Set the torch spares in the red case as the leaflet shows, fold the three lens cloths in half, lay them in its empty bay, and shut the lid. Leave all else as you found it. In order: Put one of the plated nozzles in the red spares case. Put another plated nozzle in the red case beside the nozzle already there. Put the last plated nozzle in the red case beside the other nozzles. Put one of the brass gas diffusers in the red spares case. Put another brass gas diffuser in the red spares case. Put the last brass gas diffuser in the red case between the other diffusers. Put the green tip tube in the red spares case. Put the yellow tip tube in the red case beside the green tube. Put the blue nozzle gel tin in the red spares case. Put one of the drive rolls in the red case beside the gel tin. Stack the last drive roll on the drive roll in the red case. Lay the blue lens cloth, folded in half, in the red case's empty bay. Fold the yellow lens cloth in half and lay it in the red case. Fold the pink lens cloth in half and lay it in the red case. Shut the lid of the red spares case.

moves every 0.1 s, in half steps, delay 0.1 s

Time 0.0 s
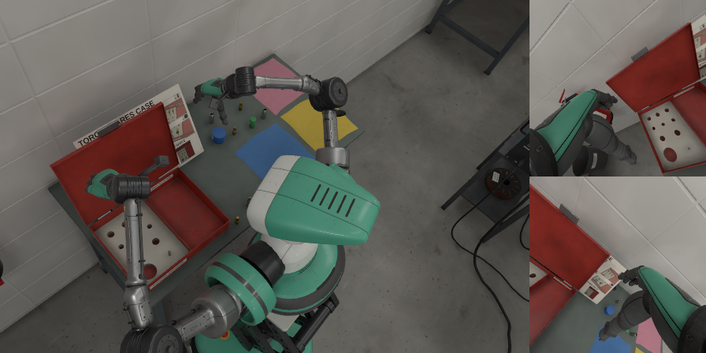C557 R495756465499600500424499565096t515488623i521606624m504606625r487607622l472604602e586744481 L442753383500600499576499435096t515512623i521394624m504394625r487393622l472396602e478734290

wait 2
Ri501500500r500489501l500498501
Ri502500500m501500500r500458494l502476507
Ri502500500m502500500r502437467l506446496
Rm502500500r503451448l507440468
Rl505463455
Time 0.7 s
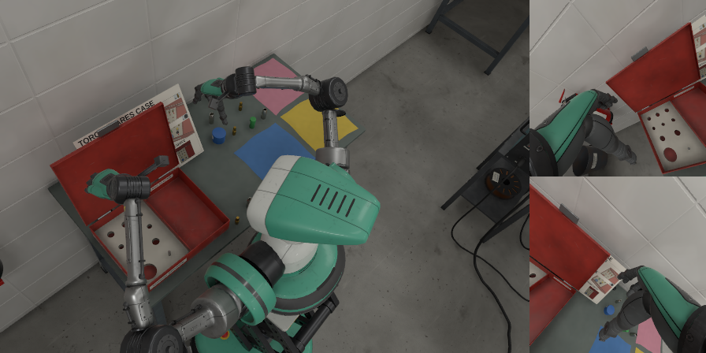C557 R495756465499600500424499565096t515488623i523605624m505606625r489549601l476561605e586744481 L442753383500600499576499435096t515512623i521394624m504394625r487393622l472396602e478734290

Rl501490466
Rl500500486
Rr500500495l500501494
B500500505
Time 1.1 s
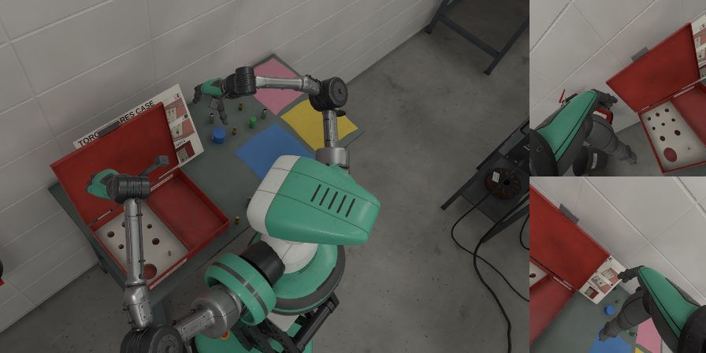C557 R495756465499600500424499565096t515488623i523606624m506606625r490540570l478538563e586744481 L442753383500600499576499435096t515512623i521394624m504394625r487393622l472396602e478734290

B500500518
B500500534
B500500549
B500500560
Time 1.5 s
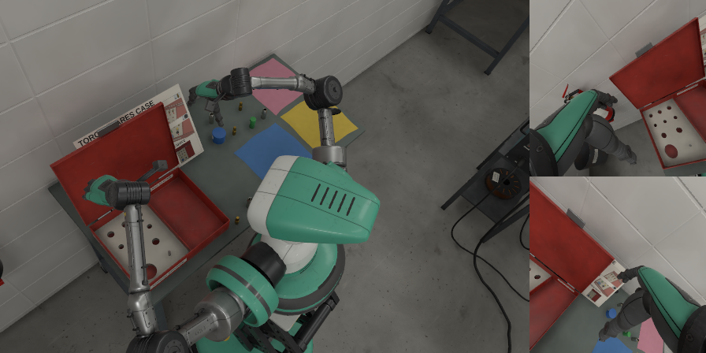C557 R490756461499600500420499560096t515488623i523606624m506606625r490540566l479539560e580745482 L441753377500600499580499440096t515512623i521394624m504394625r487393622l472396602e482734285

B500500565
B500500565
B500500560
B500500550
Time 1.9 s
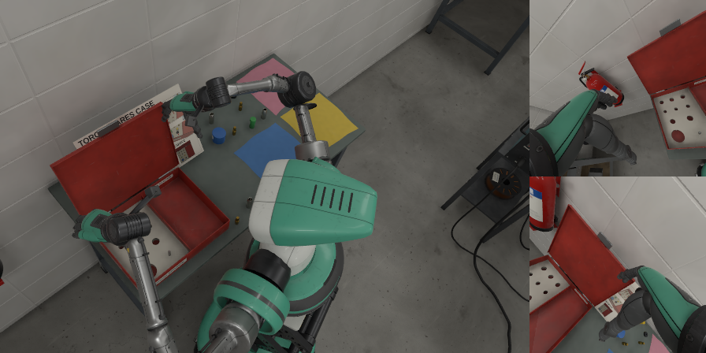C557 R472756443499600500409500543096t515488623i523606624m506606625r490540566l479539560e553744483 L441753351501600500591499457096t515512623i521394624m504394625r487393622l472396602e503734269

B500500536
B500500519
hold
hold
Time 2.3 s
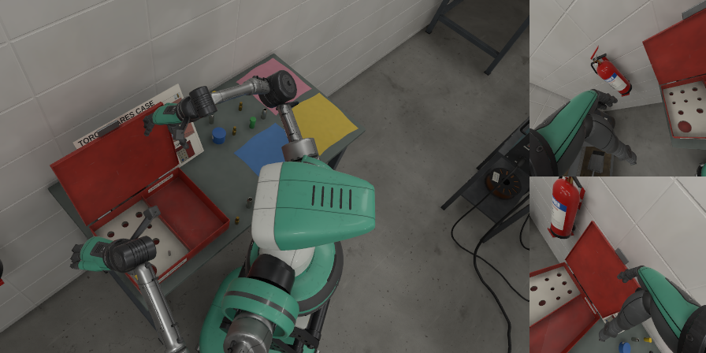C557 R466756435499600500406499534096t515488623i523606624m506606625r490540566l479539560e545744482 L443753340500600500594499466096t515512623i521394624m504394625r487393622l472396602e510734265

hold
hold
hold
R508506508t500504501i500493501m500496500
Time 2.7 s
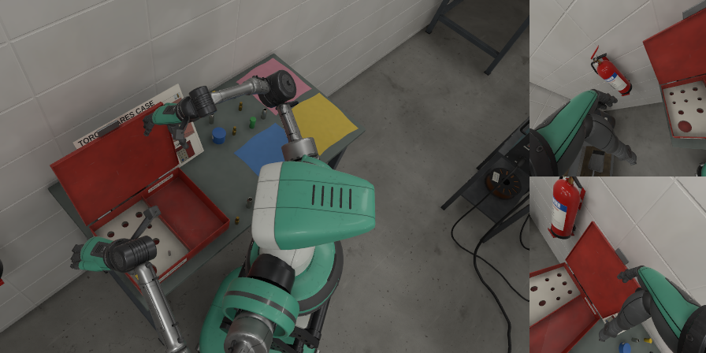C557 R466756435499600500406499534096t515488623i523606624m506606625r490540566l479539560e545744482 L443753340501600499594499466096t515512623i521394624m504394625r487393622l472396602e510734265

R519516522500502500500t500509501i500488501m500491500
R529526537500504500500t500511501i500486501m500488500
R535534547500506500500t500513500i501488500m500488500
R541540553500506500500t500512500i501489500m500488500 L502498501
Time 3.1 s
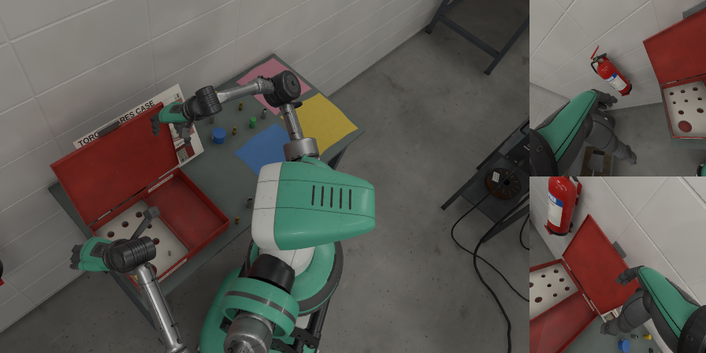C557 R470760441499600500407499536081t515498624i523591626m506596625r490540566l479539560e550747485 L443753340501600500594499466096t515512623i521394624m504394625r487393622l472396602e509734265

R547544557501506498500t500512500i500489500m500488500
R548544559501506498500t500512500i500496500m500488500
R547544561501506498500t500505500i500495500m500495500
R547544561500506500500t500503500m500496500
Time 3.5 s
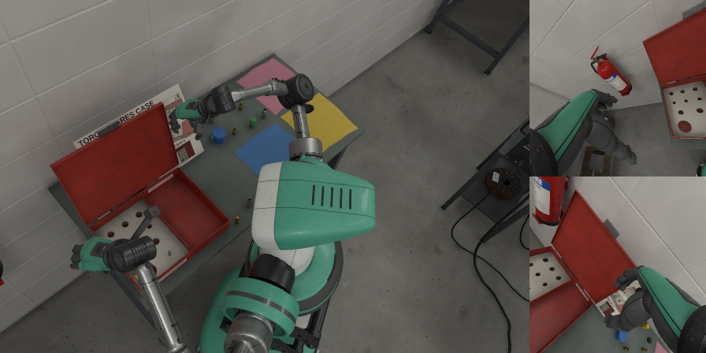C557 R481771455499600500409499541052t515514624i524580626m506580625r490540566l479539560e567759493 L443753340501600500594499466096t515512623i521394624m504394625r487393622l472396602e509734265

R550546560500506500500t500502500i500498500
R550544560501508498500t500512499i499494499m500493499r500501498l500500498
R548544559501508498500t500501500i500499500m500499500r500501500l501500500
R546544559501506498500i500501500
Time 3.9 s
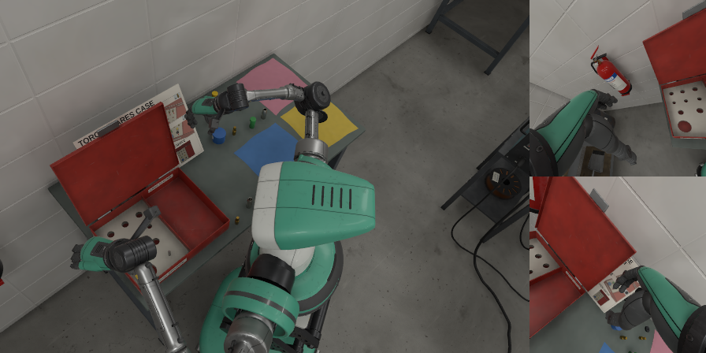C557 R491781468499600500411500546040t515520624i523575625m506575625r490541565l479539559e583768494 L444753340501600500594499466096t515512623i521394624m504394625r487393622l472396602e509734265

R545546560501506498500r500500501l500500501
R543546562500506500500t500498500
R540546565500506500500
R533546567500508500500
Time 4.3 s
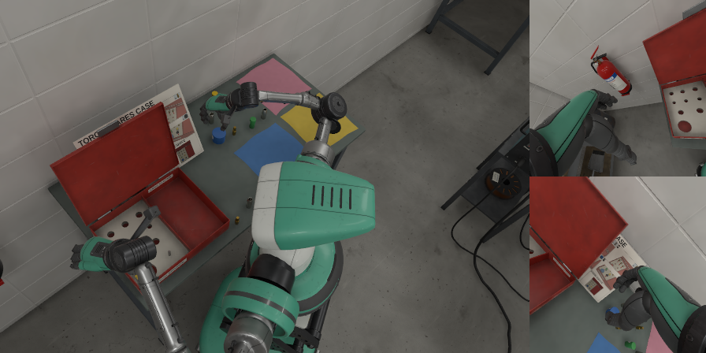C557 R501791482500600500413500550047t515516624i524578625m506578625r490541566l479539560e599776491 L444753340501600500594499466096t515512623i521394624m504394625r487393622l472396602e509734265

R529548568500508500500e547528480
R520548570502506499500e536526483 Le499504502
R513548572502506499500
R504546574500508500500
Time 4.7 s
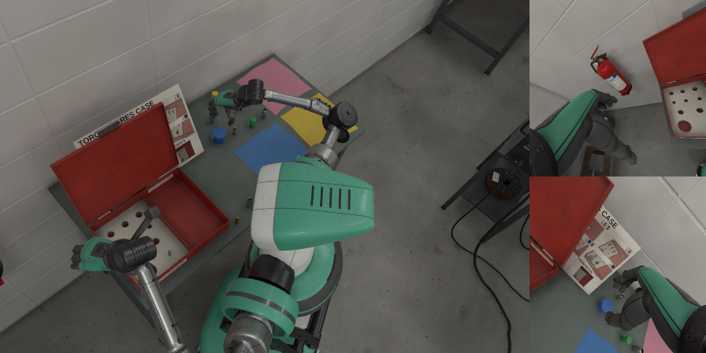C557 R505801498500600500416500554047t515516624i524578625m506578625r490541566l479539560e607781487 L443753340500600500594499466096t515512623i521394624m504394625r487393622l472396602e509735265

R500548575500508500500
R492546575500508500500
R483546574502508501500
R476546572502508501500
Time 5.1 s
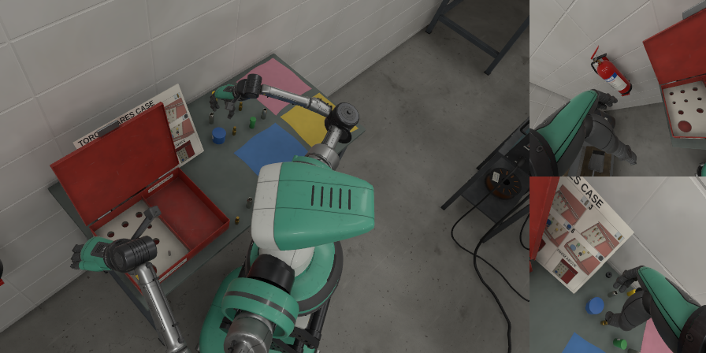C557 R504812514501600500419501559047t515516624i524578625m506578625r490541566l479539560e607780488 L444753340500600499594499466096t515512623i521394624m504394625r487393622l472396602e509735265

R472544571499506502500
R472544571499506502500
R472546569502506501500
R476556562502506501500
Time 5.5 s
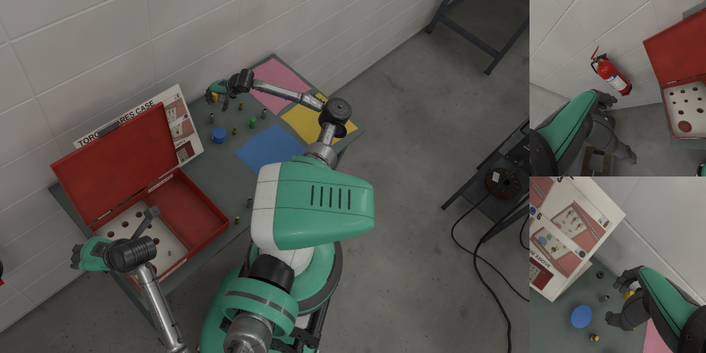C557 R499821527500600499422501562047t515516624i524578625m506578625r490541566l479539560e602779490 L443753340500600499594499466096t515512623i521394624m504394625r487393622l472396602e509735265

R479564552501506502500
R485564533
R491558516
R496546505
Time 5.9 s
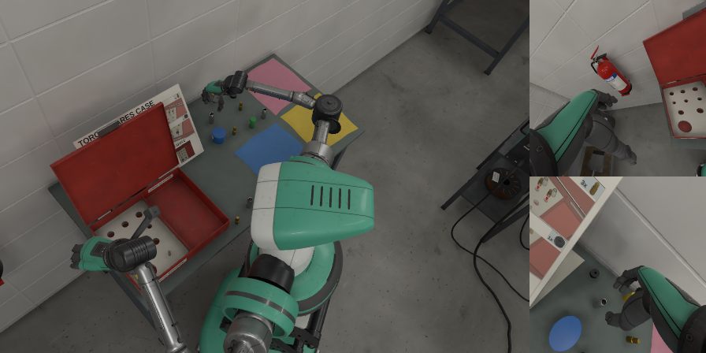C557 R495836538500600500423500564047t515516624i524578625m506578625r490541566l479539560e594779493 L443753340500600499594499466096t515512623i521394624m504394625r487393622l472396602e509735265

R498532499
R499516498
hold
R500500500
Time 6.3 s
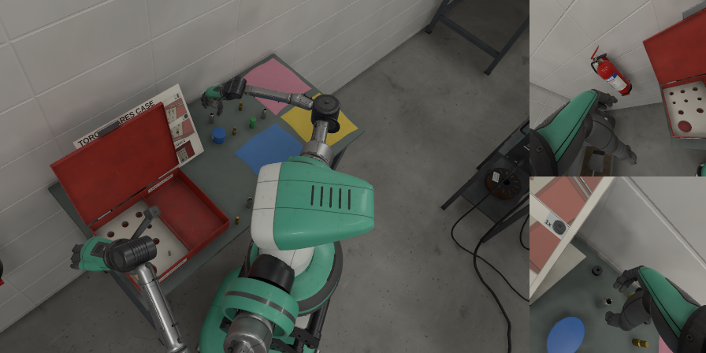C557 R495840538500600500423500564047t515516624i524578625m506578625r490541566l479539560e593779493 L443753340501600499594499466096t515512623i521394624m504394625r487393622l472396602e509735265

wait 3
R500498500
hold
hold
R500498500
hold
hold
R500506500
R498512499
R498520499
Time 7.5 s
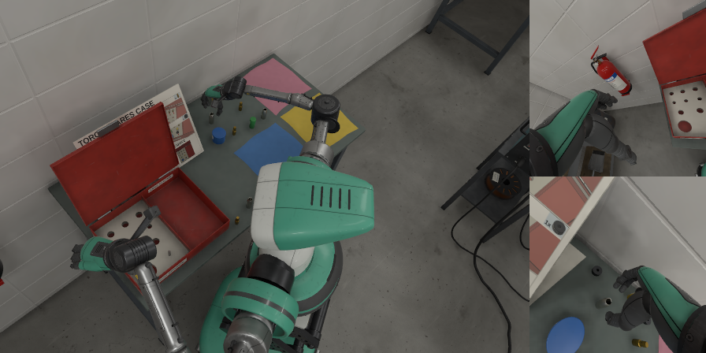C557 R495841538500600500424500564047t515516624i524578625m506578625r490541566l479539560e593779493 L443753340501600499594499466096t515512623i521394624m504394625r487393622l472396602e509735265

R499526502
R499532502
R500534500
R500532500
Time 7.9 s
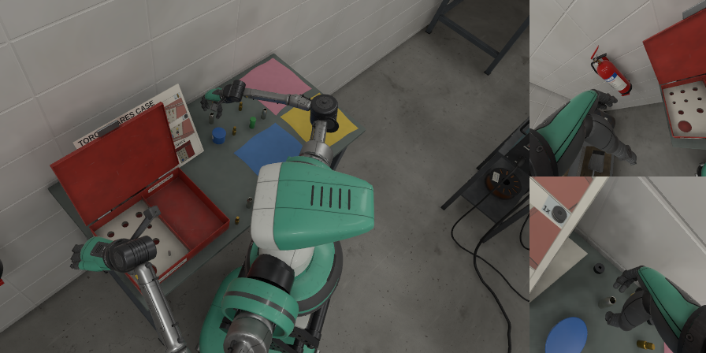C557 R494847538500600500423500564047t515516624i524578625m506578625r490541566l479539560e592780493 L443753340501600499594499466096t515512623i521394624m504394625r487393622l472396602e509735265

R500526500
R500518500
R500512500
R501506498500502500500
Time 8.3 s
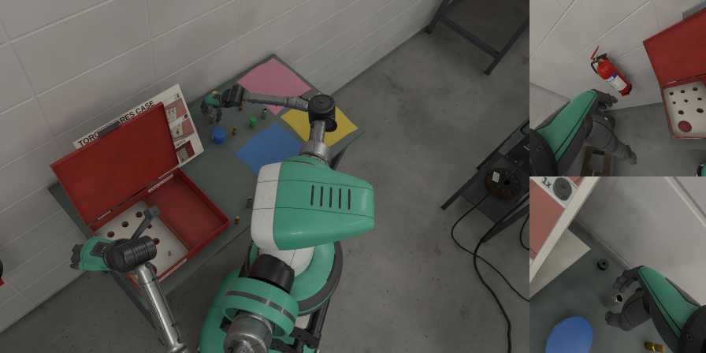C557 R494852538500600500423500564047t515516624i524578625m506578625r490541566l479539560e591780494 L443753340501600499594499466096t515512623i521394624m504394625r487393622l472396602e509735265

R501502498
hold
hold
Rt500505500i500495500m500495500
hold
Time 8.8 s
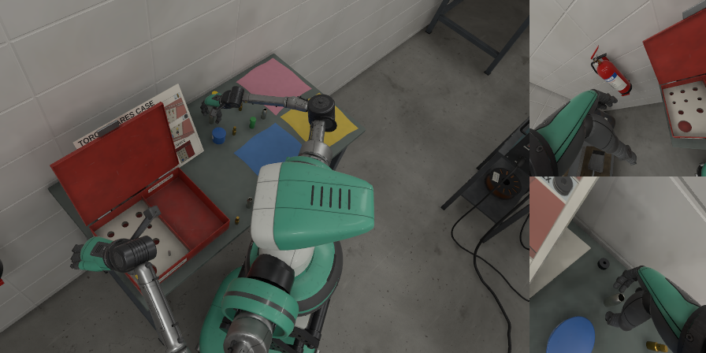C557 R494853538500600500424500565047t515516624i524578625m506577625r490541566l479539560e590780494 L443753340501600499594499466096t515512623i521394624m504394625r487393622l472396602e509735265

Rt500505500i500495500m500495500
Rt500504500i500495500m500495500
Rt500504500i500495500m500495500
Rt500504500i500495500m500495500
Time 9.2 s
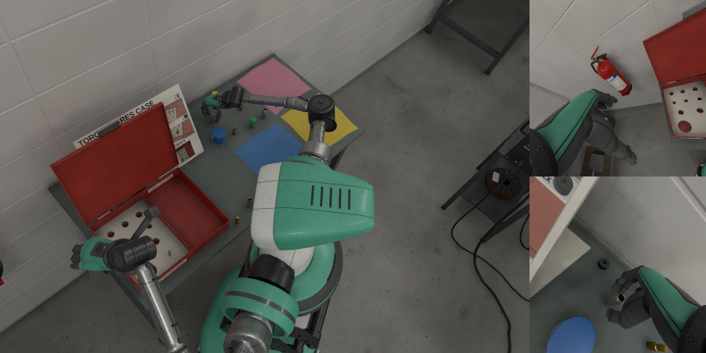C557 R494853538500600500424500565032t515522624i524570625m506569625r490541566l479539560e590780494 L443753340501600499594499466096t515512623i521394624m504394625r487393622l472396602e509735265

Rt500504500i500495500m500495500
Rt500504500i500495500m500495500
Rt500504500i500495500m500495500
Rt500505500i500495500m500495500
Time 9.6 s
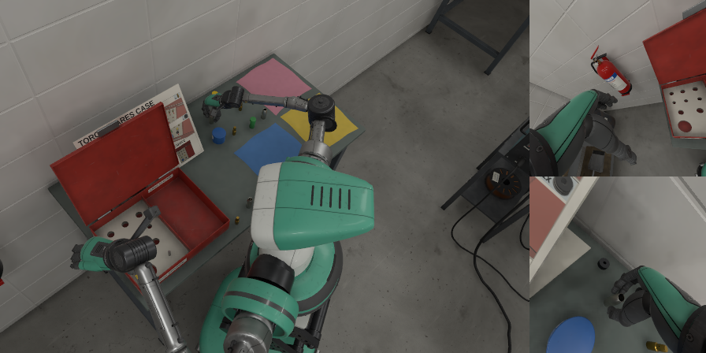C557 R494853538500600500424500565023t515526624i524564625m506564625r490541566l479539560e590780494 L443753340501600499594499466096t515512623i521394624m504394625r487393622l472396602e509735265

Rt500505500i500495500m500495500
Rt500502500i500494500m500499500
Ri500498499m500498499
Rt500509498i499497499m500496498r500500499l500500499
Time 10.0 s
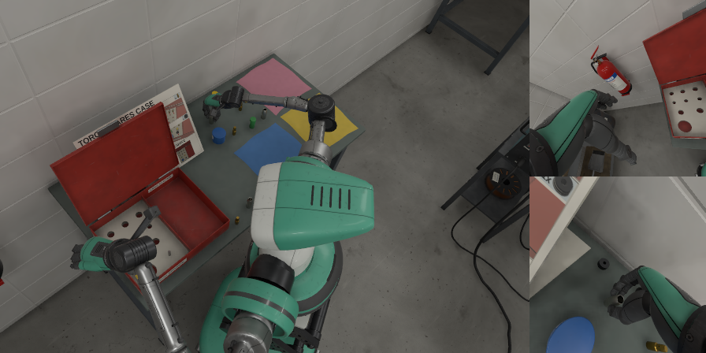C557 R494852538500600500424500565017t515528625i524559626m506561626r490541566l479539560e590780494 L443753340501600499594499466096t515512623i521394624m504394625r487393622l472396602e509735265

Rt501516496i499495498m500493497r500500497l501500497
Rt501514496
Rt501513496i499493498m500492497r500500497l501501497
Rt501513496i498492497r500500497l501500497
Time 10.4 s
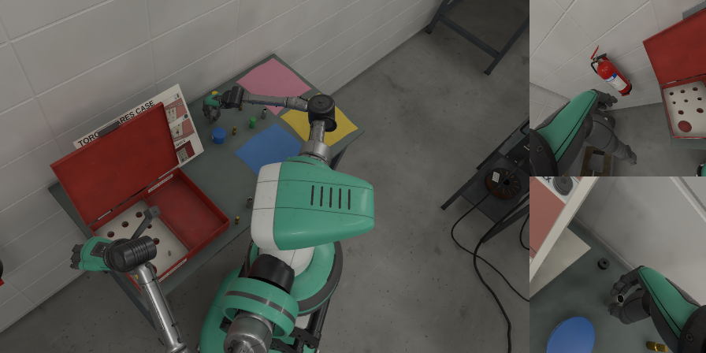C557 R494853538500600500424500565015t516531624i524560626m506561625r490541563l479539557e590780494 L443753340501600499594499466096t515512623i521394624m504394625r487393622l472396602e509735265

Rl500500498
Rt501514496r500500497l500500498
Rt501515496i499493498l500500498
R500490500r500500497l500501498
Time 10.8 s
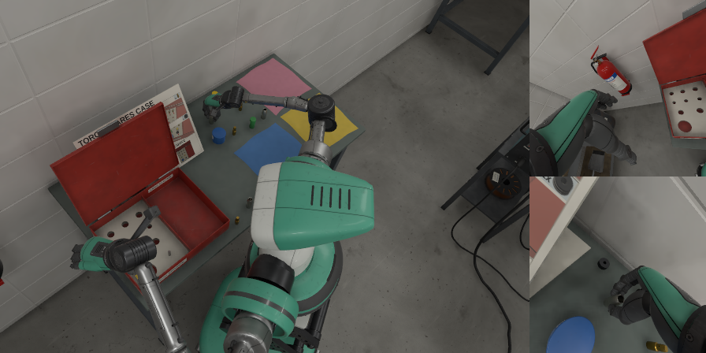C557 R494853538500600500424500565015t515530625i524559625m506560625r491540560l479540554e590780494 L443753340501600499594499466096t515512623i521394624m504394625r487393622l472396602e509735265

R500474500t501516495m499492497l500501498
R500452500i498492497r499501498
R500430500m500491496l500501499
R503416490500498500500t502516495m500491496l500501499
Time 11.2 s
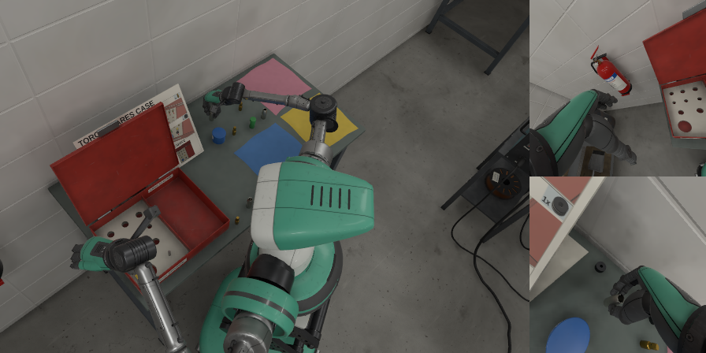C557 R494843538500600500424500565014t515531624i524559625m506560626r490541557l479541552e593779493 L443753340501600499594499466096t515512623i521394624m504394625r487393622l472396602e509735265

R508412473500496500500t502517495i498491497r500501499
R516428449500492500500t502518494
R524456422501490498500r500501499
R526478406499488498500r500501499
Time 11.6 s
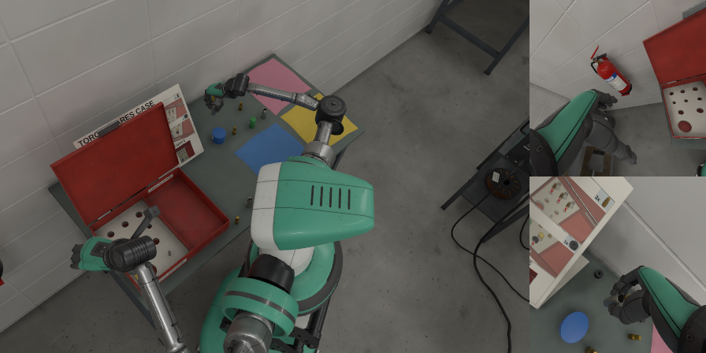C557 R497829530499600501421499562014t516531624i524559626m506560626r490542556l478542551e598778492 L443753340501600499594499466096t515512623i521394624m504394625r487393622l472396602e509735265

R528490400498486499500e549508480
R524494399498486499500e541510480
R514496398498484499500e527506485
R502496397498484499500e517502492
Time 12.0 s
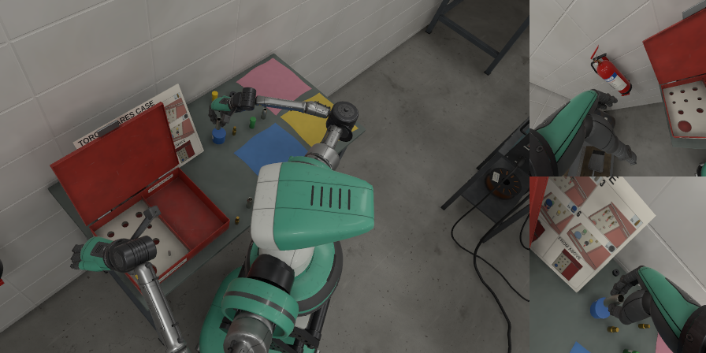C557 R502827508500600501416499554014t516531624i524559626m506560626r490543556l478542551e608779487 L444753340501600499594499466096t515512623i521394624m504394625r487393622l472396602e509735265

R490498395498484499500e498500501
R478498398498484499500e478498511
R467498402498484499500
R458500405500484500500
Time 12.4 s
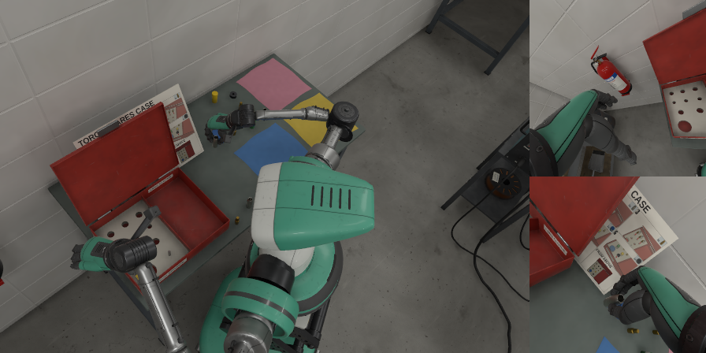C557 R499826486500600500410499543014t516531624i524559626m506560626r490543556l478542551e608779487 L444753340501600499594499466096t515512623i521394624m504394625r487393622l472396602e509735265

R449500409500484500500
R443500414498484499500
R441498415498486499500
R440498417500486500500
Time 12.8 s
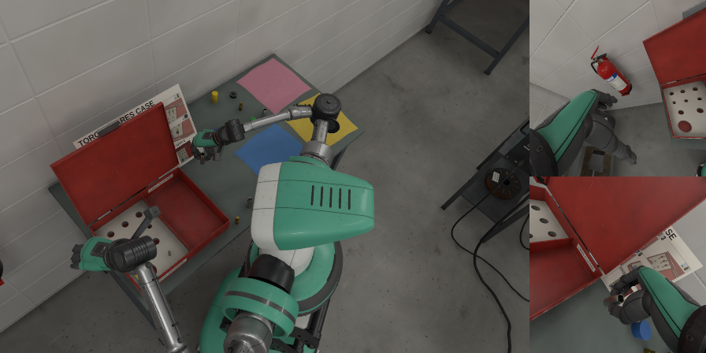C557 R486826465500600500405500532014t516531624i524559626m506560626r490543556l478542551e588778494 L443753340500600499594499466096t515512623i521394624m504394625r487393622l472396602e509735265

R440500417499486502500
R440500417499486502500e398488503
R441498415498484499500
R438498416500484500500
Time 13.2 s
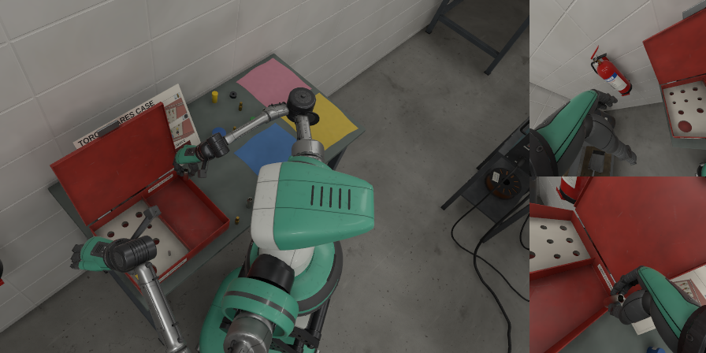C557 R473826446500600500402500521014t516531624i524559626m506560626r490543556l478542551e565775495 L443753340500600499594499466096t515512623i521394624m504394625r487393622l472396602e509735265

R438500418499486502500
R435500422499486502500
R432500423498486499500
R429502426498486499500e410494458
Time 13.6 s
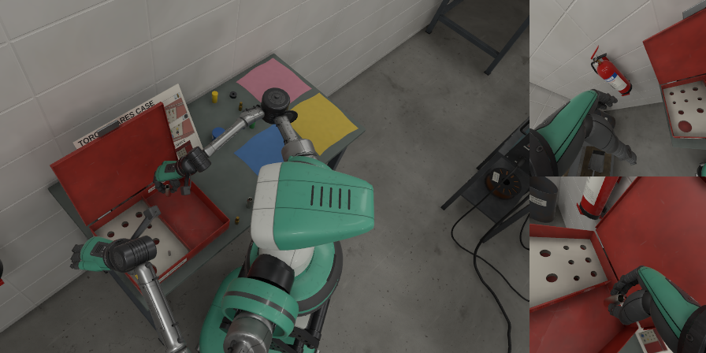C557 R461826431501600500401501511014t516531624i524559626m506560626r490543556l478542551e549775491 L443753340500600499594499466096t515512623i521394624m504394625r487393622l472396602e509735265

R426504430500488500500
R421506434500488500500
R417508440500488500500
R413510449498490499500
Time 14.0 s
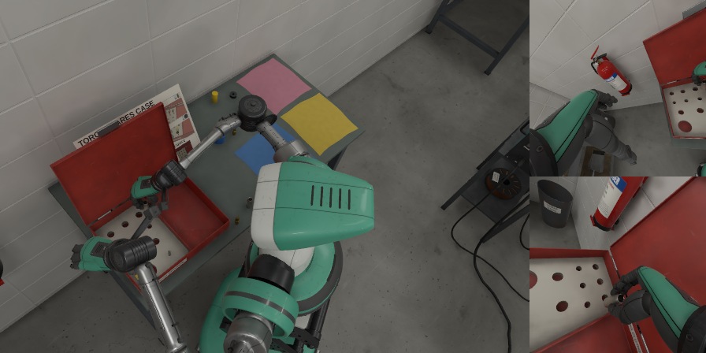C557 R445827416502600500400502502014t516531624i524559626m506560626r490543556l478542551e529775481 L443753340500600499594499466096t515512623i521394624m504394625r487393622l472396602e509735265

R409510454498490499500
R407516460500490500500
R407522462500492500500
R425536471500494500500
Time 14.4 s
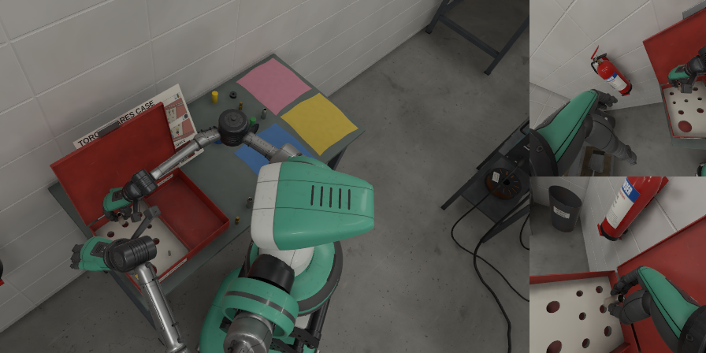C557 R425831405504600500400504494014t516531624i524559626m506560626r490543556l478542551e514777466 L443753340500600499594499466096t515512623i521394624m504394625r487393622l472396602e509735265

R455550483500496500500
R480554497
R495544503
R501530504t501517495m500490496
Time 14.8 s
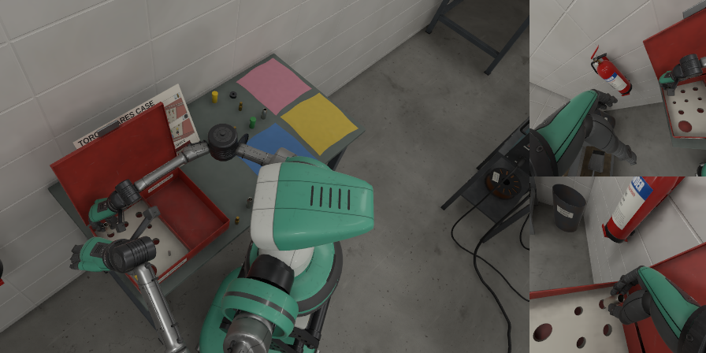C557 R417841401505600501400505492014t516531624i524559626m506560626r490543556l478542551e508782454 L443753340501600499594499466096t515512623i521394624m504394625r487393622l472396602e509735265

hold
R499502502
hold
hold
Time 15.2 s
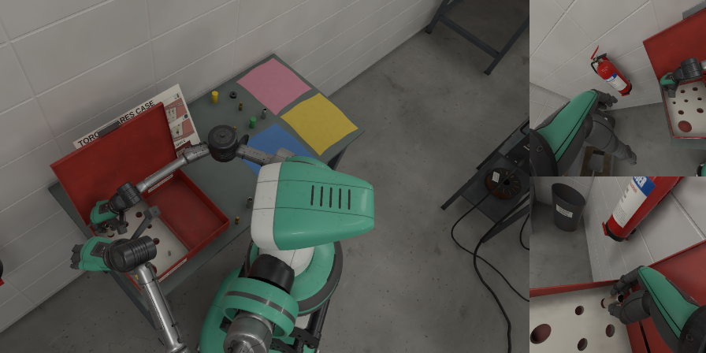C557 R417843402505600500400505492014t516531624i524559626m507560626r490543556l478542551e508784454 L443753340501600499594499466096t515512623i521394624m504394625r487393622l472396602e509735265

R499502502
R499506502
R500508500
R500508500
R500508500
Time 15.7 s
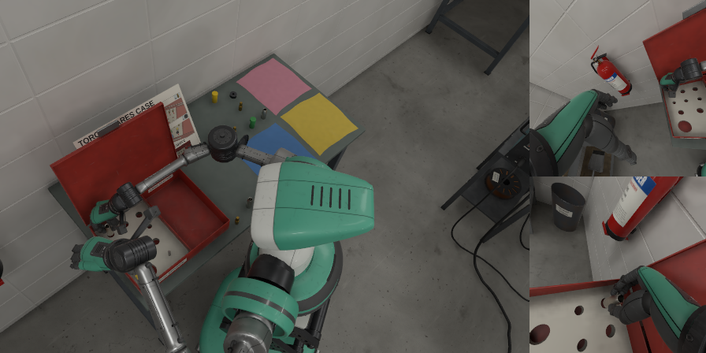C557 R417845402505600500400505492014t516531624i524559626m507560626r490543556l478542551e508785454 L443753340501600499594499466096t515512623i521394624m504394625r487393622l472396602e509735265

R502508501
R502508501
R500510500
R500510500
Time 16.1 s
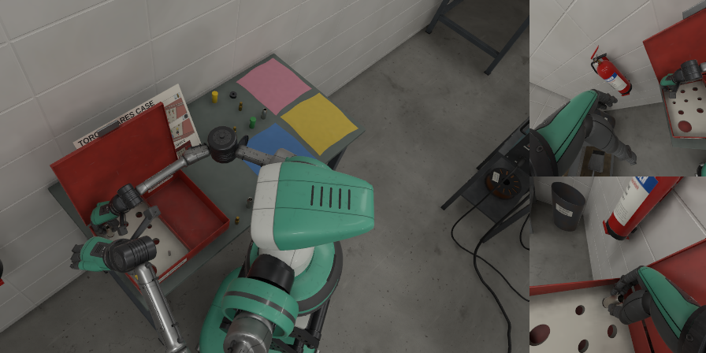C557 R417846402504600500400505492014t516531624i524559626m507560626r490543556l478542551e508785454 L443753340501600499594499466096t515512623i521394624m504394625r487393622l472396602e509735265

R500510500
R500508500
R502508501
R502508501
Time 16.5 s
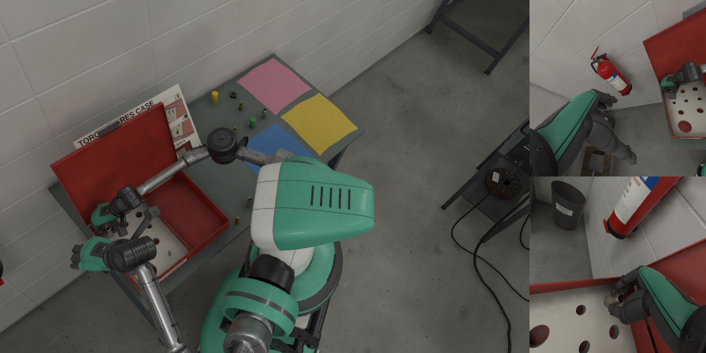C557 R416849402505600500400505492014t516531624i524559626m507560626r490543556l478542551e508786454 L443753340501600499594499466096t515512623i521394624m504394625r487393622l472396602e509735265

R500510500
R500510500
R500508500
R500506500
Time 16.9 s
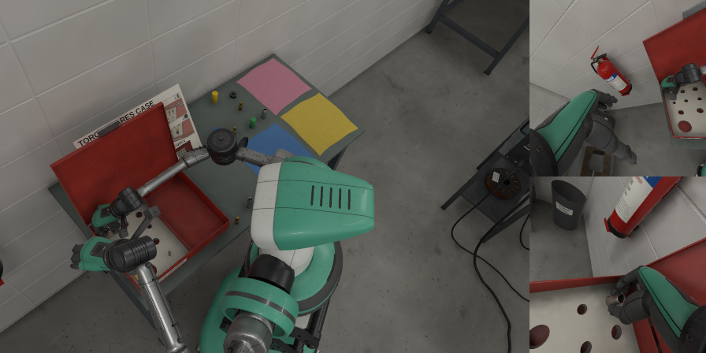C557 R417851402505600500400505492014t516531624i524559626m507560626r490543556l478542551e508787454 L443753340501600499594499466096t515512623i521394624m504394625r487393622l472396602e509735265

hold
hold
hold
Rt501514496i499494498m499493497
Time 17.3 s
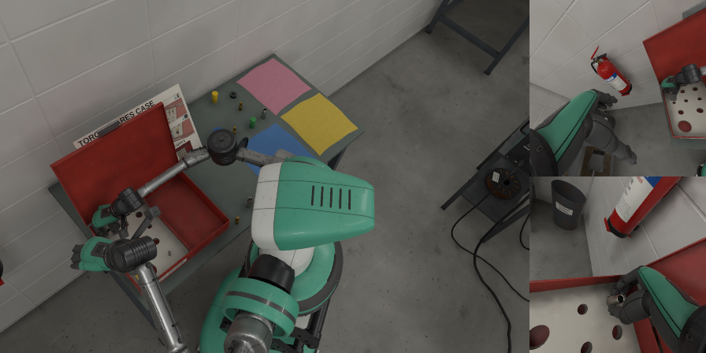C557 R417851402504600500400504492014t516530624i524559625m507560626r490543556l478542551e508788453 L444753340500600499594499466096t515512623i521394624m504394625r487393622l472396602e509735265

Rt500505499i500498499m500498499
Rt500499500i500501500m500501500
Rt500499500i500501500
Rt500498500i500502500m500502500
Rt500498500i500502500m500502500
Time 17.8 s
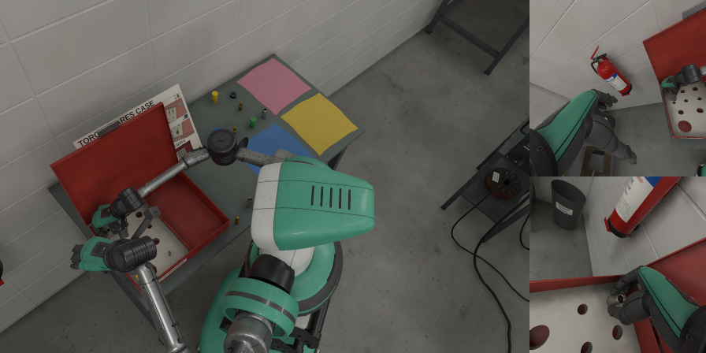C557 R417852402504600500400504492018t516528625i524561626m507561626r490543556l478542551e508788453 L443753340501600499594499466096t515512623i521394624m504394625r487393622l472396602e509735265

Rt500495500i500507500m500507500r500499501l500499501
Rt500491500i500514500m500514500r500497503l501498503
Rt500493500i500515500m500515499r500498506l501498505
Rt500497500i500515500m499513499l500500504
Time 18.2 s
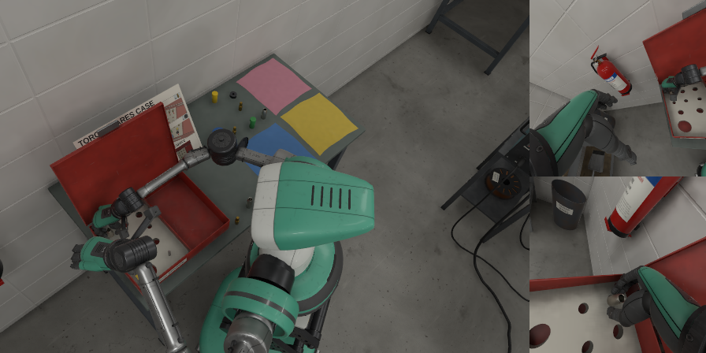C557 R417852402504600500400504492028t515523625i523564625m507567626r490541557l478540552e508788454 L444753340500600499594499466096t515512623i521394624m504394625r487393622l472396602e509735265

Ri500513499m499510499r500500503l500500503
Ri501512500r500500502
Ri502510500r500500502l500500502
Rm498503501r500500502
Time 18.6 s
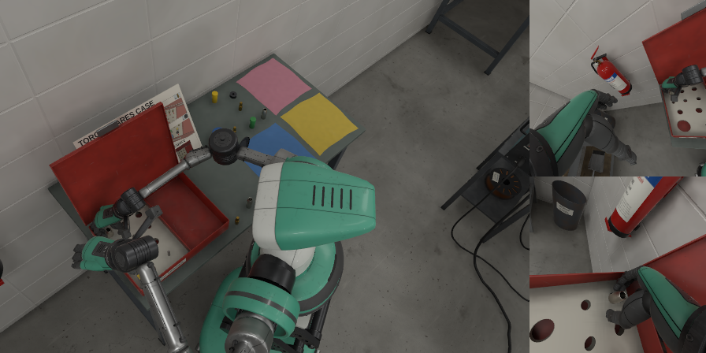C557 R418852402504600500400504492041t515520625i522575625m507577624r490540563l478540557e508788454 L444753340500600499594500466096t515512623i521394624m504394625r487393622l472396602e509735265

Rr500500502l500500502
Ri503507500m498501501r500500502
hold
R490496499i503506500m498499500
R490482499i504506500m497499500
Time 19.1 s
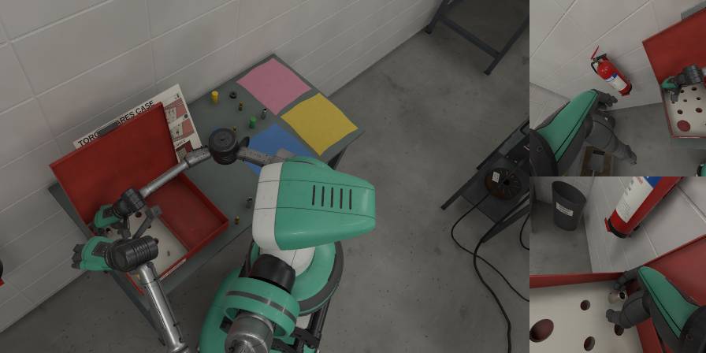C557 R418852402503600500400503492041t515520625i523575625m507576625r490540566l478540559e508788454 L444753340500600499594500466096t515512623i521394624m504394625r487393622l472396602e509735265

R492464500i503505500m498499500
R496438501i503505500
R506424502i502504500
R536430514500504500500i500499500m501499500
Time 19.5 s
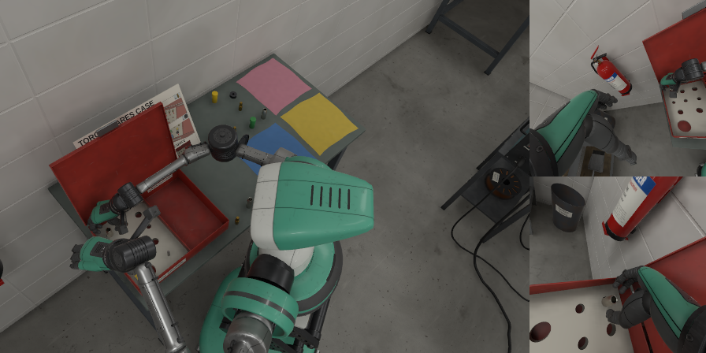C557 R417841402504600500400504492043t515520625i526580625m505575625r490540566l478540559e508782456 L443753340501600499594499466096t515512623i521394624m504394625r487393622l472396602e509735265

R565444528499510502500i498495500
R585466538501512502500i498495500m501498500
R592482542501512502500i498496500m501499500
R593492547499512502500i499498500
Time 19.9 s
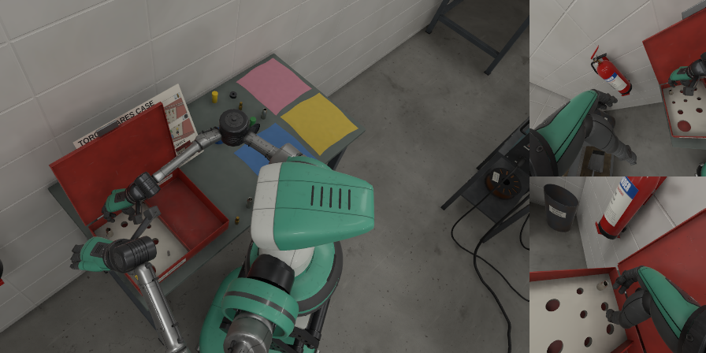C557 R434833410501600500400501500039t515520625i524574625m506574625r490540566l478540559e518777471 L444753340501600500594499466096t515512623i521394624m504394625r487393622l472396602e509735265

R590492550500514500500
R589494554500514500500
R585496559500514500500
R581498566500514500500
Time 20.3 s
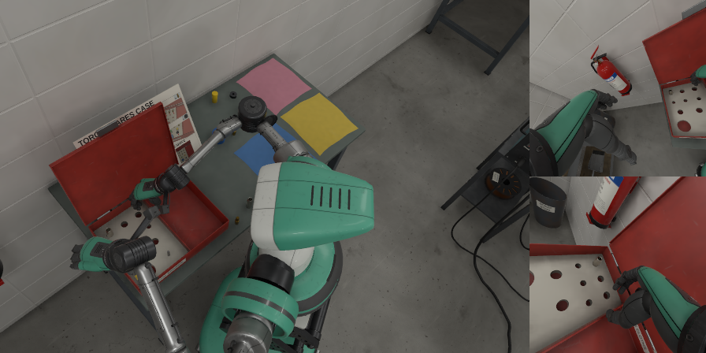C557 R452831421499600500401499510039t515520625i523574625m506574625r490540566l478540559e534776484 L443753340501600500594499466096t515512623i521394624m504394625r487393622l472396602e509735265

R578498571501514498500
R573498574501512498500
R570498576501512498500
R570500578501514498500
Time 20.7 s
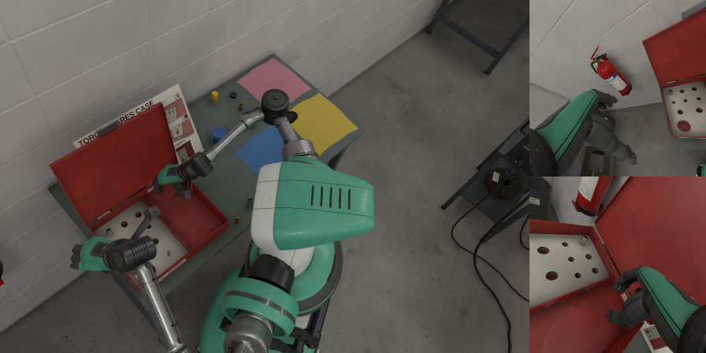C557 R468831437499600499402499520039t515520625i523574625m506574625r490540566l478540559e554777493 L443753340501600500594499466096t515512623i521394624m504394625r487393622l472396602e509735265

R567500579502514499500
R567500579501514498500
R567500579501514498500
R565502578501514498500
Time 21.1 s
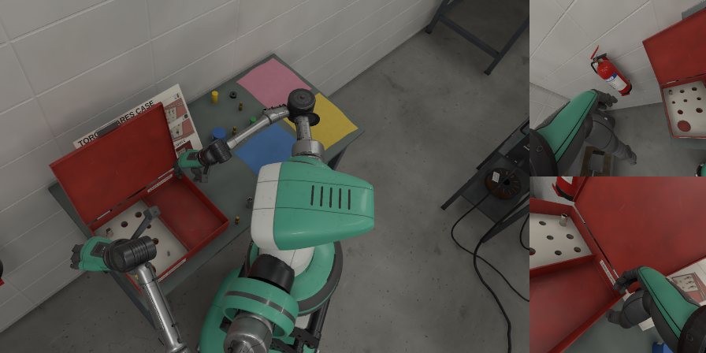C557 R482831454499600500405499530039t515520625i523574625m506574625r490540566l478540559e578778496 L443753340501600500594499466096t515512623i521394624m504394625r487393622l472396602e509735265

R565502580501514498500
R563500580501514498500
R563498580501514498500
R563500578500512500500e593508464
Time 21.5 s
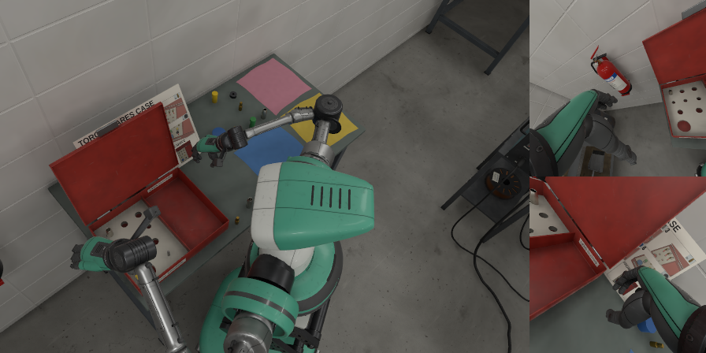C557 R496831471500600500408500540039t515520625i523574625m506574625r490540566l478540559e600778491 L443753340501600500594499466096t515512623i521394624m504394625r487393622l472396602e509735265

R563500580500512500500e587512458
R560500581500514500500e576510457
R560500581501514498500e566502458
R560500581501514498500e555504459
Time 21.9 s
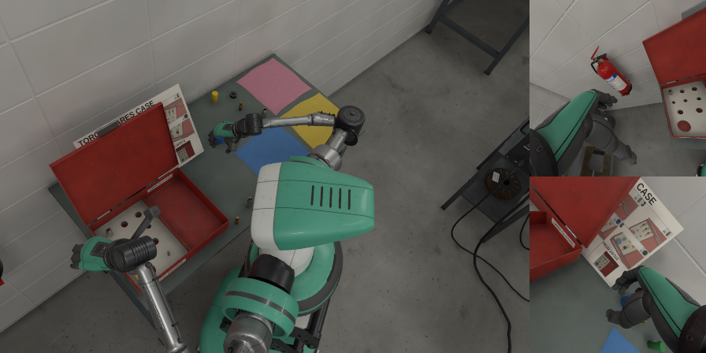C557 R508831487499600499412500548039t515520625i523574625m506574625r490540566l478540559e614780484 L444753340500600499594499466096t515512623i521394624m504394625r487393622l472396602e509735265

R560500583501514498500e548506462
R557500585502516501500e539504465
R557500585502516501500e529502471
R557502585501514498500e523500477
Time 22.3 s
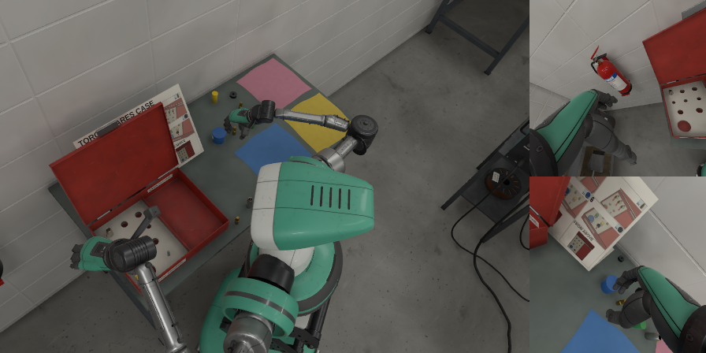C557 R520831505499600500418499557039t515520625i523574625m506574625r490540566l478540559e624781475 L443753340500600499594499466096t515512623i521394624m504394625r487393622l472396602e509735265

R555502584501514498500e515500483
R553500585500514500500e512502487
R555500586500516500500e506502493
R555502586500516500500e505502495
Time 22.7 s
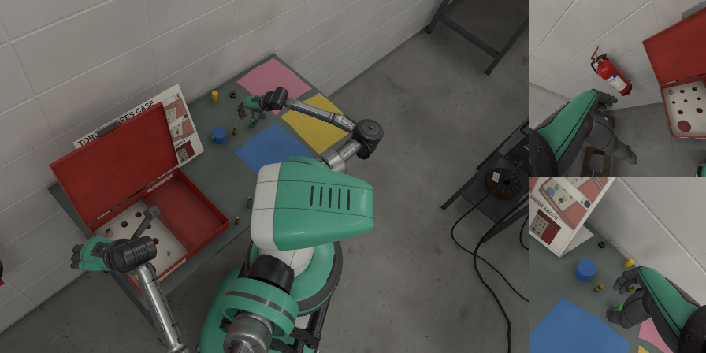C557 R534832526500600499426500567039t515520625i523574625m506574625r490540566l478540559e628781471 L443753340501600499594499466096t515512623i521394624m504394625r487393622l472396602e509735265

R555500586502514501500e500500500
R555504584502514499500e495504505
R550504582500514500500e491500510
R540520565500512500500e491500510
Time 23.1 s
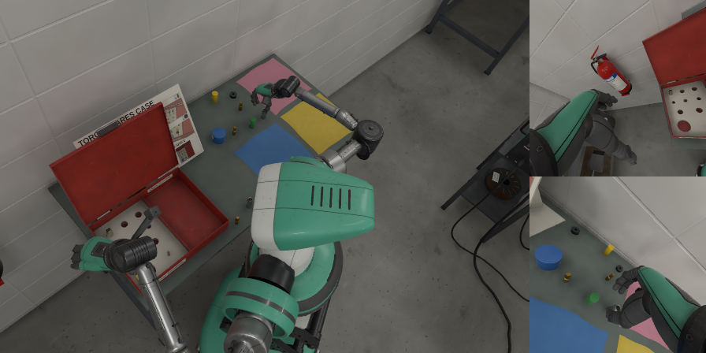C557 R546833544500600499433500574039t515520625i523574625m506574625r490540566l478540559e627782472 L443753340501600499594499466096t515512623i521394624m504394625r487393622l472396602e509735265

R529534545502508501500e494500507
R515540521e494502507
R504534507502502501500e497500503
R502520501e497500503
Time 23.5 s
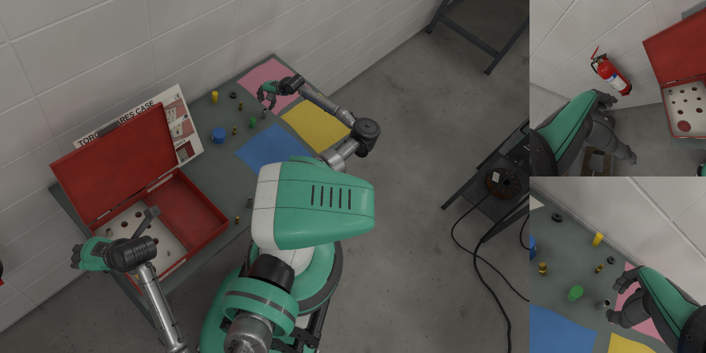C557 R549840551499600500436500577039t515520625i523574625m506574625r490540566l478540559e626782473 L444753340500600499594499466096t515512623i521394624m504394625r487393622l472396602e509735265

Re500502500
hold
hold
R500504500500502500500
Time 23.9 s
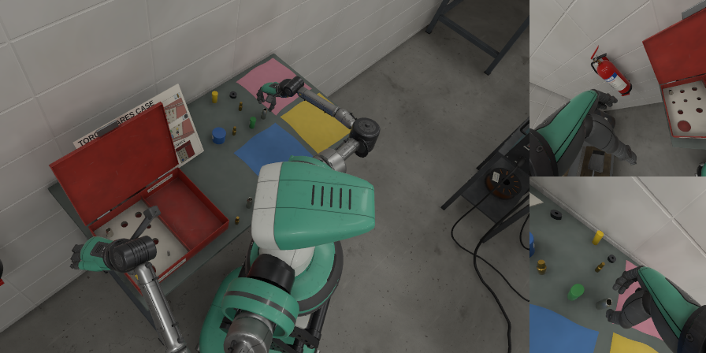C557 R549841551499600500436500577039t515520625i523574625m506574625r490540566l478540559e626782473 L443753340501600499594499466096t515512623i521394624m504394625r487393622l472396602e509735265

R500508500502504501500
R500514500505506504500
R501520498505508504500
R501528498505510504500
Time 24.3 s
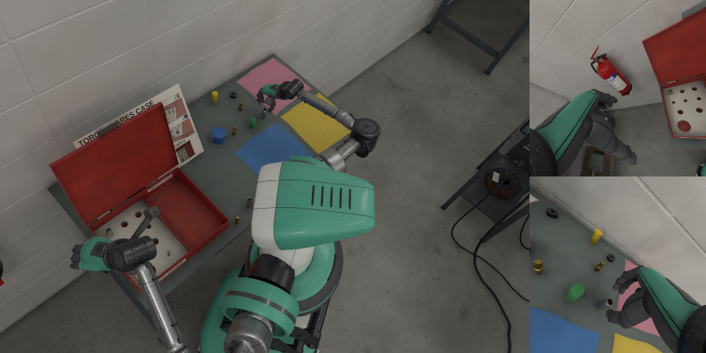C557 R550844551498600503440497580039t515520625i523574625m506574625r490540566l478540559e627782473 L443753340501600499594499466096t515512623i521394624m504394625r487393622l472396602e509735265

R499532498505508504500
R498530499503506503500e501510498
R500526500
R500520500
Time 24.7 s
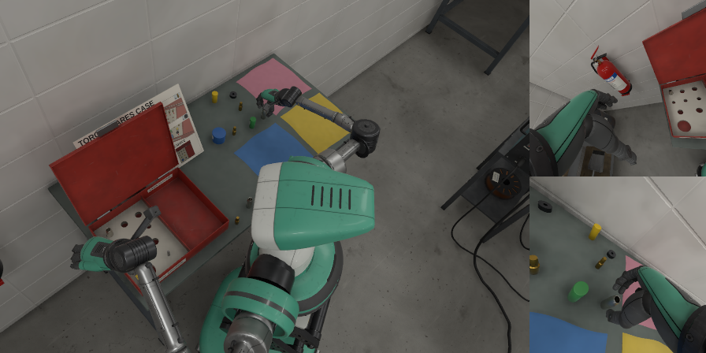C557 R549851551496600505443494582039t515520625i523574625m506574625r490540566l478540559e627783472 L443753340501600499594499466096t515512623i521394624m504394625r487393622l472396602e509735265

R500512500502500501500
R500506500
hold
R500500500
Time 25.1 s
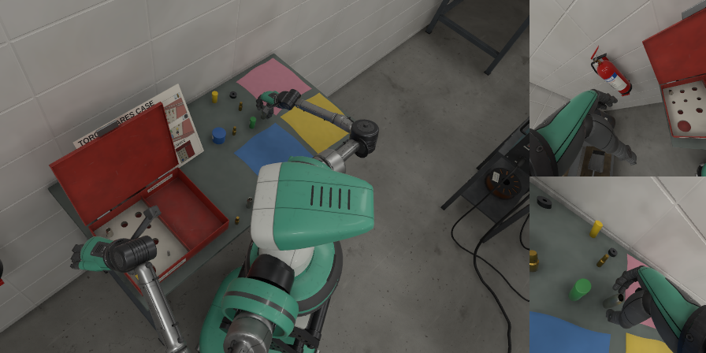C557 R549853551496600506443493582039t515520625i523574625m506574625r490540566l478540559e627783473 L444753340500600499594499466096t515512623i521394624m504394625r487393622l472396602e509735265

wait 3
Rt500506500i500496500m500495500
hold
Rt500506499i500496500m500495500
Rt500505499i500496500m500495500
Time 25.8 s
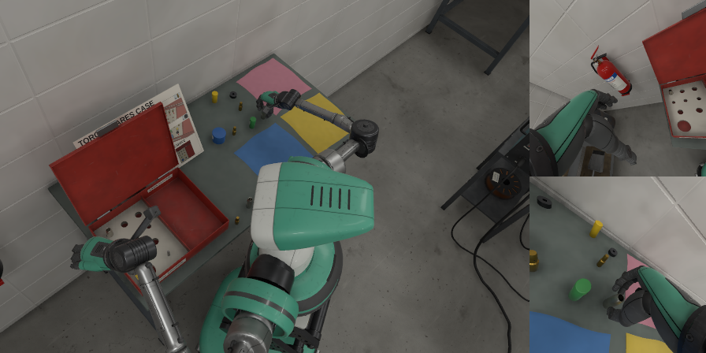C557 R549853551496600506443493582029t515526625i523570625m506569625r490540566l478540559e627783473 L443753340501600499594499466096t515512623i521394624m504394625r487393622l472396602e509735265

Rt500505500i500496500m500495500
Ri500496500m500495500
Rt499503500i500496500m500495500
Rt499504500i500495500m500495500
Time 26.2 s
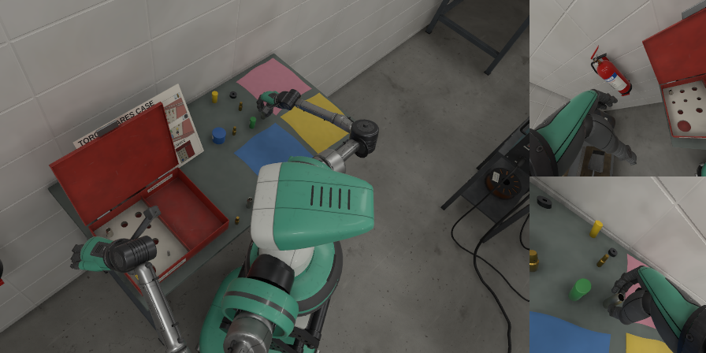C557 R549853551496600506443493582019t515530625i523565625m506563626r490540566l478540559e627783473 L443753340501600499594499466096t515512623i521394624m504394625r487393622l472396602e509735265

Rt499500500i500495500m500500499
Ri500495500m500501499
Rt500500499i500495500
Rt501507498i500499499m500497499
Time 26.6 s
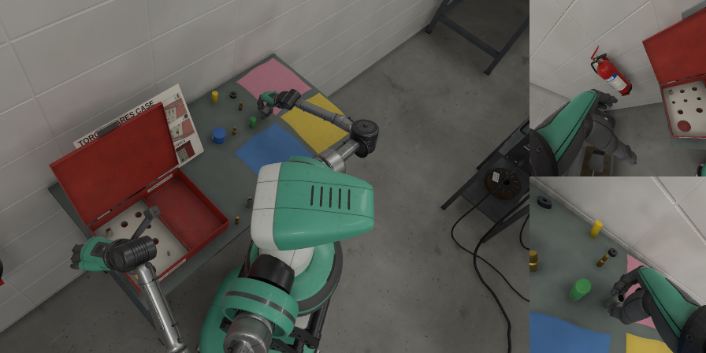C557 R549853551496600506443493582018t515529625i524560626m507563625r490540566l478540559e627783473 L443753340501600499594499466096t515512623i521394624m504394625r487393622l472396602e509735265

Rt501513497i499498499m500494499r500501498l501500498
Rr500500497
Rt501512497i499495498m499494498r500500497l501501497
Rt501512497i499493498m499493497r500500497
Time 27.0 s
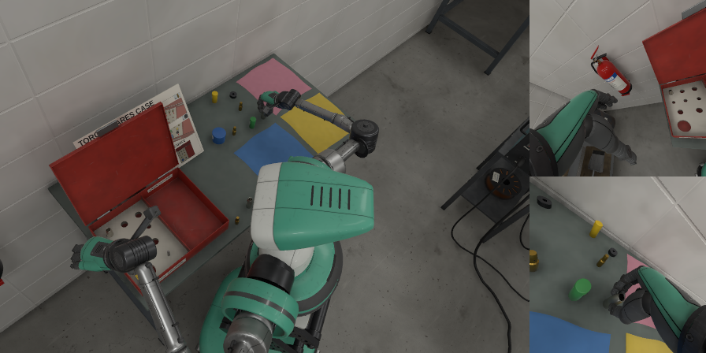C557 R549853551496600506443493582015t515532624i523561626m507563626r490540563l479540557e627783473 L444753340501600499594499466096t515512623i521394624m504394625r487393622l472396602e509735265

Rr500500497l500500498
Ri499494498r500500497l500500498
Rr500500497l500500498
hold
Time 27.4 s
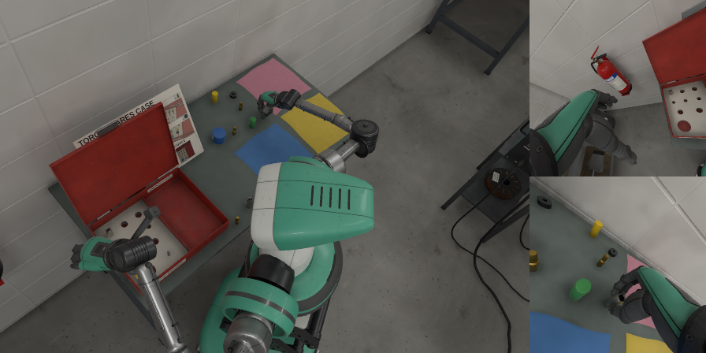C557 R549853551496600506443493582015t515532624i524560625m506562625r490540559l479540554e627783473 L443753340501600499594499466096t515512623i521394624m504394625r487393622l472396602e509735265

R500498500i499495498r500501497l500501498
R500482500
R500462500
R500440500r499501499l500501498e509500490
R499422496
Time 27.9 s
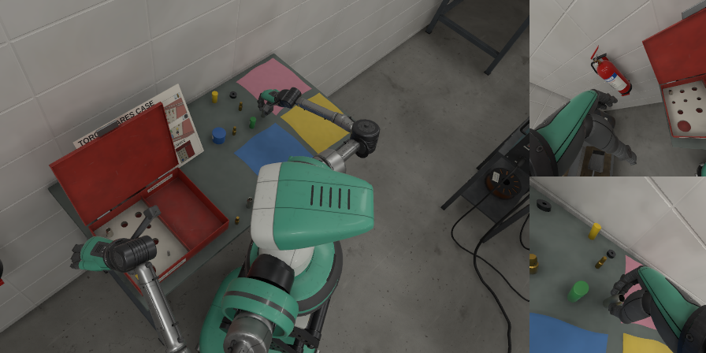C557 R549849551496600506443493582015t515532624i524560625m506562625r490541557l478541552e627782472 L443753340501600499594499466096t515512623i521394624m504394625r487393622l472396602e509735265

R492412485500496500500
R480414467500494500500t500513496m500493497r500501499e506494493
R464440442498490499500t501514495i499494498m500492497e509500490
R451468422498484499500t501516495i499493498m500491497e509498490
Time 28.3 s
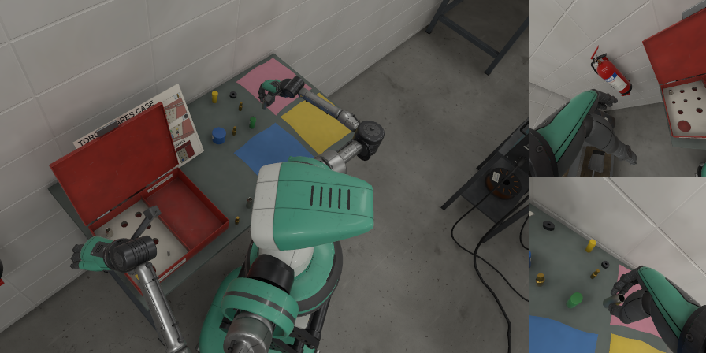C557 R547831547496600506442493581014t515532624i524560625m506562625r490542556l478542551e629782470 L444753340500600499594499466096t515512623i521394624m504394625r487393622l472396602e509735265

R445490414500482500500t501517495r500501500e504498495
R442494411500482500500m500491496e503502497
R442498409498482499500e499500502
R444500410498482499500e496496507
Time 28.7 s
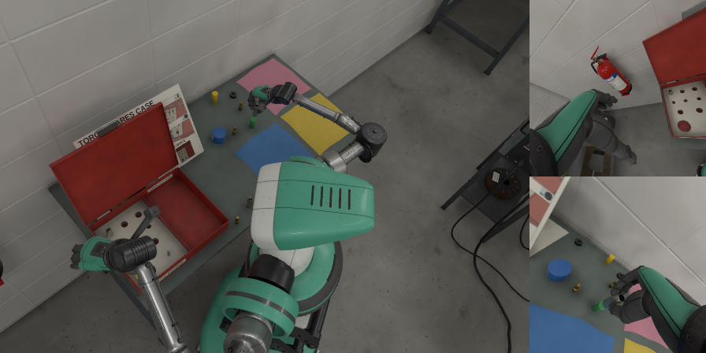C557 R536827529495600506432492573014t515532624i524560625m506562625r490543556l478542550e631781468 L443753340500600499594499466096t515512623i521394624m504394625r487393622l472396602e509735265

R444498412500482500500e490496512
R441498413500482500500e482498520
R441500413498480499500e478500525
R439496414498480501500e475500528
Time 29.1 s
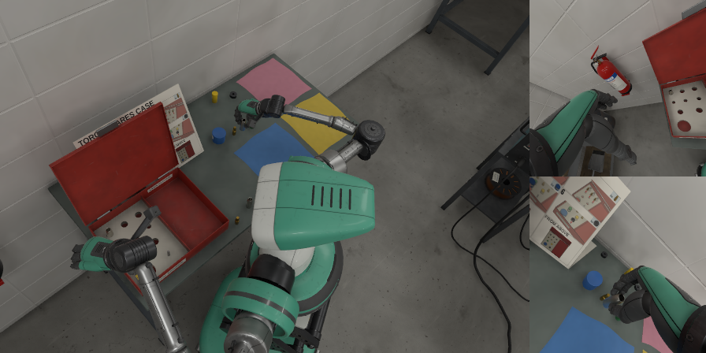C557 R522827508495600505422493562014t515532624i524560625m506562625r490543556l478542550e627781472 L444753340501600499594499466096t515512623i521394624m504394625r487393622l472396602e509735265

R439496414499482502500e463498535
R441500413500482500500t500511497i499495499m500493497e458498540
R439496414500480500500t500512496i499495498m500492497e446494545
R438500416498480499500t500514496i498494498e439494547
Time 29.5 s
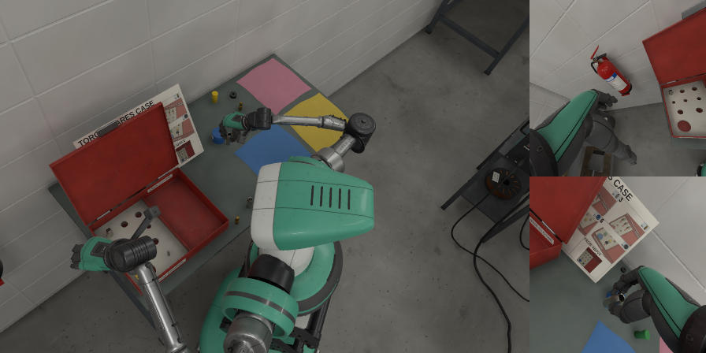C557 R509826489494600504414493550014t515532625i524560625m507562625r490543556l478542550e618780481 L444753340500600499594499466096t515512623i521394624m504394625r487393622l472396602e509735265

R436500416498480501500t500512496i499495498m499493497e429494547
R436500416499480502500
R434498417500480500500
R433498419500478500500i499496499
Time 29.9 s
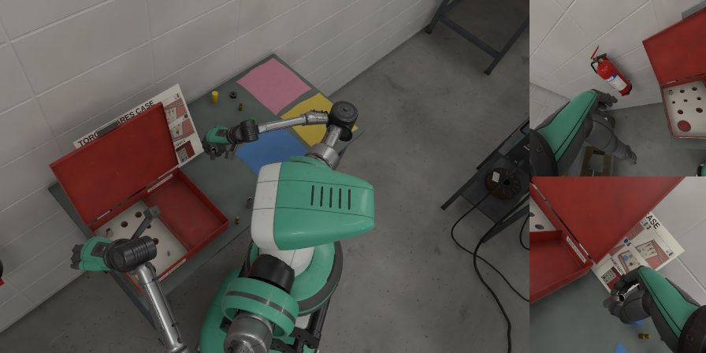C557 R497826473493600503408493539014t515532624i524560625m506562625r490543556l478542550e605779488 L443753340501600499594499466096t515512623i521394624m504394625r487393622l472396602e509735265

R433498419499478502500
R436500418498480501500m500492497
R435500420498480501500t501514496i499494498m500491496
R433498419499480502500t501516495i498493497e391488503
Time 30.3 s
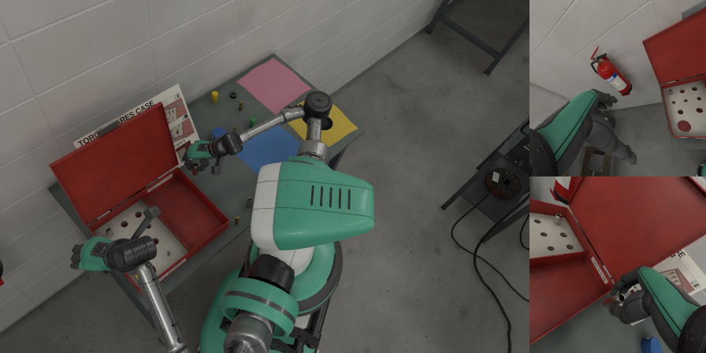C557 R481826452494600501403493522014t515532624i524560625m506562625r490543556l478542550e577778496 L443753340500600499594499466096t515512623i521394624m504394625r487393622l472396602e509735265

R431498420500480500500m500490496
R428500422500478500500
R428502424499478502500
R424502429499480502500
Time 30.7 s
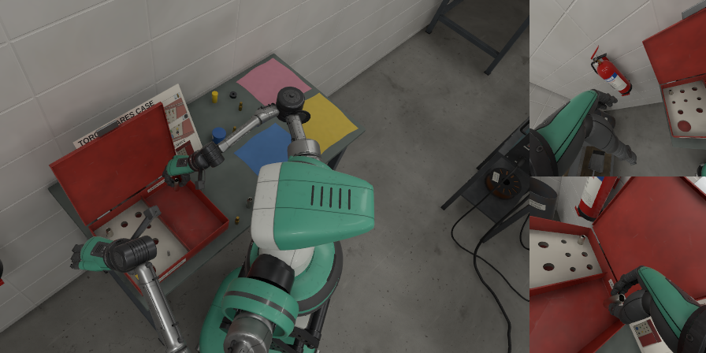C557 R468826437494600501401494508014t515532624i523559625m506562625r490543556l478542550e559776494 L443753340500600499594499466096t515512623i521394624m504394625r487393622l472396602e509735265

R419506434499480502500
R415508439499480502500
R410510450499482502500
R406512457498482501500e428502453
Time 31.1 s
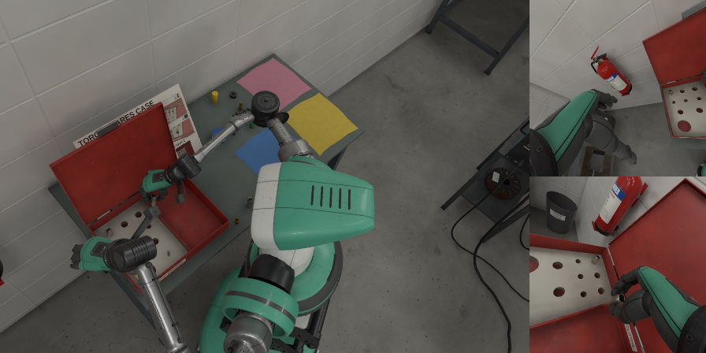C557 R451828422494600500400494493014t515532624i523559625m506562625r490543556l478542550e538776486 L443753340500600499594499466096t515512623i521394624m504394625r487393622l472396602e509735265

R406520463498482501500
R411530469499484502500
R439546481499490502500
R469556493
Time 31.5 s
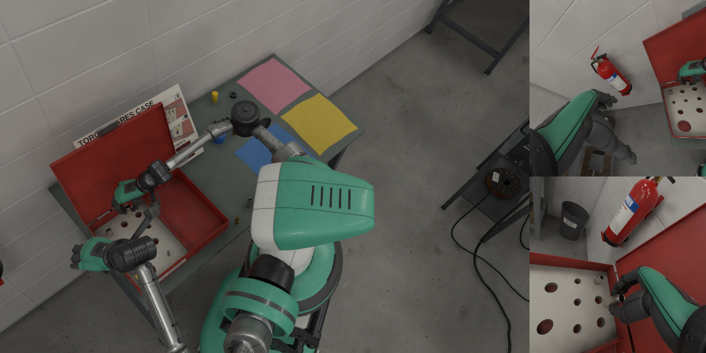C557 R429833412494600499402494479014t515532624i523559625m506562625r490543556l478542550e521779473 L443753340500600499594499466096t515512623i521394624m504394625r487393622l472396602e509735265

R489554501
R499540504499500502500
R501520502t500514496i499495499m500491496
Rt500511497i500496499m500492497
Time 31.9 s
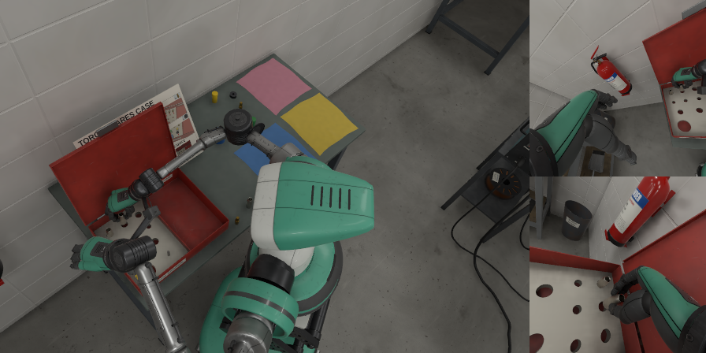C557 R427843412494600498403493478014t515532624i523559625m506562625r490543556l478542550e520784472 L443753340500600499594499466096t515512623i521394624m504394625r487393622l472396602e509735265

hold
hold
hold
R502502501506500500500
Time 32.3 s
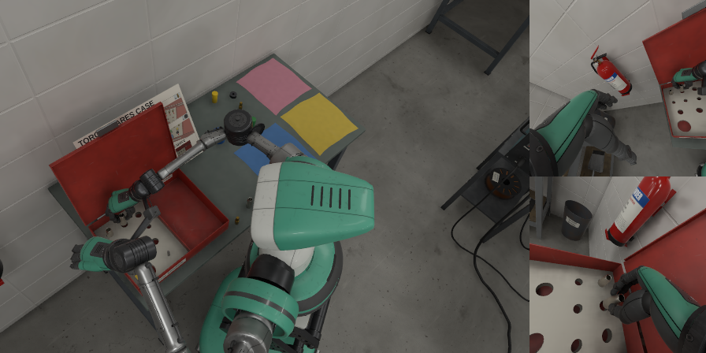C557 R427844412493600498403493478014t515531624i524559625m507562625r490543556l478542550e520784472 L443753340501600499594499466096t515512623i521394624m504394625r487393622l472396602e509735265

R503506497511500499500
R502508494
R501510498
R502510501
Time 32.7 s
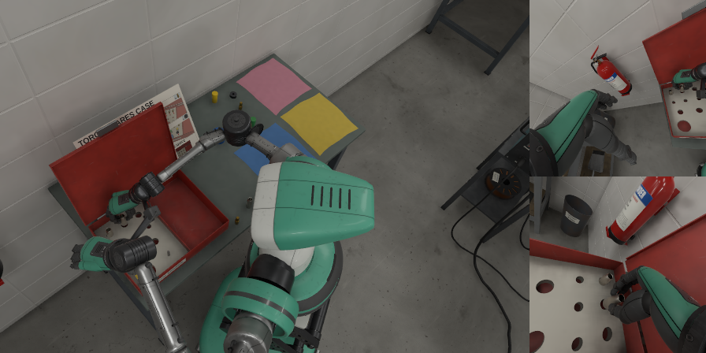C557 R427845412494600503403495478014t515531624i524559625m507562625r490543556l478542550e519783471 L443753340501600499594499466096t515512623i521394624m504394625r487393622l472396602e509735265

R502510501
R500510500
R501510498
R501510498
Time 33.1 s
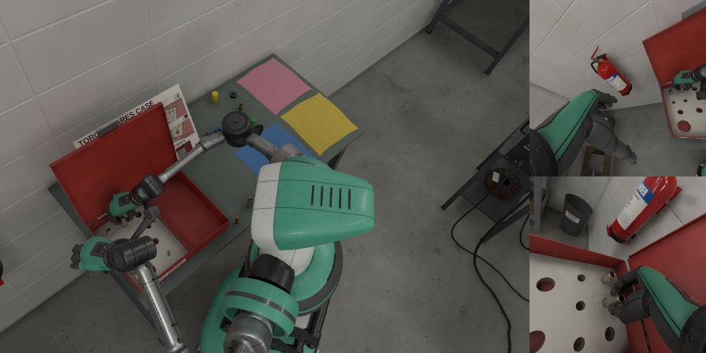C557 R427847412494600503403495478014t515531624i524559625m507562625r490543556l478542550e519785470 L443753340501600499594499466096t515512623i521394624m504394625r487393622l472396602e509735265

R500510500
R499510502
R502510501
R502510501
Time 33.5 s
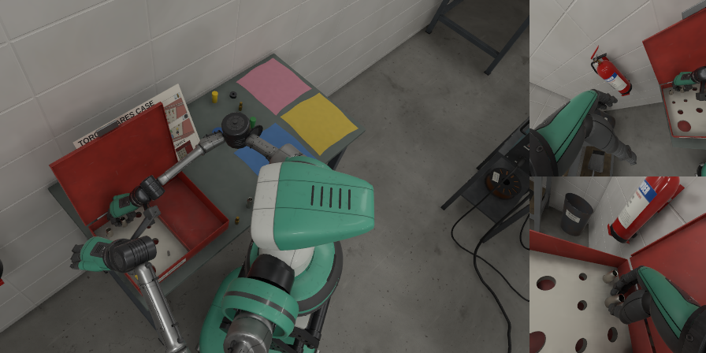C557 R427850412494600503403495478014t515531624i524559625m507562625r490543556l478542550e518786470 L443753340501600499594499466096t515512623i521394624m504394625r487393622l472396602e509735265

R500510500
R500506500
hold
Rt501514496m499491496
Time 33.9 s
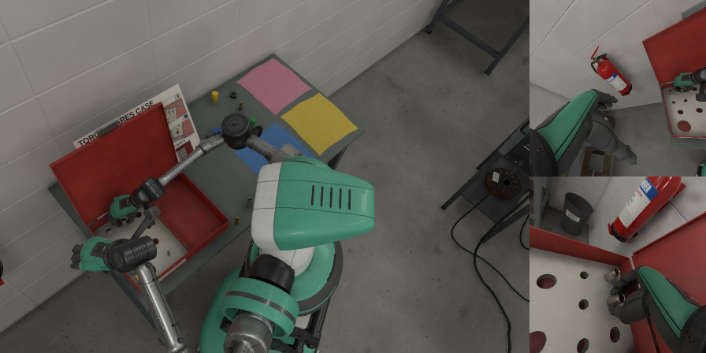C557 R427851412494600503403494478014t515531624i524559625m507562625r490543556l478542550e518786470 L444753340500600499594499466096t515512623i521394624m504394625r487393622l472396602e509735265

Rt501515495i498495498
Rt501512497i499496499m499492497
Rt500504499i500499500m500498499
Rt500499500i501500500m501501500
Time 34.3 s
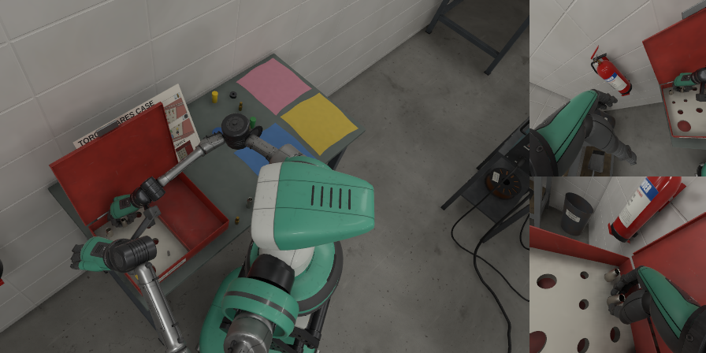C557 R427851412494600503403494478014t515531624i524559625m506562625r490543556l478542550e518786470 L444753340501600499594499466096t515512623i521394624m504394625r487393622l472396602e509735265

Rt500498500i500501500m501501500
Rt500498500i500502500m501502500
R500502500t500498500i500503500m500502500
R500500500t500497500i500504500m500504500
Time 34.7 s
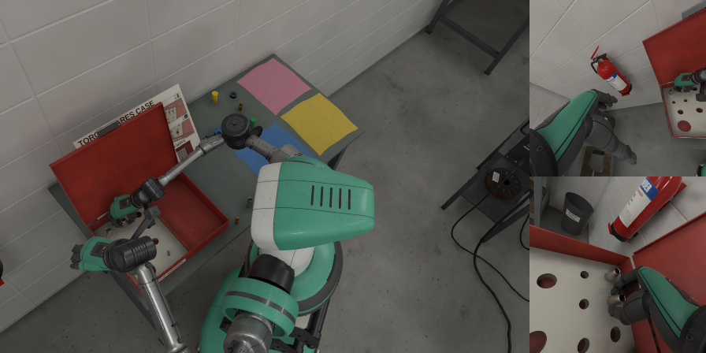C557 R427852412494600503403495478019t515529625i524561625m507564625r490543556l478542550e518787470 L443753340501600499594499466096t515512623i521394624m504394625r487393622l472396602e509735265

Ri500504500m500503500r500499501l500499501
Ri500503500m500501500r500499502l501497503
Ri500502500r500498506l500499504
Rr500499504l501499506
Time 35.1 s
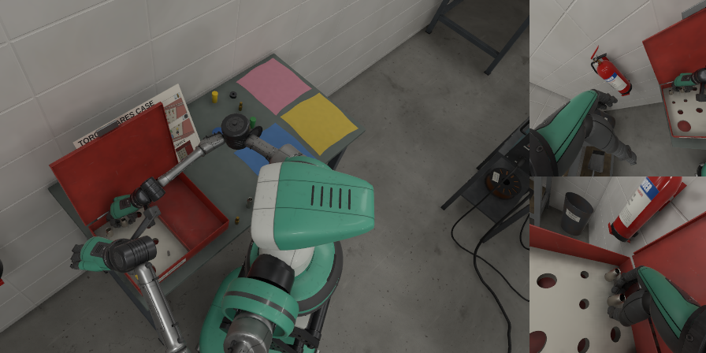C557 R427852412494600503403495478025t515526625i524566625m507567625r490542557l478540552e518787470 L443753340501600499594499466096t515512623i521394624m504394625r487393622l472396602e509735265

Rr500499507
Rl501499504
Rr500499503
Rr500500501
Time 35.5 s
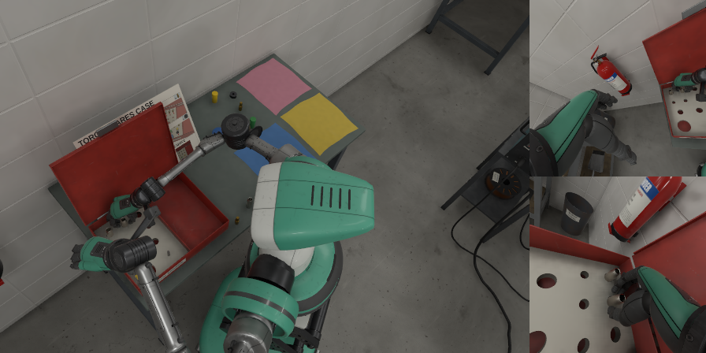C557 R427852412494600503403495478025t515526625i524566625m507567625r490540565l479539559e518787470 L443753340501600499594499466096t515512623i521394624m504394625r487393622l472396602e509735265

Rr500500501l500500501
hold
hold
R501500498
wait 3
R502482501
R502462501
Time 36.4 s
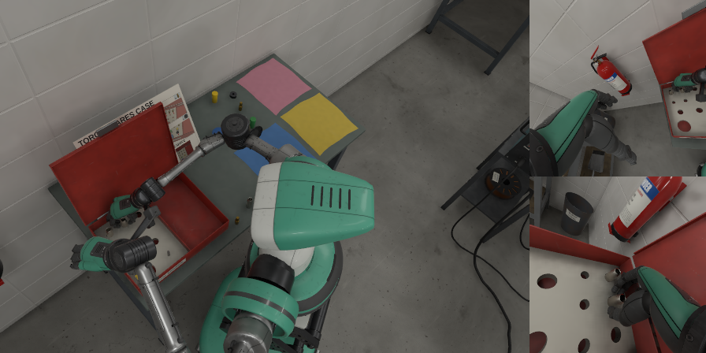C557 R427852412494600503403495478025t515526625i524566625m507567625r490540566l479539560e518787470 L443753340501600499594499466096t515512623i521394624m504394625r487393622l472396602e509735265

R503440503
R513428504500502500500
R542436514498508499500
R574456527498516501500
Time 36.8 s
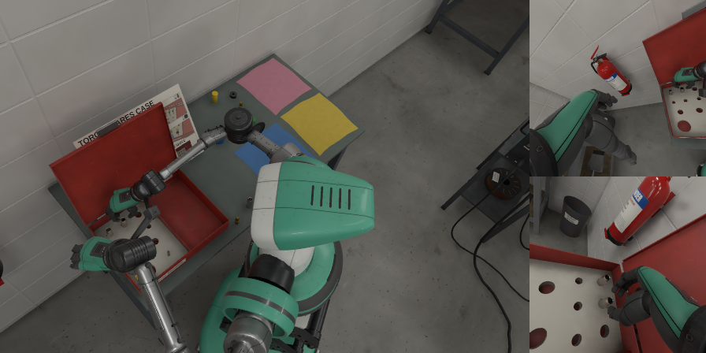C557 R429838412493600503402494479026t515526625i524566625m507567625r490540566l479539560e520781472 L443753340501600499594499466096t515512623i521394624m504394625r487393622l472396602e509735265

R592472536498518501500
R597484540496520499500
R593492547496520499500
R588494556498520499500
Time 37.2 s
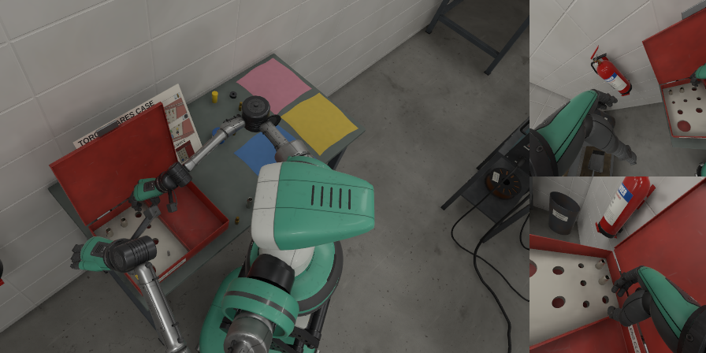C557 R451833422492600501400492495026t515526625i524566625m507567625r490540566l479539560e537778486 L444753340501600500594499466096t515512623i521394624m504394625r487393622l472396602e509735265

R584496563498520499500
R580498570499522498500
R575500575501522498500
R572500578501520498500
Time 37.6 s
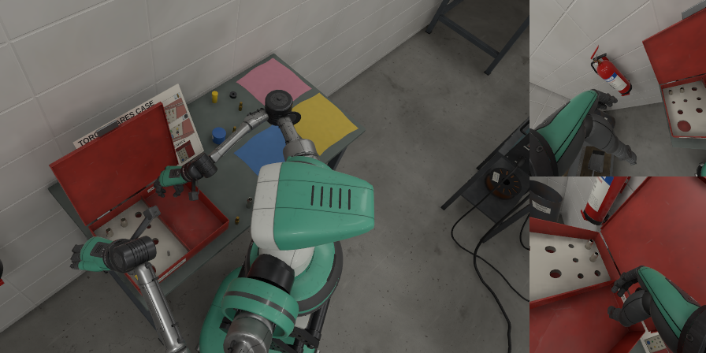C557 R466832434492600501401492509026t515526625i524566625m507567625r490540566l479539560e552779493 L443753340501600500594499466096t515512623i521394624m504394625r487393622l472396602e509735265

R569502581501518498500
R564502584501520498500
R564500584501520498500
R564500584501520498500
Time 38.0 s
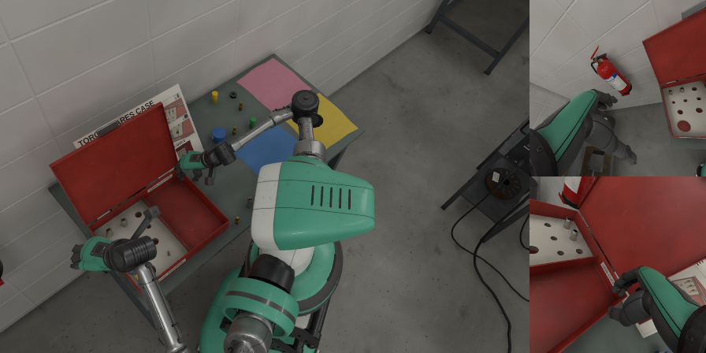C557 R482832454492600502404492525026t515526625i524566625m507567625r490540566l479539560e581779495 L443753340501600500594499466096t515512623i521394624m504394625r487393622l472396602e509735265

R562500584501518498500
R562500584501518498500
R559500585501520498500e590504467 Le499500502
R556500588500520500500e583508463
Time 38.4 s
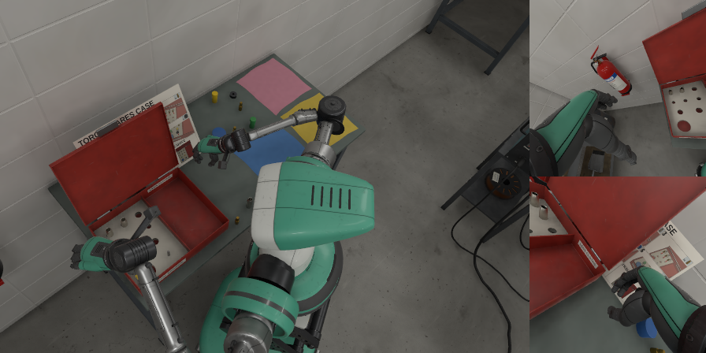C557 R495832473493600503408493539026t515526625i524566625m507567625r490540566l479539560e603779490 L444753340501600500594499466096t515512623i521394624m504394625r487393622l472396602e509735265

R552500589500518500500e573506462
R551500591501518498500e560502465
R547502592501518498500e548500470
R542500595500518500500e536498475
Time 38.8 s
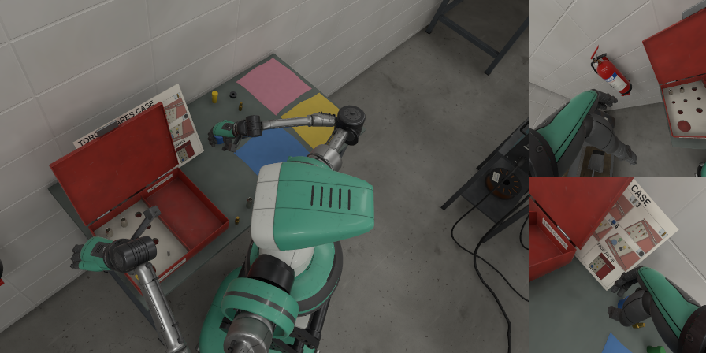C557 R506833493494600503414493551026t515526625i524566625m507567625r490540566l479539560e616779482 L444753340501600499594499466096t515512623i521394624m504394625r487393622l472396602e509735265

R540500596500518500500e526500480
R537500598500518500500e514502487
R535500599501518498500e508502494
R530500600502518499500
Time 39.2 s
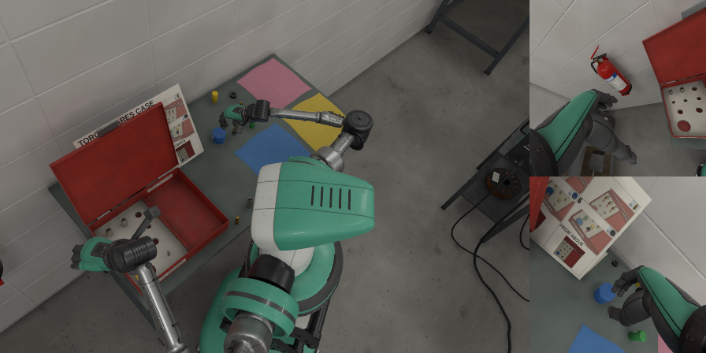C557 R514833511494600504421493561026t515526625i524566625m507567625r490540566l479539560e620779479 L444753340501600499594499466096t515512623i521394624m504394625r487393622l472396602e509735265

R524500600502516501500
R522502602500516500500
R522500602500516500500e481504516
R520500601502516501500e477506516
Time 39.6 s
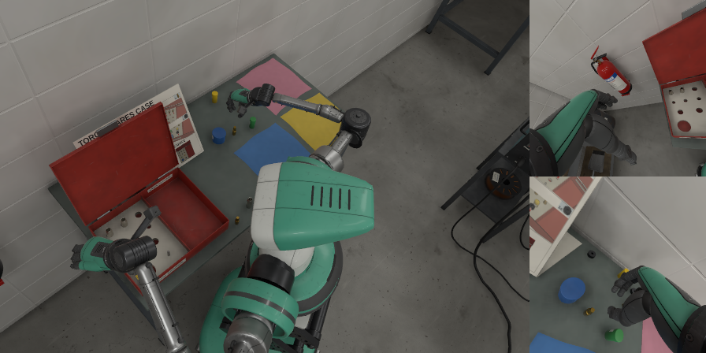C557 R519833533495600504429494570026t515526625i524566625m507567625r490540566l479539560e618779480 L444753340500600500594499466096t515512623i521394624m504394625r487393622l472396602e509735265

R520502601502516501500e474500518
R521510597501516498500e467502522
R514522577502512501500
R509542548502508501500
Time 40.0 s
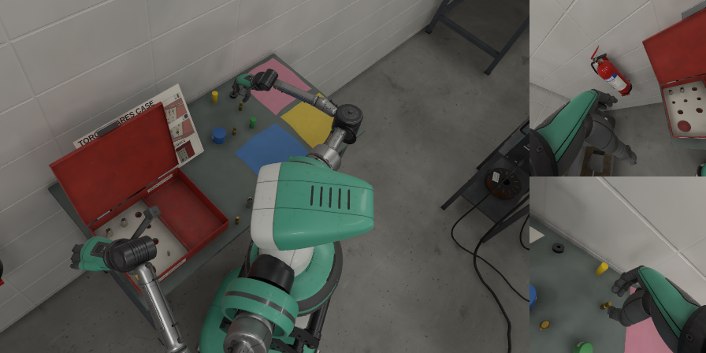C557 R523834555496600504437494578026t515526625i524566625m507567625r490540566l479539560e612779485 L443753340500600499594499466096t515512623i521394624m504394625r487393622l472396602e509735265

R505546520
R501538504
R500520500
hold
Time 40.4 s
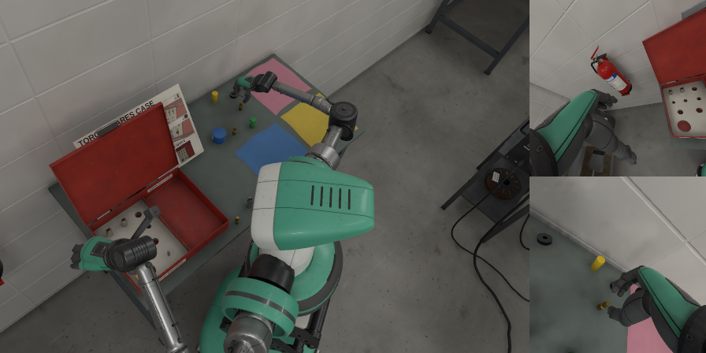C557 R524843559496600505439493579026t515526625i524566625m507567625r490540566l479539560e608779487 L443753340501600499594499466096t515512623i521394624m504394625r487393622l472396602e509735265

R501500498
hold
hold
Lr500502500
Li501500500m501500500r500520501l501508504
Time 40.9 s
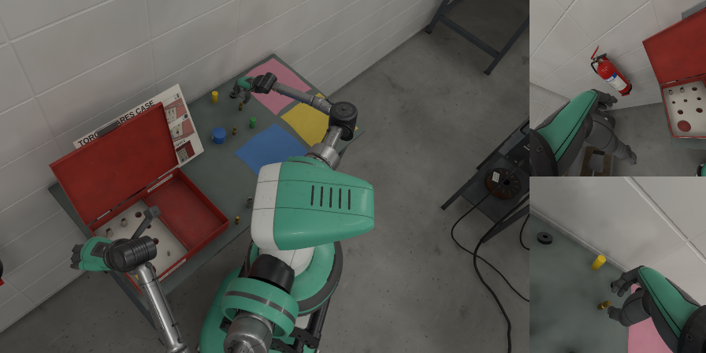C557 R524843559496600505439493579026t515526625i524566625m507567625r490540566l479539560e608779487 L443753340501600499594499466096t515512623i521394624m504394625r487394622l472396602e509735265

Li502500500r501551487l503537506
Li502500500m502500500r502562457l507561486
Lr502540448l506552460
Lr502514464l504525456
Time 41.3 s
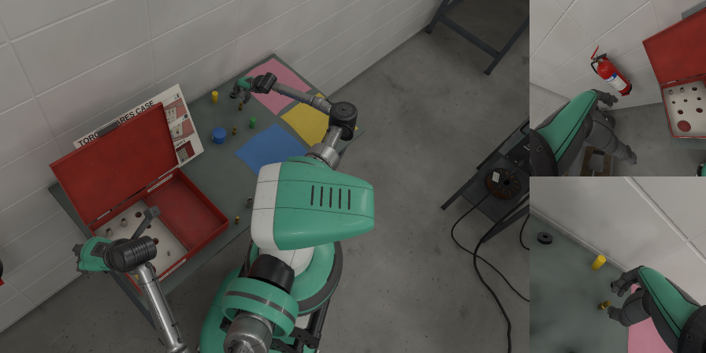C557 R524843559496600505439493579026t515526625i524566625m507567625r490540566l479539560e608779487 L443753340501600499594499466096t515512623i523394624m506394625r489459582l478458589e509735265

Lr501501487
hold
Lr500500498
L499500498r500500498l501500498
L496504493504498499500r500500498
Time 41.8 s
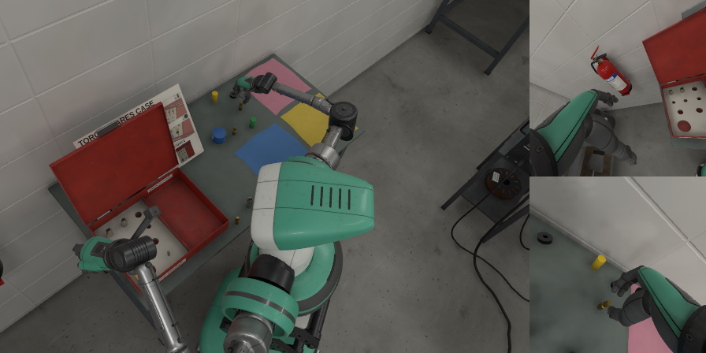C557 R524843559496600505439493579026t515526625i524566625m507567625r490540566l479539560e608779487 L443753340501600499594499466096t515512623i523394624m506394625r490460569l479462563e509735265

L492508483509498498500l500500498
L486514475511498497500r500499499e503526480
L482520468514496496500r500499499e505532476
L481526466519496493500l500499499e502544471
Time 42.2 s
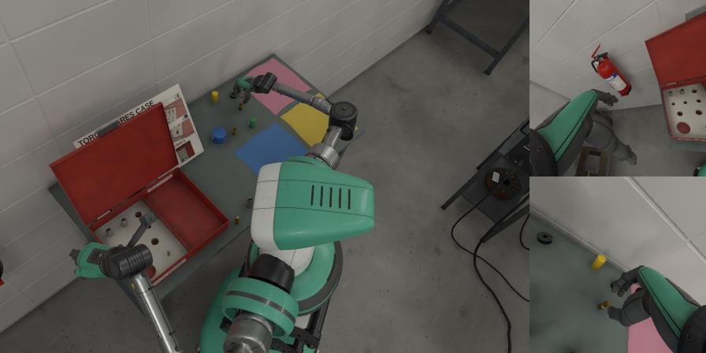C557 R524843559496600505439493579026t515526625i524566625m507567625r490540566l479539560e608779487 L442755337502600505594500467096t515512623i523394624m506394625r490460567l479462561e509739262

L480534467523496492500e500554469
L479544471525498491500e497566468
L477552479527500491500e492578471
L479560492532504490500e488586476
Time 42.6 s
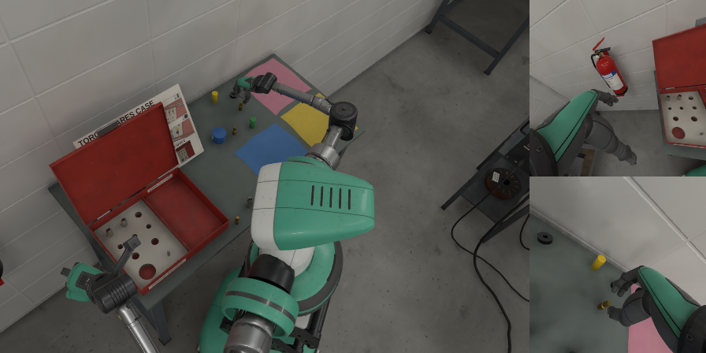C557 R524843559496600505439493579026t515526625i524566625m507567625r490540566l479539560e608779487 L438762331508597521595499469096t515512623i523394624m506394625r490460566l479461560e509750256

L483568510535508487500e481592484
L487570532535512487500e472598494
L493574554532516488500e463602506
L499572579532522490500e454604523
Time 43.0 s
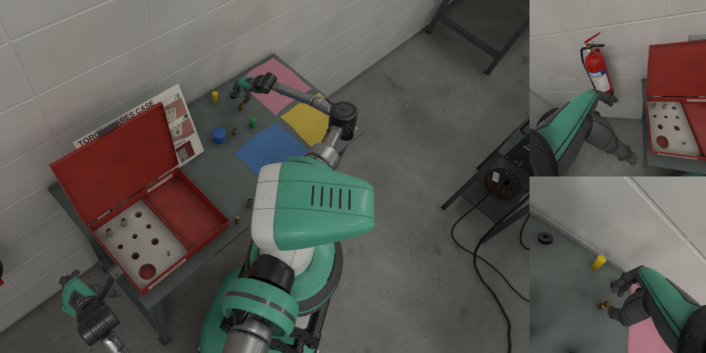C557 R524843559496600505439493579026t515526625i524566625m507567625r490540566l479539560e608779487 L434776334518588544593499464096t515512623i523394624m506394625r490460566l479461560e505770252

L506568597527528493500e446600537
L513562616518534501500e440588552
L527558634512538508500e434576567
L545546650509544513500e430560578
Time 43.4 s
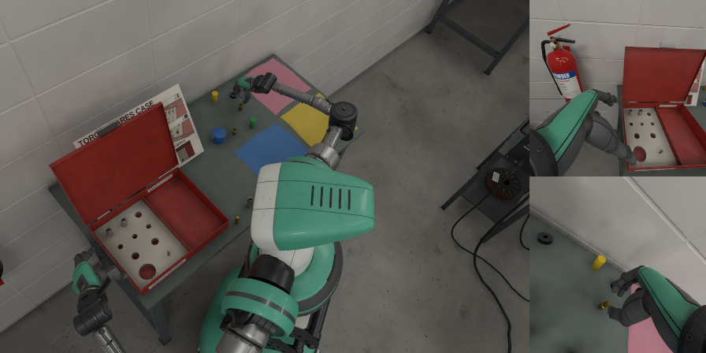C557 R524843559496600505439493579026t515526625i524566625m507567625r490540566l479539560e608779487 L436791355532577555584504445096t515512623i523394624m506394625r490460566l479461560e494792260

L566536659506548516500e430546588
L583526662504550522500e431530597
L602520657501552525500e436512603
L617520647500552529500e444498605
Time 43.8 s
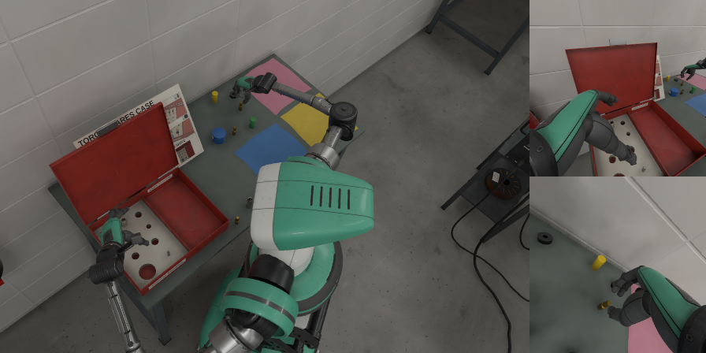C557 R524843559496600505439493579026t515526625i524566625m507567625r490540566l479539560e608779487 L453800393542580542553516417096t515512623i523394624m506394625r490460566l479461560e475802285

L626520631497550532500e452486605
L627522610497550534500e459476603
L624526591494548536500e467468597
L617534572494544536500e477464589
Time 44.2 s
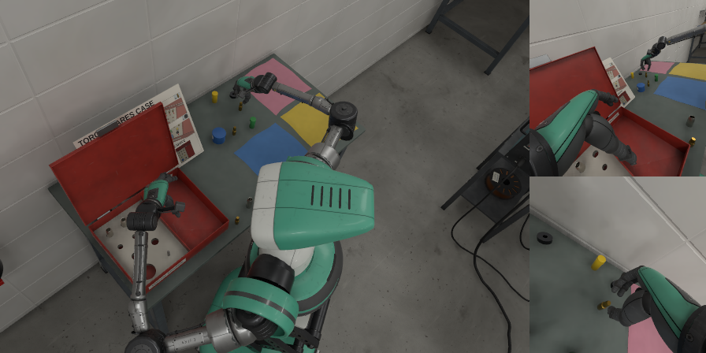C557 R524844559496600505439493579026t515526625i524566625m507567625r490540566l479539560e608779487 L480805419535591524512521403096t515512623i523394624m506394625r490460566l479461560e465798308

L605536554495540534500e486464581
L593538540493536531500e491464570
L577536528494530528500e495464561
L561532519495526524500e499468549
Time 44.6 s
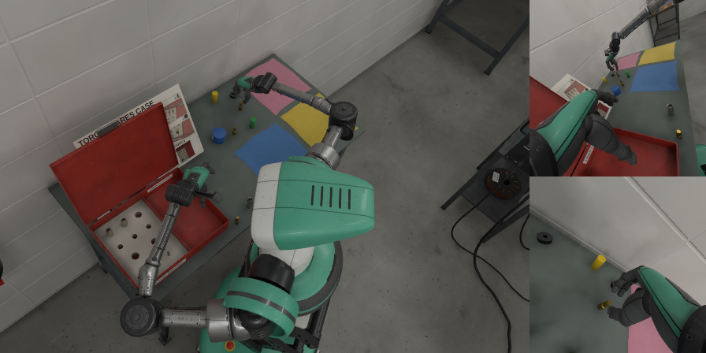C557 R524843559496600505439493579026t515526625i524566625m507567625r490540566l479539560e608779487 L499813429519598512482516403096t515512623i523394624m506394625r490460566l479461560e463791321

L547530511497522520500e500476537
L532522505498516516500e501482527
R500498500 L520514502497510510500e501488517
L510506501499504504500
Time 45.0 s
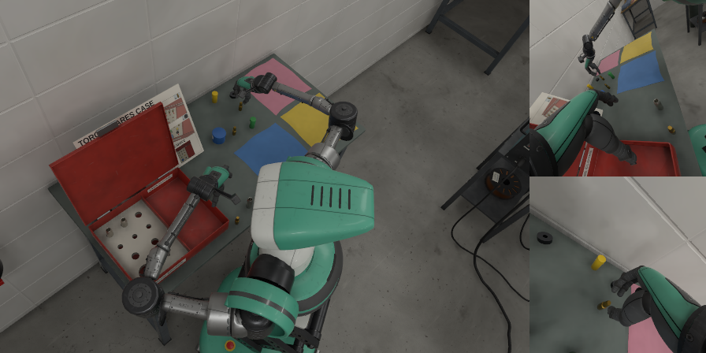C557 R524843559496600505439493579026t515526625i524566625m507567625r490540566l479539560e608779487 L510820432504600507463508407096t515512623i523394624m506394625r490460566l479461560e463785331

hold
hold
hold
hold
L506502502t500497501i500506501m500503500
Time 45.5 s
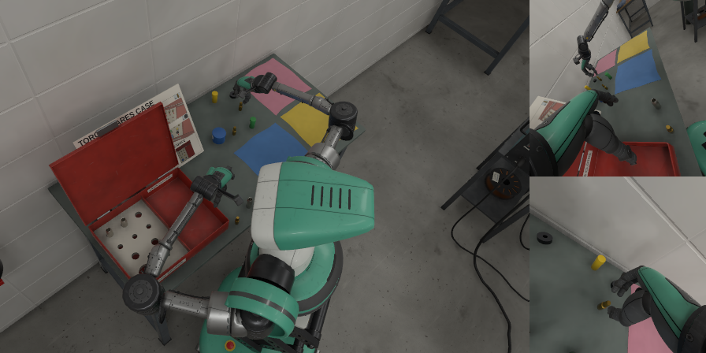C557 R524843559496600505439493579026t515526625i524566625m507567625r490540566l479539560e608779487 L511820432503600506462507408096t515512623i523394624m506394625r490460566l479461560e463785331

L512504503t500492501i500511501m500508500
L519508507t500488501i501514501m500512500
L525510509t500489500i501512500m500512500
L530512511t500489500i500511500m500512500
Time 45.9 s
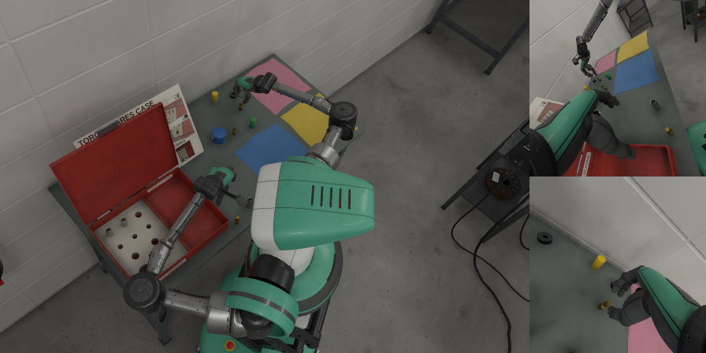C557 R524843559496600505439493579026t515526625i524566625m507567625r490540566l479539560e608779487 L514822433503600506462507408081t515502624i524408626m506404625r490460566l479461560e464786334

L532514511t500488500i500511500m500512500
L534514512t500486500i500512500m500512500
L534514512t500488500i500505500m500512500
L534514512t500497500i500505500m500505500
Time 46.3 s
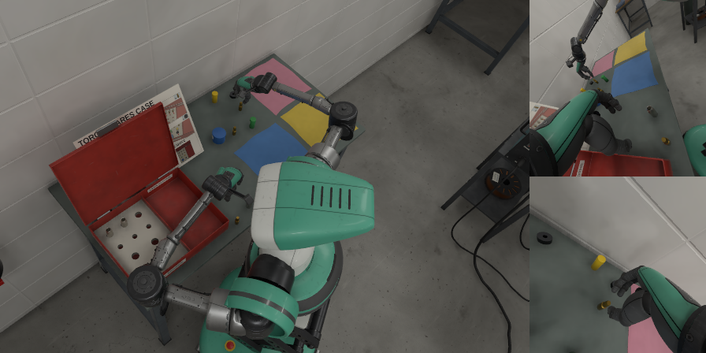C557 R524843559496600505439493579026t515526625i524566625m507567625r490540566l479539560e608779487 L520824435503600506462507408055t515489624i524421626m506417625r490460566l479461560e465786338

L532514511t500498500m500504500
L532514511t500501500i500501500m500501500
L532514511t500492499i499503499m500505499r500500499l500500499
L532516511t500498500i500500499m500501500r499500500l500501500
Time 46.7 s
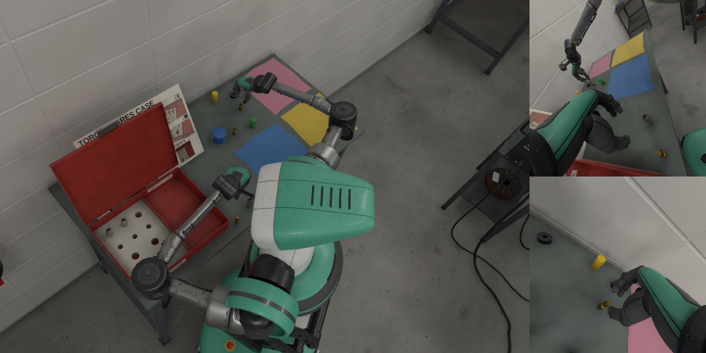C557 R524843559496600505439493579026t515526625i524566625m507567625r490540566l479539560e608779487 L528828438503600506462507408044t515484624i524425626m506425625r490460566l479461560e468788345

L532520511t500496500i500502500m500502500
L526524509t500501500i500499500m500499500
L521528508m500499500
L515532504i500499500r501500500l501500500
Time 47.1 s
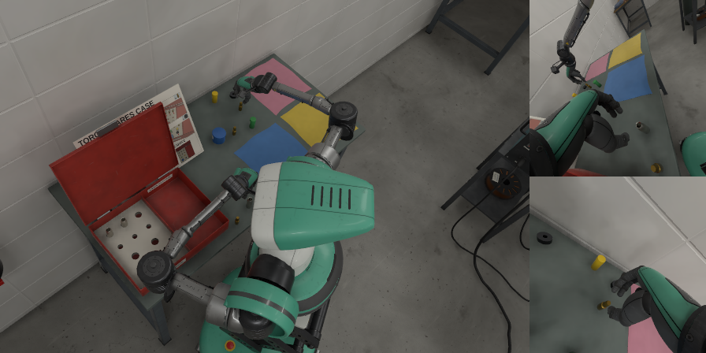C557 R524843559496600505439493579026t515526625i524566625m507567625r490540566l479539560e608779487 L533832440503600506462507408038t515480624i524427625m506427625r489460566l478461560e469790348

L510534503e505510505
L506532502
L502526501
L500520500
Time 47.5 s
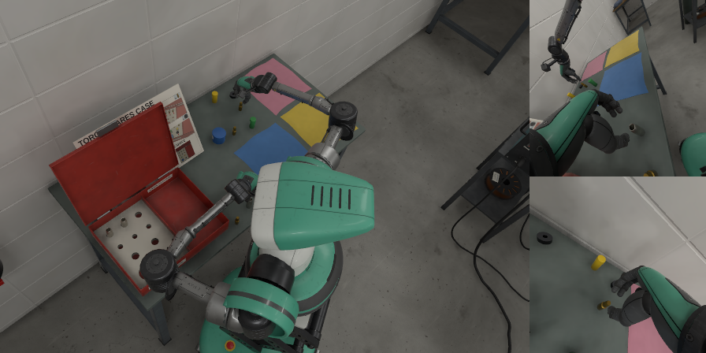C557 R524843559496600505439493579026t515526625i524566625m507567625r490540566l479539560e608779487 L536840441503600506462507408040t515481624i524426625m506426625r490460566l479461560e471793350

L498514499
hold
hold
hold
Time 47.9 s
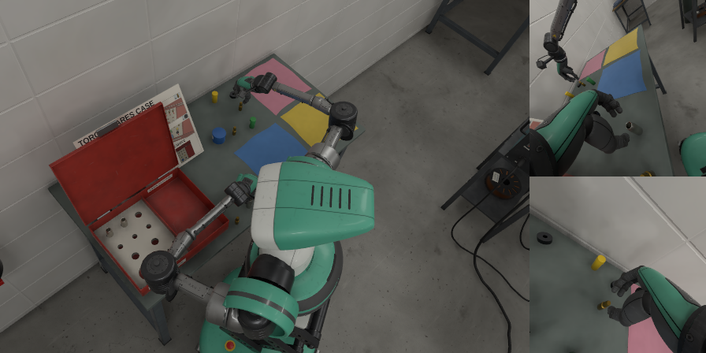C557 R524843559496600505439493579026t515526625i524566625m507567625r490540566l479539560e608779487 L536842441503600506462507408040t515481624i524426625m506426625r490460566l479461560e471794350

hold
L502508499
L504518499
L506528500
L504534499
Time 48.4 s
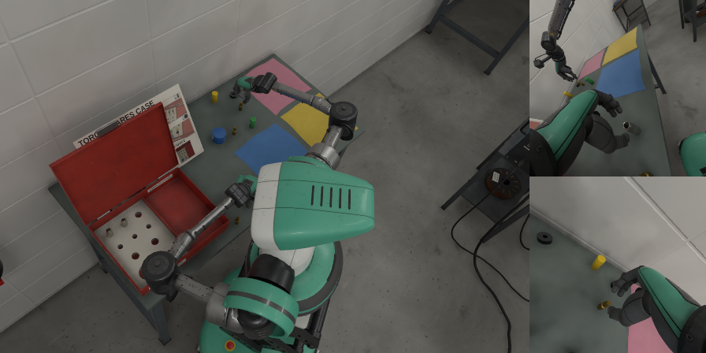C557 R524843559496600505439493579026t515526625i524566625m507567625r490540566l479539560e608779487 L537846441503600507462507408040t515481624i524426625m506426625r490460566l479461560e472796350

L502536499
L501534498
L501528498
L500518500
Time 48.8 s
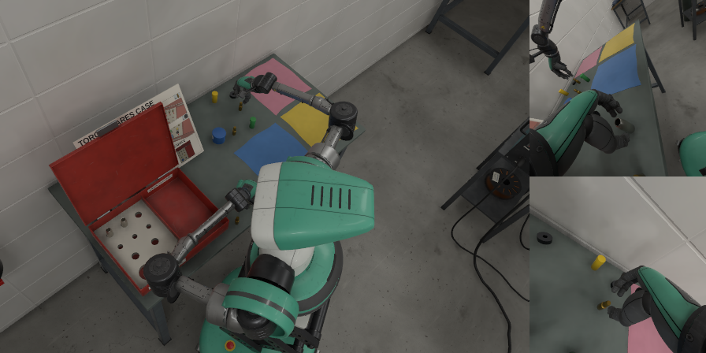C557 R524843559496600505439493579026t515526625i524566625m507567625r490540566l479539560e608779487 L537853441503600506462507408040t515481624i524426625m506426625r490460566l479461560e473800349

L500508500
hold
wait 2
L500500500t500496500i500504500m500505500
hold
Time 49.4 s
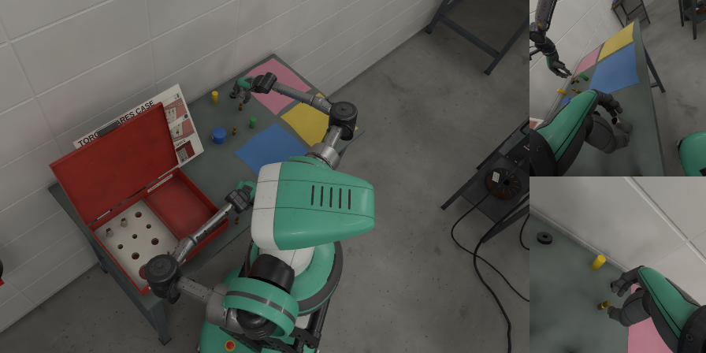C557 R524843559496600505439493579026t515526625i524566625m507567625r490540566l479539560e608779487 L537854441503600507462507408040t515481624i524426625m506426625r490460566l479461560e473801349

Lt500496500i500504500m500505500
Lt500497500i500504500m500505500
Lt500497500i500504500m500505500
Lt500497500i500504500m500505500
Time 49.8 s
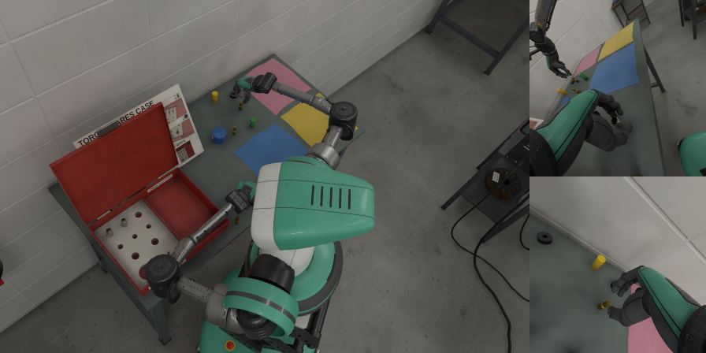C557 R524843559496600505439493579026t515526625i524566625m507567625r490540566l479539560e608779487 L537854441503600507462507408029t515476624i524431625m506433625r490460566l479461560e473801349

Lt500497500i500504500m500505500
Lt500497500i500504500m500505500
Lt499496500i500504500m500505500
Li500504500m500505500
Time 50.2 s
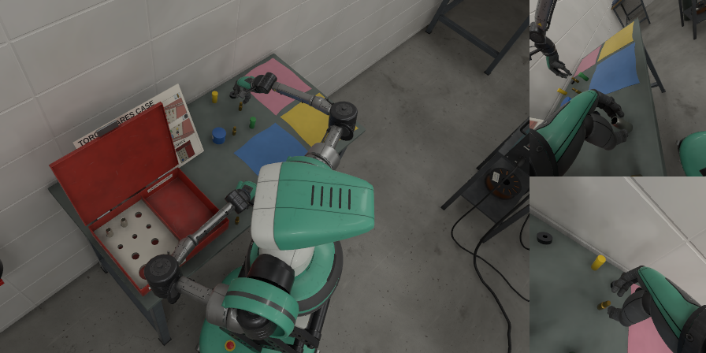C557 R524843559496600505439493579026t515526625i524566625m507567625r490540566l479539560e608779487 L537854441503600507462507408019t515472624i524437625m506440625r490460566l479461560e473801349

Lt500499500i500504500m501500500
Lt500501500i500504500
Lt500499500i500499500m500502499
Lt501492498i499502499m499506498r500500499l500499499
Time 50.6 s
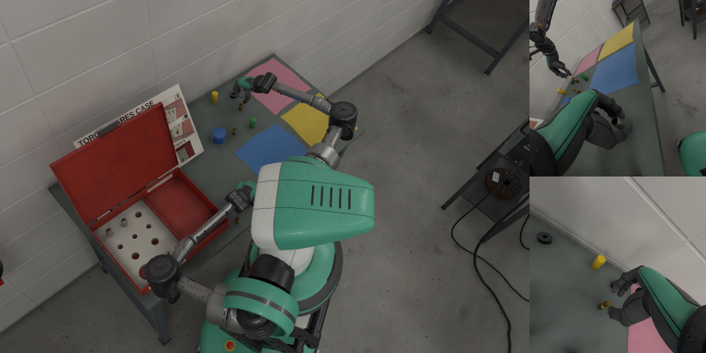C557 R524843559496600505439493579026t515526625i524566625m507567625r490540566l479539560e608779487 L537854441503600507462507408018t515473624i524440626m507440625r490460566l479461560e473801349

Lt501486496i499504498m499507497r500500497l500500497
Li499505499
Li499505499r500500497l501500497
Li499506498m500506498r500500497l501499497
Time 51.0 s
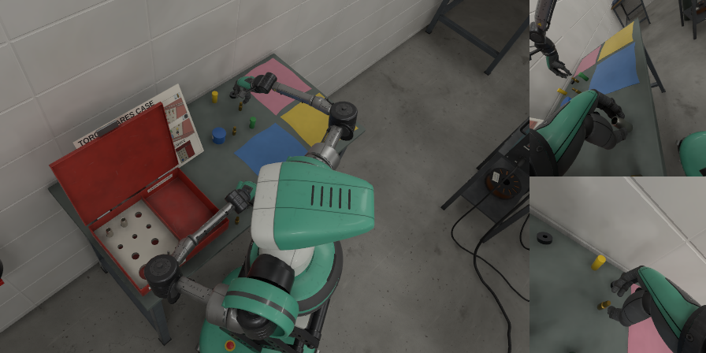C557 R524843559496600505439493579026t515526625i524566625m507567625r490540566l479539560e608779487 L537854441503600507462507408015t516470624i523440625m506441625r491460563l479461557e473801349

Lt500488497
Lm500507497r499500497l500500498
Lr499500497l500500498
L500490500t501487497l500500498
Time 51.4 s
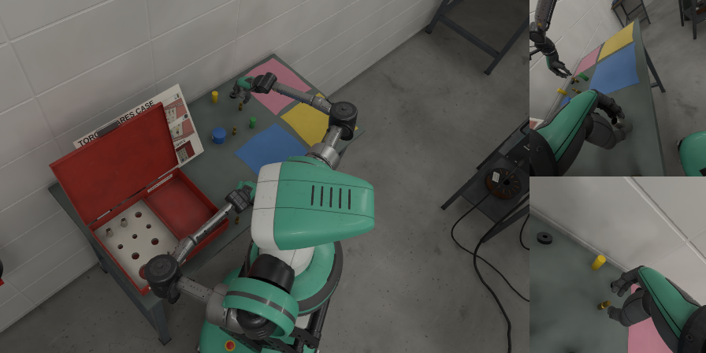C557 R524843559496600505439493579026t515526625i524566625m507567625r490540566l479539560e608779487 L537854441503600507462507408015t515471624i523440625m506441625r490460559l479460554e473801349

L500474500r500499498l500499498
L501452498
L501432498t501486496r500499498l500499499e490462506
L495420496i499506498r500499499l500499499
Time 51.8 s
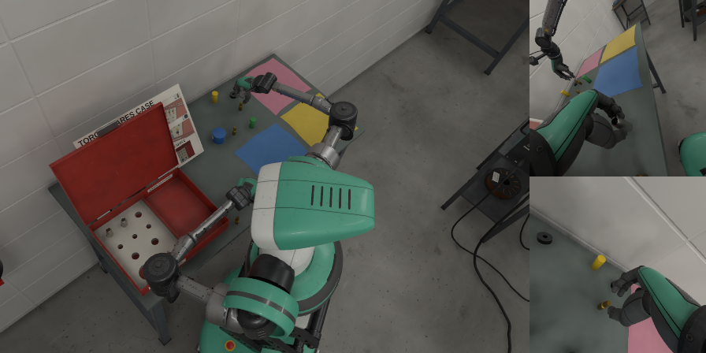C557 R524843559496600505439493579026t515526625i524566625m507567625r490540566l479539560e608779487 L537845441503600507462507408015t515470624i523440625m506441625r490459557l479459552e471796350

L481412495t500485496m499507497r500499499
L458424488500496500500t501484495i499507498m499508497r500499499
L431452481500494500500r500499499
L411476475498494499500t501484495r500499499
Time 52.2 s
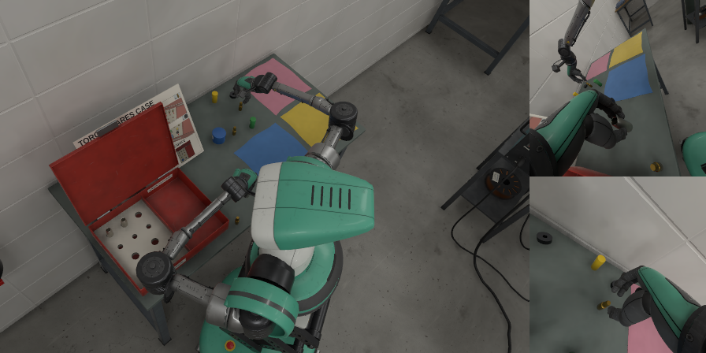C557 R524843559496600505439493579026t515526625i524566625m507567625r490540566l479539560e608779487 L528830438502600507464507407014t515470624i524440625m506441625r490458556l478459551e467789344

L404490473498496499500i499508497
L404496473500494500500e481494433
L404498473500494500500e487494436
L404496473500494500500e492496440
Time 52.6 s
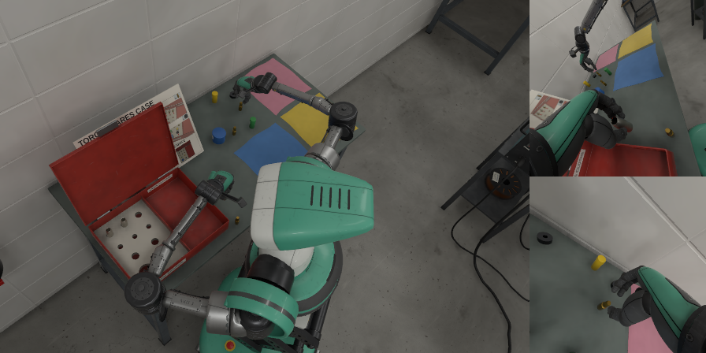C557 R524843559496600505439493579026t515526625i524566625m507567625r490540566l479539560e608779487 L510829433503600507468507406014t515470624i524440625m506442625r490457556l478459551e464788333

L403496475500494500500
L403500475499494502500
L403502475499494502500
L402500479500494500500
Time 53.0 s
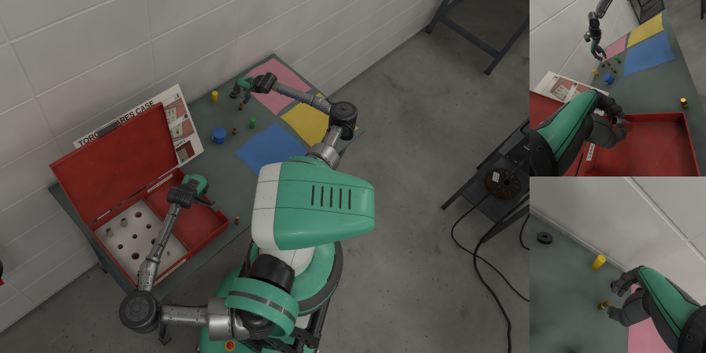C557 R524843559496600505439493579026t515526625i524566625m507567625r490540566l479539560e608779487 L486828427502600507472507404014t515470624i524440625m506442625r490457556l478459551e463788318

L402502481498494499500
L403504483
L402508485500496500500e500502492
L401508491e499500498
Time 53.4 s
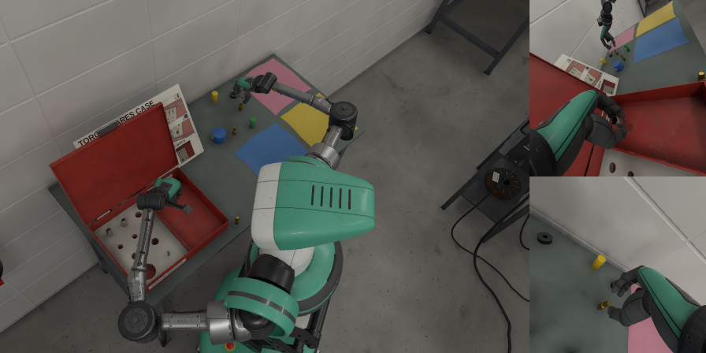C557 R524843559496600505439493579026t515526625i524566625m507567625r490540566l479539560e608779487 L465829424502600507476507403014t515470624i524440625m506442625r490457556l478459551e463789314

L400510493499496502500
L404516496499496502500
L407524497
L426536496500498500500
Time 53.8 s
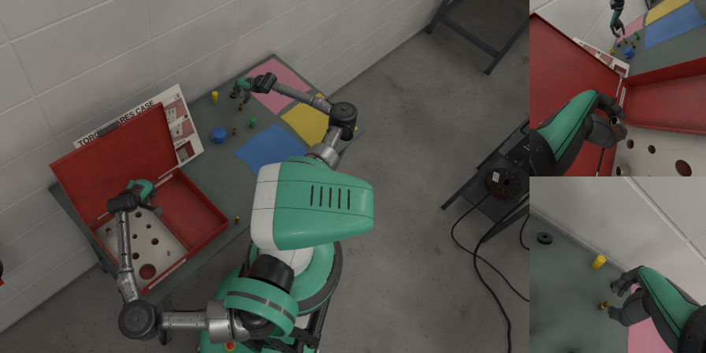C557 R524843559496600505439493579026t515526625i524566625m507567625r490540566l479539560e608779487 L444833423502600507478507403014t515470624i524440625m506442625r490457556l478459551e463791318

L457550498
L482554499
L494544500
L500526500
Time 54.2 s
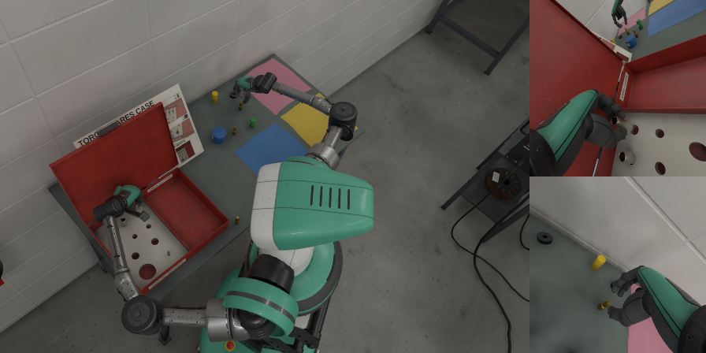C557 R524843559496600505439493579026t515526625i524566625m507567625r490540566l479539560e608779487 L438843422502600507478507403014t515470624i524440625m506442625r490457556l478459551e464796321

hold
L500502500
L500500500
hold
L502500501499498502500e498490499
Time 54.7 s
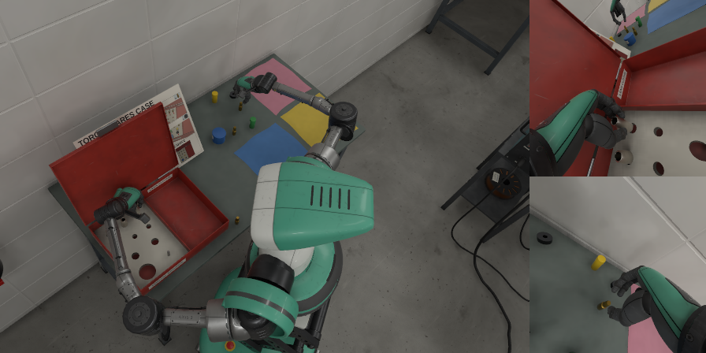C557 R524843559496600505439493579026t515526625i524566625m507567625r490540566l479539560e608779487 L438845422502600507478507403014t515470624i524440625m506442625r490457556l478459551e464797321

L501504502497498503500
L501506502495500503500
L503510503
L501508502
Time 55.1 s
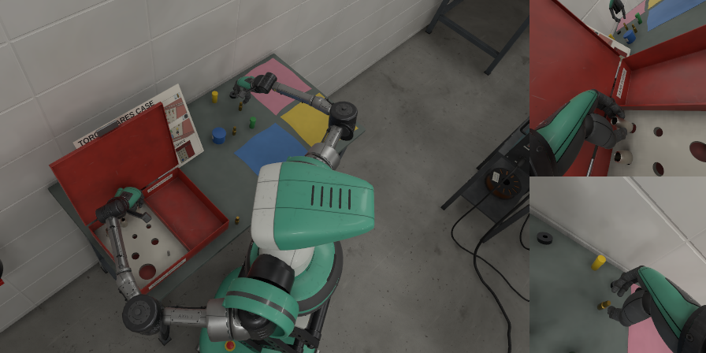C557 R524843559496600505439493579026t515526625i524566625m507567625r490540566l479539560e608779487 L438846423500600505479505402014t515470624i524440625m506442625r490457556l478459551e464795321

L500510500
L500510500
L500510500t500484495
L500510500
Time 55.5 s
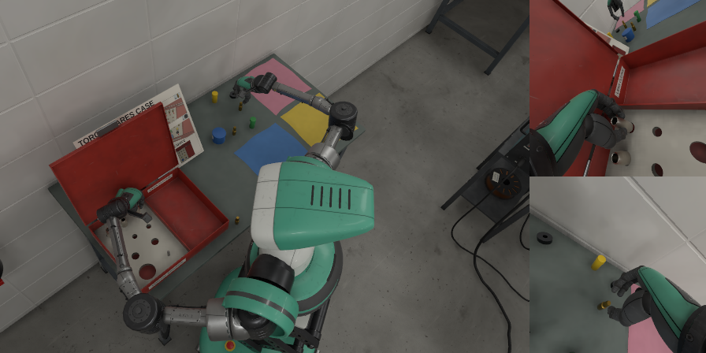C557 R524843559496600505439493579026t515526625i524566625m507567625r490540566l479539560e608779487 L438848423500600504479504402014t515470624i524440625m506442625r490457556l478459551e465797322

L500510500
L500510500
L500510500
L501510498
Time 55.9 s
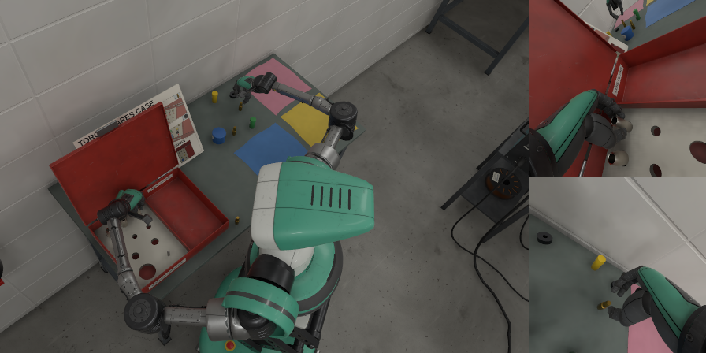C557 R524843559496600505439493579026t515526625i524566625m507567625r490540566l479539560e608779487 L438851423500600504479504402014t515470624i524440625m506441626r490457556l478459551e465798322

L501510498
L500510500
L500510500
L500508500
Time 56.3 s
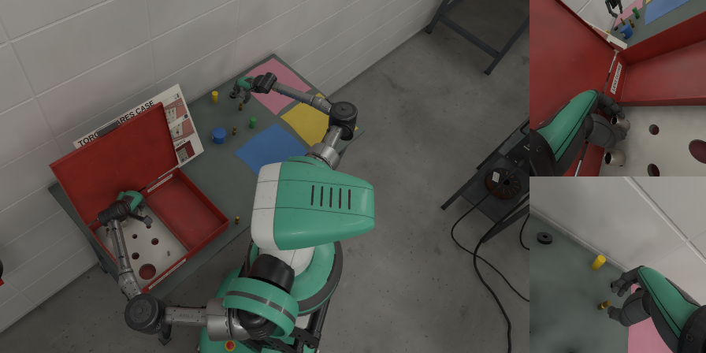C557 R524843559496600505439493579026t515526625i524566625m507567625r490540566l479539560e608779487 L438853423500600504479504402014t515470624i524440625m506441626r490457556l478459551e465799323

hold
L500500500
hold
L500500500
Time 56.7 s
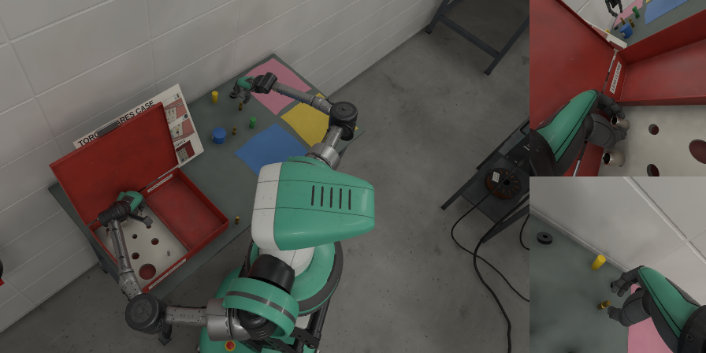C557 R524843559496600505439493579026t515526625i524566625m507567625r490540566l479539560e608779487 L438853423500600504479504402014t515470624i524440625m506441625r490457556l478459551e465799323

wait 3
Lt501488496i499506498m500506497
L501500498t500496499i499502499m500502499
Lt500501500i500499500m500499500
Lt500501500i500499500m500499500
Lt500502500i500498500m500498500
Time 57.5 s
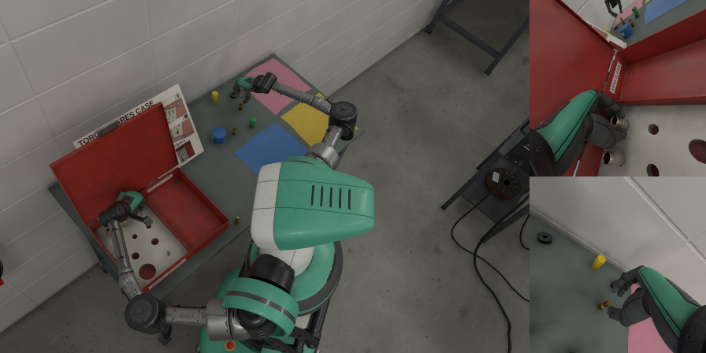C557 R524843559496600505439493579026t515526625i524566625m507567625r490540566l479539560e608779487 L438854423500600504479504402018t514472624i524439625m506439626r490457556l478459551e465799322

Lt500502500i500498500m500498500
Lt500503500i500496500m500496500
Lt500502500i500497500
Lt501500500i500497500m500495500r500500503l500500503
Lr500501503l500501503
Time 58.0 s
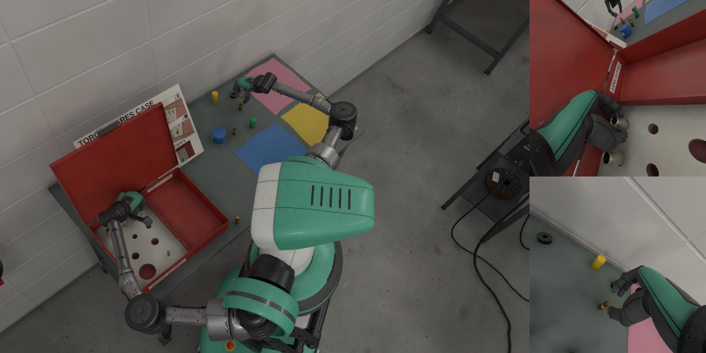C557 R524843559496600505439493579026t515526625i524566625m507567625r490540566l479539560e608779487 L438854423500600504479504402024t514474624i524435625m506436626r490457556l478459551e465799322

Lr500502507l501502506
Lr500501504l500501504
Li500499500l500500503
Lr500500502l500500502
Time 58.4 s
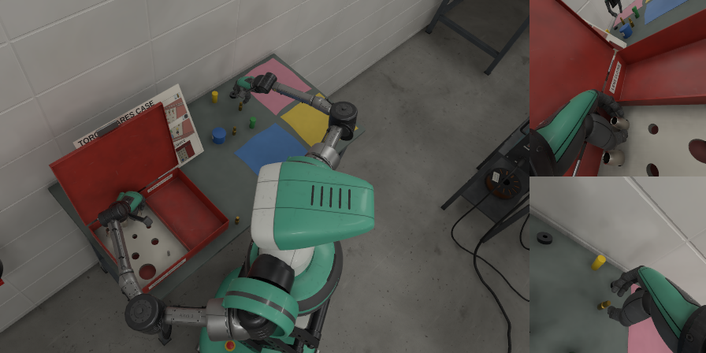C557 R524843559496600505439493579026t515526625i524566625m507567625r490540566l479539560e608779487 L438854423500600504479504402026t515473624i524433625m506433626r490459563l478460558e465799322

hold
L500496500r500500502
L500484500r500500502l501500501
L500468500
L501448498r500501501
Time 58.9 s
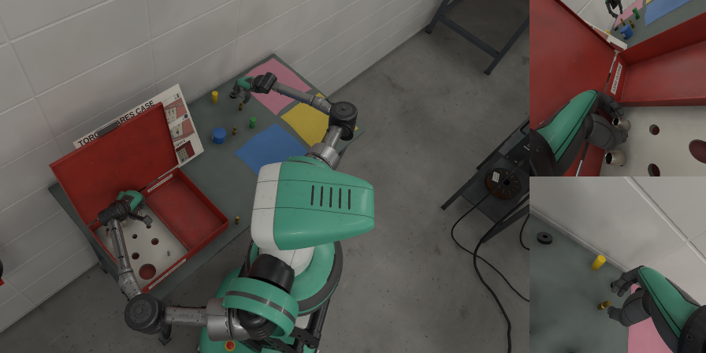C557 R524843559496600505439493579026t515526625i524566625m507567625r490540566l479539560e608779487 L438850423500600504479504402026t515473624i524433625m506433626r490459565l479460559e465798322

L506434500
L527434499500502500500
L552444500500504500500
L574464502502506499500e496484476
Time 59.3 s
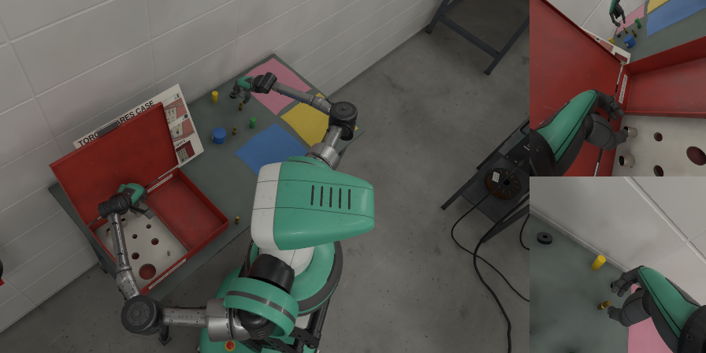C557 R524843559496600505439493579026t515526625i524566625m507567625r490540566l479539560e608779487 L444837423500600505477504403026t515473624i524433625m506433626r490460566l479460559e464793319

L585484501502506499500
L591496501501506498500
L591498502501506498500
L591498502501506498500
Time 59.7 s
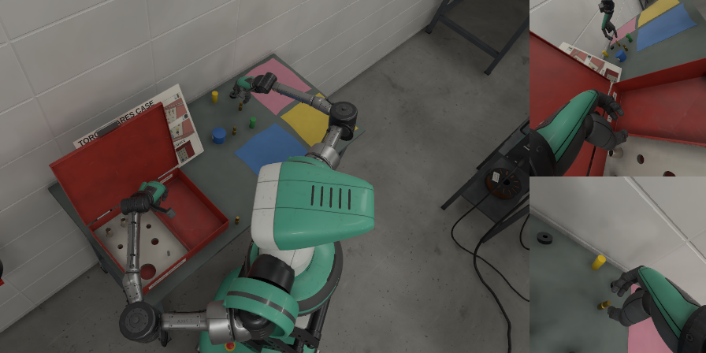C557 R524843559496600505439493579026t515526625i524566625m507567625r490540566l479539560e608779487 L460835423500600506474506404026t515473624i524433625m506433626r490460566l479460559e463792315

L591496501501506498500e499496496
L591498501501506498500e498494499
L589498500501506496500e499498504
L592500499501506496500
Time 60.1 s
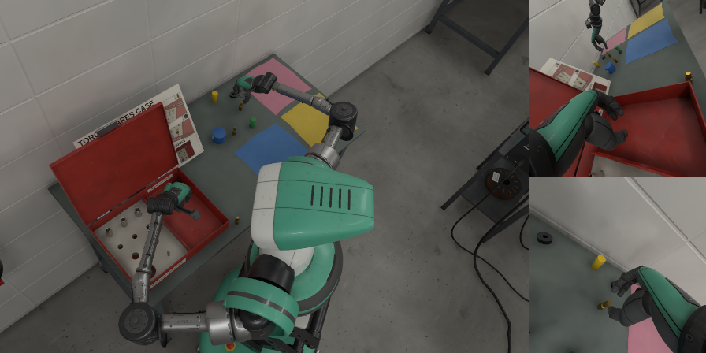C557 R524843559496600505439493579026t515526625i524566625m507567625r490540566l479539560e608779487 L480835423502600506470506405026t515473624i524433625m506433626r490460566l479460559e463792314

L590500498499506498500
L590502498499506498500
L590502496499506496500
L592504497
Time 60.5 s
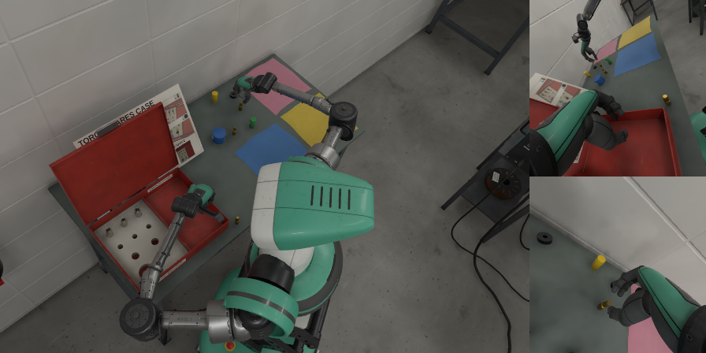C557 R524843559496600505439493579026t515526625i524566625m507567625r490540566l479539560e608779487 L502835423504600506465507406026t515473624i524433625m506433626r490460566l479460559e463793318

L590504496499504498500
L590506496499504496500e503506534
L584514496499504496500
L561530498
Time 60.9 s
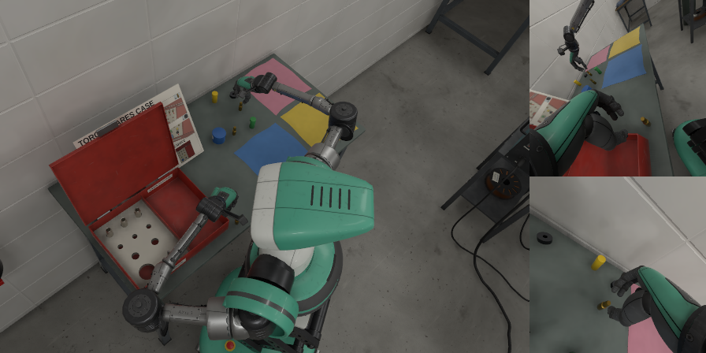C557 R524843559496600505439493579026t515526625i524566625m507567625r490540566l479539560e608779487 L521837422507600505463507407026t515473624i524433625m506433626r490460566l479460559e464795325

L536542498501502498500
L515540500
L504532499
L500518500
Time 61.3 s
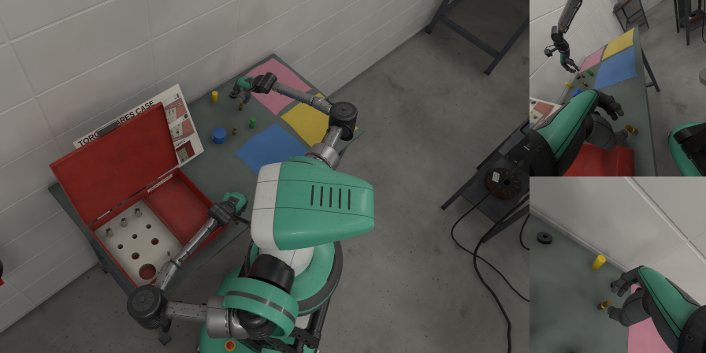C557 R524843559496600505439493579026t515526625i524566625m507567625r490540566l479539560e608779487 L526845422508600505462507408026t515473624i524433625m506433626r490460566l479460559e466800327

L500506500
hold
hold
L500500500498502499500
L498502499498504499500
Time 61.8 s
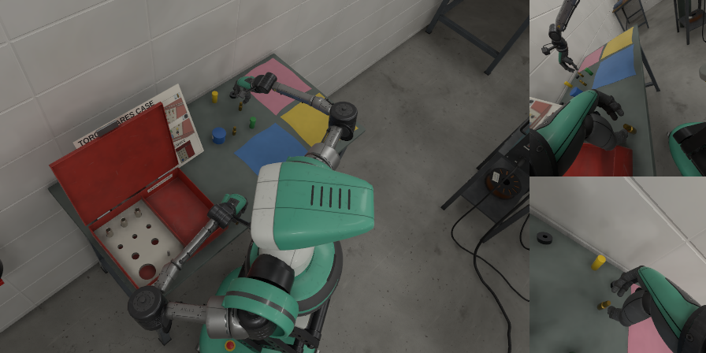C557 R524843559496600505439493579026t515526625i524566625m507567625r490540566l479539560e608779487 L526846422508600505462507408026t515473624i524433625m506433626r490460566l479460559e466800327

L498504499497506497500
L499508502495508495500
L499514502497508495500
L500522500497506497500
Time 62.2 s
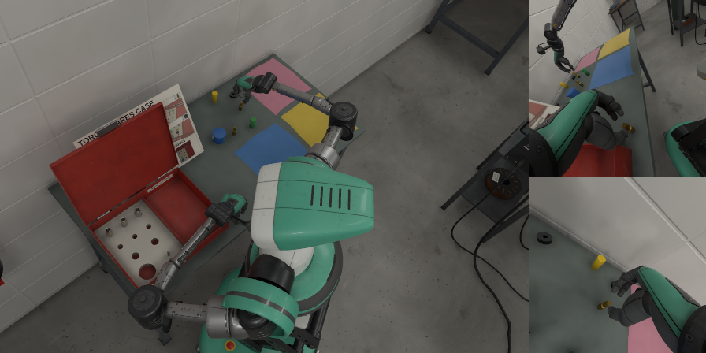C557 R524843559496600505439493579026t515526625i524566625m507567625r490540566l479539560e608779487 L526847422510599502458506410026t515473624i524433625m506433626r490460566l479460559e466800328

L500526500
L500524500
L500518500
L501512498
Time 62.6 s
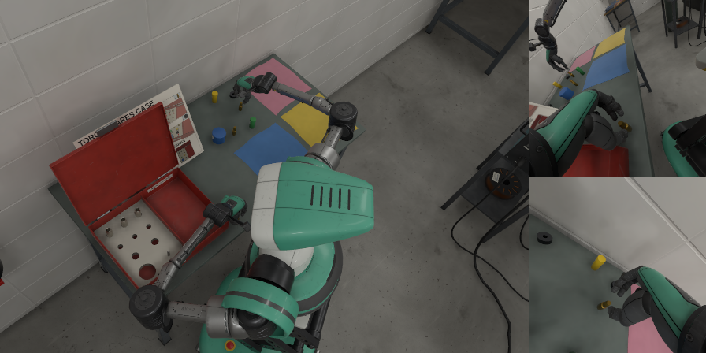C557 R524843559496600505439493579026t515526625i524566625m507567625r490540566l479539560e608779487 L526853422511599500456505410026t515473624i524433625m506433626r490460566l479460559e467803328

hold
hold
hold
L500500500500502500500t500496500i500504500m501506499
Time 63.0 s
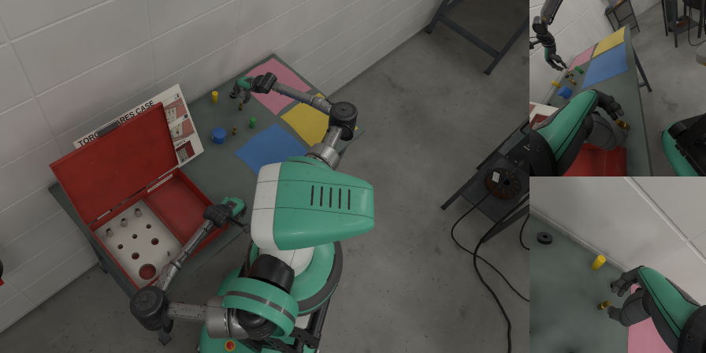C557 R524843559496600505439493579026t515526625i524566625m507567625r490540566l479539560e608779487 L526854422511599500456505410026t515473624i524433625m506433626r490460566l479460559e467803328

hold
Lt500496500i500504500m500505500
Lt500497500i500504500m500504500
Lt500497500i500504500m500504500
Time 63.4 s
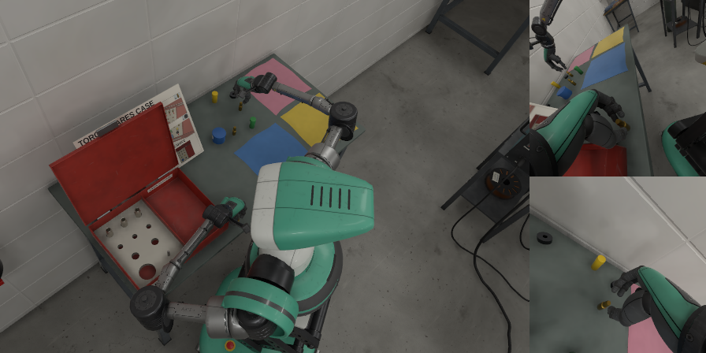C557 R524843559496600505439493579026t515526625i524566625m507567625r490540566l479539560e608779487 L526854422511599500455505411015t515469624i524438625m506439625r490460566l479460559e467803328

Lt500497500i500504500m500505500
Lt500496500i500504500m500505500
Li500504500m500505500
Lt499496500i500504500m500503500
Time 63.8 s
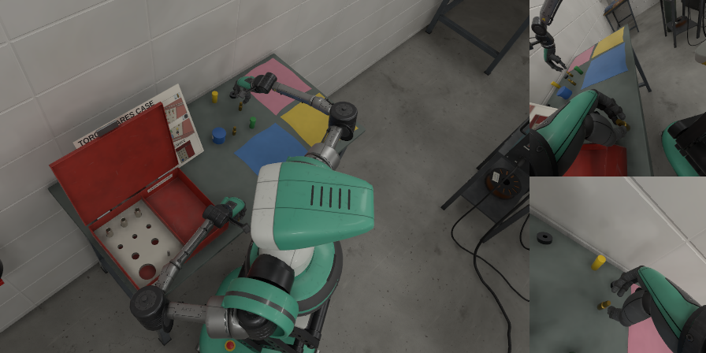C557 R524843559496600505439493579026t515526625i524566625m507567625r490540566l479539560e608779487 L526854422511599500455505411007t516466624i524443625m506445626r490460566l479460559e467803328

Lt499501500i499504500m500499500
Li499505500
Lt500494498i499501499m500504498
Lt501488497i499502499m500507498r500500498l500500498
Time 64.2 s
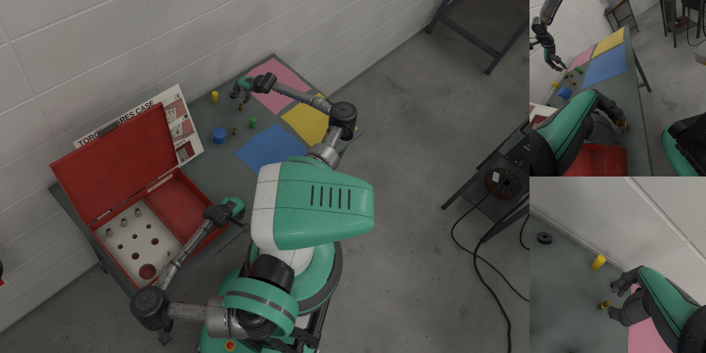C557 R524843559496600505439493579026t515526625i524566625m507567625r490540566l479539560e608779487 L526854422511599500455505411006t515467624i524446626m506444625r490460566l479460559e467803328

Lm500506498r500500497
Lt501489497i499504499l500500497
Li499505498m499507497r500500497
Lr500500497l501499498
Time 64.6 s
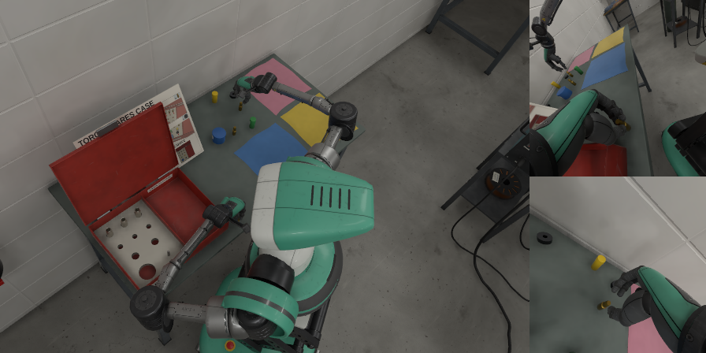C557 R524843559496600505439493579026t515526625i524566625m507567625r490540566l479539560e608779487 L526854422511599500455505411005t515464624i524445626m507445626r491460563l479460556e467803328

Li499504498r500500497l501499498
hold
L500492500t501490497r500500497l500500498
L500476500
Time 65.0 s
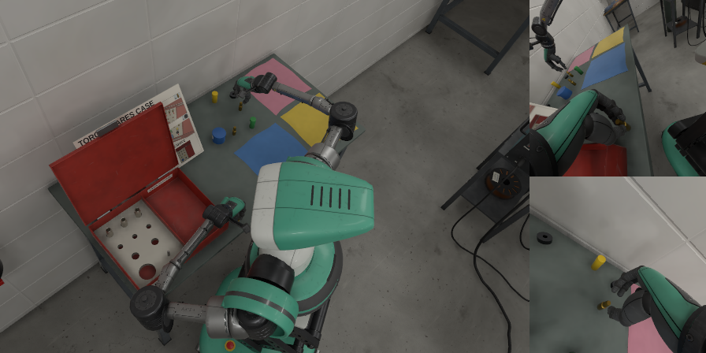C557 R524843559496600505439493579026t515526625i524566625m507567625r490540566l479539560e608779487 L526854422511599500455505411004t515464624i523445625m506445626r491460560l479459554e467803328

L500458500r499499498l500500498e493474502
L498440501e491466504
L496428501e491464504
L490420499500498500500r500499499l500499499e489462501
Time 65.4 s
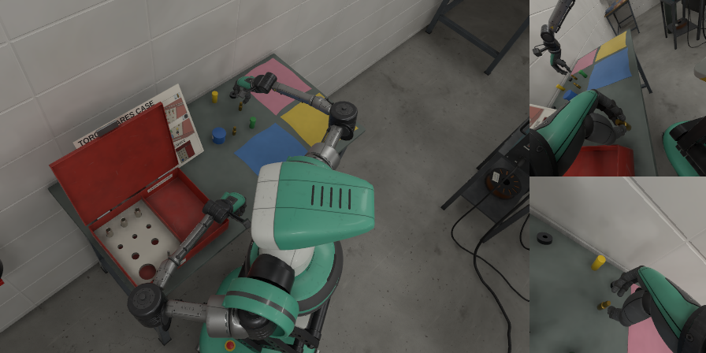C557 R524843559496600505439493579026t515526625i524566625m507567625r490540566l479539560e608779487 L526843422511599500455505411004t516464624i523445625m506445626r490459557l479459552e466798328

L471426498500496500500
L443448495500492500500
L423472493500490500500r500498499
L413488492499488498500
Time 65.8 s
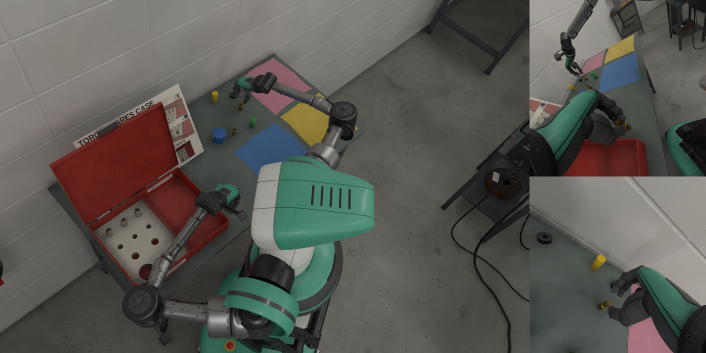C557 R524843559496600505439493579026t515526625i524566625m507567625r490540566l479539560e608779487 L517830422511599501459505409004t516464624i523445625m506445626r490459557l478458551e464791325

L413496492499488498500
L413498492500488500500
L411500490499488502500e500492465
L411500490499486502500e500492469
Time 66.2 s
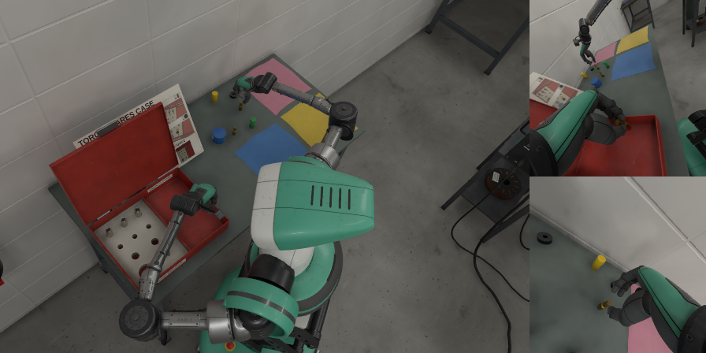C557 R524843559496600505439493579026t515526625i524566625m507567625r490540566l479539560e608779487 L496829420512599502469505405004t516464624i523445625m506445626r490457556l478458551e463791315

L411500490500486500500e502496471
L412502488500488500500
L412504488499488502500
L414506487500488500500
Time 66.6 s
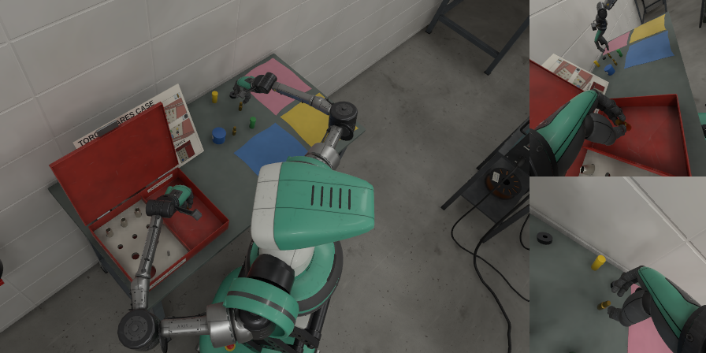C557 R524843559496600505439493579026t515526625i524566625m507567625r490540566l479539560e608779487 L476830417511599503478505403004t516464624i523445625m506445626r490457556l478458551e464791309

L415508485500488500500
L414510482500488500500
L416516481499490502500
L420526480499490502500e502504492
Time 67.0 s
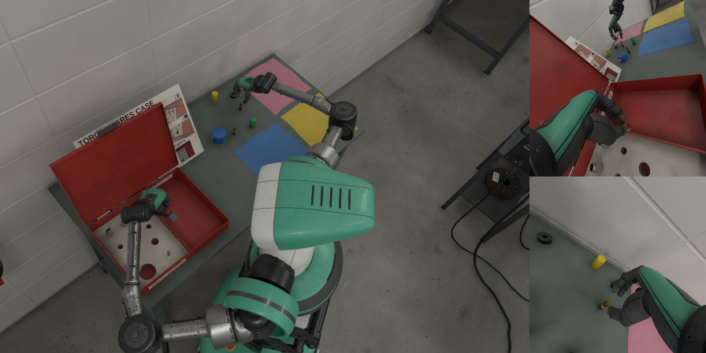C557 R524843559496600505439493579026t515526625i524566625m507567625r490540566l479539560e608779487 L460832414511599504486505401004t516464624i523445625m506445626r490457556l478458551e464792307

L436536484500492500500e504510495
L461546491500494500500t499490497i500503499e504518499
L484546498t499489496i499504498m499507496e504516501
L496538499t499491497i499503499
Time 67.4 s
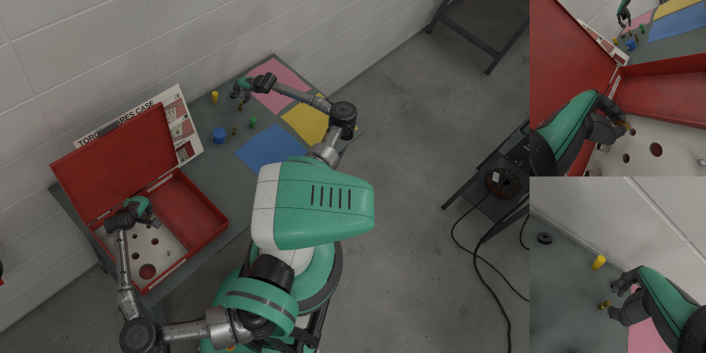C557 R524843559496600505439493579026t515526625i524566625m507567625r490540566l479539560e608779487 L448842412511599504491505401004t515464624i524445625m506445626r490457556l478458551e465795307

L500524500
Lm500506497
Lt499491497i500504499
hold
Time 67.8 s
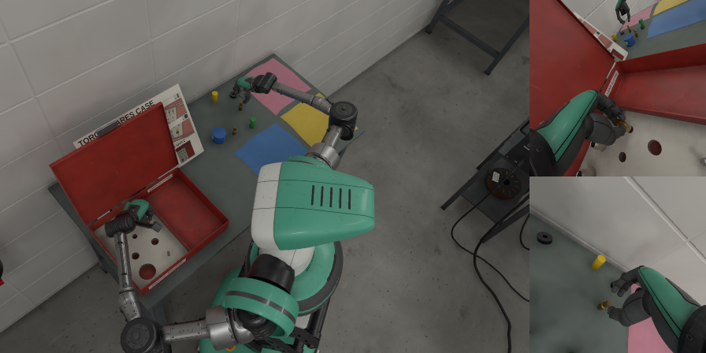C557 R524843559496600505439493579026t515526625i524566625m507567625r490540566l479539560e608779487 L448845412511599504491505401004t515464624i523445625m506446625r490457556l478458551e465796307

hold
L502502501501500502500t499490497
L502504501504500507500t499489497m500507497
L502508499504500509500
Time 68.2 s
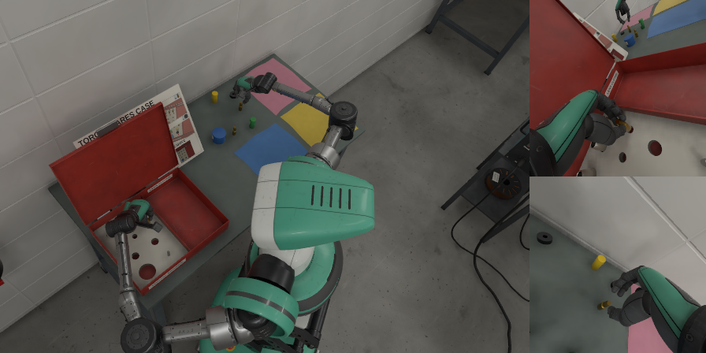C557 R524843559496600505439493579026t515526625i524566625m507567625r490540566l479539560e608779487 L449845412509599505491506401003t515464624i524445625m506446625r490457556l478458551e465796306

L502508499
L502508501t499489496m499508496
L499508502
L498510499i498504498
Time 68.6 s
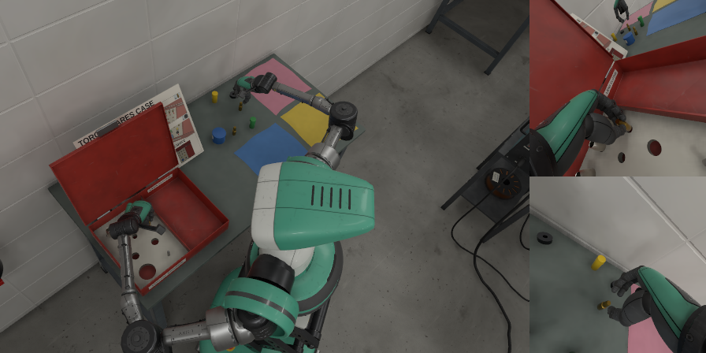C557 R524843559496600505439493579026t515526625i524566625m507567625r490540566l479539560e608779487 L449847412506600506490507401003t515463624i524445625m506445626r490457556l478458551e466797305

L500510500
L500508500t500488496i499505498
L500508500
L501510498
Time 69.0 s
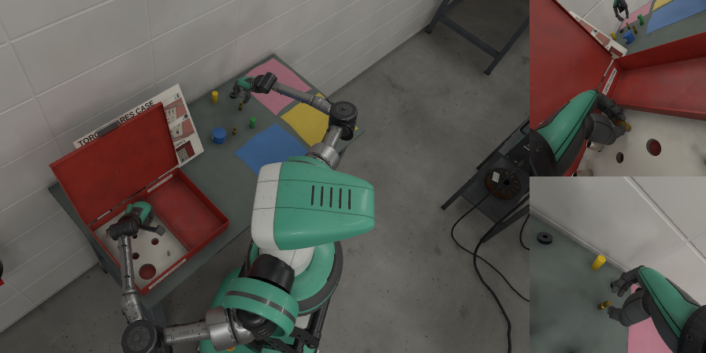C557 R524843559496600505439493579026t515526625i524566625m507567625r490540566l479539560e608779487 L449849412506600506490507401003t515463624i524445625m505446626r490457556l478458551e466798306

L501510498t499488496
L500508500
L500508500
L500510500
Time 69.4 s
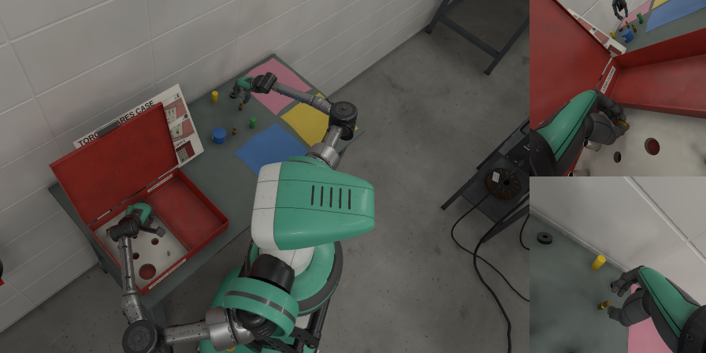C557 R524843559496600505439493579026t515526625i524566625m507567625r490540566l479539560e608779487 L449852412506600506490507401003t515463624i524446625m506446626r490457556l478458551e466799306

L500510500
L500506500
L500500500
hold
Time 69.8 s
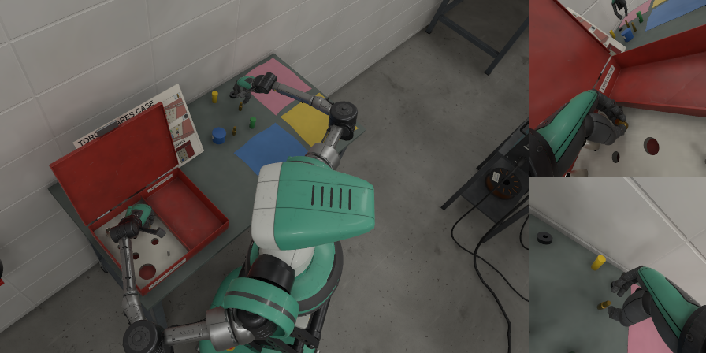C557 R524843559496600505439493579026t515526625i524566625m507567625r490540566l479539560e608779487 L449853412506600506490507401003t515463624i524446625m505446625r490457556l478458551e467800306

hold
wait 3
Lm500508496
Lt500494498i499502499m500504498
Lt500501500i500499500m499500500
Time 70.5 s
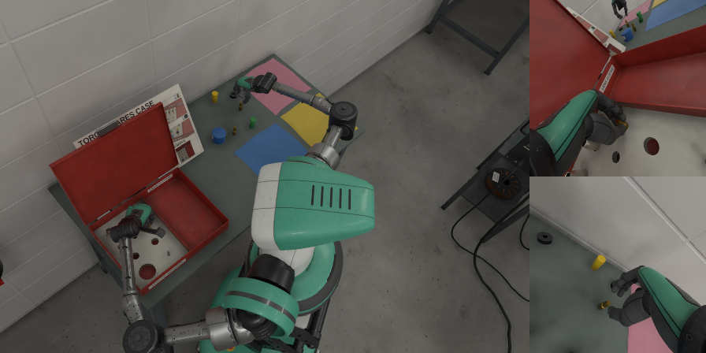C557 R524843559496600505439493579026t515526625i524566625m507567625r490540566l479539560e608779487 L449853412506600506490507401003t515463624i524446625m506446625r490457556l478458551e467800306

Lm500499500
Lt500501500i500498500m500498500
Lt500502500i500498500m500497500
Lt500503500i500497500m500496500
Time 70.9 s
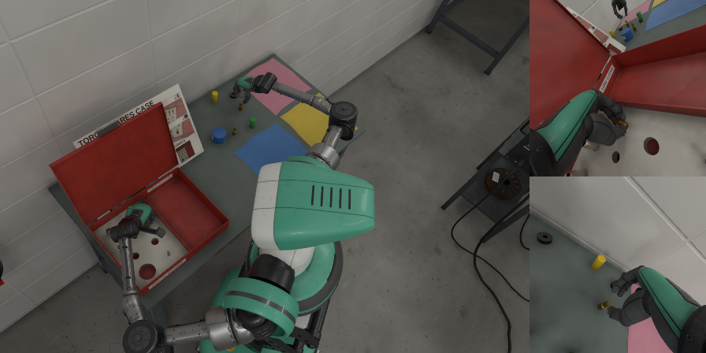C557 R524843559496600505439493579026t515526625i524566625m507567625r490540566l479539560e608779487 L449853412506600506490507401007t515465624i524443625m505444626r490457556l478458551e467800306

Lt500507500i500492500m500491500r500501502l500501503
Lt500505500i500493500m501493500r500502506
Lt500503500r500501504l501503504
Lr500501502l501501504
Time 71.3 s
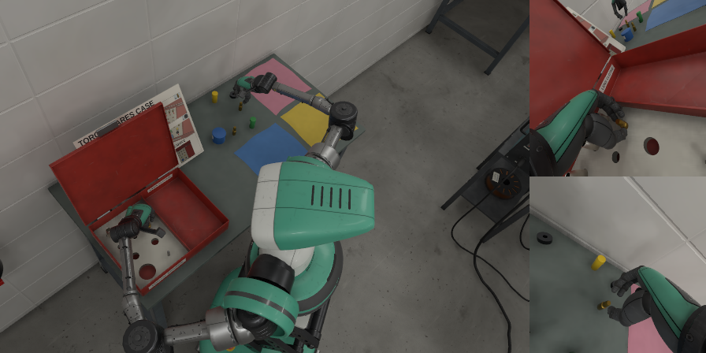C557 R524843559496600505439493579026t515526625i524566625m507567625r490540566l479539560e608779487 L449853412506600506490507401021t515471624i524436625m506435626r490459560l478460554e467800306

Li499500500r500502504l500501504
hold
Ll500500502
Lr500500502
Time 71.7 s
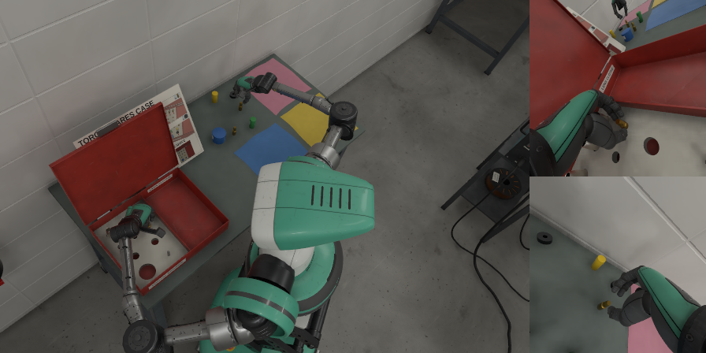C557 R524843559496600505439493579026t515526625i524566625m507567625r490540566l479539560e608779487 L449853412506600506490507401021t515472624i523436625m506435626r490461565l478461559e467800306

Lr500499501
L501490498r500499501
L501474498
L500454500l500500501
L501438498
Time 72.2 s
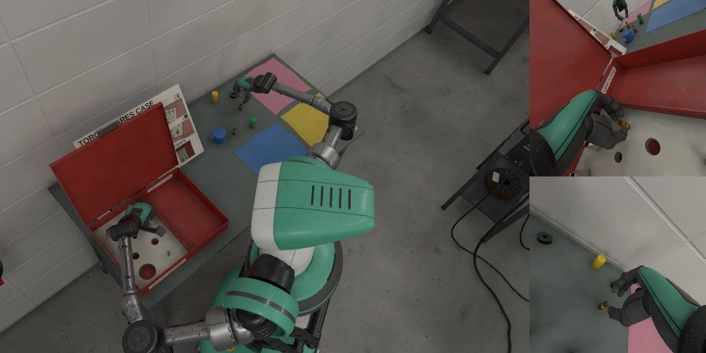C557 R524843559496600505439493579026t515526625i524566625m507567625r490540566l479539560e608779487 L449848412506600506491507401021t515472624i523436625m506435626r490460566l478461559e466798305

L496430486500498500500
L489430466500496500500
L483446443500494500500
L477466425500492500500e514478435
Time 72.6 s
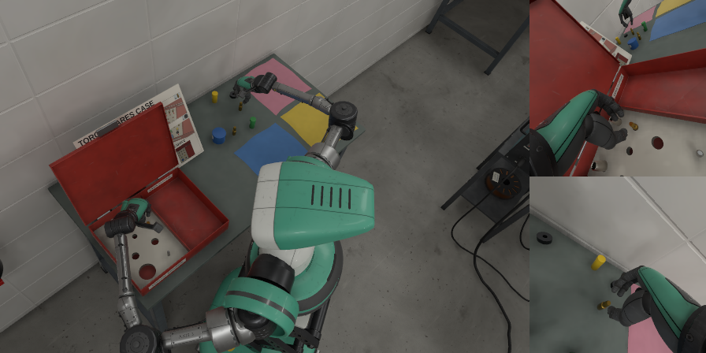C557 R524843559496600505439493579026t515526625i524566625m507567625r490540566l479539560e608779487 L446834405505600507493507400021t515472624i523436625m506435626r490460566l478461560e466793299

L474482416500490500500e522482429
L472486413499490502500e528488429
L472488415499490502500e531490434
L474490416498488501500e532486438
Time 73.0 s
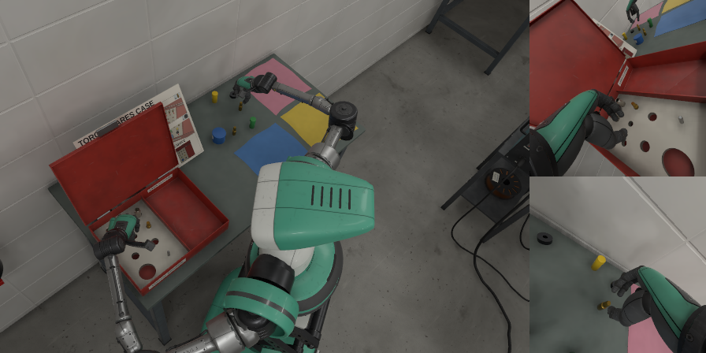C557 R524843559496600505439493579026t515526625i524566625m507567625r490540566l479539560e608779487 L441831389504600507500507400021t515472624i523436625m506435626r490460566l478461560e470790287

L474488416498488501500
L472486413499490502500
L472488413500490500500
L472488413500490500500
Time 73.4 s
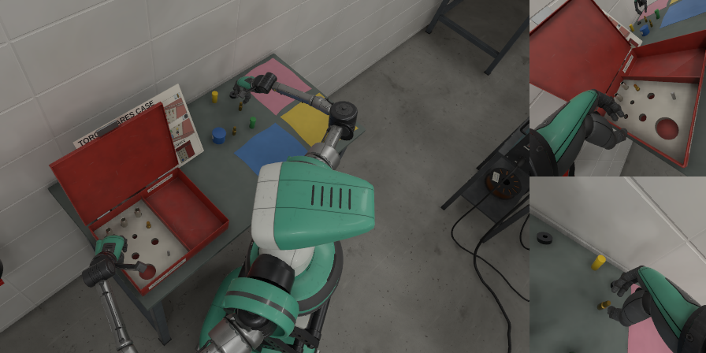C557 R524843559496600505439493579026t515526625i524566625m507567625r490540566l479539560e608779487 L434828368502600507510507401021t515472624i523436625m506435626r490460566l478461560e480787271

L472488415498490501500
L472486415498490501500
L474488416500488500500
L472488413499488502500
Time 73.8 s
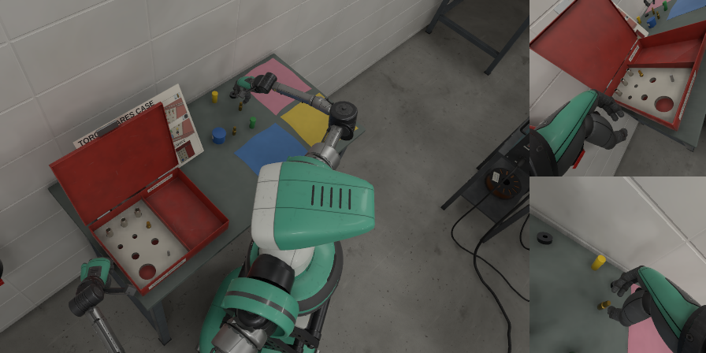C557 R524843559496600505439493579026t515526625i524566625m507567625r490540566l479539560e608779487 L429825352500600507516507402021t515472624i523436625m506435626r490460566l478461560e486785265

L475490420499490502500
L479490434500492500500
L483492450500494500500
L487494463498496501500
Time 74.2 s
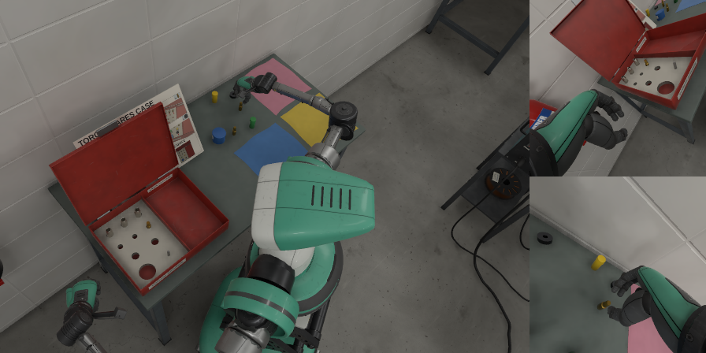C557 R524843559496600505439493579026t515526625i524566625m507567625r490540566l479539560e608779487 L424823336499600507523507403021t515472624i523436625m506435626r490460566l478461560e493782259

L494496478
L498498491500498500500
hold
hold
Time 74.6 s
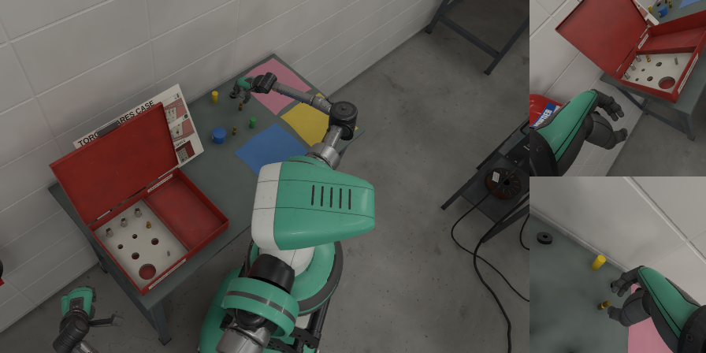C557 R524843559496600505439493579026t515526625i524566625m507567625r490540566l479539560e608779487 L423823332499600507525507404021t515472624i523436625m506435626r490460566l478461560e495781257

R500506500
R502512501498500499500
R502520499
R502526499499500498500
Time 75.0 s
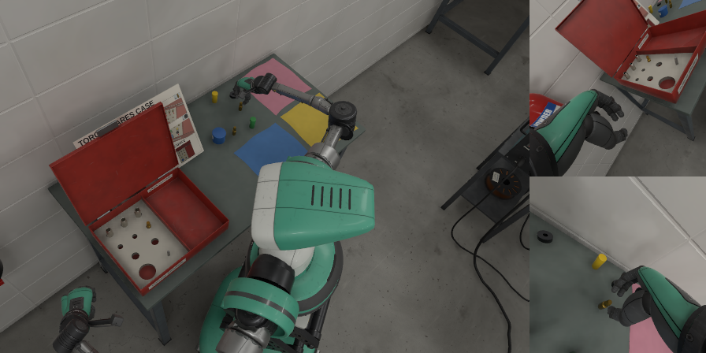C557 R524846559496600505439494579026t515526625i524566625m507567625r490540566l479539560e608779487 L423823332499600507525507404021t515472624i523436625m506435626r490460566l478461560e495781257

R500528500
R500524500
R501518498
R500512500
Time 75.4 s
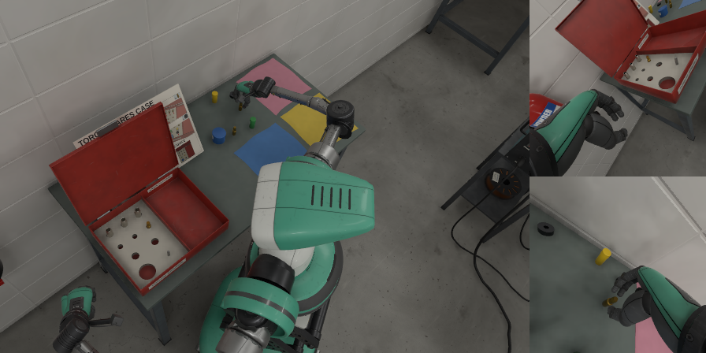C557 R524851559497600504439495579026t515526625i524566625m507567625r490540566l479539560e606779488 L423823332499600507525507404021t515472624i523436625m506435626r490460566l478461560e495781257

R500506500
hold
hold
Rt500504500i499498500m499498500
R500500500t500506500i499496500m499495500
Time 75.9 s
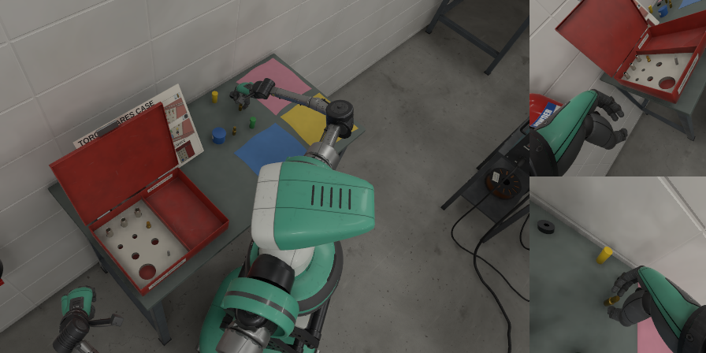C557 R524852559497600504439495579024t515527625i524566625m507566625r490540566l479539560e606779488 L423823332499600507525507404021t515472624i523436625m506435626r490460566l478461560e495781257

hold
Rt500505500i500496500m500495500
Rt500505500i500496500m500496500
Rt500505500i500496500m500495500
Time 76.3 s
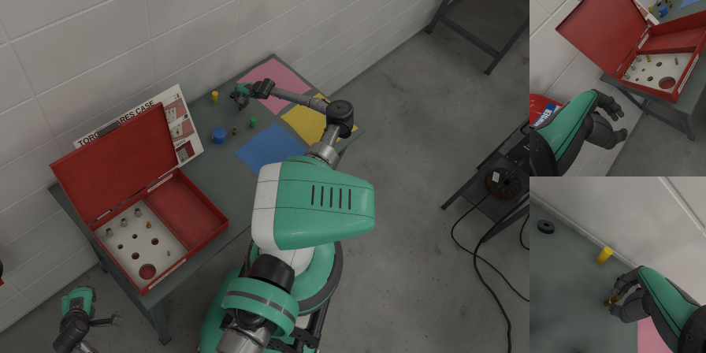C557 R524852559497600504439495579013t515533625i523562625m506561625r490540566l479539560e606779488 L423823332499600507525507404021t515472624i523436625m506435626r490460566l478461560e495781257

Rt500505500i500496500m500495500
Rt500505500i500496500m500495500
Rt500500499i500496500m500501500
Rt500504499i500499500m500498499
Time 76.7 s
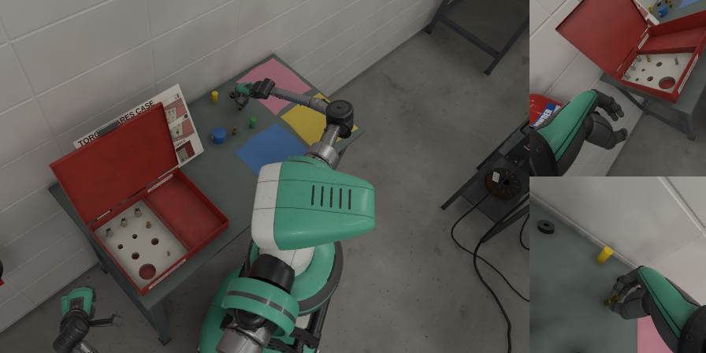C557 R524852559497600504439495579006t515536625i524557626m506557626r490540566l479539560e606779488 L423823332498600507525507404021t515472624i523436625m506435626r490460566l478461560e495781257

Rt501510497i499498499m500496498r500500498l500500499
Rt501513496i499497498m500494497r500500497l501500497
Ri499496498r500500497
Ri499494498r500500497l501500497
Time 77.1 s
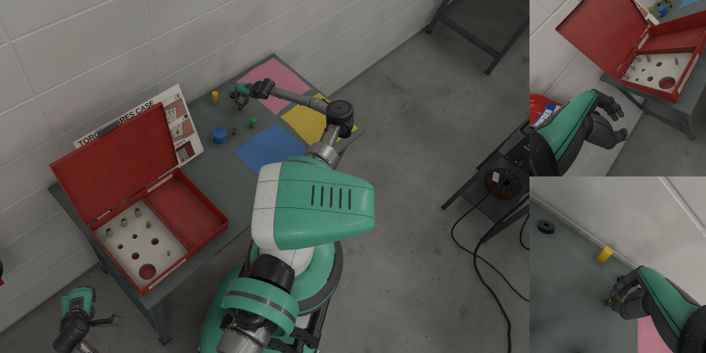C557 R524852559497600504439495579004t515539624i524558625m506556625r490540563l479539557e606779488 L423823332499600507525507404021t515472624i523436625m506435626r490460566l478461560e495781257

Rt500510497m500494498r500500497
Rr500500497l500500498
hold
R500496500i499495498r500500497l500501498
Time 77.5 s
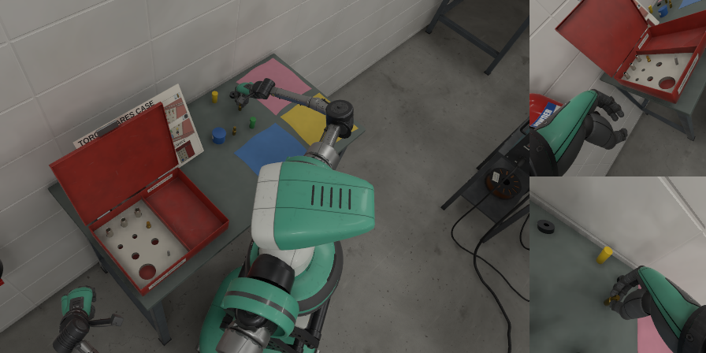C557 R524852559497600504439495579004t515538625i524557625m506556625r490540560l479539555e606779488 L423823332498600507525507404021t515472624i523436625m506435626r490460566l478461560e495781257

R500482500
R500462500r500501497l500501498
R502440499
R501422496
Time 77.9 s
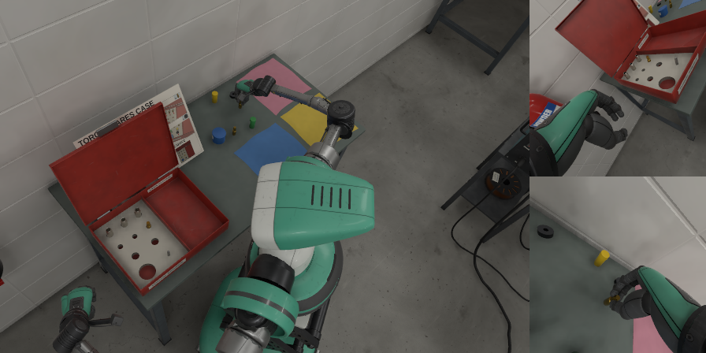C557 R524845559497600504439495579004t515538625i524557625m506556626r490541557l479541552e608778487 L423823332499600507525507404021t515472624i523436625m506435626r490460566l478461560e495781257

R496412484500498500500t501511496r499501499l500501499e519506491
R491416464500494500500t501512496e523504486
R487442436500492500500t501513495i499494498m499493497r500502499l500501499e528498483
R483472412498488499500t501514495i498493498m499492496e528502483
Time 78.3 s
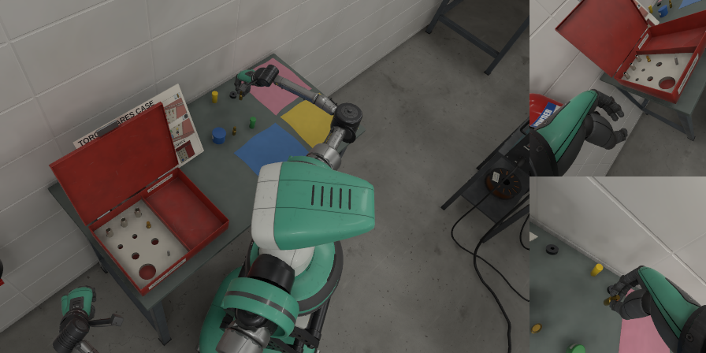C557 R523828551496600505436494577003t515539624i524557625m506556626r490542556l478542551e613778484 L423823332499600507525507404021t515472624i523436625m506435626r490460566l478461560e495781257

R480490401498486499500
R479496397498486499500i498492497
R479502397498486499500m500494497r499500500
R477502396500486500500e518502486
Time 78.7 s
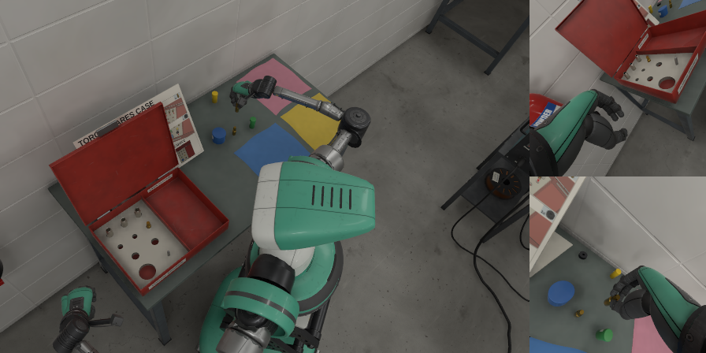C557 R519827532496600504430495571003t516539624i524557625m506555625r490543556l478542551e617779481 L423823332499600507525507404021t515472624i523436625m506435626r490460566l478461560e495781257

R475502397500486500500e508504492
R472502399498486499500e498502499
R468502400498488499500e492500506
R465500401498488499500e484500512
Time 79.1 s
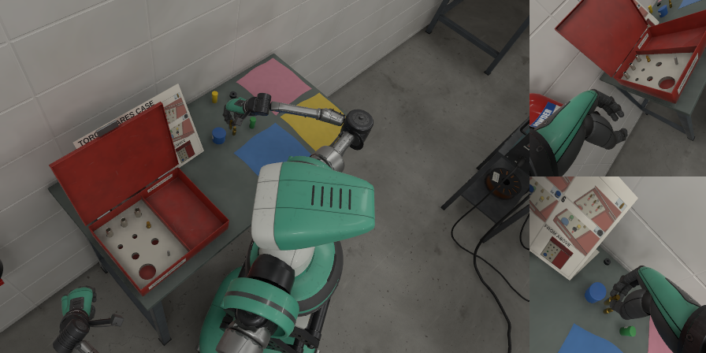C557 R513827510496600504423494564003t516539624i524557625m506555625r490543556l478542551e620779479 L423823332499600507525507404021t515472624i523436625m506435626r490460566l478461560e495781257

R463500402498486499500e476500518
R458500405498486499500e466498526
R455500407500488500500e452498532
R453500408500488500500
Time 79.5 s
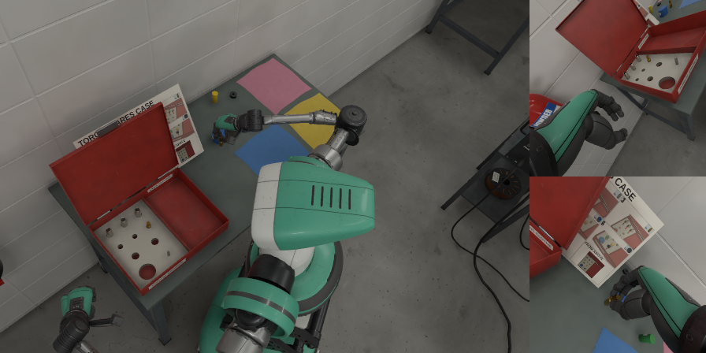C557 R504828486496600503417495555003t516539624i524557625m506555625r490543556l478542551e612779485 L423823332498600507525507404021t515472624i523436625m506435626r490460566l478461560e495781257

R451498409498488501500
R448500411498488501500
R446500412500488500500
R443500414500488500500t500511497i499493498m500495498
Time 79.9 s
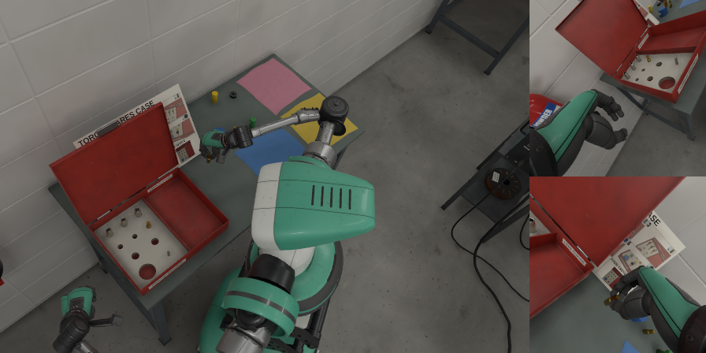C557 R493827467495600503412495548003t516539624i524557625m506555625r490543556l478542551e594778493 L423823332498600507525507404021t515472624i523436625m506435626r490460566l478461560e495781257

R441498413500488500500t500512495i499492497m500494497
R441498415499488502500t500511496i499493497m500495497
R443500415498488501500t499509497i498494498m500496498e386494499
R443500415498488499500i498495498
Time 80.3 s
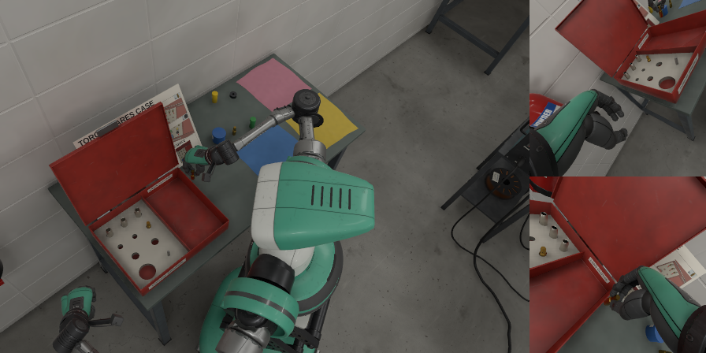C557 R480828448495600502408495540003t515538624i524557625m506555625r490543556l478542551e570777496 L423823332498600507525507403021t515472624i523436625m506435626r490460566l478461560e495781257

R441498415500488500500t500510497
R441500415499490502500
R438500416499490502500
R436500418499492502500t500511496i499494498m500495498
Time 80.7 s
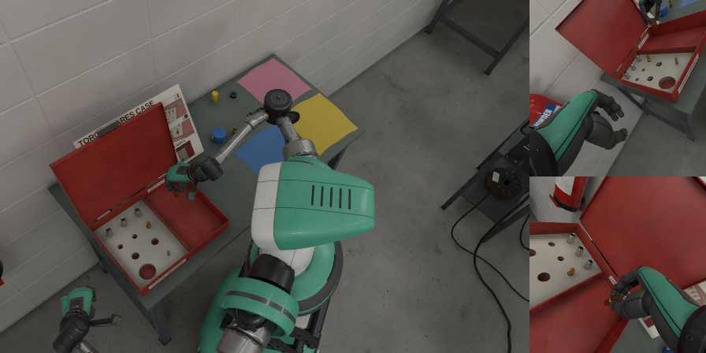C557 R467828429495600501405495532003t515538624i524557625m506556625r490543556l478542551e545777490 L423823332498600507525507404021t515472624i523436625m506435626r490460566l478461560e495781257

R433502421499492502500t501512496i499493498m500494498
R432504423500494500500t501514495m500493497
R429506426500494500500i498492497e418498438
R427508428
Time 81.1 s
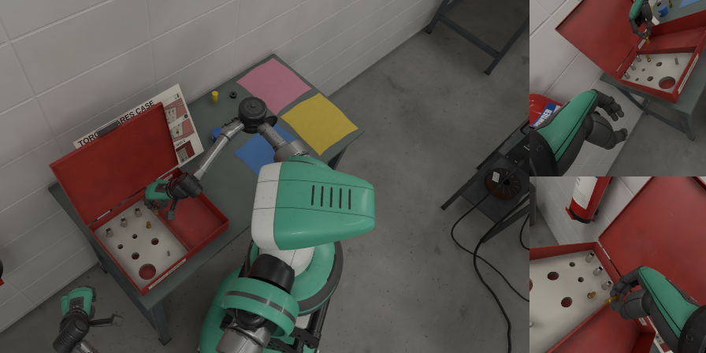C557 R452829412496600502404496528003t515539624i524557625m506555625r490543556l478542551e526778478 L423823332498600507525507404021t515472624i523436625m506435626r490460566l478461560e495781257

R423508433499498502500
R421510434
R420516438
R425522442
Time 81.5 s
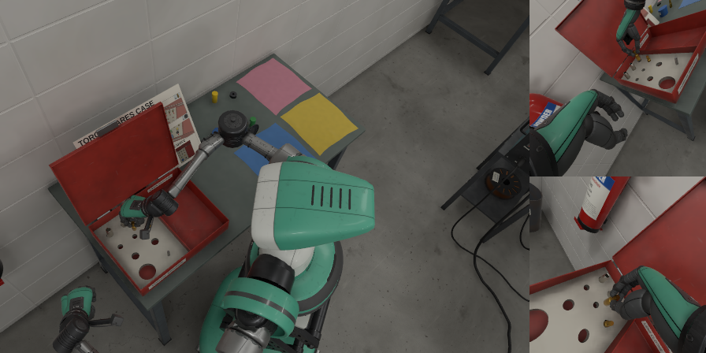C557 R435831398496600502404495527003t515539624i524557625m506555625r490543556l478542551e511779461 L423823332498600507525507404021t515472624i523436625m506435626r490460566l478461560e495781257

R445536458
R467548476
R485548494
R495538503
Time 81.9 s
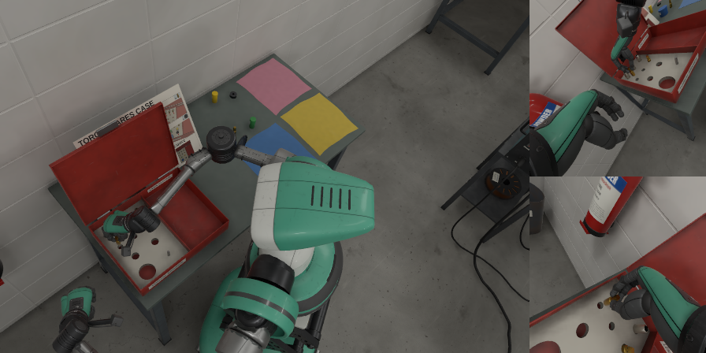C557 R427839391496600502404495527003t515539624i524557625m506555625r490543556l478542551e507782452 L423823332499600507525507404021t515472624i523436625m506435626r490460566l478461560e495781257

R499522504t501511496i498494497m500494497
Rt500509497i498495498m500495498
hold
Rm500496498
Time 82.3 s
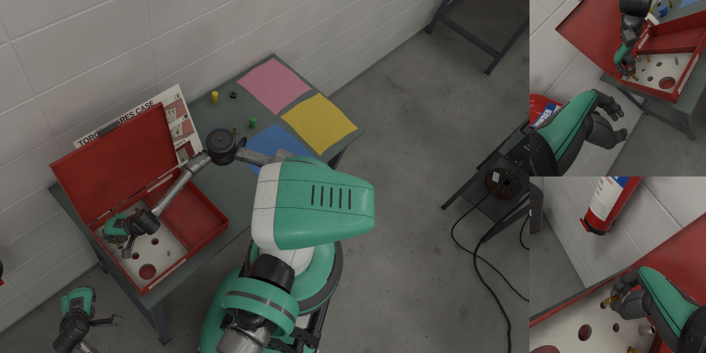C557 R427843391495600502404495527003t515538624i523557625m506555625r490543556l478542551e507785451 L423823332499600507525507404021t515472624i523436625m506435626r490460566l478461560e495781257

Ri499494498
hold
hold
R502498501
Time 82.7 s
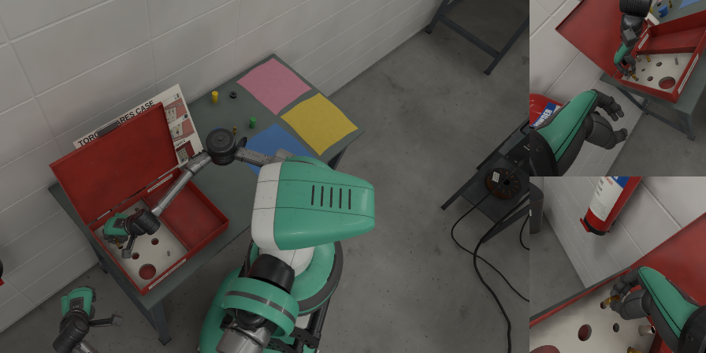C557 R427843391495600502404494527003t515538624i524557625m506556625r490543556l478542551e507785452 L423823332499600507525507404021t515472624i523436625m506435626r490460566l478461560e495781257

hold
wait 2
R502502501502500501500
R504504499506500502500
R505506497506500502500
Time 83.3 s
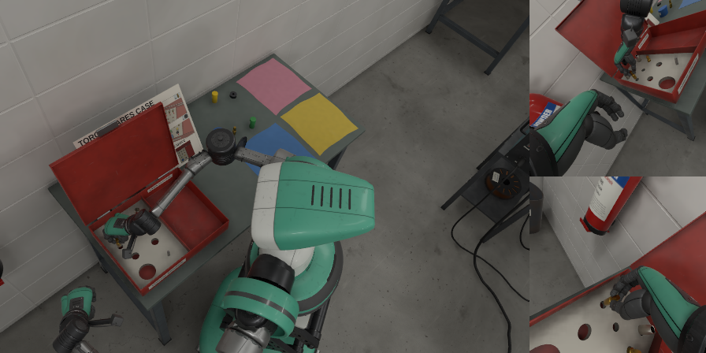C557 R427844391494600503404493526003t515538624i524557625m506556625r490543556l478542551e507785451 L423823332499600507525507404021t515472624i523436625m506435626r490460566l478461560e495781257

R502508499
R502510501
R502510501
R502510501
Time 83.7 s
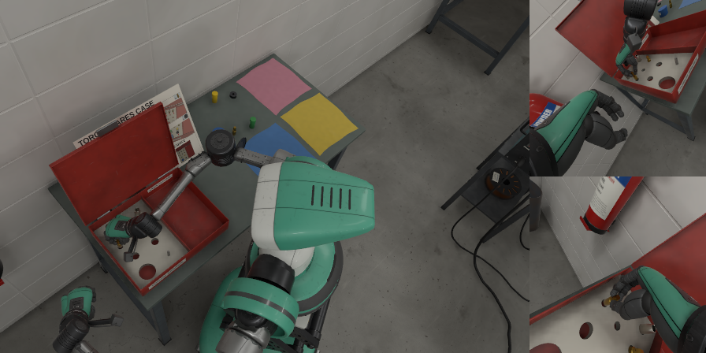C557 R428846391494600505404493526003t515538624i524557625m506556625r490543556l478542551e506785451 L423823332499600507525507404021t515472624i523436625m506435626r490460566l478461560e495781257

R500510500
R500508500
R500508500
R502508501
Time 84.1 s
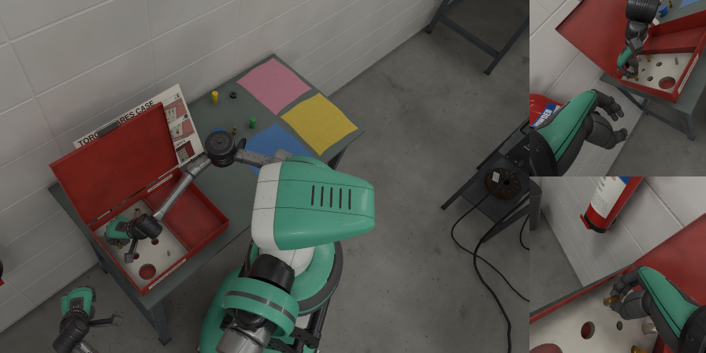C557 R428847391494600505404493526003t515538624i524557625m506556625r490543556l478542551e506786451 L423823332499600507525507404021t515472624i523436625m506435626r490460566l478461560e495781257

R502510499
R501510498
R500508500
R500508500
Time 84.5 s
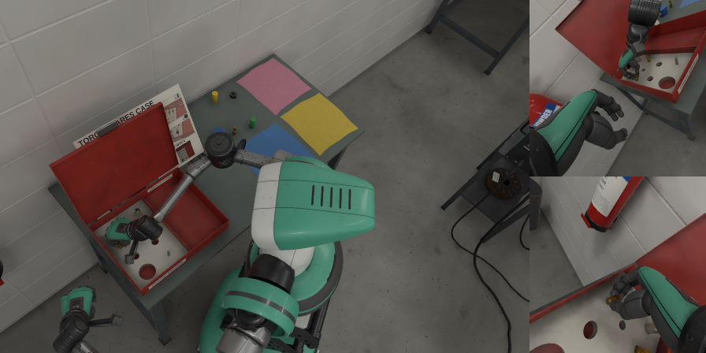C557 R428850391494600505404493526003t515538624i524557625m506556625r490543556l478542551e506787450 L423823332499600507525507404021t515472624i523436625m506435626r490460566l478461560e495781257

R500510500
R502508501
hold
R500498500t501511497i499493498m500494497
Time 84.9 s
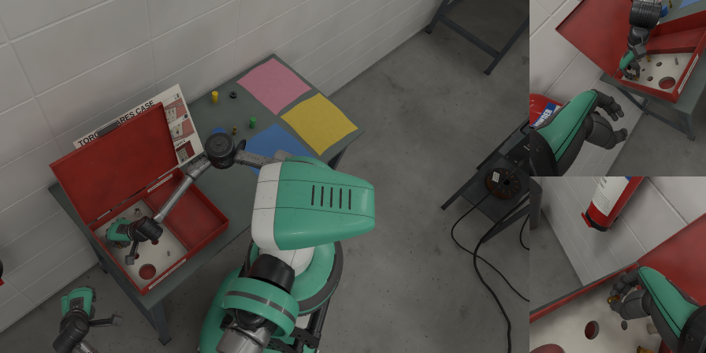C557 R428851391494600505404493526003t515538624i524557625m506556625r490543556l478542551e506788450 L423823332498600507525507404021t515472624i523436625m506435626r490460566l478461560e495781257

hold
hold
hold
hold
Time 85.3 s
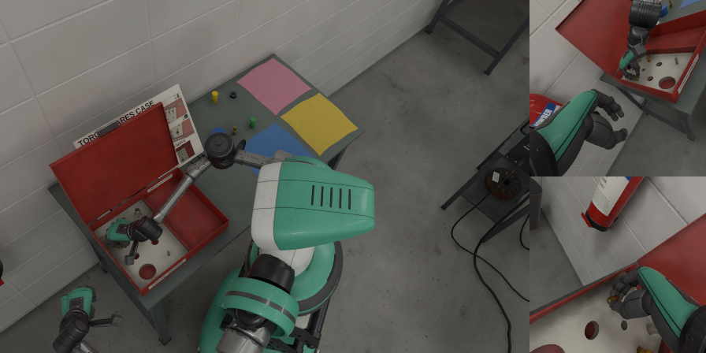C557 R428851391494600505404493526003t515538625i524557625m506556625r490543556l478542551e506788450 L423823332499600507525507404021t515472624i523436625m506435626r490460566l478461560e495781257

hold
R501500502t500506498i499496499m500497499
Rt500501500i500499500m500499500
Rt500499500i500501500m500501500
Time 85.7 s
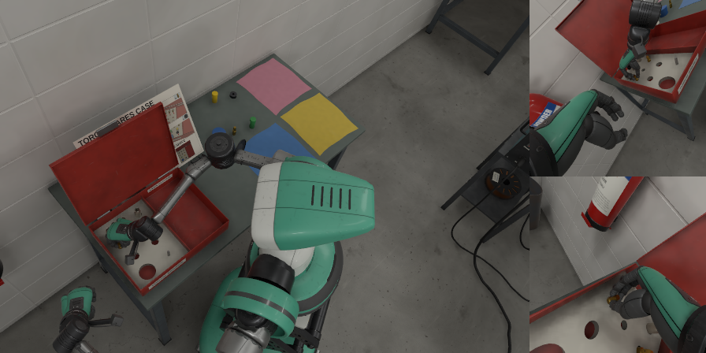C557 R428851391494600505404493526004t516538625i525557626m507556626r490543556l478542551e507788450 L423823332499600507525507404021t515472624i523436625m506435626r490460566l478461560e495781257

Rt500498500i500502500m500502500
Rt500498500i500502500m500502500
Rt500498500i500502500m500503500
Rt500492500i499508500m500508500r500499502l500499501
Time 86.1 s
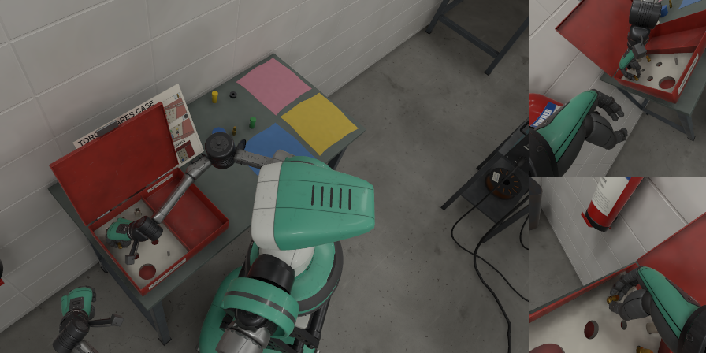C557 R428851391494600505404493526009t515535625i525560626m507559626r490543556l478542551e507788450 L423823332499600507525507404021t515472624i523436625m506435626r490460566l478461560e495781257

Rt500491500i499509500m500508500r500498506l501498505
Ri499506500r500500505l500499504
Ri500501500r500499503l501498504
Rr500500502l501498503
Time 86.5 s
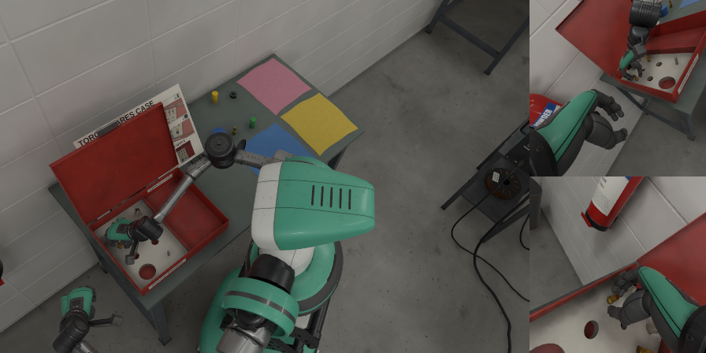C557 R428851391494600505404493526025t515527625i524568626m507566626r490542561l478540555e507788450 L423823332499600507525507404021t515472624i523436625m506435626r490460566l478461560e495781257

Rr500500502l501499504
Rr500500502
Rr500500502
Rr500500502
hold
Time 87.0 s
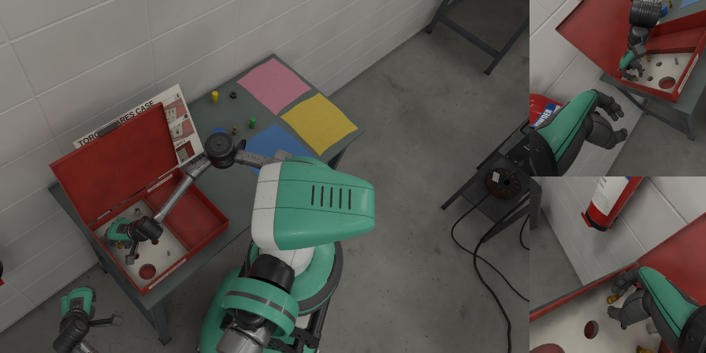C557 R428851391494600505404493526025t515526625i524567626m507566626r490541565l479539559e507788450 L423823332499600507525507404021t515472624i523436625m506435626r490460566l478461560e495781257

Rr500499501
R500492500
R500476500r500499501
R502452501
R504432501
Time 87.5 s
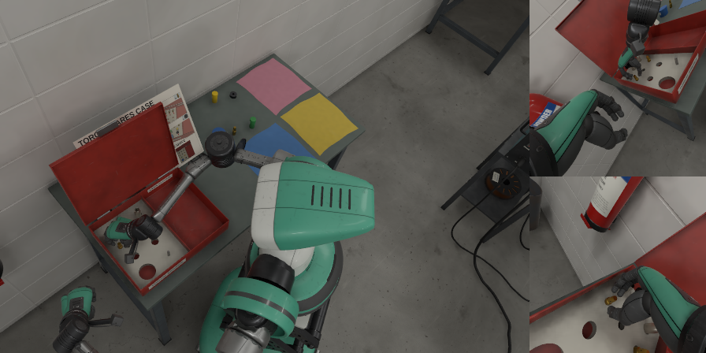C557 R428848391494600505404493527026t515526625i524567626m507566626r490540566l479539560e507787450 L423823332499600507525507404021t515472624i523436625m506435626r490460566l478461560e495781257

R517430515
R544446537501502498500
R567466558
R577484567498502499500
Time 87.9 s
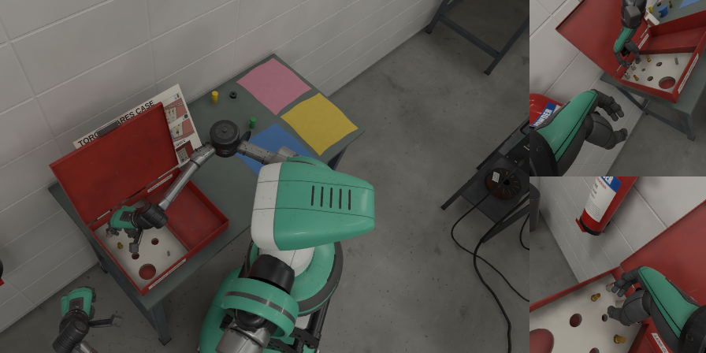C557 R436834398494600505404493527026t515526625i524567626m507566626r490540566l479539560e511779461 L423823332499600507525507404021t515472624i523436625m506435626r490460566l478461560e495781257

R580496572498504499500
R581502573499506498500
R579500574499506498500
R575500575499506498500
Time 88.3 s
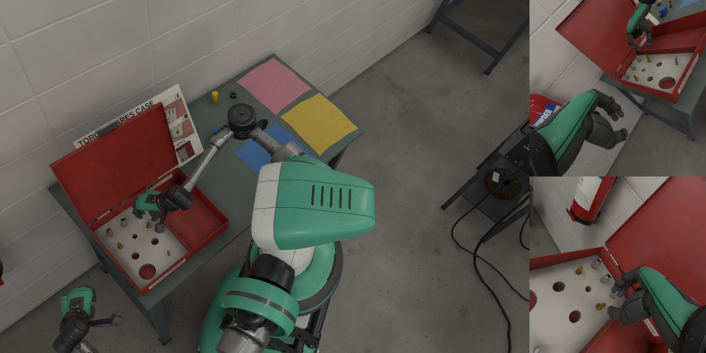C557 R453834414494600503405493531026t515526625i524567626m507566626r490540566l479539560e526778478 L423823332499600507525507404021t515472624i523436625m506435626r490460566l478461560e495781257

R574500579499506498500
R571500580499508498500
R569500581501510498500
R568502583501510498500
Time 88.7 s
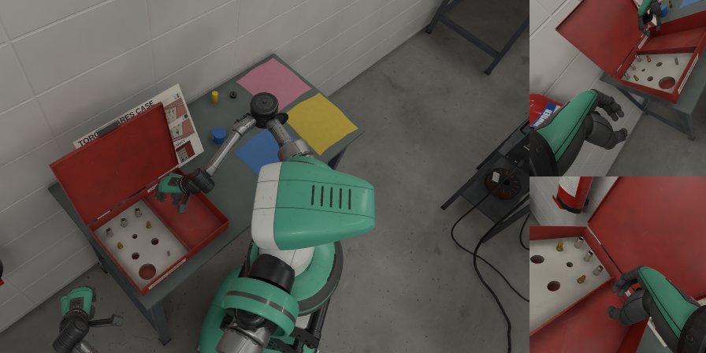C557 R468833431494600503407494536026t515526625i524567626m507566626r490540566l479539560e545778490 L423823332499600507525507404021t515472624i523436625m506435626r490460566l478461560e495781257

R566502585501510498500
R563500586501512498500
R561498586501512498500
R561498588501512498500
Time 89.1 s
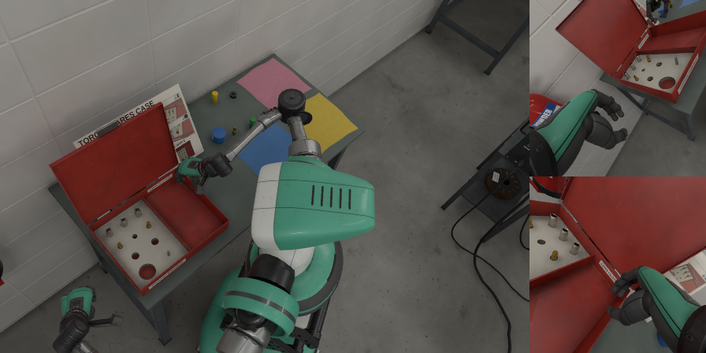C557 R482833449495600503410494544026t515526625i524567626m507566626r490540566l479539560e570778496 L423823332499600507525507404021t515472624i523436625m506435626r490460566l478461560e495781257

R559500587501512498500
R559500587501512498500
R559500587500512500500
R556500590500512500500
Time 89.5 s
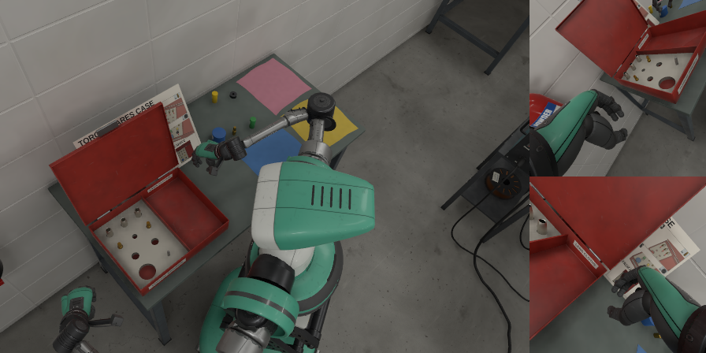C557 R494833468496600503415495552026t515526625i524567626m507566626r490540566l479539560e595778492 L423823332499600507525507404021t515472624i523436625m506435626r490460566l478461560e495781257

R553500592500512500500e589504465
R551500591501512498500
R547498592502512499500
R544498595502512501500
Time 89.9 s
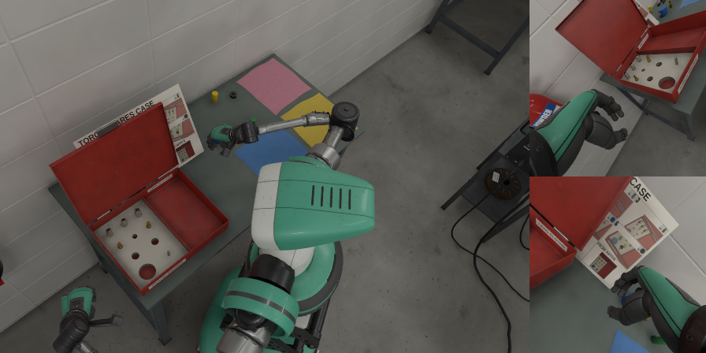C557 R505833489496600504419495559026t515526625i524567626m507566626r490540566l479539560e612778485 L423823332499600507525507404021t515472624i523436625m506435626r490460566l478461560e495781257

R542500597500512500500e543500473
R539500598500512500500e529506479
R535502599500514500500e516504488
R535504599500514500500e506500493
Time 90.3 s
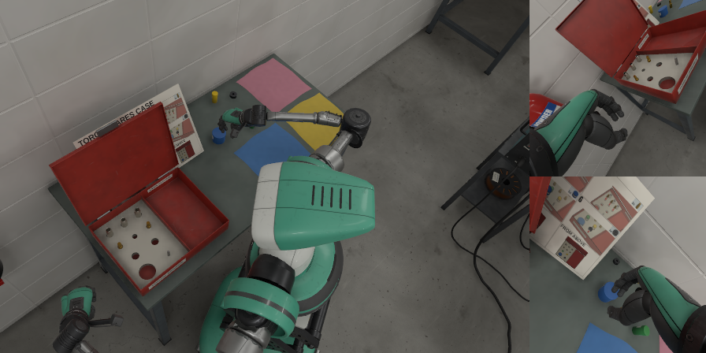C557 R514834510496600504425495566026t515526625i524567626m507566626r490540566l479539560e619779480 L423823332498600507525507404021t515472624i523436625m506435626r490460566l478461560e495781257

R530512587500510500500e501500498
R522530564502508501500
R514540539
R508540517
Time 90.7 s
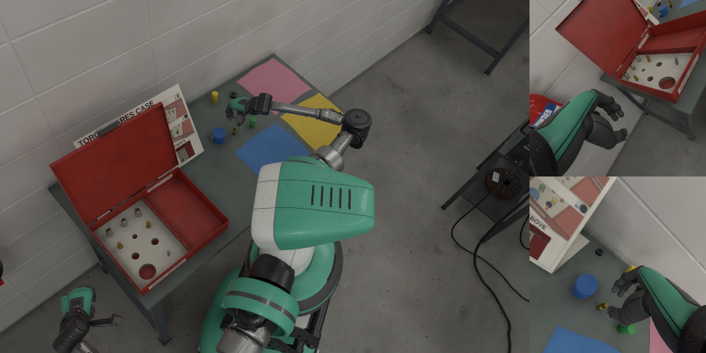C557 R519839525496600504429495571026t515526625i524567626m507566626r490540566l479539560e619779480 L423823332498600507525507404021t515472624i523436625m506435626r490460566l478461560e495781257

R501530504
R498514499
hold
hold
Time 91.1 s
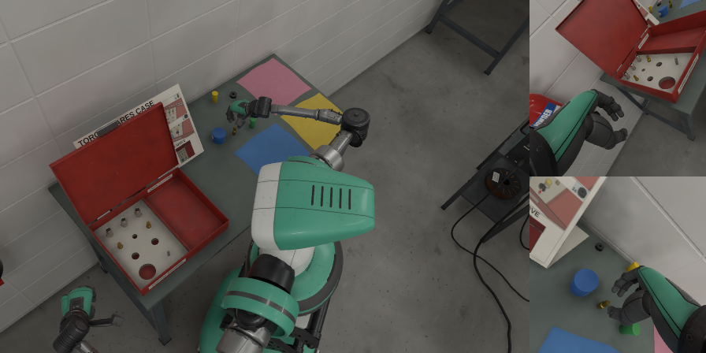C557 R519843525496600504429494571026t515526625i524567626m507566626r490540566l479539560e618778481 L423823332499600507525507404021t515472624i523436625m506435626r490460566l478461560e495781257

R501508498
R499518498
R499526498
R499532498
R501528498
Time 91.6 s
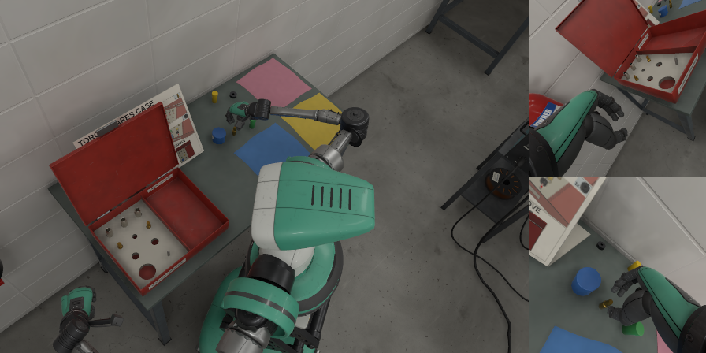C557 R518847525496600504429494571026t515526625i524567626m507566626r490540566l479539560e617778481 L423823332498600507525507404021t515472624i523436625m506435626r490460566l478461560e495781257

R500520500
R500510500
hold
hold
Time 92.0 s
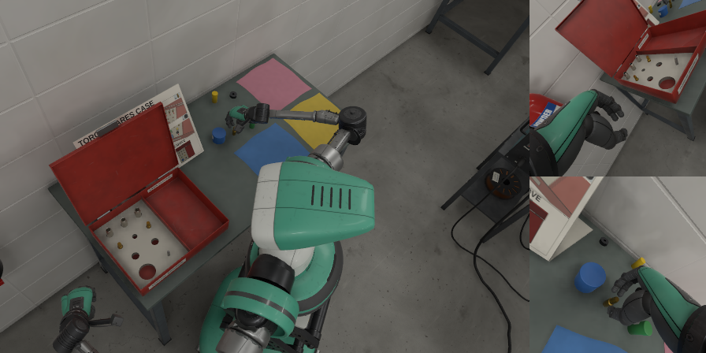C557 R518852525496600505429494571026t515526625i524567626m507566626r490540566l479539560e616778482 L423823332498600507525507404021t515472624i523436625m506435626r490460566l478461560e495781257

Rt500505500i500496500m500496500
Rt500507500i500494500m500494500
Rt500507500i500494500m500494500
Rt500507500i500494500m500494500
Rt500506500i500494500m500494500
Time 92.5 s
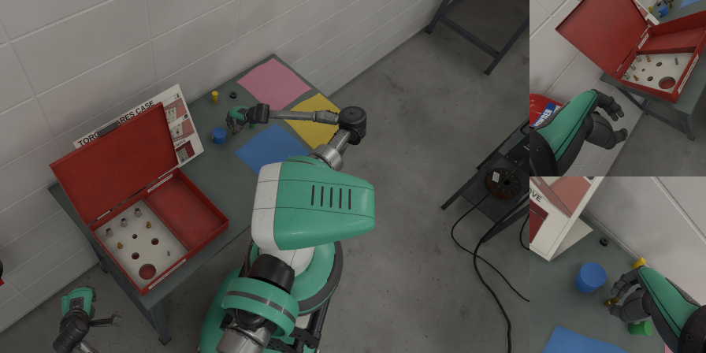C557 R518852525496600505429494571013t515533625i524561626m507560626r490540566l479539560e616778482 L423823332499600507525507404021t515472624i523436625m506435626r490460566l478461560e495781257

Rt500507499i500494499m500494499
Rt499501499i500493499m500499499
Rt499503499m500497499
Rt500510497i499498499m499495498r500500499
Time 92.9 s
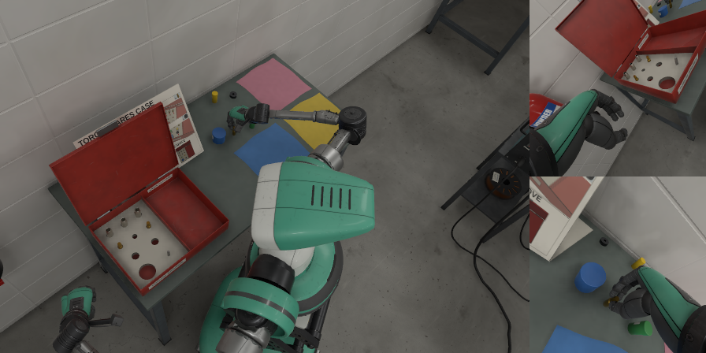C557 R518852525496600505429494571006t515536625i524555625m507557626r490540566l479539560e616778482 L423823332498600507525507404021t515472624i523436625m506435626r490460566l478461560e495781257

Rt502516495i498498499m499492497r500500497l500500498
Rl501500497
Rt501513496r500500497
Ri499495498r500500497l501501497
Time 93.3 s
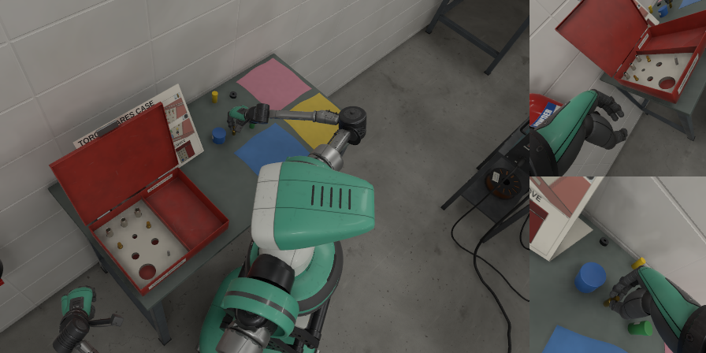C557 R518852525496600505429494571003t516538625i524555626m506557626r490540564l479539558e616778482 L423823332499600507525507404021t515472624i523436625m506435626r490460566l478461560e495781257

Rt500511497r500500497
hold
R500496500t500512496r500501497l500500498
R500482500e503506497
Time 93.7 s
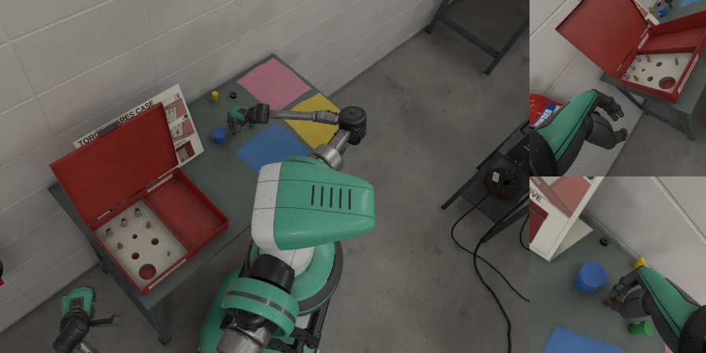C557 R518852525496600505429494571003t516538625i524554625m506557626r490540561l479540555e616778482 L423823332498600507525507404021t515472624i523436625m506435626r490460566l478461560e495781257

R500464500e510506493
R500442500r500501498l500501498
R501424498
R498416485
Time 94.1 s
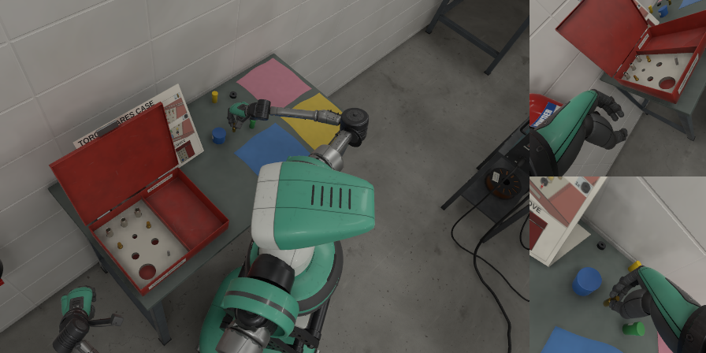C557 R518844525496600505429494571003t516538625i524555625m506557626r490541558l479540553e618779481 L423823332498600507525507404021t515472624i523436625m506435626r490460566l478461560e495781257

R490414470498496499500m500492496r500501499l500501499e508504494
R481440443499490498500t500514495m500491496e505506497
R473470420501486498500t500515495i498494498r499501499e495502503
R468490406500486500500t500516494m499490495e495500505
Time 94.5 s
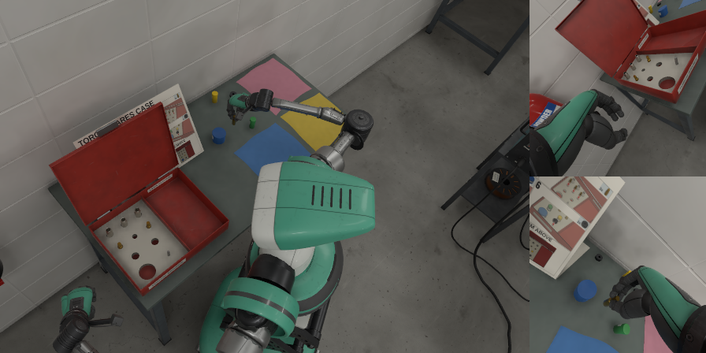C557 R516827515497600504426495567003t516538625i524555625m507557626r490542556l478541551e620779479 L423823332499600507525507404021t515472624i523436625m506435626r490460566l478461560e495781257

R465496403499486502500e485498510
R464502405498484499500e479500517
R462502406498484499500r500501500e469498522
R459502408500486500500e459496528
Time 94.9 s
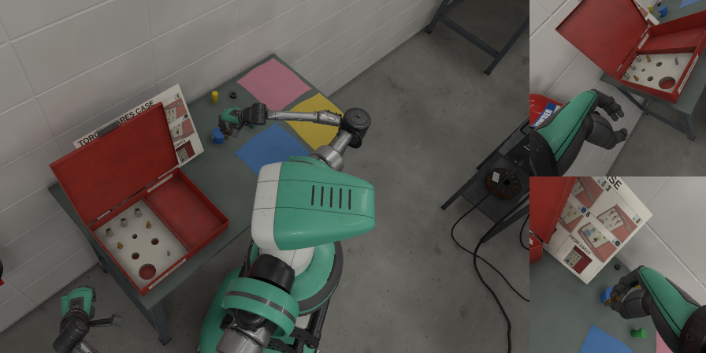C557 R509827497496600504420494560002t516539625i523555626m506557626r489542556l478542551e617779481 L423823332498600507525507404021t515472624i523436625m506435626r490460566l478461560e495781257

R455502409500486500500t500513496i499494498m500491496e443498534
R450500411498486499500t500514495i499494497e433498538
R449500413498486499500t500515494m500490495
R448500413498486499500t499514495i499495498m500491496
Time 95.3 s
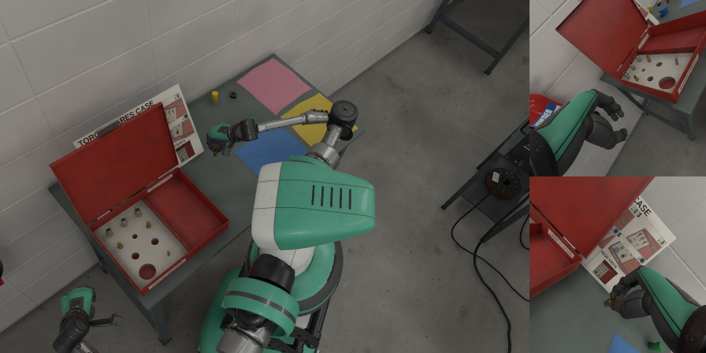C557 R498827475496600503414495550003t516538625i524554625m506557626r490543556l478542551e601778490 L423823332498600507525507404021t515472624i523436625m506435626r490460566l478461560e495781257

R445498414499488502500t499515495
R445500416499488502500i499494498
R443500415500488500500m499490495
R443500415500488500500
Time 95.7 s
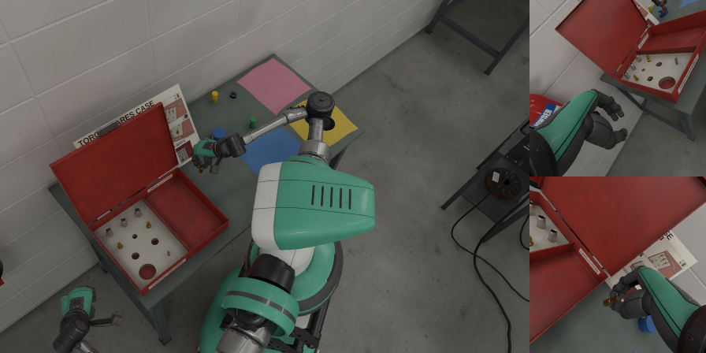C557 R488827459496600503410495543003t515538625i524554625m507557626r490543556l478542551e585777495 L423823332498600507525507404021t515472624i523436625m506435626r490460566l478461560e495781257

R443500415499486502500e389494496
R442500417499486502500
R440500419499488502500
R440502419498490499500
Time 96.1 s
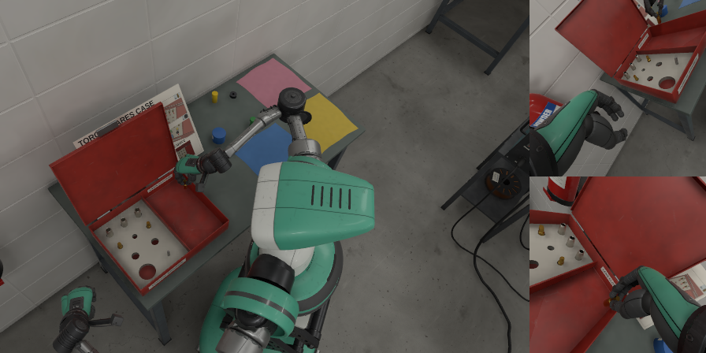C557 R475828440495600503406495534002t515538625i524554625m506557626r490543556l478542551e560777494 L423823332498600507525507403021t515472624i523436625m506435626r490460566l478461560e495781257

R437502420498488499500
R434504423499488502500
R432506425499490502500
R429510428499492502500
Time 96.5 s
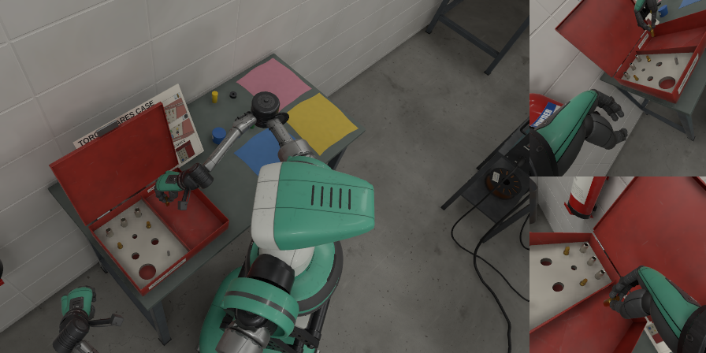C557 R462828423496600502403495526002t515538625i524554625m506557626r490543556l478542551e538777486 L423823332498600507525507404021t515472624i523436625m506435626r490460566l478461560e495781257

R427512434499492502500
R424518437499492502500
R427526442499494502500
R447540460499496502500
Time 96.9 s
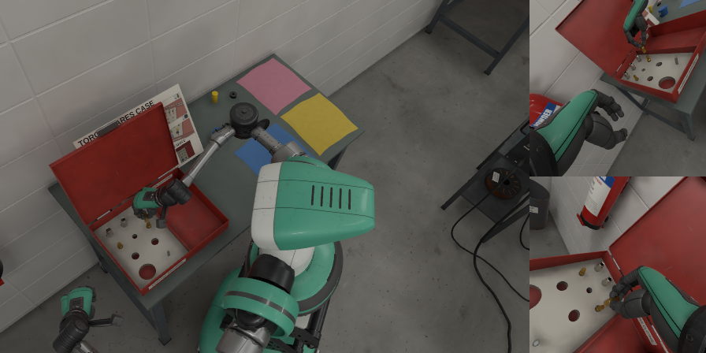C557 R446831408496600502402495520002t515538625i524554625m506557626r490543556l478542551e521779474 L423823332498600507525507404021t515472624i523436625m506435626r490460566l478461560e495781257

R470550479
R490548493
R498536501
R499520502
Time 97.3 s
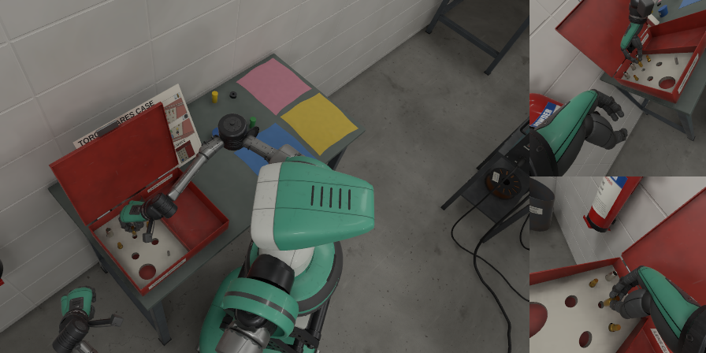C557 R438841401495600501402495518002t515538625i524554625m506557626r490543556l478542551e515784466 L423823332499600507525507404021t515472624i523436625m506435626r490460566l478461560e495781257

hold
hold
R501500502
hold
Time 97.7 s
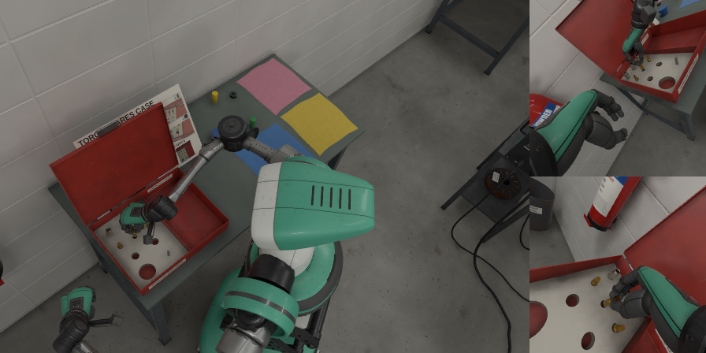C557 R438843402495600501402495518002t515538625i524554625m506557626r490543556l478542551e515785466 L423823332499600507525507404021t515472624i523436625m506435626r490460566l478461560e495781257

R501502498504500501500
R502506494507500504500
R502508494
R501510496
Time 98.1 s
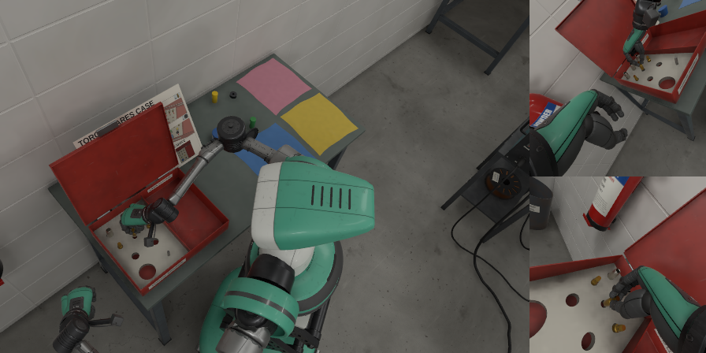C557 R438845401493600505402492518002t515538625i524554625m506557626r490543556l478542551e515785465 L423823332499600507525507404021t515472624i523436625m506435626r490460566l478461560e495781257

R500510500
R500510500
R500508500
R500508500
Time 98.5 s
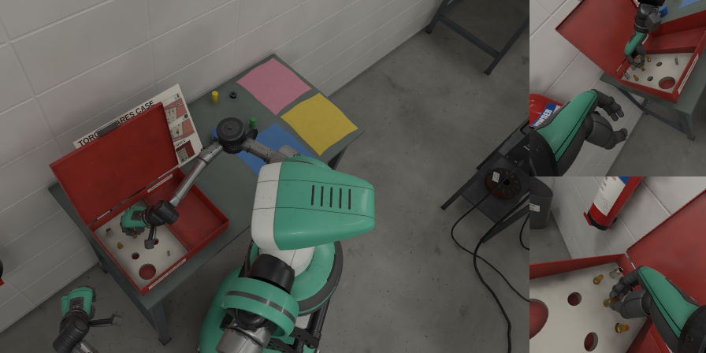C557 R438847401493600504402492518002t515538625i524554625m506557626r490543556l478542551e514786465 L423823332499600507525507404021t515472624i523436625m506435626r490460566l478461560e495781257

R500508500
R500510500
R500510500
R502510501
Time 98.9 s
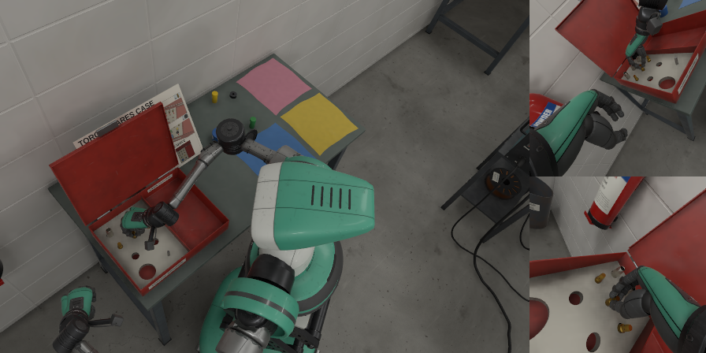C557 R438849401493600505402492518002t515538625i524554625m506557626r490543556l478542551e514787464 L423823332499600507525507404021t515472624i523436625m506435626r490460566l478461560e495781257

R502508501
R502508501
R500506500
R500498500
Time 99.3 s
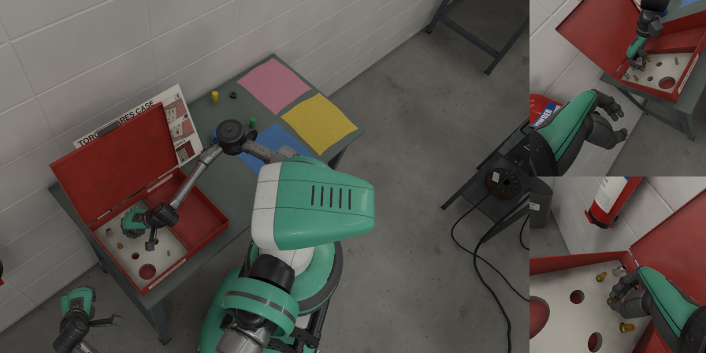C557 R438850401493600504402492518002t515538625i524553625m506557626r490543556l478542551e514788464 L423823332498600507525507404021t515472624i523436625m506435626r490460566l478461560e495781257

hold
hold
hold
hold
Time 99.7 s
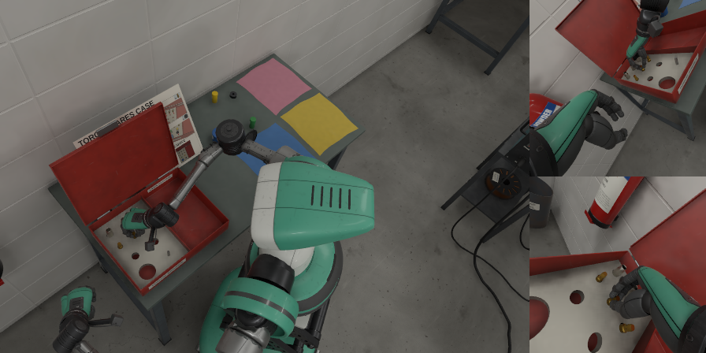C557 R438850401493600504402492518002t515538625i524553625m506557626r490543556l478542551e514788464 L423823332499600507525507404021t515472624i523436625m506435626r490460566l478461560e495781257

hold
Rt500513496i498496499m500491496
R500500500t500506498i499499499m500496498
Rt500499500i501500500m500501500
Ri501501500
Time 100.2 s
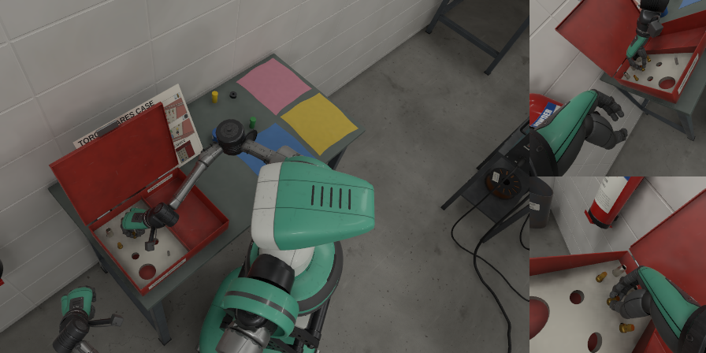C557 R438850401493600504402492518004t515537625i524554625m506558626r490543556l478542551e514788464 L423823332499600507525507404021t515472624i523436625m506435626r490460566l478461560e495781257

Rt500498500i500502500m500501500
Rt500498500i500503500m500502500
Rt500495500i500505500m500504500
Rt500492499i500509500m500508499r500500503l500499501
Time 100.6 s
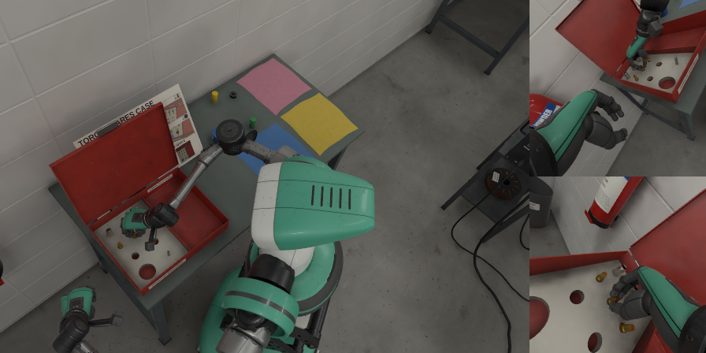C557 R438850401493600505402492518009t515535625i525557625m506560626r490543556l478542551e514788464 L423823332499600507525507404021t515472624i523436625m506435626r490460566l478461560e495781257

Rt500494499i499507500m500505499r500498506l501498505
Rm500502499r500499504l500499504
Rr500498505l500499503
Rl500500502
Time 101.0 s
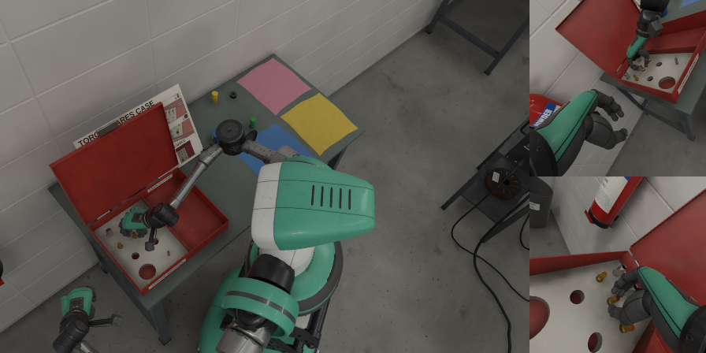C557 R438850401493600504402492518022t515529624i524564625m506566625r490542561l478540555e514788464 L423823332499600507525507404021t515472624i523436625m506435626r490460566l478461560e495781257

Rr500498504
Rr500500502l501500502
Rr500500502
Rt500498500i500503500m500502500l500500502
R502486501t500492500i500509500m500508500l500500502
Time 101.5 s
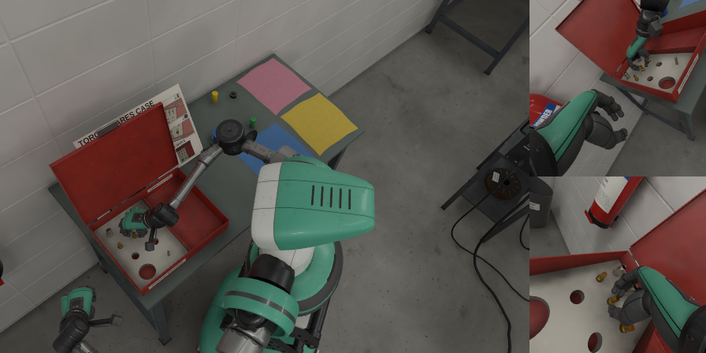C557 R438850401493600504402492518023t515528624i524565625m506566625r490540566l478539558e514788464 L423823332499600507525507404021t515472624i523436625m506435626r490460566l478461560e495781257

R502468501t500490500i500510500m500510500
R501446502
R503428505
R525434522500504500500
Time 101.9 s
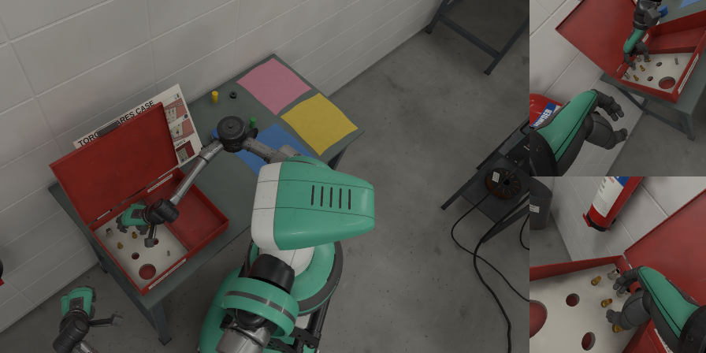C557 R438840401493600504402492518042t515519624i524575625m506575625r490540566l478539559e515783466 L423823332499600507525507404021t515472624i523436625m506435626r490460566l478461560e495781257

R550452543498508499500
R569474559499510498500
R577488567499510498500
R576496569499510498500
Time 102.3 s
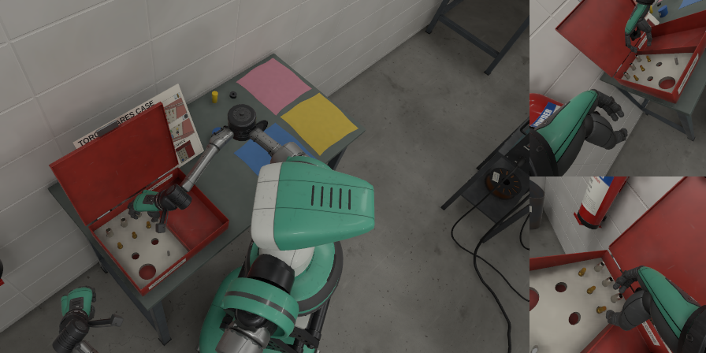C557 R449833411493600504403493523042t515518624i524575625m506576625r490540566l478539559e522780474 L423823332499600507525507404021t515472624i523436625m506435626r490460566l478461560e495781257

R573500572497512497500
R571500574499514498500
R570500578499514498500
R567500579499512498500
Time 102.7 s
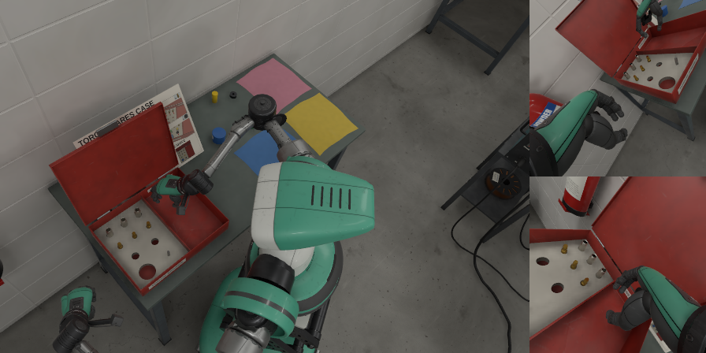C557 R465833426494600503406494532042t515518624i524575625m506576625r490540566l478539559e539779487 L423823332499600507525507404021t515472624i523436625m506435626r490460566l478461560e495781257

R565502580501512498500
R562502582501514498500
R562500582501514498500
R560500581501514498500
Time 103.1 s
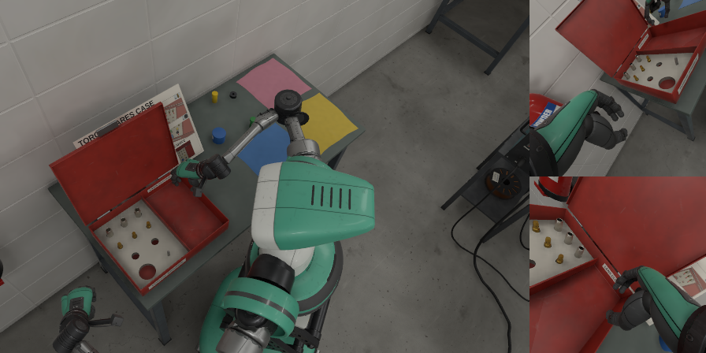C557 R478833444495600502409494541042t515518624i524575625m506576625r490540566l478539559e561779494 L423823332499600507525507404021t515472624i523436625m506435626r490460566l478461560e495781257

R558500583501514498500
R557500585500514500500
R557500585500514500500
R557498585501514498500
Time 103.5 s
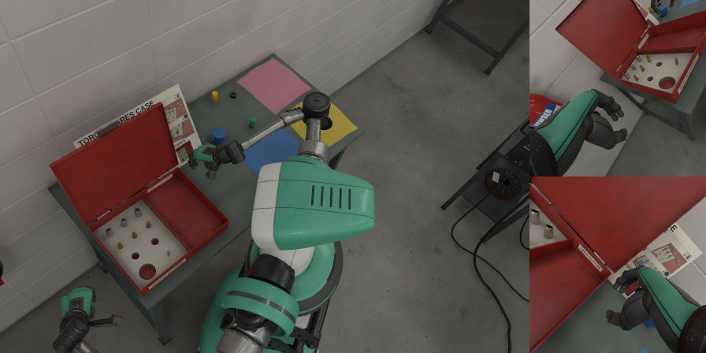C557 R492833465495600503415494552042t515518624i524575625m506576625r490540566l478539559e591778493 L423823332499600507525507404021t515472624i523436625m506435626r490460566l478461560e495781257

R558498583501514498500
R556500582502514501500e591498463
R555500584502514501500e582504459
R555500586500514500500e570504457
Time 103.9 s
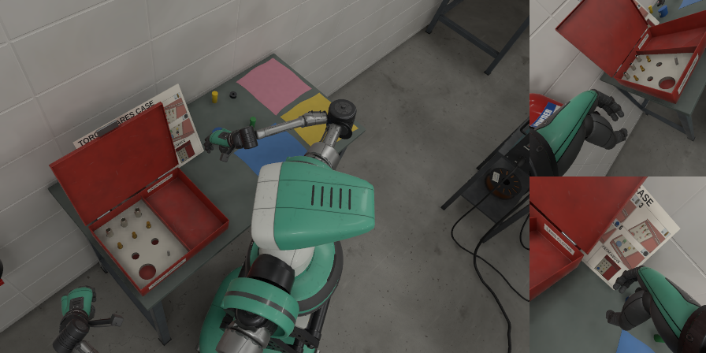C557 R503833480495600503420494559042t515518624i524575625m506576625r490540566l478539559e607778488 L423823332499600507525507404021t515472624i523436625m506435626r490460566l478461560e495781257

R555500586501514498500
R555500586501514498500
R553500585500516500500
R552500587500516500500e535500470
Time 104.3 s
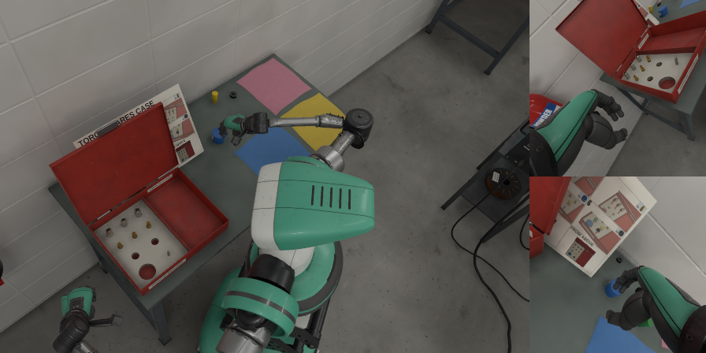C557 R515833499496600504426495567042t515518624i524575625m506576625r490540566l478539559e620777479 L423823332499600507525507404021t515472624i523436625m506435626r490460566l478461560e495781257

R552498587500514500500e528504475
R552500587500514500500e522502479
R551502587502516501500e514500485
R551502587502516501500e509500490
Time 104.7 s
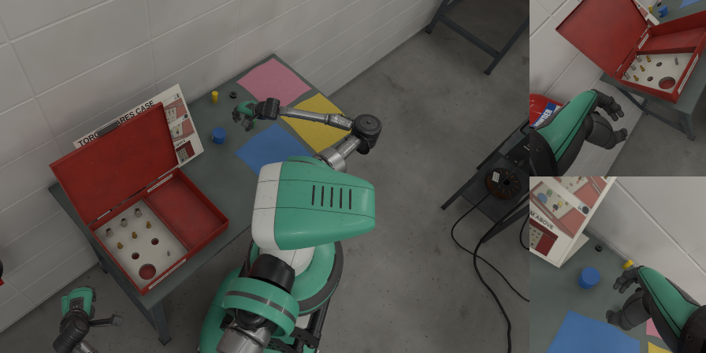C557 R528833521496600504435494576042t515518624i524575625m506576625r490540566l478539559e627777473 L423823332499600507525507404021t515472624i523436625m506435626r490460566l478461560e495781257

R551502587501514498500e503500497
R540516571500512500500
R528536549500510500500
R516542525
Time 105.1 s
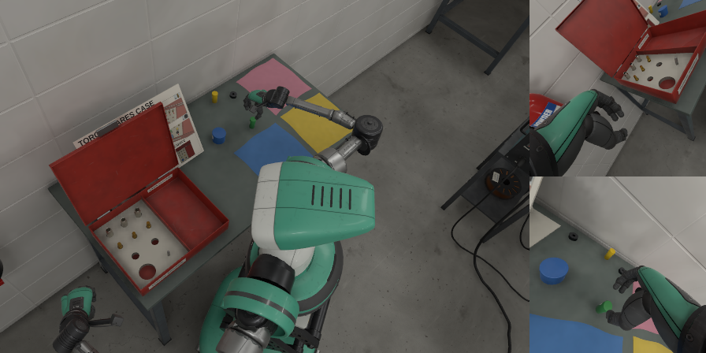C557 R536837536497600504443495582042t515518624i524575625m506576625r490540566l478539559e627777473 L423823332498600507525507404021t515472624i523436625m506435626r490460566l478461560e495781257

R506536508
R500520500502500501500
R500508500
R500500500
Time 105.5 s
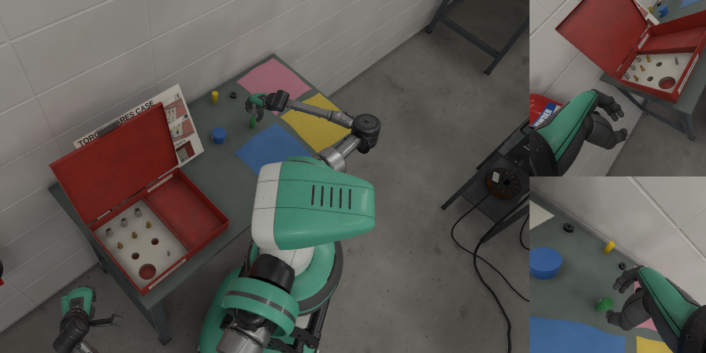C557 R537843537497600505443494582042t515518624i524575625m506576625r490540566l478539559e626777474 L423823332499600507525507404021t515472624i523436625m506435626r490460566l478461560e495781257

hold
hold
R500506500
R501516498
R501524498e495508505
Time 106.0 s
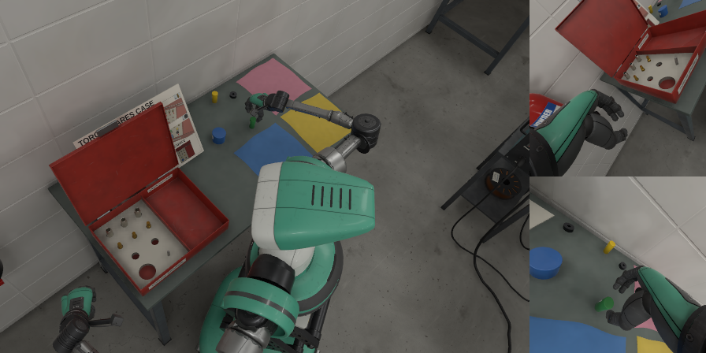C557 R537844537497600505443494582042t515518624i524575625m506576625r490540566l478539559e626777474 L423823332498600507525507404021t515472624i523436625m506435626r490460566l478461560e495781257

R498530499e497510503
R498528499
R501524498
R500510500
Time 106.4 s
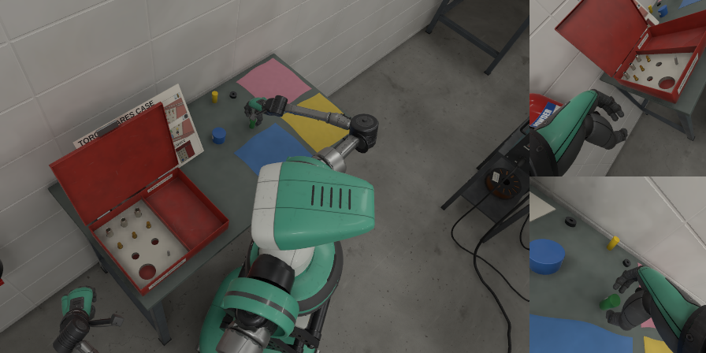C557 R537850537497600505443495582042t515518624i524575625m506576625r490540566l478539559e625778475 L423823332499600507525507404021t515472624i523436625m506435626r490460566l478461560e495781257

hold
hold
Rt500502500i500499500m500499500
Rt500505500i500496500m500495500
hold
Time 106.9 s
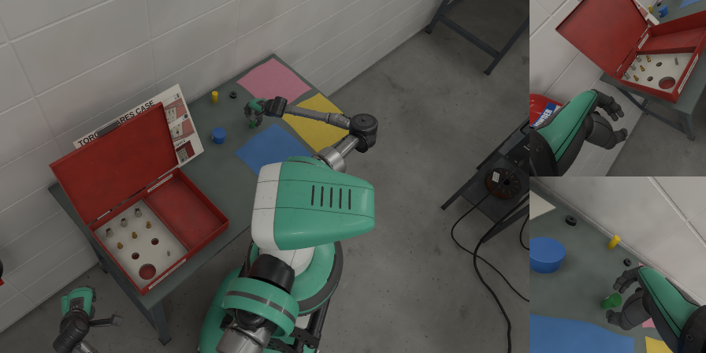C557 R537851537497600505443494582039t515520624i524574625m506574625r490540566l478539559e625778475 L423823332498600507525507404021t515472624i523436625m506435626r490460566l478461560e495781257

Rt500504500i500496500m500495500
Rt500503500i500496500m500495500
Rt500503500i500496500m500495500
Rt500503500i500496500m500495500
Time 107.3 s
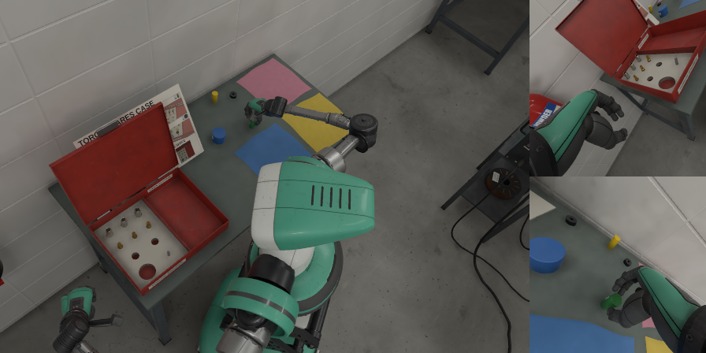C557 R537850537497600505443494582028t515525624i524568625m506567625r490540566l478539559e625778475 L423823332499600507525507404021t515472624i523436625m506435626r490460566l478461560e495781257

Rt500503500i500496500m500495500
Rt500503500i500496500m500495500
Rt500504500i500496500m500495500
Rt500499500i500496500m500501500
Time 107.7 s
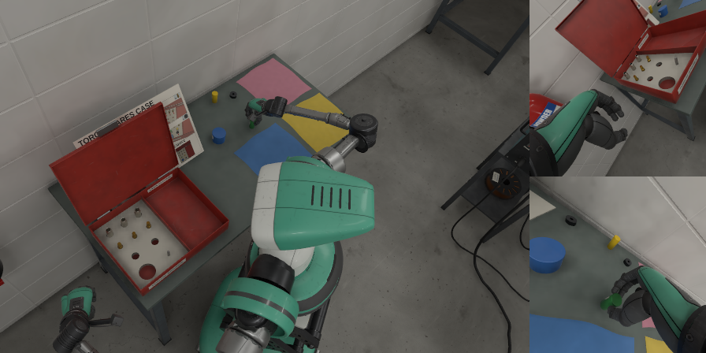C557 R537850537497600505443494582022t515527624i524564625m506563626r490540566l478539559e625778475 L423823332499600507525507404021t515472624i523436625m506435626r490460566l478461560e495781257

Ri500496500
Rt500504499i499500500m500497499
Rt501512498i499498499m500494498r500500498l501500498
Rm500494498r500500497
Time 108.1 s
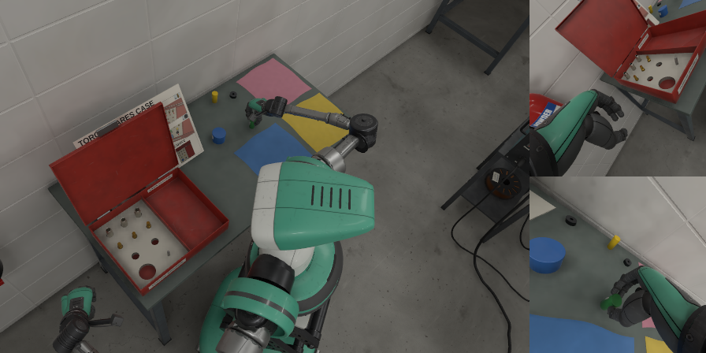C557 R537850537497600505443494582021t515527624i523563625m506563625r490540566l478539559e625778475 L423823332499600507525507404021t515472624i523436625m506435626r490460566l478461560e495781257

Rt500511498i500496499m500494498r500500497l501500497
Rt500511497i500495498r500500497
Rm500493498r500500497l501500498
Rr500500497l501500498
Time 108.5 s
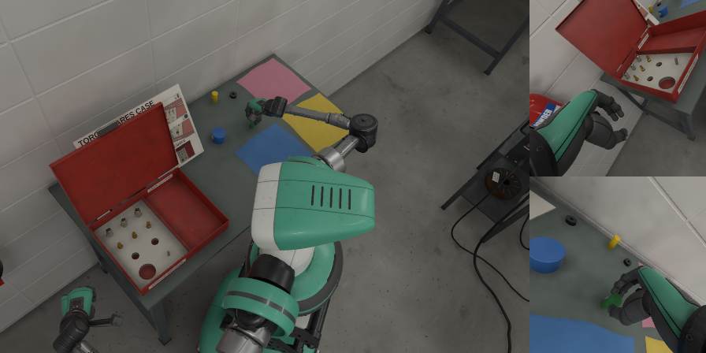C557 R537850537497600505443494582019t515528624i524562625m506562626r490540562l479540556e625778475 L423823332499600507525507404021t515472624i523436625m506435626r490460566l478461560e495781257

Rt501512497i499495499m500493497r500500497l500500498
R500486500l500500498
R500468500r500501497l500500498
R500446500t500513496m499493497l500501498
R501428498r500501498e509498490
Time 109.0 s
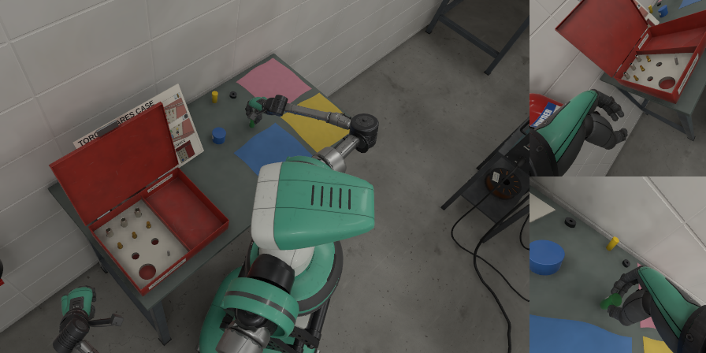C557 R537847537497600505443494582019t516528624i524562625m507562625r490540559l479540553e625778474 L423823332499600507525507404021t515472624i523436625m506435626r490460566l478461560e495781257

R493418488500498500500t501514496i499494498r500501499l500501499e511500489
R484416475500494500500m500492497r500501499l500501499e506498493
R467438453500486500500t501515496i499493498e501498498
R452468433500480500500r499501499e497500503
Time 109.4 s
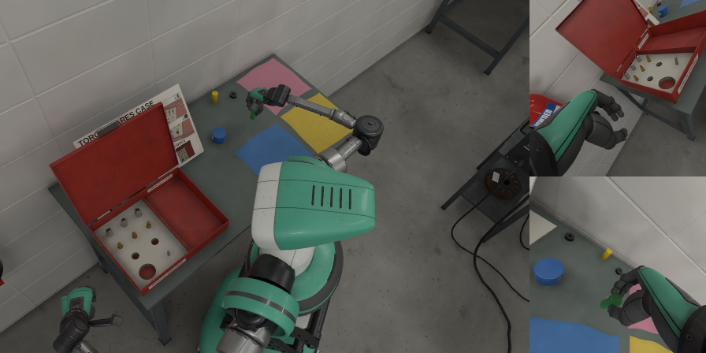C557 R535829533496600505441494580019t516529624i524562625m506562625r490541557l478541551e628777472 L423823332498600507525507404021t515472624i523436625m506435626r490460566l478461560e495781257

R445492420499476498500e493500509
R442496417498476499500e488498513
R442502417498476499500e483500518
R444500418500476500500e480502519
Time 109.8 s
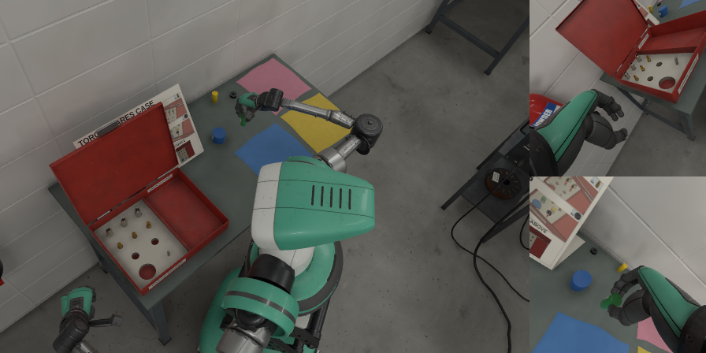C557 R524827518496600504429494570019t516529624i524562625m506562625r490542556l478542551e626777474 L423823332499600507525507404021t515472624i523436625m506435626r490460566l478461560e495781257

R442500417500478500500e477502525
R442500417499478502500e467502528
R442500417498478501500e458500532
R444502418498480499500e453500535
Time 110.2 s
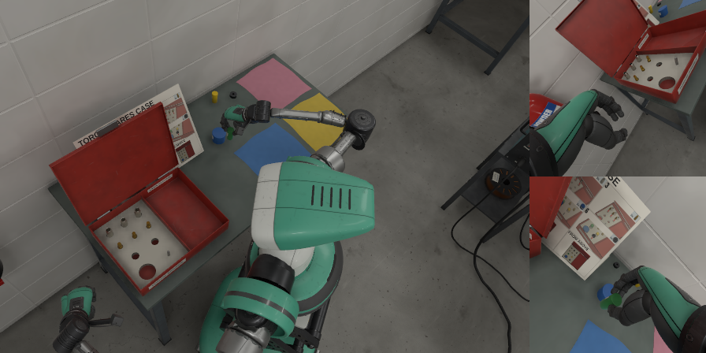C557 R512827500496600504418494557019t516529624i524562625m506562625r490542556l478542551e620777479 L423823332498600507525507404021t515472624i523436625m506435626r490460566l478461560e495781257

R442502419500482500500
R440498419499482502500
R442498419499482502500
R443500420500484500500
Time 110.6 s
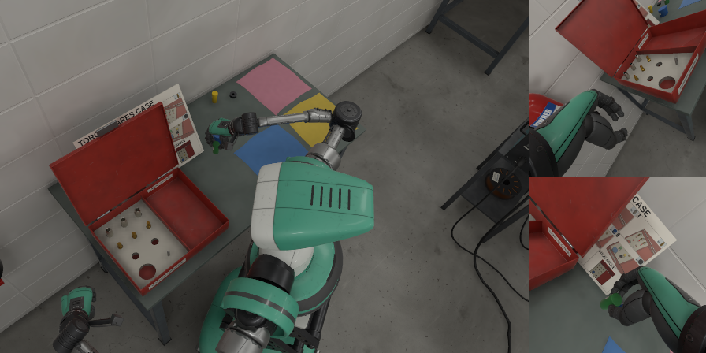C557 R499827482495600503411494545019t516529624i524562625m506562625r490542556l478542551e608777487 L423823332498600507525507404021t515472624i523436625m506435626r490460566l478461560e495781257

R442500419500484500500
R442500419498484499500
R442500419498486499500
R440500419499486502500e397498513
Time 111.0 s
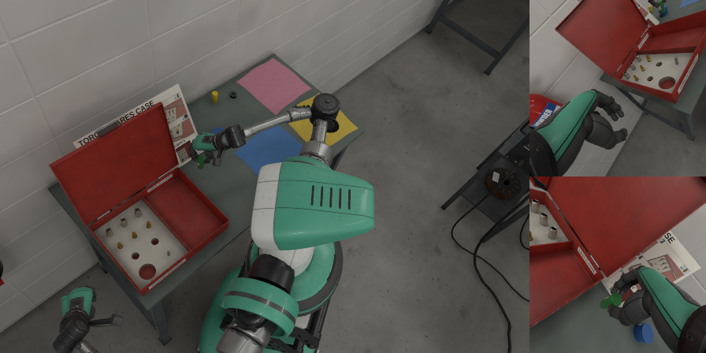C557 R487827465495600502406495534019t516529624i524562625m506562625r490542556l478542551e590778494 L423823332498600507525507404021t515472624i523436625m506435626r490460566l478461560e495781257

R440500417499486502500
R442498419499488502500
R444500418500488500500
R445500416500488500500
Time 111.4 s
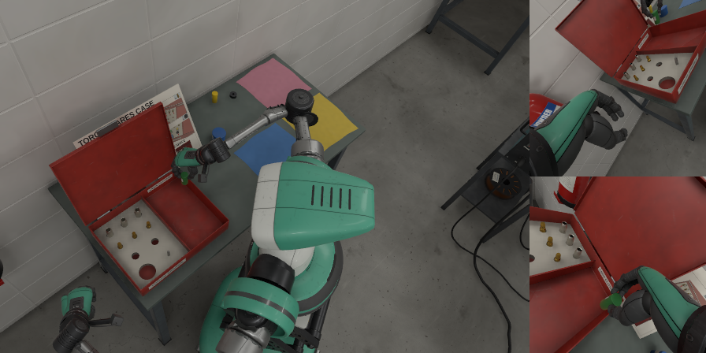C557 R474827447495600501403495524019t516529624i524562625m506562625r490542556l478542551e567778495 L423823332498600507525507404021t515472624i523436625m506435626r490460566l478461560e495781257

R447502415499490502500
R449504415499492502500
R451504414499494502500e404498457
R454504412500496500500
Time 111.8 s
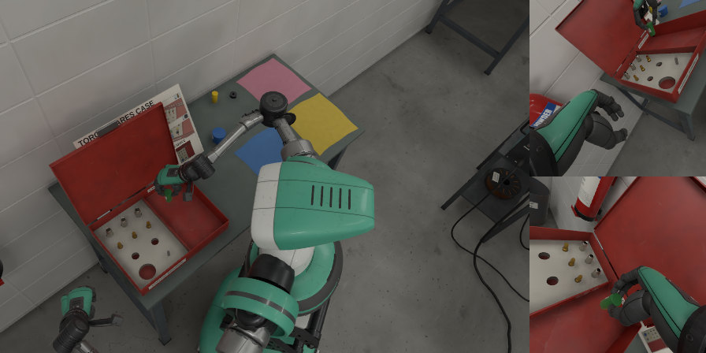C557 R462828428495600501402495517019t516529624i524562625m506562625r490542556l478542551e545779490 L423823332498600507525507404021t515472624i523436625m506435626r490460566l478461560e495781257

R454504410
R457506409499498502500t500515496m500491496r500501499
R459508410
R459508410
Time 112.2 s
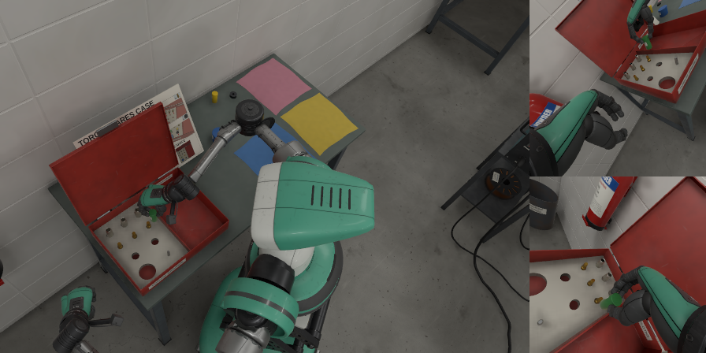C557 R451829406495600502401495514019t516529624i524562625m506562625r490542556l478542551e522780474 L423823332498600507525507404021t515472624i523436625m506435626r490460566l478461560e495781257

R459510410
R460516412
R471530434
R482546460
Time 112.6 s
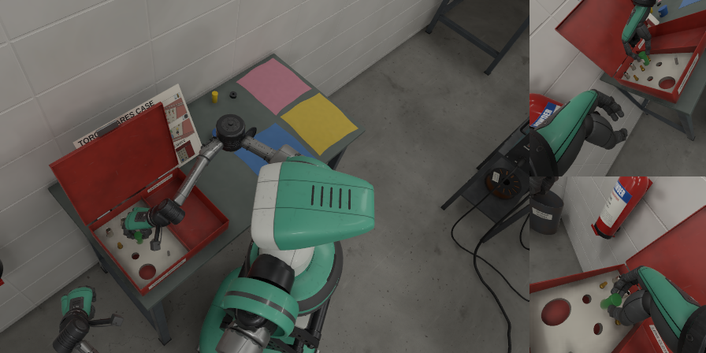C557 R442833387495600502401495514019t516528624i524562625m507562625r490543556l478542551e510782458 L423823332499600507525507404021t515472624i523436625m506435626r490460566l478461560e495781257

R492548483498500501500
R499540496
R501522502
R502508501500500500500
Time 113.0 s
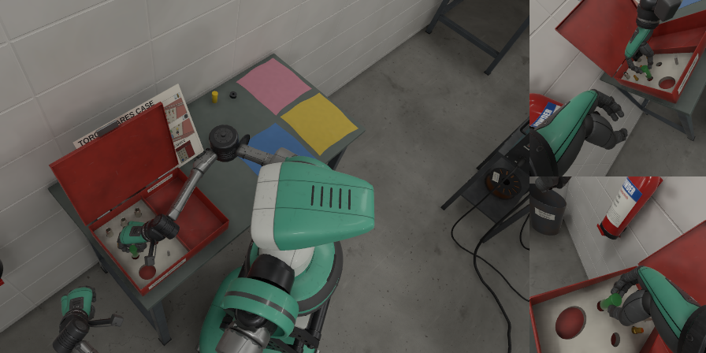C557 R441841384495600501401495514019t515528624i524562625m507562625r490543556l478542551e509786456 L423823332499600507525507404021t515472624i523436625m506435626r490460566l478461560e495781257

R500500500
hold
hold
R500502500
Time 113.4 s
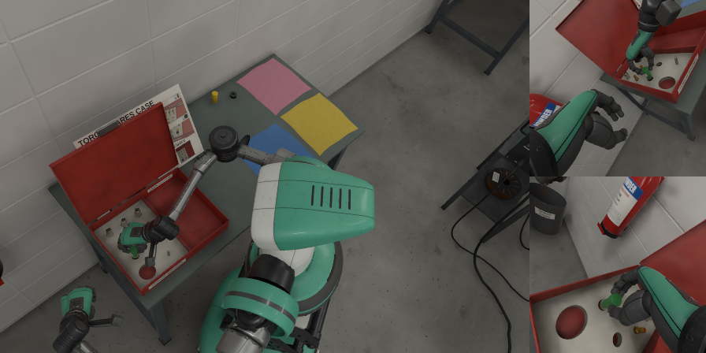C557 R441842384495600501401495514019t515528624i524562625m507562625r490543556l478542551e509786456 L423823332499600507525507404021t515472624i523436625m506435626r490460566l478461560e495781257

R500506500502500501500
R500508500
R498508499
R498508499
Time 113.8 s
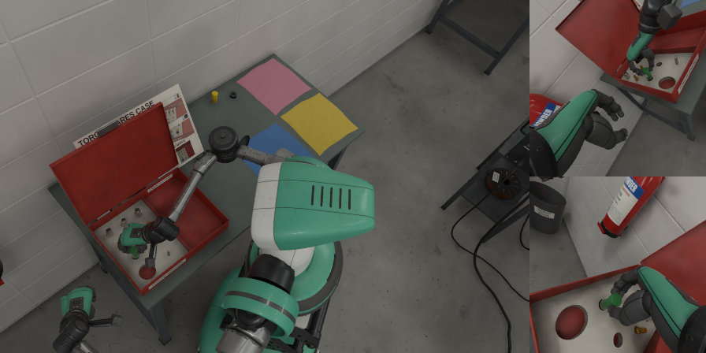C557 R441844384495600502401494514019t515528624i524562625m507562625r490543556l478542551e509786455 L423823332499600507525507404021t515472624i523436625m506435626r490460566l478461560e495781257

R500508500
R501508502
R499508502
R500510500
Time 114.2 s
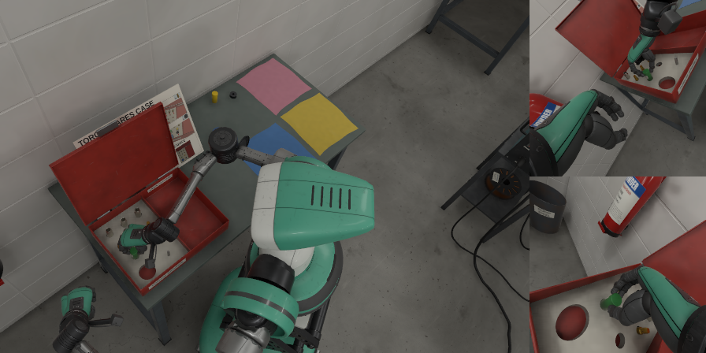C557 R440846384495600502401494514019t515528624i524562625m507562625r490543556l478542551e509787455 L423823332499600507525507404021t515472624i523436625m506435626r490460566l478461560e495781257

R501510498
R502510501
R502508501
R502508501
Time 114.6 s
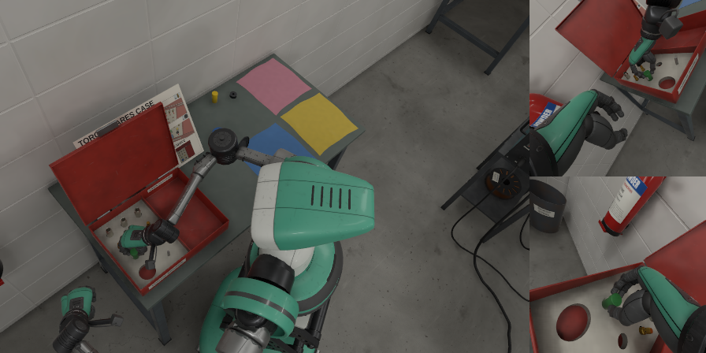C557 R440848384495600502401494514019t515528624i524562625m507562625r490543556l478542551e509789455 L423823332499600507525507404021t515472624i523436625m506435626r490460566l478461560e495781257

R500508500
R500506500
hold
R500500500
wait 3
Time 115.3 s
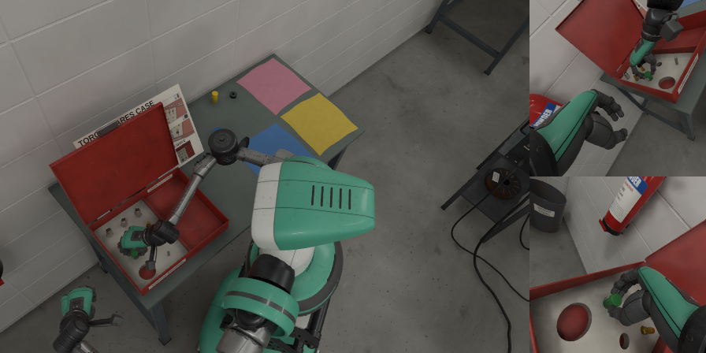C557 R440849384495600502401494514019t515528624i524562625m507562625r490543556l478542551e509789455 L423823332499600507525507404021t515472624i523436625m506435626r490460566l478461560e495781257

Rt502515496
hold
Rt501509498i499496499m499495498
Rt500502500i500499500m500499500
Rt500499500i500501500m500501500
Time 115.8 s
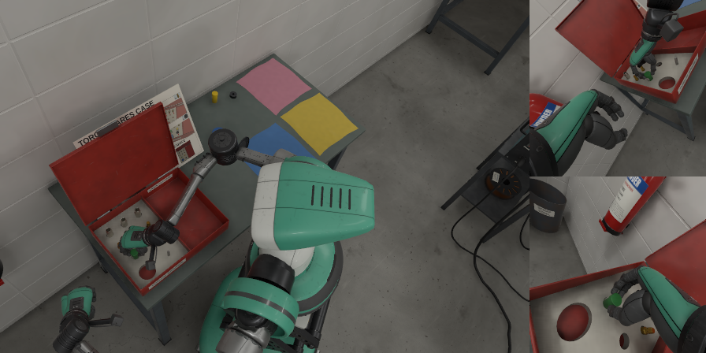C557 R440849384495600502401494514019t516528624i524562625m506562625r490543556l478542551e509789455 L423823332498600507525507404021t515472624i523436625m506435626r490460566l478461560e495781257

Rt500499500i500502500m501502500
Rt500498500i500502500m500502500
Rt500498500i500503500m500503500
Rt500493500i500507500m500509500r500499502l500499502
Rt500495500i500507500m500508500r500499504l500499503
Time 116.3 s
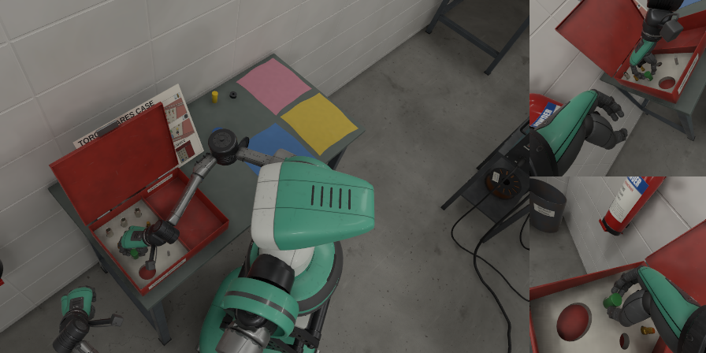C557 R440849384495600502401494514025t516525625i524565625m506565626r490543556l478542551e509789455 L423823332499600507525507404021t515472624i523436625m506435626r490460566l478461560e495781257

Rr500497505l501497504
Rr500499506l501499505
Ri500501500r500500504
Rr500501503l500501503
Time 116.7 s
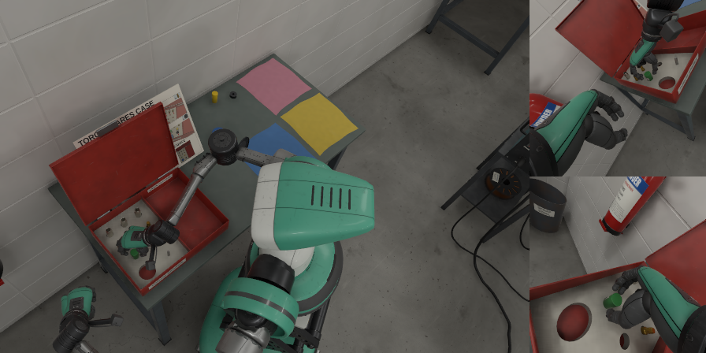C557 R440849384495600502401494514037t515521625i524572625m506573626r490540562l479539556e509789455 L423823332499600507525507404021t515472624i523436625m506435626r490460566l478461560e495781257

Rr500500502l500500502
Rr500500502
hold
R500492500r500500501l501500501
R500476500
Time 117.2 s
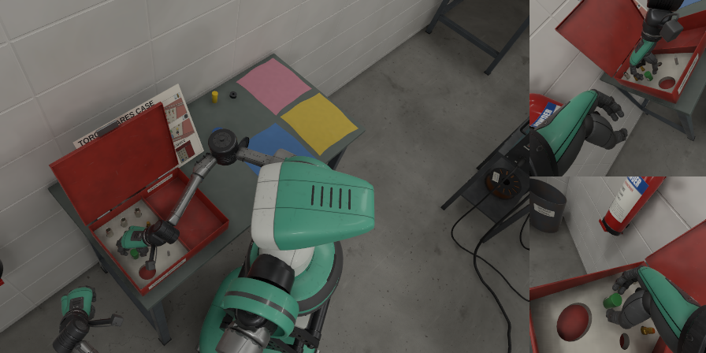C557 R440849384495600502401494514037t515520625i524572625m506573626r490541565l478539559e509789455 L423823332499600507525507404021t515472624i523436625m506435626r490460566l478461560e495781257

R501456502
R504436507
R512432524500502500500
R526452555501504498500
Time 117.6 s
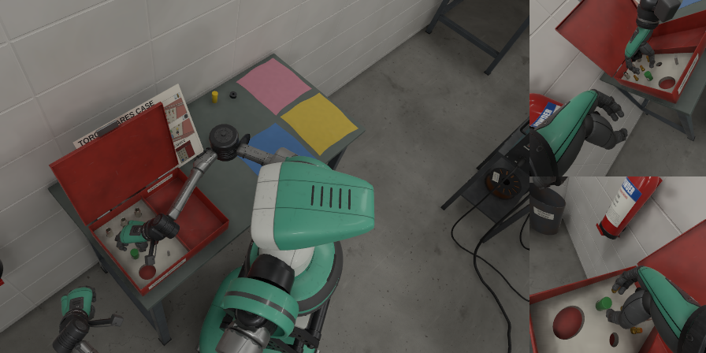C557 R441837386494600502401494515037t516520625i524572625m506573626r490541566l479539560e510783458 L423823332499600507525507404021t515472624i523436625m506435626r490460566l478461560e495781257

R538474581501506498500
R543488593500506500500
R546496596500508500500
R546500596501508498500
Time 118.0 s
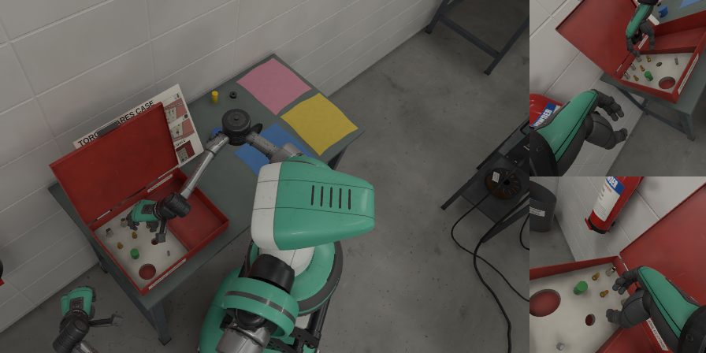C557 R450833405494600502402494520037t516520625i524572625m506573626r490541566l479539560e521780474 L423823332499600507525507404021t515472624i523436625m506435626r490460566l478461560e495781257

R546500594501508498500
R548500594501508498500
R549500593501510498500
R551500593500512500500
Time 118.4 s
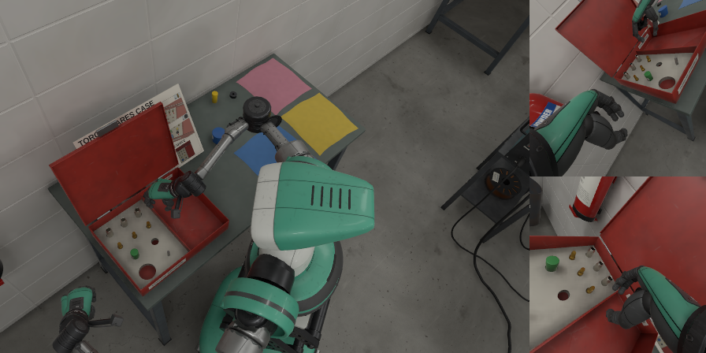C557 R459833423495600502403494525037t516520625i524572625m506573626r490541566l479539560e534780484 L423823332499600507525507404021t515472624i523436625m506435626r490460566l478461560e495781257

R553500592500514500500
R554498590501516498500
R555498586501518498500
R557500586501520498500
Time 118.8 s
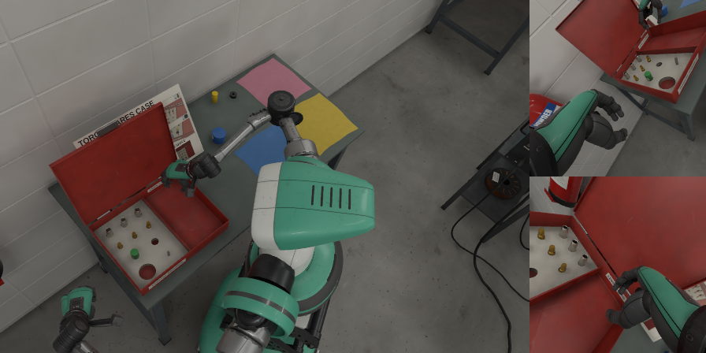C557 R470833442495600502407494535037t516520625i524572625m506573626r490541566l479539560e555780493 L423823332499600507525507404021t515472624i523436625m506435626r490460566l478461560e495781257

R559500585501520498500
R559498585500520500500
R559498585500522500500
R559500585502522499500
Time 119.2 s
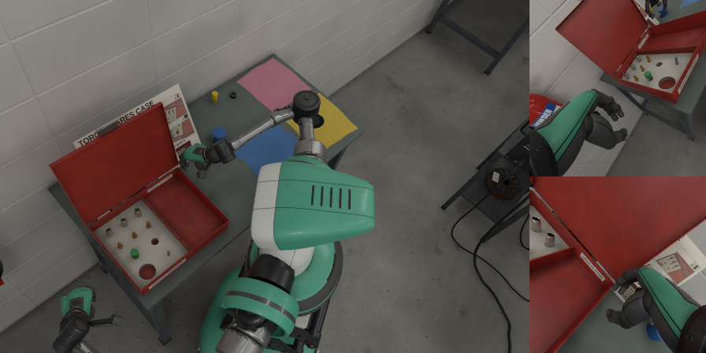C557 R484833463495600502414495551037t516520625i524572625m506573626r490541566l479539560e582779495 L423823332499600507525507404021t515472624i523436625m506435626r490460566l478461560e495781257

R557500586502522499500
R552500589501524498500
R545498593500524500500
R540498596502524501500
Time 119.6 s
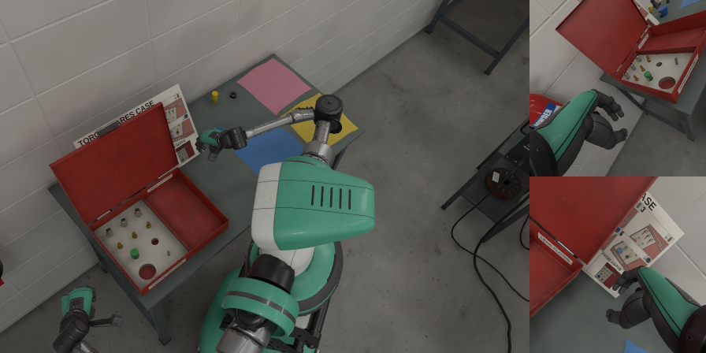C557 R495833480496600503423495563037t516520625i524572625m506573626r490541566l479539560e595778492 L423823332499600507525507404021t515472624i523436625m506435626r490460566l478461560e495781257

R535500599502524501500e542500485
R526500601502524501500e526504489
R520500601502526501500e510502494
R513500601502526501500e498502501
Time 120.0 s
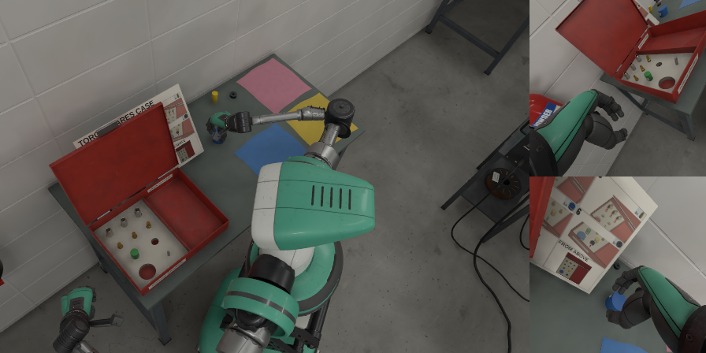C557 R502833505496600505438494578037t516520625i524572625m506573626r490541566l479539560e605778488 L423823332499600507525507404021t515472624i523436625m506435626r490460566l478461560e495781257

R506500604502526501500
R498500603502526501500
R494500602504526501500
R492500604504524501500
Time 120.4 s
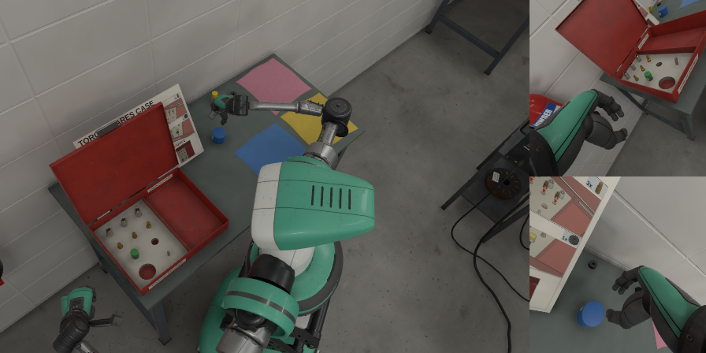C557 R502833525497600506452493587037t516520625i524572625m506573626r490541566l479539560e603778490 L423823332498600507525507404021t515472624i523436625m506435626r490460566l478461560e495781257

R492500604504524501500
R490500603504526501500
R488502603504526501500
R488504603504524501500
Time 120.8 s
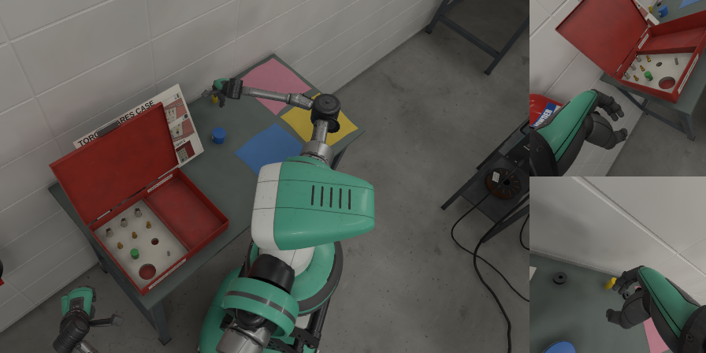C557 R500833550498600508471491595037t516520625i524572625m506573626r490541566l479539560e590778494 L423823332498600507525507404021t515472624i523436625m506435626r490460566l478461560e495781257

R487512592504522501500
R485528570504516501500
R483538547504510501500
R486538527e464504502
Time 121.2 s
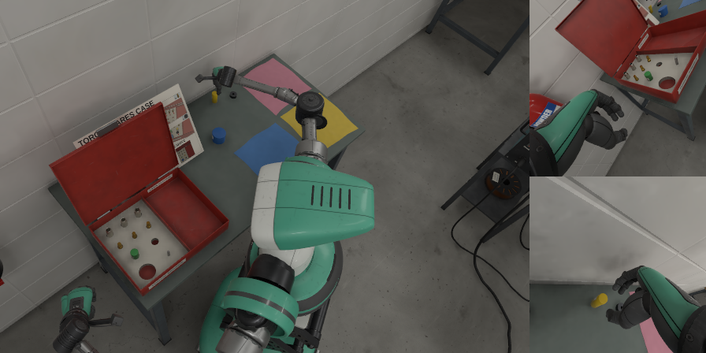C557 R497838566499600510483490598037t516520625i524572625m506573626r490541566l479539560e577781495 L423823332498600507525507404021t515472624i523436625m506435626r490460566l478461560e495781257

R489528511
R493512502
hold
hold
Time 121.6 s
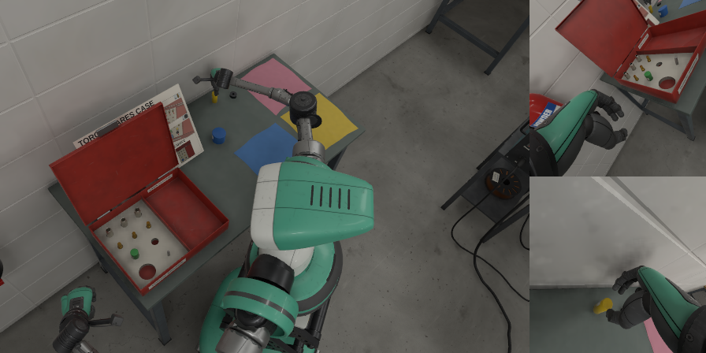C557 R496842568498599511483489598037t516520625i524572625m506573626r490541566l479539560e575781496 L423823332498600507525507404021t515472624i523436625m506435626r490460566l478461560e495781257

hold
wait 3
R501500498
hold
R500500500
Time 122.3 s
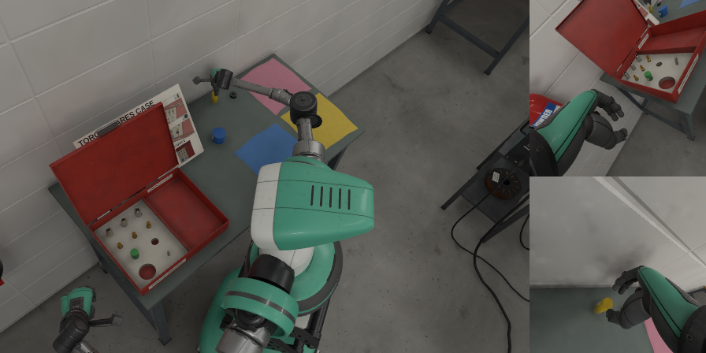C557 R496842568498599511483489598037t516520625i524572625m506573626r490541566l479539560e575781496 L423823332499600507525507404021t515472624i523436625m506435626r490460566l478461560e495781257

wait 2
R499506498
R499516498
R499526498
R500532500
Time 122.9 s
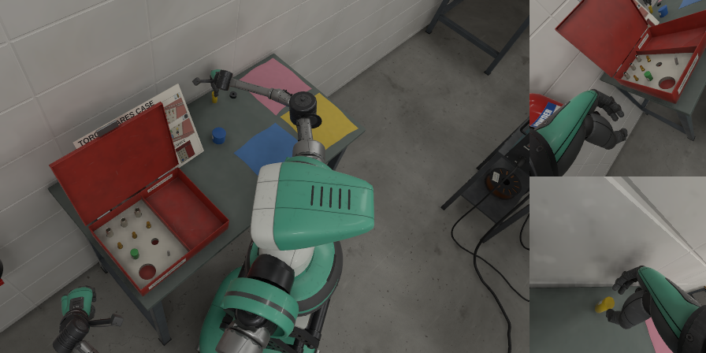C557 R496844567498599511483489598037t516520625i524572625m506573626r490541566l479539560e574781496 L423823332498600507525507404021t515472624i523436625m506435626r490460566l478461560e495781257

R500530500
R500520500
R500510500
hold
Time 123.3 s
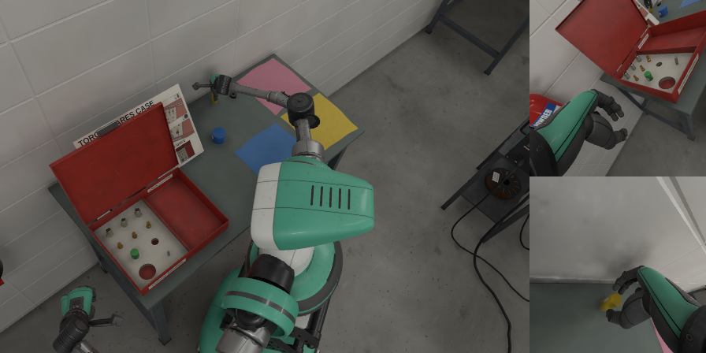C557 R495850567498599511483489598037t516520625i524572625m506573626r490541566l479539560e573783496 L423823332499600507525507404021t515472624i523436625m506435626r490460566l478461560e495781257

R501500498
hold
Rt499502500i500498500m500498500
Rt499506500i500495500m500494500
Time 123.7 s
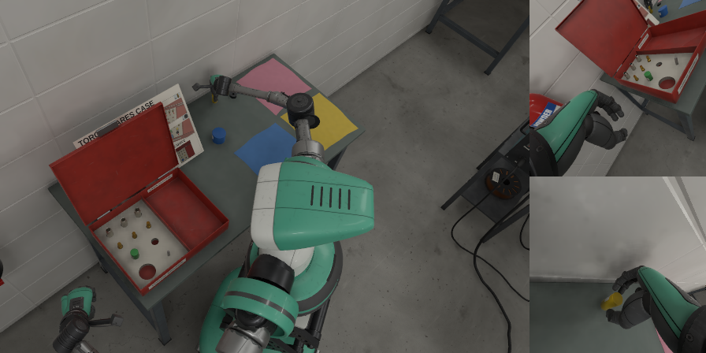C557 R495850567498599511483489598037t516520625i524572625m506573626r490541566l479539560e573783496 L423823332499600507525507404021t515472624i523436625m506435626r490460566l478461560e495781257

Ri500495500
Rt500505500i500495500m500494500
Rt500505500i500495500m500494500
Rt500505500i500495500m500494500
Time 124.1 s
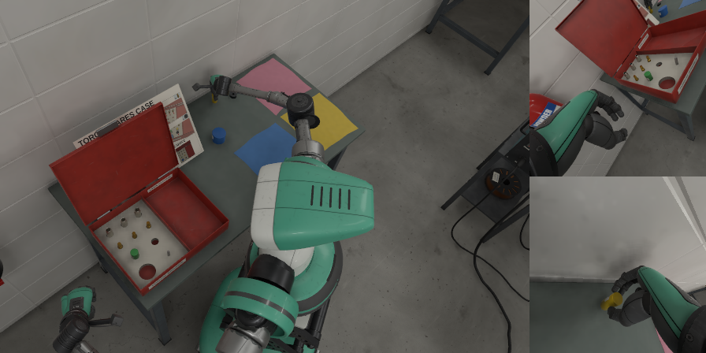C557 R495850567498599511483489598024t515527625i524566625m506566626r490541566l479539560e573783495 L423823332499600507525507404021t515472624i523436625m506435626r490460566l478461560e495781257

Rt500502500i500495500m500499500
Rt500502499i499499500m500498499
Rt501509498i499497499m500495498r500500499l500500499
Rt501514496i499495498m499493497r500500497l500500497
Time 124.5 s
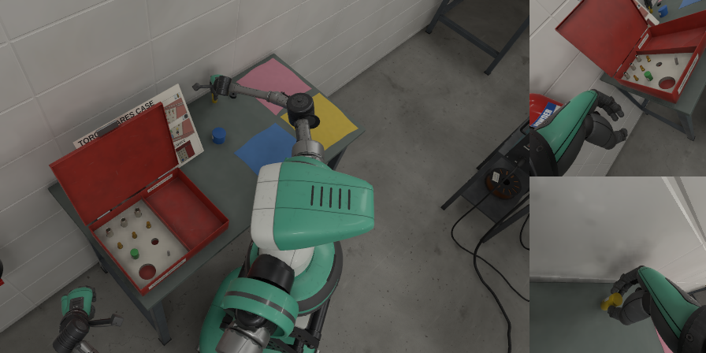C557 R495850567498599511483489598021t515527625i524563626m507564626r490541566l479539560e573783496 L423823332499600507525507404021t515472624i523436625m506435626r490460566l478461560e495781257

hold
Rr500500497l501500497
Rt501512497i499494499m500493498r500500497l501501498
Rl501501498
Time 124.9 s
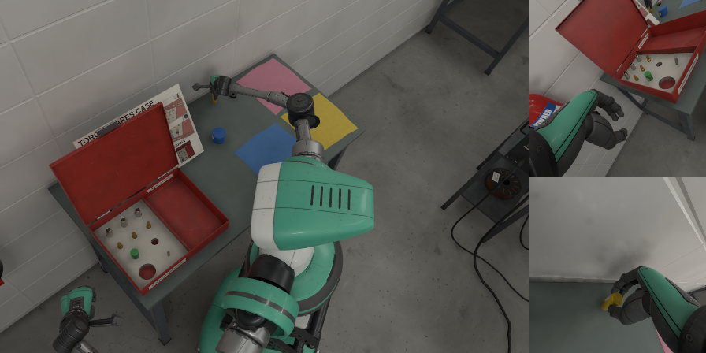C557 R495851567498599511483489598019t515529624i524563625m506563625r490541562l479539556e573783496 L423823332499600507525507404021t515472624i523436625m506435626r490460566l478461560e495781257

Ri499494498r500500497l500500498
hold
R502486501r500501497l500500498
R502466499
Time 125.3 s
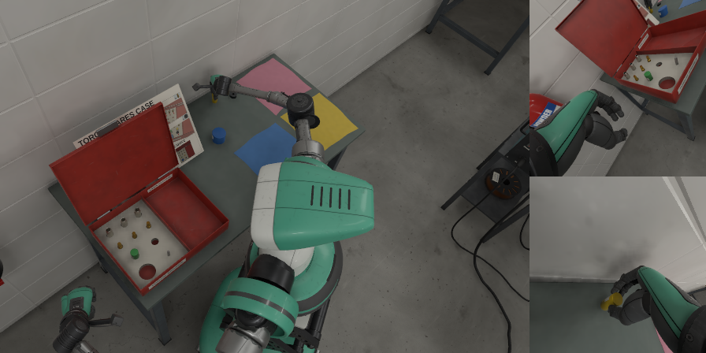C557 R496850567498599511483489598019t515529624i524563625m506563626r490541559l479540554e573782496 L423823332499600507525507404021t515472624i523436625m506435626r490460566l478461560e495781257

R503442497
R504424493t500512497i499495499r500501498l500501498
R508416479500496500500
R509416461500488500500t500514496i499494498m500493497
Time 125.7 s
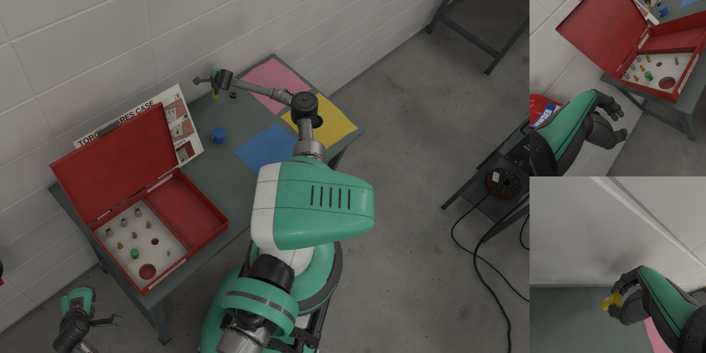C557 R496839566498599511483489598019t515529624i524563625m506563626r490542557l479540552e576780496 L423823332499600507525507404021t515472624i523436625m506435626r490460566l478461560e495781257

R512438435498480499500t501515496i499493498m500492497r499501499l500501500
R513470410498472499500t501517495m500491496l500501500
R514490398500468500500i499493498
R515500394499466498500
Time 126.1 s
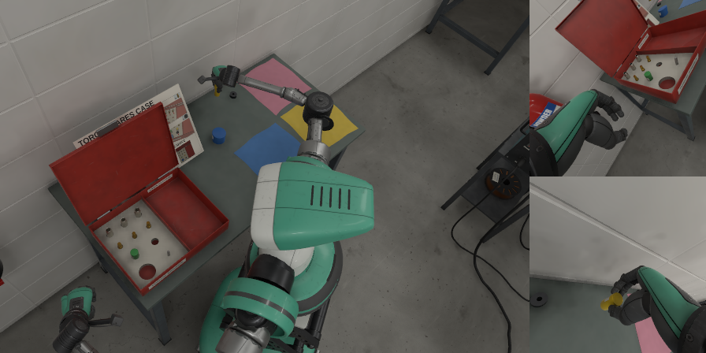C557 R499826550496599511467489594019t514529624i524562625m507563626r490543556l478542551e593778493 L423823332499600507525507404021t515472624i523436625m506435626r490460566l478461560e495781257

R514502392499466498500
R511502393498466499500
R511502393498464499500
R509502393498464499500e547506480
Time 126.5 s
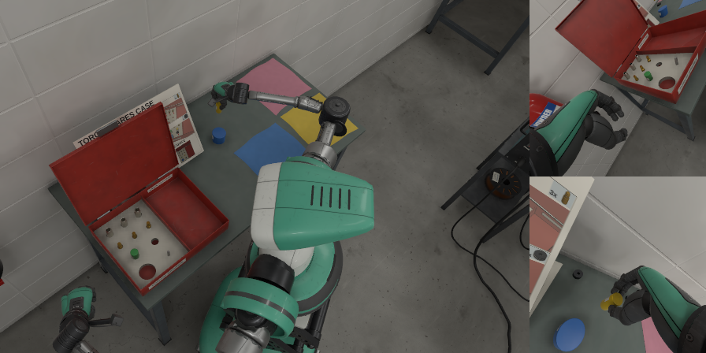C557 R502827528494599510445488583019t514529624i524562625m507563626r489543556l478542551e605777489 L423823332499600507525507404021t515472624i523436625m506435626r490460566l478461560e495781257

R503500393498466499500e534508482
R497500393496468499500e522500487
R488504393496468499500e512498495
R480504395498468499500
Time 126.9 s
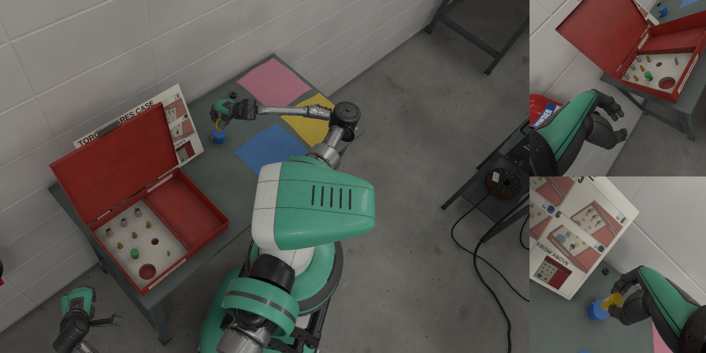C557 R502827505493599508427489567019t514529624i524562625m507563626r489543556l478542551e610778486 L423823332499600507525507404021t515472624i523436625m506435626r490460566l478461560e495781257

R470500398498470499500
R465502401498472499500
R457502403498472499500
R449502407498474499500
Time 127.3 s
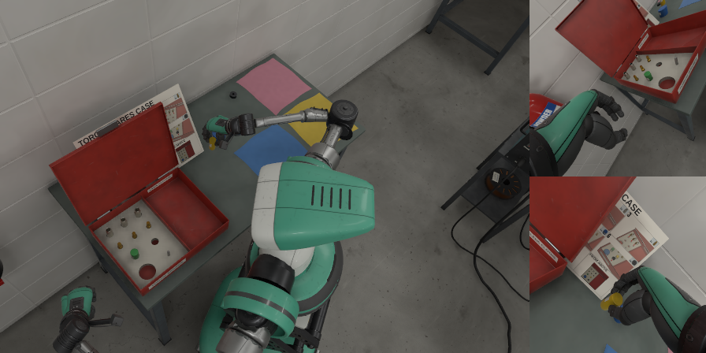C557 R495827483491599506414489549019t514529624i524562625m507563626r489543556l478542551e603778489 L423823332498600507525507404021t515472624i523436625m506435626r490460566l478461560e495781257

R444500412498476499500
R441500413498478501500
R439500414499478502500
R439500414500478500500e399500513
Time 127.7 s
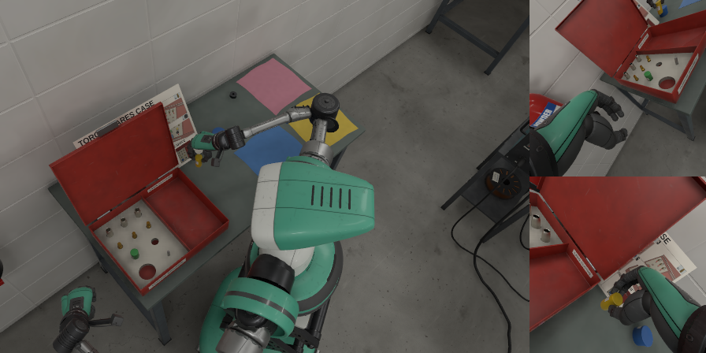C557 R485827466491599504407490535019t514529624i524562625m507563626r489543556l478542551e590778494 L423823332498600507525507404021t515472624i523436625m506435626r490460566l478461560e495781257

R441500413500478500500e397496504
R441498413499480502500e402496500
R446500410498482501500e403498492
R451502407498486501500
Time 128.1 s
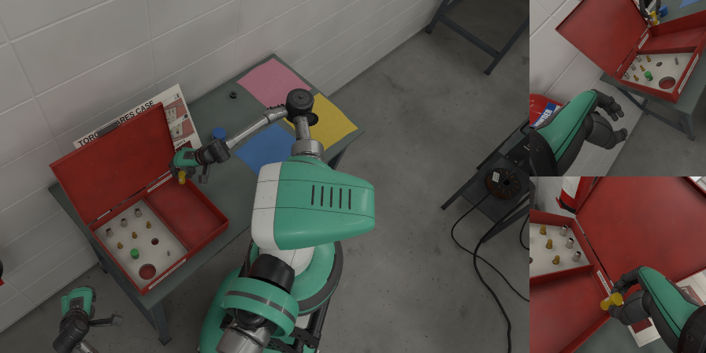C557 R470827444490599503402490518019t514529624i524562625m507563626r489543556l478542551e562778495 L423823332498600507525507403021t515472624i523436625m506435626r490460566l478461560e495781257

R455502407499488502500
R460506404499490502500
R467506402
R472508399500498500500
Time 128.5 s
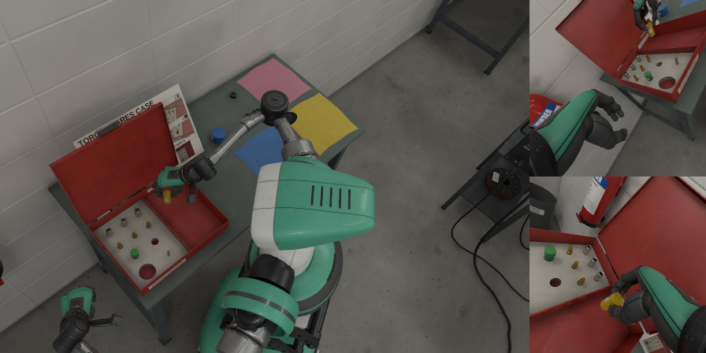C557 R462828426490599501401490511019t514529624i524562625m507563626r489543556l478542551e546778490 L423823332498600507525507404021t515472624i523436625m506435626r490460566l478461560e495781257

R475510397
R476514400
R484530423
R491546452t502517495
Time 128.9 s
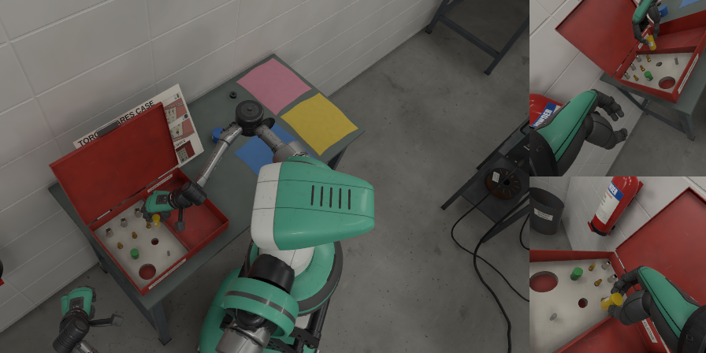C557 R456831404490600502401490510019t514529624i524562625m507563626r489543556l478542551e526780478 L423823332498600507525507404021t515472624i523436625m506435626r490460566l478461560e495781257

R498548479
R500540494
R502524501
hold
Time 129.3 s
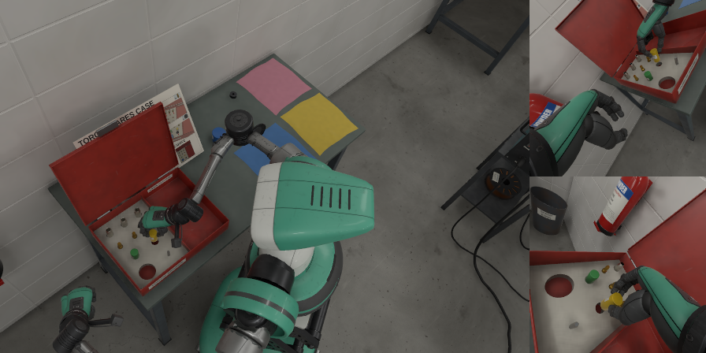C557 R455840397490600502401490510019t515529624i524562625m507563626r489543556l478542551e521785473 L423823332499600507525507404021t515472624i523436625m506435626r490460566l478461560e495781257

R500500500
hold
hold
R502502501
R502506501499500502500
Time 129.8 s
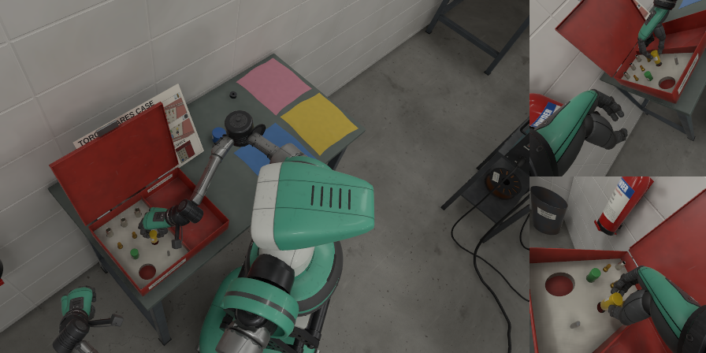C557 R455842398490599502401490510019t515529624i524562625m507563626r489543556l478542551e521786473 L423823332499600507525507404021t515472624i523436625m506435626r490460566l478461560e495781257

R502508501
R502508501
R501508502
R499510502
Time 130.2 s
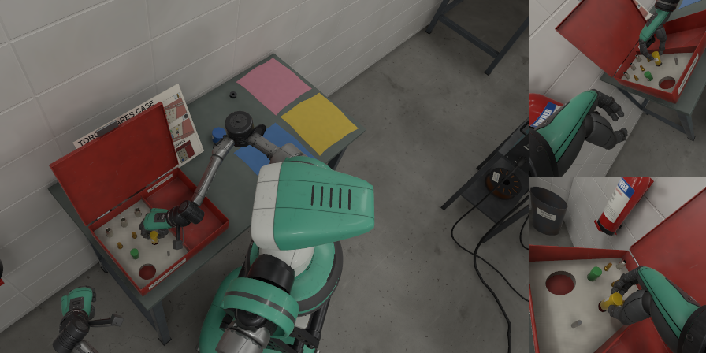C557 R455843398489599501401489509019t515529624i524562625m507563626r489543556l478542551e521787473 L423823332499600507525507404021t515472624i523436625m506435626r490460566l478461560e495781257

R500510500
R501508498
R500508500
R500510500
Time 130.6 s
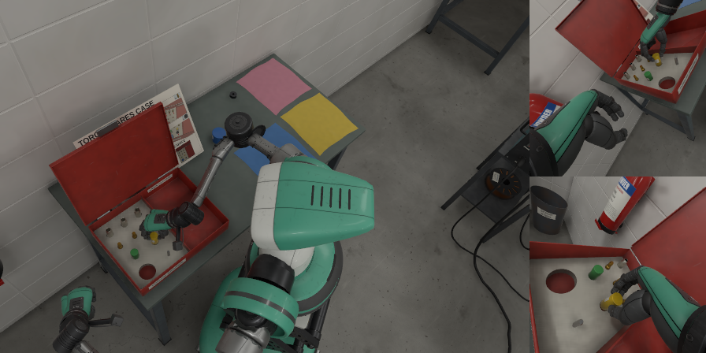C557 R455846398489599501401489510019t515529624i524562625m507563626r489543556l478542551e521788473 L423823332499600507525507404021t515472624i523436625m506435626r490460566l478461560e495781257

R500510500
R502508501
R502508501
R500510500
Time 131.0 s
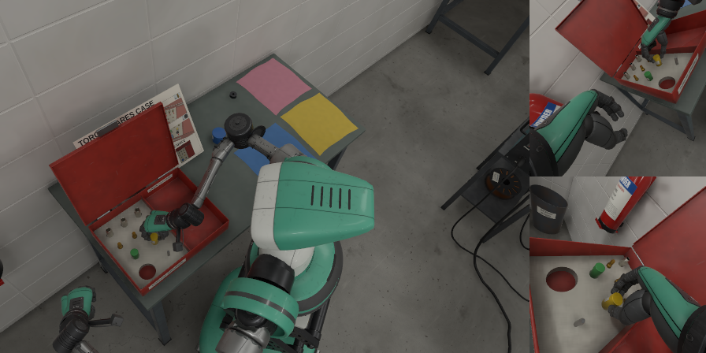C557 R455848398489599501401489510019t515529624i524562625m507563626r489543556l478542551e521789472 L423823332499600507525507404021t515472624i523436625m506435626r490460566l478461560e495781257

R500510500
R500508500
R500506500
hold
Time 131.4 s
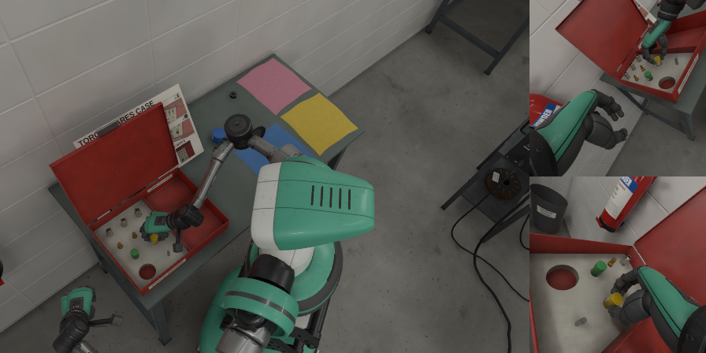C557 R455850398489599501401489509019t515529624i524562625m507563626r489543556l478542551e521790472 L423823332499600507525507404021t515472624i523436625m506435626r490460566l478461560e495781257

hold
Rt501510497i499496498m499495498
Rt500502500i500499500m500499500
Rt500499500i500501500m500501500
Rt500498500i500501500m500501500
Rt500498500i500502500m500502500
Rt500498500i500503500m500502500
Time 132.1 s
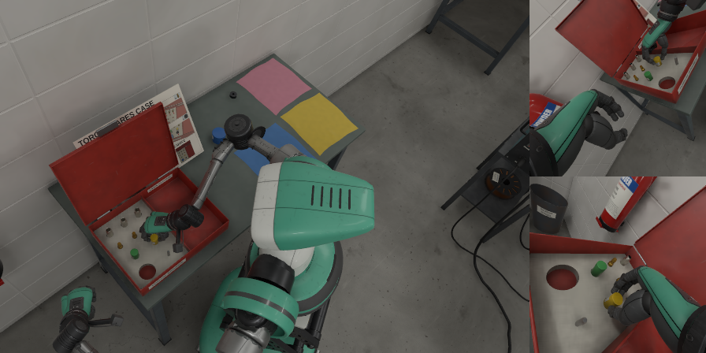C557 R455850398489599501401489510022t515527625i524564625m506564626r489543556l478542551e521790472 L423823332499600507525507404021t515472624i523436625m506435626r490460566l478461560e495781257

Rt500495500i500507500m500507500r500499502l500499502
Rt500496500r500499504
Rr501497505l501498505
Rm500501499r500499506l501499503
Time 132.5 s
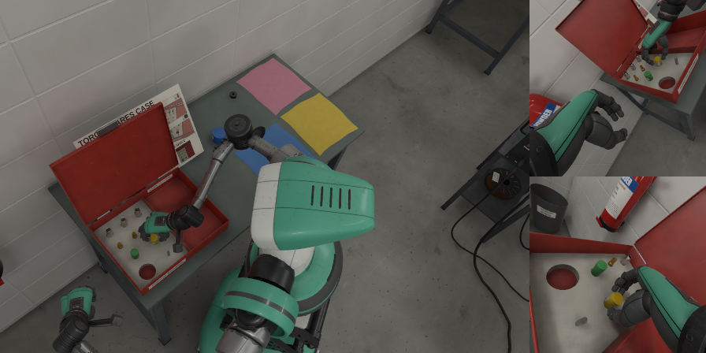C557 R455850398489599501401489510033t514523625i524571625m506571626r490542559l478541553e521790472 L423823332499600507525507404021t515472624i523436625m506435626r490460566l478461560e495781257

Rr500500504l501498503
Rr500500504l501499503
Rr500500502
Rr500500502
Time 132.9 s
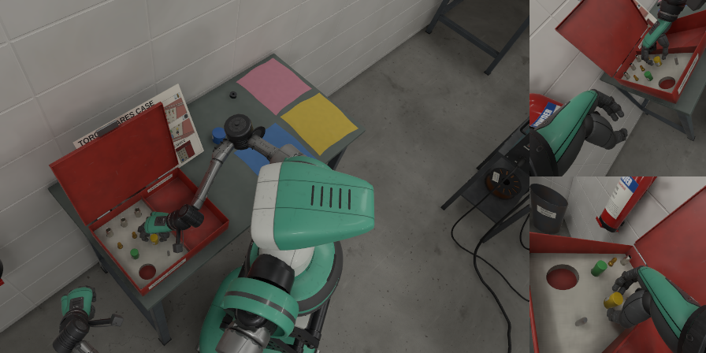C557 R455850398489599501401489510034t514522625i524571625m506571625r490540565l479539558e521790472 L423823332499600507525507404021t515472624i523436625m506435626r490460566l478461560e495781257

Rl500500502
R502492501t501496500i500504500m500504500
R502478501t501490500i500510500m500510500
R500460500t500485500i500515500m500515500
R501442504t500486500i500514500m500514500
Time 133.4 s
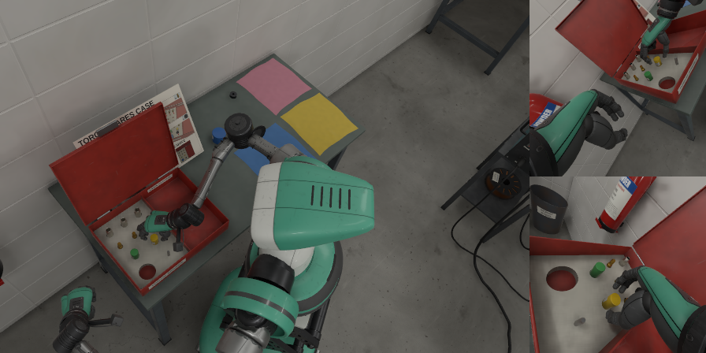C557 R455847398489599501401489510048t515516625i524578625m506578625r490541566l479539560e521789473 L423823332499600507525507404021t515472624i523436625m506435626r490460566l478461560e495781257

R507436521501500498500
R517450552501502496500
R526468578501506496500
R531486590499506498500
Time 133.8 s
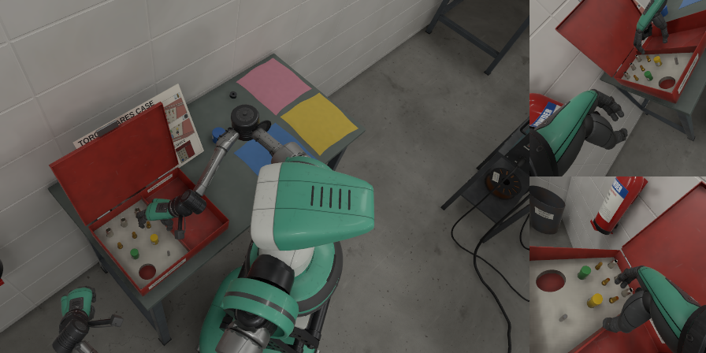C557 R458835408491600502401491512070t515504625i524590625m506590625r490541566l479539560e529782480 L423823332499600507525507404021t515472624i523436625m506435626r490460566l478461560e495781257

R531494590499506498500
R533498590499506496500
R535498589499508496500
R538498587501508496500e588484535
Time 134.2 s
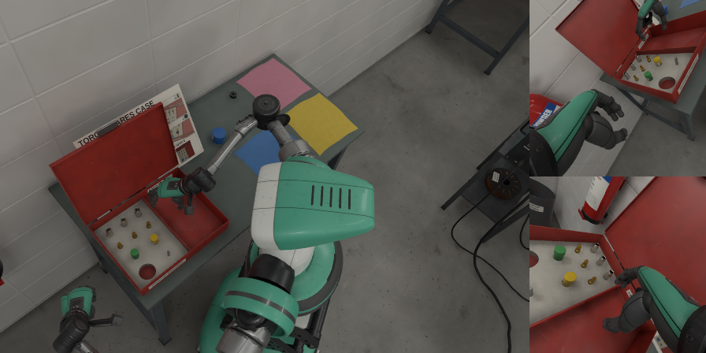C557 R464834425493600501402493516071t515504625i524590625m506590625r490541566l479539560e542781489 L423823332499600507525507404021t515472624i523436625m506435626r490460566l478461560e495781257

R542496587501510496500
R547498586501510498500
R550498582501512498500
R552500581501514498500
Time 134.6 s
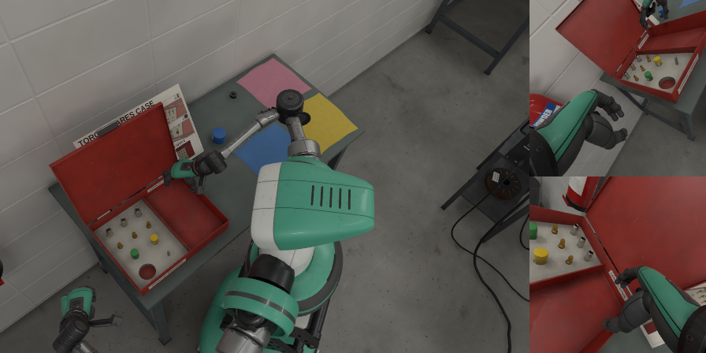C557 R475834446494600502403494524071t515504625i524590625m506590625r490541566l479539560e568779495 L423823332499600507525507404021t515472624i523436625m506435626r490460566l478461560e495781257

R553498579501514498500
R555498578501514498500
R558500576501514498500
R558502576501516498500
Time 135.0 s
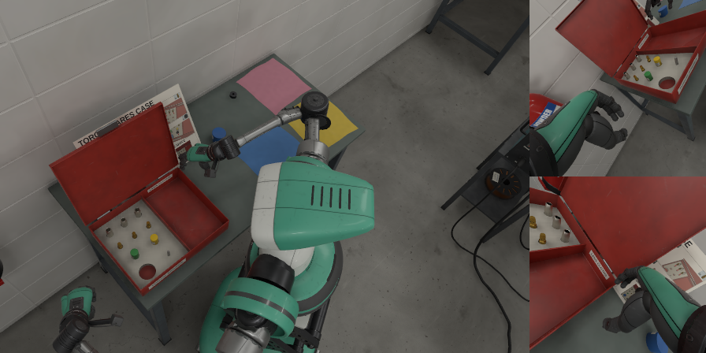C557 R487834463495600502406495534071t515504625i524590625m506590625r490541566l479539560e589779494 L423823332499600507525507404021t515472624i523436625m506435626r490460566l478461560e495781257

R555500578500516500500
R552500581500516500500
R547500584500516500500
R540500588501518498500e548502476
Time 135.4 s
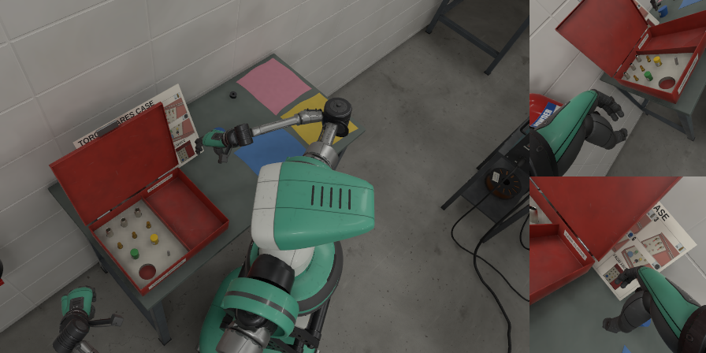C557 R497834478495600502410495544071t515504625i524590625m506590625r490541566l479539560e603778490 L423823332499600507525507404021t515472624i523436625m506435626r490460566l478461560e495781257

R531502590501518498500e536506481
R522502593502518501500
R515506596500518500500
R509506596500518500500
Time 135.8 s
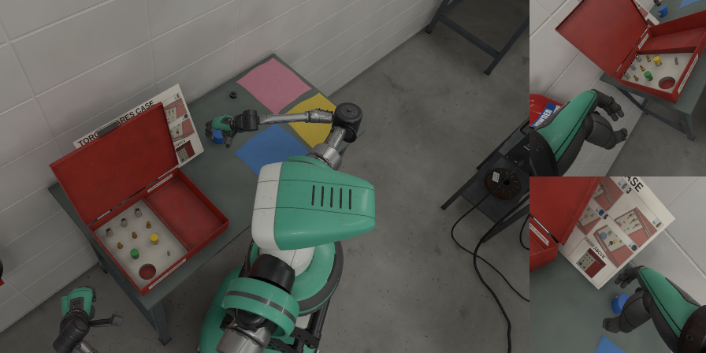C557 R503834498496600503417495555071t515504625i524590625m506590625r490541566l479539560e611778485 L423823332499600507525507404021t515472624i523436625m506435626r490460566l478461560e495781257

R503514586502518501500
R499530564502512501500
R497540541500508500500
R497538520
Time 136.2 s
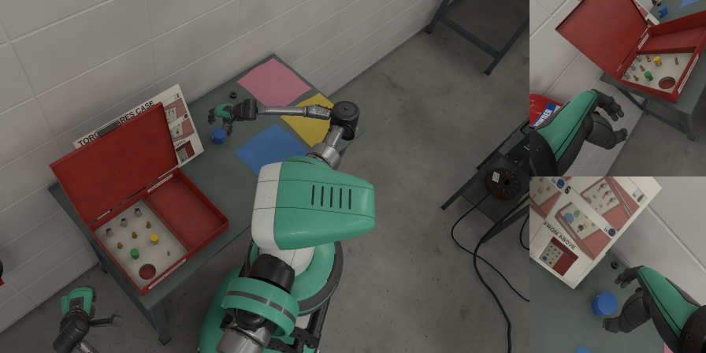C557 R504840515496600503424495564071t515504625i524590625m506590625r490541566l479539560e608778487 L423823332498600507525507404021t515472624i523436625m506435626r490460566l478461560e495781257

R498528506
R500514500502500501500
hold
hold
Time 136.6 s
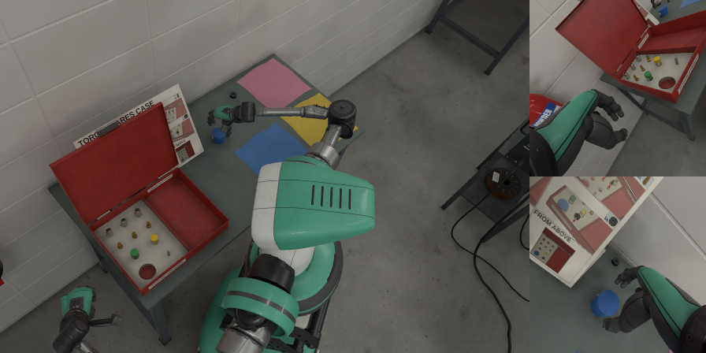C557 R503844516496600503424495565071t515504625i524590625m506590625r490541566l479539560e607778487 L423823332498600507525507404021t515472624i523436625m506435626r490460566l478461560e495781257

R500508500
R499518502
R498526501
R498530501
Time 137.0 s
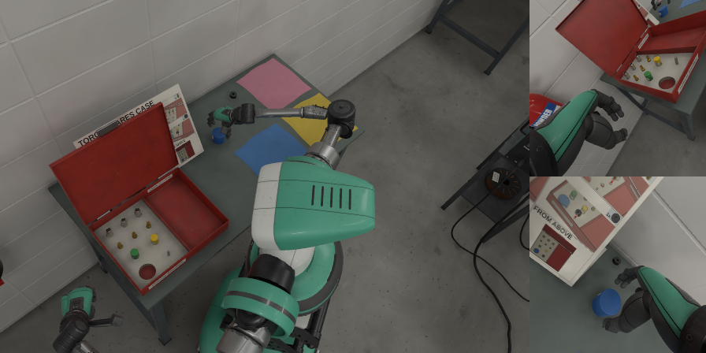C557 R503847516496600503424495565071t515504625i524590625m506590625r490541566l479539560e607778488 L423823332498600507525507404021t515472624i523436625m506435626r490460566l478461560e495781257

R500526500
R502520501
hold
R500502500
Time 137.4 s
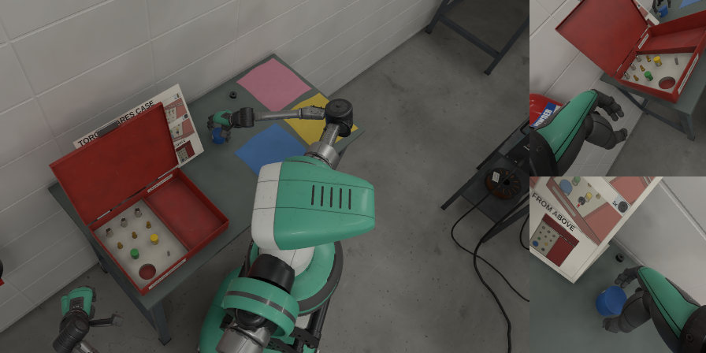C557 R503852517496600503424495565071t515504625i524590625m506590625r490541566l479539560e605778489 L423823332499600507525507404021t515472624i523436625m506435626r490460566l478461560e495781257

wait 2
Rt500502500i500497500m500497500
Rt500504500i500495500m500495500
Rt500504500i500495500m500495500
Rt500504500i500495500m500495500
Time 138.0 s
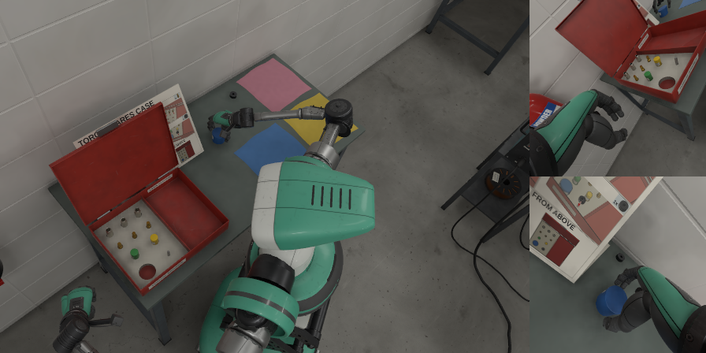C557 R503852517496600504424495565064t515507625i524586625m506586625r490541566l479539560e605778489 L423823332499600507525507404021t515472624i523436625m506435626r490460566l478461560e495781257

Rt500504500i500495500m500495500
Rt500504500i500495500m500495500
Rt500504500i500495500m500495500
Rt500504500i500495500m500501500
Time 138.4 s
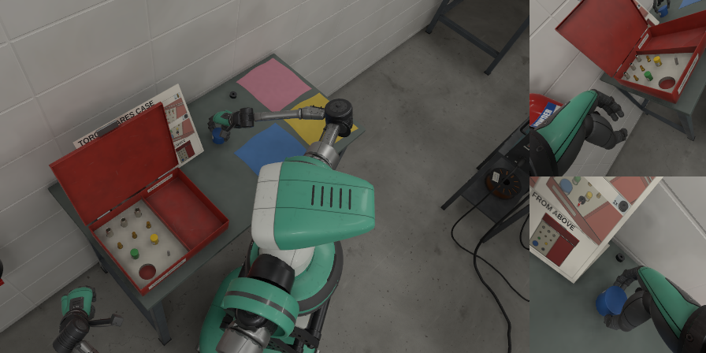C557 R503852517496600504424495565054t515511625i524580625m506580625r490541566l479539560e605778489 L423823332499600507525507404021t515472624i523436625m506435626r490460566l478461560e495781257

Rt500504500i500498500
Rt500507499i499497499m500496499l500500499
Rt501515498i499493499m500491499r500500497l501500497
Rt501521497i499489499m500488498
Ri499489499m500490498r500500497l501501497
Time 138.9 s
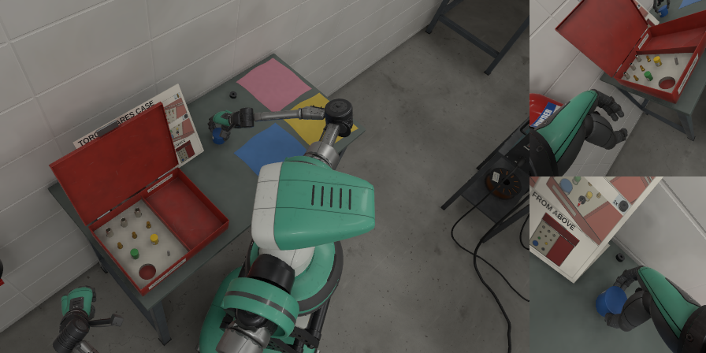C557 R503852517496600504424495565050t515514624i524578625m506579625r490540564l479539557e605778489 L423823332499600507525507404021t515472624i523436625m506435626r490460566l478461560e495781257

Rt501522496i499487498m500489498r500500497l501500497
Rl501500498
Rr500500497l500500498
hold
Rt502522496i498488498r500501497l500500498
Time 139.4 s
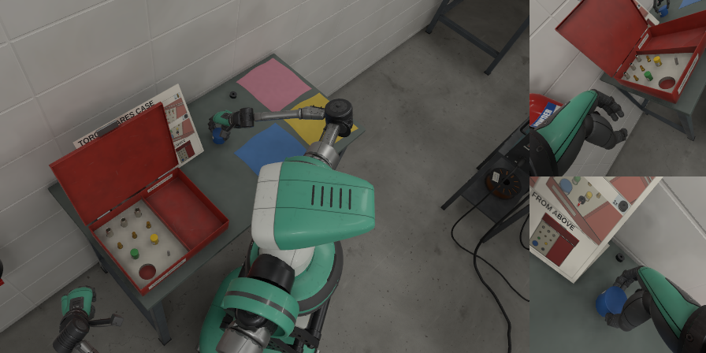C557 R503852517496600504424495565049t515514624i525577625m506578625r490540560l479539554e605778489 L423823332499600507525507404021t515472624i523436625m506435626r490460566l478461560e495781257

hold
R500498500r500501498l500501498
R501484498
R501466498e514504496
R502444499r499501499l500501499e515506492
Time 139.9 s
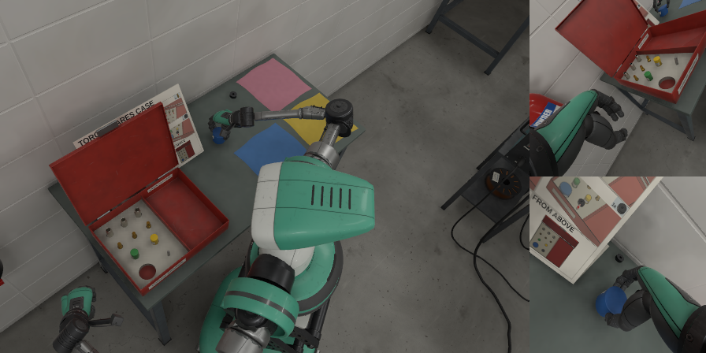C557 R503849516496600504424495565049t515514624i524577625m506578625r490541557l478540552e606778488 L423823332499600507525507404021t515472624i523436625m506435626r490460566l478461560e495781257

R504430495
R502418486500496500500
R499418473500492500500
R492440448501486498500
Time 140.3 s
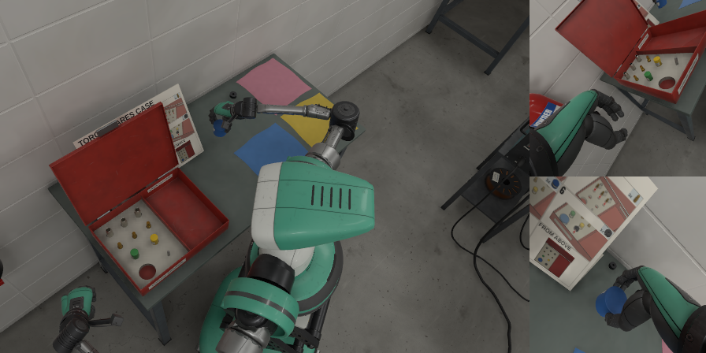C557 R504835514496600504423494564049t515514624i524577625m506578625r490542556l478541551e609778486 L423823332498600507525507404021t515472624i523436625m506435626r490460566l478461560e495781257

R486466423501480498500
R483486412498476499500
R482494410498476499500e495504505
R478498409500476500500e481508509
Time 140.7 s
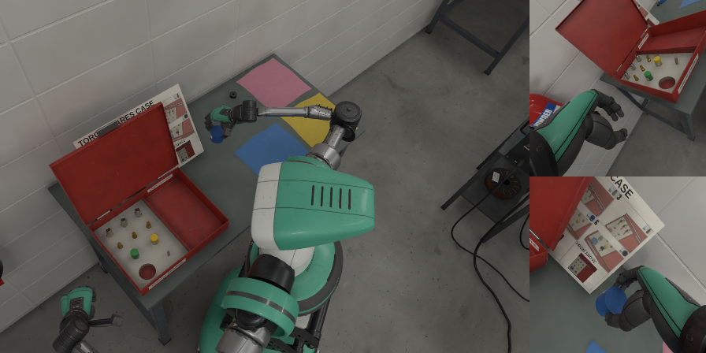C557 R500828496496600503413495549049t515514624i524577625m506578625r490542556l478541551e610778486 L423823332499600507525507404021t515472624i523436625m506435626r490460566l478461560e495781257

R471498411500476500500
R466500414498478499500
R462500415498478499500
R457500417500478500500
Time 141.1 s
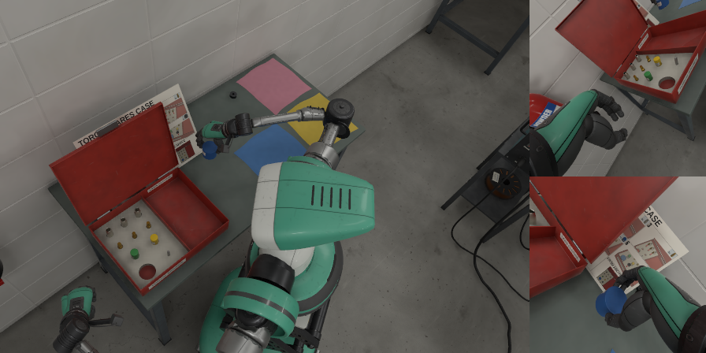C557 R494828479496600502407495536049t515514624i524577625m506578625r490542556l478541551e604778489 L423823332498600507525507404021t515472624i523436625m506435626r490460566l478461560e495781257

R452498418499480502500
R449498421498480501500
R449500421498480499500
R449500423500480500500
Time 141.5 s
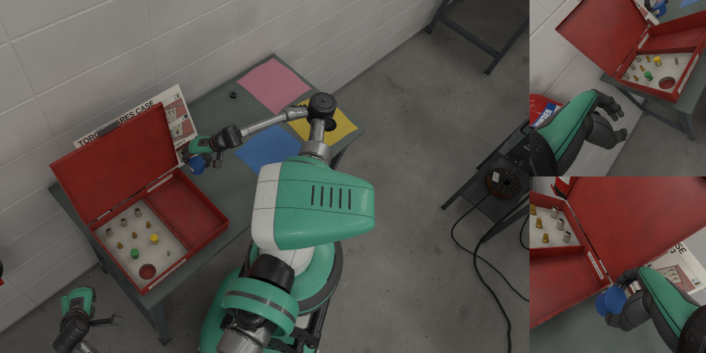C557 R484828461495600501402495521049t515514624i524577625m506578625r490542556l478541551e589778494 L423823332498600507525507404021t515472624i523436625m506435626r490460566l478461560e495781257

R447498423499480502500e411496506
R449498421499482502500
R452498420499482502500
R454500419500482500500t503522496m499489497r500501499l500501500
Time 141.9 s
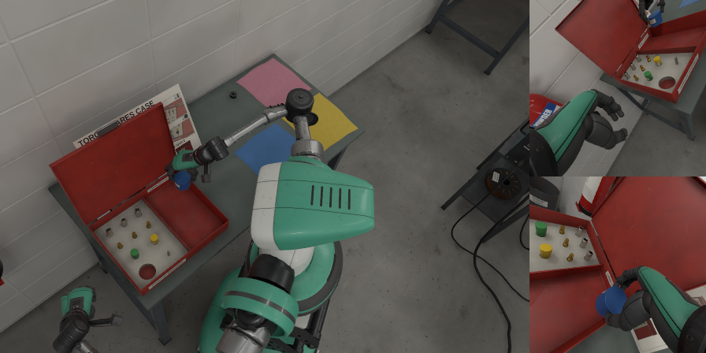C557 R473828444495600501400495507049t515514624i524577625m506578625r490542556l478541551e570777496 L423823332498600507525507404021t515472624i523436625m506435626r490460566l478461560e495781257

R459500416498484499500
R462500415498486501500
R466502414499486502500
R470502413499486502500e420498465
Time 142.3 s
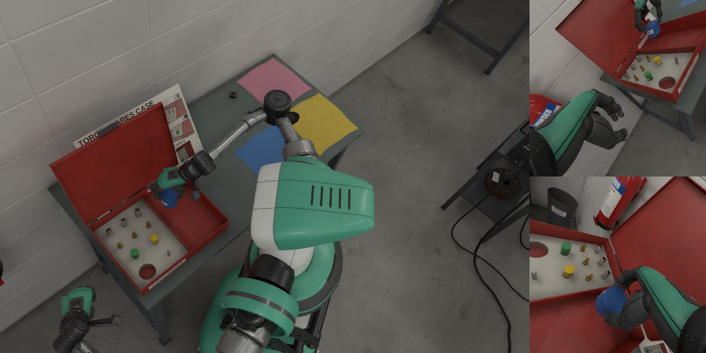C557 R463829423495600500400495494049t516514624i524577625m505578625r490543556l478542551e546778490 L423823332498600507525507404021t515472624i523436625m506435626r490460566l478461560e495781257

R473502411500488500500e421496461
R475502410499490502500e425500456
R480504407499490502500
R484502408499490502500
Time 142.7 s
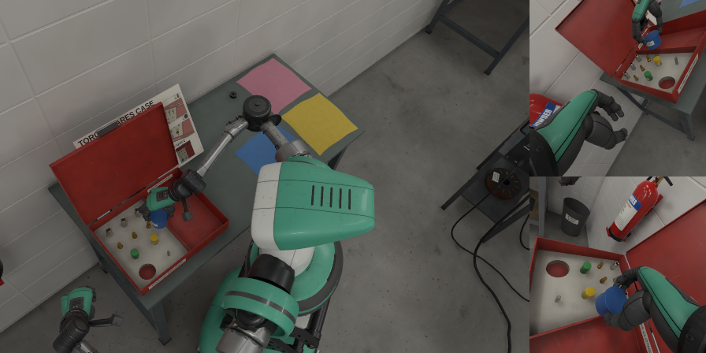C557 R458830406495600500401495486049t516514624i524577625m505578625r490543556l478542551e534778484 L423823332499600507525507404021t515472624i523436625m506435626r490460566l478461560e495781257

R486504409500492500500t500522496
R487504407498492499500
R487504407498492501500
R485510411499492502500
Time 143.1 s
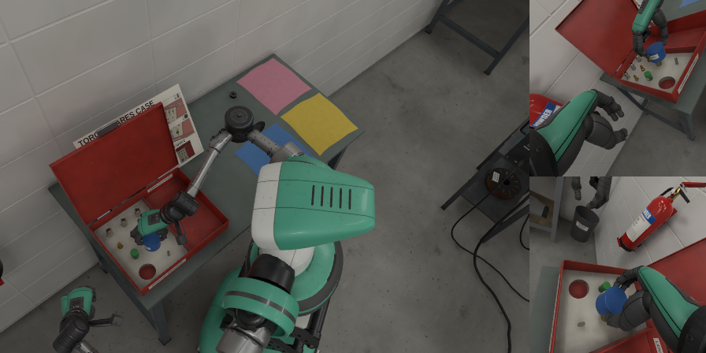C557 R454831383495600499402495479049t515514624i524577625m505578625r490543556l478542551e516779468 L423823332499600507525507404021t515472624i523436625m506435626r490460566l478461560e495781257

R488520418500492500500
R491538442
R495550472499498502500
R500546492
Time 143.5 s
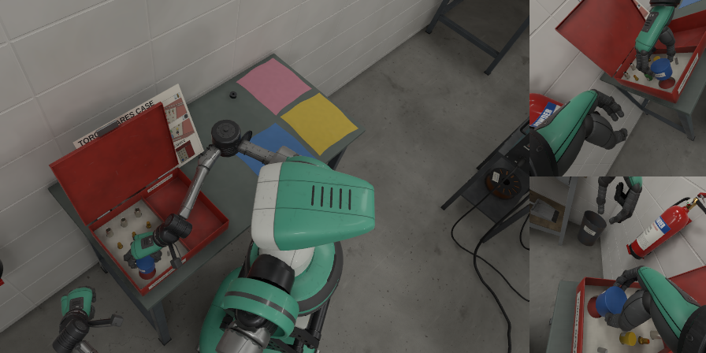C557 R452837371496600500403496475049t515514624i524577625m505578625r490543556l478542551e510782459 L423823332499600507525507404021t515472624i523436625m506435626r490460566l478461560e495781257

R502534501
R501518502
hold
hold
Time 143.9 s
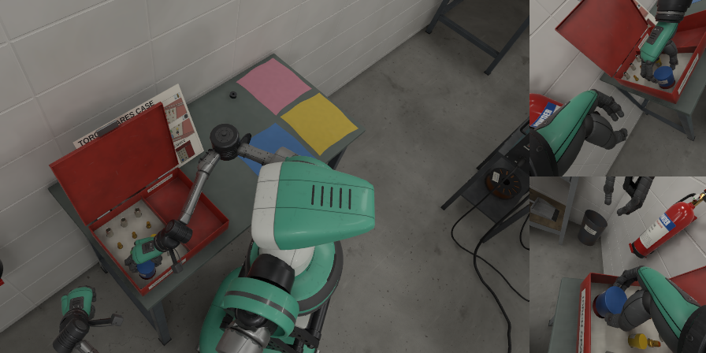C557 R452843371495600499403495475049t515514624i524577625m505578625r490543556l478542551e510786457 L423823332499600507525507404021t515472624i523436625m506435626r490460566l478461560e495781257

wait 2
R500502500
R500506500
R500508500
R500508500
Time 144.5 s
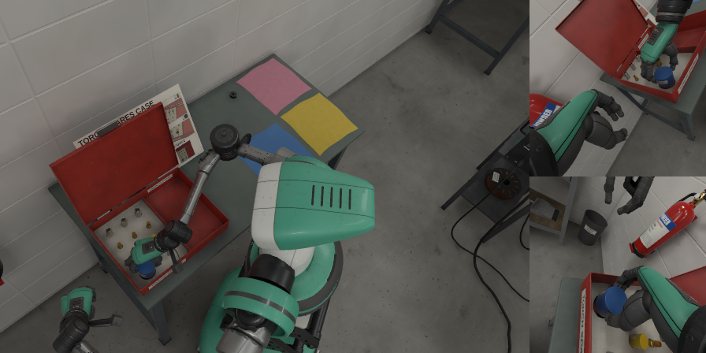C557 R452844370495600499403495475049t515514624i524577625m505578625r490543556l478542551e510786457 L423823332499600507525507404021t515472624i523436625m506435626r490460566l478461560e495781257

R501508498
R502508499
R502508501
R502508501
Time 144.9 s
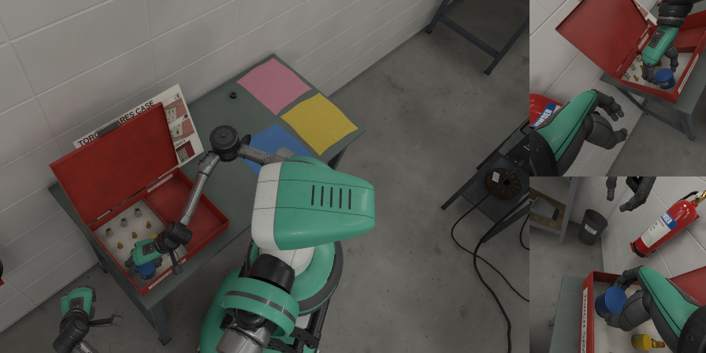C557 R452847370495600499403495475049t515514624i524577625m505578625r490543556l478542551e510787457 L423823332499600507525507404021t515472624i523436625m506435626r490460566l478461560e495781257

R500508500
R500508500
R500508500
R500508500
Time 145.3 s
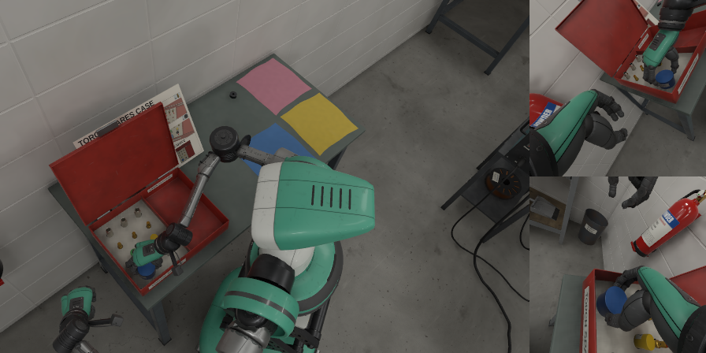C557 R452848370495600499403495475049t515514624i524577625m505578625r490543556l478542551e510788457 L423823332499600507525507404021t515472624i523436625m506435626r490460566l478461560e495781257

R500508500
R502510501
R502510501
R500508500
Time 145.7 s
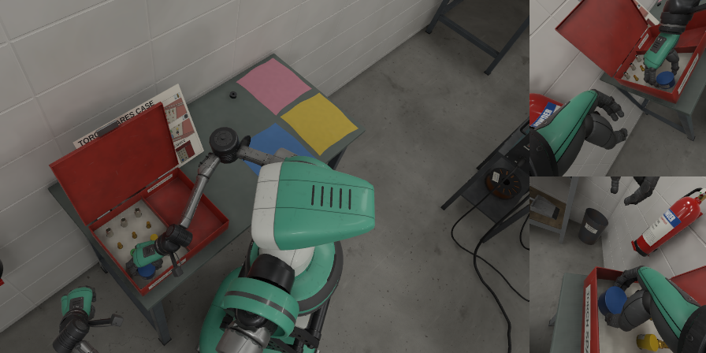C557 R452851370495600499403495475049t515514624i524577625m505578625r490543556l478542551e510789457 L423823332499600507525507404021t515472624i523436625m506435626r490460566l478461560e495781257

hold
R500498500
hold
hold
hold
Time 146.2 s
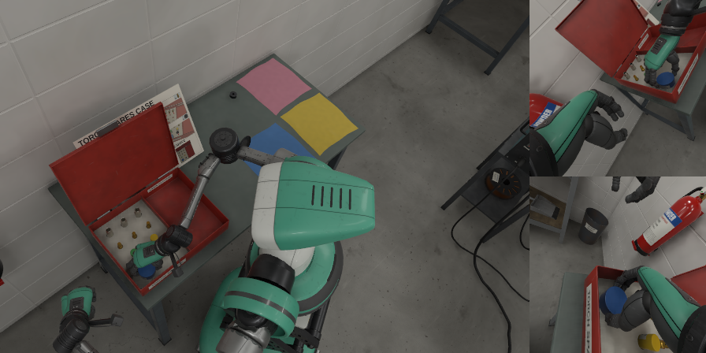C557 R452851370495600499403495475049t515514624i524577625m505578625r490543556l478542551e510789456 L423823332499600507525507404021t515472624i523436625m506435626r490460566l478461560e495781257

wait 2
Rt500519497i499490499m501491498
Rt500508499i500496499m500496499
Rt500499500i500501500m499500500
R502500501m499501500
Rt500499500i500502500m500502500
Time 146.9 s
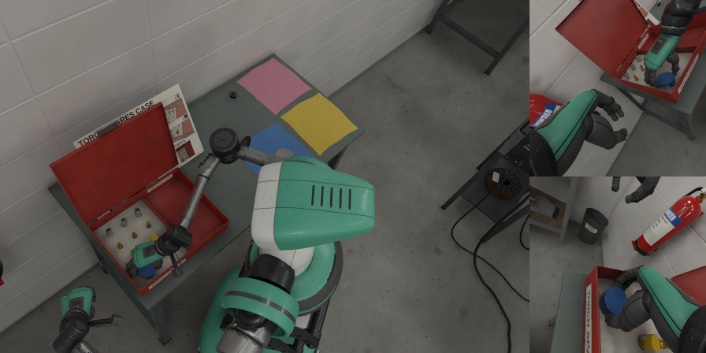C557 R452851370495600499403495475051t514512624i524578625m505578625r490543556l478542551e510789456 L423823332499600507525507404021t515472624i523436625m506435626r490460566l478461560e495781257

Rt500498500i500502500m500502500
Rt500497500i500503500m500503500
hold
Rt500499500i500503500m501502500r500499502l500499501
Rr500498506l501497503
Rt501501500r500499505l501498506
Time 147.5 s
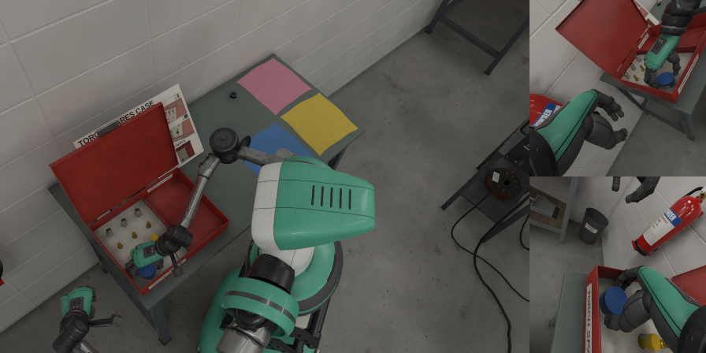C557 R452851370495600499403495475059t514509624i524583625m506583625r490542558l478541552e510789457 L423823332499600507525507404021t515472624i523436625m506435626r490460566l478461560e495781257

Rr500499503l501499504
Rr500498504
R500498500t500502500i500498500m500499500r500499505l501499504
R500486500t500505500i500495500m500495500
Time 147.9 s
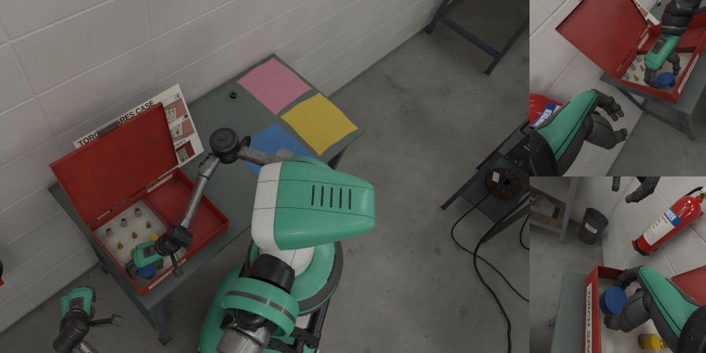C557 R452851370495600499403495475058t515510624i524583625m506583625r490540563l478540556e510789457 L423823332499600507525507404021t515472624i523436625m506435626r490460566l478461560e495781257

R500468500t500505500
R499446502t500505500i500495500m500495500
R500430506t500499500i499500500m501500500
R506432531500502500500t500505500i499497500m500498500r500500499l500501499
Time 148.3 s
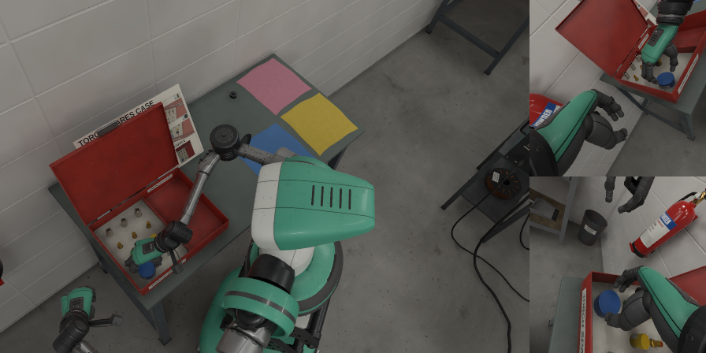C557 R452841371495600499403495475048t515515624i524578625m506577625r490540566l479539560e510784458 L423823332499600507525507404021t515472624i523436625m506435626r490460566l478461560e495781257

R512446561500508500500t500501500i500499500m500499500r501500500l500501500
R518468586500510500500t500504500i500498500r501500500
R519486597500512500500t500511498i500494499m500494499r500500498l500500499
R518496600501512498500t500501500i500499500m500499500r499500500l500499500
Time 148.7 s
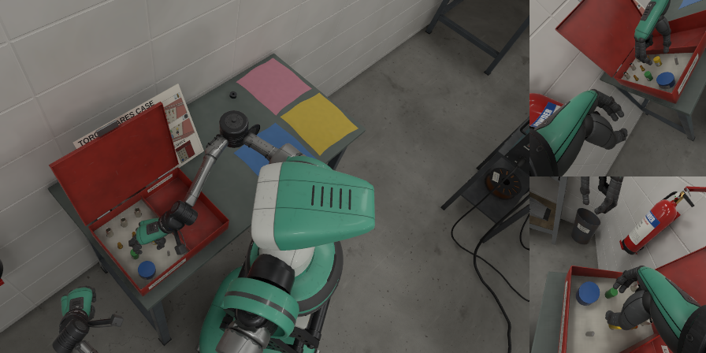C557 R455833387494600499402494482040t515520624i523575625m506575625r491540565l479539559e519780471 L423823332499600507525507404021t515472624i523436625m506435626r490460566l478461560e495781257

R518496600501512498500t500497500i500501500m500501500
R520496599501512498500m500503501r500500501l500500501
R522496600500514500500
R525496598500514500500
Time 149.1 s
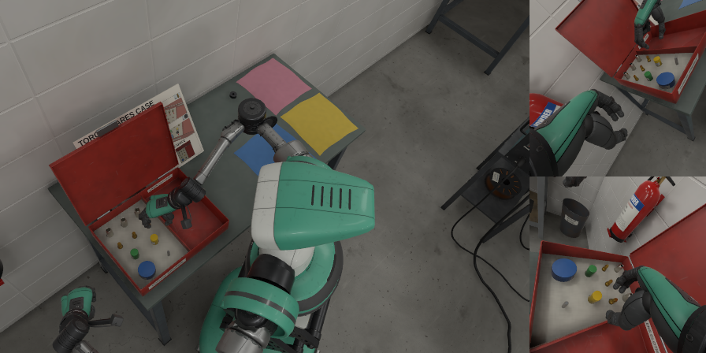C557 R459832406495600499401494490043t515518624i523576625m506576625r490540566l478539560e530779481 L423823332499600507525507404021t515472624i523436625m506435626r490460566l478461560e495781257

R529496597501514498500
R531496596501516498500
R536496595502518499500
R541496592502518499500
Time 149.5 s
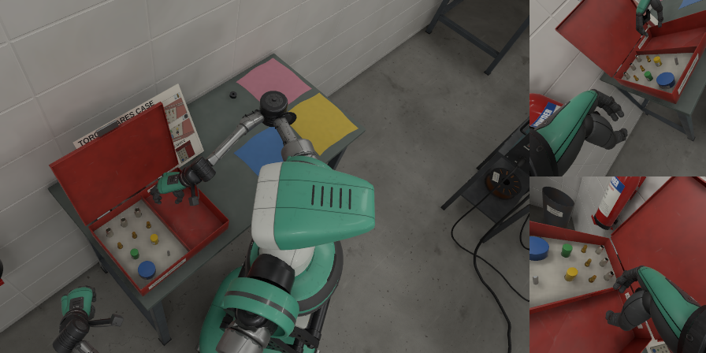C557 R465831428494600499400495502044t515517624i523576625m506576625r490540566l478539560e548779491 L423823332499600507525507404021t515472624i523436625m506435626r490460566l478461560e495781257

R546496590500518500500
R551496587500518500500
R553496585501520498500
R555496584501522498500
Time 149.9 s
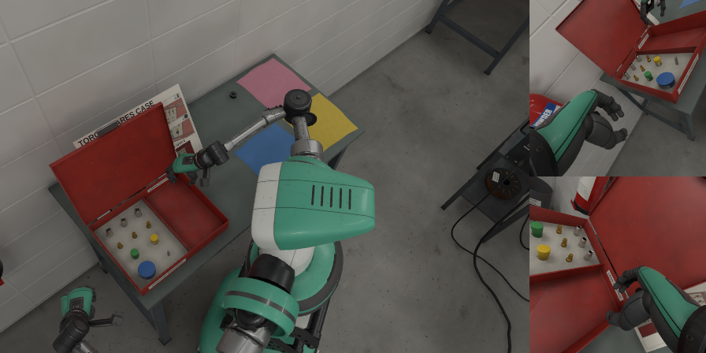C557 R477830450494600500402494518044t515517624i523576625m506576625r490540566l478539560e574778496 L423823332499600507525507404021t515472624i523436625m506435626r490460566l478461560e495781257

R558496583501522498500
R558496583502520499500
R558496583502520499500
R560496581500520500500
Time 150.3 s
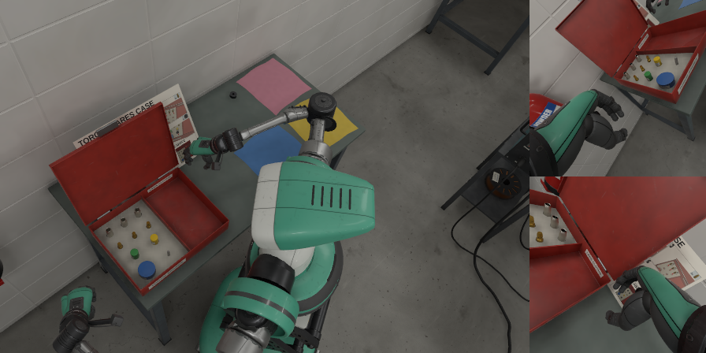C557 R488830466495600502405495531044t515517624i523576625m506576625r490540566l478539560e590778494 L423823332499600507525507404021t515472624i523436625m506435626r490460566l478461560e495781257

R560494581500520500500e585502470
R561492579501520498500e576508465
R561490579501520498500e573504462
R563490580501520498500e565500460
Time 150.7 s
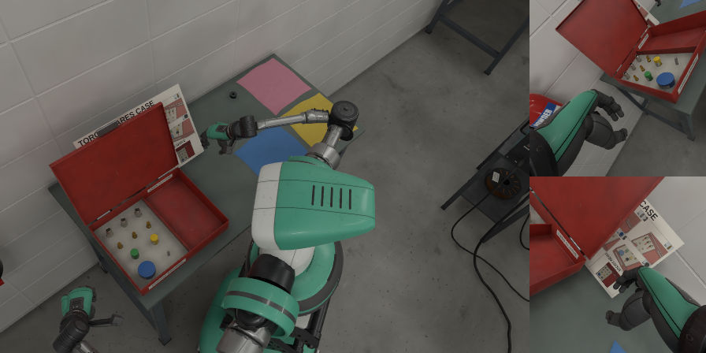C557 R502828485495600502412495547044t515517624i523576625m506576625r490540566l478539560e612778485 L423823332499600507525507404021t515472624i523436625m506435626r490460566l478461560e495781257

R565490578501520498500e559500458
R566490575500520500500e554502457
R564488574500518500500e547502459
R564486574500518500500e542500462
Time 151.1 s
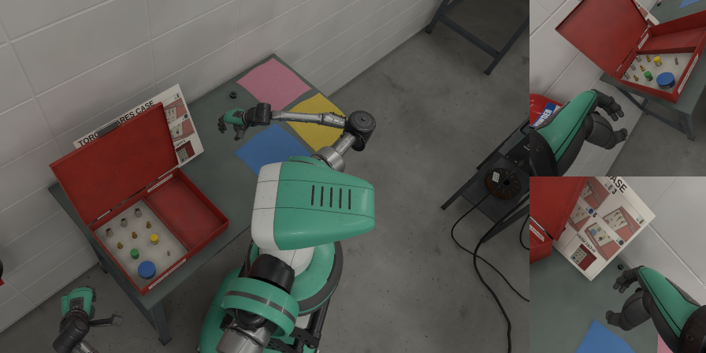C557 R516826502495600503419495559044t515517624i523576625m506576625r490540566l478539560e624778476 L423823332498600507525507404021t515472624i523436625m506435626r490460566l478461560e495781257

R566488575501518498500e534502466
R560486567501516498500e526500472
R551490556501514498500e520500479
R538492544500512500500e513500485
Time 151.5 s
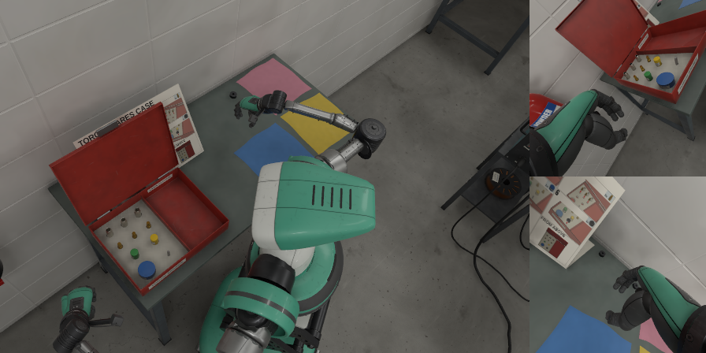C557 R529824516496600503427495568044t515517624i523576625m506576625r490540566l478539560e630779469 L423823332499600507525507404021t515472624i523436625m506435626r490460566l478461560e495780257

R527494530502508501500e507500490
R514498516
hold
hold
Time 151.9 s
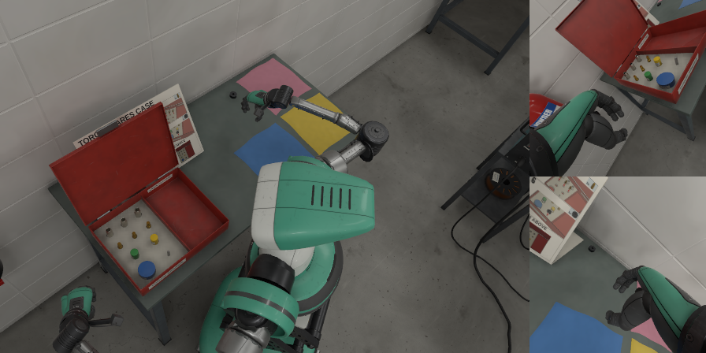C557 R533823521496600504429494571044t515517624i523576625m506576625r490540566l478539560e631779468 L423823332498600507525507404021t515472624i523436625m506435626r490460566l478461560e495781257

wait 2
R499500498498502499500
R497500495495502503500
R491500487489504509500
R486500482484506514500
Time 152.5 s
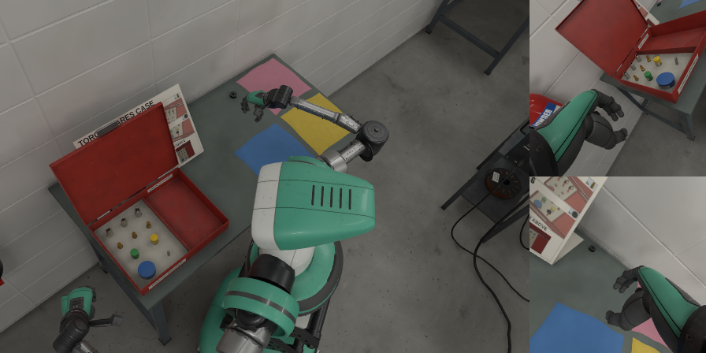C557 R533823520495600502430495571044t515517624i523576625m506576626r490540566l478539560e631779468 L423823332499600507525507404021t515472624i523436625m506435626r490460566l478461560e495781257

R480500474476510518500
R476498466469512522500e503498497
R471494461461514527500e503496497
R466488457456518531500e503500497
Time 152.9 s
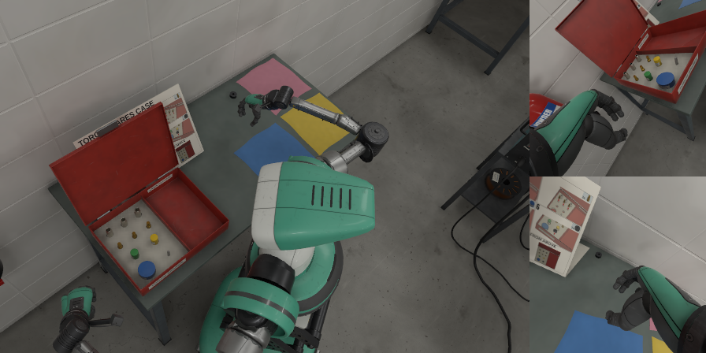C557 R527823513479596483436500577044t515517624i523576625m506576625r490540566l478539560e632779467 L423823332499600507525507404021t515472624i523436625m506435626r490460566l478461560e495781257

R465482455449524535500e504500495
R462474456442526538500e504500495
R462466458435530538500e504504493
R462454465429532540500e504506493
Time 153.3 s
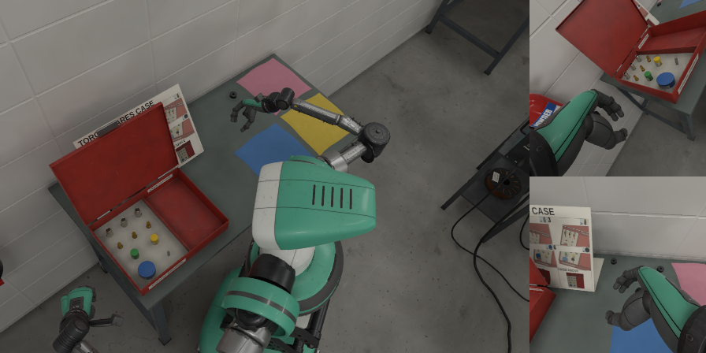C557 R520818504455578458447515584044t515517624i523576625m506576625r490540566l478539560e632779466 L423823332498600507525507404021t515472624i523436625m506435626r490460566l478461560e495780257

R464444473420536540500e506504493
R469436485414538540500e506502493
R476434497410540541500e504502493
R480434511404542540500e507506490
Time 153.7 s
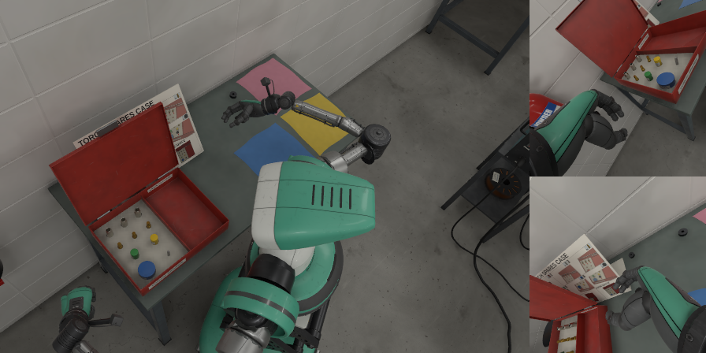C557 R511805497424529442460549577044t515517624i523576625m506576625r490540566l478539560e633779465 L423823332498600507525507404021t515472624i523436625m506435626r490460566l478461560e495780257

R488434528400542539500e507508490
R496442545396542539500e504506493
R506448562391544540500e507506491
R516462577387544539500e504506495
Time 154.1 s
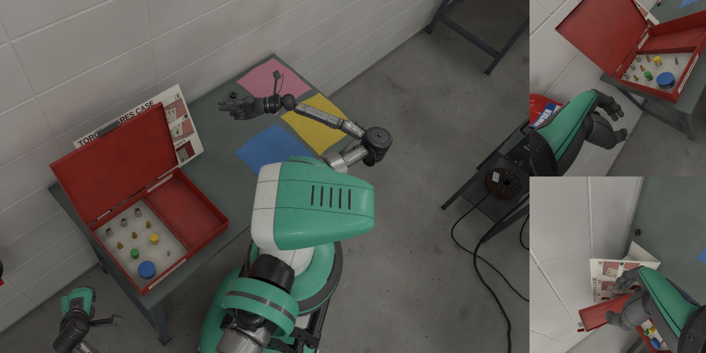C557 R507787506410463478457585532044t515517624i523576625m506576625r490540566l478539560e635780463 L423823332498600507525507404021t515472624i523436625m506435626r490460566l478461560e495781257

R525474590385546541500e504506495
R532490602380550541500
R539510613380552543500
R545524614379554545500
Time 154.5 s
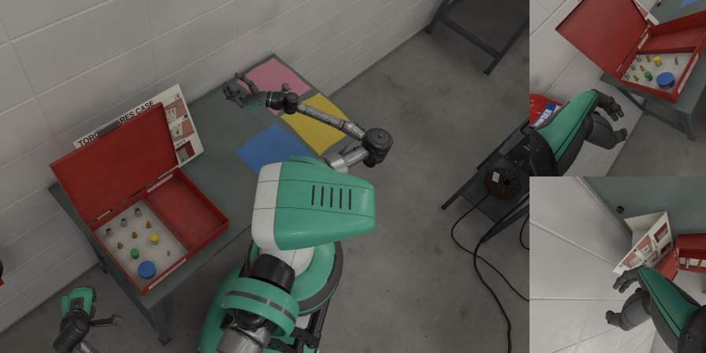C557 R514783529430450551433571478044t515517624i523576625m506576625r490540566l478539560e634782463 L423823332499600507525507404021t515472624i523436625m506435626r490460566l478461560e495781257

R552542610379558547500
R556554599379560547500
R553564579383562548500
R547568557390562546500
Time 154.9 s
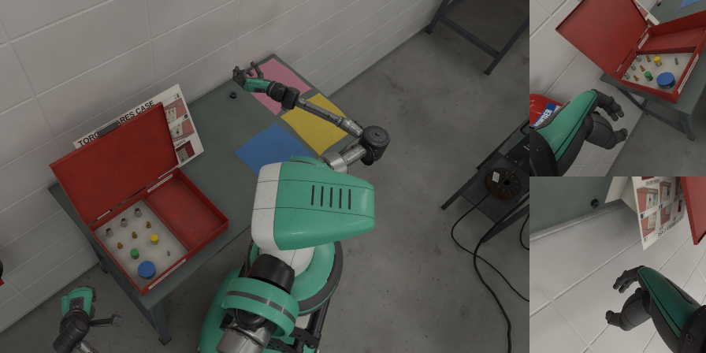C557 R526793552468496595407523470044t515517624i523576625m506576625r490540566l478539560e633781466 L423823332498600507525507404021t515472624i523436625m506435626r490460566l478461560e495781257

R540566534396560544500
R531560515406558540500
R523552500413554536500
R516544488421550530500
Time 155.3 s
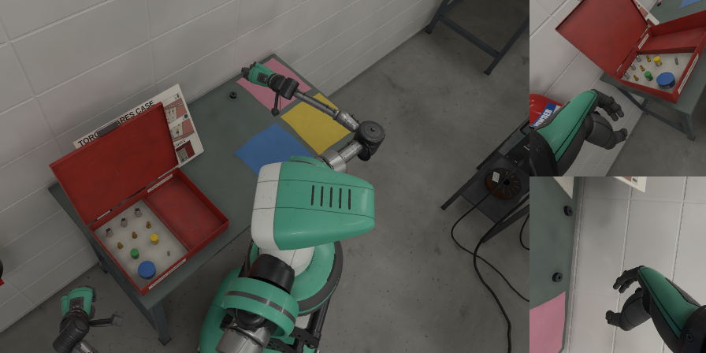C557 R536810559499563578403482514044t515517624i523576625m506576625r490540566l478539560e629782470 L423823332498600507525507404021t515472624i523436625m506435626r490460566l478461560e495781257

R510536478430546526500
R505528474440540523500
R501520473447534518500
R499514475455528512500
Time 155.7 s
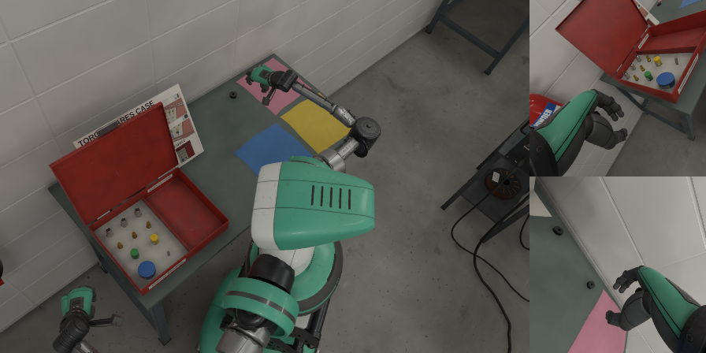C557 R538821552502596529421484559044t515517624i523576625m506576625r490540566l478539560e625781474 L423823332498600507525507404021t515472624i523436625m506435626r490460566l478461560e495781257

R498510479464524509500
R499506483473518507500
R499502487482510503500
R500500494491504502500
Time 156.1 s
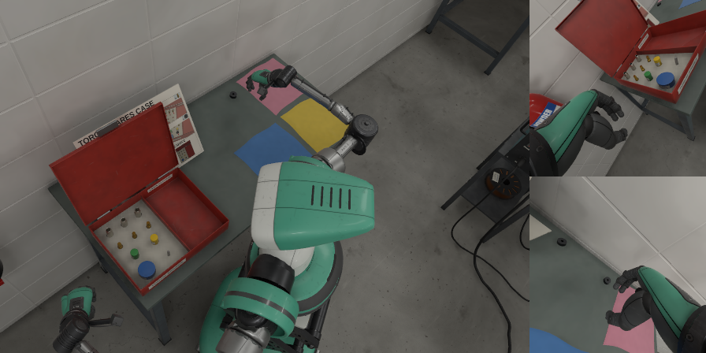C557 R538823547498600506432494573044t515517624i523576625m506576625r490540566l478539560e624781476 L423823332499600507525507404021t515472624i523436625m506435626r490460566l478461560e495781257

hold
hold
R493504510500502500500
R486512521500504500500
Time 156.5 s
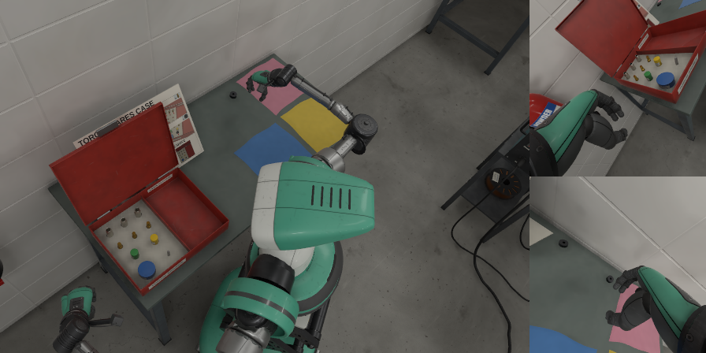C557 R538823547497600502434497575044t515517624i523576625m506576625r490540566l478539560e623780477 L423823332498600507525507404021t515472624i523436625m506435626r490460566l478461560e495781257

R479520531500506500500
R472526542502508501500
R466528549502510501500
R462532554500510500500
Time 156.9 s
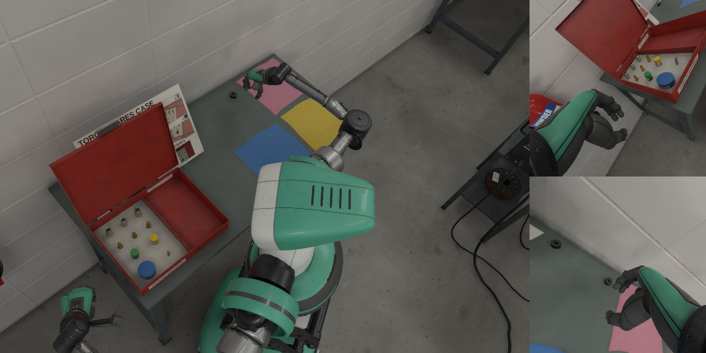C557 R532827554497600502438497578044t515517624i523576625m506576626r490540566l478539560e615779483 L423823332498600507525507404021t515472624i523436625m506435626r490460566l478461560e495781257

R462532556500512500500
R462532556502512501500
R462534556502512501500
R462536556502512501500
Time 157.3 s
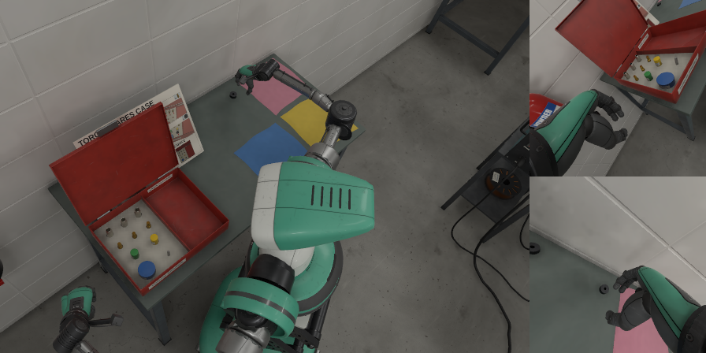C557 R525833565498600502443497582044t515517624i523576625m506576626r490540566l478539560e605779488 L423823332498600507525507404021t515472624i523436625m506435626r490460566l478461560e495781257

R465542550502510501500
R470550541502508499500
R480552528
R490548514502502501500
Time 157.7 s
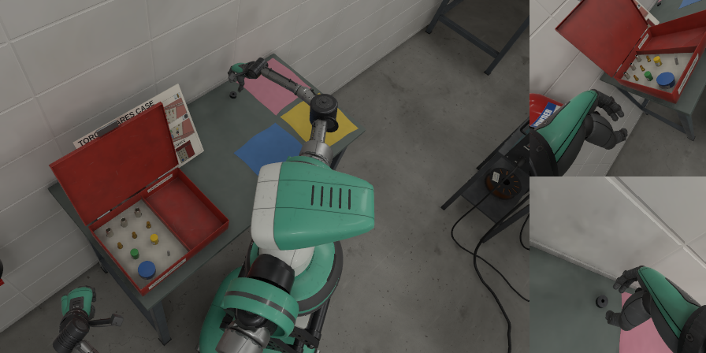C557 R517843575498600502450497586044t515517624i523576625m506576626r490540566l478539560e590779494 L423823332498600507525507404021t515472624i523436625m506435626r490460566l478461560e495781257

R498540506
R499528502
R499514502
hold
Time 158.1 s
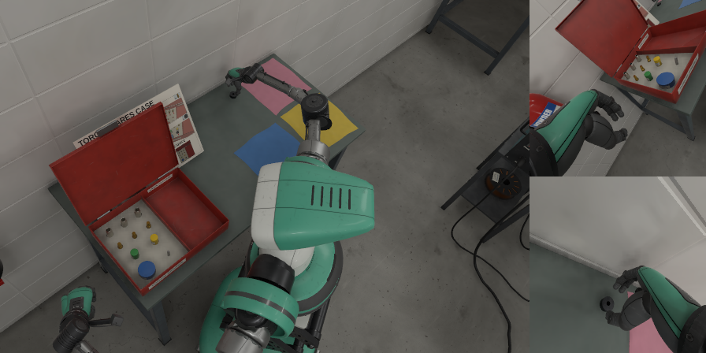C557 R516852577498600503450496587044t515517624i523576625m506576626r490540566l478539560e585781495 L423823332498600507525507404021t515472624i523436625m506435626r490460566l478461560e495781257

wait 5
R500498500
hold
hold
hold
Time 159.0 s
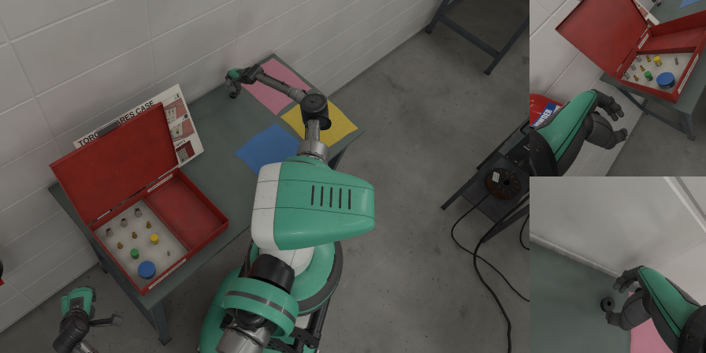C557 R516852578498600503450496587044t515517624i523576625m506576626r490540566l478539560e585781495 L423823332499600507525507404021t515472624i523436625m506435626r490460566l478461560e495781257

R502500501
R502504501
R502508501
R502510501
R504510501
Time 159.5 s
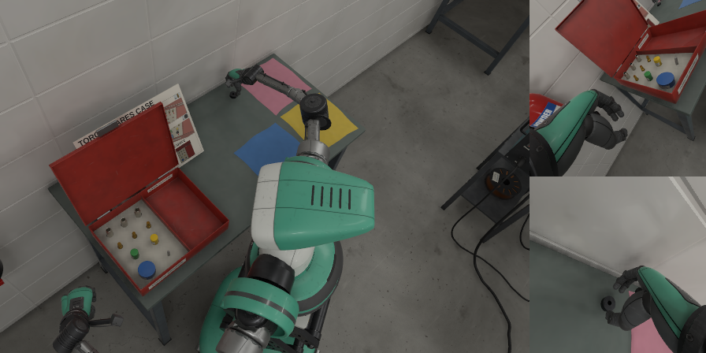C557 R516853578498600503450496587044t515517624i523576625m506576626r490540566l478539560e584781495 L423823332499600507525507404021t515472624i523436625m506435626r490460566l478461560e495781257

R502510501
R502510501
R502510501
R500510500
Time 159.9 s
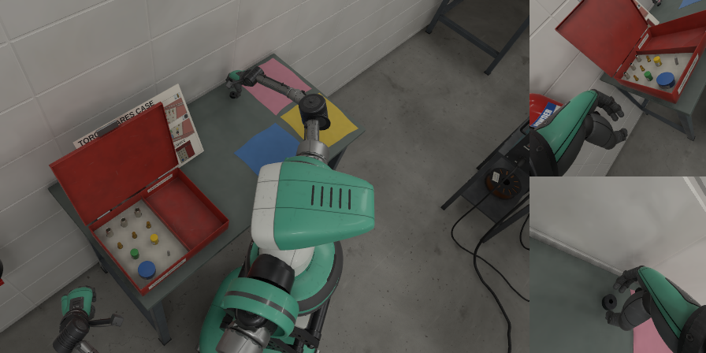C557 R517855578498600503450496587044t515517624i523576625m506576626r490540566l478539560e584782495 L423823332499600507525507404021t515472624i523436625m506435626r490460566l478461560e495781257

R500512500
R500512500
R500510500
R500510500
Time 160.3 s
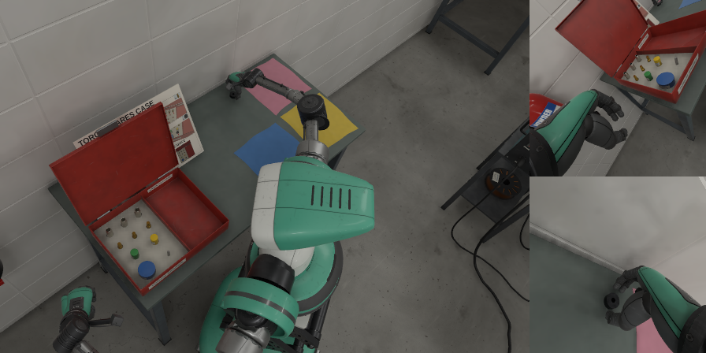C557 R516858578498600503450496587044t515517624i523576625m506576626r490540566l478539560e583782495 L423823332499600507525507404021t515472624i523436625m506435626r490460566l478461560e495781257

R500508500
R500506500
hold
hold
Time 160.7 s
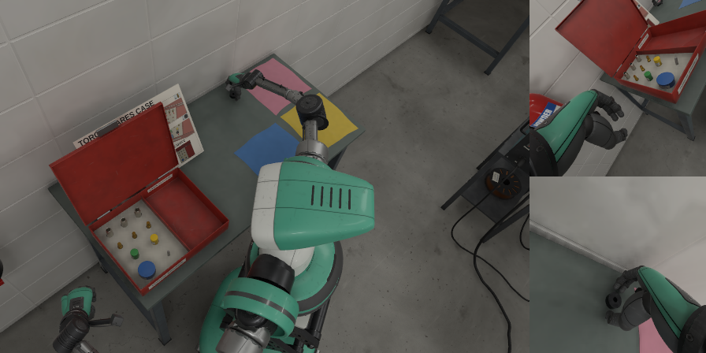C557 R516859578498600503450496587044t515517624i523576625m506576625r490540566l478539560e582783495 L423823332498600507525507404021t515472624i523436625m506435626r490460566l478461560e495781257

hold
Rt500501500m500499499
Rt500505500i500496500m500495500
hold
Ri500496500m500496500
Rt500504500i500496500m500495500
Rt500504500i500496500m500495500
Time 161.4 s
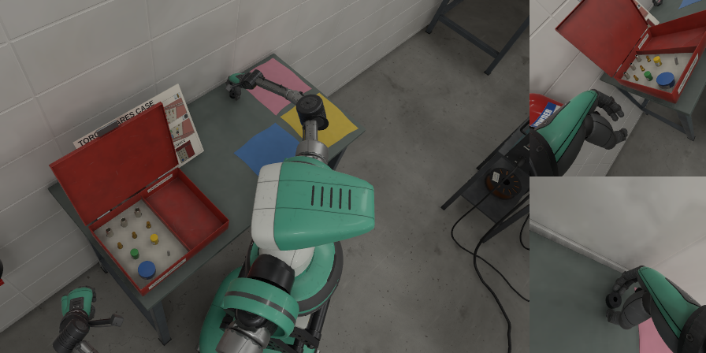C557 R516859578498600503450496587036t515520624i523571625m506571625r490540566l478539560e582783495 L423823332498600507525507404021t515472624i523436625m506435626r490460566l478461560e495781257

Rt500504500i500496500m500495500
Rt500505500i500496500m500495500
Rt500505500i500496500m500495500
Rt500506500i500496500m500495500
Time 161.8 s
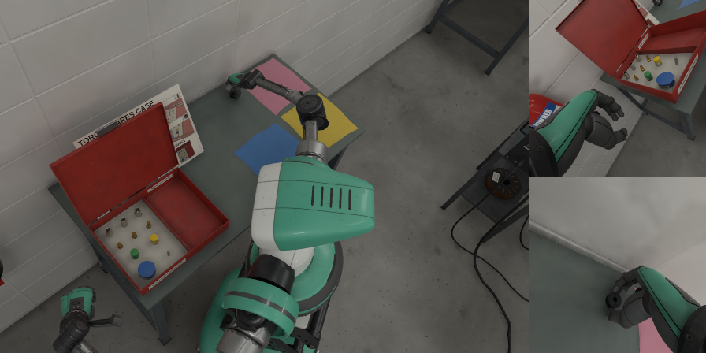C557 R516859578498600503450496587029t515522625i523567625m506566625r490540566l478539560e582783495 L423823332498600507525507404021t515472624i523436625m506435626r490460566l478461560e495781257

Rt500501500i500498500m500500499
Rt500507498m500497498l501500499
Rt501513497i499496499m500495498r500500497l501500497
Rt501517496i499494498m500493498
Rr500500497l501500497
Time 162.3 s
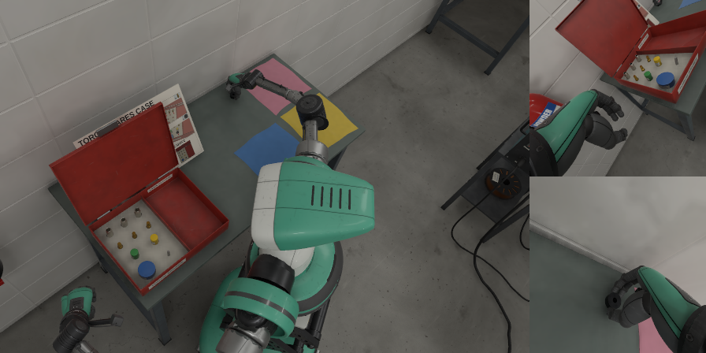C557 R516859578498600503450496587025t515524624i523565625m506563625r490540564l479539557e582783495 L423823332498600507525507404021t515472624i523436625m506435626r490460566l478461560e495781257

Ri499493498m500493497r500500497l501500497
hold
Rr500500497l500500498
Rt501516496m499493498r500500497l500500498
hold
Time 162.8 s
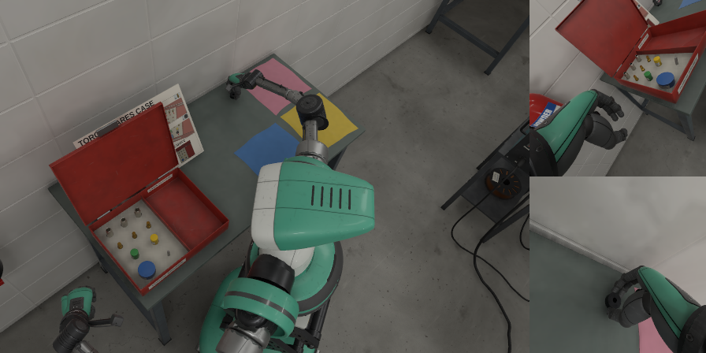C557 R516859578498600503450496587024t515524624i523565625m507563625r490540560l479539554e582783495 L423823332498600507525507404021t515472624i523436625m506435626r490460566l478461560e495781257

R500490500r500501498l500501498
R502474501
R503450497
R503430490r499501499l500501499
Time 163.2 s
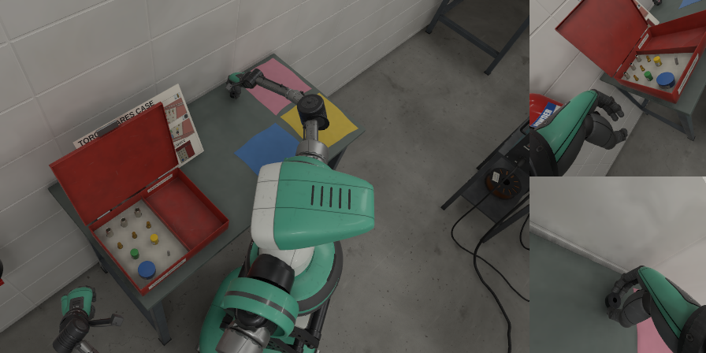C557 R517857578498600503450496587024t515525624i523565625m506563625r491540558l479540552e583782495 L423823332499600507525507404021t515472624i523436625m506435626r490460566l478461560e495781257

R500428469500496500500
R496438441498490499500
R492456419498484499500r500502499l500501500
R487474405500482500500
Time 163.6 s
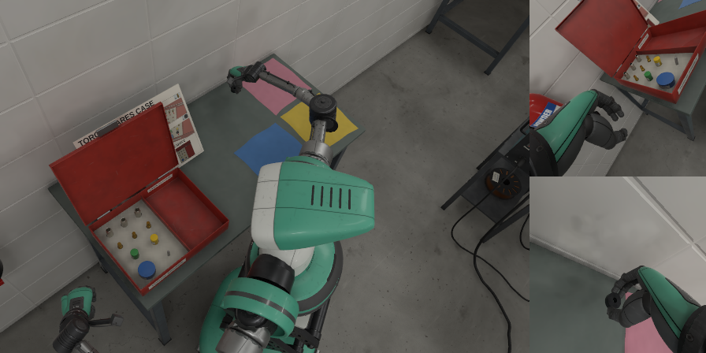C557 R516842569498600503446496584024t515525624i523565625m506563625r490541557l478541551e596779492 L423823332499600507525507404021t515472624i523436625m506435626r490460566l478461560e495781257

R487486399500482500500e553504480 Le502500501
R485490396498482499500
R485490398498480501500
R487492399498480499500
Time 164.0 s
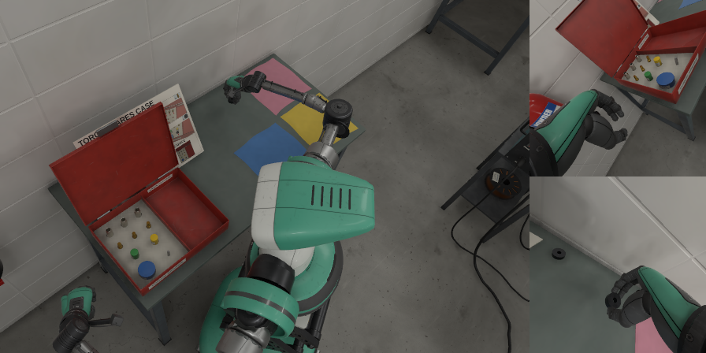C557 R514839548498600504436496576024t515525624i523565625m506563625r490543556l478542551e607779488 L423823332498600507525507404021t515472624i523436625m506435626r490460566l478461560e495781257

R487490399498482499500
R485492396496482499500e525502486
R485492398496480499500e522508487
R483492398498480499500
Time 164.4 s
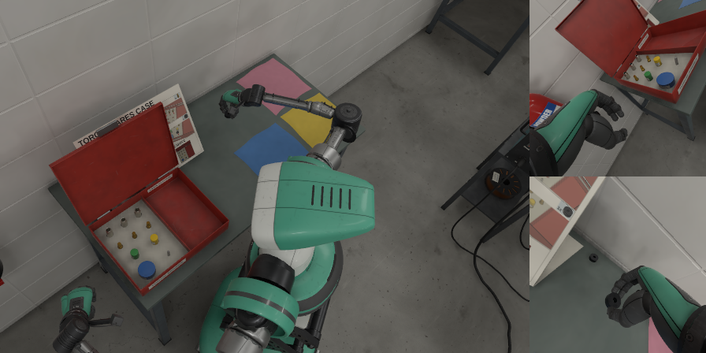C557 R511836526497600503426496567024t515525624i523565625m506563625r490543556l478542551e613779484 L423823332499600507525507404021t515472624i523436625m506435626r490460566l478461560e495781257

R478492398498480499500
R476494400498480499500
R473494403498480499500
R469496402498480499500
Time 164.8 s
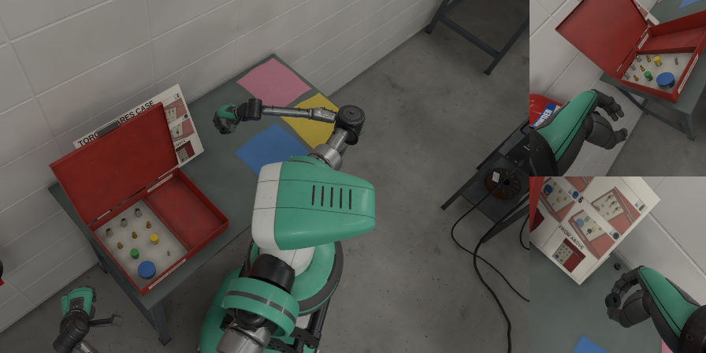C557 R507835507497600503418496557024t515525624i523565625m506563625r490543556l478542551e614779484 L423823332499600507525507404021t515472624i523436625m506435626r490460566l478461560e495781257

R465496403498480499500t500515496
R462496406498480499500
R459496408498480499500
R457498409498478499500
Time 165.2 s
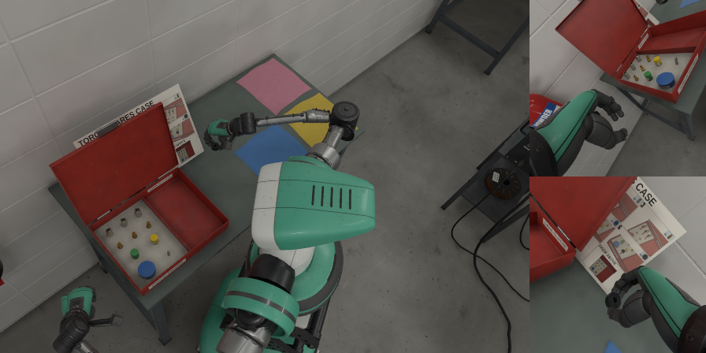C557 R499834487497600502410497544024t515525624i523565625m506563626r490543556l478542551e608778487 L423823332498600507525507404021t515472624i523436625m506435626r490460566l478461560e495781257

R452498412498478501500
R449498413499480502500
R447498415500480500500
R447500415500478500500
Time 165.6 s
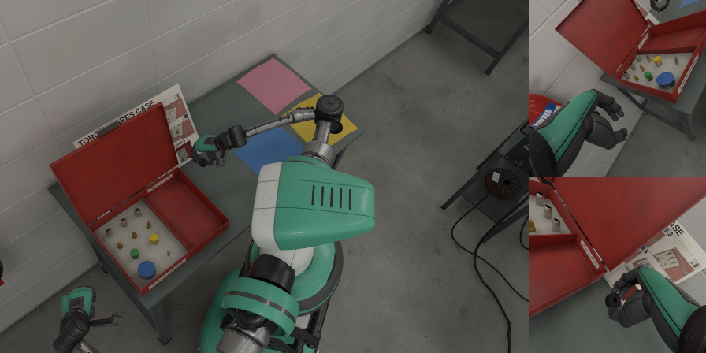C557 R488834465497600501404497528024t515525624i523565625m506563626r490543556l478542551e589778494 L423823332498600507525507404021t515472624i523436625m506435626r490460566l478461560e495781257

R447500415499478502500e406494511
R447498415498480501500e403488504
R452496412498482499500
R459500410500482500500
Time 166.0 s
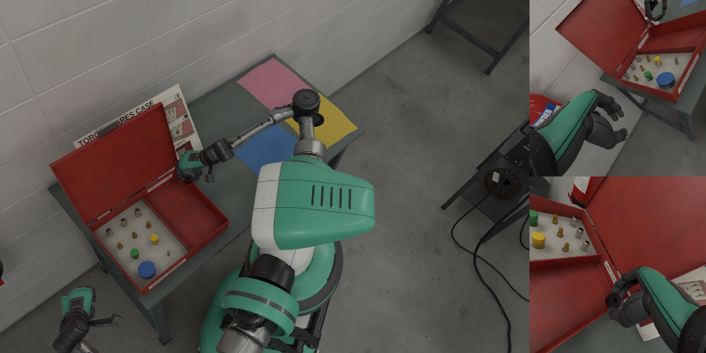C557 R478834449497600501401497514024t515525624i523565625m506563626r490543556l478542551e573777496 L423823332498600507525507404021t515472624i523436625m506435626r490460566l478461560e495781257

R466500407499484502500
R473500403498486501500e412498480
R479500403499488502500e412494473
R486500403500490500500
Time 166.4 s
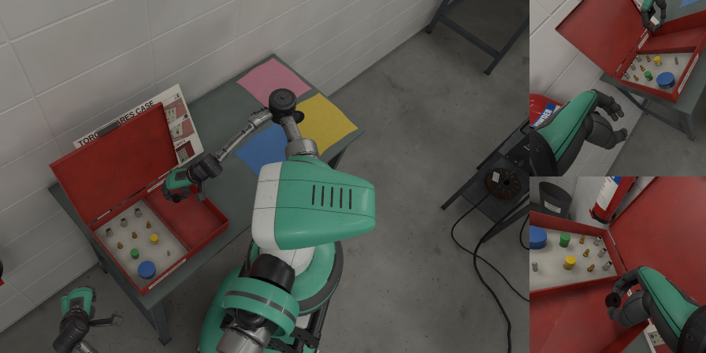C557 R469834426497600500400497501024t515525624i523565625m506563626r490543556l478542551e548777491 L423823332499600507525507403021t515472624i523436625m506435626r490460566l478461560e495781257

R493500400500492500500
R497500399500492500500
R501502399499494502500e421502449
R503502399498494501500e423500441
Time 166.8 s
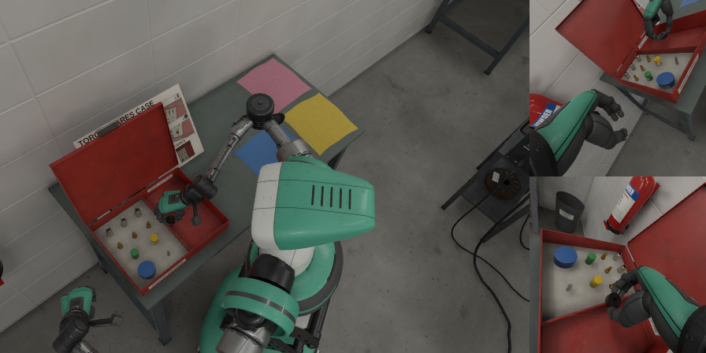C557 R467834407497600500400497496024t515525624i523565625m506563626r490543556l478542551e534777484 L423823332498600507525507404021t515472624i523436625m506435626r490460566l478461560e495781257

R501510413
R500524434500496500500
R501532459
R502534484
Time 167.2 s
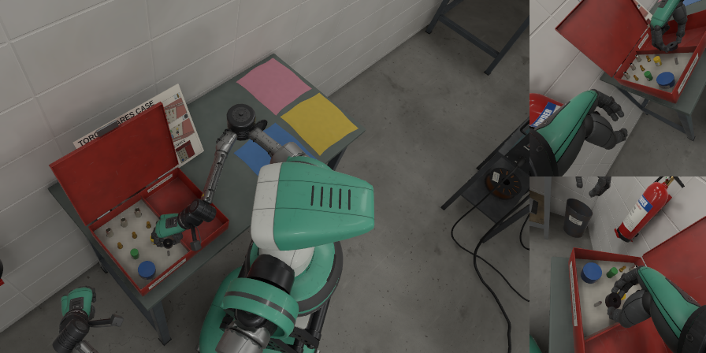C557 R468838387496600500400497492024t515525624i523565625m506563626r490543556l478542551e519780471 L423823332499600507525507404021t515472624i523436625m506435626r490460566l478461560e495781257

R503524497
R502510501
hold
hold
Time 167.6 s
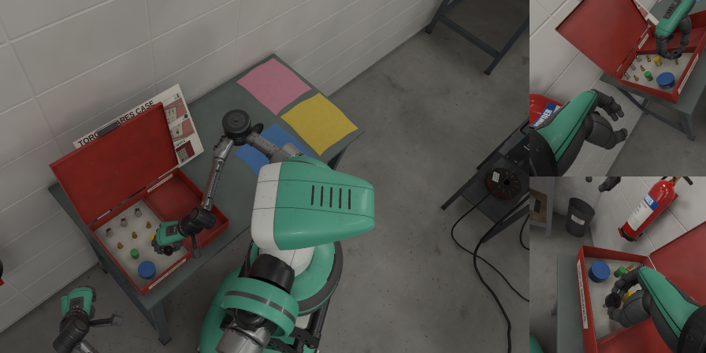C557 R468843386496600500400496492024t515525624i523565625m506563626r490543556l478542551e519782471 L423823332498600507525507404021t515472624i523436625m506435626r490460566l478461560e495781257

hold
R499500502
R499502504503500503500
R499504504
R501504502
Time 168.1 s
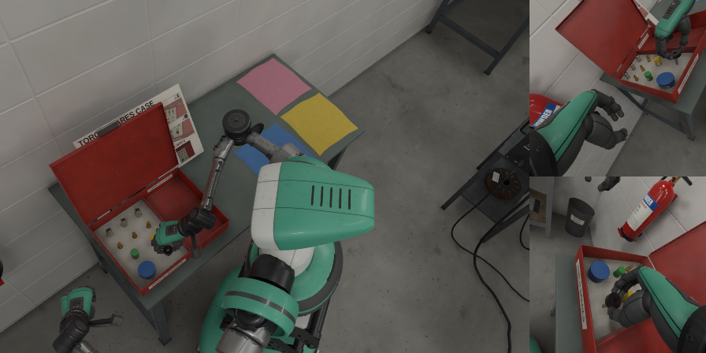C557 R468843387495600501400495492024t515525624i523565625m506563626r490543556l478542551e519783471 L423823332499600507525507404021t515472624i523436625m506435626r490460566l478461560e495781257

R501504502502500501500
R499504502
R500506500
R500508500
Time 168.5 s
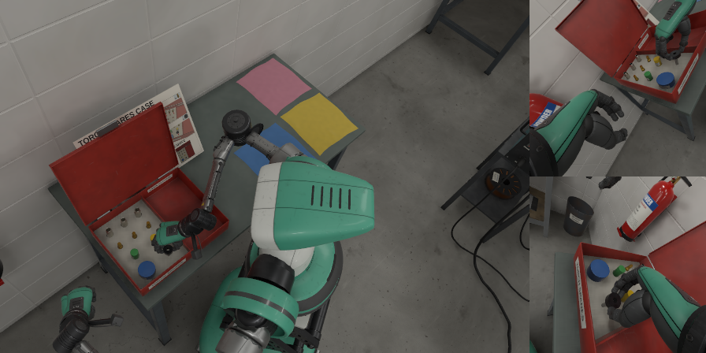C557 R468844387495600502400495492024t515525624i523565625m506563626r490543556l478542551e519783471 L423823332499600507525507404021t515472624i523436625m506435626r490460566l478461560e495781257

R500510500
R502510501
R502510501
R500510500e500500500
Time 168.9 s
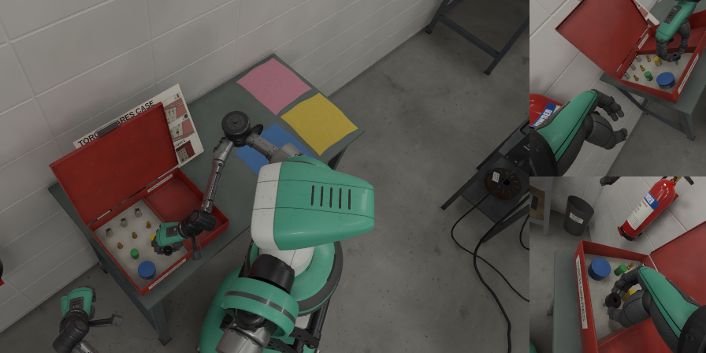C557 R468846387495600502400495492024t515525624i523565625m506563626r490543556l478542551e519784470 L423823332499600507525507404021t515472624i523436625m506435626r490460566l478461560e495781257

R500510500e499498498
R500510500
R500512500
R500510500
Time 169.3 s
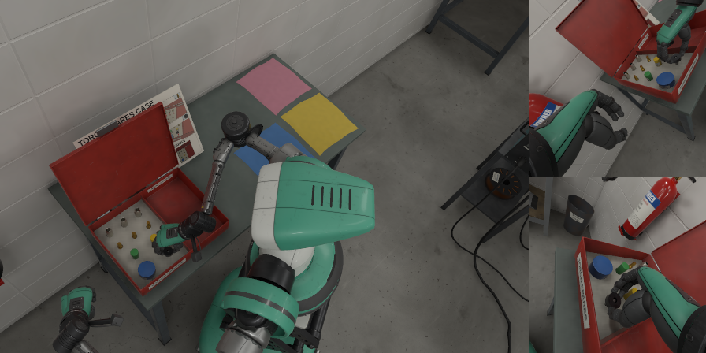C557 R468849387495600502400495492024t515525624i523565625m506563626r490543556l478542551e518785470 L423823332499600507525507404021t515472624i523436625m506435626r490460566l478461560e495781257

R500510500
R500510500
R502510501
R502510501
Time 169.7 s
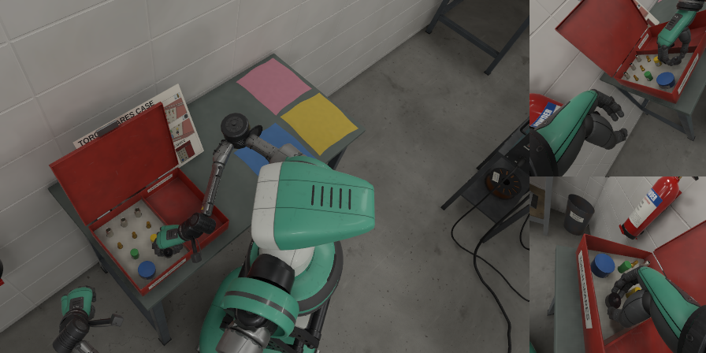C557 R467851387495600502400495492024t515525624i523565625m506563626r490543556l478542551e518786470 L423823332499600507525507404021t515472624i523436625m506435626r490460566l478461560e495781257

R500510500
R500510500
R502508501
hold
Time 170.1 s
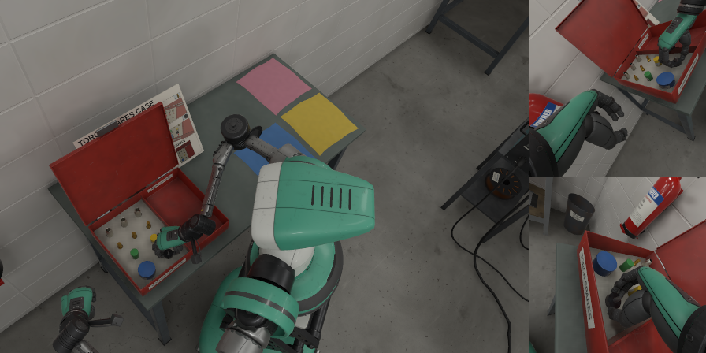C557 R467854387495600502400495492024t515525624i523565625m506563626r490543556l478542551e519788470 L423823332499600507525507404021t515472624i523436625m506435626r490460566l478461560e495781257

hold
R500500500t501510498i499494499m500495498
Rt500503500i500498500m500498500
Rt500499500i500501500m500501500
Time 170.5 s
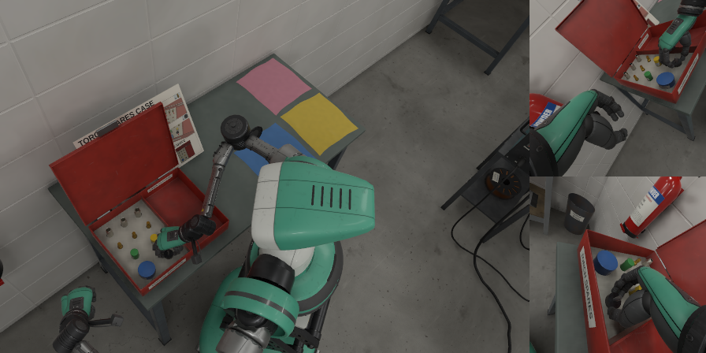C557 R468854387495600502400495492024t515525624i523565626m506563626r490543556l478542551e519788470 L423823332498600507525507404021t515472624i523436625m506435626r490460566l478461560e495781257

Rt500499500i500502500m500501500
Rt500498500i500502500m500502500
Rt500498500i500502500m500503500
Rt500494500i500506500m500509500r500499502l500499501
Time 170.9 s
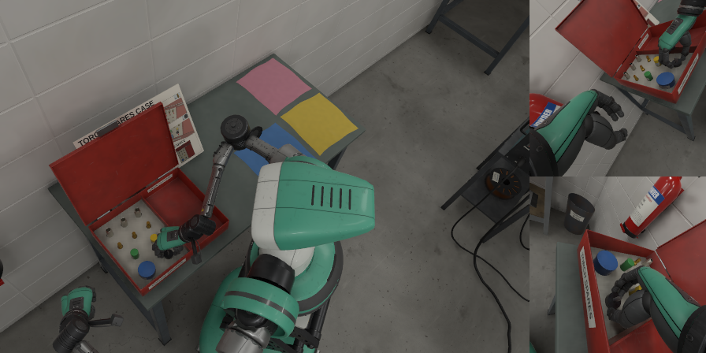C557 R467854387495600502400495492028t515523624i523567626m506565626r490543556l478542551e519788470 L423823332499600507525507404021t515472624i523436625m506435626r490460566l478461560e495781257

Rt500492500i500506500r500497503l501498503
Rr500498506l501497504
Rt500494500r500499504l501499505
Rr500500503
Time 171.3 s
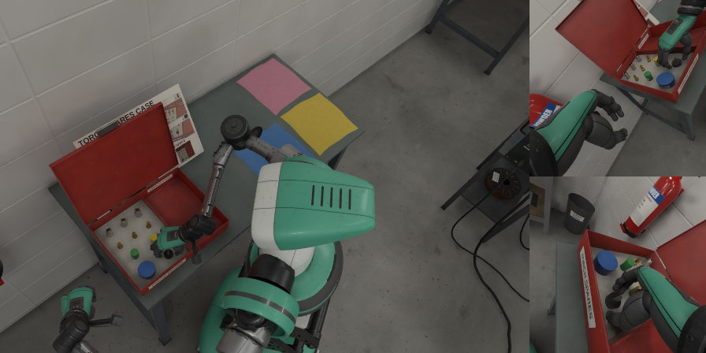C557 R467854387495600502400495492042t515517624i523573626m506574626r490540561l479539555e519788470 L423823332499600507525507404021t515472624i523436625m506435626r490460566l478461560e495781257

Ri500501500m500500499r500500502l500500503
Rt501499500r500500502
Rr500500502l500500502
Rt501500500r500500502
R500496500t501498500i500502499m501503500r500500502
R500482500
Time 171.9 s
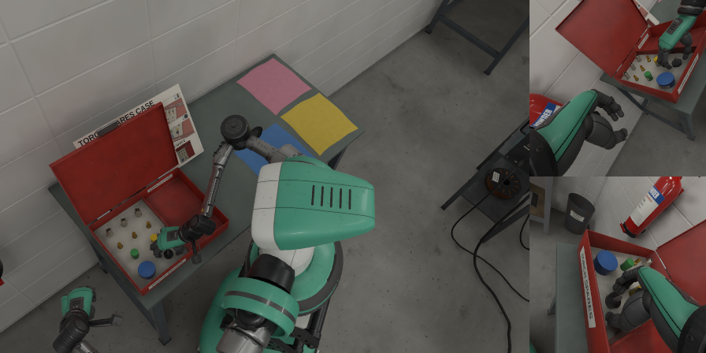C557 R468854387495600502400495492044t515515624i523574626m506574625r490540565l478539559e519788470 L423823332499600507525507404021t515472624i523436625m506435626r490460566l478461560e495781257

R500464500t500501500m500502500
R500444500t499503500i500501500e500468506
R500432506e504460509
R501432527t500502500e520460524
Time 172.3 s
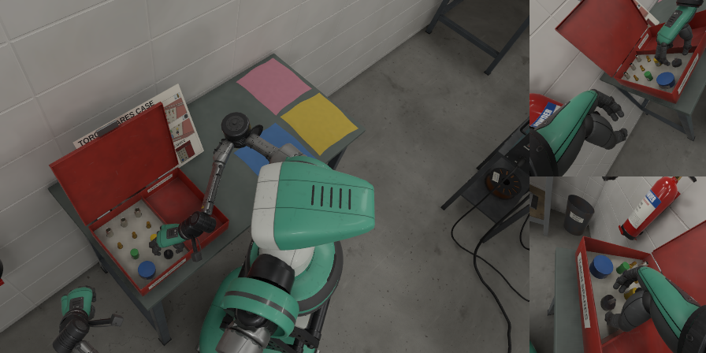C557 R468845387494600502400495492046t515516624i523576625m506576625r490540566l478539559e519782471 L423823332499600507525507404021t515472624i523436625m506435626r490460566l478461560e495781257

R500440552500502500500e540466542
R500464575498502499500e558480552
R500488589499502498500e571494557
R501496594498504499500e575494552
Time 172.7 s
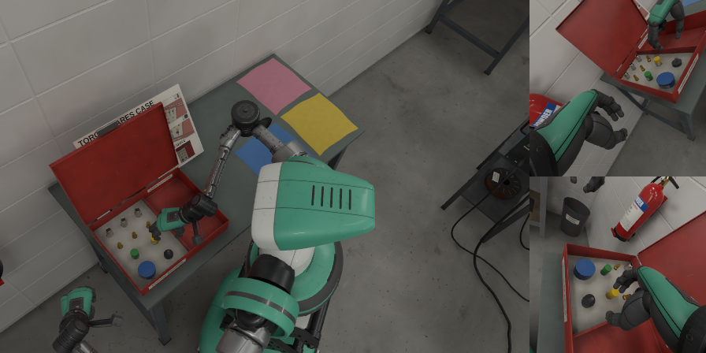C557 R468835397495600502400495493045t515517624i523576625m506576625r490540566l478539559e527777479 L423823332499600507525507404021t515472624i523436625m506435626r490460566l478461560e495781257

R503496594
R505498595501502498500
R507496593501502498500
R514498591500504500500
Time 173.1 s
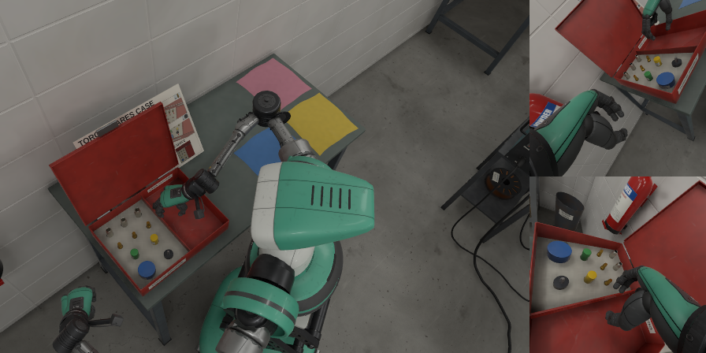C557 R468834418496600501400496495045t515517624i523576625m506576625r490540566l478539559e544777489 L423823332499600507525507404021t515472624i523436625m506435626r490460566l478461560e495781257

R520498591
R525500590e592498519
R531500590e590496511
R538498585501502498500
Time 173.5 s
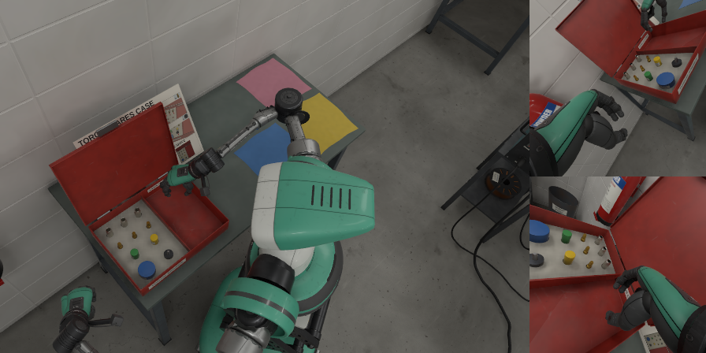C557 R472834437496600500400496496045t515517624i523576625m506576625r490540566l478539559e563777495 L423823332499600507525507404021t515472624i523436625m506435626r490460566l478461560e495781257

R543500583
R546500581
R548502580500500500500
R551500579
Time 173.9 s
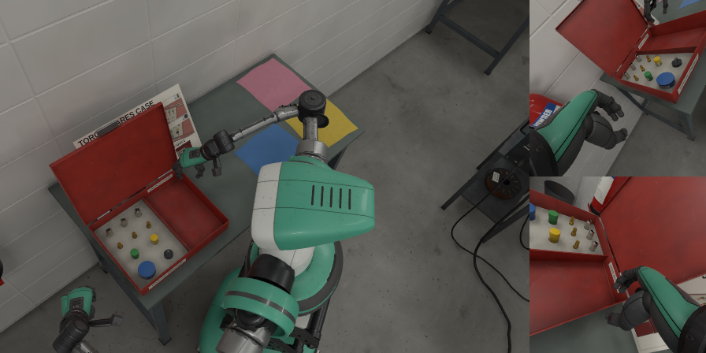C557 R482834458496600500400496497045t515517624i523576625m506576625r490540566l478539559e589778494 L423823332499600507525507404021t515472624i523436625m506435626r490460566l478461560e495781257

R553500579
R551502579
R551502579
R551500579e561508474
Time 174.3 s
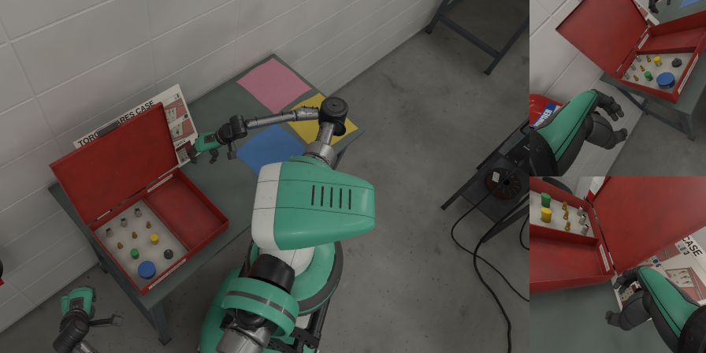C557 R494834475496600500400496497045t515517624i523576625m506576625r490540566l478539559e605779488 L423823332499600507525507404021t515472624i523436625m506435626r490460566l478461560e495781257

R551500579e551512473
R550500580
R548504582502500499500
R538504585
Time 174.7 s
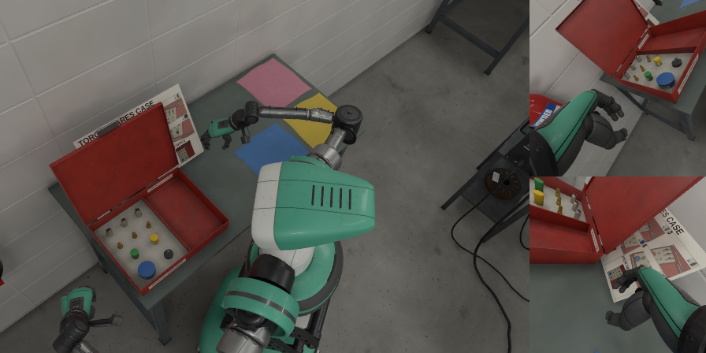C557 R505835492496600499400496497045t515517624i523576625m506576625r490540566l478539559e615780483 L423823332498600507525507404021t515472624i523436625m506435626r490460566l478461560e495781257

R525506588502498499500
R504508588504496499500
R482512586504496499500
R461514580507496498500
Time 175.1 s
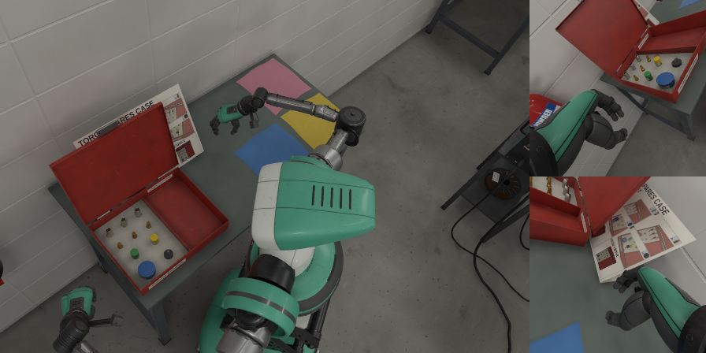C557 R509836509496600501400496495045t515517624i523576625m506576625r490540566l478539559e614780484 L423823332498600507525507404021t515472624i523436625m506435626r490460566l478461560e495781257

R445514572507494498500
R433514562507492498500
R428516557508492500500
R427516554508494500500
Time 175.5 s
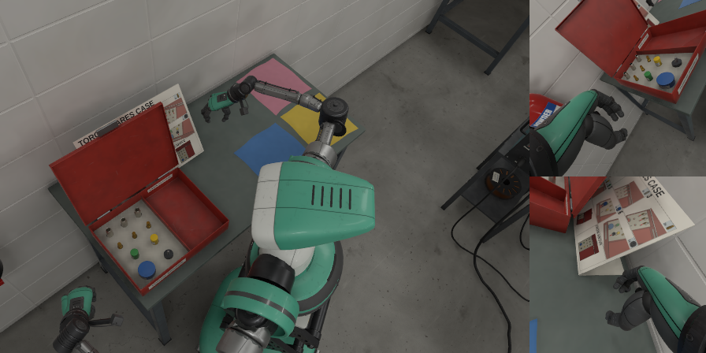C557 R498839525498600505401498490045t515517624i523576625m506576625r490540566l478539559e598779491 L423823332498600507525507404021t515472624i523436625m506435626r490460566l478461560e495781257

R425518554509494498500
R424524549509494498500e395494512
R426530542506494500500e398502503
R438532530506498502500
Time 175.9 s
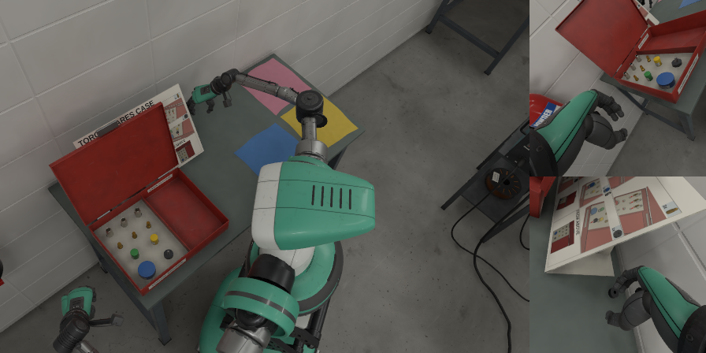C557 R480844538498599510401500484045t515517624i523576625m506576625r490540566l478539559e571778496 L423823332498600507525507404021t515472624i523436625m506435626r490460566l478461560e495781257

R452540516
R465534507502500501500
R477526502
R487512501502500501500
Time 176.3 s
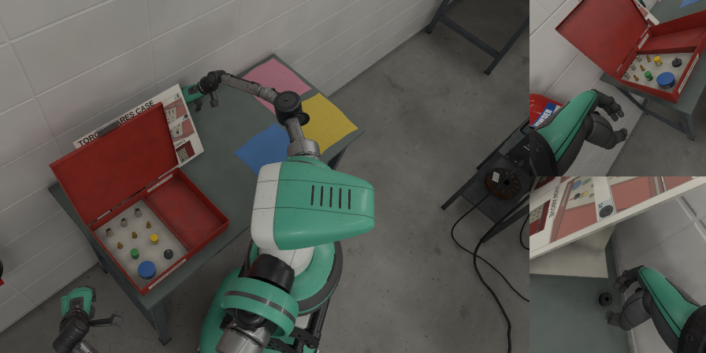C557 R470851541498599511401500483045t515517624i523576625m506576625r490540566l478539559e559782494 L423823332498600507525507404021t515472624i523436625m506435626r490460566l478461560e495781257

hold
hold
hold
R502500501
R500502500
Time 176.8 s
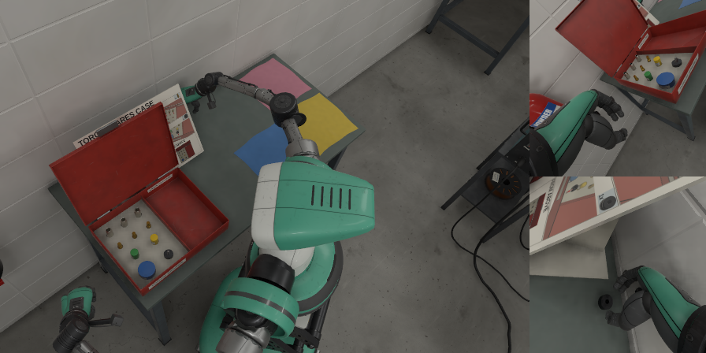C557 R469852541498599512401500483045t515517624i523576625m506576625r490540566l478539559e559782494 L423823332498600507525507404021t515472624i523436625m506435626r490460566l478461560e495781257

R500506500
R501508498
R501510498
R500510500
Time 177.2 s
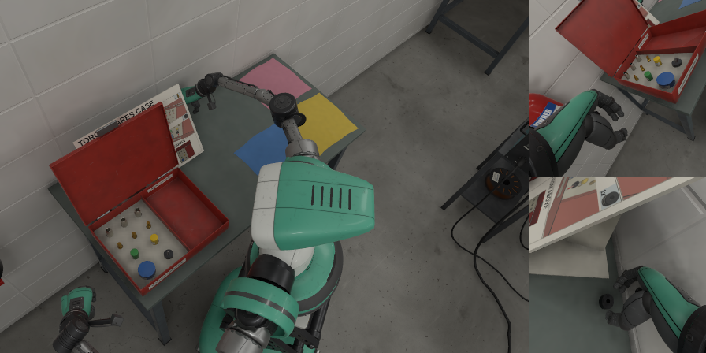C557 R469853541498599512401500483045t515517624i523576625m506576625r490540566l478539559e558783494 L423823332499600507525507404021t515472624i523436625m506435626r490460566l478461560e495781257

R500510500
R501510498
R500510500
R500512500
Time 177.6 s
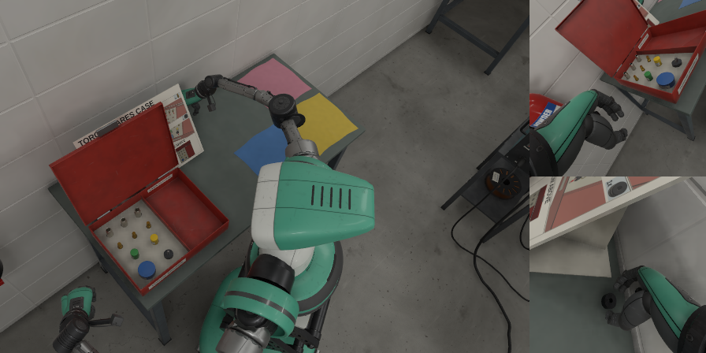C557 R469855541498599512401500483045t515517624i523576625m506576625r490540566l478539559e558784494 L423823332499600507525507404021t515472624i523436625m506435626r490460566l478461560e495781257

R500512500
R500510500
R500508500
R500506500
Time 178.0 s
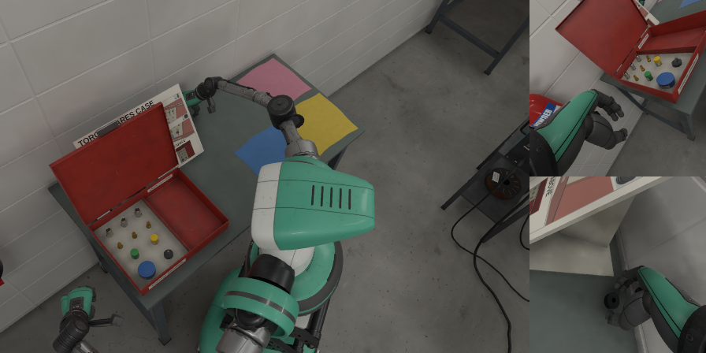C557 R469858541498599512401500483045t515517624i523576625m506576625r490540566l478539559e557785493 L423823332499600507525507404021t515472624i523436625m506435626r490460566l478461560e495781257

R500504500
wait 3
Ri500500501
hold
R501502498
Ri501500500
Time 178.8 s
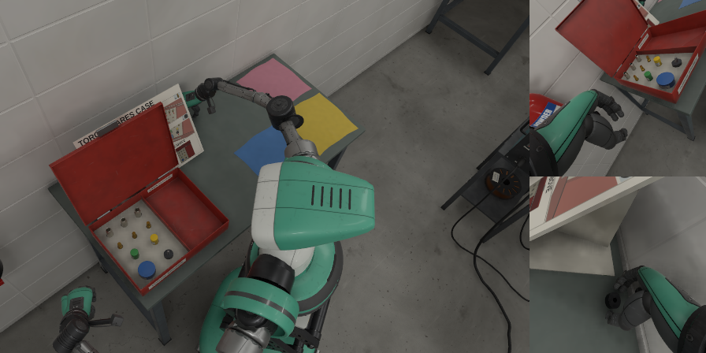C557 R469859541498599512401500483044t515517624i523576626m506576625r490540566l478539559e557786493 L423823332498600507525507404021t515472624i523436625m506435626r490460566l478461560e495781257

hold
R500500500
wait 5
Rt500505500i500495500m500495500
hold
Ri500494500m500495500
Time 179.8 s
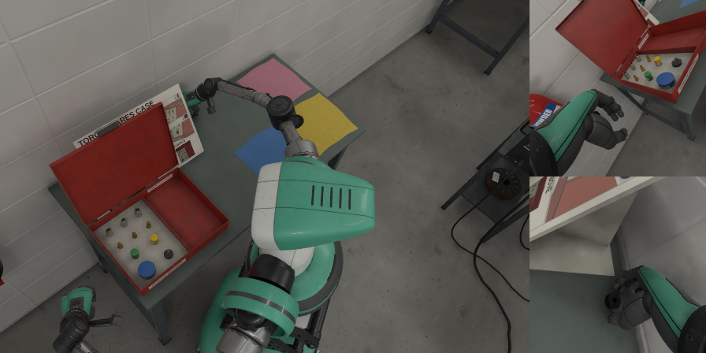C557 R469859541498599512401500483040t515519624i524574626m506574625r490540566l478539559e557786493 L423823332498600507525507404021t515472624i523436625m506435626r490460566l478461560e495781257

R502500501t500504500i500494500m500495500
Ri500494500m500495500
Rt500504500i500493499m500495500
Rt500499500i499493499m500495500
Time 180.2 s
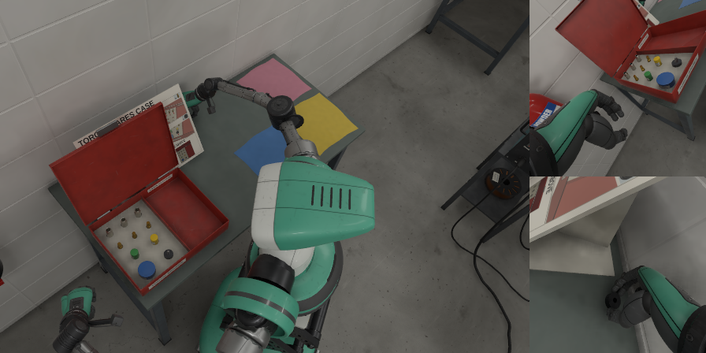C557 R469859541498599512401500483030t515523624i524568626m506567625r490540566l478539559e557786493 L423823332498600507525507404021t515472624i523436625m506435626r490460566l478461560e495781257

Ri499494500m500495500
Rt500504500i499499500m500499500
Rt501512498i500498499m500499499r500500498l500500498
Rt501517496i499496498m500497498r500500497
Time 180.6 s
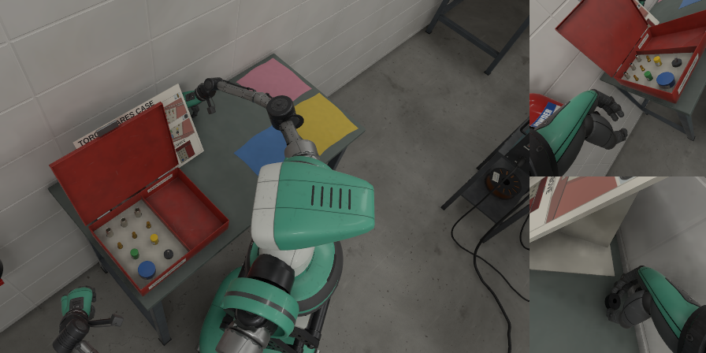C557 R469859541498599512401500483026t515524625i524565626m506565625r490540565l478539559e557786493 L423823332499600507525507404021t515472624i523436625m506435626r490460566l478461560e495781257

Ri499494498m500495497r500500497l501500497
Rt501514497i499491498m500492498r500500497
Rm500492498r500500497l501501498
Rr500500497l501501498
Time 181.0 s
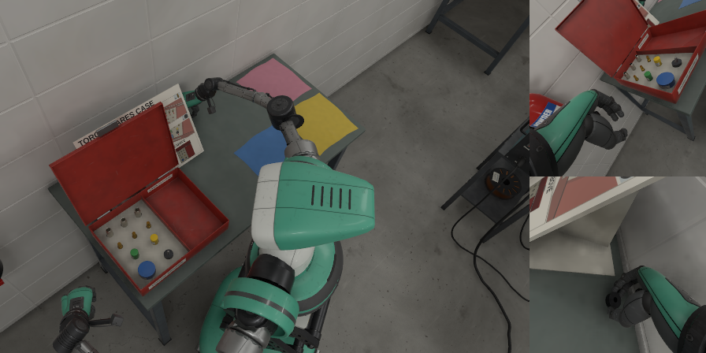C557 R469859541498599512401500483025t515526624i524565625m506565625r490540562l479540556e557786493 L423823332498600507525507404021t515472624i523436625m506435626r490460566l478461560e495781257

Rr500500497l500500498
Rt501515496i499493498l500500498
R502492499m500494497r500501497l500500498
R504478499
R513458499l500501498
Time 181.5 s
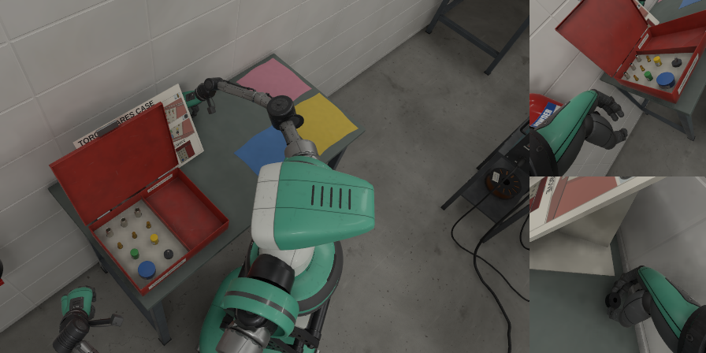C557 R469858540498599512401500483024t515525624i525564626m506564625r490541558l479540553e558785494 L423823332499600507525507404021t515472624i523436625m506435626r490460566l478461560e495781257

R524442496
R542438491i498492498r499501499
R559442481
R569452469500502500500
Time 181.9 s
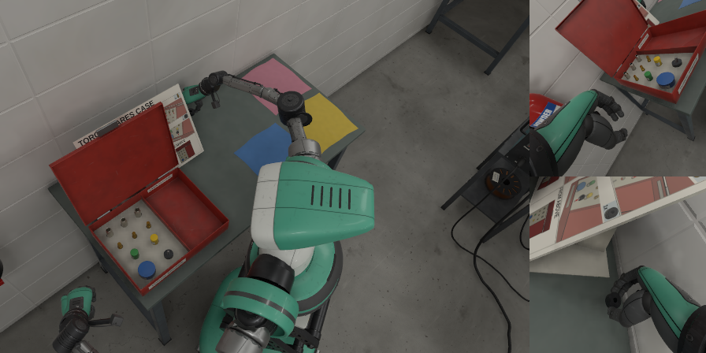C557 R476846539498599512401500484024t515526624i524565626m506565625r490542556l478541551e572779496 L423823332499600507525507404021t515472624i523436625m506435626r490460566l478461560e495781257

R572464458500506500500
R574474450498508499500
R573478446498508499500
R572482443498508499500
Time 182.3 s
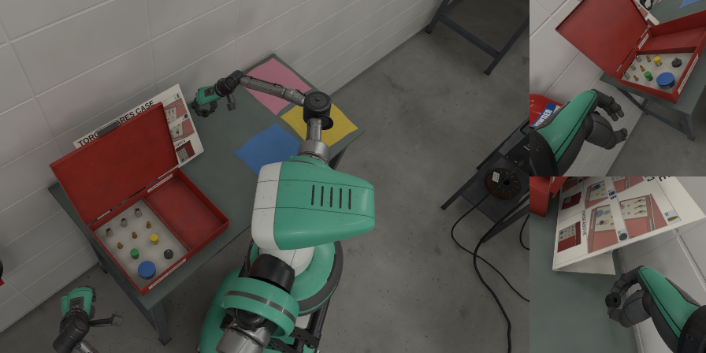C557 R490840532498599513401500487024t515526624i524565626m506565625r490542556l478541551e589778494 L423823332499600507525507404021t515472624i523436625m506435626r490460566l478461560e495781257

R572482443500506500500t503514497r500501499l500501500e588510466
R567482438498506499500e581512464
R555484428498506499500e573512462
R533484418498506499500e550506468
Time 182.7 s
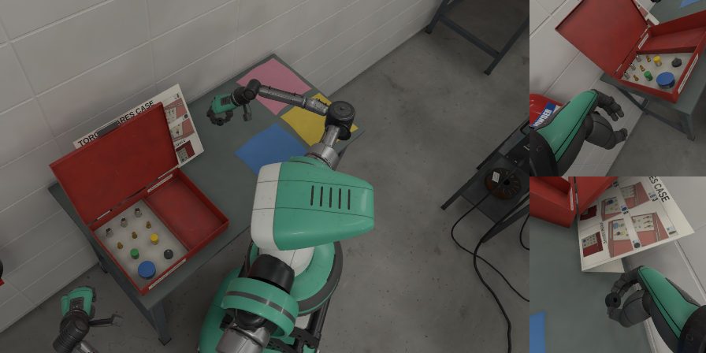C557 R506836517499599513400499494024t516525624i524565626m506564625r490543556l478542551e612781485 L423823332499600507525507404021t515472624i523436625m506435626r490460566l478461560e495781257

R512490412499504498500e528502481
R489494412e505500495
R468496414
R457498417498498499500
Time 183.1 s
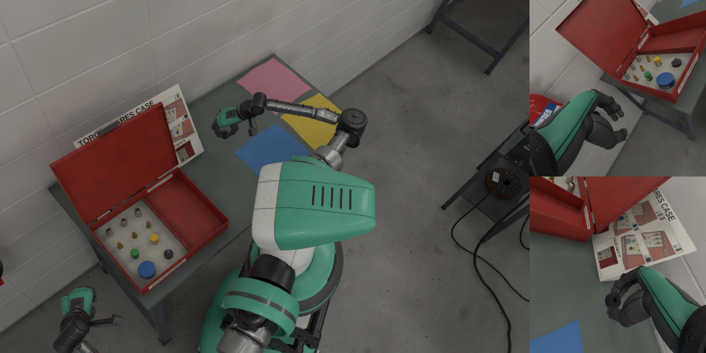C557 R508834499500599513400500496024t516525624i524565626m506564625r490543556l478542551e615781483 L423823332499600507525507404021t515472624i523436625m506435626r490460566l478461560e495781257

R452498420
R451500422
R452500420498498499500
R452500420
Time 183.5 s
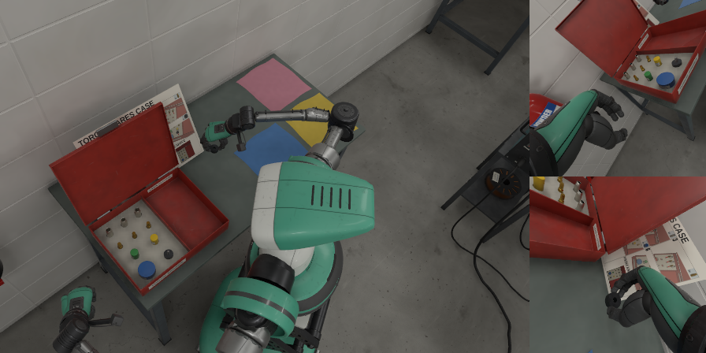C557 R499834484500599513400500496024t516525624i524565626m506564625r490543556l478542551e607779487 L423823332498600507525507404021t515472624i523436625m506435626r490460566l478461560e495781257

R449500421499498502500
R449500421499498502500
R451498422500498500500t501515496m500494498
R454498421500498500500
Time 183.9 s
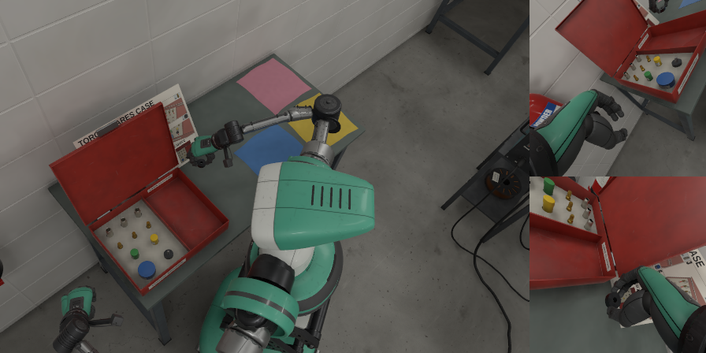C557 R488834467499599512400500494024t516525624i524565626m506564625r490543556l478542551e592778493 L423823332498600507525507404021t515472624i523436625m506435626r490460566l478461560e495781257

R452498420e407488512
R454500421500498500500
R458498420500496500500
R463500415
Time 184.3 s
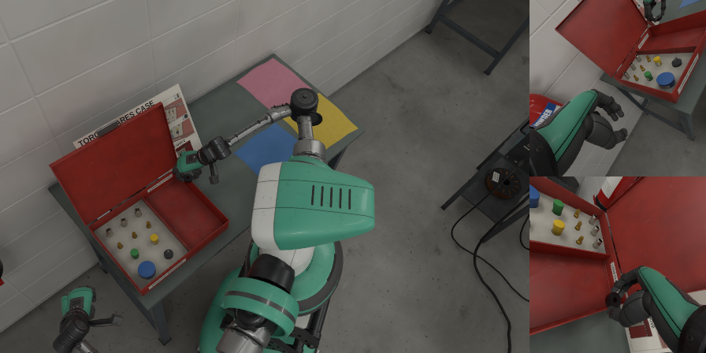C557 R477834450500599513400500493024t516526624i524565626m506565625r490543556l478542551e571776496 L423823332498600507525507404021t515472624i523436625m506435626r490460566l478461560e495781257

R468500412
R475500412499498502500e411494477
R481500412498496501500e417492471
R486500409
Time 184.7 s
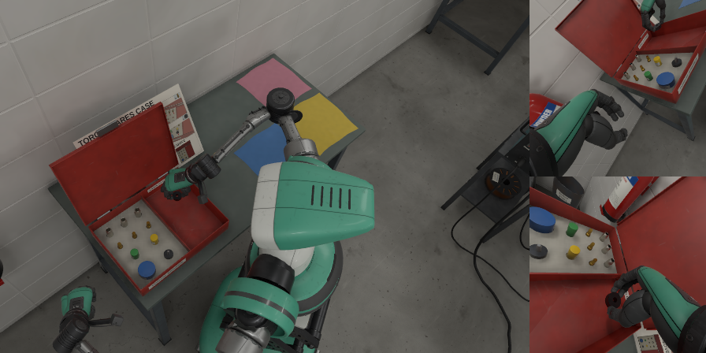C557 R470834431499599513400500491024t516526624i524565626m506565625r490543556l478542551e551776492 L423823332498600507525507403021t515472624i523436625m506435626r490460566l478461560e495781257

R492500409500498500500
R497502408500498500500
R499502408500496500500e425500450
R501502409e428498445
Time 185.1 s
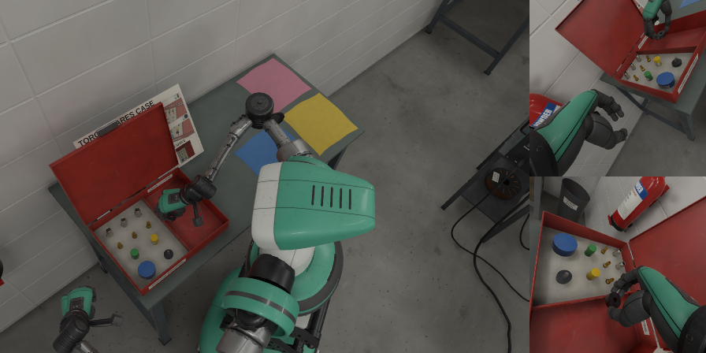C557 R468835408499599512401500489024t516526624i524565626m506565625r490543556l478542551e530776481 L423823332499600507525507404021t515472624i523436625m506435626r490460566l478461560e495781257

R501502409500496500500e432502439
R500510417e441508442
R501524438
R501532465
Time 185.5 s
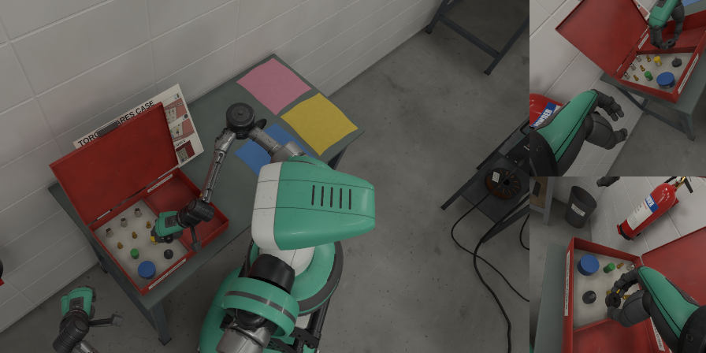C557 R468837390499599513401500487024t516526624i524565626m506565625r490543556l478542551e517778469 L423823332499600507525507404021t515472624i523436625m506435626r490460566l478461560e495781257

R502532486
R501524496
hold
hold
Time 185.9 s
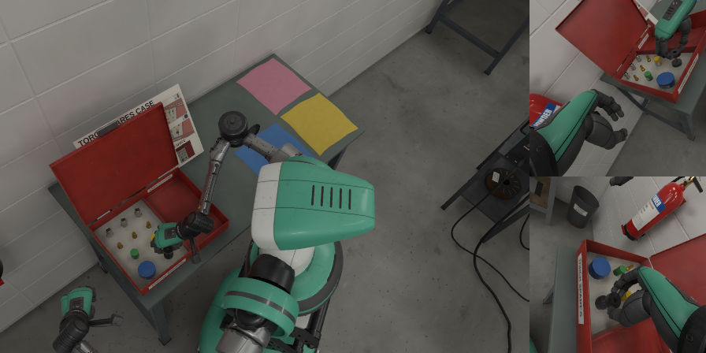C557 R468843387499599513401500487024t516526624i524565626m506565625r490543556l478542551e515780467 L423823332499600507525507404021t515472624i523436625m506435626r490460566l478461560e495781257

hold
R499500502
R499502502
R499504502
R500504500
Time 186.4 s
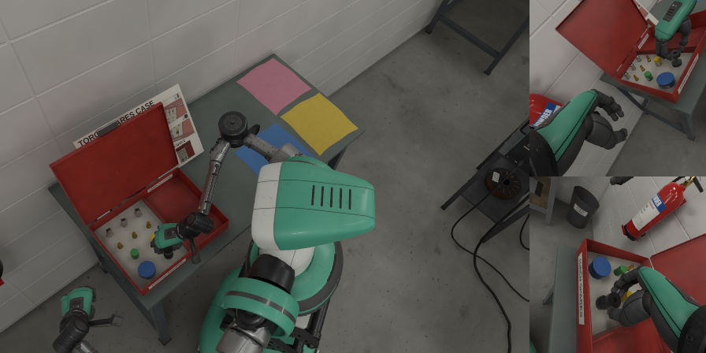C557 R468843387498599512401500487024t516526624i524565626m506565625r490543556l478542551e516781467 L423823332499600507525507404021t515472624i523436625m506435626r490460566l478461560e495781257

R500504500
R500506500
R500506500
R502508501
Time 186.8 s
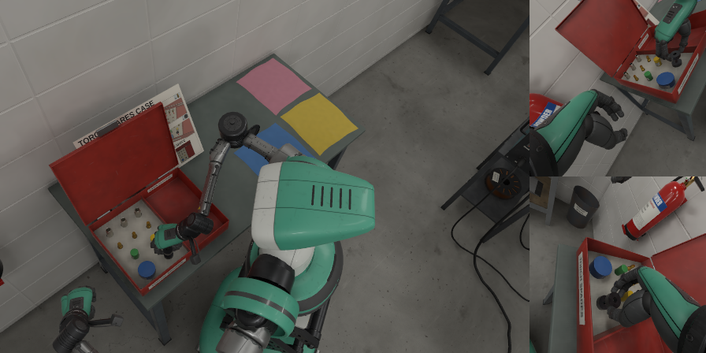C557 R468844387498599512401500487024t516526624i524565626m506565625r490543556l478542551e516781467 L423823332499600507525507404021t515472624i523436625m506435626r490460566l478461560e495781257

R502508501
R500510500
R500510500
R500510500
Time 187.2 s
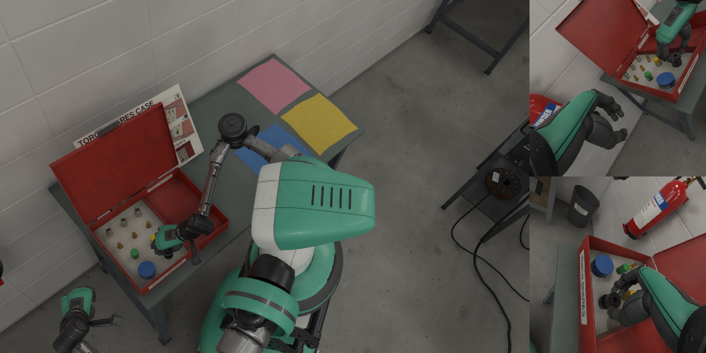C557 R468847387499599512401500487024t516526624i524565626m506565625r490543556l478542551e516783467 L423823332499600507525507404021t515472624i523436625m506435626r490460566l478461560e495781257

R500510500
R500510500
R502510501
R502510501
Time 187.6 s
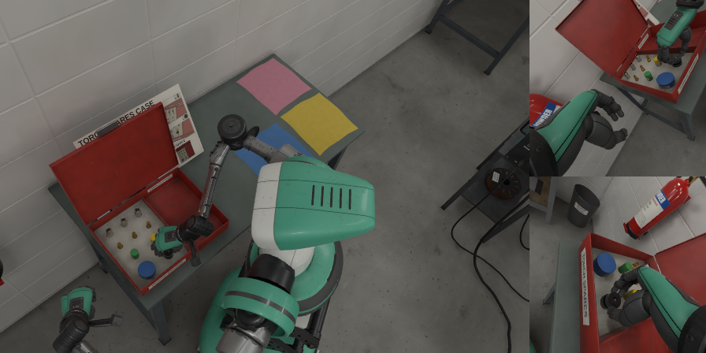C557 R468849387498599512401500487024t516526624i524565626m506565625r490543556l478542551e516784466 L423823332499600507525507404021t515472624i523436625m506435626r490460566l478461560e495781257

R500508500t500514496
R500504500e498496499
R500502500
hold
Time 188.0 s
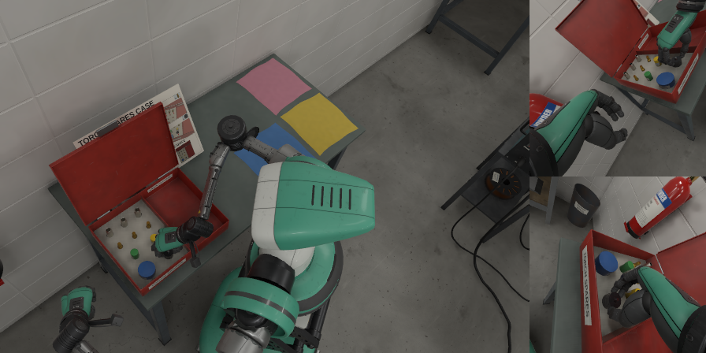C557 R468851387498599512401500487024t515526624i524565626m506565625r490543556l478542551e515784466 L423823332499600507525507404021t515472624i523436625m506435626r490460566l478461560e495781257

hold
R500500500
hold
Rt502514497
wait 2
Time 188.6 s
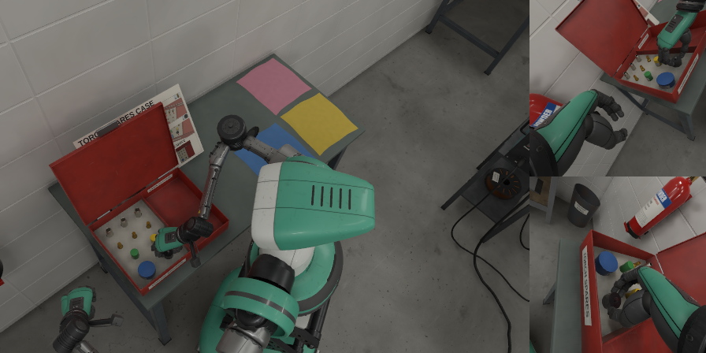C557 R468851387498599512401500487024t515525624i524564626m506565625r490543556l478542551e515784466 L423823332498600507525507404021t515472624i523436625m506435626r490460566l478461560e495781257

hold
Rt502510498i499494498m500496499
Rt500503500i500498500m500499500
R502500501t500499500i500501500m500501500
Rt500499500i500502500m500502500
Rt500498500i500502500m500502500
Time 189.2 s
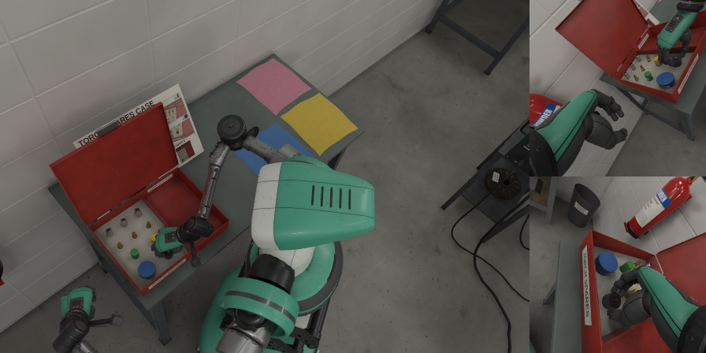C557 R468851387498599512401500487028t515523624i524566626m506567625r490543556l478542551e515784466 L423823332499600507525507404021t515472624i523436625m506435626r490460566l478461560e495781257

R500500500t500498500i500502500m500502500
Rt500494500i500508500m500507500r500499502l500499501
Rt500496500i499507500r500499504l501498503
Rt500498500r500497504l501498506
Rr500499506l500499503
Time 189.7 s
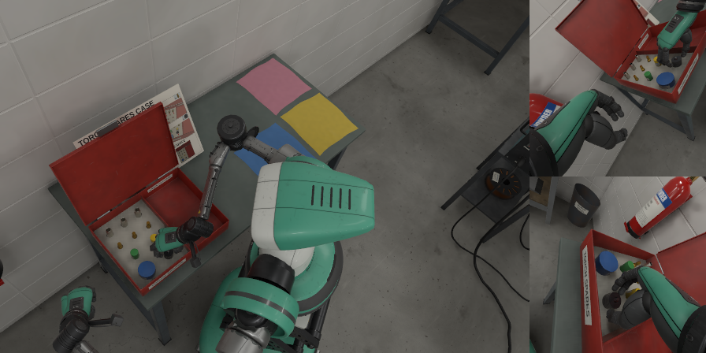C557 R468851387498599512401500487039t514519625i524573626m506572625r490542558l478541552e515784466 L423823332499600507525507404021t515472624i523436625m506435626r490460566l478461560e495781257

Rr500500504l500500502
Rr500500504l500500502
hold
Rr500500502
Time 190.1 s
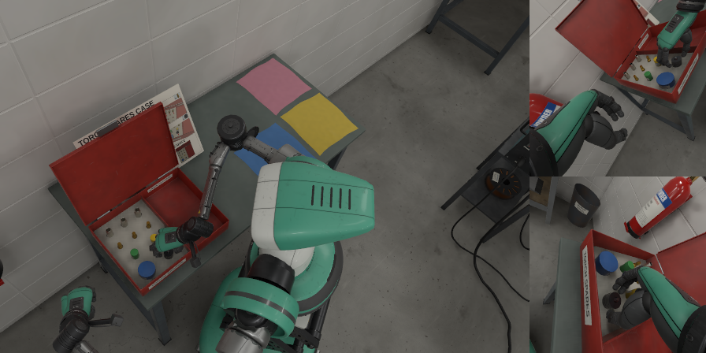C557 R468851387498599512401500487040t514519625i524574626m506574625r490540565l478540558e515784466 L423823332499600507525507404021t515472624i523436625m506435626r490460566l478461560e495781257

Rl501500501
R500496500r500500501 L501500502t500503500i500496500m500496499
R500482500l500500501 L503500513500502500500t500509500i500490500m500491499
R500466500l500499501 L506500524500506500500t500512500i500487500m500488500
R499448502 L508498540498510499500
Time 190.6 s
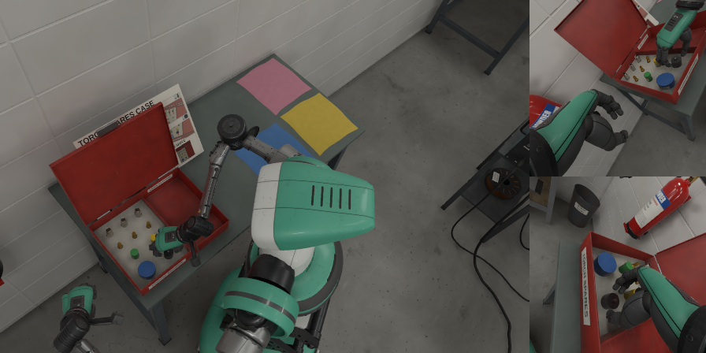C557 R468847387498599512401500487040t514519625i524574626m506574625r490540566l478540559e515783467 L423823335499600507523507403038t515479624i523427625m506427625r490460566l478461560e494782258

R499432502500498500500 L511498551498512499500
R501422502500494500500e507458510 L511498559498514501500
R503424503498488499500e513458514 L511498565499516502500
R507450504499478498500 L512500568498516499500
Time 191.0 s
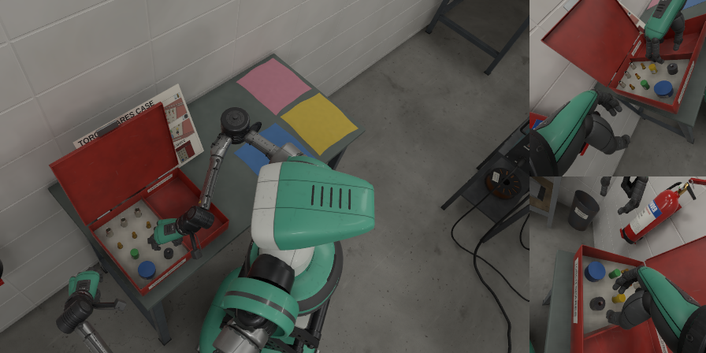C557 R468833387498599512401500484040t514519625i524574626m506574625r490540566l478539559e516777468 L425823345499600506515506401047t515484624i523422625m506422625r490460566l478461560e489784262

R509478505497470497500 L514500568498516499500
R509492507496466499500 L512498568498516501500
R509496507496464499500 L513498566500516500500
R511496505497466497500 L513500566500516500500
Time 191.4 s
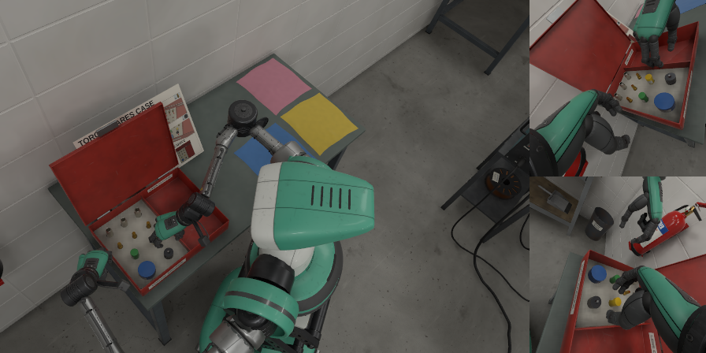C557 R470829388497600509409501459040t514519625i524574626m506574625r490540566l478539559e523774475 L428823362500600504501504400047t515484624i523422625m506422625r490460566l478461560e479787273

R509496505497466497500 L515500566498516499500e466502547
R509496505497466497500 L512500568498514501500
R509496507494466498500 L512498568499514502500
R509496507495466496500 L513498566500516500500
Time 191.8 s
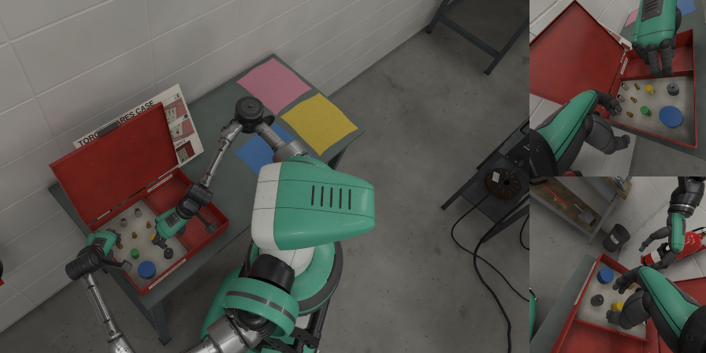C557 R472828389498600507420502440040t514519625i524574626m506574625r490540566l478539559e527775479 L431823374500600503491503400047t515484624i523422625m506422625r490460566l478461560e474788280

R509496507497466497500 L513498566498516499500
R509496507496466499500 L512500568498516501500
R509496507496466499500e514500510 L512500568499516502500
R511496505497466497500 L515498566500516500500
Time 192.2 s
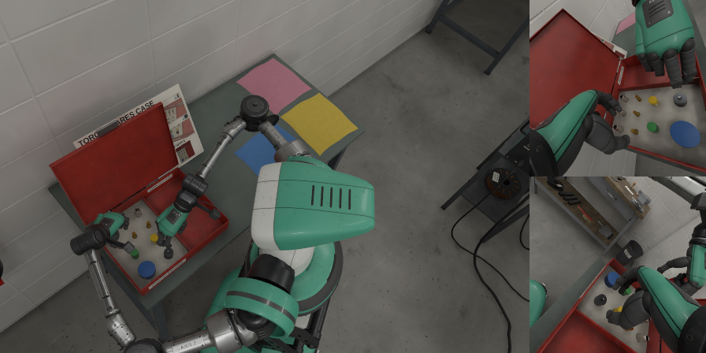C557 R474827390498600503441501419040t514519625i524574626m506574625r490540566l478539559e532776482 L434823391500600501477501403047t515484624i523422625m506422625r490460566l478461560e466790296

R509496507497468497500 L513498564498514499500
R507498506497470497500 L512500555498512499500e487492554
R505498504498476499500 L510498546499512502500
R506498502498482499500 L507498535499508502500
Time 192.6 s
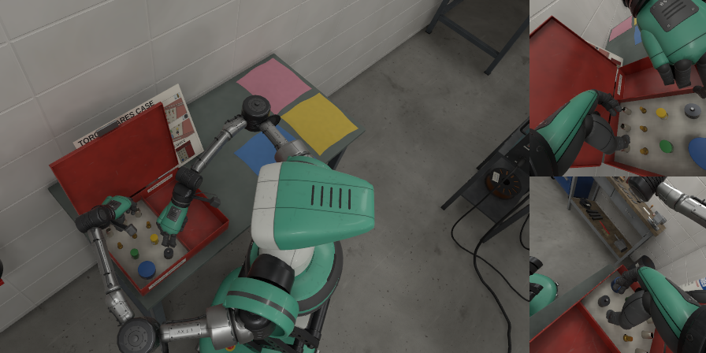C557 R475827391500600500458500409040t514519625i524574626m506574625r490540566l478539559e533777483 L436823402501600500469500405047t515484624i523422625m506422625r490460566l478461560e464789306

R504498501499488498500 L504500524500506500500
R502500501500494500500
L501498502
R501500498500500500500
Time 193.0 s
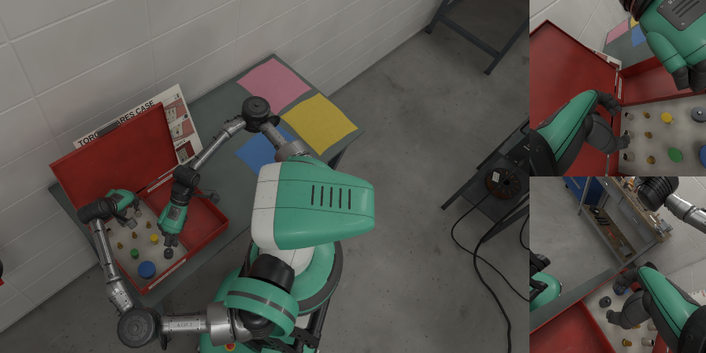C557 R476827392500600500466500406040t514519625i524574626m506574625r490540566l478539559e533779483 L437823406501600500465500406047t515484624i523422625m506422625r490460566l478461560e463789312

R500498500
hold
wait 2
B499498499
B497494496
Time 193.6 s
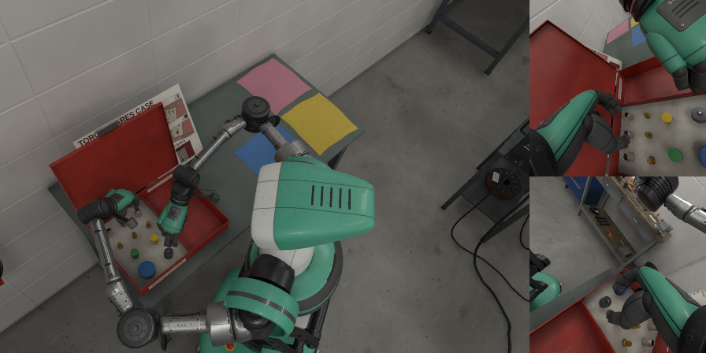C557 R476826392500600500465500406040t514519625i524574626m506574625r490540566l478539559e533779483 L437823406501600500465500406047t515484624i523422625m506422625r490460566l478461560e463789312

B495489493
B492484489
B489478486
B486473482
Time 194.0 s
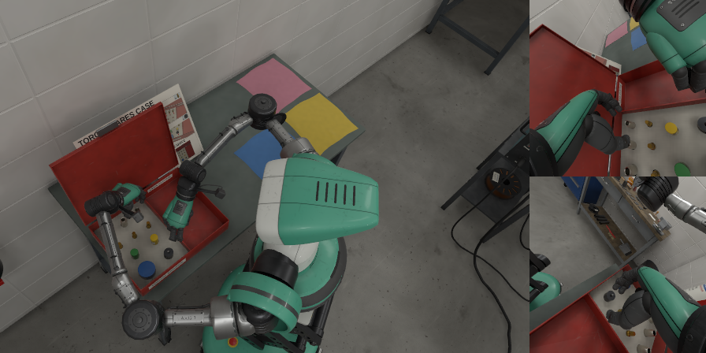C557 R481827398500600500463500407040t514519625i524574626m506574625r490540566l478539559e538779487 L442823413501600500462500407047t515484624i523422625m506422625r490460566l478461560e466789317

B484469479
B482465476
B480461474
B478457472
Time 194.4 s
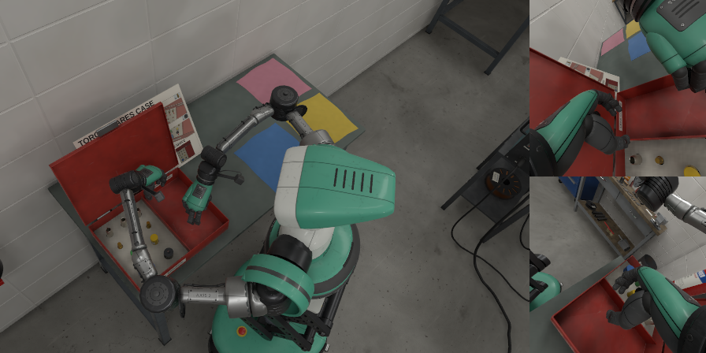C557 R497827416500600500456500410040t514519625i524574626m506574625r490540566l478539559e563779502 L459823435501600500456500410047t515484624i523422625m506422625r490460566l478461560e477789339

B476455470
B475453469
B475452468
B474451467
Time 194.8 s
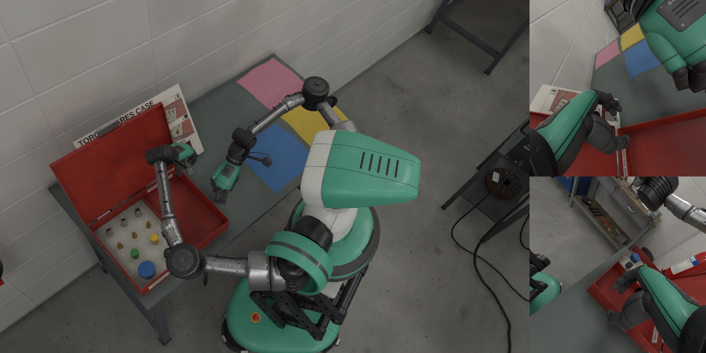C557 R520826437500600500448500415040t514519625i524574626m506574625r490540566l478539559e593779516 L484823459500600500447500415047t515484624i523422625m506422625r490460566l478461560e491789362

B474451467
B475451468
B475452468
R501500498 B476455469
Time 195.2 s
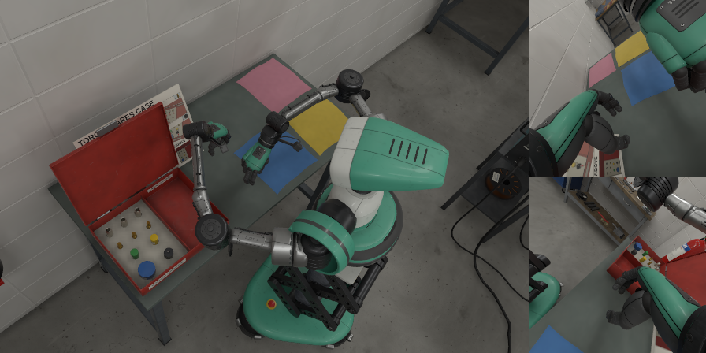C557 R545826457500600499440500420040t514519625i524574626m506574625r490540566l478539559e625779528 L511823482500600500439500420047t515484624i523422625m506422625r490460566l478461560e509789384

B478457472
B480460474
B481464476
B483468478
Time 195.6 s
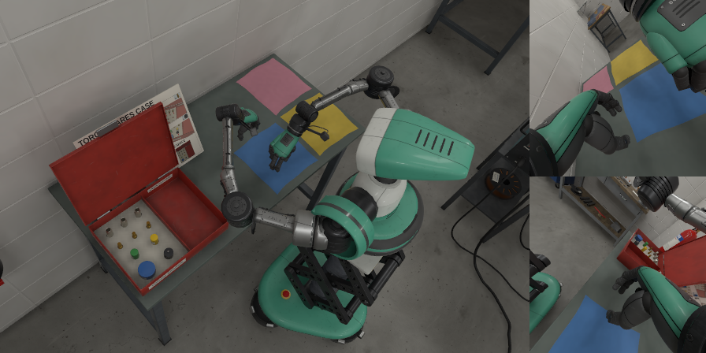C557 R567827471500600499434499425040t514519625i524574626m506574625r490540566l478539559e653779536 L535823499500600500433500426047t515484624i523422625m506422625r490460566l478461560e525789402

B486472481
B489477485
B491482489
B494488492
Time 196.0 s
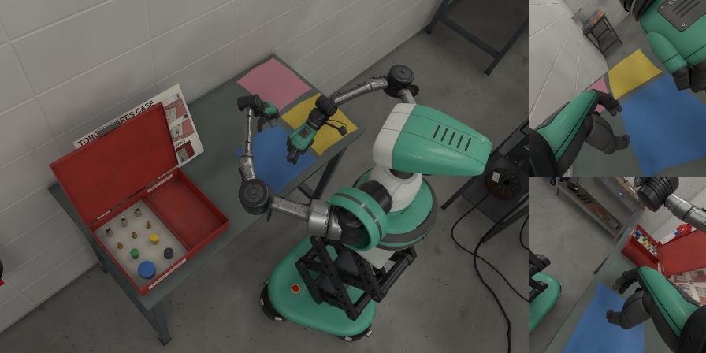C557 R579826478500600499430499428040t514519625i524574626m506574625r490540566l478539559e666779538 L549823507500600500430500429047t515484624i523422625m506422625r490460566l478461560e534788410

B497494495
hold
hold
hold
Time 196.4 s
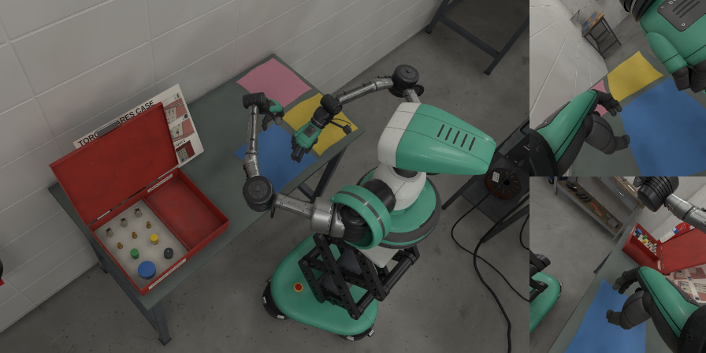C557 R582827480500600500429500429040t514519625i524574626m506574625r490540566l478539559e672779539 L552823509500600500429500429047t515484624i523422625m506422625r490460566l478461560e537789413

hold
hold
R501508502t501497500i500504500m500504500 L499510504
R499520504 L496522507
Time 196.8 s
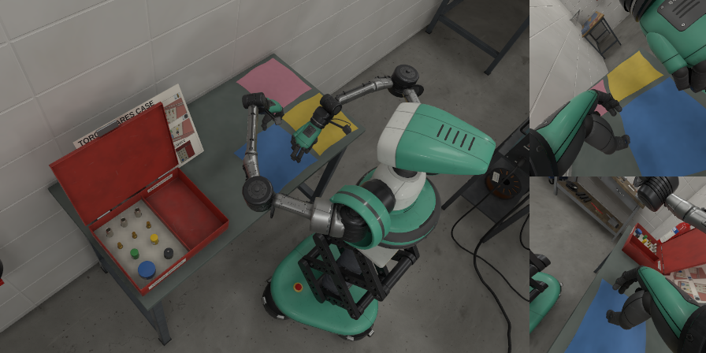C557 R582827480500600500430500429042t515518625i524575626m506575625r490540566l478539559e672779539 L552823510500600500429500430047t515484624i523422625m506422625r490460566l478461560e537789413

R498532508 L493536510
R497540510t500499500 L492546514
R499548512500502500500 L490556520
R498552514 L490560522
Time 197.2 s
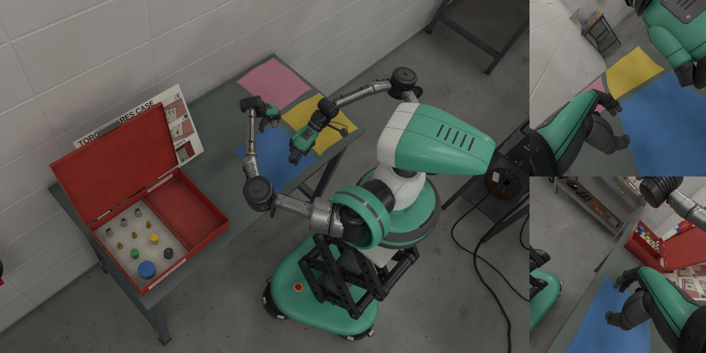C557 R582836482500600500429500429047t515516625i524578626m506578625r490540566l478539559e672783539 L550833513501600500429500430047t515484624i523422625m506422625r490460566l478461560e539793416

R498554514 L488562520
R499554510e502518499 L489562518
R500556508502502501500e501516498 L492564514501502502500
R498554506e499518498 L495562511
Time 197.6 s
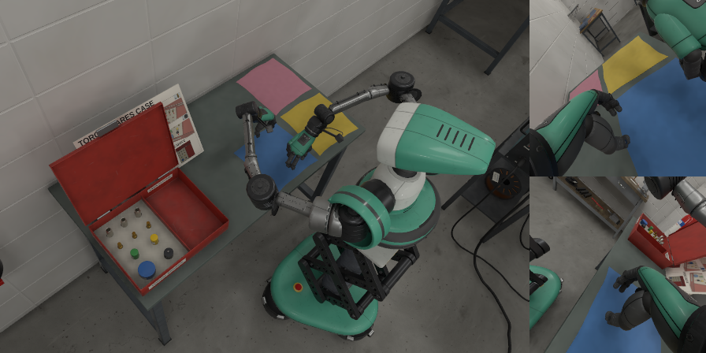C557 R581848484500600500429500430047t515516625i524578626m506578625r490540566l478539559e672787539 L548847517500600500429500430047t515484624i523422625m506422625r490460566l478461560e543798420

R499548502 L498556508
R500540500 L499546502
R501528498 L500534500
R500520500 L498524499
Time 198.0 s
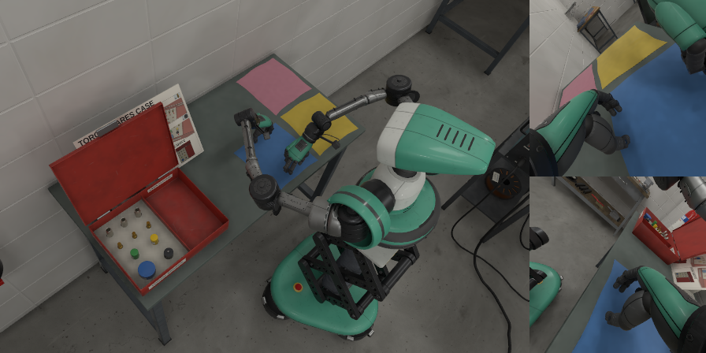C557 R581856485500600500429500430047t515516625i524578626m506578625r490540566l478539559e672791538 L548856518500600500428500430047t515484624i523422625m506422625r490460566l478461560e545801422

R500510500 L500512500
hold
hold
hold
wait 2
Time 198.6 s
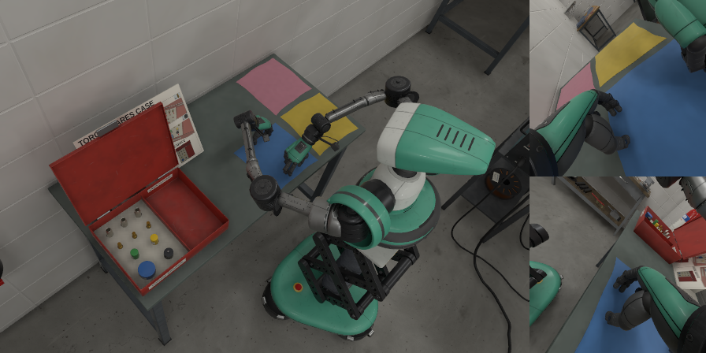C557 R581858485500600500428500430047t515516625i524578626m506578625r490540566l478539559e672792538 L548859518499600500428500430047t515484624i523422625m506422625r490460566l478461560e545803422

R500500500 L501502498
R500504500 L501504498
R500506500 L500506500
R500506500 L500506500
R500506500 L500506500
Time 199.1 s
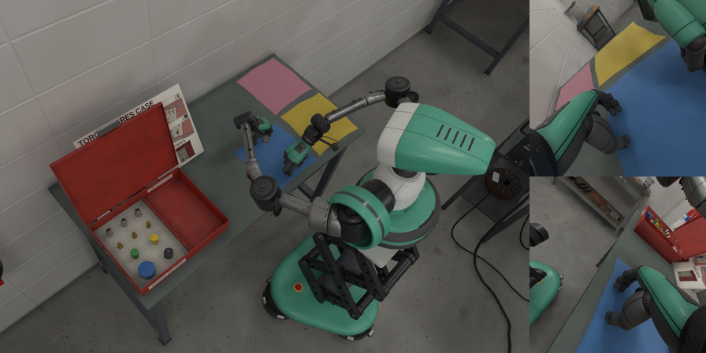C557 R581859485500600500428500430047t515516625i524578626m506578625r490540566l478539559e672792538 L548860518500600500428500430047t515484624i523422625m506422625r490460566l478461560e546803422

R501506498 L500506500
R501506498 L500506500
R502506501 L500508500
Ri500500499
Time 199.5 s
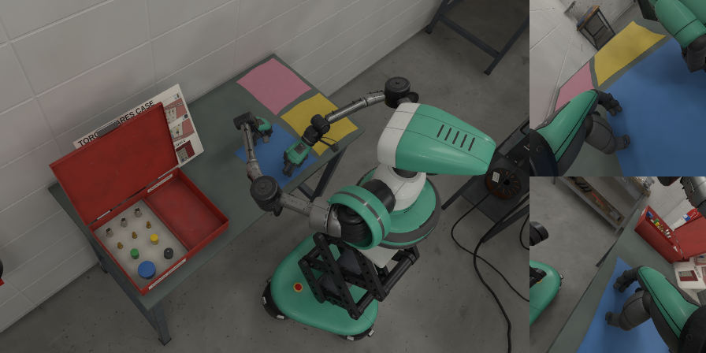C557 R581860485500600501428500430047t515516624i523578626m506578625r490540566l478539559e672793538 L548860518499600500428500430047t515484624i523422625m506423625r490460566l478461560e546803423

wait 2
R500506500
Li500500501
hold
R500506500501500498500 L500508500498500499500m500499501
R500508500501500496500 Li501500500
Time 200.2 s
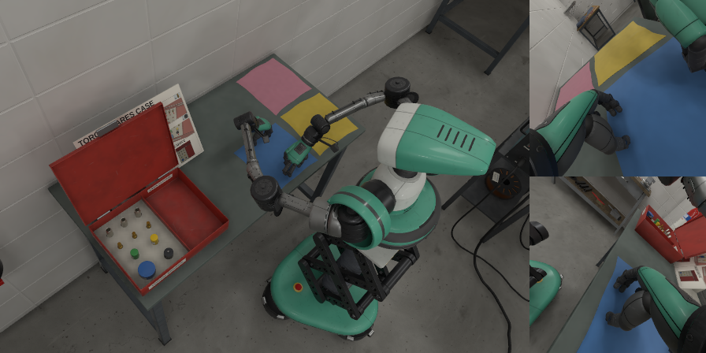C557 R581860485501600501428501430047t514516624i523577625m506578625r490540566l478539559e671793538 L548860518500600500428500430047t515485624i523423626m506423625r490460566l478461560e546803423

R500506500501500498500t501501500i500500501 Lm500499500
L499510498t500498500
R501508502t502501500
Ri501501500
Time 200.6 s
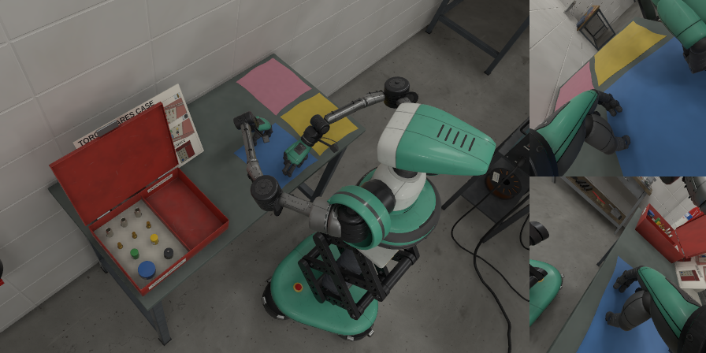C557 R581860485501600501428501430047t515516624i523577625m506577625r490540566l478539559e671793538 L548860518500600500429500430047t515484624i524422625m506423625r490460566l478461560e546803423

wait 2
Rt500505500i500495500m500495500 Lt500495500i500505500m500504500
hold
Lm500505500
Rt500505500i500495500m500495500 Lt500495500i500501500m500505500
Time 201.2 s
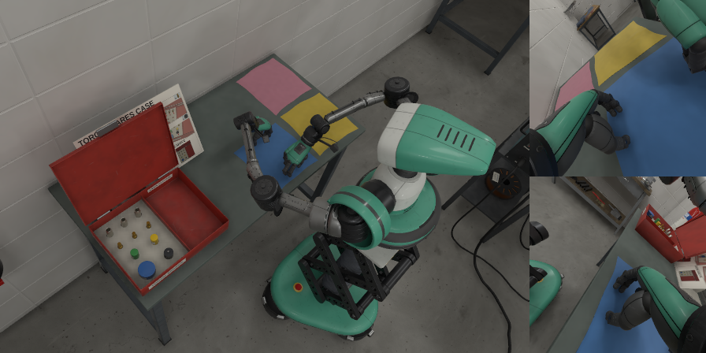C557 R581860484501600501428501430043t515517625i524576625m507575625r490540566l478539559e671793538 L548860518500600500429500430045t515484624i524423626m506426625r490460566l478461560e546803423

Ri500499500m500495500 Lm500505500
R502506501t500505500m500495500 Lt500499500m500505500
R502508501t500506500m500495500 Li500501500m500505500
Rt500506500i500499500m500495500 Lm500505500
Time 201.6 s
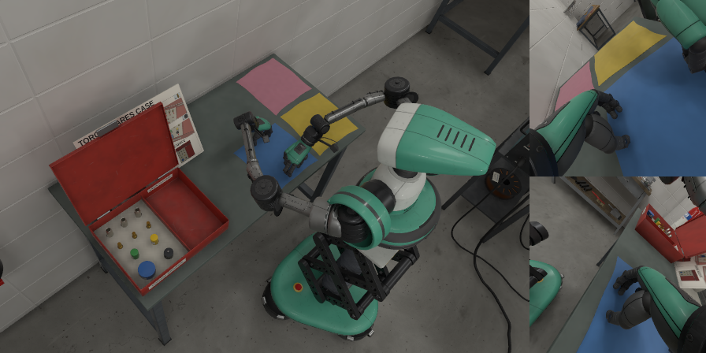C557 R581860485501600501428502430039t515519625i523577626m506569625r490540566l478539559e671793538 L548860518499600500429500430043t515484625i524423626m506431625r490460566l478461560e546803423

Rt500507500i500499500m500495500 Lm500505500
Rt500504499i500499500m500495500 L499510498t500493499i500503499m500503499
R500506500t500502499i500499500m500495500 Lt501479496i499510498m500509496r500500498l501500498
Ri500499500m500495500 Lt503466491i499516497m499515494r500500497
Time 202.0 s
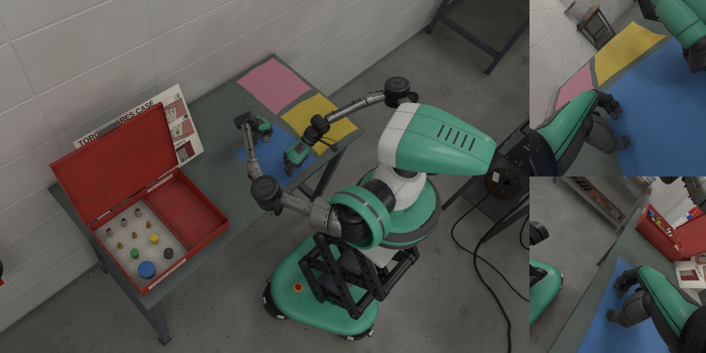C557 R581860485501600502428502430035t515521625i523578626m506562625r490540566l478539559e671793538 L548860518499600500428500430040t515484624i524425625m506433625r490460566l478461560e546803423

R500508500m500495500 Lt503463489i499516497m499515494l501500497
Rm500494500 Lt503474490i499514497m499512496r500500497
Rm500499500 Lt501487495i499511497m500510497r500500497l501500497
Rt501514497i500493499m499493496r500500499l501500499 Lt501488495i499510497m500511497
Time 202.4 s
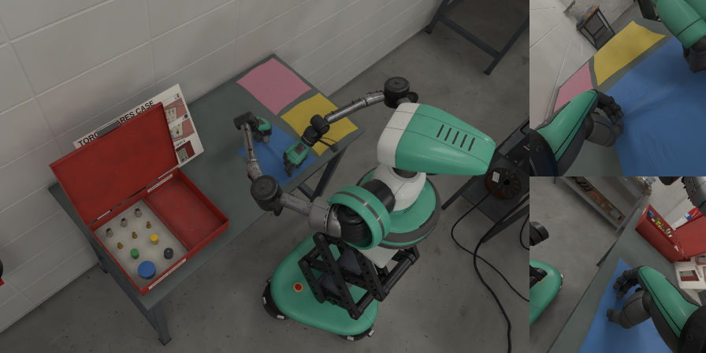C557 R581860484500600501428501430031t515522624i523576625m507559626r490540566l478539559e671793538 L548861518499600500428499430000t517455618i523439623m505445621r491460562l479461557e546804423

Rt503527492i499486497m499487493r500500497l501500497 L498508499t500487495i499512497m500510497r500500497l500500498
Rt504534488i499481496m499484492 L498510499t500486494i498513496m499510497l500500498
Ri499482496m499488495r500500497l501500497 Lt500485493i498514495m499510496r499499497l500500498
Ri499488497m499491496r500500497 Lt500485493i498516495m499507498l500499498
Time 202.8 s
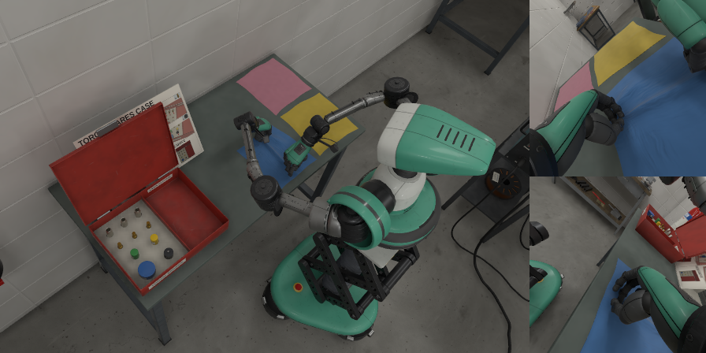C557 R581860484501600501428501430000t517545618i523566624m506548620r490540563l479539557e671793538 L548861518500600500428500430000t519452618i523439624m506454619r491460559l479461554e546804423

R499504504t500507497i499492498m499493498r500500497l501501498 L496510499
Rt500507498i499490498m500495499r500500497l500500498 Lt500484493i497516495m499506498r500499499l500499499
R498500499500500500500t497483510i501507503m501509508r500500505l499500505 L498500501500500500500t500483492i496517494m499506498l500499499
Rt496485509m501507507 Li497518494r500498499
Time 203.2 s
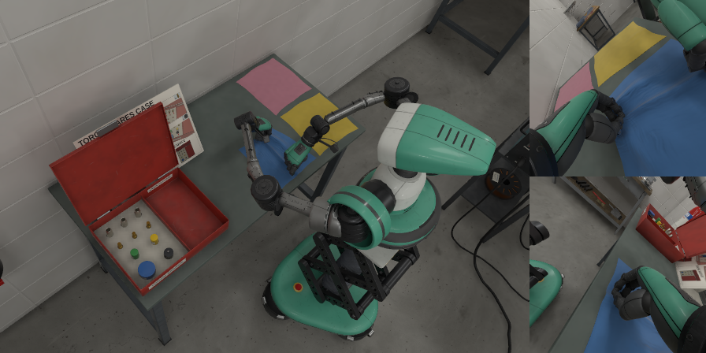C557 R581860484501600501428502430000t519553615i523560623m505540618r490540560l479540554e671793538 L548861518500600500428500430000t519449618i524440625m505459619r490459557l478460552e546804423

R499502502t497489507i501508502m501505505 Lm500505498l500499499
Rt497498502 Lt501488493i497519492
Rt497500501 L501504498t501487493i495519492m499504498
Rt497500501
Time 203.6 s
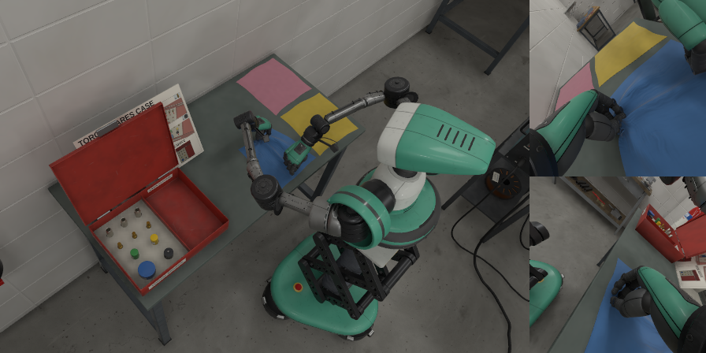C557 R581860485501600501428501430000t518545623i523563624m506545624r490540566l478539560e671793538 L548860518500600500428500430000t517445617i525442625m505463618r490457556l478458551e546803423

Rt498501501
Rt497501501 Lt502487493i495519492m499504498
Rt497503500i500501501m500499500
Rt499513493i499493498m499493496r500501498l501500498 Lt502486492
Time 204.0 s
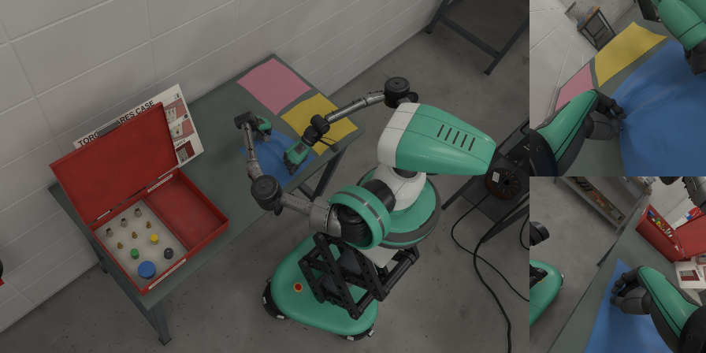C557 R581860485501600501428501430000t518546625i524566625m506546625r490540566l478539560e671793538 L548860518500600500428500430000t518444617i526443626m505463618r490457556l478458551e546804423

Rt501527486i498485495m498488492r500500497 Li494519492m499504498
Rt502532482i498482494m498485490r500500497l501500497
Rt501525486m498490493r500500497 Lm499505497
Rr500500497l501500498 Lt501488493i494510495
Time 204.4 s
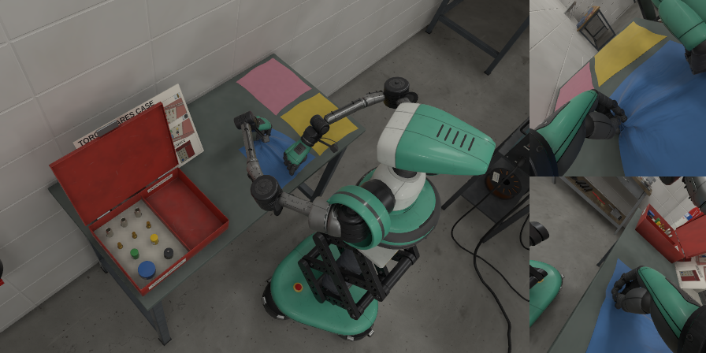C557 R581860484501600501428501430000t518556621i524563624m505539621r490540563l479539558e671793538 L548861518500600500428500430000t518442616i526451623m505463619r490457556l478458551e546804423

Rl500500498
R502498499t501514492i497486496m500500499 L499494498t501494497i496507497m500499500r500500501l500500501
R502490499t499495500i498493498m501513503r500500502l500500502 L499486498t500510504i500498500m502486505r500501502
R500478500t498476504i499500500m502520505r500501504l500499503 L499476498t499526508i501489502m502479506r500502505l501503505
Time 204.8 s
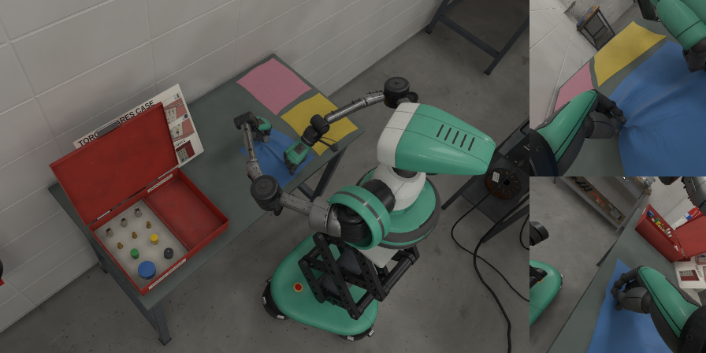C557 R581860484501600501428502430000t518557620i524563625m505538619r490540561l479539555e671793538 L548860518500600500428500430000t516441616i524449624m505464618r490458557l478458551e546803422

R498468499499500502500t498478503i500502500m502524506r500500504 L499470498t499530508i500487501m502478506r500502508l501502504
R500470500t497478503m501520505r499501503l500500502 L499470498r500501507
R499476502r499500502 L499478498m501481507l500500502
R500486500498500499500r500500501l500500501 L499488498m501480509r500500502
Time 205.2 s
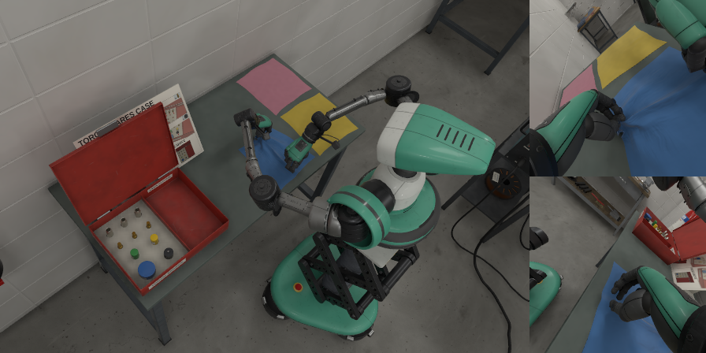C557 R581854485500600501428501430013t516535624i524564625m507561625r490540565l479539558e672791538 L548855518500600500428500430000t516443615i524445623m505458616r490460564l479460556e545802422

Lm501484505l500500502
R500500500 Lm500493502
Ll500500502
hold
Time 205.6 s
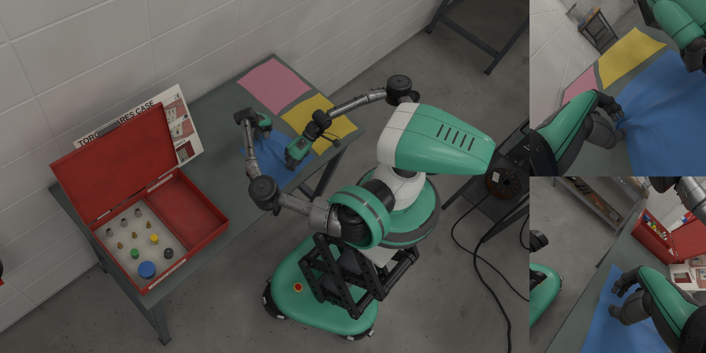C557 R581853485500600500428500430021t515529624i524565625m507565625r490540566l478539559e672790538 L547853517500600500428500430020t515471624i524436625m506436625r490460566l478460558e544801421

Lt499502501i499496501m500501499
Lt499512502i498485503m499511490
Lt499526502i496471502m499519474
Lt500534499i496466498m500520462
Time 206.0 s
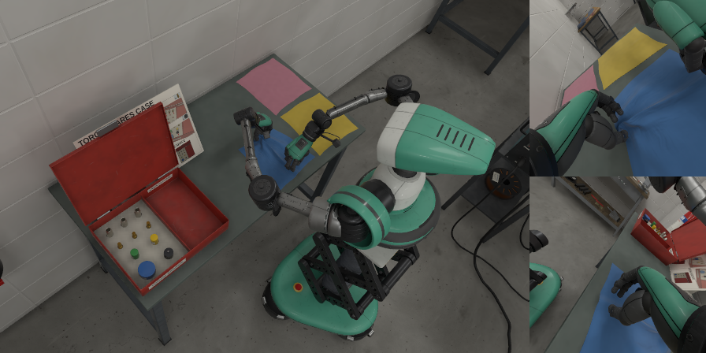C557 R581853485500600500428500430021t515529624i524565625m507565625r490540566l478539559e672790538 L547853517500600500428500430029t515478626i523425628m505443618r490460566l478461559e544801421

Lt501529497i495475496m501507465
Li495488496m501501480
Lm501501492
Lm500501495
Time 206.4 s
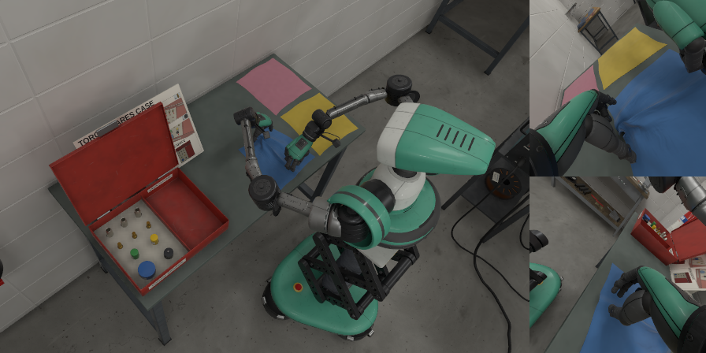C557 R581853485500600500428500430021t515529624i524565625m507565625r490540566l478539559e672790538 L547853517500600500428500430069t515512623i516398625m506457578r490460566l478461559e544801421

Lm500500496
hold
Rt500497501i499503501m500498499
Rt500487502i498515503m499488491
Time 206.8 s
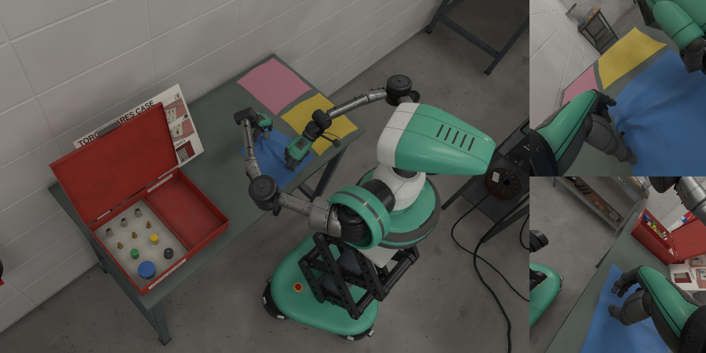C557 R581853485500600500428500430022t515529624i524566625m507565625r490540566l478539559e672790538 L547853517500600500428500430070t515512623i515399625m506457574r490460566l478461559e544801421

Rt500473502i497529502m499479473
Rt500466499i494533498m499483463
Rt500472496i494524495m501493467
Ri495512496m501500478
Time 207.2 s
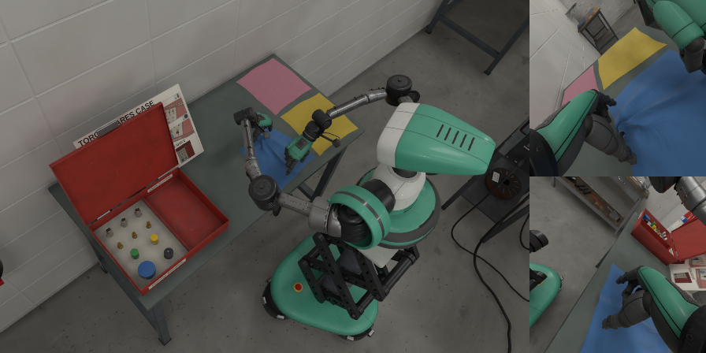C557 R581853485500600500428500430058t515498626i519598626m505544591r490540566l478539559e672790538 L547853517500600500428500430070t515512623i515399625m506457574r490460566l478461559e544801421

Rm501500488
hold
hold
hold
hold
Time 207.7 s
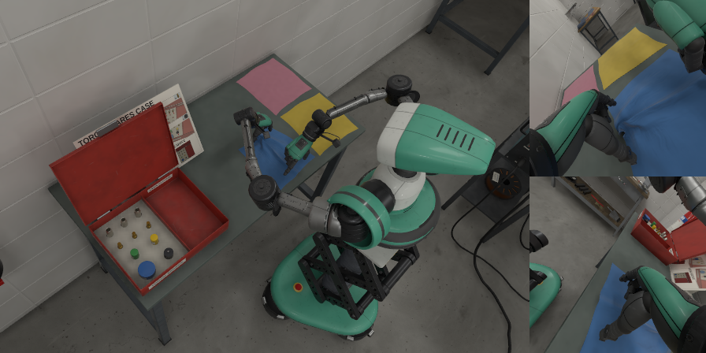C557 R581853485500600500428500430071t515488622i516604624m506544574r490540566l478539559e672790538 L547853517500600500428500430070t515512623i515399625m506457574r490460566l478461559e544801421

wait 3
Rt500510502i499497501 Lt500492501i500502500
Rt500515502i499492501 Lt500487501i500507500
Rt501517502i500488501 Lt500484501i500510500
Rt500513500i500489500 Lt499487500
Rt500511500i500490500 Lt499487500i499509499
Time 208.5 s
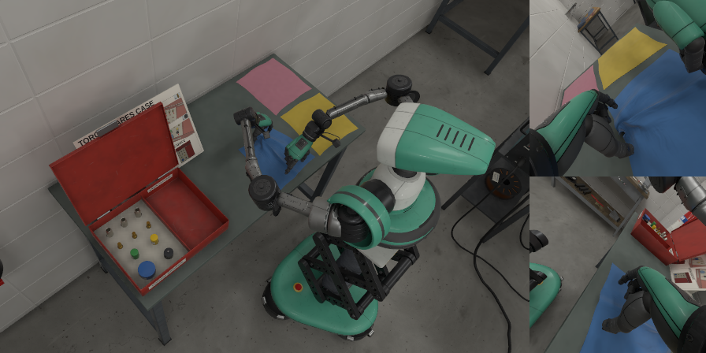C557 R581853485500600500428500430047t515506625i515591626m506544574r490540566l478539559e672790538 L547853517500600500428500430047t515496624i516410626m506457574r490460566l478461559e544801421

Rt500512500i500490500 Lt500487500i500511500
Rt500510500i500490500 Lt500488500i500512500
Rt500503500i500490500 Lt500501500i500504500
Rt500502500i500495500 Lt500497500i500504500m500500499r500500499l501500500
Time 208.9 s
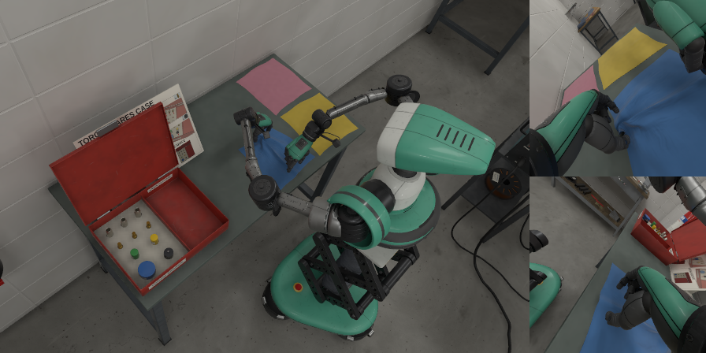C557 R581853485500600500428500430030t515517625i515580626m506544574r490540566l478539559e672790538 L547853517500600500428500430029t515483624i515421626m506457574r490460566l478461559e544801421

Rt500502500i500496500 Lt500501500m500499500r499500500
Rt500499500i500497500 Lt500497500i500505500m500500501r500500501
Rt501504499i501492499m500500499r500500499l501501499 Lt501500500i500501500m500500501r500500501
Rt500501500i500499500m499500500r499500500l501500500 Lt500495499i500505499m500500499r500500499
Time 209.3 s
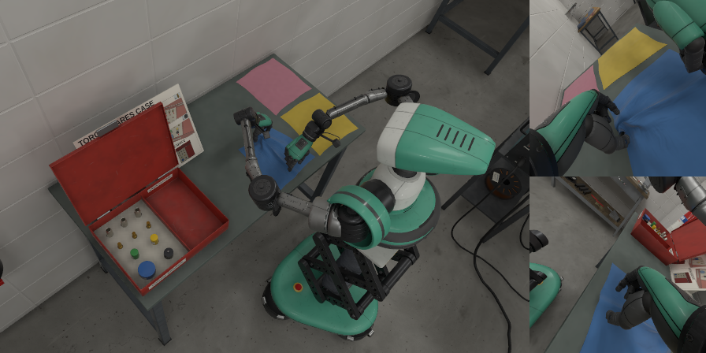C557 R581853485500600500428500430025t515518624i515573626m507544574r490540566l479539559e672790538 L547853517500600500428500430027t515483624i515425626m506456575r490460566l479461559e544801421

Lt500498500i500502500m500500499r500500499
Rr500500501l500500501 Lt500498500i500503500
Lt500495499i500506499m500500499r500500499l500500499
Rm501500500 Lt500499500i500501500m500500501r500500501l500500501
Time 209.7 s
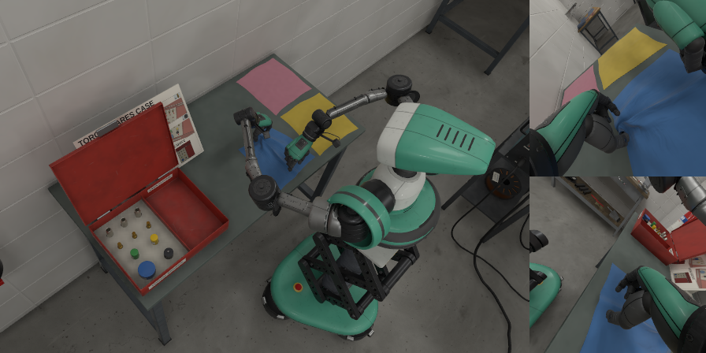C557 R581853485500600500428500430025t515519625i515574626m506544574r490540566l479539559e672790538 L547853517500600500428500430023t515480624i515428625m506456574r490460566l479461559e544801421

Li500498500r500500501
L502500499
R501500502
L502500499
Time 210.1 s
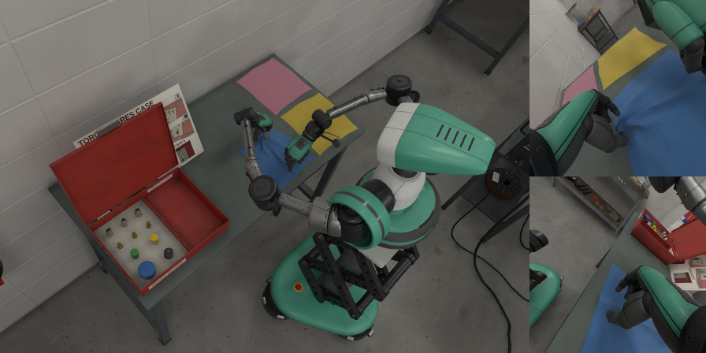C557 R581853485500600500428500430025t515519625i515574626m507544574r490540566l479539560e672790538 L548853517500600500428500430022t515479624i515427625m506456574r490460566l479461560e544801421

R501502502 L502500499
L502502499
R501502502502500499500 L502502499
R501502502 L502502499
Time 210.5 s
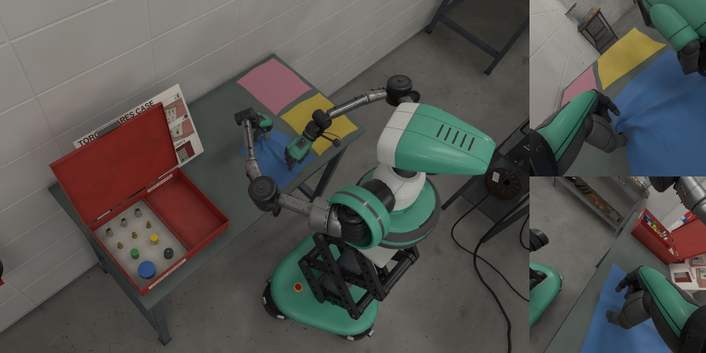C557 R581853485501600500428500430025t515519625i515574626m507544574r490540566l479539560e672791538 L548854517500600500428500430023t515479624i515427625m506456574r490460566l479461560e544801421

R501502502 L502502499
L502504499
R502504501 L502504499
R502506501 L502504499
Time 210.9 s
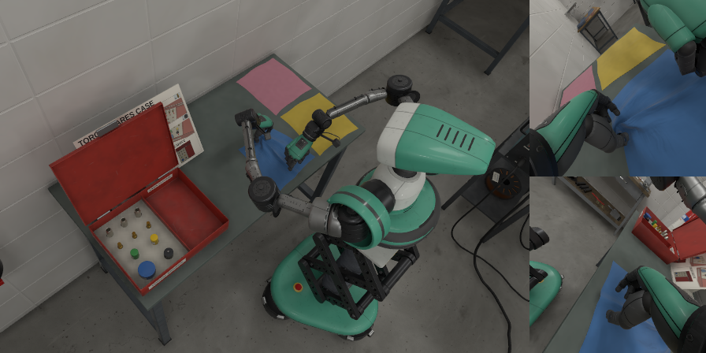C557 R582854486501600501428501430025t515519625i515574626m507544574r490540566l479539560e672791538 L549855517500600500428500430023t515479624i515427625m506456574r490460566l479461560e544802421

L502504501
R500504500 L500504500
R500506500 L500506500
R500508500 L501506498
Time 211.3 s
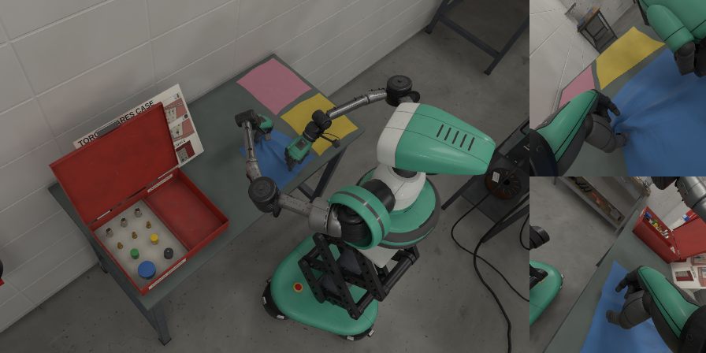C557 R582855486501600501428501430025t515519625i515574626m507544574r490540566l479539560e672791538 L549856517500600500428500430023t515479624i515427625m506456574r490460566l479461560e544802421

R500508500 L502508499
R500508500 L500508500
R500508500 L500508500
R500508500 L500510500
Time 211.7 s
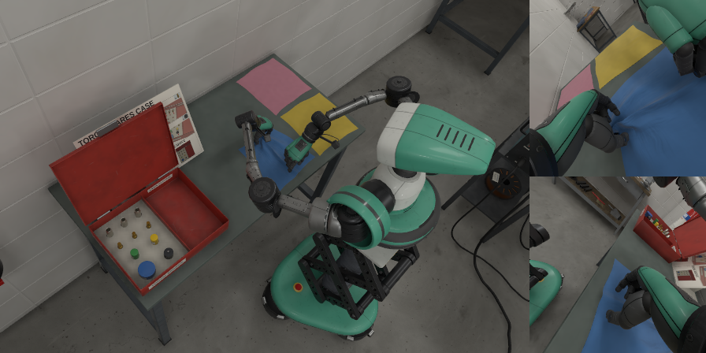C557 R582857486501600501428502430025t515519625i515574626m507544574r490540566l479539560e672792538 L549858517500600500428500430023t515479624i515427625m506456574r490460566l479461560e545803421

R501510498 L500510500
R501510498 L500510500
hold
hold
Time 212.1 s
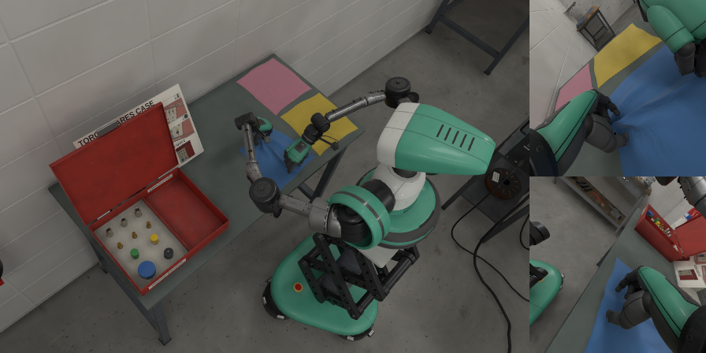C557 R582859486501600501428501430025t515519625i515574626m507544574r490540566l479539560e672793538 L549860517500600500428500430023t515479624i515427625m506456574r490460566l479461560e545804421

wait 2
L500500500
R500502500 L500502500
R500504500 L501504498
R502506501 L501506498
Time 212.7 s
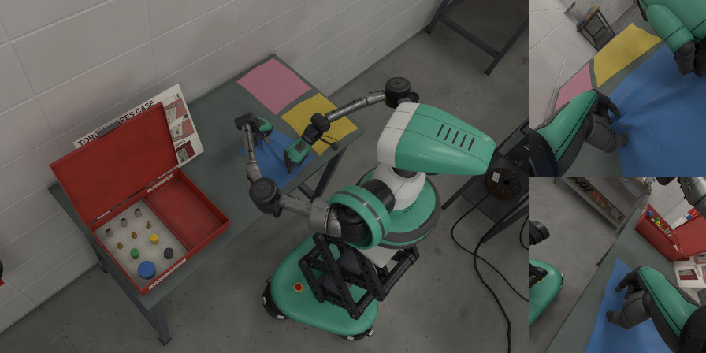C557 R582859486501600501428501430025t515519625i515574626m507544574r490540566l479539560e672793538 L549860517500600500428500430022t515479624i515427625m506456574r490460566l479461560e545804421

R502506501 L500506500
R500506500 L500506500
R500506500
L500506500498500499500
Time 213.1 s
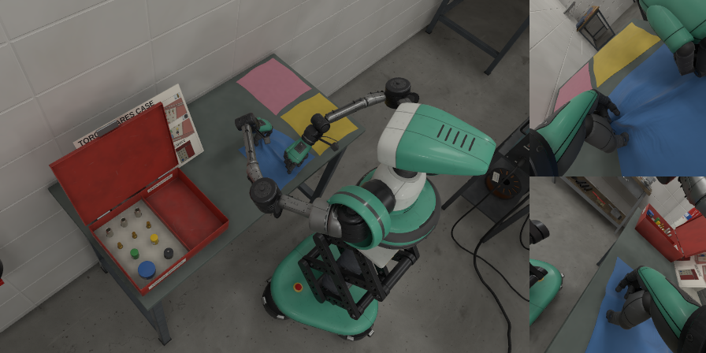C557 R582860486501600501428501430025t515519625i515574626m507544574r490540566l479539560e672793538 L549860517500600500428500430023t515479624i515427625m506456574r490460566l479461560e546804421

Rt501501500
Lt500500501
Ri500501500 Li499499501
Ri500501499
hold
Lt501500500
R500506500501500498500
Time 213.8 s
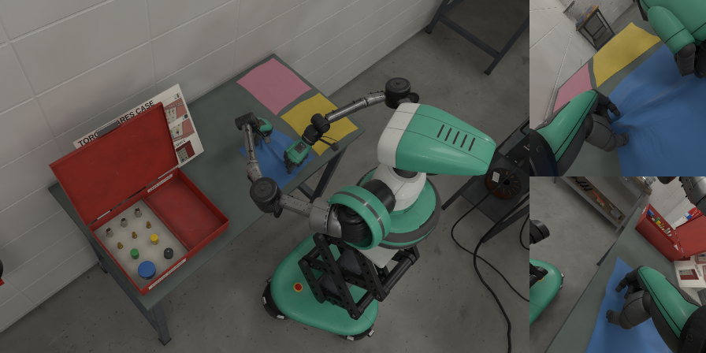C557 R582860486501600501428502430025t515519624i515574625m507544574r490540566l479539560e672793538 L549860517500600499428499430023t515479625i515427626m506456574r490460566l479461560e546804421

Ri500500501 L500508500499498502500i500499500
Rt501502500
Rt501507499i501496500m500500499r500500499l500500499 L498508499
Rt501510499i501493499m500500497r500500497l500500497 L498508499498500499500i499499500
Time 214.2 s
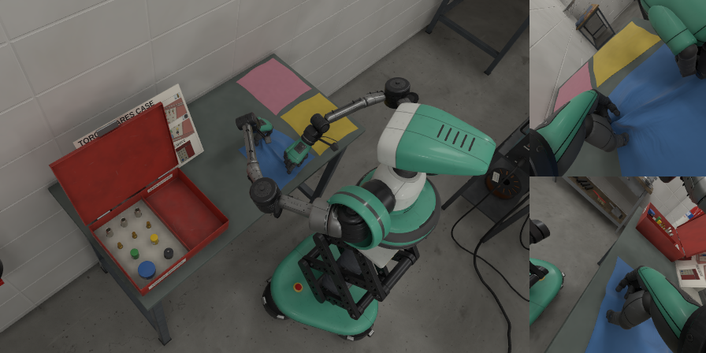C557 R582860486502600502429503430025t515519624i515574625m507544574r490540566l479539560e672793538 L549860517499600500429499430023t515480625i515428626m506456574r490460566l479461560e546804421

Rt501507499i501495499l501500497 Li499499499
Rm500500497r500500497
Rt500502500i500499500m500500497r500500497l500501498
Rt500501500i499501500r500501498 Lt501500499
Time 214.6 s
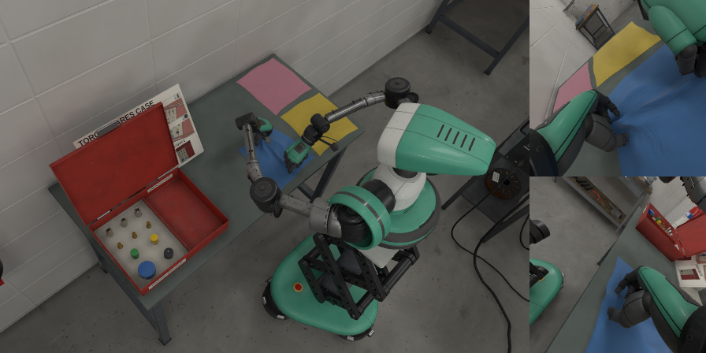C557 R582860486502600502428502430017t515525624i516569625m507544571r490540563l479539557e672793538 L549860517499600499429499430023t515479625i515427625m506456574r490460566l479461560e546804421

Rt500502500i499499500 Lt501503499i500497500
Rt500507499i500495499 Lt501510500i500490501
R499506502t501509498i501493499m500500497r500501498l500501498 Lt502518500i501483501
Rt501510498i501493499r500500497 Lt501525499i501474500
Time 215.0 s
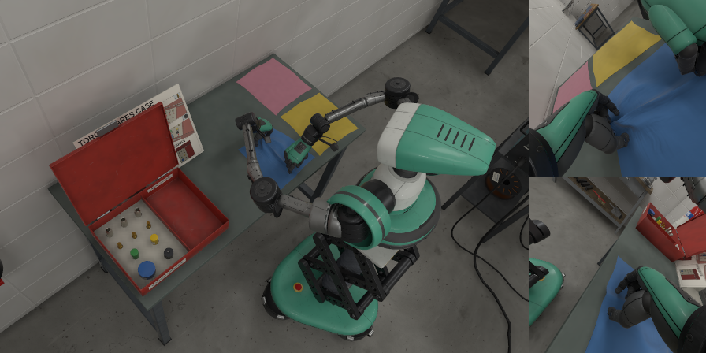C557 R582860486502600502429503430015t515525624i515567624m507544569r490541561l478540555e672793538 L549861517499600499429499430029t516485624i515426625m506456574r490460566l479461560e546804421

Rm500500497r500500497l501501498 L502508501t500521499i501470498
Rt500509499i500497500m500500497r500501497l500501498 Lt499507500i501473496
Rm500501498l500501498 Lt499497501i501482496
Rt500509498i500498499m500501498 Li500497499
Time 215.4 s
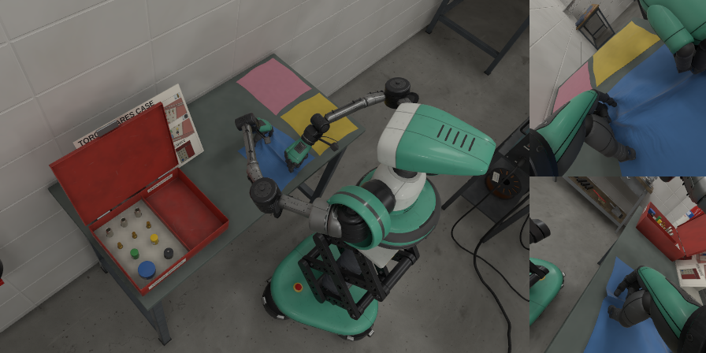C557 R582860486502600502428503430010t515528624i516561624m507544564r490542557l478542552e672793538 L549861517499600499429499430066t516507624i516395623m506456574r490460566l479461560e546804421

Rt500510498i500497499r499501499 L498504499t499490502i499514504m500500499r500500499l500500499
L498506499t499486502i499521504m500500497r500500497l500500497
Ri500498500 Lt500485502i500518503l501500497
Rt501507498i500498500 Lt500488501i500514502m500500497r500500497
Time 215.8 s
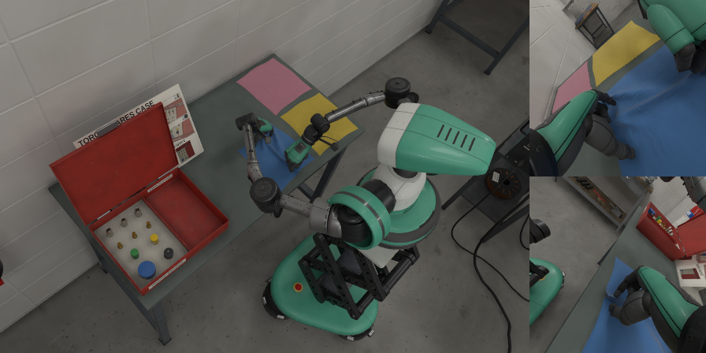C557 R582860486502600502428503430004t515533623i516559623m507545563r490543556l478542551e672793538 L549861517499600499429499430057t515502625i515403625m506456572r490460564l478461558e546804421

Rt501507499 L498510499m500500497r500500497l501499498
Ri500498500 Lt500492500i500510501m500500497r500500497l500500498
Lm500500497r500500497l500500498
R499506498t501507498i501497500 L497508497t500495500i500507500m500500497r500500497l500500498
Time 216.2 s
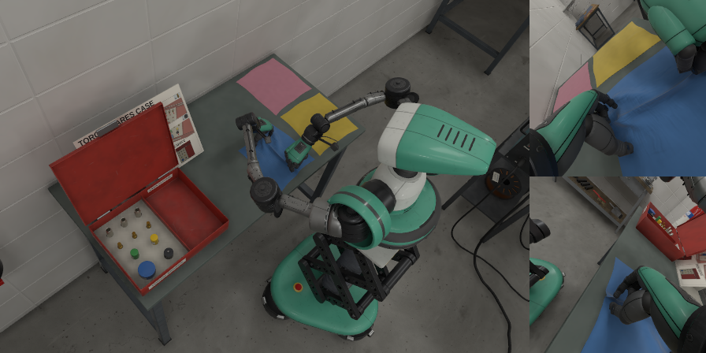C557 R582860486502600502428503430002t515534623i516557623m507545563r490543556l478542551e672793538 L549861517499600499429499430051t515497625i515407626m506456569r490460561l479460555e546804421

Rt501508498 Lt500497500i500505500m500500497l500499498
Lt500499500r500499499
Rt501509498i500498499 Lm500500501r500498500
Li500503500m500500502r500499502l500500502
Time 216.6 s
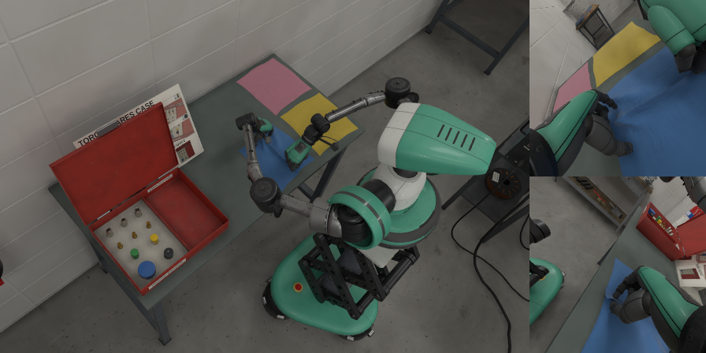C557 R582860486502600502428503430000t515535623i517555623m507545563r490543556l478542551e672793538 L549861517499600499429499430049t515496625i515408626m506456566r490460559l479459553e546804421

Lt501500500m500500503
Li500502500m500500503r500500503l500501503
Ri500499500 L496508499m500500503
Lr500500502l501501502
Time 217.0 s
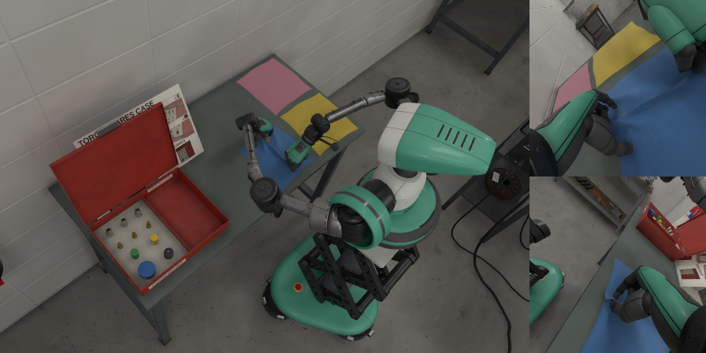C557 R582860486502600502428503430000t515536623i517554623m507545563r490543556l478542551e672793538 L549861517499600499429499430050t515497625i515408625m506456569r490459562l478460556e546804421

Lm500500502
Rt501508498i500498500 Lr500501502
Ll500500501
Lt500498500i500504500m500500501
R496506499t501509498i500497499 L496504499t500494500i500509501m500500499r499500499l500500499
L496498499500500500500t501490500i501512501m500500497r500500497l500500498
L498496501t501490500i501512500r500500497
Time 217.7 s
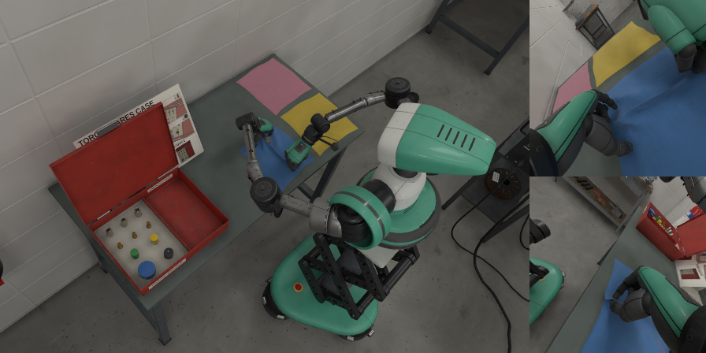C557 R582860486502600502428503430000t515536624i517554623m507545563r490543556l478542551e672793538 L549860517499600499428499430045t515494625i515411625m506456571r490460564l479461557e546804421

L499498504t500492500i501510500m500500497r500500497l501499498
R499506498t500510497 Lt500491499i500509499m500500497r500500497l501499498
Lt500490499i500509499m500500497l501499498
Lt500490499i500509499m500500497r500499497l500500498
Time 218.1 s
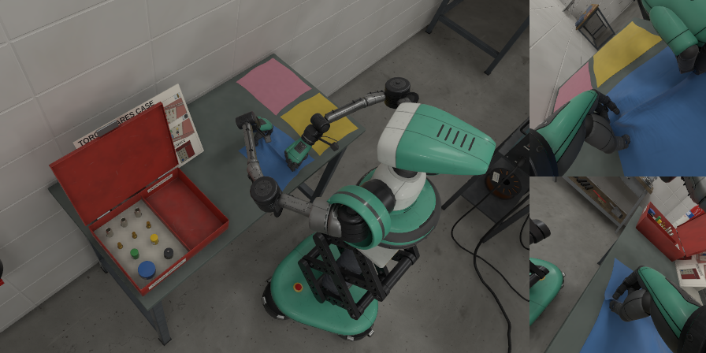C557 R582860486502600502428503430000t515537624i517553623m507545563r490543556l478542551e672793538 L549860517499600499428499430023t515480624i515427625m506456567r490460559l479460554e546804422

Lt500491499i500508499m500500497l500500498
Lt500502501i500499501m500500509r500500507l500501506
Lt500504501i500497501
Lt500499500i500502500m500500507l500501505
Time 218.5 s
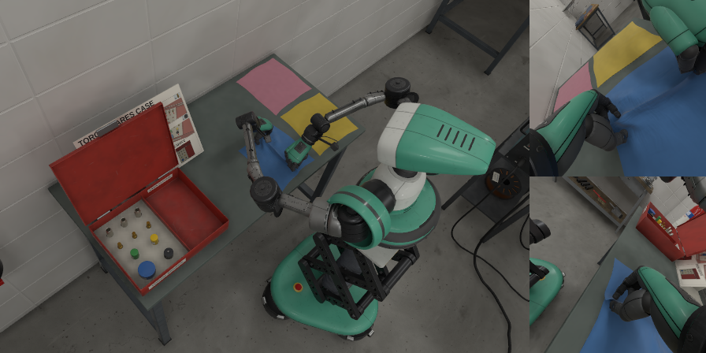C557 R582860486502600502428503430000t515537624i517553623m507545563r490543556l478542551e672793538 L549860517499600499428499430017t515476624i515431625m506457570r491460562l479461556e546804422

R498500499500500500500 Lt500499500i500501500m500500502l500500502
Lt500495499i500505499m500500499l501500500
Ri501496499 Lt500492498i500508498m500500497r500500497l500500498
Lt501491498i501509498l501500497
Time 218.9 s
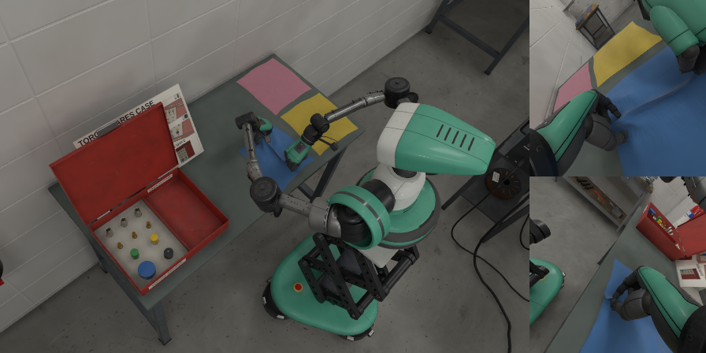C557 R582860486502600502429503430000t515539623i516555624m507545563r490543556l478542551e672793538 L549860517499600499428499430011t515472623i516435624m506457572r490460565l479461559e546804422

Lm500500497r500500497
Lt499507502i499492502m500500502r500500502l500500502
Ll500500502
hold
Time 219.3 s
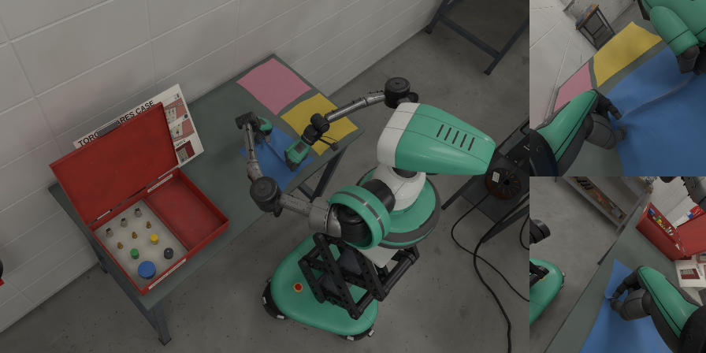C557 R582860486502600502428503430000t515540623i517555624m507545563r490543556l478542551e672793538 L549860517499600499428499430010t515471623i516435625m507457572r491460564l479461558e546804422

L500504500m500500502r499500501l500500501
L500506500
L500506500r500500501
hold
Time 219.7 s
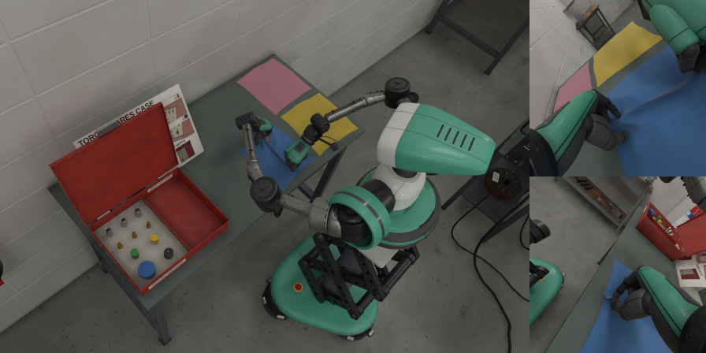C557 R582860486502600502428503430000t515540623i517555624m507545563r490543556l478542551e672793538 L549860517499600499429499430016t515475624i515431625m507457574r490460566l479461560e546804422

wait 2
Rt501510496i501492497 Lt501496500i500503500
R500502500t502514495i502488496 Lt500495500i500505500
R500504500 Lt500494500
R500506500i502488495 Lt500493500i500506500
Rt501515495i501488495 Lt500494500i500507500
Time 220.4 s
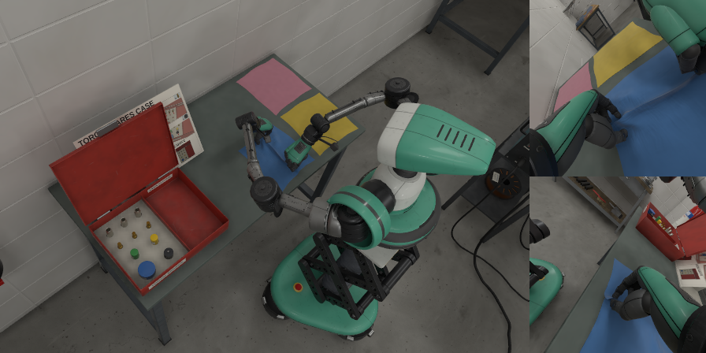C557 R582860486502600502428503430000t516540623i518554624m507545563r490543556l478542551e672793538 L549860518499600500428499430010t515471625i515434626m507457574r490460566l479461560e546804422

R502506501 L499506498t500494500i501507500
Lt500495500i500503499
R499504502t502515494 Lt500495500
Ri502487495 Lt500494500
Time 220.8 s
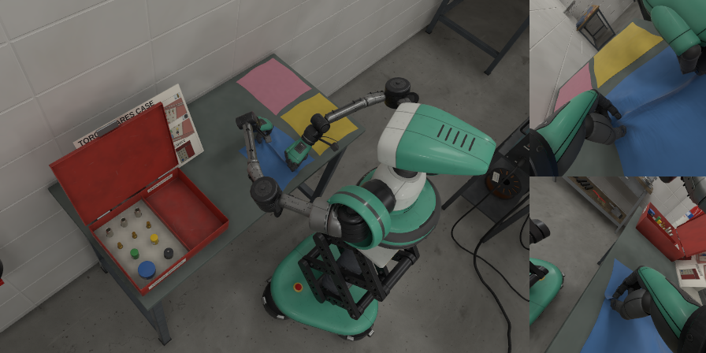C557 R582860486502600502428503430000t515540624i516554624m507545563r490543556l478542551e672793538 L549860518499600500428499430004t515465625i515435626m507457574r490460566l479461560e546804422

Lt500494499
Lt500493499
Lt500493500
Lt500494499i500502499
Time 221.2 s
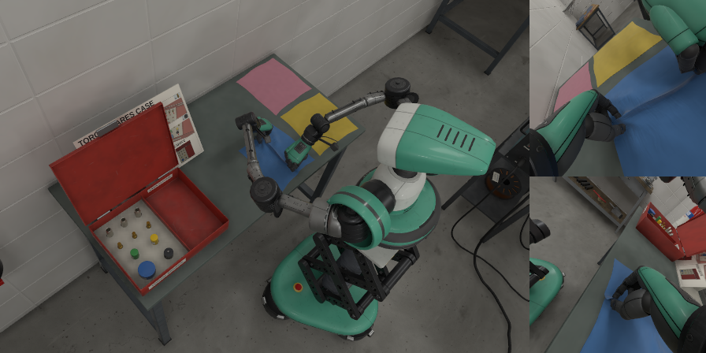C557 R582860486502600502428503430000t515540624i516554624m507545563r490543556l478542551e672793538 L549860517499600499429499430000t515461625i515436626m507457574r490460566l479461560e546804422

Lt501490496i502509498m500500499r500500499l500500499
L499506502t501484493i502515496m500500497r500500497l500500497
L501504502t502482492i503516494l501500497
Li502514495m500500497r500500497
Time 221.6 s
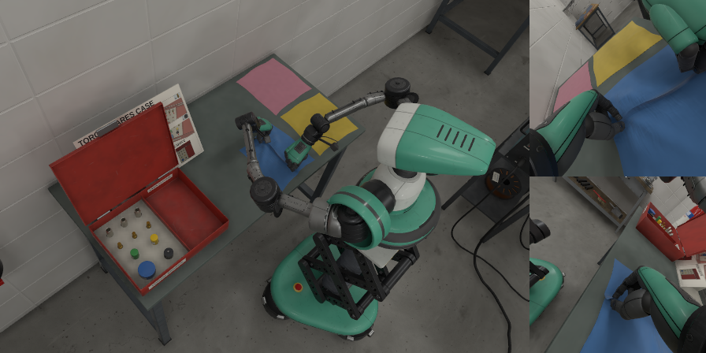C557 R582860486502600502428503430000t515540624i516554624m507545563r490543556l478542551e672793538 L549860517499600499429499430000t515457624i516442624m507457572r490460564l479461557e546804422

Lm500500497r500500497l501499497
L500504500i502513495m500500497
Lm500500497r500500497l500500498
Lm500500497r500500497l500500498
L500506500m500500497l500500498
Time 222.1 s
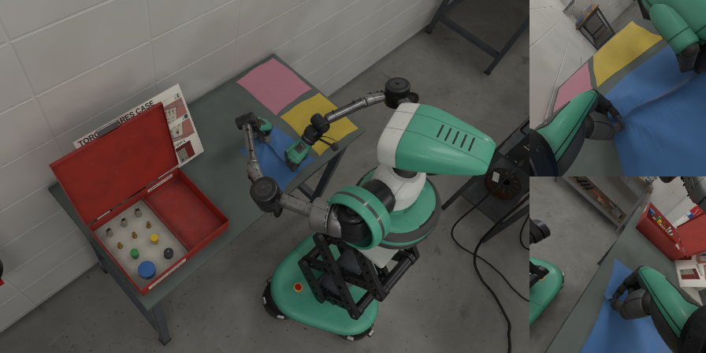C557 R582860486502600502428503430000t515540624i516554624m507545563r490543556l478542551e672793538 L549860517499600499429499430000t515457624i516442624m507457568r491460560l479460554e546804422

Lm500500497r499499498l500499498
Lm500500497
Lm500499498r500499499l500499499
Lm500499498r500499499l500499499
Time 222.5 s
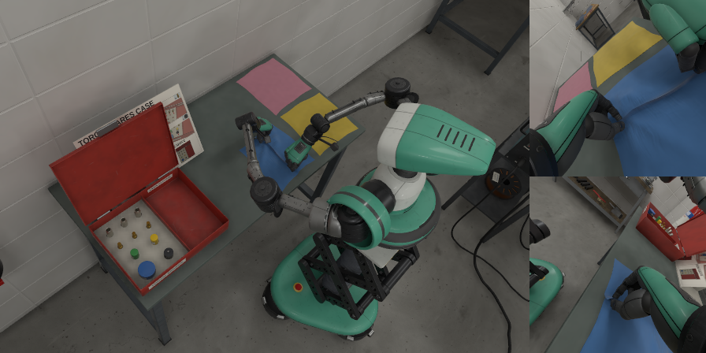C557 R582860486502600502428503430000t515540624i516554624m507545563r490543556l478542551e672793538 L549861517499600499429499430000t515457624i516442624m507456565r490459558l479460552e546804422

hold
L500504500r500499499
R499502502 L500502500r500499499
R499498502 L500498500
R500494500 L500494500r499499499
R500488500 L500488500
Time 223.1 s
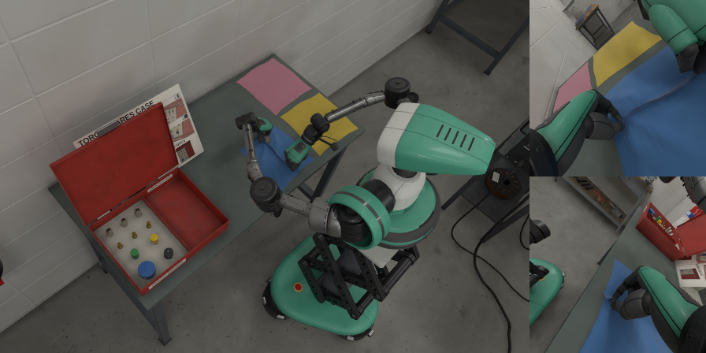C557 R582860486502600502428503430000t515540624i516554624m507545563r490543556l478542551e672793538 L549860517499600499428499430000t515457624i516442624m507455563r490458556l478459551e546804422

R500482500 L500484500
R502480501 L500480500
R502478499 L500476500
R501472498 L500472500
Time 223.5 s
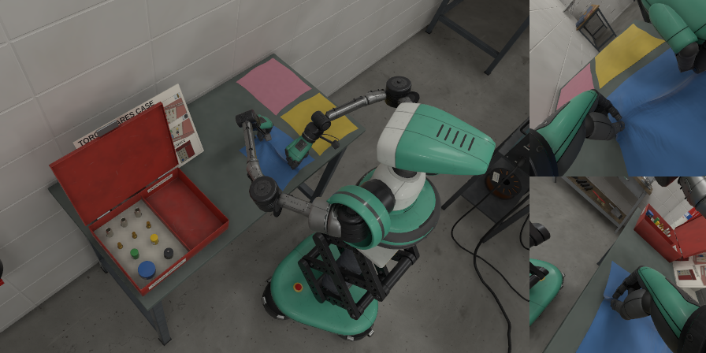C557 R582856486502600502428503430000t515540624i516554624m507545563r490543556l478542551e672792538 L549857517499600499428499430000t515457624i516442624m507455563r489457556l478458551e545803422

R498466499 L500466500
R500464500 L501462498
R500462500 L501460498
R500458500 L502460501
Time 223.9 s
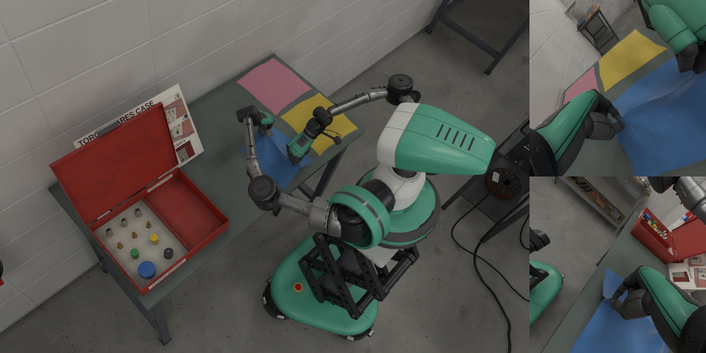C557 R582848486502600502428503430000t515540624i516554624m507545563r490543556l478542551e673789539 L549848517499600499429499430000t515457624i516442624m507455563r489457556l478458551e544800421

R500458500 L502458501
R500458500e499478502 L500458500
R500458500e498478501 L500458500
R500458500e499480502 L500458500
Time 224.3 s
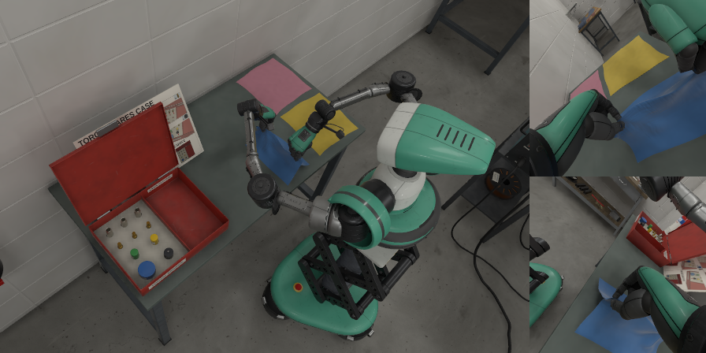C557 R582840486502600502428503430000t515540624i516554624m507545563r490543556l478542551e673786539 L549841517499600499429499430000t515457624i516442624m507455563r489457556l478458551e543798421

R502462499 L501462498
R500464500 L500462500
R500466500 L500466500
R500470500 L502470501
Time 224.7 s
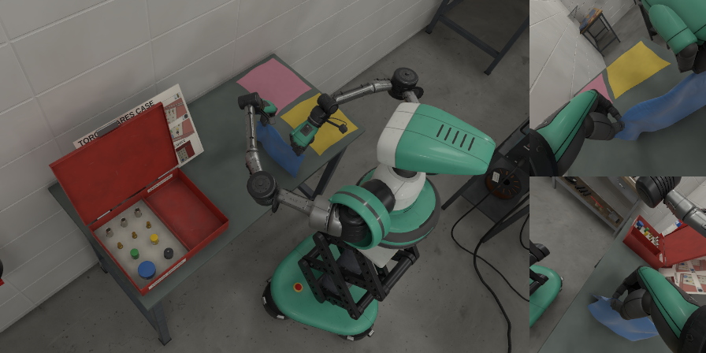C557 R582831486502600502428503430000t515540624i516554624m507545563r490543556l478542551e673782539 L549832517499600499429499430000t515456624i516442624m507455563r489457556l478458551e542794421

R500474500 L502474499e496482501
R500480500 L500478500
R500486500 L498484499
R500490500 L500490500
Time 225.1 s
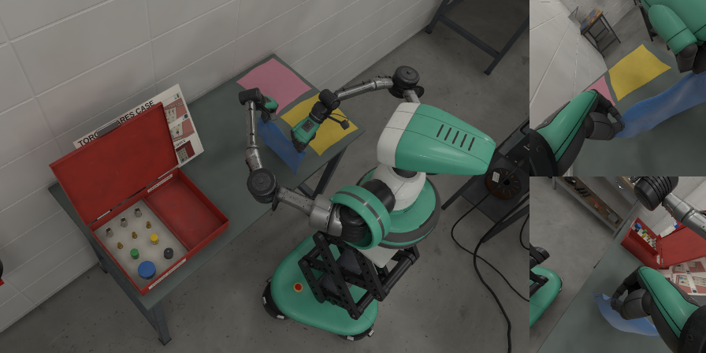C557 R582826486502600502428503430000t515540623i516555624m507545563r490543556l478542551e673780540 L549827517499600499429499430000t515456624i516442624m507455563r489457556l478458551e542791422

hold
hold
hold
hold
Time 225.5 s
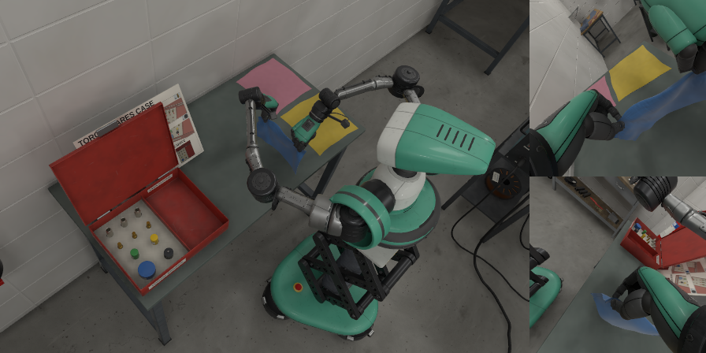C557 R582826486502600502428503430000t515541623i516555624m507545563r490543556l478542551e673780540 L549826517499600499429499430000t515456624i516442624m507455563r489457556l478458551e542790422

hold
hold
hold
hold
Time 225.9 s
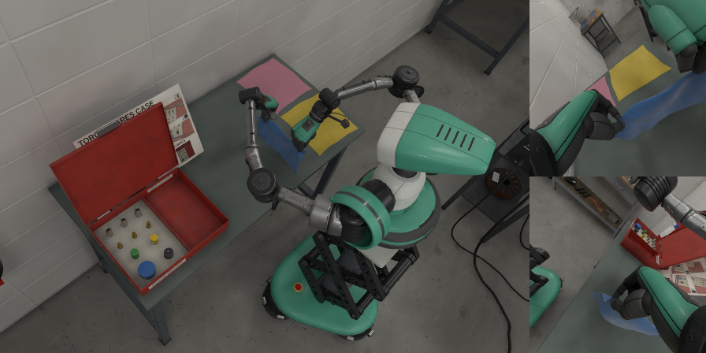C557 R582826486502600502428503430000t515541623i516555625m507545563r490543556l478542551e673780540 L549826517499600499429499430000t515456624i516442624m507455563r489457556l478458551e542790422

hold
hold
hold
hold
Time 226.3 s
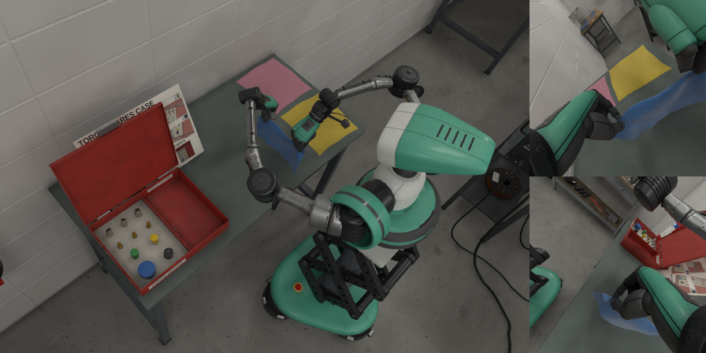C557 R582826486502600502428503430000t515541623i516555625m507545563r490543556l478542551e673780540 L549826517499600499429499430000t515456624i516442624m507455563r489457556l478458551e542790422

hold
hold
hold
hold
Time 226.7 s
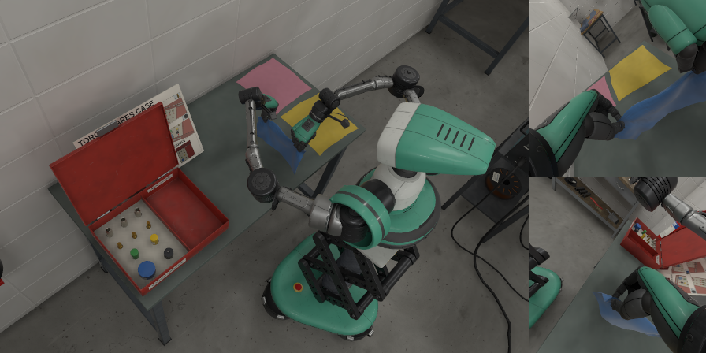C557 R582826486502600502428503430000t515541623i516555625m507545563r490543556l478542551e673780540 L549826517499600499429499430000t515456624i516442624m507455563r489457556l478458551e542790422

hold
hold
hold
hold
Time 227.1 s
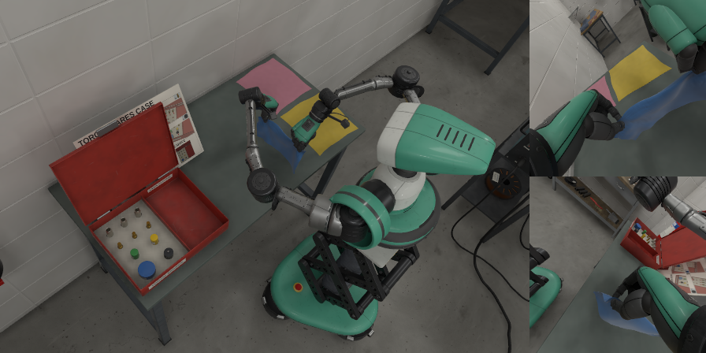C557 R582826486502600502428503430000t515541623i516555625m507545563r490543556l478542551e673780540 L549826517499600499429499430000t515456624i516442624m507455563r489457556l478458551e542790422

hold
hold
hold
hold
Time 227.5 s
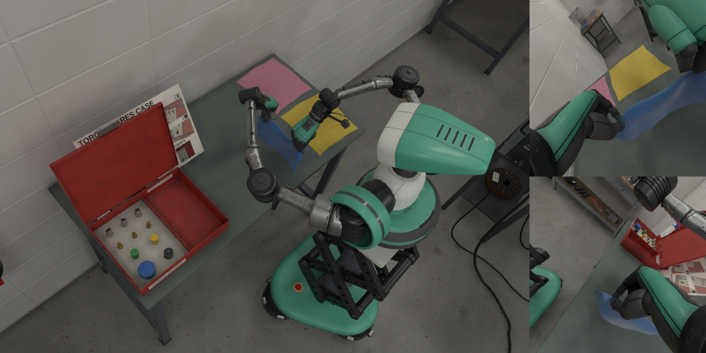C557 R582826486502600502428503430000t515541623i516555625m507545563r490543556l478542551e673780540 L549826517499600499429499430000t515456624i516442624m507455563r489457556l478458551e542790422

hold
hold
hold
hold
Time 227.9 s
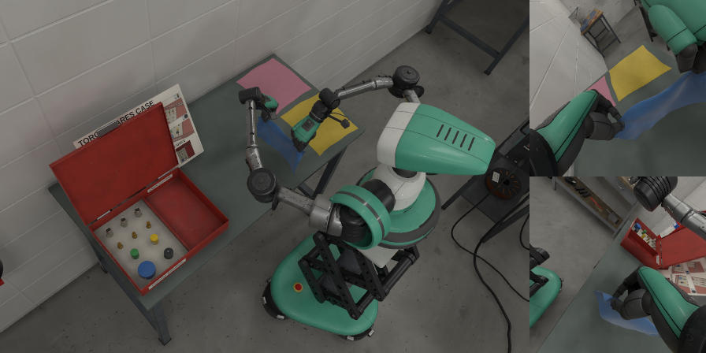C557 R582826486502600502428503430000t515541623i516555625m507545563r490543556l478542551e673780540 L549826517499600499429499430000t515456624i516442624m507455563r489457556l478458551e542790422

hold
hold
hold
hold
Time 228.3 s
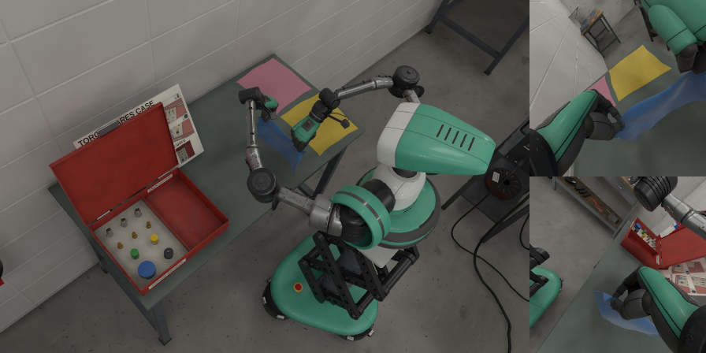C557 R582826486502600502428503430000t515541623i516555625m507545563r490543556l478542551e673780540 L549826517499600499429499430000t515456624i516442624m507455563r489457556l478458551e542790422

hold
hold
hold
hold
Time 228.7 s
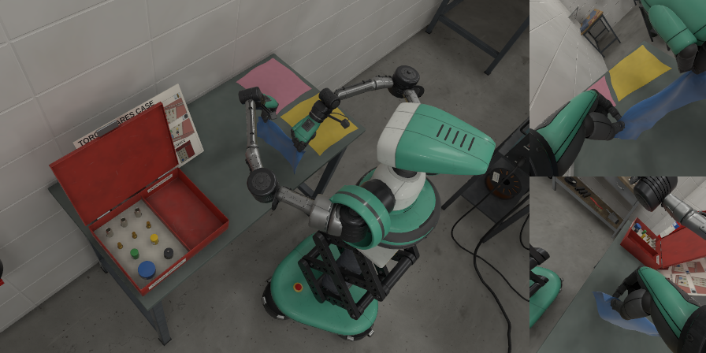C557 R582826486502600502428503430000t515541623i516555625m507545563r490543556l478542551e673780540 L549826517499600499429499430000t515456624i516442624m507455563r489457556l478458551e542790422

hold
hold
hold
hold
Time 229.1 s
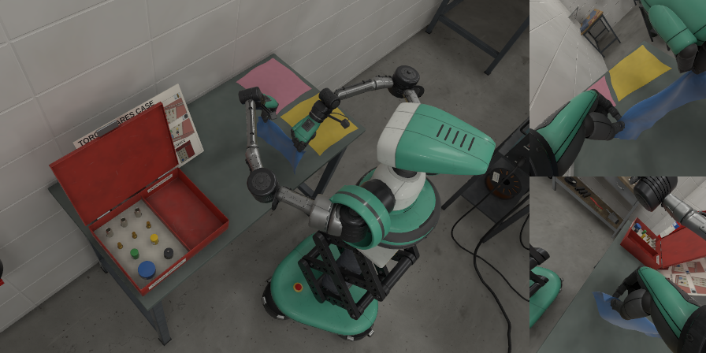C557 R582826486502600502428503430000t515541623i516555625m507545563r490543556l478542551e673780540 L549826517499600499429499430000t515456624i516442624m507455563r489457556l478458551e542790422

hold
hold
hold
hold
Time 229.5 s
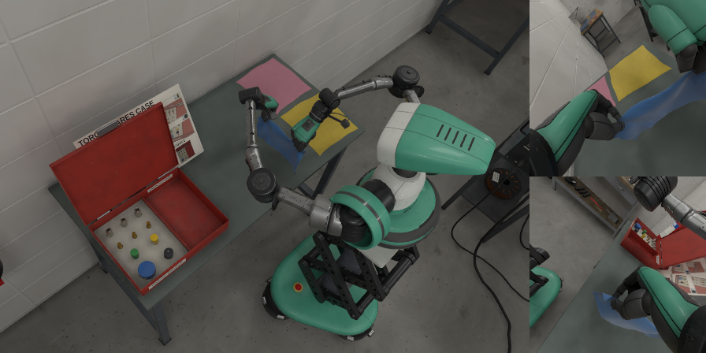C557 R582826486502600502428503430000t515541623i516555625m507545563r490543556l478542551e673780540 L549826517499600499429499430000t515456624i516442624m507455563r489457556l478458551e542790422

hold
hold
hold
hold
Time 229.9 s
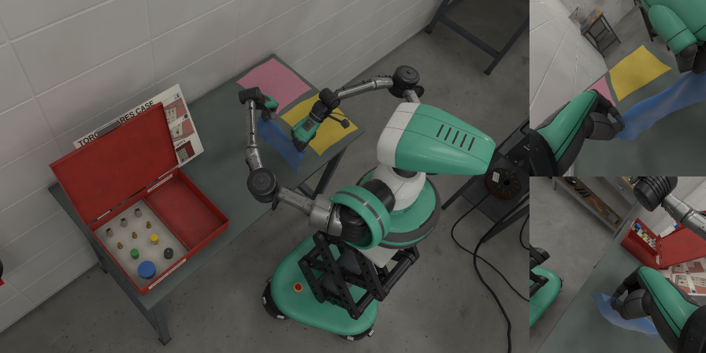C557 R582826486502600502428503430000t515541623i516555625m507545563r490543556l478542551e673780540 L549826517499600499429499430000t515456624i516442624m507455563r489457556l478458551e542790422

hold
hold
hold
hold
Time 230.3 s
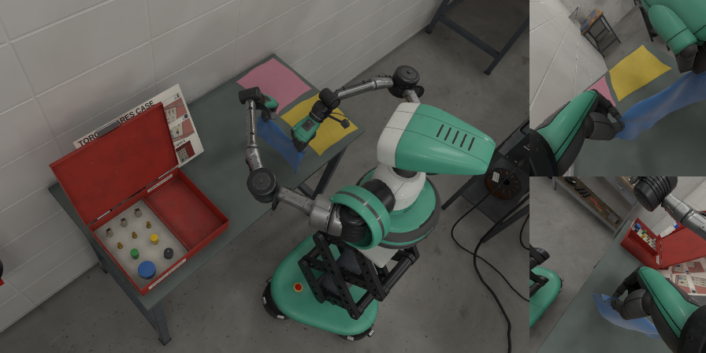C557 R582826486502600502428503430000t515541623i516556625m507545563r490543556l478542551e673780540 L549826517499600499429499430000t515456624i516442624m507455563r489457556l478458551e542790422

hold
hold
hold
hold
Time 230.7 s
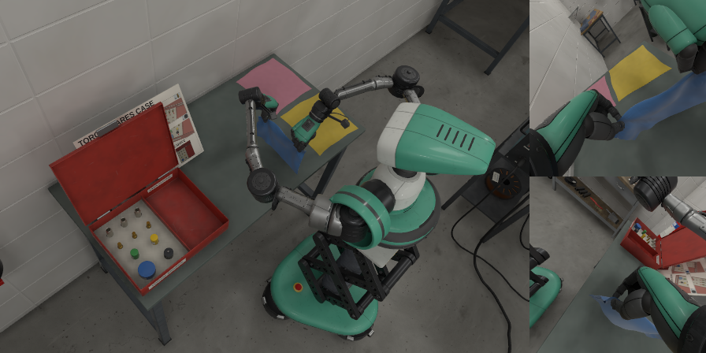C557 R582826486502600502428503430000t515542623i516556625m507545563r490543556l478542551e673780540 L549826517499600499429499430000t515456624i516442624m507455563r489457556l478458551e542790422

hold
hold
hold
hold
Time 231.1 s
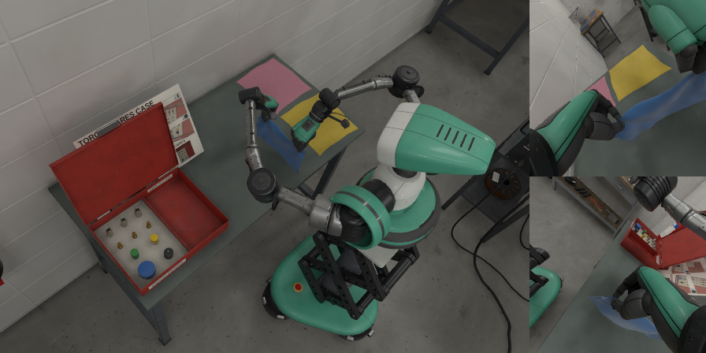C557 R582826486502600502428503430000t515542623i516556625m507545563r490543556l478542551e673780540 L549826517499600499429499430000t515456624i516442624m507455563r489457556l478458551e542790422

hold
hold
hold
hold
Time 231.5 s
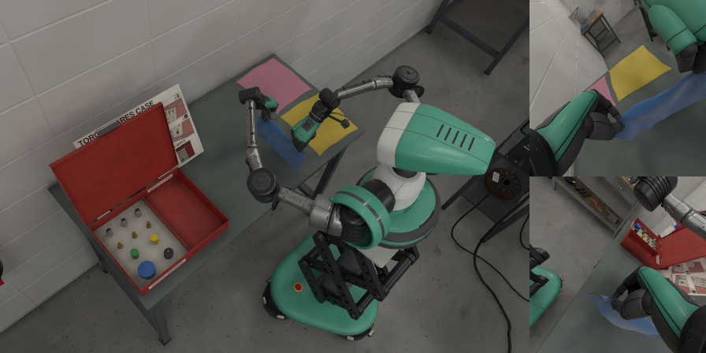C557 R582826486502600502428503430000t515542623i516556625m507545563r490543556l478542551e673780540 L549826517499600499429499430000t515456624i516442624m507455563r489457556l478458551e542790422

hold
hold
hold
hold
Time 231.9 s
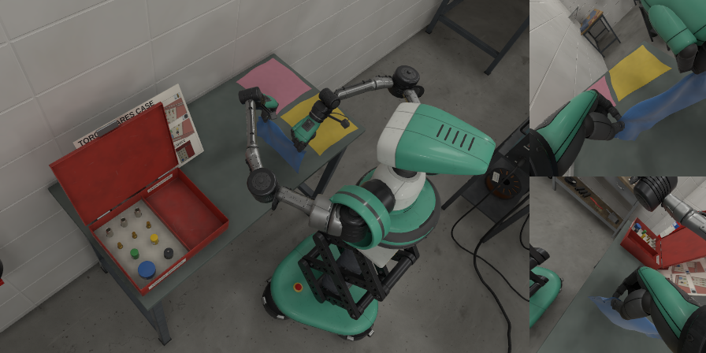C557 R582826486502600502428503430000t515542623i516556625m507545563r490543556l478542551e673780540 L549826517499600499429499430000t515456624i516442624m507455563r489457556l478458551e542790422

B500502500
B501509500
B501520499
L495498495 B502530499
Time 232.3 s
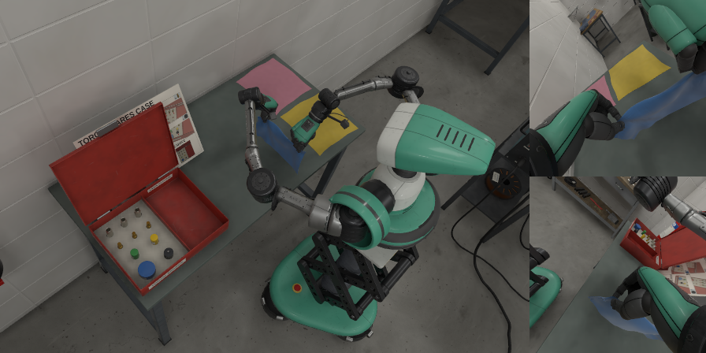C557 R580826485502600501428502430000t515542623i516556625m507545563r490543556l478542551e670780537 L547826516499600499428498430000t515456624i516442624m507455563r489457556l478458551e538790419

B502539499
B503547499
B503554498
B504559498
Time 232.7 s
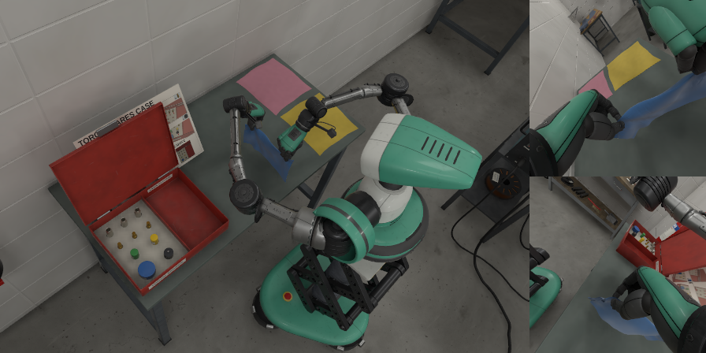C557 R567826473502600502428503431000t515541623i516556625m507545563r490543556l478542551e660780528 L534826504499600499428498430000t515456624i516442624m507455563r489457556l478458551e528790410

B504562498
B504563499
B504562499
B504560498
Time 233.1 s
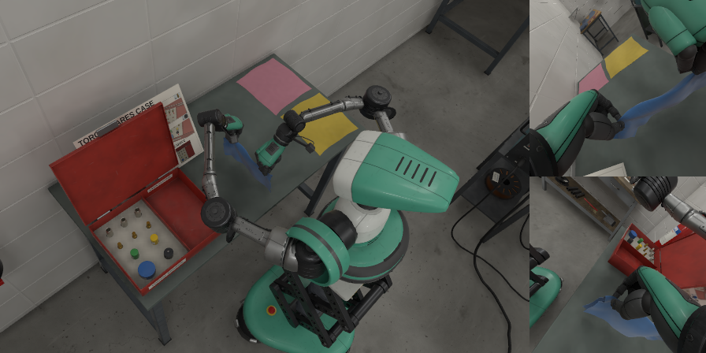C557 R544826453502600502428503431000t515541623i516556625m507545563r490543556l478542551e636780506 L511826484499600499428499431000t515456624i516442624m507455563r489457556l478458551e503790389

B503556498
B503550499
B502542499
B502534499
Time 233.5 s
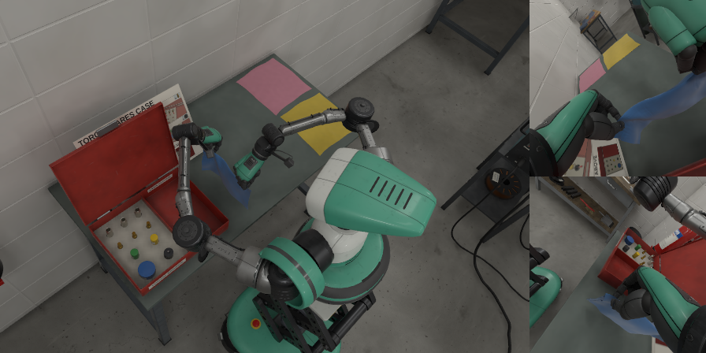C557 R529826440502600502427503431000t515541623i516556625m507545563r490543556l478542551e623780494 L497826472499600499428499431000t515456624i516442624m507455563r489457556l478458551e490790378

B501524499
B501513500
hold
hold
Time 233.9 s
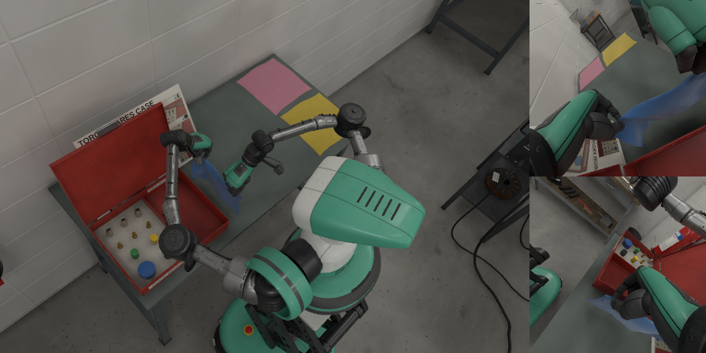C557 R523826435502600502427503431000t515541623i516556625m507545563r490543556l478542551e615780487 L490826466499600499428499431000t515456624i516442624m507455563r489457556l478458551e482790371

hold
hold
hold
hold
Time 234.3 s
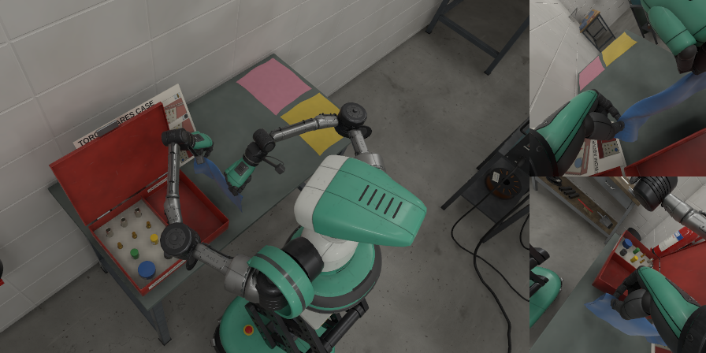C557 R523826435502600502427503431000t515541623i516555625m507545563r490543556l478542551e615780487 L491826467499600499428499431000t515456624i516442624m507455563r489457556l478458551e482790371

hold
hold
hold
hold
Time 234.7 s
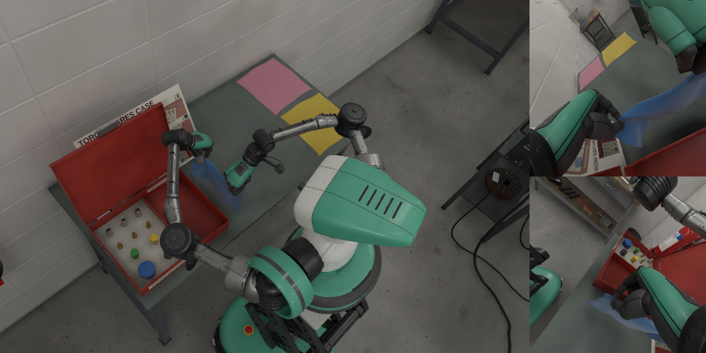C557 R523826435502600502427503431000t515541623i516556625m507545563r490543556l478542551e615780487 L491826467499600499428499431000t515456624i516442624m507455563r489457556l478458551e482790371

hold
hold
hold
hold
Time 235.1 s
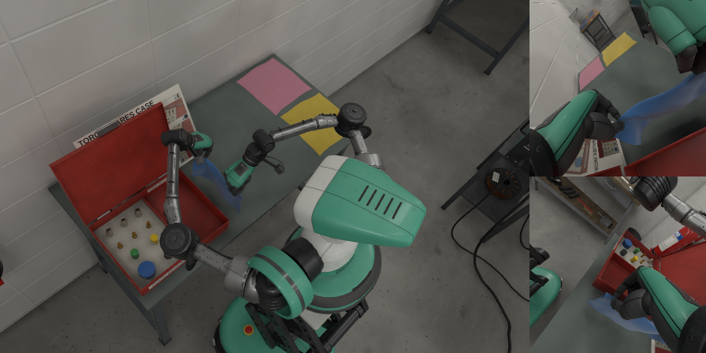C557 R523826435502600502427503431000t515541623i516556625m507545563r490543556l478542551e615780487 L491826467499600499428499431000t515456624i516442624m507455563r489457556l478458551e482790371

hold
hold
hold
hold
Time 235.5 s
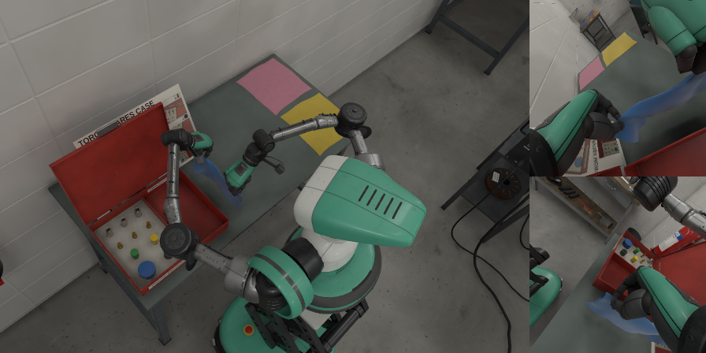C557 R523826435502600502427503431000t515541623i516556625m507545563r490543556l478542551e615780487 L491826467499600499428499431000t515456624i516442624m507455563r489457556l478458551e482790371

hold
hold
hold
hold
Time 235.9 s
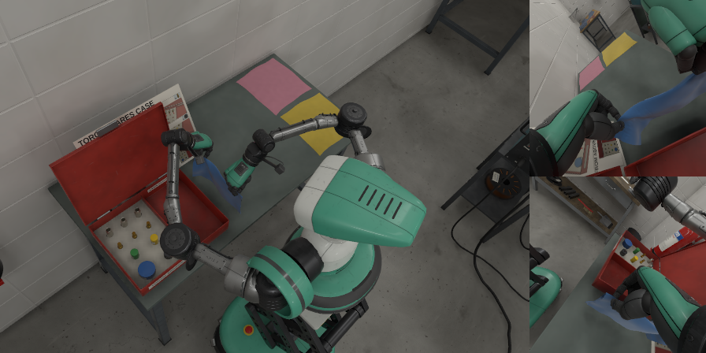C557 R523826435502600502427503431000t515541623i516556625m507545563r490543556l478542551e615780487 L491826467499600499428499431000t515456624i516442624m507455563r489457556l478458551e482790371

hold
hold
hold
hold
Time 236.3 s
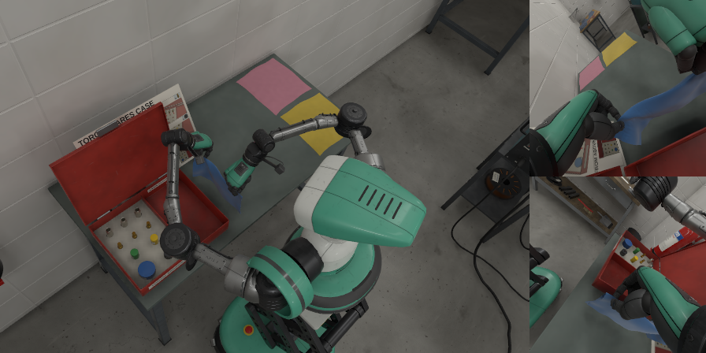C557 R523826435502600502427503431000t515541623i516556625m507545563r490543556l478542551e615780487 L491826467499600499428499431000t515456624i516442624m507455563r489457556l478458551e482790371

hold
hold
hold
hold
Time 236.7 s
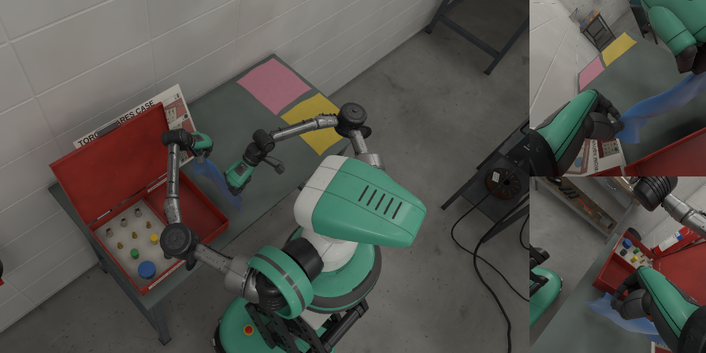C557 R523826435502600502427503431000t515541623i516556625m507545563r490543556l478542551e615780487 L491826467499600499428499431000t515456624i516442624m507455563r489457556l478458551e482790371

hold
hold
hold
hold
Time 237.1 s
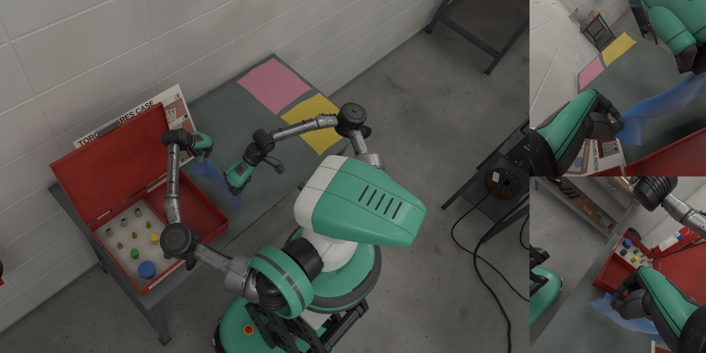C557 R523826435502600502427503431000t515541623i516556625m507545563r490543556l478542551e615780487 L491826467499600499428499431000t515456624i516442624m507455563r489457556l478458551e482790371

hold
hold
hold
hold
hold
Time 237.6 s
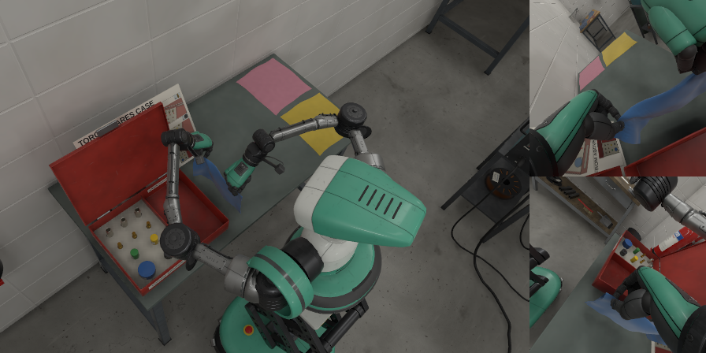C557 R523826435502600502427503431000t515541623i516556625m507545563r490543556l478542551e615780487 L491826467499600499428499431000t515456624i516442624m507455563r489457556l478458551e482790371

hold
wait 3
R495500496 L495498496
R490498493 L490498493501500502500
R483498487 L483498487503500503500
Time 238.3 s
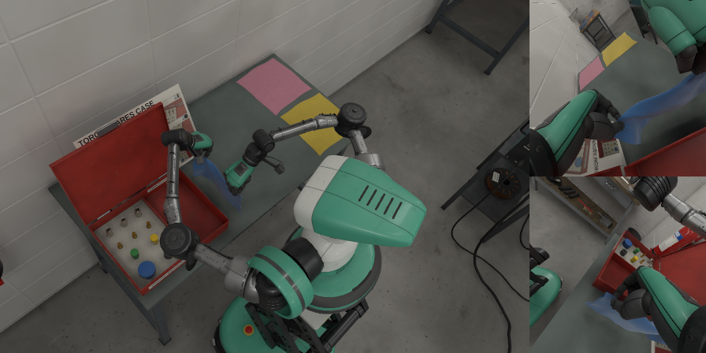C557 R523826435502600502427503431000t516541623i516555625m507545563r490543556l478542551e614780487 L490826466499600499428499431000t515456624i516442624m507455563r489457556l478458551e482790370

R478498483499498502500 L478498483505500504500
R474498482 L474498480507498504500
R472498482498500501500 L472498480507498504500
R470498479498500501500 L470500479505500505500
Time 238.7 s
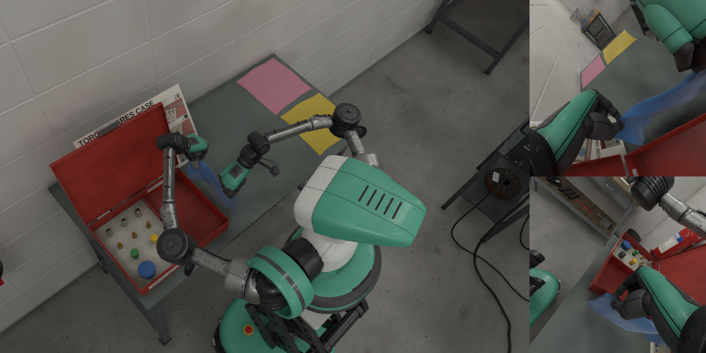C557 R518825431501600501428502431000t516541623i516555625m507545563r490543556l478542551e608780486 L485826463496600504428499430000t515456624i516442624m507455563r489457556l478458551e479791365

R470500479 L470502479505500505500
R471502477499498502500 L473504478505500504500
R473506478 L473506478503500503500
R475510478499500502500 L473508478503498503500
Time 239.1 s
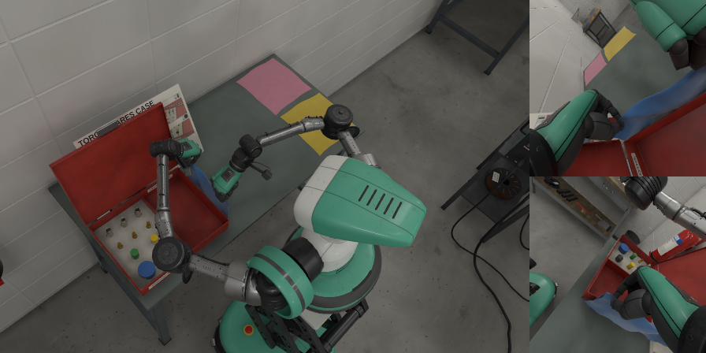C557 R511826427501600500428501430000t516541623i516555625m507545563r490543556l478542551e601781484 L479827458493599507428500430000t515456624i516442624m507455563r489457556l478458551e477792359

R475512478e474500491 L475512478
R477516479499500502500e472500488 L477516479
R479520480 L479520480
R481522480 L479522480
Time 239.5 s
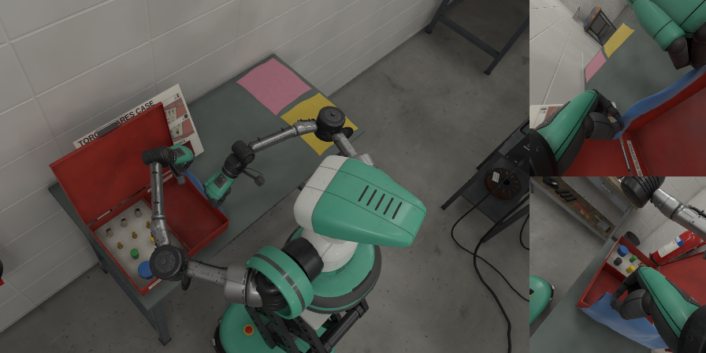C557 R506828423500600500429500430000t516541623i516555625m507545563r490543556l478542551e596781482 L474829454491599509429500430000t515456624i516442624m507455563r489457556l478458551e477794356

R483524481 L481526480
R482524483 L482524483
R482526483 L484526483
R484526483 L484526483
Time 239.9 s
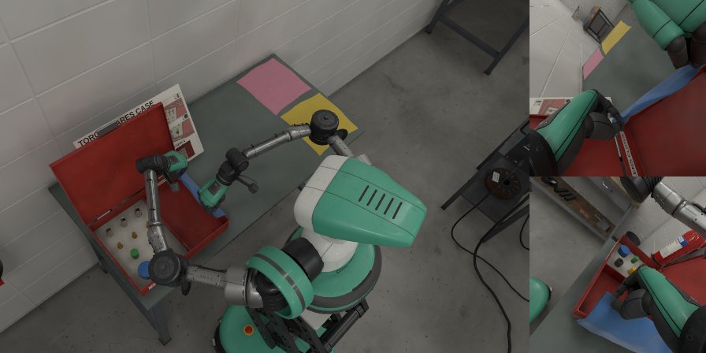C557 R502834418500600500429500430000t516541623i516555625m507545563r490543556l478542551e590785478 L469835450492599508429500430000t515456624i516442624m507455563r489457556l478458551e476796351

R486526484 L485526486e498504485
R487524486 L487524486
R489520489 L489520489
R492514492 L492514492
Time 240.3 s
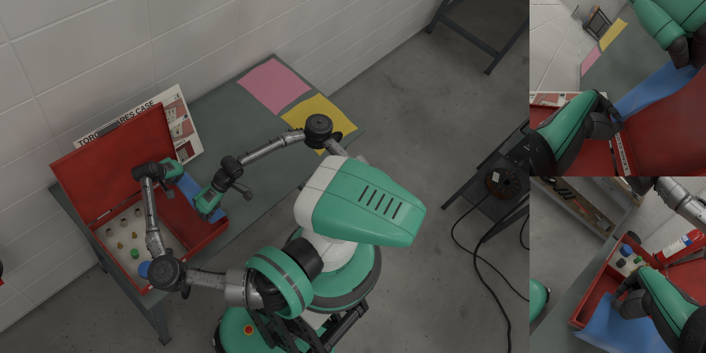C557 R499839415500600500429500430000t516541623i516555625m507545563r490543556l478542551e587787477 L466840447492599508429500430000t515456624i516442624m507455563r489457556l478458551e476797349

R495510495 L495510495
hold
hold
R500500500
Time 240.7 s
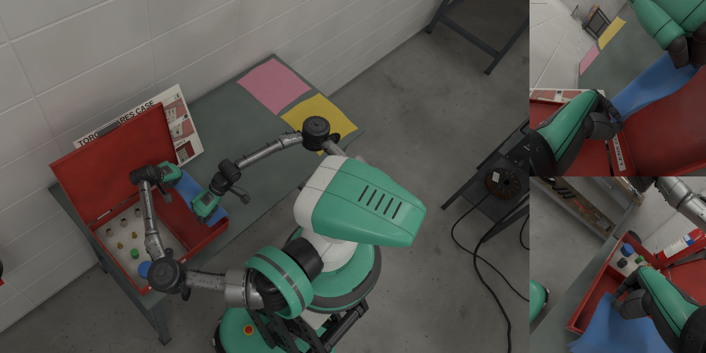C557 R497842414500600500429500430000t516541623i516555625m507545563r490543556l478542551e586788476 L465843446492599508429500430000t515456624i516442624m507455563r489457556l478458551e476798349

hold
hold
hold
hold
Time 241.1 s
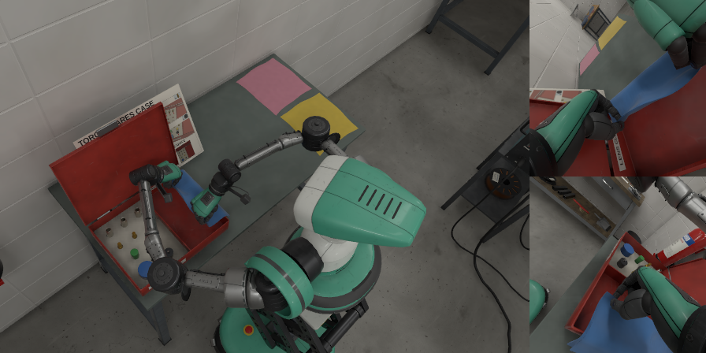C557 R497842414500600500429500430000t516541623i516555625m507545563r490543556l478542551e586788476 L465843446492599508429500430000t515456624i516442624m507455563r489457556l478458551e476798349

hold
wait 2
L500500500
hold
hold
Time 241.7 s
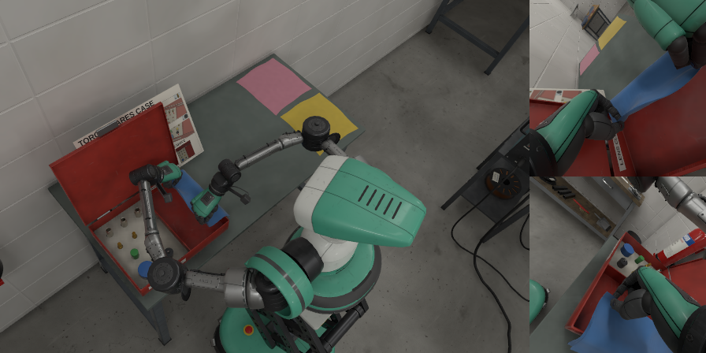C557 R497842414500600500429500430000t516541623i516555625m507545563r490543556l478542551e586788476 L465843446492599508429500430000t515456624i516442624m507455563r489457556l478458551e476798349

hold
hold
hold
hold
hold
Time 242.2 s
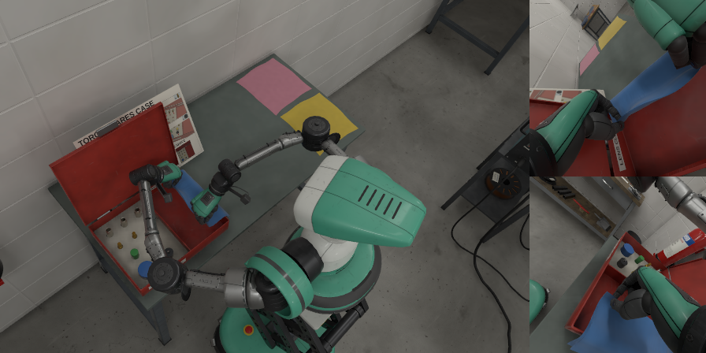C557 R497842414500600500429500430000t516541623i516555625m507545563r490543556l478542551e586788476 L465843446492599508429500430000t515456624i516442624m507455563r489457556l478458551e476798349

hold
hold
hold
hold
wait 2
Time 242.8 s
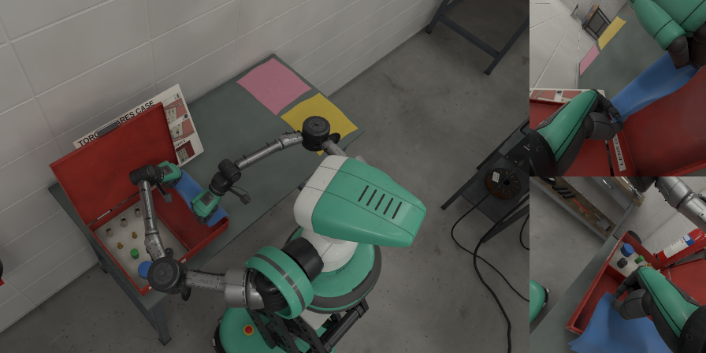C557 R497842414500600500429500430000t516541623i516555625m507545563r490543556l478542551e586788476 L465843446492599508429500430000t515456624i516442624m507455563r489457556l478458551e476798349

hold
hold
hold
hold
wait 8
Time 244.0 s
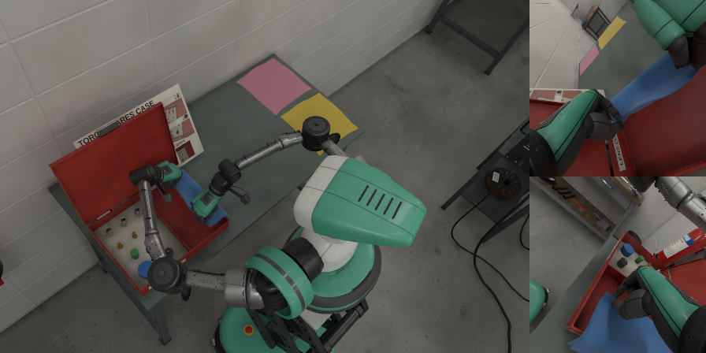C557 R497842414500600500429500430000t516541623i516555625m507545563r490543556l478542551e586788476 L465843446492599508429500430000t515456624i516442625m507455563r489457556l478458551e476798349

hold
hold
hold
R499502498 L499502498
R497506497 L497506495
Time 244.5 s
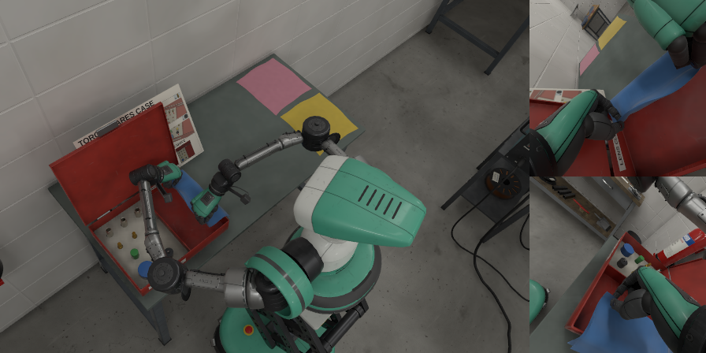C557 R497842414500600500429500430000t516541623i516555625m507545563r490543556l478542551e586788476 L465843446492599508429500430000t515456624i516442625m507455563r489457556l478458551e476798349

R495512495 L493512494
R494516492e491502493 L491514493
R490518491e488502490 L492518492
R489518489e488506490 L491518489
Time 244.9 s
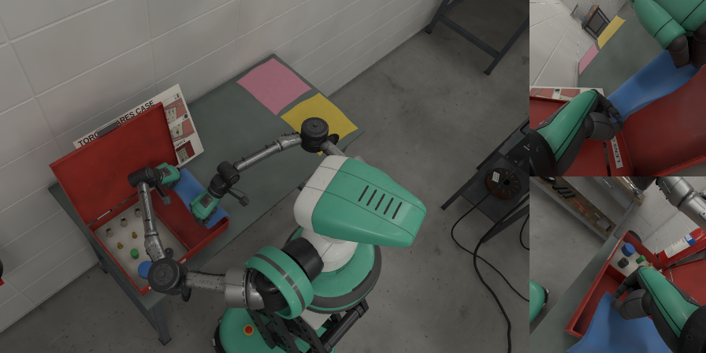C557 R496844413500600500429500430000t516541623i516555625m507545563r490543556l478542551e585789475 L464845445492599508429500430000t515456624i516442625m507455563r489457556l478458551e476799348

R489518487e488510490 L489518487
R489518489e488510490 L489518487
R489516489e487508488 L487518488
R489516489e487508488 L487516488
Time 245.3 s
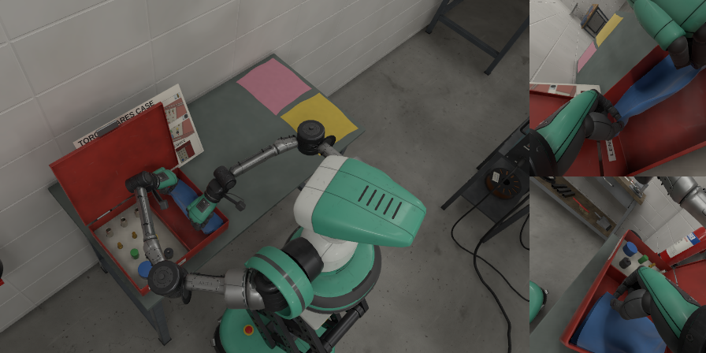C557 R493849410500600500429500430000t516541623i516555625m507545563r490543556l478542551e581791472 L461850442492599508429500430000t515456624i516442625m507455563r489457556l478458551e477800346

R487514486e485508486 L487514486
R485514486e485508486 L487514486
R486512484e485506486 L485512486
R486514484 L485514486
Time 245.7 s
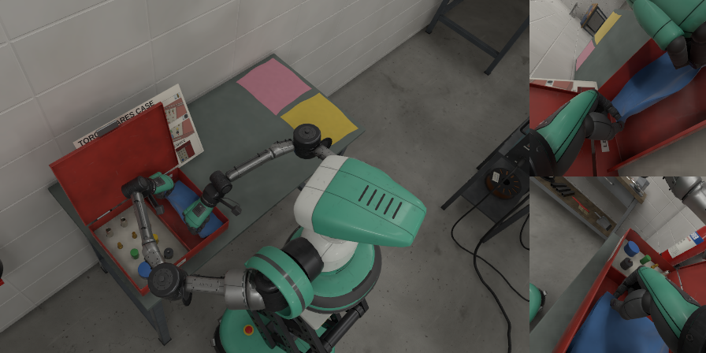C557 R491852408500600500429500430000t516541623i516555625m507545563r490543556l478542551e579792469 L459852439492599509429500430000t515456624i516442625m507455563r489457556l478458551e477801345

R487510486 L487510486
R488506490 L489508489
R492504492 L492504492
R495502495 L495502495
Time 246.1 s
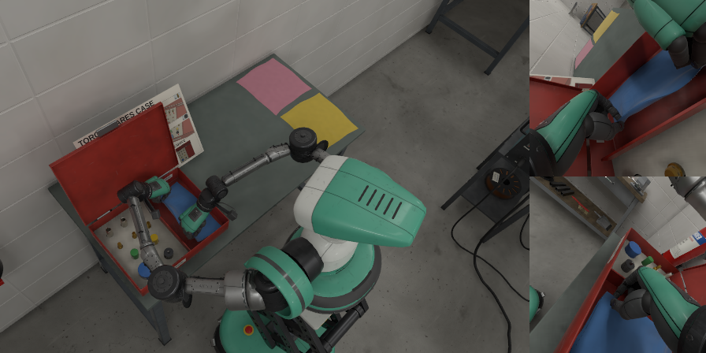C557 R488854405500600500429500430000t516541623i516555625m507545563r490543556l478542551e575794466 L455855436492599508429500430000t515456624i516442624m507455563r489457556l478458551e477802344

R499502498498500499500 L497500497
hold
hold
hold
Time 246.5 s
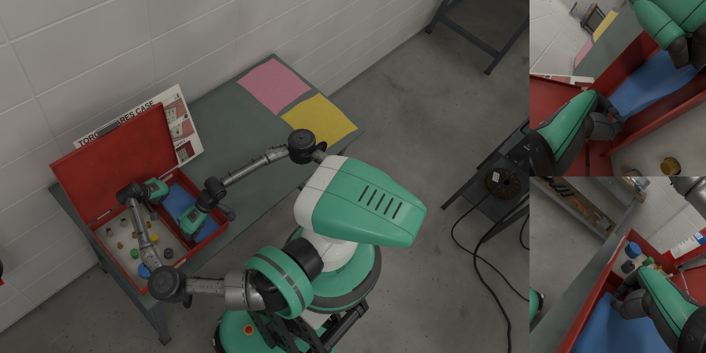C557 R487855404500600500429500430000t516541623i516555625m507545563r490543556l478542551e575794465 L455855436492599508429500430000t515456624i516442625m507455563r489457556l478458551e477802344

hold
hold
hold
hold
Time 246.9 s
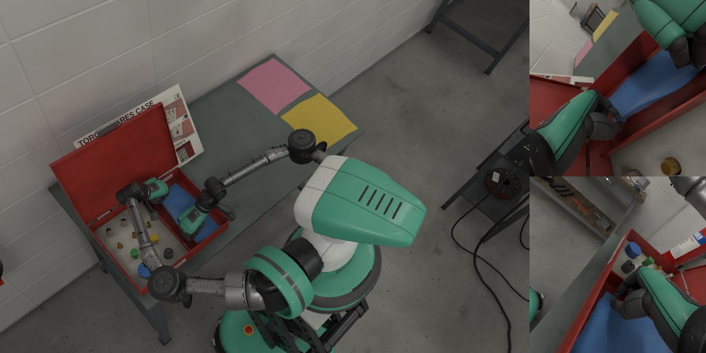C557 R487855404500600500429500430000t516541623i516555625m507545563r490543556l478542551e575794465 L455855436492599508429500430000t515456624i516442625m507455563r489457556l478458551e477802344

hold
hold
hold
hold
Rt501513495i503487494 Lt502486494i502513495r500500501
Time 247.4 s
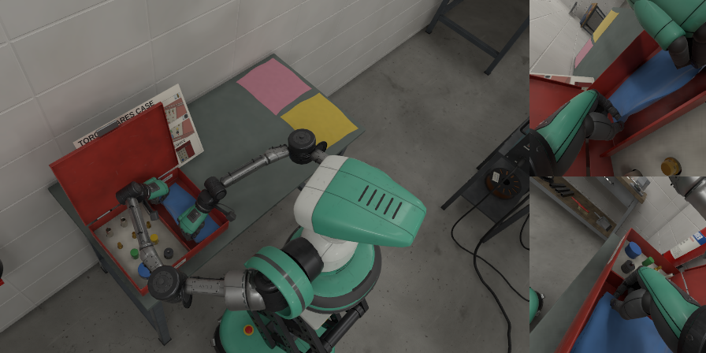C557 R487855404500600500429500430000t516541623i516555625m507545563r490543556l478542551e575794466 L455855436492599508429500430000t515456624i516442625m507455563r489457556l478458551e477802344

Rt500504498i501495497m500500503r500500502l500500501 Lt501496498i501506498m500501504r500501503l501501502
Rt499492501i499506500m500499505r500499504l501498505 Lt501510500i500496500r500501504l501502505
Rt498486501i498511501m499499509r500498505 Lt500517501i499492501m499501509r500502507l501502507
Rt499485501i499512501m499500505r500499504 Lt500518501i499490501r500501504l500501506
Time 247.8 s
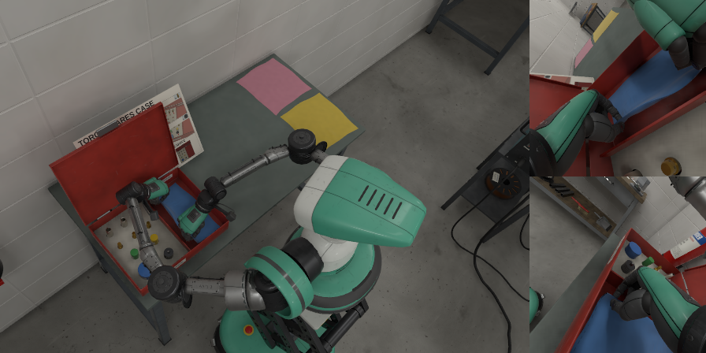C557 R487855404500600500429500430000t516538623i516558624m507544567r490542559l478541554e575794466 L455855436492599508429500430000t516460623i516441624m507457566r490459560l479460554e477802344

Rt499491501i499506501m500500502l500500502 Lt499510501i499494501
Rt500497500m500500502r500500502l500500502 Lt500503500i500499500m500500502r500500502l500500502
Rm500500503r500500502 Lm500500502
Rr500500502l500500502 Lr500500502
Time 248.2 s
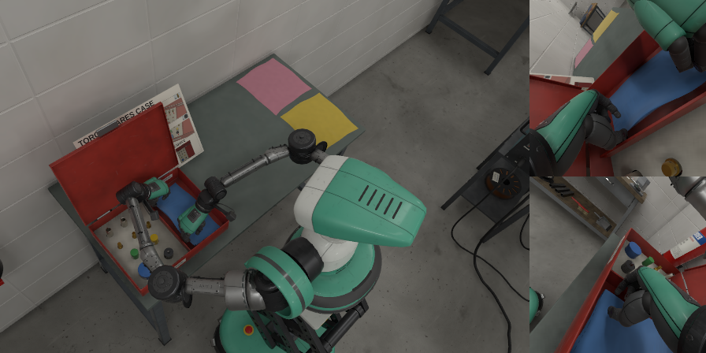C557 R487855404500600500429500430014t515526624i515567626m506543572r490541563l478540558e575794466 L455855436492599508429500430012t515472624i515433625m506457573r490460564l478461559e477802344

R498496499m500500502r500500502 L499498498r500500502
R500494500l500499501 L499494498t500503500
R500492500r500499501 L499492498
R500492500l501499500 L500492500t499504501
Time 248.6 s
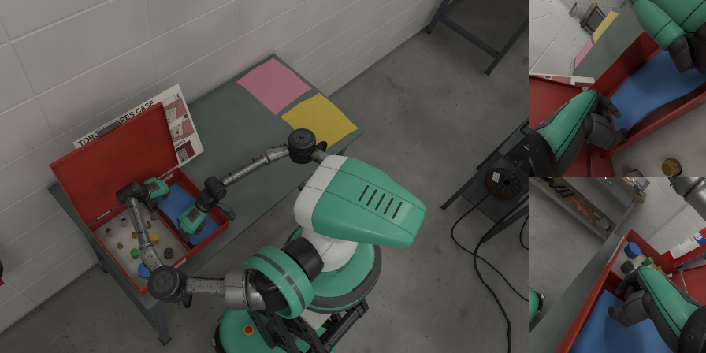C557 R487854404500600500429500430014t515527624i515567626m506543574r490541565l478539559e575794466 L455855436492599508429500430011t515471624i515433625m506457574r490460566l478461560e477802344

R501492498l501500500 L500492500
R501490498 L500490500t500504501
R500486500 L501486498t500502500
R499482502 L502480501t500499500
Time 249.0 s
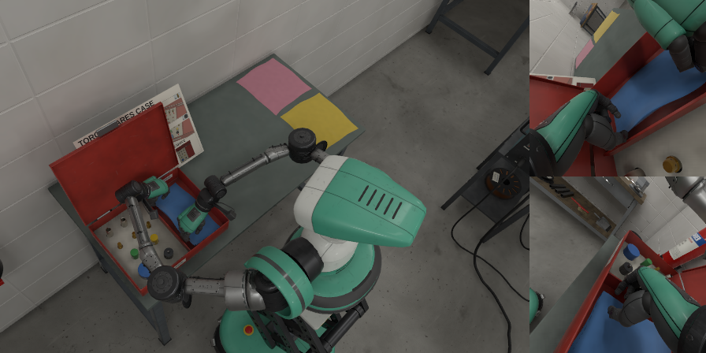C557 R487852404500600500429500430014t515527624i515567626m506543574r490540566l479539559e575793466 L455853436492599508429500430015t515475625i515433625m506457574r490460566l478461560e477801343

R500474500 L502474501
R502466501 L502466501t500498500
R502460501 L500460500
R500458500e499474504 L500458500
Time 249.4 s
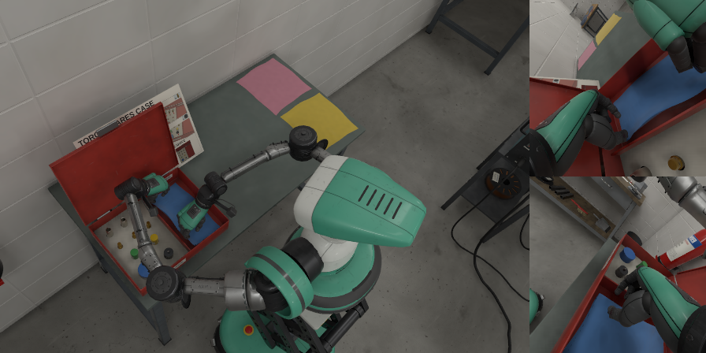C557 R487845404500600500429500430014t515527624i515567626m506543574r490540566l479539559e575790467 L455845436492599508429500430014t515474625i515433625m506457574r490460566l478461560e476799343

R500464500 L501464498
R502466501 L502464501
R507460504 L507458506
R515452513 L517452513
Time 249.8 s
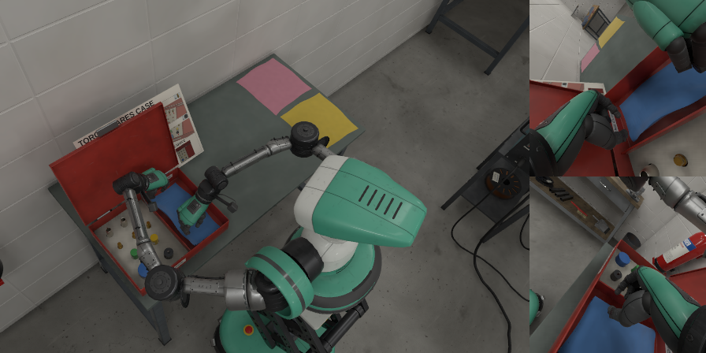C557 R488837404500600500429500430014t515527624i515567626m506543574r490540566l479539559e575786468 L455837436492599508429500430014t515474625i515433625m506457574r490460566l478461560e475796343

R531458523 L532458526498500499500e495480517
R545468533 L544468537497500497500
R551482539 L550480543497500497500
R553490542502500499500e552488535 L552488546497500497500
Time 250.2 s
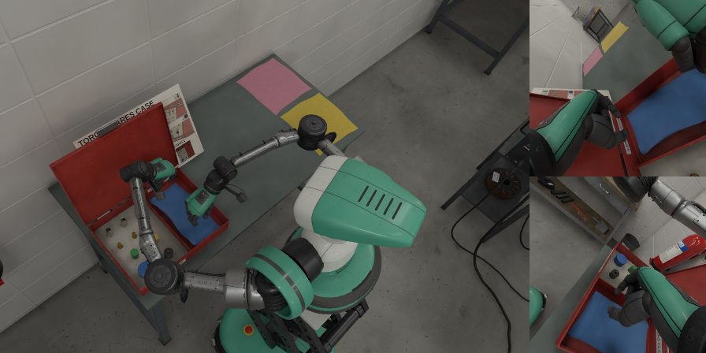C557 R495830410499600500428499430014t515527624i515567626m506543574r490540566l479539559e581783473 L462831442493600507429500430014t515474625i515433625m506457574r490460566l478461560e475793346

R555494540e555488534 L554492546495500495500
R555492540e556494530 L552492544495500495500
R555494540e558500529 L552492544497500497500
R553492540e558498524 L552490546497500497500
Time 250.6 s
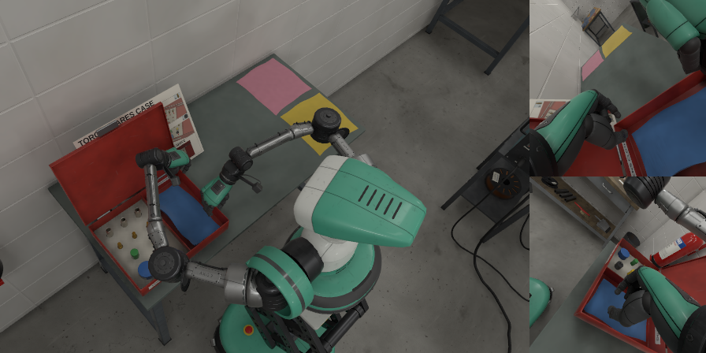C557 R506828419500600501428500430014t515527624i515567626m506543574r490540566l479539559e593782480 L474829452496600503429499430014t515474625i515433625m506457574r490460566l478461560e476793355

R553494540e559498521 L554492546497500497500
R551492539501500498500 L550490543497500497500
R545494533 L544492535
R537496525 L536496529499500498500
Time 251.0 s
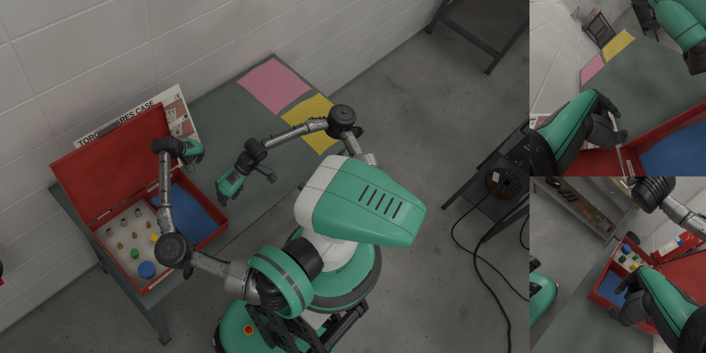C557 R519827428500600500428500430014t515527624i515567626m506543574r490540566l479539559e609781486 L486827462498600500429499430014t515474625i515433625m506457574r490460566l478461560e480791366

R526498518 L525496522
R515498513 L515496513499500498500
R507498506 L507498506
hold
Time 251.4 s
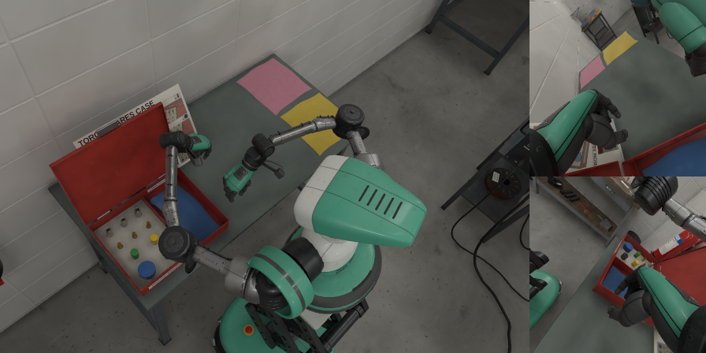C557 R523826431500600500428501430014t515527624i515567626m506543574r490540566l479539559e614781487 L490826465499600499429499430014t515474625i515433625m506457574r490460566l478461560e481791370

hold
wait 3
B500496500
B500490500
B500484500
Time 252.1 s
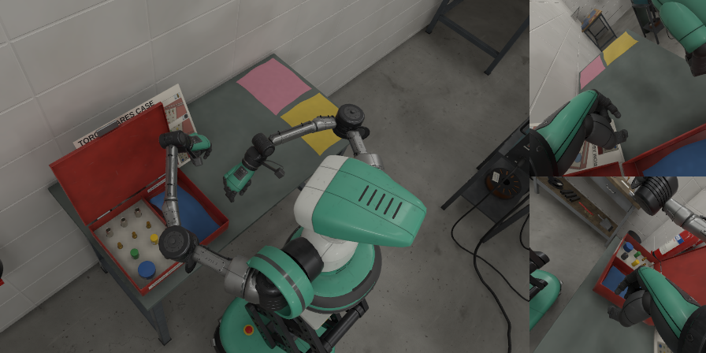C557 R523826431501600501428501430014t515527624i515567626m506543574r490540566l479539559e614781487 L490826465500600500429499430014t515474625i515433625m506457574r490460566l478461560e482791370

R505500504500500500500 B499478500
B499472501
B499467501
B500462500
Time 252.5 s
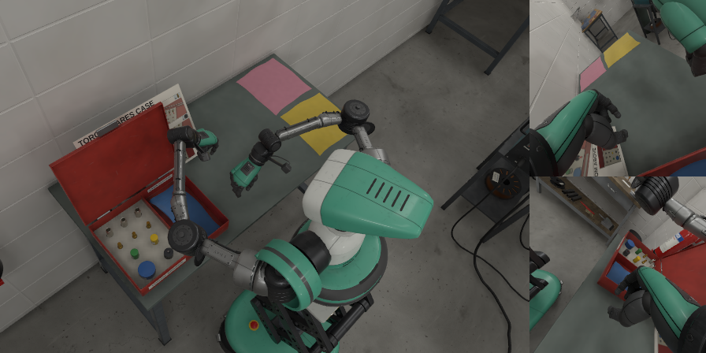C557 R530827437501600501428501430014t515527624i515567626m506543574r490540566l479539559e621781493 L496826472500600500429499430014t515474625i515433625m506457574r490460566l478461560e489791376

B499458500
B499453500
B499449500
R504498501 B499445501
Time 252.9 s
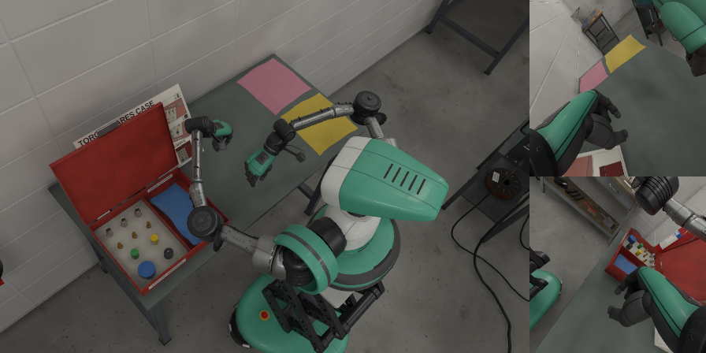C557 R545827451501600501428501430014t515527624i515567626m506543574r490540566l479539559e638781510 L511826486500600500429499430014t515474625i515433625m506457574r490460566l478461560e506791392

B499442501
B499440500
B499438500
B498436501
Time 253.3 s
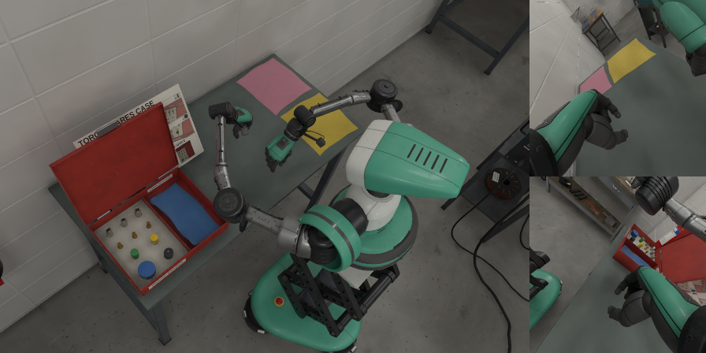C557 R561826467501600501429501430014t515527624i515567626m506543574r490540566l479539559e651781523 L527826501500600499429499430014t515474625i515433625m506457574r490460566l478461560e520791405

B498436501
B499436500
B499436500
B499436501
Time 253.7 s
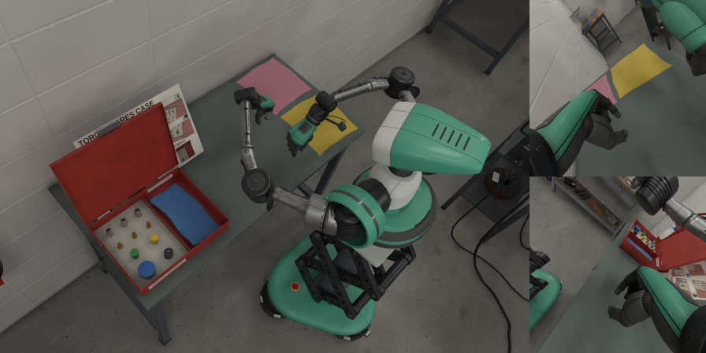C557 R584826488501600501429501430014t515527624i515567626m506543574r490540566l479539559e676781546 L550826522499600500429499430014t515474625i515433625m506457574r490460566l478461560e545791429

B499438501
B499440500
B498442500
B499445500
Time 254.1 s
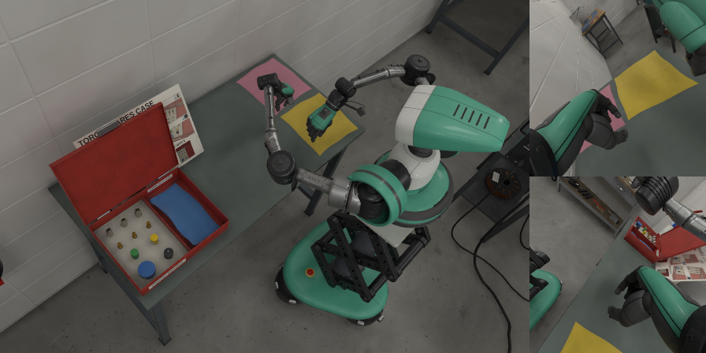C557 R603826506501600501429501430014t515527624i515567626m506543574r490540566l479539559e695781565 L569826540499600499429499430014t515474625i515433625m506457574r490460566l478461560e564791447

B499449500
B499453501
B499458501
B499463500
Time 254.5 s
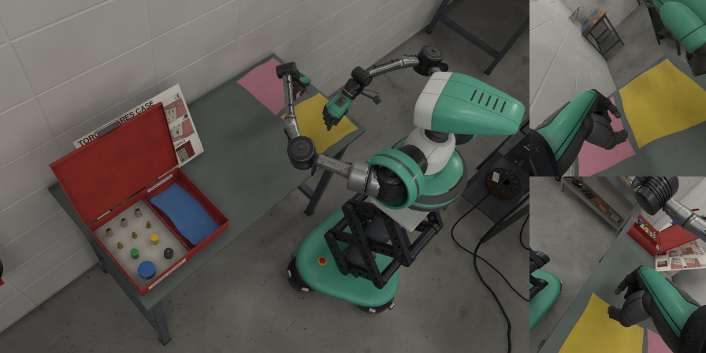C557 R617826520501600500429501430014t515527624i515567626m506543574r490540566l479539559e707781576 L583826554499600499429499429014t515474625i515433625m506457574r490460566l478461560e576791458

B499467500
B500472500
B500478500
B500484500
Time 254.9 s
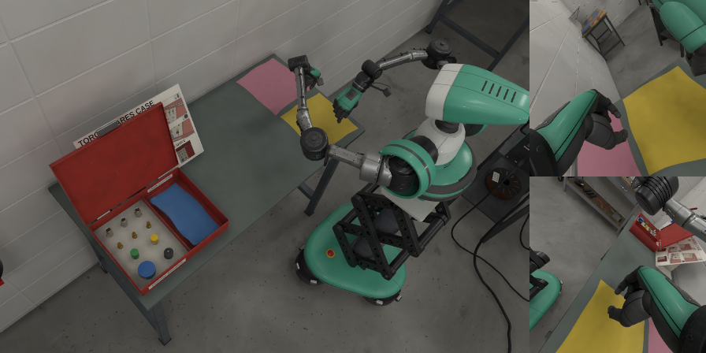C557 R628826530501600501429501430014t515527624i515567626m506543574r490540566l479539559e719781587 L595826564499600499429499429014t515474625i515433625m506457574r490460566l478461560e588791469

B500490500
hold
hold
hold
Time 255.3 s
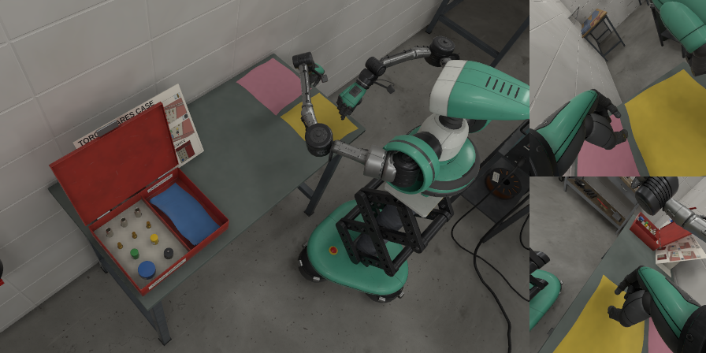C557 R631826533501600500429501430014t515527624i515567626m506543574r490540566l479539559e721781589 L597826567499600499429499429014t515474625i515433625m506457574r490460566l478461560e589791471

hold
hold
R502512501t500497501i500502500 L502512501t500502500i499497500
R500524500500502500500t500492501i500508500 L502526501500502500500t500508500i499492500
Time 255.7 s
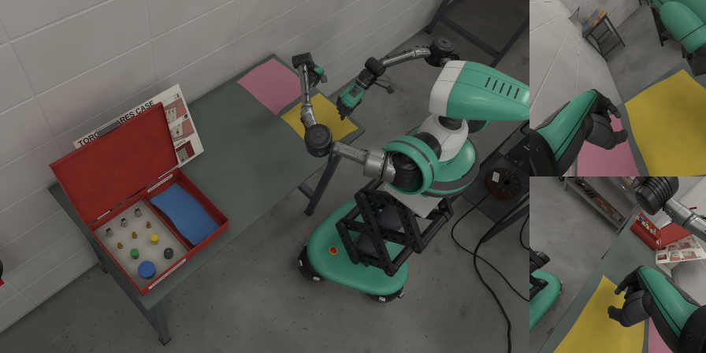C557 R630826533501600501429501430014t515527624i515567626m506543574r490540566l479539559e721781589 L597826567500600499429499429014t515474625i515433625m506457574r490460566l478461560e589791471

R498540499500504500500t500490500i500510500 L504542501500504500500t500510500i500490500
R496552501500506500500 L505552504500506500500
R498562501500506500500 L507562504500506500500
R498566501500506500500 L507568504499506502500
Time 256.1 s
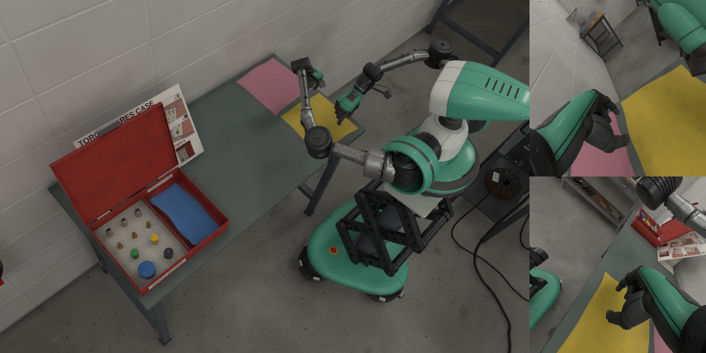C557 R630836533501600501427501432028t515517624i515577626m506543574r490540566l479539559e721786589 L598836567500600499427499432028t515483625i515423625m506457574r490460566l478461560e591796472

R498570501e497522497 L506572502
R498568501502504501500 L504570501500504500500
R499558502 L502562501
R500548500 L502550501e508514502
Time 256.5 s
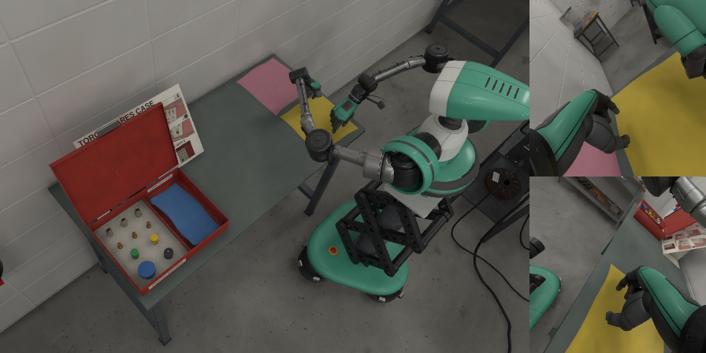C557 R629851533502600501425502434029t515516624i515577626m506543574r490540566l479539559e720792588 L599852567499600499425499434029t515484625i515423625m506457574r490460566l478461560e594803473

R502538501 L500538500e506508502
R502526499 L501526498
R501512498 L500512500
L500504500
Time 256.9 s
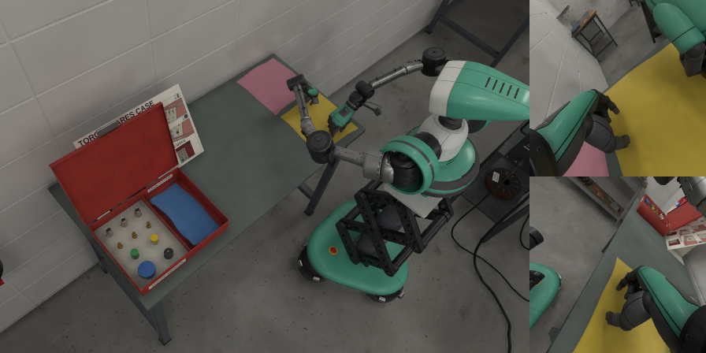C557 R629859533501600501425502434029t515516624i515577626m506543574r490540566l479539559e720794587 L599859567499600499424499434029t515484625i515423625m506457574r490460566l478461560e595804473

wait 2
R500500500
R500504500 L500502500
R500506500 L500506500
R500506500 L500508500
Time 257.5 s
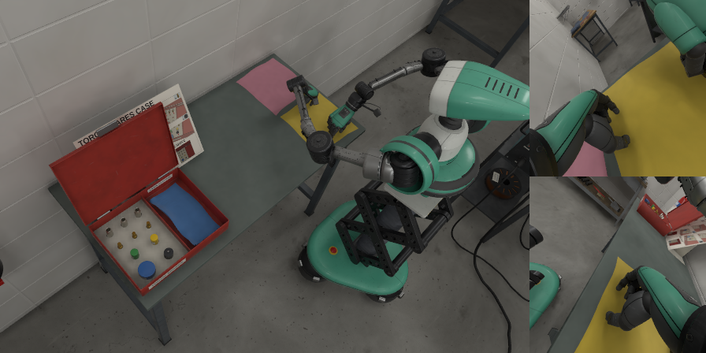C557 R629859533501600501425502434029t515516624i515577626m506543574r490540566l479539559e720794587 L599860568499600499424499434029t515484625i515423625m506457574r490460566l478461560e595804474

R500506500 L501506498
R502506501 L501506498
R502508501 L500508500
hold
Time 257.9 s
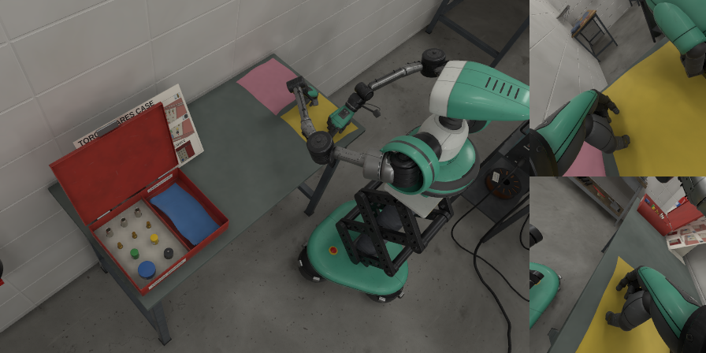C557 R629860533501600501424501434029t515516624i515577626m506543574r490540566l479539559e720795587 L599860568499600500425499434029t515484625i515423625m506457574r490460566l478461560e595805473

R502506501
Lt501499499
Rt501501500
Ri501500499 L499508498
hold
Rt500505500i500495500 Lt500496500i500504500
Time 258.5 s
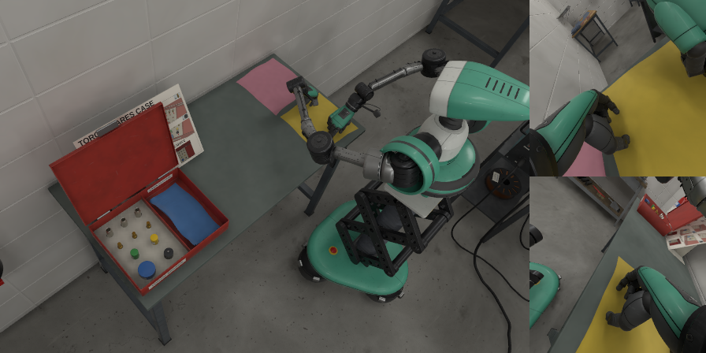C557 R629860533501600501424501434029t515516624i515578625m506543574r490540566l479539559e720795587 L599860568499600500425499434028t515483624i515423625m506457574r490460566l478461560e595805474

R500506500 Lt500496501
hold
Rt501505500i500495500 Lt500496500i500505500
Ri500495500 Lt500495500
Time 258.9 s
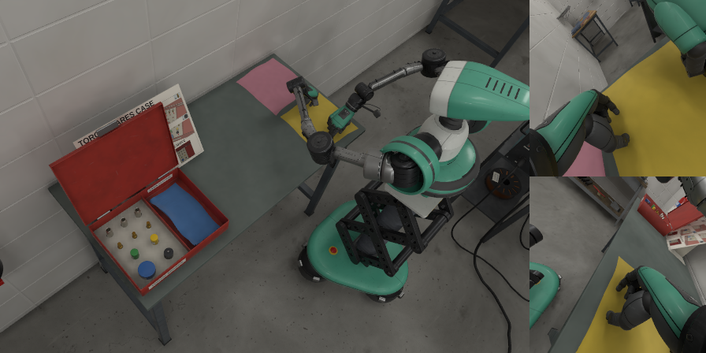C557 R629860533501600501425502434027t514518625i515575626m506543574r490540566l479539559e720795587 L599860568499600500425499434025t515481625i515425625m506457574r490460566l478461560e595805473

Ri500494500 Li500505500
Rt501500500i500494500 Lt500495500
R501506502i501493500 Lt500494500i500506500
Ri501492499
Ri500491499 Li501504499
Ri500491499 Lt500490498i501510498m500500498r500500498l500500498
Ri500493500 L498508499t501485497i502514498m500500497r500500497l501500497
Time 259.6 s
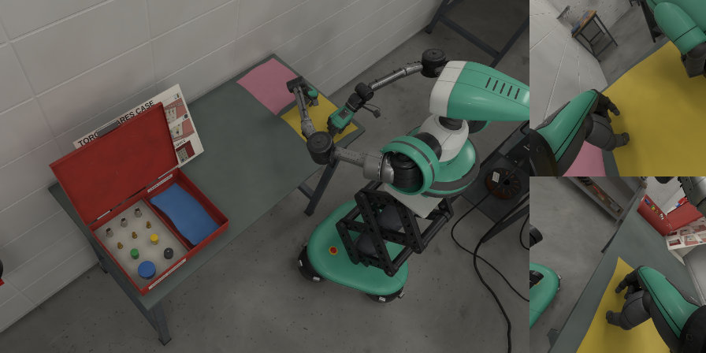C557 R629860533501600501425501434024t515518624i515569626m506543574r490540566l479539559e720795587 L599860567499600499425499434021t515479625i515429625m506457574r490460566l478461559e595805473

Ri501493500 Li501510498m500500497
R501508502i501492499 Lt501487497i501506499m500500497r500500497l501499497
Ri501491499 Lt501490498i500504499m500500497r500500497
Ri501491499 Lm500500497l500500498
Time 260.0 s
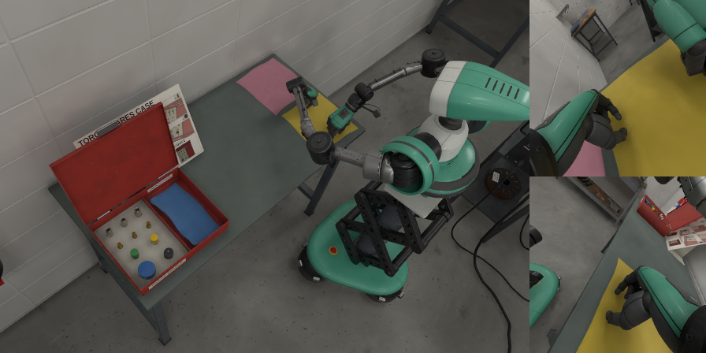C557 R629860533500600501425501434023t515517625i515567626m506543574r490540566l479539559e720795587 L599861567499600499425499434005t516468623i517440623m506457569r490460562l479460556e595805473

R505506505t500501500i501491499 Lt500494499m500500497r500500497l500500498
R505508505i501489499 Lt500493499i500502500m500500497l500500498
Ri501489499 L503506503i500502500m500500497r500499497l500499498
Ri501489499 Lt500493499i500503500m500500497l500499498
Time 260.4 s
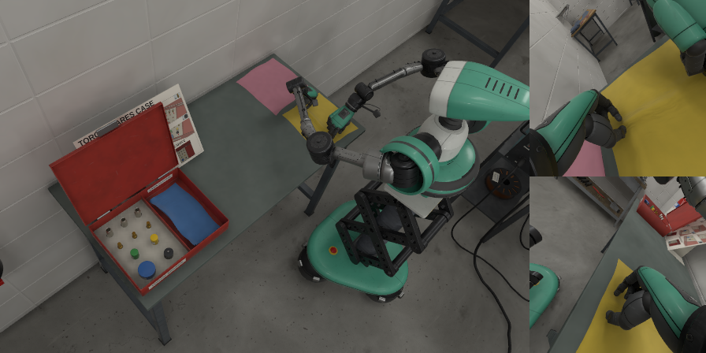C557 R629859533500600501425501434021t515518625i515563627m506543574r490540566l479539559e720795587 L599861567499600499425499434001t515466623i517443623m506457565r490460559l478460553e595805474

R499500502500500500500i502487498 L499500502m500499498r500499498l500499498
Ri502486497 Lt500492498i500503500r500499498
Ri502490497 Lm500498499r500499499l500499499
Rt500506500m500500499 Lt500495499i500503499r500498499
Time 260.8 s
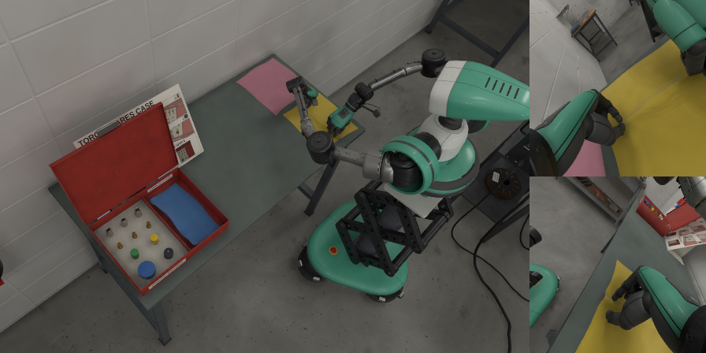C557 R629860533500600501424500434014t515518625i517550625m506543574r490540566l479539559e720795587 L599861568499600499424499434000t515461622i517445623m506456563r490458556l478459551e595805474

Rt500507499i500498499m500500497r500500498l500500498 Lt501495499i501503499
Rt500509499i500496499r500500497
Rt501511498i502492497m500500497r500500497l501500497 Li500503499
Ri502492497m500500497r500500497 Lt500497499
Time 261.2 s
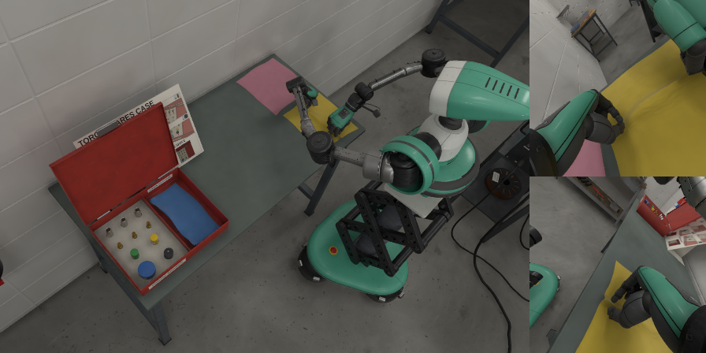C557 R629860533500600501425501434004t515526624i518546624m506543572r490540563l479539558e720795587 L599861567499600499425499434000t516458622i517446623m506455563r490457556l478458551e595805474

Rt500507498i501493497m500500497r500500497l501501498
Rm500500497l500500498
Rt500509499i500493497m500500497r500501497l500500498 L501494498t501500500i500501500m500500501r500500501l500501501
Ri501493497m500500497l500500498 L501484498t500510502i499492502m500499504r500502504l501502503
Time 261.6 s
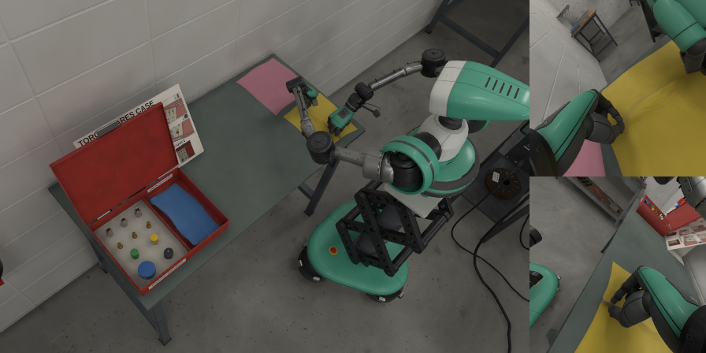C557 R629859533500600501425501434000t515529623i518543623m506544567r490540560l479539554e720795587 L599860567499600499424499434000t515458622i517446623m506455563r490457556l478458551e595805473

Rm500500497r500501497l500501498 L502480501t500519502i499483502m500501509r500502508l501502506
Rt501510498m500500497l500501498 L503484503t499520502i498482502m500502509r500502508l501502507
Rm500501498r500501498 L507492504i499488501
Rl500501499 L507496504m500501503l500500502
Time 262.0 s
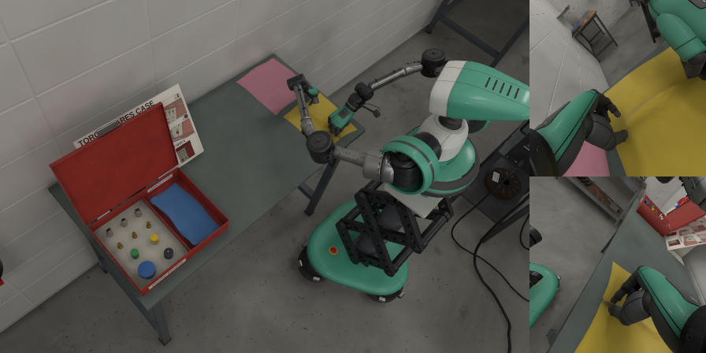C557 R629859533500600501425501434000t515530624i518544623m506544564r490541557l478541552e720795587 L599857568499600499425499434021t515478624i515427625m507457572r490460565l479461558e595804473

Rm500501499r500501499l500501499 L505498504m500500502r500500501l500500501
Rr500501499 L503500503
L502504501
L500506500
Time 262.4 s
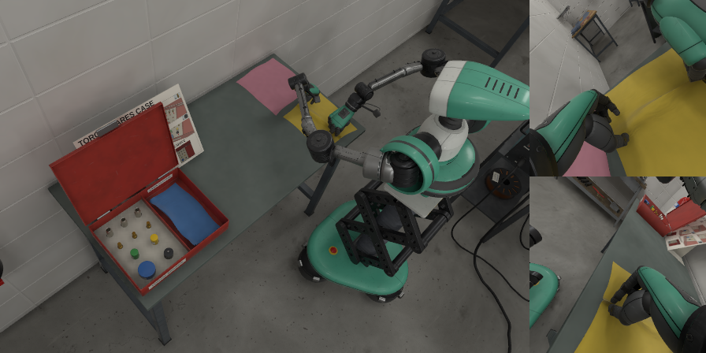C557 R629859533500600501425501434000t515530624i518544623m506545563r490542556l478542551e720795587 L600857568499600499425499434024t515480624i515426626m507457574r490460566l479461559e595804474

L500508500
L500508500
L501508498
L501506498
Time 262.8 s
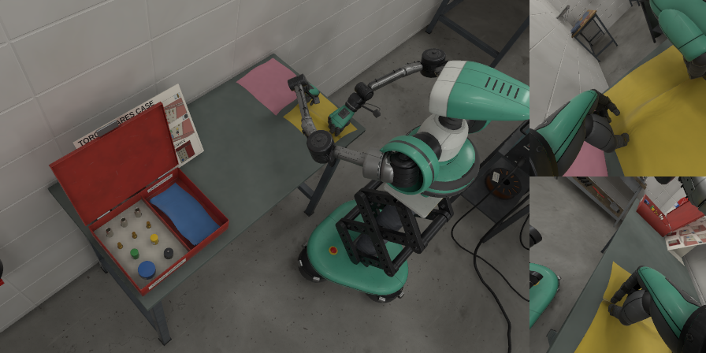C557 R629859533500600501425501434000t515530624i518544623m506545563r490543556l478542551e720795587 L600859568499600499425499434024t515480624i515426626m507457574r490460566l479461559e596804474

hold
L500500500
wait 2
L500500500
R500502500 L500502500
R500504500 L500504500
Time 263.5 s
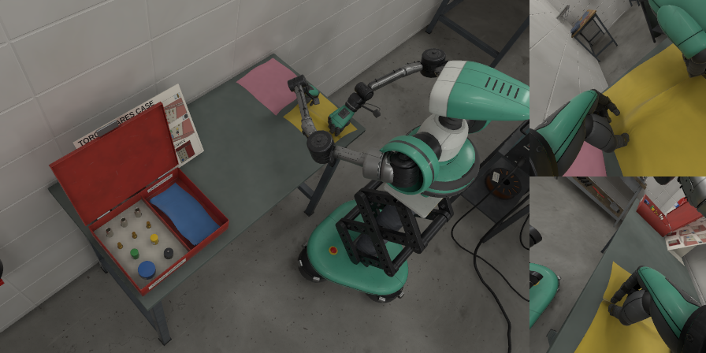C557 R629860533500600501425501434000t515530624i518544623m506545563r490543556l478542551e720795587 L600860568499600499424499434024t515480624i515426626m507457574r490460566l479461559e596805474

R501506498 L500506500
L500506500
R502506501 L500508500
hold
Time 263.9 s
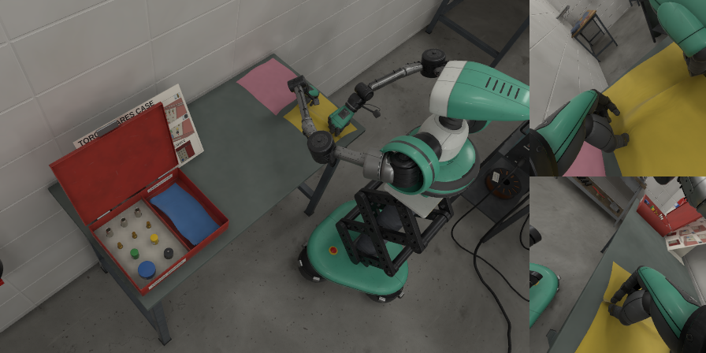C557 R629860533500600501425501434000t515530624i518544623m506545563r490543556l478542551e720795587 L600860568499600500424499434024t515481625i515426625m507457574r490460566l479461559e596805474

hold
Lt500498500i500501500
Lt500494500i500505500
hold
Li500506500
Lt500499500i500507500
Li500508500
L497508497i500508499
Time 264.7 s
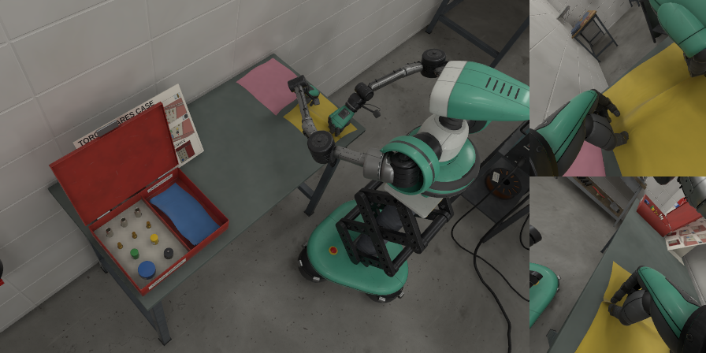C557 R629860533500600501425501434000t515530624i518544623m506545563r490543556l478542551e720795587 L601860569499600500424499435019t515477625i515429626m507457574r490460566l479461559e596805475

Lt501492499i501508498
Lt501485497i502515496m500500497r500500498l500499498
Lt502480495i503520494r500500497l501500497
Lm500500497l501499497
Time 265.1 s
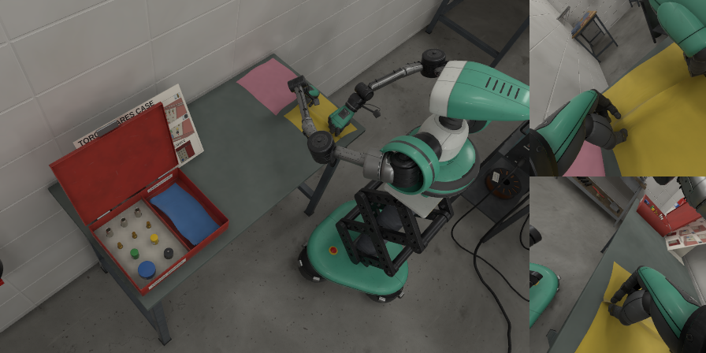C557 R629860533500600501425501434000t515530624i518544623m506545563r490543556l478542551e720795587 L600861569499600500424499435006t515469623i516439624m507457572r490459565l478461558e596805474

L498506499t501489497m500500497r500500497l501499497
Li501505499m500500497r500500497
L502506501m500500497l500500498
Lt501492498i501507498m500500497r500500497l500500498
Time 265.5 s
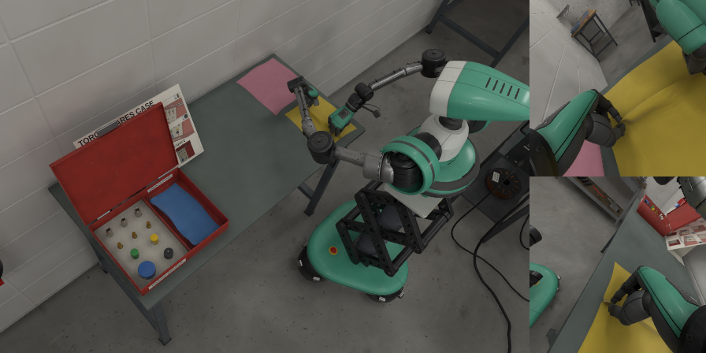C557 R629860533500600501425501434000t515530624i518544623m506545563r490543556l478542551e720795587 L600861568499600499425499434000t516462622i517447622m507457569r490459561l479460555e596805474

L500508500t501490497i501508497m500500497l500500498
L500508500500500500500m500500497r500499497l500499498
Li502509497m500500497l500499498
Lt501489497m500499498
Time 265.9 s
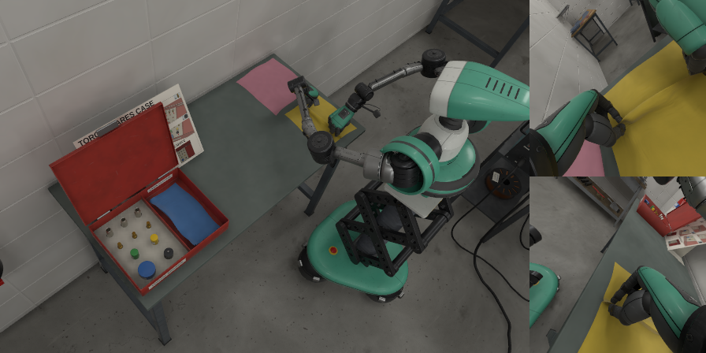C557 R629860533500600501425501434000t515530624i518544623m506545563r490543556l478542551e720795587 L600861568499600500425499434000t516462622i517447623m507456565r491459557l479459552e596805474

Lm500499498r499499499l500499499
Li501509496
Lt501488496i501510496r499499499
Lr500499499
Lt501488496
R500504500t501514496i502488494 L500506500
R500502500t502516495i503487493 L500504500
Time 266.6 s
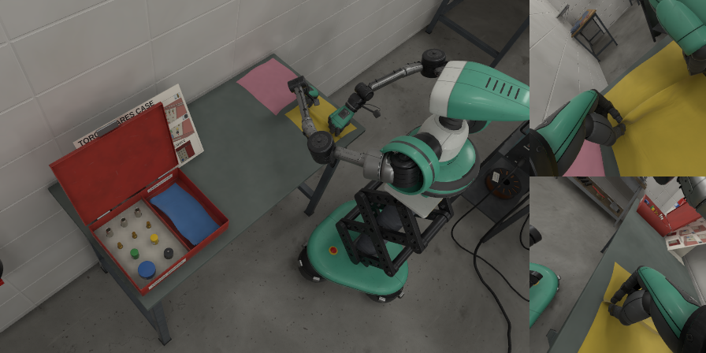C557 R629860533500600501425501434000t515530624i518544623m506545563r490543556l478542551e720795587 L600861568499600499425499434000t516462623i517447623m507455563r490457556l478458551e596805474

R500496500t501516495i502486493 L500500500
R500492500 L500494500
R500488500 L500488500
R500484500i502486493 L500482500t501488496
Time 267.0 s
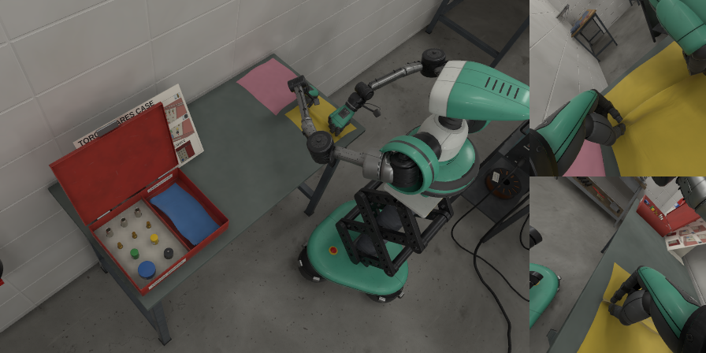C557 R629859533500600501425501434000t515531624i519544623m506545563r490543556l478542551e720795587 L600860568499600499425499434000t516462623i517447623m507455563r490457556l478458551e596805474

R500478500 L500478500
R500474500 L501474498
R500470500 L499470498i502511496
R502466501 L498464499500498500500
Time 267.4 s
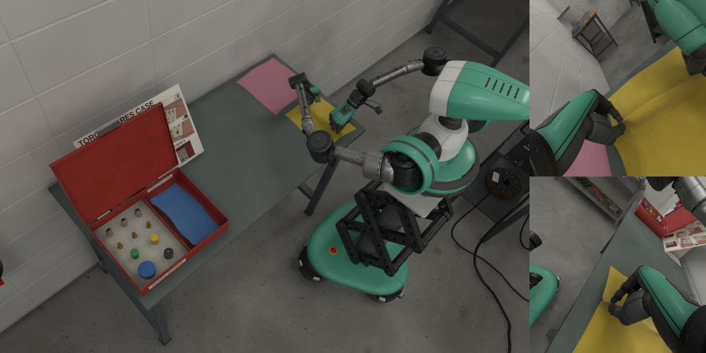C557 R629854533500600501425501434000t515531624i518544623m506545563r490543556l478542551e720793587 L600855568499600499425499434000t516462623i517447624m507455563r490457556l478458551e595804474

R502462501500498500500 L500460500t501488495i501512495
R500458500 L501458498t501487495
R500458500498498499500 L501458498500498500500
R500458500498498499500 L499458498
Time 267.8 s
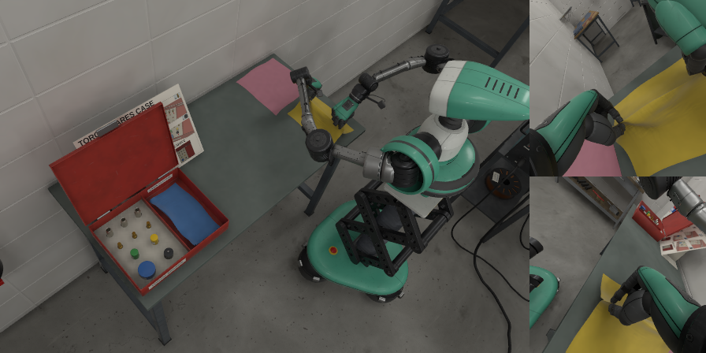C557 R629844533500600500425500434000t515531624i518544623m506545563r490543556l478542551e721789588 L600846568499600500426499433000t515462623i517447624m507455563r490457556l478458551e593800473

R502460501e501476504 L497458497501498498500
R502460501500498500500 L496456499501498498500
R502460501500496500500 L499458498e492478498
R502460501 L499460498500498500500
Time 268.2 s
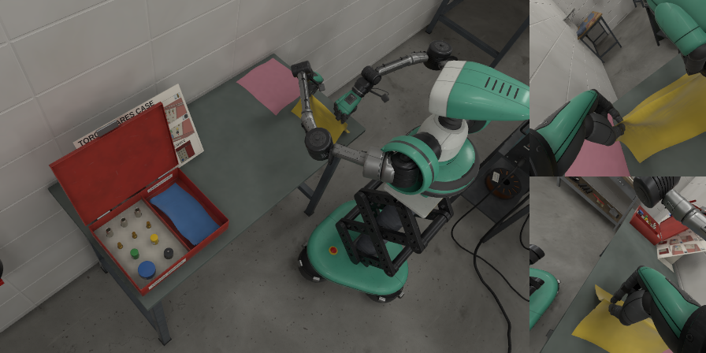C557 R629837533500600500426500433000t515531624i518544623m506545563r490543556l478542551e721786589 L599838568500600500426500432000t515461623i517447624m507455563r490457556l478458551e592798472

R500464500500498500500 L499464498500496500500
R500468500498498499500 L499468498
R500472500498498499500 L499470498
R502476501501498498500 L499476498501498498500
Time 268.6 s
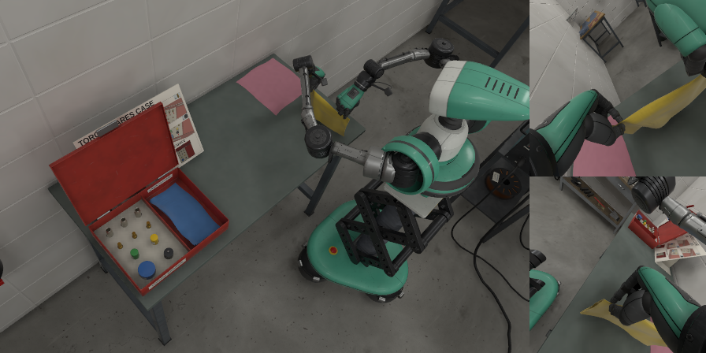C557 R629829533500600499427500431000t514531624i518544623m506545563r490543556l478542551e721783589 L599830567500600500428500431000t515461623i517447624m507455563r490457556l478458551e590794472

R502482501500498500500 L499482498
R500486500500498500500 L498486499
L500490500
hold
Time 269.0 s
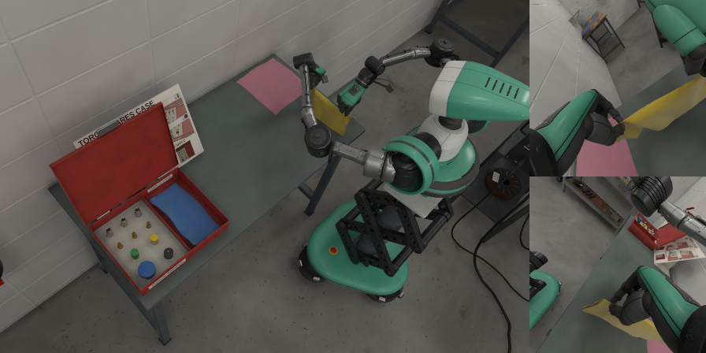C557 R629825533500600500428500430000t514531624i518544623m506545563r490543556l478542551e721782589 L599826567500600500428500430000t515461623i517447624m507455563r490457556l478458551e590792471

hold
hold
hold
hold
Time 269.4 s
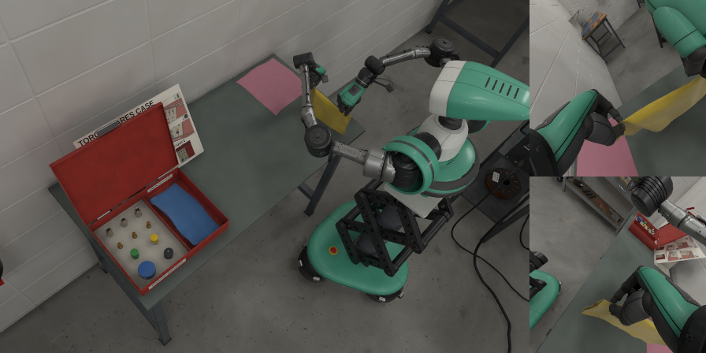C557 R629826534500600500428500430000t514531624i518544623m506545563r490543556l478542551e721782589 L599826567500600500428500430000t515461623i517447624m507455563r490457556l478458551e590792471

hold
hold
hold
hold
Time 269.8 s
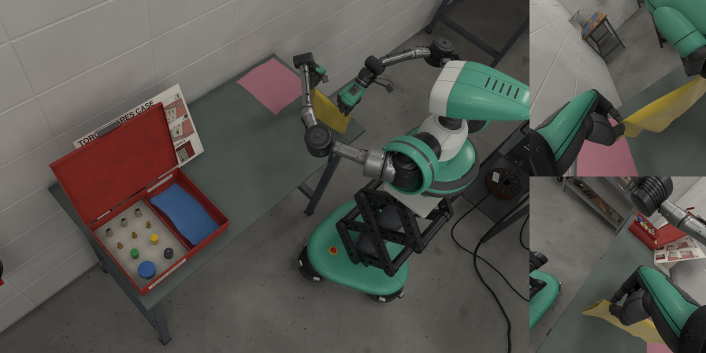C557 R629826534500600500428500430000t514531624i518544623m506545563r490543556l478542551e721782589 L599826567500600500428500430000t515461623i517447624m507455563r490457556l478458551e590792471

B500504500
B500509500
R499498498 B500516500
B500522500
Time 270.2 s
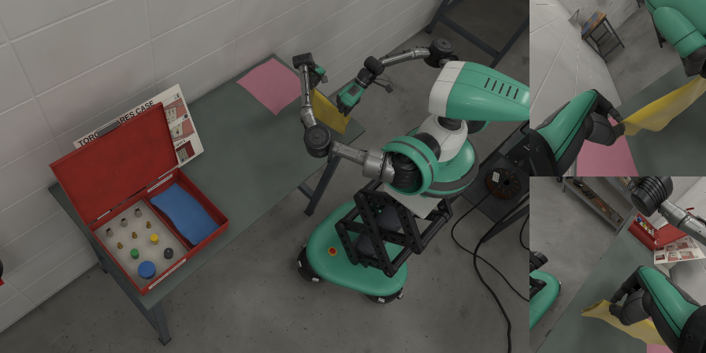C557 R627826531500600499428500430000t514531624i518544623m506545563r490543556l478542551e718782586 L596826565500600500428500430000t515461623i517447624m507455563r490457556l478458551e587792469

B501528499
B501533499
B501539499
B501544499
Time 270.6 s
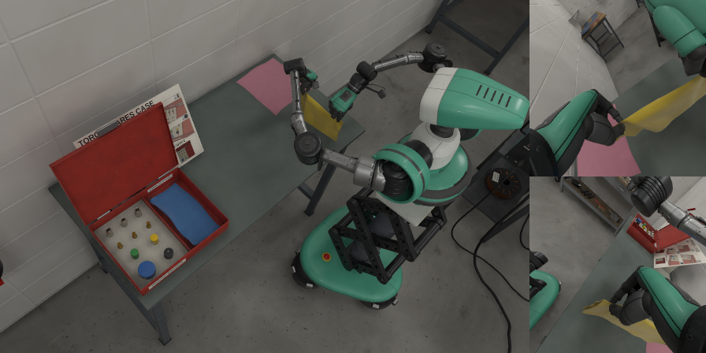C557 R619825523500600500428500430000t514531624i518544623m506545563r490543556l478542551e711782580 L588826557500600500428500430000t515461623i517447624m507455563r490457556l478458551e580792462

B501548499
B500552499
B501556499
B501560499
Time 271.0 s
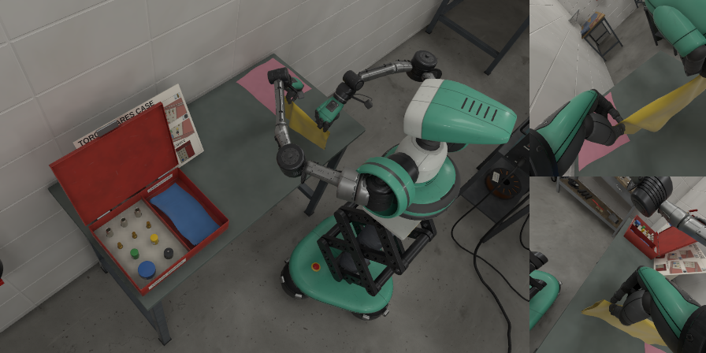C557 R601825506500600500428500431000t514531624i518544623m506545563r490543556l478542551e693782561 L570826540500600500428500431000t515461623i517447624m507455563r490457556l478458551e561792444

B501562499
B501564499
B501566499
B501567499
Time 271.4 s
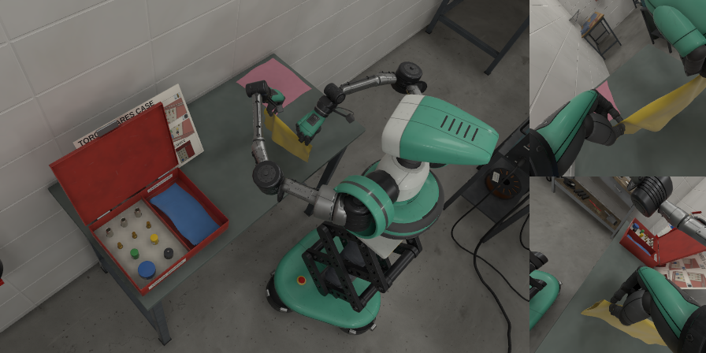C557 R584825490500600500428500431000t514531624i518544623m506545563r490543556l478542551e678782547 L553826524500600500428500431000t515461623i517447624m507455563r490457556l478458551e546792431

B501567499
B501566499
B501565498
B502564498
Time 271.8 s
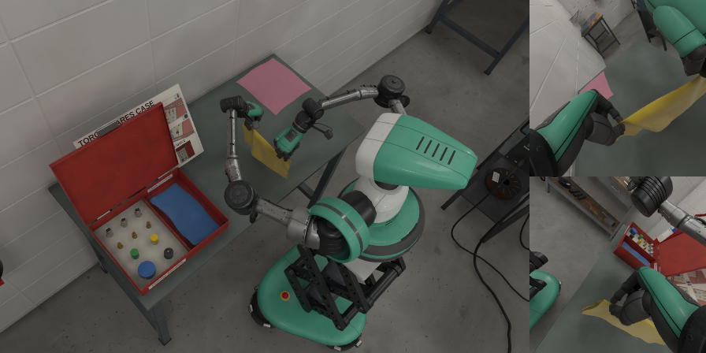C557 R563825470500600500428500431000t514531624i518544623m506545563r490543556l478542551e658782527 L532826504500600500428500431000t515461623i517447624m507455563r490457556l478458551e525792411

B501562499
B501558499
B501555499
B501552499
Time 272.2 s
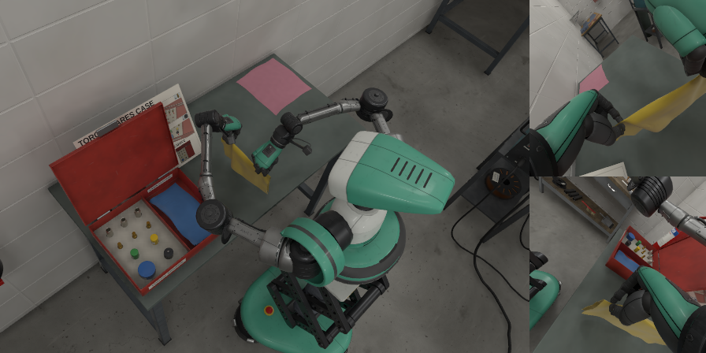C557 R544825453501600500427500431000t514531624i518544623m506545563r490543556l478542551e638782509 L513826487500600500427500431000t515461623i517447624m507455563r490457556l478458551e506792393

B501548499
B501542500
B500537500
B500532499
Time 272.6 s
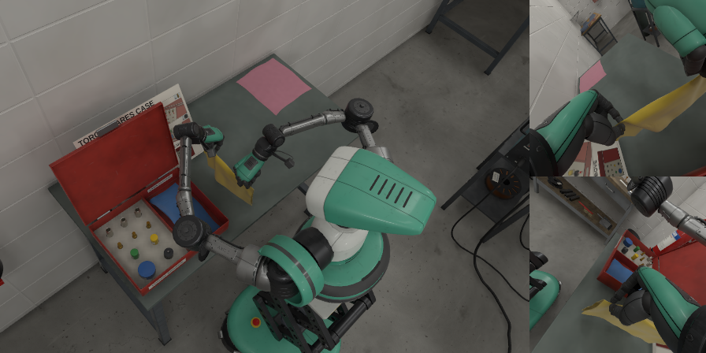C557 R528826438501600500427500431000t514531624i518544623m506545563r490543556l478542551e621782492 L497826472501600500427501432000t515461623i517447624m507455563r490457556l478458551e488792377

B501527499
B501520500
B500514500
B500508500
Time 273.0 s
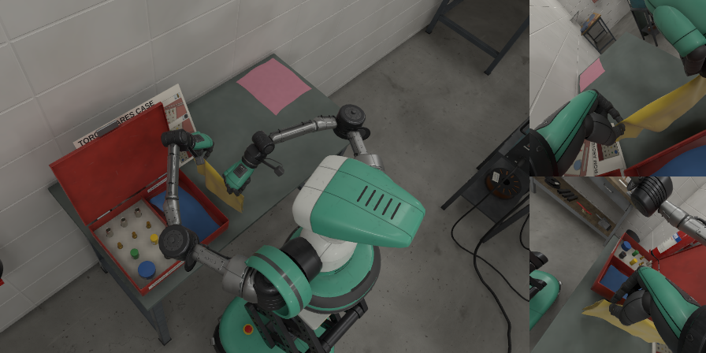C557 R521826432501600500427500432000t514531624i518544623m506545563r490543556l478542551e614782486 L491826466501600500427501432000t515461623i517447624m507455563r490457556l478458551e481792371

hold
hold
hold
hold
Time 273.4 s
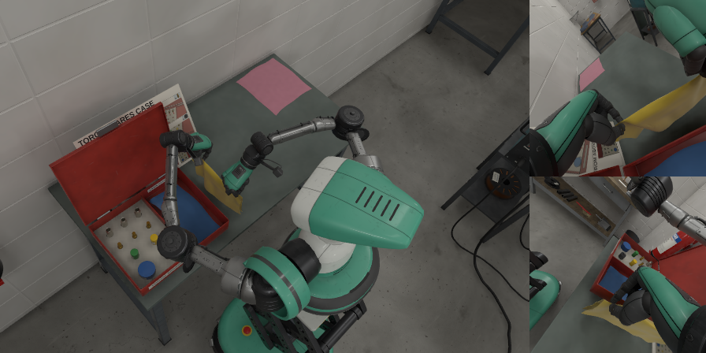C557 R521825432500600500427500432000t514531624i518544623m506545563r490543556l478542551e613782485 L491826466500600500427500432000t515461623i517447624m507455563r490457556l478458551e480792370

hold
hold
hold
hold
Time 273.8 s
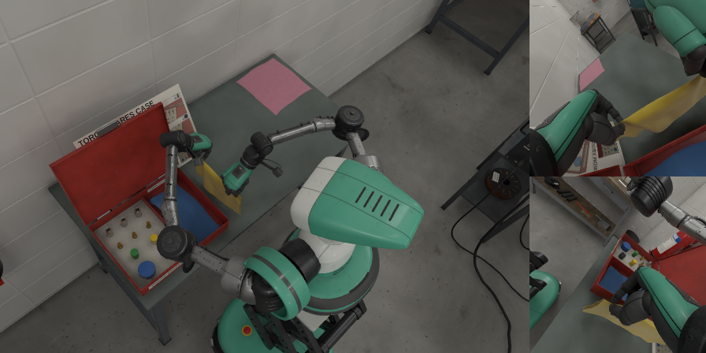C557 R521825432500600500427500432000t514531624i518544623m506545563r490543556l478542551e613782485 L491826466500600500427500432000t515461623i517447624m507455563r490457556l478458551e480792370

hold
hold
hold
hold
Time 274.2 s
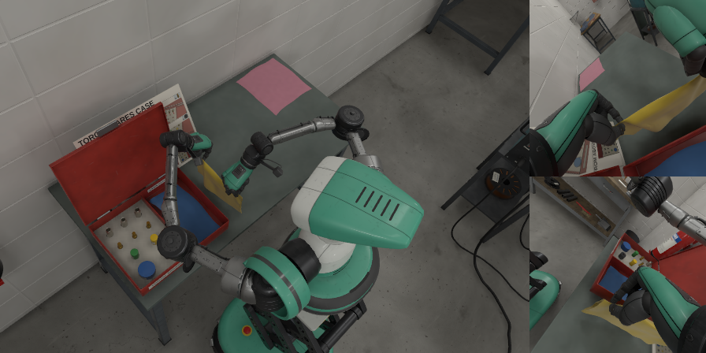C557 R521825432500600500427500432000t514531624i518544623m506545563r490543556l478542551e613782485 L491826466500600500427500432000t515461623i517447624m507455563r490457556l478458551e480792370

hold
hold
hold
R497500497 L497498497
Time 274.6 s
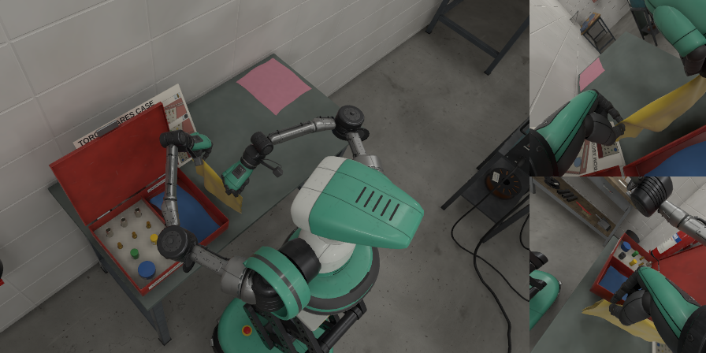C557 R521825432500600500427500432000t514531624i518544623m506545563r490543556l478542551e613782485 L491826466500600500427500432000t515461623i517447624m507455563r490457556l478458551e480792370

R491498493 L491498493501500502500
R486498492 L486498490503500503500
R482498489 L482500489503498503500
R479498486500498500500 L479498486505498504500
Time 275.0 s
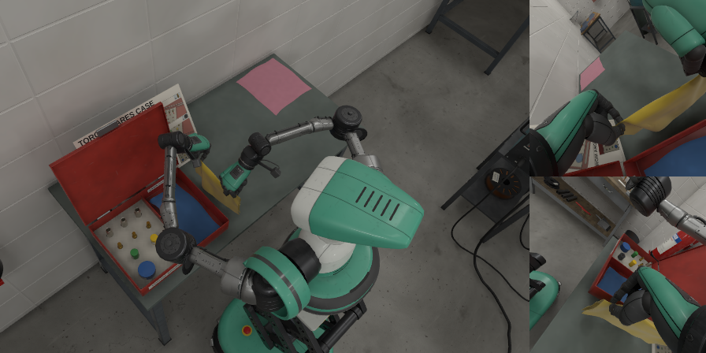C557 R519825430501600500427500432000t514531624i518544623m506545563r490543556l478542551e611782485 L489826464499600501427500432000t515461623i517447624m507455563r490457556l478458551e479793369

R477498485 L477498485505500505500
R475498485 L475498485505500505500
R475500485499500502500 L478500483503498505500
R477502485 L478502483503498503500
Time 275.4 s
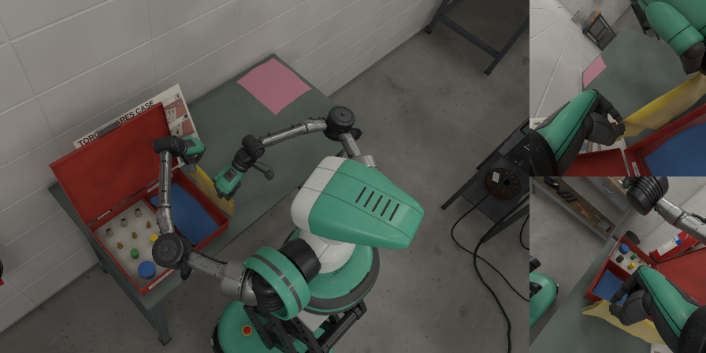C557 R514825427501600500428500431000t514531624i518544623m506545563r490543556l478542551e605782484 L483826461495600505428500431000t515461623i517447624m507455563r490457556l478458551e478793364

R478502483 L478502483503500503500
R478504483502498501500 L476504483503500503500
R478506483 L478506483503498503500
R480508484 L478508483503498503500
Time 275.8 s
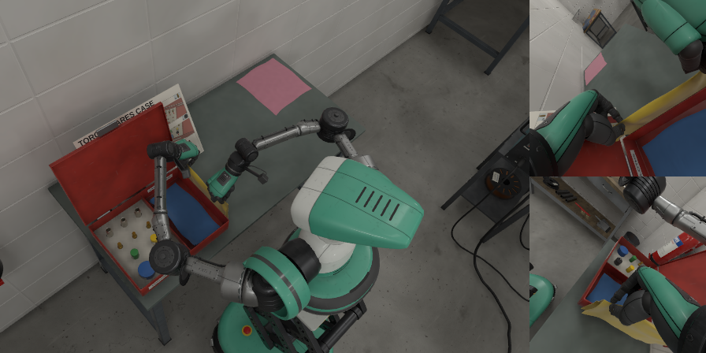C557 R508826423500600500429500430000t514531624i518544623m506545563r490543556l478542551e598783482 L478827457493599508428500430000t515461623i517447624m507455563r490457556l478458551e476794359

R481512484 L480510482501500502500
R482514483e479500492 L482514483
R484514483e481500493 L484516483
R483516485e484504491 L483516485
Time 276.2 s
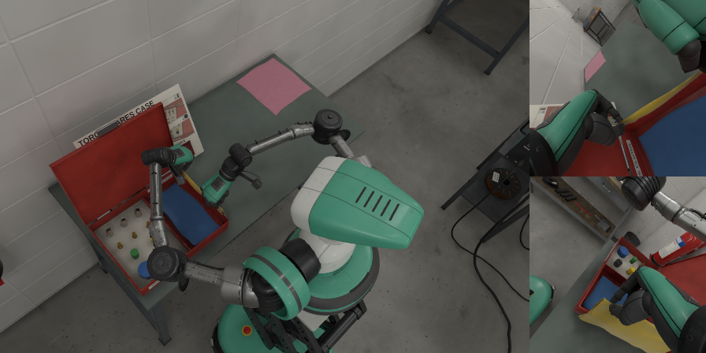C557 R504829420500600501429500430000t514531624i518544623m506545563r490543556l478542551e593783480 L474830454492599508428500430000t515461623i517447624m507455563r490457556l478458551e475796355

R483518485 L483516485
R485518486 L485518486
R488520484 L487520486
R487520486 L487520486
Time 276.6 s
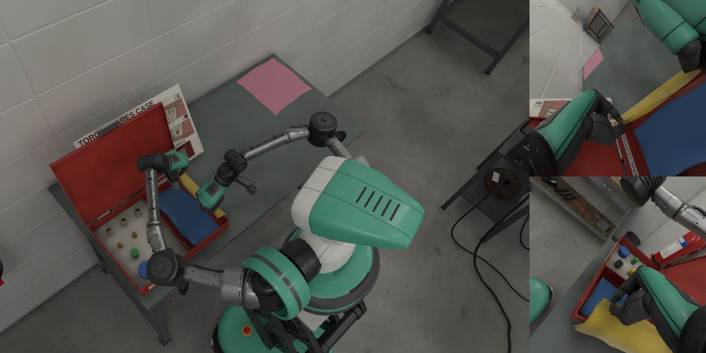C557 R501833417500600501429500430000t514531624i518544623m506545563r490543556l478542551e590785477 L470834451492599508428500430000t515461623i517447624m507455563r490457556l478458551e475797352

R487520486 L485522486
R487520486 L487520486
R489522489 L489520489
R489522489 L489522489
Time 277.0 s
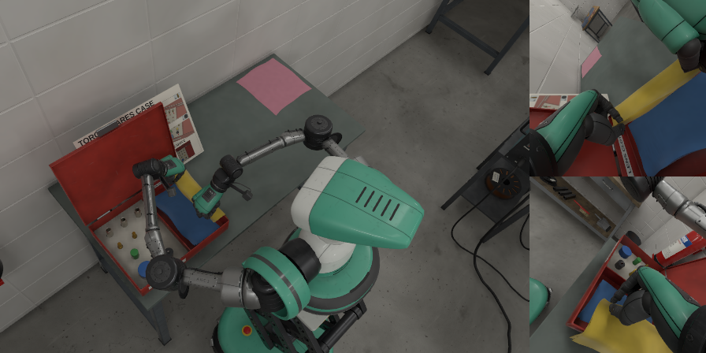C557 R498838414500600501429501430000t514531624i518544623m506545563r490543556l478542551e586787475 L467839448492599508428500430000t515461623i517447624m507455563r490457556l478458551e475799350

R489522489 L487522488
R487522486 L487522488
R487522486 L487522486e497502487
R487520486 L487522486e497500487
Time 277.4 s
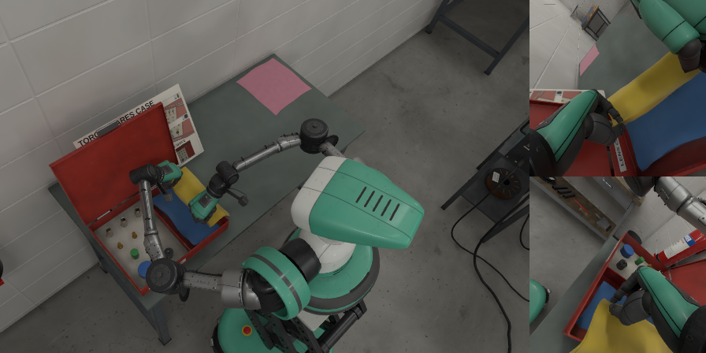C557 R495843411500600501429501430000t514531624i518544623m506545563r490543556l478542551e583790473 L465844445492599508428500430000t515461623i517447624m507455563r490457556l478458551e475800348

R487520488 L487520486
R485518486498500501500 L485520486
R486518484e485504487 L485518486
R486516484 L483516485
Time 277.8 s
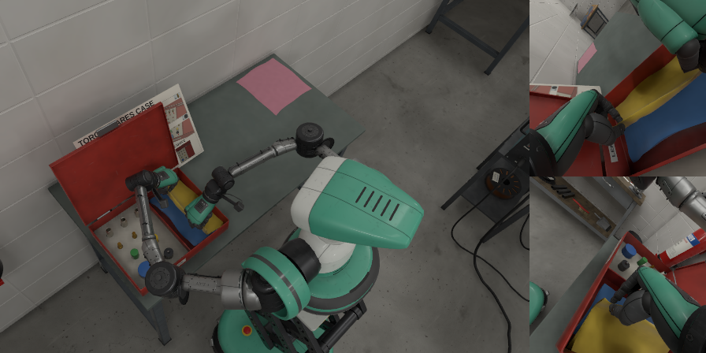C557 R492847409500600500429500430000t514531624i518544623m506545563r490543556l478542551e581792471 L462848442492599508428500430000t515461623i517447624m507455563r490457556l478458551e475801346

R484514483 L484514483
R482514483 L483514481
R482510483 L482510483
R483508485 L483508485
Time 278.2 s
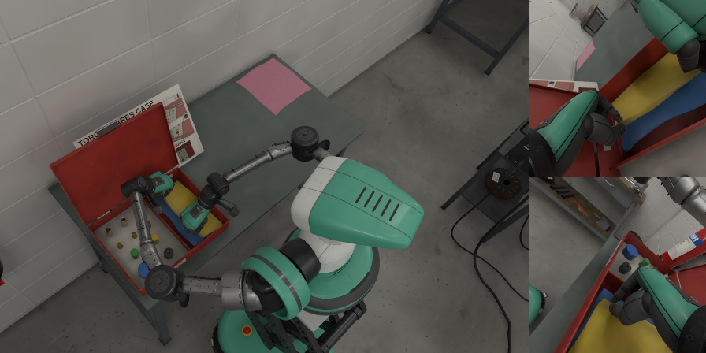C557 R488850405500600500429500430000t514531624i518544623m506545563r490543556l478542551e576793467 L458851438492599508428500430000t515461623i517447624m507455563r490457556l478458551e475802344

R487506486 L487506486
R491504489 L491504489
R494502492 L493502494
L497502497
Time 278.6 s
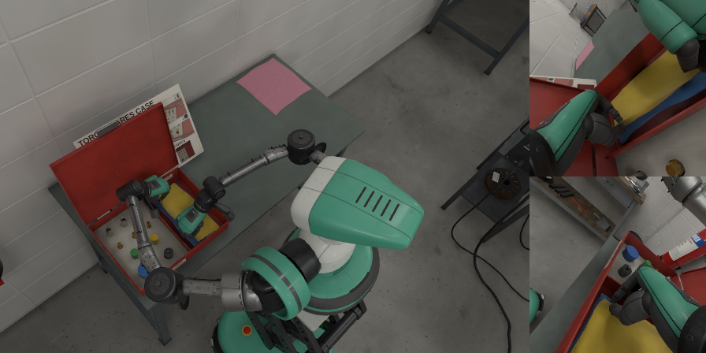C557 R486851402500600500429500430000t514531624i518544623m506545563r490543556l478542551e574794465 L455852436492599508428500430000t515461623i517447624m507455563r490457556l478458551e475802343

hold
R500500500
hold
hold
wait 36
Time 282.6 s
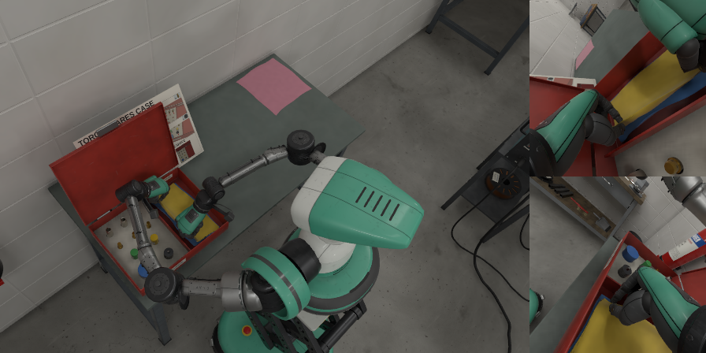C557 R486852402499600500429499430000t514531624i518544623m506545563r490543556l478542551e574794464 L455852436492599508428500430000t515461623i517447624m507455563r490457556l478458551e475802343

hold
Ri502488494 Lt502488496i502511496
Rt502509497i500498498m500499503r500499502l500499501 Lt501495498i501504498m500500502r500501502l501501502
Rt501500500i498514502m500499506r500498506l501499503 Lt500506501i499493501m499501507r500502506l501501503
Rt501496501i497522502m500498509l501498508 Lt500511501i498487501l501502507
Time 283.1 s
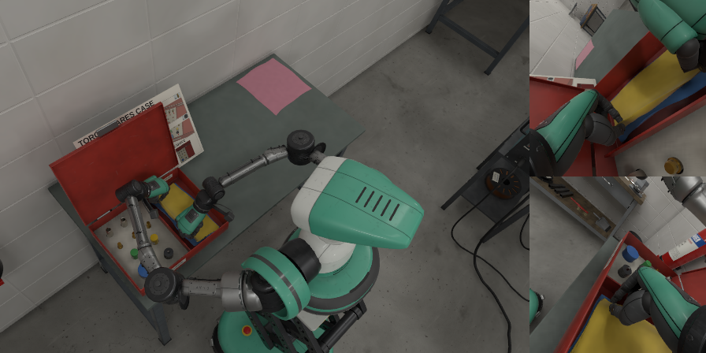C557 R486852402499600500429499430000t514532623i518545623m506544563r490542556l478541551e574794464 L455852436492599508428500430000t515461623i517447624m507455563r490458556l478458551e475802343

Rt501494501i497521501m500499508 Lt500513502i498486502m500501508l501502506
Ri498512501m500499504r500500502 Lt500508501i499492501m500500505r500500502l500501504
Ri500504500m500501502r500500502 Lt500503500m500500503r500500502
Ri500502501r500500502l500500501 Lm500500502r500500502l500500502
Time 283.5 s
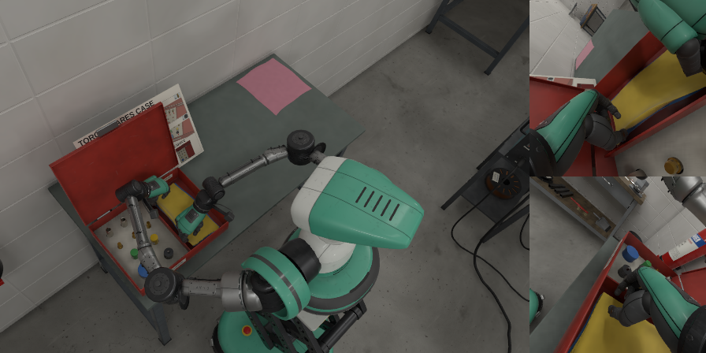C557 R486852402499600500429499430012t515527624i515566625m506543573r490541562l479539559e574794464 L455852436492599508428500430014t515474624i515433625m506457573r490459563l479461558e475802343

Rr500500502 L500498500m500500501r500500502l500500501
R500498500r500500502 L500496500r500500502
R500496500i500502500r500500502 L500494500
R501494498 L500494500
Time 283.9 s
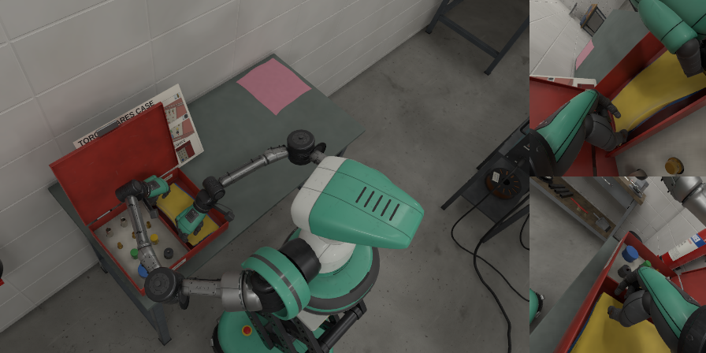C557 R486851402499600500429499430014t515526624i515567626m507543574r490540565l478539560e574794464 L455852436492599508428500430014t515473624i515433626m506457574r490459565l479461559e475802343

R501492498i499500500 L501492498
R500490500 L501492498
R500488500i500499500 L500490500
R500486500 L500486500
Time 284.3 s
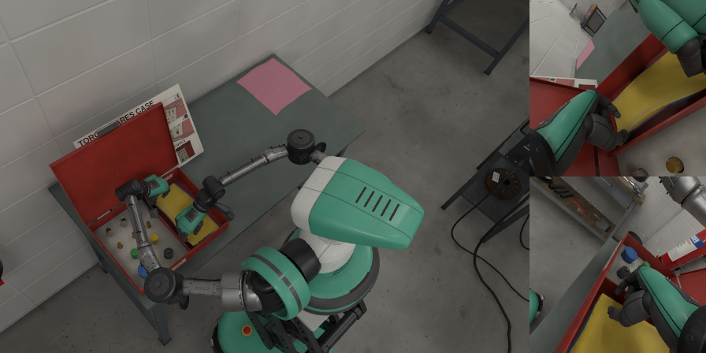C557 R486850402499600500429499430014t515526624i515567626m507544574r490540566l478539560e574793464 L455851436492599508428500430014t515474624i515433626m506457574r490459566l479461559e475801342

R500482500 L500482500
R502476501 L500474500
R502468501 L500466500
R500460500 L500460500
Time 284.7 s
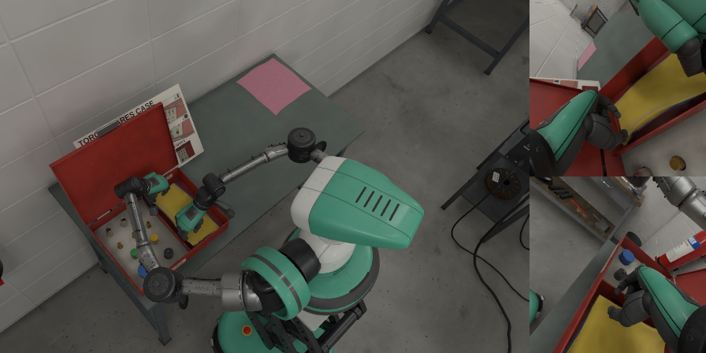C557 R486844402499600500429499430014t515526624i515567626m507544574r490540566l478539560e574791465 L455845436492599508428500430014t515474624i515433626m506457574r490459566l479461559e474800342

R500456500 L502460499
R500460500e497474503 L500468500
R503464503 L500478500
R511458513 L502480501500500500500
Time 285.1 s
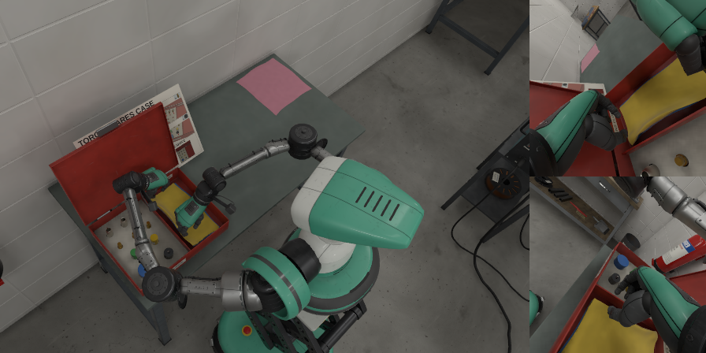C557 R486837402499600500429499430014t515526624i515567626m507544574r490540566l478539560e573787466 L455839436492599508428500430014t515474624i515433626m506457574r490459566l479461559e473798342

R522456525 L504474499
R537468539 L511470499
R549482549 L517470499e495484495
R553490554 L523474500499500498500
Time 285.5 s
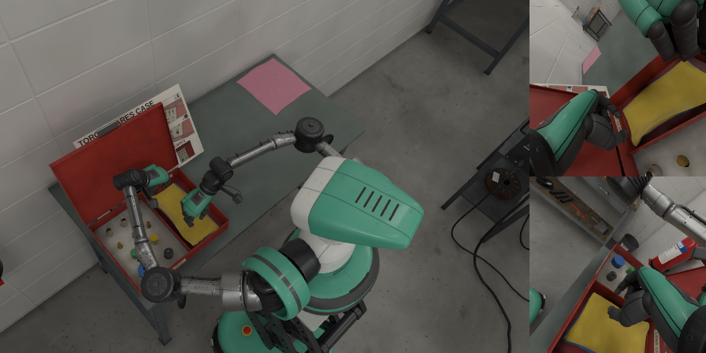C557 R492829409499600500428499430014t515526624i515567626m507544574r490540566l478539560e578784470 L457833436492599509428500430014t515474624i515433626m506457574r490459566l479461559e473796342

R553494556501500498500 L525480499497500497500
R553498556e561496534 L530486498
R551498556 L532490497499500498500
R548498559 L534494497497500497500
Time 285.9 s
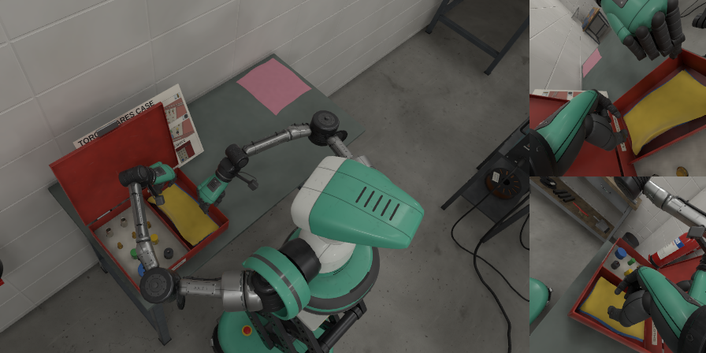C557 R504828422499600500428499430014t515526624i515567626m507544574r490540566l478539560e595783480 L463829435493600507428500430014t515474624i515433626m506457574r490459566l479461559e472794340

R545498562 L534494497497500497500
R542498566 L535496500497500497500
R535496568 L534496499
R530498571502500499500e547496511 L534496497499500498500
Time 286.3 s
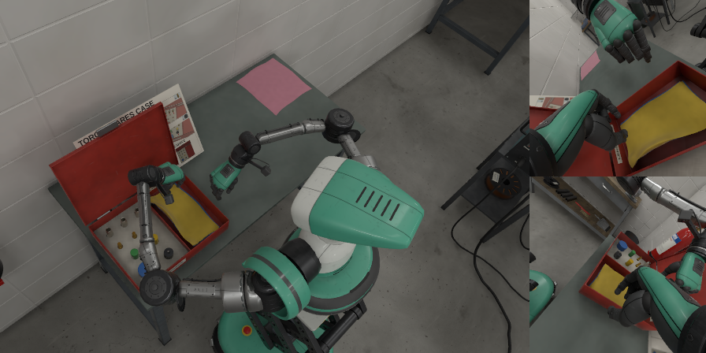C557 R512827434499600499428499430014t515526624i515567626m507544574r490540566l478539560e605785484 L470828435495600505429500430014t515474624i515433626m506457574r490459566l479461559e472795339

R526498572e541492509 L534496497497500497500
R519496574 L534496497497500497500
R512498576 L534496499497500497500
R508498577 L534496499
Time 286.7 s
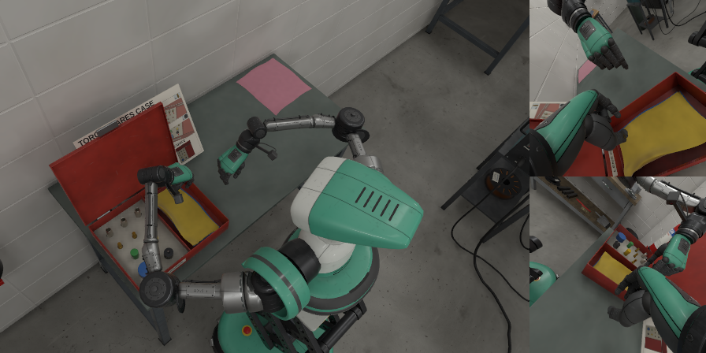C557 R518827452500600500428500430014t515526624i515567626m507544574r490540566l478539560e616784486 L478827434497600503429499430014t515474624i515433626m506457574r490459566l479461559e472795338

R503500578 L535496500499500498500
R501498577 L534496497497500495500
R500498573 L532496497
R501500565 L528496497499500498500
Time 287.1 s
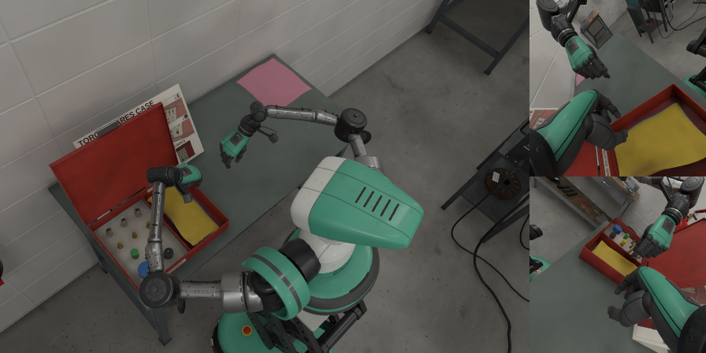C557 R518826469500600500429500430014t515526624i515567626m507544574r490540566l478539560e617785486 L486827434499600501429500430014t515474624i515433626m506457574r490459566l479461559e472796338

R500500552 L523498498
R500500537 L517498499499500498500e500494500
R499498525 L513498499
R499498512
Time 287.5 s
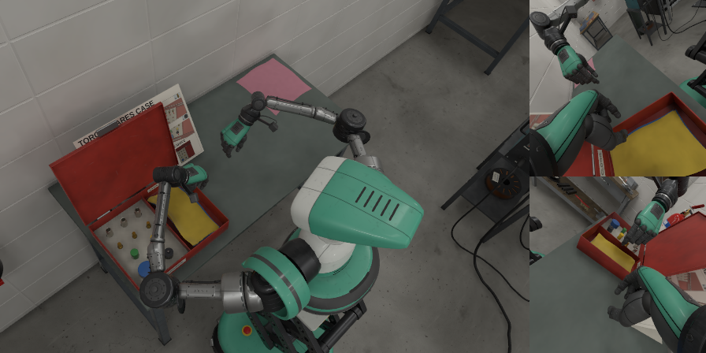C557 R518826478500600500429500430014t515526624i515567626m507544574r490540566l478539560e616785485 L489826434500600500429500430014t515474624i515433626m506457574r490459566l479461559e472795337

hold
hold
hold
hold
B501495500
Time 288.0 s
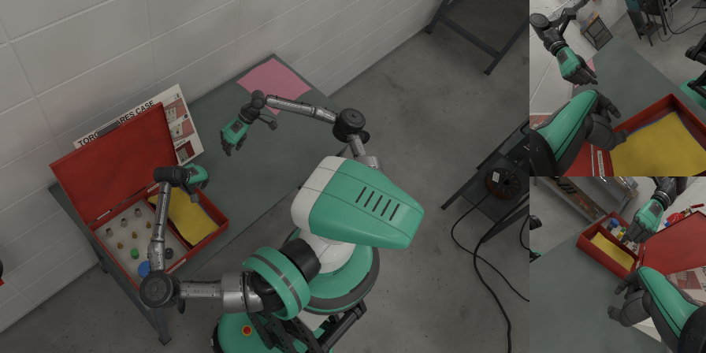C557 R518826478500600500429500430014t515526624i515567626m507544574r490540566l478539560e616785485 L490826434500600500429500430014t515474624i515433626m506457574r490459566l479461559e472795337

B501487500
B502478501
B503470501
B504463500
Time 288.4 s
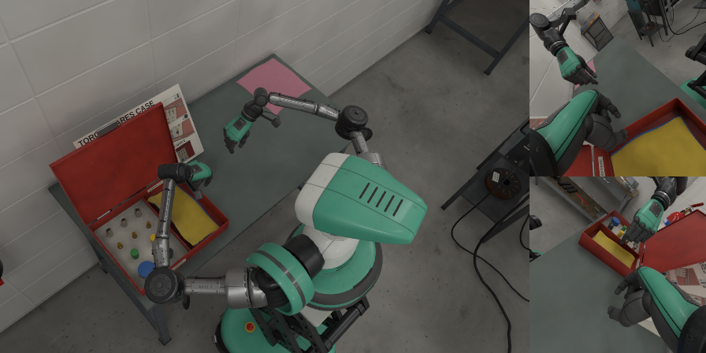C557 R522826483500600500429500430014t515526624i515567626m507544574r490540566l478539560e619785489 L494826438500600500429501430014t515474624i515433626m506457574r490459566l479461559e476795341

B505457500
B506451501
B506445501
B506440501
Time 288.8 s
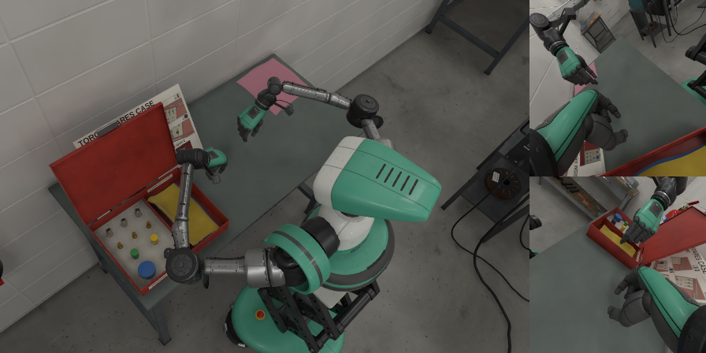C557 R536826500500600500429500430014t515526624i515567626m507544574r490540566l478539560e634785508 L508826456500600500429501430014t515474624i515433626m506457574r490459566l479461559e492795360

B507436501
B507434501
B507433501
B508432501
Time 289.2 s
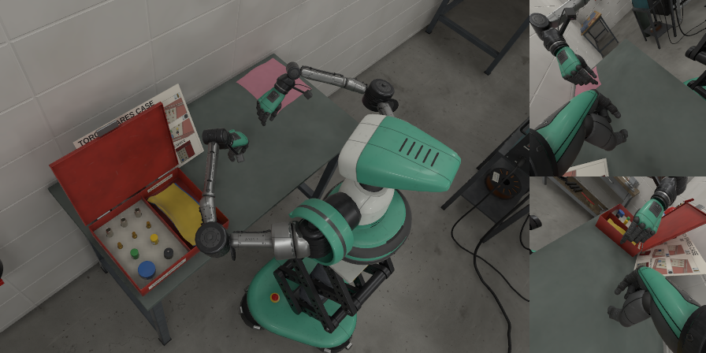C557 R555826522500600500429500430014t515526624i515567626m507544574r490540566l478539560e652785530 L527826478500600500429500429014t515474624i515433626m506457574r490459566l479461559e510795381

B508433501
B507435501
B506437501
B506441501
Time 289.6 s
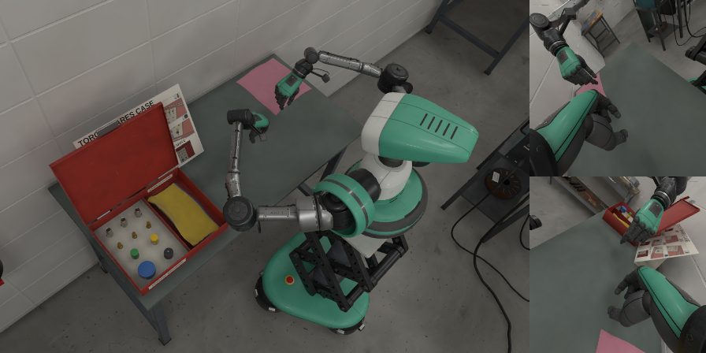C557 R573826544500600500429500429014t515526624i515567626m507544574r490540566l478539560e670785552 L545826499500600500429500429014t515474624i515433626m506457574r490459566l479461559e528795403

R501498498 B506446500
B506451500
B505458501
B504465501
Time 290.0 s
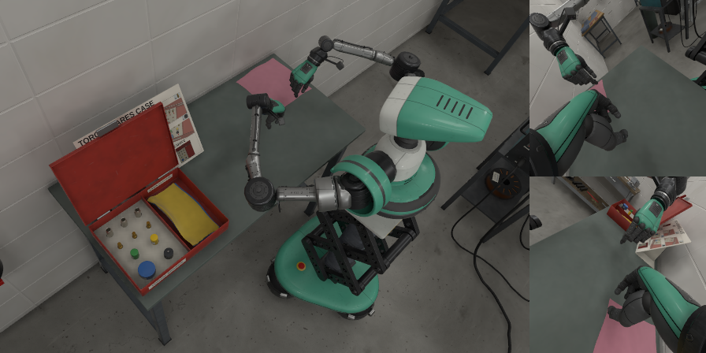C557 R585826559500600500429500429014t515526624i515567626m507544574r490540566l478539560e681785565 L557826514500600500429500429014t515474624i515433626m506457574r490459566l479461559e539795416

B503472500
B502480500
B501489500
hold
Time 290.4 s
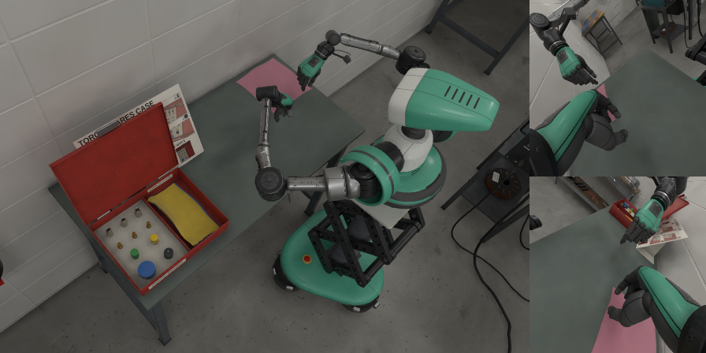C557 R592826568500600500429500429014t515526624i515567626m507544574r490540566l478539560e689785575 L564826523500600500429500429014t515474624i515433626m506457574r490459566l479461559e547795426

hold
hold
hold
hold
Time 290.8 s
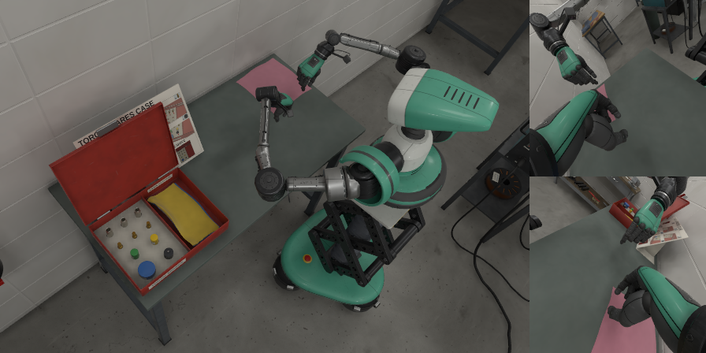C557 R591826567500600500429500429014t515526624i515567626m507544574r490540566l478539560e689785576 L564826522500600500430500429014t515474624i515433626m506457574r490459566l479461559e548795426

hold
hold
hold
R496508505t500496500i500505500
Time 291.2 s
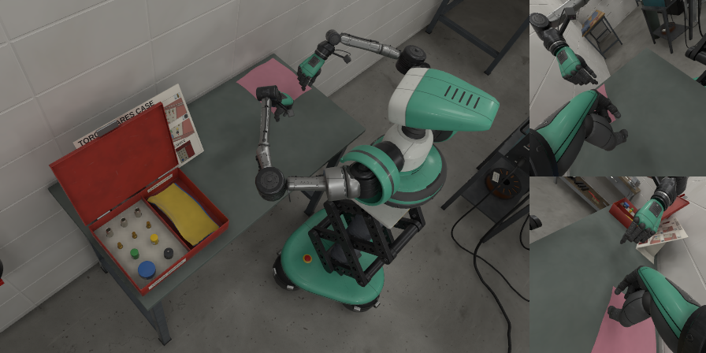C557 R592826567500600500429500429014t515526624i515567626m507544574r490540566l478539560e689785576 L564826523500600500430500429014t515474624i515433626m506457574r490459566l479461559e548795426

R492518512t500490500i500510500
R488530522t500489500i500511500
R484538529t500492500
R481546532502500499500
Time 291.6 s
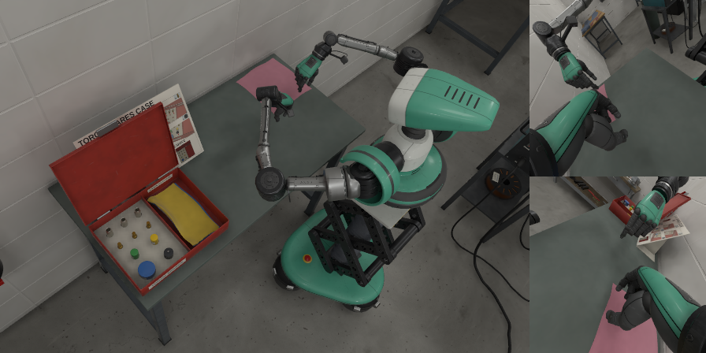C557 R589832572500600500429500429030t515516624i515578626m506544574r490540566l478539560e686788575 L564826523500600500430500429014t515474624i515433626m506457574r490459566l479461559e548795426

R478550535i500501500
R478552535
R480554534
R481558530
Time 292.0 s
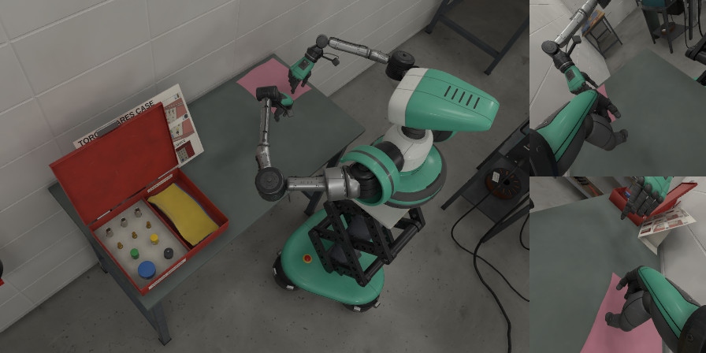C557 R585842578501600500430501429032t515514624i515579626m506544574r490540566l478539560e680791573 L564826523500600500430500429014t515474624i515433626m506457574r490459566l479461559e548795426

R483558524502500499500
R487554515
R491544510e478510490
R496534507
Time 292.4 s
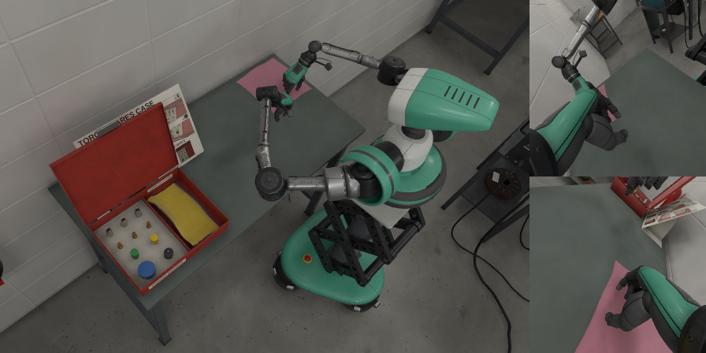C557 R582854583502600501430502429032t515514624i515579626m506544574r490540566l478539560e672796569 L564826523500600500430500429014t515474624i515433626m506457574r490459566l479461559e548795426

R497522503
R500512500
R500504500
R500500500
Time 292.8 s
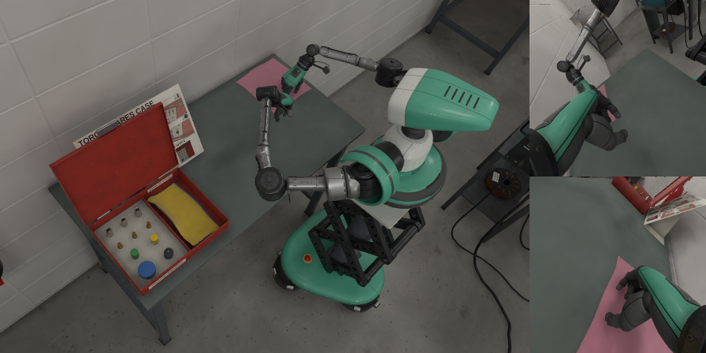C557 R581859584502600501430502429032t515514624i515579626m506544574r490540566l478539560e670797568 L564826523500600500429500429014t515474624i515433626m506457574r490459566l479461559e548795426

hold
R500498500
hold
hold
R500498500
hold
R500498500
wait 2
R500500500
R500504500
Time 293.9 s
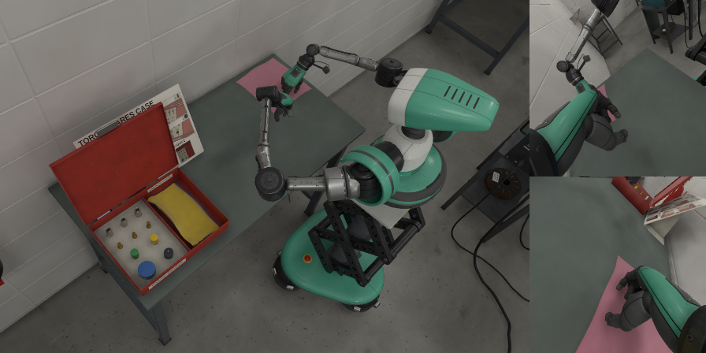C557 R581858584502600501430502429032t515514624i515579626m506544574r490540566l478539560e670797568 L564826523500600500430500429014t515474624i515433626m506457574r490459566l479461559e548795426

R500506500
R502506501
R502506501
hold
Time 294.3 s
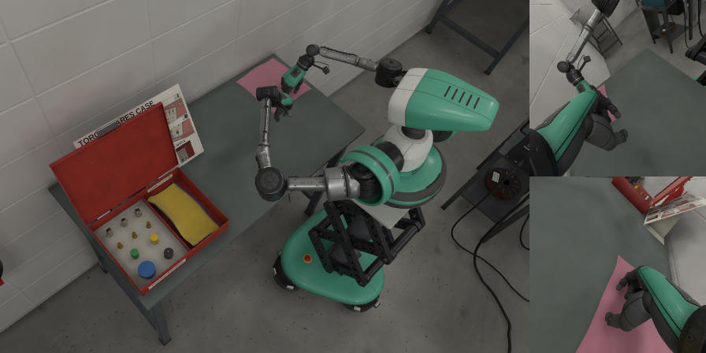C557 R581859584501600501430502429032t515514624i515579625m506544574r490540566l478539560e670797568 L564826523500600500430500429014t515474624i515433626m506457574r490459566l479461559e548795426

R500508500i500501500
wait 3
Ri499501500
R502506501
hold
hold
Rt500503500i500498500
R500506500500500500500t500505500i500495500
hold
R502508501i500495500
Rt500505500i500495500
hold
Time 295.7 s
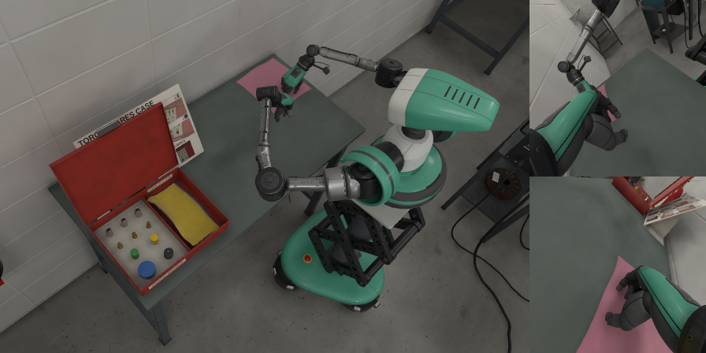C557 R581859584501600501430501429029t515516625i514577626m506544574r490540566l478539560e670798568 L564826522500600500430500429014t515474624i515433626m506457574r490459566l479461559e548795426

Rt501505500
R501508502t501505500i501494500
hold
Rt500506500
R502508501i500493500
Rt500506500
Ri500492499
R501508502t500506499i500491499
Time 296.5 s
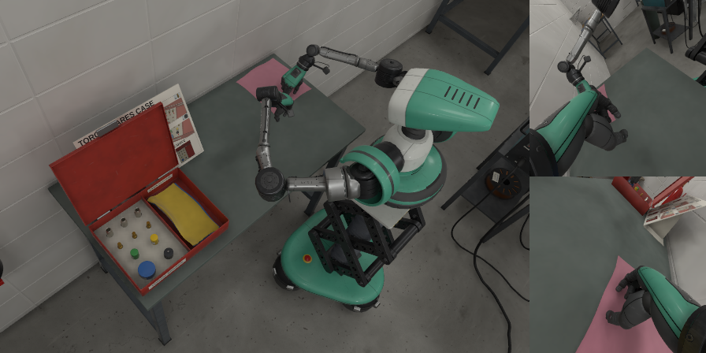C557 R581859583500600501430501429025t515519625i514575626m506544574r490540566l478539560e670798568 L564826522500600500430500429014t515474624i515433626m506457574r490459566l479461559e548795426

Rt500507499i500491499
Ri501494500
Rt500501500i501493500
R502506501i501493500
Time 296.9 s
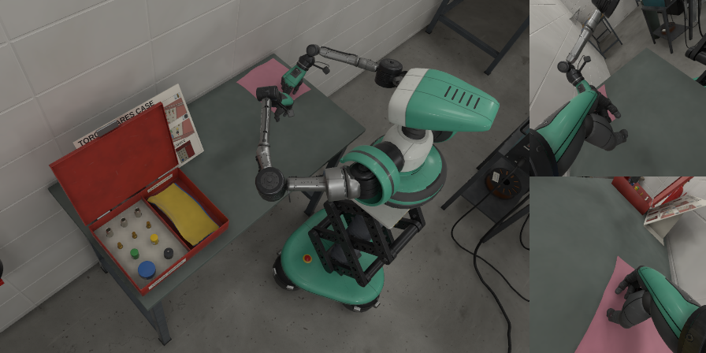C557 R581859584501600501430501429018t515523624i514569626m507544574r490540566l478539560e669797568 L564826522500600500430500429014t515474624i515433626m506457574r490459566l479461559e548795426

Rt500497500i501492499
Ri501491499
R505510504i501491499
Ri501491499
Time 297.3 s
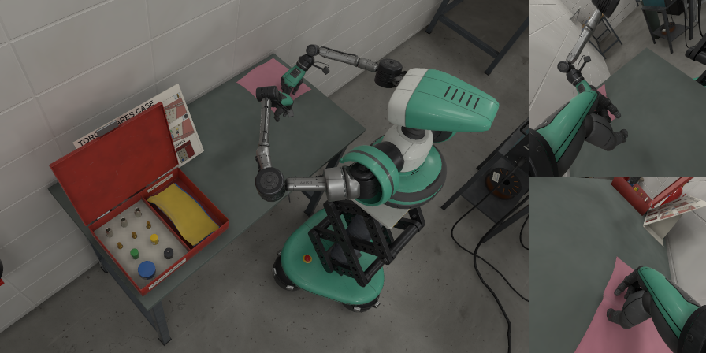C557 R580859583500600501430501429018t515521624i515564627m507544574r490540566l478539560e669798568 L564826522500600500430500429014t515474624i515433626m506457574r490459566l479461559e548795426

R505508504i501490499
Ri501489499
R505510504i502488498
Ri502487497
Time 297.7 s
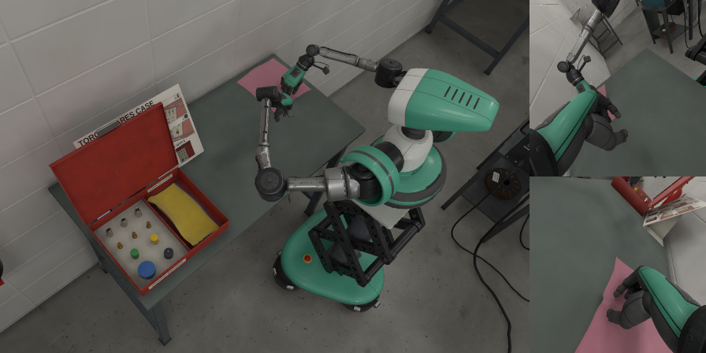C557 R580859583500600501430500429016t515521624i515561628m507544574r490540566l478539560e669798568 L564826522500600500430500429014t515474624i515433626m506457574r490459566l479461559e548795426

Rt500502500i501490498
Rt501506499i502489497r500500499l500500499
R505508504t501511498i502486495m500500497r500500497l501500497
Rt501512498i503484495
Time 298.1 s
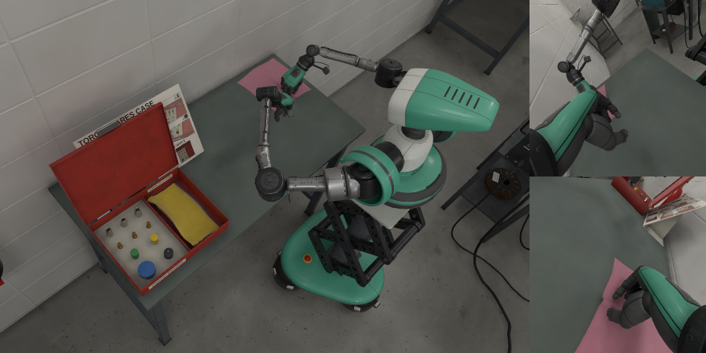C557 R581859584500600501430501429007t515525624i517551625m506544573r490540565l479539558e670798568 L564826522500600500429500429014t515474624i515433626m506457574r490459566l479461559e548795426

Rm500500497r500500497l501501497
Rt501507499m500500497r500500497l501500498
Rt501510498i501491496m500500497l500500498
Ri501491496m500500497r500500497l500500498
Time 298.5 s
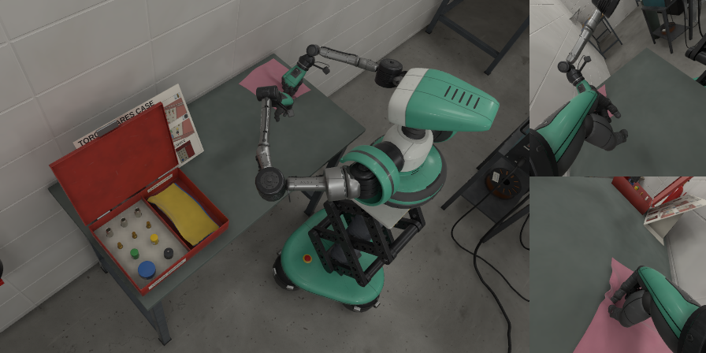C557 R581859584501600501430501429001t515529623i518545624m507544569r490540561l479540555e670798568 L564826523500600500429500429014t515474624i515433626m506457574r490459566l479461559e548795426

Rt501510498m500500497l500500498
Rt501510498m500500497r500501497l500501498
Rt501514497i502487494m500500497l500501498
Rt502516496i503485493
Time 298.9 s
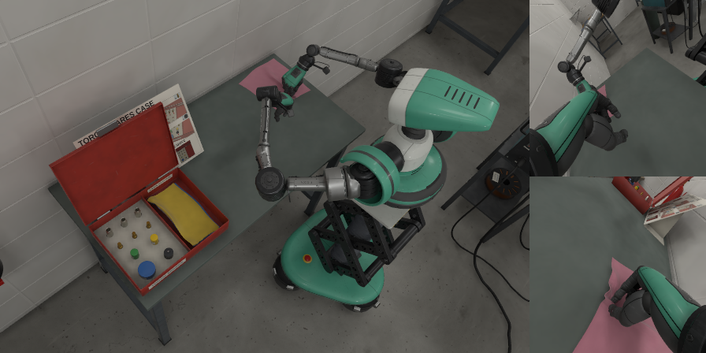C557 R581859584501600501430502429000t515530623i518546624m507544565r491541558l479541553e670798568 L564826523500600500429500429014t515474624i515433626m506457574r490459566l479461559e548795426

Rt502516496m500501498r499501499l500501499
Rr499501499l500501499
hold
Rr500501499
hold
Rr500501499
hold
R501502498 Lt500505501i500495500
R503496497 Lt500508501i500492500
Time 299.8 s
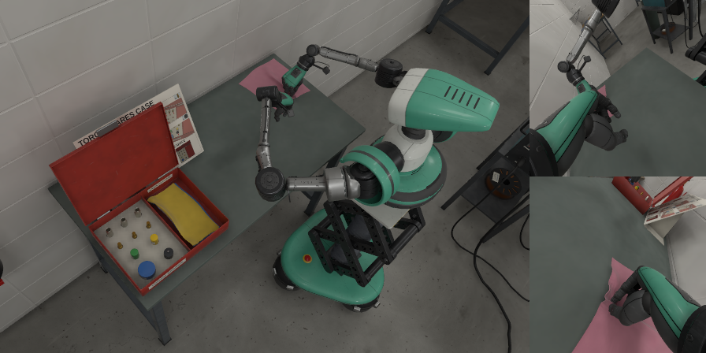C557 R581859584501600501430502429000t515531624i518545623m507545563r490543556l478542551e670797568 L564826523500600500430500429014t515474624i515433626m506457574r490459566l479461559e548795426

R508492492t502516496 Lt500507500
R514486485t502516495
R519486478
R524490473t502516495
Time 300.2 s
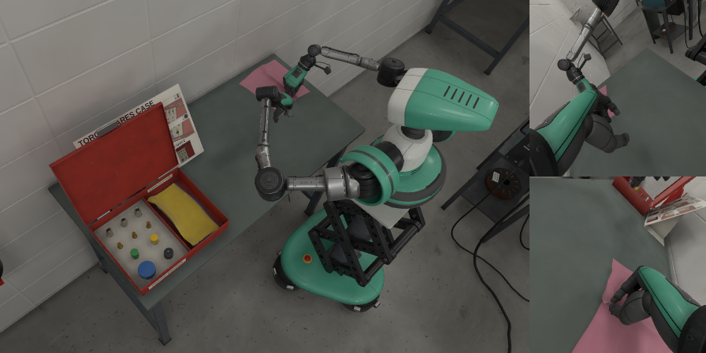C557 R583858582501600501430502429000t514532624i518545623m507545563r490543556l478542551e673797569 L564826523500600500430500429025t515481624i515425626m506457574r490459566l479461559e548795426

R527496470
R528500468
R526500468
R528498468
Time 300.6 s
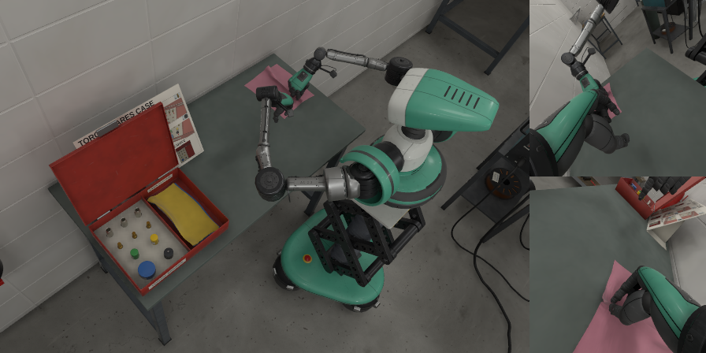C557 R588857576501600502430502429000t514532624i518545623m507545563r490543556l478542551e682798572 L564826523500600500430500429026t515481624i515425626m506457574r490459566l479461559e548795426

R528498468e535494508 L501500502
R527500470498502499500e534492505 L506502510
R527500470 L512504518
R528500468 L515506527
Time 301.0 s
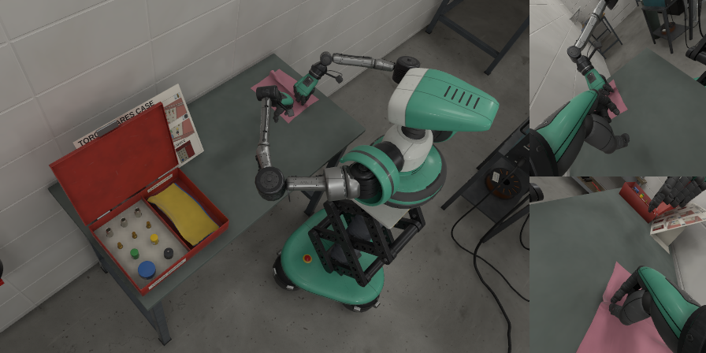C557 R595856569501600501429501430000t514532624i518545623m507545563r490543556l478542551e692797574 L565827524500600500429500429026t515481624i515425626m506457574r490459566l479461559e548795428

R526500468 L519508534
R526498468498500501500 L522508541
R528498468 L523508544
R528498468 L523508544
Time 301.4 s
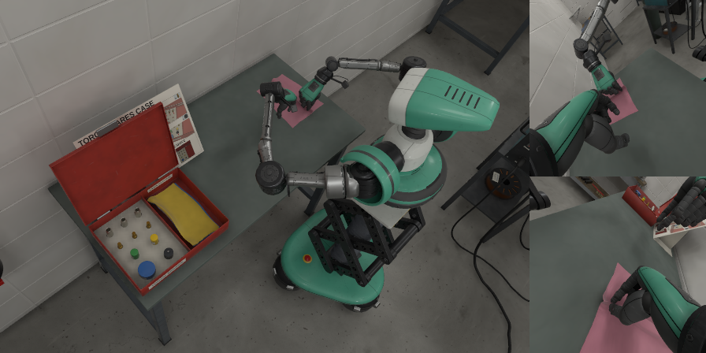C557 R599857563501600500429501430000t514532624i518545623m507545563r490543556l478542551e697797574 L568828531500600500429500429026t515481624i515425626m506457574r490459566l479461559e549796434

R528500468 L523508544
R528500468 L525508544
R525500470 L525510544
R528500468e525490501 L525510544500502500500
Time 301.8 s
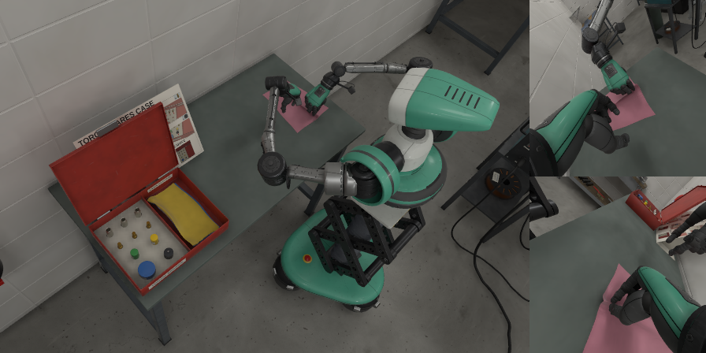C557 R605857556500600500429500430000t514532624i518545623m507545563r490543556l478542551e704796574 L573830540500600500429500429026t515481624i515425626m506457574r490459566l479461559e551797444

R528500468 L523510546499502502500
R528498468 L523508546499502502500
R528498468498500499500 L525508544
R528500468 L526510542
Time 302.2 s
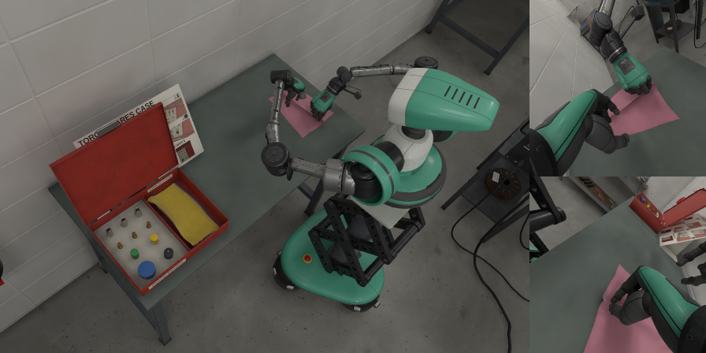C557 R611857549500600500429500430000t514532624i518545623m507545563r490543556l478542551e709795574 L578833550500600499428499430026t515481624i515425626m506457574r490459566l479461559e554798454

R526500468 L523510544e518494538
R526498468 L523508544
R525498472 L522508541
R522500475 L521508537
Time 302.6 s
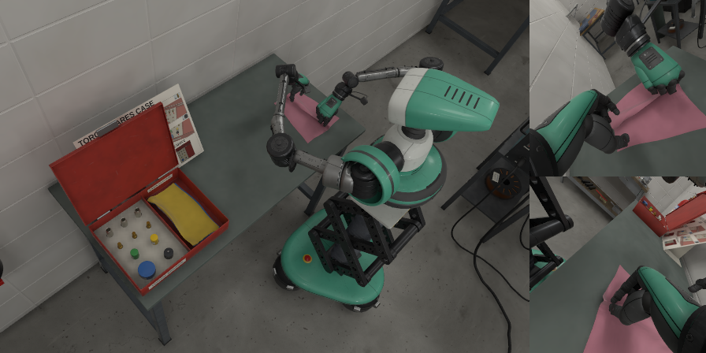C557 R617857542501600500429500430000t514532624i518545623m507545563r490543556l478542551e714794573 L583835560499600499428499430026t515481624i515425626m506457574r490459566l479461559e559797463

R519500478 L517506530
R513498485 L511504520
R509498490 L507502512
R504500495500502500500
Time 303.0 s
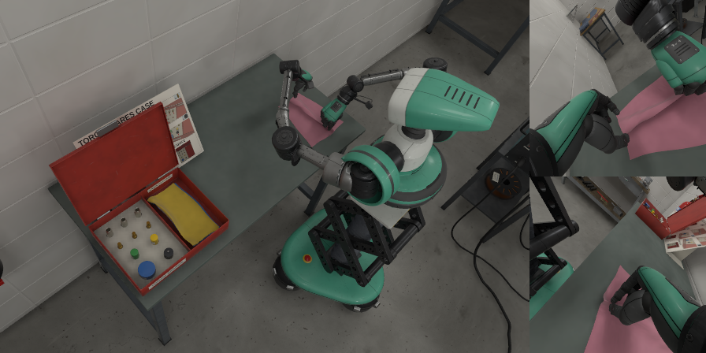C557 R621856538500600500429500430000t515532624i518545623m507545563r490543556l478542551e717794572 L587836566499600499428499430026t515481624i515425626m506457574r490459566l479461559e563797469

L501500502
hold
hold
L502502501500496500500
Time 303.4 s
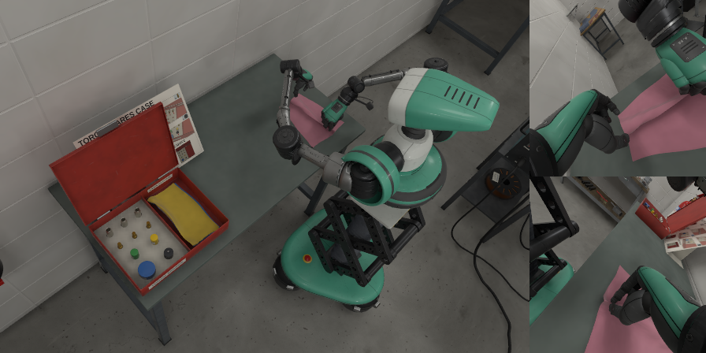C557 R621857537500600500428500430000t515532624i518545623m507545563r490543556l478542551e718794572 L587836567499600499428499430026t515481624i515425626m506457574r490459566l479461559e564797470

R501500498501500502500 L503506503498492499500
L505510505498490501500
R502498499501500502500 L508512508497486503500
R502498501503500503500 L509514511495484503500
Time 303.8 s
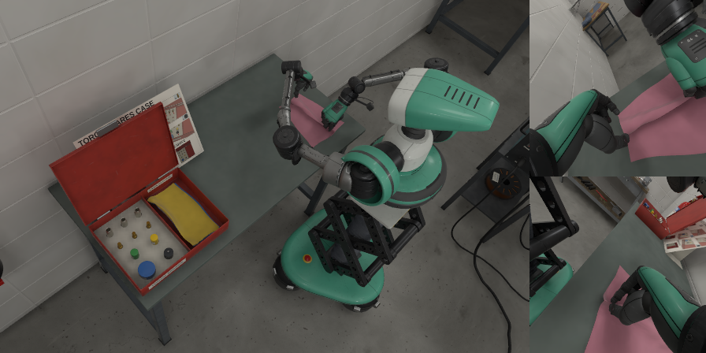C557 R621857537499600500428499430000t515532624i518545623m507545563r490543556l478542551e719793572 L588839569498600497434497425026t515481624i515425626m506457574r490459566l479461559e564797471

R500500500503500503500 L511516511495482503500
R501500498503500503500 L511516511495480503500
R501498498503500503500 L511516511495480503500
R501498498503500503500 L511516511495482503500
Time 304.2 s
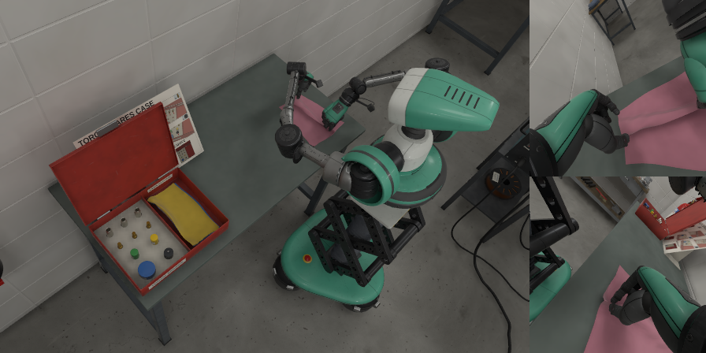C557 R621857537497600503428500430000t515532624i518545623m507545563r490543556l478542551e719793572 L590842571497600494444493417026t515481624i515425626m506457574r490459566l479461559e566797472

R500500500503500503500 L511516511495482503500
R500500500503500503500 L511516511495482503500
R502500499503500503500 L509518511495480505500
R502500499503500503500 L509516511495480505500
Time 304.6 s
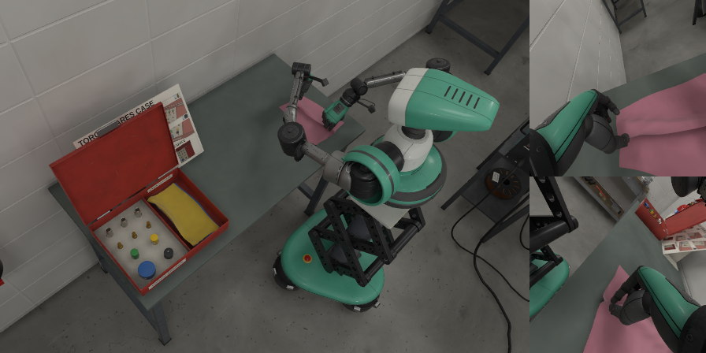C557 R621857537494600505428500430000t515532624i518545623m507545563r490543556l478542551e720793571 L593846573496599488458488410026t515481624i515425626m506457574r490459566l479461559e569797475

R500500500503500503500 L511516511495482503500e511492513
R500498500503500503500 L511524511495482503500
R501498498503500503500 L509532511495484503500
R501500498503500503500 L507536506498488501500
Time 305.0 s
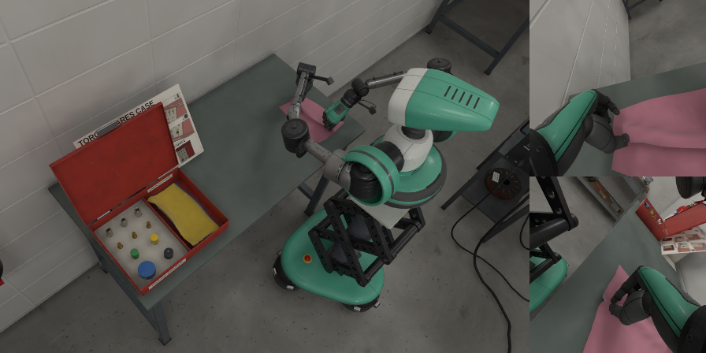C557 R621856537492599508428500430000t515532624i518545623m507545563r490543556l478542551e721793571 L595851576496599484471483406026t515481624i515425626m506457574r490459566l479461559e572797479

L503534503499494502500
R501500498501500502500 L500526500
L500518500
L500510500
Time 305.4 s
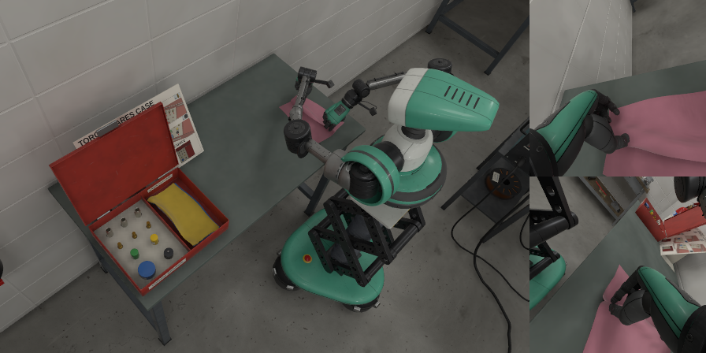C557 R621857537491599509428500430000t515532624i518545623m507545563r490543556l478542551e722793571 L595857576495598483473482405026t515481624i515425626m506457574r490459566l479461559e573799479

hold
hold
L501500498
hold
hold
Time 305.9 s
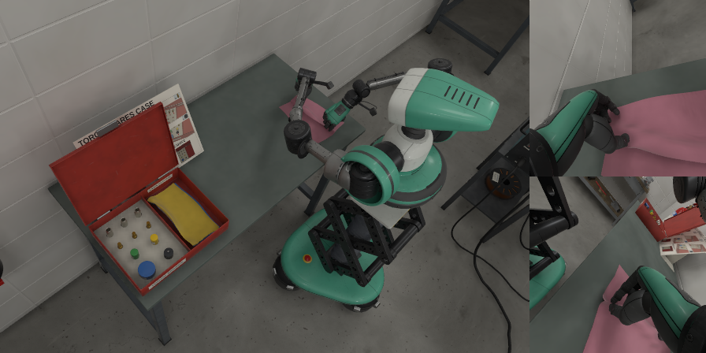C557 R621857537491599509428500430000t515532624i518545623m507545563r490543556l478542551e722793571 L595858576495598483473483405026t515481624i515425626m506457574r490459566l479461559e573800479

hold
L500500500
L500502500
hold
L501502498
L501502498
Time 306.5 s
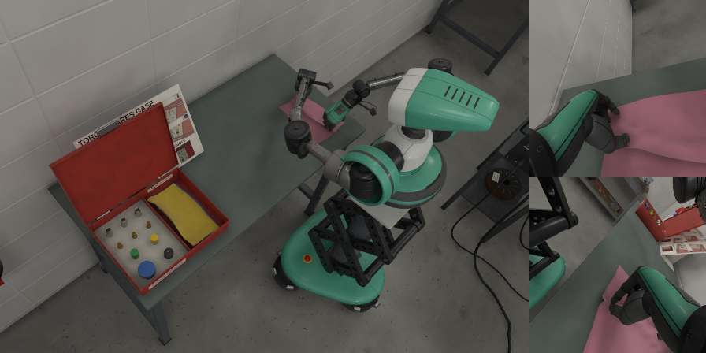C557 R621857537491599509428500430000t515532624i518545623m507545563r490543556l478542551e722793571 L595858576495598483473483405026t515481624i515425626m506457574r490459566l479461559e573800479

L500502500
L500502500
hold
hold
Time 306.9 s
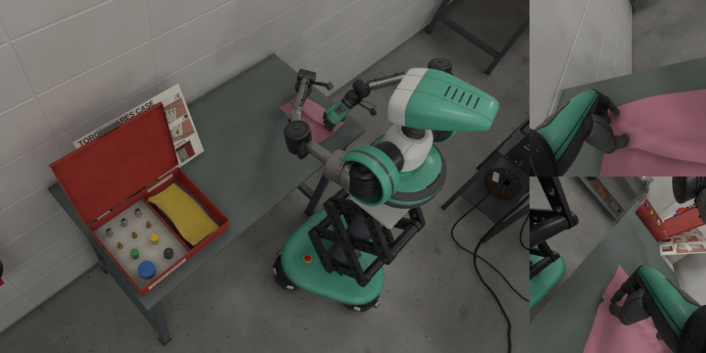C557 R621857537491599509428500430000t515532624i518545623m507545563r490543556l478542551e722793571 L595859576495598483473483405026t515481624i515425626m506457574r490459566l479461559e574800479

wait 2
L500502500
hold
L501504498
hold
L499504498
L500504500
L504504501
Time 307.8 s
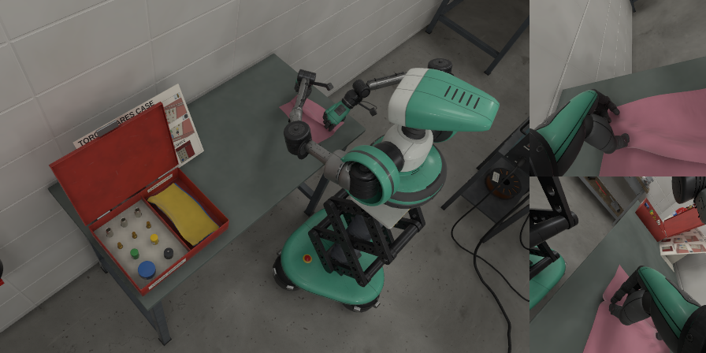C557 R621857537491599509428500430000t515532624i518545623m507545563r490543556l478542551e722793571 L595859576495599484473483405025t515481624i515425625m506457574r490459566l479461559e574800479

L507504504
L510506507
L514504510i500498500
L518504511i500496500
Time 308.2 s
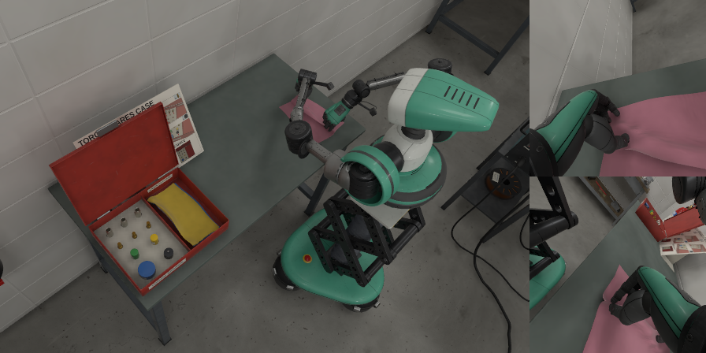C557 R621857537491599509428500430000t515532624i518545623m507545563r490543556l478542551e722793571 L596859577495599484474483405024t515481624i515429625m506457574r490459566l479461559e575800480

L520504512i500494501
L517504513i500493501
L517504513
L519506514i500491501
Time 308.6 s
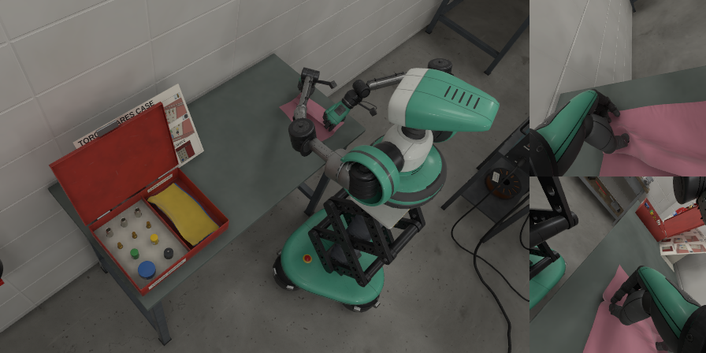C557 R621857537491599509428500430000t515532624i518545623m507545563r490543556l478542551e722793571 L599859579495599484473483405023t515481624i515429624m506457574r490459566l479461559e578800482

L519506516i500490501
L519506516
L519506514i500488502
L519506514i500487502
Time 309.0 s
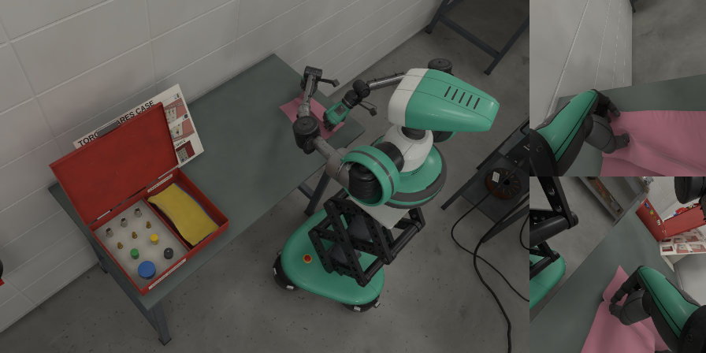C557 R621857537491599509428500430000t515532624i518545623m507545563r490543556l478542551e722793571 L603859583495599484473483405023t515481624i515430624m506457574r490459566l479461559e583800486

L519506516i500486502
L520506516i500484501
L519506516
L517506513i499483501
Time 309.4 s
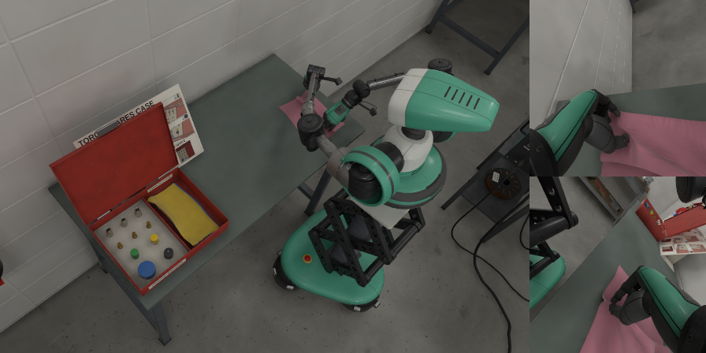C557 R621857537491599509428500430000t515532624i518545623m507545563r490543556l478542551e722793571 L606859585495599484474483405024t515481624i516429625m506457574r490459566l479461559e587799488

L516506511i499483501
L512506508i499483501
L509506507i499483501
Li499482500
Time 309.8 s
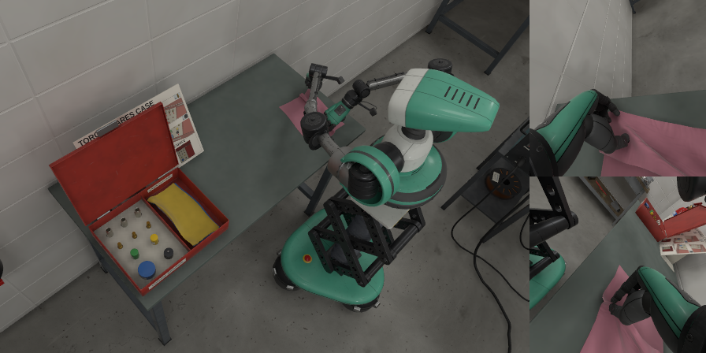C557 R621857537491599509428500430000t514532624i518545623m507545563r490543556l478542551e722793571 L608859587495599484473483405025t515481624i515427625m506457574r490459566l479461559e589798490

Li500482500
hold
hold
L503496503
L503484503i499483500e497484503
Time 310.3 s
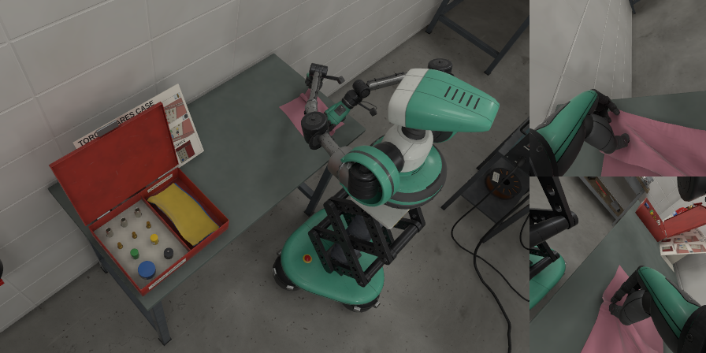C557 R621857537491599509428500430000t514532624i518545623m507545563r490543556l478542551e722793571 L608859587495599484473483405025t515481624i515425625m506457574r490459566l479461559e589798490

R499500502499500498500 L501468502i499493500e489472503
R499498502497502497500 L497456497500504500500i500510500e482468499
R498498499497502497500 L492462492502512499500i500514500e475476491
R500498500497502497500 L485474487507518498500i500512500e468490487
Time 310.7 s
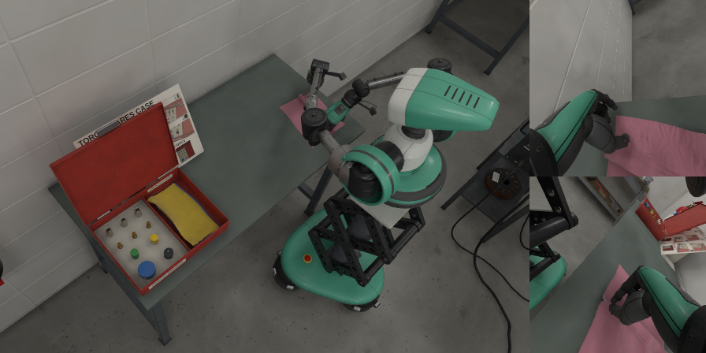C557 R622856537492599508428500431000t515532624i518545623m507545563r490543556l478542551e721793571 L608852587495599484471483406030t515482624i515416626m506457574r490459566l479461559e586793490

R500500500497502497500 L485488487507522498500i500506500e471500484
R500500500497502497500 L485496487507524498500
R500500500497502497500 L485498487507524498500
R500500500497502497500 L483496487505522497500e481500486
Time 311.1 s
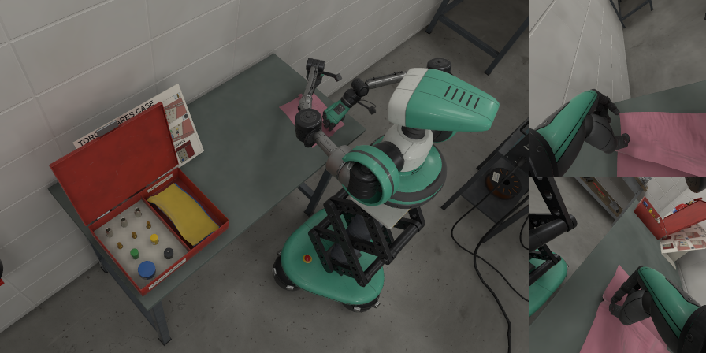C557 R621857537494600506427500432000t515532624i518545623m507545563r490543556l478542551e721793571 L605850585494599489458488410026t515481624i515425626m506457574r490459566l479461559e581793487

R498500499497502497500 L483496487504522499500e480492488
R498498499497504497500 L483496487506522500500e482498489
R500498500497504497500 L485498487507522498500e485506487
R499498502497502497500 L485498487507524498500
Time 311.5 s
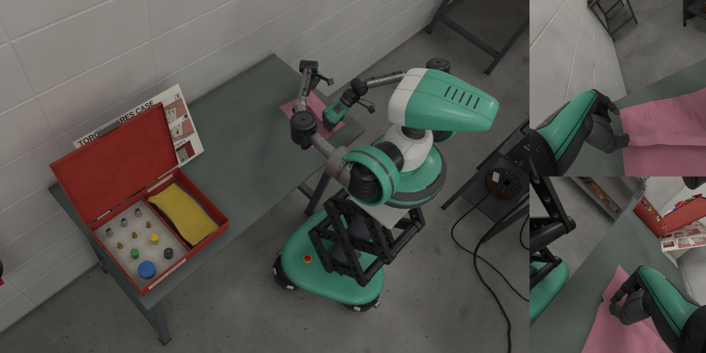C557 R621857537497600503426500433000t515532624i518545623m507545563r490543556l478542551e720793571 L602849582493600495443492418026t515481624i515425626m506457574r490459566l479461559e577793484

R500502500497502497500 L485498487507524498500
R500500500497502497500 L483496487506522500500
L487498488504518499500
R500500500499502498500 L490498491504516499500
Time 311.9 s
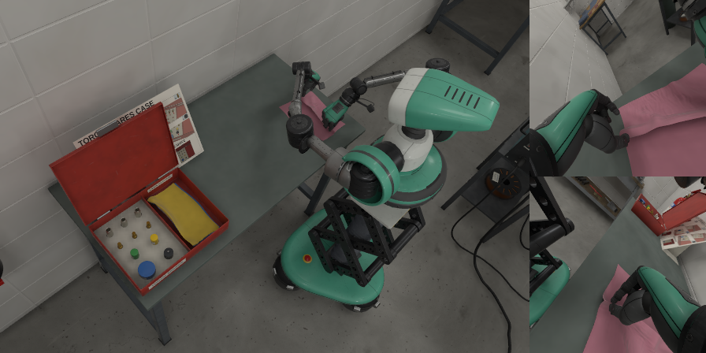C557 R621857537499600501424499435000t515532624i518545623m507545563r490543556l478542551e720793571 L598849580494600501430497429026t515481624i515425626m506457574r490459566l479461559e574795481

R500500500 L491498493502512499500
L493498494502508499500
R500498500498500499500
L498500499500502500500
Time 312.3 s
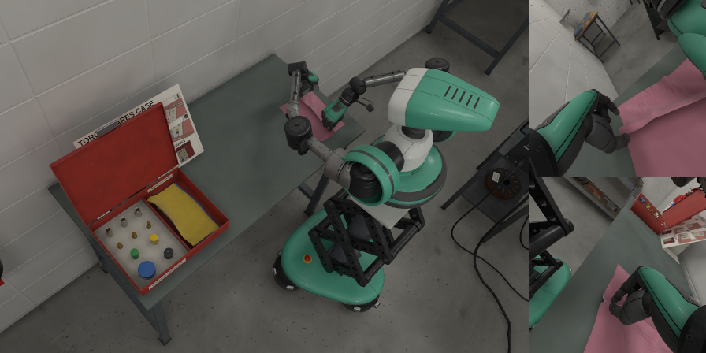C557 R621857537500600500424500435000t515532624i518545623m507545563r490543556l478542551e719793572 L596848578495600504423499436026t515481624i515425626m506457574r490459566l479461559e573796480

hold
hold
hold
hold
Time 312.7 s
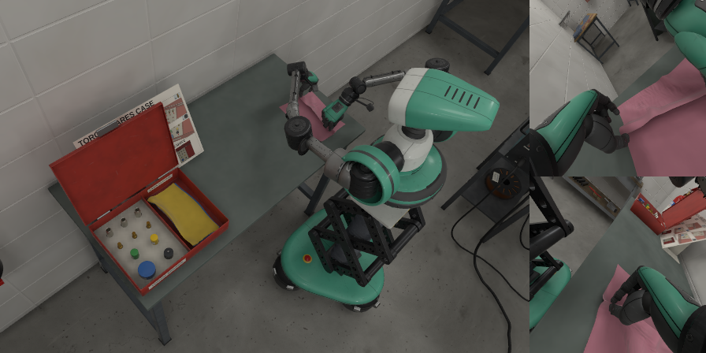C557 R621856537500600499424500435000t515532624i518545623m507545563r490543556l478542551e719793572 L596849578495600504423499437026t515481624i515425626m506457574r490459566l479461559e573796480

L500500500499498502500t500505500i500496500
L501504498499496504500
L502506499496496505500i500496500
L502508499496494505500
L502510499496494507500
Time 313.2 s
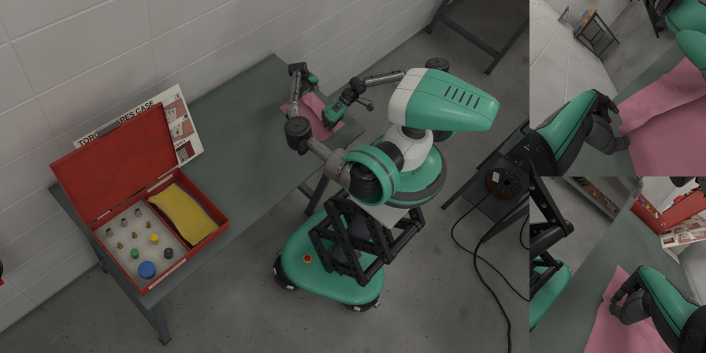C557 R621856537500600499424500435000t515532624i518545623m507545563r490543556l478542551e719793572 L596850578493600502424496435032t515486624i515421626m506457574r490459566l479461559e573795481

L501510496495492509500
L501510496495492509500
L501514496495492509500
L502518499496494507500
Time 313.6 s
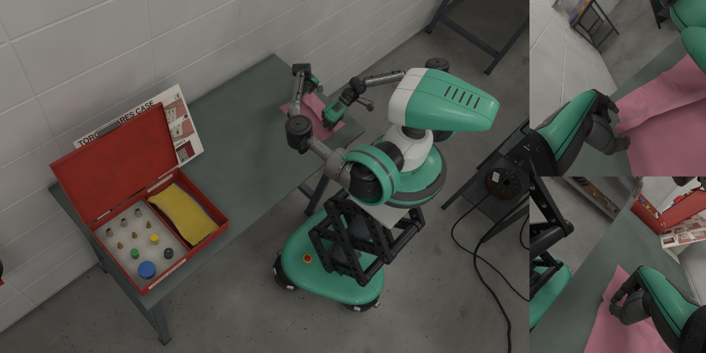C557 R621856537500600499424500435000t515532624i518545623m507545563r490543556l478542551e719793572 L596852578487599499428490431033t515486624i515420626m506457574r490459566l479461559e573795481

L502524499496494507500
L501524498
L501522498
L501518498
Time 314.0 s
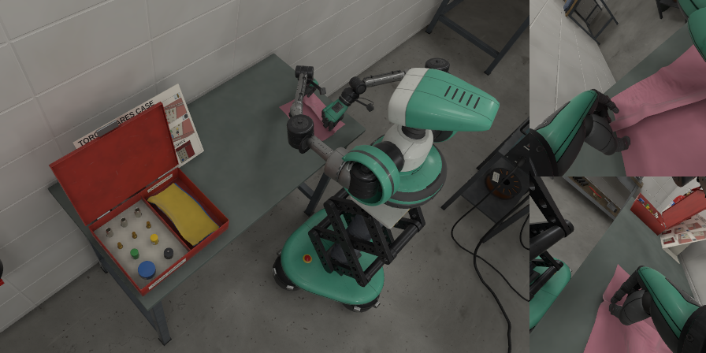C557 R621856537500600499424500435000t515532624i518545623m507545563r490543556l478542551e719793572 L596857577482598496432485429033t515486624i515420626m506457574r490459566l479461559e575796482

L500512500
L500506500
hold
hold
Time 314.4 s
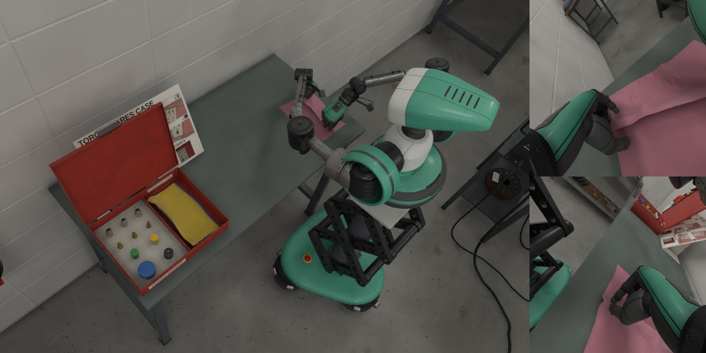C557 R621856537500600499424500435000t515532624i518545623m507545563r490543556l478542551e719793572 L596859577482598496432485429033t515486624i515421626m506457574r490459566l479461559e575797482

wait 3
L498502499
hold
Li501500499
L500504500
L503504503498500501500
L507502506
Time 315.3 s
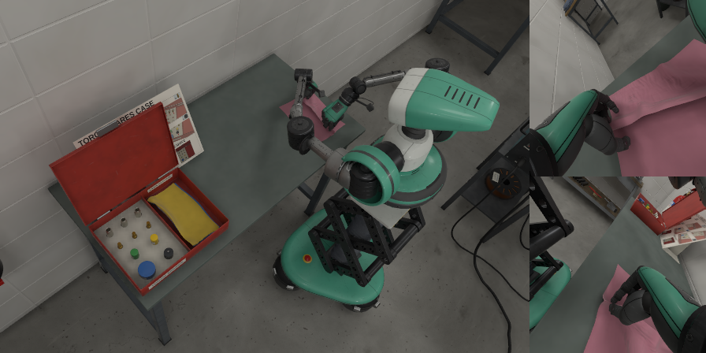C557 R621856537500600499424500435000t515532624i518545623m507545563r490543556l478542551e719793572 L596859577482598496432485429033t515486624i515421624m506457574r490459566l479461559e576797482

R500500500 L510502507i500499501
L512502510500500500500
L515504513i500495501
L515504513i500493501
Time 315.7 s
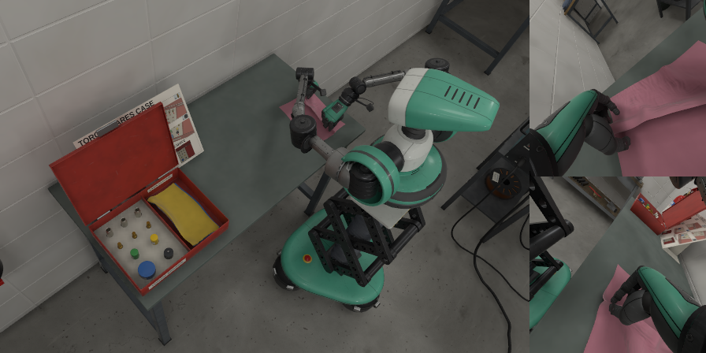C557 R621857537500600499424500435000t515532624i518545623m507545563r490543556l478542551e719793572 L598859579482598495432484429030t515486624i516426625m506457574r490459566l479461559e578797483

L517504513i499491501
L515504513i499489501
L513504512i499488501
L512504510i499486501
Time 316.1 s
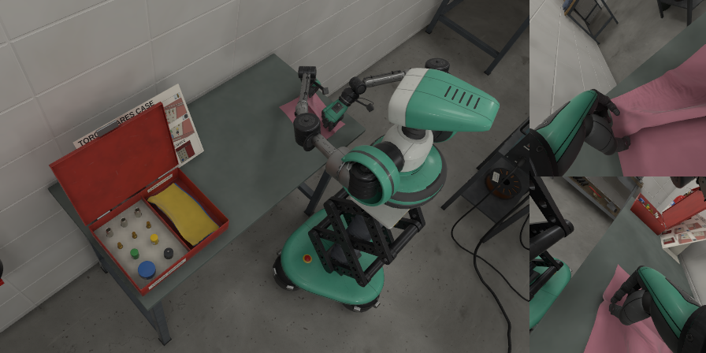C557 R621856537500600499424500435000t515532624i518545623m507545563r490543556l478542551e719793572 L600859581482598496432484429030t515486624i515426625m506457574r490459566l479461559e582797486

L510504507i499485501
L509506507i499485500
Li499484500
Li499483500
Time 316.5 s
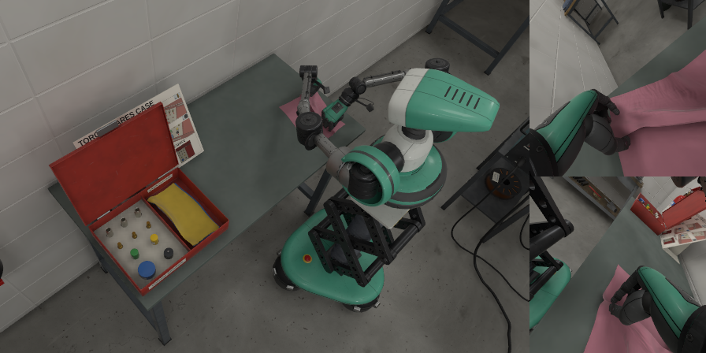C557 R621856537500600499424500435000t515532624i518545623m507545563r490543556l478542551e719793572 L601859582482598496432485429031t515486624i515424625m506457574r490459566l479461559e583796487

hold
Li499482499
hold
Li500482499
L504504501
L504496501i500484500
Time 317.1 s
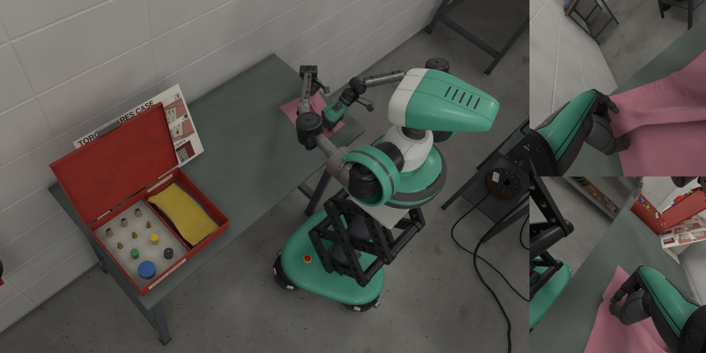C557 R621856537500600499424500435000t515532624i518545623m507545563r490543556l478542551e719793572 L601859582482598496432485429033t515486624i515421625m506457574r490459566l479461559e583796487

L503488503
L501476502i500493500
L499466498501502498500i500508500
L493466490504504495500i500513500
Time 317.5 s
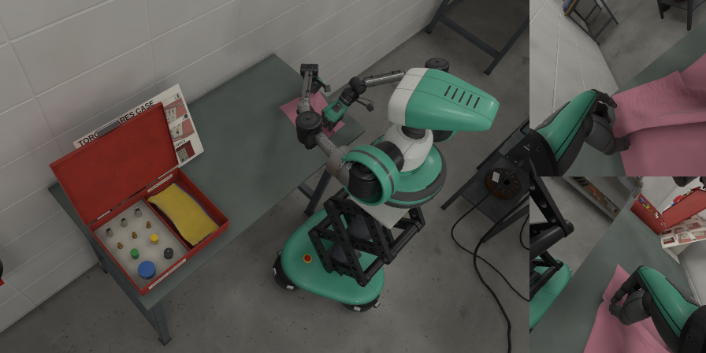C557 R622857537500600499424499435000t515532624i518545623m507545563r490543556l478542551e719793572 L602856583482598495431484429040t515487624i515406625m506457574r490459566l479461559e582795487

L486476484505508491500i500512500e466494480
L480488482505510489500e467500476
L480496482507510490500i500503500
L484496483507510490500
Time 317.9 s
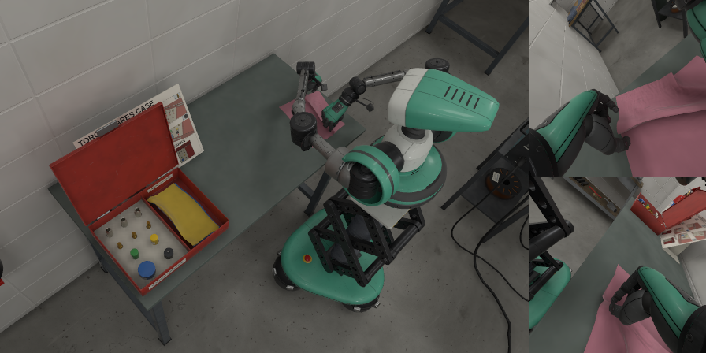C557 R621857537500600499424500435000t515532624i518545623m507545563r490543556l478542551e719794572 L599852580488599499427490432034t515487624i515419625m506457574r490459566l479461559e576794484

L487498486505508491500
L493498490502506494500
L496500493501504496500
L497500497
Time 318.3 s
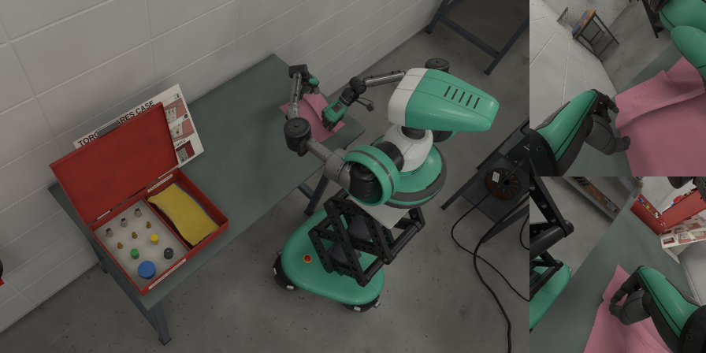C557 R621857537500600499424500435000t515532624i518545623m507545563r490543556l478542551e719794572 L597851577494600504423498437033t515486624i515420625m506457574r490459566l479461559e572797479

hold
hold
hold
L501500498i500501500
L501502498502502501500t500496500i500505500
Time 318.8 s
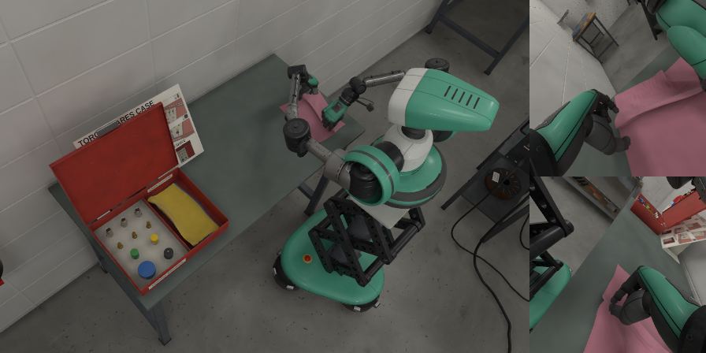C557 R621857537500600499424500435000t515532624i518545623m507545563r490543556l478542551e719794572 L597851577495600504422499437033t515486624i515420625m506457574r490459566l479461559e572797479

L501506496502504501500
L501506496500506500500t500496500i500504500
L504508495500508500500t500496500i500504500
L504510495501508502500t500499500i500501500
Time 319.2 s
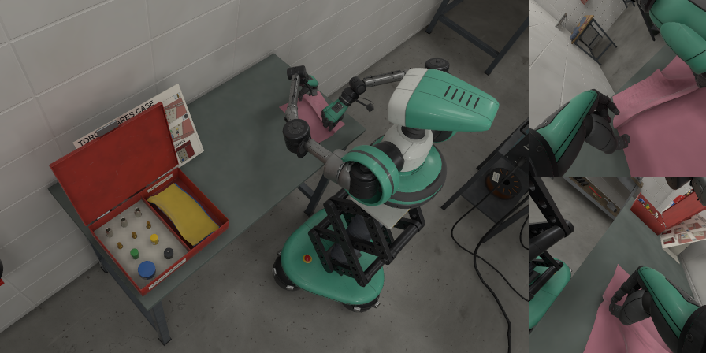C557 R621857537500600499424500435000t515532624i518545623m507545563r490543556l478542551e719794572 L597853576495600505420499440026t515482624i515426625m506457574r490459566l479461559e572798479

L501514496501506502500t500497500i500504500
L501518496502506501500t500500501i500499500
L502520499t500501500
L500520500t500501500
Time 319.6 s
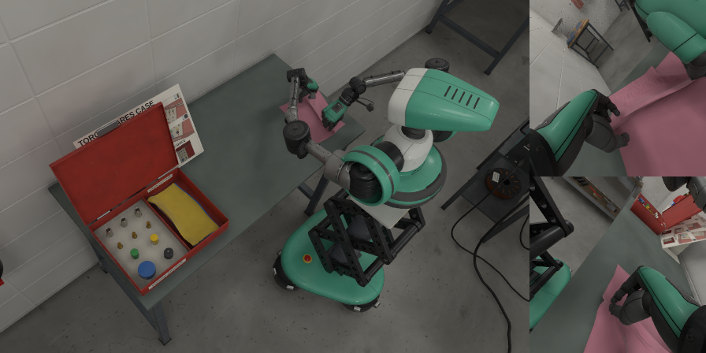C557 R621857537500600499424500435000t515532624i518545623m507545563r490543556l478542551e719794572 L597856575494600506417499444024t515480625i515427625m506457574r490459566l479461559e573799479

L500516500
L501514498
L501512498
L500508500
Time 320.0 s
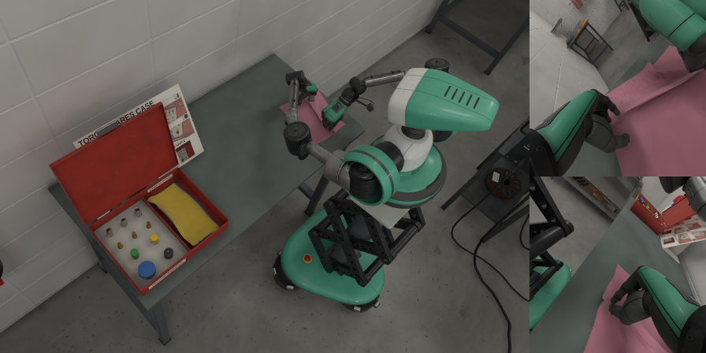C557 R621857537500600499424500435000t515532624i518545623m507545563r490543556l478542551e719794572 L597860575494600506417499444025t515481624i515426625m506457574r490459566l479461559e574802479

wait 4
L501500498
L500504500
L500506500
L500508500
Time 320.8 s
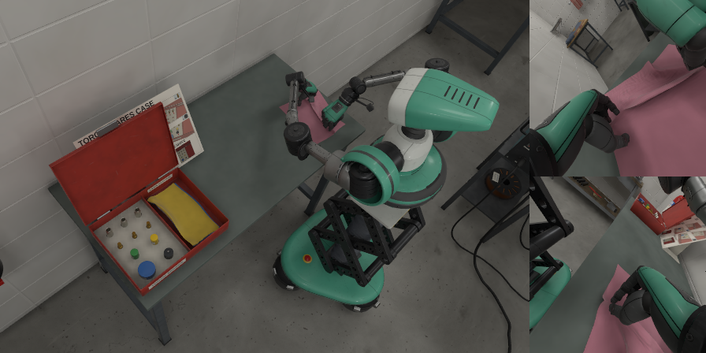C557 R621857537500600499424500435000t515532624i518545623m507545563r490543556l478542551e719794572 L597860575494600506417499444025t515481624i515426625m506457574r490459566l479461559e574802479

hold
hold
Lt500499500i500499501
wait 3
Lt500497500i500502500
Lt500494500i500505500
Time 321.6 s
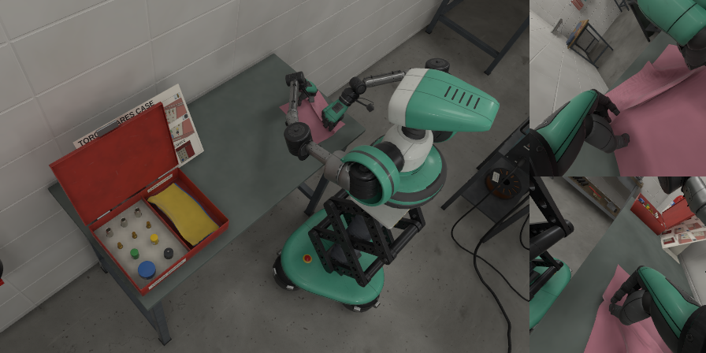C557 R621857537500600499424500435000t515532624i518545623m507545563r490543556l478542551e719794572 L597860576495600507417500444025t515481624i515427626m506457574r490459566l479461559e574802479

L498506499
Li500506500
Lt500494500i500507500
Lt500495500i500507500
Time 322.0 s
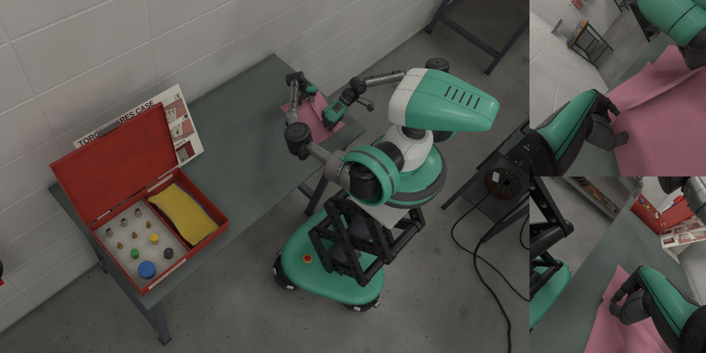C557 R622857537500600499424500435000t515532624i518545623m507545563r490543556l478542551e719794572 L598860576495600507417500444019t515477625i515428626m506457574r490459566l479461559e574802479

L496508499t500495500i500509499
Lt500495500i501510499
Lt500495500i501506499
Lt500495500
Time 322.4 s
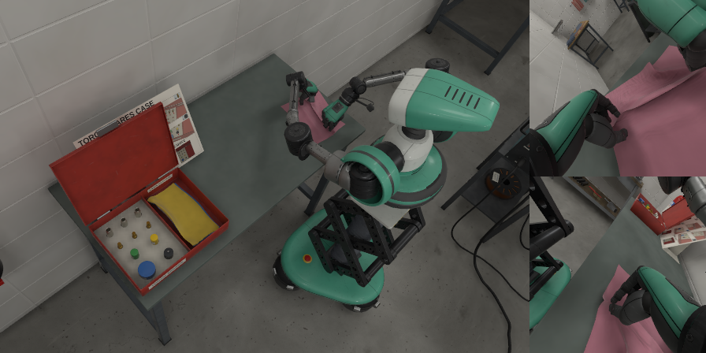C557 R622856537500600499424500435000t515532624i518545623m507545563r490543556l478542551e719794572 L598860576495600507417500444012t515471625i514431627m506457574r490459566l479461559e575802479

Lt500494500
Lt500494499i500505499
Lt499493499
Lt499494499
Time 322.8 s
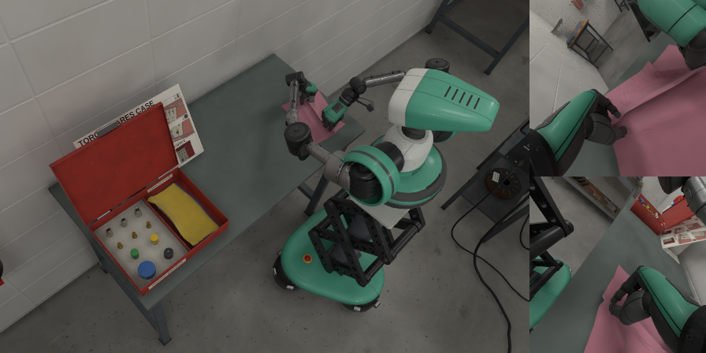C557 R621856537500600499424500435000t515532624i518545623m507545563r490543556l478542551e719794572 L597860575495600507417499444007t515467625i515432626m506457574r490459566l479461559e574802479

L498506499
Lt500494499
L496508499t500495500
hold
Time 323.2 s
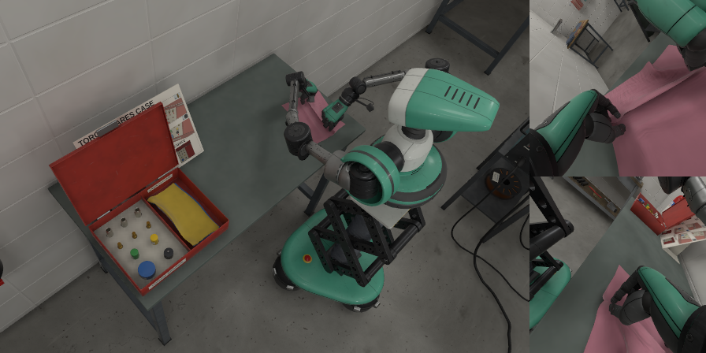C557 R621857537500600499424500435000t515532624i518545623m507545563r490543556l478542551e719794572 L598860576495600507417499444001t515461624i515433626m506457574r490459566l479461559e574802479

Lt500496500
Lt500494500
hold
Lt500494499
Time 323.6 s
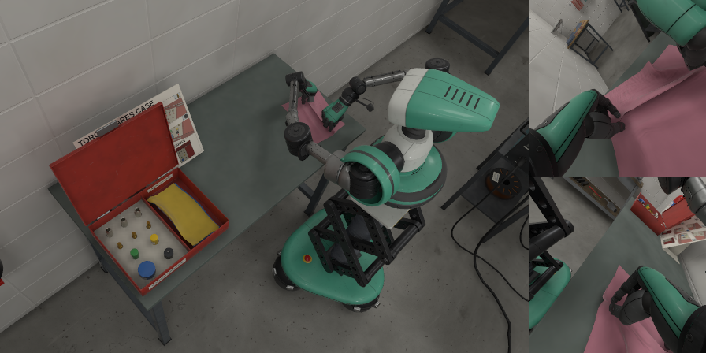C557 R621856537500600499424500435000t515532624i518545623m507545563r490543556l478542551e719794572 L597860575495600507417499444000t515457625i515433626m506457574r490459566l479461559e574802479

Lt501493497i502510498
Lt501486495i502517496m500500497r500500498l500500498
Lt502482493i504522494r500500497l501500497
Li503520494m500500497
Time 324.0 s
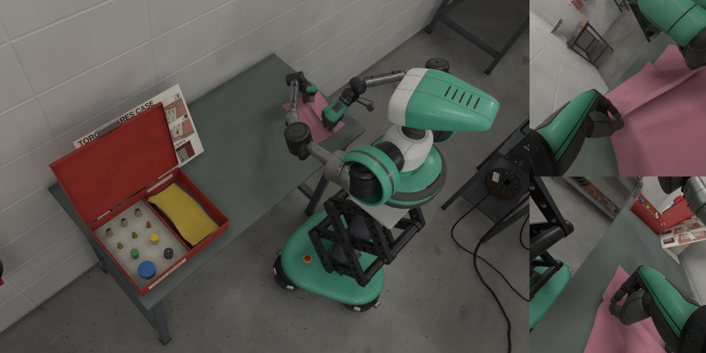C557 R622857537500600499424500435000t515532624i518545623m507545563r490543556l478542551e719794572 L598860576495600507417500444000t515452624i515436626m506457572r490459564l479461558e574802479

Lm500500497r500500497l501499497
Lm500500497r500500497
Lm500500497l500500498
Lm500500497r500500497l500500498
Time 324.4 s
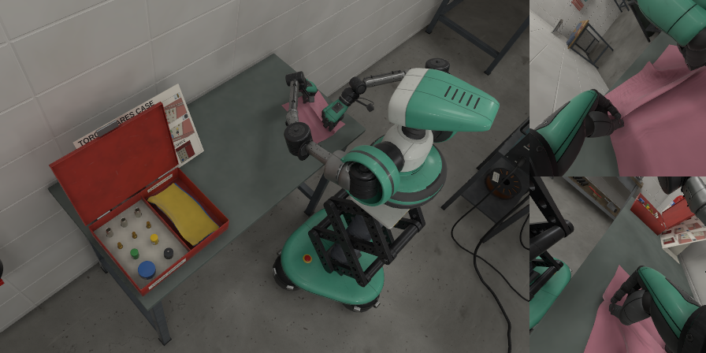C557 R621856537500600499424500435000t515532624i518545623m507545563r490543556l478542551e719794572 L598860576495600507417500444000t515452624i515436626m507456568r490460560l479460555e574802479

Lm500500497l500500498
Lm500500497r500499497l500499498
R500498500 L497504497m500500497l500499498
R500494500 L497502497
R500492500 L496498499t501484493i503520493m500499498r499499499l500499499
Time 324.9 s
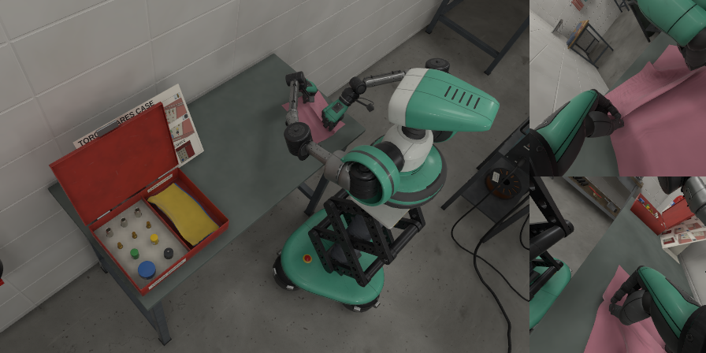C557 R622856537500600499424500435000t515532624i518545623m507545563r490543556l478542551e719794572 L598860576495600507417500444000t515452624i515436626m507456565r490459557l479459552e574802479

R498490499 L496494499
R498486499 L497488497r500499499
R500484500e499488502 L499484498r500499499
R500482500 L499476498m500500499
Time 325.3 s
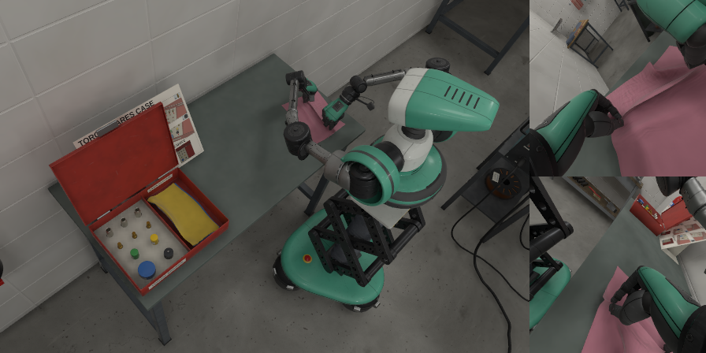C557 R621854537500600499424499435000t515532624i518545623m507545563r490543556l478542551e720793572 L597859575494600506417499444000t515451624i515438626m507455563r490458556l478458551e574801479

R500476500 L499472498500498500500
R501472498 L497468497
R501468498500498500500 L497464497500498500500
R498466499 L495460495500496500500
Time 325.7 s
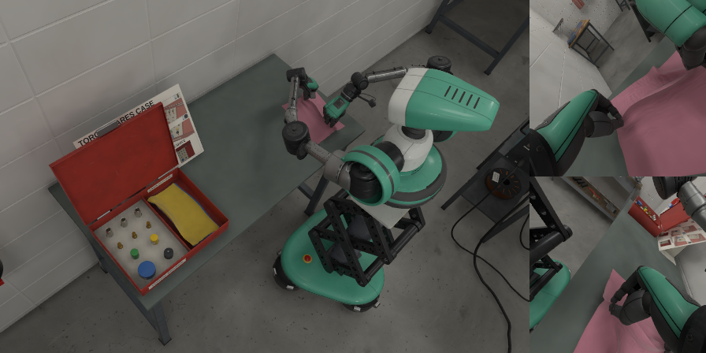C557 R621849537500600499424500435000t515532624i518545623m507545563r490543556l478542551e720791572 L597853575494600506418499443000t515451624i515438626m507455563r490457556l478458551e572799478

R498464499 L494458492500496500500t501484494
R499462498500498500500 L490458491500496500500
R499464498 L490458491502494501500
R499464498500496500500 L488458490501492502500e479476486
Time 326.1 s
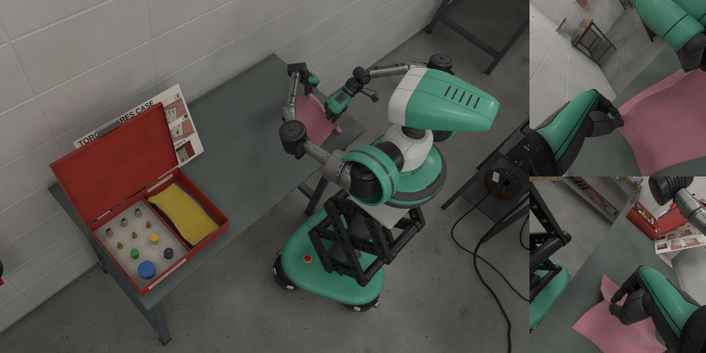C557 R621841537500600499425499434000t515532624i518545623m507545563r490543556l478542551e720788573 L595843573494600507420499440000t516451624i515438626m507455563r490457556l478458551e567795475

R499464498 L489456489499492502500
R499464498501496498500 L489458489500492500500
R499466498 L487462488502492501500
R497468497500498500500 L487464486502494501500
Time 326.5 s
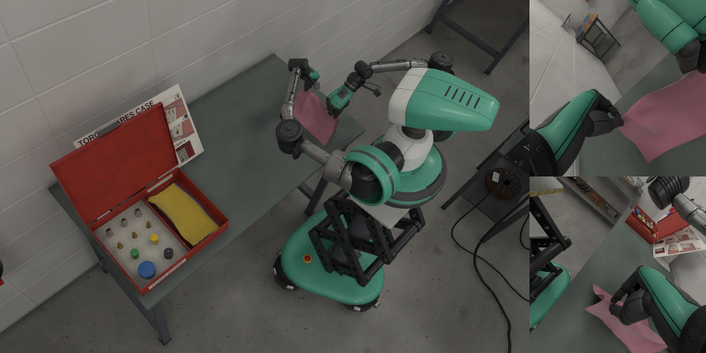C557 R621833536500600500427500432000t515532624i518545623m507545563r490543556l478542551e718786573 L592834571492599507424499435000t516451624i515438626m507455563r490457556l478458551e563791471

R497472497500498500500 L487468486500494500500
R499476498500496500500 L489472489500494500500
R499480498 L490478491500494500500
R499486498 L493484494500494500500
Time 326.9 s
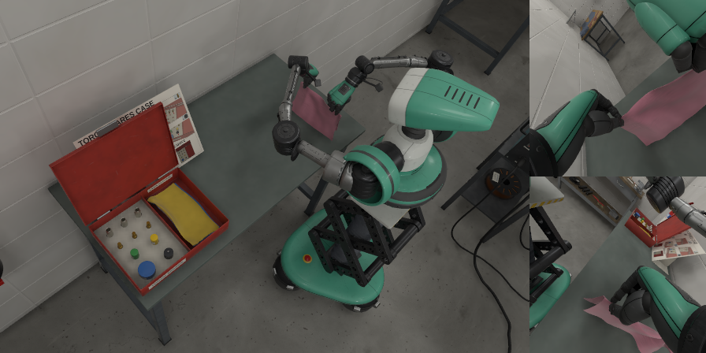C557 R620827536500600500428500431000t515532624i518544623m507545563r490543556l478542551e717785574 L590828569491599508427499432000t516451624i515438626m507455563r490457556l478458551e560788469

R501490498 L495488496
R500494500 L497492497
hold
L500498500502500501500
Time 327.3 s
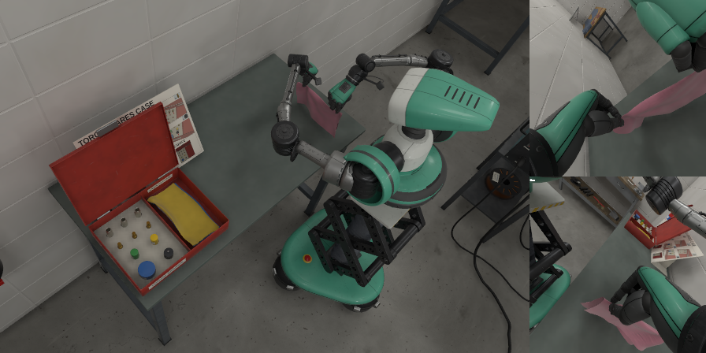C557 R620825536500600500428500431000t515532624i518544623m507545563r490543556l478542551e717785574 L589826568491599507429499430000t516451624i515438626m507455563r490457556l478458551e560788468

R500500500500498500500
hold
hold
hold
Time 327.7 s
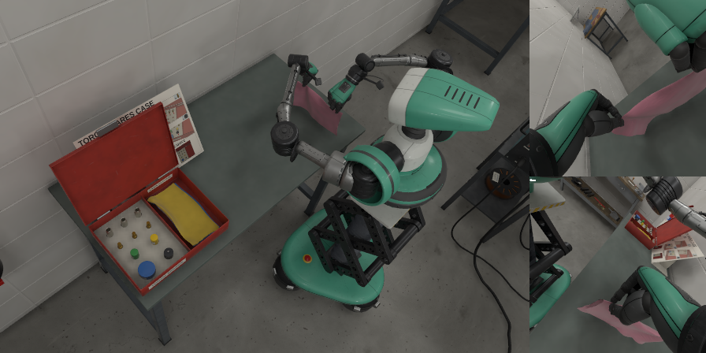C557 R620825536500600500429500430000t515532624i518544623m507545563r490543556l478542551e717785574 L589826568491599508429499430000t516451624i515438626m507455563r490457556l478458551e559788468

hold
R501500498
hold
hold
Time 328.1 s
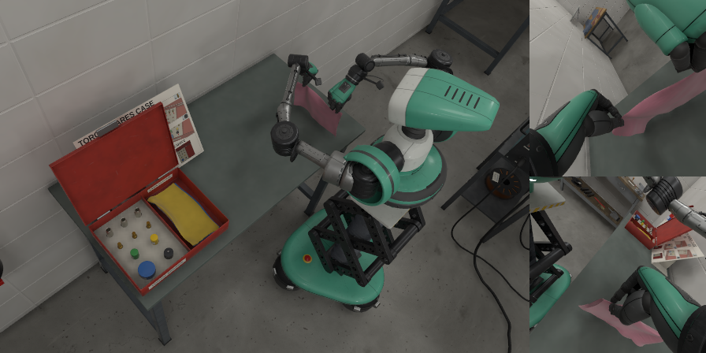C557 R620825536500600500429500430000t515532624i518544623m507545563r490543556l478542551e717785574 L589826568491599508429499430000t516451624i515438626m507455563r490457556l478458551e559788468

hold
hold
hold
hold
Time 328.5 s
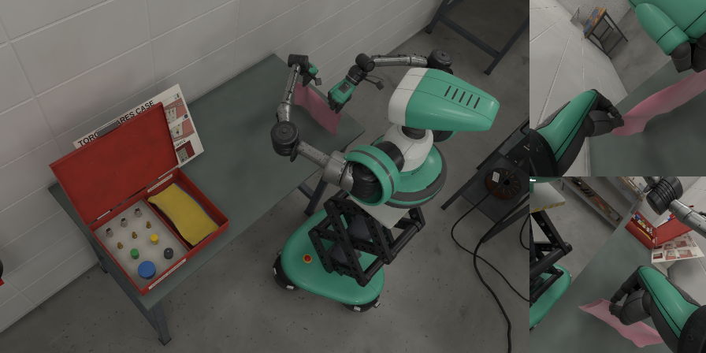C557 R620825536500600500429500430000t515532624i518544623m507545563r490543556l478542551e717785574 L589826568491599508428499430000t516451624i515438626m507455563r490457556l478458551e559788468

hold
hold
hold
hold
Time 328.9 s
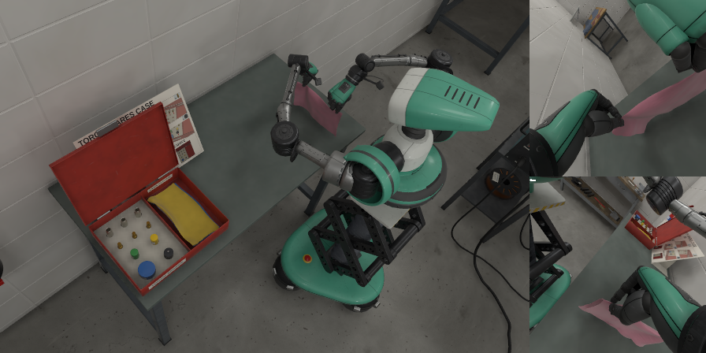C557 R620825536500600500429500430000t515532624i518544623m507545563r490543556l478542551e717785574 L589826568491599508428499430000t516451624i515438626m507455563r490457556l478458551e559788468

hold
R500498500 L501496498
R502488499e503496497 L501486498e506500502
R502474499e502492494 L500474500e514496502
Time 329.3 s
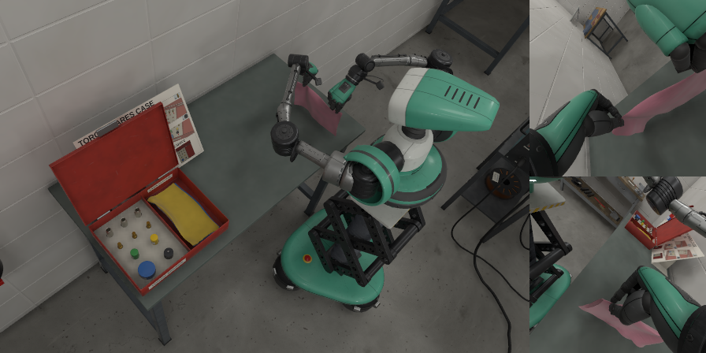C557 R620824536500600500429500430000t515532624i518544623m507545563r490543556l478542551e717785574 L589824568491599508429499430000t516451624i515438626m507455563r490457556l478458551e560788468

R501462498e500484492 L502462499e520486502
R501454498e498478491 L501452498499500502500e520478502
R500444500502500501500e498476491 L501444498e520472503
R500450500e498474491 L501452498e518472503
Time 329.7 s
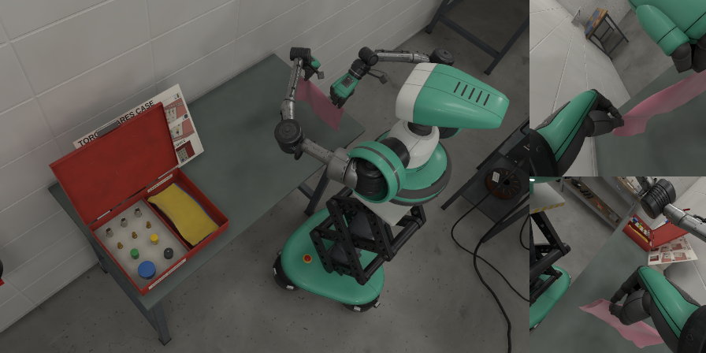C557 R620814536500600500429500430000t515532624i518544623m507545563r490543556l478542551e717780572 L589814568490599508428499430000t516451624i515438626m507455563r490457556l478458551e564783468

R500458500e500470492 L500460500e516470500
R500462500e500470492 L499462502e515468500
R499460502e500472492 L500460500e515468500
R500458500e500470492 L500458500e513466499
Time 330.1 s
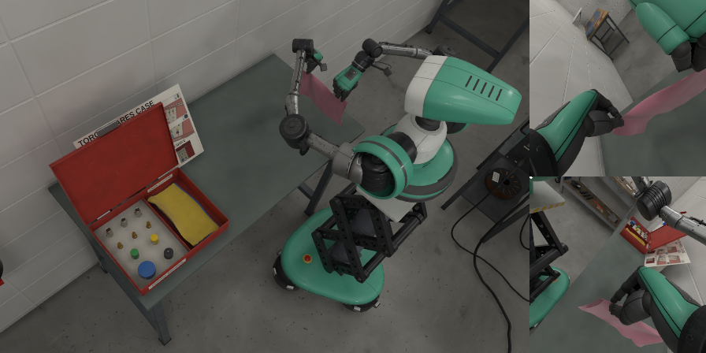C557 R620805536500600500429500430000t515532624i518544623m507545563r490543556l478542551e716774570 L589805568490599508428499430000t516451624i515438626m507455563r490457556l478458551e567777469

R500458500e500468494 L500460500e513466499
R500464500e500470494 L500464500e513468499
R500462500e500472494 L500464500e513468499
R500462500e500472494 L500462500e512468501
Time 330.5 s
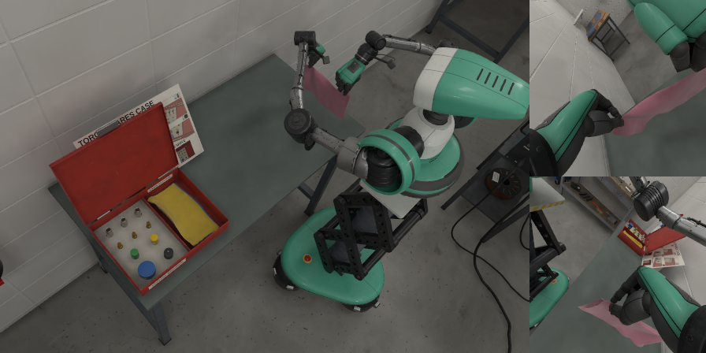C557 R620797536500600500429500430000t515532624i518544623m507545563r490543556l478542551e716769569 L589798568490599508428499430000t516451624i515438626m507455563r490457556l478458551e570771469

R500462500e500472494 L500462500e510468501
R500464500e498474493 L498464499e510470501
R500462500e498476493 L498464499e512472501
R500468500e498478491 L500470500e514474502
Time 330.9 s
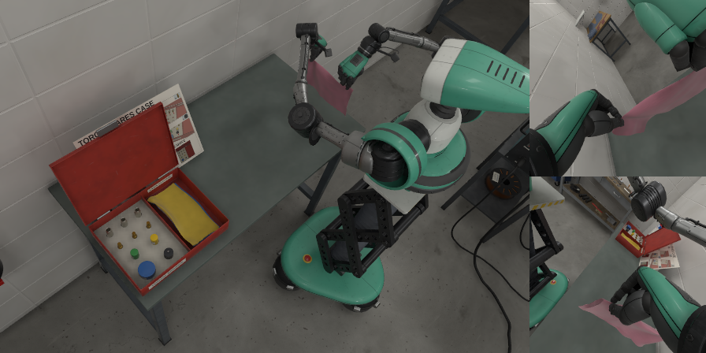C557 R620788536500600500429500430000t515532624i518544623m507545563r490543556l478542551e716762568 L589788568490599508428499430000t516451624i515438626m507455563r490457556l478458551e573763469

R500480500e498484491 L500478500e514482502
Re498498493 Le510496501
R500500500
hold
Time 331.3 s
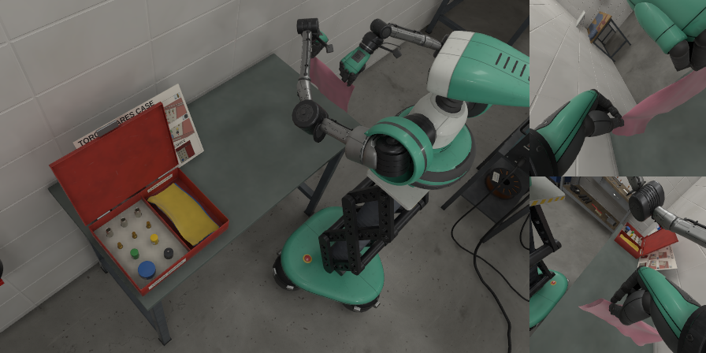C557 R620786536500600500429500430000t515532624i518544623m507545563r490543556l478542551e715760566 L589786568490599508428499430000t516451624i515438626m507455563r490457556l478458551e575761469

hold
hold
hold
L502498499
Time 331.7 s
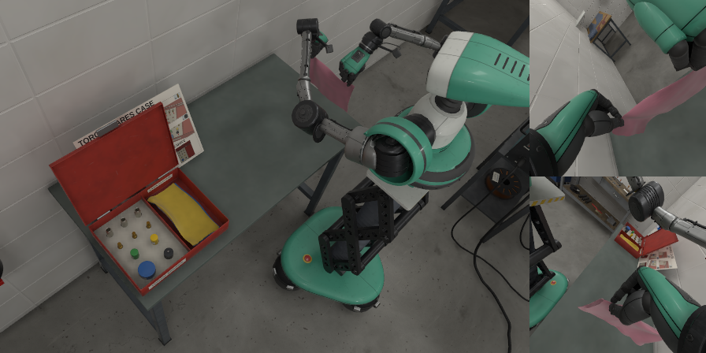C557 R620786536500600500429500430000t515532624i518544623m507545563r490543556l478542551e715760566 L588786568490599508428499430000t516451624i515438626m507455563r490457556l478458551e575761470

B500503500
B500509500
L497498497501498498500 B499515500
B498522500
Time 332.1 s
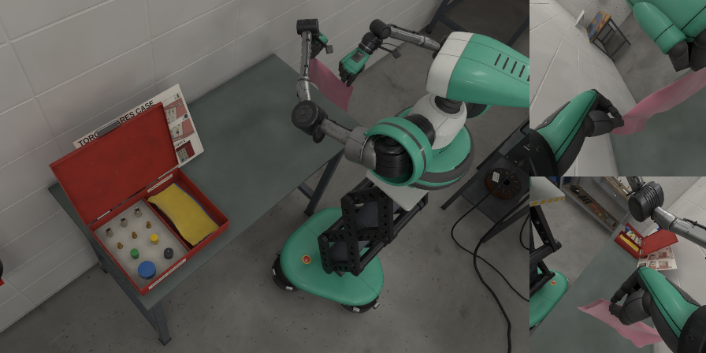C557 R619786535500600500429500430000t515532624i518544623m507545563r490543556l478542551e714760565 L588786567490599508428498430000t516451624i515438626m507455563r490457556l478458551e574761468

B498528500
B499534500
B498539500
B497544500
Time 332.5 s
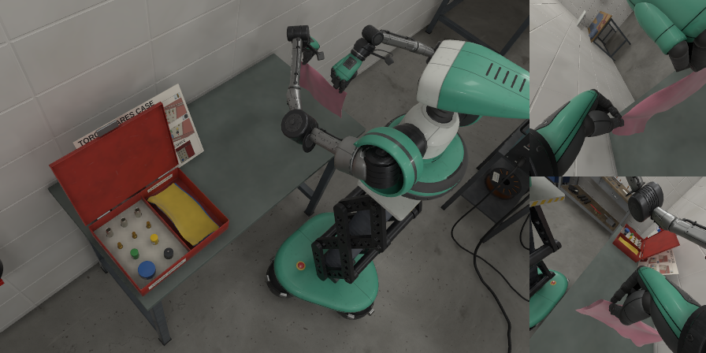C557 R608786523500600500429500430000t515532624i518544623m507545563r490543556l478542551e703760553 L577786555491599508429499430000t516451624i515438626m507455563r490457556l478458551e563761456

B497548500
B498552500
L499498498 B497556500
B497558499
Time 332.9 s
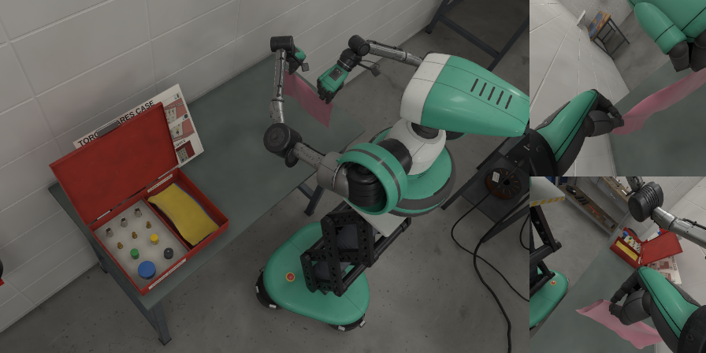C557 R595786509500600500429500430000t515532624i518544623m507545563r490543556l478542551e692760541 L564786541491599508429499430000t516451624i515438626m507455563r490457556l478458551e552761444

B497560499
B497561500
B496561500
B497561500
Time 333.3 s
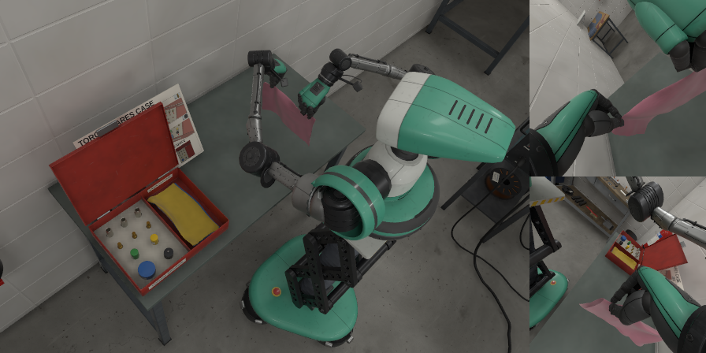C557 R575786487500600500429500430000t515532624i518544623m507545563r490543556l478542551e671760518 L544786519491599508429499430000t516451624i515438626m507455563r490457556l478458551e530761421

B497560500
R500498500498502499500 B497558500
B497555500
R502500501500500500500 B497553500
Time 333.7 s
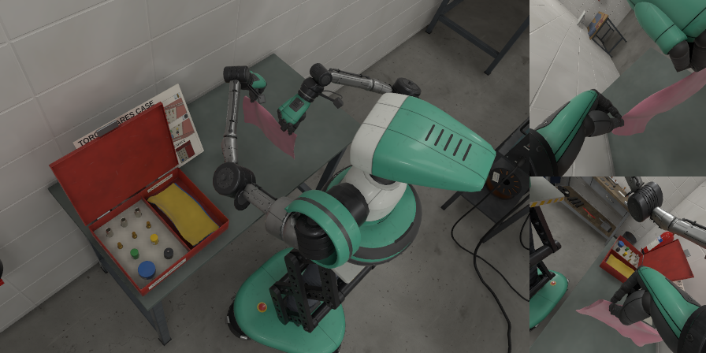C557 R560785471500600499428500430000t515532624i518544623m507545563r490543556l478542551e658760503 L529786503491599508429499430000t516451624i515438626m507455563r490457556l478458551e517761407

B497549500
B497544500
B498539500
B498534500
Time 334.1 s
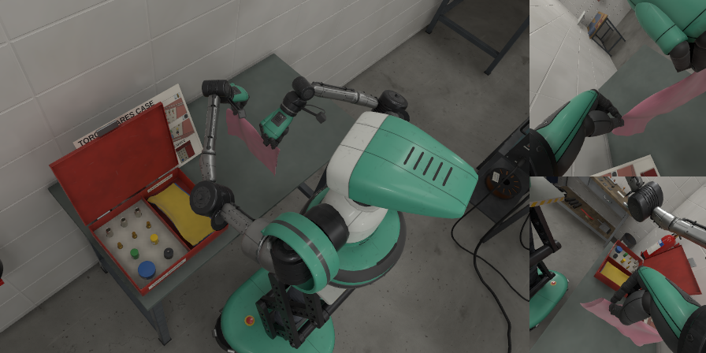C557 R546786455500600500428500430000t515532624i518544623m507545563r490543556l478542551e643760488 L515786487491599508429500430000t516451624i515438626m507455563r490457556l478458551e503761391

B499529500
B499523500
B499516500
B499509500
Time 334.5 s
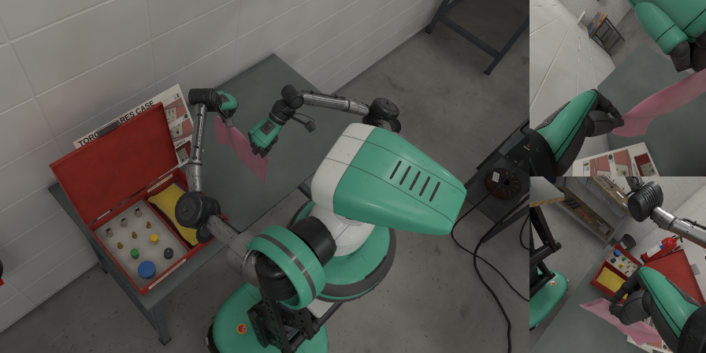C557 R538786447500600500428500430000t515532624i518544623m507545563r490543556l478542551e634760478 L507786479491599508429500430000t516451624i515438626m507455563r490457556l478458551e494761382

hold
hold
hold
hold
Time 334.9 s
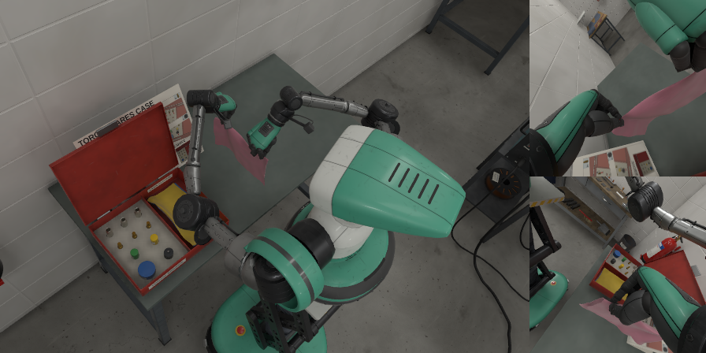C557 R538786446500600500428500430000t515532624i518544623m507545563r490543556l478542551e633760476 L507786478491599508429499430000t516451624i515438626m507455563r490457556l478458551e492761380

hold
hold
hold
hold
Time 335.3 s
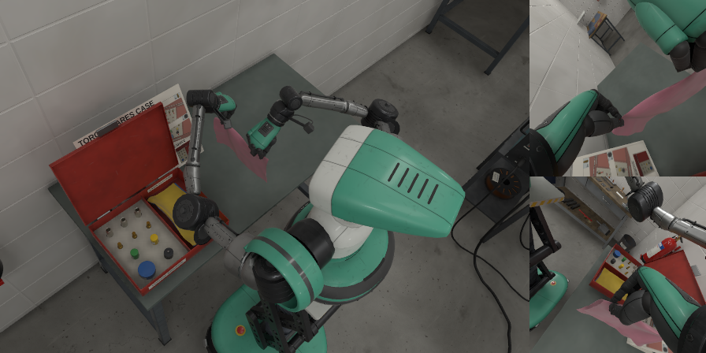C557 R537786446500600500428500430000t515532624i518544623m507545563r490543556l478542551e633760476 L506786478491599508429499430000t516451624i515438626m507455563r490457556l478458551e492761380

hold
hold
hold
hold
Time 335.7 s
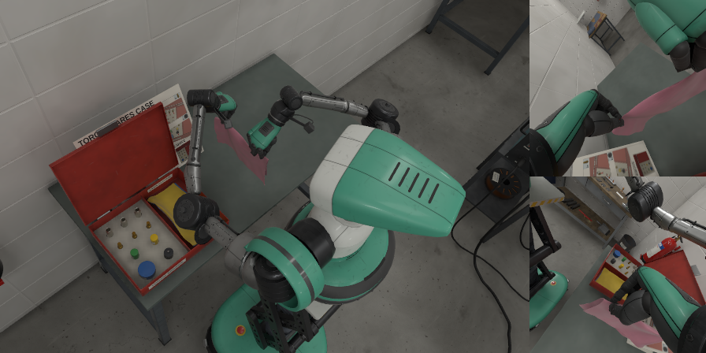C557 R538786446500600500428500430000t515532624i518544623m507545563r490543556l478542551e633760476 L506786478491599508429499430000t516451624i515438626m507455563r490457556l478458551e492761380

hold
hold
hold
hold
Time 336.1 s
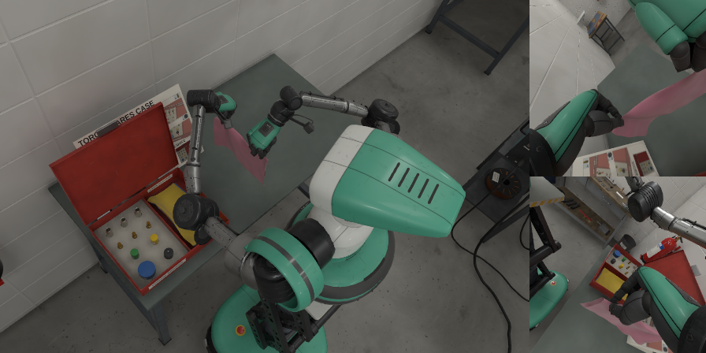C557 R538786446500600500428500430000t515532624i518544623m507545563r490543556l478542551e633760476 L506786478491599508429499430000t516451624i515438626m507455563r490457556l478458551e492761380

hold
hold
hold
hold
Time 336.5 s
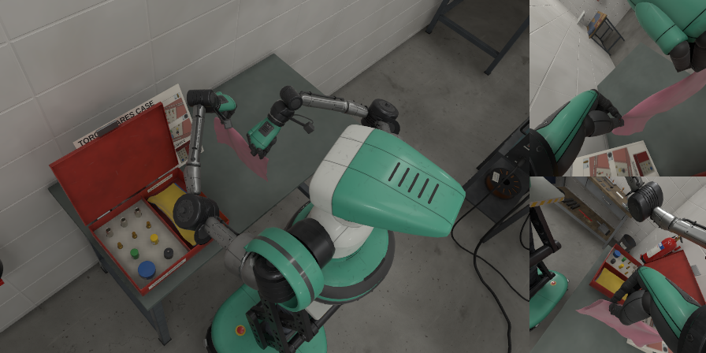C557 R538786446500600500428500430000t515532624i518544623m507545563r490543556l478542551e633760476 L506786478491599508429499430000t516451624i515438626m507455563r490457556l478458551e492761380

hold
hold
hold
hold
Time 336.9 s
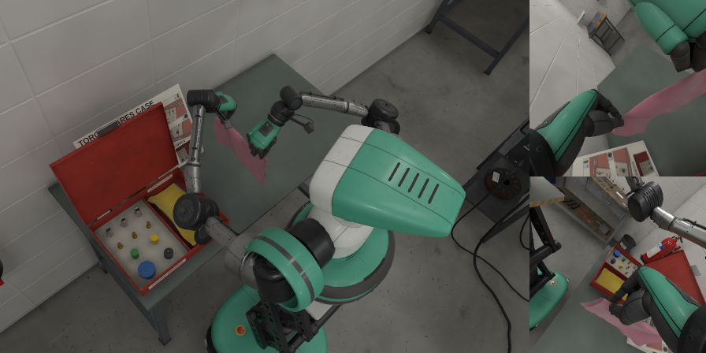C557 R538786446500600500428500430000t515532624i518544623m507545563r490543556l478542551e633760476 L506786478491599508429499430000t516451624i515438626m507455563r490457556l478458551e492761380

hold
hold
hold
hold
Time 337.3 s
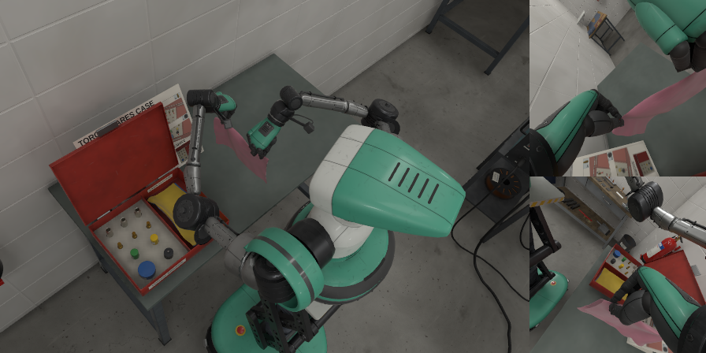C557 R538786446500600500428500430000t515532624i518544623m507545563r490543556l478542551e633760476 L506786478491599508429499430000t516451624i515438626m507455563r490457556l478458551e492761380

hold
hold
hold
hold
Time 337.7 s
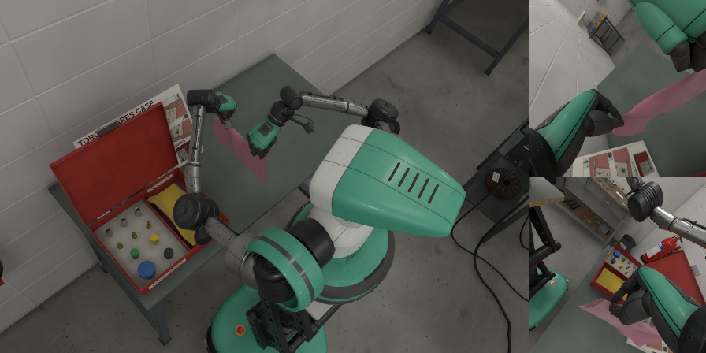C557 R538786446500600500428500430000t515532624i518544623m507545563r490543556l478542551e633760476 L506786478491599508429499430000t516451624i515438626m507455563r490457556l478458551e492761380

hold
hold
R493502494 L493502494
R486504490 L486504490
R480506484 L478506483
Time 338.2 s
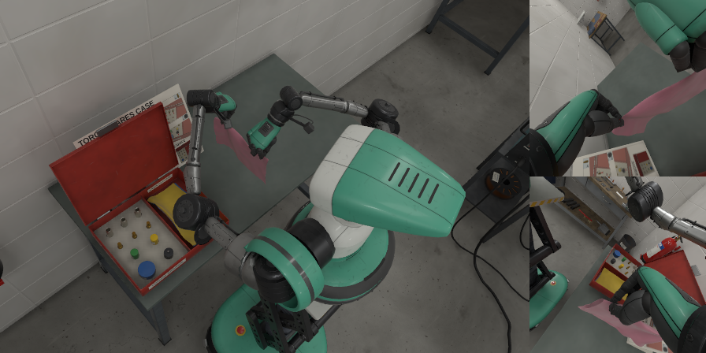C557 R537786446500600500428500430000t515532624i518544623m507545563r490543556l478542551e632761477 L506786478491599508429499430000t516451624i515438626m507455563r490457556l478458551e492761379

R472508480 L470508479
R467510476 L467510476
R464510473 L464510473
R464510473 L464512473
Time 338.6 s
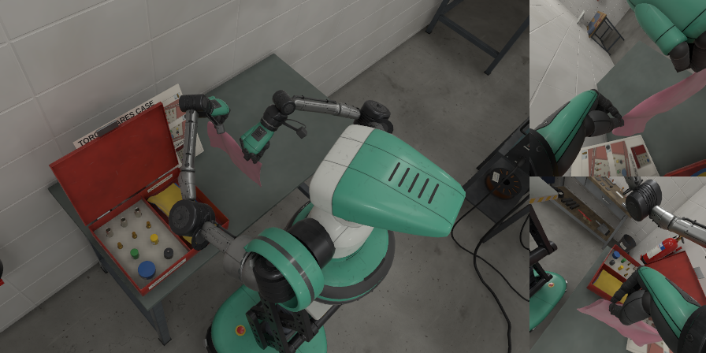C557 R532788442500600500428500430000t515532624i518544623m507545563r490543556l478542551e626763476 L500788474491599508429499430000t516451624i515438626m507455563r490457556l478458551e489763376

R464510473 L462512473
R464512473 L464512471
R464512473 L464510471
R464510473499500502500 L462510473
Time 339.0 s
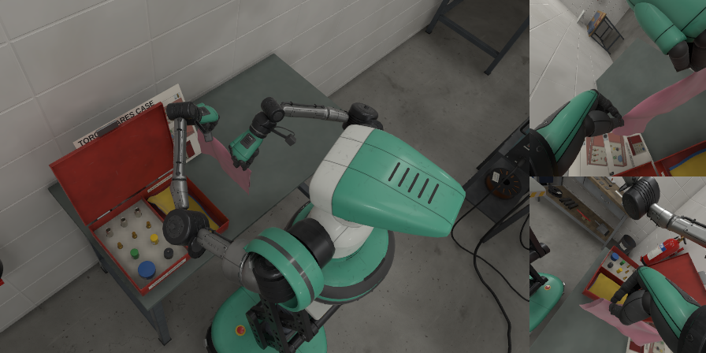C557 R524790436501600500428500430000t515532624i518544623m507545563r490543556l478542551e617766475 L492791468491599508429499430000t516451624i515438626m507455563r490457556l478458551e486765370

R464510473 L462512473
R464512471 L464512473
R464512473 L464510473
R462510473 L464510473
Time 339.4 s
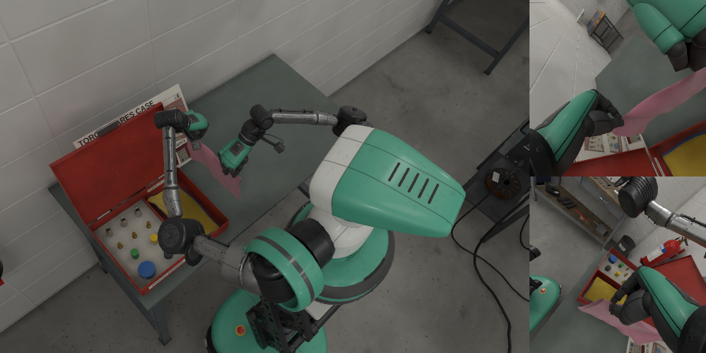C557 R516793430500600500428500430000t515532624i518544623m507545563r490543556l478542551e608768473 L484793462491599508429499430000t516451624i515438626m507455563r490457556l478458551e484766365

R464510473 L464512473
R464514473 L464516473
R466518474 L466518474
R469524477 L469524477
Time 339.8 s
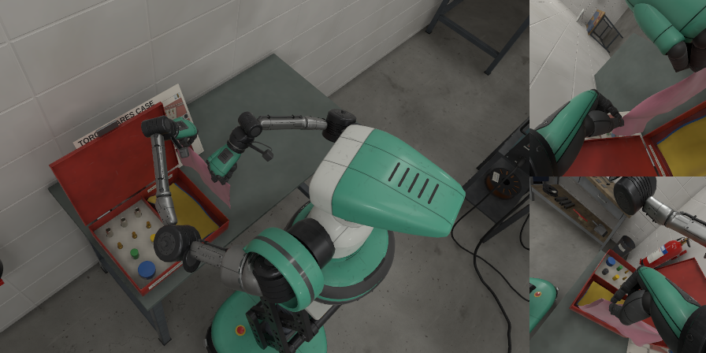C557 R508796424500600500428500430000t515532624i518544623m507545563r490543556l478542551e600769470 L476796456491599508429499430000t516451624i515438626m507455563r490457556l478458551e482767360

R474530480 L472530480
R480538484 L480538484
R486540490 L485540487
R491542493 L491544493
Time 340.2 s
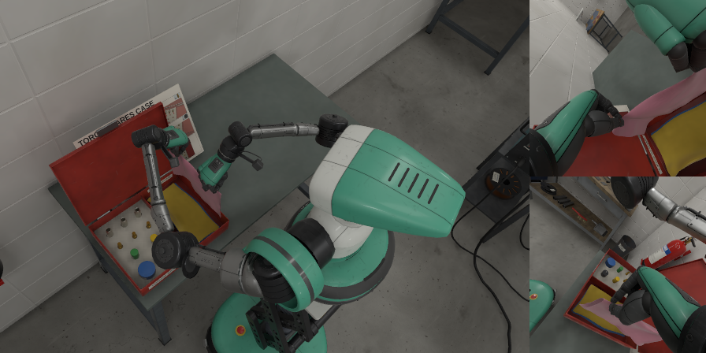C557 R501803419500600500429500430000t515532624i518544623m507545563r490543556l478542551e594773466 L470804452491599508429500430000t516451624i515438626m507455563r490457556l478458551e481770356

R497546497 L497546497502500501500
R501546498 L500546500
R502546501e509510496 L500546500
R500540500 L500540500
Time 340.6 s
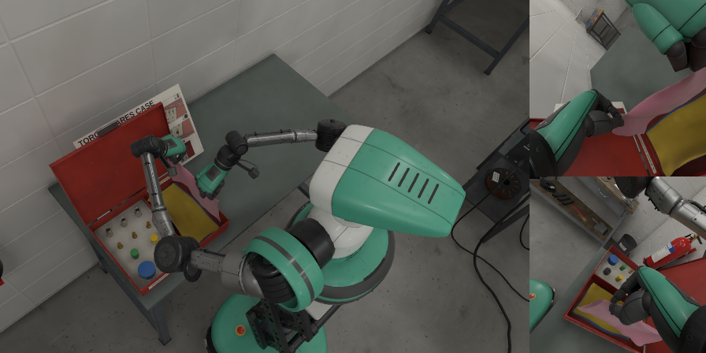C557 R501813419500600500429500430000t515532624i518544623m507545563r490543556l478542551e596776464 L469813451491599509429500430000t516451624i515438626m507455563r490457556l478458551e483774355

R500532500 L500534500
R501526498 L502524501
R500516500 L502516501
R500506500
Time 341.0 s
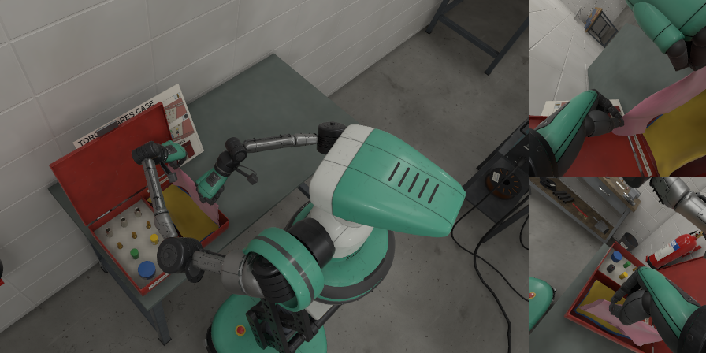C557 R500820419500600500429500430000t515532624i518544623m507545563r490543556l478542551e596778463 L469820451491599509429500430000t516451624i515438626m507455563r490457556l478458551e484775355

L500502500
hold
hold
R500500500
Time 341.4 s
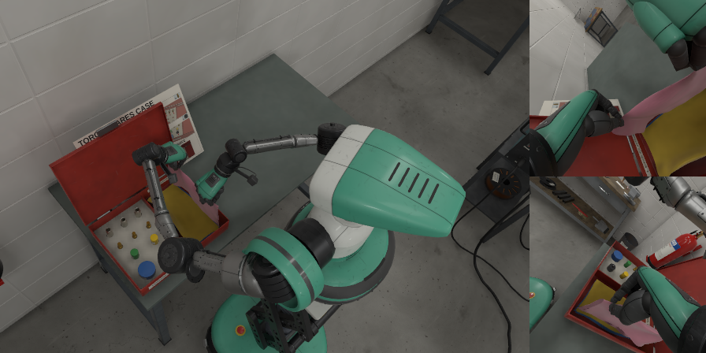C557 R500821419500600500428500430000t515532624i518544623m507545563r490543556l478542551e596778463 L469821451491599509429500430000t516451624i515438626m507455563r490457556l478458551e485775355

hold
hold
hold
hold
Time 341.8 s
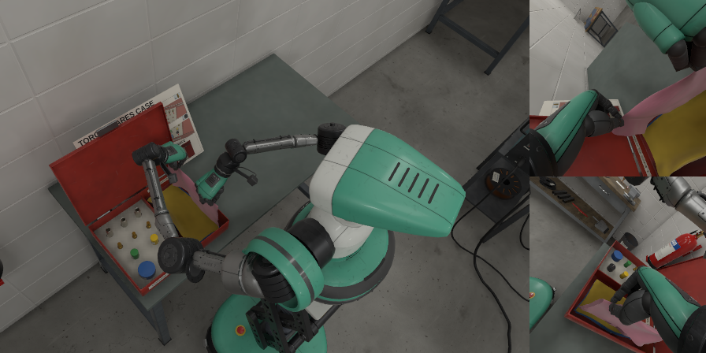C557 R500821419500600500428500430000t515532624i518544623m507545563r490543556l478542551e596778463 L469821451491599509429500430000t516451624i515438626m507455563r490457556l478458551e485775355

hold
hold
hold
hold
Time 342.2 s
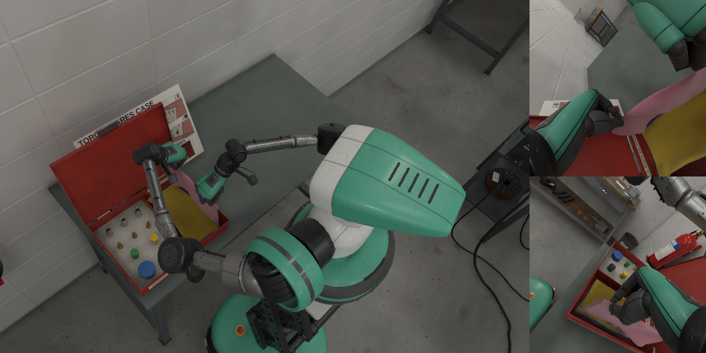C557 R500821419500600500428500430000t515532624i518544623m507545563r490543556l478542551e596778463 L469821451491599509429500430000t516451624i515438626m507455563r490457556l478458551e484775355

hold
hold
hold
R502502501 L502502501
R502504501 L502504501
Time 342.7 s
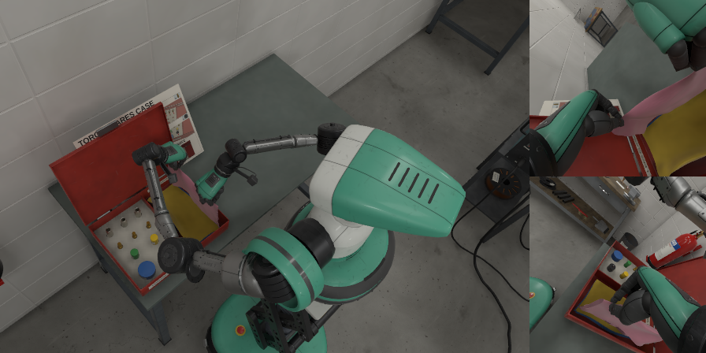C557 R500821419500600500428500430000t515532624i518544623m507545563r490543556l478542551e596778463 L469821451491599509429500430000t516451624i515438626m507455563r490457556l478458551e485775355

R503508503 L504508501
R503510503 L503510503
R502514501 L500514500
R499514498 L497514497
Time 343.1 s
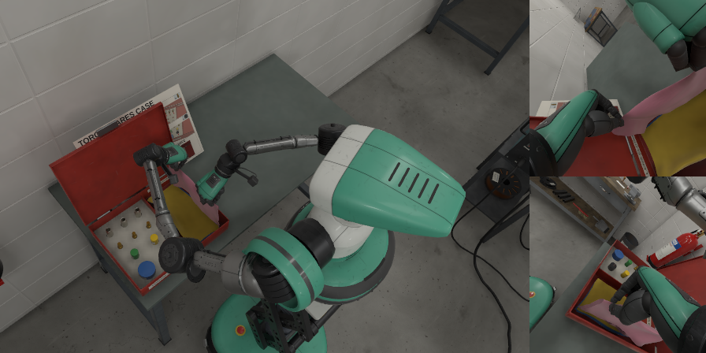C557 R501823419500600500429500430000t515532624i518544623m507545563r490543556l478542551e597779463 L470823452491599509429500430000t516451624i515438626m507455563r490457556l478458551e485776356

R495512495 L495512495
R492510492 L493510494
R491510489 L490510491
R492510492 L490508491
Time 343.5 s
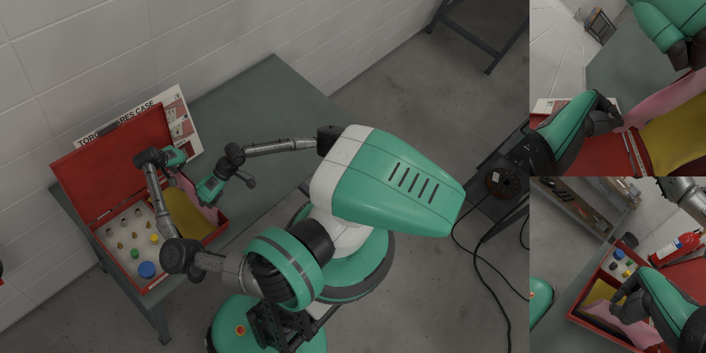C557 R499826418500600500429500430000t515532624i518544623m507545563r490543556l478542551e596780462 L468826450491599509429500430000t516451624i515438626m507455563r490457556l478458551e485777355

R492510492 L490508491
R492508492 L492510492
R490508491 L493510490
R492510492 L493508490
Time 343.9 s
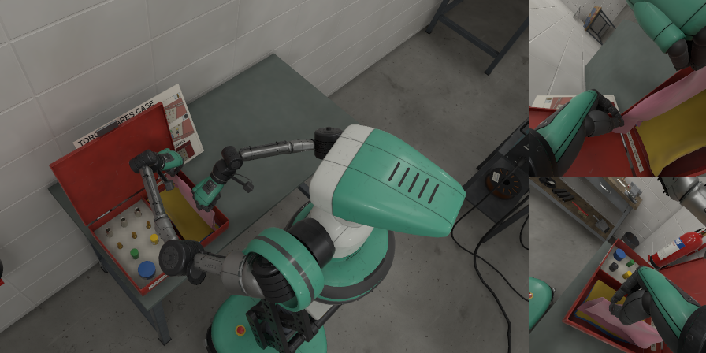C557 R498828416500600500429500430000t515532624i518544623m507545563r490543556l478542551e594780460 L466828448491599509429500430000t516451624i515438626m507455563r490457556l478458551e485777354

R495510495 L495510495
R499510498 L498512499
R503508503 L505508505e499496504
R510506509 L510504509e498496506
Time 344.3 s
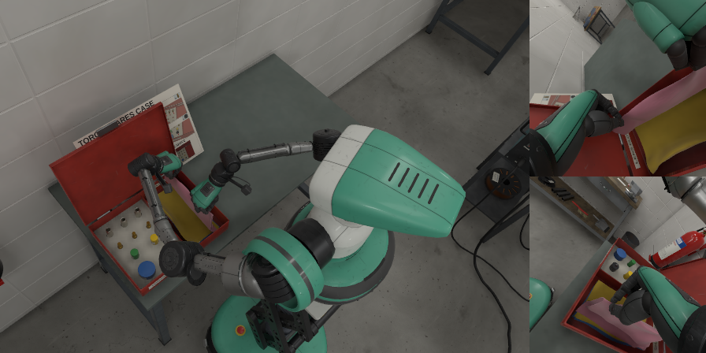C557 R497830415500600500429500430000t515532624i518544623m507545563r490543556l478542551e593781459 L466830448491599509429500430000t516451624i515438626m507455563r490457556l478458551e485777354

R511504511 L512502510
R511504511 L514504510
R512502510 L511504511
R512502510 L509504511
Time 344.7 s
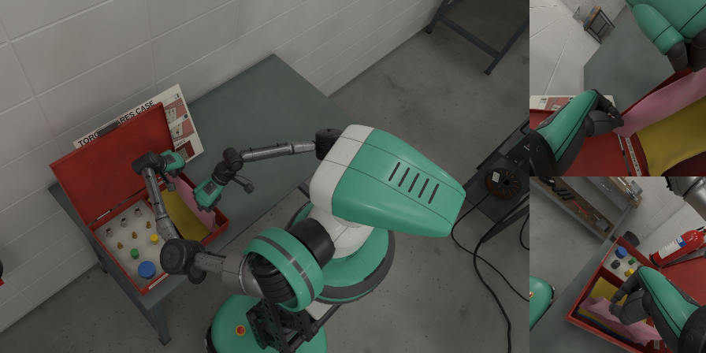C557 R499831418500600500428500430000t515532624i518544623m507545563r490543556l478542551e596781460 L468831450491599509429500430000t516451624i515438626m507455563r490457556l478458551e486777356

R510502509 L510502509
R508502508 L509502507
R507502506 L507500506
R505500504 L505500504
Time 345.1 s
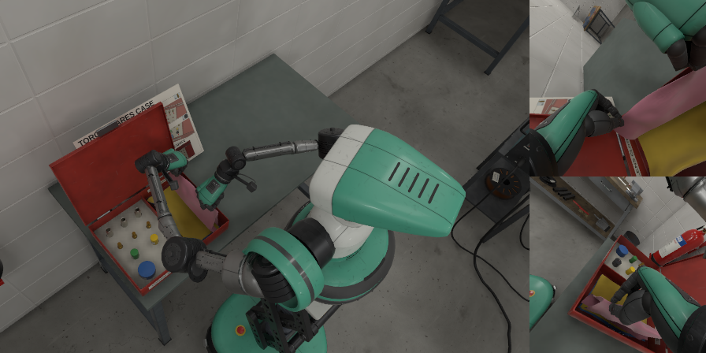C557 R501831420500600500429500430000t515532624i518544623m507545563r490543556l478542551e598781461 L470832452491599509429500430000t516451624i515438626m507455563r490457556l478458551e487777357

R501500502
L500500500
hold
hold
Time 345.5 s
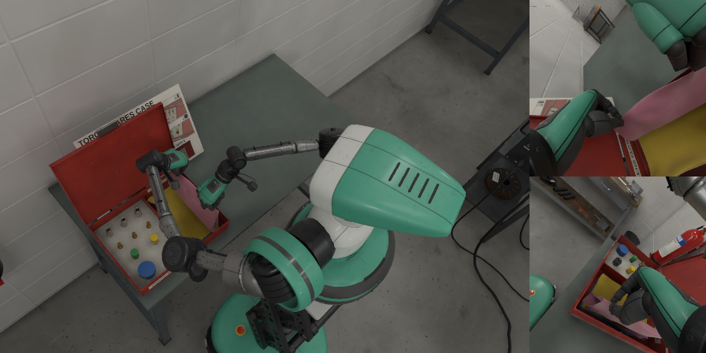C557 R501832420500600500429500430000t515532624i518544623m507545563r490543556l478542551e598781461 L470832452491599509429500430000t516451624i515438626m507455563r490457556l478458551e487778357

hold
hold
hold
hold
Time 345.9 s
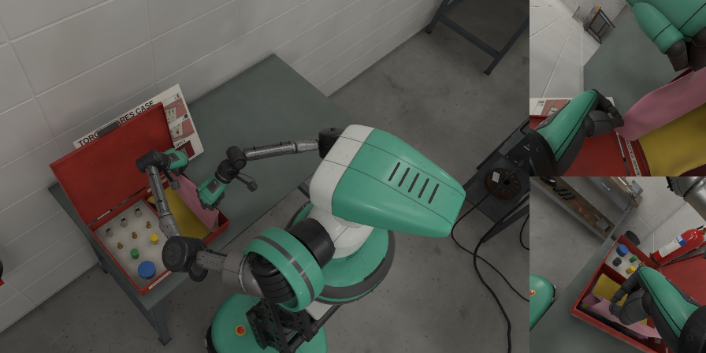C557 R501832420500600500429500430000t515532624i518544623m507545563r490543556l478542551e598781461 L470832452491599509429500430000t516451624i515438626m507455563r490457556l478458551e487778357

hold
R501502498 L498502499
R499504498 L499504498
R495506495 L497506495
R494508492 L494508492
R492508492 L490508491
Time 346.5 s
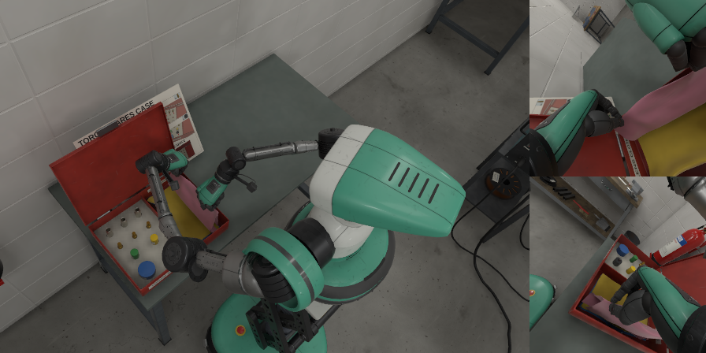C557 R501833419500600500429500430000t515532624i518544623m507545563r490543556l478542551e597782461 L470833451491599509429500430000t516451624i515438626m507455563r490457556l478458551e487778357

R490508491 L489508489
R489508489 L491510489
R489508489 L491510489
R491508489 L490508491
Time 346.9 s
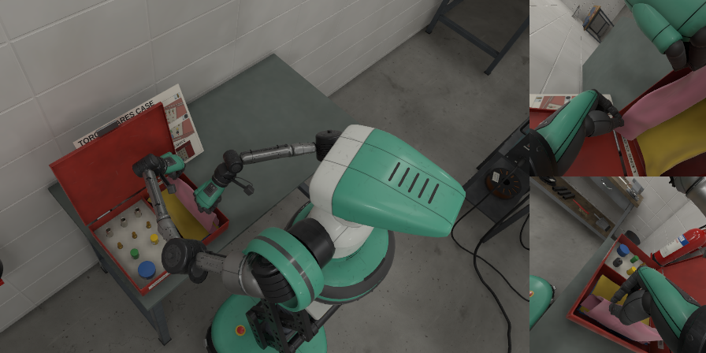C557 R499834417500600500429500430000t515532624i518544623m507545563r490543556l478542551e596782459 L468835449491599509429500430000t516451624i515438626m507455563r490457556l478458551e487778356

R491510489 L490508491
R491508489 L491508489
R491508489 L491508489
R490510491 L490508491
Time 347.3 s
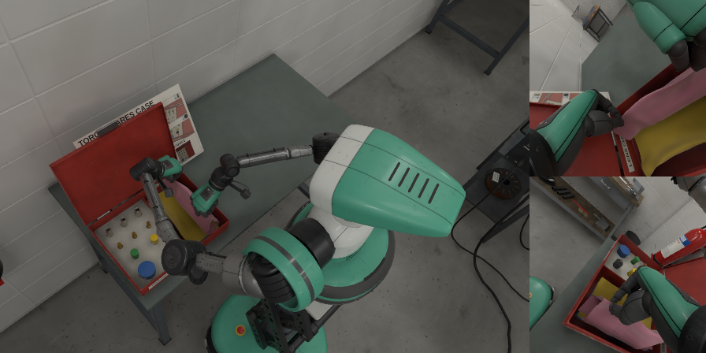C557 R497836415500600500429500430000t515532624i518544623m507545563r490543556l478542551e593783457 L466837447491599509429500430000t516451624i515438626m507455563r490457556l478458551e487778355

R491510489 L490510491
R490510491 L490510491
R492510492 L490510491
R491510489 L491510489
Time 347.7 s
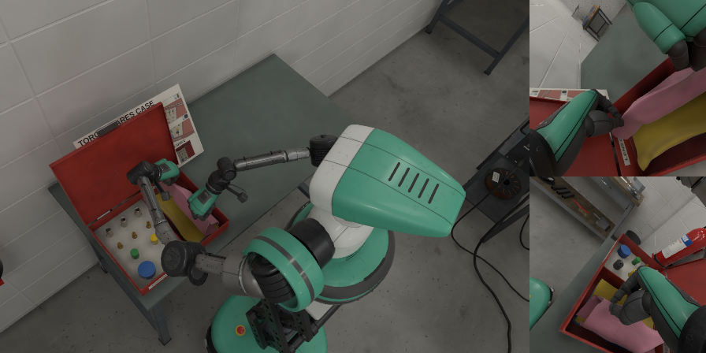C557 R494839413500600500429500430000t515532624i518544623m507545563r490543556l478542551e590784455 L463839445491599509429500430000t516451624i515438626m507455563r490457556l478458551e487779354

R490510491 L491510489
R490510491 L491510489
R492510492 L490510491
R493510490 L490512491
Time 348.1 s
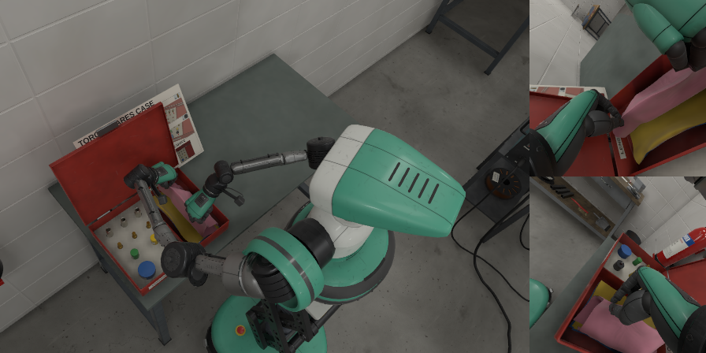C557 R492841411500600500429500430000t515532624i518544623m507545563r490543556l478542551e589785453 L461841443491599509429500430000t516451624i515438626m507455563r490457556l478458551e486779354

R490510491 L492510492
R490510491 L493510490
R490510491 L490510491
R492510492 L492508492
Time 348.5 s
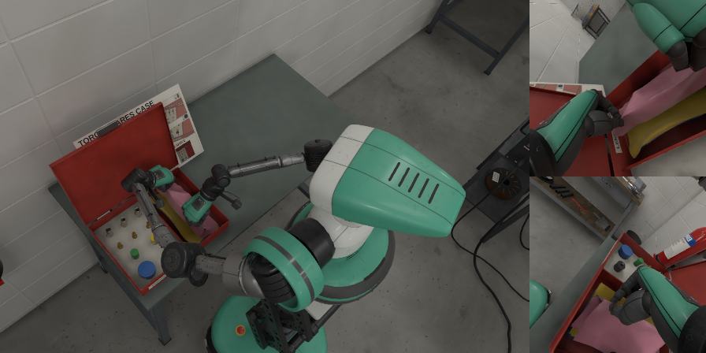C557 R490844409500600500429500430000t515532624i518544623m507545563r490543556l478542551e586785450 L459844441491599509429500430000t516451624i515438626m507455563r490457556l478458551e487779354

R494506492 L495506495
R497504495 L495506495
R497502497 L497504497
R498502499
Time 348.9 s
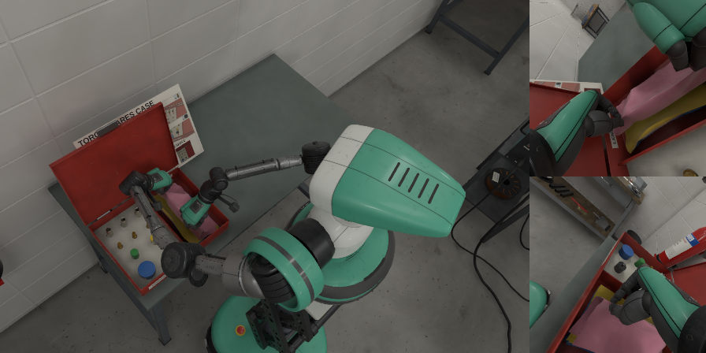C557 R489845407500600500429500430000t515532624i518544623m507545563r490543556l478542551e585785449 L458846440491599509429500430000t516451624i515438626m507455563r490457556l478458551e487779354

hold
hold
hold
hold
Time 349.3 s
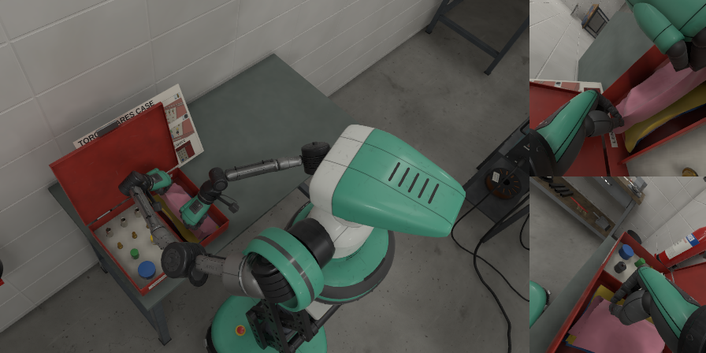C557 R489845407500600500429500430000t515532624i518544623m507545563r490543556l478542551e585786449 L457846440491599509429500430000t517451624i515438626m507455563r490457556l478458551e487779354

hold
R501500498 L499500498
R499500498
R499502496 L497502495
R497502495 L495502495501500502500
R497504495 L493502494
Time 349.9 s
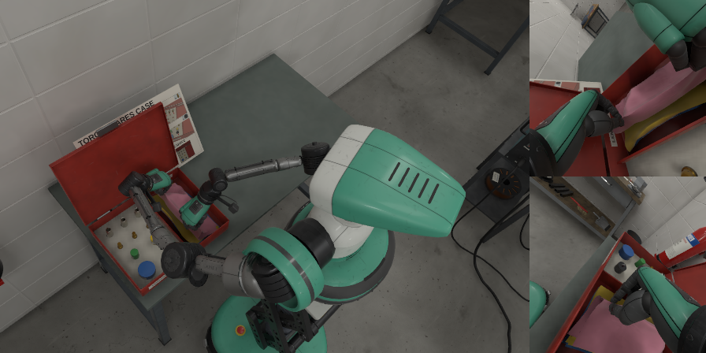C557 R488846407500600500429500430000t515532624i518544623m507545563r490543556l478542551e585786448 L457846439491599509429500430000t517451624i515438626m507455563r490457556l478458551e487779354

R497504495 L493502494501500502500
R499504496 L493502494504500501500
R497504495 L493504494
R497504495 L493504494501500502500
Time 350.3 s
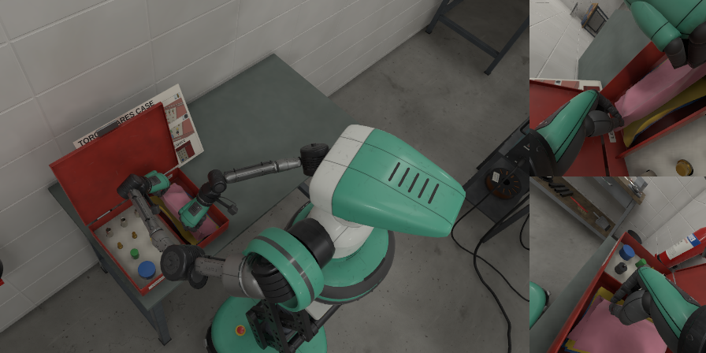C557 R488847406500600500429500430000t515532624i518544623m507545563r490543556l478542551e584786447 L455847438490599511429500430000t517451624i515438626m507455563r490457556l478458551e486780352

R497504495 L493502494
L496502493501500502500
R499502498 L495502495
R499502498 L497502497
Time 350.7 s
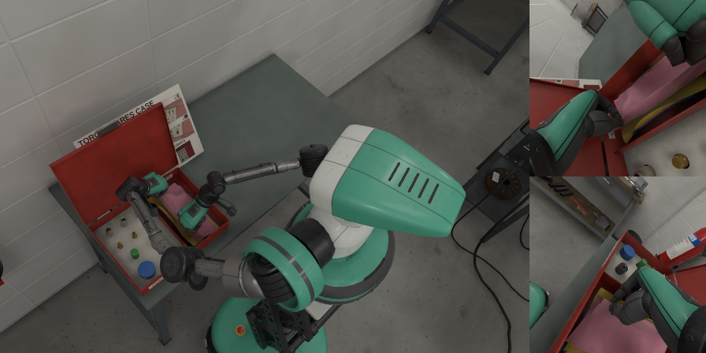C557 R487847405500600500429500430000t515532624i518544623m507545563r490543556l478542551e583786446 L454847437488599512429500430000t517451624i515438626m507455563r490457556l478458551e486780351

L499500498502500501500
R501500498
hold
hold
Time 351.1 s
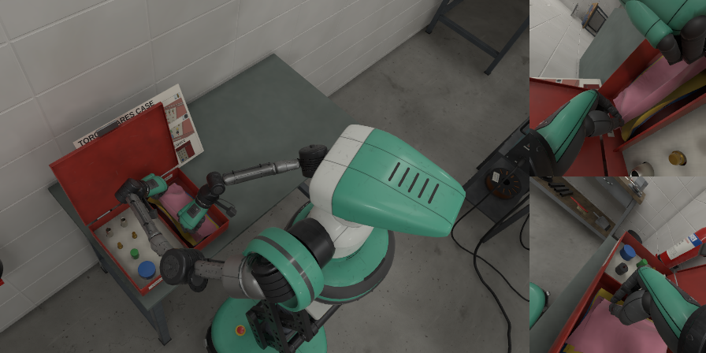C557 R487848405500600500429500430000t515532624i518544623m507545563r490543556l478542551e583786446 L454848436488598513429500430000t517451624i515438626m507455563r490457556l478458551e486780350

hold
hold
L500500500
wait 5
Rt502513496i502491495m500500501r500500501l500500501 Lt500490496i503515495m500501501r500500501l500500501
Rt501503499i499507501m500499505r500499504l501499504 Lt499506500i501504498m500501505r500500503l501501504
Rt501494500i498521502m500500506r500498508l501498507 Lt498522501i500495500m500500507r500502508l501502507
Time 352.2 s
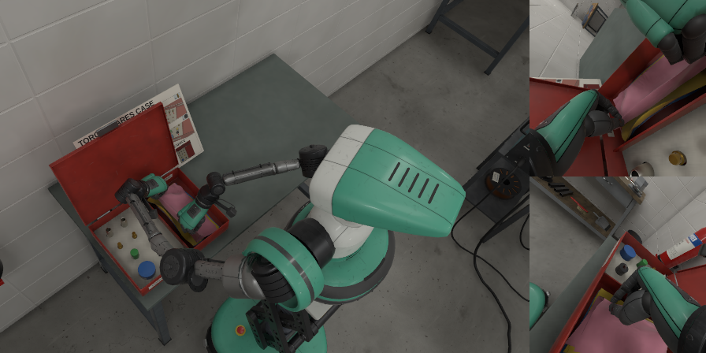C557 R487848405500600500429500430000t514532624i518546624m507545564r490543557l478542552e583786446 L454848436488598513429500430000t517451624i516438626m507455563r490458556l478458552e486780350

Rt501491501i498523502m500499508r500499505l500499504 Lt498521500i499491500m500501509r500502505l500502504
Rt500491501i498519501m500498505 Lt499520500r500501502l500500502
Ri499508500m500499504r500500502l500500502 Lt500509499r500500502l500500502
Rl500500502 Lt500504500i500499500m499500502
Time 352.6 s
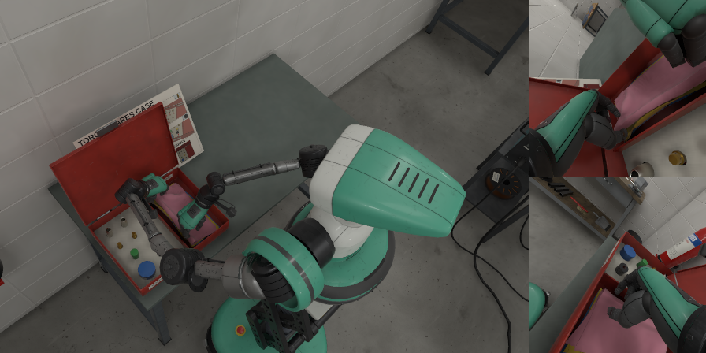C557 R487848405500600500429500430017t515524624i515569626m507543572r490541563l478540557e583786446 L454848436488598513429500430016t515475625i515430625m507457573r490459562l478460557e486780350

Rr500500502
Rr500500502l500499501 Lr500500502
Ll501501501
Rr500499501l501499501 L500498500
R500498500
R500496500 L500496500
R500494500 L500494500
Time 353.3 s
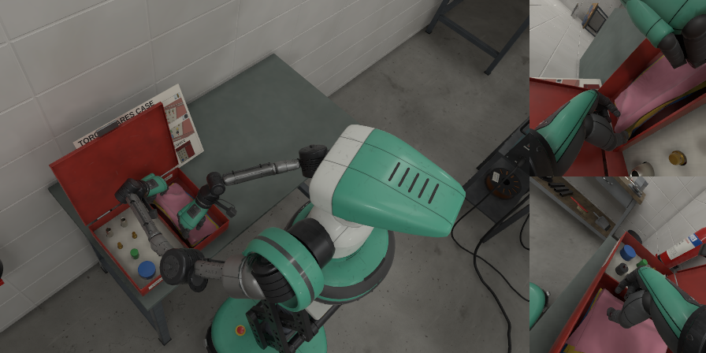C557 R487848405500600500429500430019t515523624i515570625m507543574r490540566l479539560e583786446 L454848436488598513429500430018t515477625i515430625m506457574r490459566l479461560e486780350

R500492500 L500494500
R500492500 L502492501
R500488500 L502486499
R500482500 L501482498
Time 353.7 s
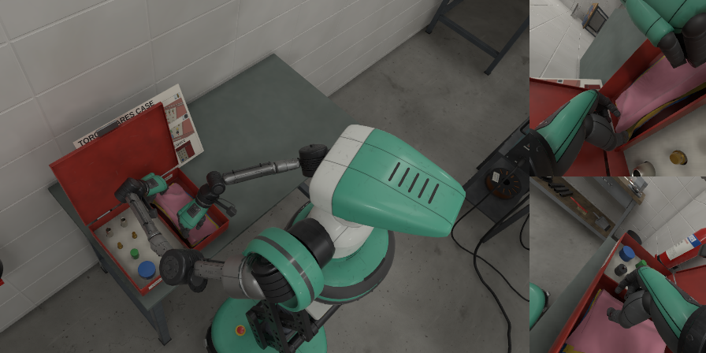C557 R487846405500600500429500430019t515523624i515570625m507543574r490540566l479539560e583786447 L454846436488598513429500430018t515477625i515430625m506457574r490459566l479461560e486780349

R500474500 L501474498
R500466500 L503466497
R500458500e497484518 L503458497
R500452500 L503452497
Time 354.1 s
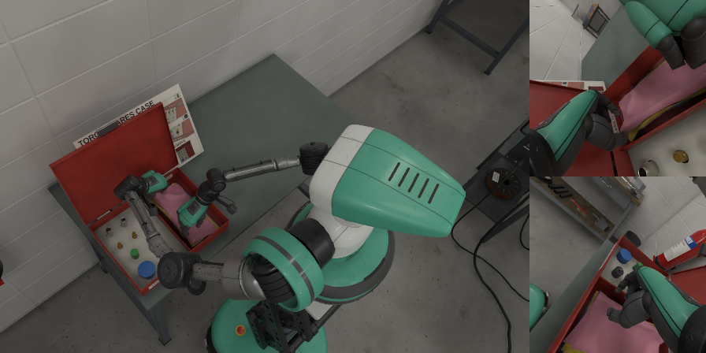C557 R487840405500600500429500430019t515523624i515570625m507543574r490540566l479539560e583784449 L454840435488598513429500430018t515477625i515430625m506457574r490459566l479461560e484779345

R502452501 L503450497
R502452501 L505452495e484484483
R500458500 L505460497
R500466500 L503468497
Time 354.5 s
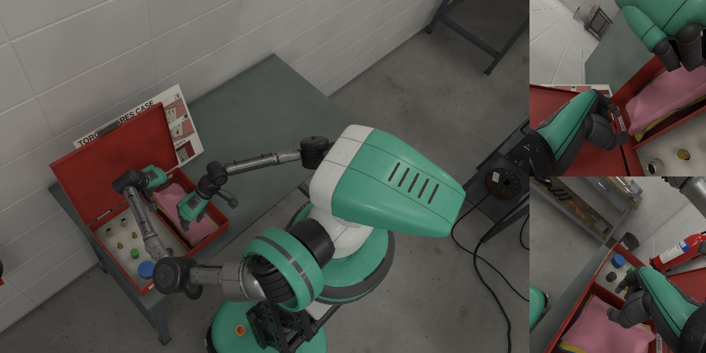C557 R487830405499600500429500430019t515523624i515570625m507543574r490540566l479539560e582781452 L455830435488598513429500430018t515477625i515430625m506457574r490459566l479461560e481777342

R500478500 L502478499
R500486500 L501484498
R500492500 L500492500
hold
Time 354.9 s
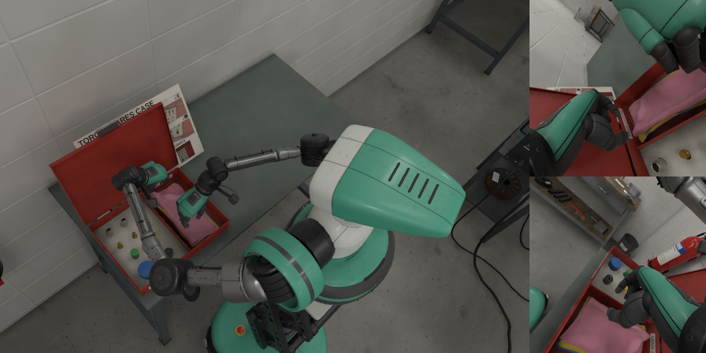C557 R487826405500600500429500430019t515523624i515570625m507543574r490540566l479539560e582780453 L455825434488598513429500430018t515477625i515430625m506457574r490459566l479461560e481776341

hold
hold
Lt508496500i500493501m500500502
Lt533482496i500476499m499498519r500502509l500500502
Lt549462482i504448488m498464548r498488539l498498520
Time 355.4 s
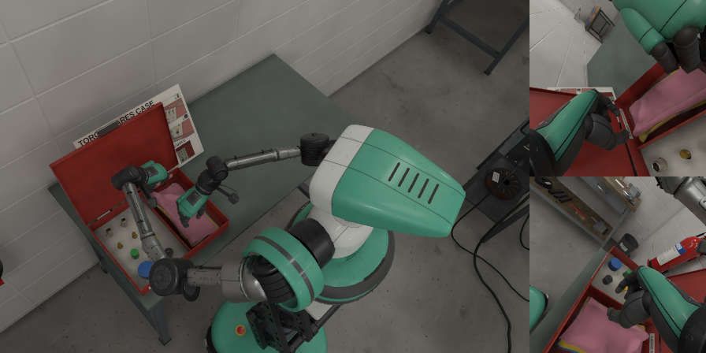C557 R487825405500600500429500430019t515523624i515570625m507543574r490540566l479539560e582780453 L455825434488598513429500430018t528471625i515420626m506457580r490460568l479461560e481776341

Lt542446466i509442476m498411538r493442553l490472542
Lt513441456i508460479m499395502r493399522l482427530
Lt489454465i507482486l483424505
Lt490477481i504492493r499458481l488451485
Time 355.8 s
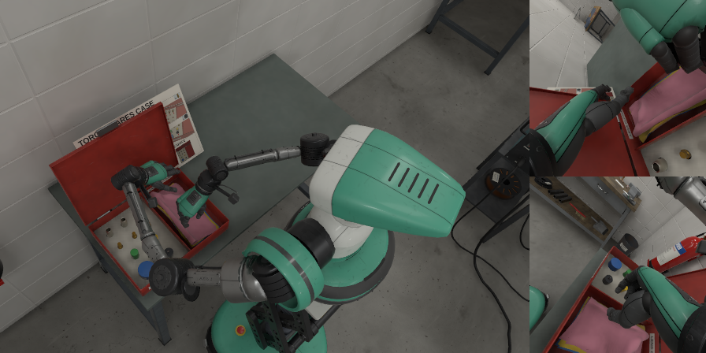C557 R487825405500600500429500430019t515523624i515570625m507543574r490540566l479539560e582780453 L455825434488598513429500430035t569412585i523364605m504360614r483381617l465411605e481776341

Lt493494497i500502502m500498498r500492493
Lt497510508i493527520m500526517r501513508l499500500
Lt492524513i491561528m500579517r503555516l503526513
Lt481537511i494580517m502600479r506589489l513566505
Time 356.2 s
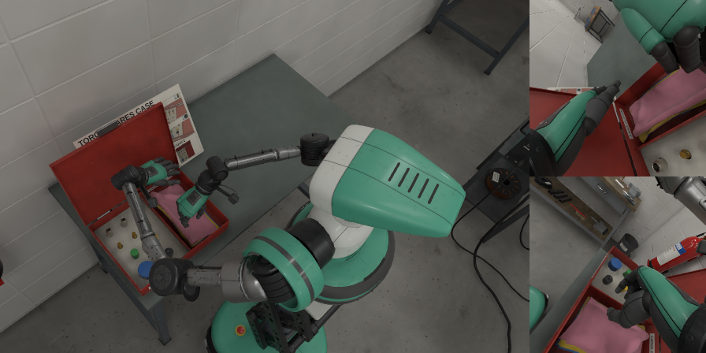C557 R487825405500600500429500430019t515523624i515570625m507543574r490540566l479539560e582780453 L455825434488598513429500430017t557403581i521377615m504366617r484371610l459384592e481776341

Lt470544499i498562503m502572454r506578457l517572473
Lt473535493m502528460r507538449l511547458
Lt483521495m501505485r502508475l507514471
Lt492509499i501505499m500501497r500501493l503501491
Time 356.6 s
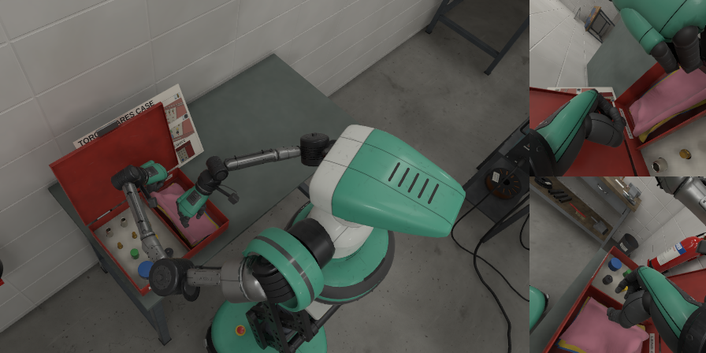C557 R487825405500600500429500430019t515523624i515570625m507543574r490540566l479539560e582780453 L455825434488598513429500430000t525453582i517450625m506456579r490460570l477462565e481776341

Lt496503498m500500496r500500496l501500495
R507494504500502500500 L502500501500496500500i500501500m500500496
R516486509500506500500 L504500501502492499500
R531476515500510500500 L506500502507484498500
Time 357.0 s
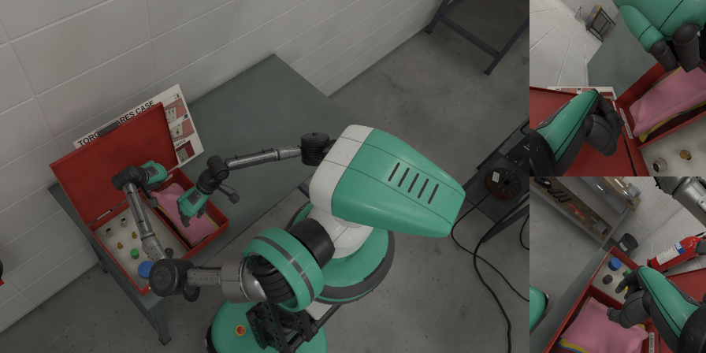C557 R488825405500600500428500431019t515523624i515570625m507543574r490540566l479539560e582780453 L455825435488598513430501429000t521455580i517452625m506456575r490460566l477462560e481776341

R544468521498514499500 L507502504509478496500
R553464527500516500500 L509504505511474497500
R559464533500518500500 L509504505511470497500
R564468539501518498500 L509504505512468495500
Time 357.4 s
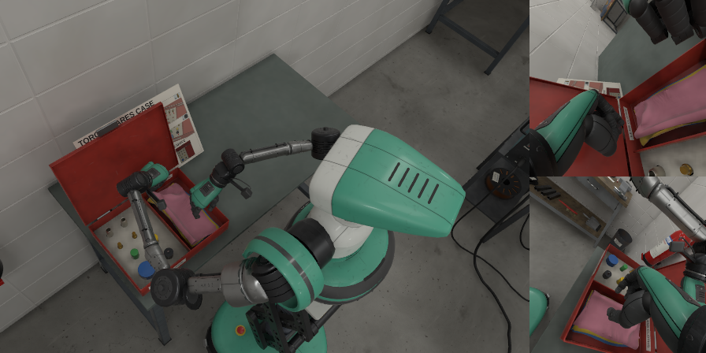C557 R498818410499600500421499439019t515523624i515570625m507543574r490540566l479539560e591780460 L457826436488598517443507418000t521456580i517452625m506456574r490460566l478462560e482779336

R566474539499518498500 L509506505514468496500
R565478541501516498500 L511506505514468496500
R567482544501514498500 L511504505514470496500
R566486545501514498500 L511504505514470496500
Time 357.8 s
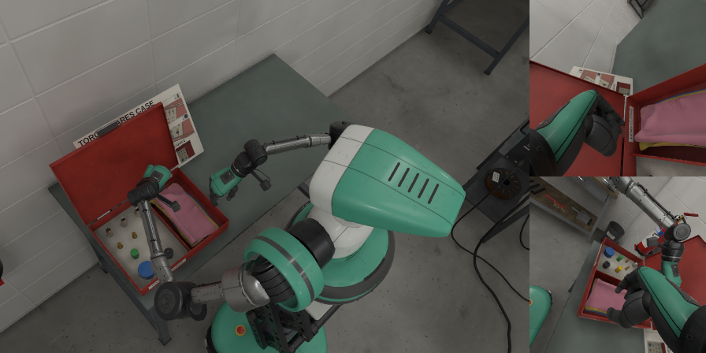C557 R512812419499600500413499450019t515523624i515570625m507543574r490540566l479539560e606778467 L459827437486596523465517408000t521456580i517452625m506456574r490460566l478462560e485783328

R566488547501516498500e579476522 L511506505512468495500
R566488547501514498500e580470520 L511506505511468497500
R564488547500514500500 L511504505513468497500
R564490545498514499500 L513506506514468496500
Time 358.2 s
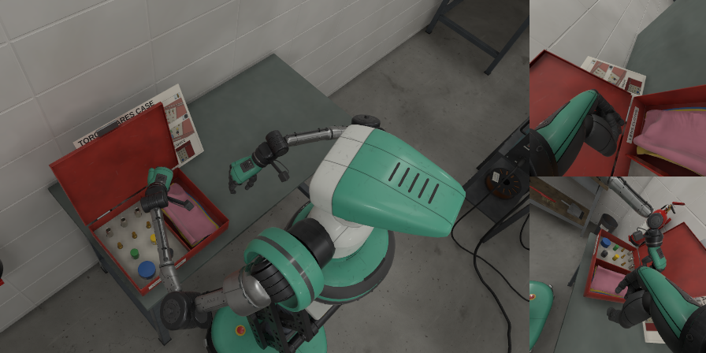C557 R528809431499600500408499462019t515523624i515570625m507543574r490540566l479539560e628772472 L461828439483594529491528404000t521456580i517452625m506456574r490460566l478462560e491788322

R566488545499514498500 L511506505514468496500
R566488545501514498500 L511506505512470495500
R566488545501514498500 L511506505511468497500
R564490545501514498500 L511506505511468497500
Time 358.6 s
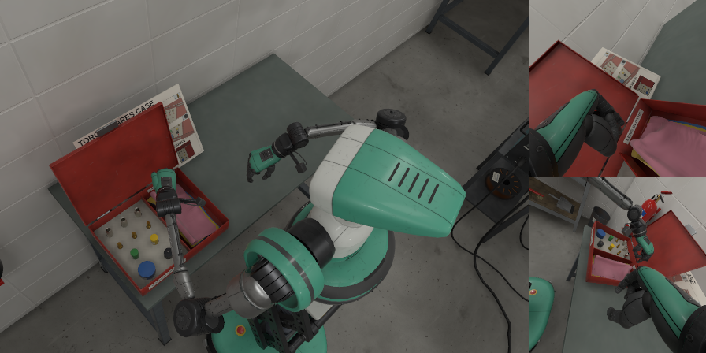C557 R540807440499600500404499471019t515523624i515570625m507543574r490540566l479539560e642765472 L463829440480592533511536407000t521456580i517452625m506456574r490460566l478462560e497794321

R564488545501514498500 L511506505511468497500
R564488545500514500500 L511508505512468495500
R564488545500514500500 L513508506514468496500
R564488545501514498500 L513508506511468497500e585532530
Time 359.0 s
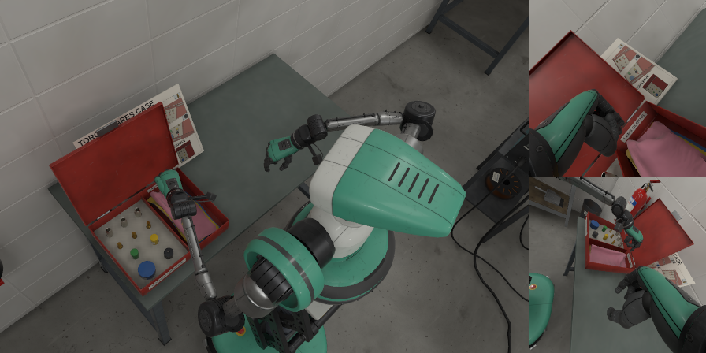C557 R554805450499600500402499482019t515523624i515570625m507543574r490540566l479539560e659750469 L466830441475590536534543416000t521456580i517452625m506456574r490460566l478462560e513803324

R566490545499514498500 L511510505511468497500e576524532
R566490547500514500500 L505524512511468497500e563516534
R564488547500514500500 L500546521509472496500e549508541
R557488541501514498500 L497556526507482498500e521502537
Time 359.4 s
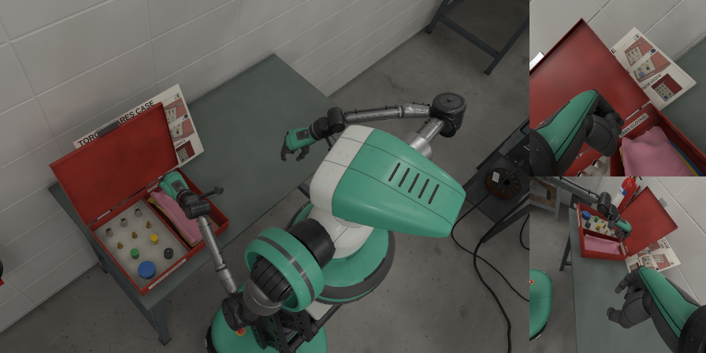C557 R570802461499600500400499494019t515523624i515570625m507543574r490540566l479539560e674726458 L467836444468587538555549433000t521456580i517452625m506456574r490460566l478462560e531808332

R548490536501512498500 L493556525e493498525
R536494527498508499500 L492548521e479496517
R526496520500506500500 L492534514e476496510
R515498513 L494520507e484496506
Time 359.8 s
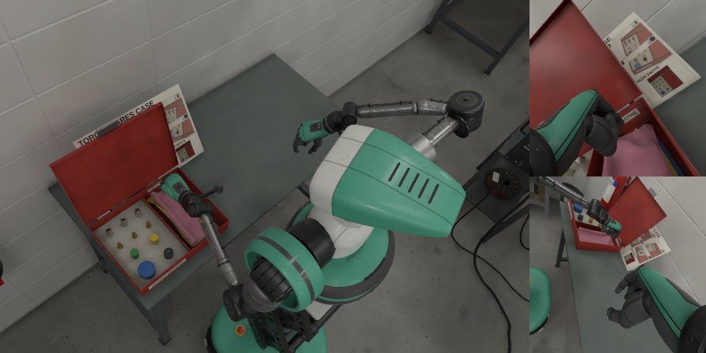C557 R579800467499600500400499501019t515523624i515570625m507543574r490540566l479539560e677716451 L465846449467587538557550435000t521456580i517452625m506456574r490460566l478462560e528808337

Le493498502
hold
hold
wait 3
R499500498
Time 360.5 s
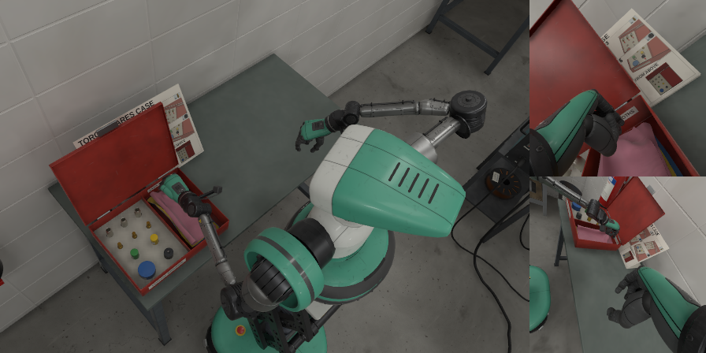C557 R580800468500600500400500501019t515523624i515570625m507543574r490540566l479539560e678716450 L465847449467587538557550435000t521456580i517452625m506456574r490460566l478462560e527808337

hold
hold
L498502499e492498500
L498506501498500499500e486498498
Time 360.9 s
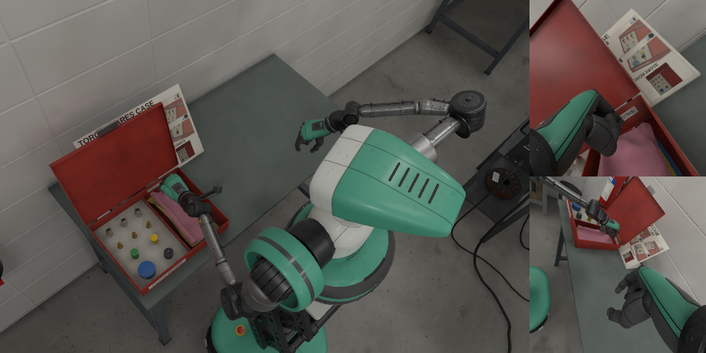C557 R579800468500600500400500501019t515523624i515570625m507543574r490540566l479539560e678716450 L465847449467587538557550435000t521456580i517452625m506456574r490460566l478462560e526807337

L499510502497500497500e483496501
L499516502495500496500e481496503
L497518503495500496500e480494505
L497520503495500495500e480496505
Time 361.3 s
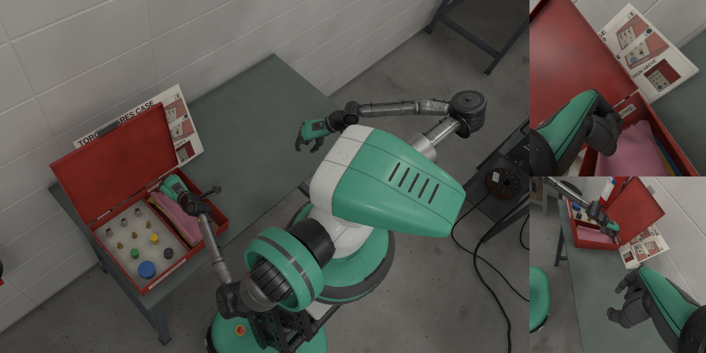C557 R579800468500600500400500501019t515523624i515570625m507543574r490540566l479539560e678716450 L465850449469589535558547433000t521456580i517452625m506456574r490460566l478462560e523806337

L497518503497500495500e480494505
L499520502495500496500e480494505
L497516503495500496500e482492505
L498514501497500497500e484494506
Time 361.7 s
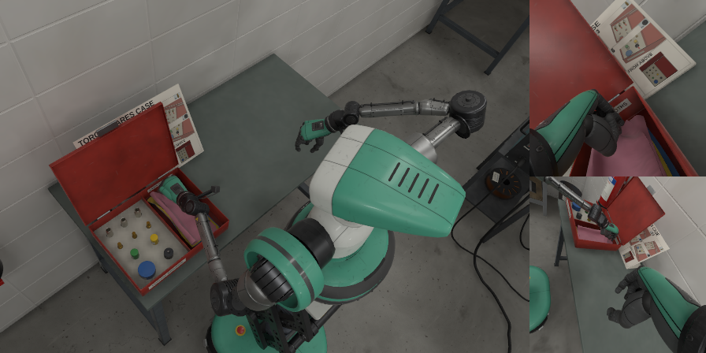C557 R579800468500600500400500501019t515523624i515570625m507543574r490540566l479539560e678716450 L464854450471590532559543432000t521456580i517452625m506456574r490460566l478462560e519806338

L498510501499500498500e485494502
L499506502499500498500e485496500
L500504500e492498500
Le496498499
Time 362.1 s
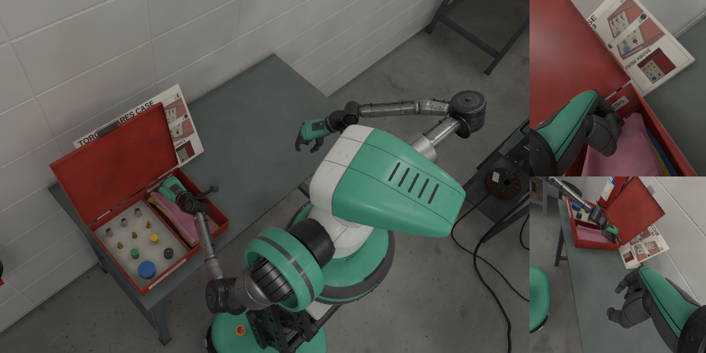C557 R579800468500600500400500501019t515523624i515570625m507543574r490540566l479539560e678716450 L464856450473591531560541431000t521456580i517452625m506456574r490460566l478462560e516804339

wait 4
L500500500
hold
hold
L500500500
hold
L500500500
L500500500
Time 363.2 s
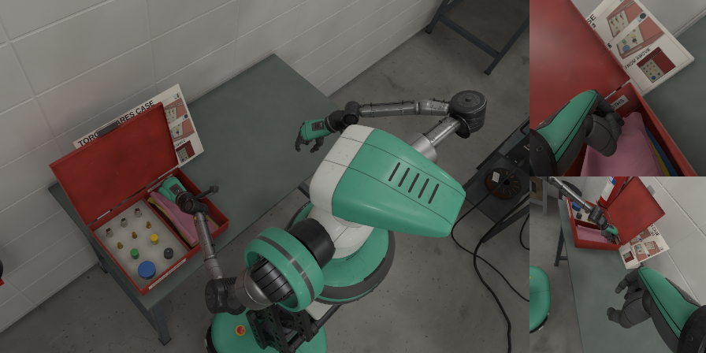C557 R579800468500600500400500501019t515523624i515570625m507543574r490540566l479539560e678716450 L464857450473591531560541431000t521456580i517452625m506456574r490460566l478462560e516804339

hold
L500500500
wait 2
L500502500
L500504500
L500504500
L500504500
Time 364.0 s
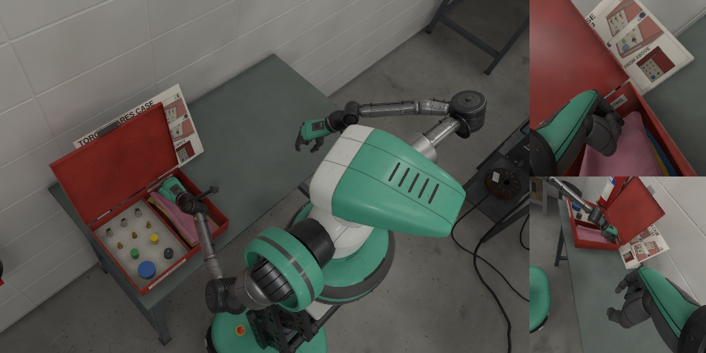C557 R579800468500600500400500501019t515523624i515570625m507543574r490540566l479539560e678716450 L464857450473591531560541431000t521456580i517452625m506456574r490460566l478462560e516804339

hold
hold
L501500502
L503500505
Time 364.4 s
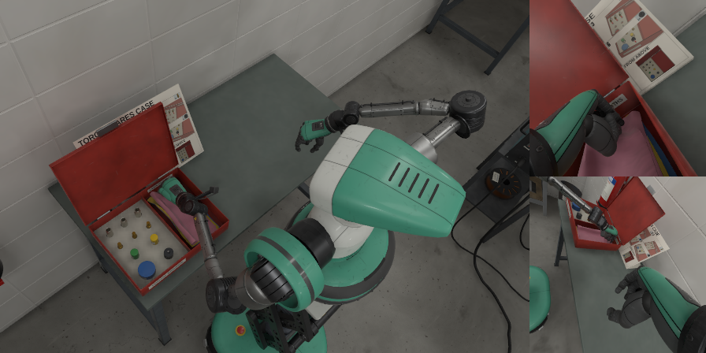C557 R579800468500600500400500501019t515523624i515570625m507543574r490540566l479539560e678716450 L464858450473591531560541431000t521456580i517452625m506456574r490460566l478462560e516804339

L504500507
L504500507
L504500507
L505500505
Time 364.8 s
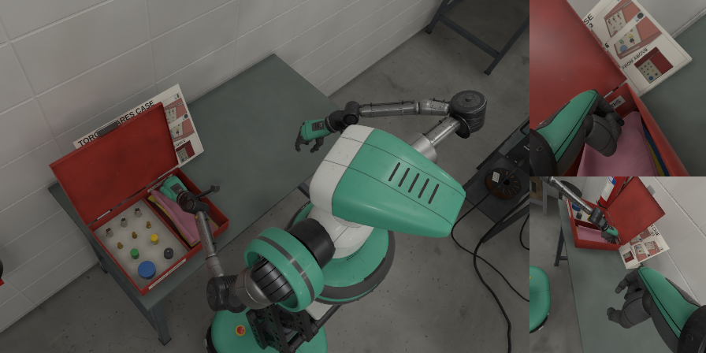C557 R579800468500600500400500501019t515523624i515570625m507543574r490540566l479539560e678716450 L465858452473591531560541431000t521456580i517452625m506456574r490460566l478462560e517804340

L505500505
Li500501500
hold
hold
hold
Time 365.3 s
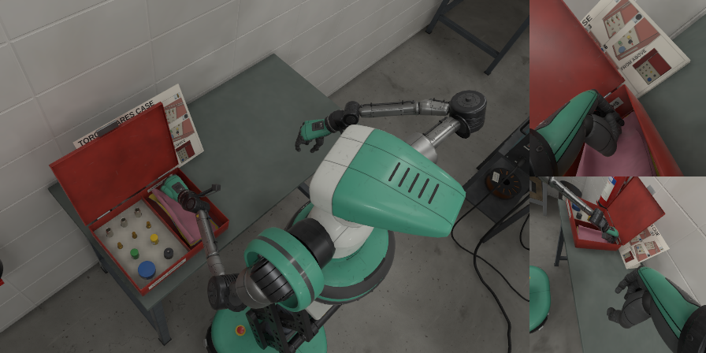C557 R579800468500600500400500501019t515523624i515570625m507543574r490540566l479539560e678716450 L466858453473591531560541431000t521456580i517452624m506456574r490460566l478462560e517804341

L502484499
L505466495
L507448491
L507434490
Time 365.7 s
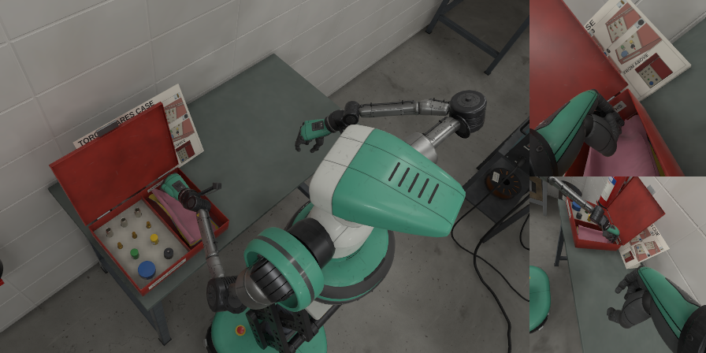C557 R579800468500600500400500501019t515523624i515570625m507543574r490540566l479539560e678716450 L466853452473591531560541431000t521456580i517453624m506456574r490460566l478462560e517804340

L504420487501500496500
L497414481503502490500i500499500
L486412475504502487500e451480466
L478412473503502482500i500499500
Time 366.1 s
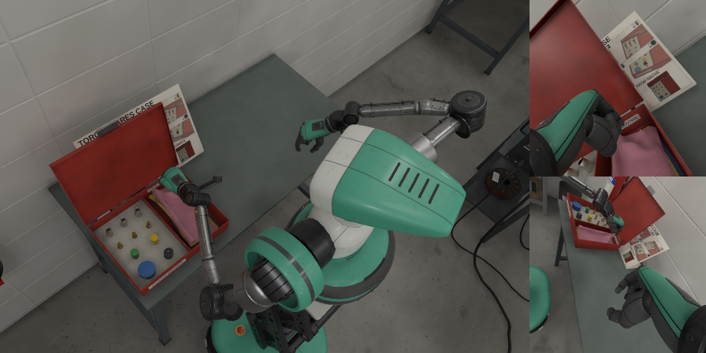C557 R579800468500600500400500501019t515523624i515570625m507543574r490540566l479539560e678716450 L466834448479592533562539432000t521456580i517452624m506456574r490460566l478462560e510802332

L474414474504504478500
L472412474506504479500
L473412472506504479500
L473414472506504479500
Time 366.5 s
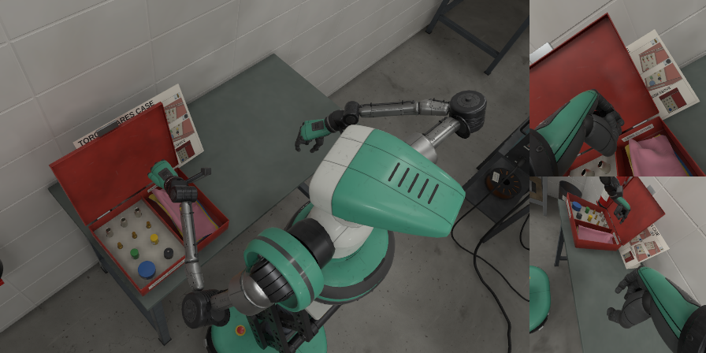C557 R579800468500600500400500501019t515523624i515570625m507543574r490540566l479539560e678716450 L462818443492593536566532432000t521456580i517452624m506456574r490460566l478462560e502798327

L470414473506504477500
L468414472506504477500
L465416476506504479500
L462418479506502479500
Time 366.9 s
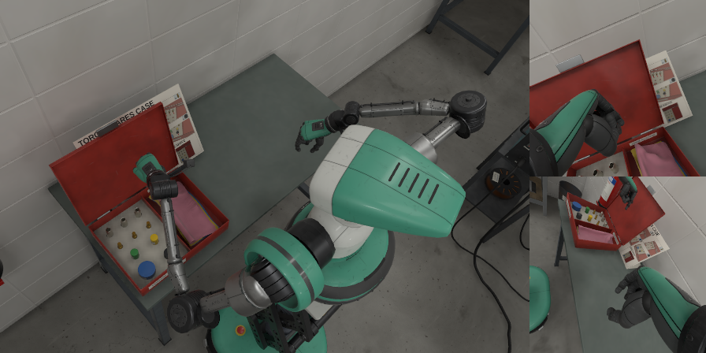C557 R579800468500600500400500501019t515523624i515570625m507543574r490540566l479539560e678716450 L455797436509591541569524431000t521456580i517452624m506456574r490460566l478462560e491789323

L457418482505502476500
L455420483505504476500
L450422486506504477500
L447424489506504477500
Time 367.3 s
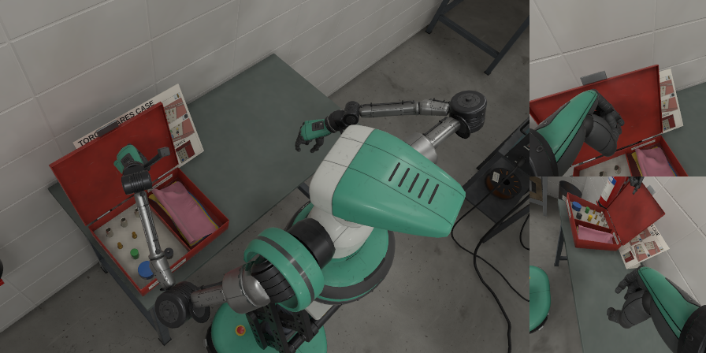C557 R579800468500600500400500501019t515523624i515570625m507543574r490540566l479539560e678716450 L446780433526586544570514430000t521456580i517452624m506456574r490460566l478462560e484782327

L444426491506504477500
L442428492506502477500
L438434499506502479500
L433442508505502483500
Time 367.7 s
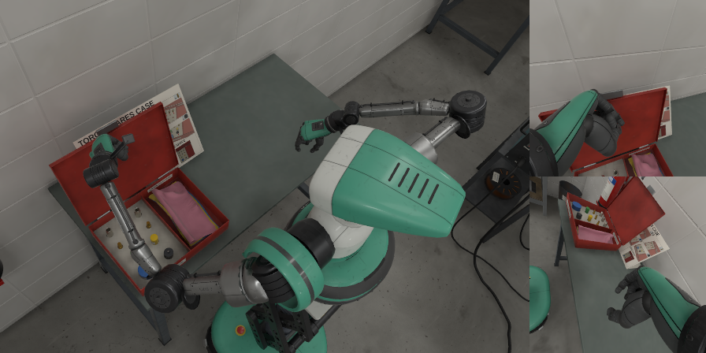C557 R579800468500600500400500501019t515523624i515570625m507543574r490540566l479539560e678716450 L434764432541578547570505429000t521456580i517452624m506456574r490460566l478462560e477772336

L427462523504502487500
L425482537502500492500
L433498539
L446506537500498500500
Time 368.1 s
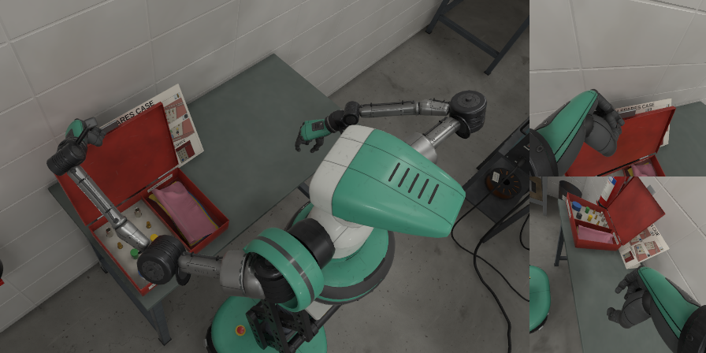C557 R579800468500600500400500501019t515523624i515570625m507543574r490540566l479539560e678716450 L420758437547574547570501428000t521456580i517452624m506456574r490460566l478462560e474761347

L461508529
L472506519
L483504510
hold
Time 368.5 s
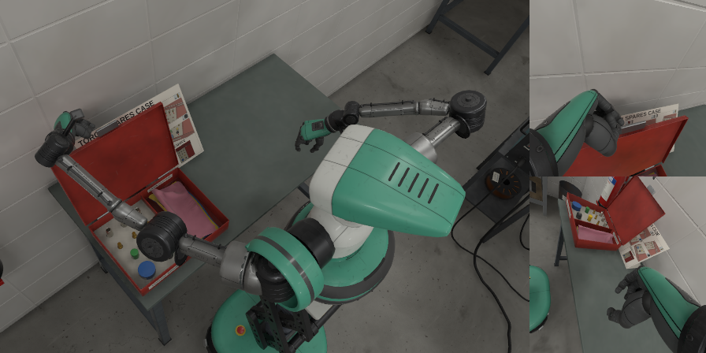C557 R579800468500600500400500501019t515523624i515570625m507543574r490540566l479539560e678716450 L413760443548574547570501428000t521456580i517452624m506456574r490460566l478462560e474748357

hold
hold
Lt500500502i499497501
Lt499502518i498483504
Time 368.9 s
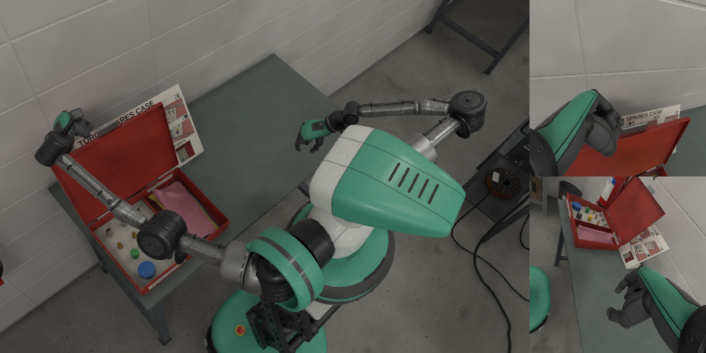C557 R579800468500600500400500501019t515523624i515570625m507543574r490540566l479539560e678716450 L412760443547574548570502429000t521456580i517452624m506456574r490460566l478462560e474747357

Lt497519539i497463504
Lt496542540i499452499l501499500
Lt496552523i500461495
Lt498537505
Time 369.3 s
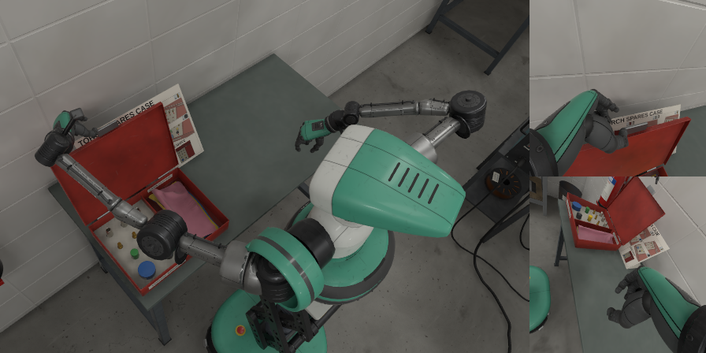C557 R579800468500600500400500501019t515523624i515570625m507543574r490540566l479539560e678716450 L412760443547575548570502429036t517484623i515408627m506456574r490460566l478461560e474747357

Lt499517498
Lt499507498
hold
hold
hold
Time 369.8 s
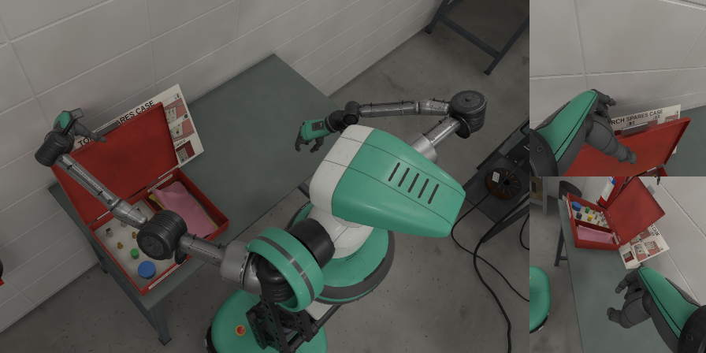C557 R579800468500600500400500501019t515523624i515570625m507543574r490540566l479539560e678716450 L412760443547575548570502429070t515512623i515398625m506456574r490460566l478461560e474747357

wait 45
L503502503t500490502i500505501
L507508504i500505501
L510512507t500491501i500503500
L512514510t500495500i500498499
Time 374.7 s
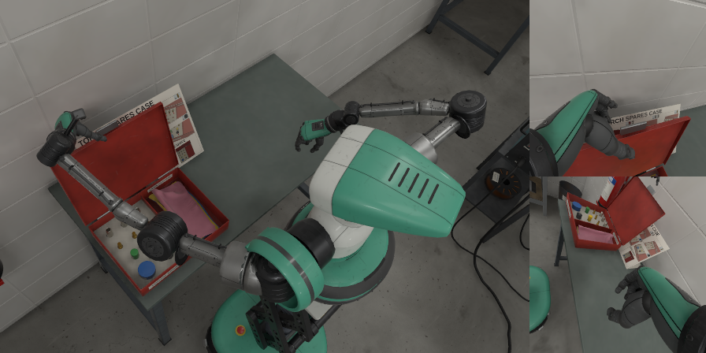C557 R579800468500600500400500501019t515523624i515570625m507543574r490540566l479539560e678716450 L414761444547575548570502429056t515503625i515406627m506456574r490460566l478461560e474750357

L513518512t500496500
L515518514t500495500i500495498
L517520515t500495500i500491498
L517520515t500496500
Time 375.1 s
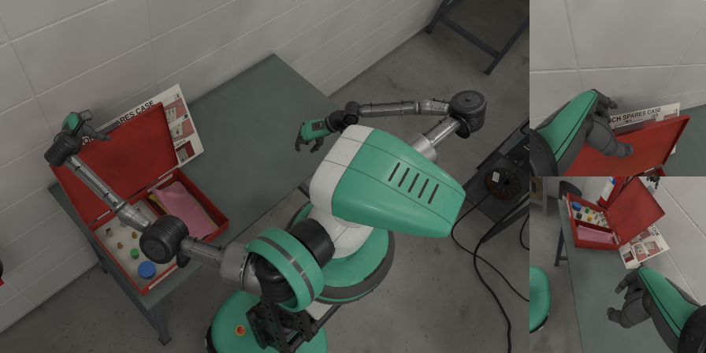C557 R579800468500600500400500501019t515523624i515570625m507543574r490540566l479539560e678716450 L416765446547575548570502429051t515498625i515406627m506456574r490460566l478461560e475753357

L513518512t500496500
L510514509t500496500
L509510507t500496500
L507508506t500496500
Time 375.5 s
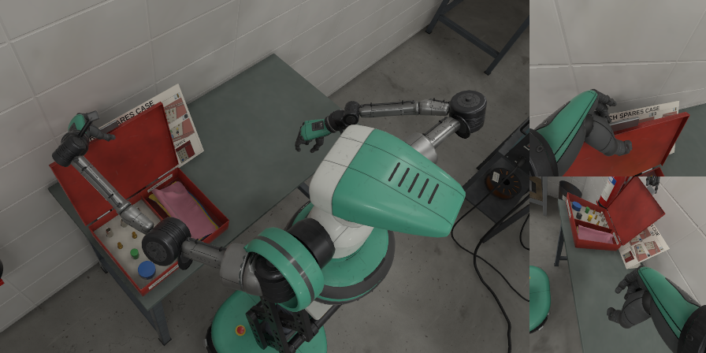C557 R579800468500600500400500501019t515523624i515570625m507543574r490540566l479539560e678716450 L419769449547575548570502429050t515492624i515399625m506456574r490460566l478461560e476757357

Lt500496500
hold
Lt500497500
Lt500497500
Lt500497500
hold
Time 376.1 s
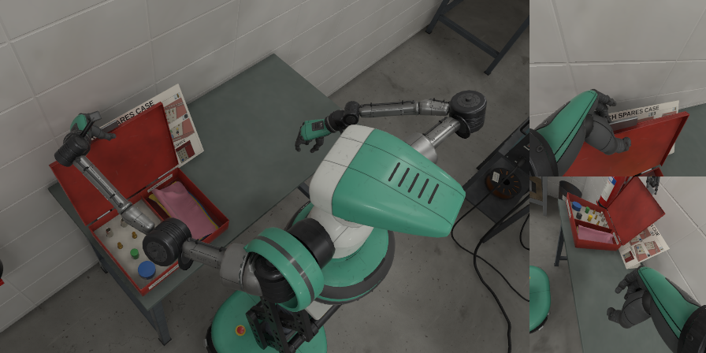C557 R579800468500600500400500501019t515523624i515570625m507543574r490540566l479539560e678716450 L420769449547574548570502429043t515486624i515399625m506456574r490460566l478461560e476758357

Lt500498500
Lt500498500
hold
Lt500498500
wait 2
Lt500499500
Lt500499500
hold
Li500503501
Lt500502500i500501500
Lt500499500i500503500
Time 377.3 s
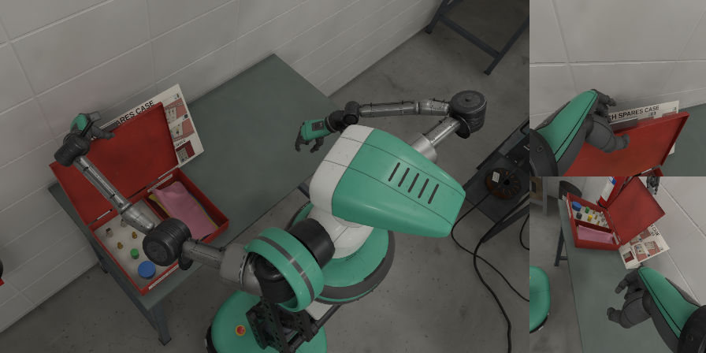C557 R579800468500600500400500501019t515523624i515570625m507543574r490540566l479539560e678716450 L420769449547574548570502429039t515483625i515401626m506456574r490460566l478461560e476758357

hold
Lt500499500i500499499
Lt500499500
Lt500499500i500496498
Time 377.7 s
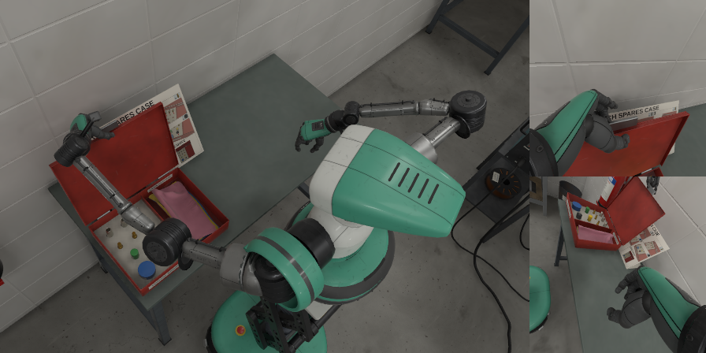C557 R579800468500600500400500501019t515523624i515570625m507543574r490540566l479539560e678716450 L420769449547574548570502429036t515482625i515407627m506456574r490460566l478461560e476758357

Li500491498
Lt500498500
Lt500498500
Lt500498500
Lt500498500
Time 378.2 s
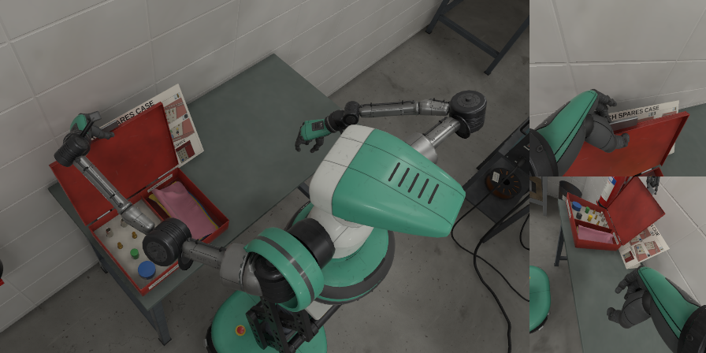C557 R579800468500600500400500501019t515523624i515570625m507543574r490540566l479539560e678716450 L420769449547574548570502429037t515480625i515399625m506456574r490460566l478461560e476758357

hold
hold
Lt500499500
hold
Lt500499500
Lt500499500
hold
Lt500499500
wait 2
Lt500500499i500503501
Lt500504500i500499500
Lt500499500i500503500
Lt500500501
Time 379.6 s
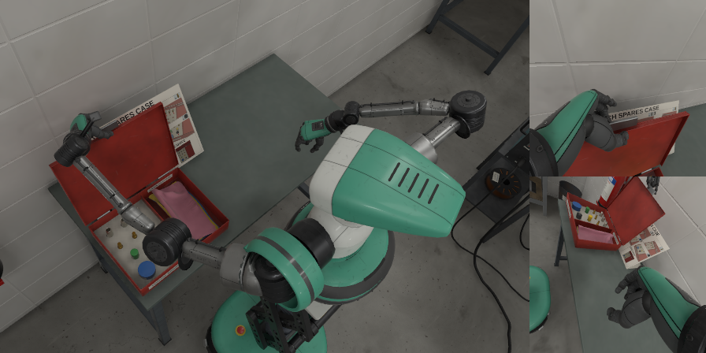C557 R579800468500600500400500501019t515523624i515570625m507543574r490540566l479539560e678716450 L420769449547574548570502429034t515478624i515400626m506456574r490460566l478461560e476758357

Lt500499500
Lt500499500
hold
Lt500499500i500494498
Lt500498500i500491498
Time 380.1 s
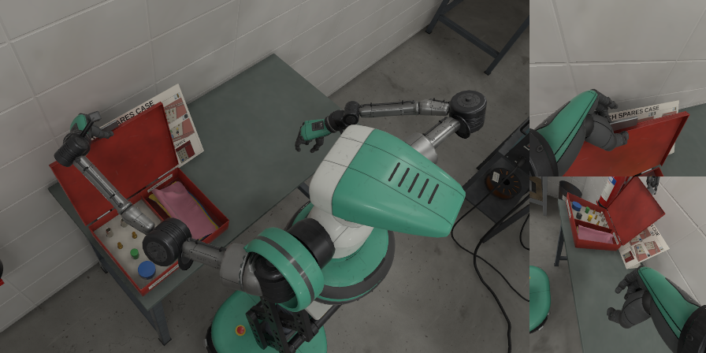C557 R579800468500600500400500501019t515523624i515570625m507543574r490540566l479539560e678716450 L420769449547574548570502429030t515477625i516407627m506456574r490460566l478461560e476758357

Lt500498500
Lt500497500
Lt500497500
hold
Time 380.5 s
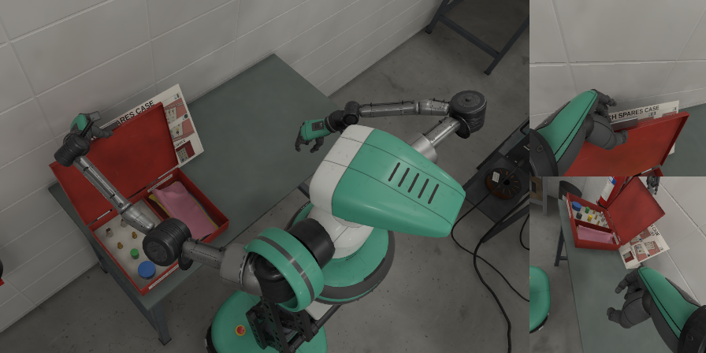C557 R579800468500600500400500501019t515523624i515570625m507543574r490540566l479539560e678716450 L420769449547574548570502429031t515473625i516399625m506456574r490460566l478461560e476758357

Lt500497500
hold
hold
Lt500498500
Lt500498500
Lt500498500
Lt500498500
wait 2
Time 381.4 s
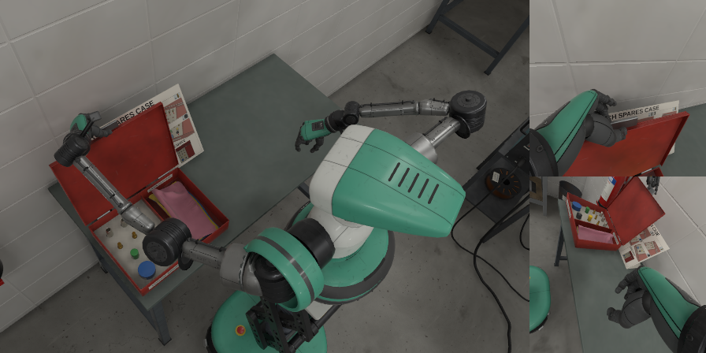C557 R579800468500600500400500501019t515523624i515570625m507543574r490540566l479539560e678716450 L420769449547574548570502429025t515467625i516399625m506456574r490460566l478461560e476758357

Lt500499500
Lt500499500
Lt500499500
Lt500498500
Lt500498500
Lt500498500
Lt500498500
Lt500498500
Lt500498500
Lt500497500
hold
Lt500500499i500501500
Lt501495498i500507502m500500498r500500499l500500499
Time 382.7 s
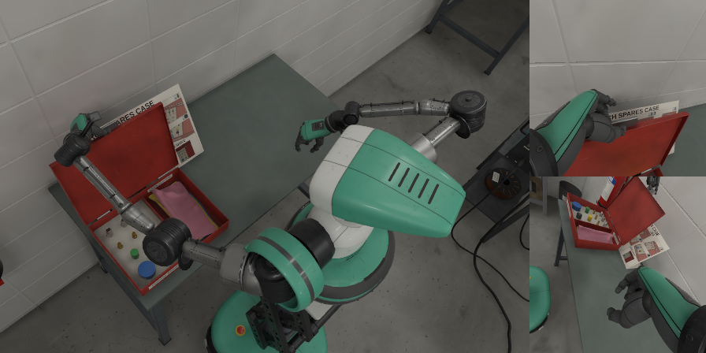C557 R579800468500600500400500501019t515523624i515570625m507543574r490540566l479539560e678716450 L420769449547574548570502429020t515463625i516399625m506456574r490460566l478461560e476758357

Lt501490496i500512503m500500497r500500497l501500497
Lt501488496i500511502m500500497
Lt501489496m500500497r500500497l501499497
Lm500500497r500500497l501500498
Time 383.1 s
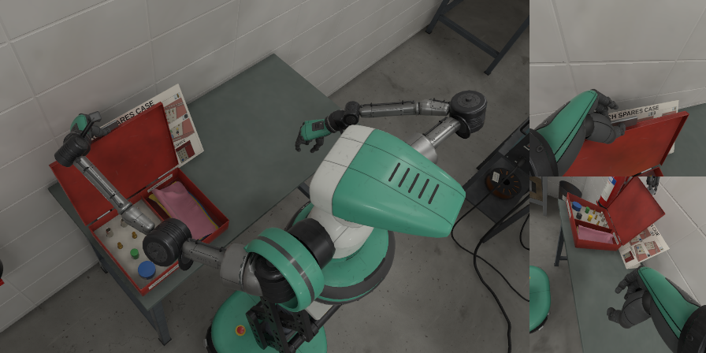C557 R580800467500600500400500501019t515523624i515570625m507543574r490540566l479539560e678716450 L420769449547575548570501429011t516460623i516412628m506456571r490460563l479461557e476758357

Lm500500497r500500497l500500498
Lm500500497r500500497l500500498
Lm500500497r500500497l500500498
Lm500500497l500499498
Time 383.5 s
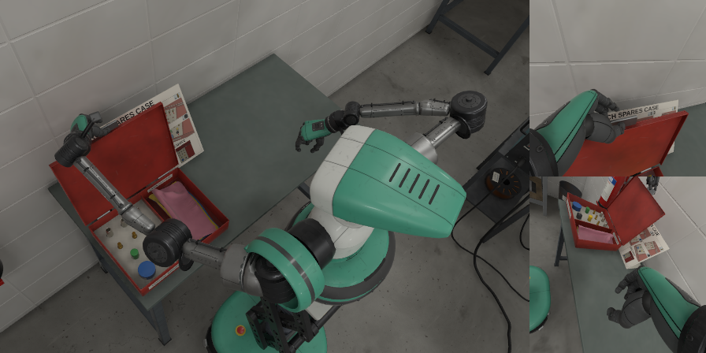C557 R580800467500600500400500501019t515523624i515570625m507543574r490540566l479539560e678716450 L420769449547574548570501429009t516459623i516414628m506456567r490460560l479460554e476758357

Lm500500497r500499498l500499498
hold
L498500501m500499498r499499499l500499499
Lr499499499l500499499
hold
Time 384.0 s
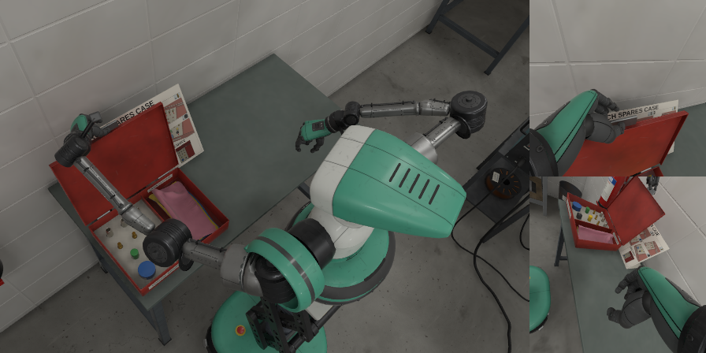C557 R580800467500600500400500501019t515523624i515570625m507543574r490540566l479539560e678716450 L420769449547575548570502429009t516459623i516414628m506456563r490459557l478459552e476758357

Lr500499499
Lr500498499
Lt500495498i500497500
Lt501493497i500499500
Li500501500
hold
Lt500492497
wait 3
L498500501
hold
hold
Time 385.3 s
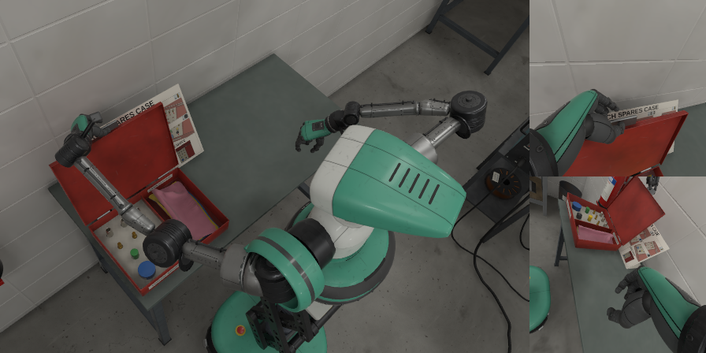C557 R580800467500600500400500501019t515523624i515570625m507543574r490540566l479539560e678716450 L420770449547575548570502429008t516458622i516414628m506455563r490457556l478458551e476758357

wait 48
L498500501
hold
hold
L498500501
Lt501495498
Lt500508501i500500499m500501504r500501502l501501502
Lt499526503i499499498m500500507r500502506l500501504
Lt499533502i499499497m500501510l501502508
Lt499526501r500501504
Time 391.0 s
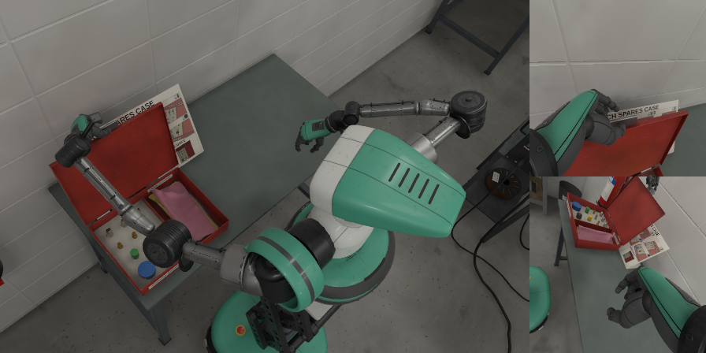C557 R579800468500600500400500501019t515523624i515570625m507543574r490540566l479539560e678716450 L420770449547574548570502429023t515473625i515415627m506456568r490459560l478459554e476758357

Li500499499m500500504r500500502
Lr500500502
Lr500500502
Lr500500502
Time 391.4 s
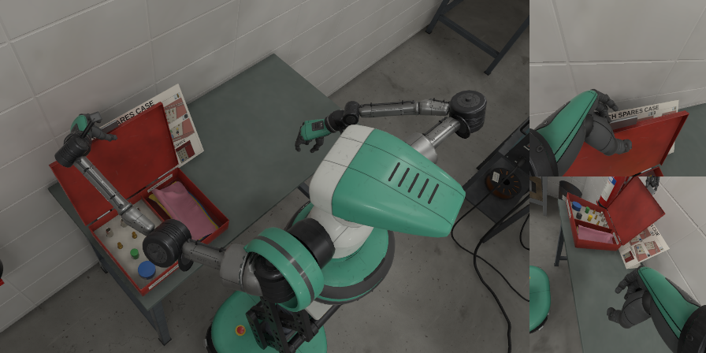C557 R579800468500600500400500501019t515523624i515570625m507543574r490540566l479539560e678716450 L420770449547574548570502429043t515493625i515414625m506456574r490459564l479461559e476758357

hold
Lr500501501
Lr500501501
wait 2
Lt500501500i500501500
Lt500495500i500507500
Lt500490500i500512500
Li500512500
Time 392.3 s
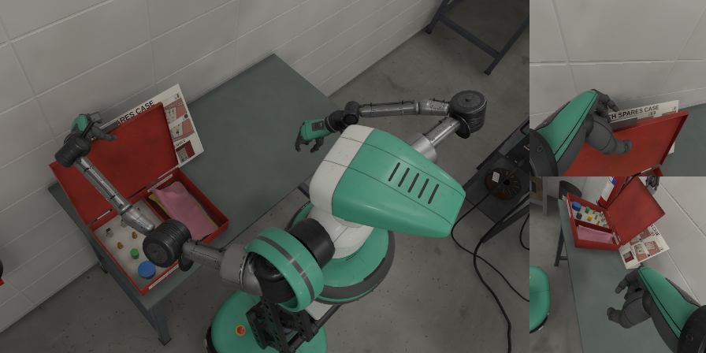C557 R579800468500600500400500501019t515523624i515570625m507543574r490540566l479539560e678716450 L420770449547574548570502429039t515491625i515418625m506456574r490460566l479461559e476758357

Lt500491500i500512500
Lt500491500i500511500
Lt500491500i500506500
Lt500499499
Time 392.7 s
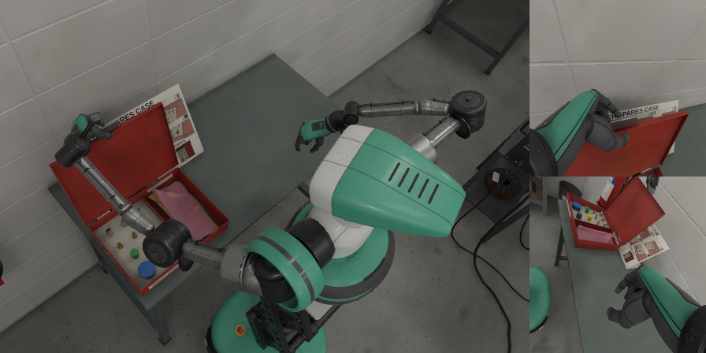C557 R579800468500600500400500501019t515523624i515570625m507543574r490540566l479539560e678716450 L420770449547574548570502429019t515479625i515433626m506456574r490460566l479461559e476758357

Lt501495498i501508498m500500499r500500499l500500499
Lt500496500i500502500m500500501r500500501l500501500
Lt500497500m500500501r500500501
Lt499497501l500500501
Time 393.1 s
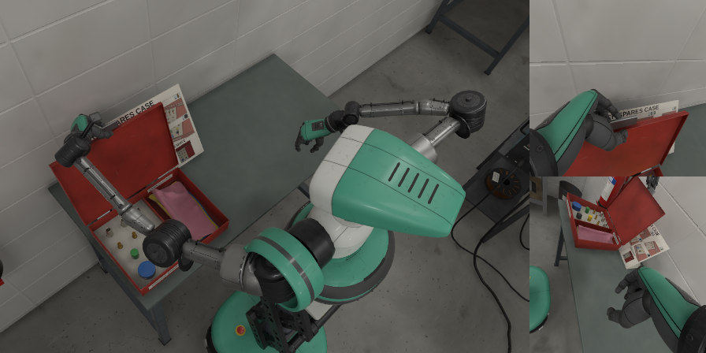C557 R579800468500600500400500501019t515523624i515570625m507543574r490540566l479539560e678716450 L420770449547574548570502429012t515473624i516437625m506456574r490460566l479461559e476758357

Lt500498500
hold
hold
Lt500496500i500505500
Lt500495500i500506500
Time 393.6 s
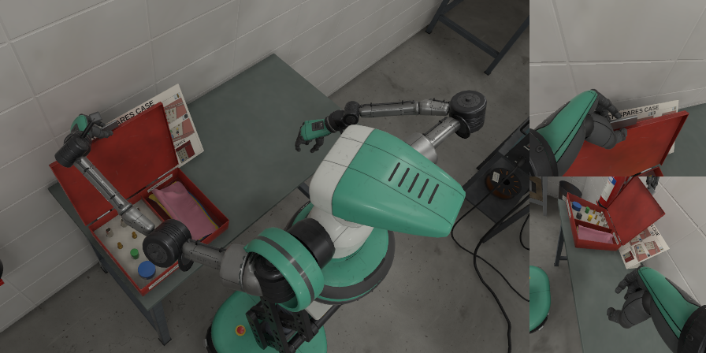C557 R579800468500600500400500501019t515523624i515570625m507543574r490540566l479539560e678716450 L420770449547574548570502429009t515470624i515437626m506456575r490460567l479461560e476758357

Li501506500
Lt500496500i501506500
Lt500496500
Lt500496500i500501499
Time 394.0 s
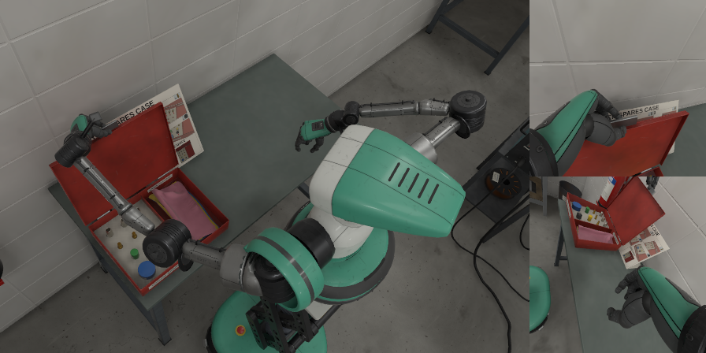C557 R579800468500600500400500501019t515523624i515570625m507543574r490540566l479539560e678716450 L420770449547574548570502429000t515465624i516443626m506456575r490460567l479461560e476758357

Lt500496500
hold
Lt500496498i501509498m500500499r500500499l500500499
Lt501492497i502515496m500500497r500500497l501500497
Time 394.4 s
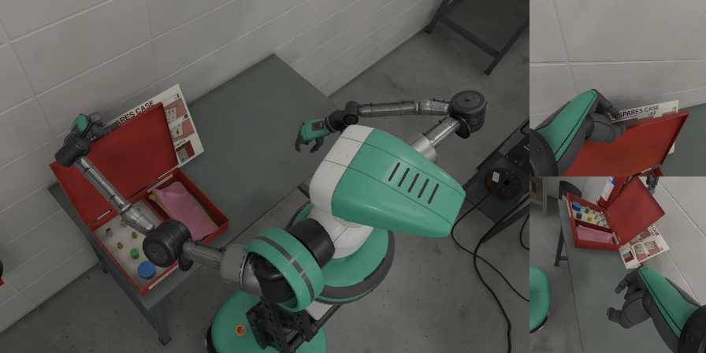C557 R579800468500600500400500501019t515523624i515570625m507543574r490540566l479539560e678716450 L420770449547575548570502429000t515462625i516442626m506456575r490460566l479461560e476758357

Lt501491496i503516495
Lt500494498i501509497m500500497r500500497l501500497
Lt500493498i501507498m500500497r500500497l501500497
Lm500500497r500500497
Lm500500497r500500497l500500498
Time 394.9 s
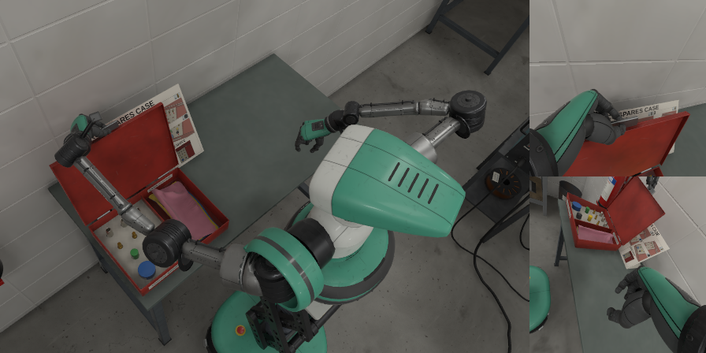C557 R579800468500600500400500501019t515523624i515570625m507543574r490540566l479539560e678716450 L420770449547574548570502429000t515463624i516445626m506456571r490460562l479461556e476758357

hold
Lm500500497r500499497l500499498
hold
Li501508497m500500497
L502500501r499499499l500499499
hold
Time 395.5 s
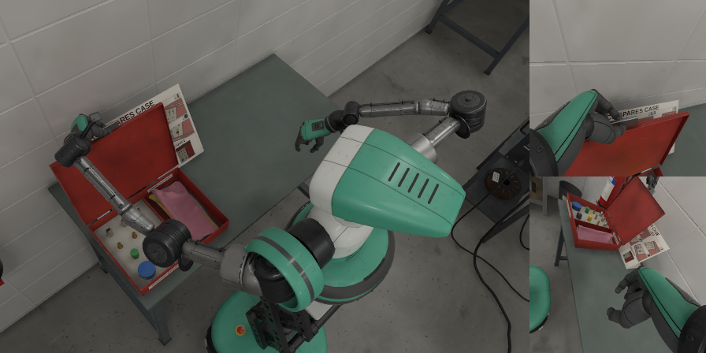C557 R579800468500600500400500501019t515523624i515570625m507543574r490540566l479539560e678716450 L420770449547574548570502429000t515463624i516445626m506456565r491459558l479460553e476758357

hold
L505498495503502503500m500499499r500498499
L509494490505502504500
L515492483507500506500
L521492477507500506500
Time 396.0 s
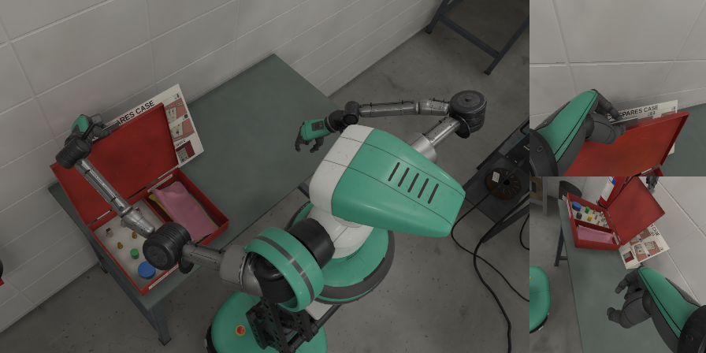C557 R579800468500600500400500501019t515523624i515570625m507543574r490540566l479539560e678716450 L421769448546574549570504428000t515463624i516445626m506455564r490457557l479459552e476761355

L526492472509500507500t501492497i502509497
L529492469509500507500t501490497i502510496
L529492469508500508500t501489496i502512495m500500499r500500499l500499499
L529494469508500508500t501487496i502514495
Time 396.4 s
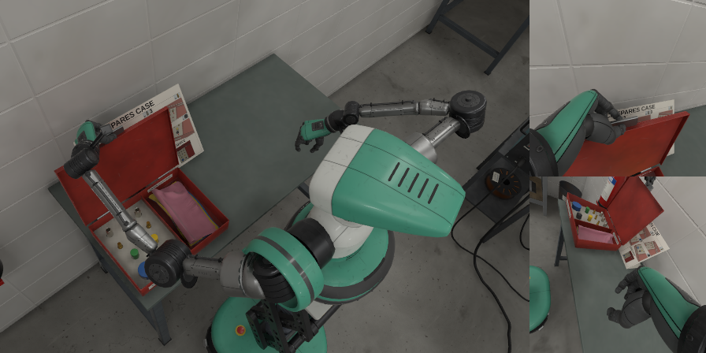C557 R579800468500600500400500501019t515523624i515570625m507543574r490540566l479539560e678716450 L426768443542574553570512429000t515462624i517445626m506455564r490457557l479459552e478770346

L529494469509502507500t501485494i502515494
L530496467509502507500t501484494i503516494
L530498467508502508500i503516493
L530498467508500508500
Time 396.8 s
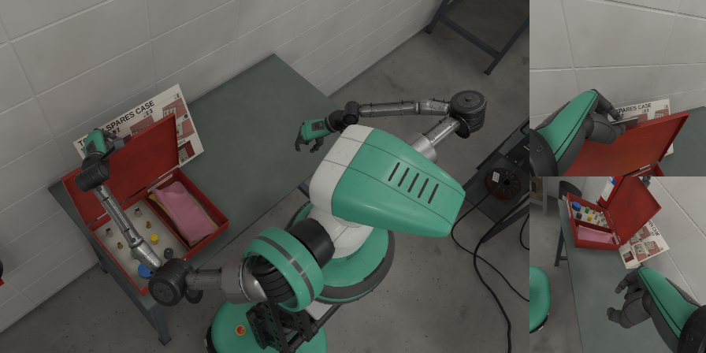C557 R579800468500600500400500501019t515523624i515570625m507543574r490540566l479539560e678716450 L433767436537573558568521430000t515462624i516446625m506455563r490457556l478458551e482779334

L529500469509500507500
L529502469509502507500
L528502468509502507500
L529504469506500508500
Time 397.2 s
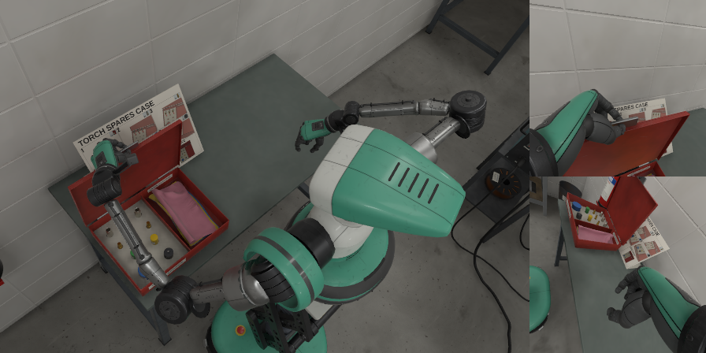C557 R579800468500600500400500501019t515523624i515570625m507543574r490540566l479539560e678716450 L439768430533571562567528431000t515462624i516446625m506455563r490457556l478458551e486784327

L529506469506500508500
L530506467509502507500
L528508468509502507500
L527508470508500508500
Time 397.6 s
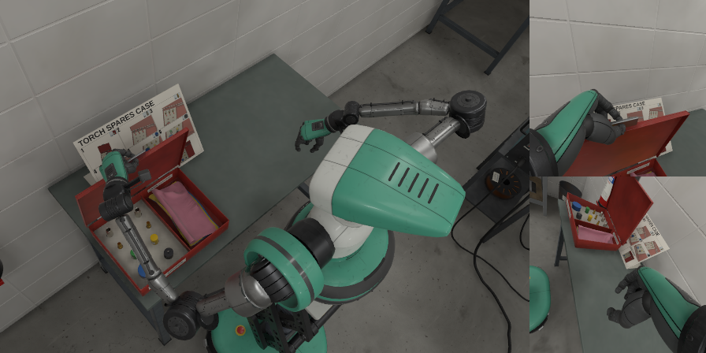C557 R579800468500600500400500501019t515523624i515570625m507543574r490540566l479539560e678716450 L446770423529569566565537433000t515462624i516446625m506455563r490457556l478458551e494790317

L524508473506500508500
L519508476505500505500
L513506483505502504500t502483494i503515494
L510504488
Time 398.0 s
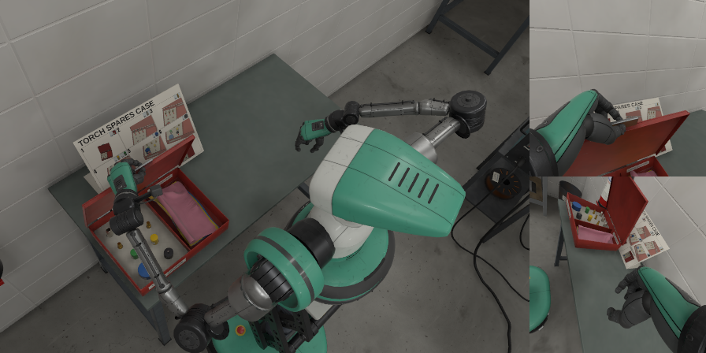C557 R579800468500600500400500501019t515523624i515570625m507543574r490540566l479539560e678716450 L450771418525567569563543435000t515463624i516446625m506455563r490457556l478458551e499793313

hold
L501498496500500500500
L501498498
hold
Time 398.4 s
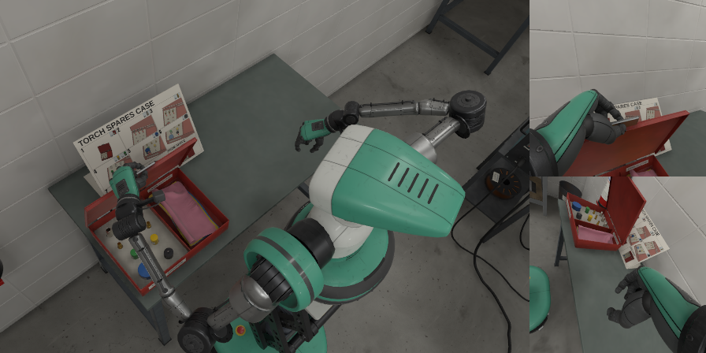C557 R579800468500600500400500501019t515523624i515570625m507543574r490540566l479539560e678716450 L451772417525567570563544436000t516463624i518446625m506455563r490457556l478458551e501794311

hold
L505500495502500501500
L510504488503500503500
L516506481505500505500
L520510479505500505500
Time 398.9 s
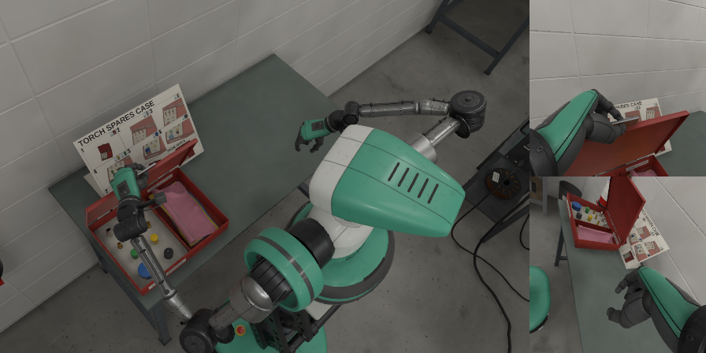C557 R579800468500600500400500501019t515523624i515570625m507543574r490540566l479539560e678716450 L453773415524566571562546437000t516463624i518446625m506455563r490457556l478458551e504795309

L523512475507500506500
L524516473508502508500
L526518474508502508500t502483493
L526518474507500506500
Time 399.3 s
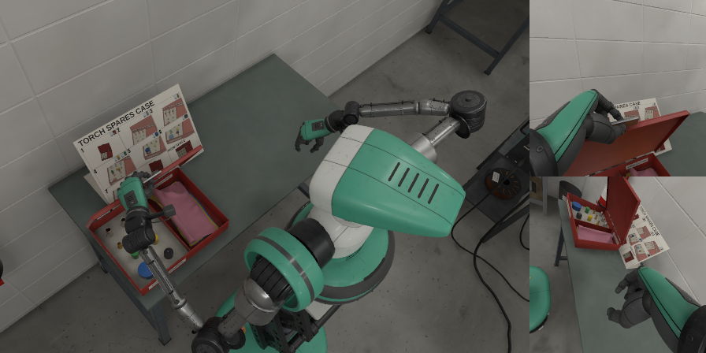C557 R579800468500600500400500501019t515523624i515570625m507543574r490540566l479539560e678716450 L457775411521563574560552439000t516463624i518446625m506455563r490457556l478458551e511798306

L524520473507500506500
L524520473508502508500
L523522475508502508500
L523522475507500506500
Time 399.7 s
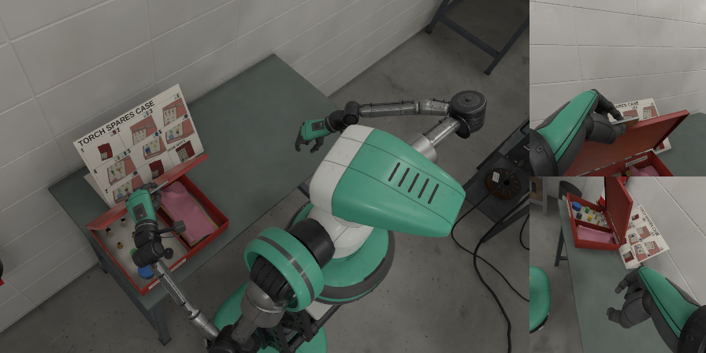C557 R579800468500600500400500501019t515523624i515570625m507543574r490540566l479539560e678716450 L462780406517560578557559442000t516463624i518446625m506455563r490457556l478458551e522800302

L523524475507500506500
L523524477508500508500
L521526477508502508500
L521526477507502506500t503482493i501514494
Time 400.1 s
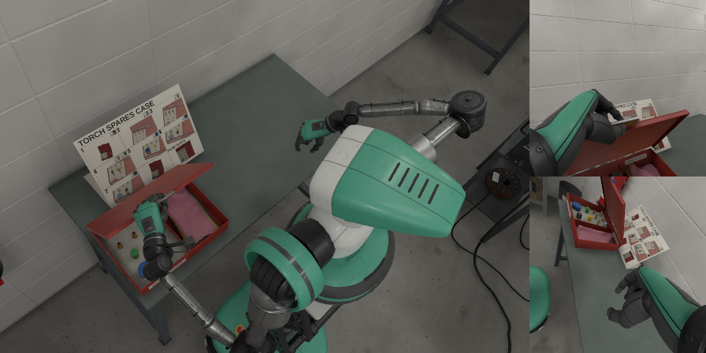C557 R579800468500600500400500501019t515523624i515570625m507543574r490540566l479539560e678716450 L467785401514556581553565446000t516463624i518447625m506455563r490457556l478458551e534802300

L521528477507500506500
L520528479508500508500
L520528481508502508500e538494492
L518530480507502506500e528488481
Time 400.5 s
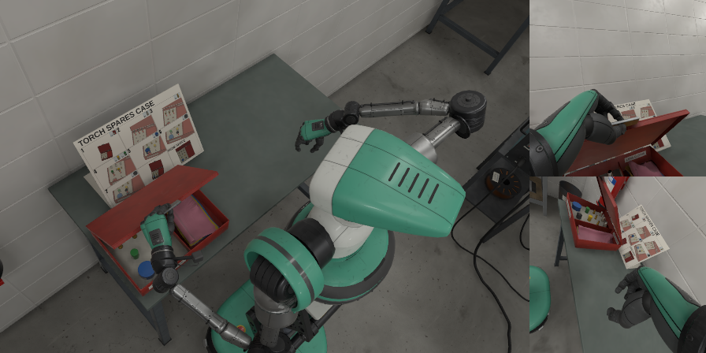C557 R579800468500600500400500501019t515523624i515570625m507543574r490540566l479539560e678716450 L472790396511552585549571450000t516463624i518447625m506455563r490457556l478458551e546802300

L518532480507502506500e526486480
L517530482507500506500e525488484
L515528483507500506500e522492489
L512522487505500505500e516496496
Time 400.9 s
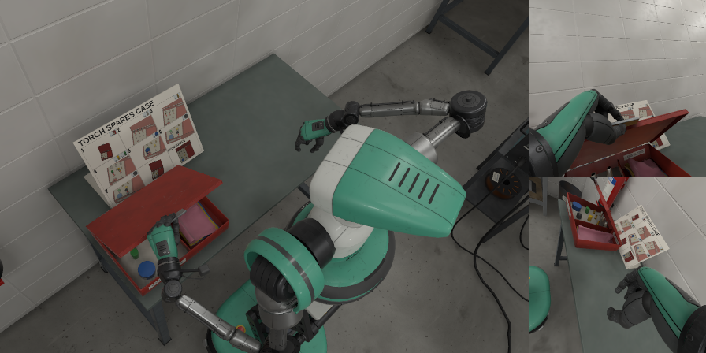C557 R579800468500600500400500501019t515523624i515570625m507543574r490540566l479539560e678716450 L476797392508548587545576454000t516463624i518447625m506455563r490457556l478458551e552800297

L508516492503502503500e509496496
L506512493503502503500e504496495
Le502496494
hold
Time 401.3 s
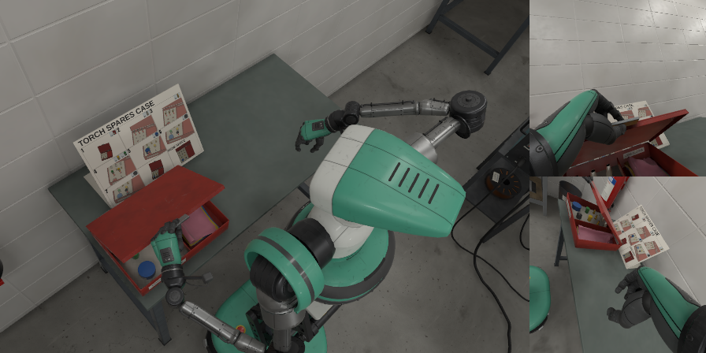C557 R579800468500600500400500501019t515523624i515570625m507543574r490540566l479539560e678716450 L478801390507545589543579456000t516463624i518447625m506455563r490457556l478458551e555799296

hold
hold
Lt504482493i500513494
hold
L498500499
Lt505482493i502512495
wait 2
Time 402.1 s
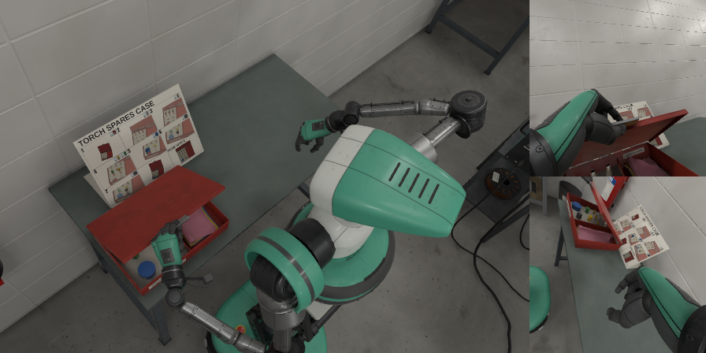C557 R580800468500600500400500501019t515523624i515570625m507543574r490540566l479539560e678716450 L478801390507545589542579456000t516463624i517447625m506455563r490457556l478458551e555799296

L501504496e501498496
L504512493501500502500e504496493
L507520490505500505500e507494491
L510526488507500506500e508494492
L512532487507500506500e510494494
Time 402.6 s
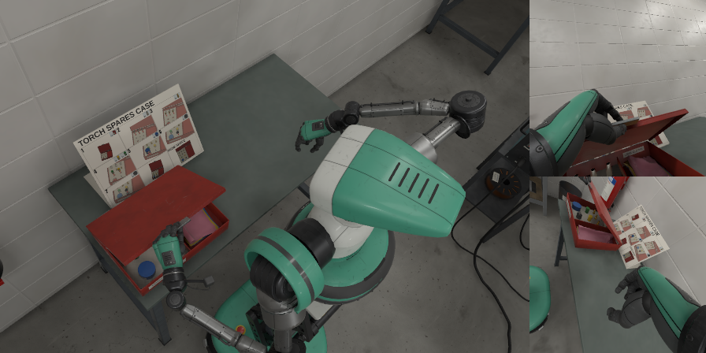C557 R580800468500600500400500501019t515523624i515570625m507543574r490540566l479539560e678716450 L479804388506543590540581458000t517463624i517447625m506455563r490457556l478458551e556798294

L514536485509500507500e508494494
L514536485509500507500e505496495
R500500500 L513538485508500508500e509502507
L512538487508500508500e510508517
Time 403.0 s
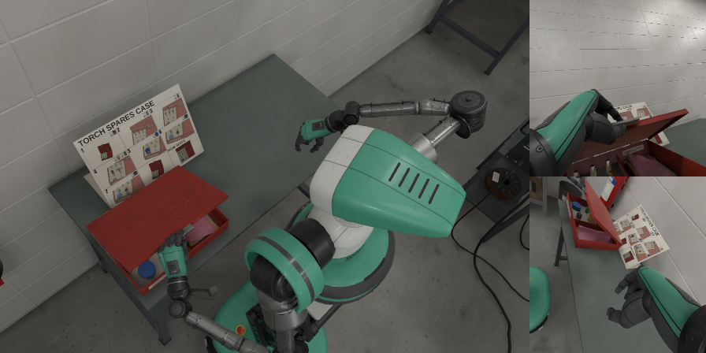C557 R579800468500600500400500501019t515523624i515570625m507543574r490540566l479539560e678716450 L482812385504538592536586463000t517463624i517447625m506455563r490457556l478458551e558797294

L512538487509500507500e509510521
L510538488509500507500t503481493i502511496e505510520
L510538488508500508500
L509540490506502508500
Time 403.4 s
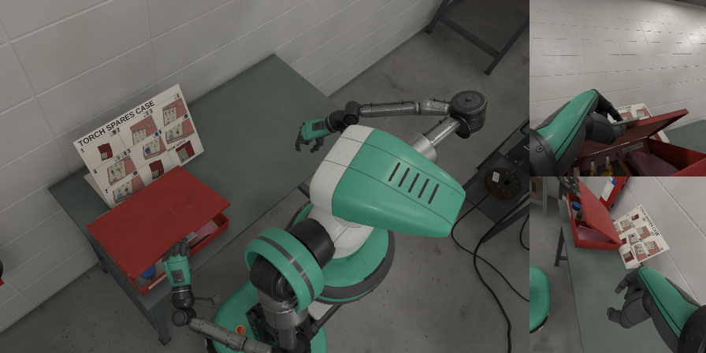C557 R580800468500600500400500501019t515523624i515570625m507543574r490540566l479539560e678716450 L485820383501532595531590469000t516463624i517447625m506455563r490457556l478458551e560799299

L509540490507502506500
L507540491507500506500
L507540491508500508500
L507540491508500508500
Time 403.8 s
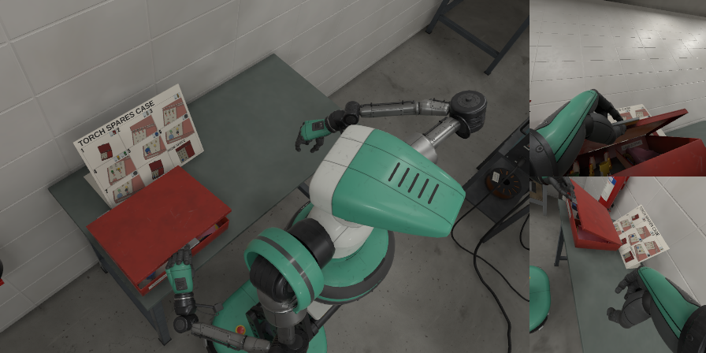C557 R579800468500600500400500501019t515523624i515570625m507543574r490540566l479539560e678716450 L486827381500528596527593474000t516463624i517447625m506455563r490457556l478458551e559801303

L504540493506500508500
L504536495505500505500
L503528497505502505500
L501520496503502505500
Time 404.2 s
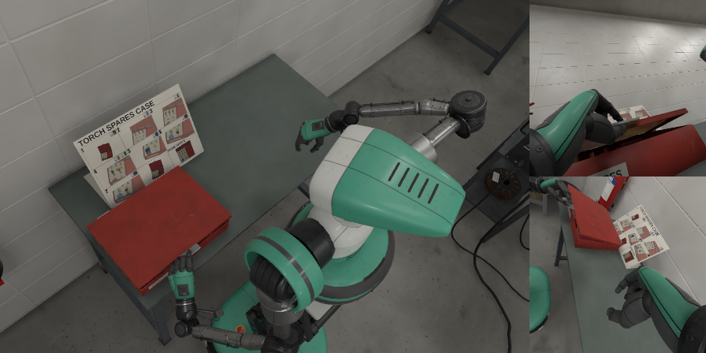C557 R579800468500600500400500501019t515523624i515570625m507543574r490540566l479539560e678716450 L488836380498522598521595479000t516463624i517447625m506455563r490457556l478458551e555804307

L501514498501500502500
L501508498502500501500
hold
hold
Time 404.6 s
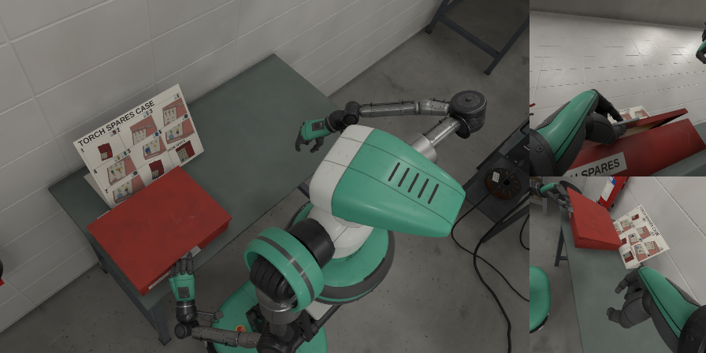C557 R579800468500600500400500501019t515523624i515570625m507543574r490540566l479539560e678716450 L488839380498519598519596481000t516463624i517447625m506455563r490457556l478458551e553805310

hold
L501500498
L501502498
L501506498499500502500
L501508498501500502500
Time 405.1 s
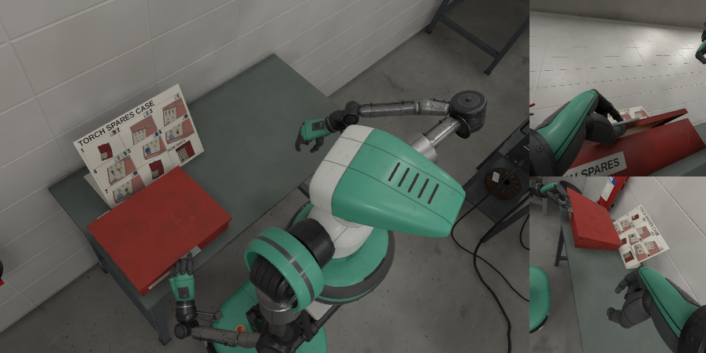C557 R579800468500600500400500501019t515523624i515570625m507543574r490540566l479539560e678716450 L488840380498519598519596481000t516463624i517447625m506455563r490457556l478458551e552805310

L501508498
L501508498502500501500
L501510498501500502500
L501510498501500502500
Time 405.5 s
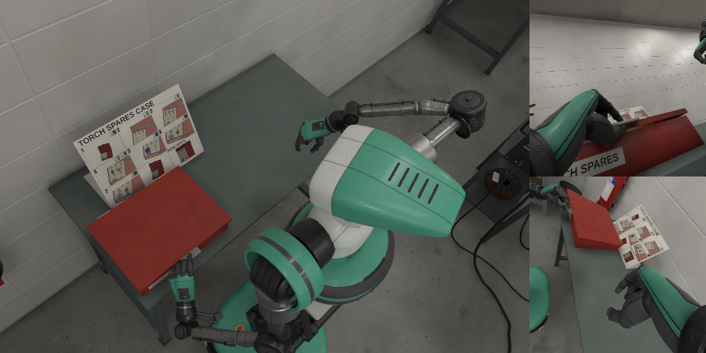C557 R579800468500600500400500501019t515523624i515570625m507543574r490540566l479539560e678716450 L488842380498518598517597483000t516463624i517447625m506455563r490457556l478458551e550806311

L501510498501500502500
L501510498501500502500
L501510498501500502500
L501510498502500501500
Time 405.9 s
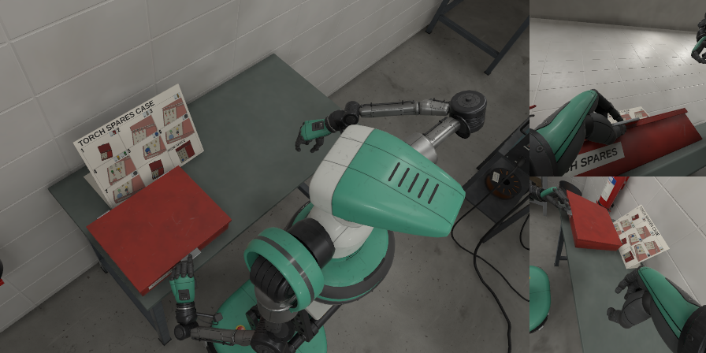C557 R579800468500600500400500501019t515523624i515570625m507543574r490540566l479539560e678716450 L488844379497516599515598484000t516463624i517447625m506455563r490457556l478458551e548807313

L501510498502500501500
L501510498501500502500t504480492
L500498500500500500500
L500496500t504483493i502515494
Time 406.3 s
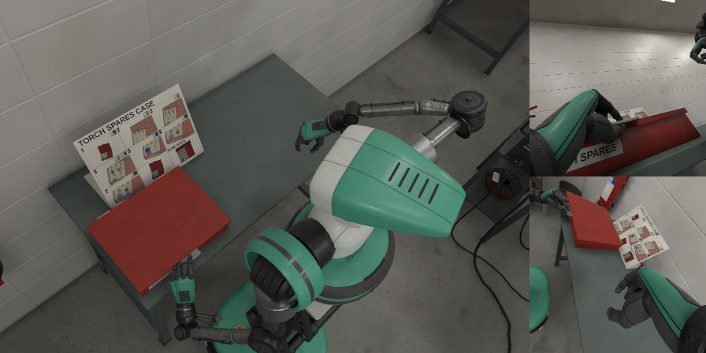C557 R580800468500600500400500501019t515523624i515570625m507543574r490540566l479539560e678716450 L488846379497514599514598486000t516461624i516445626m506455563r490457556l478458551e546807314

hold
hold
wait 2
Lt504484494i502511496
L500500500499500502500t502493498i501505499
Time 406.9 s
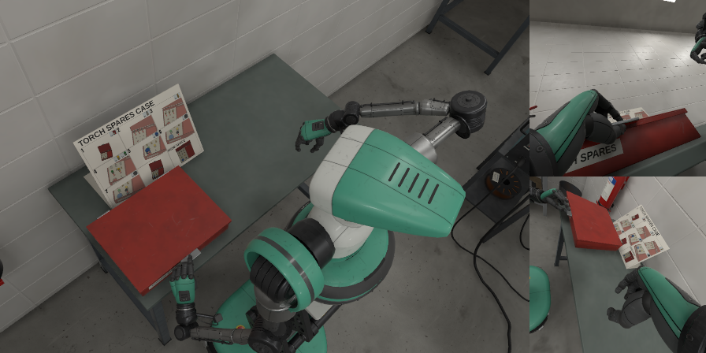C557 R579800468500600500400500501019t515523624i515570625m507543574r490540566l479539560e678716450 L488846379497515599515598486000t516462624i516446625m506455563r490457556l478458551e547807314

Lt500501500i500499500
Lt500501500
Lt500502500i499499500
Lt500502500i499498500
Lt500504500i499495500m500500501
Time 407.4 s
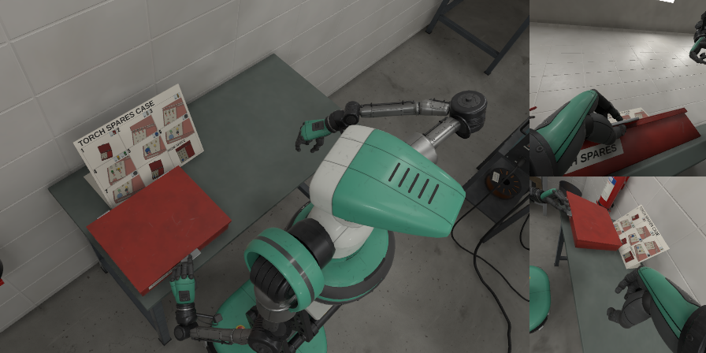C557 R580800468500600500400500501019t515523624i515570625m507543574r490540566l479539560e678716450 L488846379497515599514598486001t515465624i516443626m506455563r490457556l478458551e547807314

Lt500509500i499488499m500499503r500502503l500501501
Lt500510500i499488500m500501506r500502506l501502505
Lm500503506r500501504l500502504
Lm500502506r500500502l501502506
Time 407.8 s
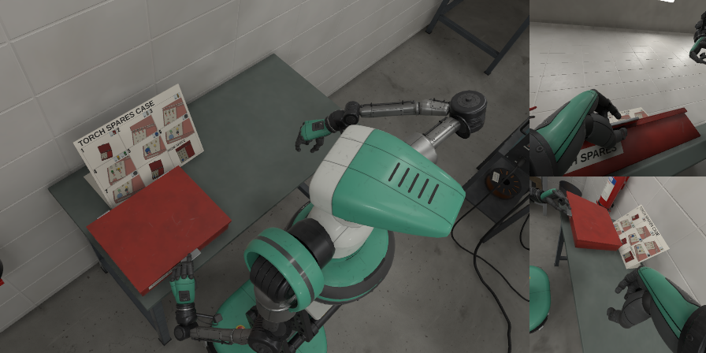C557 R579800468500600500400500501019t515523624i515570625m507543574r490540566l479539560e678716450 L488846379497515599514598486015t515474624i515432625m506455567r490459560l479460554e547807314

Lm500500505r500500502
Ll501500504
Lr500500502
Lm500500501r500500502l500500501
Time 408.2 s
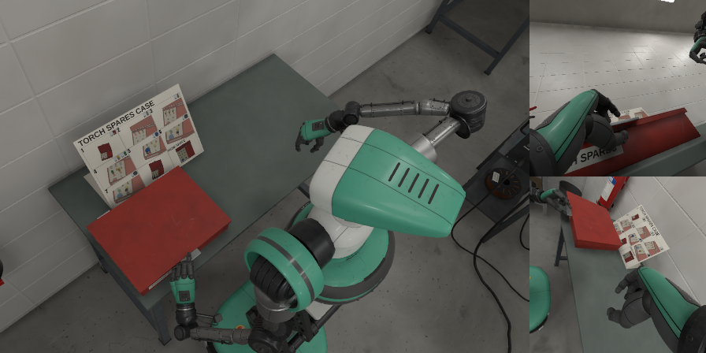C557 R580800468500600500400500501019t515523624i515570625m507543574r490540566l479539560e678716450 L488846379497515599514598486018t515476624i515430626m507456573r490459563l479461559e547807314

Lr500500502
Lr500500502
L501498498
L502498492r500501501
L505498483
L510496472
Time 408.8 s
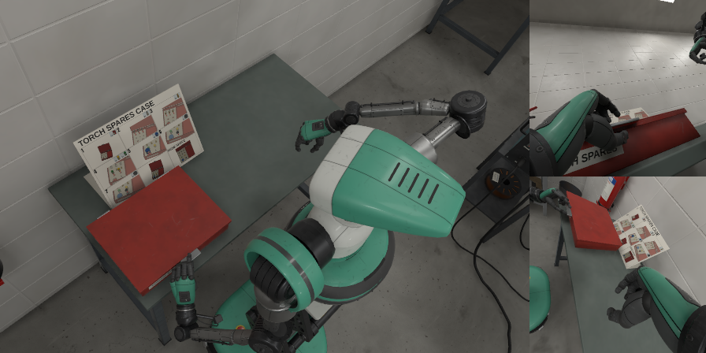C557 R579800468500600500400500501019t515523624i515570625m507543574r490540566l479539560e678716450 L489845378497515599514598486018t515476624i515430626m507457574r490460566l479461560e548807313

L513496460
L514490456
L514478456
L512462466
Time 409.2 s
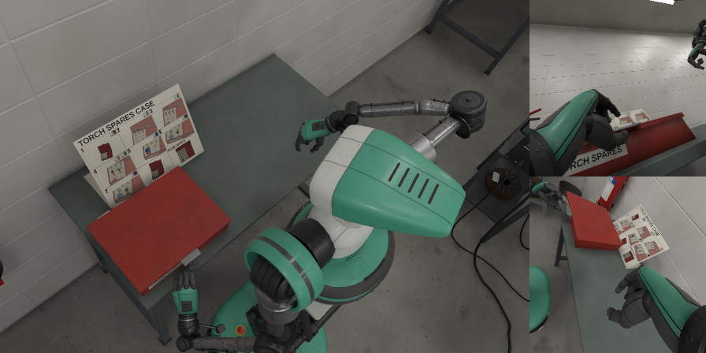C557 R579800468500600500400500501019t515523624i515570625m507543574r490540566l479539560e678716450 L492843369497515599514598485018t515476624i515430626m507457574r490460566l479461560e552805308

L505450481
L503444490e530484475
L502442492e528482475
L500442492
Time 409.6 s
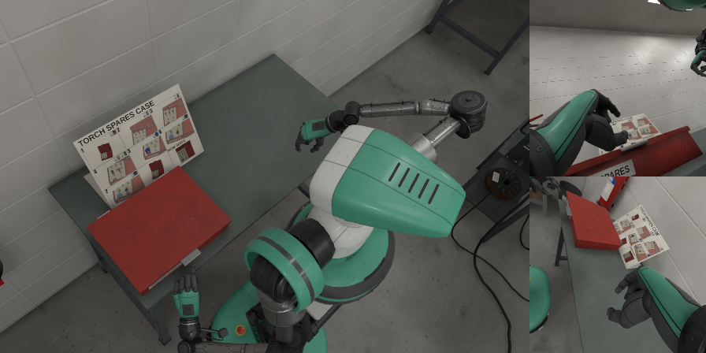C557 R580800468500600500400500501019t515523624i515570625m507543574r490540566l479539560e678716450 L492831365497515599514598485018t515476624i515430626m507457574r490460566l479461560e559801302

L500442492
L500442492
L502442492
L502448494
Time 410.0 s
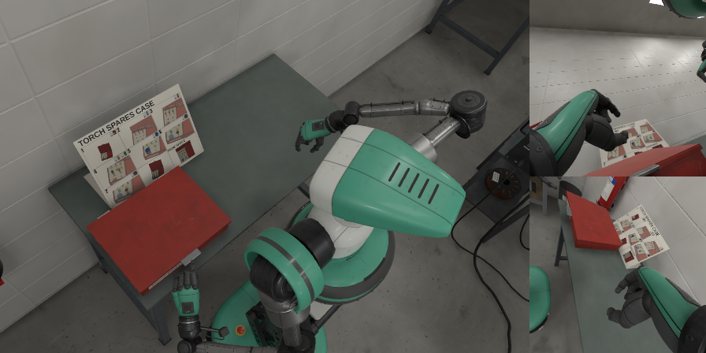C557 R580800468500600500400500501019t515523624i515570625m507543574r490540566l479539560e678716450 L493819364497515599514598485018t515476624i515430626m507457574r490460566l479461560e565797299

L500456494e513488485
L501468496
L501478496
L501486498
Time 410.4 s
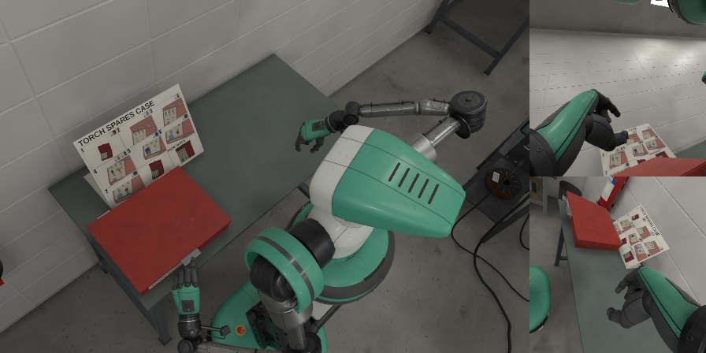C557 R580800468500600500400500501019t515523624i515570625m507543574r490540566l479539560e678716450 L493812363497515599514598485018t515476624i515430626m507457574r490460566l479461560e567796297

hold
hold
hold
hold
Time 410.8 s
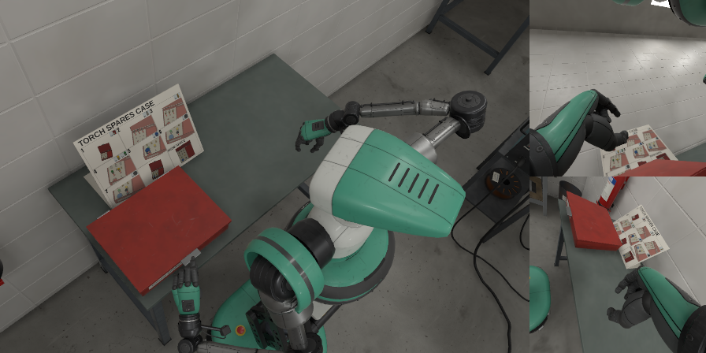C557 R580800468500600500400500501019t515523624i515570625m507543574r490540566l479539560e678716450 L493811363497515599514598486018t515476624i515430626m507457574r490460566l479461560e568795297

hold
hold
hold
hold
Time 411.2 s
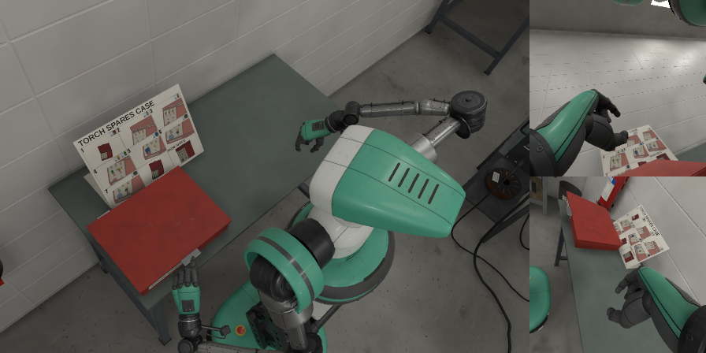C557 R580800468500600500400500501019t515523624i515570625m507543574r490540566l479539560e678716450 L493811363497515599514598486018t515476624i515430626m507457574r490460566l479461560e568795297

done
